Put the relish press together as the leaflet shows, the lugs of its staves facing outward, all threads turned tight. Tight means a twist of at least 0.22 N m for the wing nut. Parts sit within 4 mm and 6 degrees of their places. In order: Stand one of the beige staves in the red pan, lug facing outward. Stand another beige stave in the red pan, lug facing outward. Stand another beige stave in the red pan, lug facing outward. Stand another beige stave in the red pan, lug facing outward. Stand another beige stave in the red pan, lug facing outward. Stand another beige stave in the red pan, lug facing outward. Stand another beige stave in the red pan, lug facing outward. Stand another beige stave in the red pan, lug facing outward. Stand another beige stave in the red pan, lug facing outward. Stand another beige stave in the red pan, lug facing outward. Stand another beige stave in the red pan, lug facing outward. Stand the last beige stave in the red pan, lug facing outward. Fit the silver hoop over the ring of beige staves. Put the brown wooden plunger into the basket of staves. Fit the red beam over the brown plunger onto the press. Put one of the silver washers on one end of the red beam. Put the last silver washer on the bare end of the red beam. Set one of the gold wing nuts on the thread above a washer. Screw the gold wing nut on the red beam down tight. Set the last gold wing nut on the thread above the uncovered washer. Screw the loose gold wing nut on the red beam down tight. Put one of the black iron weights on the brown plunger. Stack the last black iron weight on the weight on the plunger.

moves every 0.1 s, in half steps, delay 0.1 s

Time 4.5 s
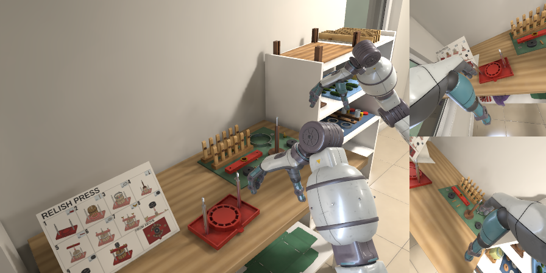C528 R621648569500600500412500547119t521486652i530630654m506630655e710678596 L540657442499600500588501453119t521514652i530370654m506370654e581682349

hold
R500498500 L500498500
R502490499e501492497 L502490499e492504510
R502480499e502482496 L503480498e490500518
R503470498e504472495 L502470499e492492518
R503462498e501466495 L503462498e495480519
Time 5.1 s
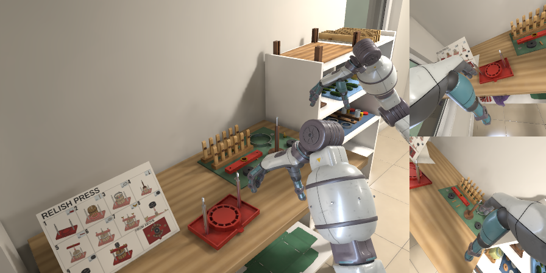C528 R621646569500600500412500547119t521486652i530630654m506630655e710677595 L540655442499600500588501453119t521514652i530370654m506370654e579682350

R503454498e500458493 L502454499e497472518
R502446499501500502500e502452492 L502448499e500464516
R502442499e501448490 L502442499e502458520
R502448499e504450491 L503446501501500502500e504458514
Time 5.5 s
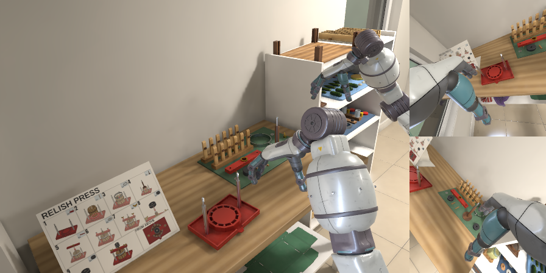C528 R622636568499600500411499547119t521486652i530630654m506630655e710668594 L540646442500600500588501453119t521514652i530370654m506370654e579677354

R502454499e507454491 L500454500e505462509
R500464500e506462494 L500464500e504468507
R498462501e504462495 L500462500e503466510
R498458501e506456494 L500458500e507460508
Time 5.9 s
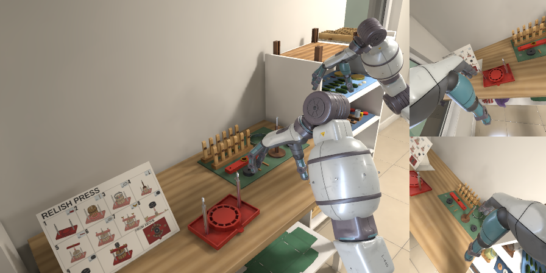C528 R622626568499600500412499547119t521486652i530630654m506630655e711659592 L541636442499600501588501453119t521514652i530370654m506370654e580669356

R502456499e508454493 L500458500e507458505
R502460499e508458493 L502458499e506462506
R500464500e506462494 L500464500e504466507
R498464501e504462495 L498464501e504466507
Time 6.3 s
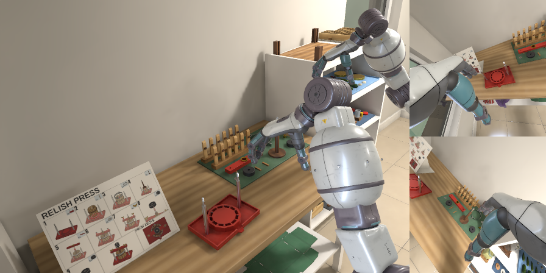C528 R622618568499600500411499546119t521486652i530630654m506630655e712650591 L541627441499600501588501453119t521514652i530370654m506370654e581661358

R498458501e506458494 L498460501e506462506
R500460500e509458495 L500460500e506460506
R502462499e507460496 L502462499e506464506
R500460500e506458494 L500458500e504462507
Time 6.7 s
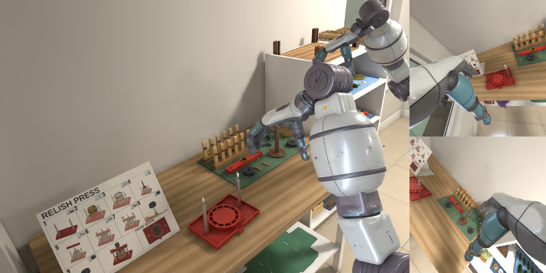C528 R622610568499600500411499547119t521486652i530630654m506630655e713641589 L541619442499600501588501453119t521514652i530370654m506370654e582654359

R498458501e505456493 L498458501e504458507
R498462501e504462495 L498464501e504466507
R500462500e504460495 L500462500e504464507
R500460500e504458495 L500460500e504464507
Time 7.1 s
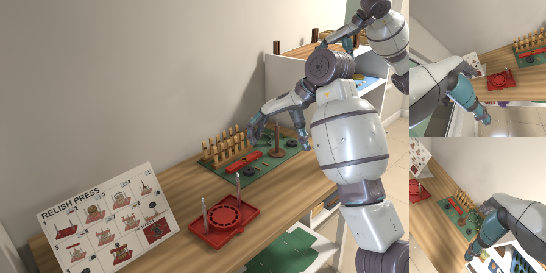C528 R622602568499600500411499547119t521486652i530630654m506630655e714633588 L540611442499600501588501453119t521514652i530370654m506370654e583646360

R500456500e503456494 L500456500e503460510
R498458501e503456494 L498458501e503462510
R498462501e504460495 L498464501e502464508
R498462501e502460496 L498462501e502464508
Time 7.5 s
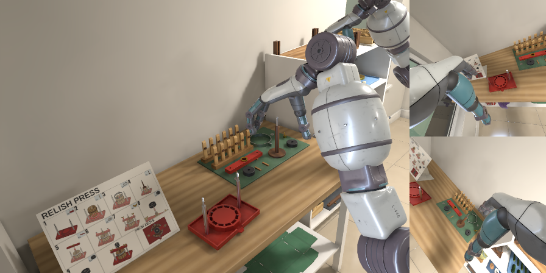C528 R622593568499600500411499547119t521486652i530630654m506630655e715624587 L540603442499600501588501453119t521514652i530370654m506370654e584639362

R498454501e501456495 L498456501e503460512
R500452500e500454493 L500454500e503458512
R500458500e501458495 L500458500e503460510
R498462501e502460496 L500460500e504460507
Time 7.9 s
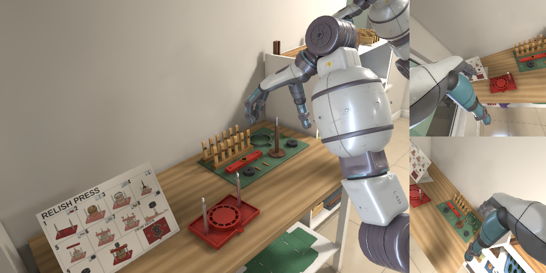C528 R622584569499600500411499547119t521486652i530630654m506630655e715615586 L540594442499600501588501453119t521514652i530370654m506370654e584631364

R498464501e502460496 L498462501e505460504
R498466501e502462496 L498466501499500498500e504464502
R498474501e504468500 L498476501e503470501
R498482501500500500500e503478501 L498484501e502480499
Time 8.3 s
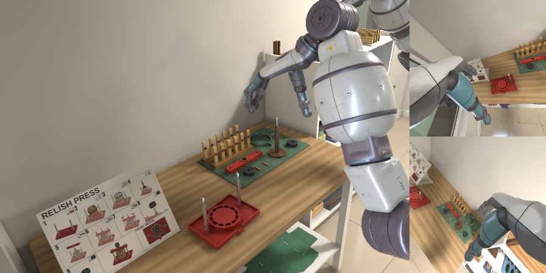C528 R621577569499600500411499547119t521486652i530630654m506630655e716607585 L540586442499600501588501453119t521514652i530370654m506370654e585623365

R498494501499500498500 L497494502
R498500501
hold
hold
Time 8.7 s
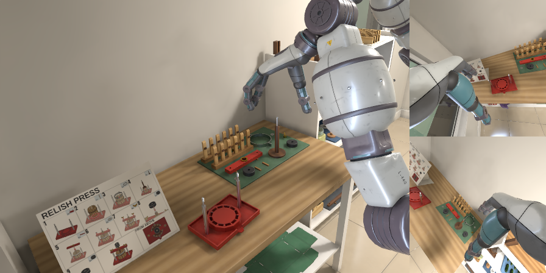C528 R621575569500600500411500547119t521486652i530630654m506630655e716605585 L540585442500600500588500453119t521514652i530370654m506370654e585621365

hold
hold
hold
R499500498498500501500
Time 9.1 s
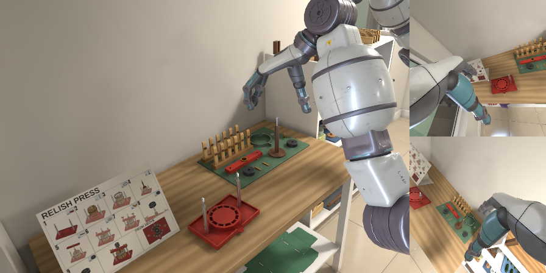C528 R621575569500600500411500547119t521486652i530630654m506630655e716605585 L540585442500600500588500453119t521514652i530370654m506370654e585621365

R496500498497502502500
R495500496495502503500
R496498493496502505500e505498501
R495498491492504507500e508498502
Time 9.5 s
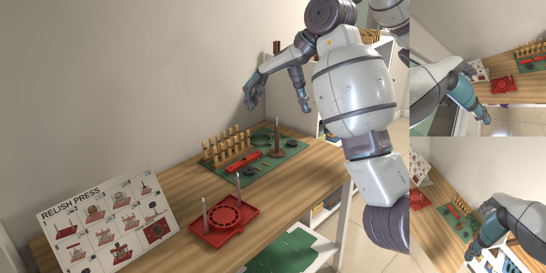C528 R620575568499600498412500547119t521486652i530630654m506630655e716605585 L539585442500600500588500453119t521514652i530370654m506370654e585621365

R493498488490506506500e508500502
R490500487488506507500e508500502
R488500484486506508500e508498502
R490500483483508510500e509502504
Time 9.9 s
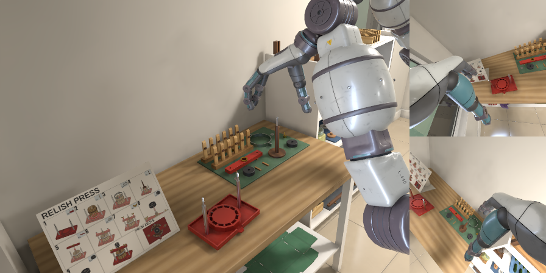C528 R619575566494599492414499550119t521486652i530630654m506630655e717605586 L540584442500600500588500453119t521514652i530370654m506370654e585621365

R490496478481508511500e509502504
R488496479479508512500e512502505
R489496477477510511500e512502505
R488496475472510512500e513506506
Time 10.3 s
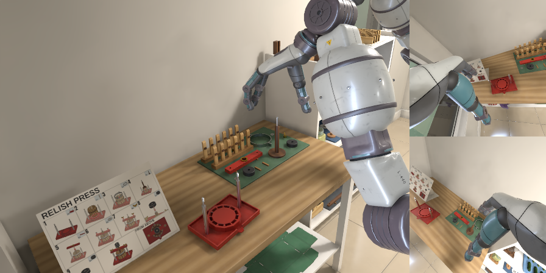C528 R616574561486597480416500555119t521486652i530630654m506630655e719605586 L539584442500600500588500453119t521514652i530370654m506370654e585621365

R486494471470512513500e515502505
R486494471468512512500e515502505
R486492469465514511500e515504505
R488488468462514511500e515504505
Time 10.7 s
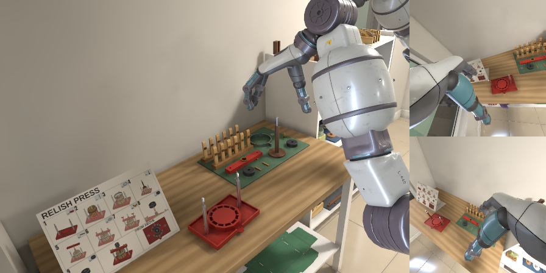C528 R613573555477590462421505561119t521486652i530630654m506630655e722606587 L539585442500600500588500453119t521514652i530370654m506370654e585621365

R490488467459514510500e517504506
R491486466457514509500e520504507
R491484466453516507500e520506507
R492482467450516506500e520506507
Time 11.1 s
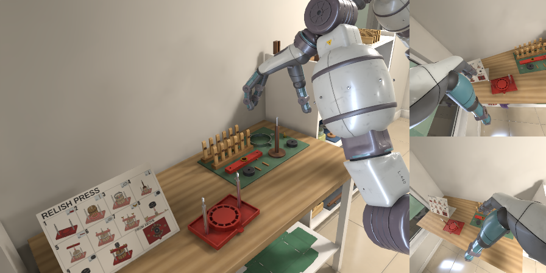C528 R610570547466574442427518566119t521486652i530630654m506630655e725607588 L539584442500600500588500453119t521514652i530370654m506370654e585621365

R492480467446516504500e520508507
R493478469444516503500e520508507
R497476472442518499500e520510507
R499476475441518498500e523510507
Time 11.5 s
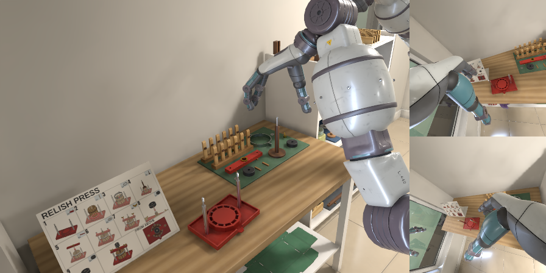C528 R608565539457548424434540563119t521486652i530630654m506630655e729608590 L539584442500600500588500453119t521514652i530370654m506370654e585621365

R499474475437516495500e527508507
R501472478433516493500e525508506
R503472482431516489500e525510506
R504474486429516486500e525510506
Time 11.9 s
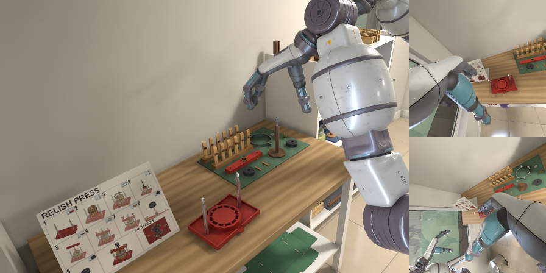C528 R607558533448514416443567546119t521486652i530630654m506630654e734609591 L540584442500600500588500453119t521514652i530370654m506370654e585621365

R504474491428514484500e526506505
R505474497424514482500e527512507
R506476499423512480500e526510505
R507480500419510476500e529512506
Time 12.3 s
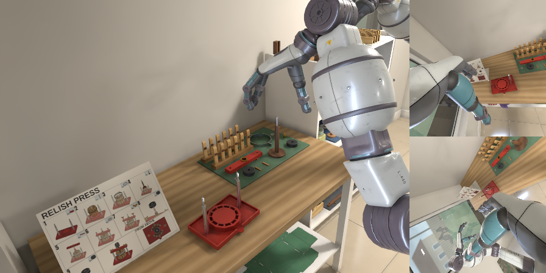C528 R608551531439478424455589511119t521486652i530630654m506630654e739611592 L539584442500600500588500453119t521514652i530370654m506370654e585621365

R508488493414506472500e534512506
R504502484408502470500e540508505
R498516485407500471500e544508504
R494528494406500470500e543506502
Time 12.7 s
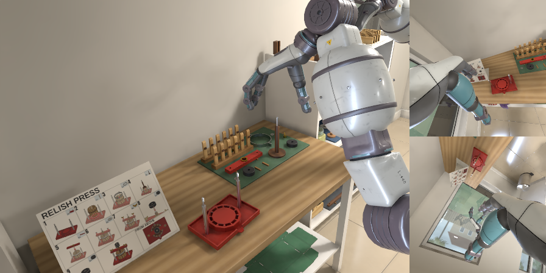C528 R608547531428452450472586458119t521486652i530630654m506630654e746613593 L539584442500600500588500453119t521514652i530370654m506370654e585621365

R491528508408502470500e538504501
R488508519415502478500e526504501
R486470524427504490500e509498499
R485446530437508495500e498488497
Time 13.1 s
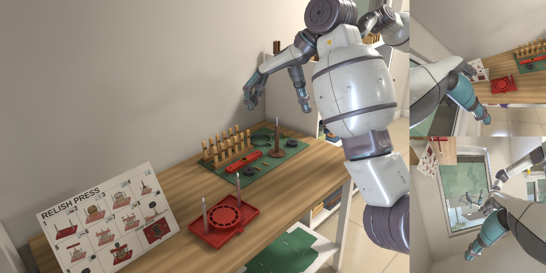C528 R606551532418446481484553417119t521486652i530630654m506630654e753613593 L540584442500600500588500453119t521514652i530370654m506370654e585621365

R483442533442510497500e490482494
R479450540444512496500e488484495
R478466545444514491500
R475482549446516487500
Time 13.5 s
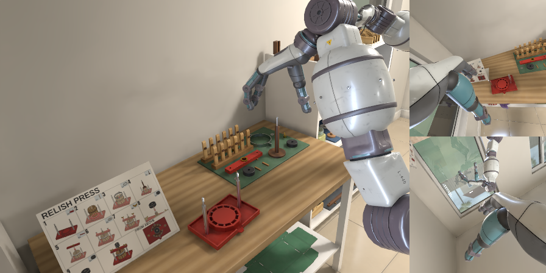C528 R603541540415448511481511402119t521486652i530630654m506630654e752610592 L539584442500600500588500453119t521514652i530370654m506370654e585621365

R474496550449518484500e491486496
R474510547450518478500e493484495
R476524542453516474500e491482493
R479538535455516471500e493486495
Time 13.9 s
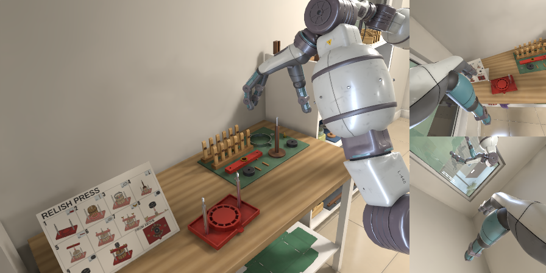C528 R597540553413471539468473409119t521486652i530630654m506630654e751607591 L539584442500600500588500453119t521514652i530370654m506370654e585621365

R482548532457516467500e491482493
R486558524461514465500e493480492
R495566524459516462500e496482493
R510570536453520463500
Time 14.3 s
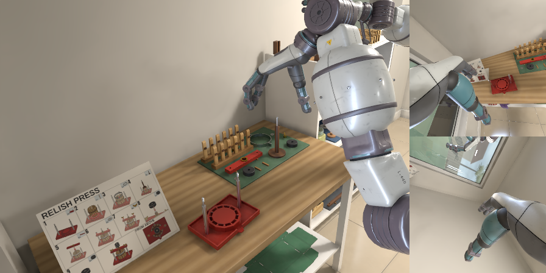C528 R593549559414500552453458422119t521486652i530630654m506630654e749604590 L539584442500600500588500453119t521514652i530370654m506370654e585621365

R529562557446528467500
R545556576444534472500
R554550577445538477500
R559550572447540480500
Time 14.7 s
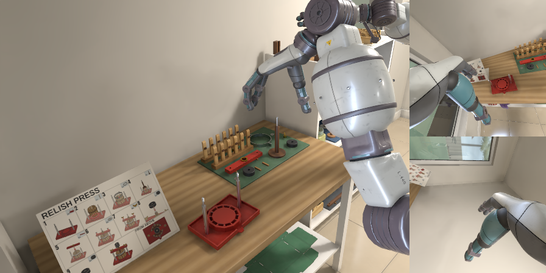C528 R598566571430543557429448453119t521486652i530630654m506630654e751603590 L539584442500600500588500453119t521514652i530370654m506370654e585621365

R561548564449540484500
R563546556451540484500
R564544550454540485500
R566540545457540486500
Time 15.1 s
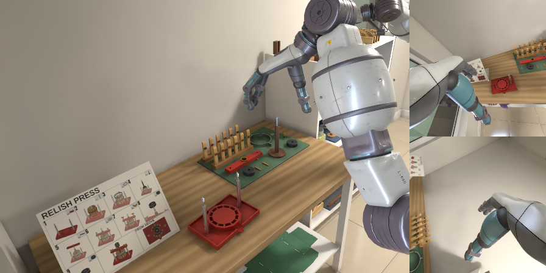C528 R610576583450568553416447489119t521486652i530630654m506630654e756606591 L540584442500600500588500453119t521514652i530370654m506370654e585621365

R565538540461538488500
R564536534463538489500
R564534530466538490500
R564530525469536490500
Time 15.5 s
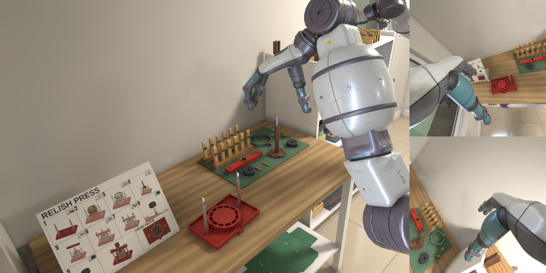C528 R624586591469586540414456526119t521486652i530630654m506630654e760607591 L539584442500600500588500453119t521514652i530370654m506370654e585621365

R562526522472534491500
R560524518473534490500
R556520516476532491500
R552518514479530492500
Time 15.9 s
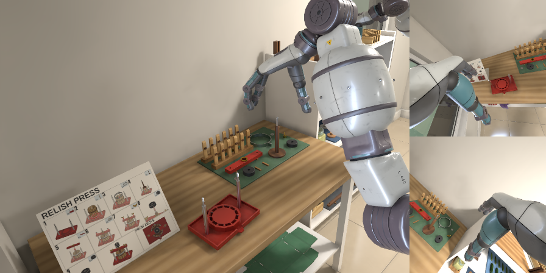C528 R637593595483595526422471555119t521486652i530630654m506630654e763609591 L539584442500600500588500453119t521514652i530370654m506370654e585621365

R548516511482528492500
R545516509483526494500
R543514507484524493500
R539512507487522494500
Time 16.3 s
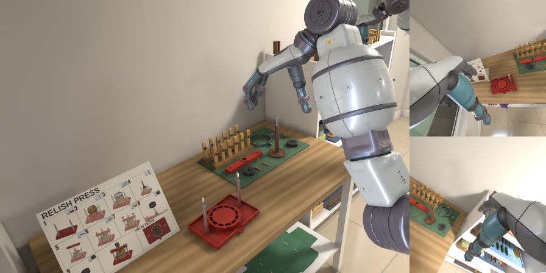C528 R650597597492599512436486575119t521486652i530630654m506630654e766610591 L539584442500600500588500453119t521514652i530370654m506370654e585621365

R535508505489520493500
R530508503491516493500
R524506502493514495500
R520504502494512497500
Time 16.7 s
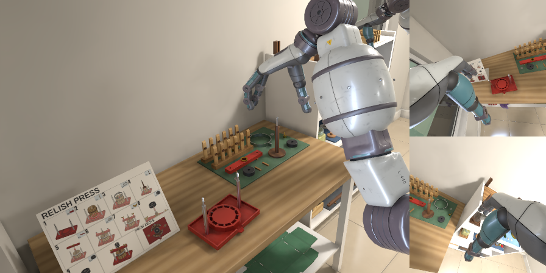C528 R658600598497600504447495585119t521486652i530630654m506630654e767611591 L540584442500600500588500453119t521514652i530370654m506370654e585621365

R517504502495510496500
R513504502496506498500
R508502502497504499500
R505500501499502498500
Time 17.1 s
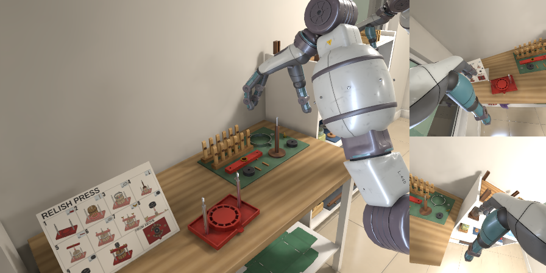C528 R661601598499600501453499588119t521486652i530630654m506630654e768611591 L540584442500600500588500453119t521514652i530370654m506370654e585621365

hold
hold
hold
B501501500
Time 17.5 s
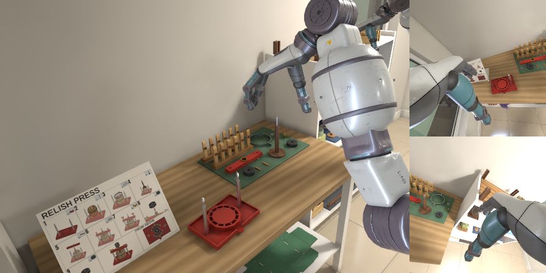C528 R662601598500600500454500589119t521486652i530630654m506630654e768611591 L539584442500600500588500453119t521514652i530370654m506370654e585621365

B505504498
B511508496
B517513494
R490502499 B522518493
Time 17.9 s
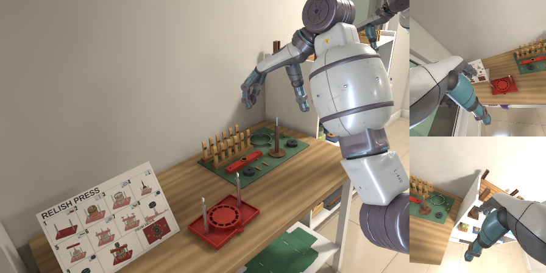C528 R661600598500600500454500589119t521486652i530630654m506630654e767611591 L537584443499600500588501452119t521514652i530370654m506370654e583621365

B528522492
B533526490
B537529488
B541532487
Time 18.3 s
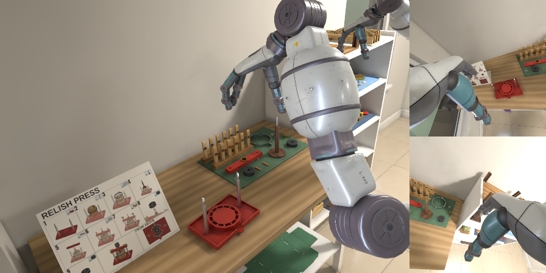C528 R650601597500600500456500590119t521486652i530630654m506630654e757611588 L522584446500600500587501450119t521514652i530370654m506370654e568621367

B544534486
B547537485
B549538484
B550539484
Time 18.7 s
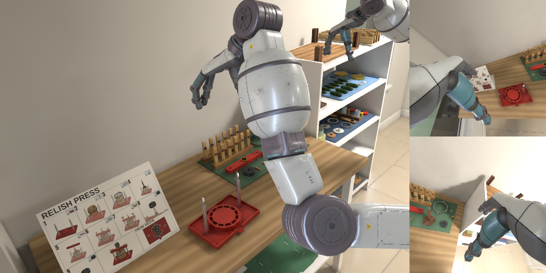C528 R634601597500600500460500592119t521486652i530630654m506630654e741611584 L501584451500600500585500447119t521514652i530370654m506370654e544621370

B551540484
B551540484
B550539484
B548537485
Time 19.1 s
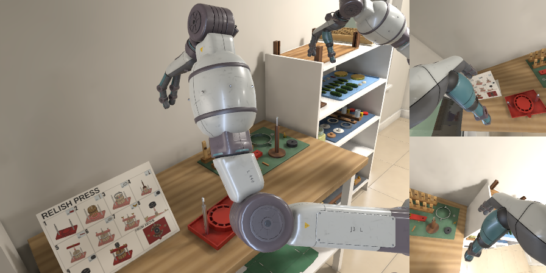C528 R616601598500600500464500593119t521486652i530630654m506630654e723611579 L476584458500600500582500443119t521514652i530370654m506370654e516621375

B546536485
B543534486
B540531487
B536528489
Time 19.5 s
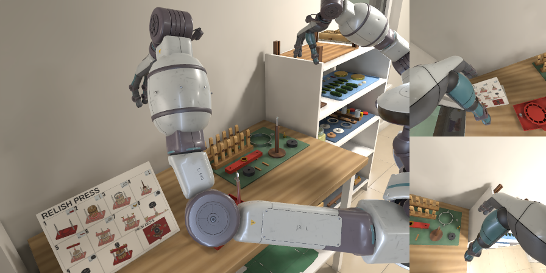C528 R602601599500600500468500595119t521486652i530630654m506630654e706611576 L457585464500600500580500440119t521514652i530370654m506370654e490621381

B531525490
B526521492
B521516493
B515512495
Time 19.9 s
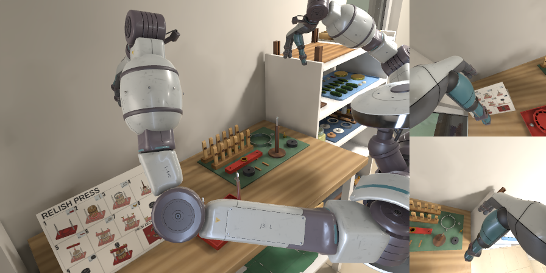C528 R589601600500600500471500596119t521486652i530630654m506630654e694611574 L440585470500600500578500437119t521514652i530370654m506370654e473621385

B509507497
hold
hold
hold
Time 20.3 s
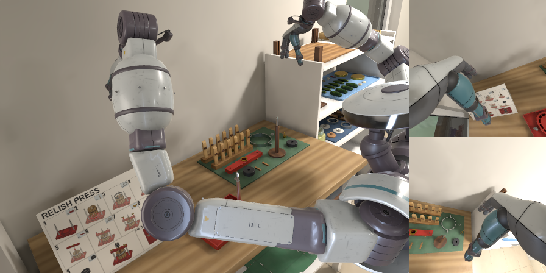C528 R586601601500600500472500596119t521486652i530630654m506630654e690611574 L436585472500600500577500437119t521514652i530370654m506370654e467621387

E495510
E484534
E470564
E461583
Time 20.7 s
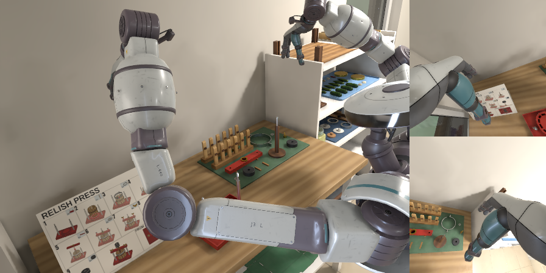C528 R587601601500600500472500596119t521486652i530630654m506630654e690611574 L437584472500600500577500437119t521514652i530370654m506370654e467621387

E461582
E472559
hold
hold
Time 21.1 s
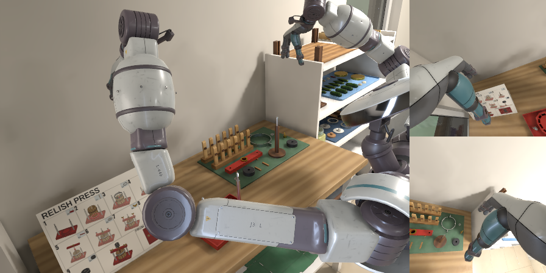C528 R587601601500600500472500596119t521486652i530630654m506630654e690611574 L437584472500600500577500437119t521514652i530370654m506370654e467621387

hold
hold
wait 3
Li499500500m500506500
Li496500500m500535495
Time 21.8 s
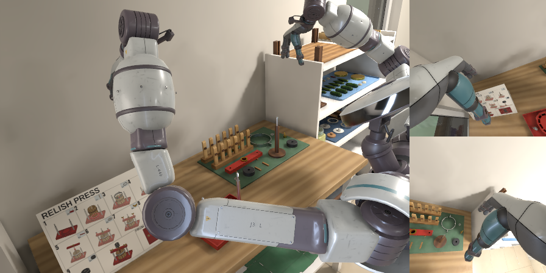C528 R587601601500600500472500596119t521486652i530630654m506630654e690611574 L437584472500600500577500437119t521514652i530370654m506370654e467621387

Li494500499m501565470
Li494500499m502560449
Li496500499m503533449
Lm502510470
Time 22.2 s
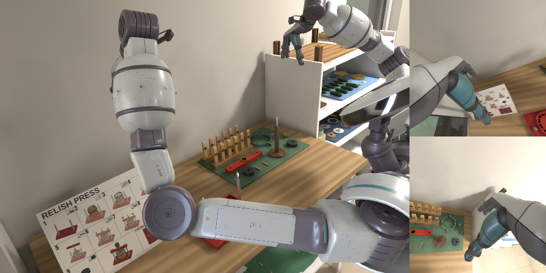C528 R587601601500600500472500596119t521486652i530630654m506630654e690611574 L437584472500600500577500437090t521514652i524371653m507435623e467621387

hold
hold
hold
hold
L505494509499500502500t500498501i499510502e503486500
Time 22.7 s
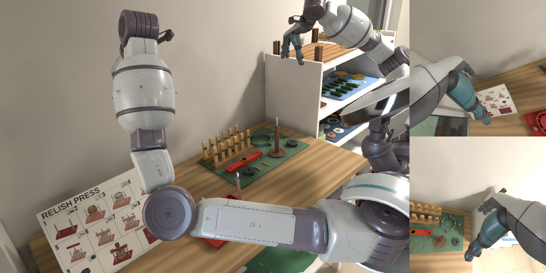C528 R587601601500600500472500596119t521486652i530630654m506630654e690611574 L437584472500600500577500437085t522514652i522371652m509445593e467621387

L512488524496500502500t500495501i500514502e508464499
L526484548494502505500t500491501i500514501e514446505
L539490571491504508500t500489501i500511500e517438513
L549492591489504511500t500489500i500510500e524428528
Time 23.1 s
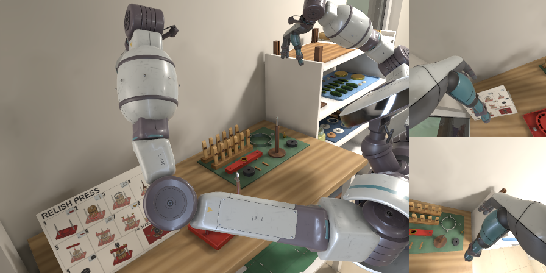C528 R587601601500600500472500596119t521486652i530630654m506630654e690611574 L440582478498600497577500436071t522507653i522387654m509445593e468615387

L551496600486504512500t500494499i500511500e532416534
L553498604485504513500t500496499i500511501e534422554
L555498603487504513500t500494500i500511501e531444574
L553500604487504513500t500491500i500510500e531462587
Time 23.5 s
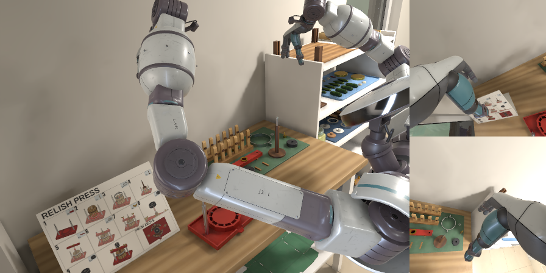C528 R587601601500600500472500596119t521486652i530630654m506630654e690611574 L450581497489598486575499434054t522497653i522401655m509445593e474599395

L553500604487504513500t500489500i501510500e536466594
L555500606486504515500t500489500i501510500e542468593
L556502604488504516500t500489500e544474597
L556502604488504516500t500489500i501506500e551472597
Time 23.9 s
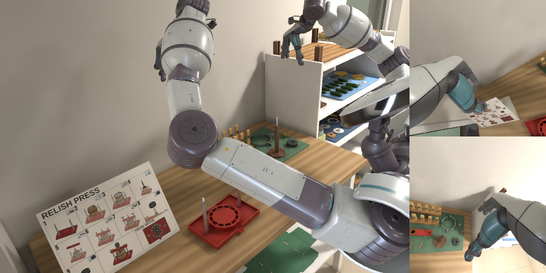C528 R587601601500600500472500596119t521486652i530630654m506630654e690611574 L459581515481596478574499433037t522486654i522412655m509445593e482591414

L555506603486504515500t499489500i500505500e557476597
L553514602486504515500t500489500i500503500e560480596
L553524602487504513500t500489500e559492594
L551536597487504513500t501494498i501507498m500500499e558500588
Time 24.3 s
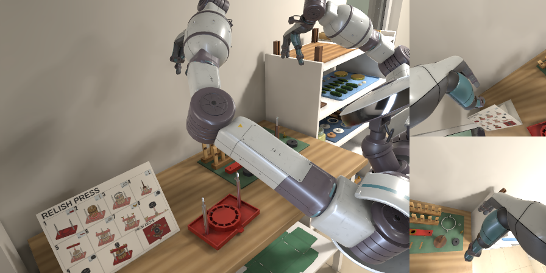C528 R587601601500600500472500596119t521486652i530630654m506630654e690611574 L471583539470590468572499431018t521470654i523419655m509445593e493586435

L551544595489504514500t500499500i500501500e556506584
L547556589489504514500t500499500i500498500e551516575
L543568581490504513500t500494499i501504499m500500499
L539580573491504511500t500498500i500499500m500500501e537522556
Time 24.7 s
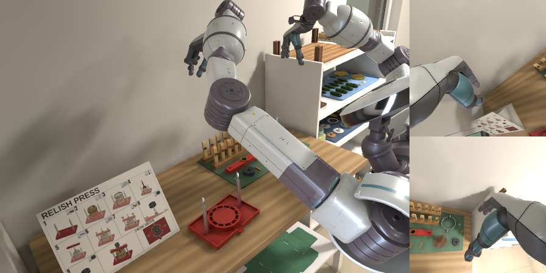C528 R587601601500600500472500596119t521486652i530630654m506630654e690611574 L481592557462584461571500429013t522466653i523420655m509445592e505587453

L534586567493504510500e536514548
L530592556494502508500i499496501e527522544
L528598549495502506500
L524604541495502506500
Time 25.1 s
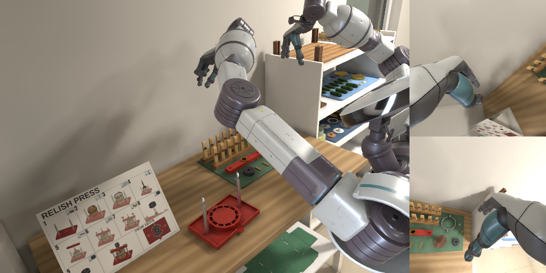C528 R587601601500600500472500596119t521486652i530630654m506630654e690611574 L487610570456579457570500428012t522465653i523420655m509445593e513591464

L519606537495502506500
L517608531496502505500e499548524
L513610525498502503500e493558522
L511610519
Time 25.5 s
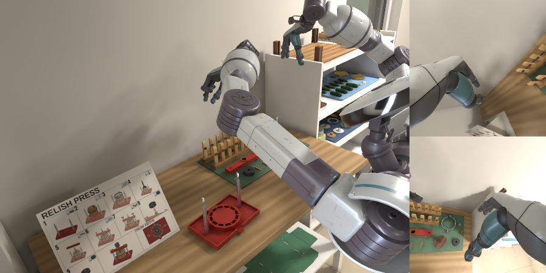C528 R587601601500600500472500596119t521486652i530630654m506630654e690611574 L491631577453576455569500428012t522465653i523419655m509445593e514602471

L511614516499500502500
L506610512499500502500
L507612510e492556514
L502612507e490552507
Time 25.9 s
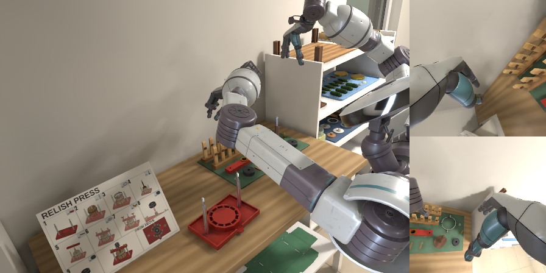C528 R587601601500600500472500596119t521486652i530630654m506630654e690611574 L493654581452575454569500427012t522465653i523419655m509445593e512615474

L503608502500502500500e488552506
Re503500500 L501596498e488558503
L500578500500500500500e489564504
L500566500e492562504
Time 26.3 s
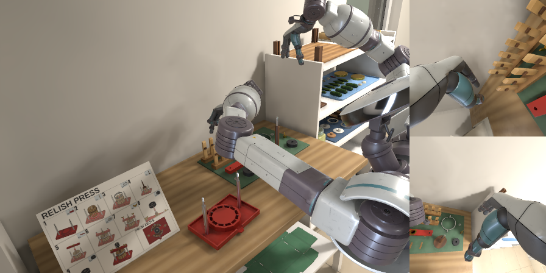C528 R587601601500600500472500596119t521486652i530630654m506630654e690611574 L493675581451574454568500427012t522465653i523419655m509445593e510626475

L502548501e496538502
L500526500
hold
hold
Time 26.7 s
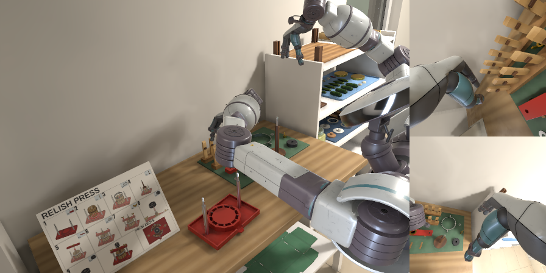C528 R587601601500600500472500596119t521486652i530630654m506630654e690611574 L493684581451574454569500427012t522465653i523419655m509445593e509635476

hold
hold
hold
hold
hold
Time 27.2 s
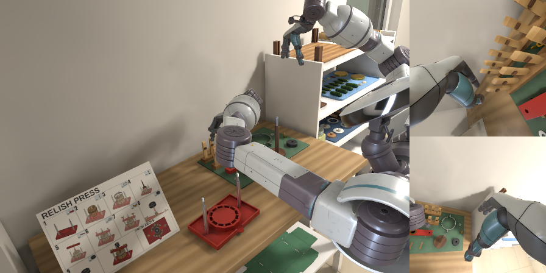C528 R587601601500600500472500596119t521486652i530630654m506630654e690611574 L493684581451574454569500427012t522465653i523419655m509445593e509635476

L496518502t500499500i500501500
L490536503500500503500t500494499i501506499m500500498
L489550501t500498500i500502500m499500500e497538500
L492548501502502501500t500497499i500503499m499500500e493550500
L494546501t500491498i501508498m500500497e494546498
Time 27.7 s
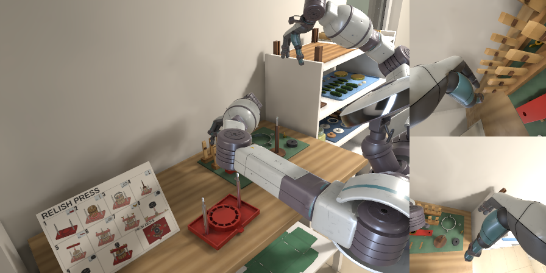C528 R587601601500600500472500596119t521486652i530630654m506630654e690611574 L492689582450574454569501427007t522461653i524423654m509445592e509639476

L498540499t500501500i500501500m500501500
L500522500t500498500i500503500m500500499
Lt499505501i499495501m500500502
Lt500503501
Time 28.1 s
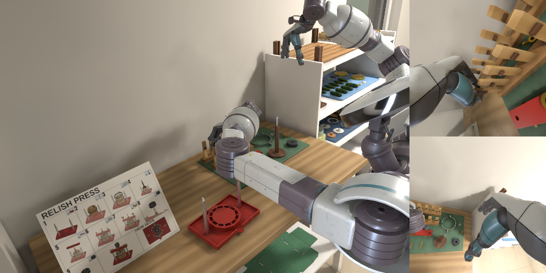C528 R587601601500600500472500596119t521486652i530630654m506630654e690611574 L491697582450574455568501427002t522459652i524426654m508446592e508646476

hold
Lt500499501i500500501
Lt500495500i500503500
Lt500494500i501505500
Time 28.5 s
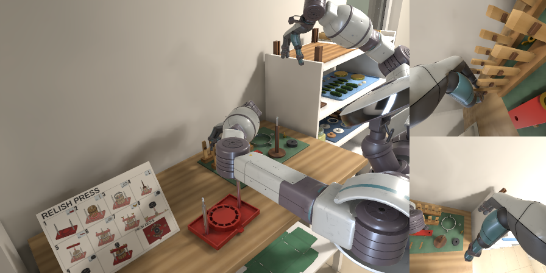C528 R587601601500600500472500596119t521486652i530630654m506630654e690611574 L491697582450574455568501427007t521461653i523423655m508446593e508646476

Lt500495500i501505500
Lt500496500i501504500
Lt500496500i500505500
Lt500498499i500502499
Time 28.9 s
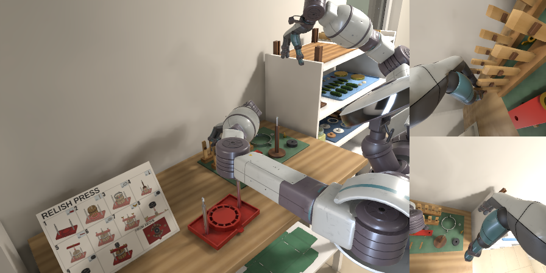C528 R587601601500600500472500596119t521486652i530630654m506630654e690611574 L491697582450574455568501427000t522455654i524428655m508446593e508646476

Lt501494498i501506498m500500497
Lt501489496i502510496m500501496
Lt501489496i502511496m500500496
L500496500i502511496m500500496
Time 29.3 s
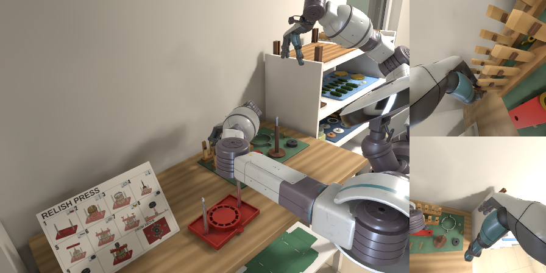C528 R587601601500600500472500596119t521486652i530630654m506630654e690611574 L491697582450574455568501427000t522454653i525429655m508446590e508646476

L500480500m500500496
L498458499t501489497m500500496
L499442494500502500500m500500496
L499440484500506500500
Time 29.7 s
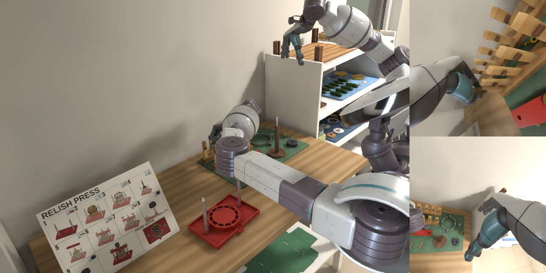C528 R587601601500600500472500596119t521486652i530630654m506630654e690611574 L491693582450574455568501427000t522454653i525430654m508446585e508644476

L500446457500516500500m500500496e446464448
L497452429502526501500e416466415
L494460402502536501500e396472382
L495470388503540500500m500499498e397476368
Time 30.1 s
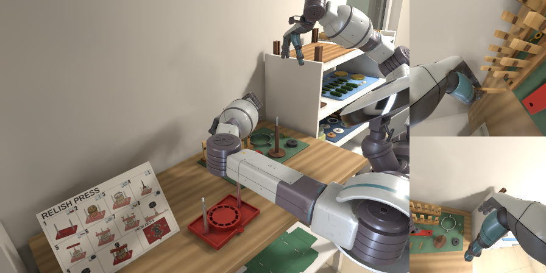C528 R587601601500600500472500596119t521486652i530630654m506630654e690611574 L491682575445574461560502420000t521453653i525430654m509445581e498637466

L494480380503542500500e403480354
L496488378503544500500
L496494378501546498500
L496494378501544498500
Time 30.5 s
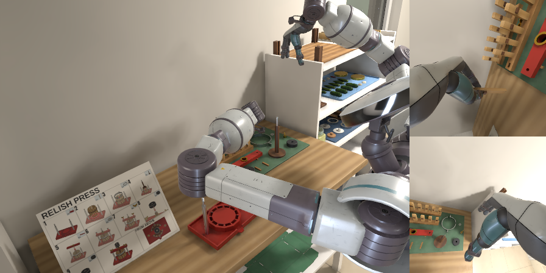C528 R587601601500600500472500596119t521486652i530630654m506630654e690611574 L490678552435573482532505406000t521453653i525430654m509445579e478633437

L494498377501544498500e446508322
L494498377501546498500e460504315
L492498375502546497500e475510306
L491500377502544497500e488516299
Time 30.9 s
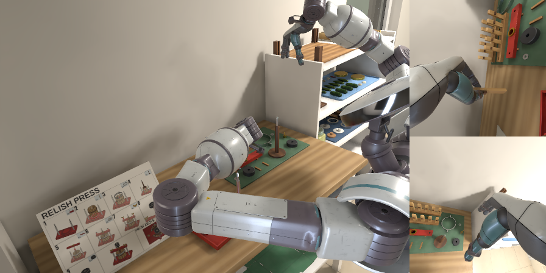C528 R587601601500600500472500596119t521486652i530630654m506630654e690611574 L489677528432573505500507400000t521453653i525430654m509444579e466635401

L492502380502544497500e505516300
L490502381502544497500e525508304
L490502381501546496500
L490502381501546496500
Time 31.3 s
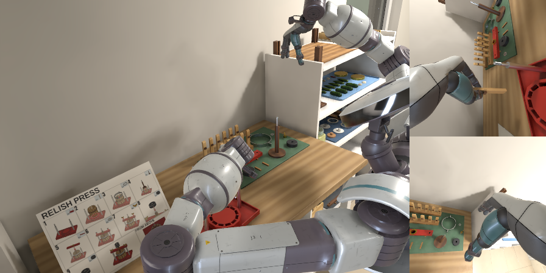C528 R587601601500600500472500596119t521486652i530630654m506630654e690611574 L488677505437573527470509405000t521453653i525430654m509444579e467638362

L491504390502542497500
L490508401502538497500
L491518420501532496500
L492530441501524496500
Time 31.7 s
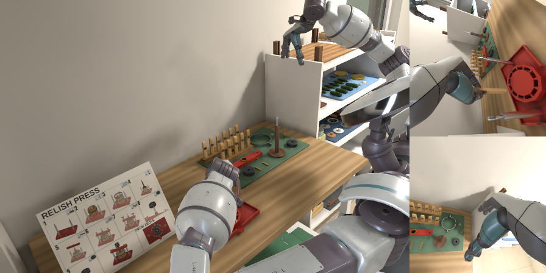C528 R587601600500600500472500596119t521486652i530630654m506630654e690611574 L487677483449573545443510418000t521453653i525430654m509444579e479639328

L494544465500514497500
L495548486500506497500
L497538498t503489497
hold
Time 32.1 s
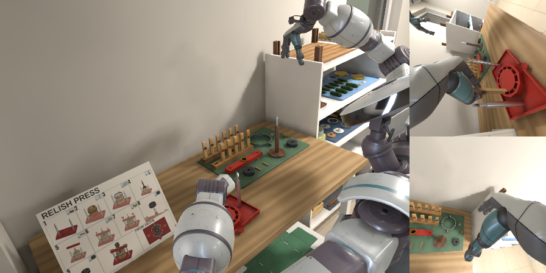C528 R587601601500600500472500596119t521486652i530630654m506630654e690611574 L486685475455573551434512426000t521453653i525430654m509444579e485643317

L500504500
hold
hold
hold
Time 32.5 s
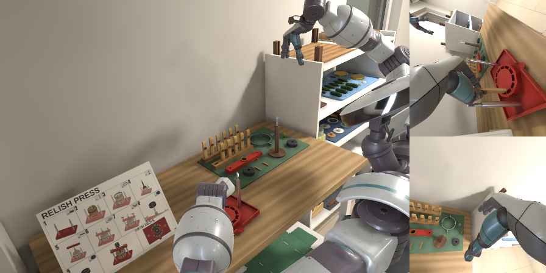C528 R587601601500600500472500596119t521486652i530630654m506630654e690611574 L486687475456574551434512426000t522453653i525429655m509444579e485643317

hold
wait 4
L502508504499498504500
L504514505497496508500
L505516504498496506500
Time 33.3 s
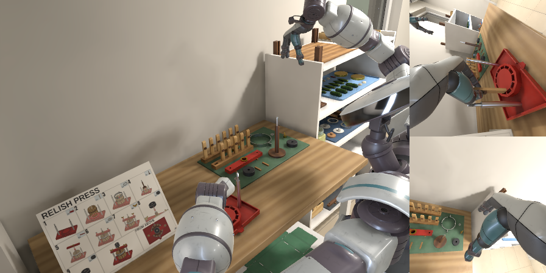C528 R587601601500600500472500596119t521486652i530630654m506630654e690611574 L486687475455574551435511425000t522453653i525429655m509444579e484643317

L502512501
L501510498
L500508500e499494502
L500508500
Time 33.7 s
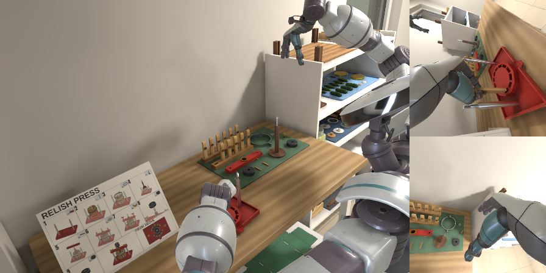C528 R587601601500600500472500596119t521486652i530630654m506630654e690611574 L487690476452573549436509424000t522453653i525429655m509444579e484644318

L500510500
L501512498
L500514500
L500508500
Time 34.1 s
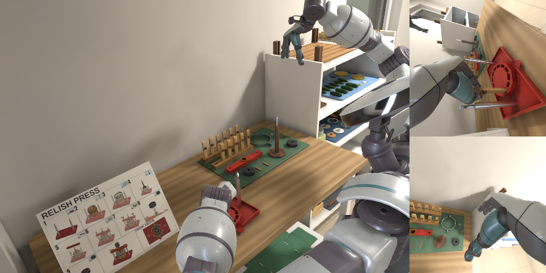C528 R587601601500600500472500596119t521486652i530630654m506630654e690611574 L487692476452573549436509424000t522453653i525429655m509444579e484644318

hold
hold
hold
L500508500
L500518500
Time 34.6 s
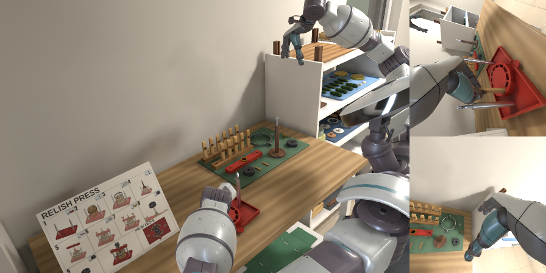C528 R587601601500600500472500596119t521486652i530630654m506630654e690611574 L487693476452573549436509424000t522453653i525429655m509444579e484644319

L500522500
L500520500
L500512500
hold
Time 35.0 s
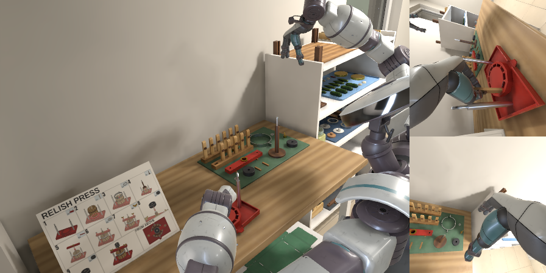C528 R587601601500600500472500596119t521486652i530630654m506630654e690611574 L487697476452573549436509424000t521453653i525429655m509444579e483645319

hold
hold
Lt503492498i501508498
Lt501497499i500503499
Lt500501500i500500499
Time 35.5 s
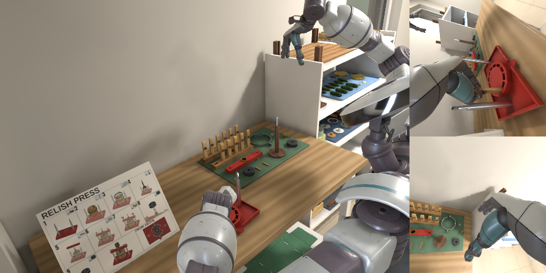C528 R587601601500600500472500596119t521486652i530630654m506630654e690611574 L487697476452573549435509424000t521453653i525429655m509444579e483645319

L500502500i500500499
Lt500501500i500499500
hold
L500500500t501503500i500497500
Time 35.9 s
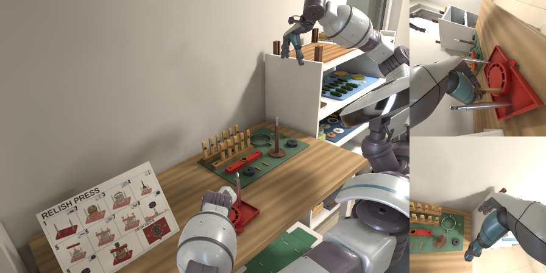C528 R587601601500600500472500596119t521486652i530630654m506630654e690611574 L487697476452573549436509424000t521455653i525428654m509444579e483645319

Lt500507500i499493500m500501503
Lt501508500i499492500m500500505
Lt500506500i499495500m500503507
Lm500501508
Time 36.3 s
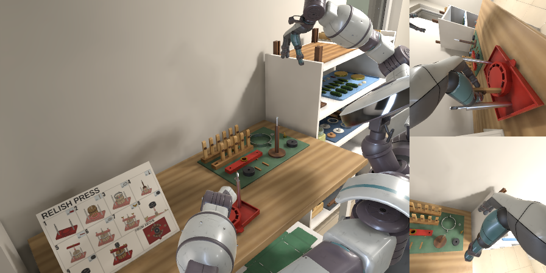C528 R587601601500600500472500596119t521486652i530630654m506630654e690611574 L487697476452573549436509424008t521461653i524421654m509445582e483645319

Lm500499505
Lt500501500m500498505
L500498500m500500503
Lm500500503
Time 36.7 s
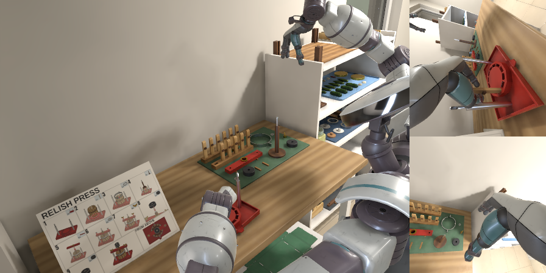C528 R587601601500600500472500596119t521486652i530630654m506630654e690611574 L487697476452573549436509424011t521464653i523419654m509445589e483645319

L500498500m500500502
L500494500t500501500
L500476500
L500452500t500502500
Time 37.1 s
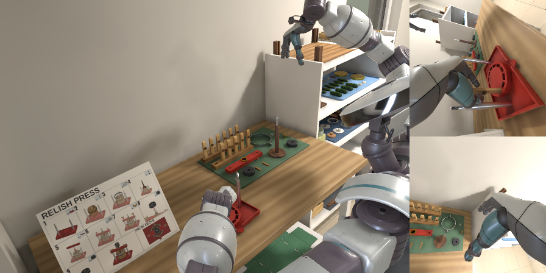C528 R587601601500600500472500596119t521486652i530630654m506630654e690611574 L487697476452573549436509424011t521464653i523419654m509446593e483645319

L500430500
L500420500
L499422502t499501501e500474500
L498432503
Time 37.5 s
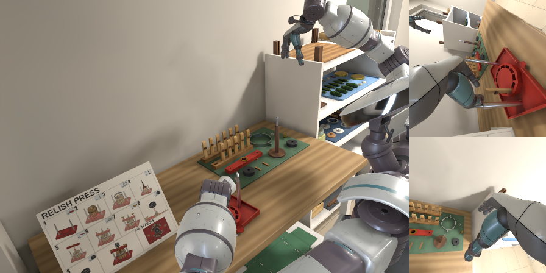C528 R587601601500600500472500596119t521486652i530630654m506630654e690611574 L487684476452573549436509424013t522465653i523419654m509446593e484642318

L497452510498496499500t500499500
L499472524497492498500
L498484549495484494500
L494488574492476491500e452472592
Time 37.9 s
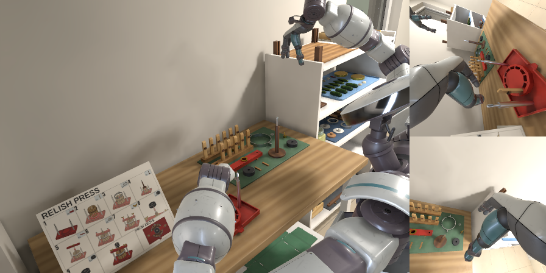C528 R587601601500600500472500596119t521486652i530630654m506630654e690610574 L487674478451574547438509422012t521465653i523419654m509446593e482638321

L492492595490468487500e444466628
L492492612491464485500e445466647
L491492619492460484500e453466659
L491494619492460484500
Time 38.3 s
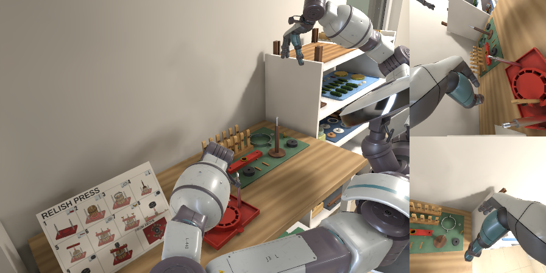C528 R587601601500600500472500596119t521486652i530630654m506630654e690610574 L485672492450580534452508413012t521465653i523419654m509446593e472632345

L491496617492460484500
L490494618493460482500
L490496618496458482500e496480649
L488498617496458482500e506480643
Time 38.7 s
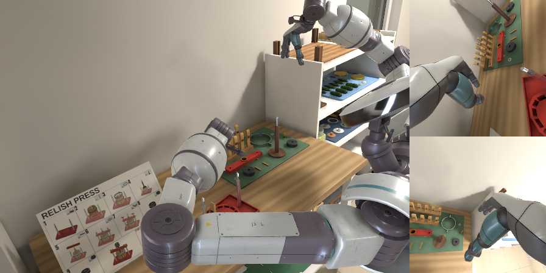C528 R587601601500600500472500596119t521486652i530630654m506630654e690611574 L483671518455588513483506402012t521465653i523419654m509446593e466627377

L488498617499460482500e513486637
L488500617501460483500e520492631
L486504616502460481500e525500625
L486502616503460482500e532500623
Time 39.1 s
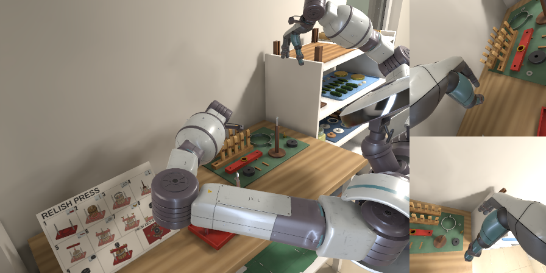C528 R587601601500600500472500596119t521486652i530630654m506630654e690611574 L481671541466594500512504401012t521465653i523419654m509446593e468624405

L485506615505460484500e537506622
L486510613505460484500e542510616
L486514613508460483500e546518614
L486518613511462483500e551520610
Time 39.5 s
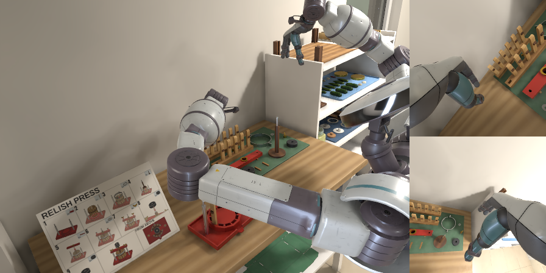C528 R587601601500600500472500596119t521486652i530630654m506630654e690611574 L479672564480598494540502408012t521465653i523419654m509446593e476625430

L486524610511462486500
L485532605511462486500
L489546590511466489500
L491552571509474492500
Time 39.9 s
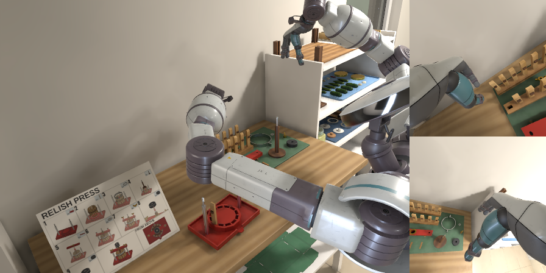C528 R587601601500600500472500596119t521486652i530630654m506630654e690611574 L477676586495600496563500423012t521465653i523419654m509446593e488630453

L493554542507484498500
L495546519e511520516
L496530502503498502500
hold
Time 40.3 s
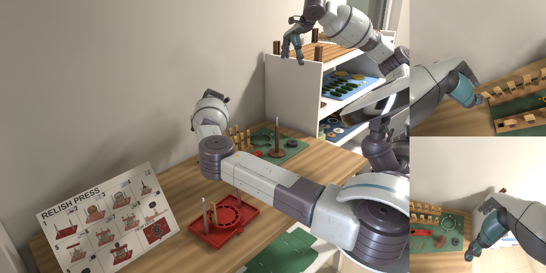C528 R587601601500600500472500596119t521486652i530630654m506630654e690611574 L476685597499600499573500431012t521465653i523419654m509446593e495636463

hold
hold
hold
hold
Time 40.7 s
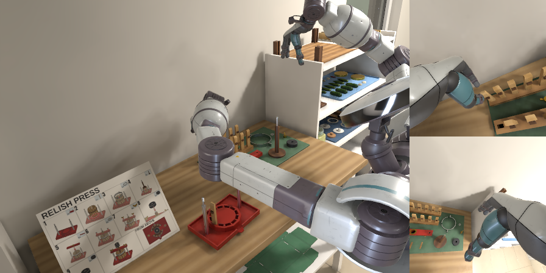C528 R587601601500600500472500596119t521486652i530630654m506630654e690611574 L476687597499600500573501432012t521465653i523419654m509446593e494636462

L499500502
hold
hold
hold
L500522500t500497500i500502500
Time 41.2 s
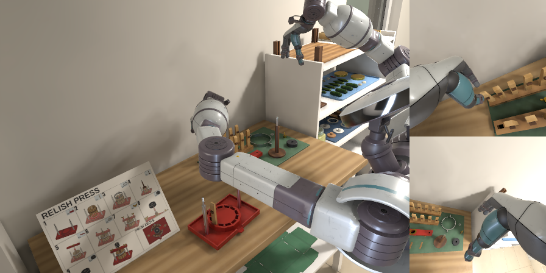C528 R587601601500600500472500596119t521486652i530630654m506630654e690611574 L476687597498600500573501432012t521465653i523419654m509446593e494636462

L500542500500498497500t500498500i499500500
L500554500t500495499i500504499m500500498
L502544501t500499500i500501500m500500501
L502528501t500499500m500500501
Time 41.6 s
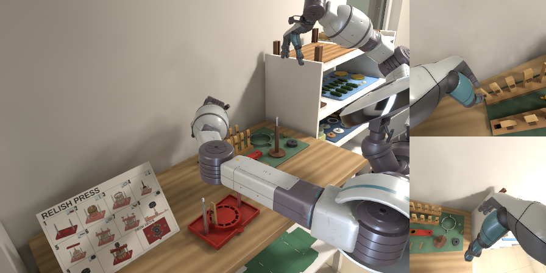C528 R587601601500600500472500596119t521486652i530630654m506630654e690611574 L476695597500600500574500432007t521461653i523422654m509446592e494640463

Lt500495499i500504499m500500498
Lt500501500i500501500m499500500
L501500498t500499500i500501500m499500500
Lt500495499i500504499m500500498
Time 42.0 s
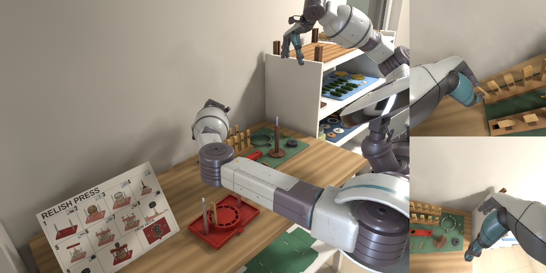C528 R587601601500600500472500596119t521486652i530630654m506630654e690611574 L476697597500600500574500432005t521460653i524423654m508446592e494642463

Lt500500501i500500501m501500501
Lt500498501i500501501
Lt500498501i500501501m500500502
Lt500495500i501505500
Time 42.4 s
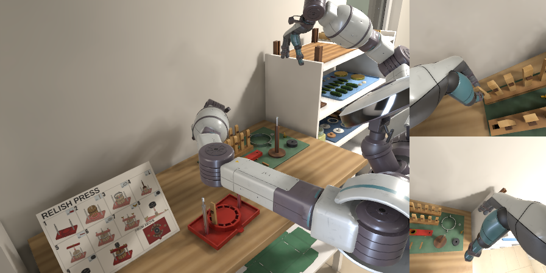C528 R587601601500600500472500596119t521486652i530630654m506630654e690611574 L476697597500600500574500432003t521458653i524424655m509446593e494642462

Lt500495500i501505500
Lt500495500i501505500
Lt500498499i500502499
Lt501494497i501506497m500500497
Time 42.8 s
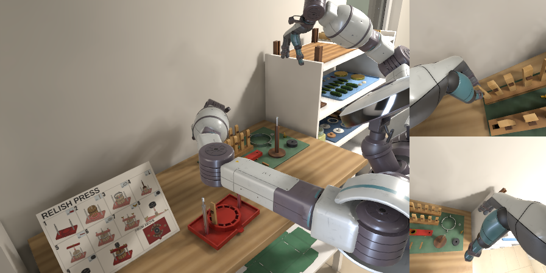C528 R587601601500600500472500596119t521486652i530630654m506630654e690611574 L476697597500600500574500432000t522454654i524428655m509446593e494642462

Lt501489496i501510496m500501496
Li502511496m500500496
L500496500m500500496
L500478500i502510497m500500496e501482498
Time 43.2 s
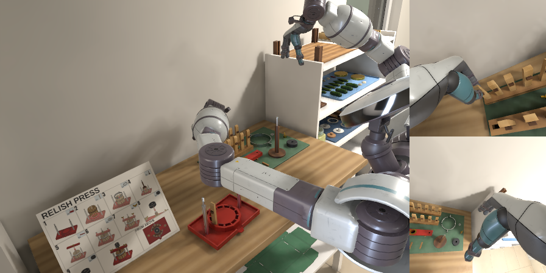C528 R587601601500600500472500596119t521486652i530630654m506630654e690611574 L476697597500600500574500432000t522453653i525429654m509446589e494642462

L500456500m500500496
L500432497m500500496
L502420491500502500500
L504408472500508500500m500500496e480450467
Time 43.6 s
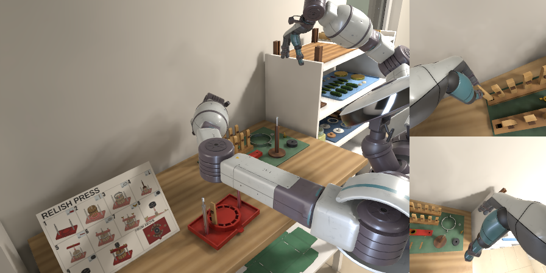C528 R587601601500600500472500596119t521486652i530630654m506630654e690611574 L476688597500600500573501432000t522453653i525429654m509446583e494638462

L506406449500512500500e463448444
L506416424502516501500e445456420
L511434407500520500500m500499498e438472407
L512444396500522500500e439474392
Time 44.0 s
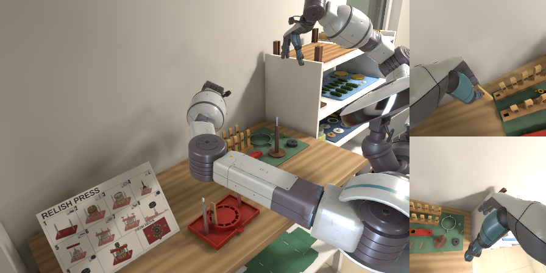C528 R587601601500600500472500596119t521486652i530630654m506630654e690611574 L478670585498600501567502426000t522453653i525429654m509446580e487629452

L516458391500524497500
L515472385500524497500
L515476385500526497500
L514484384498526499500e459502383
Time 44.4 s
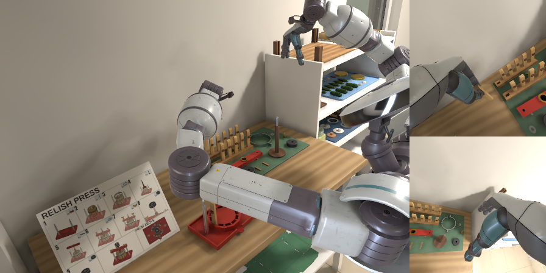C528 R587601601500600500472500596119t521486652i530630654m506630654e690611574 L481662563498600503554503416000t522453653i525429654m509445579e475626430

L516490384498526499500e465506382
L516494384498526499500e472506382
L518496382500526497500
L515500383500526497500
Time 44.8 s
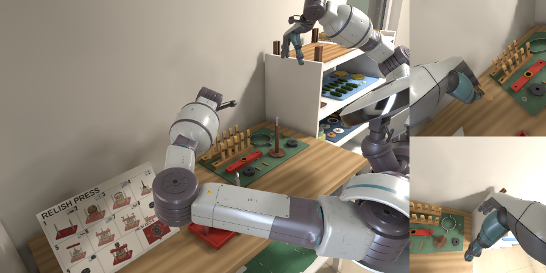C528 R587601601500600500472500596119t521486652i530630654m506630654e690611574 L484660540497600504538504407000t522453653i525429654m509445579e468626406

L515498383500526497500
L515502383500526497500e495518382
L515500383500526497500e502516383
L515500383498526499500e506514384
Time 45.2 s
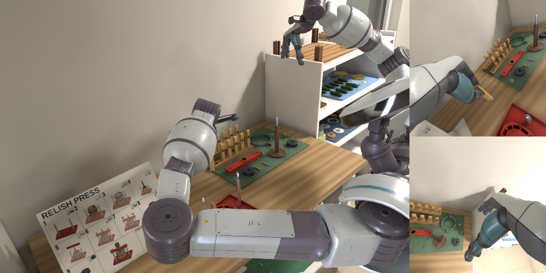C528 R587601601500600500472500596119t521486652i530630654m506630654e690611574 L487660516498600505521505402000t522453653i525429654m509445579e465631382

L516504381498526499500
L516502384500526497500
L516504384498526496500
L514512390498524496500
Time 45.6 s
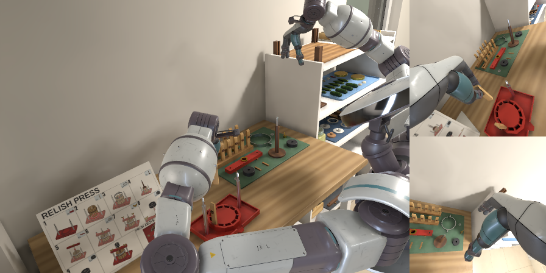C528 R587601601500600500472500596119t521486652i530630654m506630654e690611574 L491660493499600506503506400000t522453653i525429654m509445579e468635357

L513524401500522497500e532520403
L509550423500518497500t502490497i501510497m500499500e531522418
L507572445498512499500
L503594470498508499500
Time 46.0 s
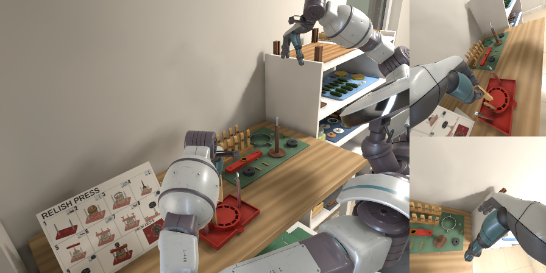C528 R587601601500600500472500596119t521486652i530630654m506630654e690611574 L493665475500600506490506401000t522453653i525429655m509445579e474639337

L503602487
L500586497
L500560500498500499500
L501530498e502502494
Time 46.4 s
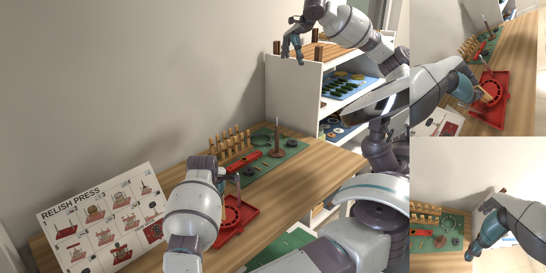C528 R587601601500600500472500596119t521486652i530630654m506630654e690611574 L493684472501600506486506401000t522453653i524429655m509444579e477646331

L501510498
hold
hold
hold
hold
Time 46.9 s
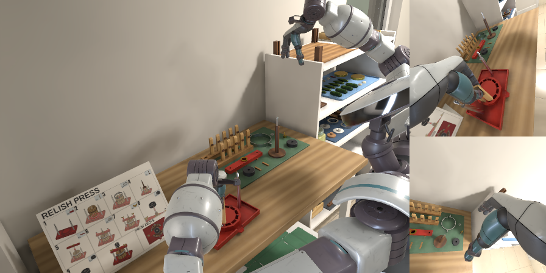C528 R587601601500600500472500596119t521486652i530630654m506630654e690611574 L494687471501600505486505401000t522453653i524429655m509444579e477646331

hold
hold
L490508507500498500500
L480516513503496500500
L483516512
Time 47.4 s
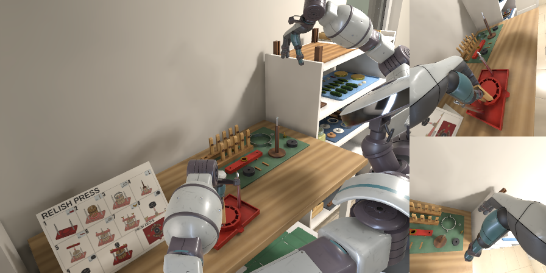C528 R587601601500600500472500596119t521486652i530630654m506630654e690611574 L493688472501600505487505401000t522453653i524429655m509444579e477647331

L494512505
L500510500
L501510498
L500508500
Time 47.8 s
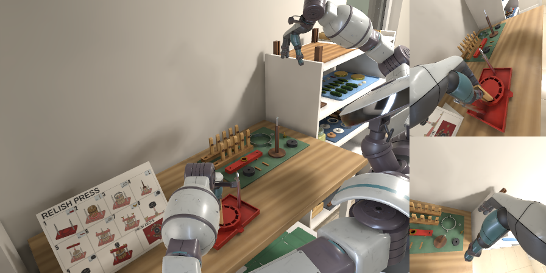C528 R587601601500600500472500596119t521486652i530630654m506630654e690611574 L491691473501600506488506401000t522453653i524429655m509444579e476648331

L500510500
L500512500
L500514500
hold
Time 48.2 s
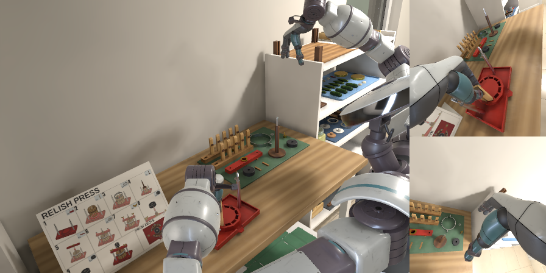C528 R587601601500600500472500596119t521486652i530630654m506630654e690611574 L491693473501600506488507401000t522453653i524429655m509444579e477649331

hold
hold
L500508500
L500518500
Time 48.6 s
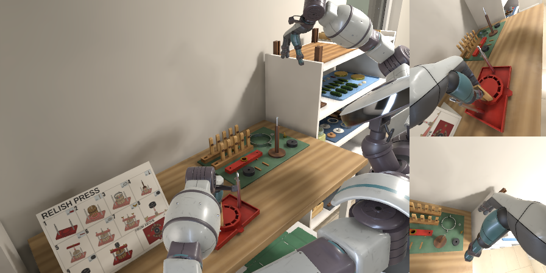C528 R587601601500600500472500596119t521486652i530630654m506630654e690611574 L491694473501600507488507401000t522453653i524429655m509444579e477649331

L500522500
L498520499
hold
L500506500
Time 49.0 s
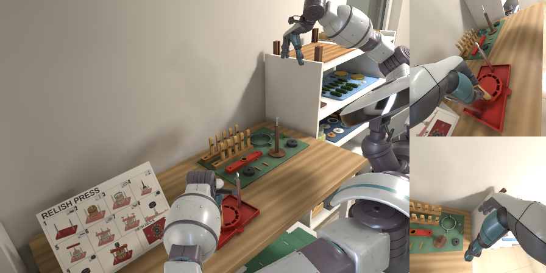C528 R587601601500600500472500596119t521486652i530630654m506630654e690611574 L491698473501600507488507401000t522453653i524429655m509444579e477650331

hold
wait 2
Ri499500500m500492500
Ri496500500m500460493
Ri493500499m501434467
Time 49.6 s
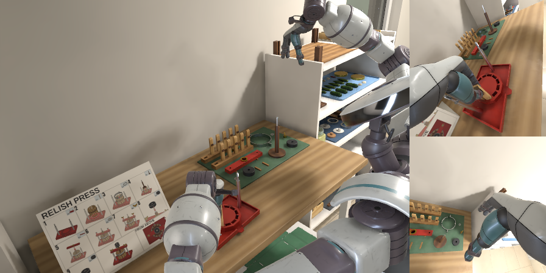C528 R587601601500600500472500596119t521486652i530630654m506628654e690611574 L491698473501600507488507401000t522453653i524429655m509444579e477650331

Ri493500499m502441446
Rm505470455
hold
Rm500497491
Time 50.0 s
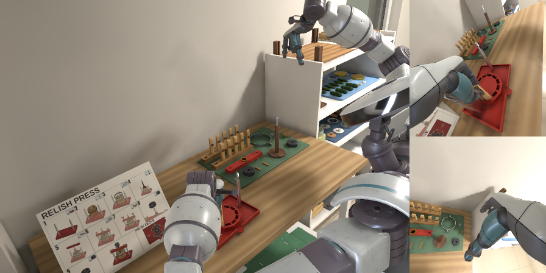C528 R587601601500600500472500596086t521486652i522629653m508556601e690611574 L491698473501600507488507401000t522453653i524429655m509444579e477650331

Rm500499494
hold
hold
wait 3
R487492497t500501500i500495501e484500505 L500502500t502491497i501509497
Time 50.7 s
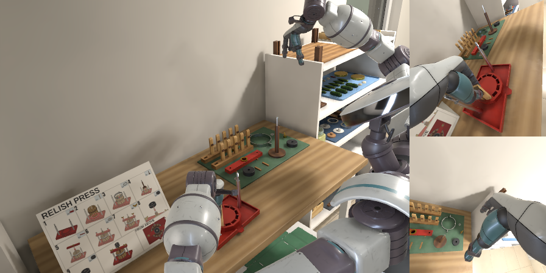C528 R587601601500600500472500596085t521486652i521629653m508554593e690611574 L491698473501600507488507401000t522453653i524429655m509444579e477650331

R471486495500498500500t500504501i500489502e463500512 Lt501496499i500504499
R440486492500494500500t500507501i500487501e447488513 L500500500t500501500i501500500
R416490488500492500500t500509501i500488501e437474510 Li500499500
R395494485500492500500t500510500i500490500e424464507 L498500499
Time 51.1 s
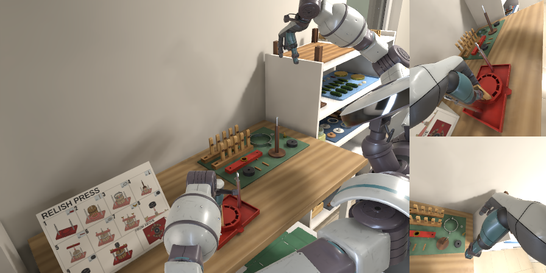C528 R579598600500600500469500595073t522492653i521616654m508554593e684610576 L491698473501600506488507401000t521454653i525428655m509444579e477651331

R388498482500492500500t500510500i500490500e417466506 L498494499t500501500i499499500
R385498482500490500500t500510500i500490500e414470504 L500474500t501502500i500498500
R387498483502490501500t500510500i500489500e413472501 L499452502t500507500i499494500m500501502
R387502483502490501500t500511500i500489500e413476498 L500432500t500509500i499492500m500499505
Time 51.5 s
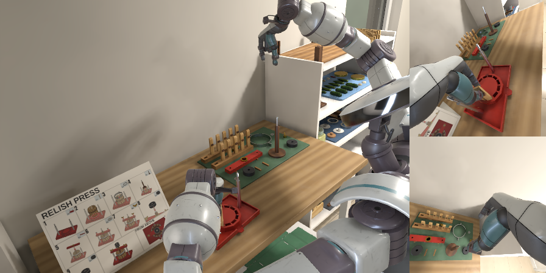C528 R556597596501600499463501593053t522505653i521603655m508554593e667603577 L491694473501600507488507401001t522456653i524426655m509444579e477650331

R387504483502490501500t500511500i501489500e415478495 L500416500i499495500m500500506
R388514482502490501500t500511500i501490500e416486494 L498404499498498499500m500504507e498466509
R389524483500490503500t500511500i501490500e421494495 L496394499m500502507e496462512
R397544486500492503500t500510500i501490500e428506498 L495388496498496499500m500500506e496462512
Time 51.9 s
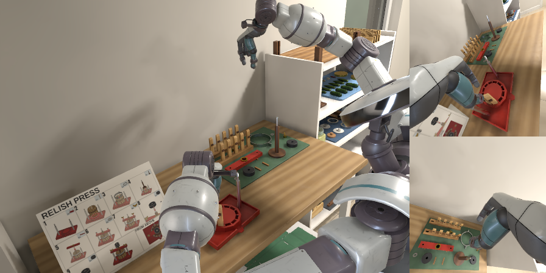C528 R533599592501600500457501590032t522519653i522589655m508554593e649598576 L490677473501600506489506401011t521464653i523419655m509447587e476645332

R406560488500492503500t500510500i500496500e439514501 L494388495500494500500m500498504e496464512
R417576489500492503500t500510500i500497500e451526505 L489388491500492500500m500499503e497464510
R429588488500494503500t500501500i500497500e461532508 L489392489498490499500e499462512
R442598490502494501500t501508498i502487497m500500497e471540511 L485392483497486500500e500462510
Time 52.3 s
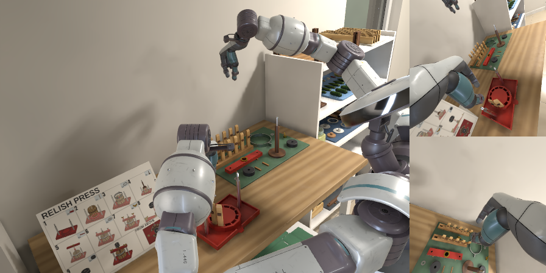C528 R515612590501600499452501588017t522531653i523582655m508554593e635600576 L489654471501600506493506400012t521464653i523419655m509445592e475637334

R452604493t500501500i500499500m500501500e480542513 L482392481499482502500e504460508
R462610496500496503500t499503501m500500501e487546513 L476394476499478502500e502462504
R469612494t500502500i500500501m500500501e493548515 L470398470498474499500e507462500
R478614496t501513497i502488497m500500496e497550513 L462404461498466499500e508464493
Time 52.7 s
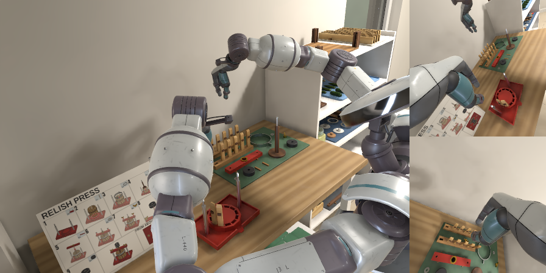C528 R505633588500600500449500586013t522534653i523579655m508554593e630608578 L484632467500600506507506400012t521464653i523419655m509445593e476629336

R482614497500498500500t500501500i500502500m501500500e500548513 L454410455497460500500e510464490
R488614499i499507501m500500501e503548512 L448426447497454500500e513470487
R491612498e503548512 L443442443497448500500e515476481
R496606499e506546512 L438464440497446500500e516486477
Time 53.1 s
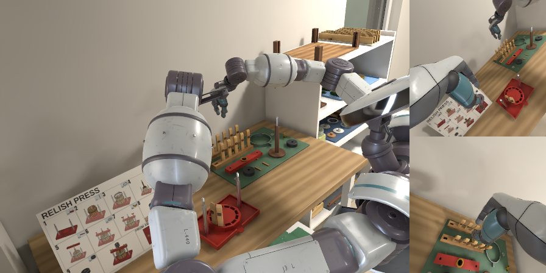C528 R501656588500600500448500586010t522537653i524579654m509554592e629618580 L475615457500600505535505407012t521464653i523419655m509445593e478622333

R498594499e505540509 L438478440496446502500e514492475
R500582500e507536508 L439492438496446502500e514496475
R500572500e504530505 L439496438497446500500
R500560500 L438500440497446500500
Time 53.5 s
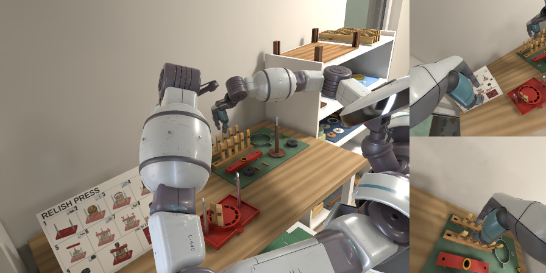C528 R501675588500600500448500586011t522536653i523580655m508555593e630627582 L463611445499600503568503426012t521464653i523419655m509445593e481621328

R500548500 L436502438497446500500
R500528500 L438504440497446500500
L439506438497446500500e507500488
L441508442497446500500e506494492
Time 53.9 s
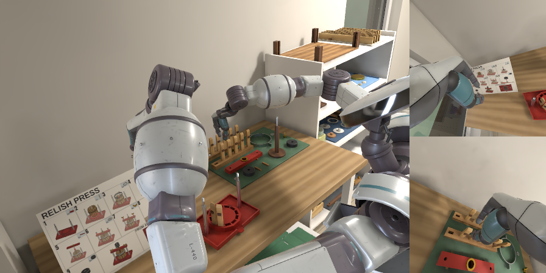C528 R501683588500600500448500586012t522536653i523580655m508555593e630631583 L450611432500600503590501457012t521464653i523419655m509445593e483622325

L444508444497450500500
L454512455496460502500
L466514469496472502500
L481512485497484500500
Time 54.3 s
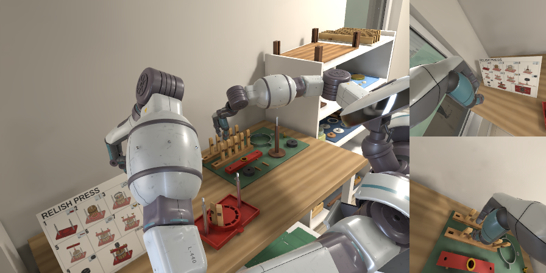C528 R501683588500600500448500586012t522536653i523580655m508555593e630631583 L441612422500600502599501485012t521464653i523419655m509445593e484621323

L494506495
hold
hold
R497518500t500503500i500498500
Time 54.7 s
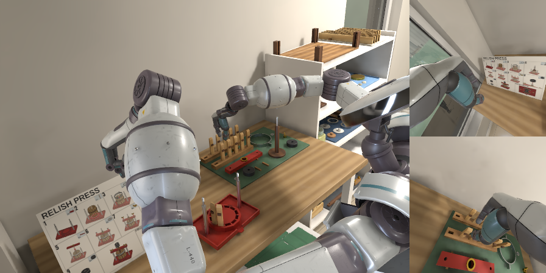C528 R501683588500600500448500586012t522536653i523580655m508555593e630631583 L439613420500600501600500492012t521464653i523419655m509445593e484622323

R494538501t500506499i500496499
R492554501t500502500i499500500
R493554502t500501500i500499500e494518501
R496548502t500507498i501493498m500500498
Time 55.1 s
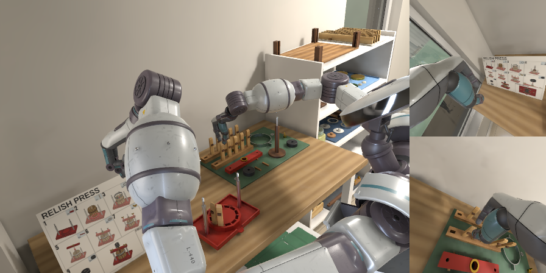C528 R500691588500600500448500586007t522539653i523579654m508555593e629634583 L439613420499600501600501492012t521464653i523419655m509445593e484622323

R500540500t500499500i500500501m500500501
R500524500t500501500i500500501m500500501
Rt500496501i500503501
Ri500501500
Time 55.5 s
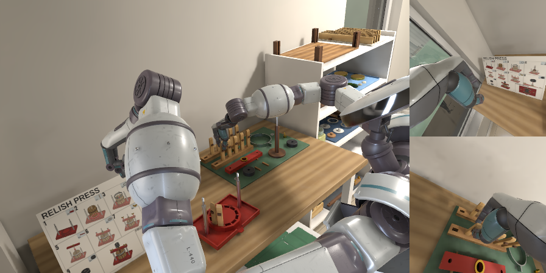C528 R500698588500600500448500586005t522541653i524577655m509554593e628637583 L439613420499600501600501492012t521464653i523419655m509445593e484622323

hold
hold
hold
Rt500502500i500497500
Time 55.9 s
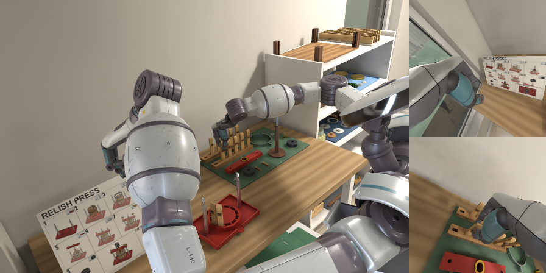C528 R500698588500600500448500586007t522539653i524578655m509555593e628637583 L439613420499600501600501492012t521464653i523419655m509445593e484622323

Rt500505500i500495500
hold
Rt500504500i501495500
Rt500504500i501495500
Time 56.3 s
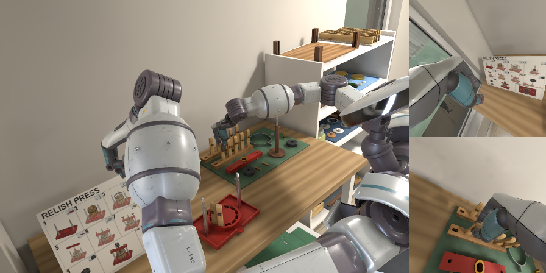C528 R500698588500600500448500586000t522543653i524573655m509555593e628637583 L439613420499600501600501492012t521464653i523419655m509445593e484622323

Ri501495500
Rt500501499i500498499
Rt500505498i500494498m500500498
Rt501510496i502490496m500499496
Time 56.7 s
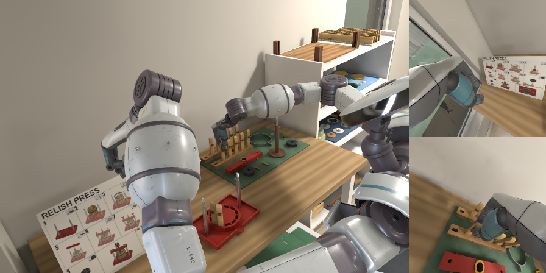C528 R500698588500600500448500586000t522544653i524571655m509555593e628637583 L439613420499600501600501492012t521464653i523419655m509445593e484622323

Rt501511497i502489496
R501492498t501511497m500500496
R501472498m500500496
R500452497500496500500m500500496
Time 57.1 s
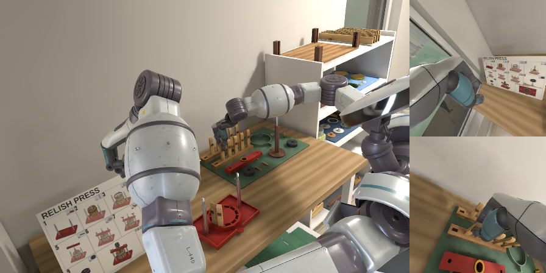C528 R500697588500600500448500586000t522545653i525569655m509554588e628637583 L439613420499600501600501492012t521464653i523419655m509445593e484622323

R498444493500490500500m500500496e506476499
R497450485500482500500e513474500
R495460471500466500500m500500496
R492468461499452502500
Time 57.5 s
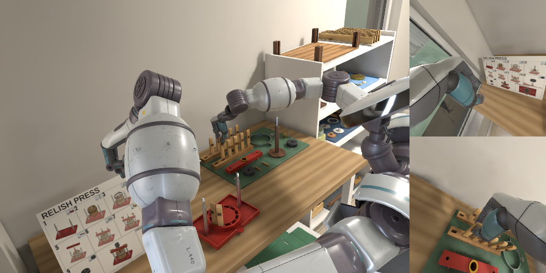C528 R499686586500600500441500580000t522546653i525570655m509554583e630633583 L439613420499600501600501492012t521464653i523419655m509445593e483622323

R491482455499446502500m500501497 L500502500
R491484455499446502500e518502503
R493490454500444500500e516500502
R491490453499444502500
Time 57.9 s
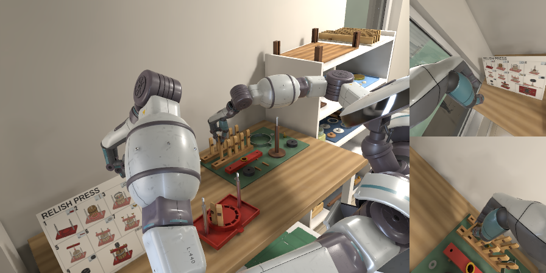C528 R498682577500600501415499553000t522546653i525570655m509555580e634632584 L439613420499600501600501492012t521464653i523419655m509445593e484622323

R491492453497444500500
R491496453497444500500
R490496454497444500500
R490496454498444503500e490514500
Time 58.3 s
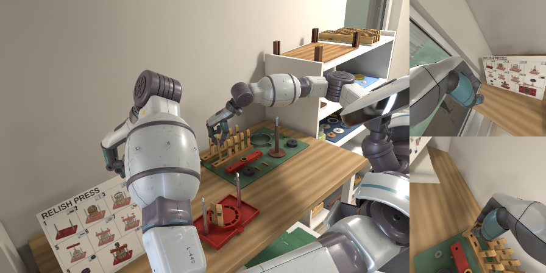C528 R496680567499600501401499516000t522546653i525570655m509555580e635634584 L439613420499600501600501492012t521464653i523419655m509445593e484622323

R491498453497444500500e486514499
R491496453497444500500e477512497
R489498451497444500500
R490498454497446500500
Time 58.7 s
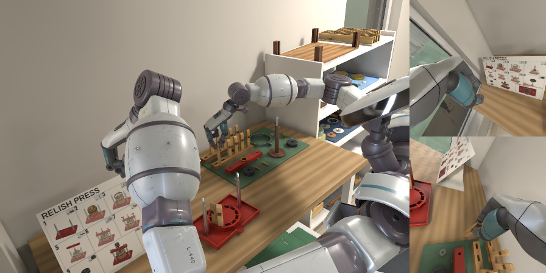C528 R494679558499600500403499477000t522546653i525570655m509555580e632637584 L439613420499600501600501492012t521464653i523419655m509445593e484622323

R491502453497444500500
R490498454497444500500
R490500454498444499500e444518487
R490500454498444499500e441512485
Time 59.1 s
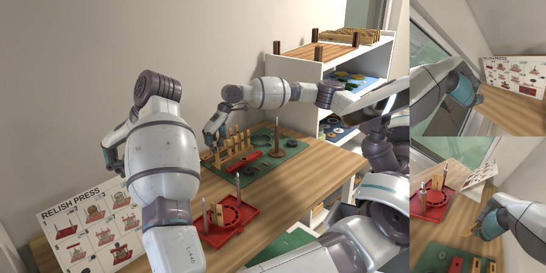C528 R492679548498600499419498442000t522546653i525570655m509555580e624641582 L439613420499600501600501492012t521464653i523419655m509445593e484622323

R489500451498444499500
R489502451498446499500
R491500453498446499500
R490502454498444499500e432508473
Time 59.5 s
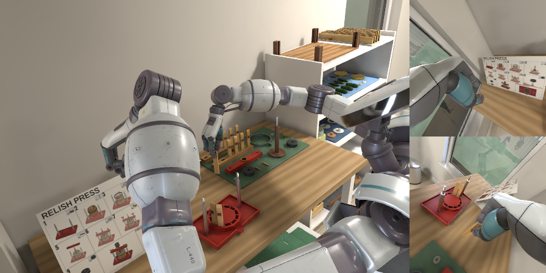C528 R490679539498600498447497415000t522546653i525570655m509555580e612644579 L439613420499600501600501492012t521464653i523419655m509445593e484622323

R490500454498444499500e428502469
R489500451500444497500e426498465
R491502453501444498500
R491502453501444498500
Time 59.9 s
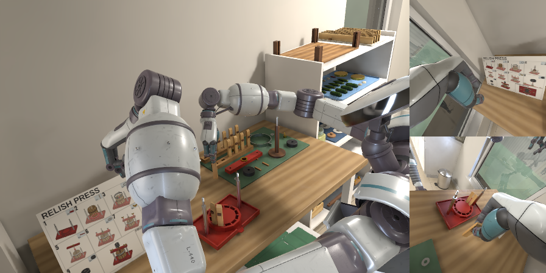C528 R489679529499600497483496401000t522546653i525570655m509555580e599646573 L439613420499600501600501492012t521464653i523419655m509445593e484622323

R491500453500446497500
R489500451500446497500e427494454
R488502453501444498500e431490452
R491502453501444498500e432488450
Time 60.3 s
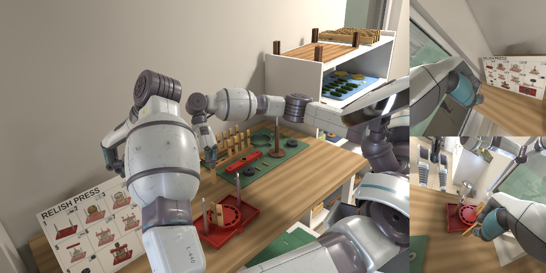C528 R487679520500600496522496403000t522546653i525570655m509555580e585646565 L439613420499600501600501492012t521464653i523419655m509445593e484622323

R491502453501444498500e436492448
R491500453501446498500e435472447
R489502451501446498500e440452446
R489502451501444498500t502510497m500501499e449438445
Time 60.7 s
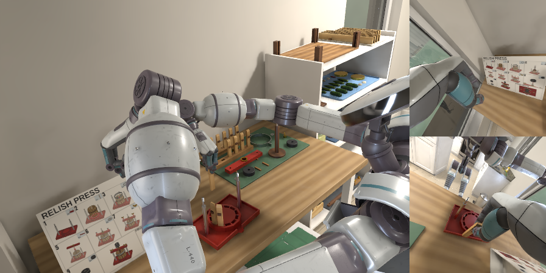C528 R485679511502600496558496418000t522546653i525570655m509555580e572643556 L439613420499600501600501492012t521464653i523419655m509445593e484622323

R491502453501444498500e447436441
R491502453501446498500e454446442
R491502453501446498500e456442439
R490502454503444500500e460426431
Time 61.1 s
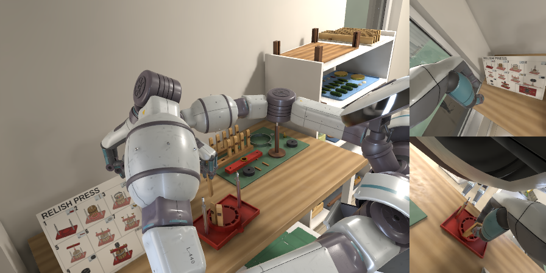C528 R483680501504600497584495447000t522546653i525570655m509556579e562632544 L439613420499600501600501492012t521464653i523419655m509445593e484622323

R490504454503444500500e463420426
R491504453500446500500e466426426
R491504453500446500500e471436427
R493510457501448498500e477454434
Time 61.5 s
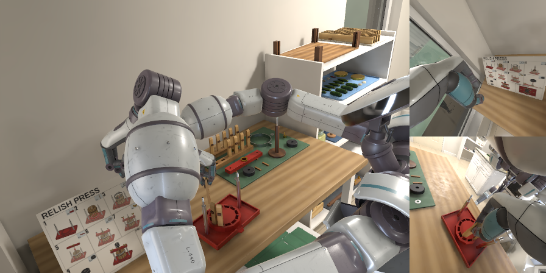C528 R482681493505600499598495478000t522546653i525570655m509556579e554617530 L439613420499600501600501492012t521464653i523419655m509445593e484622323

R494514462503456500500e479474449
R494520472502468501500e484492468
R497528488500484500500e492514491
R500528497e495524504
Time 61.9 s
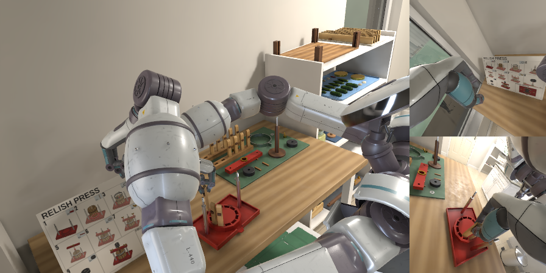C528 R480684485505600501599495511000t522546653i525570655m509556579e550611519 L439613420499600501600501492012t521464653i523419655m509445593e484622323

R500520500e496518505
Re500506503
hold
hold
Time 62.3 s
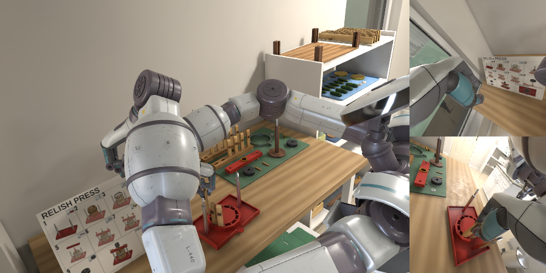C528 R480688485505600501599494511000t522546653i525570655m509556579e549614520 L438613420499600501600501492012t521464653i523419655m509445593e484622323

hold
hold
hold
hold
R506504495499500502500
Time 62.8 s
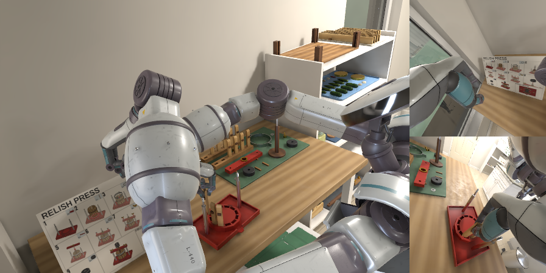C528 R480688484505600501599495511000t522546653i525570655m509556579e549615520 L439613420499600501600501492012t521464653i523419655m509445593e484622323

R511506489498500503500e508510519
R515508487496502505500e509520527
R514508488e507520523
R509510492499502502500e505520516
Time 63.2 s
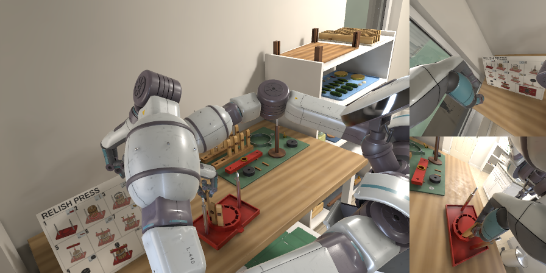C528 R482688483503600500599497511000t522546653i525570655m509556579e550616523 L439613420499600501600501492012t521464653i523419655m509445593e484622323

R502510497e501522511
R501512498e500528510
R500510500e500522507
R500510500e499518504
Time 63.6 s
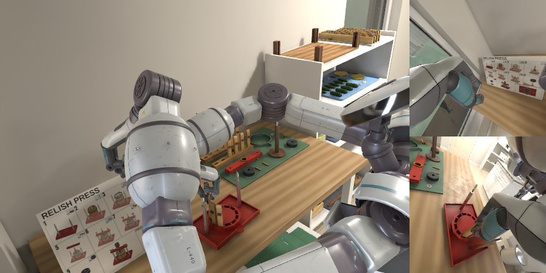C528 R483691482502600499599498510000t522546653i525570655m509556579e550621526 L439613420499600501600501492012t521464653i523419655m509445593e484622323

R500508500
R501514498
R498512499
R500510500
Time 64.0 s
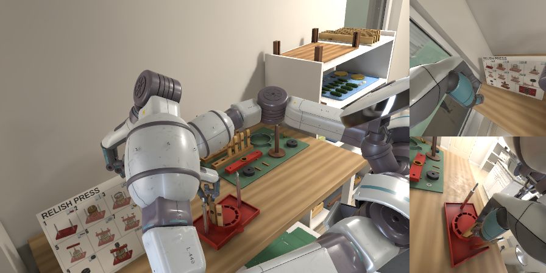C528 R483692482502600499599498510000t522546653i525570655m509556579e550624526 L439613420499600501600501492012t521464653i523419655m509445593e483622323

hold
hold
hold
R500508500
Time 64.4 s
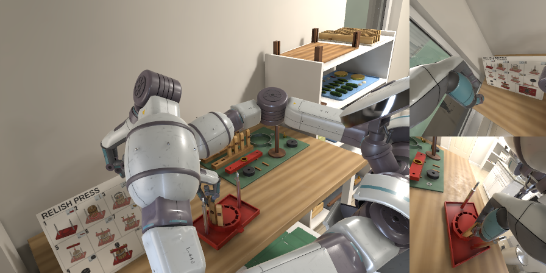C528 R483694482502600499599498510000t522546653i525570655m509556579e550624526 L439613420499600501600501492012t521464653i523419655m509445593e483622323

R500518500e496520505
R500522500e498530506 Le501496498
R500520500e499524504
Re499514502 Le501498498
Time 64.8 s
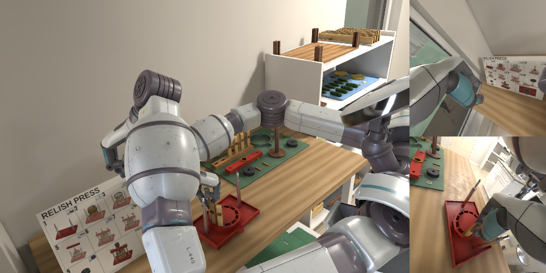C528 R483697482503600499599497510000t522546653i525570655m509556579e550628527 L439613420499600501600501492012t521464653i523419655m509445593e484622323

Rt503511497
R500506500
hold
hold
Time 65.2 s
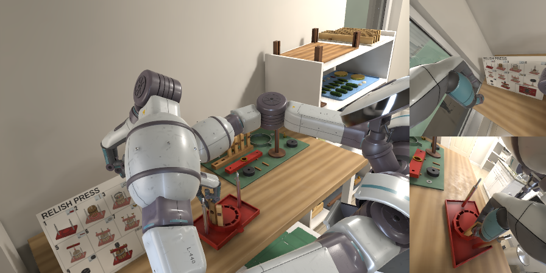C528 R483698482502600499599498510000t522545653i525569654m509556579e550629527 L439613420499600501600501492012t521464653i523419655m509445593e484622323

hold
Rt501506499i500495499
R500500500t500501500i500499500
R500498500t500499500i500501500
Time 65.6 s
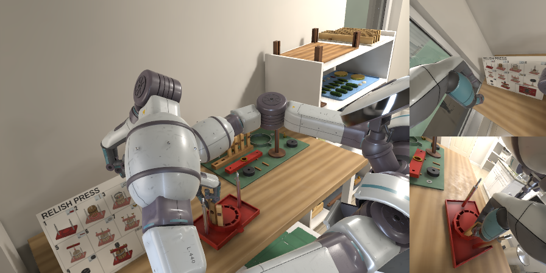C528 R483698482502600499599498510000t522545653i524570655m509556579e550629527 L439613420499600501600501492012t521464653i523419655m509445593e484622323

hold
R500498500t501499499i500501499
R500494500
R500474500t501495500i500505500m500500501e502472497
R500452500t500492500i499509500m500501504e506448492
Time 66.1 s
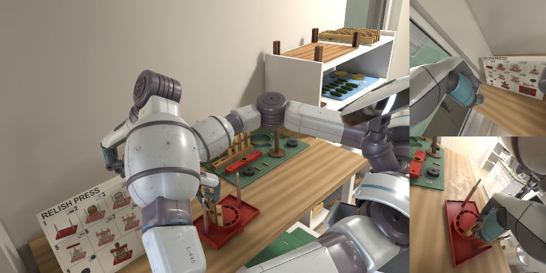C528 R483697482503600499599498510001t522543653i524572654m509556579e550629527 L439613420499600501600501492012t521464653i523419655m509445593e484622323

R502438507500508500500m500498508e510444497
R505442516500520500500t499496500m500498510e515458509
R506452535500536500500i499502501e524476528
R509466547500548500500m500500503e533486543
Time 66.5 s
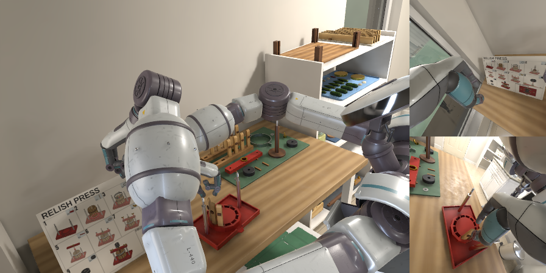C528 R484685483502600499600498501012t522535653i524580654m509554588e552620527 L439613420499600501600501492012t521464653i523419655m509445593e484621323

R513478555500554500500m500500503e538492552
R513482555500556500500e543496556
R513486553499556502500e546498558
R511488551497556500500m500500501e546498555
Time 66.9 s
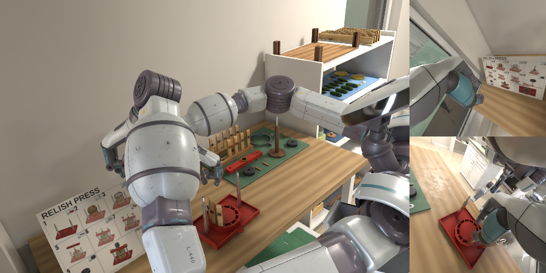C528 R486681494501600499593498464012t522535653i523581655m509554592e559617537 L439613420499600501600501492012t521464653i523419655m509445593e484622323

R513492553498556499500e551496555
R513494553500556500500
R512494553499554502500
R512496553499554502500e563498556
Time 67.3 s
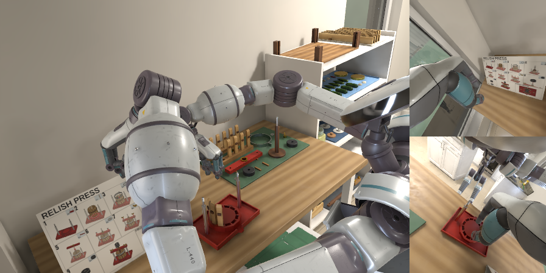C528 R488679505501600499572499430012t521535653i523581655m509554593e569616548 L438613420499600501600501492012t521464653i523419655m509445593e484622323

R513498553499556502500e561494552
R513496553500556500500
R513500553500556500500e564520554
R513500553499556502500
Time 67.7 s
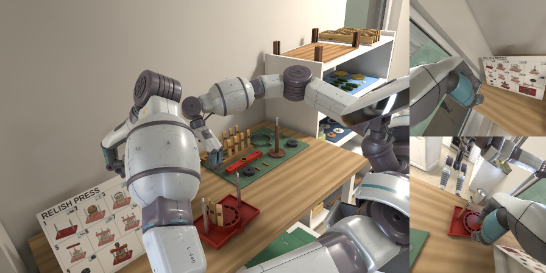C528 R491678515500600499540499408012t521535653i523581655m509554593e581616558 L439613420499600501600501492012t521464653i523419655m509445593e484622323

R513502553499556502500
R512498553499556502500
R512498550499554502500e575494537
R513500553499554502500e576488533
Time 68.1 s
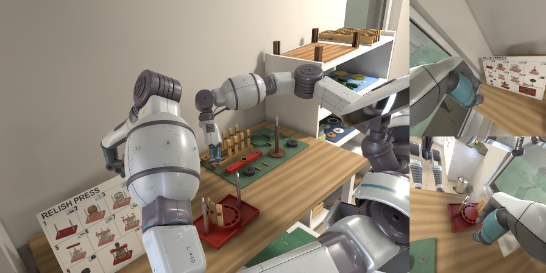C528 R493678526500600499501499400012t521535653i523581655m509554593e595618568 L439613420499600501600501492012t521464653i523419655m509445593e484622323

R513500553499554502500e572482528
R513500553500556500500
R511498551502556501500
R514500551502556501500e569480518
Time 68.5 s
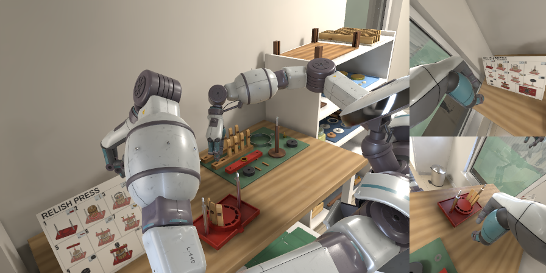C528 R495678536500600499462499407012t521535653i523581655m509554593e610615574 L439613420499600501600501492012t521464653i523419655m509445593e484622323

R514500551500556503500e567476514
R514500551500556503500e564470509
R513500553500554500500e558468504
R513498553500554500500
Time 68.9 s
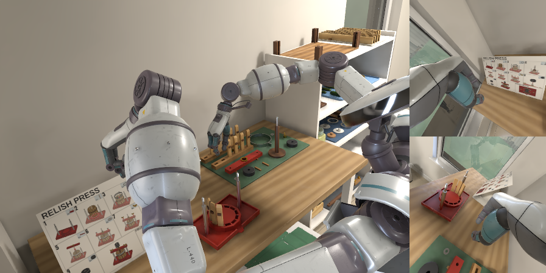C528 R498678547499600499429499429012t521535653i523581655m509554593e623610577 L439613420499600501600501492012t521464653i523419655m509445593e484622323

R511500551502556501500e550480503
R512502550502556501500e551492506
R512502550502554501500e545500507
R513502553502554501500e541502506
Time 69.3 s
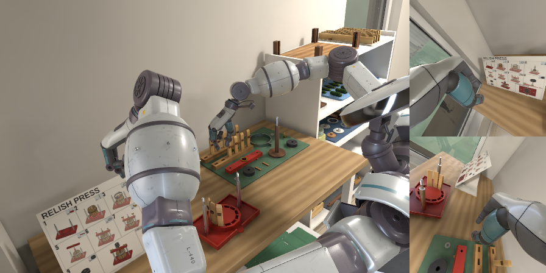C528 R500678557500600499408499462012t521535653i523581655m509554593e633606578 L439613420499600501600501492012t521464653i523419655m509445593e484622323

R513504553503556500500e535508507
R511504551503556500500e528510506
R511504551503556500500e524518508
R511504551502556501500e520518507
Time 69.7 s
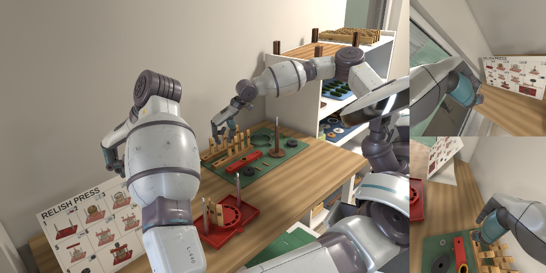C528 R502679568500600499400500500012t521535653i523581655m509554593e641608579 L439613420499600501600501492012t521464653i523419655m509445593e484622323

R511506551501556498500e512502501
R512506553501556498500e502490497
R511506551503556500500e497502500
R511508551503556500500e495512504
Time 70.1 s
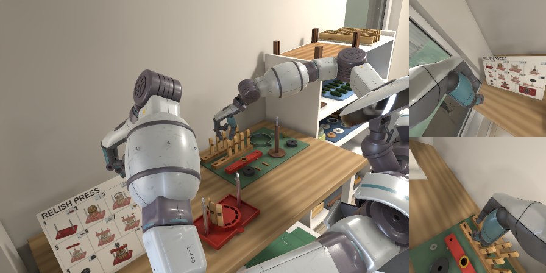C528 R505680579500600499408500539012t521535653i523581655m509554593e643609580 L439613420499600501600501492012t521464653i523419655m509445593e484622323

R511512551503556500500
R512514553502556497500
R512518550502554497500
R510522546502550497500e471494495
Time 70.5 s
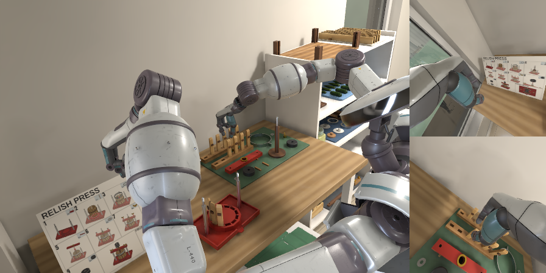C528 R507682589499600499430500571012t521535653i523581655m509554593e642611580 L439613420499600501600501492012t521464653i523419655m509445593e484622323

R507530533502536497500e472498496
R503530520502520497500e481502498
R501522508501508498500
R500508503
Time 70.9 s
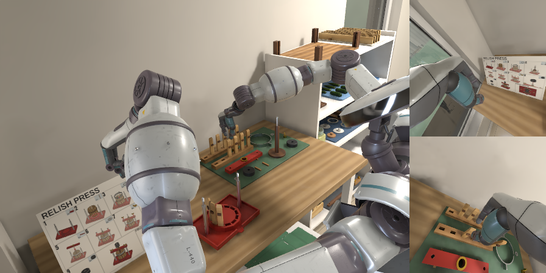C528 R508688595500600499447501585012t521535653i523581655m509554593e637611580 L438613420499600501600501492012t521464653i523419655m509445593e484622323

hold
hold
hold
hold
hold
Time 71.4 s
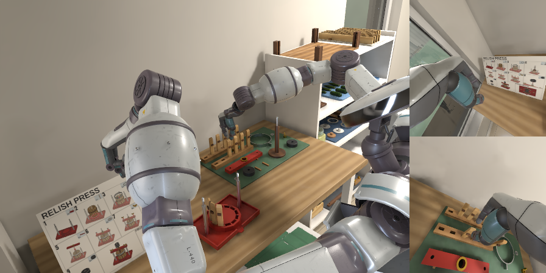C528 R509688595500600499448501585012t521535653i523581655m509554593e637611580 L439613420499600501600501492012t521464653i523419655m509445593e484622323

hold
R501522498503502500500i501497500
R500542497i500498499
R500556497t500503500i500495499m500500499
R500548500t500500501i500499500m500500501e490514503
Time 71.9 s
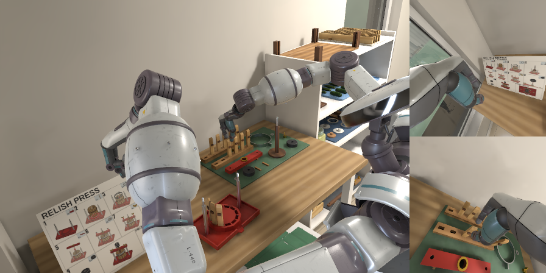C528 R509692595500600500448500586011t521535653i523579655m509554593e636613580 L439613420499600501600501492012t521464653i523419655m509445593e484622323

R501530498t500503500m500500501
Rt500504499i500497499m500501500
R501500498t500502500i500501500
Ri500501500
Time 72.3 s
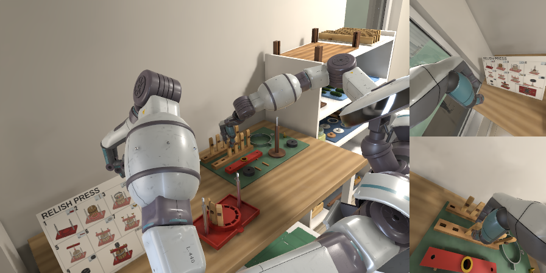C528 R509698595500600500448500586007t522538653i524577655m509554593e635615580 L439613420499600501600501492012t521464653i523419655m509445593e484622323

Ri500501501m500500501
Rt500504500i500497500
Rt500505500i500496500
Rt500505500i501495500
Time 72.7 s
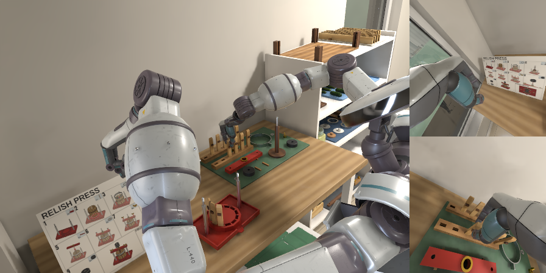C528 R509698595500600500448500586006t522539653i524577655m509555593e635615580 L439613420499600501600501492012t521464653i523419655m509445593e484622323

Rt500505500i501496500
Rt500505500i501495500
Rt499505500i500495500
Rt500502499i500497499m500500499
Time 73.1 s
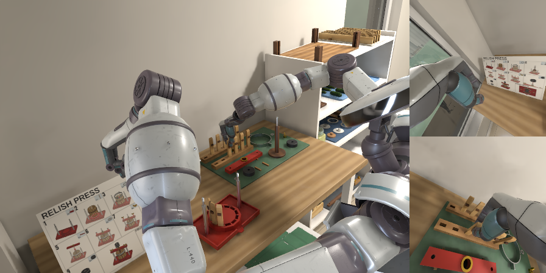C528 R509698595500600500448500586000t522545654i525572655m509555593e635615580 L439613420499600501600501492012t521464653i523419655m509445593e484622323

Rt501506497i501494497m500500497
Rt502511496i502490496m500499496
R500496500i502490496m500500496
R500478500m500500496
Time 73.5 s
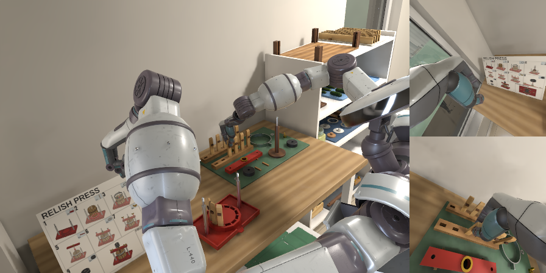C528 R509698595500600500448500586000t522546653i525570655m509554590e635615580 L439613420499600501600501492012t521464653i523419655m509445593e484622323

R500456500t501510497m500500496
R499444494500494500500m500500496
R495444486500486500500i501490497m500500496e514478495
R492454471500470500500e515482497
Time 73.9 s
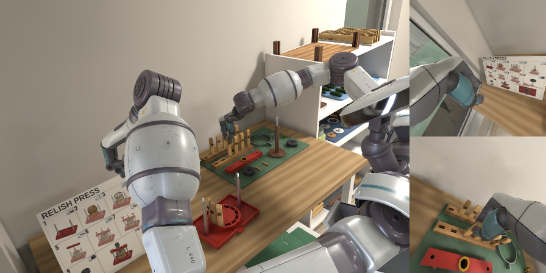C528 R509691594500600501447500585000t522546653i525570654m509555585e637613580 L439613420499600501600501492012t521464653i523419655m509445593e484622323

R487466457500454500500m500500496e523492500
R488476450500446500500e528502504
R487482447499444502500e520504503
R486486446499444502500m500501498
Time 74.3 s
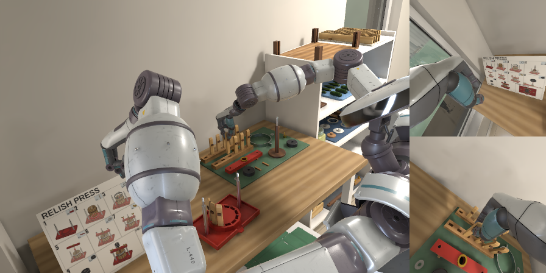C528 R507684587500600501426499567000t521546653i524570655m509555581e640610580 L439613420500600501600501492012t521464653i523419655m509445593e484622323

R486490446497444500500
R486492446497444500500
R486494449499442502500
R486496449499442502500e496518505
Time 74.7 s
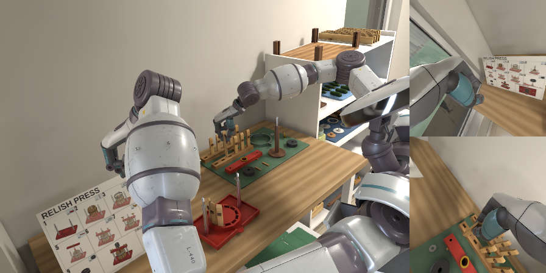C528 R504681576500600501406499533000t521546653i524570655m509556579e642612581 L439613420499600501600501492012t521464653i523419655m509445593e484622323

R488496447497444500500e489520504
R484494445497444500500e479524504
R486500446497444500500e478532506
R485498448497442500500e471536505
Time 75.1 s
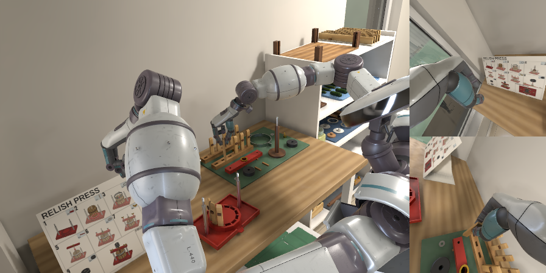C528 R501680565499600501400499494000t521546653i524570655m509556579e640616581 L439613420499600501600501492012t521464653i523419655m509445593e484622323

R486500446497442500500e462538503
R486500446497444500500e454532500
R486502446497444500500e451530498
R485500448497444500500
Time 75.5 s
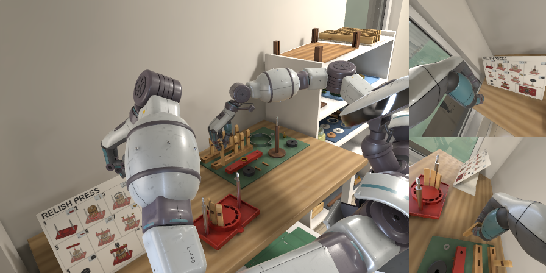C528 R498680554498600500410499456000t521546653i524570655m509556579e633623582 L439613420499600501600501492012t521464653i523419655m509445593e484622323

R484502445498442499500
R484500445498442499500
R484502445498444499500e431520485
R486502446498444499500e429514481
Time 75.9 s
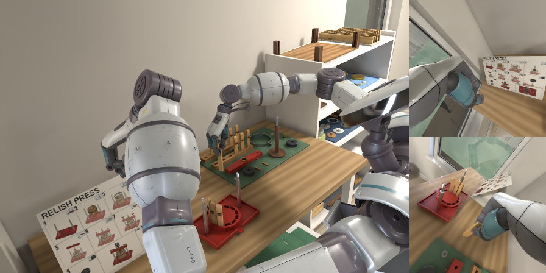C528 R495679543498600499435498424000t521546653i524570655m509556579e622629581 L439613420499600501600501492012t521464653i523419655m509445593e484622323

R486500446498444499500e424516477
R486502446498444499500e420518473
R483502447500444497500e419512468
R484502445500442497500e415506462
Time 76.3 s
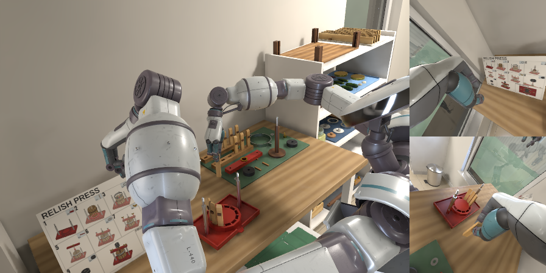C528 R493679532498600498469497405000t521546653i524570655m509556579e607632577 L439613420499600501600501492012t521464653i523419655m509445593e484622323

R484502445500442497500e418508459
R486504446500444497500e417510456
R486502446501444498500e420506453
R484500445501444498500e419498448
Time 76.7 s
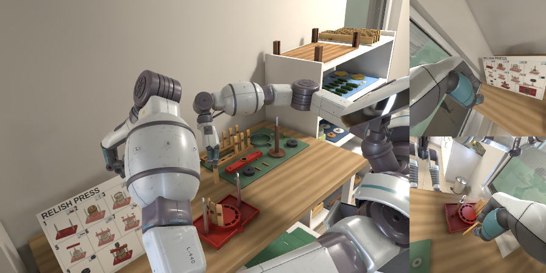C528 R490680521500600497509497400000t521546653i524570655m509556579e591634569 L439613420499600501600501492012t521464653i523419655m509445593e484622323

R486502443501444498500e423498446
R484504445500444497500e426502443
R484506445501444498500e425502440
R484506445501444498500e428498437
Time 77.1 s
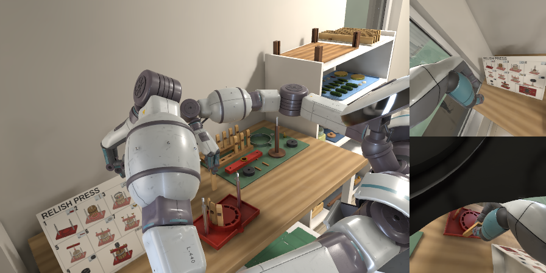C528 R487680510501600496547496412000t521546653i524570655m509556579e576634559 L439613420499600501600501492012t521464653i523419655m509445593e484622323

R486506446501444498500e433496436
R486508446501444498500e437488434
R486510446501444498500e446470433
R488514453503452500500e454458439
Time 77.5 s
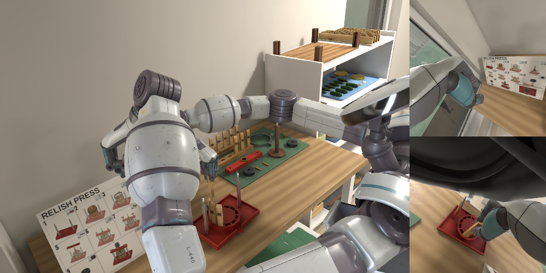C528 R484681499503600496578496437000t521546653i524570655m509556579e563634546 L439613420499600501600501492012t521464653i523419655m509445593e484622323

R491516463503462500500e465466450
R496528479503478500500e479490471
R498532493e493502490
R500524503
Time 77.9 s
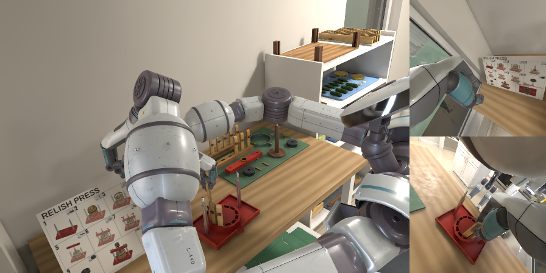C528 R482685491504600498592496461000t521546653i524570655m509556579e556628536 L439613420499600501600501492012t521464653i523419655m509445593e484622323

hold
hold
hold
hold
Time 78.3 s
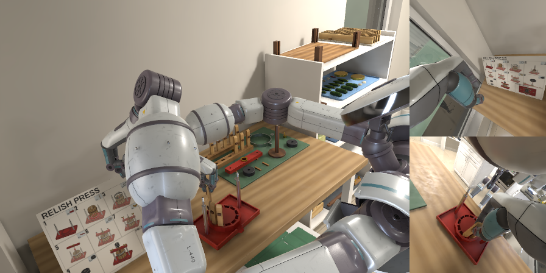C528 R482688492504600499592496461000t521546653i524570655m509556579e556629536 L439613420499600501600501492012t521464653i523419655m509445593e484621323

hold
hold
hold
R500502493499496502500
R501506486499494502500
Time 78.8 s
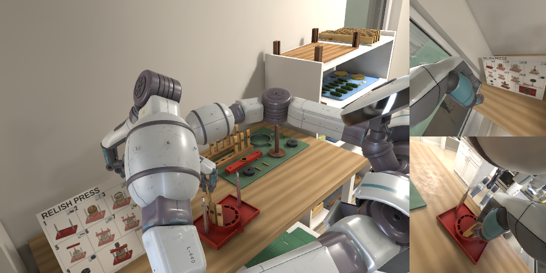C528 R482688492504600499592496461000t521546653i524570655m509556579e556629536 L439613420499600501600501492012t521464653i523419655m509445593e484621323

R502508481499492502500
R501508483499492502500
R500508490
R500510497
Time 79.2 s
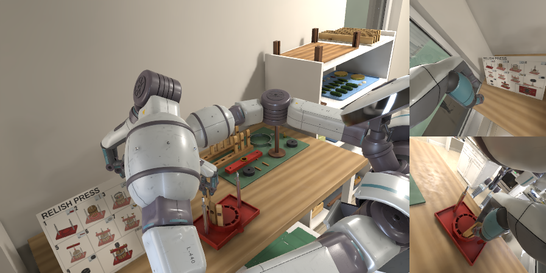C528 R482690488502600498594497466000t521546653i524570655m509556579e555630535 L439613420499600501600501492012t521464653i523419655m509445593e484621323

R502510501
R502510501
R500508500
R500510500
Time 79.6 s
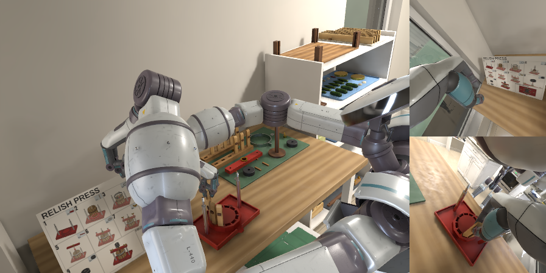C528 R483692488502600498594497466000t521546653i524570655m509556579e555631536 L439613420499600501600501492012t521464653i523419655m509445593e484621323

R500512500
R500514500
hold
hold
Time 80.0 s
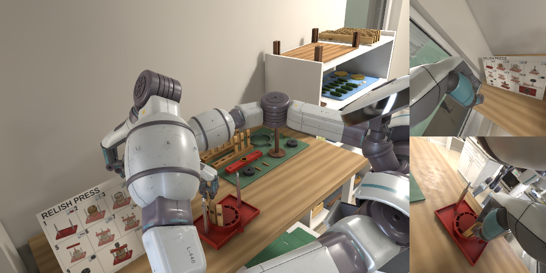C528 R482694488502600498594497466000t522546653i524570655m509556579e555632536 L439613420499600501600501492012t521464653i523419655m509445593e484621323

hold
R500508500
R500518500e500504500
R500522500e500504500
R500518500
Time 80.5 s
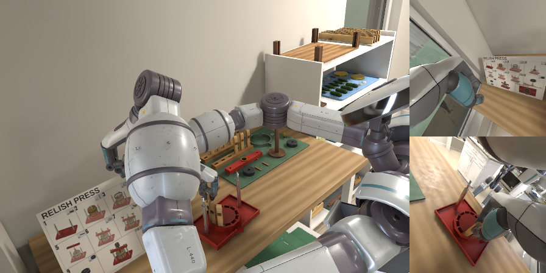C528 R482696488502600498594497466000t522546653i524570655m509556579e555633536 L439613420499600501600501492012t521464653i523419655m509445593e484621323

R500512500
hold
hold
hold
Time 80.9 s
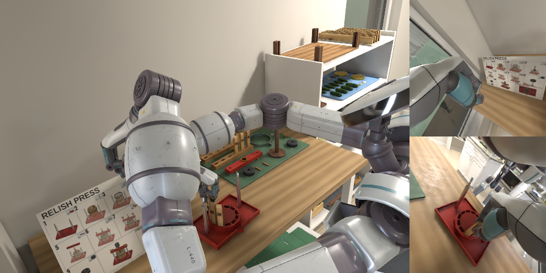C528 R483698488502600498594497466000t521546653i524570654m509556579e555634536 L439613420499600501600501492012t521464653i523419655m509445593e484622323

Rt502505499i501495499
R499502502t501500500i500500501
Rt500499500i500501500
hold
Rt500499500i500500499
R500500500t500499500i500501500
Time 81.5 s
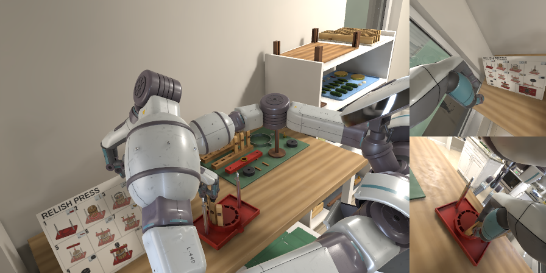C528 R482698488502600498594497466000t521545653i524572655m509556579e555634536 L439613420499600501600501492012t521464653i523419655m509445593e484622323

Rt500494500i499505500m500500501
Rt500490500i498509500m500500502
Rt500490500i499507500m500499509
Rt500495500m500499505
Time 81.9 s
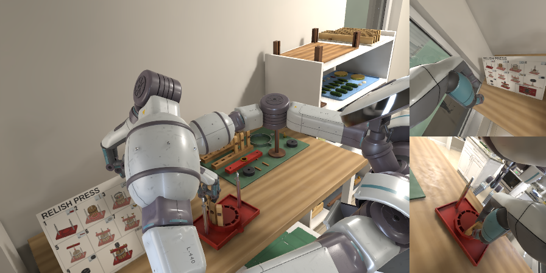C528 R482698488502600498594497466009t521537653i523579655m509556580e555634536 L439613420499600501600501492012t521464653i523419655m509445593e484622323

Rt501499500m500499508
Rm500500507
hold
R500498500
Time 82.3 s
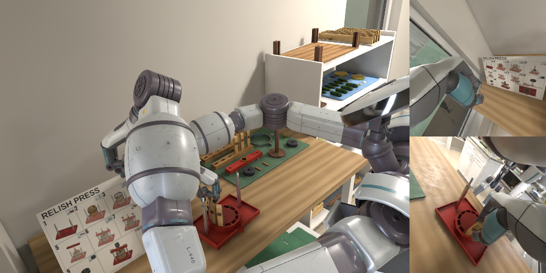C528 R482698488502600498594497466012t521535653i523581655m509554591e555634536 L439613420499600501600501492012t521464653i523419655m509445593e484622323

hold
R500498500
R500486500
R500462500
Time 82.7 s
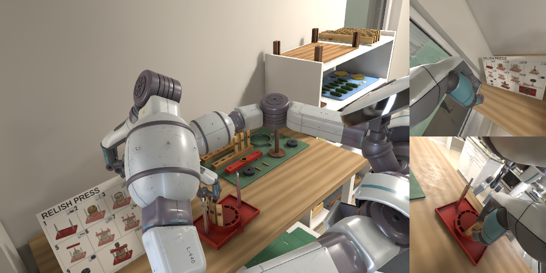C528 R482698488502600498594497466013t522535653i523581655m509554592e555634536 L439613420499600501600501492012t521464653i523419655m509445593e484622323

R502444504500504500500e508468503
R504440511500510500500e513466510
R508446526500524500500e523474526
R513456543500540500500e542482547
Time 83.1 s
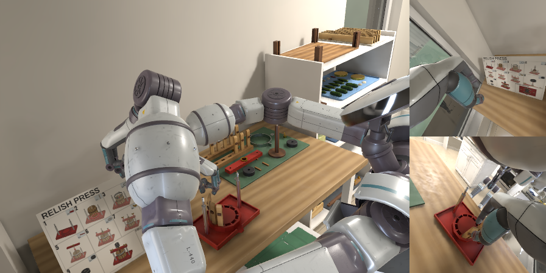C528 R483687490502600498592497461013t522535653i523581655m509554592e556629536 L439613420499600501600501492012t521464653i523419655m509445593e484622323

R517466556498552499500e554486562
R519478560497556500500e560492566
R520484559499556502500e566494566
R519488557500556500500e568492563
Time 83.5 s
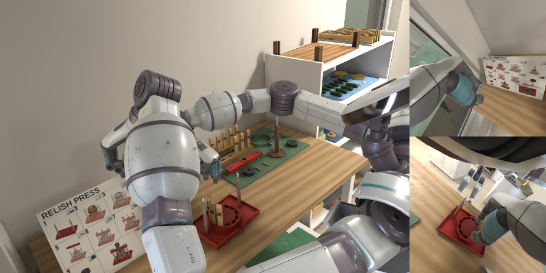C528 R486681501501600497573497432013t522535653i523581655m509555592e566626547 L439613420499600501600501492012t521464653i523419655m509445593e484621323

R519490557500556500500e572492561
R516492558499556502500e573496559
R519496557497554500500e576498556
R520496559497554500500e578496553
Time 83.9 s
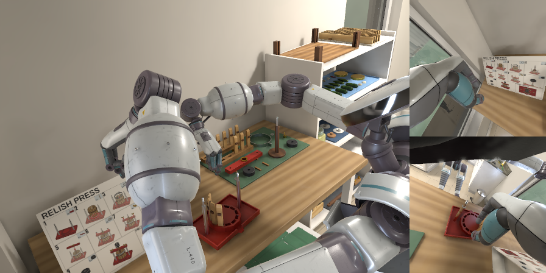C528 R490679512500600498541498409013t522535653i523581655m509555592e580624559 L439613420499600501600501492012t521464653i523419655m509445593e484622323

R519498560500556500500e581494549
R519500557500556500500e583496546
R517498556499556502500e579492541
R519500557499554502500e582492538
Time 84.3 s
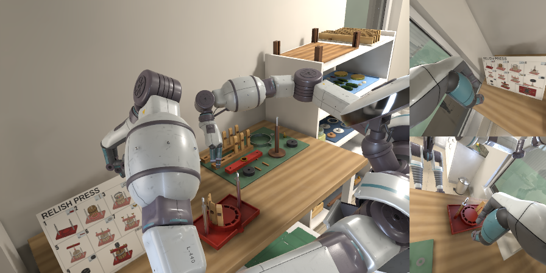C528 R493678524500600498503498400013t522535653i523581655m509555592e595623569 L439613420499600501600501492012t521464653i523419655m509445593e484621323

R518498559502554501500e583490534
R518498559502556501500e581490529
R519502557500556500500e577486524
R519500557499556502500e580482521
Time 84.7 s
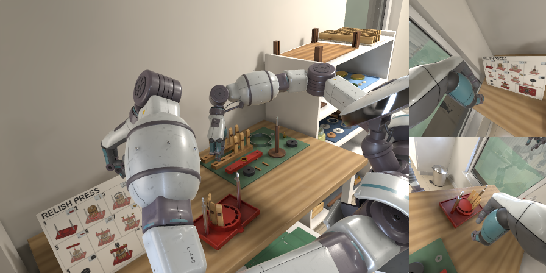C528 R497678536499600499464499407013t522535653i523581655m509555592e611620576 L439613420499600501600501492012t521464653i523419655m509445593e484622323

R519498557500554503500e578480517
R520502559502554501500e573482513
R519502557500554500500e567478508
R519500557500556500500e563468503
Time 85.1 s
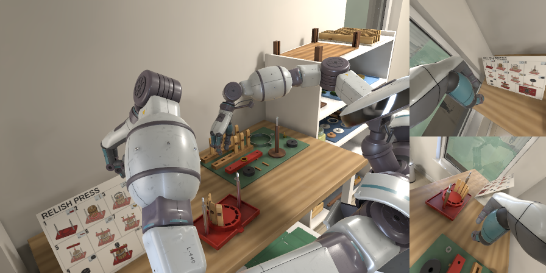C528 R501678548499600499431499427013t522535653i523581655m509555592e626617579 L439613420499600501600501492012t521464653i523419655m509445593e484622323

R517500556502556501500e560468501
R517500556502554501500e554462496
R519500557502554501500e548472497
R519502557500556500500e547490501
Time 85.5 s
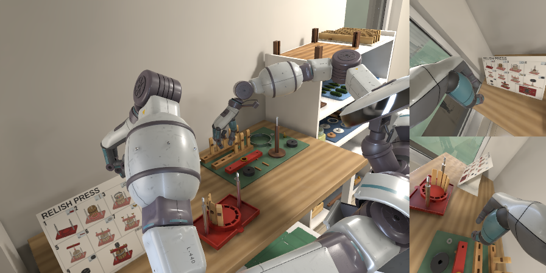C528 R504678559499600499409499459013t522535653i523581655m509555592e638610580 L439613420499600501600501492012t521464653i523419655m509445593e484622323

R519504557501556498500e542504505
R517502556503554500500e538514507
R517502556503554500500e532510504
R519504557501556498500e525510504
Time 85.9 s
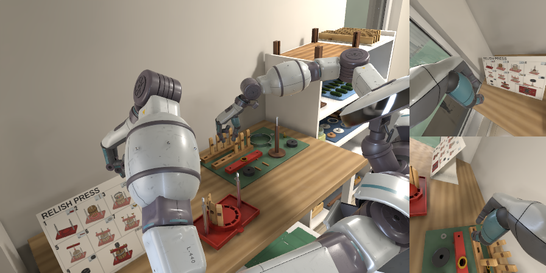C528 R508679571499600500400499497013t522535653i523581655m509555592e646610580 L439613420499600501600501492012t521464653i523419655m509445593e484622323

R516504558501556498500e520508503
R516506558503556500500e510500500
R516508558503556500500e507502500
R518506559503556500500e502514504
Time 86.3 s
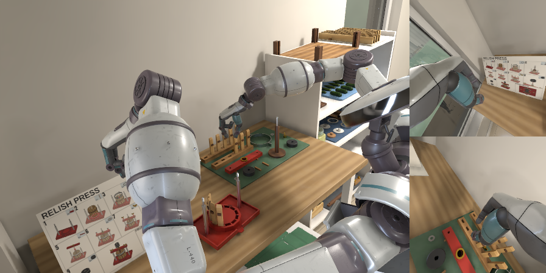C528 R511680583499600499407499536013t522535653i523581655m509555592e651612581 L439613420499600501600501492012t521464653i523419655m509445593e484622323

R519510557501556498500
R518512559501556498500
R517518556502554497500
R514522554502552497500e477492497
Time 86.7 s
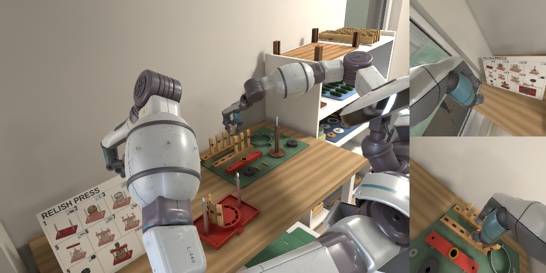C528 R515682594499600499428500569013t522535653i523581655m509555592e651614581 L439613420499600501600501492012t521464653i523419655m509445593e484622323

R513526543502542497500
R508530529502526497500
R505528514501512498500
R500516503503504500500
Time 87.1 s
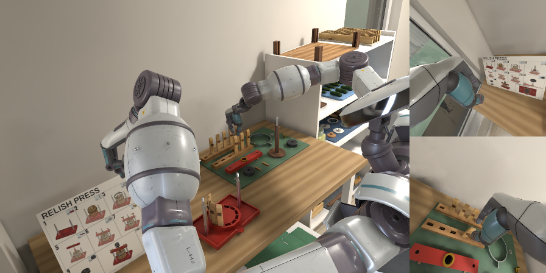C528 R517687602500600499447501585013t522535653i523581655m509555592e647614581 L438613420499600501600501492012t521464653i523419655m509445593e484622323

hold
hold
R500500500
hold
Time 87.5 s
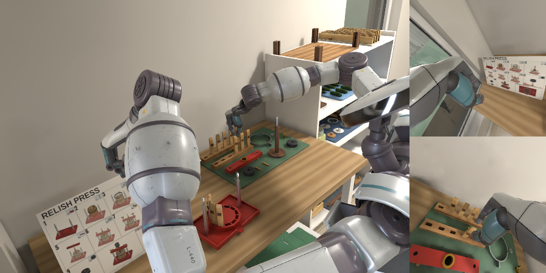C528 R517688602500600500448500585013t522535653i523581655m509555592e646614581 L439613420499600501600501492012t521464653i523419655m509445593e484622323

hold
hold
R502520501t499502500i500497500
R502540501498500499500t500501500
R502552501t500505499i501494498m500500499e492516504
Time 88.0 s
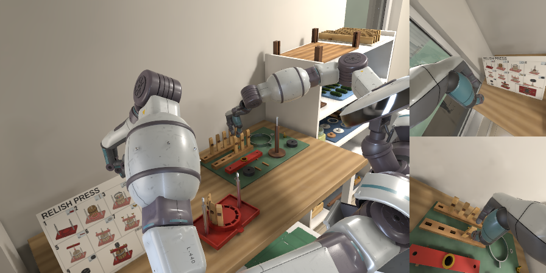C528 R518691602500600500448500585011t521536653i523579655m509555592e646615582 L439613420499600501600501492012t521464653i523419655m509445593e484622323

R499542502t500501501i500499500m500500501e493510502
R500526500t500501500i500499500
Rt500503499i500495499m500500498
Rt500501500i500501500m499500500
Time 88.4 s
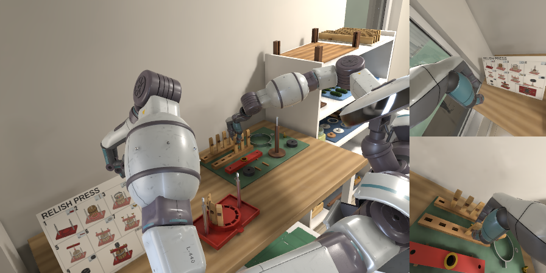C528 R518698602501600499448501585008t521537653i524577655m509554593e645618582 L438613420499600501600501492012t521464653i523419655m509445593e484622323

hold
Ri500502501
Rt500503500i500497500
Rt500505500i500496500
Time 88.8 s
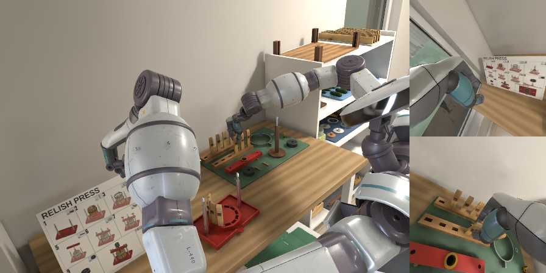C528 R518698602500600500448501585007t521539653i524577655m508554593e645618582 L439613420499600501600501492012t521464653i523419655m509445593e484622323

Ri500496500
Rt500504500i501496500
Rt500504500i501496500
Rt500504500i501496500
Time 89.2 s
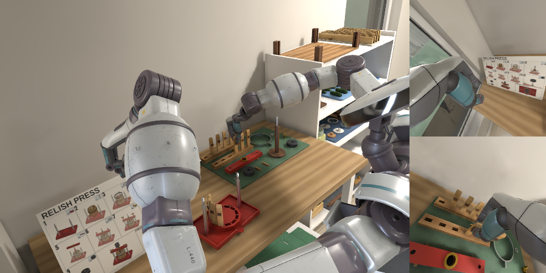C528 R518698602500600500448501585000t522544653i524572655m508554593e645618582 L439613420499600501600501492012t521464653i523419655m509445593e484622323

Rt500502499i500498499
Rt500505498i500494498m501500497
Rt501510496i501490496m501499496
R500498500m500500496
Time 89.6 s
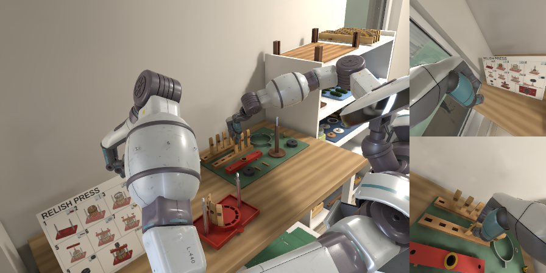C528 R518698602500600500448501585000t522545653i524570655m509554591e645618582 L439613420499600501600501492012t521464653i523419655m509445593e484622323

R500480500t501510497i502490497m500500496
R498458499m500500496
R496444495500496500500m500500496
R495446486500488500500m500500496e509478495
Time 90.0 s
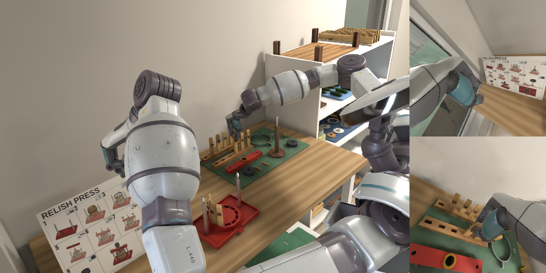C528 R517693602500600500448500585000t522546653i525570655m509554586e646617582 L439613420499600501600501492012t521464653i523419655m509445593e484622323

R490454470500474500500e516480495
R487464455500460500500i501490496m500500496e520488497
R484474445500450500500e520498500
R484480439500446500500e519504502
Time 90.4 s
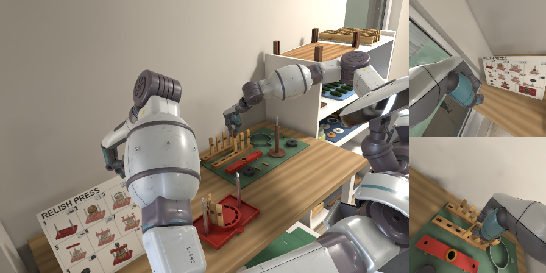C528 R515684595500600500431500573000t521546653i525570654m509554581e648613581 L439613420499600501600501492012t521464653i523419655m509445593e484622323

R482488438499444502500m500501498e513510503
R482490438499444502500e510510503
R482492438499444502500e503510502
R482492438499444502500e498512503
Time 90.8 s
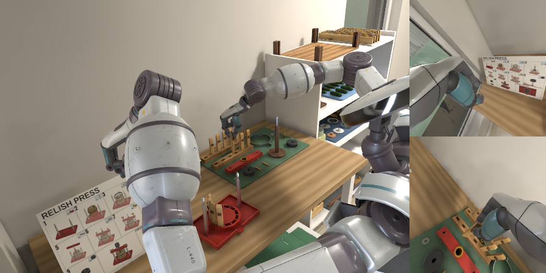C528 R512681583500600501409500541000t521546652i524570654m509555579e651614581 L439613420499600501600501492012t521464653i523419655m509445593e484622323

R481496440497446500500e488514503
R481496440497446500500e482516504
R482498438497444500500e479518504
R482498438498444503500
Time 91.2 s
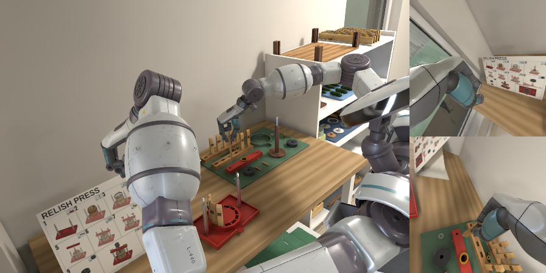C528 R508680570500600501400500503000t521546652i524570654m509555578e648616582 L439613420499600501600501492012t521464653i523419655m509445593e484622323

R482500438497444500500
R482502438497444500500
R479500439497444500500e453528502
R481502440497446500500e450524499
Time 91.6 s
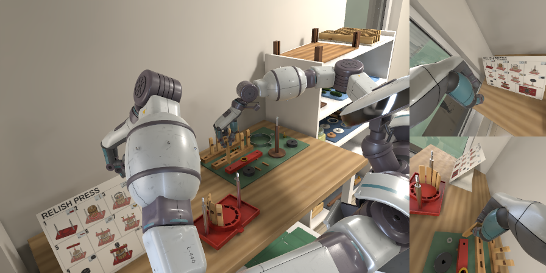C528 R505679558498600501406499465000t521546652i524570654m509555578e642621583 L439613420499600501600501492012t521464653i523419655m509445593e484622323

R480500437497446500500e444524497
R480502437498444499500e438528495
R480502437498444499500e431526492
R481504440498444499500e430524489
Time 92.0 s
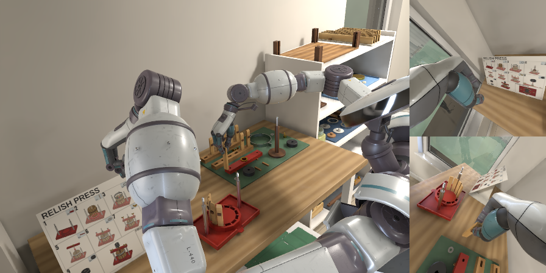C528 R501679545498600500427498432000t521546652i524570654m509555578e631626582 L439613420499600501600501492012t521464653i523419655m509445593e484622323

R481504440498446499500e430520486
R479502439498446499500e422514480
R480502437498446499500e417516476
R482502438498444499500e420514473
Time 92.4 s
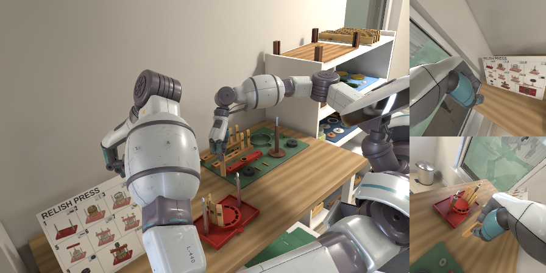C528 R497680533498600498458498409000t521546652i524570654m509555578e617630580 L439613420499600501600501492012t521464653i523419655m509445593e484622323

R482504438498444499500e418516469
R479502439498446499500e414512464
R480504437500446500500e417508461
R482506438501446498500e417506456
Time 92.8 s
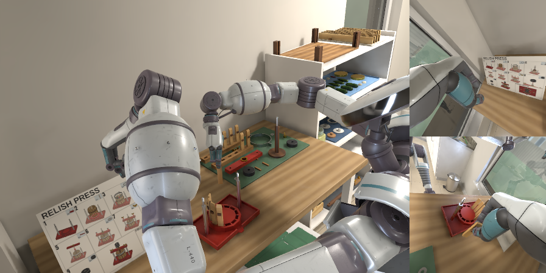C528 R493680520499600496496496400000t521546652i524570654m509555578e601633574 L439613420499600501600501492012t521464653i523419655m509445593e484622323

R482504438501446498500e412504450
R480506437500446497500e413506446
R480508437501446498500e416506442
R482514441501448498500e421506442
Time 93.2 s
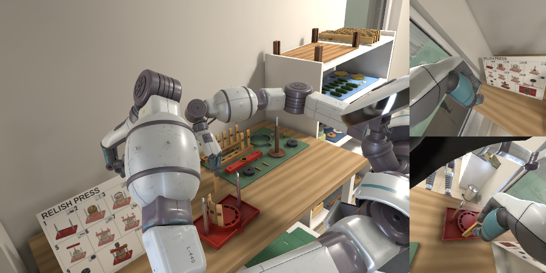C528 R490681507500600496534496406000t521546652i524570654m509555578e584634564 L439613420499600501600501492012t521464653i523419655m509445593e484621323

R483512449500456500500e438502450
R489518461500466500500
R494528478501480498500
R498532493
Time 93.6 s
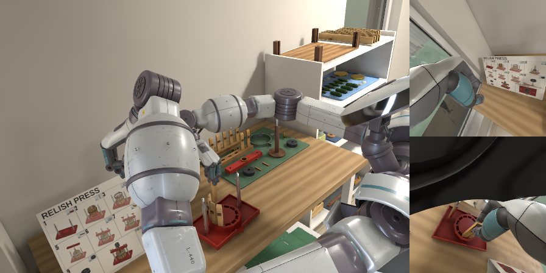C528 R487685498502600496559496420000t521546652i524570654m509555578e571636554 L439613420499600501600501492012t521464653i523419655m509445593e484622323

R500524500
hold
hold
hold
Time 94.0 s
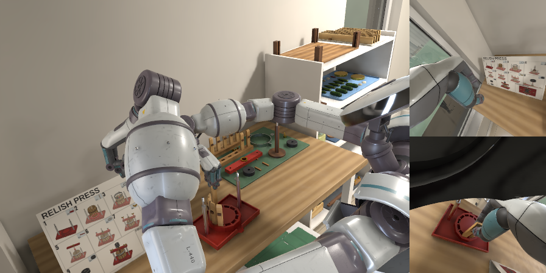C528 R487688498502600497561496420000t521546652i524570654m509555578e569639553 L439613420499600501600501492012t521464653i523419655m509445593e484622323

R500500500
hold
hold
hold
R498502493500502500500t503510497
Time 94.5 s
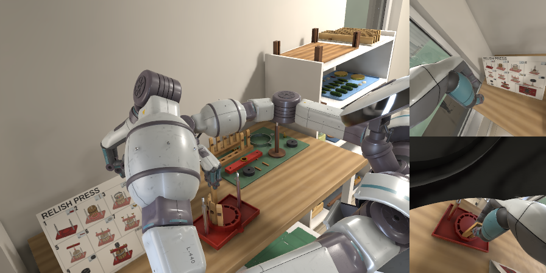C528 R487688498502600497560496420000t521546652i524570654m509555578e569639553 L439613420499600501600501492012t521464653i523419655m509445593e484622323

R494504485502506501500
R492506481502508501500
R495506484502508501500e498496499
R497508490e498494499
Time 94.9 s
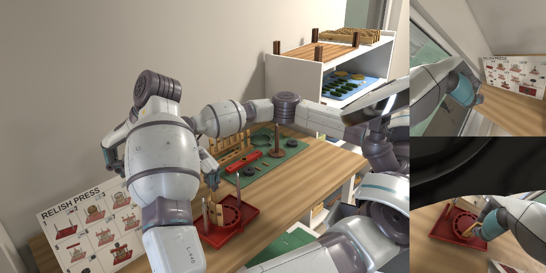C528 R486689495502600497557497418000t522546653i524570654m509555578e569639553 L439613420499600501600501492012t521464653i523419655m509445593e484622323

R500508497
R500510500
R500510500
R500510500
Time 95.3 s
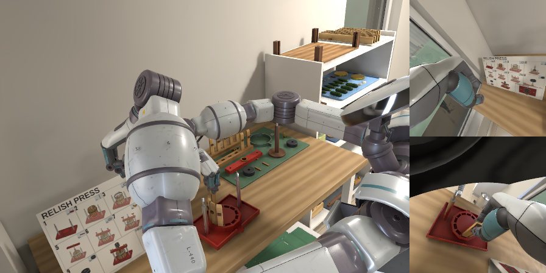C528 R486691494501600498556497417000t522546653i524570654m509555578e569639553 L439613420499600501600501492012t521464653i523419655m509445593e484622323

R500510500
R500512500
R500512500
R500508500
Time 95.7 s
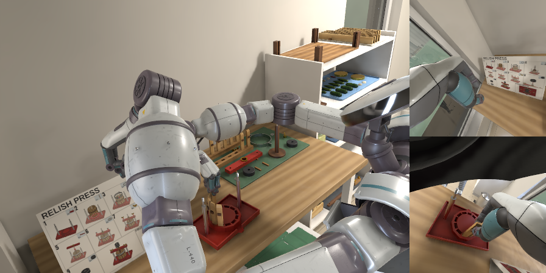C528 R486693494501600498556497417000t522546653i524570654m509555578e569640553 L439613420499600501600501492012t521464653i523419655m509445593e484622323

hold
hold
R500508500
R500516500
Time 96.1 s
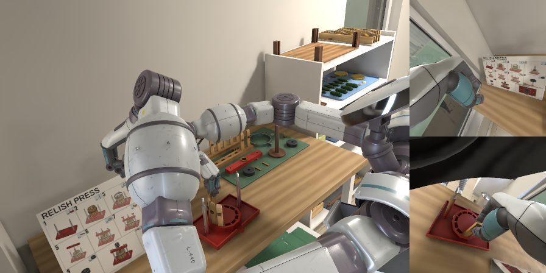C528 R485694494501600498556497417000t522546653i524570654m509555578e569641553 L439613420499600501600501492012t521464653i523419655m509445593e484622323

R500522500
R500520500
R500514500
hold
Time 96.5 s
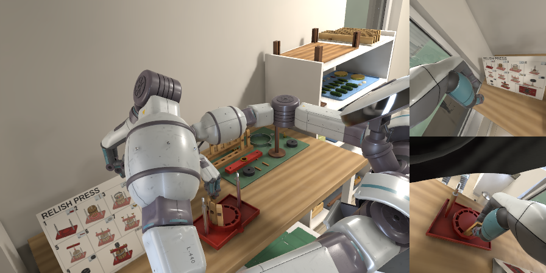C528 R485698494501600498556497417000t522546653i525569654m509555578e569643553 L439613420499600501600501492012t521464653i523419655m509445593e484622323

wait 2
Rt501508498i501493498
Rt500503499i500498499
R500500500t500499500i500501500
hold
Rt501499500
Ri500501500
Rt500497500i499503500
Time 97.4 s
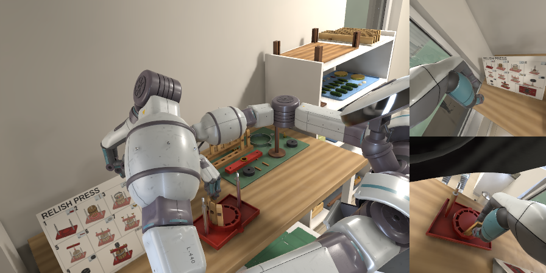C528 R485698494501600498556497417000t522543653i524571654m509555578e569643553 L439613420499600501600501492012t521464653i523419655m509445593e484622323

Rt500492500i499508500m500499503
Rt500492500i499508500m500500505
Rm500497507
Rm500499508
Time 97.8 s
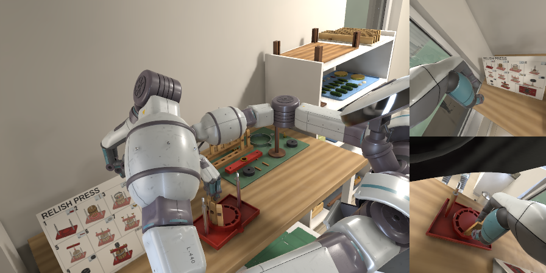C528 R486698494501600498556497417010t522536653i523579654m509555582e569643553 L439613420499600501600501492012t521464653i523419655m509445593e484622323

Rm500501505
Rm500502504
Rm500500503
R500498500m500500503
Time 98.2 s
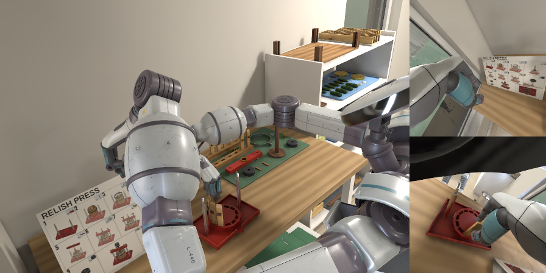C528 R485698494501600498556497417012t522535653i523580654m509555590e569643553 L439613420499600501600501492012t521464653i523419655m509445593e484622323

Rm500500503
R500494500
R500474500e498484499
R500452503500502500500e500470500
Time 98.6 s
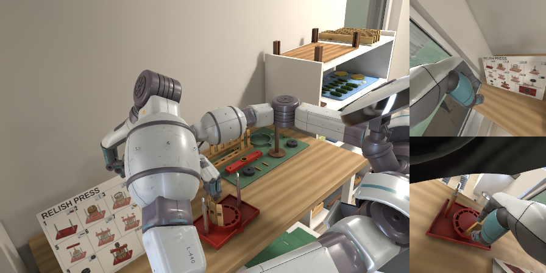C528 R485697494501600498556497417012t522535653i523580654m509554593e569643553 L439613420499600501600501492012t521464653i523419655m509445593e484622323

R504440508500506500500e508464506
R508442519500514500500e524468518
R513452538500530500500e543474536
R519460557500544500500e564482552
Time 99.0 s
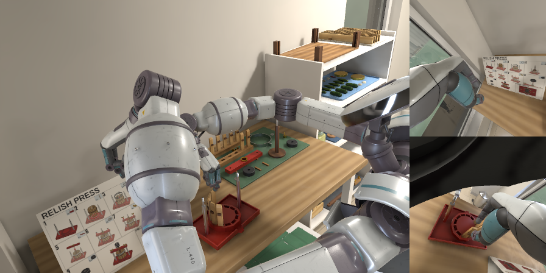C528 R486686496501600498550498414012t522535653i523580654m509554593e571637554 L439613420499600501600501492012t521464653i523419655m509445593e484622323

R525472570499552502500e579486561
R526480571499556502500e591490562
R526486571499556502500e592492558
R525490570500556500500e589492551
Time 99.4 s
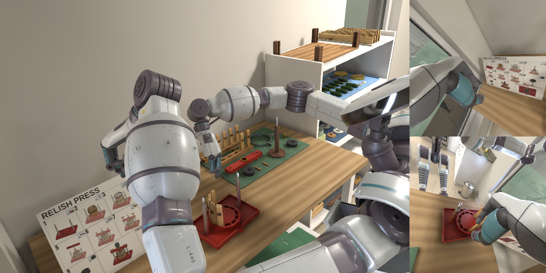C528 R491680510500600498516498401012t522535653i523580654m509554593e586633565 L439613420499600501600501492012t521464653i523419655m509445593e484621323

R525494570500554500500e593490546
R525494570499554502500e594488542 Le501496498
R527496569499556502500e592490538
R527498569500556500500e593492534
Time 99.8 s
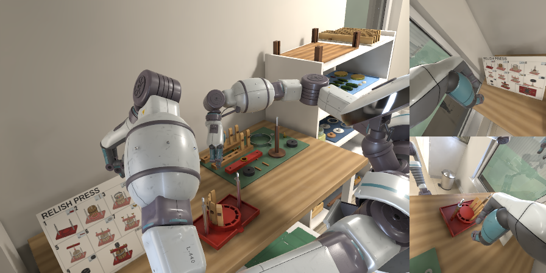C528 R495679522499600498482498402012t522535653i523580654m509554593e604631575 L438613420499600501600501492012t521464653i523419655m509445593e484621322

R526496571500556500500e588488527
R525498570500554500500e584486522
R525500570499554502500e582484518
R526502568500554503500
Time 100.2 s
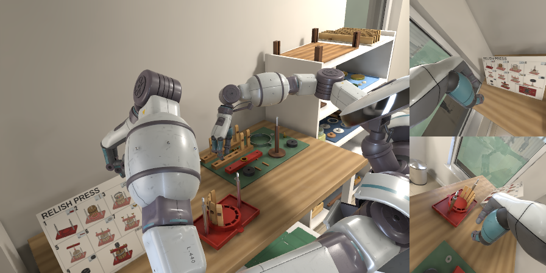C528 R501678538500600499441499419012t522535653i523580654m509554593e622628581 L439613420499600501600501492012t521464653i523419655m509445593e484622323

R526500571502556501500
R526500571502556501500
R525498570500554500500e566476503
R526500568500554500500e558470500
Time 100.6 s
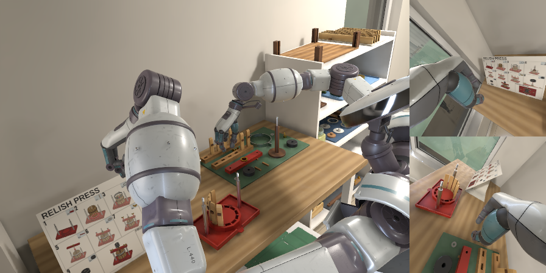C528 R506678553498600499414498448012t522535653i523580654m509554593e638625583 L439613420499600501600501492012t521464653i523419655m509445593e484622323

R523498568503554500500
R525502570503556500500
R525502570502556501500
R526504568500554500500e539480495
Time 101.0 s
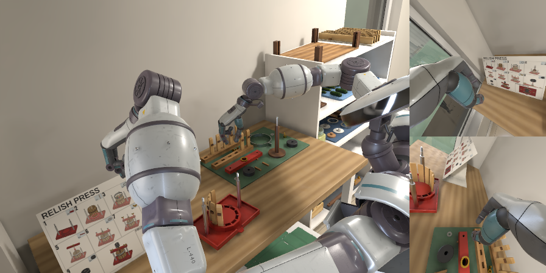C528 R511678565499600499402499480012t522535653i523580654m509554593e649620583 L439613420499600501600501492012t521464653i523419655m509445593e484621323

R525502570501554498500
R525504570503556500500
R523504568503556500500
R525506570501556498500e515488497
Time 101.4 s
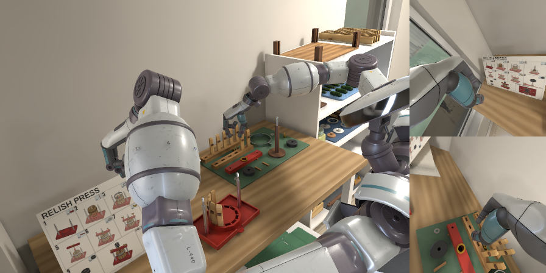C528 R516679581499600499403499524012t522535653i523580654m509554593e656617582 L439613420499600501600501492012t521464653i523419655m509445593e484622323

R523506571502554497500e505486496
R523508571502554497500e500488497
R525512570502556497500e497490498
R523514568501556498500
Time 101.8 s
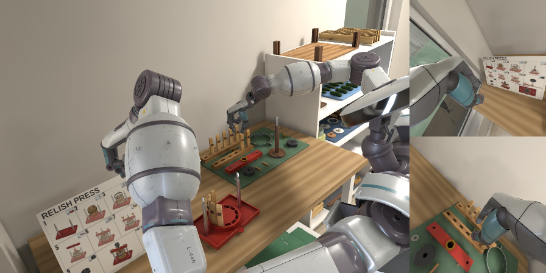C528 R521681595499600499419500559012t522535653i523580654m509554593e659615582 L439613420499600501600501492012t521464653i523419655m509445593e484622323

R524520564502552497500
R522526557502546497500
R512530540504532498500
R506532522503518500500e486504502
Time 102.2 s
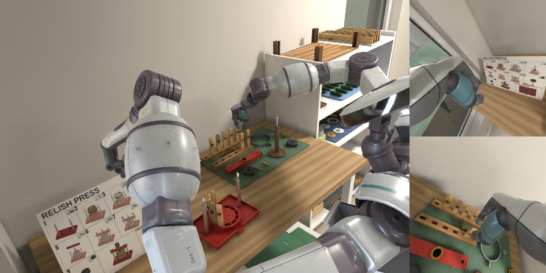C528 R526685608499600499444501583012t522535653i523580654m509554593e657615582 L439613420499600501600501492012t521464653i523419655m509445593e484622323

R504524508
R502508501501502498500
hold
hold
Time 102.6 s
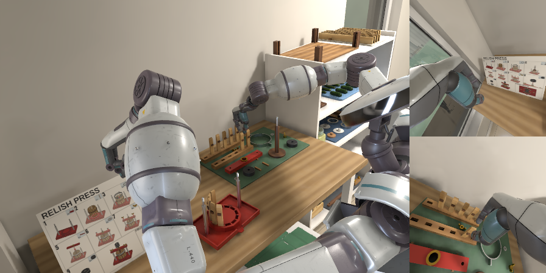C528 R526688609500600500448500586012t522535653i523580654m509554593e656616582 L439613420499600501600501492012t521464653i523419655m509445593e484622323

hold
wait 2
R500520500t499502501i500499501
R500540503t500501500i500499500
R500552503t500506499i501495499m500500498
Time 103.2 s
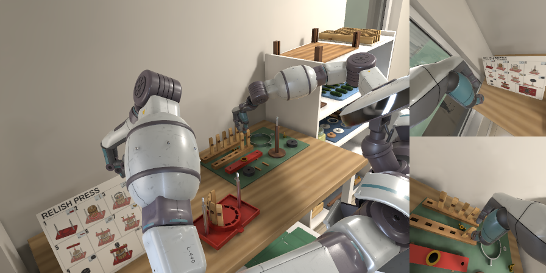C528 R526689609500600500448500586012t522535653i523580655m509554593e655616582 L439613420499600501600501492012t521464653i523419655m509445593e484621323

R499544502500498500500t500502500i500498500m499500500e493510502
R500526500t500502500i500498500m500500499e497502500
R501508498t500498501i500501501m500500501e500500500
Rt499500500e500500500
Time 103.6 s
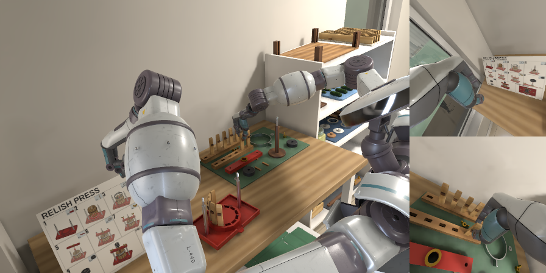C528 R526698610500600500448500585007t522539653i524577655m508554592e654619583 L439613420499600501600501492012t521464653i523419655m509445593e484622323

hold
Rt500502500i500497500
Rt500505500i500494500
Ri500494500
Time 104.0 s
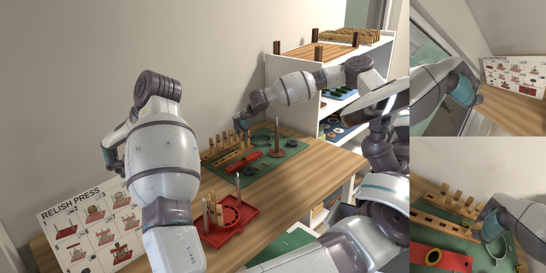C528 R527698610500600500448500585007t521539653i524578655m509554593e654619583 L439613420499600501600501492012t521464653i523419655m509445593e484622323

Rt500505500i501493500
Rt500504500i501493500
Rt500504500i501493499
Rt501503499i501495498m500500499
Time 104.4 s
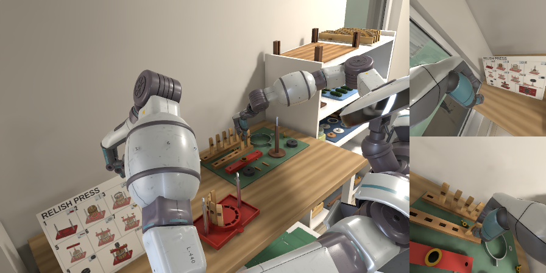C528 R526698610500600500448500585000t521544653i524570656m509554593e654619583 L439613420499600501600501492012t521464653i523419655m509445593e484622323

Rt501508497i501492496m500500496
R500498500t501512495i502488495
R500478500t501512496m500500496
R498456499m500500496
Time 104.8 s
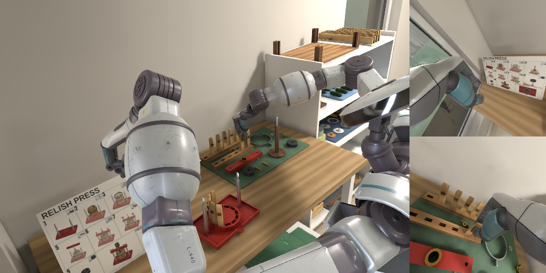C528 R526698610500600500448500585000t521544653i525569655m509554590e654619583 L439613420499600501600501492012t521464653i523419655m509445593e484622323

R498444493500496500500m500500496
R497446485500490500500m500500496
R490454464500474500500e511484496
R484462445500460500500m500500496e511486496
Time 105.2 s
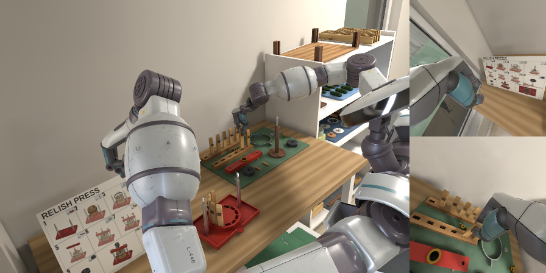C528 R526688608500600500445500583000t521545653i525569655m509554585e656617582 L439613420499600501600501492012t521464653i523419655m509445593e484622323

R479474429500450500500e514496498
R477480424500446500500m500500497e513502500
R475486420499444502500m500501498e507504500
R475488420499444502500e500500500
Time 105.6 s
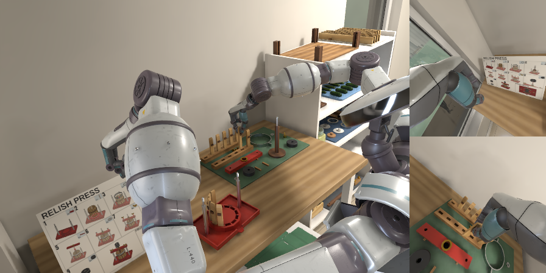C528 R522682595500600501421499562000t521545653i525569655m509555581e658615581 L439613420499600501600501492012t521464653i523419655m509445593e484622323

R477494419499442502500
R475492420499442502500
R475498420497444500500
R475498420497444500500e475510503
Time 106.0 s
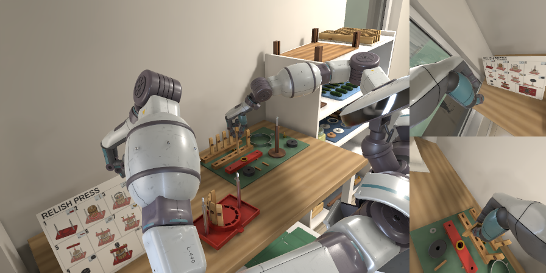C528 R518680579499600502404499526000t521545653i525569655m509556579e658616582 L439613420499600501600501492012t521464653i523419655m509445593e484622323

R475500420497442500500e472510504
R475498420497442500500e466514504
R475500420497444500500e461520505
R475502420497444500500e454524505
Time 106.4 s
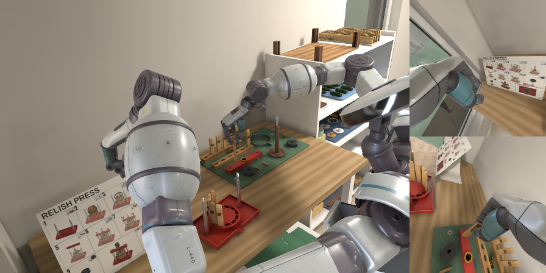C528 R513679563499600501401499487000t521545653i525569655m509556579e652618582 L439613420499600501600501492012t521464653i523419655m509445593e484621323

R475502420497442500500e448522502
R475502420497442500500
R475502420497444500500
R477504419497444500500
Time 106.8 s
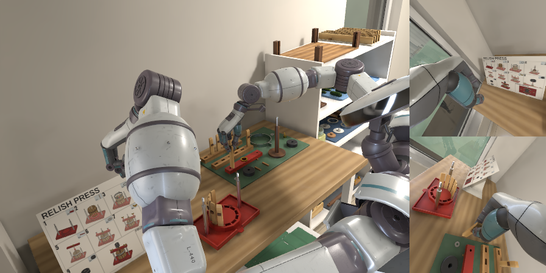C528 R508679547498600500414498449000t521545653i525569655m509556579e641622583 L439613420499600501600501492012t521464653i523419655m509445593e484622323

R475504420497444500500e421524492
R474504419498442499500e414520487
R474502419498442499500e412518483
R477506419498444499500e412522480
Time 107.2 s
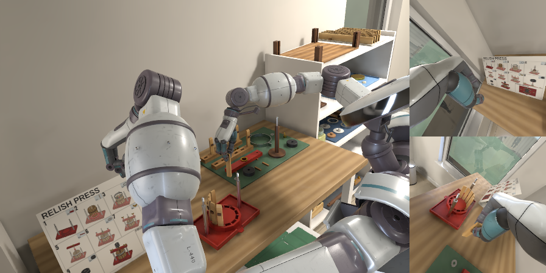C528 R503680531497600499440497420000t521545653i525569655m509556579e626626581 L439613420499600501600501492012t521464653i523419655m509445593e484622323

R475506420498444499500e407520474
R475508420498444499500e408518469
R474508422498444499500e407514464
R477510424498448499500e409516460
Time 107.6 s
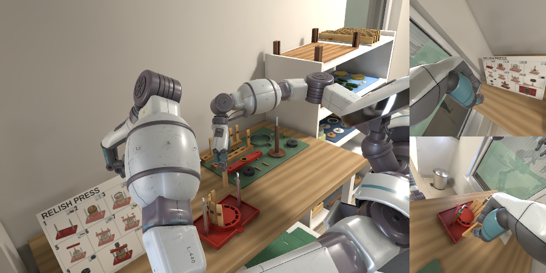C528 R498681515498600497477497403000t521545653i525569655m509556579e607630576 L439613420499600501600501492012t521464653i523419655m509445593e484622323

R482516435498456499500e422514463
R487520452500466500500t503511497m500500499e440512469
R492530474501482498500
R497532490501494498500
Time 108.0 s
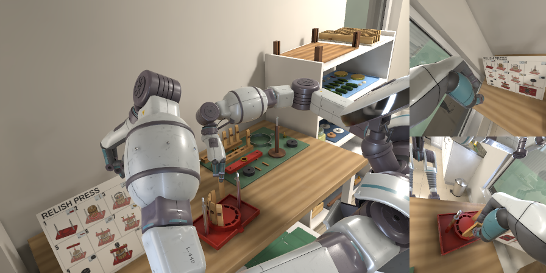C528 R495684501499600496508496400000t521545653i525569655m509556579e592633569 L438613420499600501600501492012t521464653i523419655m509445593e484621323

R499524502
R500510503
hold
hold
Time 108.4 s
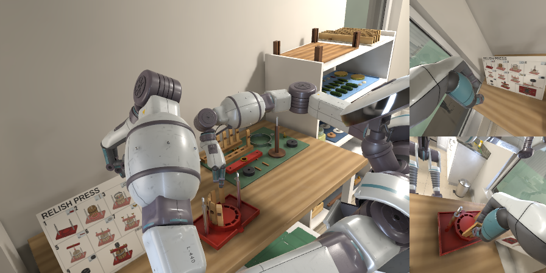C528 R494688500500600496511496401000t522545653i525569655m509556579e590636568 L439613420499600501600501492012t521464653i523419655m509445593e484621323

hold
hold
hold
hold
R495502494502500501500
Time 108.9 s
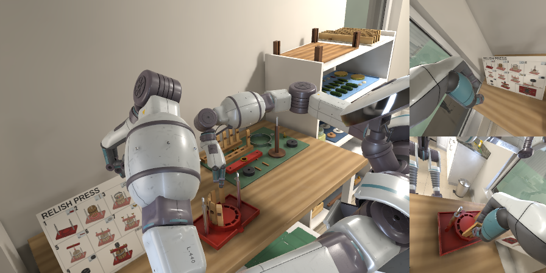C528 R494688500500600496511496401000t522545653i525569655m509556579e590636568 L439613420499600501600501492012t521464653i523419655m509445593e484621323

R489504489
R485506483503500502500
R485506486
R492508491
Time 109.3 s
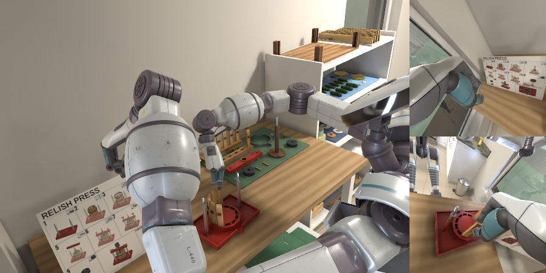C528 R492689498499600498511498401000t522545653i525569655m509556579e588636567 L439613420499600501600501492012t521464653i523419655m509445593e484621323

R497510498
R500510500
R500508500e500498500
R500508500e500496500
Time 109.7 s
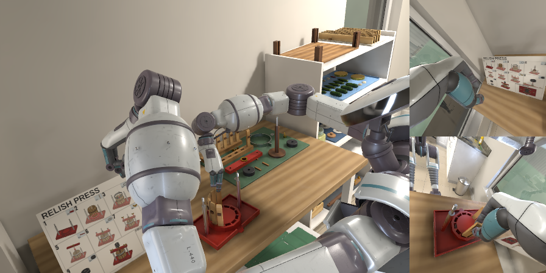C528 R491691497499600498511498401000t522545653i525569655m509556579e587637566 L439613420499600501600501492012t521464653i523419655m509445593e484621323

R500510500
R500512500
R502512501
R502508501
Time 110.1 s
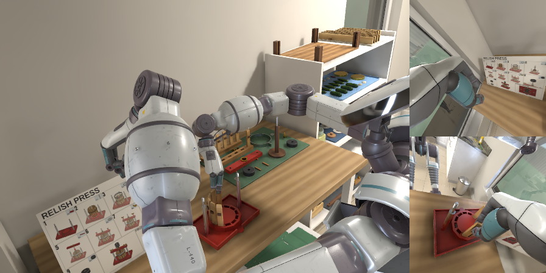C528 R491693497499600498511498401000t522545653i525569655m509556579e587637566 L439613420499600501600501492012t521464653i523419655m509445593e484622323

R500504500
hold
hold
hold
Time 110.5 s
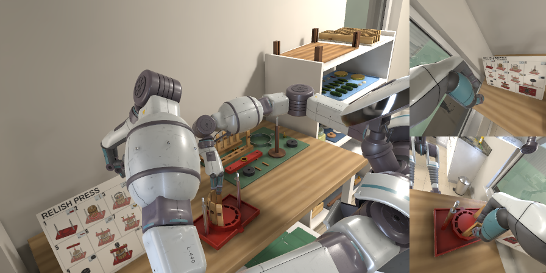C528 R491694497499600498511498401000t522545653i525569655m509556579e587638567 L439613420499600501600501492012t521464653i523419655m509445593e484622323

hold
R500508500
R500516500
R500522500
R500520500
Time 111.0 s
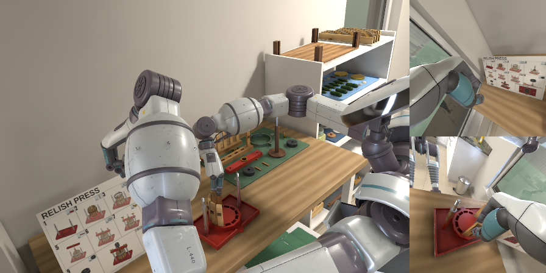C528 R491696497499600498511498401000t522545653i525569655m509556579e587639567 L439613420499600501600501492012t521464653i523419655m509445593e484622323

hold
hold
hold
hold
Rt501508498i501492498
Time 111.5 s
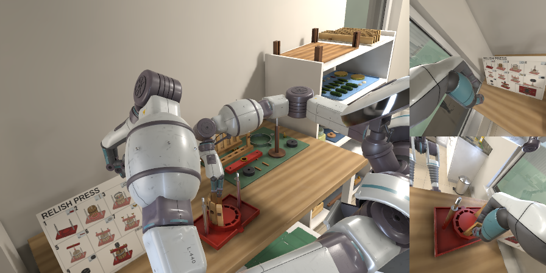C528 R491697497499600498511498401000t522545653i525568655m509556579e587640567 L439613420499600501600501492012t521464653i523419655m509445593e484622323

Rt500503499i500497499
R500504503t500499500i500501500
hold
R500500500i500501500
R500494500t501499500
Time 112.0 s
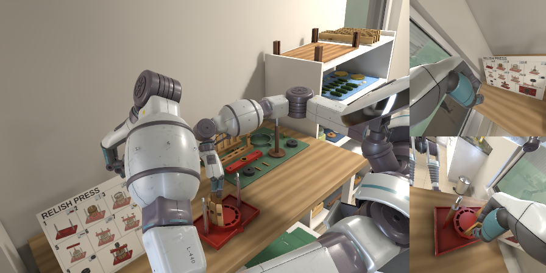C528 R491698498499600498511498401000t521543653i524570655m509556578e587641567 L439613420499600501600501492012t521464653i523419655m509445593e484622323

R500474500t501497500i500503500e503478500
R499454502t500492500i499509499m500499503
R500442507500506500500t500492500i499510500m500500505
R499446517500514500500t500495500i499507500m500497507
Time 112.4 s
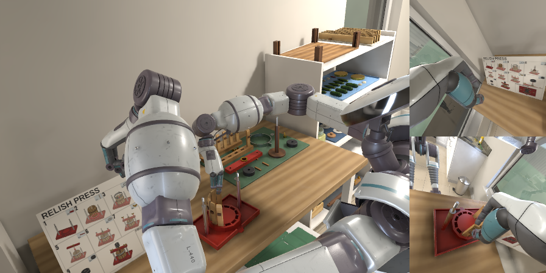C528 R491693498499600498511498401005t522539653i524574655m509555579e587637567 L439613420499600501600501492012t521464653i523419655m509445593e484621323

R498452539500528500500t499499500m500499508e538468519
R499460557500540500500m500501505
R498470572500550500500m500501505
R497478573500552500500e565478530
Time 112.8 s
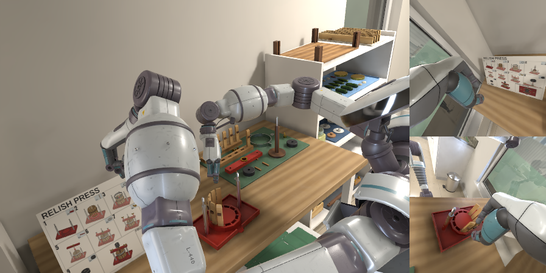C528 R491682506499600499489498401012t521535653i523581655m509554589e593631570 L438613420500600501600501492012t521464653i523419655m509445593e484622323

R497486573500554500500m500500503e563476526
R497488573500554500500m500500502e564478524
R498492574502554501500e564476522
R498492574502554501500e559476518
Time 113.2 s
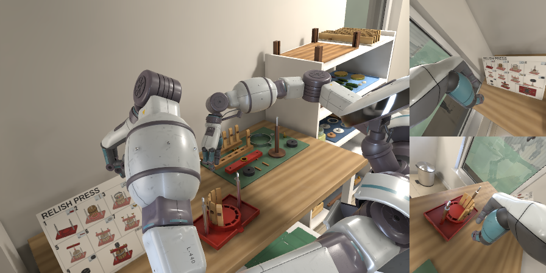C528 R490679521499600499452499412012t521535653i523581655m509554592e606627575 L439613420499600501600501492012t521464653i523419655m509445593e484622323

R498496574500554500500e555476514
R497496573500554500500e550474511
R497496573502552501500e547472508
R497498573502552501500e546468505
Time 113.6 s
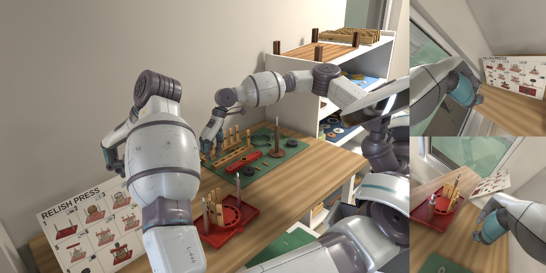C528 R489678537499600500423499437012t521535653i523581655m509554593e617622578 L439613420499600501600501492012t521464653i523419655m509445593e484622323

R497498573502554501500e539466502
R498502574502554501500e531464499
R497500573502554501500e528462496
R497500573502554501500e519456492
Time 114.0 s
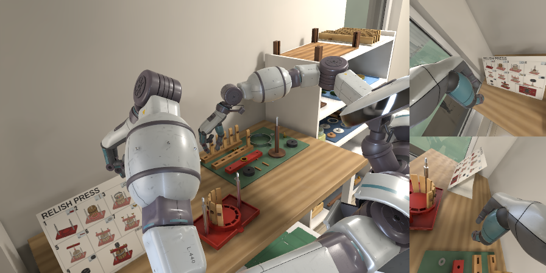C528 R489678552499600500405499469012t521535653i523581655m509554593e624616579 L439613420499600501600501492012t521464653i523419655m509445593e484622323

R497502573503554500500
R497502573503554500500
R498504574503554500500
R497502576503554500500
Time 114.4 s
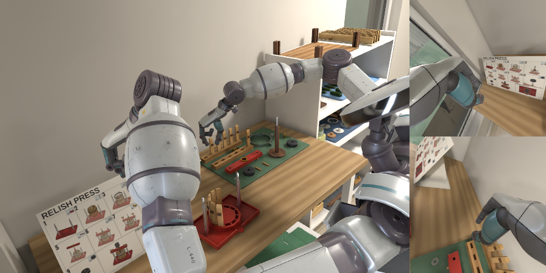C528 R488678567500600500400500507012t521535653i523581655m509554593e627608577 L439613420499600501600501492012t521464653i523419655m509445593e484622323

R495504575503554500500e492496497
R497506573501554498500e485500496
R497510573501554498500e480494493
R495508575503554500500
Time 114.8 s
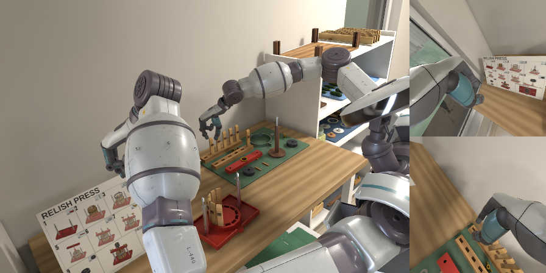C528 R488679582500600499410500544012t521535653i523581655m509554593e626606576 L439613420499600501600501492012t521464653i523419655m509445593e484622323

R495512575503554500500e472510496
R495516572503554500500e466522499
R496524568503550500500e458518495
R496528560502544497500e462510491
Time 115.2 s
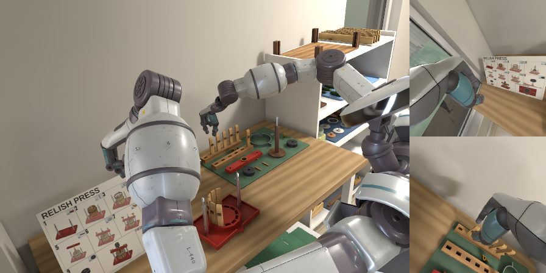C528 R487681597499600499433500574012t521535653i523581655m509554593e621608575 L439613420499600501600501492012t521464653i523419655m509445593e484622323

R498532542502530497500e468510493
R498532519503516500500e480510497
R501524506503506500500
hold
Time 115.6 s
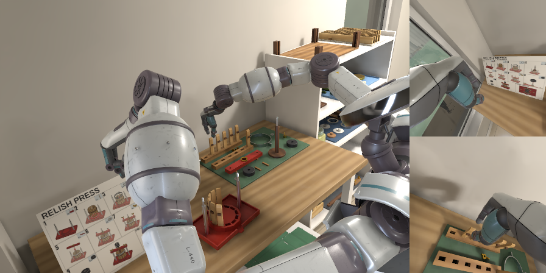C528 R486688604500600499448500585012t521535653i523581655m509554593e615610574 L438613420499600501600501492012t521464653i523419655m509445593e484622323

hold
R498500499
hold
hold
hold
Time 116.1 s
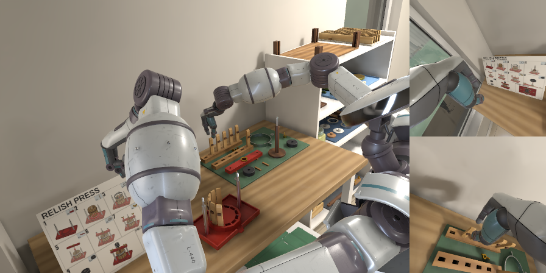C528 R486688604500600500448500585012t521535653i523581655m509554593e614610574 L439613420499600501600501492012t521464653i523419655m509445593e484622323

R500520500t501501500i500499500
R498540499t501500500
R498552499t500504499i500496499m500500499
R497544500t500501500i500499500m500501500
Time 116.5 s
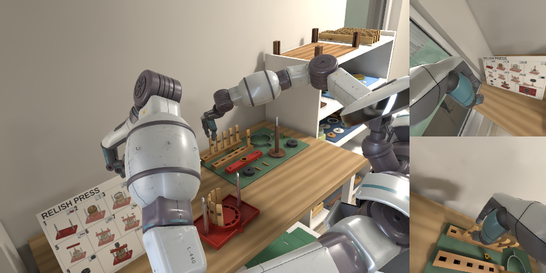C528 R486692604500600500448500585011t521535653i523580655m509554593e613612575 L439613420499600501600501492012t521464653i523419655m509445593e484622323

R500528500t500499500e494508501
Rt500502500i500497500m500500499
Rt501508499i501491498m500499496
Rt500499500i500499500m500500501
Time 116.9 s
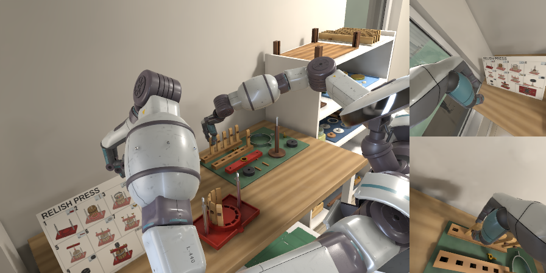C528 R486698604500600500448500585008t521538653i524577655m509554592e612614575 L439613420499600501600501492012t521464653i523419655m509445593e484621323

Rt500500501i500501501
Rt499501501i500500501
Ri501496500
Rt500505500i501495500
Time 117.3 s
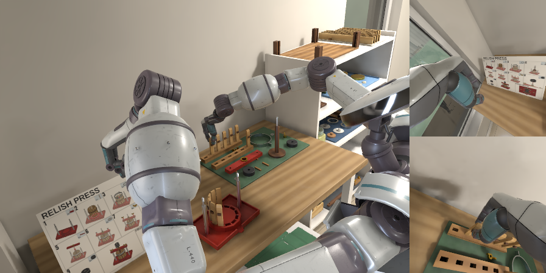C528 R486698604500600500448500585004t521540653i524575655m509555593e612614575 L439613420499600501600501492012t521464653i523419655m509445593e484622323

Rt500505500i500496500
Rt500505500i500496500
Rt500501500i500499500
Rt501504498i501495498m500500499
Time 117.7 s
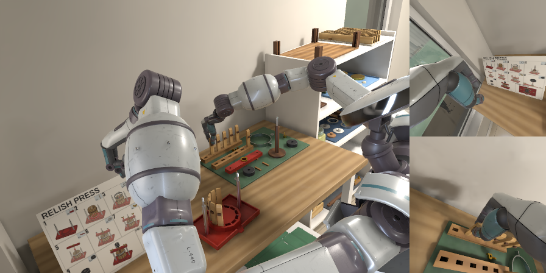C528 R486698604500600500448500585000t521544654i524571655m509555593e612614575 L439613420499600501600501492012t521464653i523419655m509445593e484622323

Rt501508497i501491497m500499496
Rt501512496i502489496
R500496500t501511497m500500496
R500478500m500500496
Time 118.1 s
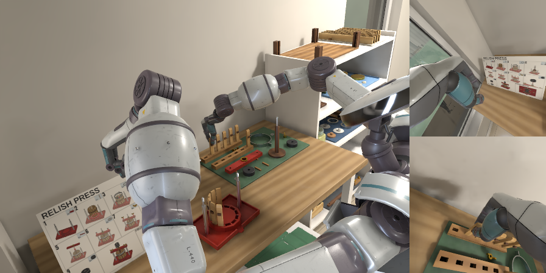C528 R486698604500600500448500585000t521545653i525569654m509554589e612614575 L439613420499600501600501492012t521464653i523419655m509445593e484622323

R501458498m500500496
R502446494500498500500m500500496
R501446486500492500500e514472495
R504452465500478500500m500500496
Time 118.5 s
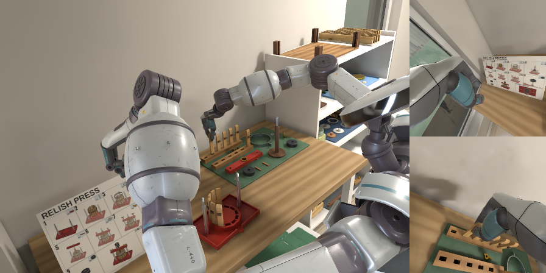C528 R486690603500600500447500585000t521545653i525569654m509554584e614612575 L439613420499600501600501492012t521464653i523419655m509445593e484621323

R507460442500464500500
R510472425500454500500m500500497
R512478416500448500500m500501498e543494510
R512484413500446500500e541496509
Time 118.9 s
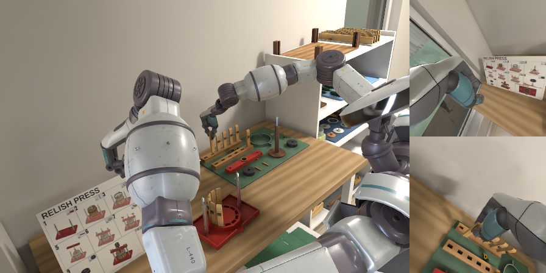C528 R488682591500600501427499568000t521545653i525569654m509554580e621608575 L439613420500600501600501492012t521464653i523419655m509445593e484622323

R511488410497446500500e535504510
R511494410497446500500e534512511
R510494412497444500500e525512510
R510496412497444500500
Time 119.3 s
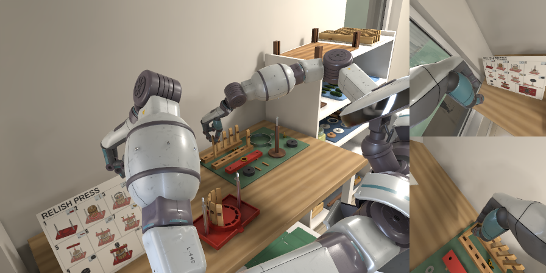C528 R490680575499600502409499541000t521545653i525569654m509555580e628608577 L439613420500600501600501492012t521464653i523419655m509445593e484622323

R511498410497444500500
R511502410497446500500
R510500412497446500500e502522507
R511502410497444500500e494524505
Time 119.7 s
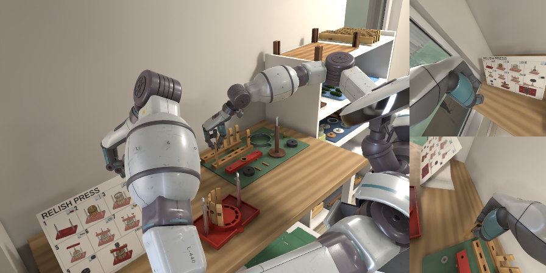C528 R492679555498600501400498498000t521545653i525569654m509555580e631612579 L439613420499600501600501492012t521464653i523419655m509445593e484622323

R511500410497444500500e486528505
R511502410497444500500e479532504
R511504410497446500500
R510504412497446500500
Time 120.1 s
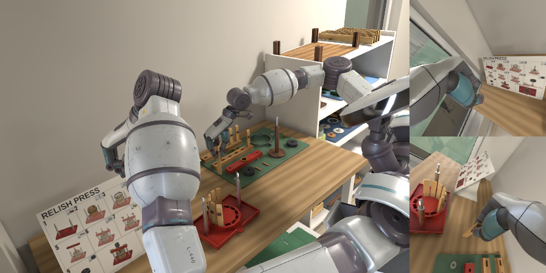C528 R495679537497600501408498460000t521545653i525569654m509555580e628616580 L439613420499600501600501492012t521464653i523419655m509445593e484622323

R510506412496444499500
R510506409497444498500e455532496
R510508409498444499500e450528492
R510510412498446499500e447528490
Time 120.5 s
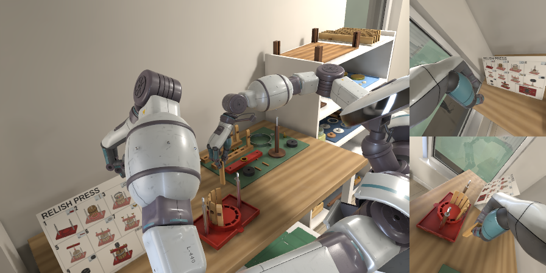C528 R497680519497600499430497429000t521545653i525569654m509555580e621623580 L439613420499600501600501492012t521464653i523419655m509445593e484621323

R511514417497450498500e446534488
R507516432497460498500e451528488
R505522451498470499500e459524488
R502530474498482499500e475520493
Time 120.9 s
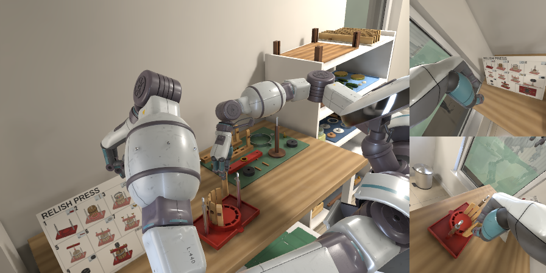C528 R499683503498600498456497410000t521545653i525569654m509555580e611629577 L439613420499600501600501492012t521464653i523419655m509445593e484622323

R500534490
R500526500
hold
hold
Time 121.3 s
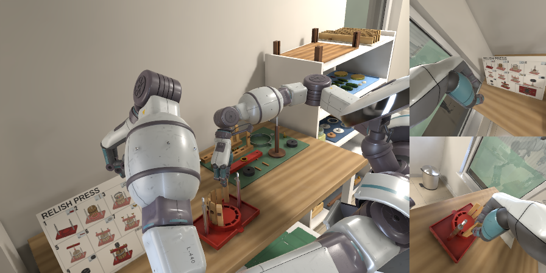C528 R499688501498600497461497408000t521545653i525569654m509555580e608632577 L439613420499600501600501492012t521464653i523419655m509445593e484622323

hold
hold
hold
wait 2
R497506488502502501500
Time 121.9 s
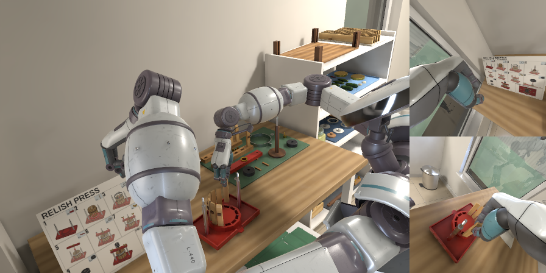C528 R499688501498600497461497408000t521545653i525569654m509555580e608632577 L439613420499600501600501492012t521464653i523419655m509445593e484622323

R496510476
R497512478
R497510490
R498510499
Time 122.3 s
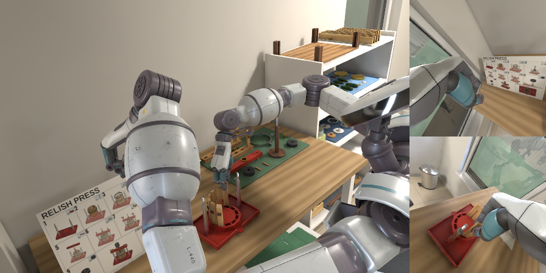C528 R498690498498600498460497408000t521545653i525569654m509555580e606632576 L439613420499600501600501492012t521464653i523419655m509445593e484622323

R499510502
R502510501
R500510500
R500512500
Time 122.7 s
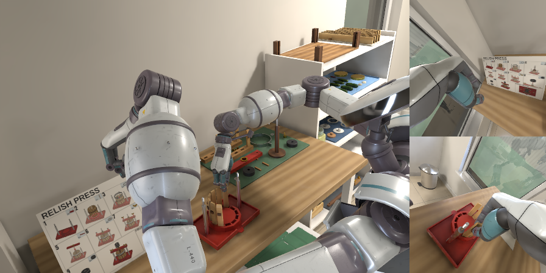C528 R498692498498600498460497408000t521545653i525569654m509555580e606634576 L439613420499600501600501492012t521464653i523419655m509445593e484622323

R500512500
R500510500
Re497490498
Rt502511497m500501499
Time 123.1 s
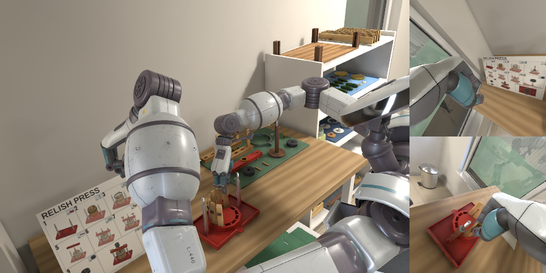C528 R498694498498600498460497408000t521545653i525569654m509555580e606635576 L439613420499600501600501492012t521464653i523419655m509445593e484622323

hold
hold
R500508500
R500516500
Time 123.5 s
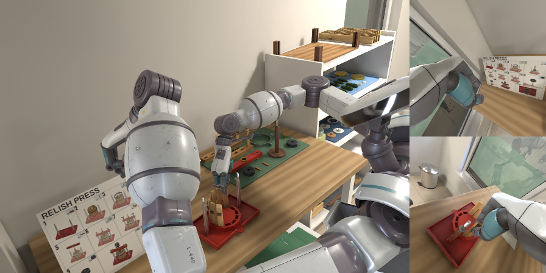C528 R498694498498600498460497408000t522546653i525570655m509556579e606633576 L439613420499600501600501492012t521464653i523419655m509445593e484622323

R500522500
R500520500
hold
hold
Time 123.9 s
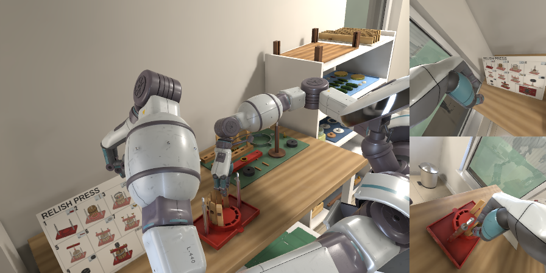C528 R498698498498600498460497408000t521546653i525569654m509556579e606636576 L439613420499600501600501492012t521464653i523419655m509445593e484622323

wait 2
Rt501505498i500495498
Rt500499500i500499500
R500500500i500501500
hold
R500498500t501500500i500501500
R500494500t500499500i500501500
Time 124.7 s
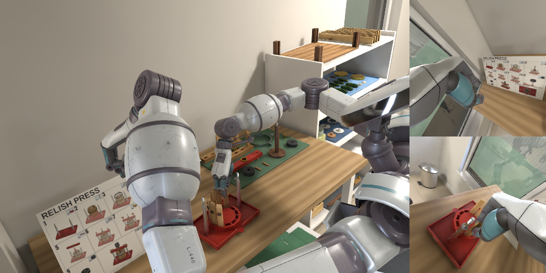C528 R498698498498600498460497408000t521544653i525571655m509556579e606636576 L439613420499600501600501492012t521464653i523419655m509445593e484622323

R500474500t500495500i499505500m500500501
R502454501t500491500i499509500m500501504
R502444507502504501500t500493500i499508500m500498508e510464500
R507446518503510502500m500498510
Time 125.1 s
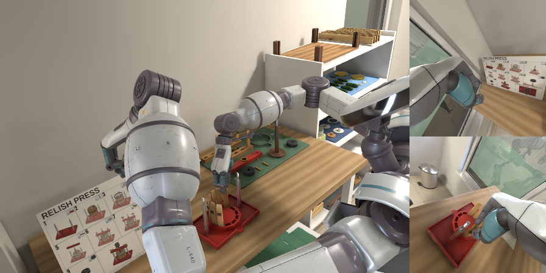C528 R498692498498600498460497409010t521537653i524578655m509556582e606634576 L439613420499600501600501492012t521464653i523419655m509445593e484622323

R514450541504522505500
R522460563505532509500m500500503
R529468583509542512500m500500503e599458523
R532476593510548513500e607452519
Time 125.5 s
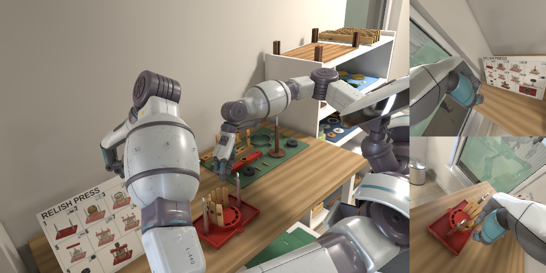C528 R501683507493600502445498417012t521535653i523581655m509554590e615627579 L438613420500600501600501492012t521464653i523419655m509445593e484622323

R532482596512552514500
R532488593513550513500
R532492593515550509500m500500501
R529494593517550508500e568472500
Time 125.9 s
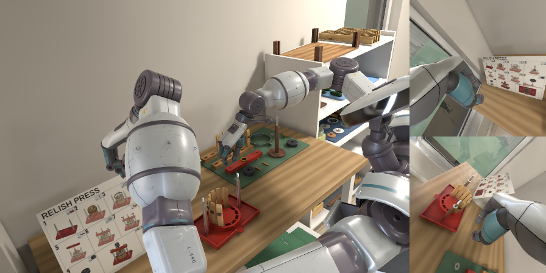C528 R507679527487598514419498441012t521535653i523581655m509554592e636619582 L439613420499600501600501492012t521464653i523419655m509445593e484621323

R528496595518552506500e560472498
R528496595518552506500e544480496
R528498595519552505500e532488497
R528502595519550502500e524492498
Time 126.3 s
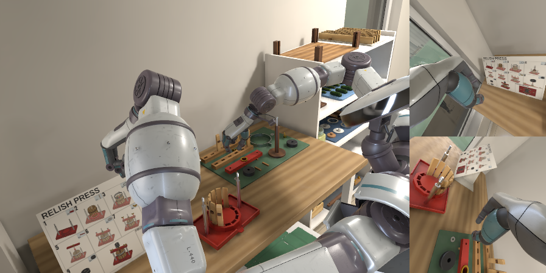C528 R513678547491595529404498474012t521535653i523581655m509554593e648614581 L439613420499600501600501492012t521464653i523419655m509445593e484622323

R527502596520550500500e514492498
R525504595521552499500e501492498
R525504595521552496500e487492497
R524506597519552495500e480490497
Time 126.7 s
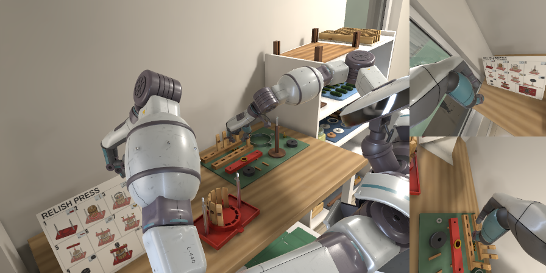C528 R520678567503591541400499509012t521535653i523581655m509554593e652613581 L439613420499600501600501492012t521464653i523419655m509445593e484622323

R523504598520552493500e470490497
R524508597519552492500e462490496
R523508598519552489500e455490496
R523512598519550489500e446492494
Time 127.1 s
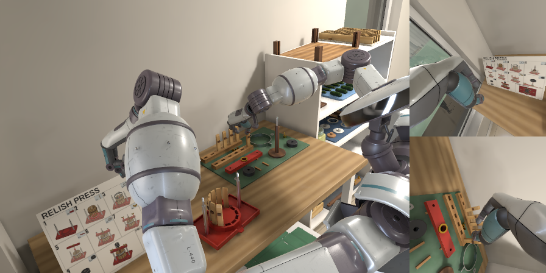C528 R525679585520586547408499540012t521535653i523581655m509554593e648611581 L439613420499600501600501492012t521464653i523419655m509445593e484622323

R523516598518550486500e444496494
R521520597515550487500e441502495
R520526586513544487500e442510496
R516528571510536487500e445512496
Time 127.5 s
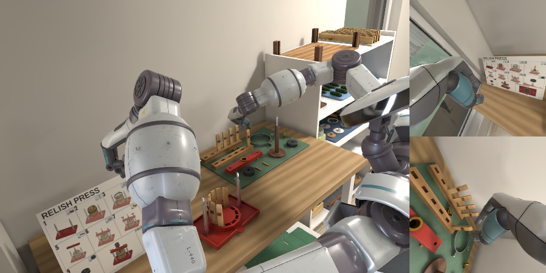C528 R531682607545579543431500572012t521535653i523581655m509554593e638611580 L439613420499600501600501492012t521464653i523419655m509445593e484622323

R511534544507524490500e461514498
R506532522505512494500e473514499
R501522506e483508499
hold
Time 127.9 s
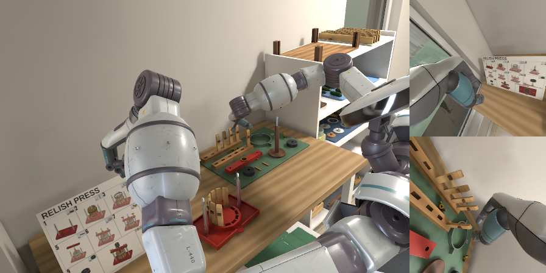C528 R534688615555574538442501581012t521535653i523581655m509554593e631614579 L439613420499600501600501492012t521464653i523419655m509445593e484622323

hold
R500500500
hold
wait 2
R500520500t500503500i500498500
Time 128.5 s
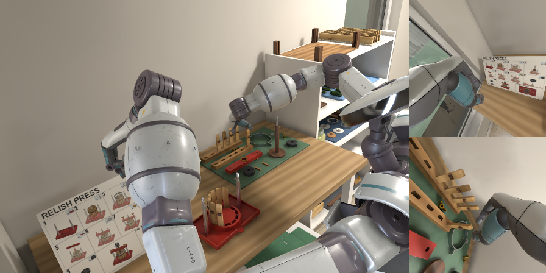C528 R533689616555574539442500581012t521535653i523581655m509554593e630614579 L439613420499600501600501492012t521464653i523419655m509445593e484622323

R502538501499502502500
R500550503t501506499i501494499m500500497
R500542503t500501500i500499500m499500500
R500526500t500502500i500498500
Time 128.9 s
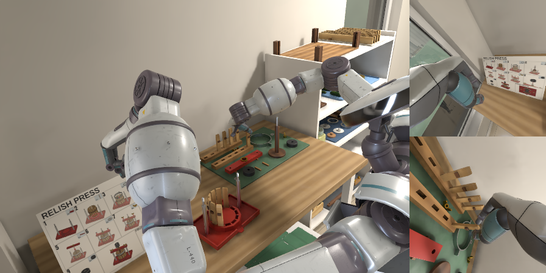C528 R534696616555575538443501582005t522540653i524577654m509554591e629617580 L439613420499600501600501492012t521464653i523419655m509445593e484622323

Rt500499501i500502501
R498500499i500501500
Rt500499500
R500502500t500502500i500498500
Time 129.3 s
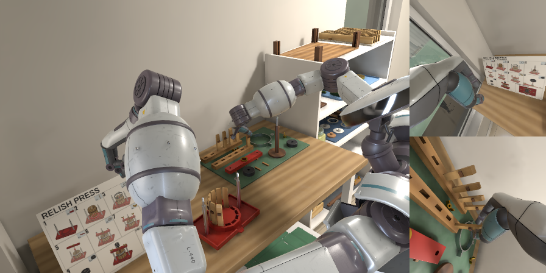C528 R533698616555575538443500582007t521539654i524578655m508554593e628619580 L439613420499600501600501492012t521464653i523419655m509445593e484622323

Rt500506500i500497501e501492498
Ri500496500
Rt500505500i500494500
Rt500505500i501494500
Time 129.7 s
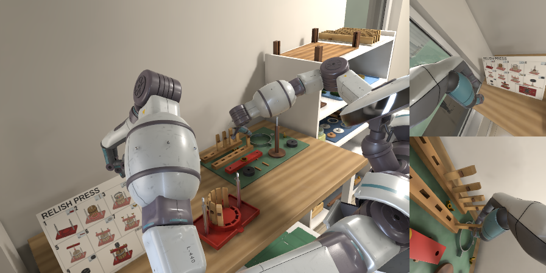C528 R534698616555575538442500582000t522544654i524574655m508554593e628618580 L439613420499600501600501492012t521464653i523419655m509445593e484621323

Rt500505500i501495500
Rt500503499i500497499
Rt501507497i501493497m501500497
Rt501511496i502489496m501499496
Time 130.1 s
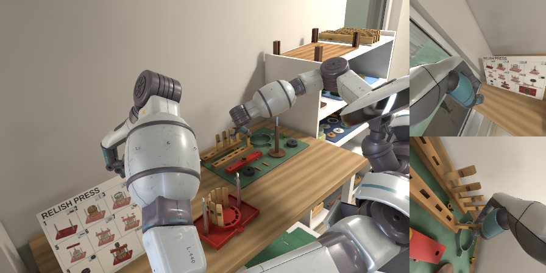C528 R534698616555575538442500582000t521546654i524572655m508554593e628618580 L439613420499600501600501492012t521464653i523419655m509445593e484621323

Rt501512496i502488496m500500496
R500496500m500500496
R500478500m500500496
R500458500m500500496
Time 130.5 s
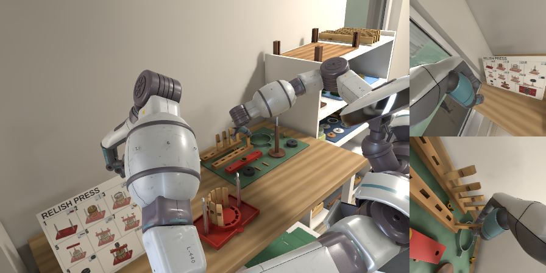C528 R534698616555575538443500582000t522547653i524571655m509554587e628618580 L439613420499600501600501492012t521464653i523419655m509445593e484621323

R498436499m500500496
R498424496500498500500e513464493
R497408488500496500500m500500496e516454489
R497400475502492501500e521452489
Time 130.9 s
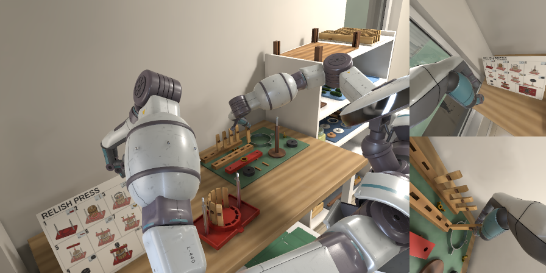C528 R533685615554575539442500581000t521547653i524571655m509554583e630614579 L439613420499600501600501492012t521464653i523419655m509445593e484621323

R493396460502486501500e526456490
R492404445500480500500m500501498e526458490
R488414430500474500500e524460488
R485428418502470501500e524480496
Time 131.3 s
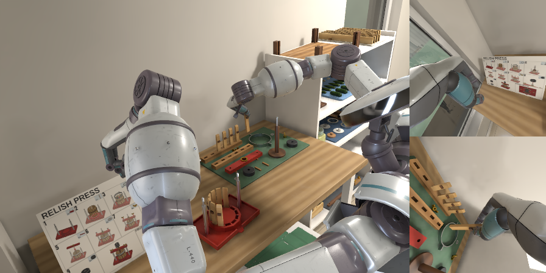C528 R532664607549575545433499574000t521547653i524571655m509555579e635604577 L439613420499600501600501492012t521464653i523419655m509445593e484622323

R484442407502466501500e523500503
R483452401502464501500e523498503
R483462398500462503500e515488497
R482470393500460503500e512502501
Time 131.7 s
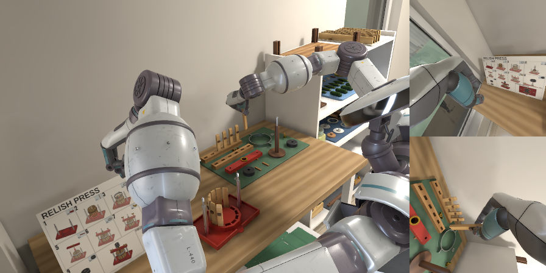C528 R528652588535574557417497555000t521547653i524571655m509555579e640602577 L439613420500600501600501492012t521464653i523419655m509445593e484622323

R481478390500460503500e505516506
R481486390499460502500
R482490393499458502500
R481496390499458502500t503511496m500501500
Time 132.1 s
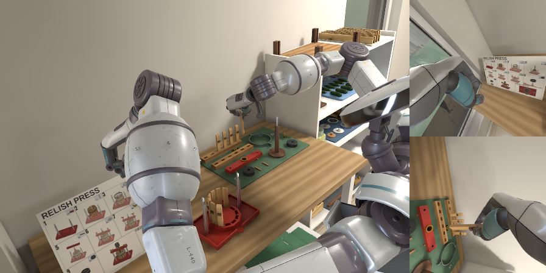C528 R523648566516574565404495529000t521547653i524571655m509555579e642602577 L439613420499600501600501492012t521464653i523419655m509445593e484622323

R483500391498458503500e498496499
R481500390498458503500e492494497
R482500393498458503500e490496497
R480504391498458503500e486498499
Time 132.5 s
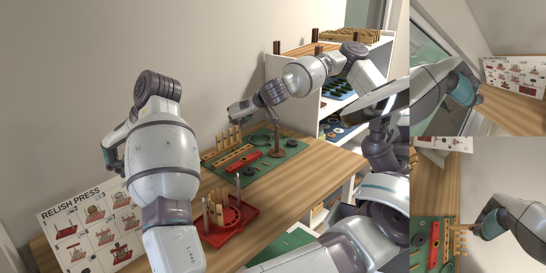C528 R519647543495574567400493500000t522547653i524571655m509556579e641601577 L439613420499600501600501492012t521464653i523419655m509445593e484622323

R480502391498458503500
R480504391498456503500
R481502394498456503500e478504499
R481502394498458503500e474500498
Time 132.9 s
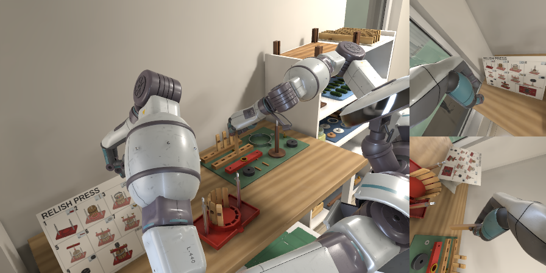C528 R515647521474574562405491470000t522547653i524571655m509556579e636601576 L439613420499600501600501492012t521464653i523419655m509445593e484622323

R481504394495458504500e471500495
R481510397496458502500
R482526413496464502500
R485542431496472502500
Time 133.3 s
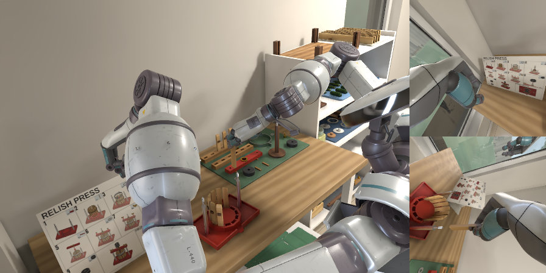C528 R510648500456574552417489445000t522547653i524571655m509556579e630601575 L439613420499600501600501492012t521464653i523419655m509445593e484622323

R490566457496480502500
R494584475497488500500e471552511
R497600490e475560513
R500606497e476570514
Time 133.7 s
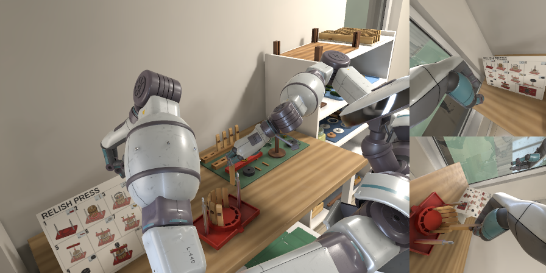C528 R508662491450574545424488436000t522547653i524571655m509556579e623609576 L439613420499600501600501492012t521464653i523419655m509445593e484622323

R501610498500498500500e479582517
R500602500e482580514
R500580500e484558505
R501556498
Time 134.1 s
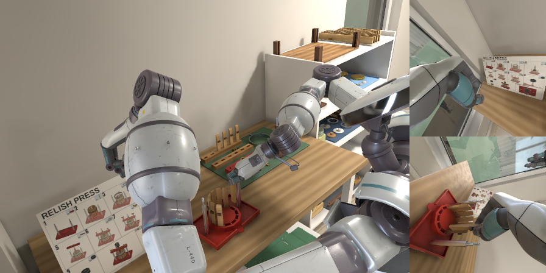C528 R508683491450574544425488435000t522547653i524571655m509556579e618624579 L439613420499600501600501492012t521464653i523419655m509445593e484621323

R501530498
hold
hold
hold
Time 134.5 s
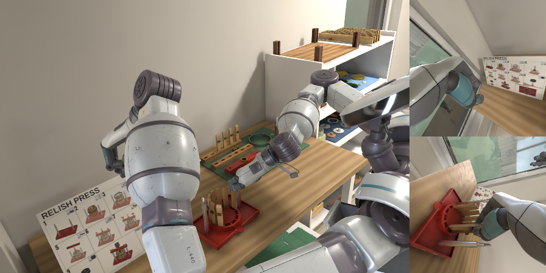C528 R508688491450574544425488435000t522547653i524571655m509556579e617629579 L439613420499600501600501492012t521464653i523419655m509445593e484622323

hold
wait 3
R494504508505496504500
R489510514509492505500
R492512514508492503500
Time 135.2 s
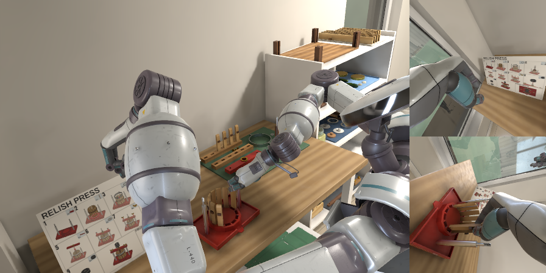C528 R507689492448572545426488434000t522547653i524571655m509556579e617630579 L439613420499600501600501492012t521464653i523419655m509445593e484622323

R498510506
R500510500
R500510500
R500510500
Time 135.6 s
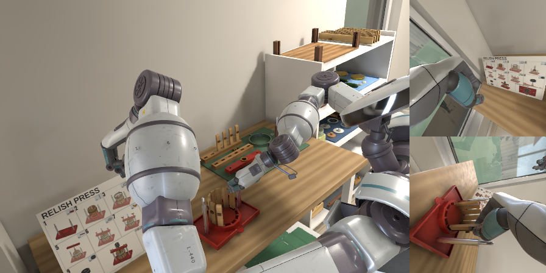C528 R507691493446571545428489431000t522547653i524571655m509556579e618631580 L439613420499600501600501492012t521464653i523419655m509445593e484622323

R500510500
R500512500
R500512500
R500508500
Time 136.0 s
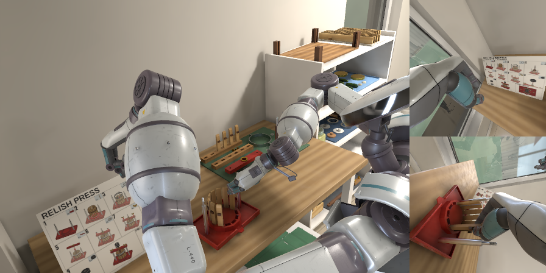C528 R507693493446571545428489431000t522547653i524571655m509556579e618633580 L439613420499600501600501492012t521464653i523419655m509445593e484622323

hold
hold
R500508500
R500518500e497504500
R500522500t503510497i502488496e496512499
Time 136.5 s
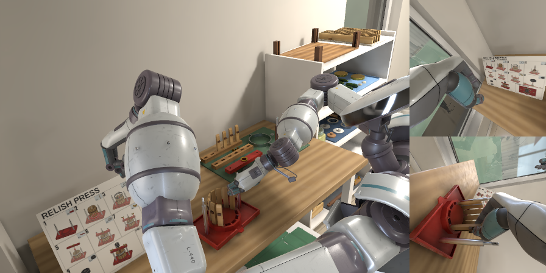C528 R506694493446571545428489431000t522547653i524571655m509556579e618635580 L439613420499600501600501492012t521464653i523419655m509445593e484622323

R500518500e499510502
R500512500e500510503
hold
hold
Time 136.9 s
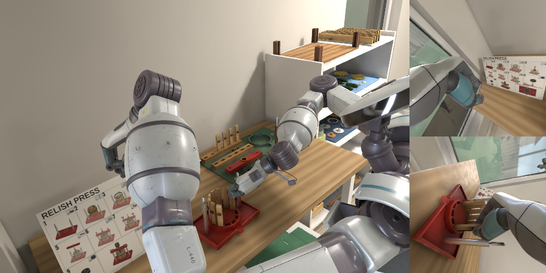C528 R506697493446571545428489431000t521547653i524571655m509556579e617636580 L439613420499600501600501492012t521464653i523419655m509445593e484622323

hold
Rt502508498i501491497
Rt501503499i501497499
R500502500t500499500i500501500
hold
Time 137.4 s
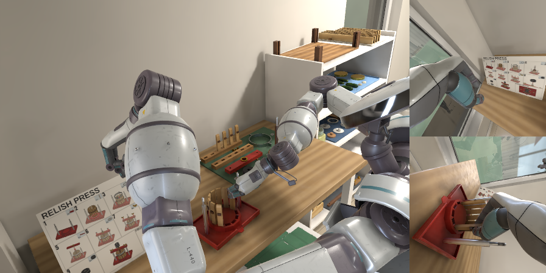C528 R506698493446571545428489431000t522546653i524572655m509556579e617637580 L439613420499600501600501492012t521464653i523419655m509445593e484622323

Rt500499500i500501500
R500500500
Rt500497500i499503500
Rt500493500i499506500m500498503
Rt500492500i499507500m500499504
Rt500494500m500499509
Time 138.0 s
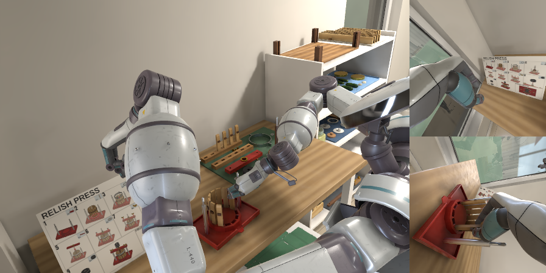C528 R506698493446571545428489431002t521543653i524574655m509556579e617637580 L439613420499600501600501492012t521464653i523419655m509445593e484622323

Rm500501506
Rt500498500m500500504
Rm500500503
Rm500500503
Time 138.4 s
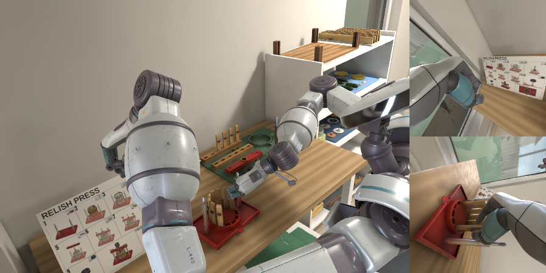C528 R506698493446571545428489431011t521536653i523581655m509555587e617637580 L439613420499600501600501492012t521464653i523419655m509445593e484622323

R500498500m500500503
Rm500500503
R500494500t500499501
R500474500m500500502
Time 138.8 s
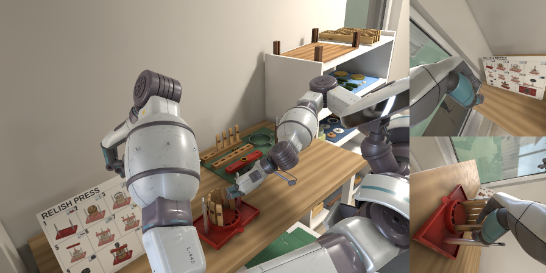C528 R506698493446571545428489431011t521536653i523581655m509554591e617636580 L439613420499600501600501492012t521464653i523419655m509445593e484622323

R500450500
R500426500e512440497 Le500500500
R500416503e515428491
R499414504498502499500e517428491
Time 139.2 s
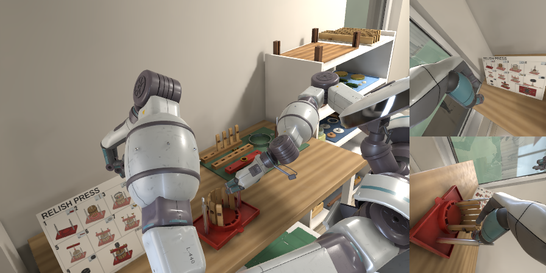C528 R506689493446571545428489431012t522535654i523581655m509554593e618630580 L439613420499600501600501492012t521464653i523419655m509445593e484622323

R498424509498504499500
R496448522497510498500
R494474541495518494500
R490492565490528490500
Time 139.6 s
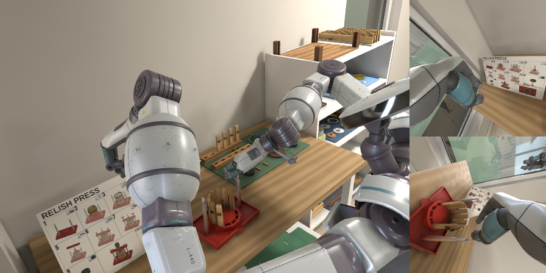C528 R506674495448572546426489434012t522535654i523581655m509554593e622618579 L439613420499600501600501492012t521464653i523419655m509445593e483622323

R486496587487538487500e518490503
R485498605484544488500e520492503
R485496612483548489500e519492502
R484500616482550491500e516498502
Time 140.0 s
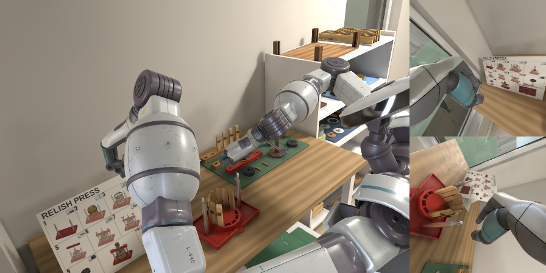C528 R505673512466580550412490454012t522535654i523581655m509554593e626616579 L439613420499600501600501492012t521464653i523419655m509445593e484622323

R482498618482550491500
R482498618480550493500
R484500619479550494500
R487500619480550497500e508508503
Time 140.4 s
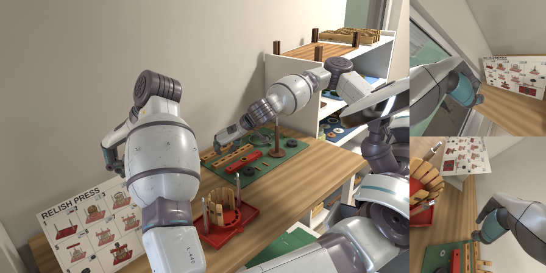C528 R502673535488588546401492489012t522535654i523581655m509554593e629617580 L439613420499600501600501492012t521464653i523419655m509445593e484622323

R486500620480548500500e506504502
R486498620480548503500e502506501
R486500620480550503500e496512502
R488504620481550505500e498516503
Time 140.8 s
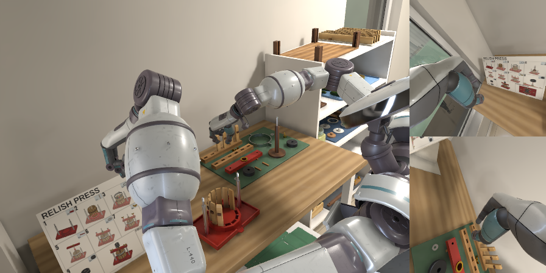C528 R500673559503594533403495524012t522535654i523581655m509554593e630619581 L439613420499600501600501492012t521464653i523419655m509445593e484622323

R487506619482550507500e493516502
R488512620481548508500e493516502
R490514618483548509500e489518501
R491520619486548512500e486522502
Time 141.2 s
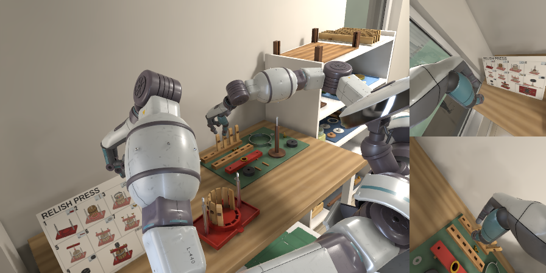C528 R498674583508598516418498557012t522535654i523581655m509554593e629622581 L439613420499600501600501492012t521464653i523419655m509445593e484622323

R492530612486546512500e486526502
R493540598487540513500e483526502
R495548579491534511500
R497550550497522508500
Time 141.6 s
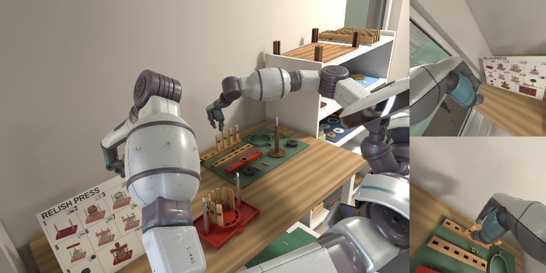C528 R496680605504600501440501580012t522535654i523581655m509554593e626627581 L439613420499600501600501492012t521464653i523419655m509445593e484622323

R497544523
R499528504503502502500
hold
hold
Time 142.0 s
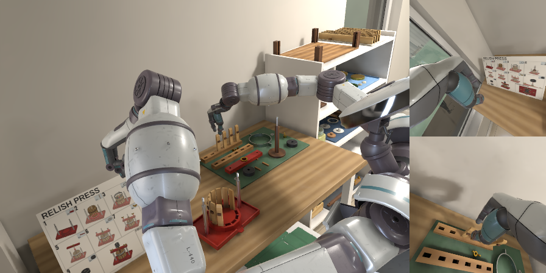C528 R495688612500600499448501585012t522535654i523581655m509554593e625632582 L439613420499600501600501492012t521464653i523419655m509445593e483622323

hold
hold
hold
hold
hold
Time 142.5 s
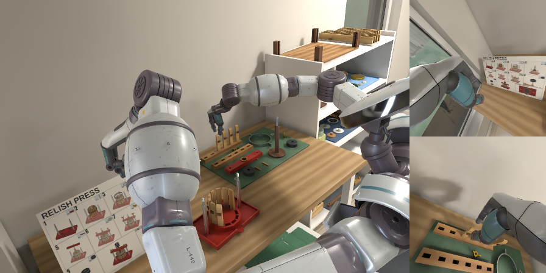C528 R495688611500600500448500585012t522535654i523581655m509554593e625632582 L439613420499600501600501492012t521464653i523419655m509445593e483622323

R500520500t500503499i500498499
R499540502t500507498i501494498m500500498
R499552502t500502500i500499500m499500500e499518502
R499542502t500504499i500497499m500500499e494512501
R500526500t501507498i501493498m500500496
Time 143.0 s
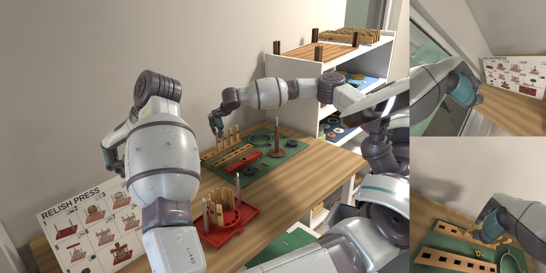C528 R495695612500600500448500585006t522540653i524577654m509554592e625634582 L439613420499600501600501492012t521464653i523419655m509445593e484622323

Rt501510497i502490497
Ri501494499m500500496
Rm500500496
R500500500t500504499m500500496
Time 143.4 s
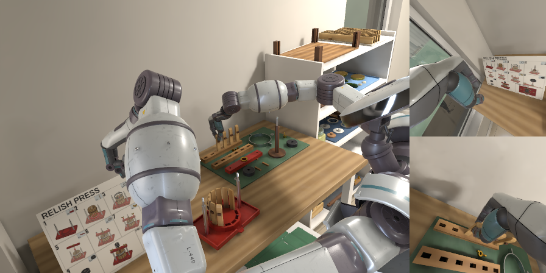C528 R495698612500600500448500585000t522545651i525571653m509555588e625635582 L439613420499600501600501492012t521464653i523419655m509445593e484622323

Rt500503500m500500496
Rt500504499i500496499m500500496
Rt500505499m500500496
R500490500t501506499i501494499m500500497
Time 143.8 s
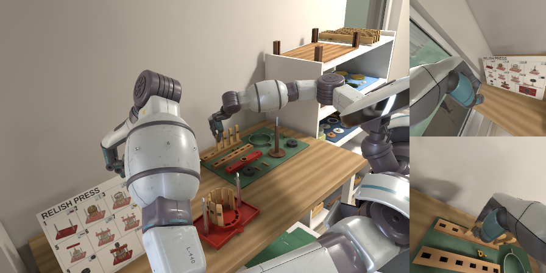C528 R495698612500600500448500585000t522545651i525571653m509555583e625635582 L439613420499600501600501492012t521464653i523419655m509445593e484622323

R500468500m500501497
R500444500t500507498i501493498
R500426497t500508498i501493498e501466496 Le500502500
R502414491500498500500e504458495
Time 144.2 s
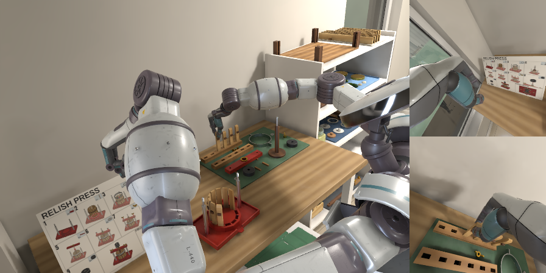C528 R495692612500600500448500585000t522546652i525571654m509556579e625633582 L438613420499600501600501492012t521464653i523419655m509445593e484622323

R502398481500496500500i501492498e502454494
R504394465500492500500t501508498e506458495
R505400448498486499500i501491497e512458494
R507408435500482500500e516460495
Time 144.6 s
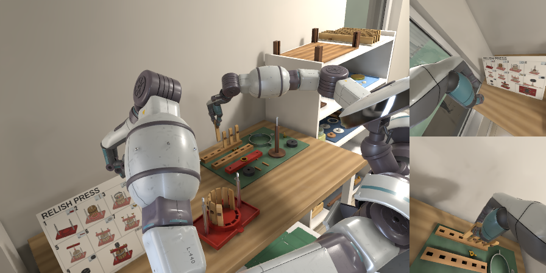C528 R496673608500600500446500584000t522546652i524571654m509556578e627625581 L439613420500600501600501492012t521464653i523419655m509445593e484622323

R510420422500480500500e516462495
R511434407500476500500
R510444399498474499500
R512460393498472499500
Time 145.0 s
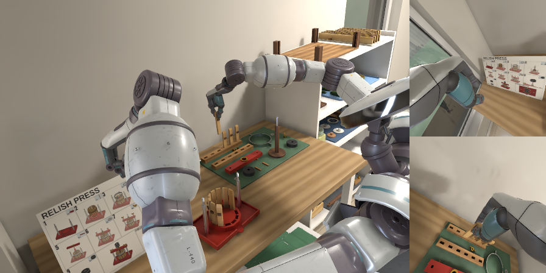C528 R497656592499600501434499575000t522546652i524570654m509556578e631617580 L439613420499600501600501492012t521464653i523419655m509445593e484622323

R513468391498470499500
R513478389498470499500e511488499
R511482387498470499500e505484496
R512488386500470500500e502488497
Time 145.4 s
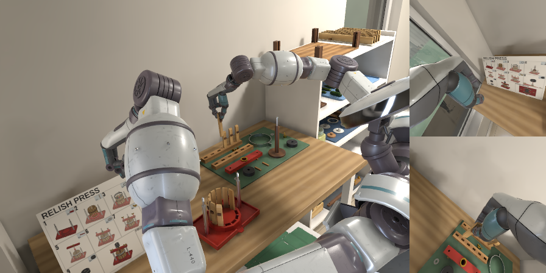C528 R500649570499600501420499560000t522546652i524570654m509556578e633615580 L439613420500600501600501492012t521464653i523419655m509445593e484622323

R514494384499470502500e500492497
R514500384497470500500
R512500386497470500500
R512500386498470499500
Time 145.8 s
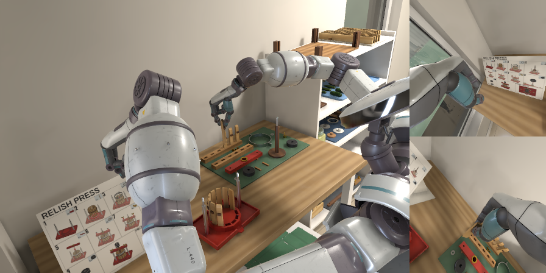C528 R503647547498600502410498543000t522546652i524570654m509556578e633613580 L439613420499600501600501492012t521464653i523419655m509445593e484622323

R511500385498470499500e479492494
R512500383497470500500e478490493
R512502383497470500500e475492493
R512500386497470500500e469492491
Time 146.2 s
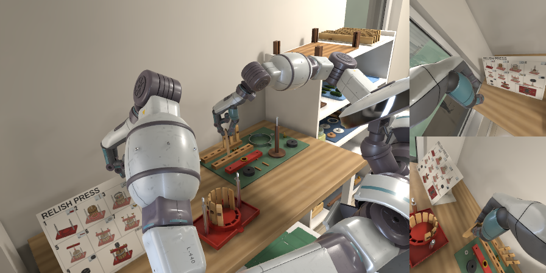C528 R506647524498600502403498523000t522546652i524570654m509556578e630611578 L439613420499600501600501492012t521464653i523419655m509445593e484622323

R511502387497470500500
R511508397497472500500
R510522412498476499500
R507546429498480499500e468514496
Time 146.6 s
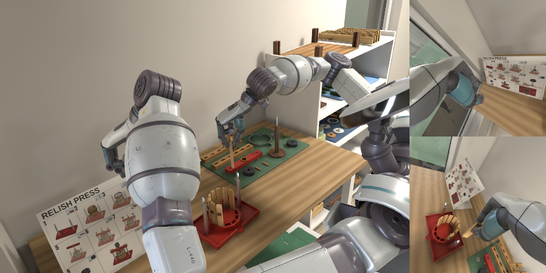C528 R508648502497600501400497503000t522546652i524570654m509556578e623610576 L439613420499600501600501492012t521464653i523419655m509445593e484622323

R505576441497484500500e472530501
R505598458497490500500e476542504
R505608471499492502500t502509497e480552507
R503612482e484560511
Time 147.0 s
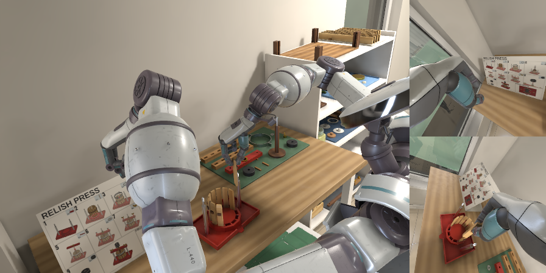C528 R510658490497600500400497492000t522546652i524570654m509556578e616615576 L439613420499600501600501492012t521464653i523419655m509445593e484622323

R501608488e485560509
R501594496498498499500e491554508
R501574498e494542505
R500542500e498524503
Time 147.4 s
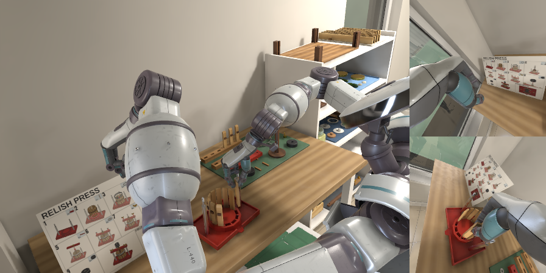C528 R510683486497600500401497489000t522546652i524571654m509556578e613626578 L439613420500600501600501492012t521464653i523419655m509445593e484622323

R501520498
hold
hold
hold
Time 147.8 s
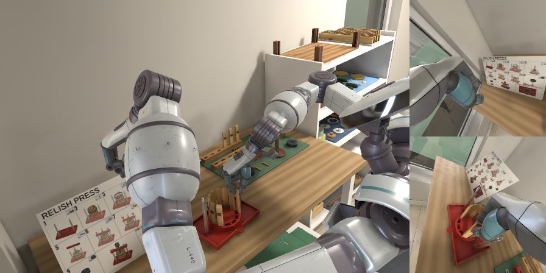C528 R510688486497600500401497489000t522546652i524571654m509556578e613630578 L439613420499600501600501492012t521464653i523419655m509445593e484622323

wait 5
R499500502
hold
hold
hold
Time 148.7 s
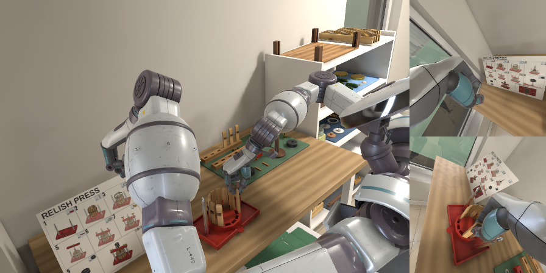C528 R510688487497600500401497489000t522546652i524571654m509556578e613630578 L439613420499600501600501492012t521464653i523419655m509445593e484622323

R495502506500498503500
R490504513499496504500
R489506517498496503500
R491506515496496502500
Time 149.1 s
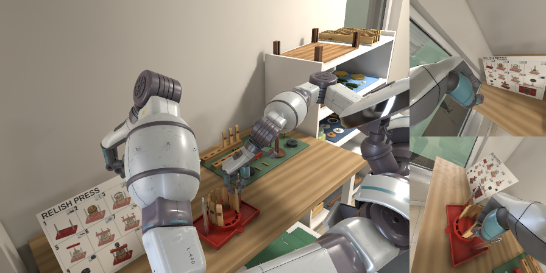C528 R509689488496600500401496487000t522546652i524571654m509556578e614631579 L439613420499600501600501492012t521464653i523419655m509445593e484622323

R494508511
R498510503
R500510500
R500510500
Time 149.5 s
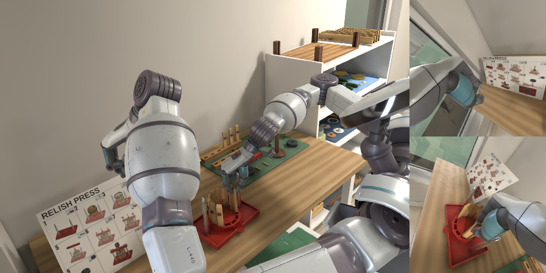C528 R507691490495600498401495486000t522546652i524571654m509556578e616633579 L439613420499600501600501492012t521464653i523419655m509445593e484622323

R500510500
R500510500
R500512500
R500512500
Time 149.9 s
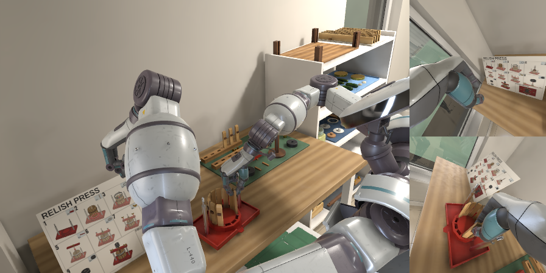C528 R507692490495600498401495486000t522546652i524571654m509556578e615634580 L439613420499600501600501492012t521464653i523419655m509445593e484622323

hold
R500504500
hold
hold
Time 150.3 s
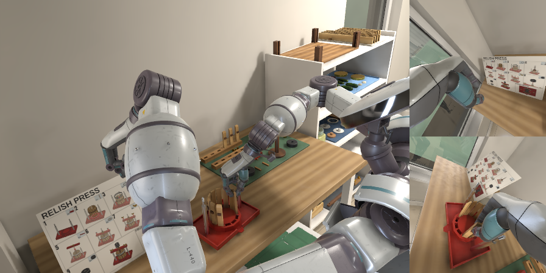C528 R507694490495600498401495486000t522546652i524571654m509556578e615636580 L439613420499600501600501492012t521464653i523419655m509445593e484622323

R500508500e500500500
R500516500e498502499
R500522500
R500520500
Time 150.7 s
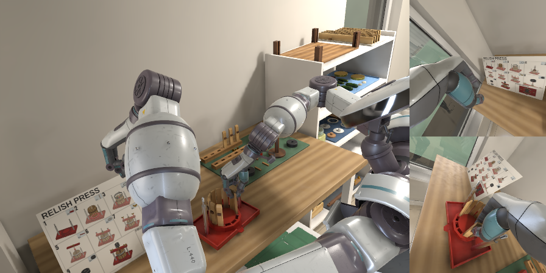C528 R507696490495600498401495486000t522546652i524571654m509556578e615636580 L439613420499600501600501492012t521464653i523419655m509445593e484622323

R500512500
R500506500
hold
hold
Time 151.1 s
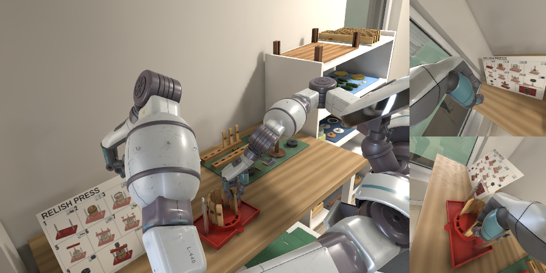C528 R507698490495600498401495486000t522546652i524570654m509556578e615637580 L439613420499600501600501492012t521464653i523419655m509445593e484622323

R500502500t501504499i501495499
R500500500t500501500i500499500
Rt500499500i500501500
hold
R500498500t500499500i500501500
R500492500t500499500
R500474500t500495500i499505500m500500501
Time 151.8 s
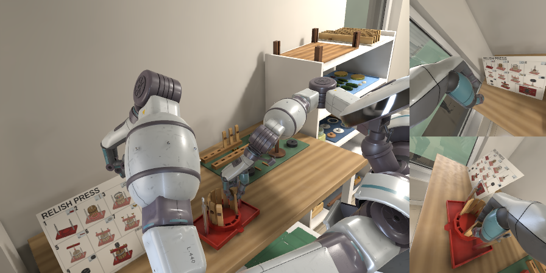C528 R508698490495600498401495486000t522544653i524573654m509556578e615637580 L439613420499600501600501492012t521464653i523419655m509445593e484622323

R499450502t500492500i499507500m500500502
R499426502m500499509e507454498 Le500502500
R500414507500502500500i499504501m500499506e511444496
R500410520500506500500t500498501m500499509e520446497
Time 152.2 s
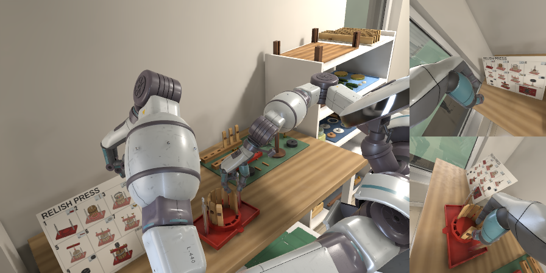C528 R507689490495600498401495486009t522537653i523579654m509555582e616632579 L439613420499600501600501492012t521464653i523419655m509445593e484622323

R498416539500510500500i500501500m500500507e527458501
R498436564500516500500e538468504
R498460587501522498500
R499486603500526497500m500500501
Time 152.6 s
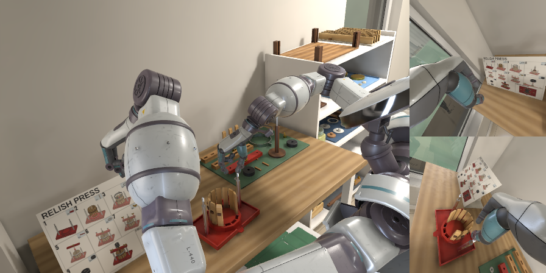C528 R507671500494600498400494495012t522535653i523581655m509554592e621623580 L439613420499600501600501492012t521464653i523419655m509445593e484622323

R496494613500530497500
R496500616501530498500e544506509
R496502616501530498500e542502507
R496502616501530498500e536500505
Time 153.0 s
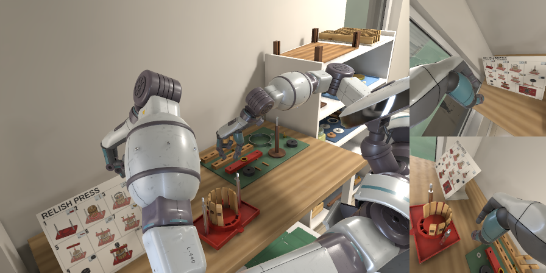C528 R507670522496600499401496515012t522535654i523581655m509554592e631624582 L439613420499600501600501492012t521464653i523419655m509445593e484622323

R496498616503532500500
R496500616503532500500
R496502616501530498500
R496502616501530498500e519500502
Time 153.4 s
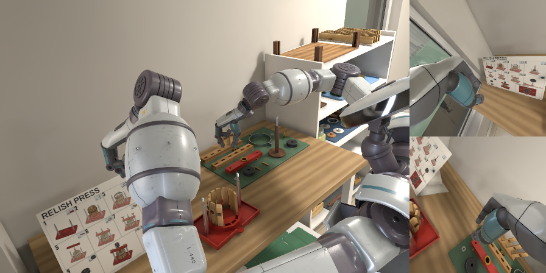C528 R506670546497600500407497536012t522535654i523581655m509554592e638625583 L439613420499600501600501492012t521464653i523419655m509445593e484622323

R496502616501530498500e510498500
R498502614501530498500e507500500
R496504616501530498500e504502501
R496508616501530498500e497504500
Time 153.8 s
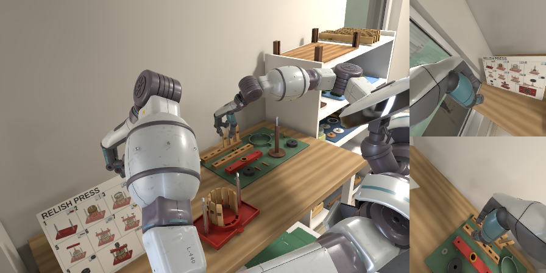C528 R505671570498600499416499555012t522535654i523581655m509554592e641626583 L439613420499600501600501492012t521464653i523419655m509445593e484622323

R496510616503530500500e490504500
R495514615503530500500e490504500
R496518613501530498500
R496526613501530498500
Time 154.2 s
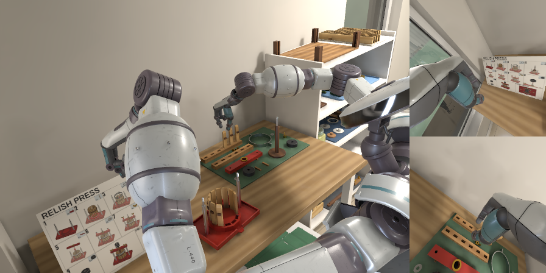C528 R505673594499600499430500571012t522535654i523581655m509554592e640626583 L439613420499600501600501492012t521464653i523419655m509445593e484622323

R497534609501530498500
R495546595503526500500e476514499
R497554576503520500500
R497556546503512500500
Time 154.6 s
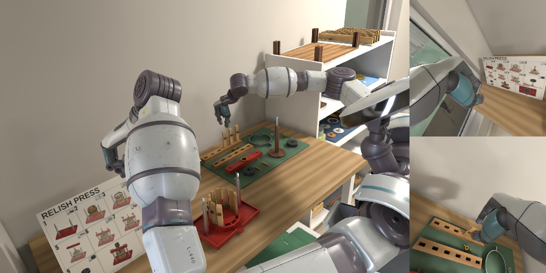C528 R504680615500600499445501583012t522535654i523581655m509554592e635629583 L439613420499600501600501492012t521464653i523419655m509445593e484622323

R498548519
R498530503
hold
hold
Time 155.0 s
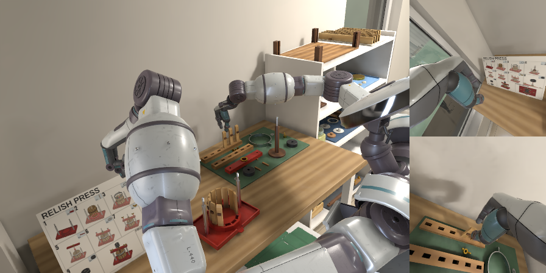C528 R504689619500600500448501585012t522535654i523581655m509554593e633633584 L439613420499600501600501492012t521464653i523419655m509445593e484622323

hold
hold
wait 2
R500520500t500503500i500497500
R502538501t500504499i500498500
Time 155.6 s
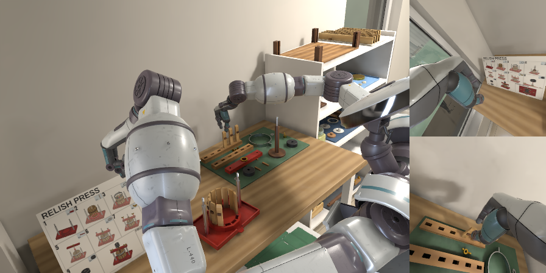C528 R504688619500600500448500585012t522535654i523581655m509554592e634633584 L439613420499600501600501492012t521464653i523419655m509445593e484622323

R502550501t500508498i501494499m500500498e499514502
R500542500t499501500i500499500m500500501
R498526499t500502500i500498500m499500500
Rt500497501i500501501m500500501
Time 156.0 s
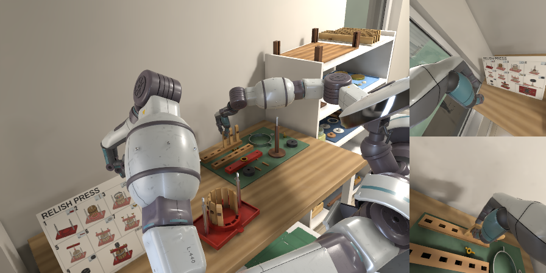C528 R504697619500600500448500585005t521540653i524577654m509554592e633636584 L439613420499600501600501492012t521464653i523419655m509445593e484622323

hold
Ri500501500
Rt500502500i500498500
Rt500505500i500495500
Rt500505500
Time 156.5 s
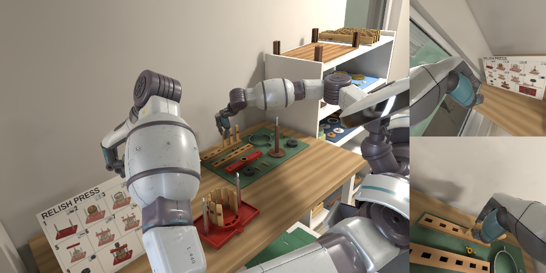C528 R504698619500600500448500585006t522539653i524577655m509554593e633637584 L439613420499600501600501492012t521464653i523419655m509445593e484622323

Rt500505500i501494500
Rt500504500i501494500
Rt500504500i501494500
Rt500504498i500496498
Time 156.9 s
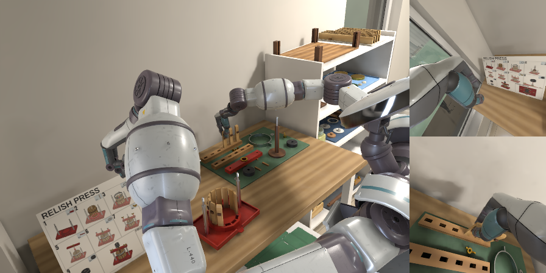C528 R504698619500600500448500585000t522544654i524571656m509554593e633637584 L439613420499600501600501492012t521464653i523419655m509445593e484622323

Rt501508497i501492497m500500497
R500498500t501512495i502489495m500499496
R500478500t501511497m500500496
R500454500t501511497i502489496m500500496
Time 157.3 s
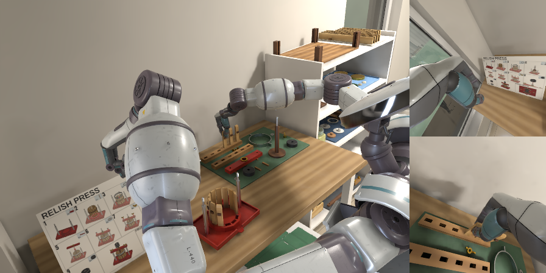C528 R504698619500600500448500585000t522545653i524570655m509554590e633637584 L439613420499600501600501492012t521464653i523419655m509445593e484622323

R501432498m500500496
R500418493m500500496e499464494
R501404483e499456494
R499394469500496500500i502488496m500500496e500450493
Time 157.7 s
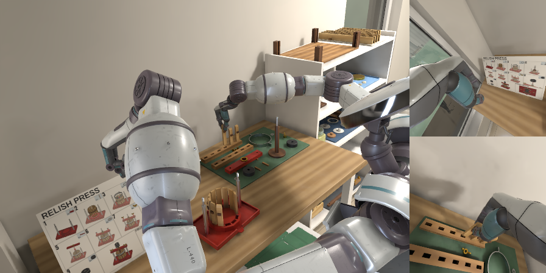C528 R504686619500600500448500585000t522546653i525570655m509554585e634632584 L439613420499600501600501492012t521464653i523419655m509445593e484622323

R501398450500494500500
R502404436500492500500m500500497
R502418418500490500500m500501498
R502430408500488500500e505464494
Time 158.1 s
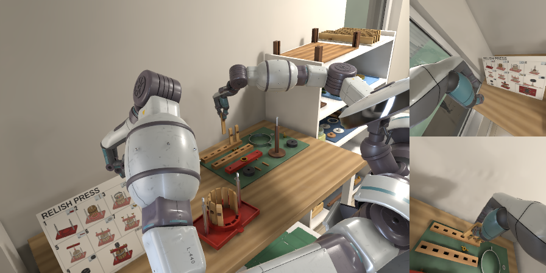C528 R504665609499600500445499583000t522546653i525570655m509554581e635623582 L439613420499600501600501492012t521464653i523419655m509445593e484622323

R503444398500486500500m500501498e505466494
R502454393498486499500e500470493
R502468386498486499500e499480494
R502474386498486499500e496482495
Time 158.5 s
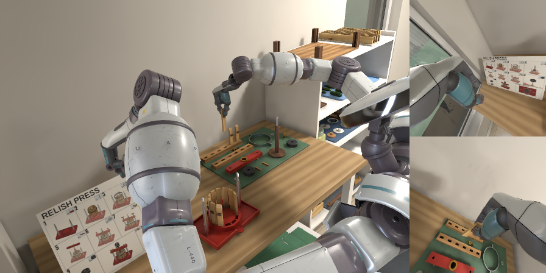C528 R505654592499600501438498579000t522546653i525570655m509555579e636617581 L439613420499600501600501492012t521464653i523419655m509445593e484622323

R502478386500484500500e492482494
R504484384500484500500e488482493
R503490381498484499500e480484493
R500494382497484500500e480484493
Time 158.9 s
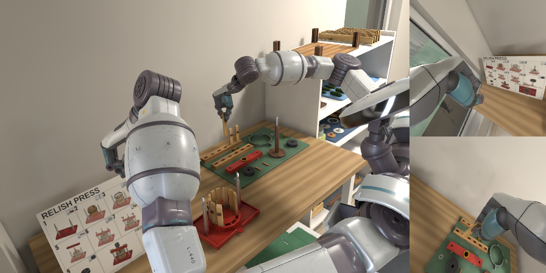C528 R506648566499600502430498571000t522546653i525570655m509555578e635613580 L439613420500600501600501492012t521464653i523419655m509445593e484622323

R500498382498484499500e475482490
R502500383500486500500e470484490
R503500381500486500500e466484489
R505500382497484500500e463484486
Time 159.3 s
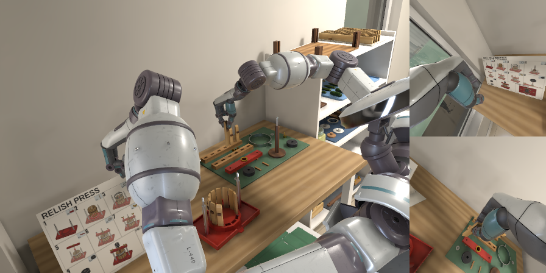C528 R506647542498600502422497563000t522546653i525570655m509555578e630610578 L439613420499600501600501492012t521464653i523419655m509445593e484622323

R505500382497484500500e459480484
R504500384500486500500e455480483
R502502383500486500500e446482478
R502506383500484500500e446480476
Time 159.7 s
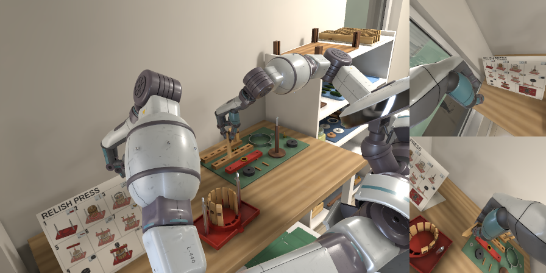C528 R507647518497600502416497555000t522546653i525570655m509555578e622606575 L439613420499600501600501492012t521464653i523419655m509445593e484622323

R502520386497484500500e444486474
R503534391497486500500e443492476
R502558406499488502500
R502578418500490500500t502511497
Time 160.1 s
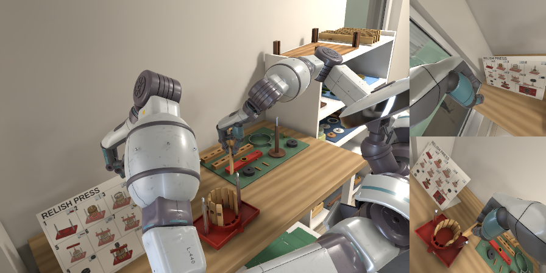C528 R508650497497600501412496547000t522546653i525570655m509555578e610603570 L439613420499600501600501492012t521464653i523419655m509445593e484622323

R502598438498492499500e446536488
R501606456498494499500e455544496
R502608474499496502500e464554500
R502604484e470554502
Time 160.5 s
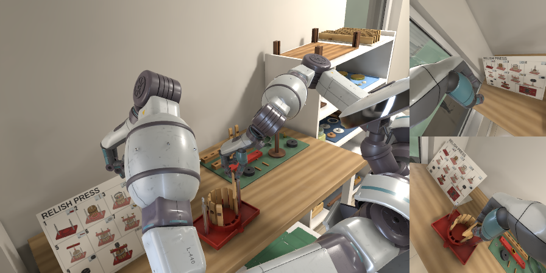C528 R508667482497600501409496541000t522546653i525570655m509555578e599609567 L438613420499600501600501492012t521464653i523419655m509445593e484622323

R501586496
R501560498
R500532500
hold
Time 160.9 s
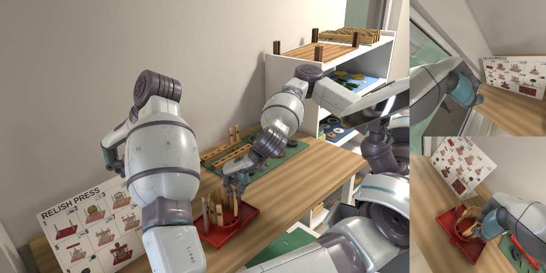C528 R508687479496600501408496540000t522546653i525570655m509555578e594618567 L439613420499600501600501492012t521464653i523419655m509445593e484622323

hold
hold
hold
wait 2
R500504513501500496500
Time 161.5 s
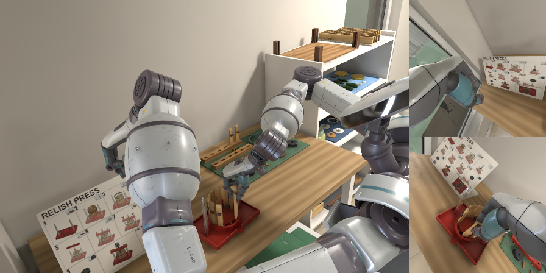C528 R508688479496600501408496540000t522546653i525570655m509555578e594619567 L439613420499600501600501492012t521464653i523419655m509445593e484622323

R499508524502500494500
R499512522
R498512509
R500510500
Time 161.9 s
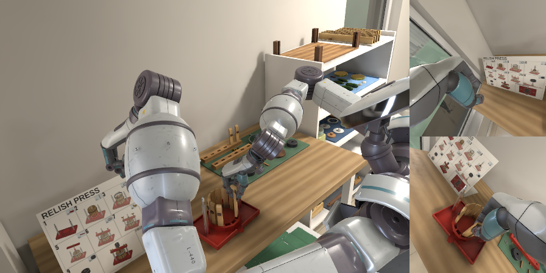C528 R508690482499600502408498540000t522546653i525570655m509555578e595620569 L439613420499600501600501492012t521464653i523419655m509445593e484622323

R500510500
R500510500
R500510500
R500512500
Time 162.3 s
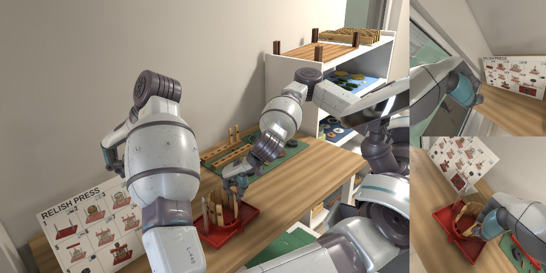C528 R508692483499600502408498540000t522546653i525570655m509555578e595622569 L439613420499600501600501492012t521464653i523419655m509445593e484622323

R500512500e498498499
R500508500e500498500
hold
hold
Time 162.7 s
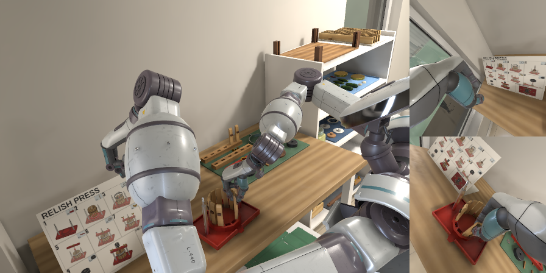C528 R508694483499600502408498540000t522546653i525570655m509555578e594622569 L439613420499600501600501492012t521464653i523419655m509445593e484622323

R500500500
R500502500
R500510500
R500516500t503511496i501489496
R500520500
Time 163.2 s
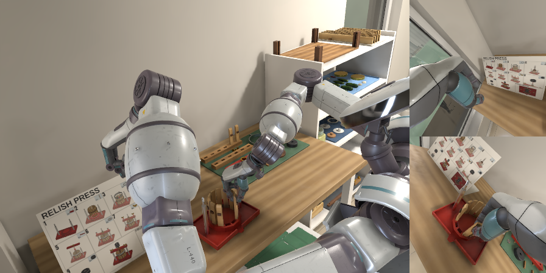C528 R508695483499600502408498540000t522546653i525570655m509555578e594623569 L439613420499600501600501492012t521464653i523419655m509445593e484622323

R500518500
R501514498
hold
hold
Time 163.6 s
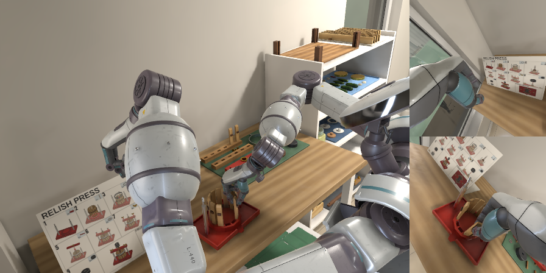C528 R508697483498600502408498540000t522546652i524570655m509555578e594625569 L439613420499600501600501492012t521464653i523419655m509445593e484622323

hold
Rt501508498i501491498
R500506500t500503499i500497499
Rt500499500i500500499
hold
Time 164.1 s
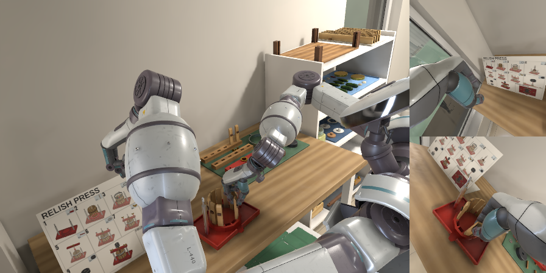C528 R508698482498600502408498540000t522546653i524571655m509555578e594625569 L439613420499600501600501492012t521464653i523419655m509445593e484622323

R500500500t501500500i500501500
Rt501499500i500501500
Rt501497500i500503500
Rt500492500i499508500m500499503
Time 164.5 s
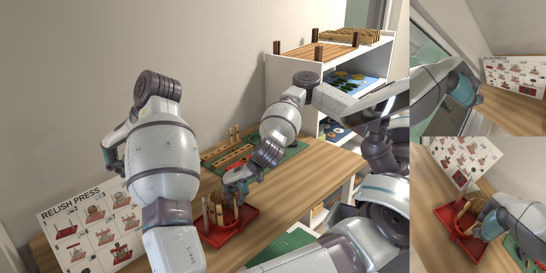C528 R508698482499600502408498540000t522544653i524572655m509555578e594625569 L439613420499600501600501492012t521464653i523419655m509445593e484622323

Rt499491500i499508500m500499505
Rt499494500m500499510
Rm500501506
Rm500500503
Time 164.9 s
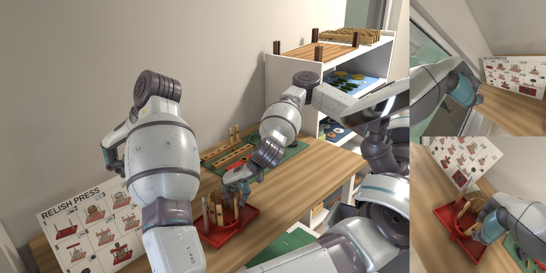C528 R508698482498600502408498540011t522535653i523580654m509554584e594625569 L439613420499600501600501492012t521464653i523419655m509445593e484622323

Rm500500503
hold
R500498500m500500503
Rm499500503
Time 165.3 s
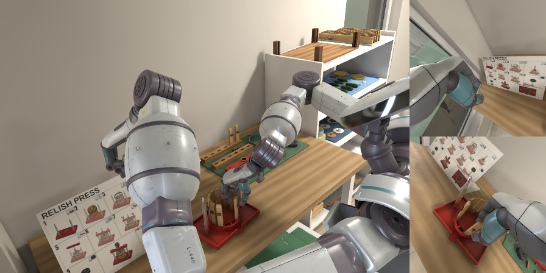C528 R508698482498600502408498540012t522535653i523581654m509554590e594625569 L439613420499600501600501492012t521464653i523419655m509445593e484622323

R500492500
R500474500m500500502e506480499
R499452502e510466497
R501430506e518456499
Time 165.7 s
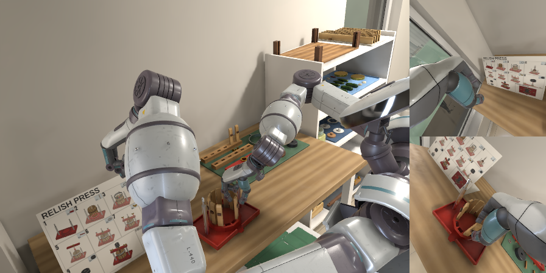C528 R508695483498600502408498540012t522535653i523581654m509554593e594624569 L438613420499600501600501492012t521464653i523419655m509445593e484622323

R501416511e526450500
R501418528500504497500
R501426548500506497500
R501448577498510499500
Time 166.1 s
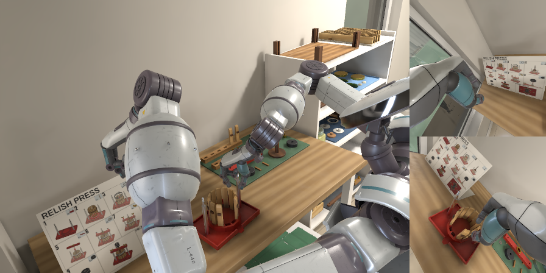C528 R508679486499600502409499541012t522535653i523581654m509554593e599614569 L439613420499600501600501492012t521464653i523419655m509445593e484622323

R504468596500512500500e572496531
R504486609500514500500e574508532
R503494614500514500500e574510529
R505502615500514500500
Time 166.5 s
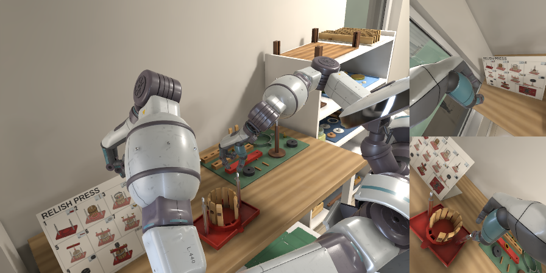C528 R509673506499600501413499549012t522535653i523581654m509554593e612613574 L439613420499600501600501492012t521464653i523419655m509445593e484622323

R504500616500514500500
R505500615500514500500e561520519
R504500616500514500500e557510514
R505500615500514500500
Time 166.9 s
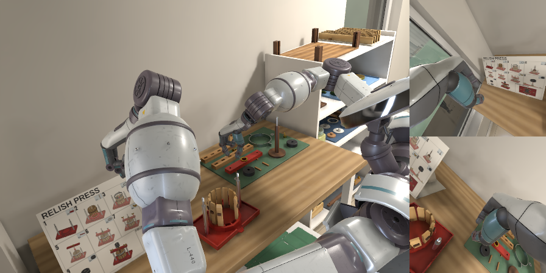C528 R510673529500600501418499557012t522535653i523581654m509554593e626618580 L439613420499600501600501492012t521464653i523419655m509445593e484622323

R505500615500516500500
R505500615502516501500
R503502614503514500500e537514508
R503502614501514498500e529508505
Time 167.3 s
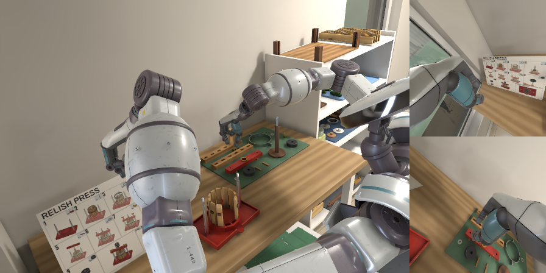C528 R510673550500600500423500564012t522535653i523581654m509554593e637621582 L439613420499600501600501492012t521464653i523419655m509445593e484622323

R502502615500514500500e529508505
R505504615502514501500e525510504
R505506615502514501500e520508503
R505506615502516501500
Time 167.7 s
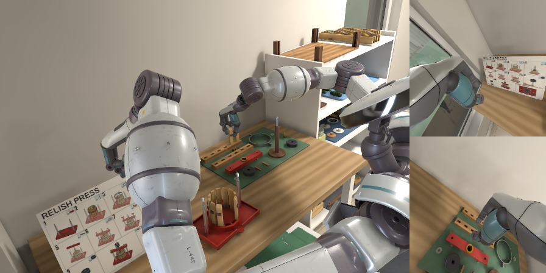C528 R511673576501600500431500572012t522535653i523581654m509554593e642623583 L439613420499600501600501492012t521464653i523419655m509445593e484622323

R503506614502514501500
R503512614502514501500
R503516614502514501500e499510502
R503522614502514501500e496512502
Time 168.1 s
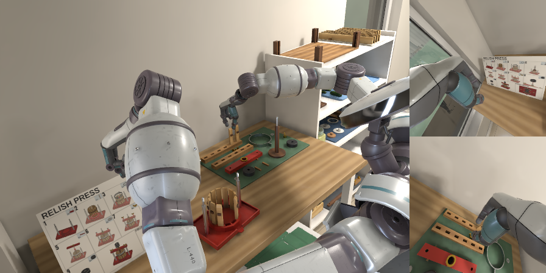C528 R512675600500600500439501579012t522535653i523581654m509554593e644626584 L439613420499600501600501492012t521464653i523419655m509445593e484622323

R504524609502514501500e492510501
R504536596502514501500
R503546581502510501500
R499546550502506501500
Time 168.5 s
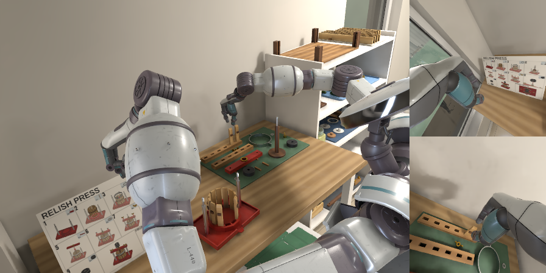C528 R513681621500600499446501584012t522535653i523581654m509554593e643628584 L439613420499600501600501492012t521464653i523419655m509445593e484622323

R499542524
R499526504
hold
hold
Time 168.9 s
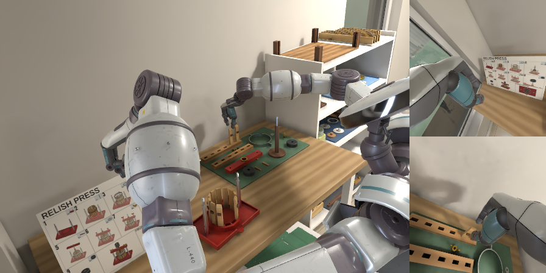C528 R513688626500600499448500585012t522535653i523581654m509554593e641632584 L439613420499600501600501492012t521464653i523419655m509445593e484622323

hold
hold
hold
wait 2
R500520500t500502500i500498500
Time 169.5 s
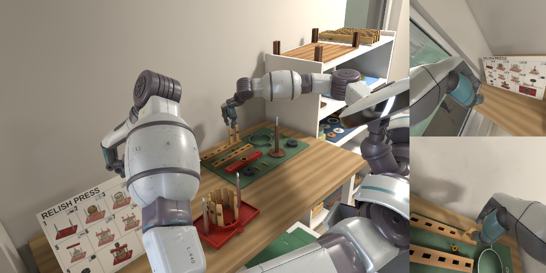C528 R513688626500600500448500585012t522535653i523581654m509554593e642632584 L439613420499600501600501492012t521464653i523419655m509445593e484622323

R500542500t500501500i499500500
R499554502t500504499i500496499m500500498e496516502
R499546502t500501500i500499500m500501500e497508500
R500524500t500499500e497502500
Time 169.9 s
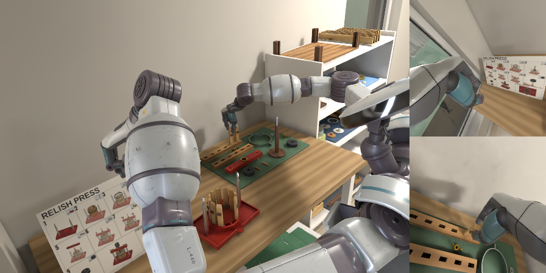C528 R513696626500600500448500585008t522537652i523578654m509554592e641635585 L439613420499600501600501492012t521464653i523419655m509445593e484622323

R501508498t500503500i500497500m500500499e500500500
Rt500500501i500499501m500500501e499504502 Le498506503
Rt500501500i500499500m500499500
Rt500506499i501494498m500500498
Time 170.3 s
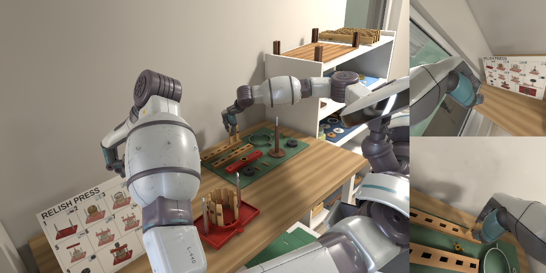C528 R513698626500600500448500585007t522538653i523577655m509554592e641635585 L439613420499600501600501492012t521464653i523419655m509445593e484621323

Rt499501500i500498500m499500500
Rt500502501i500498501m500500501
Rt500501501i500499501
Rt500504500i501495500
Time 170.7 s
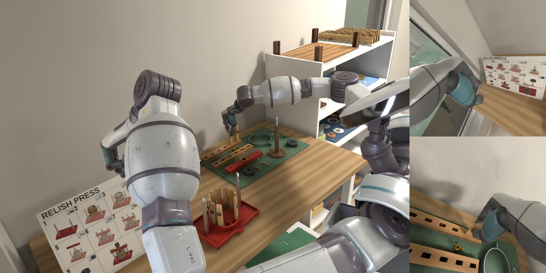C528 R513698626500600500448500585003t521541653i524574655m509554593e641636585 L439613420499600501600501492012t521464653i523419655m509445593e484622323

Rt500505500i501495500
Rt500505500i501495500
Rt500501499i500498499
Rt501505498i501494498m500500498
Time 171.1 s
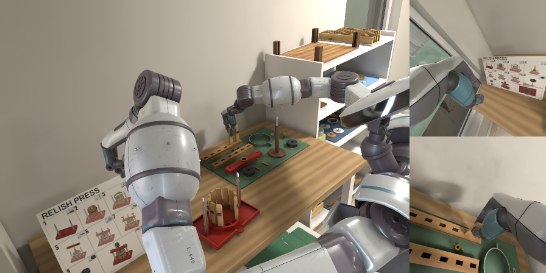C528 R513698626500600500448500585000t521544654i525570656m509554593e641636585 L439613420499600501600501492012t521464653i523419655m509445593e484622323

Rt501509496i501490496m500499496
Rt501511496i501489496
R500496500t501511497m500500496
R500478500m500500496
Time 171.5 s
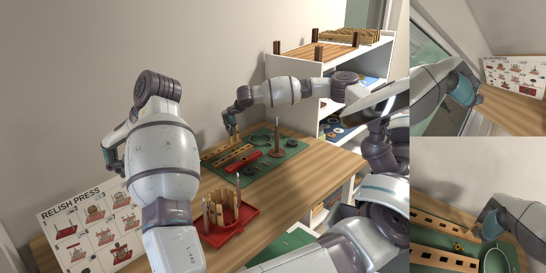C528 R513698626500600500448500585000t521545652i525569654m509553589e641636585 L439613420499600501600501492012t521464653i523419655m509445593e484622323

R500454500m500500496
R500432497i502490497m500500496
R499418494e498468496
R497406480m500500496e499458494
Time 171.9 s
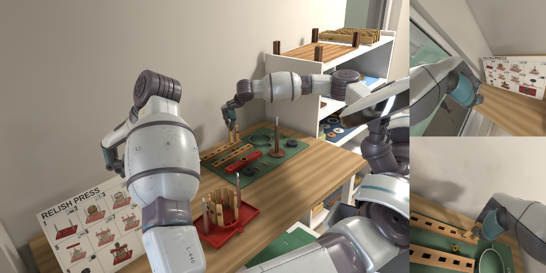C528 R513688626500600500448500585000t521545653i525569655m509554584e642633585 L439613420499600501600501492012t521464653i523419655m509445593e484622323

R498398466e498452493
R496398446
R497412429i501489496m500501498
R493426414
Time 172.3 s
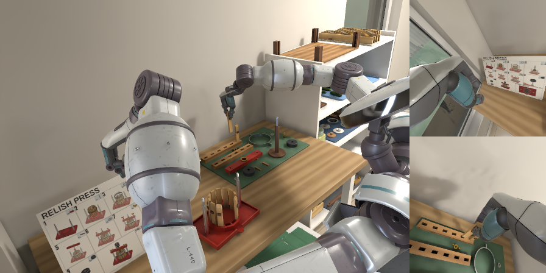C528 R512668618499600500448500585000t521545653i525569655m509554580e642625583 L439613420499600501600501492012t521464653i523419655m509445593e484622323

R493436404500498500500e496466492
R494450397e492464491
R493458391500496497500e489470491
R491468387e482472491
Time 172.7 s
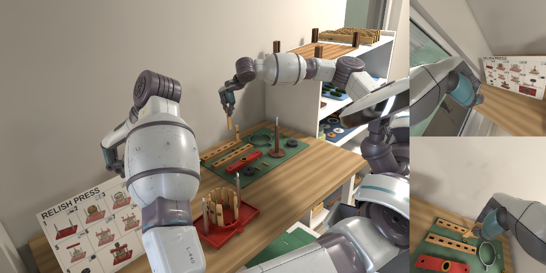C528 R511656598499600501447499585000t521545653i524569655m509555579e642618582 L439613420499600501600501492012t521464653i523419655m509445593e483622323

R491476384498498499500e479476491
R491480384500498500500e475476490
R492484385e470476490
R491490384498498499500e464476488
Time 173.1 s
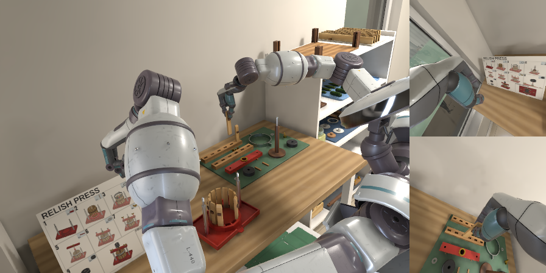C528 R510651575499600502445498584000t521545653i524569655m509555579e638613580 L439613420499600501600501492012t521464653i523419655m509445593e484622323

R491494384498498499500e463474486
R492498383e457476484
R492496383500498500500e452478483
R492500383e447476480
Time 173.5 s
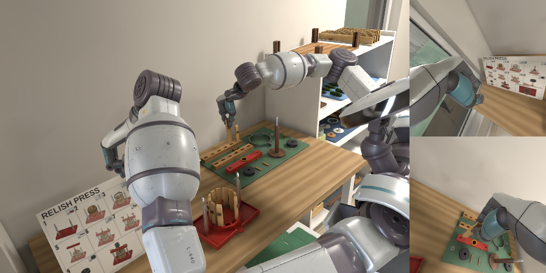C528 R508650551499600502445498583000t521545653i524569655m509555579e630608577 L439613420499600501600501492012t521464653i523419655m509445593e484622323

R492500383498496499500e443474476
R492502383e438474472
R491500384e435476470
R492500383500498500500e431474465
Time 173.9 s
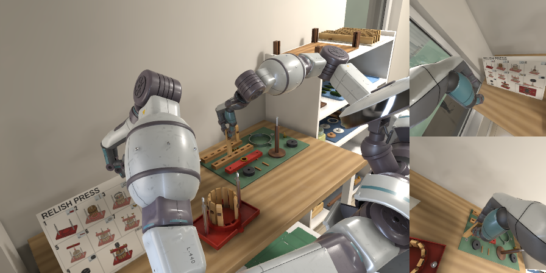C528 R507650527499600502443498582000t521545653i524569655m509555579e619603573 L439613420499600501600501492012t521464653i523419655m509445593e484622323

R492500383e431470459
R494500384500496500500e429472455
R492506385e425478453
R491516387e422484450
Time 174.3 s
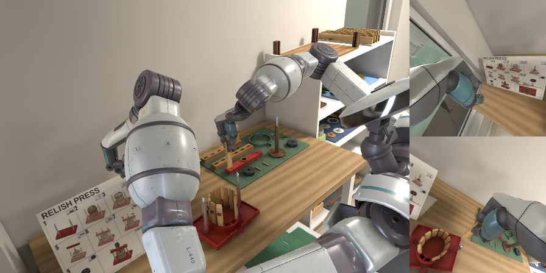C528 R505650504498600502442497581000t521545653i524569655m509555579e605597565 L439613420499600501600501492012t521464653i523419655m509445593e483622323

R491532390500498500500e422488447
R493552398
R494568412500498500500
R497588432
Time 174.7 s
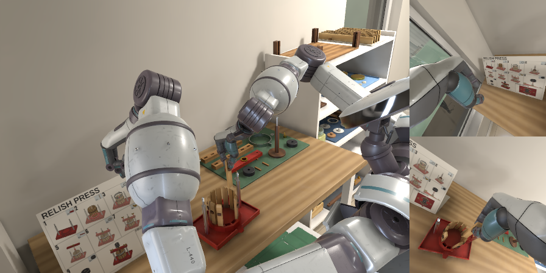C528 R504658482498600503441497581000t521545653i524569655m509555579e589595554 L439613420499600501600501492012t521464653i523419655m509445593e483622323

R498602453e444540477
R498608476t503510497m500501499e457546487
R500602490e468548496
R501584496e478544503
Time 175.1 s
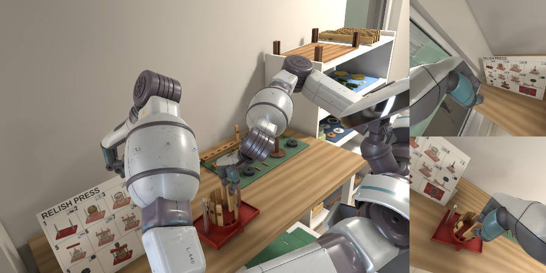C528 R503678474498600503441497580000t522545653i524569655m509555578e577602549 L438613420499600501600501492012t521464653i523419655m509445593e483622323

R501558498
R500530500
hold
hold
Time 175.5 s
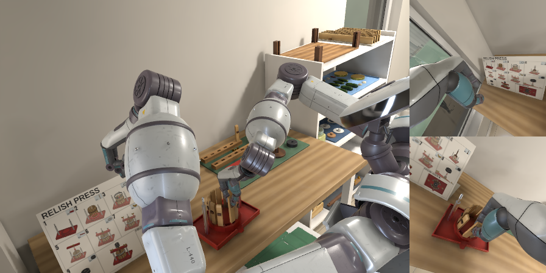C528 R503688473498600502440497580000t522545653i524569655m509556578e573609549 L439613420499600501600501492012t521464653i523419655m509445593e484622323

hold
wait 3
R505504506
R507506513502500501500
R509508517
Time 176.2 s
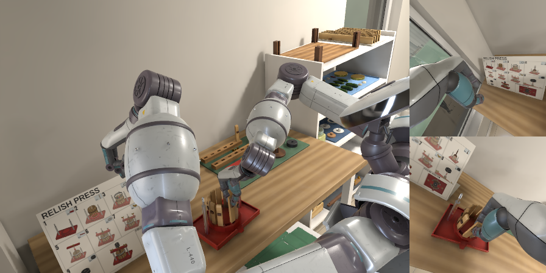C528 R504689474498600502440497580000t522545653i524569655m509556578e574609549 L439613420499600501600501492012t521464653i523419655m509445593e484622323

R508506516502500501500
R505508509502500501500
R502508504
R500510500
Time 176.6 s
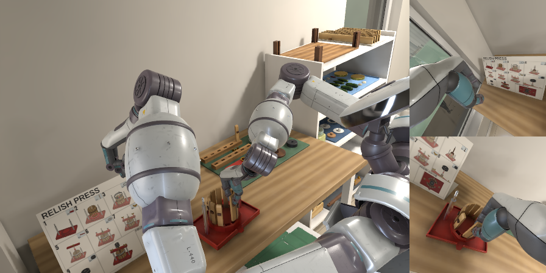C528 R505691477497600503441496580000t522545653i524569655m509556578e576610552 L439613420499600501600501492012t521464653i523419655m509445593e484622323

R500510500
R500510500
R500510500
R500512500
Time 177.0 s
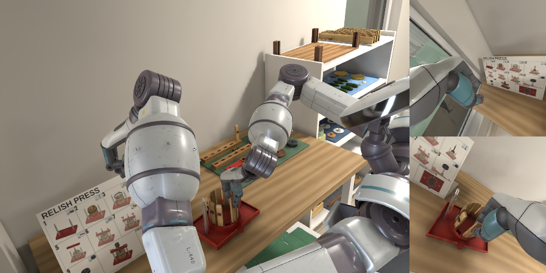C528 R505692477497600504441495580000t522545653i524569655m509556578e575612552 L439613420499600501600501492012t521464653i523419655m509445593e484622323

R500512500e498500499
R500508500
hold
hold
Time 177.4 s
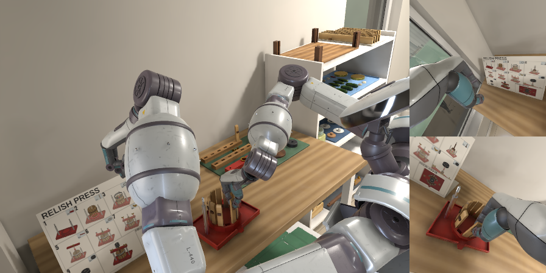C528 R505694477497600504440495580000t522545653i524569655m509556578e575612551 L439613420499600501600501492012t521464653i523419655m509445593e483622323

hold
R500508500
R500518500
R500522500
R500520500
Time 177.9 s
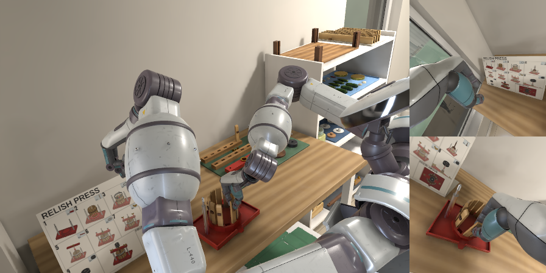C528 R505697477497600504441495580000t522545653i524569655m509556578e574613551 L439613420499600501600501492012t521464653i523419655m509445593e484622323

R500512500
hold
hold
R500504500
Rt501507498i501492498
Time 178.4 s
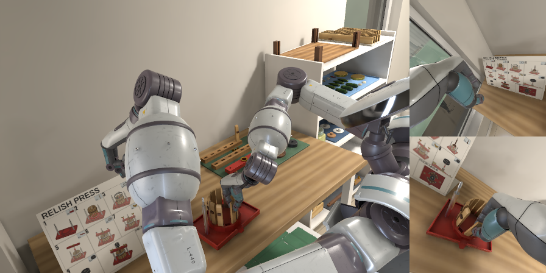C528 R505698477497600503441495580000t522545653i525569655m509556578e574615552 L439613420499600501600501492012t521464653i523419655m509445593e483622323

Rt500503499i500497499
R500502500t500499500i500500499
Ri500501500
Rt500499500
Ri500501500
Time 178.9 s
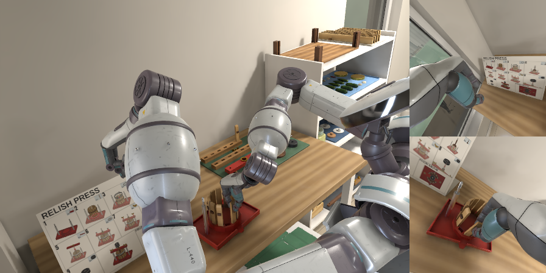C528 R505698477497600503441495580000t522544653i524571655m509556578e573615551 L439613420499600501600501492012t521464653i523419655m509445593e483622323

Rt501497500i500502499
Rt501492500i499508499m500498503
Rt500489500i499510500m500499505
Rt499493500m500499510
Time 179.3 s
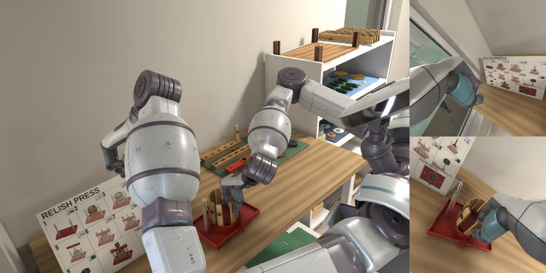C528 R505698477497600503441495580007t522538653i524576654m509554580e573615551 L439613420499600501600501492012t521464653i523419655m509445593e483622323

Rt499499501i499503501m500501507
Rt500502500m500500504
R500498500t500502500m500500503
hold
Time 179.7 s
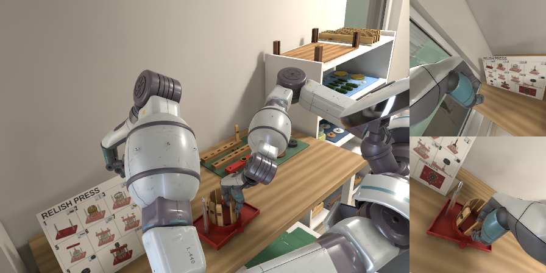C528 R505698477497600504441495580013t521534653i523581655m509555588e573615551 L439613420499600501600501492012t521464653i523419655m509445593e483622323

R500492500m500500503
R500474500m499500503
R502450501e512468497
R501430506e523456503
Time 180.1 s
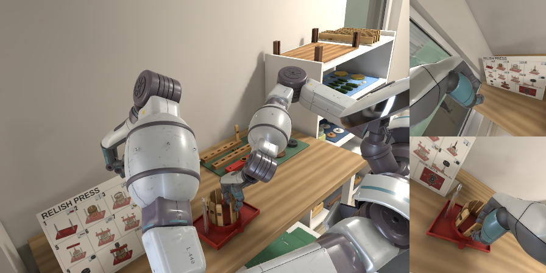C528 R505695477497600504440495580012t521535653i523581655m508554592e574614552 L438613420499600501600501492012t521464653i523419655m509445593e483622323

R501418511e531452506
R504418531e545460520
R505426552500502500500e558468532
R507448579e571484545
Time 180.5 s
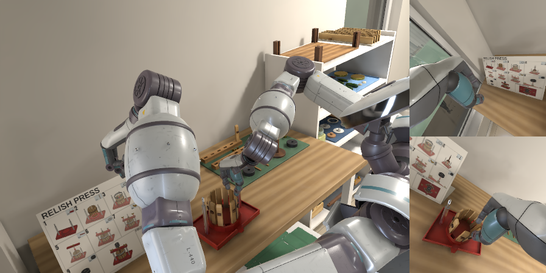C528 R506679481497600504441495580012t521535653i523581655m508554592e580605553 L439613420499600501600501492012t521464653i523419655m509445593e484622323

R509466600498502499500e582496553
R512484613498502499500e589510558
R514494617e590518557
R513502614500502500500e588522553
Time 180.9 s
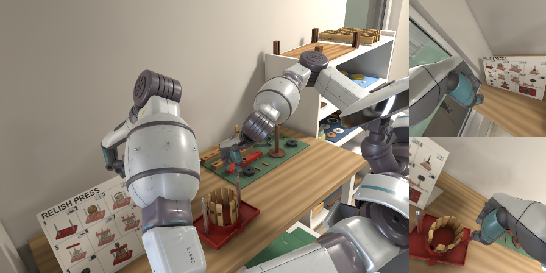C528 R508673501497600503442496581012t521535653i523581655m508554592e596603563 L439613420499600501600501492012t521464653i523419655m509445593e484622323

R512500615500502500500e587518544
R512500615500502500500e585522540
R514500617498502499500e585526538
R514502617e578524530
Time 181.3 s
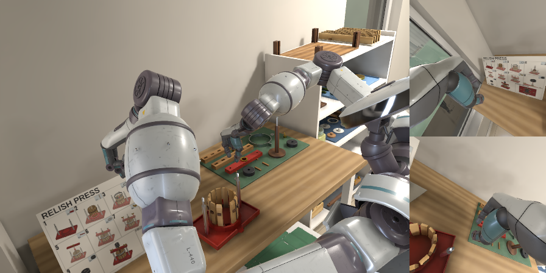C528 R510673524498600502443497582012t521535653i523581655m508554592e614608573 L439613420499600501600501492012t521464653i523419655m509445593e484622323

R512500615500502500500e572524525
R513500614500504500500e570518521
R513500614
R512500615
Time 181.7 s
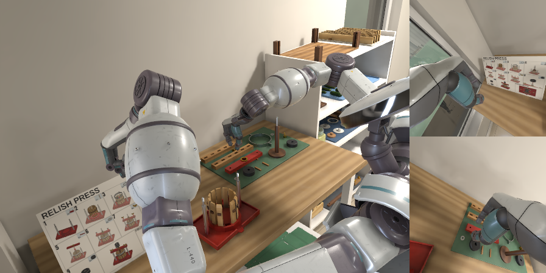C528 R513673548499600501444499583012t521535653i523581655m508554592e630613579 L439613420499600501600501492012t521464653i523419655m509445593e484622323

R512500615500502500500e557522514
R512502615e553516510
R512502615e547516508
R514504617502502501500e540522508
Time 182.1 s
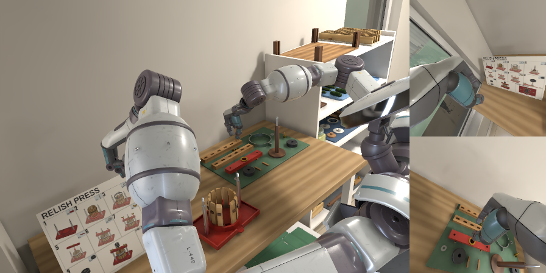C528 R515673569499600501445499583012t521535653i523581655m508554592e641617581 L439613420499600501600501492012t521464653i523419655m509445593e484622323

R512506615500504500500e534516506
R512508615
R512508615
R513512614502502501500
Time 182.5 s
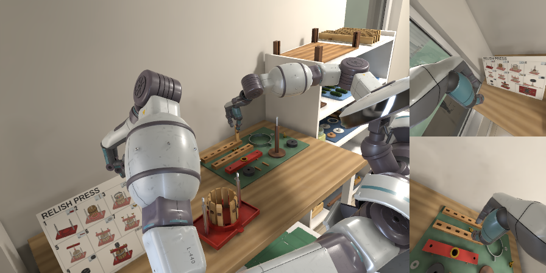C528 R518674595500600500446500584012t521535653i523581655m508554592e648620583 L439613420499600501600501492012t521464653i523419655m509445593e484622323

R512514613502502501500e510514503
R513522614500502500500e503512502
R513526611500502500500e500514503
R510536599
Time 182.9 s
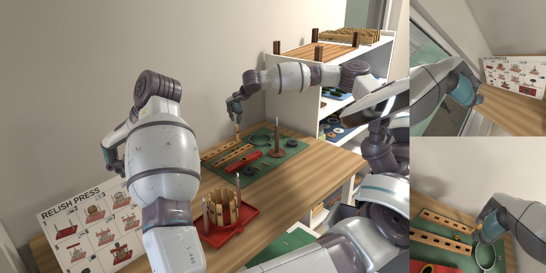C528 R520677619501600499447501585012t521535653i523581655m508554592e650624583 L439613420499600501600501492012t521464653i523419655m509445593e484622323

R508544582502502501500
R505548552
R502542524
R501526506
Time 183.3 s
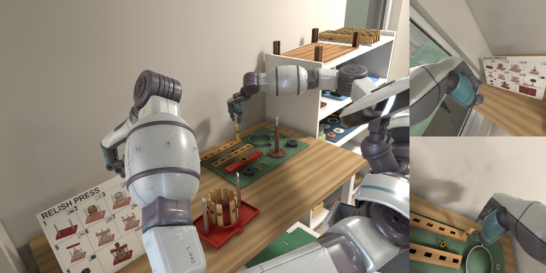C528 R522686633500600499448501585012t521535653i523581655m508554592e649628584 L439613420499600501600501492012t521464653i523419655m509445593e484622323

hold
hold
hold
hold
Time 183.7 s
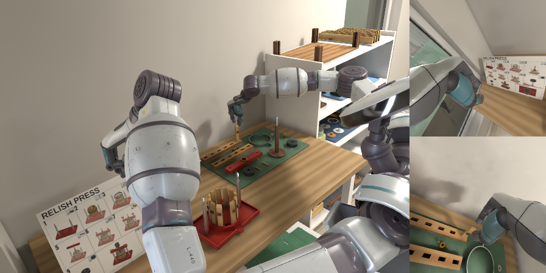C528 R522688633500600500448500585012t521535653i523581655m508554592e649630585 L439613420499600501600501492012t521464653i523419655m509445593e484622323

hold
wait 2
R500520500t500503500i501497500
R500540500i501495499e499510502
R500552500t500501500i500498500e499514502
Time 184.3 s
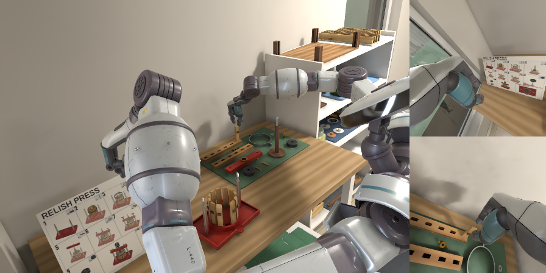C528 R522691633500600500448500585010t522537653i524580655m508554592e649631585 L439613420499600501600501492012t521464653i523419655m509445593e484622323

R499542502t500501500i500498500e500508500
R500530500t500504499i500495499m500500499e499512502
Rt500501500i499500500m500500501e503504500
Ri500502500m500500501
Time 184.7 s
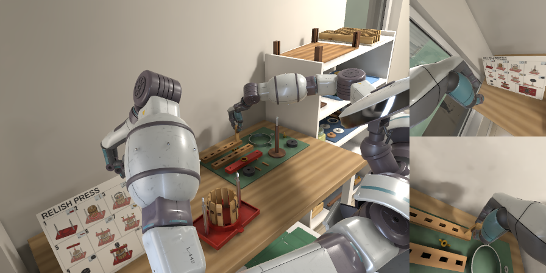C528 R522698634500600500448500585004t522540653i524575654m508554592e648633585 L438613420499600501600501492012t521464653i523419655m509445593e483622323

hold
Rt500501500i500498500
Rt500504500i500496500
Rt500504500i500496500
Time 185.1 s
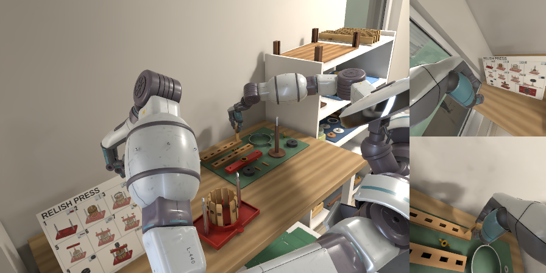C528 R522698633500600500448500585005t522539653i524576655m508554593e648633585 L439613420499600501600501492012t521464653i523419655m509445593e484622323

Rt500504500i501495500
Rt500504500i501496500
Rt500504500i501495500
Rt499500500i500499500
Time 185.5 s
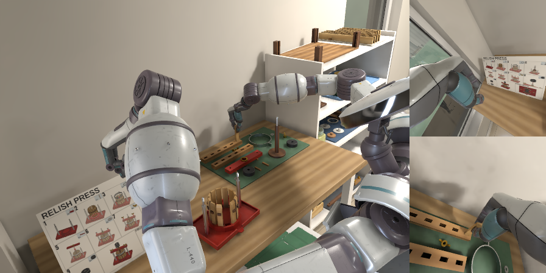C528 R522698633500600500448500585000t522544653i525571655m508554593e648633585 L439613420499600501600501492012t521464653i523419655m509445593e483622323

Rt500503498i500495498m500500498
Rt501508497i501492497m501499496
Rt502511496i502490496
R500496500t501511497m500500496
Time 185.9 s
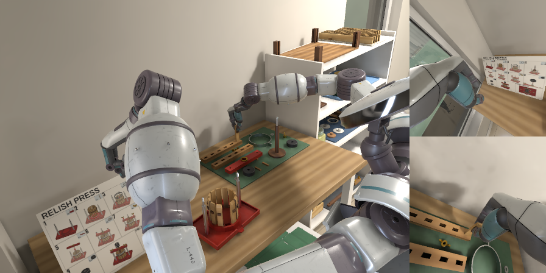C528 R522698633500600500448500585000t522544653i524570655m508554591e648633585 L439613420499600501600501492012t521464653i523419655m509445593e483622323

R500478500m500500496
R500454500m500500496
R500432497i501490497m500500496
R498418493m500500496e502464494
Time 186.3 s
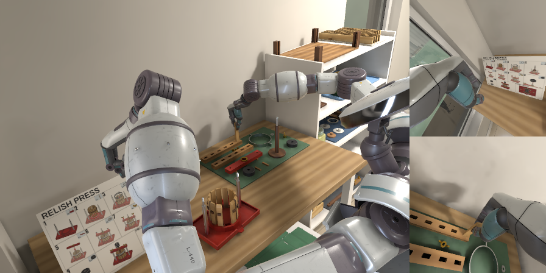C528 R522692634500600500448500585000t522546652i525570654m509554585e649632585 L439613420499600501600501492012t521464653i523419655m509445593e483622323

R497406480500502500500
R495398464500504500500m500500496
R492400441500504500500
R490412424500506500500e492454491
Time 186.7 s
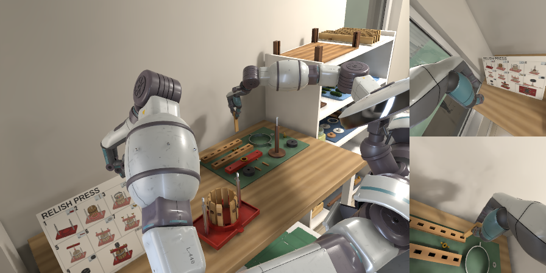C528 R521673628499600500449500586000t521546652i524570655m509554581e649625584 L439613420499600501600501492012t521464653i523419655m509445593e483623323

R487426412501506498500m500502499
R484438402501506498500
R483454394500508497500
R483462391498508499500e475468490
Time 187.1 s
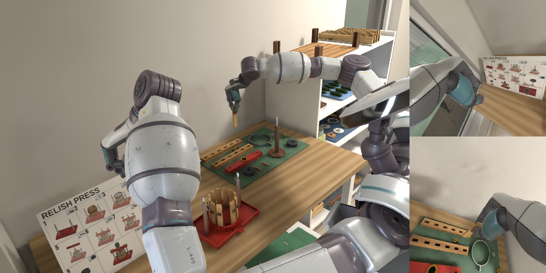C528 R519658610499600501453498588000t521546652i524570655m509556579e648617582 L439613420499600501600501492012t521464653i523419655m509445593e484622323

R485468388498508499500e473466489
R485472385498508499500e467464487
R484480384498508499500e463466486
R482484383501508498500e455470486
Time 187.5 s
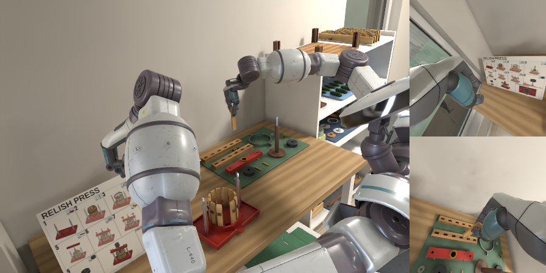C528 R516652587499600501459499591000t521546652i524570655m509556579e643610580 L439613420499600501600501492012t521464653i523419655m509445593e484622323

R484490384501508498500e449470484
R484494384498508499500e445468480
R485496382498510499500e443468479
R485498382498510499500e436470476
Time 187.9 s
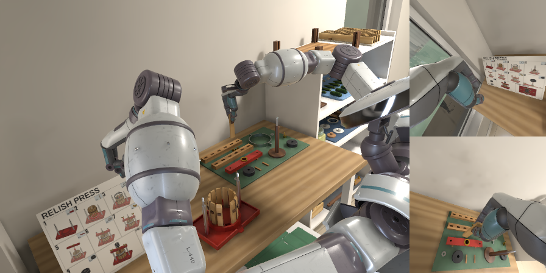C528 R513650564499600502464498593000t521546652i524570655m509556579e634604577 L439613420499600501600501492012t521464653i523419655m509445593e484622323

R482498383501508498500e431470472
R482500383501508498500e428472469
R482500383498508499500e424472464
R484500384498508499500e427470461
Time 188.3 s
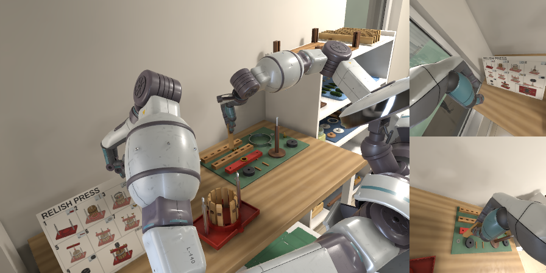C528 R510650540499600503470497595000t521546652i524570655m509556579e621598571 L439613420499600501600501492012t521464653i523419655m509445593e484622323

R484500384500508500500e421472455
R485500382501508498500e419472451
R485500382498508499500e418476447
R484500384498508499500e418478442
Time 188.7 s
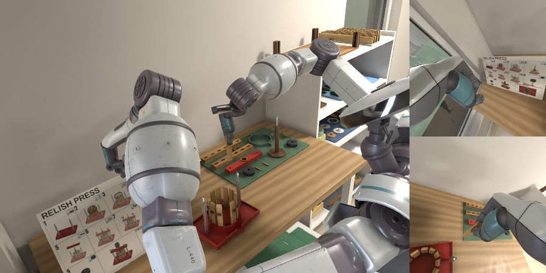C528 R507650516499600503476497597000t521546652i524570655m509556579e605592562 L439613420499600501600501492012t521464653i523419655m509445593e484622323

R485504385500508500500e420474433
R485508385501508498500e429450415
R484518387501508498500e432452412
R484528389500508500500e427476418
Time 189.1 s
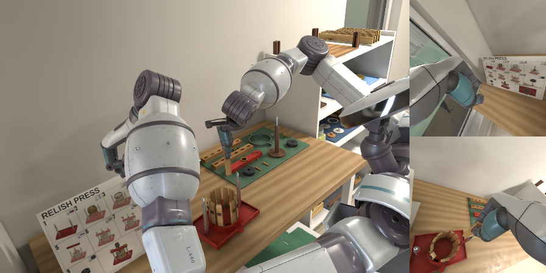C528 R504651493499600503482496598000t521546652i524570655m509556579e589585549 L439613420499600501600501492012t521464653i523419655m509445593e483622323

R487548399500508500500e423506433
R487568412500506500500e424522439
R490588434498506499500e433536456
R494600452e443544469
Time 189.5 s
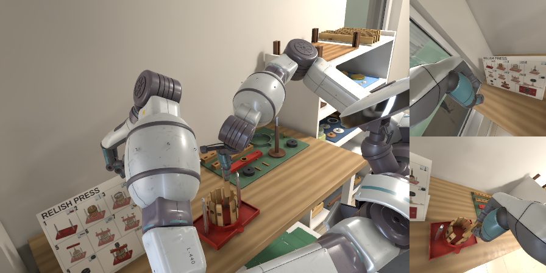C528 R501662473500600504487496599000t521546652i524570655m509556579e574584533 L439613420499600501600501492012t521464653i523419655m509445593e484622323

R497606475e454550485
R500604490e462552493
R501584498
R501560498
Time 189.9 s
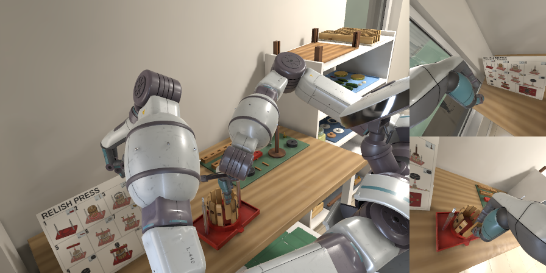C528 R500683468500600504488496599000t521546652i524570655m509556579e564594529 L439613420499600501600501492012t521464653i523419655m509445593e484622323

R500530500
hold
hold
Rt502509497
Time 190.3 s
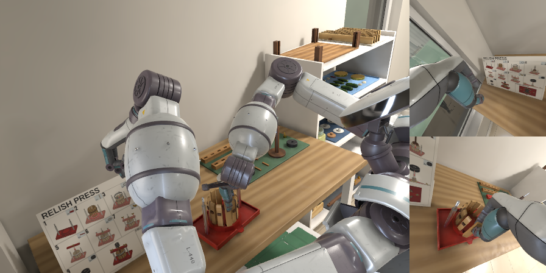C528 R500689468500600503488497599000t521546652i524570655m509556579e561598529 L439613420499600501600501492012t521464653i523419655m509445593e484622323

hold
hold
hold
R497502510502502501500
R495504519502504501500
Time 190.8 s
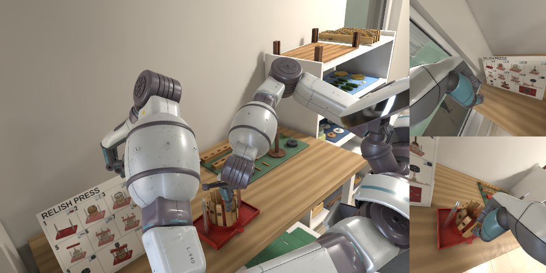C528 R500689468500600503488497599000t522545652i524570655m509556579e561598529 L439613420499600501600501492012t521464653i523419655m509445593e484622323

R496506525502504501500 L500500500
R494506524500504500500
R496508515
R499508504
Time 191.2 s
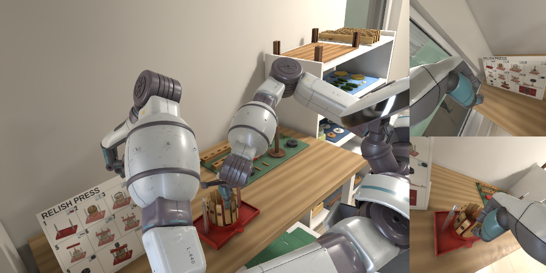C528 R500690472499600504490496599000t522545652i524570655m509556579e562599531 L439613420499600501600501492012t521464653i523419655m509445593e484622323

R501510498502500501500
R501510498
R500510500
R500510500
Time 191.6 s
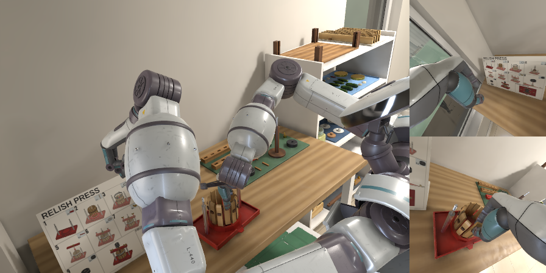C528 R499692473499600505491495599000t522545652i524570655m509556579e562600531 L439613420499600501600501492012t521464653i523419655m509445593e484622323

R500510500
R500512500e498500499
hold
hold
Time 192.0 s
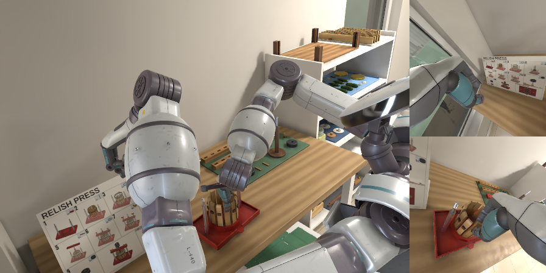C528 R499694473499600504491496599000t522545652i524570655m509556579e561601531 L439613420499600501600501492012t521464653i523419655m509445593e484622323

R500500500
hold
R499502502
R500508500
R500516500
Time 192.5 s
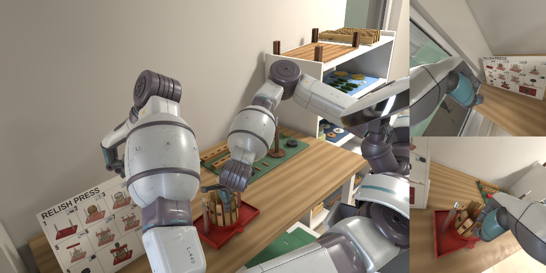C528 R499695473499600505491495599000t522545652i524570655m509556579e561601531 L439613420499600501600501492012t521464653i523419655m509445593e484622323

R500522500
R500520500
R500512500
hold
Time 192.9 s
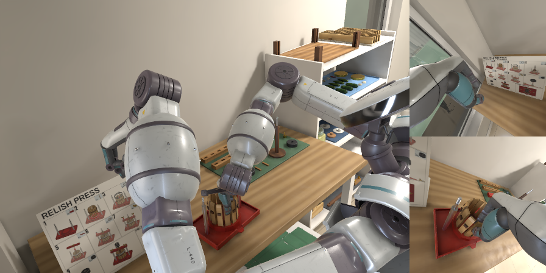C528 R499698473499600505491495599000t522546652i524570655m509556579e560603531 L439613420499600501600501492012t521464653i523419655m509445593e484622323

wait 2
Rt501505499i501495498
R500502500t500499500i500499500
Ri500501500
hold
Rt500499500i500501500
R500500500i500501500
Rt500495500i499505500m500500501
Rt500490500i498509500m500501504
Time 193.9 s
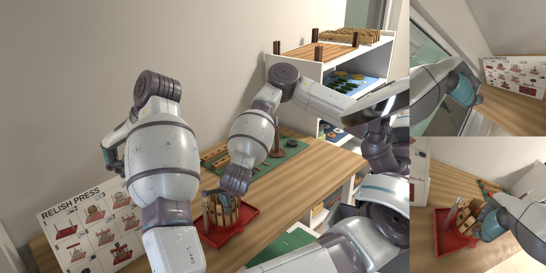C528 R499698473499600505491495599000t521543653i524572655m509556579e560603531 L439613420499600501600501492012t521464653i523419655m509445593e484622323

Rt500489500i499508500m500499508
Rt500495501m500499505
Rt500500501m500499507
Rm500499506
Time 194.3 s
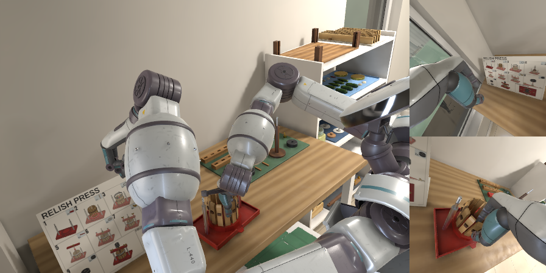C528 R499698473499600505491495599014t521533653i523580655m509555586e560603531 L439613420499600501600501492012t521464653i523419655m509445593e484622323

Rt500502500
R500498500m500500503
hold
R500498500
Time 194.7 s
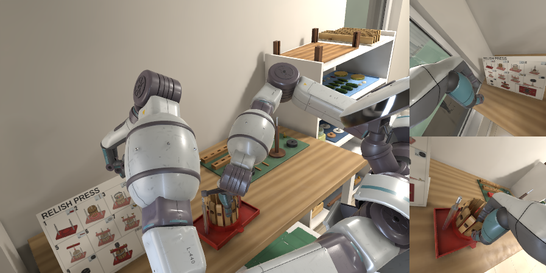C528 R499698473499600505491495599012t521535653i523581655m509554592e560603531 L439613420499600501600501492012t521464653i523419655m509445593e484622323

R500486500
R500464500
R500442500e519466502
R500428500e523458500
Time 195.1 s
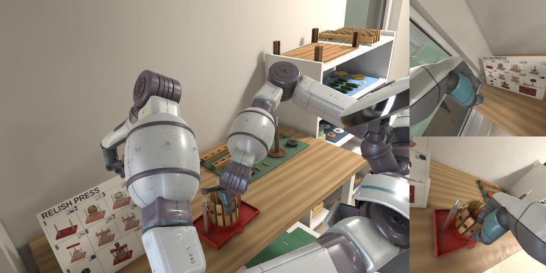C528 R499695473499600504491495599012t521535653i523581655m509554593e561602531 L438613420499600501600501492012t521464653i523419655m509445593e484622323

R500420500e526456502
R500418500e526456500
R502430507500498500500e528462506
R505448516500492500500
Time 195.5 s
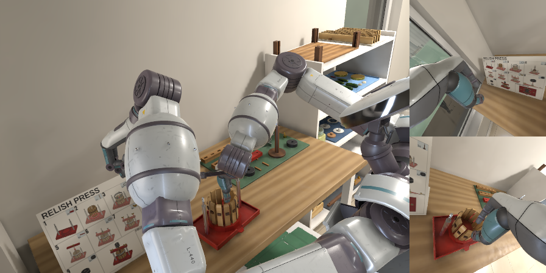C528 R499679473499600504491496599012t521535653i523581655m509554593e566593531 L439613420499600501600501492012t521464653i523419655m509445593e484622323

R509470527498486499500
R512486537498482499500
R512496534500484500500
hold
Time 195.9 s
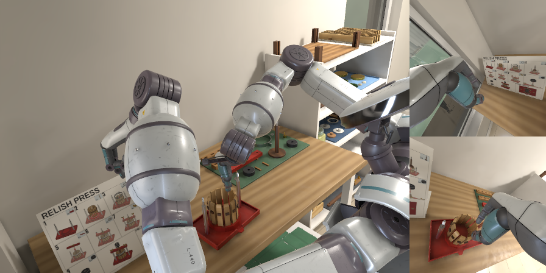C528 R501672478499600504482496598012t521535653i523581655m509554593e573590537 L439613420499600501600501492012t521464653i523419655m509445593e484622323

R500500503
hold
hold
hold
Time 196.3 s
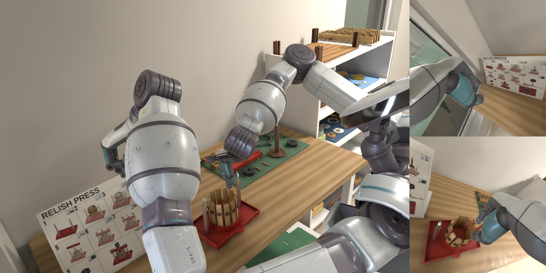C528 R502672480498600504479496598012t521535653i523581655m509554593e575590539 L439613420499600501600501492012t521464653i523419655m509445593e484622323

hold
R502500501
R502500501
hold
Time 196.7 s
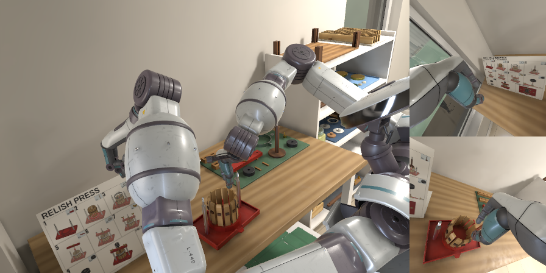C528 R502672480498600504479496598012t521535653i523581655m509554593e575590539 L439613420499600501600501492012t521464653i523419655m509445593e484622323

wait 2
Rt500498500i499505500m499500501
Rt500480503i499526500m499504511
Rt497453498i501552492m497533540
Rt498437485i503563480m497572542
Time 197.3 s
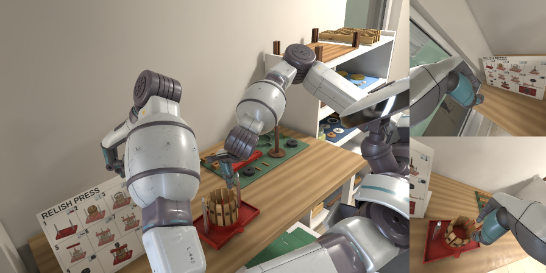C528 R502672480498600504479496598023t521529655i522590655m508555597e575590539 L439613420499600501600501492012t521464653i523419655m509445593e484622323

Rt501443474i507545480m498593522
Rt501469482i506522487m500566500
Rt502486490i504511492
Rt505490492m501513494
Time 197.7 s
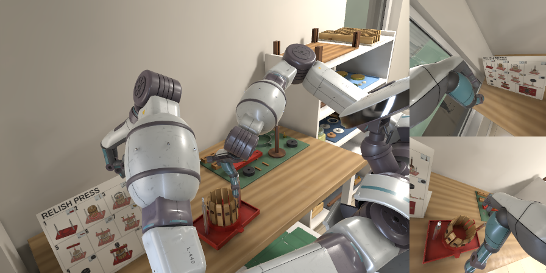C528 R502672480498600504479496598119t517466640i529653635m505647637e575590539 L439613420499600501600501492012t521464653i523419655m509445593e484622323

hold
Rt500499497m500505498
Rt499503501m500501500
R502496507500496500500t499510509i500496504m500496504
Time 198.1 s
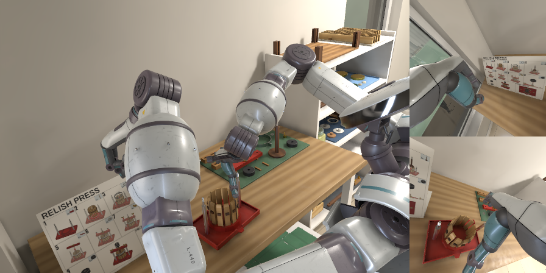C528 R502672480498600504479496598119t522456631i530659631m506660631e575590539 L439613420499600501600501492012t521464653i523419655m509445593e484622323

R505490516500492500500t500512510i500493507m500492507
R513488535500482500500t500511508i500490509m500490509
R518490555500472500500t500510506i500490509m500489509e564496554
R526494578500462500500i500489509m500489509e591506578
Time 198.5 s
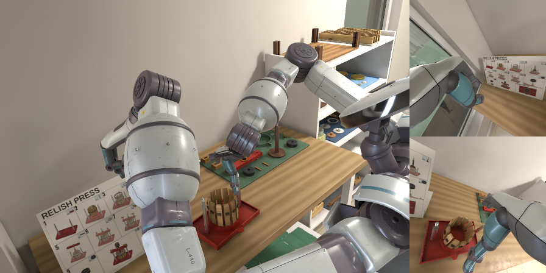C528 R503670483498600504473496596119t521468640i530652638m506653639e579589543 L438613420500600501600501492012t521464653i523419655m509445593e484622323

R534494594500454500500t500504503i500489508m500490508e616518595
R538496605497450500500t500502502i500495504m500496504e637532601
R538496608497448500500t500502501i500496502m500496502e651542599
R538500608497446500500t500502501m500498501e657552588
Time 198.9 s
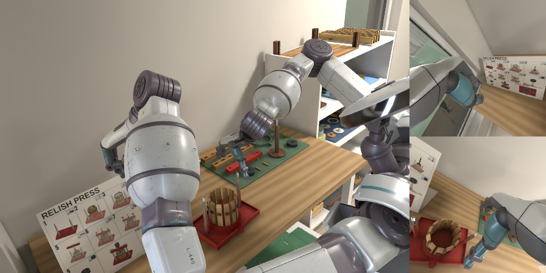C528 R509669501498600504445496583119t521475646i530640648m506641649e601592560 L438613420499600501600501492012t521464653i523419655m509445593e484622323

R537500609500446500500t500497498i500496501m500497501e660560578
R537498609499446502500t500493496i500501500m500499500e661564563
R535498608499446502500t500499500i500501500e653568550
R535498608499446502500t500503501e642566536
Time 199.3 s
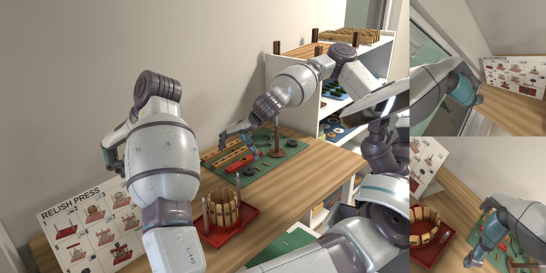C528 R516669523497600502418497557119t521473645i530638648m506638650e632603576 L439613420499600501600501492012t521464653i523419655m509445593e484622323

R537500609498446499500t500508503i500497501m500498501e627566525
R537500609497446500500t500510503i500494502m500496501e613560514
R535500608497448500500t500500501i500501500m500501500e595554508
R535500608499448502500t500499500i500501500m500501500e573548503
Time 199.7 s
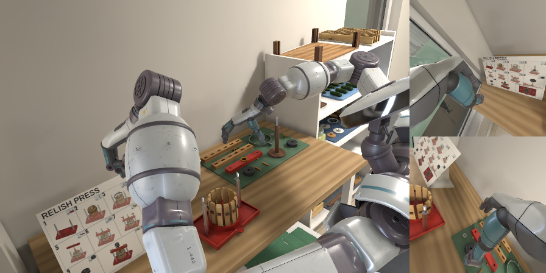C528 R524668544497600501402497521119t521480647i530636649m506636650e658616581 L439613420499600501600501492012t521464653i523419655m509445593e484622323

R534500607499448502500t500496499i500503499m500503499e552542502
R534504607498448499500
R534506607498448499500m500501500
R534508607498448499500
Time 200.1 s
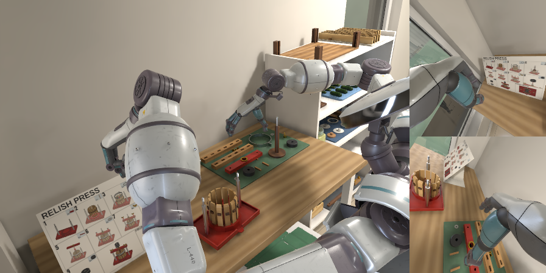C528 R531668566497600500401497484119t521478647i530638649m506639649e670625582 L439613420499600501600501492012t521464653i523419655m509445593e484622323

R534510607500446500500e485524506
R534514607501446498500
R535518605501446498500
R533524604500448497500
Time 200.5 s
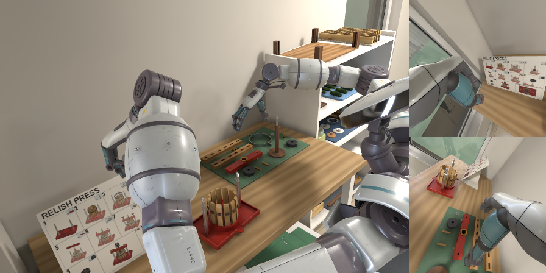C528 R538670588496600499414496449119t521478647i530638649m506639650e669631583 L439613420499600501600501492012t521464653i523419655m509445593e484622323

R533530604501448496500e437512507
R531538600501448496500e428506505
R531542597502450497500e418508505
R530554592502452497500e411514504
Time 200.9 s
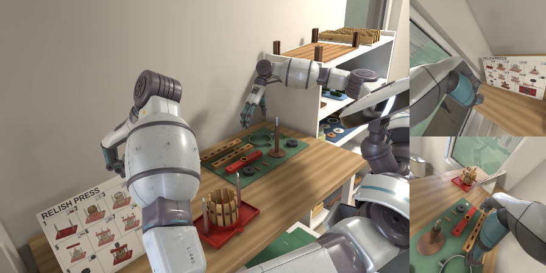C528 R545676609496600498439496421119t521477647i530638649m506639650e658634585 L439613420499600501600501492012t521464653i523419655m509445593e484622323

R528564588504456495500
R524576577502460494500
R521588564502466494500
R513596548504474495500
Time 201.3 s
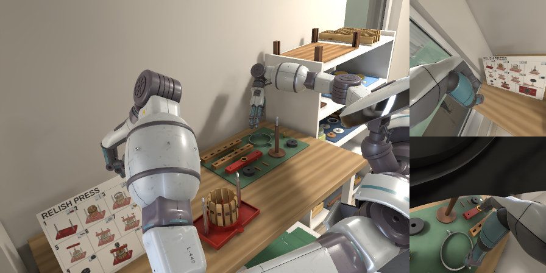C528 R551688627497600497466496406119t521477647i530638649m506639650e641639585 L439613420499600501600501492012t521464653i523419655m509445593e484622323

R510600533504482495500e449536491
R507586518e466530494
R502566507502496497500e484524495
R499536502
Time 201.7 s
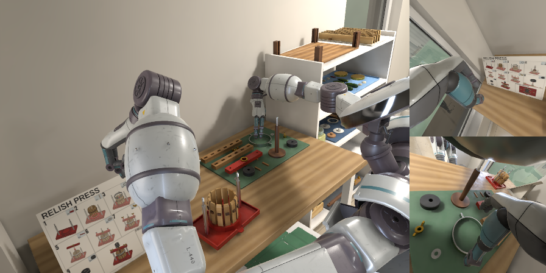C528 R554708634498600497479496402119t521477647i530638649m506639650e630647584 L438613420499600501600501492012t521464653i523419655m509445593e484622323

R500518500
hold
hold
hold
hold
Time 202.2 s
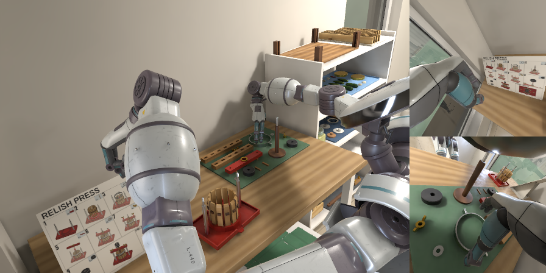C528 R553712635499600498480498402119t521477647i530638649m506639650e629649584 L439613420499600501600501492012t521464653i523419655m509445593e484622323

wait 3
R500500497
hold
hold
R500502500
R497518498
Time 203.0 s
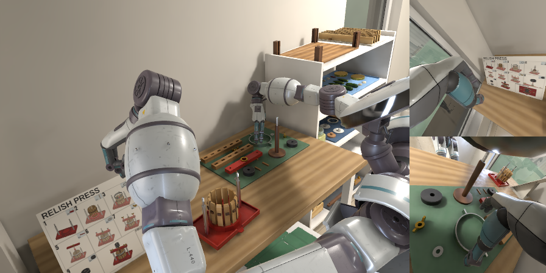C528 R553712634499600498480498402119t521477647i530638649m506639650e629649584 L439613420499600501600501492012t521464653i523419655m509445593e484622323

R495534496502500501500
R498540496
R501532498
R500526500
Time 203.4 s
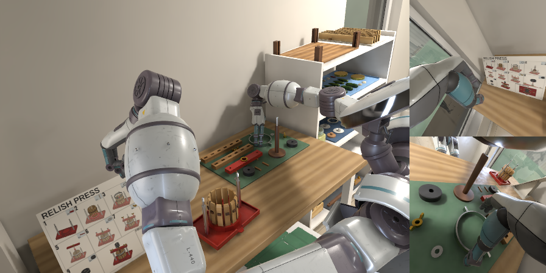C528 R553718634499600498480498402119t521477647i530638649m506639650e630652584 L438613420499600501600501492012t521464653i523419655m509445593e484622323

R498518499
R498510499
R500504500
hold
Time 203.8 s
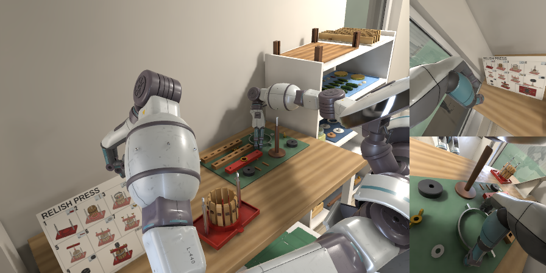C528 R553721634498600498480498402119t521477647i530638649m506639650e629654583 L439613420499600501600501492012t521464653i523419655m509445593e484622323

hold
R502494501
R502488501t501501500
R500488500
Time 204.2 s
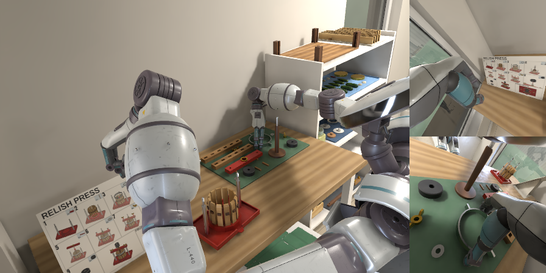C528 R553721634498600498480498402119t521477647i530638649m506639650e629654583 L439613420499600501600501492012t521464653i523419655m509445593e484622323

hold
R500498500t500499500
hold
Rt499501501i500498501m500498501
Rt500505503i500495503m500495503
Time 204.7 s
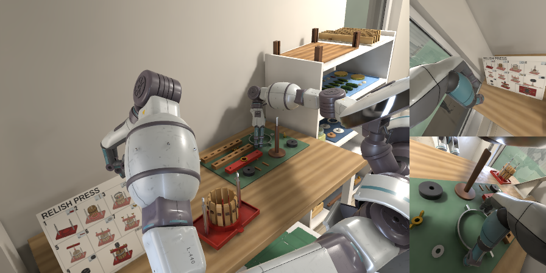C528 R553720634498600499480498402119t522477647i530638649m506639650e630653584 L439613420499600501600501492012t521464653i523419655m509445593e484622323

Rt500506503i500495503m500495503
Rt500505503i500495503m500495503
Rt500504502i500495503m500495502
Rt500504502i500494502m500495501
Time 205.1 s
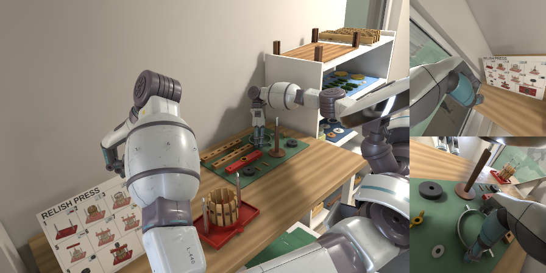C528 R553720634498600499480498402119t521483650i530633652m506632654e630653584 L439613420499600501600501492012t521464653i523419655m509445593e484622323

Rt500502501i500494502m500495501
Rt500501500i500499500m500496500
Rm500495500
Rm500495500
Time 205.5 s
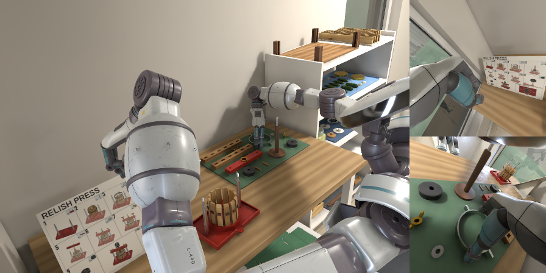C528 R553719634498600498480498402119t521482650i530627654m506626654e630653583 L439613420499600501600501492012t521464653i523419655m509445593e484622323

Rm500494500
Rm500495500
Rt500513504i500495502m500497501
Rt500524506i500488503m500494501
R500498500t500534506i500482504m500491501
R500488500t500532505m500489500
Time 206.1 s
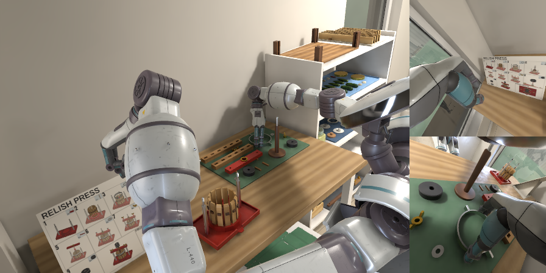C528 R553719634498600498480498402119t521484651i530625655m506623655e629653583 L439613420499600501600501492012t521464653i523419655m509445593e484622323

R498472499i499481504e502480501
R497446498t501530505m500488500
R498424493
R495406484
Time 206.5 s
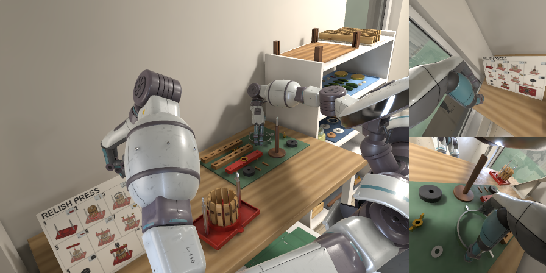C528 R553714634499600499480498402119t521485651i530625655m506623655e630650584 L438613420499600501600501492012t521464653i523419655m509445593e484622323

R489398471e520454503
R483398457e522450504
R478406443e526456502
R473416431498498499500e523468500
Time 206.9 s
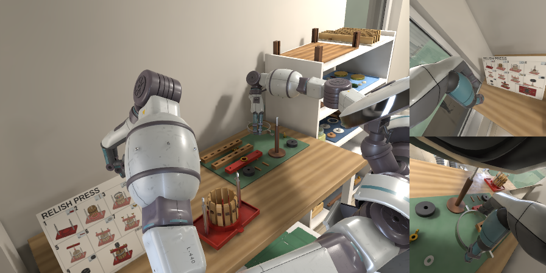C528 R551695629498600499480499402119t521484651i530625655m506622655e635641584 L439613420499600501600501492012t521464653i523419655m509445593e484622323

R468428420e517474501
R464440412497498500500e517476501
R462448405499498502500e516476499
R463460401497498500500e507488500
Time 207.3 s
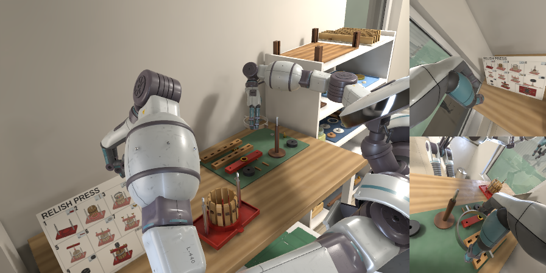C528 R545679613499600499481499402119t521484651i530625655m506622655e639634584 L439613420499600501600501492012t521464653i523419655m509445593e484622323

R460460398497498500500e501484498
R460474398497498500500e493490500
R458480397499496502500e488492499
R458486394e486496499
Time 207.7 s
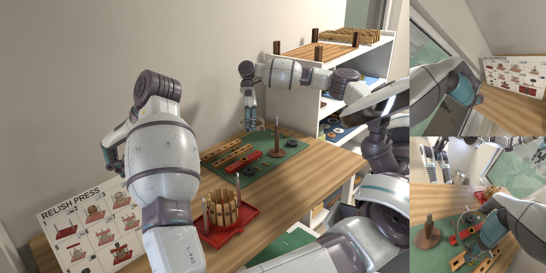C528 R537672593499600499482499402119t521484651i530625655m506622655e640631584 L439613420499600501600501492012t521464653i523419655m509445593e484622323

R458488394497498500500e482492497
R458490394496498502500e480494497
R458496394e472498496
R458496394499498502500e466492494
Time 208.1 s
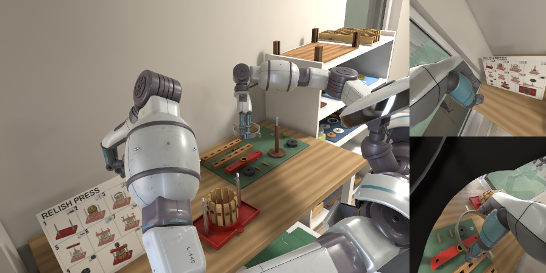C528 R529670571499600499484499401119t521484651i530625655m506622655e637629584 L439613420500600501600500492012t521464653i523419655m509445593e484622323

R458500394499496502500e462496493
R456498393e460494492
R456498393497498500500e455492490
R459502393497498500500e449492488
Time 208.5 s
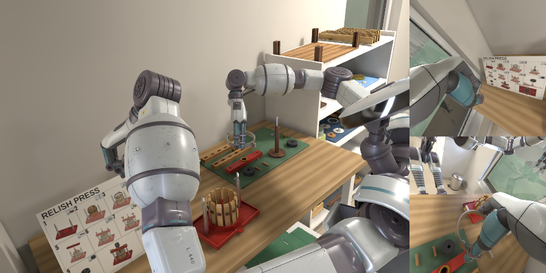C528 R520669550499600499486499401119t521484651i530625655m506622655e630628582 L438613420499600501600501492012t521464653i523419655m509445593e483622323

R458502394e447496487
R456500393499498502500e444496484
R456500393499496502500e439492481
R456502393e439488478
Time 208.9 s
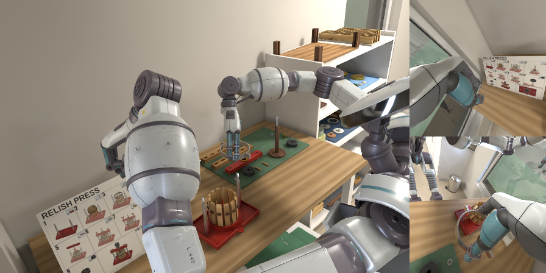C528 R512669528499600499487499401119t521484651i530625655m506622655e619626579 L439613420499600501600501492012t521464653i523419655m509445593e484622323

R458500394499498502500e434488474
R459502393499498502500e435490473
R458502394499498502500e430494469
R460514401499498502500e432496467
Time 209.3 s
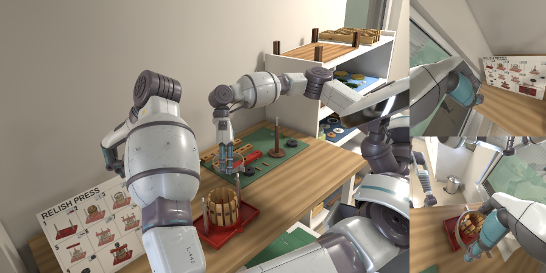C528 R503670507499600499489499401119t521484651i530625655m506622655e606623574 L439613420499600501600501492012t521464653i523419655m509445593e484622323

R464530409499498502500e439506471
R473550431e453520479
R481562453t500531505m501489500e465526486
R490562477e482532497
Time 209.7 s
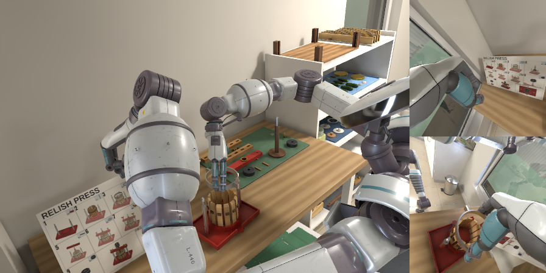C528 R496675488499600499491499400119t521484651i530625655m506622655e593624568 L438613420499600501600501492012t521464653i523419655m509445593e484622323

R496548492e492526501
R500526500e500516503
Re500504503
R500498500
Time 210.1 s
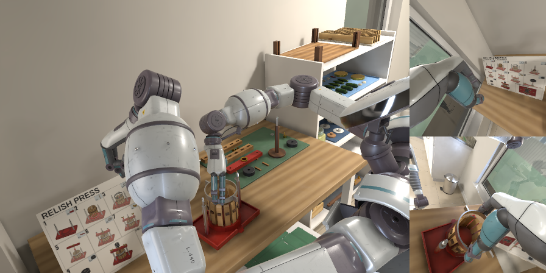C528 R495686485499600498491498400119t521484651i530625655m506622655e591629568 L439613420499600501600501492012t521464653i523419655m509445593e484622323

hold
hold
hold
hold
R502508497498500499500
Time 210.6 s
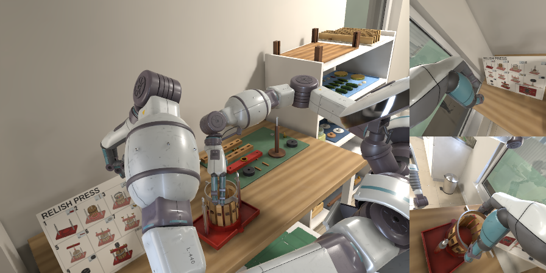C528 R495686485499600498491498400119t521484651i530625655m506622655e591629568 L438613420499600501600501492012t521464653i523419655m509445593e484622323

R502520494498500496500
R502526494
R500524497
R500526500e497514500
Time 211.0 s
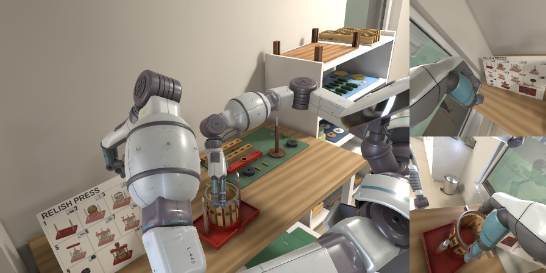C528 R495689484500600497491497400119t521484651i530625655m506622655e590631568 L439613420499600501600501492012t521464653i523419655m509445593e484622323

R502530501e497514500
R502532501e497514500
R500530500e497514500
R500518500i498482503m501489500e502506501
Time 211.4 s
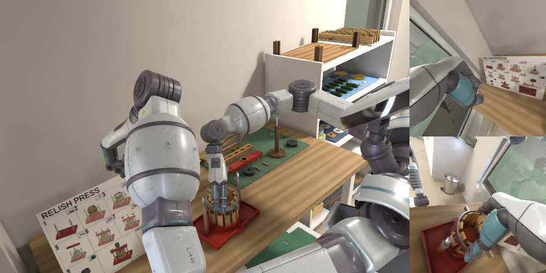C528 R495694484501600497491497400119t521484651i530625655m506622655e590634568 L439613420499600501600501492012t521464653i523419655m509445593e483622323

hold
hold
hold
R500504500t500523505i499488502m501492500
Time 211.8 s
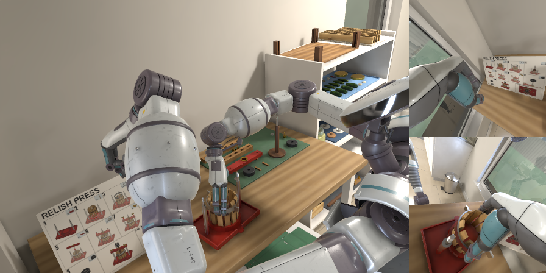C528 R495697484500600498490498400119t521484651i530624655m506622655e590635568 L439613420499600501600501492012t521464653i523419655m509445593e484622323

Rt500508502i500496501m500497500
R500502500t500499500i500501500m500500501
Rm500501500
hold
Rt500501500i499500500m500501500
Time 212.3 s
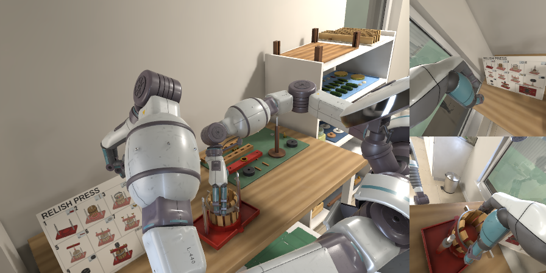C528 R495697484500600498491498400119t521481650i530627655m506624655e590635568 L439613420499600501600501492012t521464653i523419655m509445593e484622323

Rt501499499i500502499m500503500
Rt501497499i500510496m500509499
Rt501496498i500512494m500511497
Rt500498499i500516492
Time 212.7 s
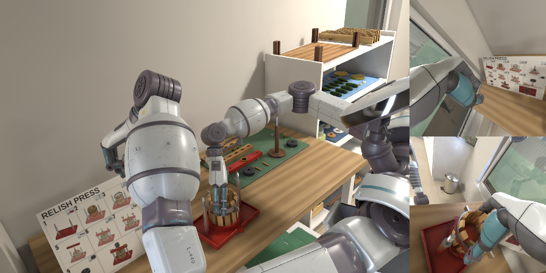C528 R495697484501600497491497400119t521480649i530628654m506628654e590635568 L439613420499600501600501492012t521464653i523419655m509445593e484622323

Rt500502499i501509495m500504498
Rt500503500i501504497
hold
hold
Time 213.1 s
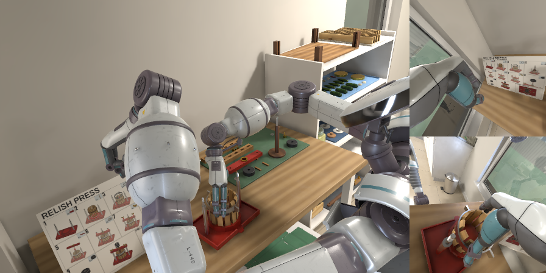C528 R495697484500600497491497400119t522479649i530636651m506636651e590635568 L439613420499600501600501492012t521464653i523419655m509445593e484622323

Ri500504498
hold
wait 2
R501498498
hold
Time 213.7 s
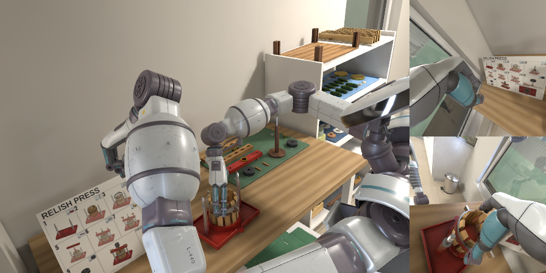C528 R495697484500600497491497400119t521480648i530634652m506636651e590635568 L439613420499600501600501492012t521464653i523419655m509445593e484622323

R500494500
R500474500
R500452500e500476497
R500434500e502464497
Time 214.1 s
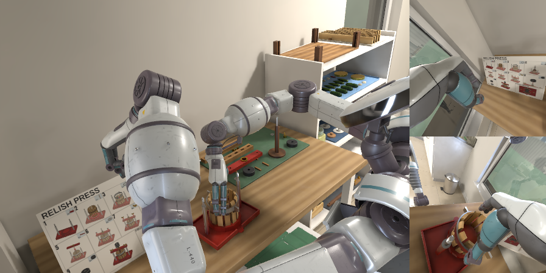C528 R495694484500600497491497400119t521480648i530634652m506636651e590634568 L438613420499600501600501492012t521464653i523419655m509445593e484622323

R500428500e504462495
R497418500e502460494
R500422503e504464495
R507440510498508499500e518468503
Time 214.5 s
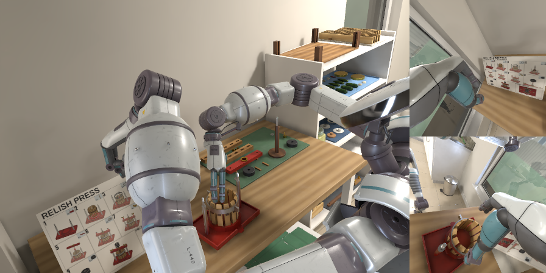C528 R495678484500600497491497400119t521480648i530634652m506636651e591627567 L439613420499600501600501492012t521464653i523419655m509445593e484622323

R514460521500516500500
R520482530500522500500
R521490531500522500500
R514500521
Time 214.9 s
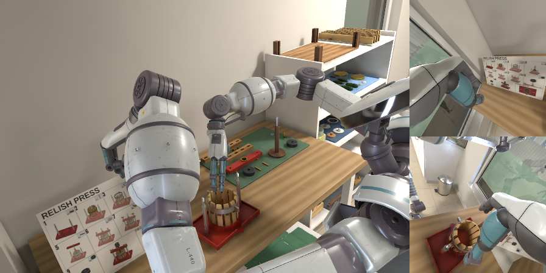C528 R498671489500600497479497402119t521480648i530634652m506636651e596621569 L439613420499600501600501492012t521464653i523419655m509445593e483622323

hold
R498502499500500500500
R498500499
hold
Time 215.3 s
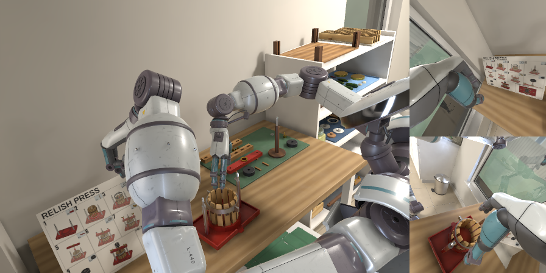C528 R499671491500600497475497403119t521480648i530634652m506636651e600621571 L438613420499600501600501492012t521464653i523419655m509445593e484622323

R503492500e496526505 L503490500e494502508
R501480498e491554508 L503478500e487504513
R500466500e486562505 L500466500e485498516
R497454500e487546497 L500456500500500500500e487486520
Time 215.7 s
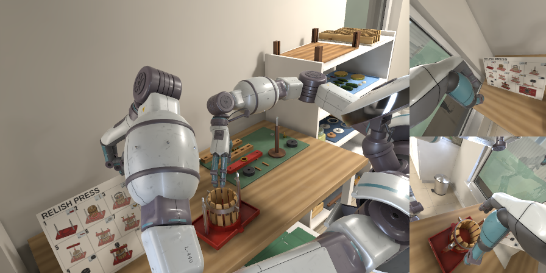C528 R500668490500600497475497403119t521480648i530634652m506636651e600626572 L439610420499600501600501491012t521464653i523419655m509445593e482623325

R500444500e483536492 L501444498e486478525
R501446498502500501500e486520489 L503444500e491472518
R501452498e491506488 L501452498e498464509
R500452500e493494487 L503452500500500503500e503458502
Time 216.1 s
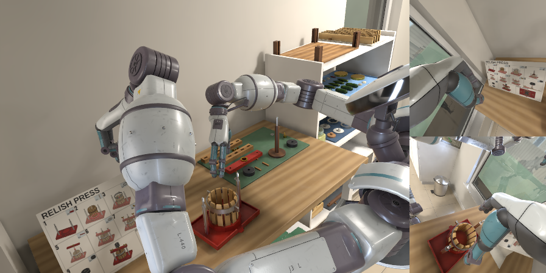C528 R500657491499600497475497403119t521480648i530634652m506636651e597634571 L439599420499600501600501492012t521464653i523419655m509445593e480619329

R500456500e494488485 L501454498e503458500
R501452498e494484485 L501452498e504456501
R501454498e497482485 L501454498e504456501
R500454500e498482483 L501454498e504456501
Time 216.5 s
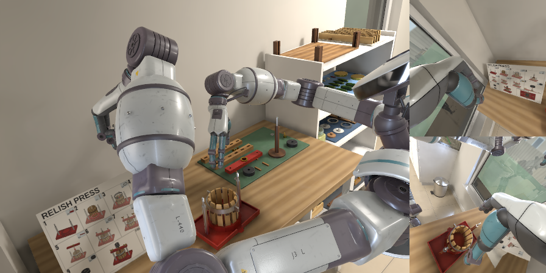C528 R500647490499600497475497403119t521480648i530634652m506636651e596631568 L439589419498600501600502491012t521464653i523419655m509445593e481610329

R500454500502500501500e497480480 L501452498e506458502
R498454499e499476479 L501454498e506458502
R501454498e500476477 L500454500e505458504
R501456498e500480474 L500456500e506460505
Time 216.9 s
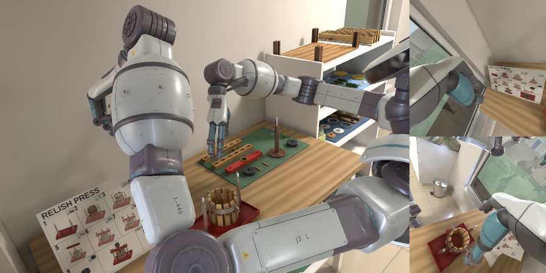C528 R500637490498600498475498403119t521480648i530634652m506636651e595627564 L440580419498600501600502492012t521464653i523419655m509445593e481601330

R500462500e499484472 L500460503e506462505
R499470502498500499500e502490468 L498470503e508466503
R499482502e504492465 L495482504498500499500e512468497
R497498500500500497500e499510469 L494498505e510482497
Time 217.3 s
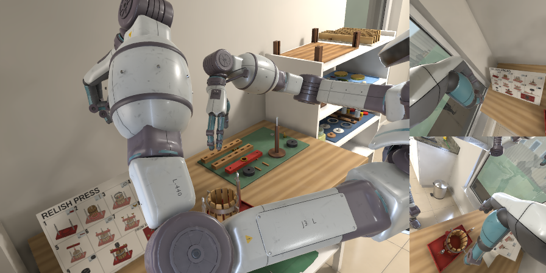C528 R500630491499600497475497403119t521480648i530634652m506636651e595624559 L439572419498600501600502492012t521464653i523419655m509445593e483593331

R497508500500500497500e495520481 L495508504498500499500
Re495520494 L495512504
R497498500
R500490500
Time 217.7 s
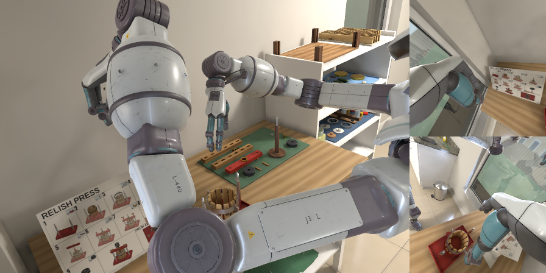C528 R499631491500600496475496403119t521480648i530634652m506636651e595627554 L438574420500600500600500491012t521464653i523419655m509445593e484591330

hold
hold
Rt500502502i501502499m501499501
Rt500504503i503499501m502497502
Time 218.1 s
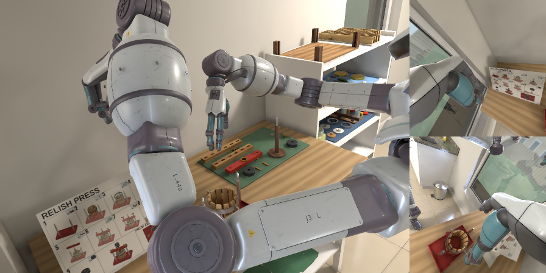C528 R500631491500600497475497403119t521480648i530634652m506636651e595626555 L439573420499600500600501491012t521464653i523419655m509445593e484591330

Rt500506503i504497501m503495502
Ri503497501m502495502
hold
hold
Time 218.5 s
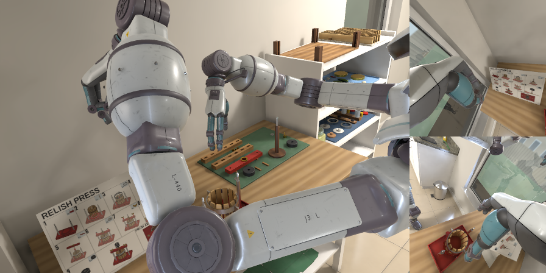C528 R499631491500600497475497403119t521485651i534630653m509631654e595626555 L438573420499600500600501491012t521464653i523419655m509445593e484591330

L501498498
hold
hold
R504492508500506500500t500507502i500496501m500498500
R512486517500512500500t500511502i500492501m500495500
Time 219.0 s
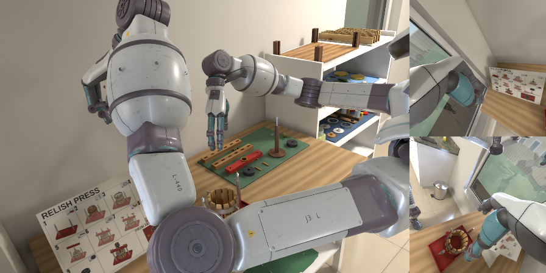C528 R499631491500600497475497403119t521486651i534630653m509630654e595626555 L438573420499600500600501491012t521464653i523419655m509445593e484591330

R523486536502524501500t500512501i500490501m500492500
R535490550500536500500t500511500i500490500m500490500
R544494564500546500500t500510500i500490500m500490500
R548494572500550500500t500510500i500490500m500490500
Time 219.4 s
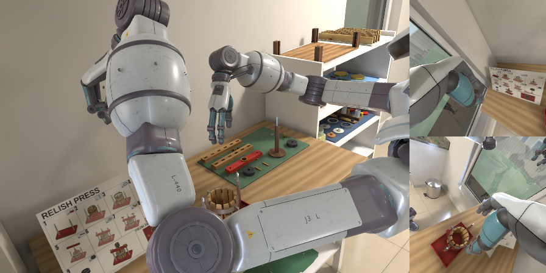C528 R503629497500600498460498408099t522500653i534618655m509622654e603626560 L438573420499600501600501491012t521464653i523419655m509445593e484591330

R550494576502554501500t500511500i500490500m500489500
R550496576502554501500t500511500i500490500m500489500e605492543
R549498573500554500500t500510500i500490500m500489500e605490538
R548498575500554500500t500509500i500489500m500490500e601490530
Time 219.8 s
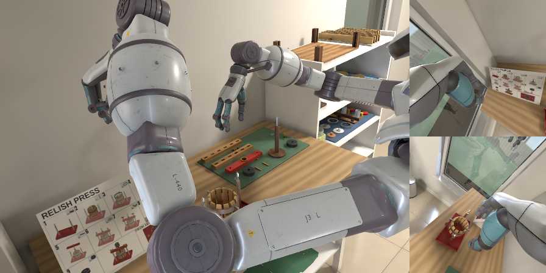C528 R513628512499600499429498429072t522513653i534604655m509608654e623626569 L439573420499600500600501491012t521464653i523419655m509445593e484591330

R548498575500554500500t500508500i500489500m500490500e596490523
R550498576500554500500t500508500i500495500m500489500e593488521
R551498575500554500500t500502500i500495500m500494500e588488517
R548498575503554500500t500502500i500496500m500496500e584486512
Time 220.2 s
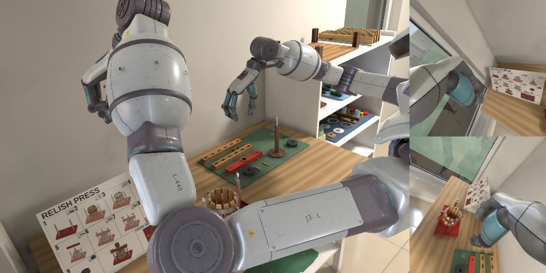C528 R523628527498600499408498461049t522524653i534592655m509594654e643624574 L439573420499600501600501491012t521464653i523419655m509445593e484591330

R548496575503552500500i500498500m500499500e578482507
R549500573501552498500t500510498i499495499m500495499e574484506
R549504573501554498500t500502500i500499500m501498500e568488504
R548502575501554498500t500505499i500497499m500498499e562486502
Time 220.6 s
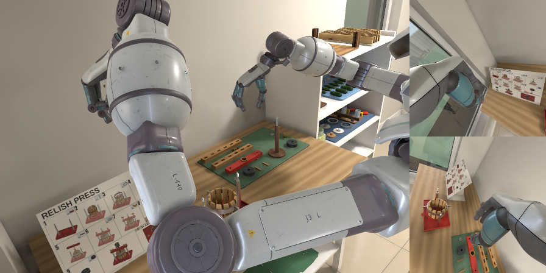C528 R532627541498600500400498493043t522526653i534589655m509590654e659621576 L439572420499600501600501491012t521464653i523419655m509445593e484591330

R547498577503554500500t500497501i500502501m500500501
R548506575501554498500
R549508573501554498500
R548510575501554498500t500499500
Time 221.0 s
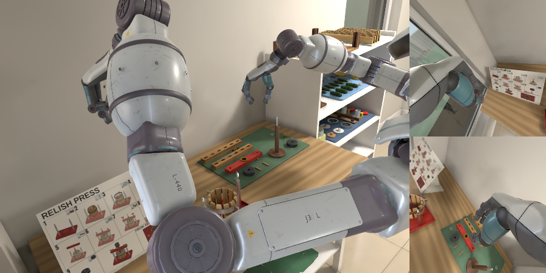C528 R543628558499600500407499536039t522529653i533588655m509588655e671618576 L439573420499600500600501491012t521464653i523419655m509445593e484591330

R548514575501554498500
R548520575501554498500
R548524575501554498500e531494496
R548532575501554498500i500500499
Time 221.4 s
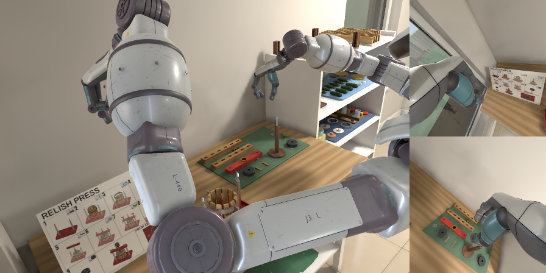C528 R553631574499600500427499569040t522528653i533588655m509588655e680618575 L439573420499600501600501491012t521464653i523419655m509445593e484591330

R547540577501554498500
R548552575501554498500
R545568570501550498500
R539582561502544497500
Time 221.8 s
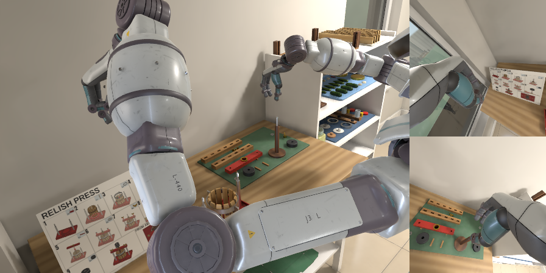C528 R563638589499600500459500591040t522528653i533588654m509588655e685618574 L439573420499600501600501491012t521464653i523419655m509445593e484591330

R529594545501532496500e512520494
R518596529500520497500e512520494
R509580515501510498500e509518495
R504558505
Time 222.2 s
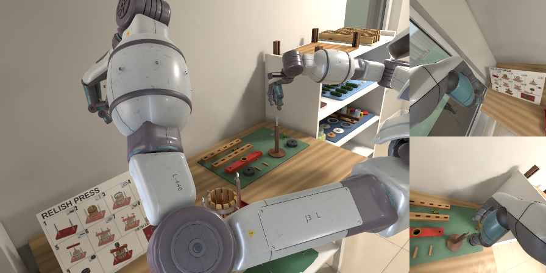C528 R569656599500600500482500598040t522528653i533588654m509588655e689622573 L439572420499600500600501491012t521464653i523419655m509445593e484591330

R500528500
R500512500500500500500
hold
hold
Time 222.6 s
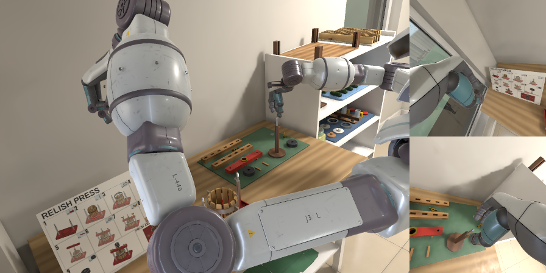C528 R570664600500600500483500599040t522528653i533588654m509588655e689624572 L439573420499600500600501491012t521464653i523419655m509445593e484591330

hold
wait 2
R500522500
R500546500499500502500
R500566500
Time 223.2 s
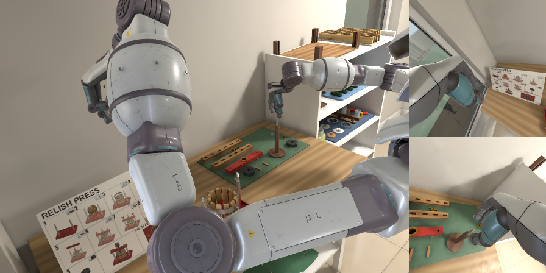C528 R570666600500600500483500599040t522528653i533588654m509588655e690625572 L439572420499600501600501491012t521464653i523419655m509445593e484591330

R500566500
R500566500
R500560500
R500550500e501508498
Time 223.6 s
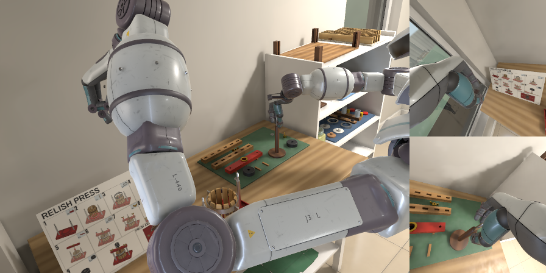C528 R570680600500600500483500599040t522528653i533588654m509588655e690629571 L439573420499600500600501491012t521464653i523419655m509445593e484591330

R500536500
R502518501
hold
R501500498
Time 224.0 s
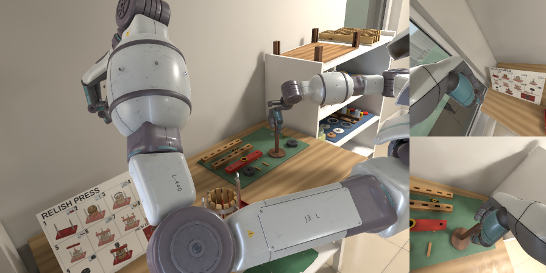C528 R570686600500600500484500599040t522528653i533588654m509588655e691631570 L438573420499600500600501491012t521464653i523419655m509445593e484591330

hold
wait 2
Rt500504500i500498500m500496500
Rt500505500i500496500m500495500
Rt500505500m500494500
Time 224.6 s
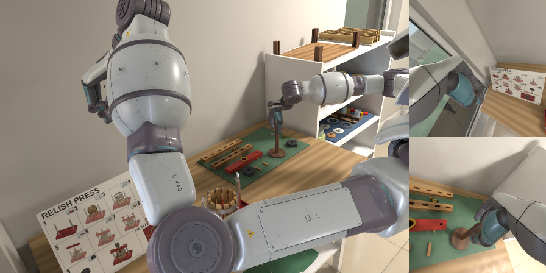C528 R570686600500600500483500599039t522529653i533588654m509587655e691631570 L438573420499600500600501491012t521464653i523419655m509445593e484591330

Rt500504500i500496500m500494500
Rt500504500i500496500m500494500
Rt500504500i500496500m500494500
Rt500504500i500496500m500494500
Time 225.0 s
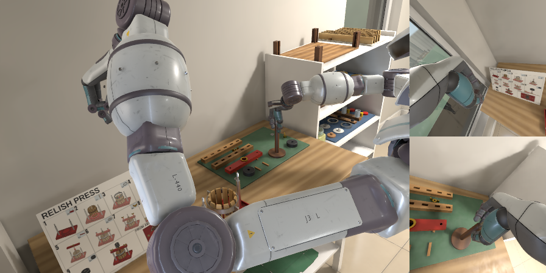C528 R570686600500600500483500599027t522534653i533583654m509580655e691631570 L439573420499600500600501491012t521464653i523419655m509445593e484591330

Rt499504500i500496501m500494500
Rt499505500i500496501m500494500
Rt499500500i500495500m500499500
Ri500493499m500500499
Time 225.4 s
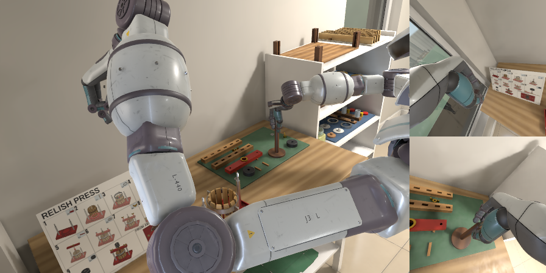C528 R570686600500600500483500599017t521538654i533578655m509573655e691631570 L439573420499600500600501491012t521464653i523419655m509445593e484591330

Ri500493500
Rt500503499i500499499m500498499
Rt501511497i500498498m500495498
Rt502518495i499495497m500492497
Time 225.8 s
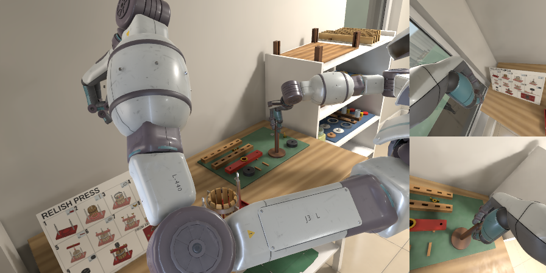C528 R570686600500600500483500599015t521537654i534572655m509572655e691631570 L438573420499600500600501491012t521464653i523419655m509445593e484591330

Rt502518495i499493498
R500492500t501513496i499494498
R500478500t501513497
R498456499
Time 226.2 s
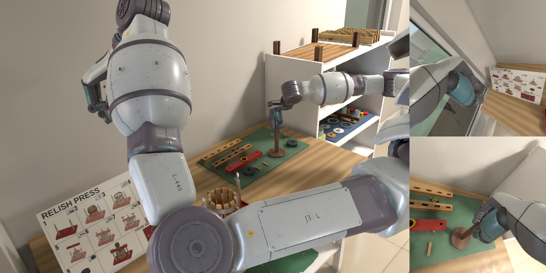C528 R570686600500600500483500599012t522540653i534573654m509572654e691630570 L439573420499600500600501491012t521464653i523419655m509445593e484591330

R497434498
R492414491500498500500t501514496
R487400480498496499500t501516495i498492497m499492496
R478394466498492499500t502518495m499491496e473472512
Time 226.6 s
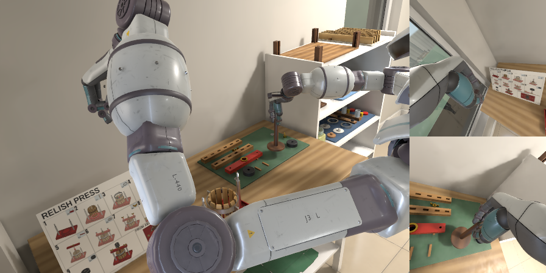C528 R569674599499600500483500599012t522540653i534573654m509571654e690628571 L439572420499600500600501491012t521464653i523419655m509445593e484591330

R468400453500488500500t502518494i498491497e463474512
R460410441501484498500m499491496e456482511
R452424428500480497500e446488511
R447436421498478499500e439492511
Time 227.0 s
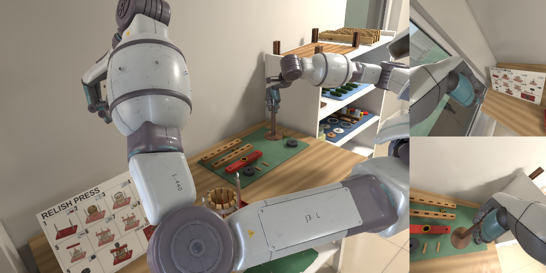C528 R563653590499600500475500597011t522541653i534573654m509571654e684623573 L439572420499600500600501491012t521464653i523419655m509445593e484591330

R442448415498478499500e433496512
R440458411500476500500e428498508
R438466407500476500500e425500505
R438474404500474500500e423502501
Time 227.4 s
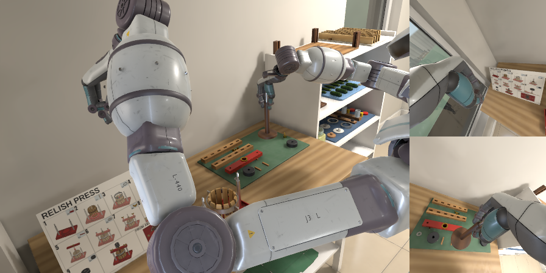C528 R552642573500600500460500592011t522541653i534574654m508571654e670622576 L438573420499600500600501492012t521464653i523419655m509445593e484591330

R438482404498474499500e420504499
R438486404500474500500e418504498
R438492404500476500500e416504494
R436498403500474500500e416506491
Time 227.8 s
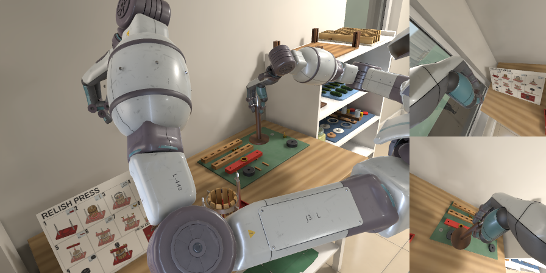C528 R540638554500600501444500583011t522541653i534574654m508571654e654622576 L439572420499600500600501492012t521464653i523419655m509445593e484591330

R435494404499474502500e417504486
R436500403497474500500e415506482
R436500403497474500500e415506480
R436500403500474500500e414502477
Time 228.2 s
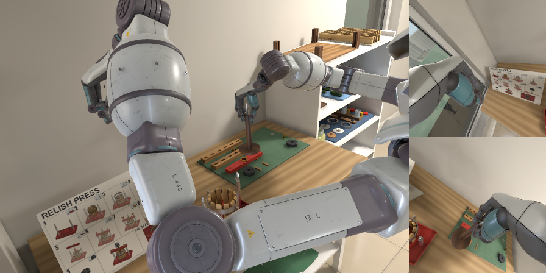C528 R527638534500600501430500572011t522541653i534574654m508571654e636623573 L438573420499600500600501492012t521464653i523419655m509445593e484591330

R438500404500474500500e415502472
R436498403500474500500e415502470
R436500403499474502500e417502466
R436502403499474502500e418502465
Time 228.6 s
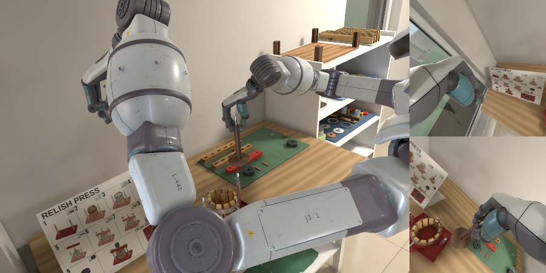C528 R514637514501600501418500558011t522541653i534574654m508571654e618623567 L438572420499600500600501492012t521464653i523419655m509445593e484591330

R438500404499474502500e421500462
R441506409499476502500e428502459
R449516418499480502500
R461530439500484503500
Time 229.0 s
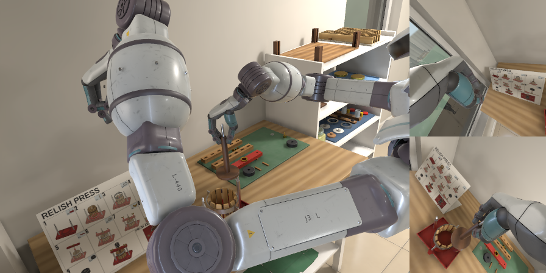C528 R501638494501600501409500542011t522541653i534574654m508571654e602623559 L438573420499600500600501491012t521464653i523419655m509445593e484591330

R478546466500490503500
R491554488t500517495i498490497m500491496
R498552499
R502538501
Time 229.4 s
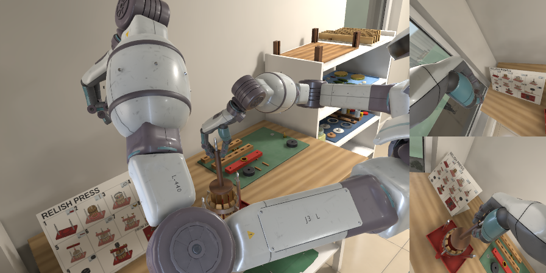C528 R495645485500600502406500535011t522541653i534574654m508571654e596628555 L438573420499600500600501492012t521464653i523419655m509445593e484591330

R502518501
R500504500
hold
hold
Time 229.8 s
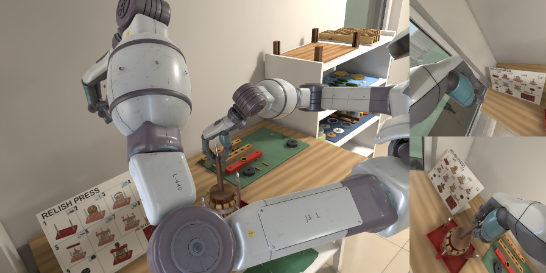C528 R495651486500600501406499535011t522541653i534573654m509571654e598632555 L439572420499600500600501491012t521464653i523419655m509445593e484591330

hold
hold
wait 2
R503506500
R506514499500498503500
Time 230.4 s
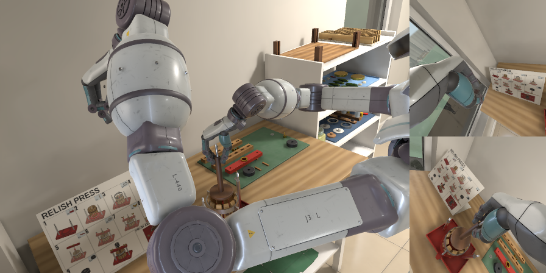C528 R495651486500600501406499535011t522541653i534573654m509571654e598632555 L439573420499600500600501491012t521464653i523419655m509445593e484591330

R506518499
R503512500500500503500
R500508500e502498501
R500510500
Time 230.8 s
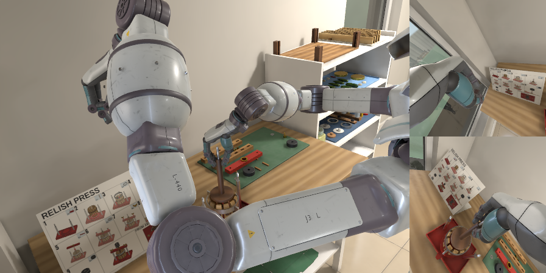C528 R496654486498600501406498534011t522541653i534573654m509571654e599634555 L439573420499600500600501491012t521464653i523419655m509445593e484591330

R500514500
R500516500
R500512500
hold
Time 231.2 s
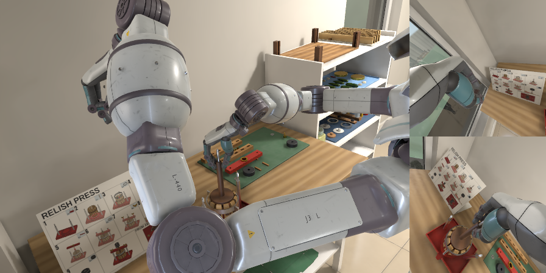C528 R496657485498600501406498535011t522541653i534573654m509571654e600634556 L438573420499600500600501491012t521464653i523419655m509445593e484591330

hold
hold
R500518500
R500540500
R502556501
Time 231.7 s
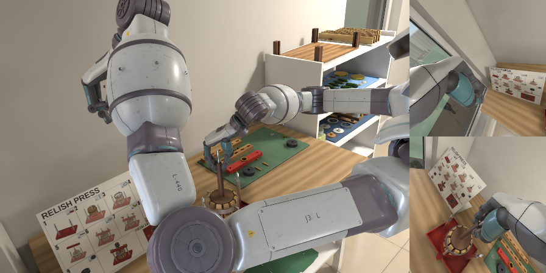C528 R496658486498600501406497535011t522541653i534573654m509571654e601635555 L439572420499600500600501491012t521464653i523419655m509445593e484591330

R502556501
R502558501e514524498
R500556500e511522499
R500548500e510520497
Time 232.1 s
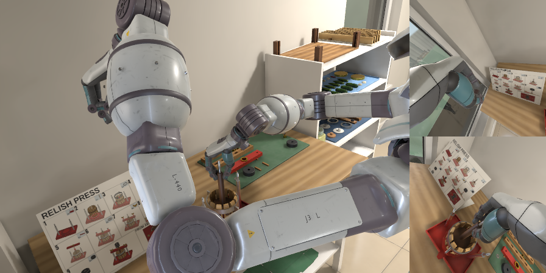C528 R496670486498600501406498535011t522541653i534573654m509571654e603642555 L438573420499600500600501491012t521464653i523419655m509445593e484591330

R501542498
R500528500
R500522500
R500512500
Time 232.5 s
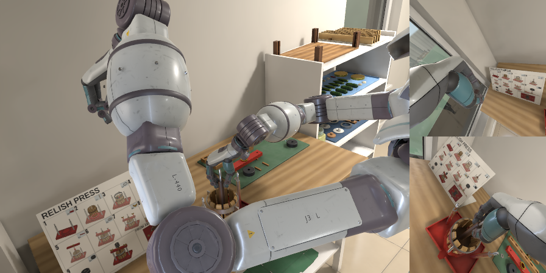C528 R496679486498600501406498535011t522541653i534573654m509571654e605646554 L438572420499600501600501491012t521464653i523419655m509445593e484591330

R500506500
hold
hold
Rt500509498i499495499m500495498
R500504500t500501500i500500501m500499500
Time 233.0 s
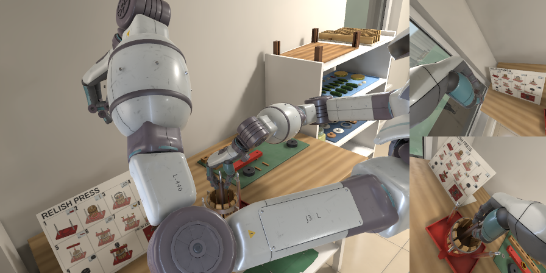C528 R496680486498600501406497535012t521540653i534573655m509571654e606646554 L439573420499600500600501491012t521464653i523419655m509445593e484591330

Rt500499500i500501500m500501500
R500502500
Rt500500499i500501499m500501500
R500494500t500499500m500502500
R500474500t500496500i500505500m500506500
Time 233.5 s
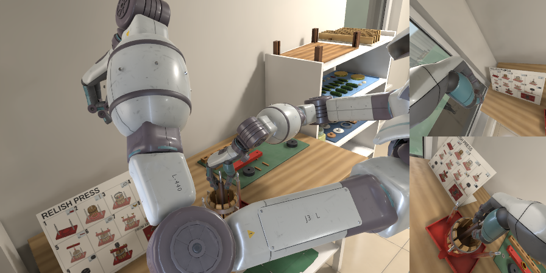C528 R496680486498600501406498535015t521538653i534575655m509572654e606647554 L438573420499600500600501491012t521464653i523419655m509445593e484591330

R498450499t500491500i499509500m500513500
R498434499t500490500i499511500m500513500e484462505
R501432498t500490500i500510500m500512500
R500432500t500490500i500510500m500510500
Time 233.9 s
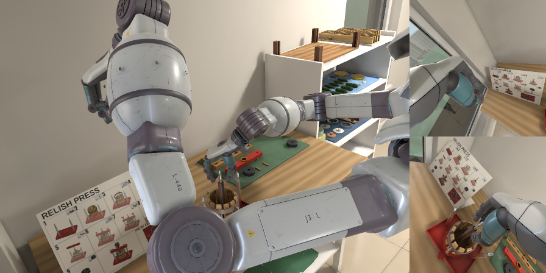C528 R496670486498600501406497535037t521529653i533586655m509586654e604643555 L439572420499600500600501491012t521464653i523419655m509445593e484591330

R500438500i500508500m500508500
R501450508t500496500
R505468519501504498500
R514482544501508498500
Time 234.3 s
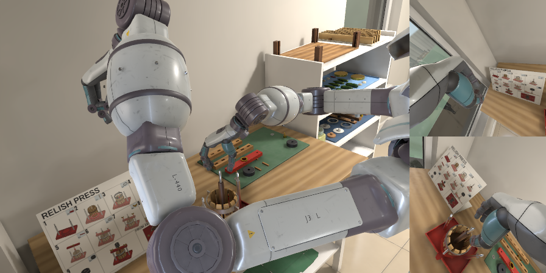C528 R496658487498600501406497535054t521521653i533595655m509595654e601636556 L438573420499600500600501491012t521464653i523419655m509445593e484591330

R522486570500510500500e544486529
R528492595498514499500e563488539
R533494608498518499500e572488538
R535498612498518499500e574492535
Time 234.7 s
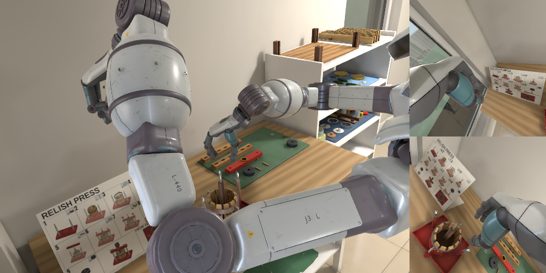C528 R500656502498600501410498543054t521521653i533595655m509595654e609634561 L438573420499600501600501491012t521464653i523419655m509445593e484591330

R535498612500518500500e576492533
R536500611501518498500e572494531
R533496611501518498500e569492525
R533498611500518500500e569490523
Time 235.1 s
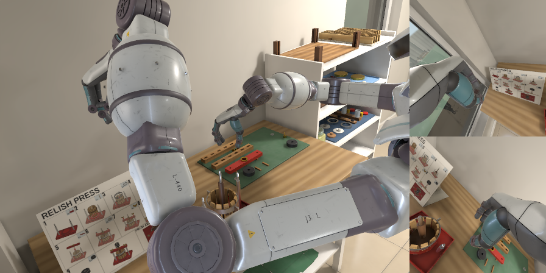C528 R508655524499600501416499554054t521521653i533595655m509595654e624632568 L439573420499600500600501491012t521464653i523419655m509445593e484591330

R535504612500518500500e568492520
R536512611500518500500e566496516
R534518610500518500500e561498512
R532532606501516498500e559504508
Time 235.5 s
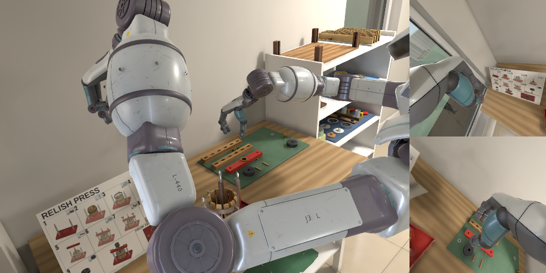C528 R514656547499600501423499564054t521521653i533595655m509595654e638631572 L439572420499600501600501491012t521464653i523419655m509445593e484591330

R532548603501516498500e556510506
R528560595500516500500e552514502
R528574585500514500500
R523588571500512500500
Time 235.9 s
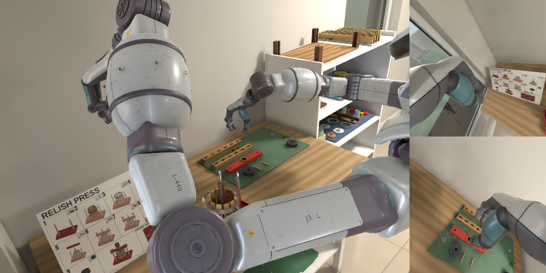C528 R521667568500600500431500572054t521521653i533595655m509595654e650632573 L439573420499600501600501491012t521464653i523419655m509445593e484591330

R519598560502510501500
R514606544502508501500e525534491
R510610533e517534491
R507610520502502501500e511536489
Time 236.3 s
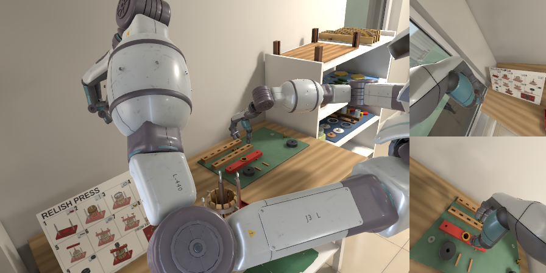C528 R524687579500600500436500577054t521521653i533595655m509595654e656639572 L439573420499600500600501491012t521464653i523419655m509445593e484591330

R506608512500502500500e507540488
R502586507502502501500e501532488
R500560503
R500530500
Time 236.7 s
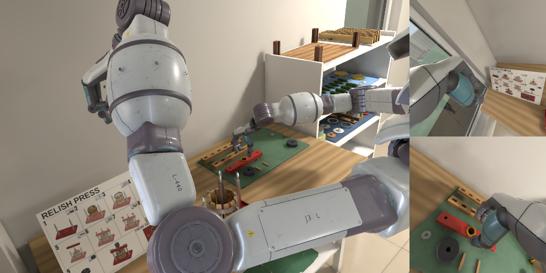C528 R525706582500600500437500577054t521521653i533595655m509595654e658646570 L438573420499600500600501491012t521464653i523419655m509445593e484591330

R500512497
hold
hold
hold
hold
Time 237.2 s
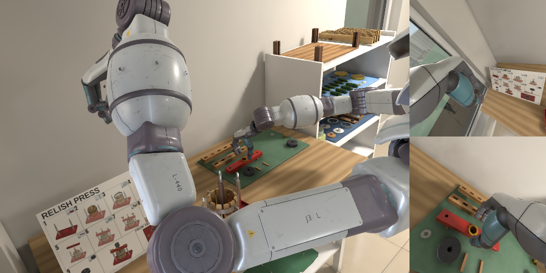C528 R525709582500600501437499577054t521521653i533595655m509595654e658647569 L439573420499600500600501491012t521464653i523419655m509445593e484591330

hold
R501520498
R500540497498500499500
R501548496
R500534500
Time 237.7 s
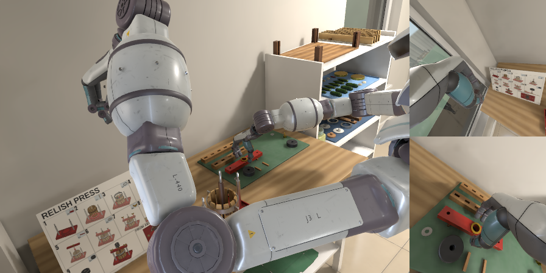C528 R525714581501600500437500577054t521521653i533595655m509595654e658649568 L439573420499600500600501491012t521464653i523419655m509445593e484591330

R499518502
R500508500
hold
hold
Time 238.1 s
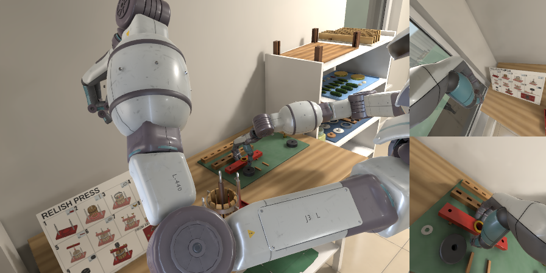C528 R525717581501600500437500577054t521521653i533595655m509595654e657651567 L439572420499600500600501491012t521464653i523419655m509445593e484591330

Rt500503500i500498500m500498500
Rt500507500i500495500m500495500
hold
Rt500505500i500495500m500495500
Rt500504500i500495500m500495500
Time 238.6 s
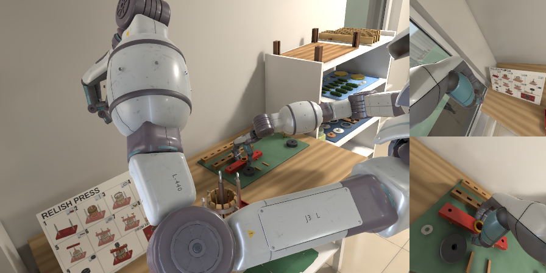C528 R525718581500600500437500577045t521526653i533591655m509591654e657651567 L438573420499600500600501491012t521464653i523419655m509445593e484591330

Rt500504500i500495500m500495500
Rt500504500i500495500m500495500
Rt500499500i500495500m500495500
Rt500505499i500498499m500498499
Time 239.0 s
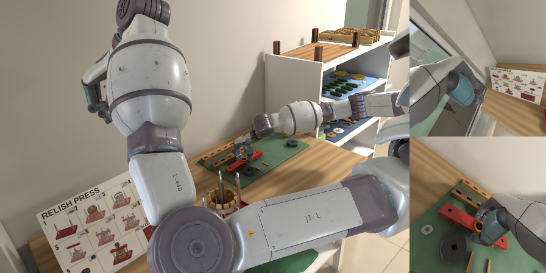C528 R525717581500600500437500577035t521530654i534585655m509585655e658651567 L439573420499600500600501491012t521464653i523419655m509445593e484591330

Rt501516496i499494498m500494497
Rt503527493i499490497m499490496
Rt503528492i499488497m499489496
R499496502t503528492i499487497m499488496
R500484500
R500466500m500487496
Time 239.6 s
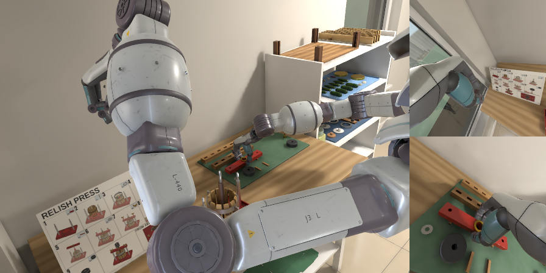C528 R525718581501600500437500577032t521532653i534584654m509584654e658651567 L439573420499600500600501491012t521464653i523419655m509445593e484591330

R500442500e503474510
R500422497e502466514
R498402493e499462514
R494392488e495462514
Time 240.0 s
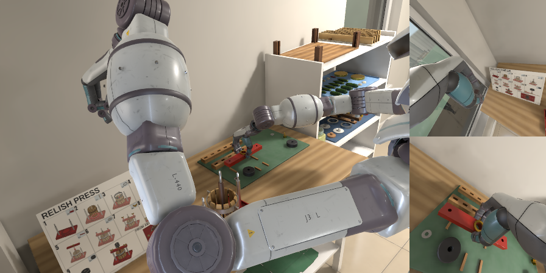C528 R525705581500600500437500577032t521532653i534584654m510585654e658647569 L439572420499600500600501491012t521464653i523419655m509445593e484591330

R492386484e489458514
R491386478e485460513
R490390467500498500500e479464511
R486390459e473464509
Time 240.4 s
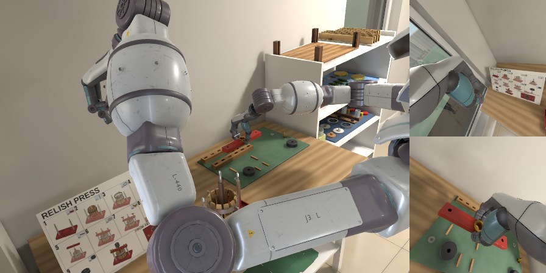C528 R524683577500600500437500577032t521532653i534584654m510584654e656639572 L438573420499600500600501492012t521464653i523419655m509445593e484591330

R483396447e462466506
R479406436498498499500e452470503
R473418424e444476500
R472428415500498497500e437480497
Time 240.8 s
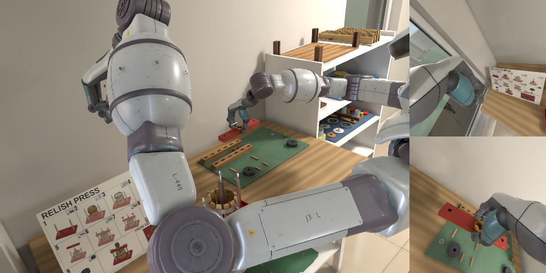C528 R521666568500600500436499577032t521532653i534584654m510584654e650633573 L439572420499600500600501491012t521464653i523419655m509445593e484591330

R468442404501496498500e429484493
R467456399e426490488
R465470395500496500500e424496484
R466478393e422498480
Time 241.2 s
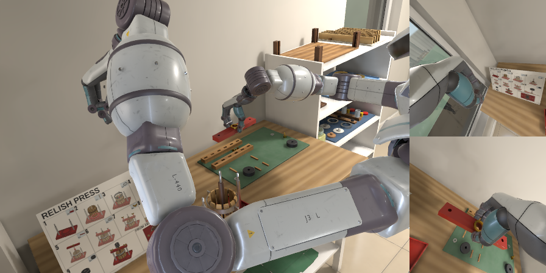C528 R514653547500600501434499575032t521532653i534584654m510584654e637630572 L438573420499600500600501492012t521464653i523419655m509445593e484591330

R466490390498496499500e418502475
R466496390e416504471
R466498390500496500500e417504466
R466500390e415506462
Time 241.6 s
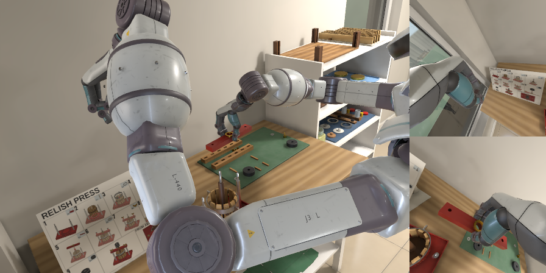C528 R507652525500600500433500574032t521532653i534584654m510584654e620630567 L438572420499600500600501492012t521464653i523419655m509445593e484591330

R466498390500496500500e418484465
R465498392e421444472
R468500394500496500500e425426473
R470504398e428428469
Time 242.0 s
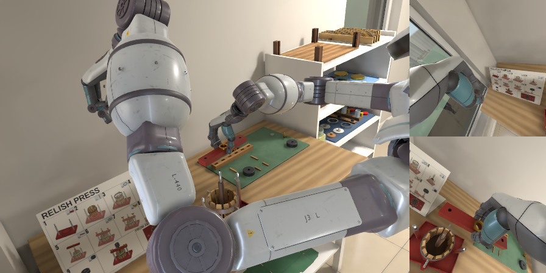C528 R500652503500600501431499572032t521532653i534584654m510585654e604626560 L438572420499600500600501492012t521464653i523419655m509445593e484591330

R475506415498498499500e439456468
R480506437498498499500e453482469
R490514464e476504482
R497520485
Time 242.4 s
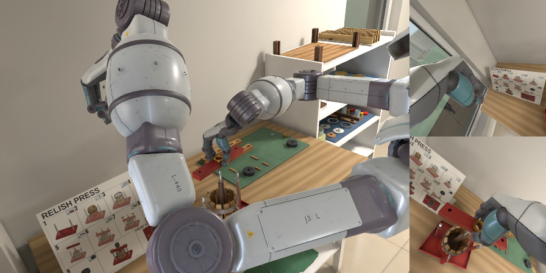C528 R495654486501600501430500571032t521532653i534584654m510584654e591617553 L438573420499600500600501492012t521464653i523419655m509445593e484591330

R501514498
hold
hold
hold
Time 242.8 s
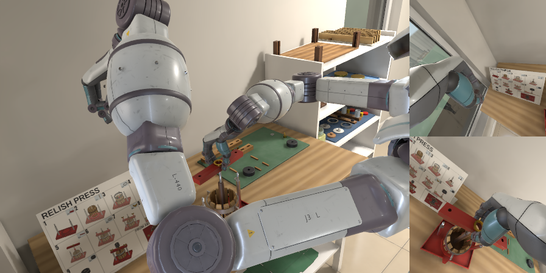C528 R495657486501600500430500571032t521532653i534584654m510584654e590619552 L439572420499600500600501491012t521464653i523419655m509445593e484591330

hold
hold
hold
R500518500
R500540497502502501500
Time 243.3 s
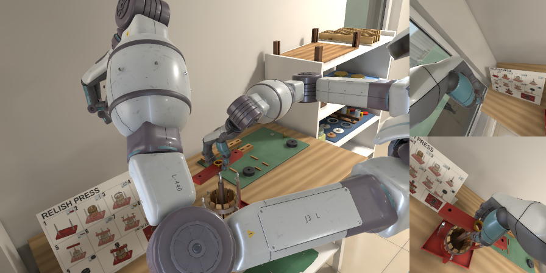C528 R495657486501600500430500571032t521532653i534584654m510584654e590619552 L438573420499600500600501491012t521464653i523419655m509445593e484591330

R501554496
R500550497t504527492i498486496m498486495e506524499
R500540500e507516500
R502528501e504512501
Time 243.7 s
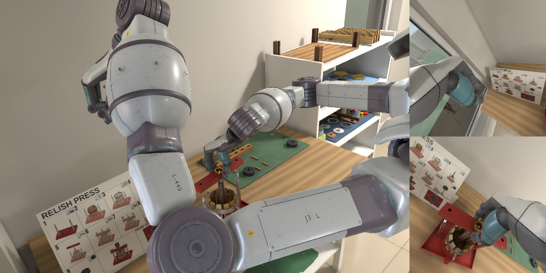C528 R495666485500600501430500572032t522532653i534584654m509584654e590624552 L438573420499600500600501491012t521464653i523419655m509445593e484591330

R503518500e504510501
R501516498e503510500
R500512500e503506500
R500510500e502506501
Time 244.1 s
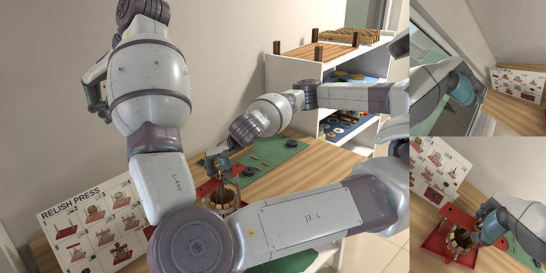C528 R495672486500600501430500572032t522532653i534584654m508584654e591626552 L439572420499600500600501491012t521464653i523419655m509445593e484591330

R500504500e500502500
hold
R500496500
hold
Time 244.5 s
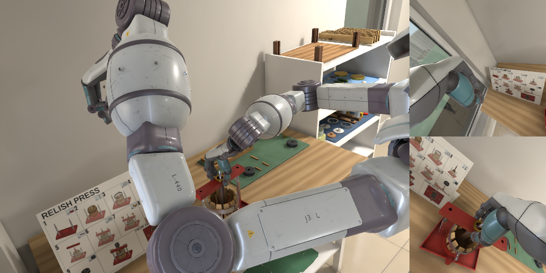C528 R495673486500600501430500572032t522532653i534584654m508584654e591627552 L438573420499600500600501491012t521464653i523419655m509445593e484591330

hold
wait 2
R501498498498496499500t502527492m500488495
R503500500498492499500
R503504500
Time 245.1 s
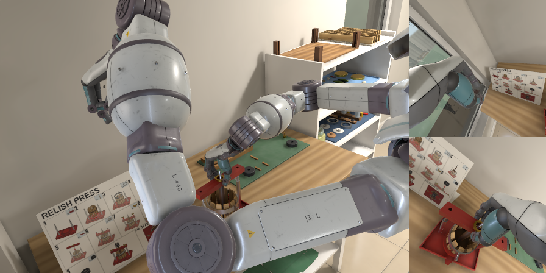C528 R495673485501600500430500571032t522532653i534584654m509584654e592627552 L438573420499600500600501491012t521464653i523419655m509445593e484591330

R502506501
R500506500
R500506500
R500508500
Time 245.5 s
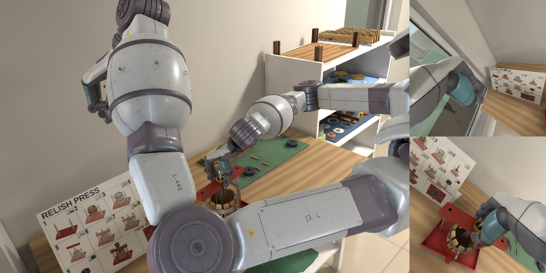C528 R495675485501600500428501569032t522532653i534584654m509584654e593628552 L438573420499600500600501491012t521464653i523419655m509445593e484591330

R500508500
R500504500
R501500498
hold
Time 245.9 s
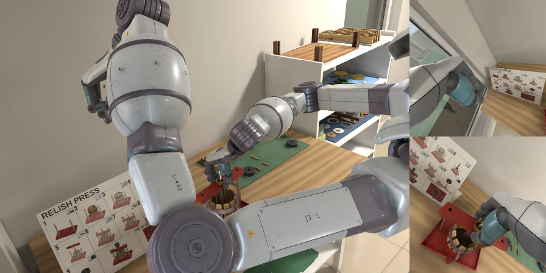C528 R495677485501600500428500569032t522532653i534584654m509584654e593629552 L438573420499600500600501491012t521464653i523419655m509445593e484591330

hold
hold
R500510500
R500522500500498500500
R500530500e504512501
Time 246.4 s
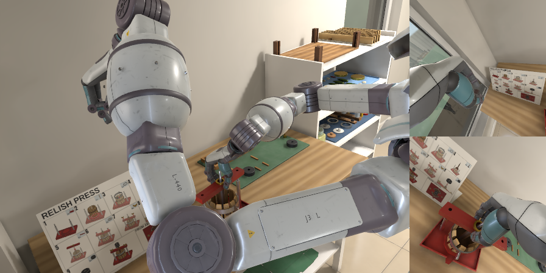C528 R495677485501600500428500569032t522532653i534584654m509584654e593630552 L438573420499600500600501491012t521464653i523419655m509445593e484591330

R500526500t501527492e504510501
R501522498e503510500
R501524498500500500500e503512500
Re501510498
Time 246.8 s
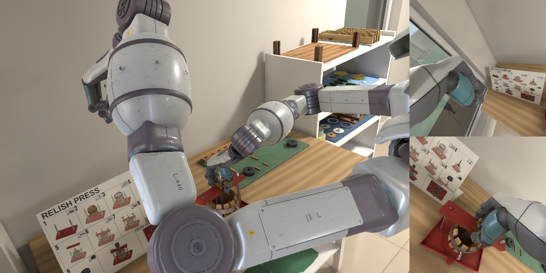C528 R495682486500600500427500569032t522532653i533584654m509584654e594632552 L439572420499600500600501491012t521464653i523419655m509445593e484591330

R500524500
hold
hold
R501508498
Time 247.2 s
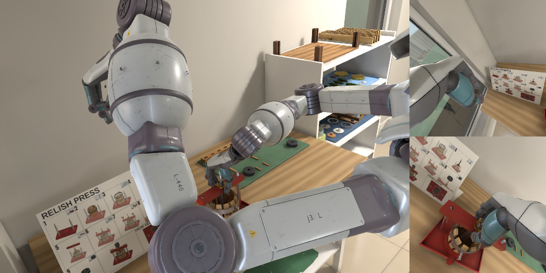C528 R495682486499600500428500569032t521532653i533584654m509584653e594632552 L439573420499600500600501491012t521464653i523419655m509445593e484591330

R501496498
R501486498
R501474498
R501462498
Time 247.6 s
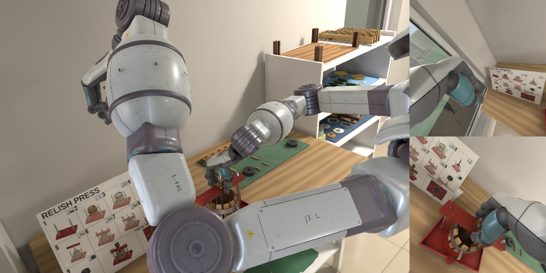C528 R495682486500600500428500569032t521532653i534584654m509584653e594632552 L438573420499600500600501492012t521464653i523419655m509445593e484591330

R501454498e495472504
R501456498e495472504
R502474501t502521493i499491498m500491498e496482502
R498490503t501511497i500497500m500492498
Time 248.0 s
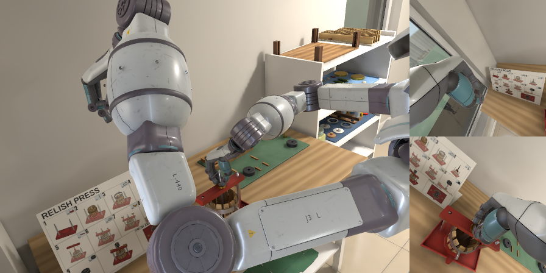C528 R496674485500600500427500569005t523549649i532572651m509576651e593628553 L439572420499600501600501491012t521464653i523419655m509445593e484591330

Rt500510497i500496500m500492498
Rt501513496i500496500m499495499
Rt501516494i500495499m499495499
Rt501517494i499496499m500494499
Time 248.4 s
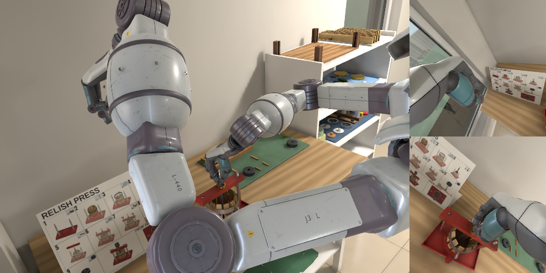C528 R495672485500600500427500569000t523550649i532567651m508571651e592627553 L438573420499600500600501491012t521464653i523419655m509445593e484591330

Rt501517494i499496499m500493498
Ri499496499m500492497
Ri500495499m500491497
Rt501518493
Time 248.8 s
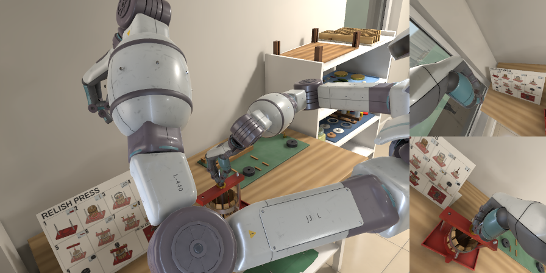C528 R496672485500600500427500569000t524552650i532565651m508569652e592627553 L439572420499600501600501491012t521464653i523419655m509445593e484591330

hold
R496508505i499497499m499491496
Rt499510496i500502501m499496498
Rt498495501i501511503m500505501
Rt498485502i502516503m501512502
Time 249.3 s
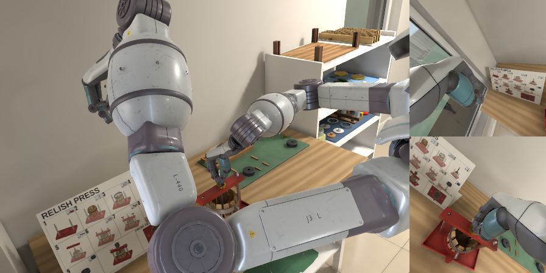C528 R496672485500600500427500569000t524551651i532563651m508569652e592627553 L439572420499600501600501491012t521464653i523419655m509445593e484591330

Rt498483503i501516503m501513503
Rt498487502m501508501
Rt499495500m500502500
hold
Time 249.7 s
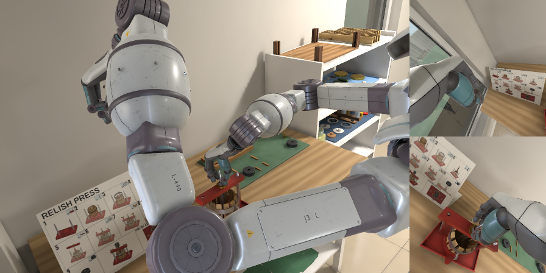C528 R495673486500600500427500569027t521534653i533581655m509582655e592627553 L438573420499600500600501491012t521464653i523419655m509445593e484591330

R500500497t500501500
R491498495i500500499
R480494493
R472496481
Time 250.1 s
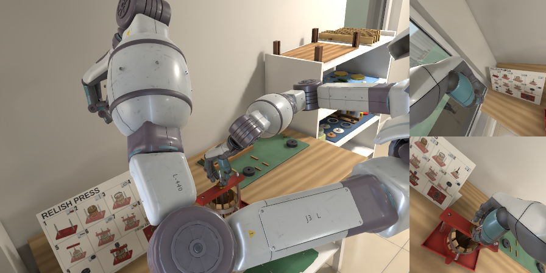C528 R494673485500600500427500569027t521534653i533581654m509581654e592627552 L439572420499600500600501491012t521464653i523419655m509445593e484591330

R466498469
R461502462e458498465
R461502462e460496467
R469510471e471500472
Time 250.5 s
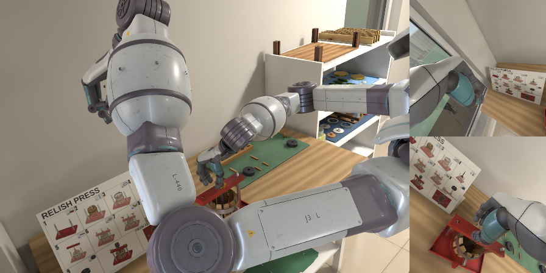C528 R487672479501600500427501569026t521535653i533582654m509581654e585627547 L439572420499600500600501492012t521464653i523419655m509445593e484591330

R482518481
R492514491
hold
hold
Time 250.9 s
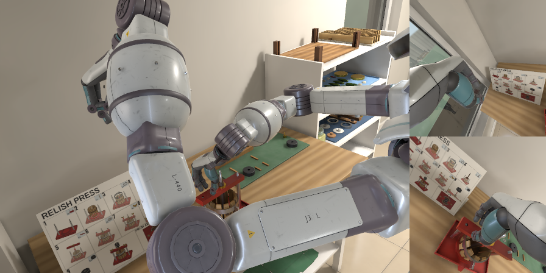C528 R483675475501600500427501569026t521535653i533582654m509581654e581627543 L438573420499600500600501491012t521464653i523419655m509445593e484591330

hold
R500502500t500502500m500498500
R500506500t500505500i500497501m500495500
R499508502
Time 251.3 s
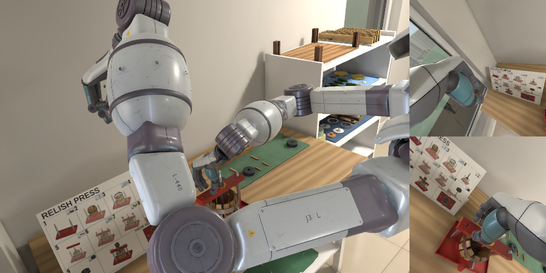C528 R484675475500600500427500569025t521536653i533582654m509580654e581628543 L439572420499600500600501491012t521464653i523419655m509445593e484591330

R499508502t500504500i500496500m500495500
R500510500t500499500i500494500m500495500
R500514500t500502500i500499500m500499500
R500518500t501508498i500497499m500498499
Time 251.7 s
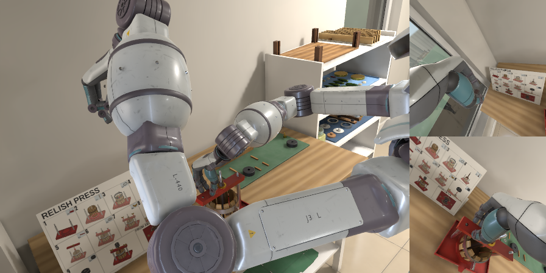C528 R483676475500600500427500569019t521537654i534577655m509575655e581628542 L439572420499600501600501491012t521464653i523419655m509445593e484591330

R500514500t501509498i500496499m500497499
Rt500508498i500496499m500497499
Rt499497501i500500501m500500501
Rt499499502i500498501m500497501
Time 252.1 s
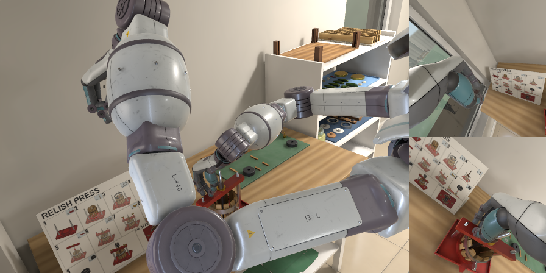C528 R483679475500600500427500569006t522546652i534573654m509572654e581630542 L438573420499600500600501491012t521464653i523419655m509445593e484591330

R500502500t500500501i500496500
Rt501504499i500496499m500497499
Rt501514496i499492498m499493497
Rt500501500i500499500m500501500
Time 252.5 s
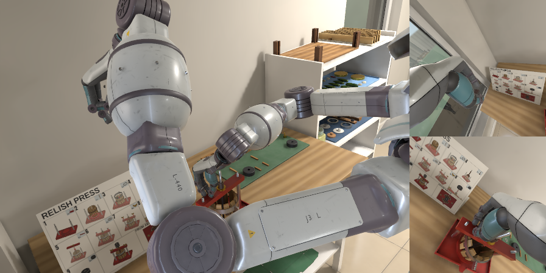C528 R483679475500600500427500569002t522547652i534570654m509569654e581630542 L439573420499600500600501491012t521464653i523419655m509445593e484591330

R500500500m500502501
hold
hold
Ri500501500
hold
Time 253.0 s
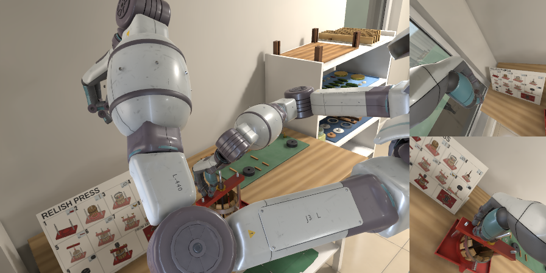C528 R483679475500600500427500569002t521547653i534569654m509570654e581630542 L439572420499600500600501491012t521464653i523419655m509445593e484591330

R500490500
R500470500
R500446500e493468502
R500430500e490460503
R500426500e490458503
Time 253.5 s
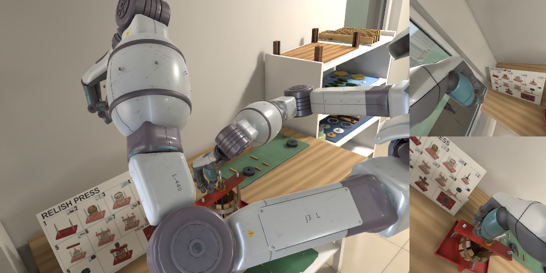C528 R483673475500600500427500569003t521547653i534570654m509570654e581627543 L438573420499600500600501491012t521464653i523419655m509445593e484591330

R500434500e492466501
R502444507500502500500e496458505
R508460516500506500500e505448514
R514474528500508500500e513450520
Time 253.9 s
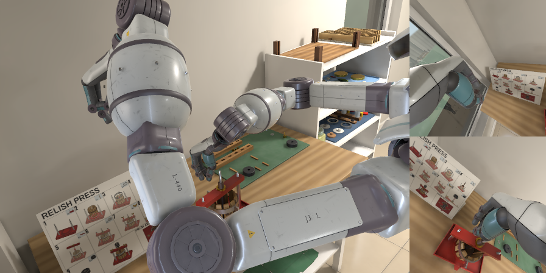C528 R484661475500600500427500569003t521547653i534570654m509570654e579619543 L439572420499600500600501491012t521464653i523419655m509445593e484591330

R517488533498508499500e520472520
R514496528498508499500
R508498516
hold
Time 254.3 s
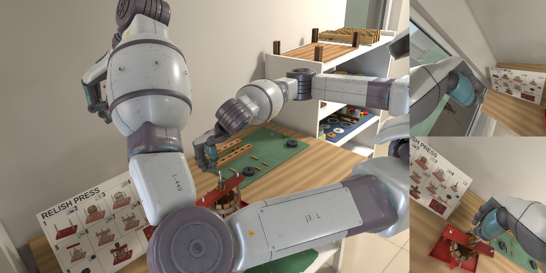C528 R487656482500600499432500573003t521547653i534570654m509570654e583613547 L439572420499600501600501491012t521464653i523419655m509445593e484591330

hold
hold
hold
hold
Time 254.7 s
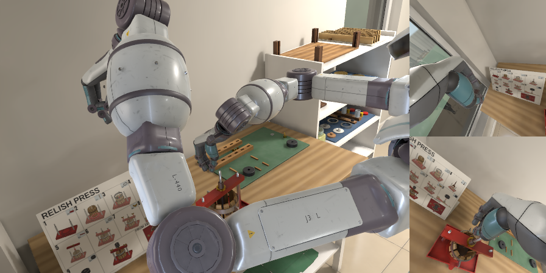C528 R487656482500600499432501573003t521547653i534570654m509570654e583613548 L438573420499600500600501492012t521464653i523419655m509445593e484591330

hold
R500498500
hold
hold
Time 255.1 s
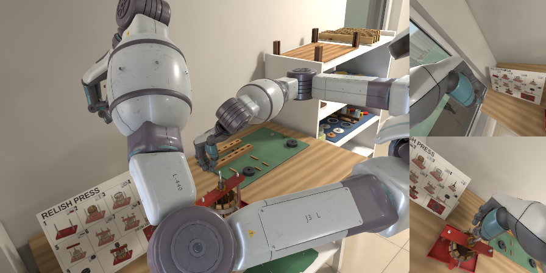C528 R487656482500600499432501573003t521547653i534570654m509570654e583613548 L439572420499600500600501491012t521464653i523419655m509445593e484591330

hold
hold
Rt499493502i500509503m500497497
Rt499475504i498528505m498486482
Rt500460503i495544502m499481459
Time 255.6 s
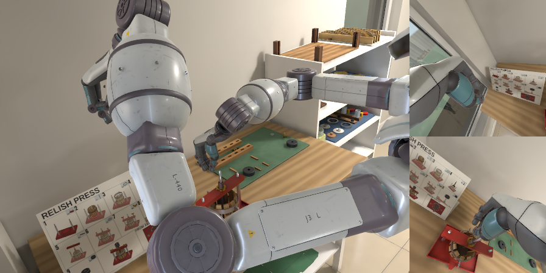C528 R487656482500600500432501573005t521545653i534572655m509569654e583613548 L439573420499600500600501491012t521464653i523419655m509445593e484591330

Rt501451497i492546496m501490449
Rt501464495i494531494m501501462
Ri493514495
hold
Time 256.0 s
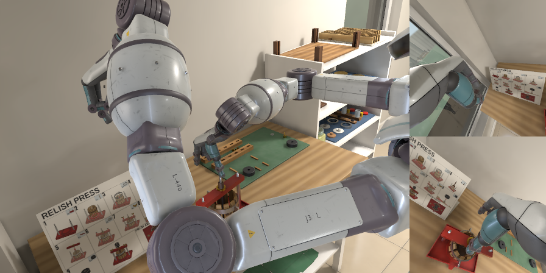C528 R487656482500600500432501573075t521493654i526625655m508553598e583613548 L439573420499600500600501491012t521464653i523419655m509445593e484591330

hold
hold
hold
R505494509500502500500t500506501i500491502
R511490521500506500500t500510501i500487502
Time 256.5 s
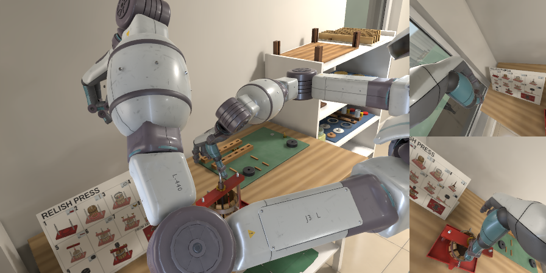C528 R487656482500600500432501573085t521486652i522629652m508555594e583613548 L439573420499600500600501491012t521464653i523419655m509445593e484591330

R523488546500512500500t500511501i500486502
R536492565500518500500t500511500i500489500e540472536
R545494585500522500500t499510500i499490500e556454546
R550492596500526500500t499510500i499490497e563442546
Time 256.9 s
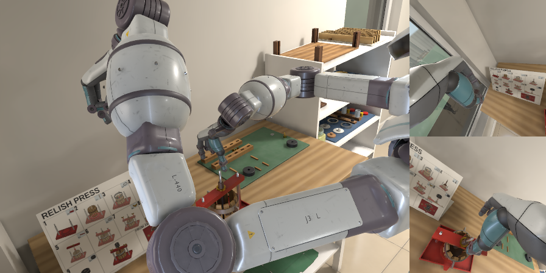C528 R490654488500600500437500577066t522498653i522615655m508555594e588611552 L438573420499600501600501491012t521464653i523419655m509445593e484591330

R552494603501528498500t500509499i500490492e569448545
R553496602501528498500t501510494i502490487e568468543
R553498602501528498500t502511486i503491484e568482540
R553498602500528497500t502510482i502491489e569466535
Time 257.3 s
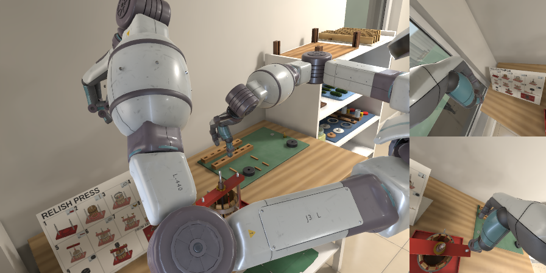C528 R502653510500600500454500589043t522513651i522598646m508555594e602601561 L439573420499600501600501491012t521464653i523419655m509445593e484591330

R552498603500528500500t502507487i502491495e570464531
R552494603500528500500t500507493i501491499e569478528
R553500602501528498500t500508498i501495500e566498526
R553498602501530498500t500509499i501495500e563502523
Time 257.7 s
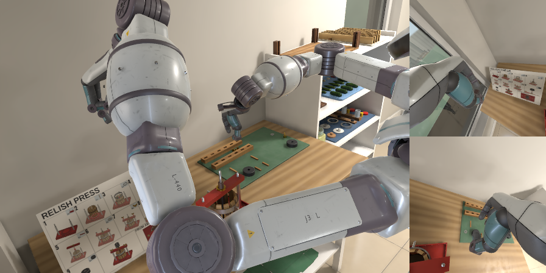C528 R512653531500600499472500596025t524525634i525585635m508555594e617596568 L438572420499600501600501491012t521464653i523419655m509445593e484591330

R551500600501530498500t500507500e563502520
R551500600500528500500t500502500e562502518
R551500600500528500500t500501500e561500516
R553500602501528498500t500502500e559502515
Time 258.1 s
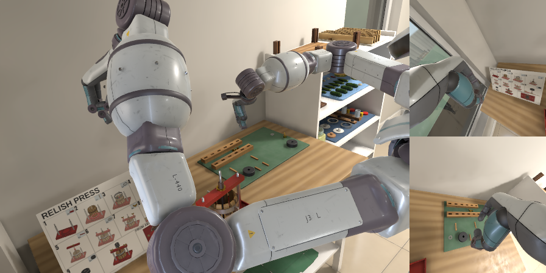C528 R522653549500600499490501600014t524534633i526581635m508555593e630597573 L439573420499600500600501491012t521464653i523419655m509445593e484591330

R555502603501528498500t501500500i500499500m500500499e554504512
R552498603503528500500t501503499i501495499m500500497e553502510
R553502602503528500500t501500500i499500500m500500499e550502508
R553508599501528498500t500501500m500500501e545506507
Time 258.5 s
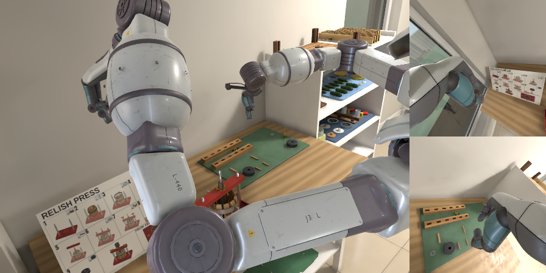C528 R534652573499600499512501599011t524535633i527579635m508555592e642597576 L439572420499600501600501491012t521464653i523419655m509445593e484591330

R551508600500528500500i499502501e542504505
R551512600500528500500i500501500e538506504
R551516600502528501500e535508504
R551518600503528500500e530510503
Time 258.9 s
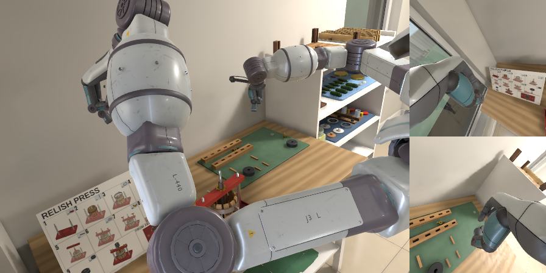C528 R544654593500600499532501595011t525536633i526580635m508555593e651598577 L439572420499600501600501491012t521464653i523419655m509445593e484591330

R551526600503526500500e523512503
R551530597503526500500e519512502
R551536595501526498500e514516501
R549544593501526498500e507518500
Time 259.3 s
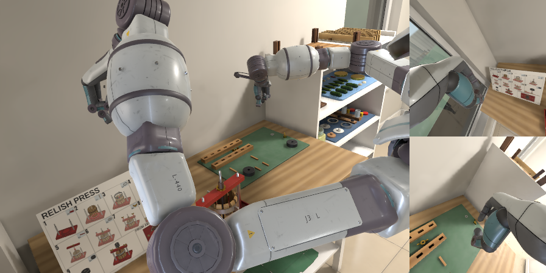C528 R554658611500600499547501588011t525536633i526580635m508555593e656601577 L438572420499600501600501491012t521464653i523419655m509445593e484591330

R546552591502526501500e503520500
R544560587502524501500e498524499
R542568580503522500500e493528500
R538578572503520500500e488532499
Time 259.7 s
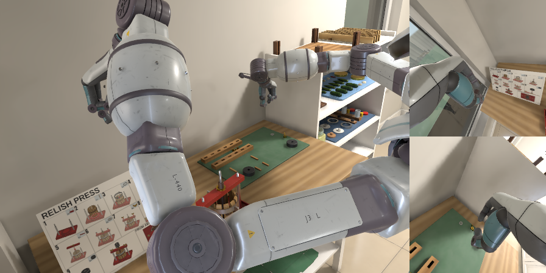C528 R564669632499600499564501576011t525536633i526580635m508555593e657605577 L439572420499600501600501491012t521464653i523419655m509445593e484591330

R532590563503518500500e484538498
R526592555503514500500e478538496
R521602544503512500500e475544493
R517606533503508500500e476554492
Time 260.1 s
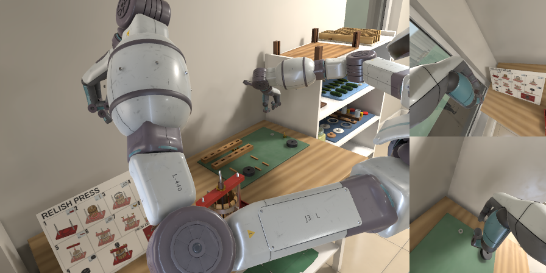C528 R572686646500600499574501567011t525536633i526580635m508555593e653612577 L439572420499600500600501491012t521464653i523419655m509445593e484591330

R511608521502506501500
R507606513
R501582506
R499560502503500500500
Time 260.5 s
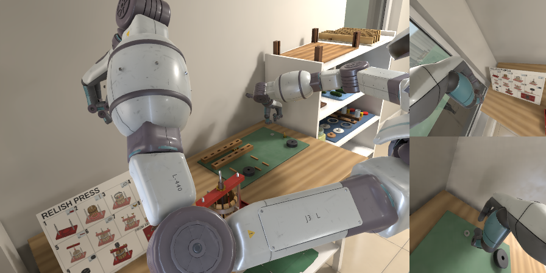C528 R575708652500600499577501563011t525536633i526580635m508555593e648623575 L439573420499600500600501491012t521464653i523419655m509445593e484591330

R497530498
hold
hold
R500500500
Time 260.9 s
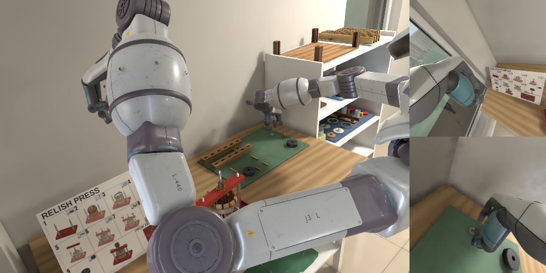C528 R574716652500600500577500563011t525536633i526580635m508555593e645627574 L438572420499600500600501491012t521464653i523419655m509445593e484591330

hold
hold
hold
hold
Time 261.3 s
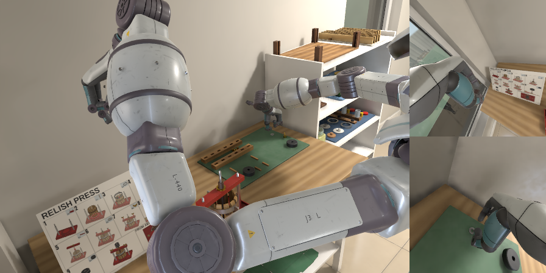C528 R574716652500600500577500563011t525536633i526580635m508555593e645627574 L439573420499600500600501491012t521464653i523419655m509445593e484591330

R500518497502500501500
R496534495500500503500
R496542495
R497534500
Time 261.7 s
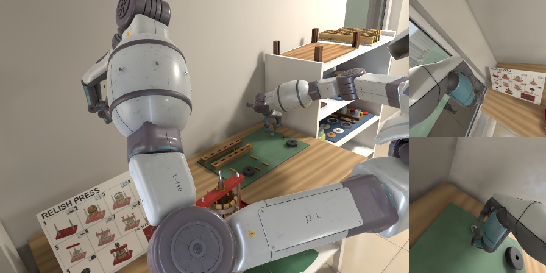C528 R574720651499600500577501564011t525536633i526580635m508555593e645629573 L439573420499600500600501491012t521464653i523419655m509445593e484591330

R502526501e490506497
R501520498
R498508499
hold
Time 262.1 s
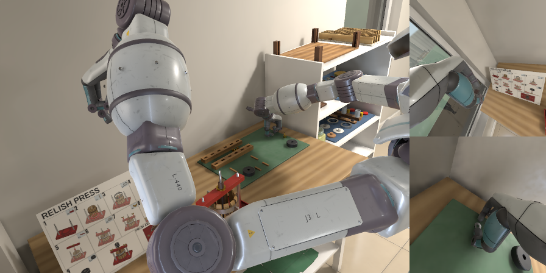C528 R574725651499600500577501563011t525536633i526580635m508555593e643631573 L438572420499600500600501491012t521464653i523419655m509445593e484591330

R500502500
hold
hold
Ri500500501
hold
R500504500
R500506500
Ri499501501
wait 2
R500504500t500503500i500497501
R500502500t499505500i500496501
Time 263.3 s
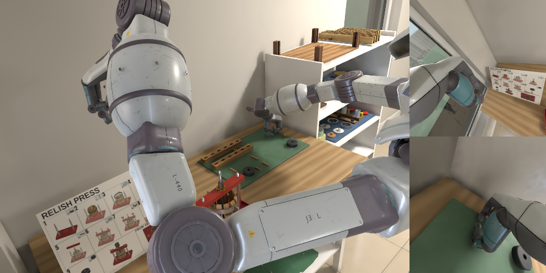C528 R574725651499600501577501563011t525536633i526579635m508555593e643631572 L439573420499600500600501491012t521464653i523419655m509445593e484591330

Rt500504500i501496500
Rt500503500i501496500
Rt500502500i500496500
Rt500498500i499500501
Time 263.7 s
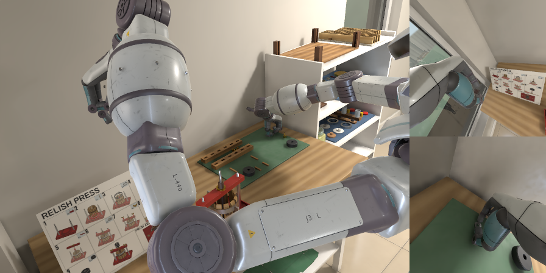C528 R574725651499600500577501563005t524540633i527575635m508555593e643631573 L439573420499600500600501491012t521464653i523419655m509445593e484591330

Rt500501498i500499499m500500498
Rt501503498i501497498m500499496
Rt501506498i501494498
R500498500m500500496
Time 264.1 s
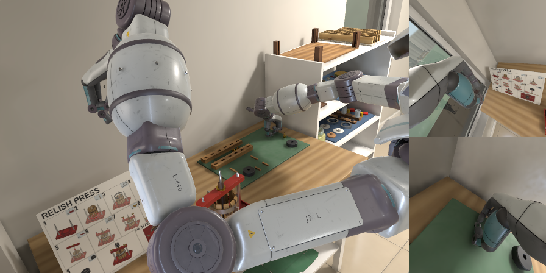C528 R574725651499600500577501563005t524539633i527574634m508554591e643631572 L439573420499600500600501491012t521464653i523419655m509445593e484591330

R500486500m500500496
R498470499m500500496
R498446499t500504498i500496498m500500496
R496428495500498500500t500503499i500498499m500500496
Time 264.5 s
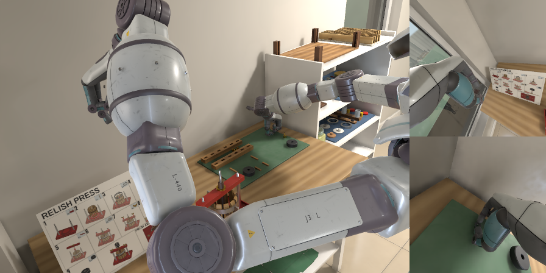C528 R574723651499600500577501563004t524539633i527574635m508554586e644630573 L438573420499600500600501491012t521464653i523419655m509445593e484591330

R495408486500494500500m500501497e530452513
R490398474498490499500m500501499e535448514
R484396462498486499500t500504498i500497498e539448512
R477406447498480499500i501496498m500500499e538456509
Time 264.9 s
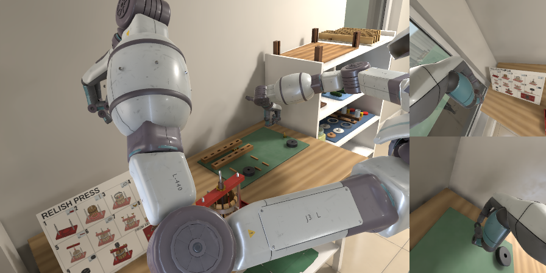C528 R573705649499600501575501566005t524539633i527574635m508555582e651621575 L439572420499600501600501491012t521464653i523419655m509445593e484591330

R472412435498476499500t501505498i501495498m500500498
R467420424498472499500m500501497
R463436414498468499500t501506498
R461446407498466499500t500506498e523474503
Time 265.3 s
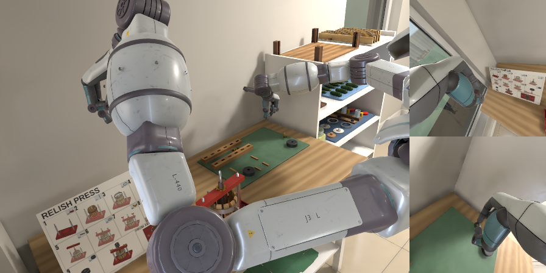C528 R567687636499600501563500578005t524540633i527574635m508555580e658613577 L439572420499600500600501491012t521464653i523419655m509445593e484591330

R457456401497464500500e517476501
R457462399497462500500e512482501
R455470397498460499500e506488499
R457480396497460498500e497492500
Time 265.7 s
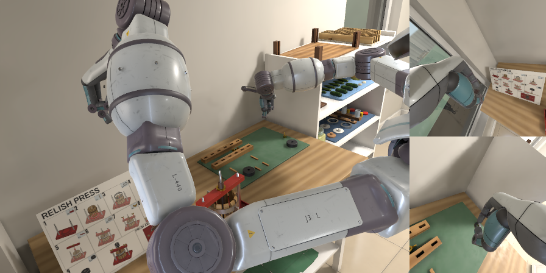C528 R559676616499600501542500591005t524540633i527574636m508556579e663608577 L438572420499600501600501491012t521464653i523419655m509445593e484591330

R455482395498460499500e493492500
R456490393497460500500e487494500
R453494393497460500500e484496501
R453494393497460500500e477498500
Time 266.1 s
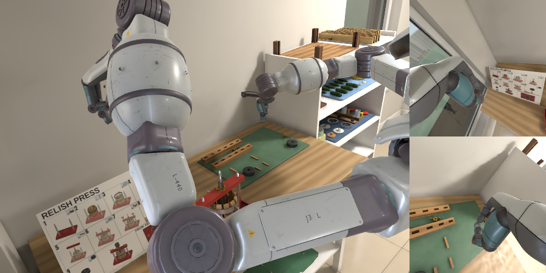C528 R552673598500600501518499598005t524540634i527574636m508556579e662607577 L439573420499600500600501491012t521464653i523419655m509445593e484591330

R453496393498460499500e473500499
R455498395498460499500e470500500
R455500395497460500500t501505498e468500498
R456502393497460500500e464500498
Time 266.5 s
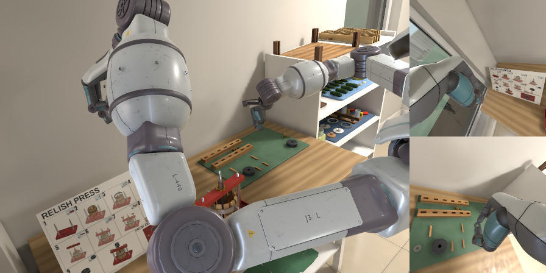C528 R541672573500600501487499599005t524540634i527574636m508556579e656606577 L439572420499600500600501492012t521464653i523419655m509445593e484591330

R453500393497460500500e458500495
R455500395500462500500e454500495
R455502395499462502500e451502495
R455502395497460500500e449502494
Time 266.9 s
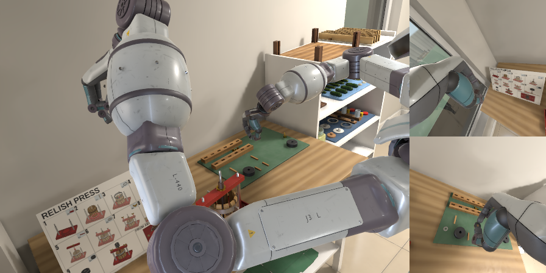C528 R533672552500600501460499592005t524540634i527574635m508556579e647606576 L439572420499600500600501491012t521464653i523419655m509445593e484591330

R455502395497460500500t500504498i501496498e446502491
R455498395500460500500t500505498i501495498e443500489
R456500393500460500500e440502486
R458502394497460500500i501494497e441504485
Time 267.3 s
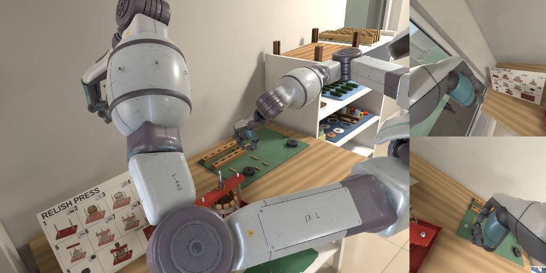C528 R523672530500600501436499577005t524540634i527574636m508556579e636606575 L439572420499600500600501491012t521464653i523419655m509445593e484591330

R459500403497464500500i501495498e444502484
R463502413497468500500i501495497e448502483
R471506432499474502500t501506497
R480514454499482502500
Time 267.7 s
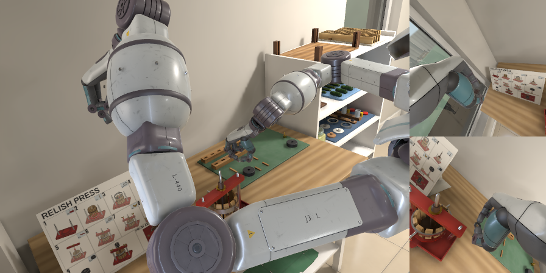C528 R515672510501600501418500558005t524540634i527574636m508556579e623607571 L438573420499600500600501492012t521464653i523419655m509445593e484591330

R491528475499490502500
R498534493t500505498
R500526500t500503499i500497499
Rt500502499i500498499m500499502
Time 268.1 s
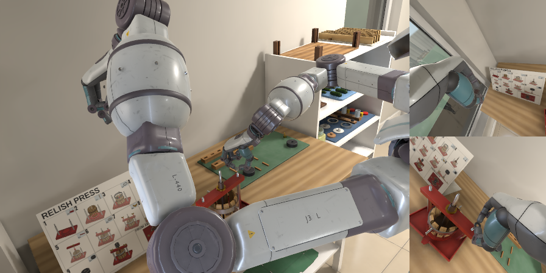C528 R512677503500600501414500550005t524540634i527574635m508556579e619610569 L438573420499600500600501491012t521464653i523419655m509445593e484591330

Rm500499503
Rm500499503
Rm500500502
hold
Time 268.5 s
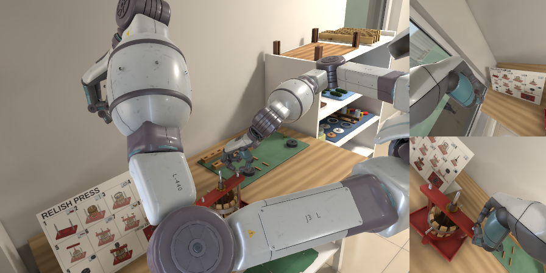C528 R512678503500600501414500550005t524540634i527574635m508555581e620611569 L439572420499600500600501491012t521464653i523419655m509445593e484591330

hold
R499506502
R499510502498500499500
R499514502
R499510502
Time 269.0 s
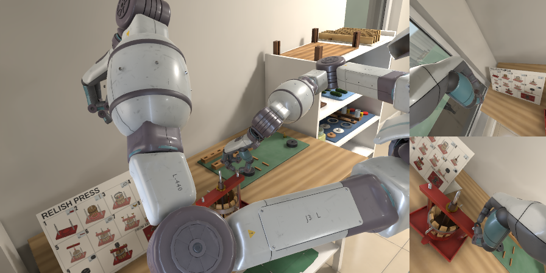C528 R512679504500600500414500550005t524540634i527574635m508555583e620612569 L439573420499600500600501491012t521464653i523419655m509445593e484591330

R500510500e497498500
R501510498m500500501
R501514498t500503499
R500516500i501496499
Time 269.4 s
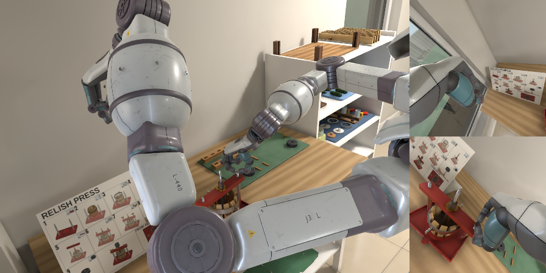C528 R512681504500600500414500551004t524540633i527574635m508555583e619612569 L439573420499600500600501491012t521464653i523419655m509445593e484591330

Rt501502500m500500499
Ri500496498
Rt501504499i500497498m500500498
Ri500497499m500500498
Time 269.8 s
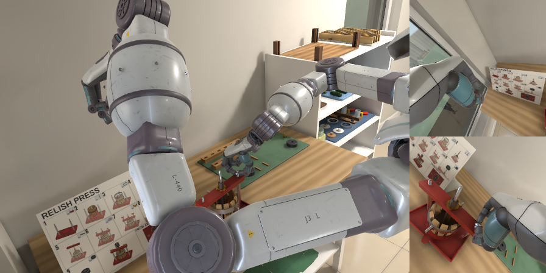C528 R512683504501600500414501551001t524542632i527571634m508555583e619613569 L438573420499600500600501491012t521464653i523419655m509445593e484591330

Ri500498500m500500498
Rm500500498
Rt500503499i500497499m500501498
R500506500
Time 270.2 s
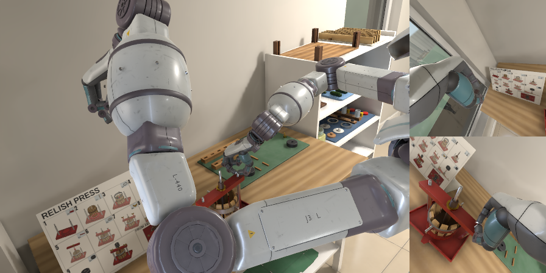C528 R512683504500600500414500551000t525544632i527570634m508555580e619613569 L439572420499600500600501491012t521464653i523419655m509445593e484591330

R500512500t500504499i501496498
R500516500
R500518500
hold
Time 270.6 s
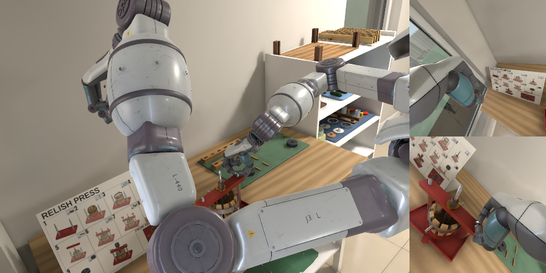C528 R512684504500600500414500550000t524544632i528569634m508556579e620614569 L439572420499600500600501491012t521464653i523419655m509445593e484591330

Ri500496499
hold
hold
R500500500t502504499
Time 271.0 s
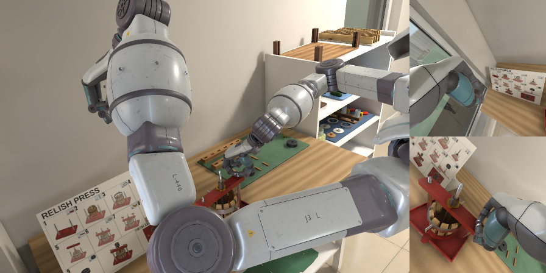C528 R512685504500600500414500550000t523544632i527569634m508556579e620615569 L439573420499600500600501491012t521464653i523419655m509445593e484591330

hold
hold
hold
hold
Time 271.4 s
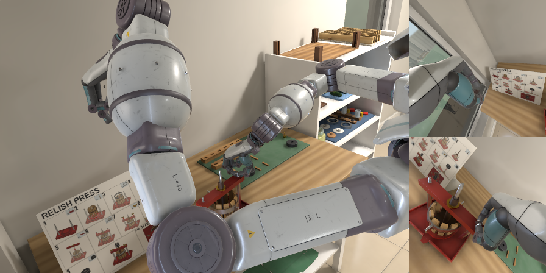C528 R512685504500600500414500550000t524544632i527569634m508556579e620614569 L439573420499600500600501491012t521464653i523419655m509445593e484591330

hold
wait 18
Rt502504499
hold
hold
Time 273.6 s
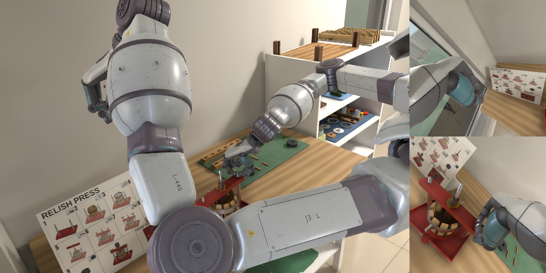C528 R512685504500600500414500550000t524544632i527569634m508556579e620614569 L439572420499600500600501491012t521464653i523419655m509445593e484591330

hold
hold
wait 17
Ri501496498
hold
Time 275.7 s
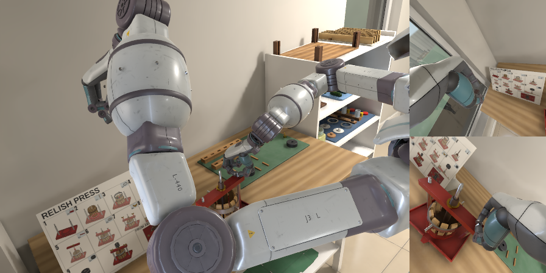C528 R512685504500600500414500550000t524544632i527569634m508556579e620614569 L439572420499600500600501491012t521464653i523419655m509445593e484591330

hold
hold
hold
Rt502504499
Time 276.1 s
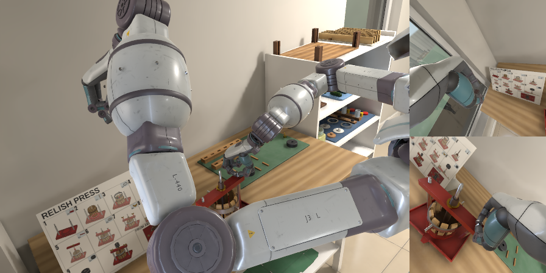C528 R512685504500600500414500550000t524544632i528569634m508556579e620614569 L439572420499600500600501491012t521464653i523419655m509445593e484591330

hold
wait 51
R498492499
R498484499
R498476499t502505499i500495498
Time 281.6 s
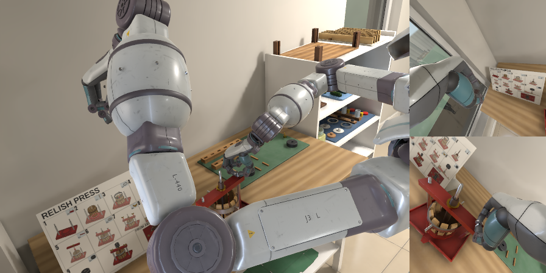C528 R512684504501600500414501550000t524544633i528569634m508556579e620614569 L439573420499600500600501491012t521464653i523419655m509445593e484591330

R498474499
R501474498t502506498i501495498
R500476500t501506498
R499470502t499503498i500498500
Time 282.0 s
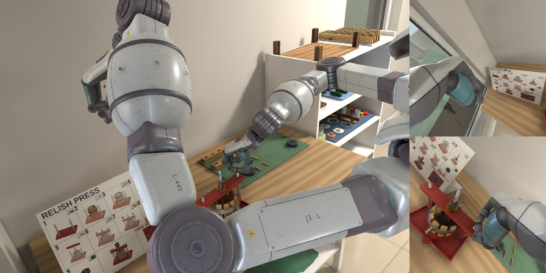C528 R512679503500600500414500550000t526547633i528566633m508556579e620612570 L439572420499600501600501491012t521464653i523419655m509445593e484591330

R500466507t498501499i500499500e505474504
R504470521t499500500m500499502
R509480540500502500500t500501500i500499500m500499503
R516492568500504500500m500499504
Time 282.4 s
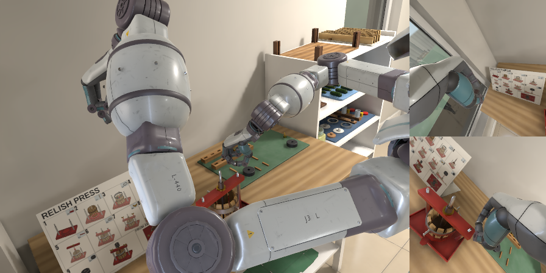C528 R513673506500600500414500550000t524546633i528566634m508555580e621608570 L438573420499600501600501491012t521464653i523419655m509445593e484591330

R520498589500506500500e567494521
R523500604500506500500e575492520
R523500608500506500500e577494519
R523500608500506500500i500498499e575496515
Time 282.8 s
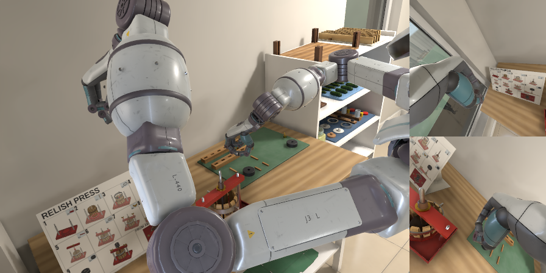C528 R517672524500600500416500554000t525546633i528566634m508555583e634607574 L439573420499600501600501491012t521464653i523419655m509445593e484591330

R524502607500506500500t500502499e570498511
R524502607500508500500t500503499i500497499m500500499e567498508
R524508607500508500500m500500498e561500506
R522516606500506500500t501504498i501497498m500501497e555504504
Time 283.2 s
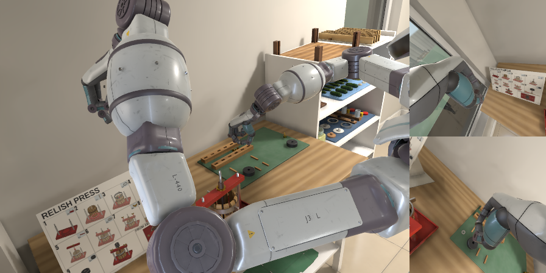C528 R521673546501600500418501558000t524547633i528566634m508555582e648606577 L439572420499600501600501491012t521464653i523419655m509445593e484591330

R522526603500506500500i501496498e550508503
R521542597502506501500t501504498m500501498e542516502
R520558589502506501500e533522500
R517572579e524528498
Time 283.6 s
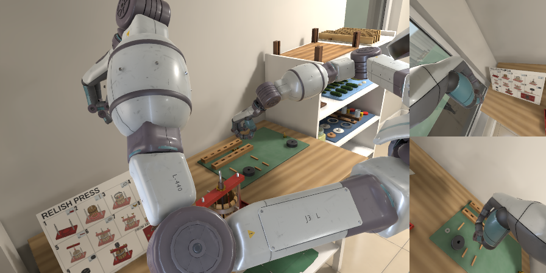C528 R525678564501600500420501561000t525547633i528565634m508556580e658608577 L439573420499600500600501491012t521464653i523419655m509445593e484591330

R514584564500504500500e514532498
R511598549e505538496
R509604535502502501500e498542496
R504602521e494542495
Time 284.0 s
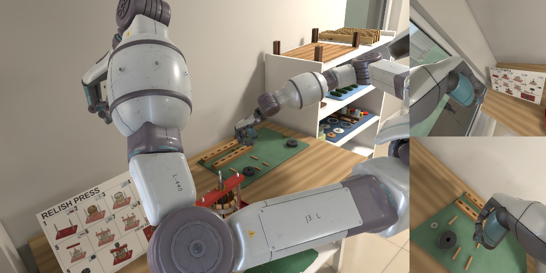C528 R528697579501600499422502563000t525547633i528565634m509556579e661614577 L439573420499600500600501491012t521464653i523419655m509445593e484591330

R504598511e489542494
R500578503e489536494
R500552500e492524497
R501530498
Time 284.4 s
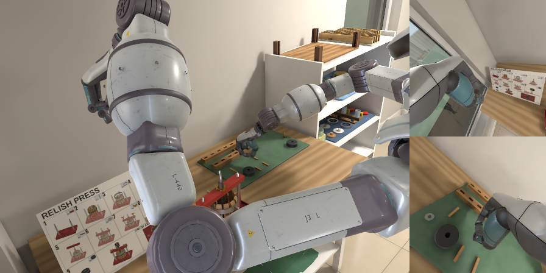C528 R529714582501600500422501563000t525547633i528565634m509556579e659622576 L439572420499600500600501491012t521464653i523419655m509445593e484591330

R501512498t500502500i500497499
Rt500501500i500499499m500499501
Rm500499502
Ri500499499m500499503
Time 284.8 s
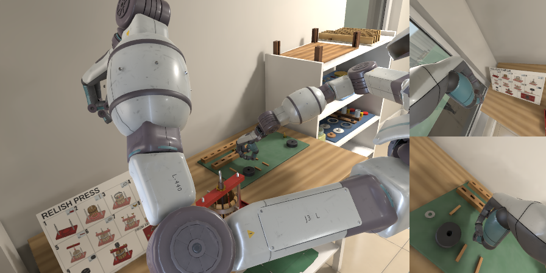C528 R529717582500600500422500563000t524546633i528566634m509555580e659624576 L439572420499600500600501491012t521464653i523419655m509445593e484591330

Rm500500503
hold
hold
R500508500
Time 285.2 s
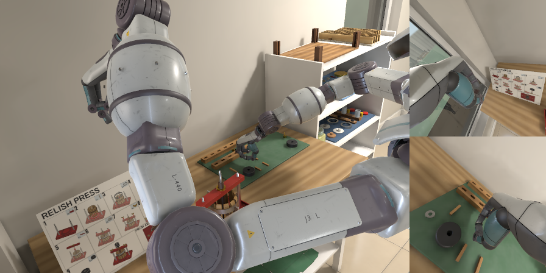C528 R529717581500600500422500563000t524546633i528566634m509555583e658624576 L438573420499600500600501491012t521464653i523419655m509445593e484591330

R500518503
R500526503
R499524502
R500522500
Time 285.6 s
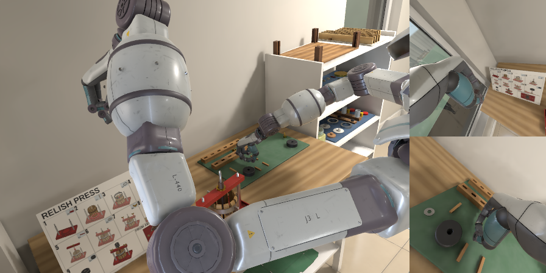C528 R529721582500600500422500563000t524546633i528566634m509555583e658625575 L439573420499600500600501491012t521464653i523419655m509445593e484591330

R500520500
R500514500
R500506500
hold
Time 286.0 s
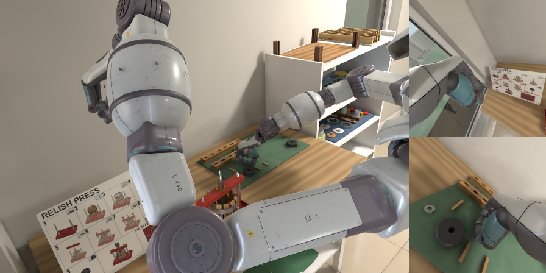C528 R529724582500600500422500563000t524546633i528566634m509555583e657627575 L439573420499600500600501491012t521464653i523419655m509445593e484591330

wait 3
Rt500501500i500499500
Rt500499500i500501500
hold
Rt500499500i500501500
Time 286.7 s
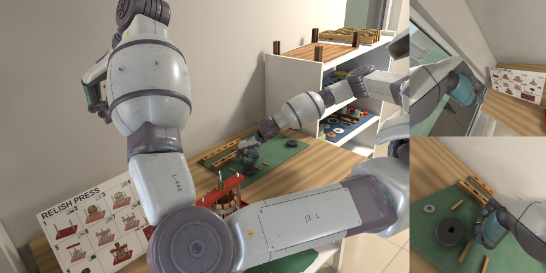C528 R529724582500600500422500563000t524546634i528566635m509555583e657627575 L439573420499600500600501491012t521464653i523419655m509445593e484591330

Rt500499500i500501500
Rt500497500i499503500
Rt500493500i499508500m500500502
Rt500491500i498511501m500501504
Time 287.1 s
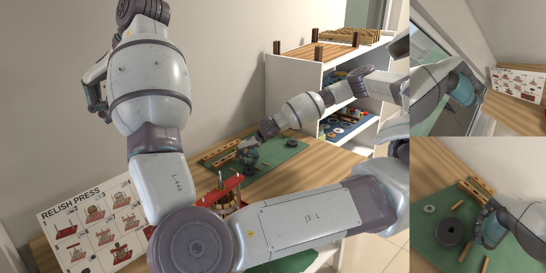C528 R529724582500600500422500563000t524544634i528568634m509555583e657627575 L439573420499600500600501491012t521464653i523419655m509445593e484591330

Rt500494500i499509501m500501504
Rm500499506
Rm500499505
R499500502m500499504
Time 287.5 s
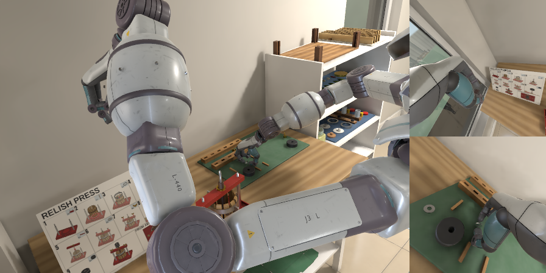C528 R529724582500600500422500563011t524536634i526579635m509555588e657627575 L439573420499600500600501491012t521464653i523419655m509445593e484591330

R494498505
R486496512
R482496514m500500501
R482494514e483492499
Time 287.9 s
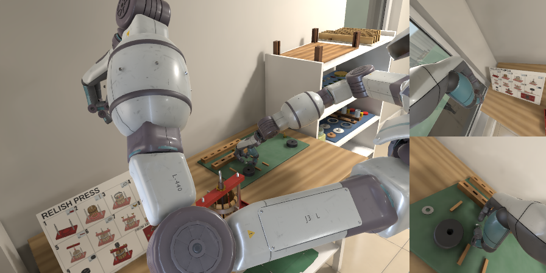C528 R528724583500600500422500563011t524536634i526580635m509554592e656627575 L439572420499600500600501491012t521464653i523419655m509445593e484591330

R488484509e492488501
R494470505e500484503
R505468496e512484504
R510466493
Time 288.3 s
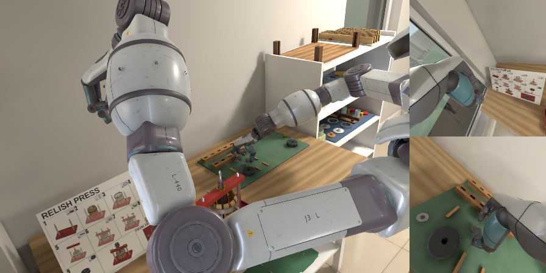C528 R525721585500600500422500563011t524536634i526580635m509554593e654625575 L438573420499600500600501491012t521464653i523419655m509445593e484591330

R508478493
hold
hold
hold
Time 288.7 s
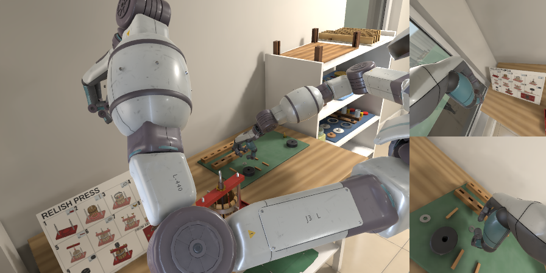C528 R527716584500600500422500563011t524536634i526580635m509554593e656623576 L439572420499600500600501491012t521464653i523419655m509445593e484591330

R500500500
hold
hold
hold
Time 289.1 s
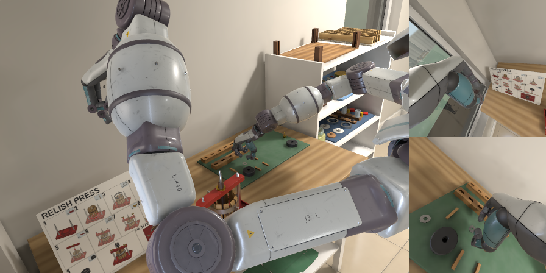C528 R526716584500600500422500563011t524536634i526580635m509554593e656623576 L438573420499600500600501491012t521464653i523419655m509445593e484591330

R498516499
R500532497499502502500
R500538497
R500530500
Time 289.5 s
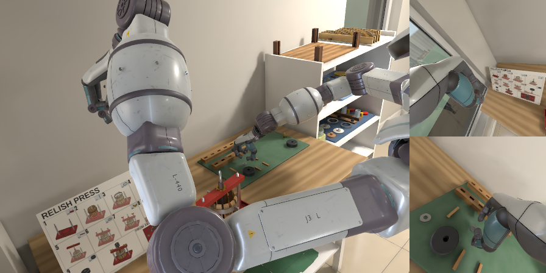C528 R526719584500600500423500563011t524536634i526580635m509554593e656625575 L439573420499600500600501492012t521464653i523419655m509445593e484591330

R500522500
R501520498
R501512498
hold
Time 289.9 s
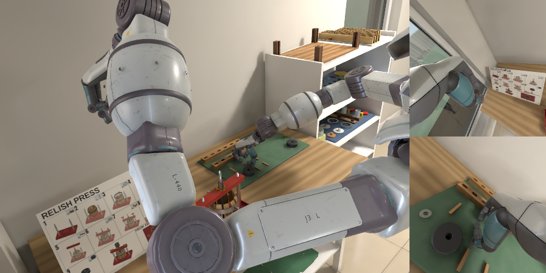C528 R526725584500600499423500564011t524536634i526580635m509554593e655628575 L439573420499600500600501491012t521464653i523419655m509445593e484591330

hold
Ri500501500
hold
R500504500
Ri499501501
R500504500
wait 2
Rt500503500i500498501
R500502500t500505500i500496501
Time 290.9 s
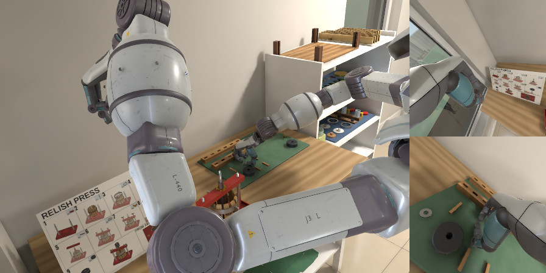C528 R526725584499600500423500564011t524536633i526580635m509554593e655628575 L439573420499600500600501491012t521464653i523419655m509445593e484591330

hold
Rt500503500i501495501
Rt500502500i501495501
Rt500498499i500500501
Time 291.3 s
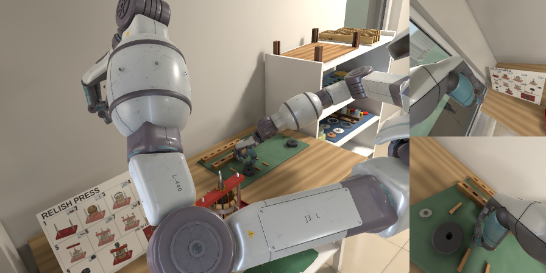C528 R526725584499600499423500564004t524541634i527575635m509554593e655628575 L438573420499600500600501491012t521464653i523419655m509445593e484591330

R500504500t500501498i500499498m500500499
Rt500503498i500497498m500500496
Rt501506498i501494498
R500500500m500500496
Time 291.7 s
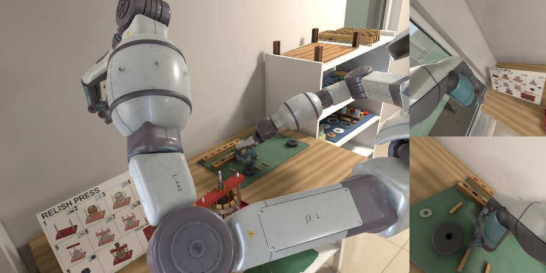C528 R526725584499600499423500564004t524540633i527574635m509555591e655628575 L439573420499600500600501491012t521464653i523419655m509445593e484591330

R500488500m500500496e500486503
R500472500m500500496
R498446499m500500496
R500430497t500504499i500497499m500500496
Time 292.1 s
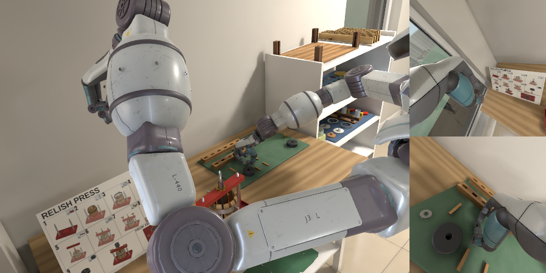C528 R526722584499600500423500564004t524540633i527574636m509555586e655626575 L438573420499600500600501491012t521464653i523419655m509445593e484591330

R498408493500498500500t500503499e512456507
R495398486e510450507
R493392477e505450506
R493396467500498497500t501504498i501496498
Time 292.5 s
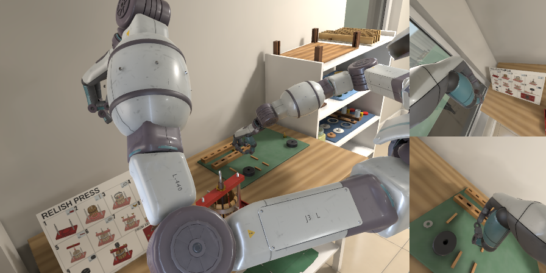C528 R526708583499600500422499563004t524540633i527574636m509555582e658618576 L439572420499600500600501491012t521464653i523419655m509445593e484591330

R490400454500496497500
R486406439t500505498i501495497m500501498
R485420425498496499500e479466501
R482432413498494499500t500506498i501494497m500501498e472468501
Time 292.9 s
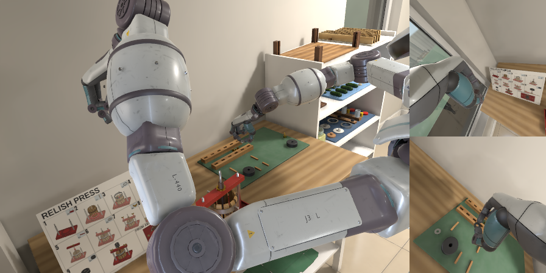C528 R524685573500600500421500562004t524540633i527574636m509555581e658611577 L439572420499600500600501491012t521464653i523419655m509445593e484591330

R480450404e463478499
R479466396500494497500m500500499e454488497
R479480390501494498500e448494495
R480490389500494500500e444496494
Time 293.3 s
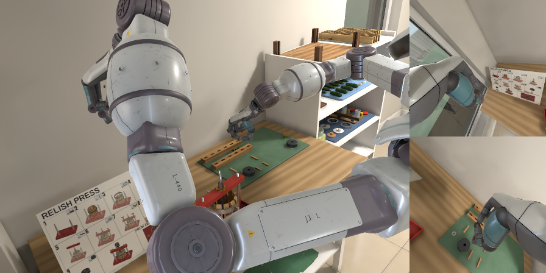C528 R521674554500600500419500559005t524540634i527574636m509556579e652606577 L439573420499600500600501492012t521464653i523419655m509445593e484591330

R480498389498494499500e436500491
R481502390498494499500e433504489
R479498390500492500500e430504486
R481502390498492499500e428504482
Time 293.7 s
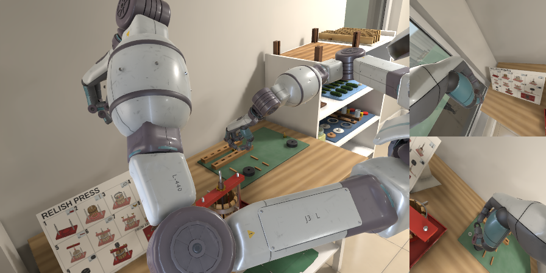C528 R517672532500600500417500556005t524540634i527574636m509556579e639606575 L439572420499600500600501492012t521464653i523419655m509445593e484591330

R481502394498494499500e426504481
R482500405500496500500i501495498e430502479
R487510425500496500500
R492518448
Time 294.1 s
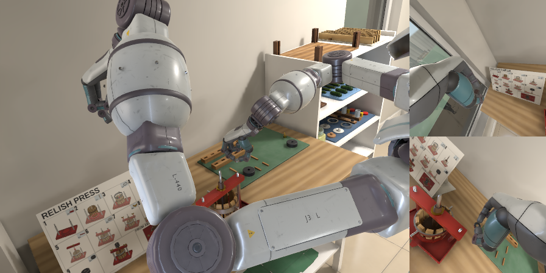C528 R513673510500600500415500552004t524540634i527574636m509556579e625607571 L439572420499600500600501492012t521464653i523419655m509445593e484591330

R497528475498498499500t501505498
R499536492t500503498i500497498
R501526498m500500502
R500510500m500499503
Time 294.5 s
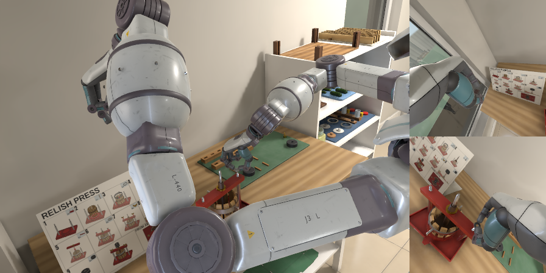C528 R512678503501600500414501551004t524540634i527574636m509556579e619611569 L438573420499600500600501491012t521464653i523419655m509445593e484591330

Rm500499503
hold
R501500498502500501500
hold
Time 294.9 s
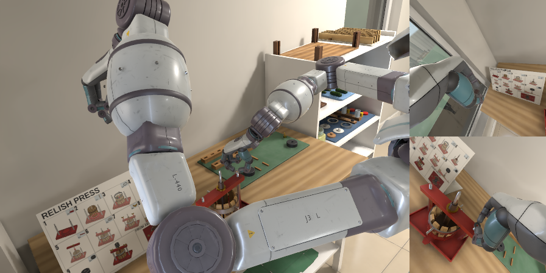C528 R512679503501600499414501551004t524540633i527574635m509555582e619612569 L439572420499600500600501491012t521464653i523419655m509445593e484591330

Rm500500501
hold
hold
R502502501
R503504502
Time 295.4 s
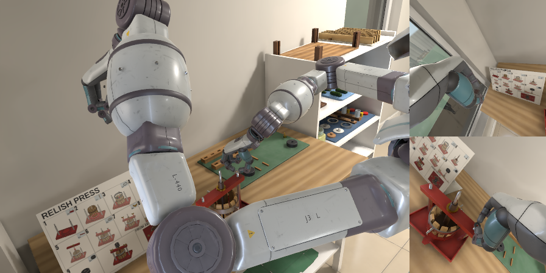C528 R512679503500600500414500551004t524540633i527574635m509555583e619612569 L439573420499600500600501491012t521464653i523419655m509445593e484591330

hold
hold
hold
hold
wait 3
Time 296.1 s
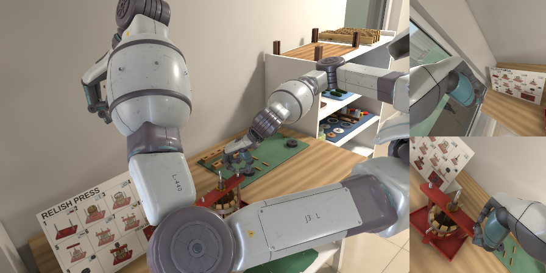C528 R512680503500600500414500551004t524540633i527574635m509555583e620612570 L439573420499600500600501491012t521464653i523419655m509445593e484591330

R499504502
R499506502498500499500
R500508500
R500506500
R500506500e498496499
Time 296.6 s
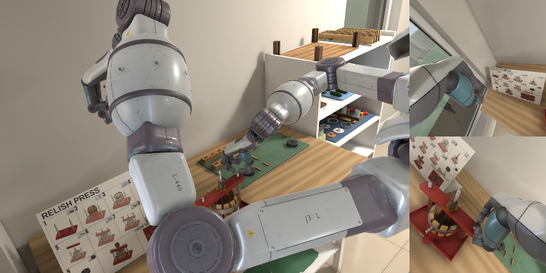C528 R512681504501600499414501551004t524540633i527574635m509555583e620613570 L439573420499600500600501491012t521464653i523419655m509445593e484591330

R500504500
hold
hold
R500502500
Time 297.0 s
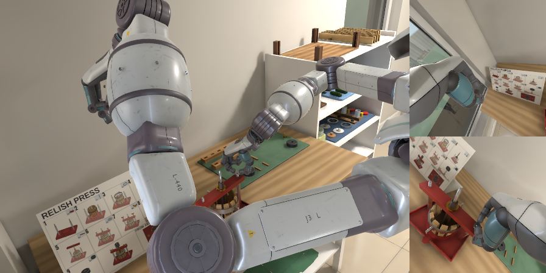C528 R512681504501600499414501551004t524540633i527574635m509555583e620612569 L439573420499600500600501491012t521464653i523419655m509445593e484591330

hold
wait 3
R500508500
R500514500
R501520498
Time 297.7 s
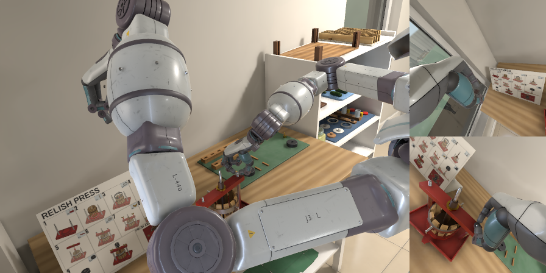C528 R512682504501600499414501551004t524540633i527574635m509555583e620613569 L439572420499600500600501491012t521464653i523419655m509445593e484591330

R498518499
R500512500
hold
Rt501505499
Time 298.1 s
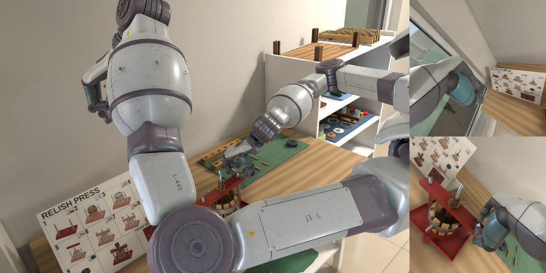C528 R512685503500600499414501551004t524539633i527574635m509555583e620615569 L439572420499600500600501491012t521464653i523419655m509445593e484591330

Rt501505498i500497499m500500499
Rt501504499m500500498
R500504500t500501500i500499500m500500499
Rt500499500i500501500m500500501
R500502500
Rt500498500
Ri500502500
Rt500496500i499504500
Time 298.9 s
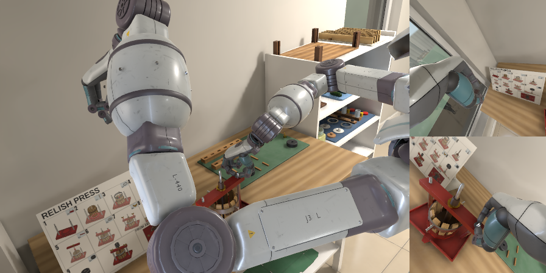C528 R512685503501600499414501551005t524539633i527574634m509555583e620615569 L439573420499600500600501491012t521464653i523419655m509445593e484591330

Rt500495500i499505501
Ri499504501
Ri499503501
Rt500501500
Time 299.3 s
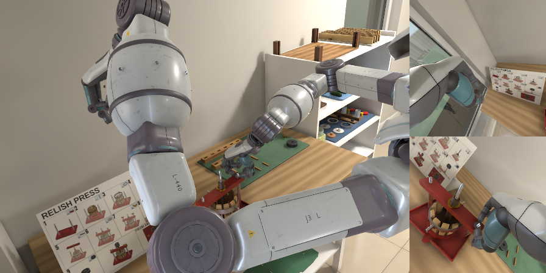C528 R512685503501600499414501551012t524534633i526578634m509555583e620615569 L439572420499600500600501491012t521464653i523419655m509445593e484591330

hold
R499500502
hold
R500496500
R500476500
R499456502m500500502e500472503
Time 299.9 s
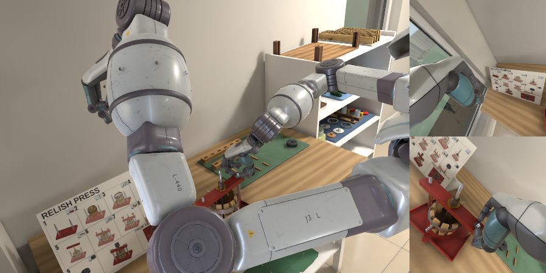C528 R512685503501600499414501551011t524535633i526580635m509555583e620615569 L439573420499600500600501491012t521464653i523419655m509445593e484591330

R498446509t500501500m500500505e506464505
R501452518500498500500m500500507e517468508
R501466544500496500500m500500506e535478514
R502484570500494500500m500500504e551488519
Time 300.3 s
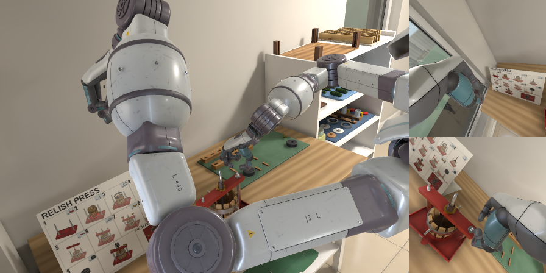C528 R512675505500600499413501550011t524536633i526580635m509554588e621609570 L438572420499600501600501491012t521464653i523419655m509445593e484591330

R502496592500492500500e565494520
R501500607500490500500m500500502e571494519
R501504610499490502500m500500501e571496517
R503516608499490502500e563504513
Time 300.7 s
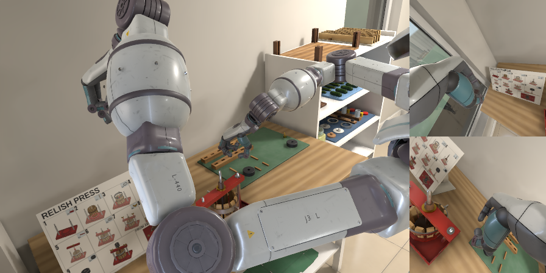C528 R512673522501600500411500545011t524536633i526580635m509554592e633606574 L438572420499600501600501491012t521464653i523419655m509445593e484591330

R501530600500490500500e553512510
R502550590500492500500e541520506
R501576571500494500500e528532504
R500590558500496503500e518538499
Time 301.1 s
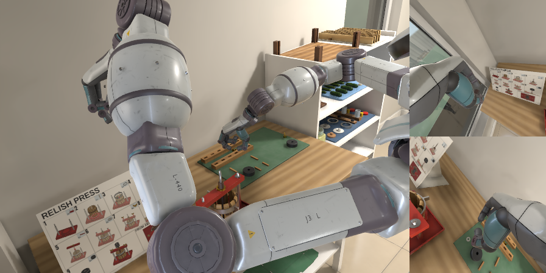C528 R513679542501600499408501539011t524536633i526580635m509554593e643608576 L439573420499600501600501491012t521464653i523419655m509445593e484591330

R502604540500496503500e508546496
R502606527e502548494
R502606514502498501500e495550494
R501600508e492550494
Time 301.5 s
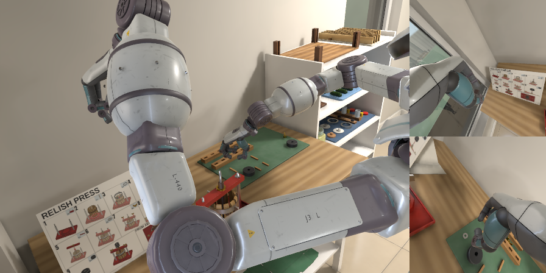C528 R513698552500600499407501536011t524536633i526580635m509554593e645617575 L439572420499600500600501491012t521464653i523419655m509445593e484591330

R500580503e492542494
R500556500e496530495
R500524500
R502512497
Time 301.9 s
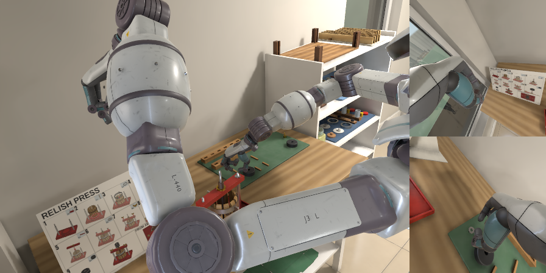C528 R513715553500600500407500536011t524536633i526580635m509554593e644625574 L438573420499600500600501491012t521464653i523419655m509445593e484591331

R501502498
hold
hold
hold
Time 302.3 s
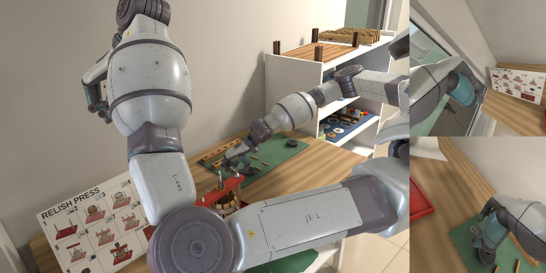C528 R513716553500600500407500536011t524536633i526580635m509554593e644626574 L439572420499600500600501491012t521464653i523419655m509445593e484591330

hold
hold
R500518500
R500534500
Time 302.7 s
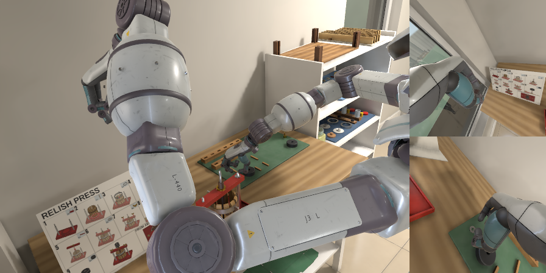C528 R513716553500600500407500536011t524536633i526580635m509554593e644626574 L439572420499600500600501491012t521464653i523419655m509445593e484591330

R500540500
R500530500
R500522500
R501518498
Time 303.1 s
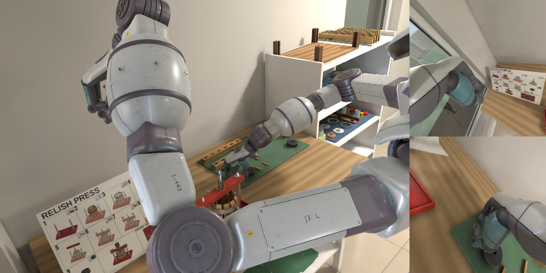C528 R513723553500600500407500536011t524536633i526580635m509554593e643629573 L438573420499600500600501491012t521464653i523419655m509445593e484591330

R500512500
hold
Ri500500501
R500502500
Rt501501500i500500501
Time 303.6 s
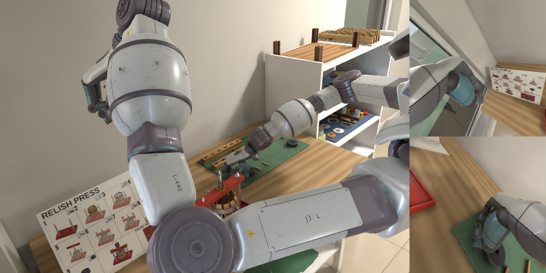C528 R513725553500600500407500536010t524536633i526579634m509554593e643631573 L439573420499600500600501491012t521464653i523419655m509445593e484591330

Rt500504500i500496501
Rt500504500
Rt500504500i500496500
Ri500496500
Rt500498500i500500501
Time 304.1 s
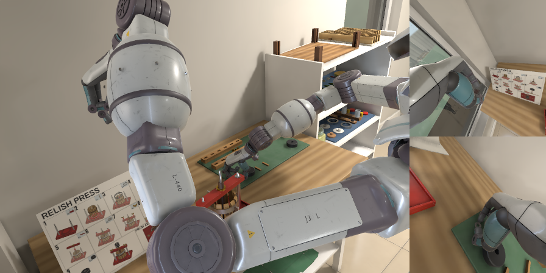C528 R513725553500600500407500536005t524540633i527576635m509554593e643631573 L439573420499600500600501491012t521464653i523419655m509445593e484591330

Rt500500499i500498500m500500499
Rt501503498i501497498m500499496
R500500500t501506498i501494498
R500488500m500500496e499486502
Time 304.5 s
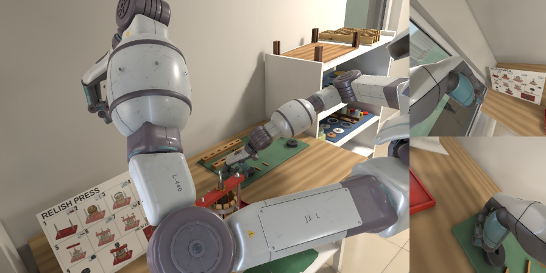C528 R513725553500600500407500536005t524539633i527575635m509554591e643631573 L439573420499600500600501491012t521464653i523419655m509445593e484591330

R500472500m500500496
R500446500t500504498i501495498m500500496
R501432496t500503499i501497499m500500496
R496408492500496500500t500502499m500500497e507450510
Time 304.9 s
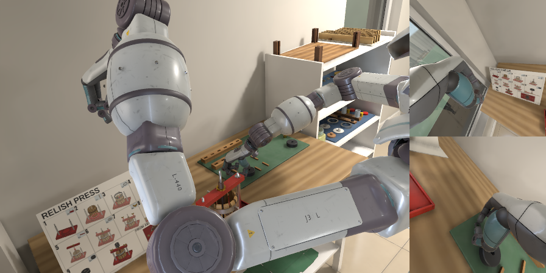C528 R513720553500600500407500536004t524539633i527575635m509554586e643627573 L438572420499600500600501491012t521464653i523419655m509445593e484591330

R491396488500494500500m500501498e504442511
R489388481498490499500e500440510
R488392470498486499500t500503499i500497498e495446506
R482394461500482497500t500504499m500501499e488446503
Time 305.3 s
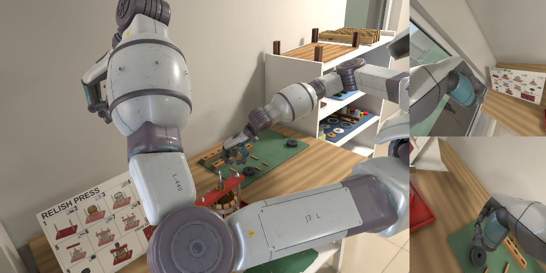C528 R512700551499600500405499532005t524539633i527574636m509555582e645617575 L439573420499600500600501492012t521464653i523419655m509445593e484591330

R476402449500478497500t500504498i500496498m500501498e478450499
R470412437498472499500t501505498m500501497e467454497
R466424426498466499500t500504498e461460495
R462440415498460499500t500505498i501495498e449470491
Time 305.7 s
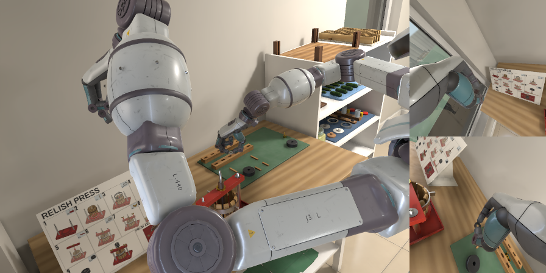C528 R507679541500600500401500517005t524539633i527574635m509556580e641607575 L439572420499600500600501492012t521464653i523419655m509445593e484591330

R457450409500458500500e443476486
R456466403500456500500e435486483
R455478397498454499500t500506497i501494497m500500499e427494479
R455490397498454499500t500506498e423502476
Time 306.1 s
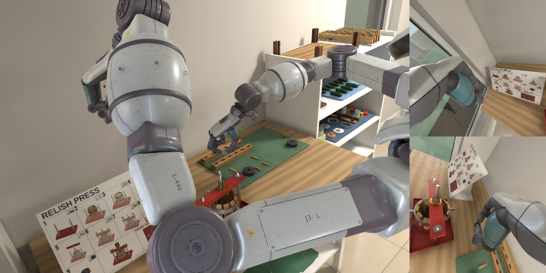C528 R499669522500600501401500488005t524539633i527574636m509556579e629602573 L439572420499600500600501491012t521464653i523419655m509445593e484591330

R454496396499454502500e421508472
R454498396499452502500e419514468
R455500395499452502500e417518461
R457502396498454499500e415522457
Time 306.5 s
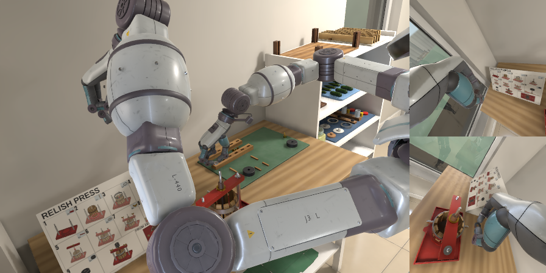C528 R490668501500600501410500456005t524539634i527574635m509556578e613603567 L438573420499600500600501492012t521464653i523419655m509445593e484591331

R455500397500454500500e414524451
R457506401500456500500e416528448
R460510411499460502500e425528447
R470526431499470502500e441532455 L500500500
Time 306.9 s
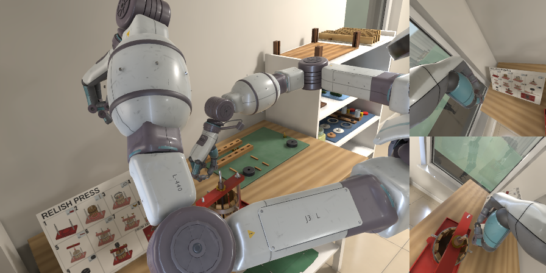C528 R481668480500600501429501429005t524539634i527574635m509556578e595607557 L439573420499600500600501492012t521464653i523419655m509445593e484591330

R481542453499478502500e460536467
R493550477
R498544493500496500500
R500528500t501505498i501495498
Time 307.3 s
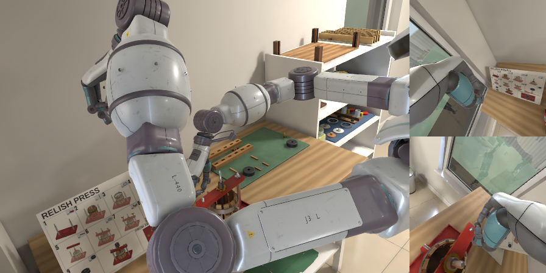C528 R477675469499600500442500418005t524539634i527574635m509556578e586614550 L438573420499600500600501492012t521464653i523419655m509445593e484591330

Rt500503499i500497499m500500502
Rm500499503
Rm500499504
hold
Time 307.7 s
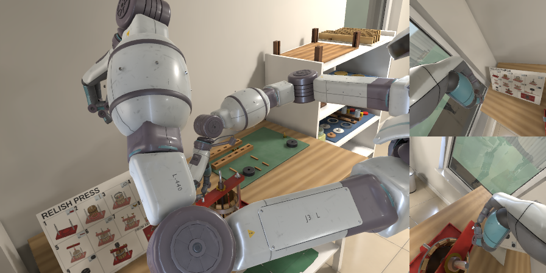C528 R477679469500600501442500418005t524539634i527574636m509556580e586616550 L439572420499600500600501491012t521464653i523419655m509445593e484591330

hold
hold
R501504498
R501508498
hold
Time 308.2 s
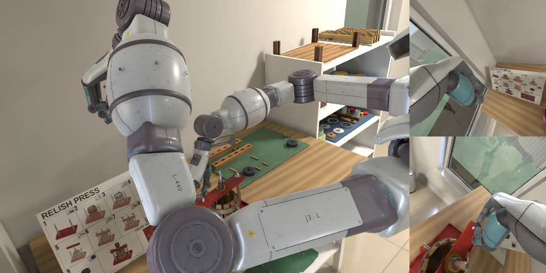C528 R477679469500600501442500418005t524539634i527574636m509555583e586616550 L439573420499600500600501491012t521464653i523419655m509445593e484591330

hold
hold
R501500498
hold
hold
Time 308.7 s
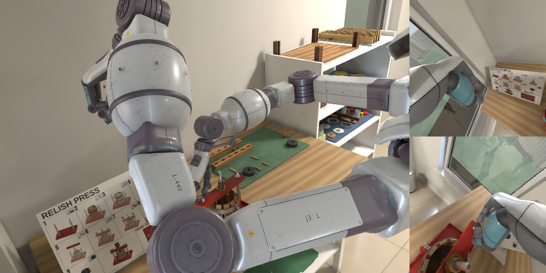C528 R477680469500600501442500418005t524539634i527574636m509555583e586617550 L439573420499600500600501491012t521464653i523419655m509445593e484591330

hold
hold
R502500501498500499500
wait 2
R500502500
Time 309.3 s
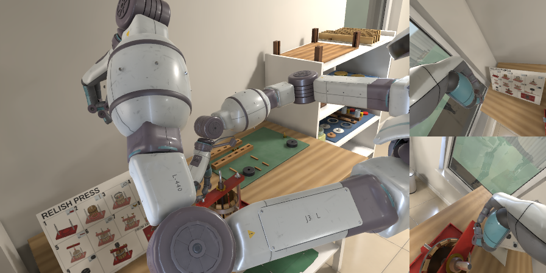C528 R477680469500600500442500418005t524539634i527574636m509555583e586617550 L439573420499600500600501491012t521464653i523419655m509445593e484591330

R500504500
R500506500
R500506500
hold
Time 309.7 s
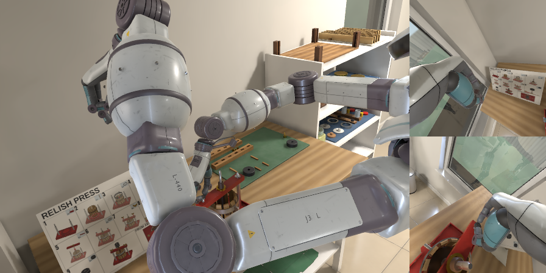C528 R477680469500600500442500418005t524539634i527574636m509555583e586617550 L439573420499600500600501491012t521464653i523419655m509445593e484591330

R500504500
hold
hold
hold
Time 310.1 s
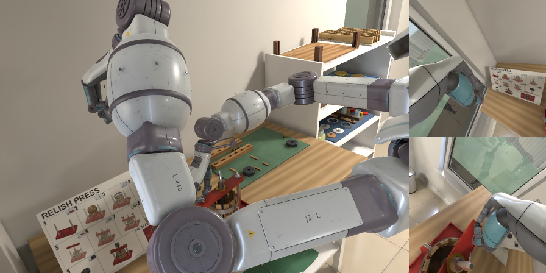C528 R477681469500600500442500418005t524539634i527574636m509555583e586618550 L439573420499600500600501491012t521464653i523419655m509445593e484591330

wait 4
R500508500
R500516500
R501520498
R500518500
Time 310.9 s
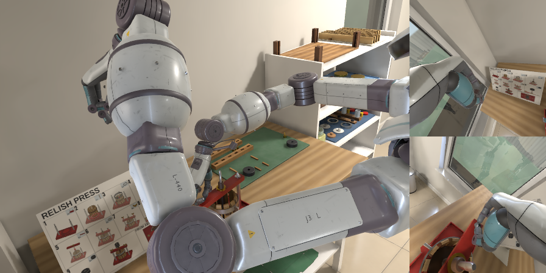C528 R477683469500600500442500418005t524539634i527574636m509555583e586619549 L439573420499600500600501491012t521464653i523419655m509445593e484591330

R500512500
Re497496500
Rm500500501
Rt501505498i501496498m500500499
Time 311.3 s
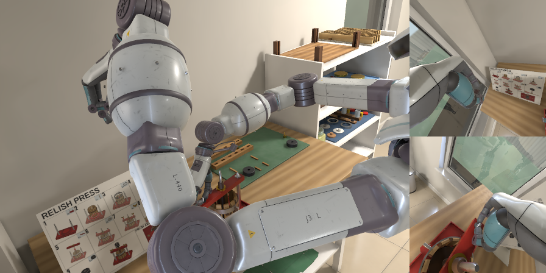C528 R477685469500600500442500418005t524539634i527574635m509555583e586620549 L439573420499600500600501492012t521464653i523419655m509445593e484591330

Rt500504499
R500504500t500501500i500499500m500500499
R500502500t500499500i500500501m500500501
Ri500501500m500500501
Rt500499500i500502500
Rt500498500
Rt500496500i499505500
Rt500495500i499505500
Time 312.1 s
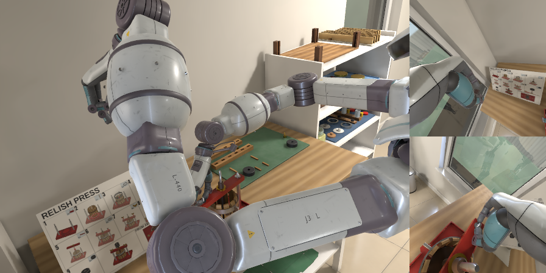C528 R477685469500600500442500418006t524538633i527575635m509555583e586619549 L439573420499600500600501491012t521464653i523419655m509445593e484591330

Rt500495501i499505501
hold
Rt501500500m500499510
Rt501501499i500499500
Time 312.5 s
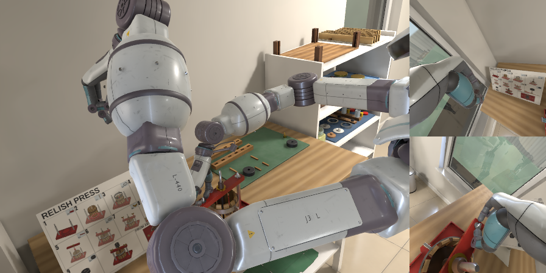C528 R477685469500600500442500418014t524533634i526580635m509555583e586619549 L439573420499600500600501491012t521464653i523419655m509445593e484591330

R500500500t501504498i501497499m500500505
Rt500506498i501495498m500500496
R500494500m500500496
R500474500t499499501i499503501m500500503
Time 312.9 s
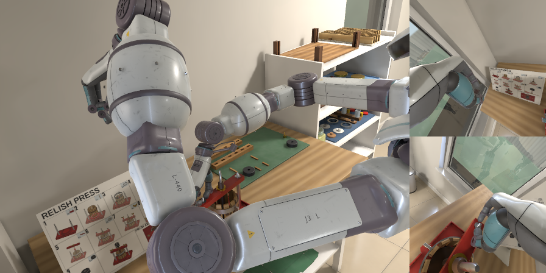C528 R477685469500600500442500418008t525537632i527577634m509554590e586619549 L438573420499600500600501491012t521464653i523419655m509445593e484591330

R500452500i499505502
R500432500
R500422500t500499501e499456504
R500414500e498448503
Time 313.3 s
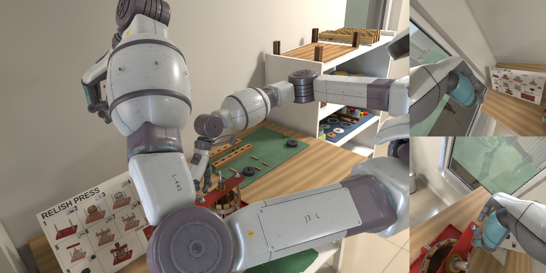C528 R477676469500600500442500418010t524536633i526580635m509554593e586616550 L439572420499600500600501491012t521464653i523419655m509445593e484591330

R499416502e499452502
R502434507e502466504
R505452516500502500500e510476507
R508472532500504500500e519486515
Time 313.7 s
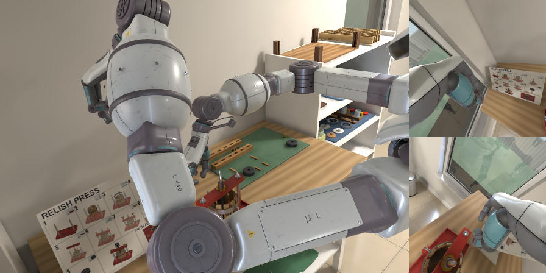C528 R477660469500600500442500418011t524536633i526580635m509554593e586606551 L439573420499600501600501491012t521464653i523419655m509445593e484591330

R510484543500504500500e524492518
R510496533
hold
hold
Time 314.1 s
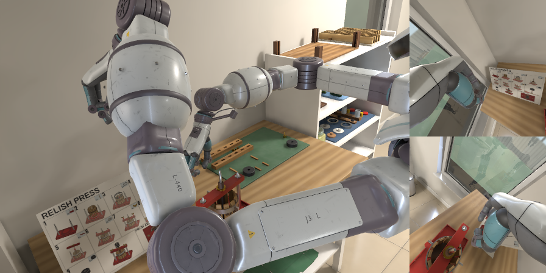C528 R479656476500600500441500420011t524536633i526580635m509554593e590604554 L439573420499600500600501491012t521464653i523419655m509445593e484591330

hold
hold
hold
Rt500499501i499502503
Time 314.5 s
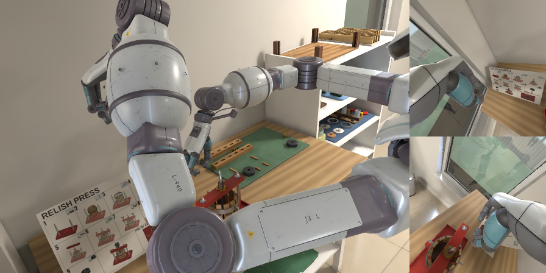C528 R479656476500600500441500419011t524536633i526580635m509554593e590604554 L438573420499600500600501491012t521464653i523419655m509445593e484591330

Rt501493509i498511513
Rt501475519i496529519
Rt498460517i497540513
Rt498462507i499532503
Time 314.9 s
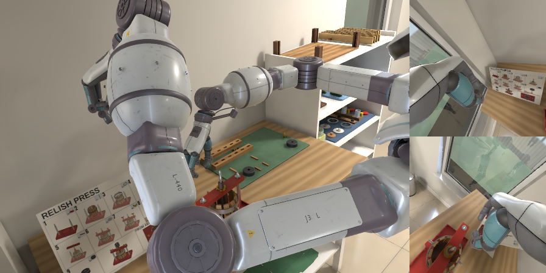C528 R479656476500600500441500420020t524531640i524589646m509554593e590604554 L439573420499600500600501491012t521464653i523419655m509445593e484591330

Rt498479500i500514499
Rt499491499i500506499
Rt499496499
hold
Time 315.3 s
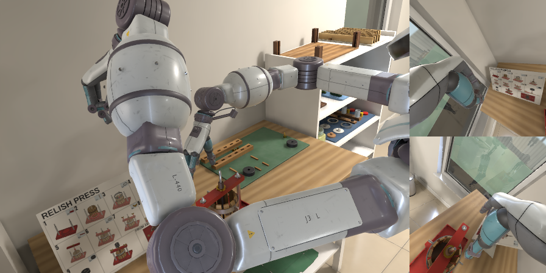C528 R479656476500600500441500420082t522489653i522628653m509554593e590604554 L439573420499600500600501491012t521464653i523419655m509445593e484591330

Rt500499500
R501498506t500506501i500497501
R503492515500502500500t500509501i500493501
R509488537500504500500t500511501i500491501
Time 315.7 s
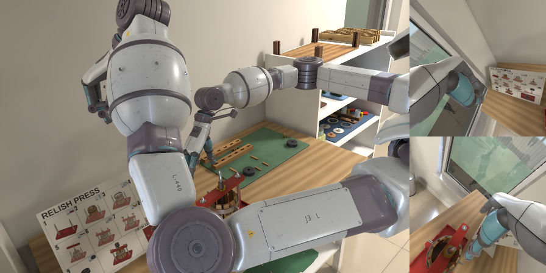C528 R479656476500600500441500419081t522489653i522627654m509554593e590604554 L438573420499600500600501491012t521464653i523419655m509445593e484591330

R518488562500506500500t500510500i500490500
R524492587500508500500t500510500i500491500e552496535
R527494602500510500500t500510500i500490500e560496536
R530496609500510500500t500511500i500490500e563500536
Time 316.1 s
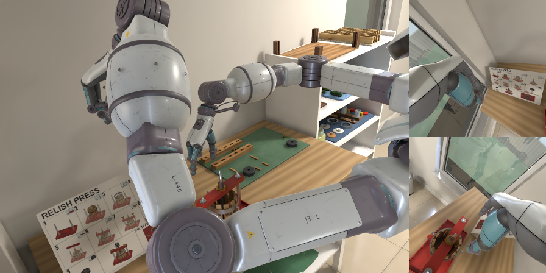C528 R482654488500600500438500422060t522503653i522613655m509554593e597604559 L438573420499600501600501491012t521464653i523419655m509445593e484591330

R530496609500510500500t500511500i500490500e563502533
R530500609500510497500t500510500i500490500e560504531
R529498610501512498500t500510500i500489500e558502527
R529498610500512500500t499500500i500498500e557502524
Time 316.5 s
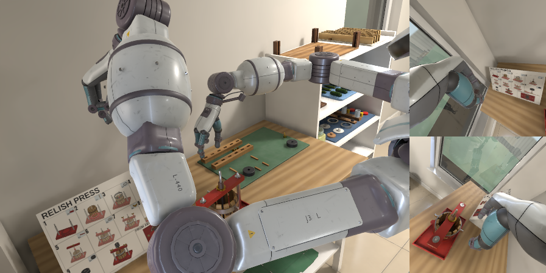C528 R488653510500600500432500427041t522516653i522600655m509554593e610604566 L439573420499600500600501491012t521464653i523419655m509445593e484591330

R530498609500510500500t500504499i500495499m500500497e554502522
R530500609500510500500t499500500i500497500m500501500e549502518
R530502609501510498500t500504500m500500501e546504515
R529500610501512498500i500498500m500500501e545502514
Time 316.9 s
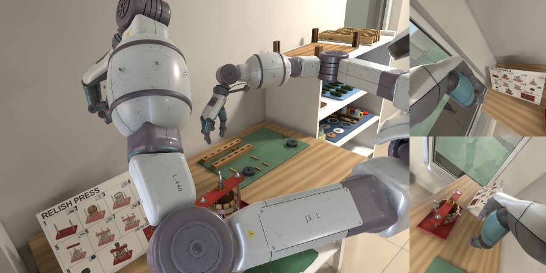C528 R494653532499600500427499432032t521521653i522593654m509554591e622605571 L439573420499600500600501491012t521464653i523419655m509445593e484591330

R530504609501510498500t501501500i499500500m500500501e540504513
R530504609500510500500t500501500e537504511
R529506610500510500500i500501500e534502508
R530512609502510501500
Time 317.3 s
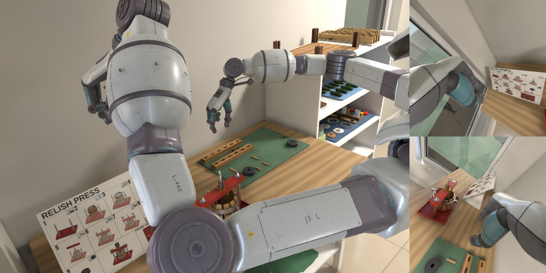C528 R500653555500600500422499438030t522523653i522593655m509554593e630606573 L438573420499600500600501491012t521464653i523419655m509445593e484591330

R529522606503512500500
R528526605501512498500
R528534605501510498500e513510503
R527546602500510500500e512514501
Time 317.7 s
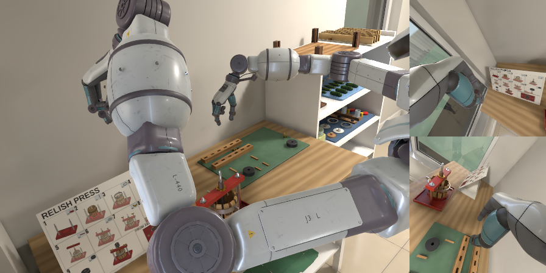C528 R506656577499600500417499444030t521523653i522593655m509554593e636608575 L439572420499600501600501491012t521464653i523419655m509445593e484591330

R525550598502510501500e507518500
R524562590503508500500e501526498
R522574580503508500500e495532496
R519584570503506500500e492536494
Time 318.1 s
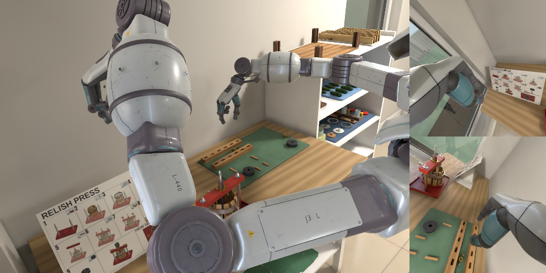C528 R512667597499600500414499449030t521523653i522593655m509554593e637612575 L439573420499600500600501491012t521464653i523419655m509445593e484591330

R516592561502506501500e488540493
R515602549e485544491
R511606539503504500500
R506604528503504500500
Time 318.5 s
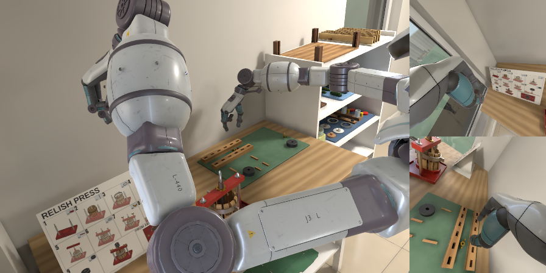C528 R515685610499600499412499453030t521523653i522593655m509554593e634621573 L438573420499600500600501492012t521464653i523419655m509445593e484591330

R505606516
R503594510
R500570503e484530488
R500540503e492512494
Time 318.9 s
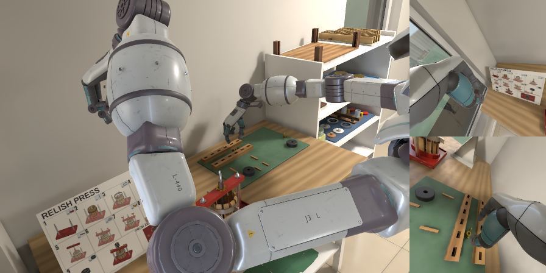C528 R516706614499600500411499454030t521523653i522593655m509554593e629631570 L439573420499600500600501492012t521464653i523419655m509445593e484591330

hold
R501506498
hold
R500500500
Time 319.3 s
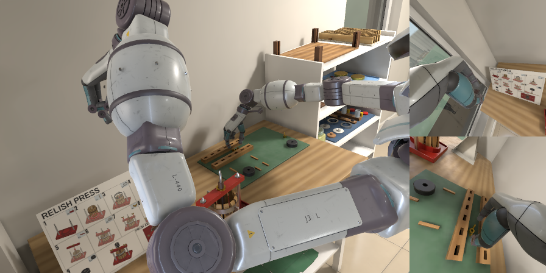C528 R516712614499600501411500454030t521523653i522593655m509554593e628633569 L439573420499600500600501491012t521464653i523419655m509445593e484591330

hold
hold
hold
R498514499500502500500
R498530499501504498500
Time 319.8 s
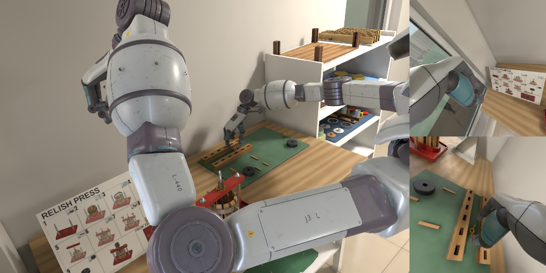C528 R516712614499600501411500455030t521523653i522593655m509554593e628633569 L438573420499600500600501491012t521464653i523419655m509445593e484591330

R498536499500504497500
R499526502
R499520502
R501520498
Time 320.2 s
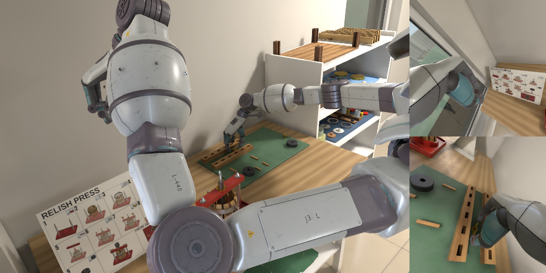C528 R516718614500600500410501457030t521523653i522593655m509554593e626636567 L438573420499600500600501492012t521464653i523419655m509445593e484591330

hold
hold
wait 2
R499496502i500499500
R499492502
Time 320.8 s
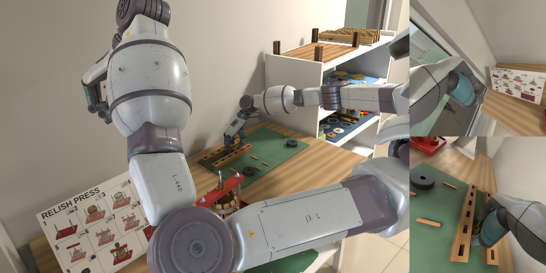C528 R516720614500600500410500456030t521523653i522593655m509554593e626637567 L439573420499600500600501491012t521464653i523419655m509445593e484591330

R499490502
R500494500
hold
hold
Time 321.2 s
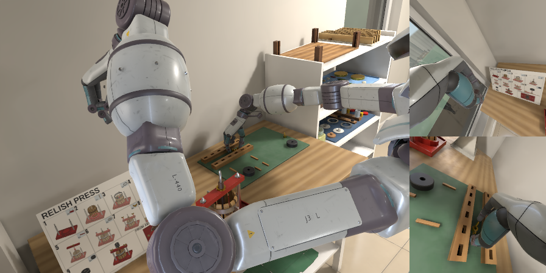C528 R516718614500600501410501456030t521523653i522593655m509554593e626636567 L439573420499600500600501491012t521464653i523419655m509445593e484591330

Rt500502500i500499500
Rt500505500i500495500
hold
Rt500504500i501495500
Rt500504500i501495500
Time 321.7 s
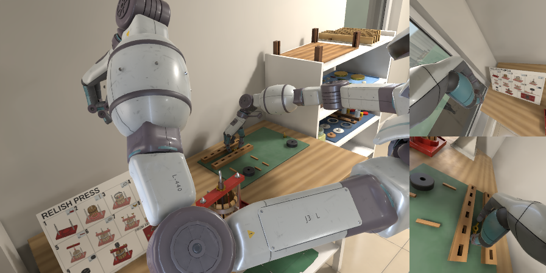C528 R516718614500600501410501456024t521527653i522589655m509554593e626636567 L438573420499600500600501491012t521464653i523419655m509445593e484591330

Rt500504500
Rt500501500i500499500
Rt500505499i500495499m500500498
Rt501510498i501490498m500499496
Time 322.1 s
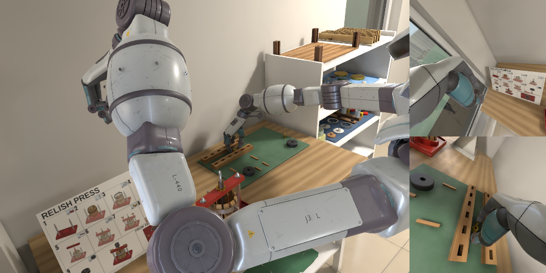C528 R516718614500600501410501456021t521529654i523586655m509554593e626636567 L439573420499600500600501491012t521464653i523419655m509445593e484591330

Rt501511497i501489497
R500498500t501512497i502488497m500500496
R500486500m500500496
R500468500t501512498m500500496
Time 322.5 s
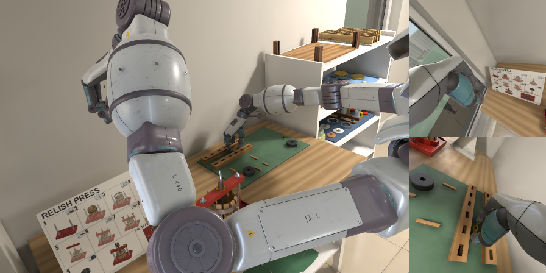C528 R516718614500600501410501456019t521530653i523585654m509554589e626636567 L438573420499600500600501491012t521464653i523419655m509445593e484591330

R501446498m500500496
R501430496e526460515
R500410490499502502500m500500496e534450521
R497396480499504502500e539446522
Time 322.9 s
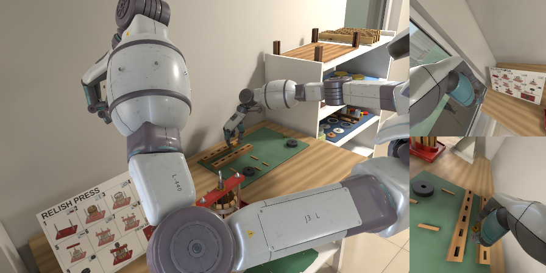C528 R516709614500600501410501457019t521530653i523585654m509554584e630632570 L438573420499600500600501491012t521464653i523419655m509445593e484591330

R500394467m500501497e544448521
R498396453498506499500e544450519
R496406439498508499500e546454515
R495414428497510500500m500501499e546456513
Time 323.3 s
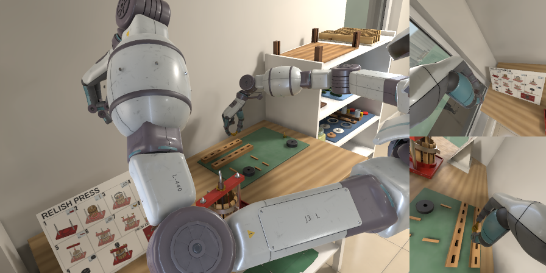C528 R516690609500600501409500458020t521530653i523585654m509555580e639621574 L439573420499600501600501491012t521464653i523419655m509445593e484591330

R496428416499512502500e545460510
R496440406500514500500e542464507
R495452398498514499500e534468506
R496466394497514500500e526474505
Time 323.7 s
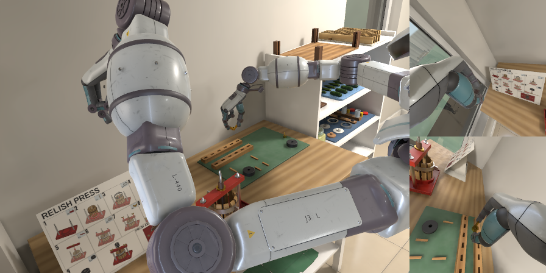C528 R515672591500600501405500467020t521530653i523585654m509556579e648612576 L439572420499600501600501491012t521464653i523419655m509445593e484591330

R494474390497514500500e520476503
R494482390499514502500e512478501
R494490387497514500500e503482500
R497496386497516500500e496484499
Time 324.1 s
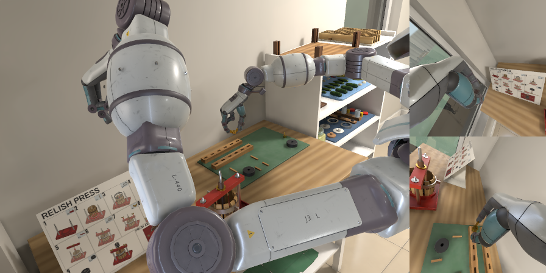C528 R514666569500600501403500477020t521530653i523585654m509556579e652607577 L438573420499600500600501491012t521464653i523419655m509445593e484591330

R495498385500516500500
R495502385500516500500
R494500387497514500500
R493500388497514500500e464494498
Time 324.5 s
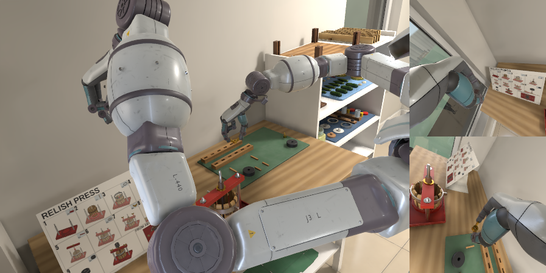C528 R513666545500600501401500488020t521530653i523585654m509556579e650604577 L439573420499600500600501491012t521464653i523419655m509445593e484591330

R494502387500516500500e454492495
R494504387500516500500e446498491
R495502388500516500500e443502489
R496506394500514500500e437506487
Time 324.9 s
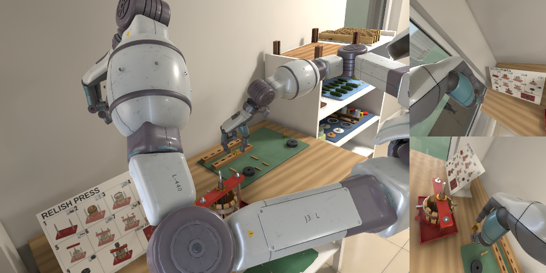C528 R512666523500600500400500500020t521530653i523585654m509556579e641603576 L439572420499600500600501491012t521464653i523419655m509445593e484591330

R497508412500512500500e444508487
R496508436500508500500e456508489
R498516463e473510492
R501524483e487514497
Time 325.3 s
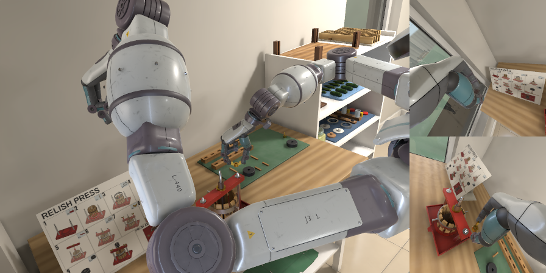C528 R511668504500600500400500508020t521530653i523585654m509556579e630604573 L438573420499600500600501492012t521464653i523419655m509445593e484591330

R501518496e496510499
hold
R499498502500502500500
hold
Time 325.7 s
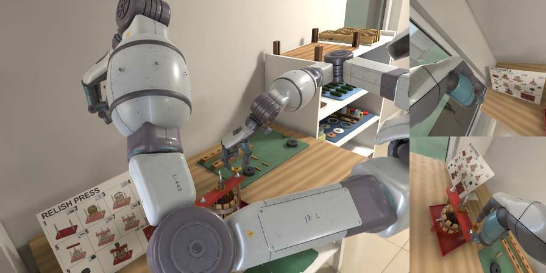C528 R511671502500600500400500509020t521530653i523585654m509556579e628606573 L439573420499600500600501491012t521464653i523419655m509445593e484591330

hold
hold
hold
R503506502
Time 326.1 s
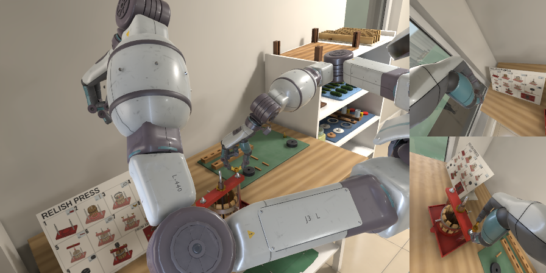C528 R511671502500600500400500510020t521530653i523585654m509556579e628606573 L438573420499600500600501491012t521464653i523419655m509445593e484591330

R504510501
R504514501
R501510498
R500510500
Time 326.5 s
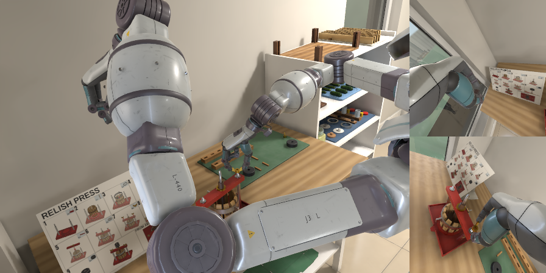C528 R512673502500600500400500510020t521530653i523585654m509556579e628607573 L439573420499600500600501491012t521464653i523419655m509445593e484591330

R500510500
R500510500
R500508500
hold
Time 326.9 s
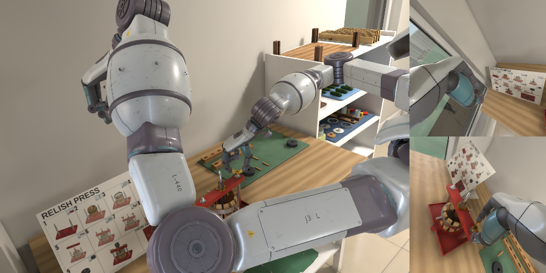C528 R512675502500600500400500510020t521530653i523585654m509556579e628609573 L438573420499600500600501491012t521464653i523419655m509445593e484591330

Rt502512498i501489498
hold
R500502500
hold
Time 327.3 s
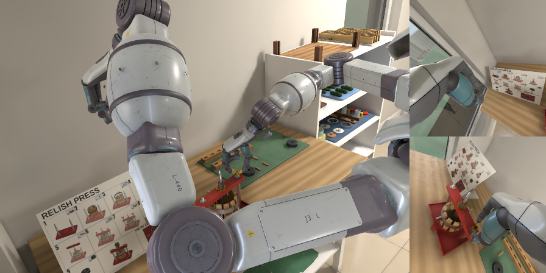C528 R512675502500600500400500510020t522530653i522585655m509556579e628609573 L439573420499600500600501491012t521464653i523419655m509445593e484591330

R500506500
R500508500
R500508500
hold
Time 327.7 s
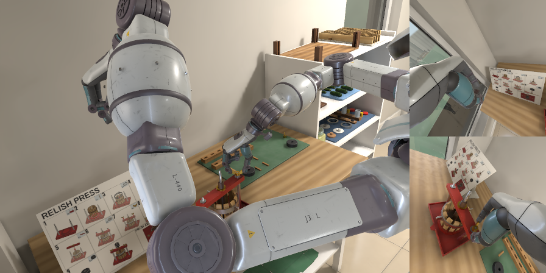C528 R512676503500600500400500510020t522530653i522585655m509556579e628610573 L439573420499600500600501491012t521464653i523419655m509445593e484591330

hold
R498504499t501506499i501494499
Rt501500500i500499500
R497504498t500499500i500501500
R498504496
R502502484t500500499i500501500
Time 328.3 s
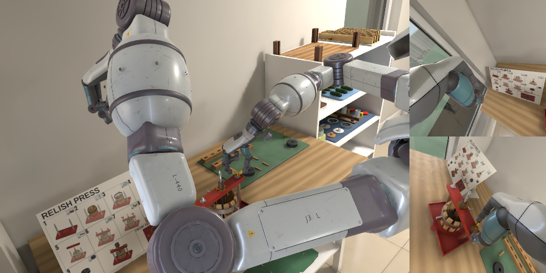C528 R512677502500600500400500510023t522528653i522586655m509556579e628610573 L439573420499600500600501491012t521464653i523419655m509445593e484591330

R506500472t500499500i500502500
R518500473t500496500i499504500e496496499
R527500481m500499505
R522498491t500498500m500498509
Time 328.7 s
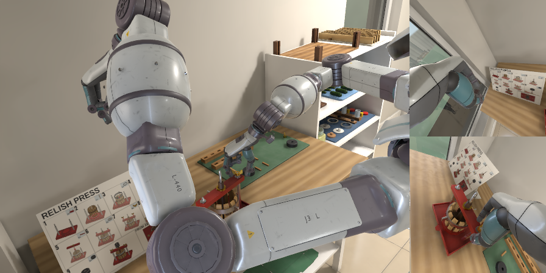C528 R514677498500600500400500510027t522526653i522590655m509556579e627610572 L438573420499600500600501492012t521464653i523419655m509445593e484591330

Ri500501500m500498509
Rm500500507
Rm500501505
R498500503
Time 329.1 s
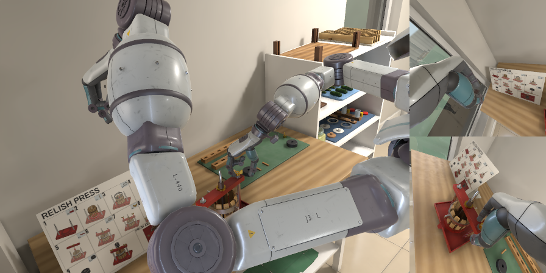C528 R516677497500600500400500510028t522524653i522591655m509554590e628610573 L439572420499600500600501491012t521464653i523419655m509445593e484591330

R495500516
R494500531
R505500539
R518502539
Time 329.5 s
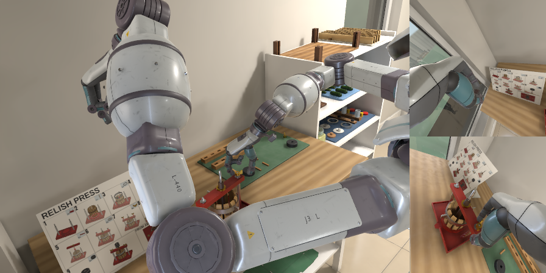C528 R515677501500600500400500509028t522524653i522591655m509555592e629610573 L438573420499600501600501491012t521464653i523419655m509445593e484591330

R532502530
R541502519e544494509
R544500499
R539500482
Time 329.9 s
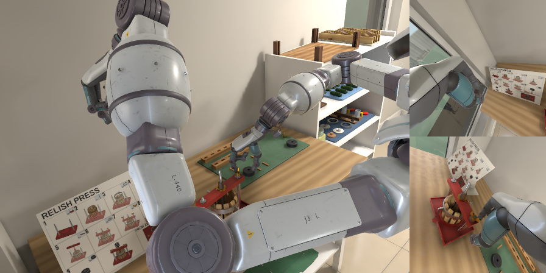C528 R521677506500600500400500509029t522525653i522594655m509555592e638610575 L438573420499600500600501491012t521464653i523419655m509445593e484591330

R527502465i500495499
R510500457
R490500457i500495499
R474500462i500497500e452498491
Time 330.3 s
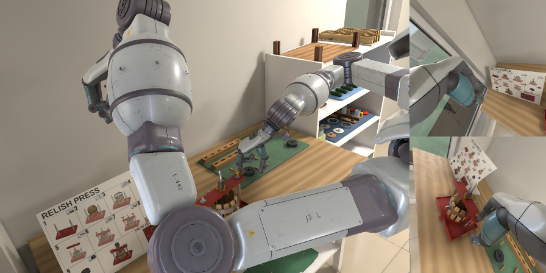C528 R526677500500600500401500510027t522524653i522590654m509555592e639610575 L439572420499600500600501491012t521464653i523419655m509445593e484591330

R461502478
R457500497i499502501
R462500516
R471500531i499504500
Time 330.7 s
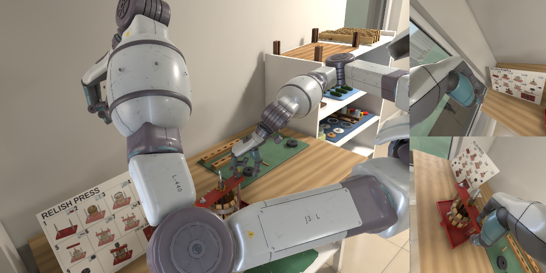C528 R519677497500600500400500510026t522524653i522587654m509555592e630610573 L438573420499600500600501492012t521464653i523419655m509445593e484591330

R487502540i499505500
R504502544i499505500
R525502537i499504500e543492510
R538500527i499502500
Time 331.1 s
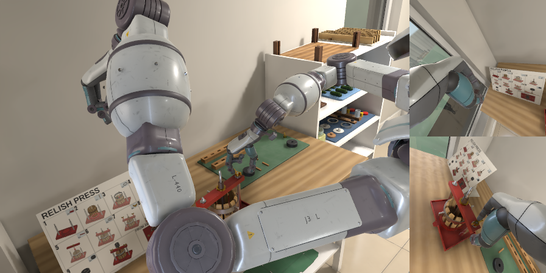C528 R517677504500600500400500509029t522525653i522593655m509555592e632610574 L438573420499600501600501492012t521464653i523419655m509445593e484591330

R544500506
R543502487i500497500
R530502470i500495500
R515500461i500494500
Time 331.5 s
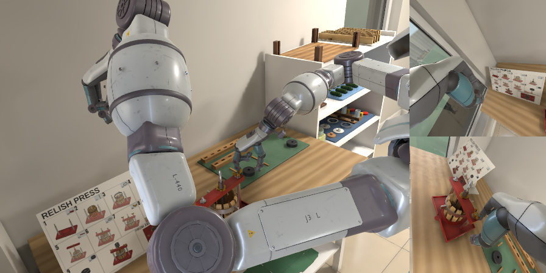C528 R525677505500600500400500510031t522524653i521596655m509555592e640610575 L439573420499600500600501491012t521464653i523419655m509445593e484591330

R496500456i500494500
R481500460i500495500e455498490
R466500472i500497500
R459500488
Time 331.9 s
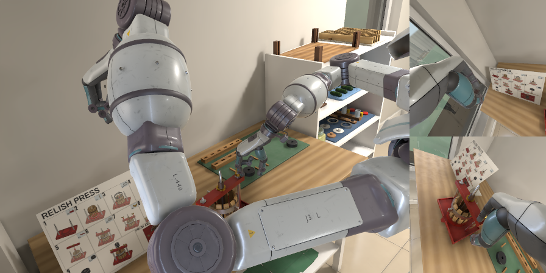C528 R524677498500600500401500510027t522524653i522589655m509555592e635611574 L439573420499600500600501491012t521464653i523419655m509445593e484591330

R459502511
R466502527i499503500
R482500539i499504500
R498500542i499505500
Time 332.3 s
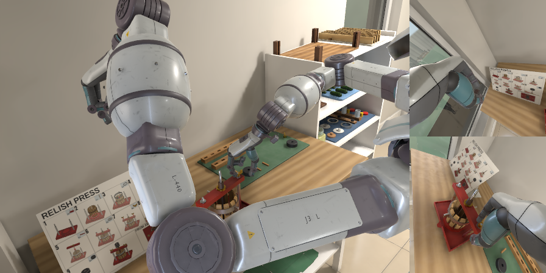C528 R516677499500600500400500509026t522525653i522587655m509555592e630611573 L438573420499600500600501492012t521464653i523419655m509445593e484591330

R518500539i499504500e538490509
R533502533
R542500515
R544502496
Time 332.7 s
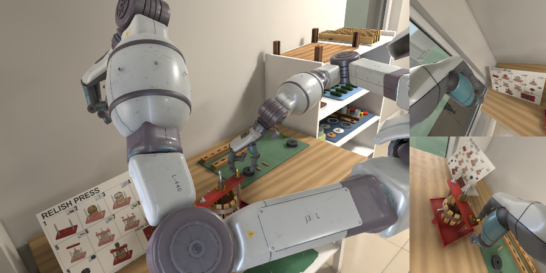C528 R520677506500600500400500509030t522525653i521595655m509555592e636609574 L438573420499600501600501491012t521464653i523419655m509445593e484591330

R536502477i500496499
R522502464i500495499
R503500457i500495499
R487500457i500496500e458498493
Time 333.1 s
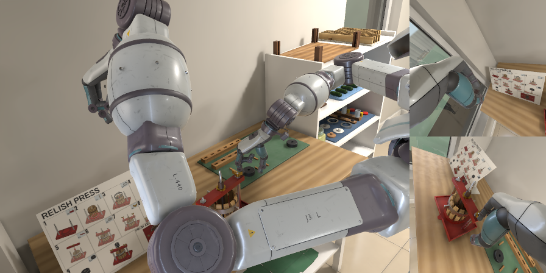C528 R526678502500600500401500510029t522525653i522593654m509555592e640611575 L439573420499600500600501491012t521464653i523419655m509445593e484591330

R471500465i500497500
R461502482
R456500504i499501500
R461502521i499503500
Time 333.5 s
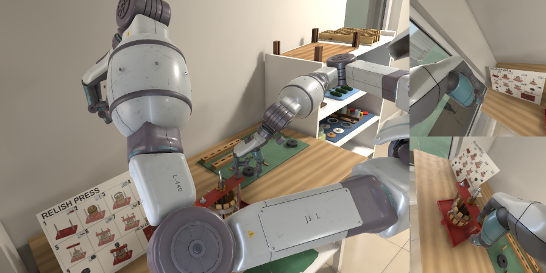C528 R520678496500600500400500510026t522524653i522587654m509555592e632611573 L439573420499600500600501492012t521464653i523419655m509445593e484591330

R476502534i499504501
R492500539i499505501
R511500541e535490510
R528500536i499503500
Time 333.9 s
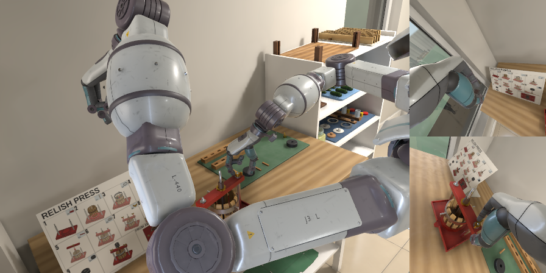C528 R516678502500600500400500509028t522525653i522591655m509555592e631611573 L438573420499600500600501492012t521464653i523419655m509445593e484591330

R540500521i499501500
R544502501i499498500
R539502482
R529502469i500495499
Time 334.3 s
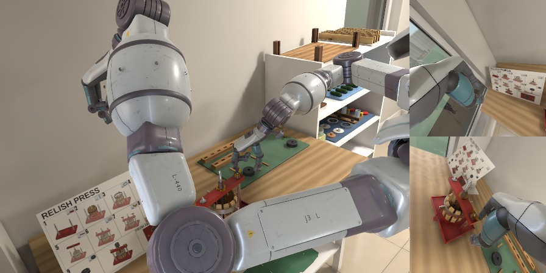C528 R523678505500600500400500510030t522525653i521596655m509555592e639610575 L439573420499600500600501491012t521464653i523419655m509445593e484591330

R510500457i500494499
R493500457i500494499e463498492
R476500462i500495499
R463500476
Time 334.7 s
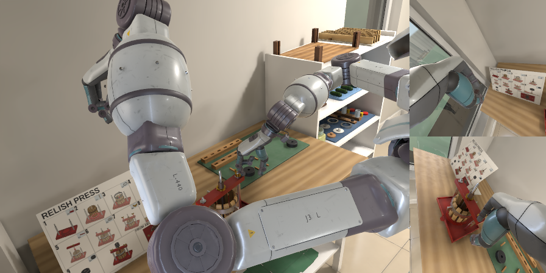C528 R525678498500600500401500510027t522524653i522589654m509555592e637611575 L439572420499600500600501491012t521464653i523419655m509445593e484591330

R454502495i499500500
R455502513i499502501
R467502530i499504501
R481500538i499505501
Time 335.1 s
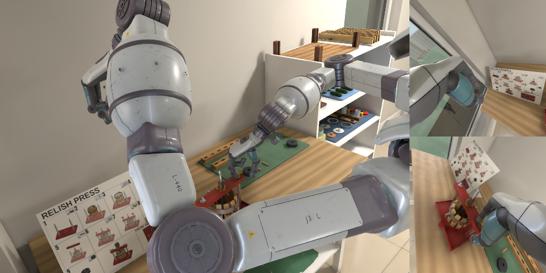C528 R517678497500600500400500510025t522525653i522586654m509555592e629611573 L438573420499600500600501492012t521464653i523419655m509445593e484591330

R492500529i499505500e510490503
Re506492502
R499500504i498504500
hold
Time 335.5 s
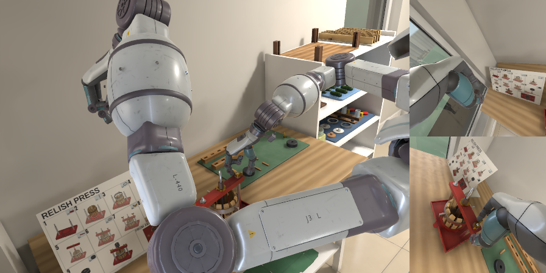C528 R515678502500600500400500509028t522525653i522591654m509555592e630610573 L439572420499600501600501492012t521464653i523419655m509445593e484591330

hold
hold
hold
hold
Ri499499500
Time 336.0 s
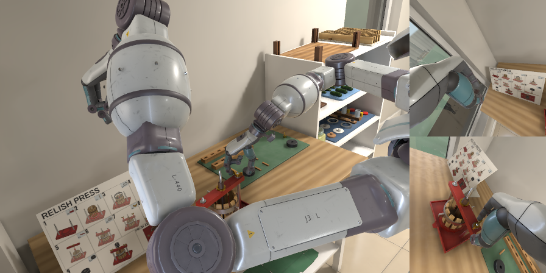C528 R515678502500600500400500509029t522525653i521594655m509555592e630610573 L438573420499600500600501491012t521464653i523419655m509445593e484591330

hold
Ri499498500
Ri499497500
hold
Ri500497500
Ri500496500
R502500501500498500500t500501500i500497499m500500501
R499500502500486500500t499505500i500498499
R496502502500474500500t499508500
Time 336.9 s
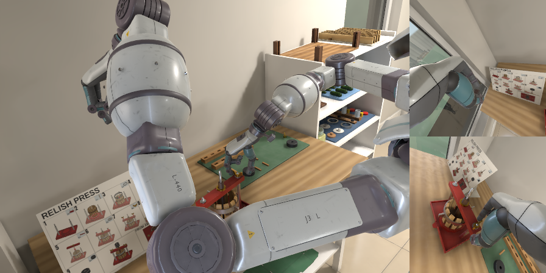C528 R515678502500600500400500508028t522525653i522593655m509555593e630610573 L438573420499600500600501491012t521464653i523419655m509445593e484591330

R493500502500468500500t500510500i500499500
R493500502500466500500t500501500i500497500
R492500501498466499500t501507498i502488498m500500497
R493502500498468499500t500501500i500498500m499500500e499486502
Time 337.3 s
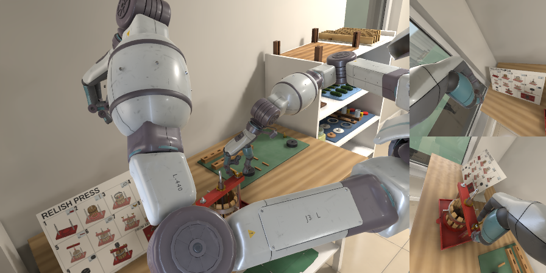C528 R513678503500600501401500485019t521533653i522589654m509555593e632609573 L439573420499600500600501491012t521464653i523419655m509445593e484591330

R492502501500478500500t500502501i500499501
R492502501i500499501
Rt500502500
Ri501495500
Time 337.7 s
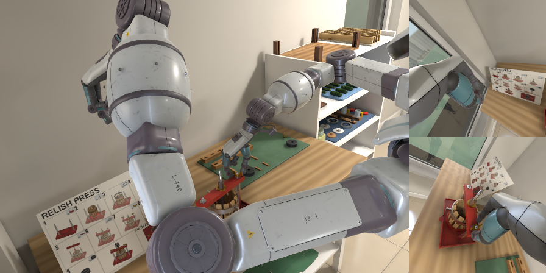C528 R512678503500600501404501472014t522535654i523585655m508554593e631607573 L438573420499600500600501491012t521464653i523419655m509445593e484591330

Ri500495500
R500500500498504499500
R500500500498522499500t501510498i501492498m501500498
R502502501500544500500t499500500i500499500m501500500
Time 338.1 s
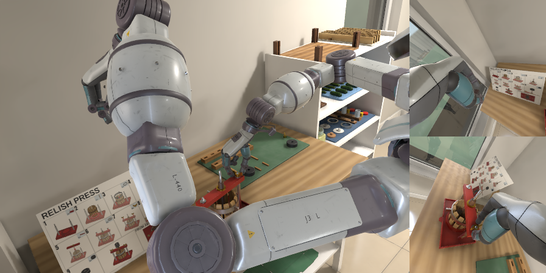C528 R512678503501600500403501475009t522537653i523579655m508554593e631607573 L439573420499600500600501491012t521464653i523419655m509445593e484591330

R503502500502556501500t500503499i501496499m500500499
R500500500502558501500t501504499i501495499m500500496e478512493
R498500499502558501500
R498500499502556501500m500500496
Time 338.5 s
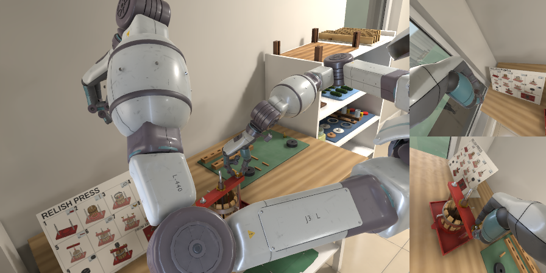C528 R512679503501600499401501513005t521540653i524576654m509555589e629610573 L439573420499600500600501492012t521464653i523419655m509445593e484591330

R500502500503556500500i500496499m500500496e455512486
R500500500501558498500t502503500i500498500m500500496
R498502499501558498500t502502500i499499500m500500496
R498502499503558500500i499500500m500500499e441508475
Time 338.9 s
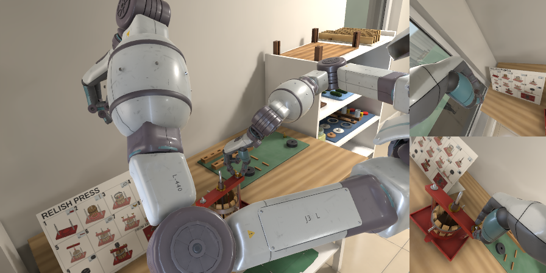C528 R512679503500600499411501546006t519539653i525576654m509555585e621613570 L439573420499600500600501492012t521464653i523419655m509445593e484591330

R498502499504558498500t504502500m500500501
R500502500504558498500t505501500i499501500m500500503
R500504500502558497500m500500504e440516469
R499504502501558498500t506501500m500500504e440510466
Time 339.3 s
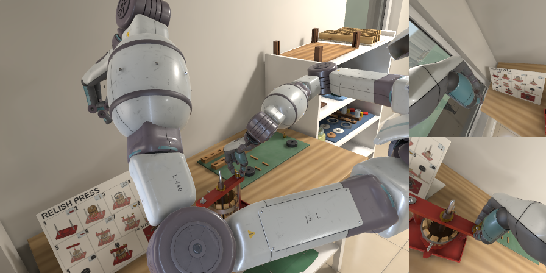C528 R512679502500600499436501577007t515538653i524577654m509555585e610616565 L439573420499600500600501492012t521464653i523419655m509445593e484591330

R498504499501558498500m500500503e437488467
R498504499502558497500t506501500i499501500m500500502e436464466
R498502499502558497500m500500502e436448466
R497502500502556497500e443448466
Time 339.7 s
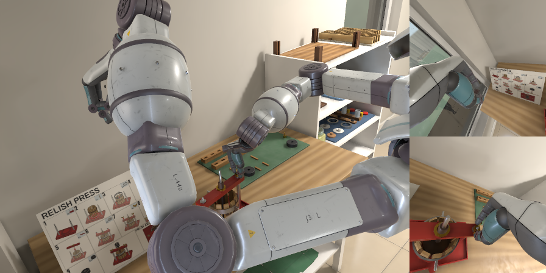C528 R512679502500600499476501597008t514537652i524576654m509554589e599614559 L439572420499600500600501491012t521464653i523419655m509445593e484591330

R498502499502536497500t508503500i500499500
R498502499501516498500t509504501i500498500m500500498
Rt510505500i500497499m500500496
Rt510504500i499498499
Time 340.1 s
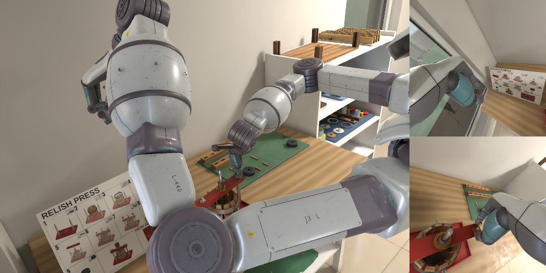C528 R511679502500600500496500600007t512538652i525576654m509554590e592607555 L438573420499600500600501491012t521464653i523419655m509445593e484591330

R498504499500498497500t510503500i499499500m500500497e497488498
R498502499501484498500t509499501i498503501m500499500e503456502
R500502500500468500500t508491501i497511500m500500503e513444510
R502502501498460499500t507486501i497515500m500502504
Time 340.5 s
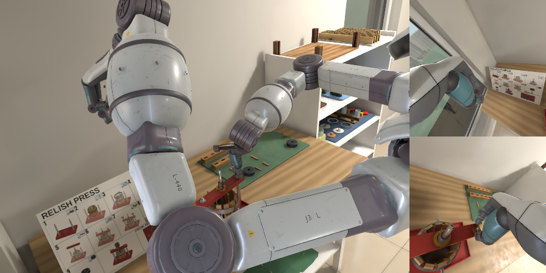C528 R511679502500600500488500599008t513537652i524577655m509554586e592604555 L439573420499600500600501491012t521464653i523419655m509445593e484591330

R502502501498458499500t508486501i498515500m500501504
R500496503500458500500t505491500e537480521
R503494502499462502500t502497500i500502500m500500502
R504478501497476500500m500500502
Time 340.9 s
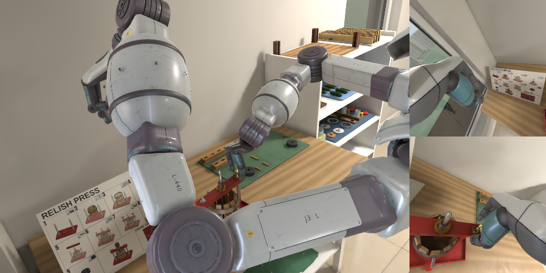C528 R512679503501600500460500591031t522523653i521594655m509555591e597598559 L438573420499600500600501491012t521464653i523419655m509445593e484591330

R503462500t499501500m500499502
R502458507
R507472518500502500500e518478509
R521486539500504500500e535484520
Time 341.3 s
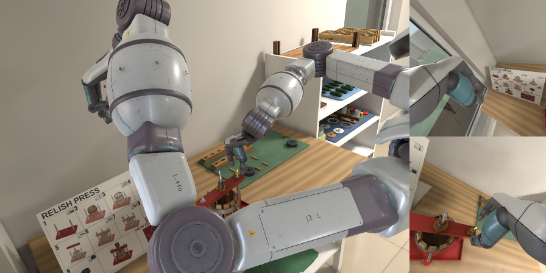C528 R512673503501600499453501588030t521523653i522593655m509554593e602594561 L439572420499600501600501491012t521464653i523419655m509445593e484591330

R534490561500506500500e558490530
R546492584500510500500e579494538
R555494596500510500500e593494539
R559498601498510499500e600498537
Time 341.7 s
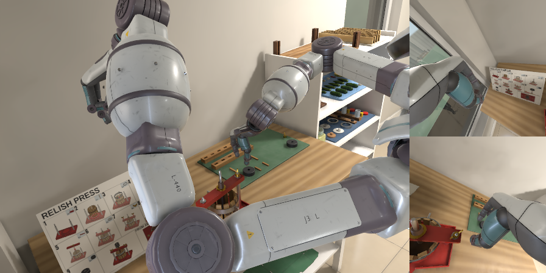C528 R518670514500600500457500590030t521523653i522593655m509554593e613591566 L438573420499600501600501491012t521464653i523419655m509445593e484591330

R557496602500510500500e601500533
R556498601500512500500e601514530
R557502600500512500500
R556498601500512500500
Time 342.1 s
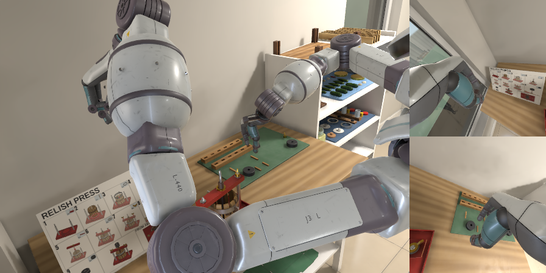C528 R531670537500600499465501594030t521523653i522593655m509554593e634592574 L439573420499600500600501491012t521464653i523419655m509445593e484591330

R557498602500510500500
R559500601501510498500e591502510
R559502601503510500500e588500504
R556500601502512501500e584500502
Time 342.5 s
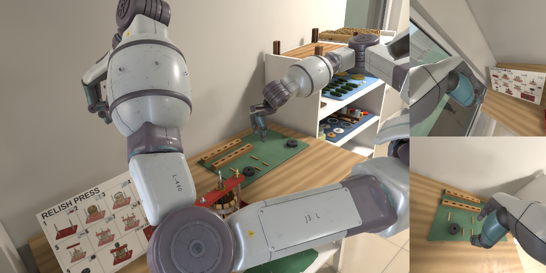C528 R543670558501600499472501596030t521523653i522593655m509554593e654594577 L439573420499600500600501491012t521464653i523419655m509445593e484591330

R556500601500512500500e581504499
R556502601500510500500e578508497
R556502601502510501500e573508493
R559506601502512501500e566508493
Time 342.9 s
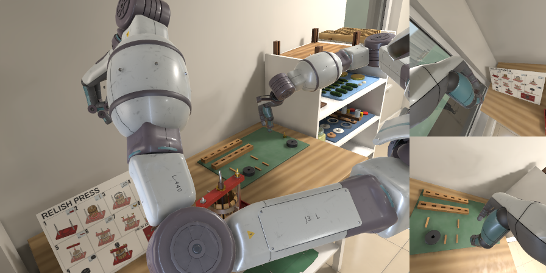C528 R554669579500600499479501598030t521523653i522593655m509554593e670595577 L438573420499600501600501491012t521464653i523419655m509445593e484591330

R557512600500512500500e559510492
R557514600500510500500e555512492
R554514600502510501500e550508491
R557524600503510500500e542512492
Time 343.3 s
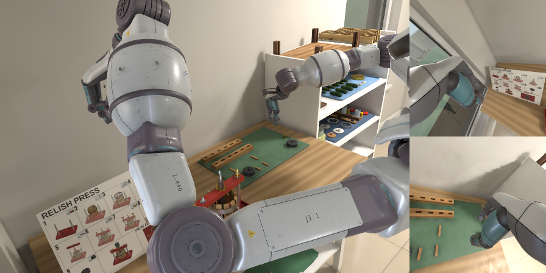C528 R566672599500600498487502599030t521523653i522593655m509554593e683597575 L439572420499600501600501491012t521464653i523419655m509445593e484591330

R555528598503510500500e536514492
R552534596502510501500e530512493
R553546592502510501500e522514494
R551558587502510501500e515518497
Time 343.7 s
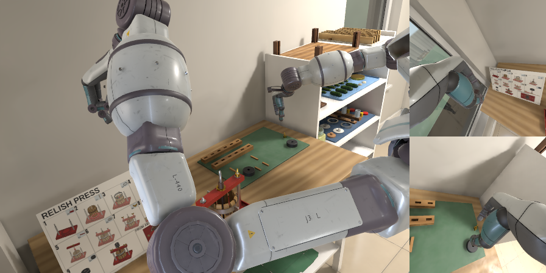C528 R577678619500600499494501600030t521523653i522593655m509554593e691599574 L439573420499600500600501491012t521464653i523419655m509445593e484591330

R546564581502510501500e510520497
R540580569502508501500e496524502
R533590558502506501500e490524503
R524600541503504500500e481528505
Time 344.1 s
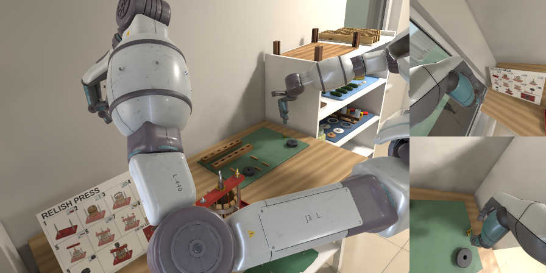C528 R586692635499600499500501600030t521523653i522593655m509554593e692603573 L439572420499600501600501491012t521464653i523419655m509445593e484591330

R514598528e476530504
R507582513502502501500e479526504
R502560504e483518502
R500534497
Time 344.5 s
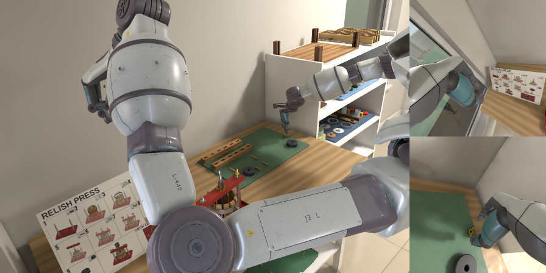C528 R589710641500600499502501600030t521523653i522593655m509554593e688608574 L438572420499600500600501491012t521464653i523419655m509445593e484591330

hold
hold
hold
hold
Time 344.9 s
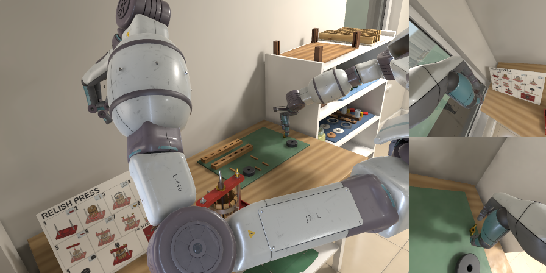C528 R589713640499600499502501600030t521523653i522593655m509554593e687610574 L439573420499600500600501491012t521464653i523419655m509445593e484591330

hold
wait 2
R502518501
R502536504
R502540501
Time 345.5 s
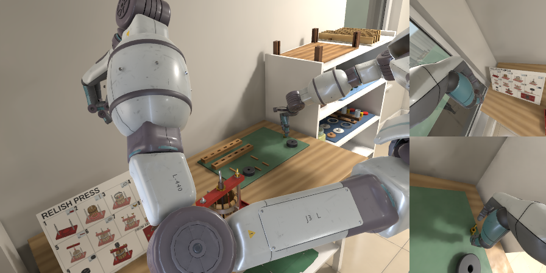C528 R589715641499600499502501600030t521523653i522593655m509554593e687610574 L439572420499600501600501491012t521464653i523419655m509445593e484591330

R499528502
R500514500
hold
hold
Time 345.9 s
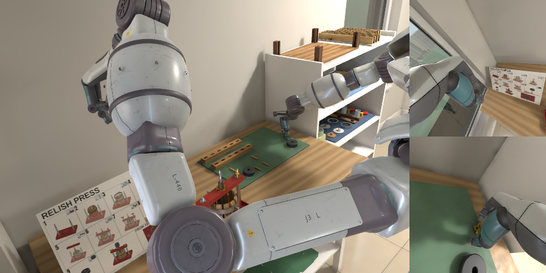C528 R589720641499600500502500600030t521523653i522593655m509554593e685612575 L439573420499600500600501491012t521464653i523419655m509445593e484591330

hold
R500498500
R500492500
hold
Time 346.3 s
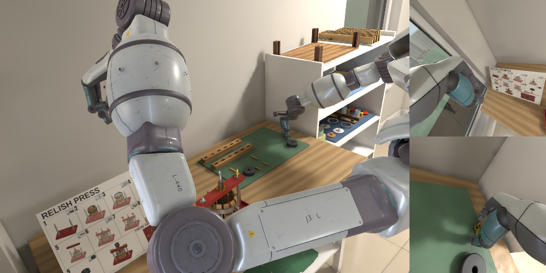C528 R589720641499600500502500600030t521523653i522593655m509554593e685613575 L438573420499600500600501491012t521464653i523419655m509445593e484591330

R502494501
hold
hold
Rt500501500i500498500
Rt500504500i500495500
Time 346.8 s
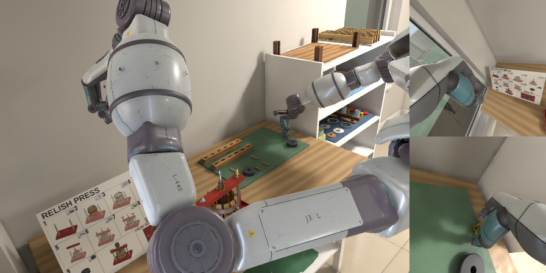C528 R589718641499600500502500600030t521523653i522593655m509554593e685612574 L439573420499600500600501491012t521464653i523419655m509445593e484591330

hold
Rt500504500i500495500
Rt500503500i500495500
Rt500503500i501495500
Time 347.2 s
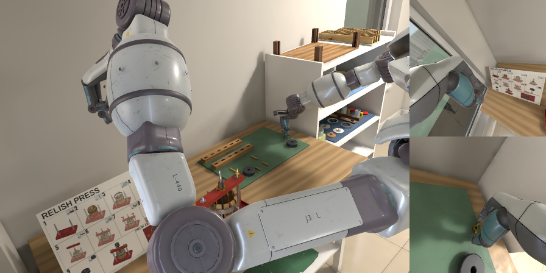C528 R589718641499600500502500600023t521527653i522587655m509554593e685612574 L439573420499600500600501491012t521464653i523419655m509445593e484591330

Rt500499500i500499500
Rt500503499i500496499m500500499
Rt501508498i501492498m500500496
Rt501512498i502489498
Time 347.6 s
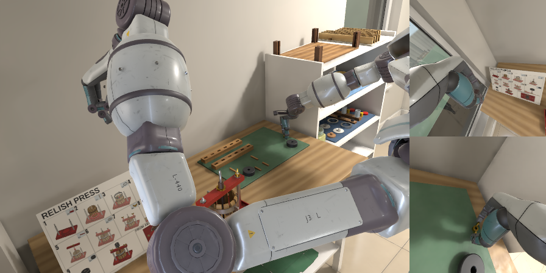C528 R589718641499600500502500600022t521527653i522585655m509554593e685612574 L439573420499600500600501491012t521464653i523419655m509445593e484591330

R500498500m500500496
R500484500i501489498m500500496
R498468499t501511498m500500496
R498444499m500500496e513476500
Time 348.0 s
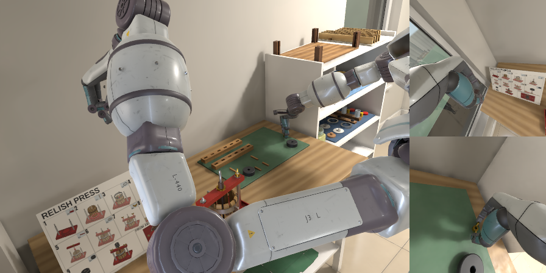C528 R589717641499600500502500600020t521529653i523584655m509554587e686612574 L438573420499600500600501491012t521464653i523419655m509445593e484591330

R496426495498498499500
R491406488498494499500m500500496
R486396479500488500500
R477394467500482500500m500500496e532468492
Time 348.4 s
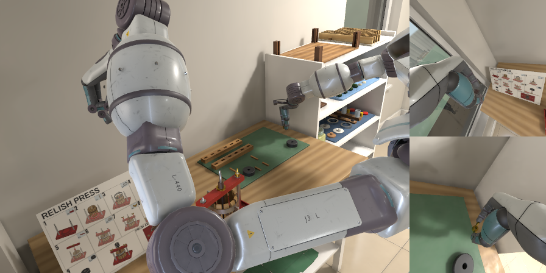C528 R588701639499600499499501600020t521529653i523584655m509554582e690607574 L438573420499600501600501491012t521464653i523419655m509445593e484591330

R472398458498478499500e526470492
R463404446498472499500m500501498e523474493
R459416438498466499500e516478495
R454424429498462499500
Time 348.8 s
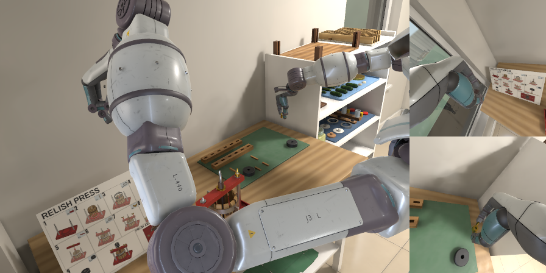C528 R582680630500600500482500598020t521529653i523584655m509555579e696601572 L439573420499600500600501491012t521464653i523419655m509445593e484591330

R447430424500458500500
R445438417499454502500
R443450413497452500500
R440458411497452500500e490486503
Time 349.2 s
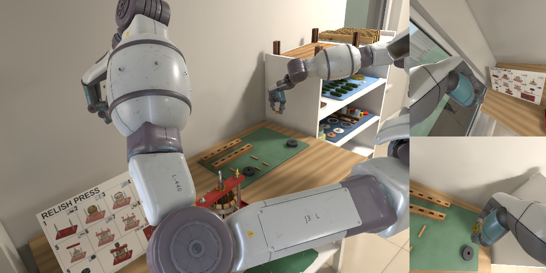C528 R573668616500600500457500590020t521529653i523584655m509555579e698598571 L438573420499600501600501491012t521464653i523419655m509445593e484591330

R438464410497450500500e485480503
R438468407499448502500
R436472406499448502500
R438482404498448499500
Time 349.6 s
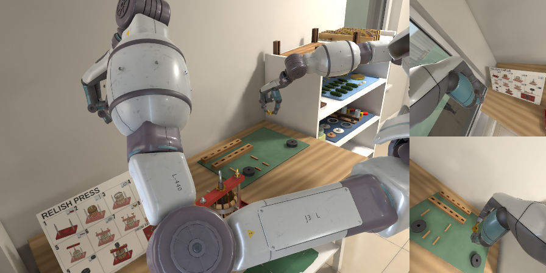C528 R560659595500600501426500567020t521529653i523584655m509555579e696595572 L438572420499600500600501491012t521464653i523419655m509445593e484591330

R436484403497448500500e457484510
R435486402497448500500
R435488404497448500500
R436492403497446500500
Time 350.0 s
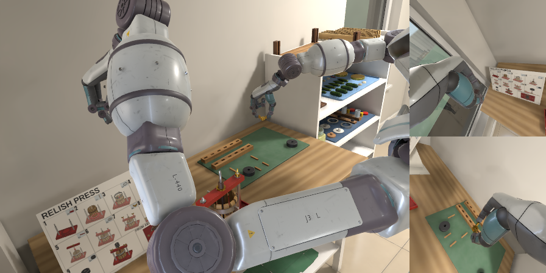C528 R547656576501600501407501536020t521529653i523584655m509555579e687593574 L439573420499600500600501491012t521464653i523419655m509445593e484591330

R435496402499446502500e434492510
R435500402499446502500e427492509
R433500403497448500500e421494507
R435500402497448500500e415500505
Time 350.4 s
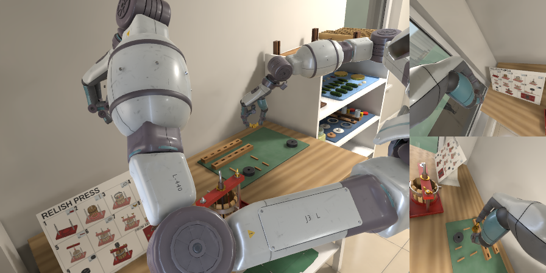C528 R534655556501600501400501499020t521529653i523584655m509555579e674591576 L439573420499600500600501492012t521464653i523419655m509445593e484591330

R433498403497446500500e412502503
R435504402497446500500e404508500
R436502403497448500500e400510496
R436500403499448502500e396512491
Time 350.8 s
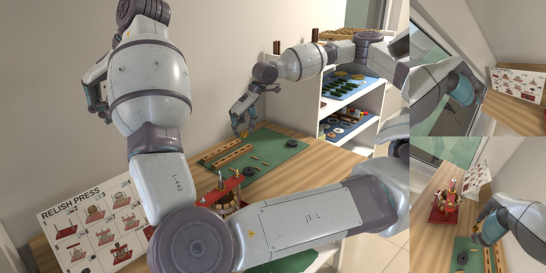C528 R521655536500600501407501462020t521529653i523584655m509555579e656591577 L439573420499600500600501492012t521464653i523419655m509445593e484591330

R437502401497448500500e391520487
R436500403499448502500e387520479
R436502403500448500500e384522474
R436500403500448500500e380522466
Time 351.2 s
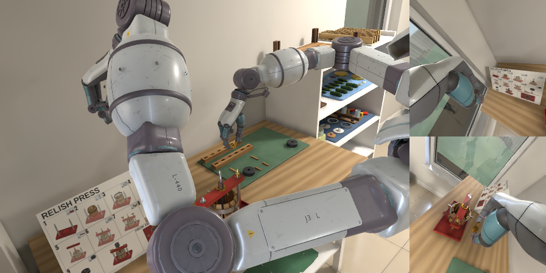C528 R509655516500600501428500431020t521529653i523584655m509555579e634594574 L439573420499600500600501492012t521464653i523419655m509445593e484591330

R436502403498448499500e379524457
R436498403499448502500e379522450
R436498403499448502500e378520442
R437506401500448500500e377522430
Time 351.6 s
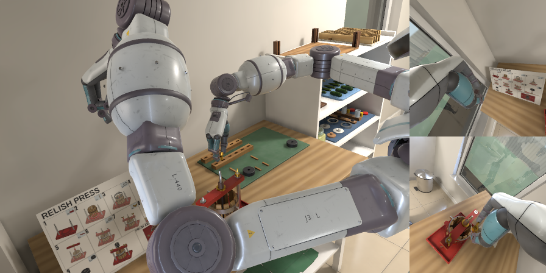C528 R495654496499600500458500409020t521529653i523584655m509555579e610598566 L438572420499600500600501492012t521464653i523419655m509445593e484591330

R436506403500448500500e379520422
R440516408500450500500e386522415
R448536414500454500500e396530415
R457548431502466501500
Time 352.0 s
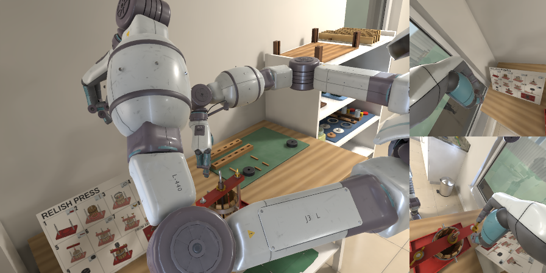C528 R483657477500600499493499400020t521529653i523584655m509555579e585603550 L438573420499600500600501492012t521464653i523419655m509445593e484591330

R470558454502476501500
R486562479
R495550494500496500500
R500528503
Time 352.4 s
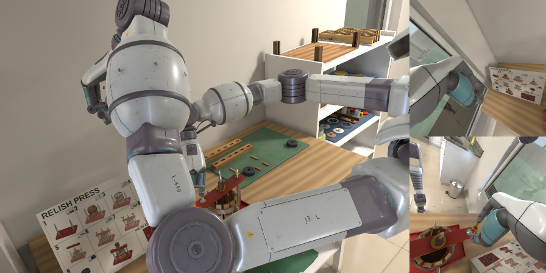C528 R478669468500600500508500400020t521529653i523584655m509555579e573611538 L438573420499600500600501492012t521464653i523419655m509445593e484591330

Re500498500
R501500498
hold
hold
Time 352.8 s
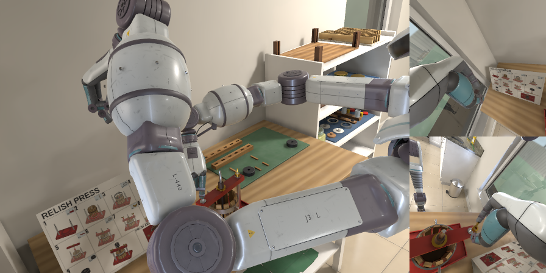C528 R478671468500600500508500400020t521529653i523584655m509555579e573612538 L439572420499600500600501491012t521464653i523419655m509445593e484591330

hold
hold
hold
hold
hold
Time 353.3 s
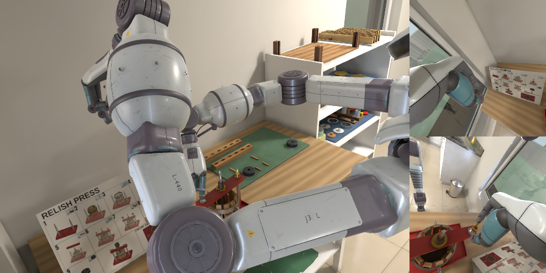C528 R478671468500600500508500400020t521529653i523584655m509555579e573612538 L439573420499600500600501491012t521464653i523419655m509445593e484591330

R500504500502498501500
R503510500
R503512500
R502510501
R500510500
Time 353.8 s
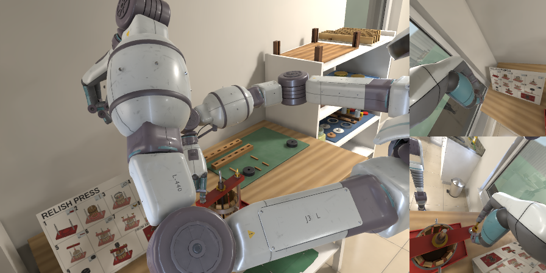C528 R478673468499600500509500400020t521529653i523584655m509555579e573613538 L438573420499600500600501491012t521464653i523419655m509445593e484591330

R500510500
R501510498
R500508500
R500506500
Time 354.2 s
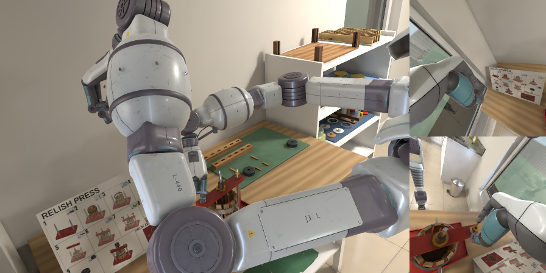C528 R478674468499600500509500400020t521529653i523584655m509555579e573614538 L439573420499600500600501491012t521464653i523419655m509445593e484591330

hold
hold
R500504500
R500510500
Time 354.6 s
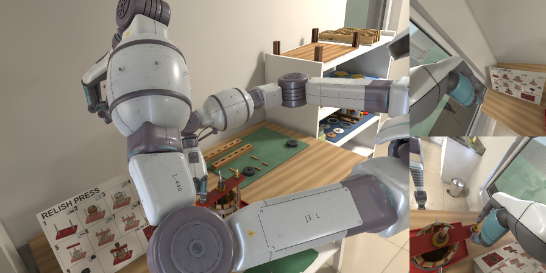C528 R478675468499600500509500400020t521529653i523584655m509555579e573614538 L439573420499600500600501491012t521464653i523419655m509445593e484591330

hold
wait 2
Rt502508499i501492498
R497502500t500503500i500497500
Rt500499500i500501500
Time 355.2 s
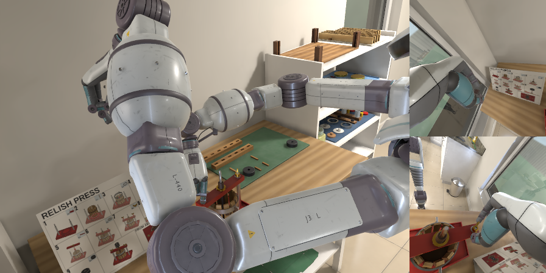C528 R478676468499600500509500400021t521529653i523584655m509555579e573615538 L439573420499600500600501491012t521464653i523419655m509445593e484591330

R501502498
R515502504t500499500i500501500
R526502512t500499500i500501500e520496523
R524500524t500498500i500503500e522496524
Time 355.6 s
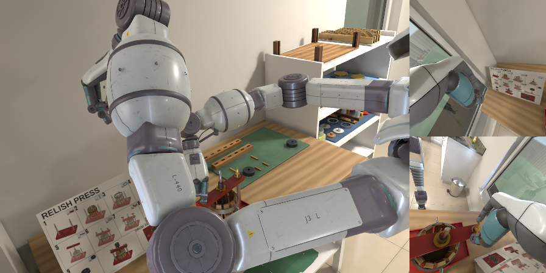C528 R480677469499600500509500400023t521527653i522586655m509555579e574615539 L438573420499600500600501491012t521464653i523419655m509445593e484591330

R514498531t500497500i499504500m500500502e517498518
R506498522498500499500t500498500i499504500m500499507e508500509
Rm500500507
Rm500500508
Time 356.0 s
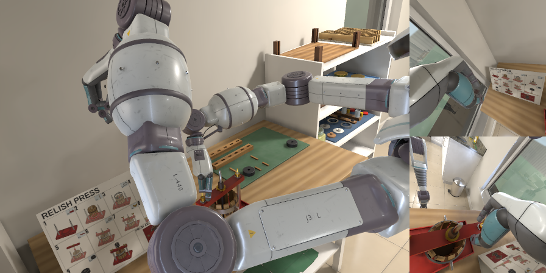C528 R483677474499600500509500400027t521525653i522590655m509554583e578615543 L439572420499600500600501491012t521464653i523419655m509445593e484591330

Rm499500507
Rm499500506
Rm500500503
hold
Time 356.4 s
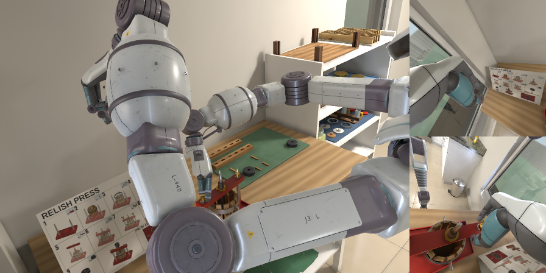C528 R482677473500600500509500400028t521524653i522591655m508554592e577615542 L438573420499600500600501492012t521464653i523419655m509445593e484591330

R502500501m500500501
hold
hold
hold
R485500493
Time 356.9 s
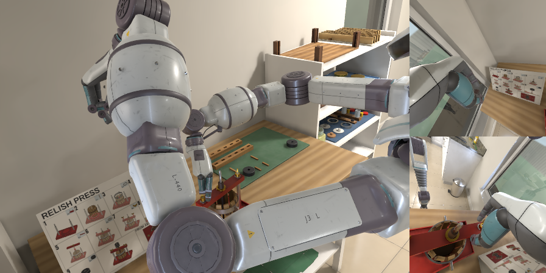C528 R482677473500600500509500400028t521524653i522591655m508554593e578615543 L438573420499600500600501491012t521464653i523419655m509445593e484591330

R469500488
R458502495
R456502511
R464502528e482496481
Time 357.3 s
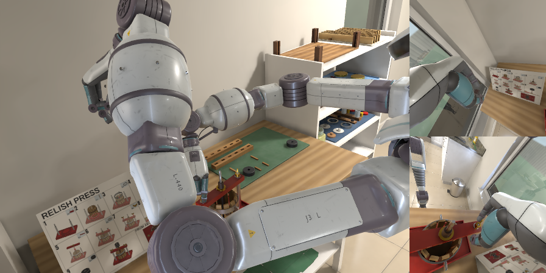C528 R478677472500600500509500400028t521524653i522591655m508554593e574615538 L439572420499600500600501491012t521464653i523419655m509445593e484591330

R476500537e492494491
R496500545i500498499e508494509
R514500544i500497499
R530502533i500496499
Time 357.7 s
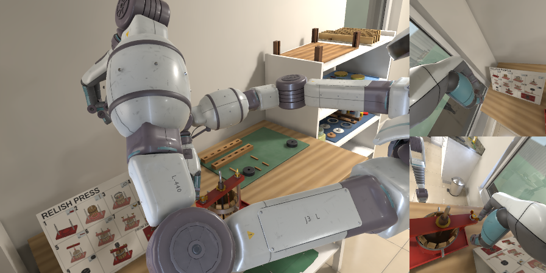C528 R472677477500600500509500400029t521524653i521594655m508554593e572615536 L438573420499600501600501492012t521464653i523419655m509445593e484591330

R539500518i500495499
R542500497i500496500
R539500479500498500500i500497500e523498523
R525502464e507496508
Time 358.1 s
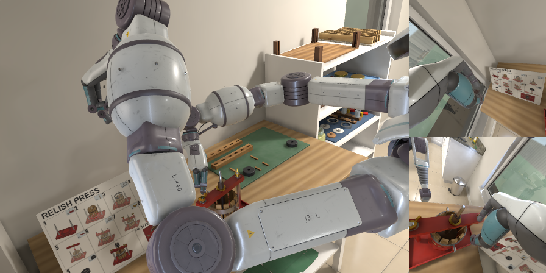C528 R479677483499600500509500400027t521524653i522590654m508554593e578615543 L438573420499600500600501491012t521464653i523419655m509445593e484591330

R509502456i499501500
R489502459i499503500
R473502466i499504501
R461500482i499505501
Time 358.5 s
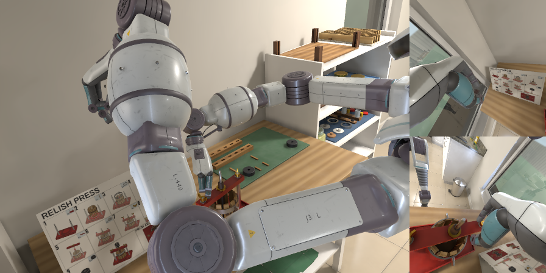C528 R482677475499600500509500400026t521524653i522587654m508554593e578615542 L439573420499600500600501491012t521464653i523419655m509445593e484591330

R456500499i499505501
R461500518e478496476
R470502532e487494487
R487500543e502494504
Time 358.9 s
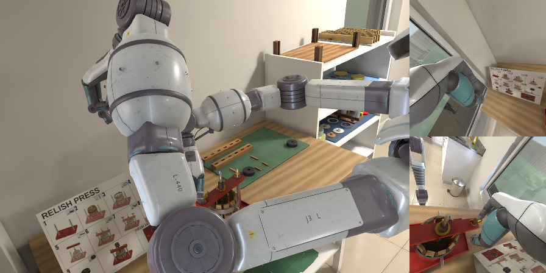C528 R474677474500600500510500401029t521524653i522594655m508554593e572616536 L439573420499600500600501492012t521464653i523419655m509445593e484591330

R507502543i499497499e515500517
R525500537i500496499e528498529
R537500524i500494499
R542502505
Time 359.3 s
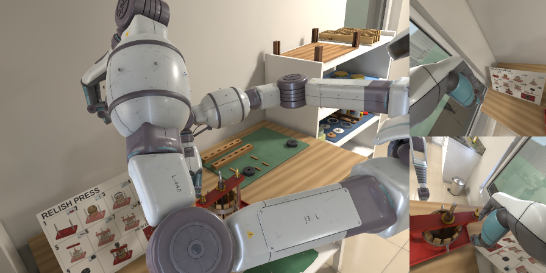C528 R474677481499600500509500400030t521524653i521595655m508554593e574615539 L438572420499600501600501491012t521464653i523419655m509445593e484591330

R541500486i500495500
R530500470
R516502459
R497502458i499502500e485496486
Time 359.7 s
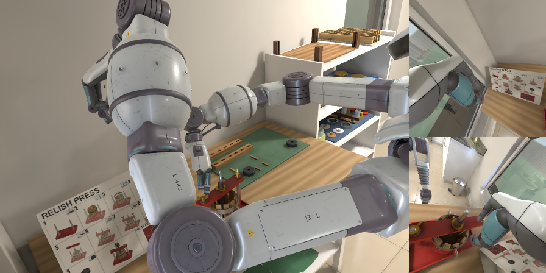C528 R482677480499600500509500400026t521524653i522588654m508554593e579616544 L439573420499600500600501491012t521464653i523419655m509445593e484591330

R479502461i499504500e474494475
R466500476
R457500490i498505501
R457500513i498504501
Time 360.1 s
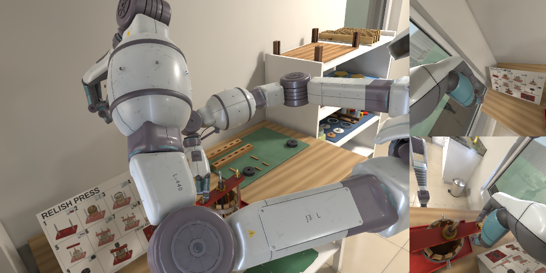C528 R479677473500600500510500400027t521524653i522588654m508554593e575615540 L439572420499600500600501491012t521464653i523419655m509445593e484591330

R462502529i499502500
R481502541
R500502543e509494512
R519500540i500496499
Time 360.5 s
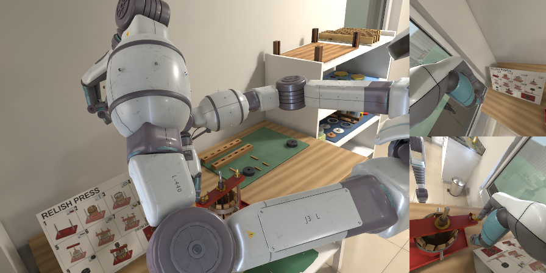C528 R472677477500600499510499400030t521524653i521596655m508554593e571616536 L438573420499600500600501492012t521464653i523419655m509445593e484591330

R532500530i500494499
R541500512
R543500493i500495500
R535502474i500497500
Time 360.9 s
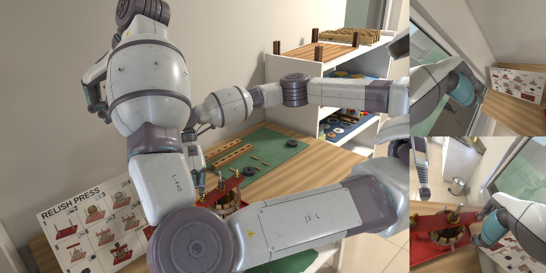C528 R478677483499600500509500400028t521524653i522592654m508554593e577616541 L438573420499600501600501491012t521464653i523419655m509445593e484591330

R522502461e505496506
R503502457
R485500461i499503501
R469500471i499504501
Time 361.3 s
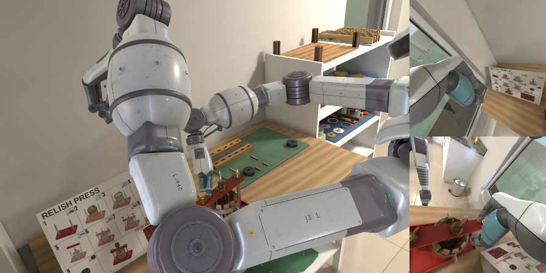C528 R482677477499600500509500400026t521524653i522587654m508554593e578615543 L439573420499600500600501491012t521464653i523419655m509445593e484591331

R459500484i498505501
R456502504i498504500
R460502522e480496477
R475502536e492494491
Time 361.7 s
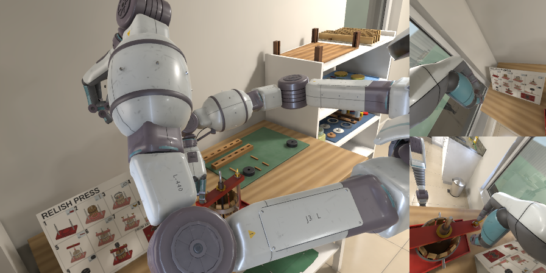C528 R476677473500600500510500400029t521524653i522592655m508554593e572616537 L439572420499600500600501492012t521464653i523419655m509445593e484591330

R491500544e504494505
R513500543
R529500535i500495499
R539500518
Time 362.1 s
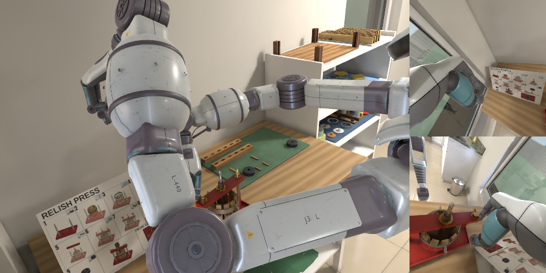C528 R473678480500600500509500400030t521524653i521595655m508554593e573616537 L438573420499600500600501492012t521464653i523419655m509445593e484591330

R543502500i500494499
R539500479i500496500
R527500465e510496510
R510500455i499501500e494494495
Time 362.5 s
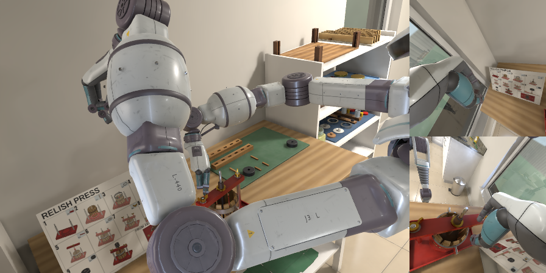C528 R481678481499600500509500400027t521524653i522588654m508554593e579616544 L439573420499600500600501491012t521464653i523419655m509445593e484591330

R493502454e482496481
R476502462i499504501
R467500474i498505501
R474500488i498505501
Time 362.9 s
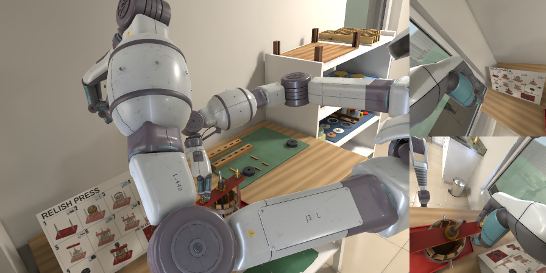C528 R481678473499600500510500400026t521524653i522587654m508554593e576615541 L439572420499600500600501491012t521464653i523419655m509445593e484591330

Ri498505500
Ri499504500
R496500502
hold
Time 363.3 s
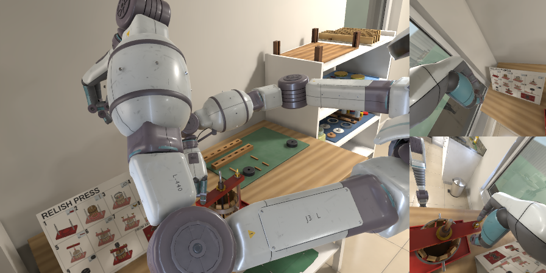C528 R478678471500600500510500401028t521524653i522592655m508554593e573616538 L439573420499600500600501491012t521464653i523419655m509445593e484591330

hold
Ri499500500
hold
Ri499498499
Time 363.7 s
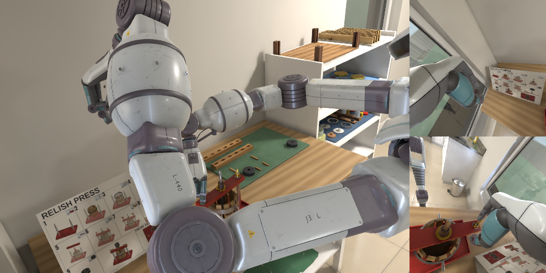C528 R477678471500600500510500400029t521524653i522594655m508554593e573616538 L439573420499600500600501491012t521464653i523419655m509445593e484591330

hold
Ri499497499
Ri500496500
hold
Ri500495500
hold
R499500502500500500500t500501500i500498499
R498502499500490500500t500505500i500499499
R500502497500480500500t500508500i500499500
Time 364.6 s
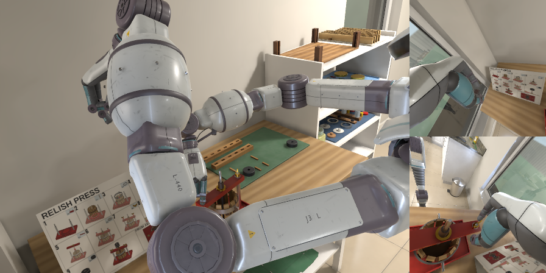C528 R477678471499600500510500401029t521525653i522593655m508554593e573616538 L439573420499600500600501491012t521464653i523419655m509445593e484591330

R500502493500474500500t500510500i500501500
R500502493500472500500t501500500i500498500
R502504491501472498500t501507498i502488498m500500498e475496470
R502502491501474498500t500499500i500499500m500500501e475492473
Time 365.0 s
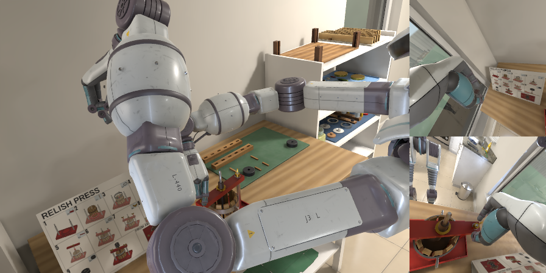C528 R477678470499600499529500404021t522532653i522592654m508554593e570617534 L438573420499600500600501491012t521464653i523419655m509445593e484591330

R502502494501482498500t500501501i500500501m500500501
R501502496t499500501i499499501m500500501
R501500498t500503500i501492500
Rt500504500i501490500
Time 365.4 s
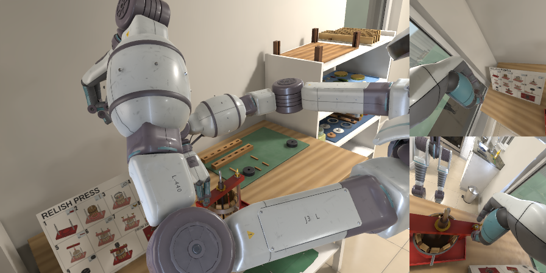C528 R478679469500600500538500408016t522534653i522588655m509554593e566616530 L438573420499600500600501491012t521464653i523419655m509445593e484591330

Ri501495500
R500500500500504500500t500499500i500498500
R498500499500522500500t500510497i501490497m500500498
R500500500500542500500t499500500i500499500m500501500
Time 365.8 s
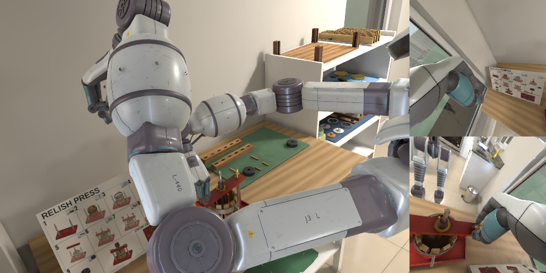C528 R478679468500600500536500407010t522537653i523580655m509554593e567616530 L439573420499600500600501491012t521464653i523419655m509445593e484591330

R500500503500554500500t500502500i500498500m500501500e542496550
R502500501499556502500t501507498i501494498m500500497
R502500501499558502500t502513496i502488496
R500500500499558502500t502511497i501489497m500500496e545486547
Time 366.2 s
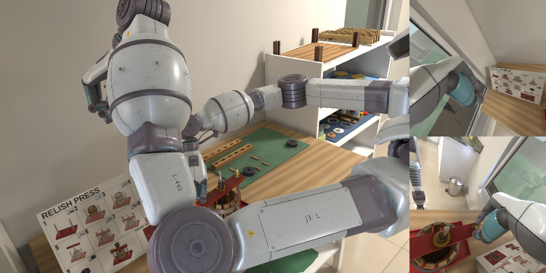C528 R478679469500600501501501400005t520540652i524576654m509555590e573616538 L439572420499600501600501491012t521464653i523419655m509445593e484591330

R500498500499556502500t503509498i501492498m500500496
R502498501499556502500t504508498m500500496
R500500503499558502500t503507499i500495499m500500496e536464535
R499498502499558502500t504505499i500496499m500500496
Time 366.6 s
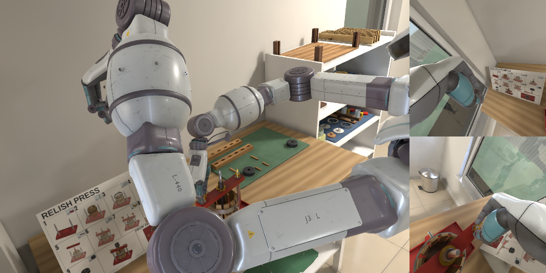C528 R478679469501600501462501408004t517541652i525575654m509555585e581612546 L439573420499600501600501491012t521464653i523419655m509445593e484591330

R499500502499558502500t505504500i500497500m500500496
R499500502499558502500t506502500i500498500m500500496e519432515
R500500503500558503500t507502500i499500500m500500499
R499500502500558503500t507501500m500500502
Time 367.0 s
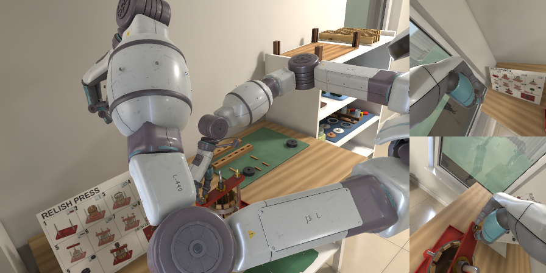C528 R478679468501600500433501426005t515540652i525575654m509555581e586601551 L439573420499600500600501491012t521464653i523419655m509445593e484591330

R499500502502558501500t507500501i498501500m500500505
R500500503500558500500m500500505
R499500504502558501500i498502500m500500505e493464487
R499502504502556501500t511500501
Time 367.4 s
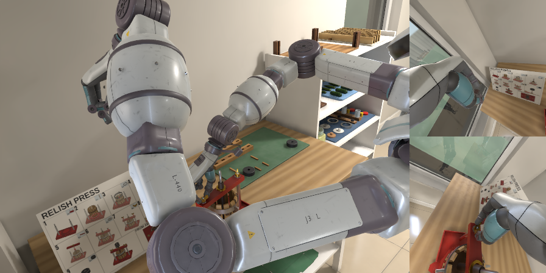C528 R478679468501600499408500461006t510539652i525575654m509555586e586588549 L438573420499600501600501492012t521464653i523419655m509445593e484591330

R496500505502538501500m500500503
R498500506502520501500
Ri498503501m500500502
hold
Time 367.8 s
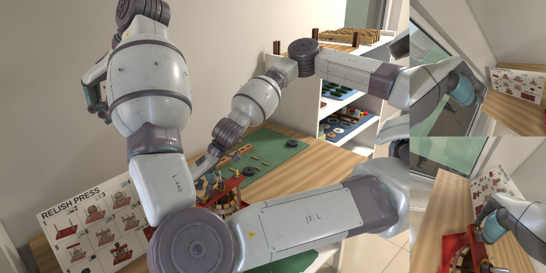C528 R478679468500600499402500480006t508538652i526575654m509555589e585587548 L438573420499600501600501492012t521464653i523419655m509445593e484591330

R498500506503502500500t510500501i498503501m500500501
R500500507503488500500t510499501i498504501m500500501
R500500507502472501500t510497501i498507500m500500502e505492504
R498500509500462500500t509495501i498508500m500500502
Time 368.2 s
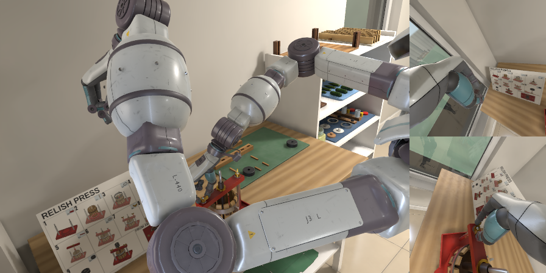C528 R478679468500600500404500473006t510538652i526575654m509555591e585587548 L439573420499600501600501491012t521464653i523419655m509445593e484591330

R498500509500460500500t510495502i498508501m500500502
R497498508500460500500t510495501i497508501
R496498505500464500500t509497501i497508501
R496482502500476500500t506498500i497506500e502508504
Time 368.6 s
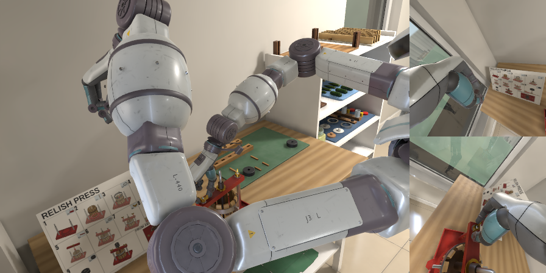C528 R478679469500600500415500447016t521532653i524583655m509555593e586587549 L439572420499600500600501491012t521464653i523419655m509445593e484591330

R497460500t502500500i498503500e504484501
R498438499t498502500i499500500e507468500
R501432498t497507499i501494499m500500499e510468500
R502432497t498513497i502487497m500499496e509472502
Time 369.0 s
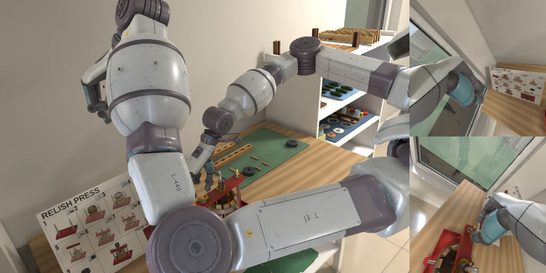C528 R478670469500600500419500441018t523532653i522586655m509555593e587586550 L438573420499600500600501491012t521464653i523419655m509445593e484591330

R502432501t498499500i500498500m500499500e512468501
R507448510498504499500m500500502e516470505
R514464521498508499500
R521482529500510500500
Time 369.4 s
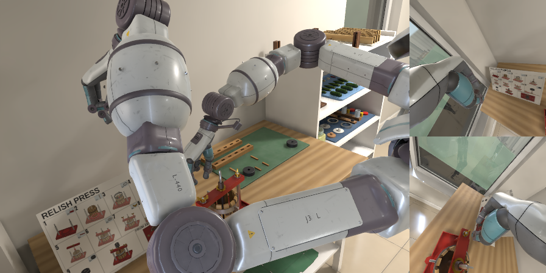C528 R479657470500600500418500443014t521534653i523583654m509554593e590580550 L438573420499600501600501491012t521464653i523419655m509445593e484591330

R524494528500510500500
R515496519500508500500
R507498508
hold
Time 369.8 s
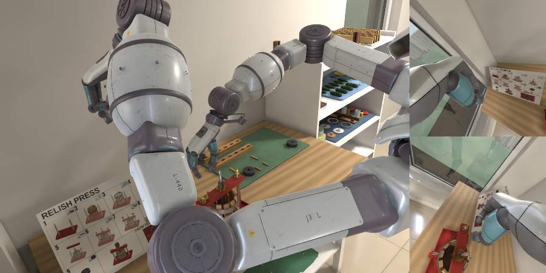C528 R483656475500600500415499448015t521533653i523583655m509554593e595576554 L439572420499600500600501491012t521464653i523419655m509445593e484591330

hold
hold
hold
Rt500498501i500503501
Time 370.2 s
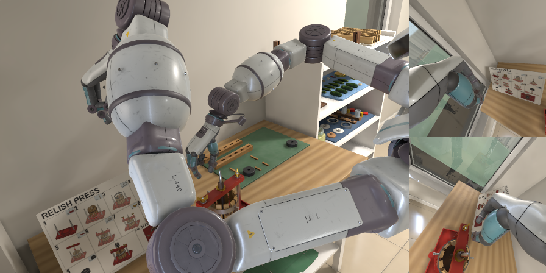C528 R483656475500600500415500448015t521533653i523583655m509554593e595576554 L438573420499600500600501491012t521464653i523419655m509445593e484591330

Rt500489502i500512502m499501513
Rt500475502i504529502m498513538
Rt501462499i509537499m498547555
Rt501469498i508527498m501570543
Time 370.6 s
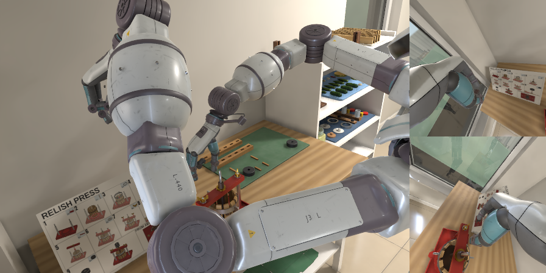C528 R483656475500600500415500448048t521514656i525606657m507561623e595576554 L439573420499600500600501491012t521464653i523419655m509445593e484591330

Rt501479497i507517497m502558519
Rm502527501
Rt500496499m501510499
hold
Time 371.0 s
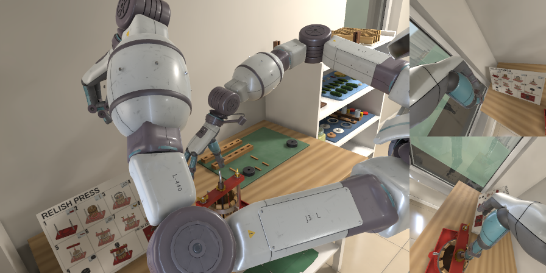C528 R483656475500600500415500448119t522488652i533628654m509626654e595576554 L439573420499600500600501491012t521464653i523419655m509445593e484591330

Rt500499500
R500500503t500506501i500499500m500497500
R505494509500504500500t500510501i500496500m500493500
R514488518500508500500t500512501i500493500m500491500
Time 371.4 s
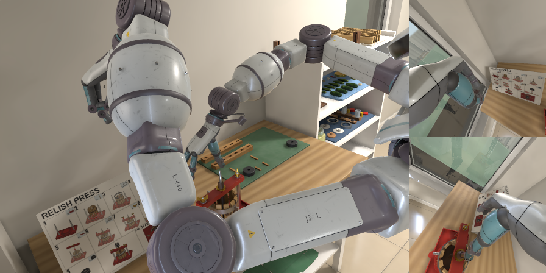C528 R483656475500600500415500448117t521489652i533624655m509628654e595576554 L438573420499600500600501491012t521464653i523419655m509445593e484591330

R529488535500514500500t500511501i500494499m500490501e536472515
R543492553500520500500i500495498m500490500e554468524
R558494572500528500500i500495499m500489500e573470533
R566494584500532500500t500501498i500493500m500489500e583476536
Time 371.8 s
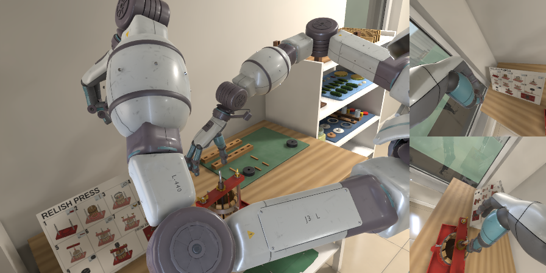C528 R489654483500600500409500458092t522503655i533615655m509614654e602572557 L438573420499600501600501491012t521464653i523419655m509445593e484591330

R572496591501534498500t500505499i500491500m500495500e595476538
R569494591501536498500t500508500i500496500m500495500e593484534
R570498589500536497500t500504500i500496500m500496500e592490531
R570502589500536497500t500504500i500496500e592496528
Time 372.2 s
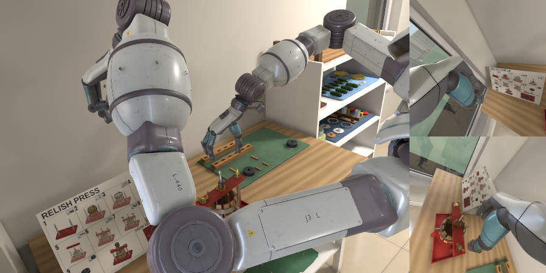C528 R503653502500600500402500482078t522508653i533607655m509606655e621567565 L439572420499600501600501491012t521464653i523419655m509445593e484591330

R570500589501534498500t500503500e594498525
R570498589501534498500t500501500i501500500m500499500e594502522
R570500589501536498500t500508500i500497500m500496499e589506518
R570502589501536498500t500502500i500499500m501500500e589510516
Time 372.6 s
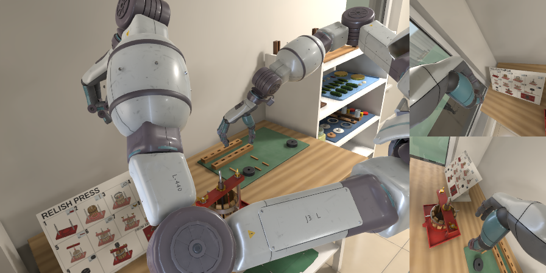C528 R518653520500600499400500507072t522511653i534604655m509603655e640568570 L438573420499600501600501491012t521464653i523419655m509445593e484591330

R569498591501534498500t500504500i500497500m500499500e590510511
R570500589501534498500t500498500i500501500m500502501e589512508
R570500589501536498500m500501500e586518506
R570500589501536498500e586518503
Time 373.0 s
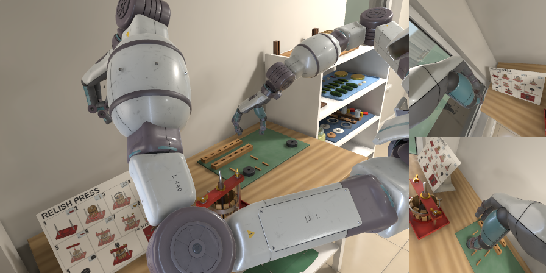C528 R532653538500600499405500531068t522514653i533602655m509602655e660570573 L438573420499600501600501491012t521464653i523419655m509445593e484591330

R569502591501536498500m500501500e583520501
R569504591501536498500e575520497
R569506591501536498500e572520495
R570508589501534498500e573524493
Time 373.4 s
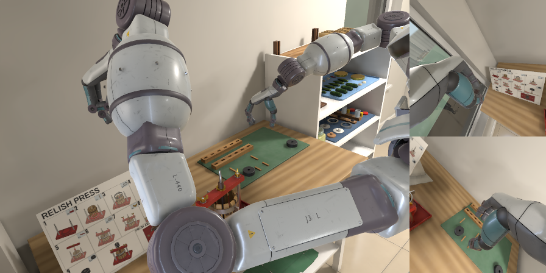C528 R546653557499600499416500554070t522513653i533603655m509603655e677575573 L439573420499600501600501491012t521464653i523419655m509445593e484591330

R570512589501534498500e565526492
R569516591501536498500e563538493
R568522588501536498500e558550494
R568526588501534498500e555544492
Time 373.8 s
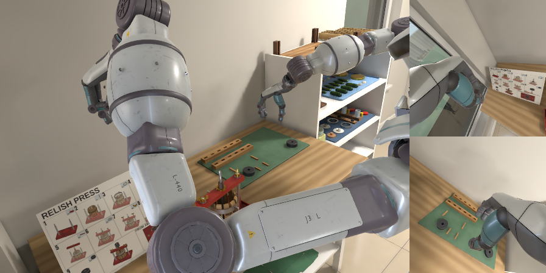C528 R560656575499600499432500574070t522513653i533603655m509603655e691581571 L439573420499600501600501491012t521464653i523419655m509445593e484591330

R567534587501534498500e543532490
R565536586501534498500
R563544582501532498500
R563556579501530498500
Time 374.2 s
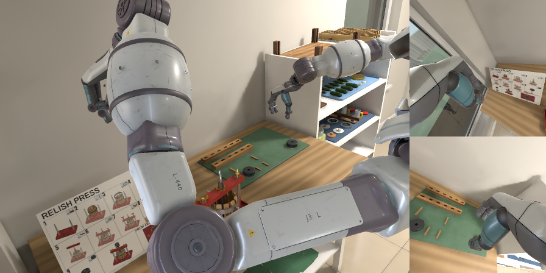C528 R574662593499600499452501588070t522513653i533603655m509603655e702589569 L439572420499600501600501491012t521464653i523419655m509445593e484590330

R558564575501528498500
R553570572501528498500
R548582562501526498500
R543590553503522500500
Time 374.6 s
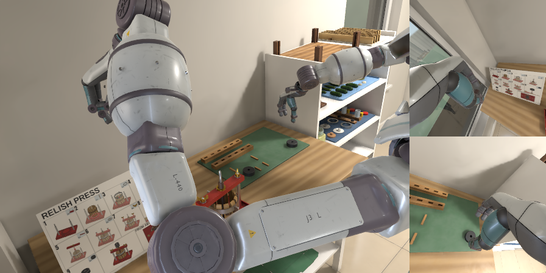C528 R586676608500600498471501596070t522513653i533603655m509603655e707595568 L439573420499600500600501491012t521464653i523419655m509445593e484591330

R535598542503516500500
R527604534502512501500
R517606523502510501500
R512602514
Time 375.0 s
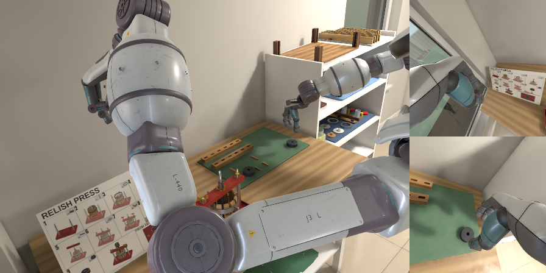C528 R593696616499600499482501598070t522513653i533603655m509603655e705600569 L439573420499600500600501491012t521464653i523419655m509445593e484591330

R505584506
R503560502500502500500
R500532500
hold
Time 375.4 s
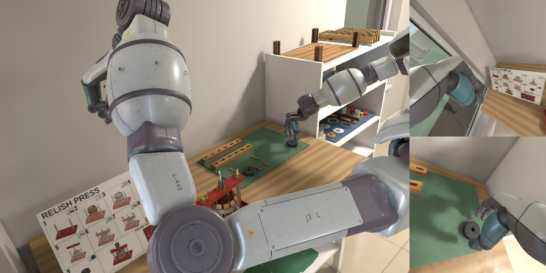C528 R594712618500600499484501599070t522513653i533603655m509603655e701604571 L438573420499600500600501491012t521464653i523419655m509445593e484591330

R500502497
hold
hold
hold
hold
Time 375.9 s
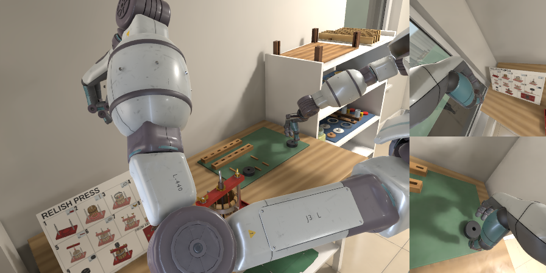C528 R594712618499600499484501599070t522513653i533603655m509603655e700605571 L439573420499600500600501491012t521464653i523419655m509445593e484591330

R499516502
R499532502500498500500
R499538502
R499530502
R500516500
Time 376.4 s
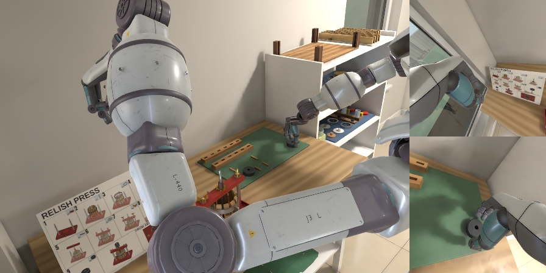C528 R594717618500600499483501599070t522513653i533603655m509603655e698606572 L439573420499600500600501492012t521464653i523419655m509445593e484591330

hold
hold
hold
Rt500502500i500499500m500498500
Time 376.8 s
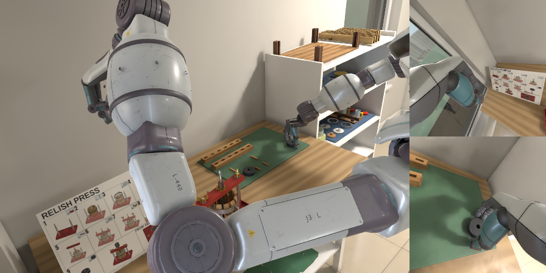C528 R594719618499600499483501599070t522513653i533603655m509603655e697607572 L439573420499600500600501491012t521464653i523419655m509445593e484591330

Rt500505500i500495500m500495500
Rm500495500
Rt500504500i500495500m500495500
Rt500504500i500495500m500495500
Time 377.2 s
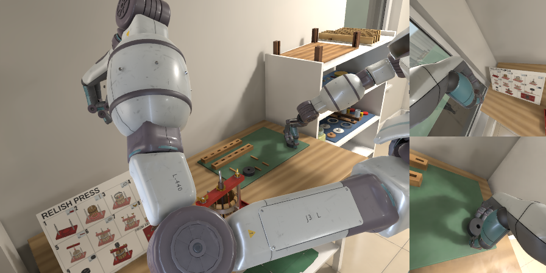C528 R594719618499600499483501599061t522517653i533599655m509599655e697607572 L438573420499600500600501491012t521464653i523419655m509445593e484591330

Ri500495500m500495500
Rt500504500i500495500m500495500
Rt500504500i500495500m500494500
Rt500499500i500499500m500498500
Rt500510498i500495499m500496498
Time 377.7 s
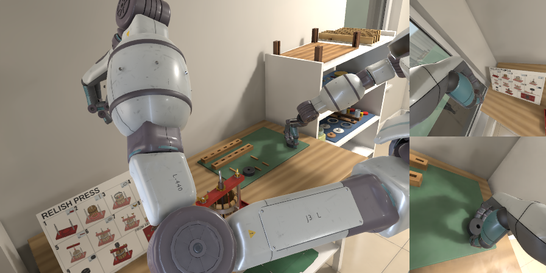C528 R594719618499600499483501599052t522520654i534593655m509592655e697607572 L439573420499600500600501491012t521464653i523419655m509445593e484591330

Rt501521496i499490498m500491497
Rt502529494i499486497m500487496
R498498499
R498486499t502529494i499484497m499486496
R498468499
R497442500i498485497
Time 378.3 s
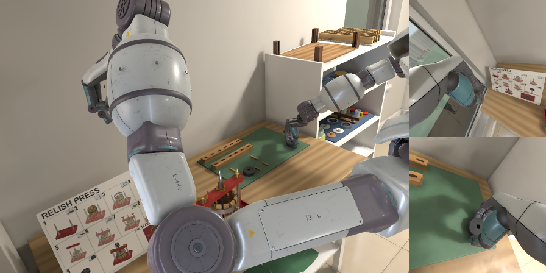C528 R593718618499600499483501599048t521523653i534592655m509591654e697607572 L438573420499600500600501491012t521464653i523419655m509445593e484591330

R497420498
R493400492
R491390485500498500500
R484386478500494500500e522474491
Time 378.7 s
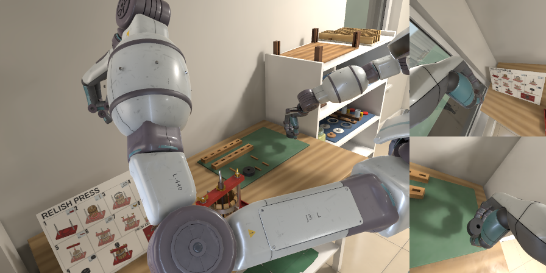C528 R593702617499600499483501599048t521523653i534592655m509591654e703604570 L439573420499600500600501491012t521464653i523419655m509445593e484591330

R476390472501492498500
R468396460500490497500
R461400452498490499500
R456408443498488499500
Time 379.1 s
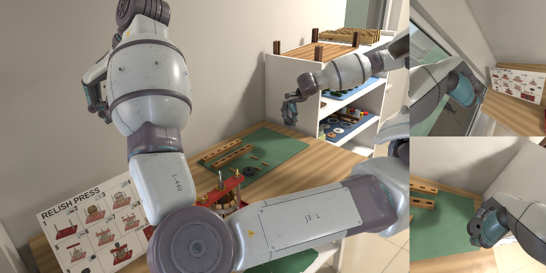C528 R589683611500600500478500598048t521523653i534592655m509591654e707600568 L439573420499600500600501491012t521464653i523419655m509445593e484591330

R452416435498486499500e480474507
R445426427500482500500e473472509
R441436422500482500500e461470511
R437446418498480499500e455474513
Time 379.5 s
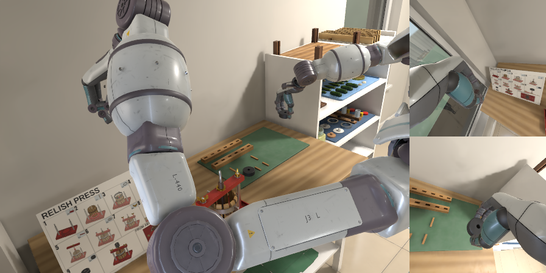C528 R578664596500600500467500594048t521522653i534592655m509591654e703595569 L439573420499600500600501491012t521464653i523419655m509445593e484591330

R434450416498480499500e446472514
R434464412498480499500e441474515
R433470410499480502500e442474513
R432472412499480502500e433474512
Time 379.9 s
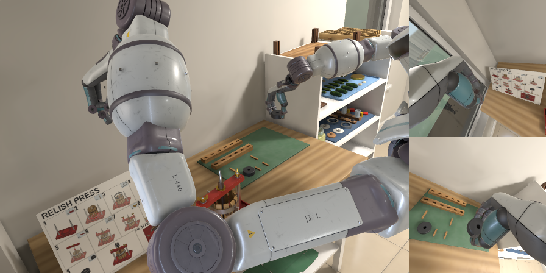C528 R565656579501600500455500589048t521522653i534592655m509591654e693590572 L438573420499600500600501492012t521464653i523419655m509445593e484591330

R431480409500480500500e427474512
R432488408500478500500e420476509
R431490406499478502500e420476506
R431492409497478500500t503529493e416478504
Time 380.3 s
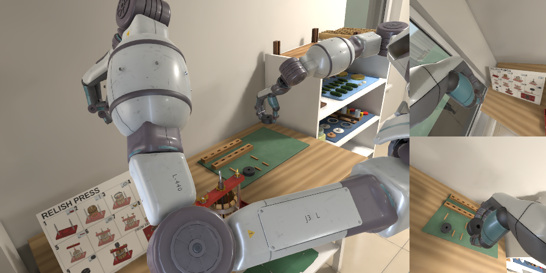C528 R551652560500600500442500581048t521522653i534592655m509591654e678584575 L439573420499600500600501492012t521464653i523419655m509445593e484591330

R431496409498480499500e412482503
R431496409500480500500e412482500
R431496406499478502500e408484495
R431498406499478502500e408486492
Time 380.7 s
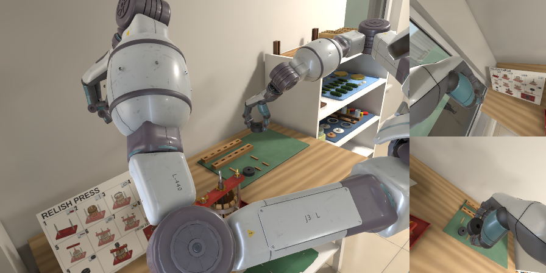C528 R537652542501600500431501572048t522523653i534592655m509591654e660580575 L438573420499600500600501492012t521464653i523419655m509445593e484591330

R432498407499480502500e404490487
R431498409499480502500e407488484
R432500407499478502500e406488478
R432498407500478500500e406492475
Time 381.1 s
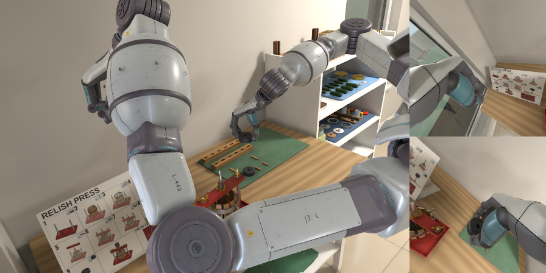C528 R524652525501600500422501563048t522523653i534592655m509591654e640577573 L438572420499600500600501492012t521464653i523419655m509445593e484591331

R431496409500478500500e408494472
R432500407499478502500e409494468
R432502407499480502500e410498466
R434502412499480502500e412502463
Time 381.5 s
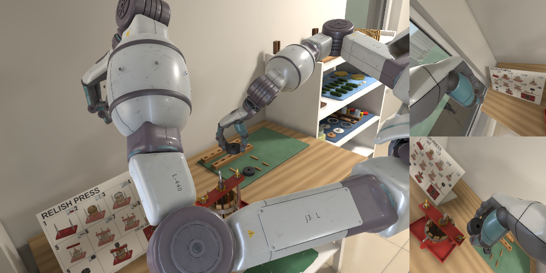C528 R509653504501600500412501548048t522523653i534592655m509591654e621576567 L438573420499600500600501492012t521464653i523419655m509445593e484591330

R436502416499480502500e420504463
R448502433500484503500e438504470
R463504449500488503500e454506475
R481512473e474510488
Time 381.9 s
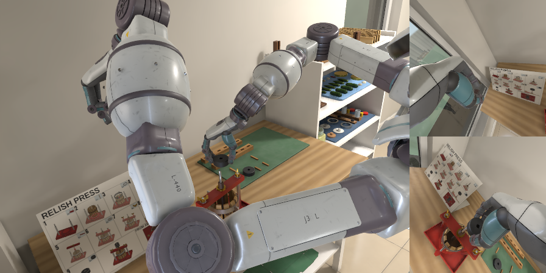C528 R497654488501600500407501537048t522523653i534592655m509591654e604576559 L438573420499600500600501492012t521464653i523419655m509445593e484591330

R494518488e486512495
R501518498e496512502
Re502502501
hold
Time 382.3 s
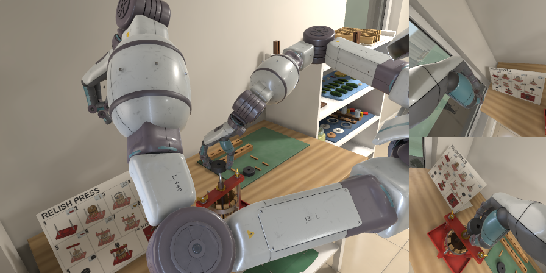C528 R495657485500600500406500535048t522523653i534592655m509591654e600578558 L438573420499600500600501491012t521464653i523419655m509445593e484591330

hold
hold
hold
hold
R502502501498498499500
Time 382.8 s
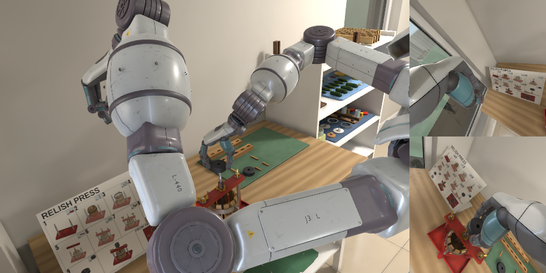C528 R495657485500600500406500535048t522523653i534592655m509591654e600578558 L438573420499600500600501492012t521464653i523419655m509445593e484591330

R503506500
R503508500
R501506498
R501506498
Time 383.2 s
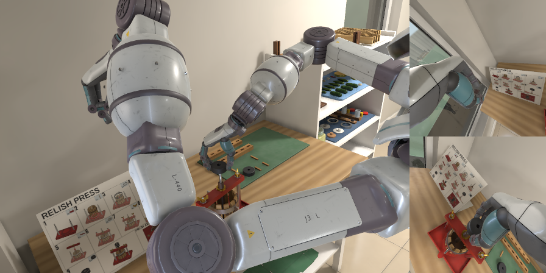C528 R495658485501600499406501534048t522523653i534592655m509591654e600579558 L438573420499600500600501491012t521464653i523419655m509445593e484591330

R501508498
R500512500
R500512500
R502508501
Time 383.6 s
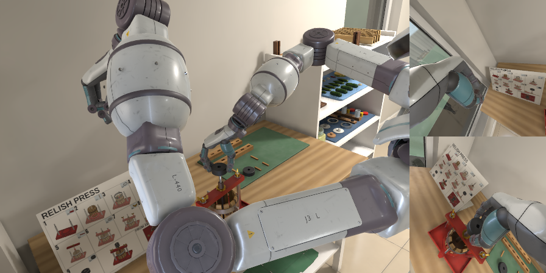C528 R495660485501600499406501534048t522523653i534592655m509591654e600581558 L438573420499600500600501491012t521464653i523419655m509445593e484591330

hold
hold
hold
R500516500e495502496
R500534500
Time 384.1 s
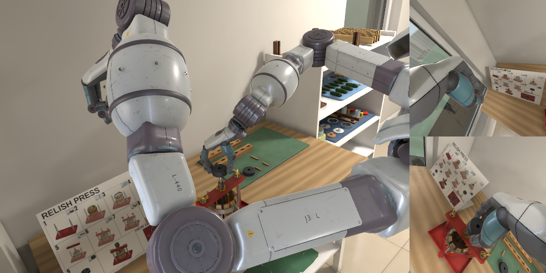C528 R496662485501600499406501534048t522523653i534592655m509591654e600582558 L438573420499600500600501491012t521464653i523419655m509445593e484591330

R500542500
R500536500
R500528500
R501520498
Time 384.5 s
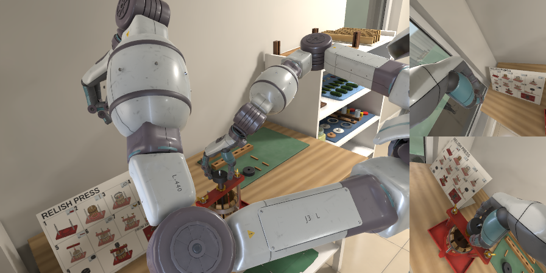C528 R495669485501600499406501534048t522523653i534592655m509591654e599586558 L438573420499600500600501491012t521464653i523419655m509445593e484591330

R501510498
hold
hold
hold
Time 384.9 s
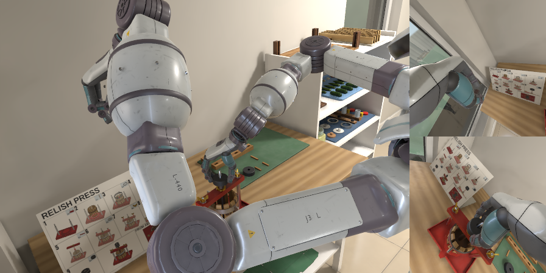C528 R495672485501600499406501534048t522523653i534592655m509591654e598588558 L439573420499600500600501491012t521464653i523419655m509445593e484591330

R500504500t502522496i498488498m500490498
Rt501507499i499496499m500497499
Rt500499500i500501500m500501500
R500502500
Ri500501500
Rt501500500m500501500
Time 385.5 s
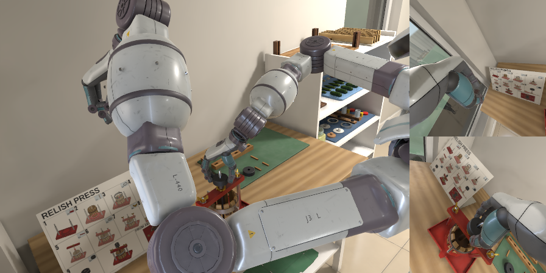C528 R495672485501600499406501534052t522521653i533594655m509592654e598588558 L439573420499600500600501491012t521464653i523419655m509445593e484591330

Rt500498500i500503500m500503500
Rt500494500i500507500m500508500
Rt500491500i500509500m500510500
Rt500494500i500506500
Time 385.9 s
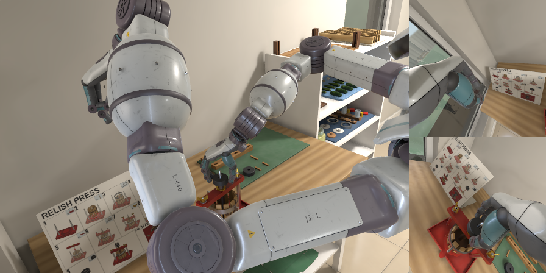C528 R495672485501600499406501534062t522517653i533599655m509598654e598588558 L439573420499600500600501491012t521464653i523419655m509445593e484591330

hold
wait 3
R500498500
hold
R500494500
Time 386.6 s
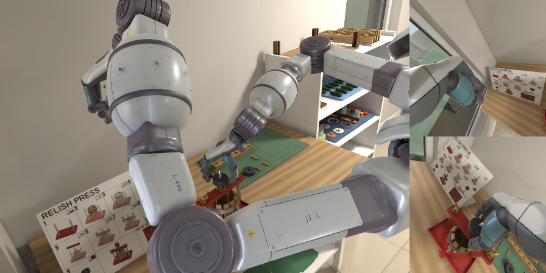C528 R495672485501600499406501534070t522512653i533603655m509603654e598588558 L439573420499600500600501491012t521464653i523419655m509445593e484591330

R502474501e502478497
R500452500e507464498
R500440500e510462500
R502444501e508468499
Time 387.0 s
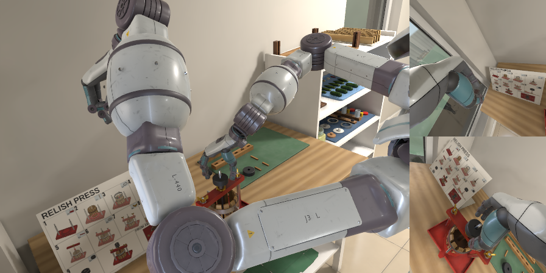C528 R495667486500600499406501534070t522512653i533603655m509603654e599584558 L438573420499600500600501491012t521464653i523419655m509445593e484591330

R505456509500504500500
R509468525500508500500
R522486550501514498500
R531492574500518500500e552496527
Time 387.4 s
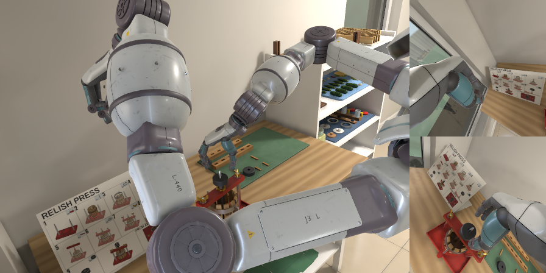C528 R496658487500600499407501537071t522512653i533603655m509603654e602579559 L438573420499600501600501491012t521464653i523419655m509445593e484591330

R540494592500524500500e566496533
R546496601500526500500e571496532
R546498604501528498500e572498531
R545498603501528498500e572500528
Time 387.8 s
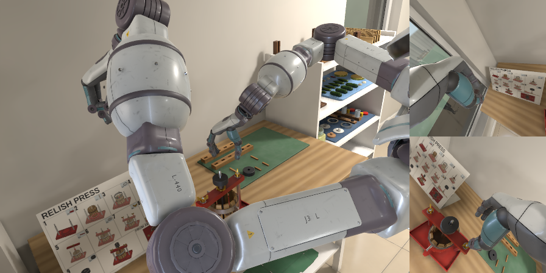C528 R504656505500600499414501551071t522512653i533603655m509603654e614578565 L439573420499600501600501491012t521464653i523419655m509445593e484591330

R543502604501528498500e569504525
R543504604500528500500e569506523
R546514604501528498500e567510521
R543520601501526498500e558514517
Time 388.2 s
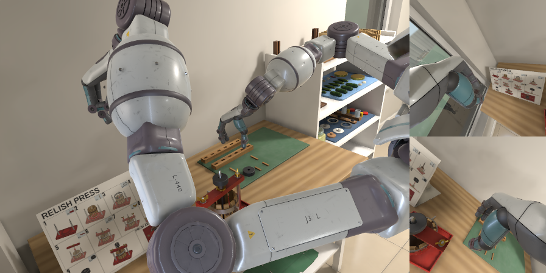C528 R513657526500600499426501567071t522512653i533603655m509603654e629580571 L438573420499600500600501491012t521464653i523419655m509445593e484591330

R542540596501526498500e551524516
R540558589501524498500e546530515
R535570580502522501500e534538511
R529582568502518501500e525542510
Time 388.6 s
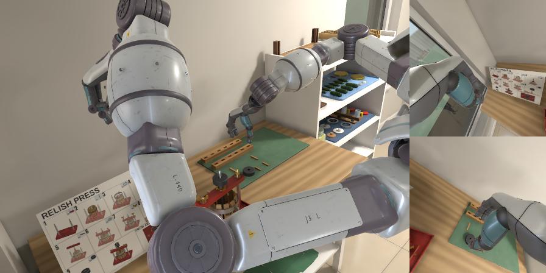C528 R522664546500600499439501579071t522512653i533603655m509603654e641584574 L439573420499600500600501491012t521464653i523419655m509445593e484591330

R525598552500514500500e514548508
R520602543502512501500e504548505
R516608532503508500500e495552504
R511610521503506500500e489556501
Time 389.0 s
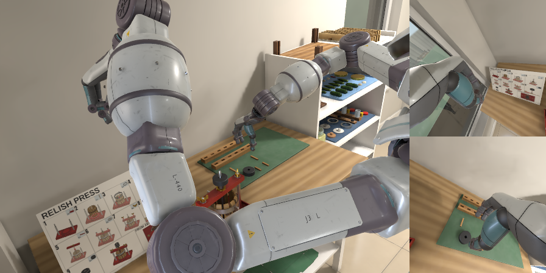C528 R526680557500600498447501585071t522512653i533603655m509603654e644593576 L439573420499600501600501491012t521464653i523419655m509445593e484591330

R505608514e486554499
R504602508e484552498
R503584502e487542497
R503560500500502503500e490532497
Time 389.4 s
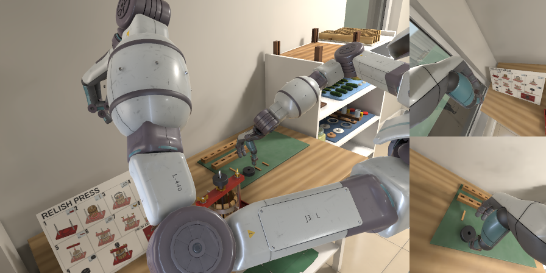C528 R528704561501600499451501587071t522512653i533603655m509603654e642604576 L439572420499600500600501491012t521464653i523419655m509445593e484591330

R497526500
R501510498500500500500
hold
hold
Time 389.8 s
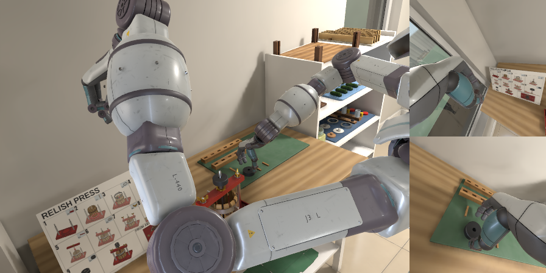C528 R529712561500600499451500587071t522512653i533603655m509603654e640608575 L439573420499600500600501491012t521464653i523419655m509445593e484591330

hold
hold
hold
R500518500
R500534500
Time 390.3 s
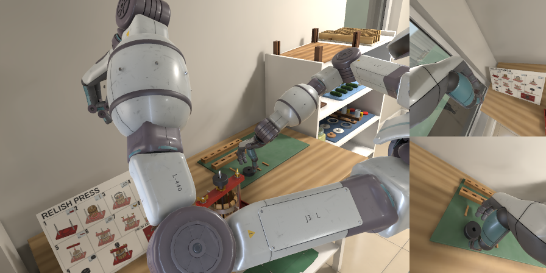C528 R529712562500600500451500587071t522512653i533603655m509603654e640608575 L438573420499600500600501491012t521464653i523419655m509445593e484591330

R502540501
R500530503
R500516500
hold
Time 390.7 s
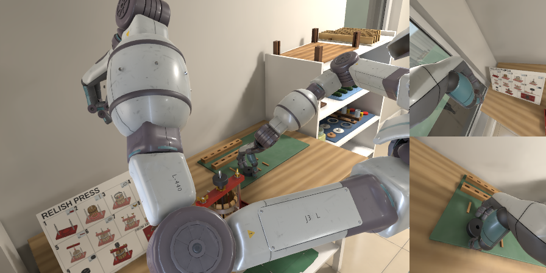C528 R529719562500600500451501587071t522512653i533603655m509603654e639612575 L438573420499600500600501491012t521464653i523419655m509445593e484591330

hold
hold
Rt500504500i500498500m500498500
Rt500507500i500495500m500495500
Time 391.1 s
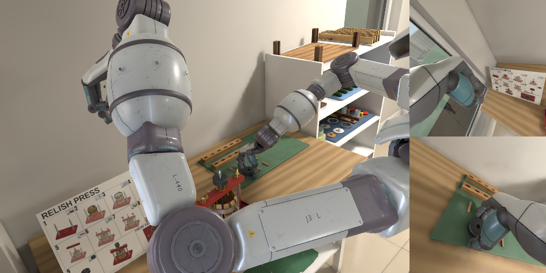C528 R529719562500600500451500587070t522512653i533603655m509603654e639612575 L439573420499600500600501491012t521464653i523419655m509445593e484591330

hold
Rt500505500i500495500m501495500
R500500500t500503500i500495500m501495500
Rt500503500i500495500m500495500
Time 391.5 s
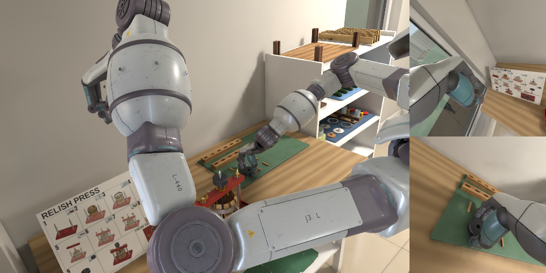C528 R529719562500600500451500587057t522519653i533597655m509597654e639612575 L438573420499600500600501491012t521464653i523419655m509445593e484591330

Rt500499500i500495500m500495500
Ri500495500m500495500
Ri501500500m500499500
Rt500511499i500496499m500497499
Rt501523496i499491498m499492497
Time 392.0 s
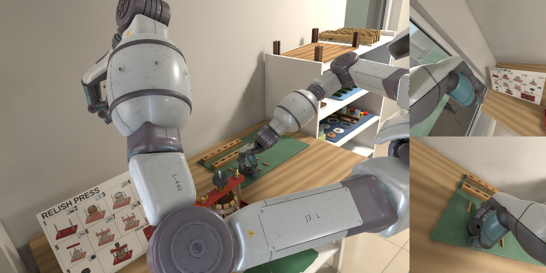C528 R529720562500600500451500587053t522518653i534592655m509592655e639612575 L438573420499600500600501491012t521464653i523419655m509445593e484591330

Rt502530494i498487497m499488496
R500496500t502528494
R499484502t502528494i499485497m500486496
R499468502e503478502
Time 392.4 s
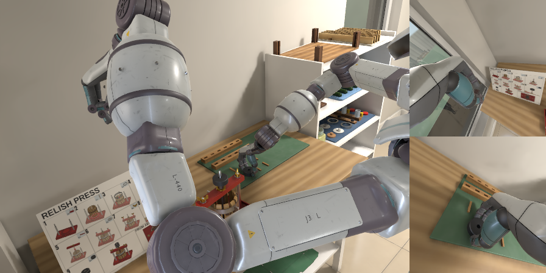C528 R529720561500600500451500587049t521522653i533592654m509591654e639612575 L438573420499600500600501491012t521464653i523419655m509445593e484591330

R498444499e508466503
R500424497e512458504
R498404496e516452505
R496392492500498500500e516446502
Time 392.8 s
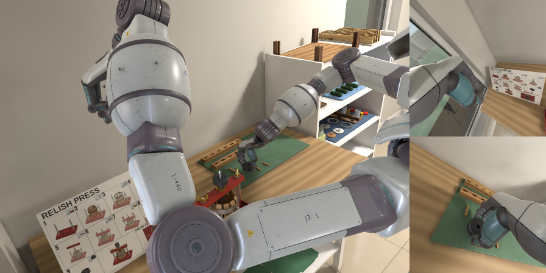C528 R529710562500600500451500587048t521522653i534591654m509591654e641607576 L438573420499600500600501491012t521464653i523419655m509445593e484591330

R493388487500496500500e514444501
R491386483500496500500e511442499
R490392474500494497500e502448497
R483388469498492499500e501448496
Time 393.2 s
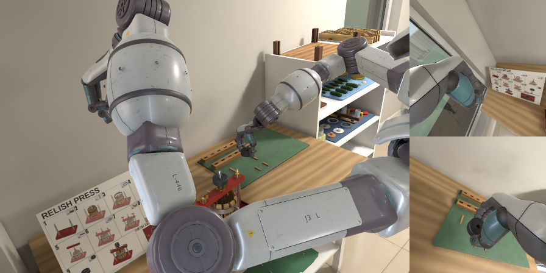C528 R528689559499600500449500586048t521522653i534591654m509591654e644596576 L439573420499600500600501491012t521464653i523419655m509445593e484591330

R479392459498488499500e493448492
R478400450498486499500e489450491
R472410438500484500500e476452489
R468422427500482500500e467458487
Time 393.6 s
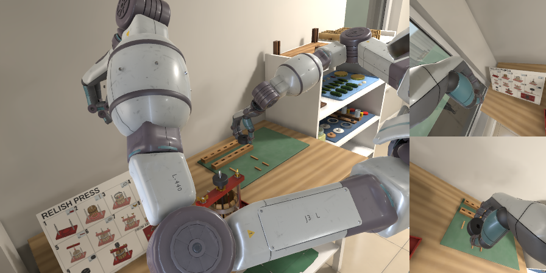C528 R524667551500600499443500582048t521522653i534591654m509591654e643586575 L439572420499600500600501491012t521464653i523419655m509445593e484591330

R461436417500478500500t503529494m499487497e454468485
R457446411500476500500e451468482
R457470401498474499500e439480481
R457482399498472499500e436484478
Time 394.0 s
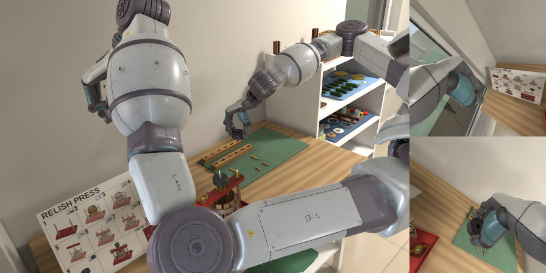C528 R517654535500600500432500573048t522522653i534591654m509591654e635578572 L438573420499600500600501491012t521464653i523419655m509445593e484591330

R455492397500472500500e431492477
R454496399500472500500e431494475
R455500397499472502500e430500473
R454498399499474502500e429498471
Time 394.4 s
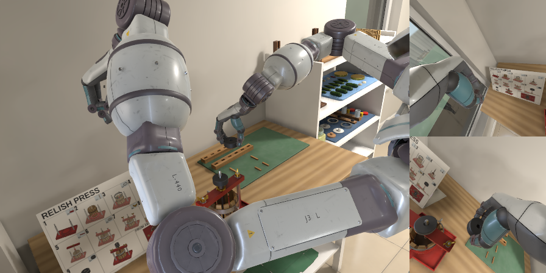C528 R508652514501600500419501558048t522522653i534591654m509591654e621576567 L438573420499600500600501491012t521464653i523419655m509445593e484591330

R456502400499474502500e430500469
R458502404499474502500e434500467
R465504420499478502500e446502471
R475508440499484502500e459506478
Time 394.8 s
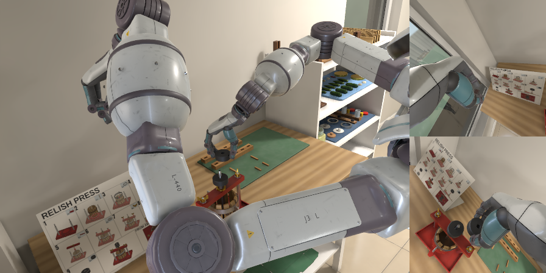C528 R499653494501600500409501542048t522522653i534591654m509591654e607576561 L438572420499600500600501492012t521464653i523419655m509445593e484591330

R487514467499492502500
R494520488
R498516499500498500500
hold
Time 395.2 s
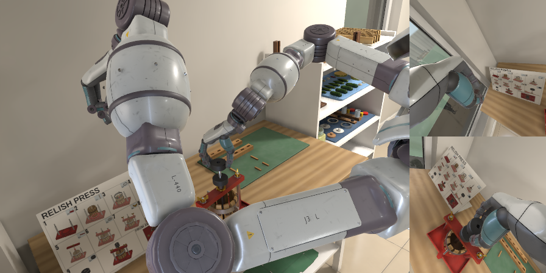C528 R495656485500600500406500535048t522522653i534591654m509591654e600578557 L438573420499600500600501491012t521464653i523419655m509445593e484591330

hold
R501496498
hold
hold
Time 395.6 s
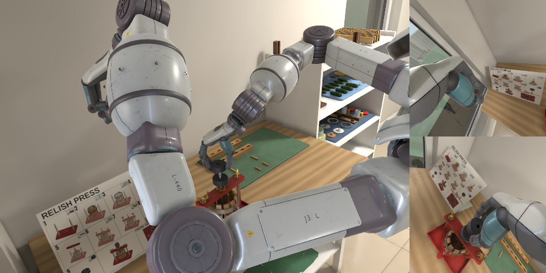C528 R495657486501600500406500534048t522522653i534591654m509591654e600578557 L438573420499600500600501491012t521464653i523419655m509445593e484591331

hold
R503502500
R503506500
R503508500
R501508498
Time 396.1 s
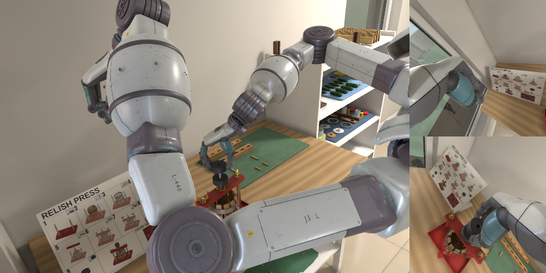C528 R495658485501600500406501534048t522522653i534591654m509591654e600579558 L438573420499600500600501491012t521464653i523419655m509445593e484591330

R501508498
R501508498
R502510501
R502512501
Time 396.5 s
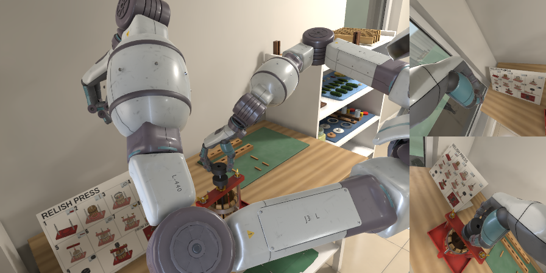C528 R495660485500600500406500534048t522522653i534591654m509591654e600580558 L438573420499600500600501491012t521464653i523419655m509445593e484591330

R500508500
R500502500
hold
hold
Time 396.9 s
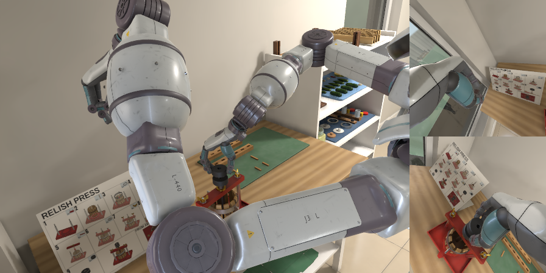C528 R495662485501600500406501535048t522522653i534591654m509591654e599582558 L438573420499600500600501491012t521464653i523419655m509445593e484591330

R501508498e497500498
R500520500e494504495
R500526500
R500520500
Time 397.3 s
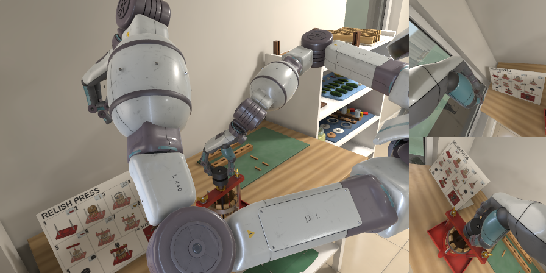C528 R495665485501600500406501535048t522522653i534591654m509591654e599582558 L439573420499600500600501491012t521464653i523419655m509445593e484591330

hold
hold
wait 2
R500504500t501522496i498489498m500490497
Rt500507499i499496499m500497499
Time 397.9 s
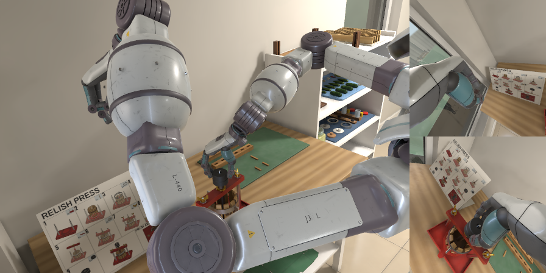C528 R495666485500600500406500534049t522522653i534592654m509591654e599583558 L439573420499600500600501491012t521464653i523419655m509445593e484591330

Rt500499500i501500500m500501500
R500502500i501501500
hold
Rt501500500i500501500m500501500
Rt500498500i499503500m500503500
Rt500494500i499507500m500508500
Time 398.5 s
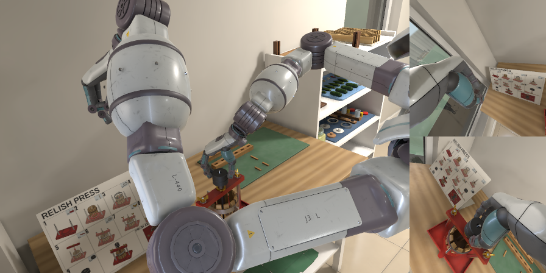C528 R495667485501600500406500534053t522520653i535594654m509593654e598584558 L438573420499600500600501491012t521464653i523419655m509445593e484591330

Rt500491500i499509500m500511500
R500500500t500493500i500507500
Rt500497500
hold
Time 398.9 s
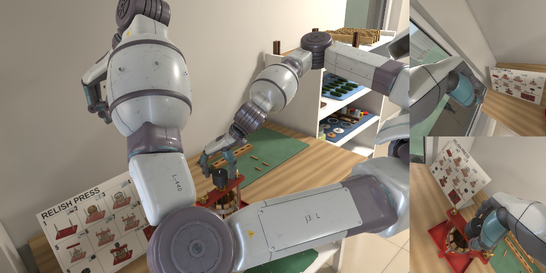C528 R495667485501600500406500534072t522511653i534603654m509604654e598584558 L438573420499600500600501491012t521464653i523419655m509445593e484591330

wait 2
R500498500
hold
R500494500
R500476500
R500456500
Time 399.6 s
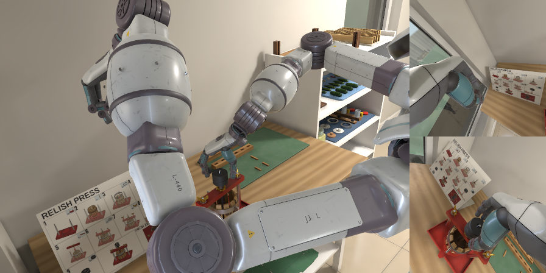C528 R495666485501600500406500534072t521511653i534604654m509604654e599584558 L439573420499600500600501491012t521464653i523419655m509445593e484591330

R500442500e508462496
R502438501
R508430506
R517426513
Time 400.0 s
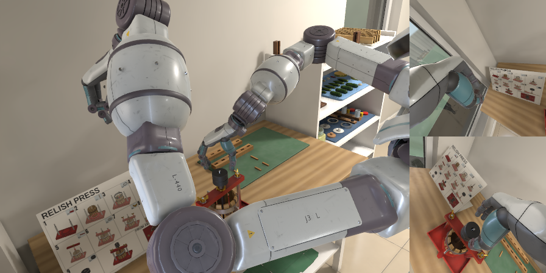C528 R495656485500600500406500534072t522511653i534604654m509604654e600577557 L439573420499600500600501491012t521464653i523419655m509445593e484591330

R535434530e552462517
R555450547e572470528
R572472561e591490540
R583488569e604500542
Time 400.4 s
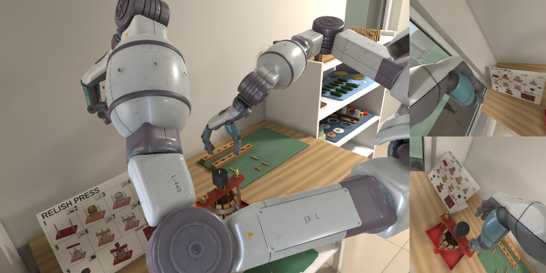C528 R502643491500600501406500534072t522511653i534604654m509604654e611570561 L438573420499600501600501491012t521464653i523419655m509445593e484591330

R588498573
R588496573
R586502572e617518532
R582500568e614514525
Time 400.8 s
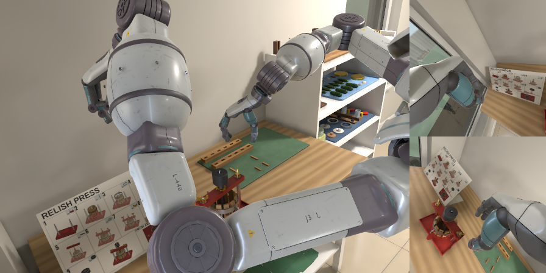C528 R519641505500600500406500534072t522511653i534604654m509604654e633572570 L439573420499600501600501491012t521464653i523419655m509445593e484591330

R567500557e596512516
R551504542e574512512
R526500522e539506505
hold
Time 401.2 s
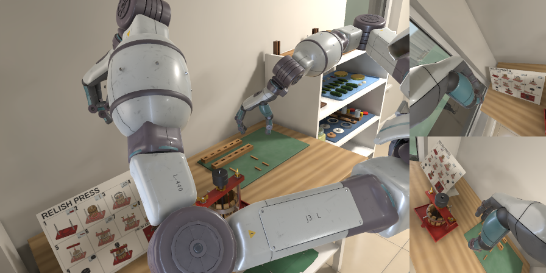C528 R534641517500600500406500534072t522511653i534604654m509604654e654575574 L439572420499600501600501491012t521464653i523419655m509445593e484591330

R497500500
hold
hold
hold
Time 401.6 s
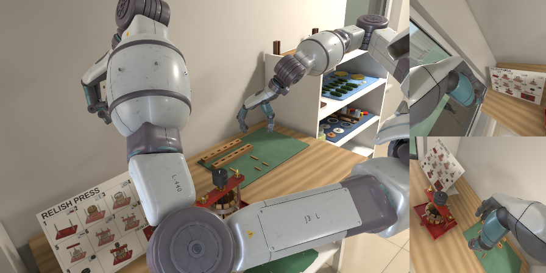C528 R534642518500600500406500534072t522511653i534604654m509604654e655576574 L438573420499600500600501492012t521464653i523419655m509445593e484591330

hold
hold
hold
hold
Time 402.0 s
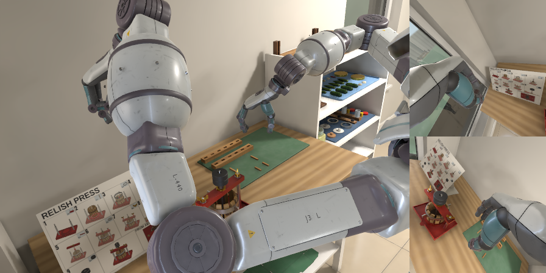C528 R535641518500600500406500534072t522511653i534604654m509604654e655576574 L439573420499600500600501491012t521464653i523419655m509445593e484591330

hold
hold
hold
hold
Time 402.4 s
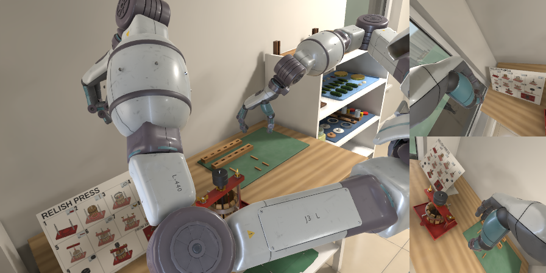C528 R534642518501600500406500534072t522511653i534604654m509604654e655576574 L438573420499600500600501491012t521464653i523419655m509445593e484591330

hold
hold
hold
hold
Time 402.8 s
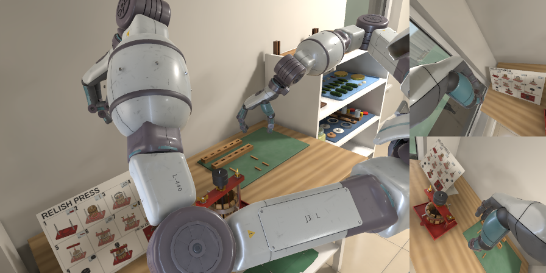C528 R535641518500600500406500534072t522511653i534604654m509604654e655576574 L439573420499600500600501491012t521464653i523419655m509445593e484591330

done
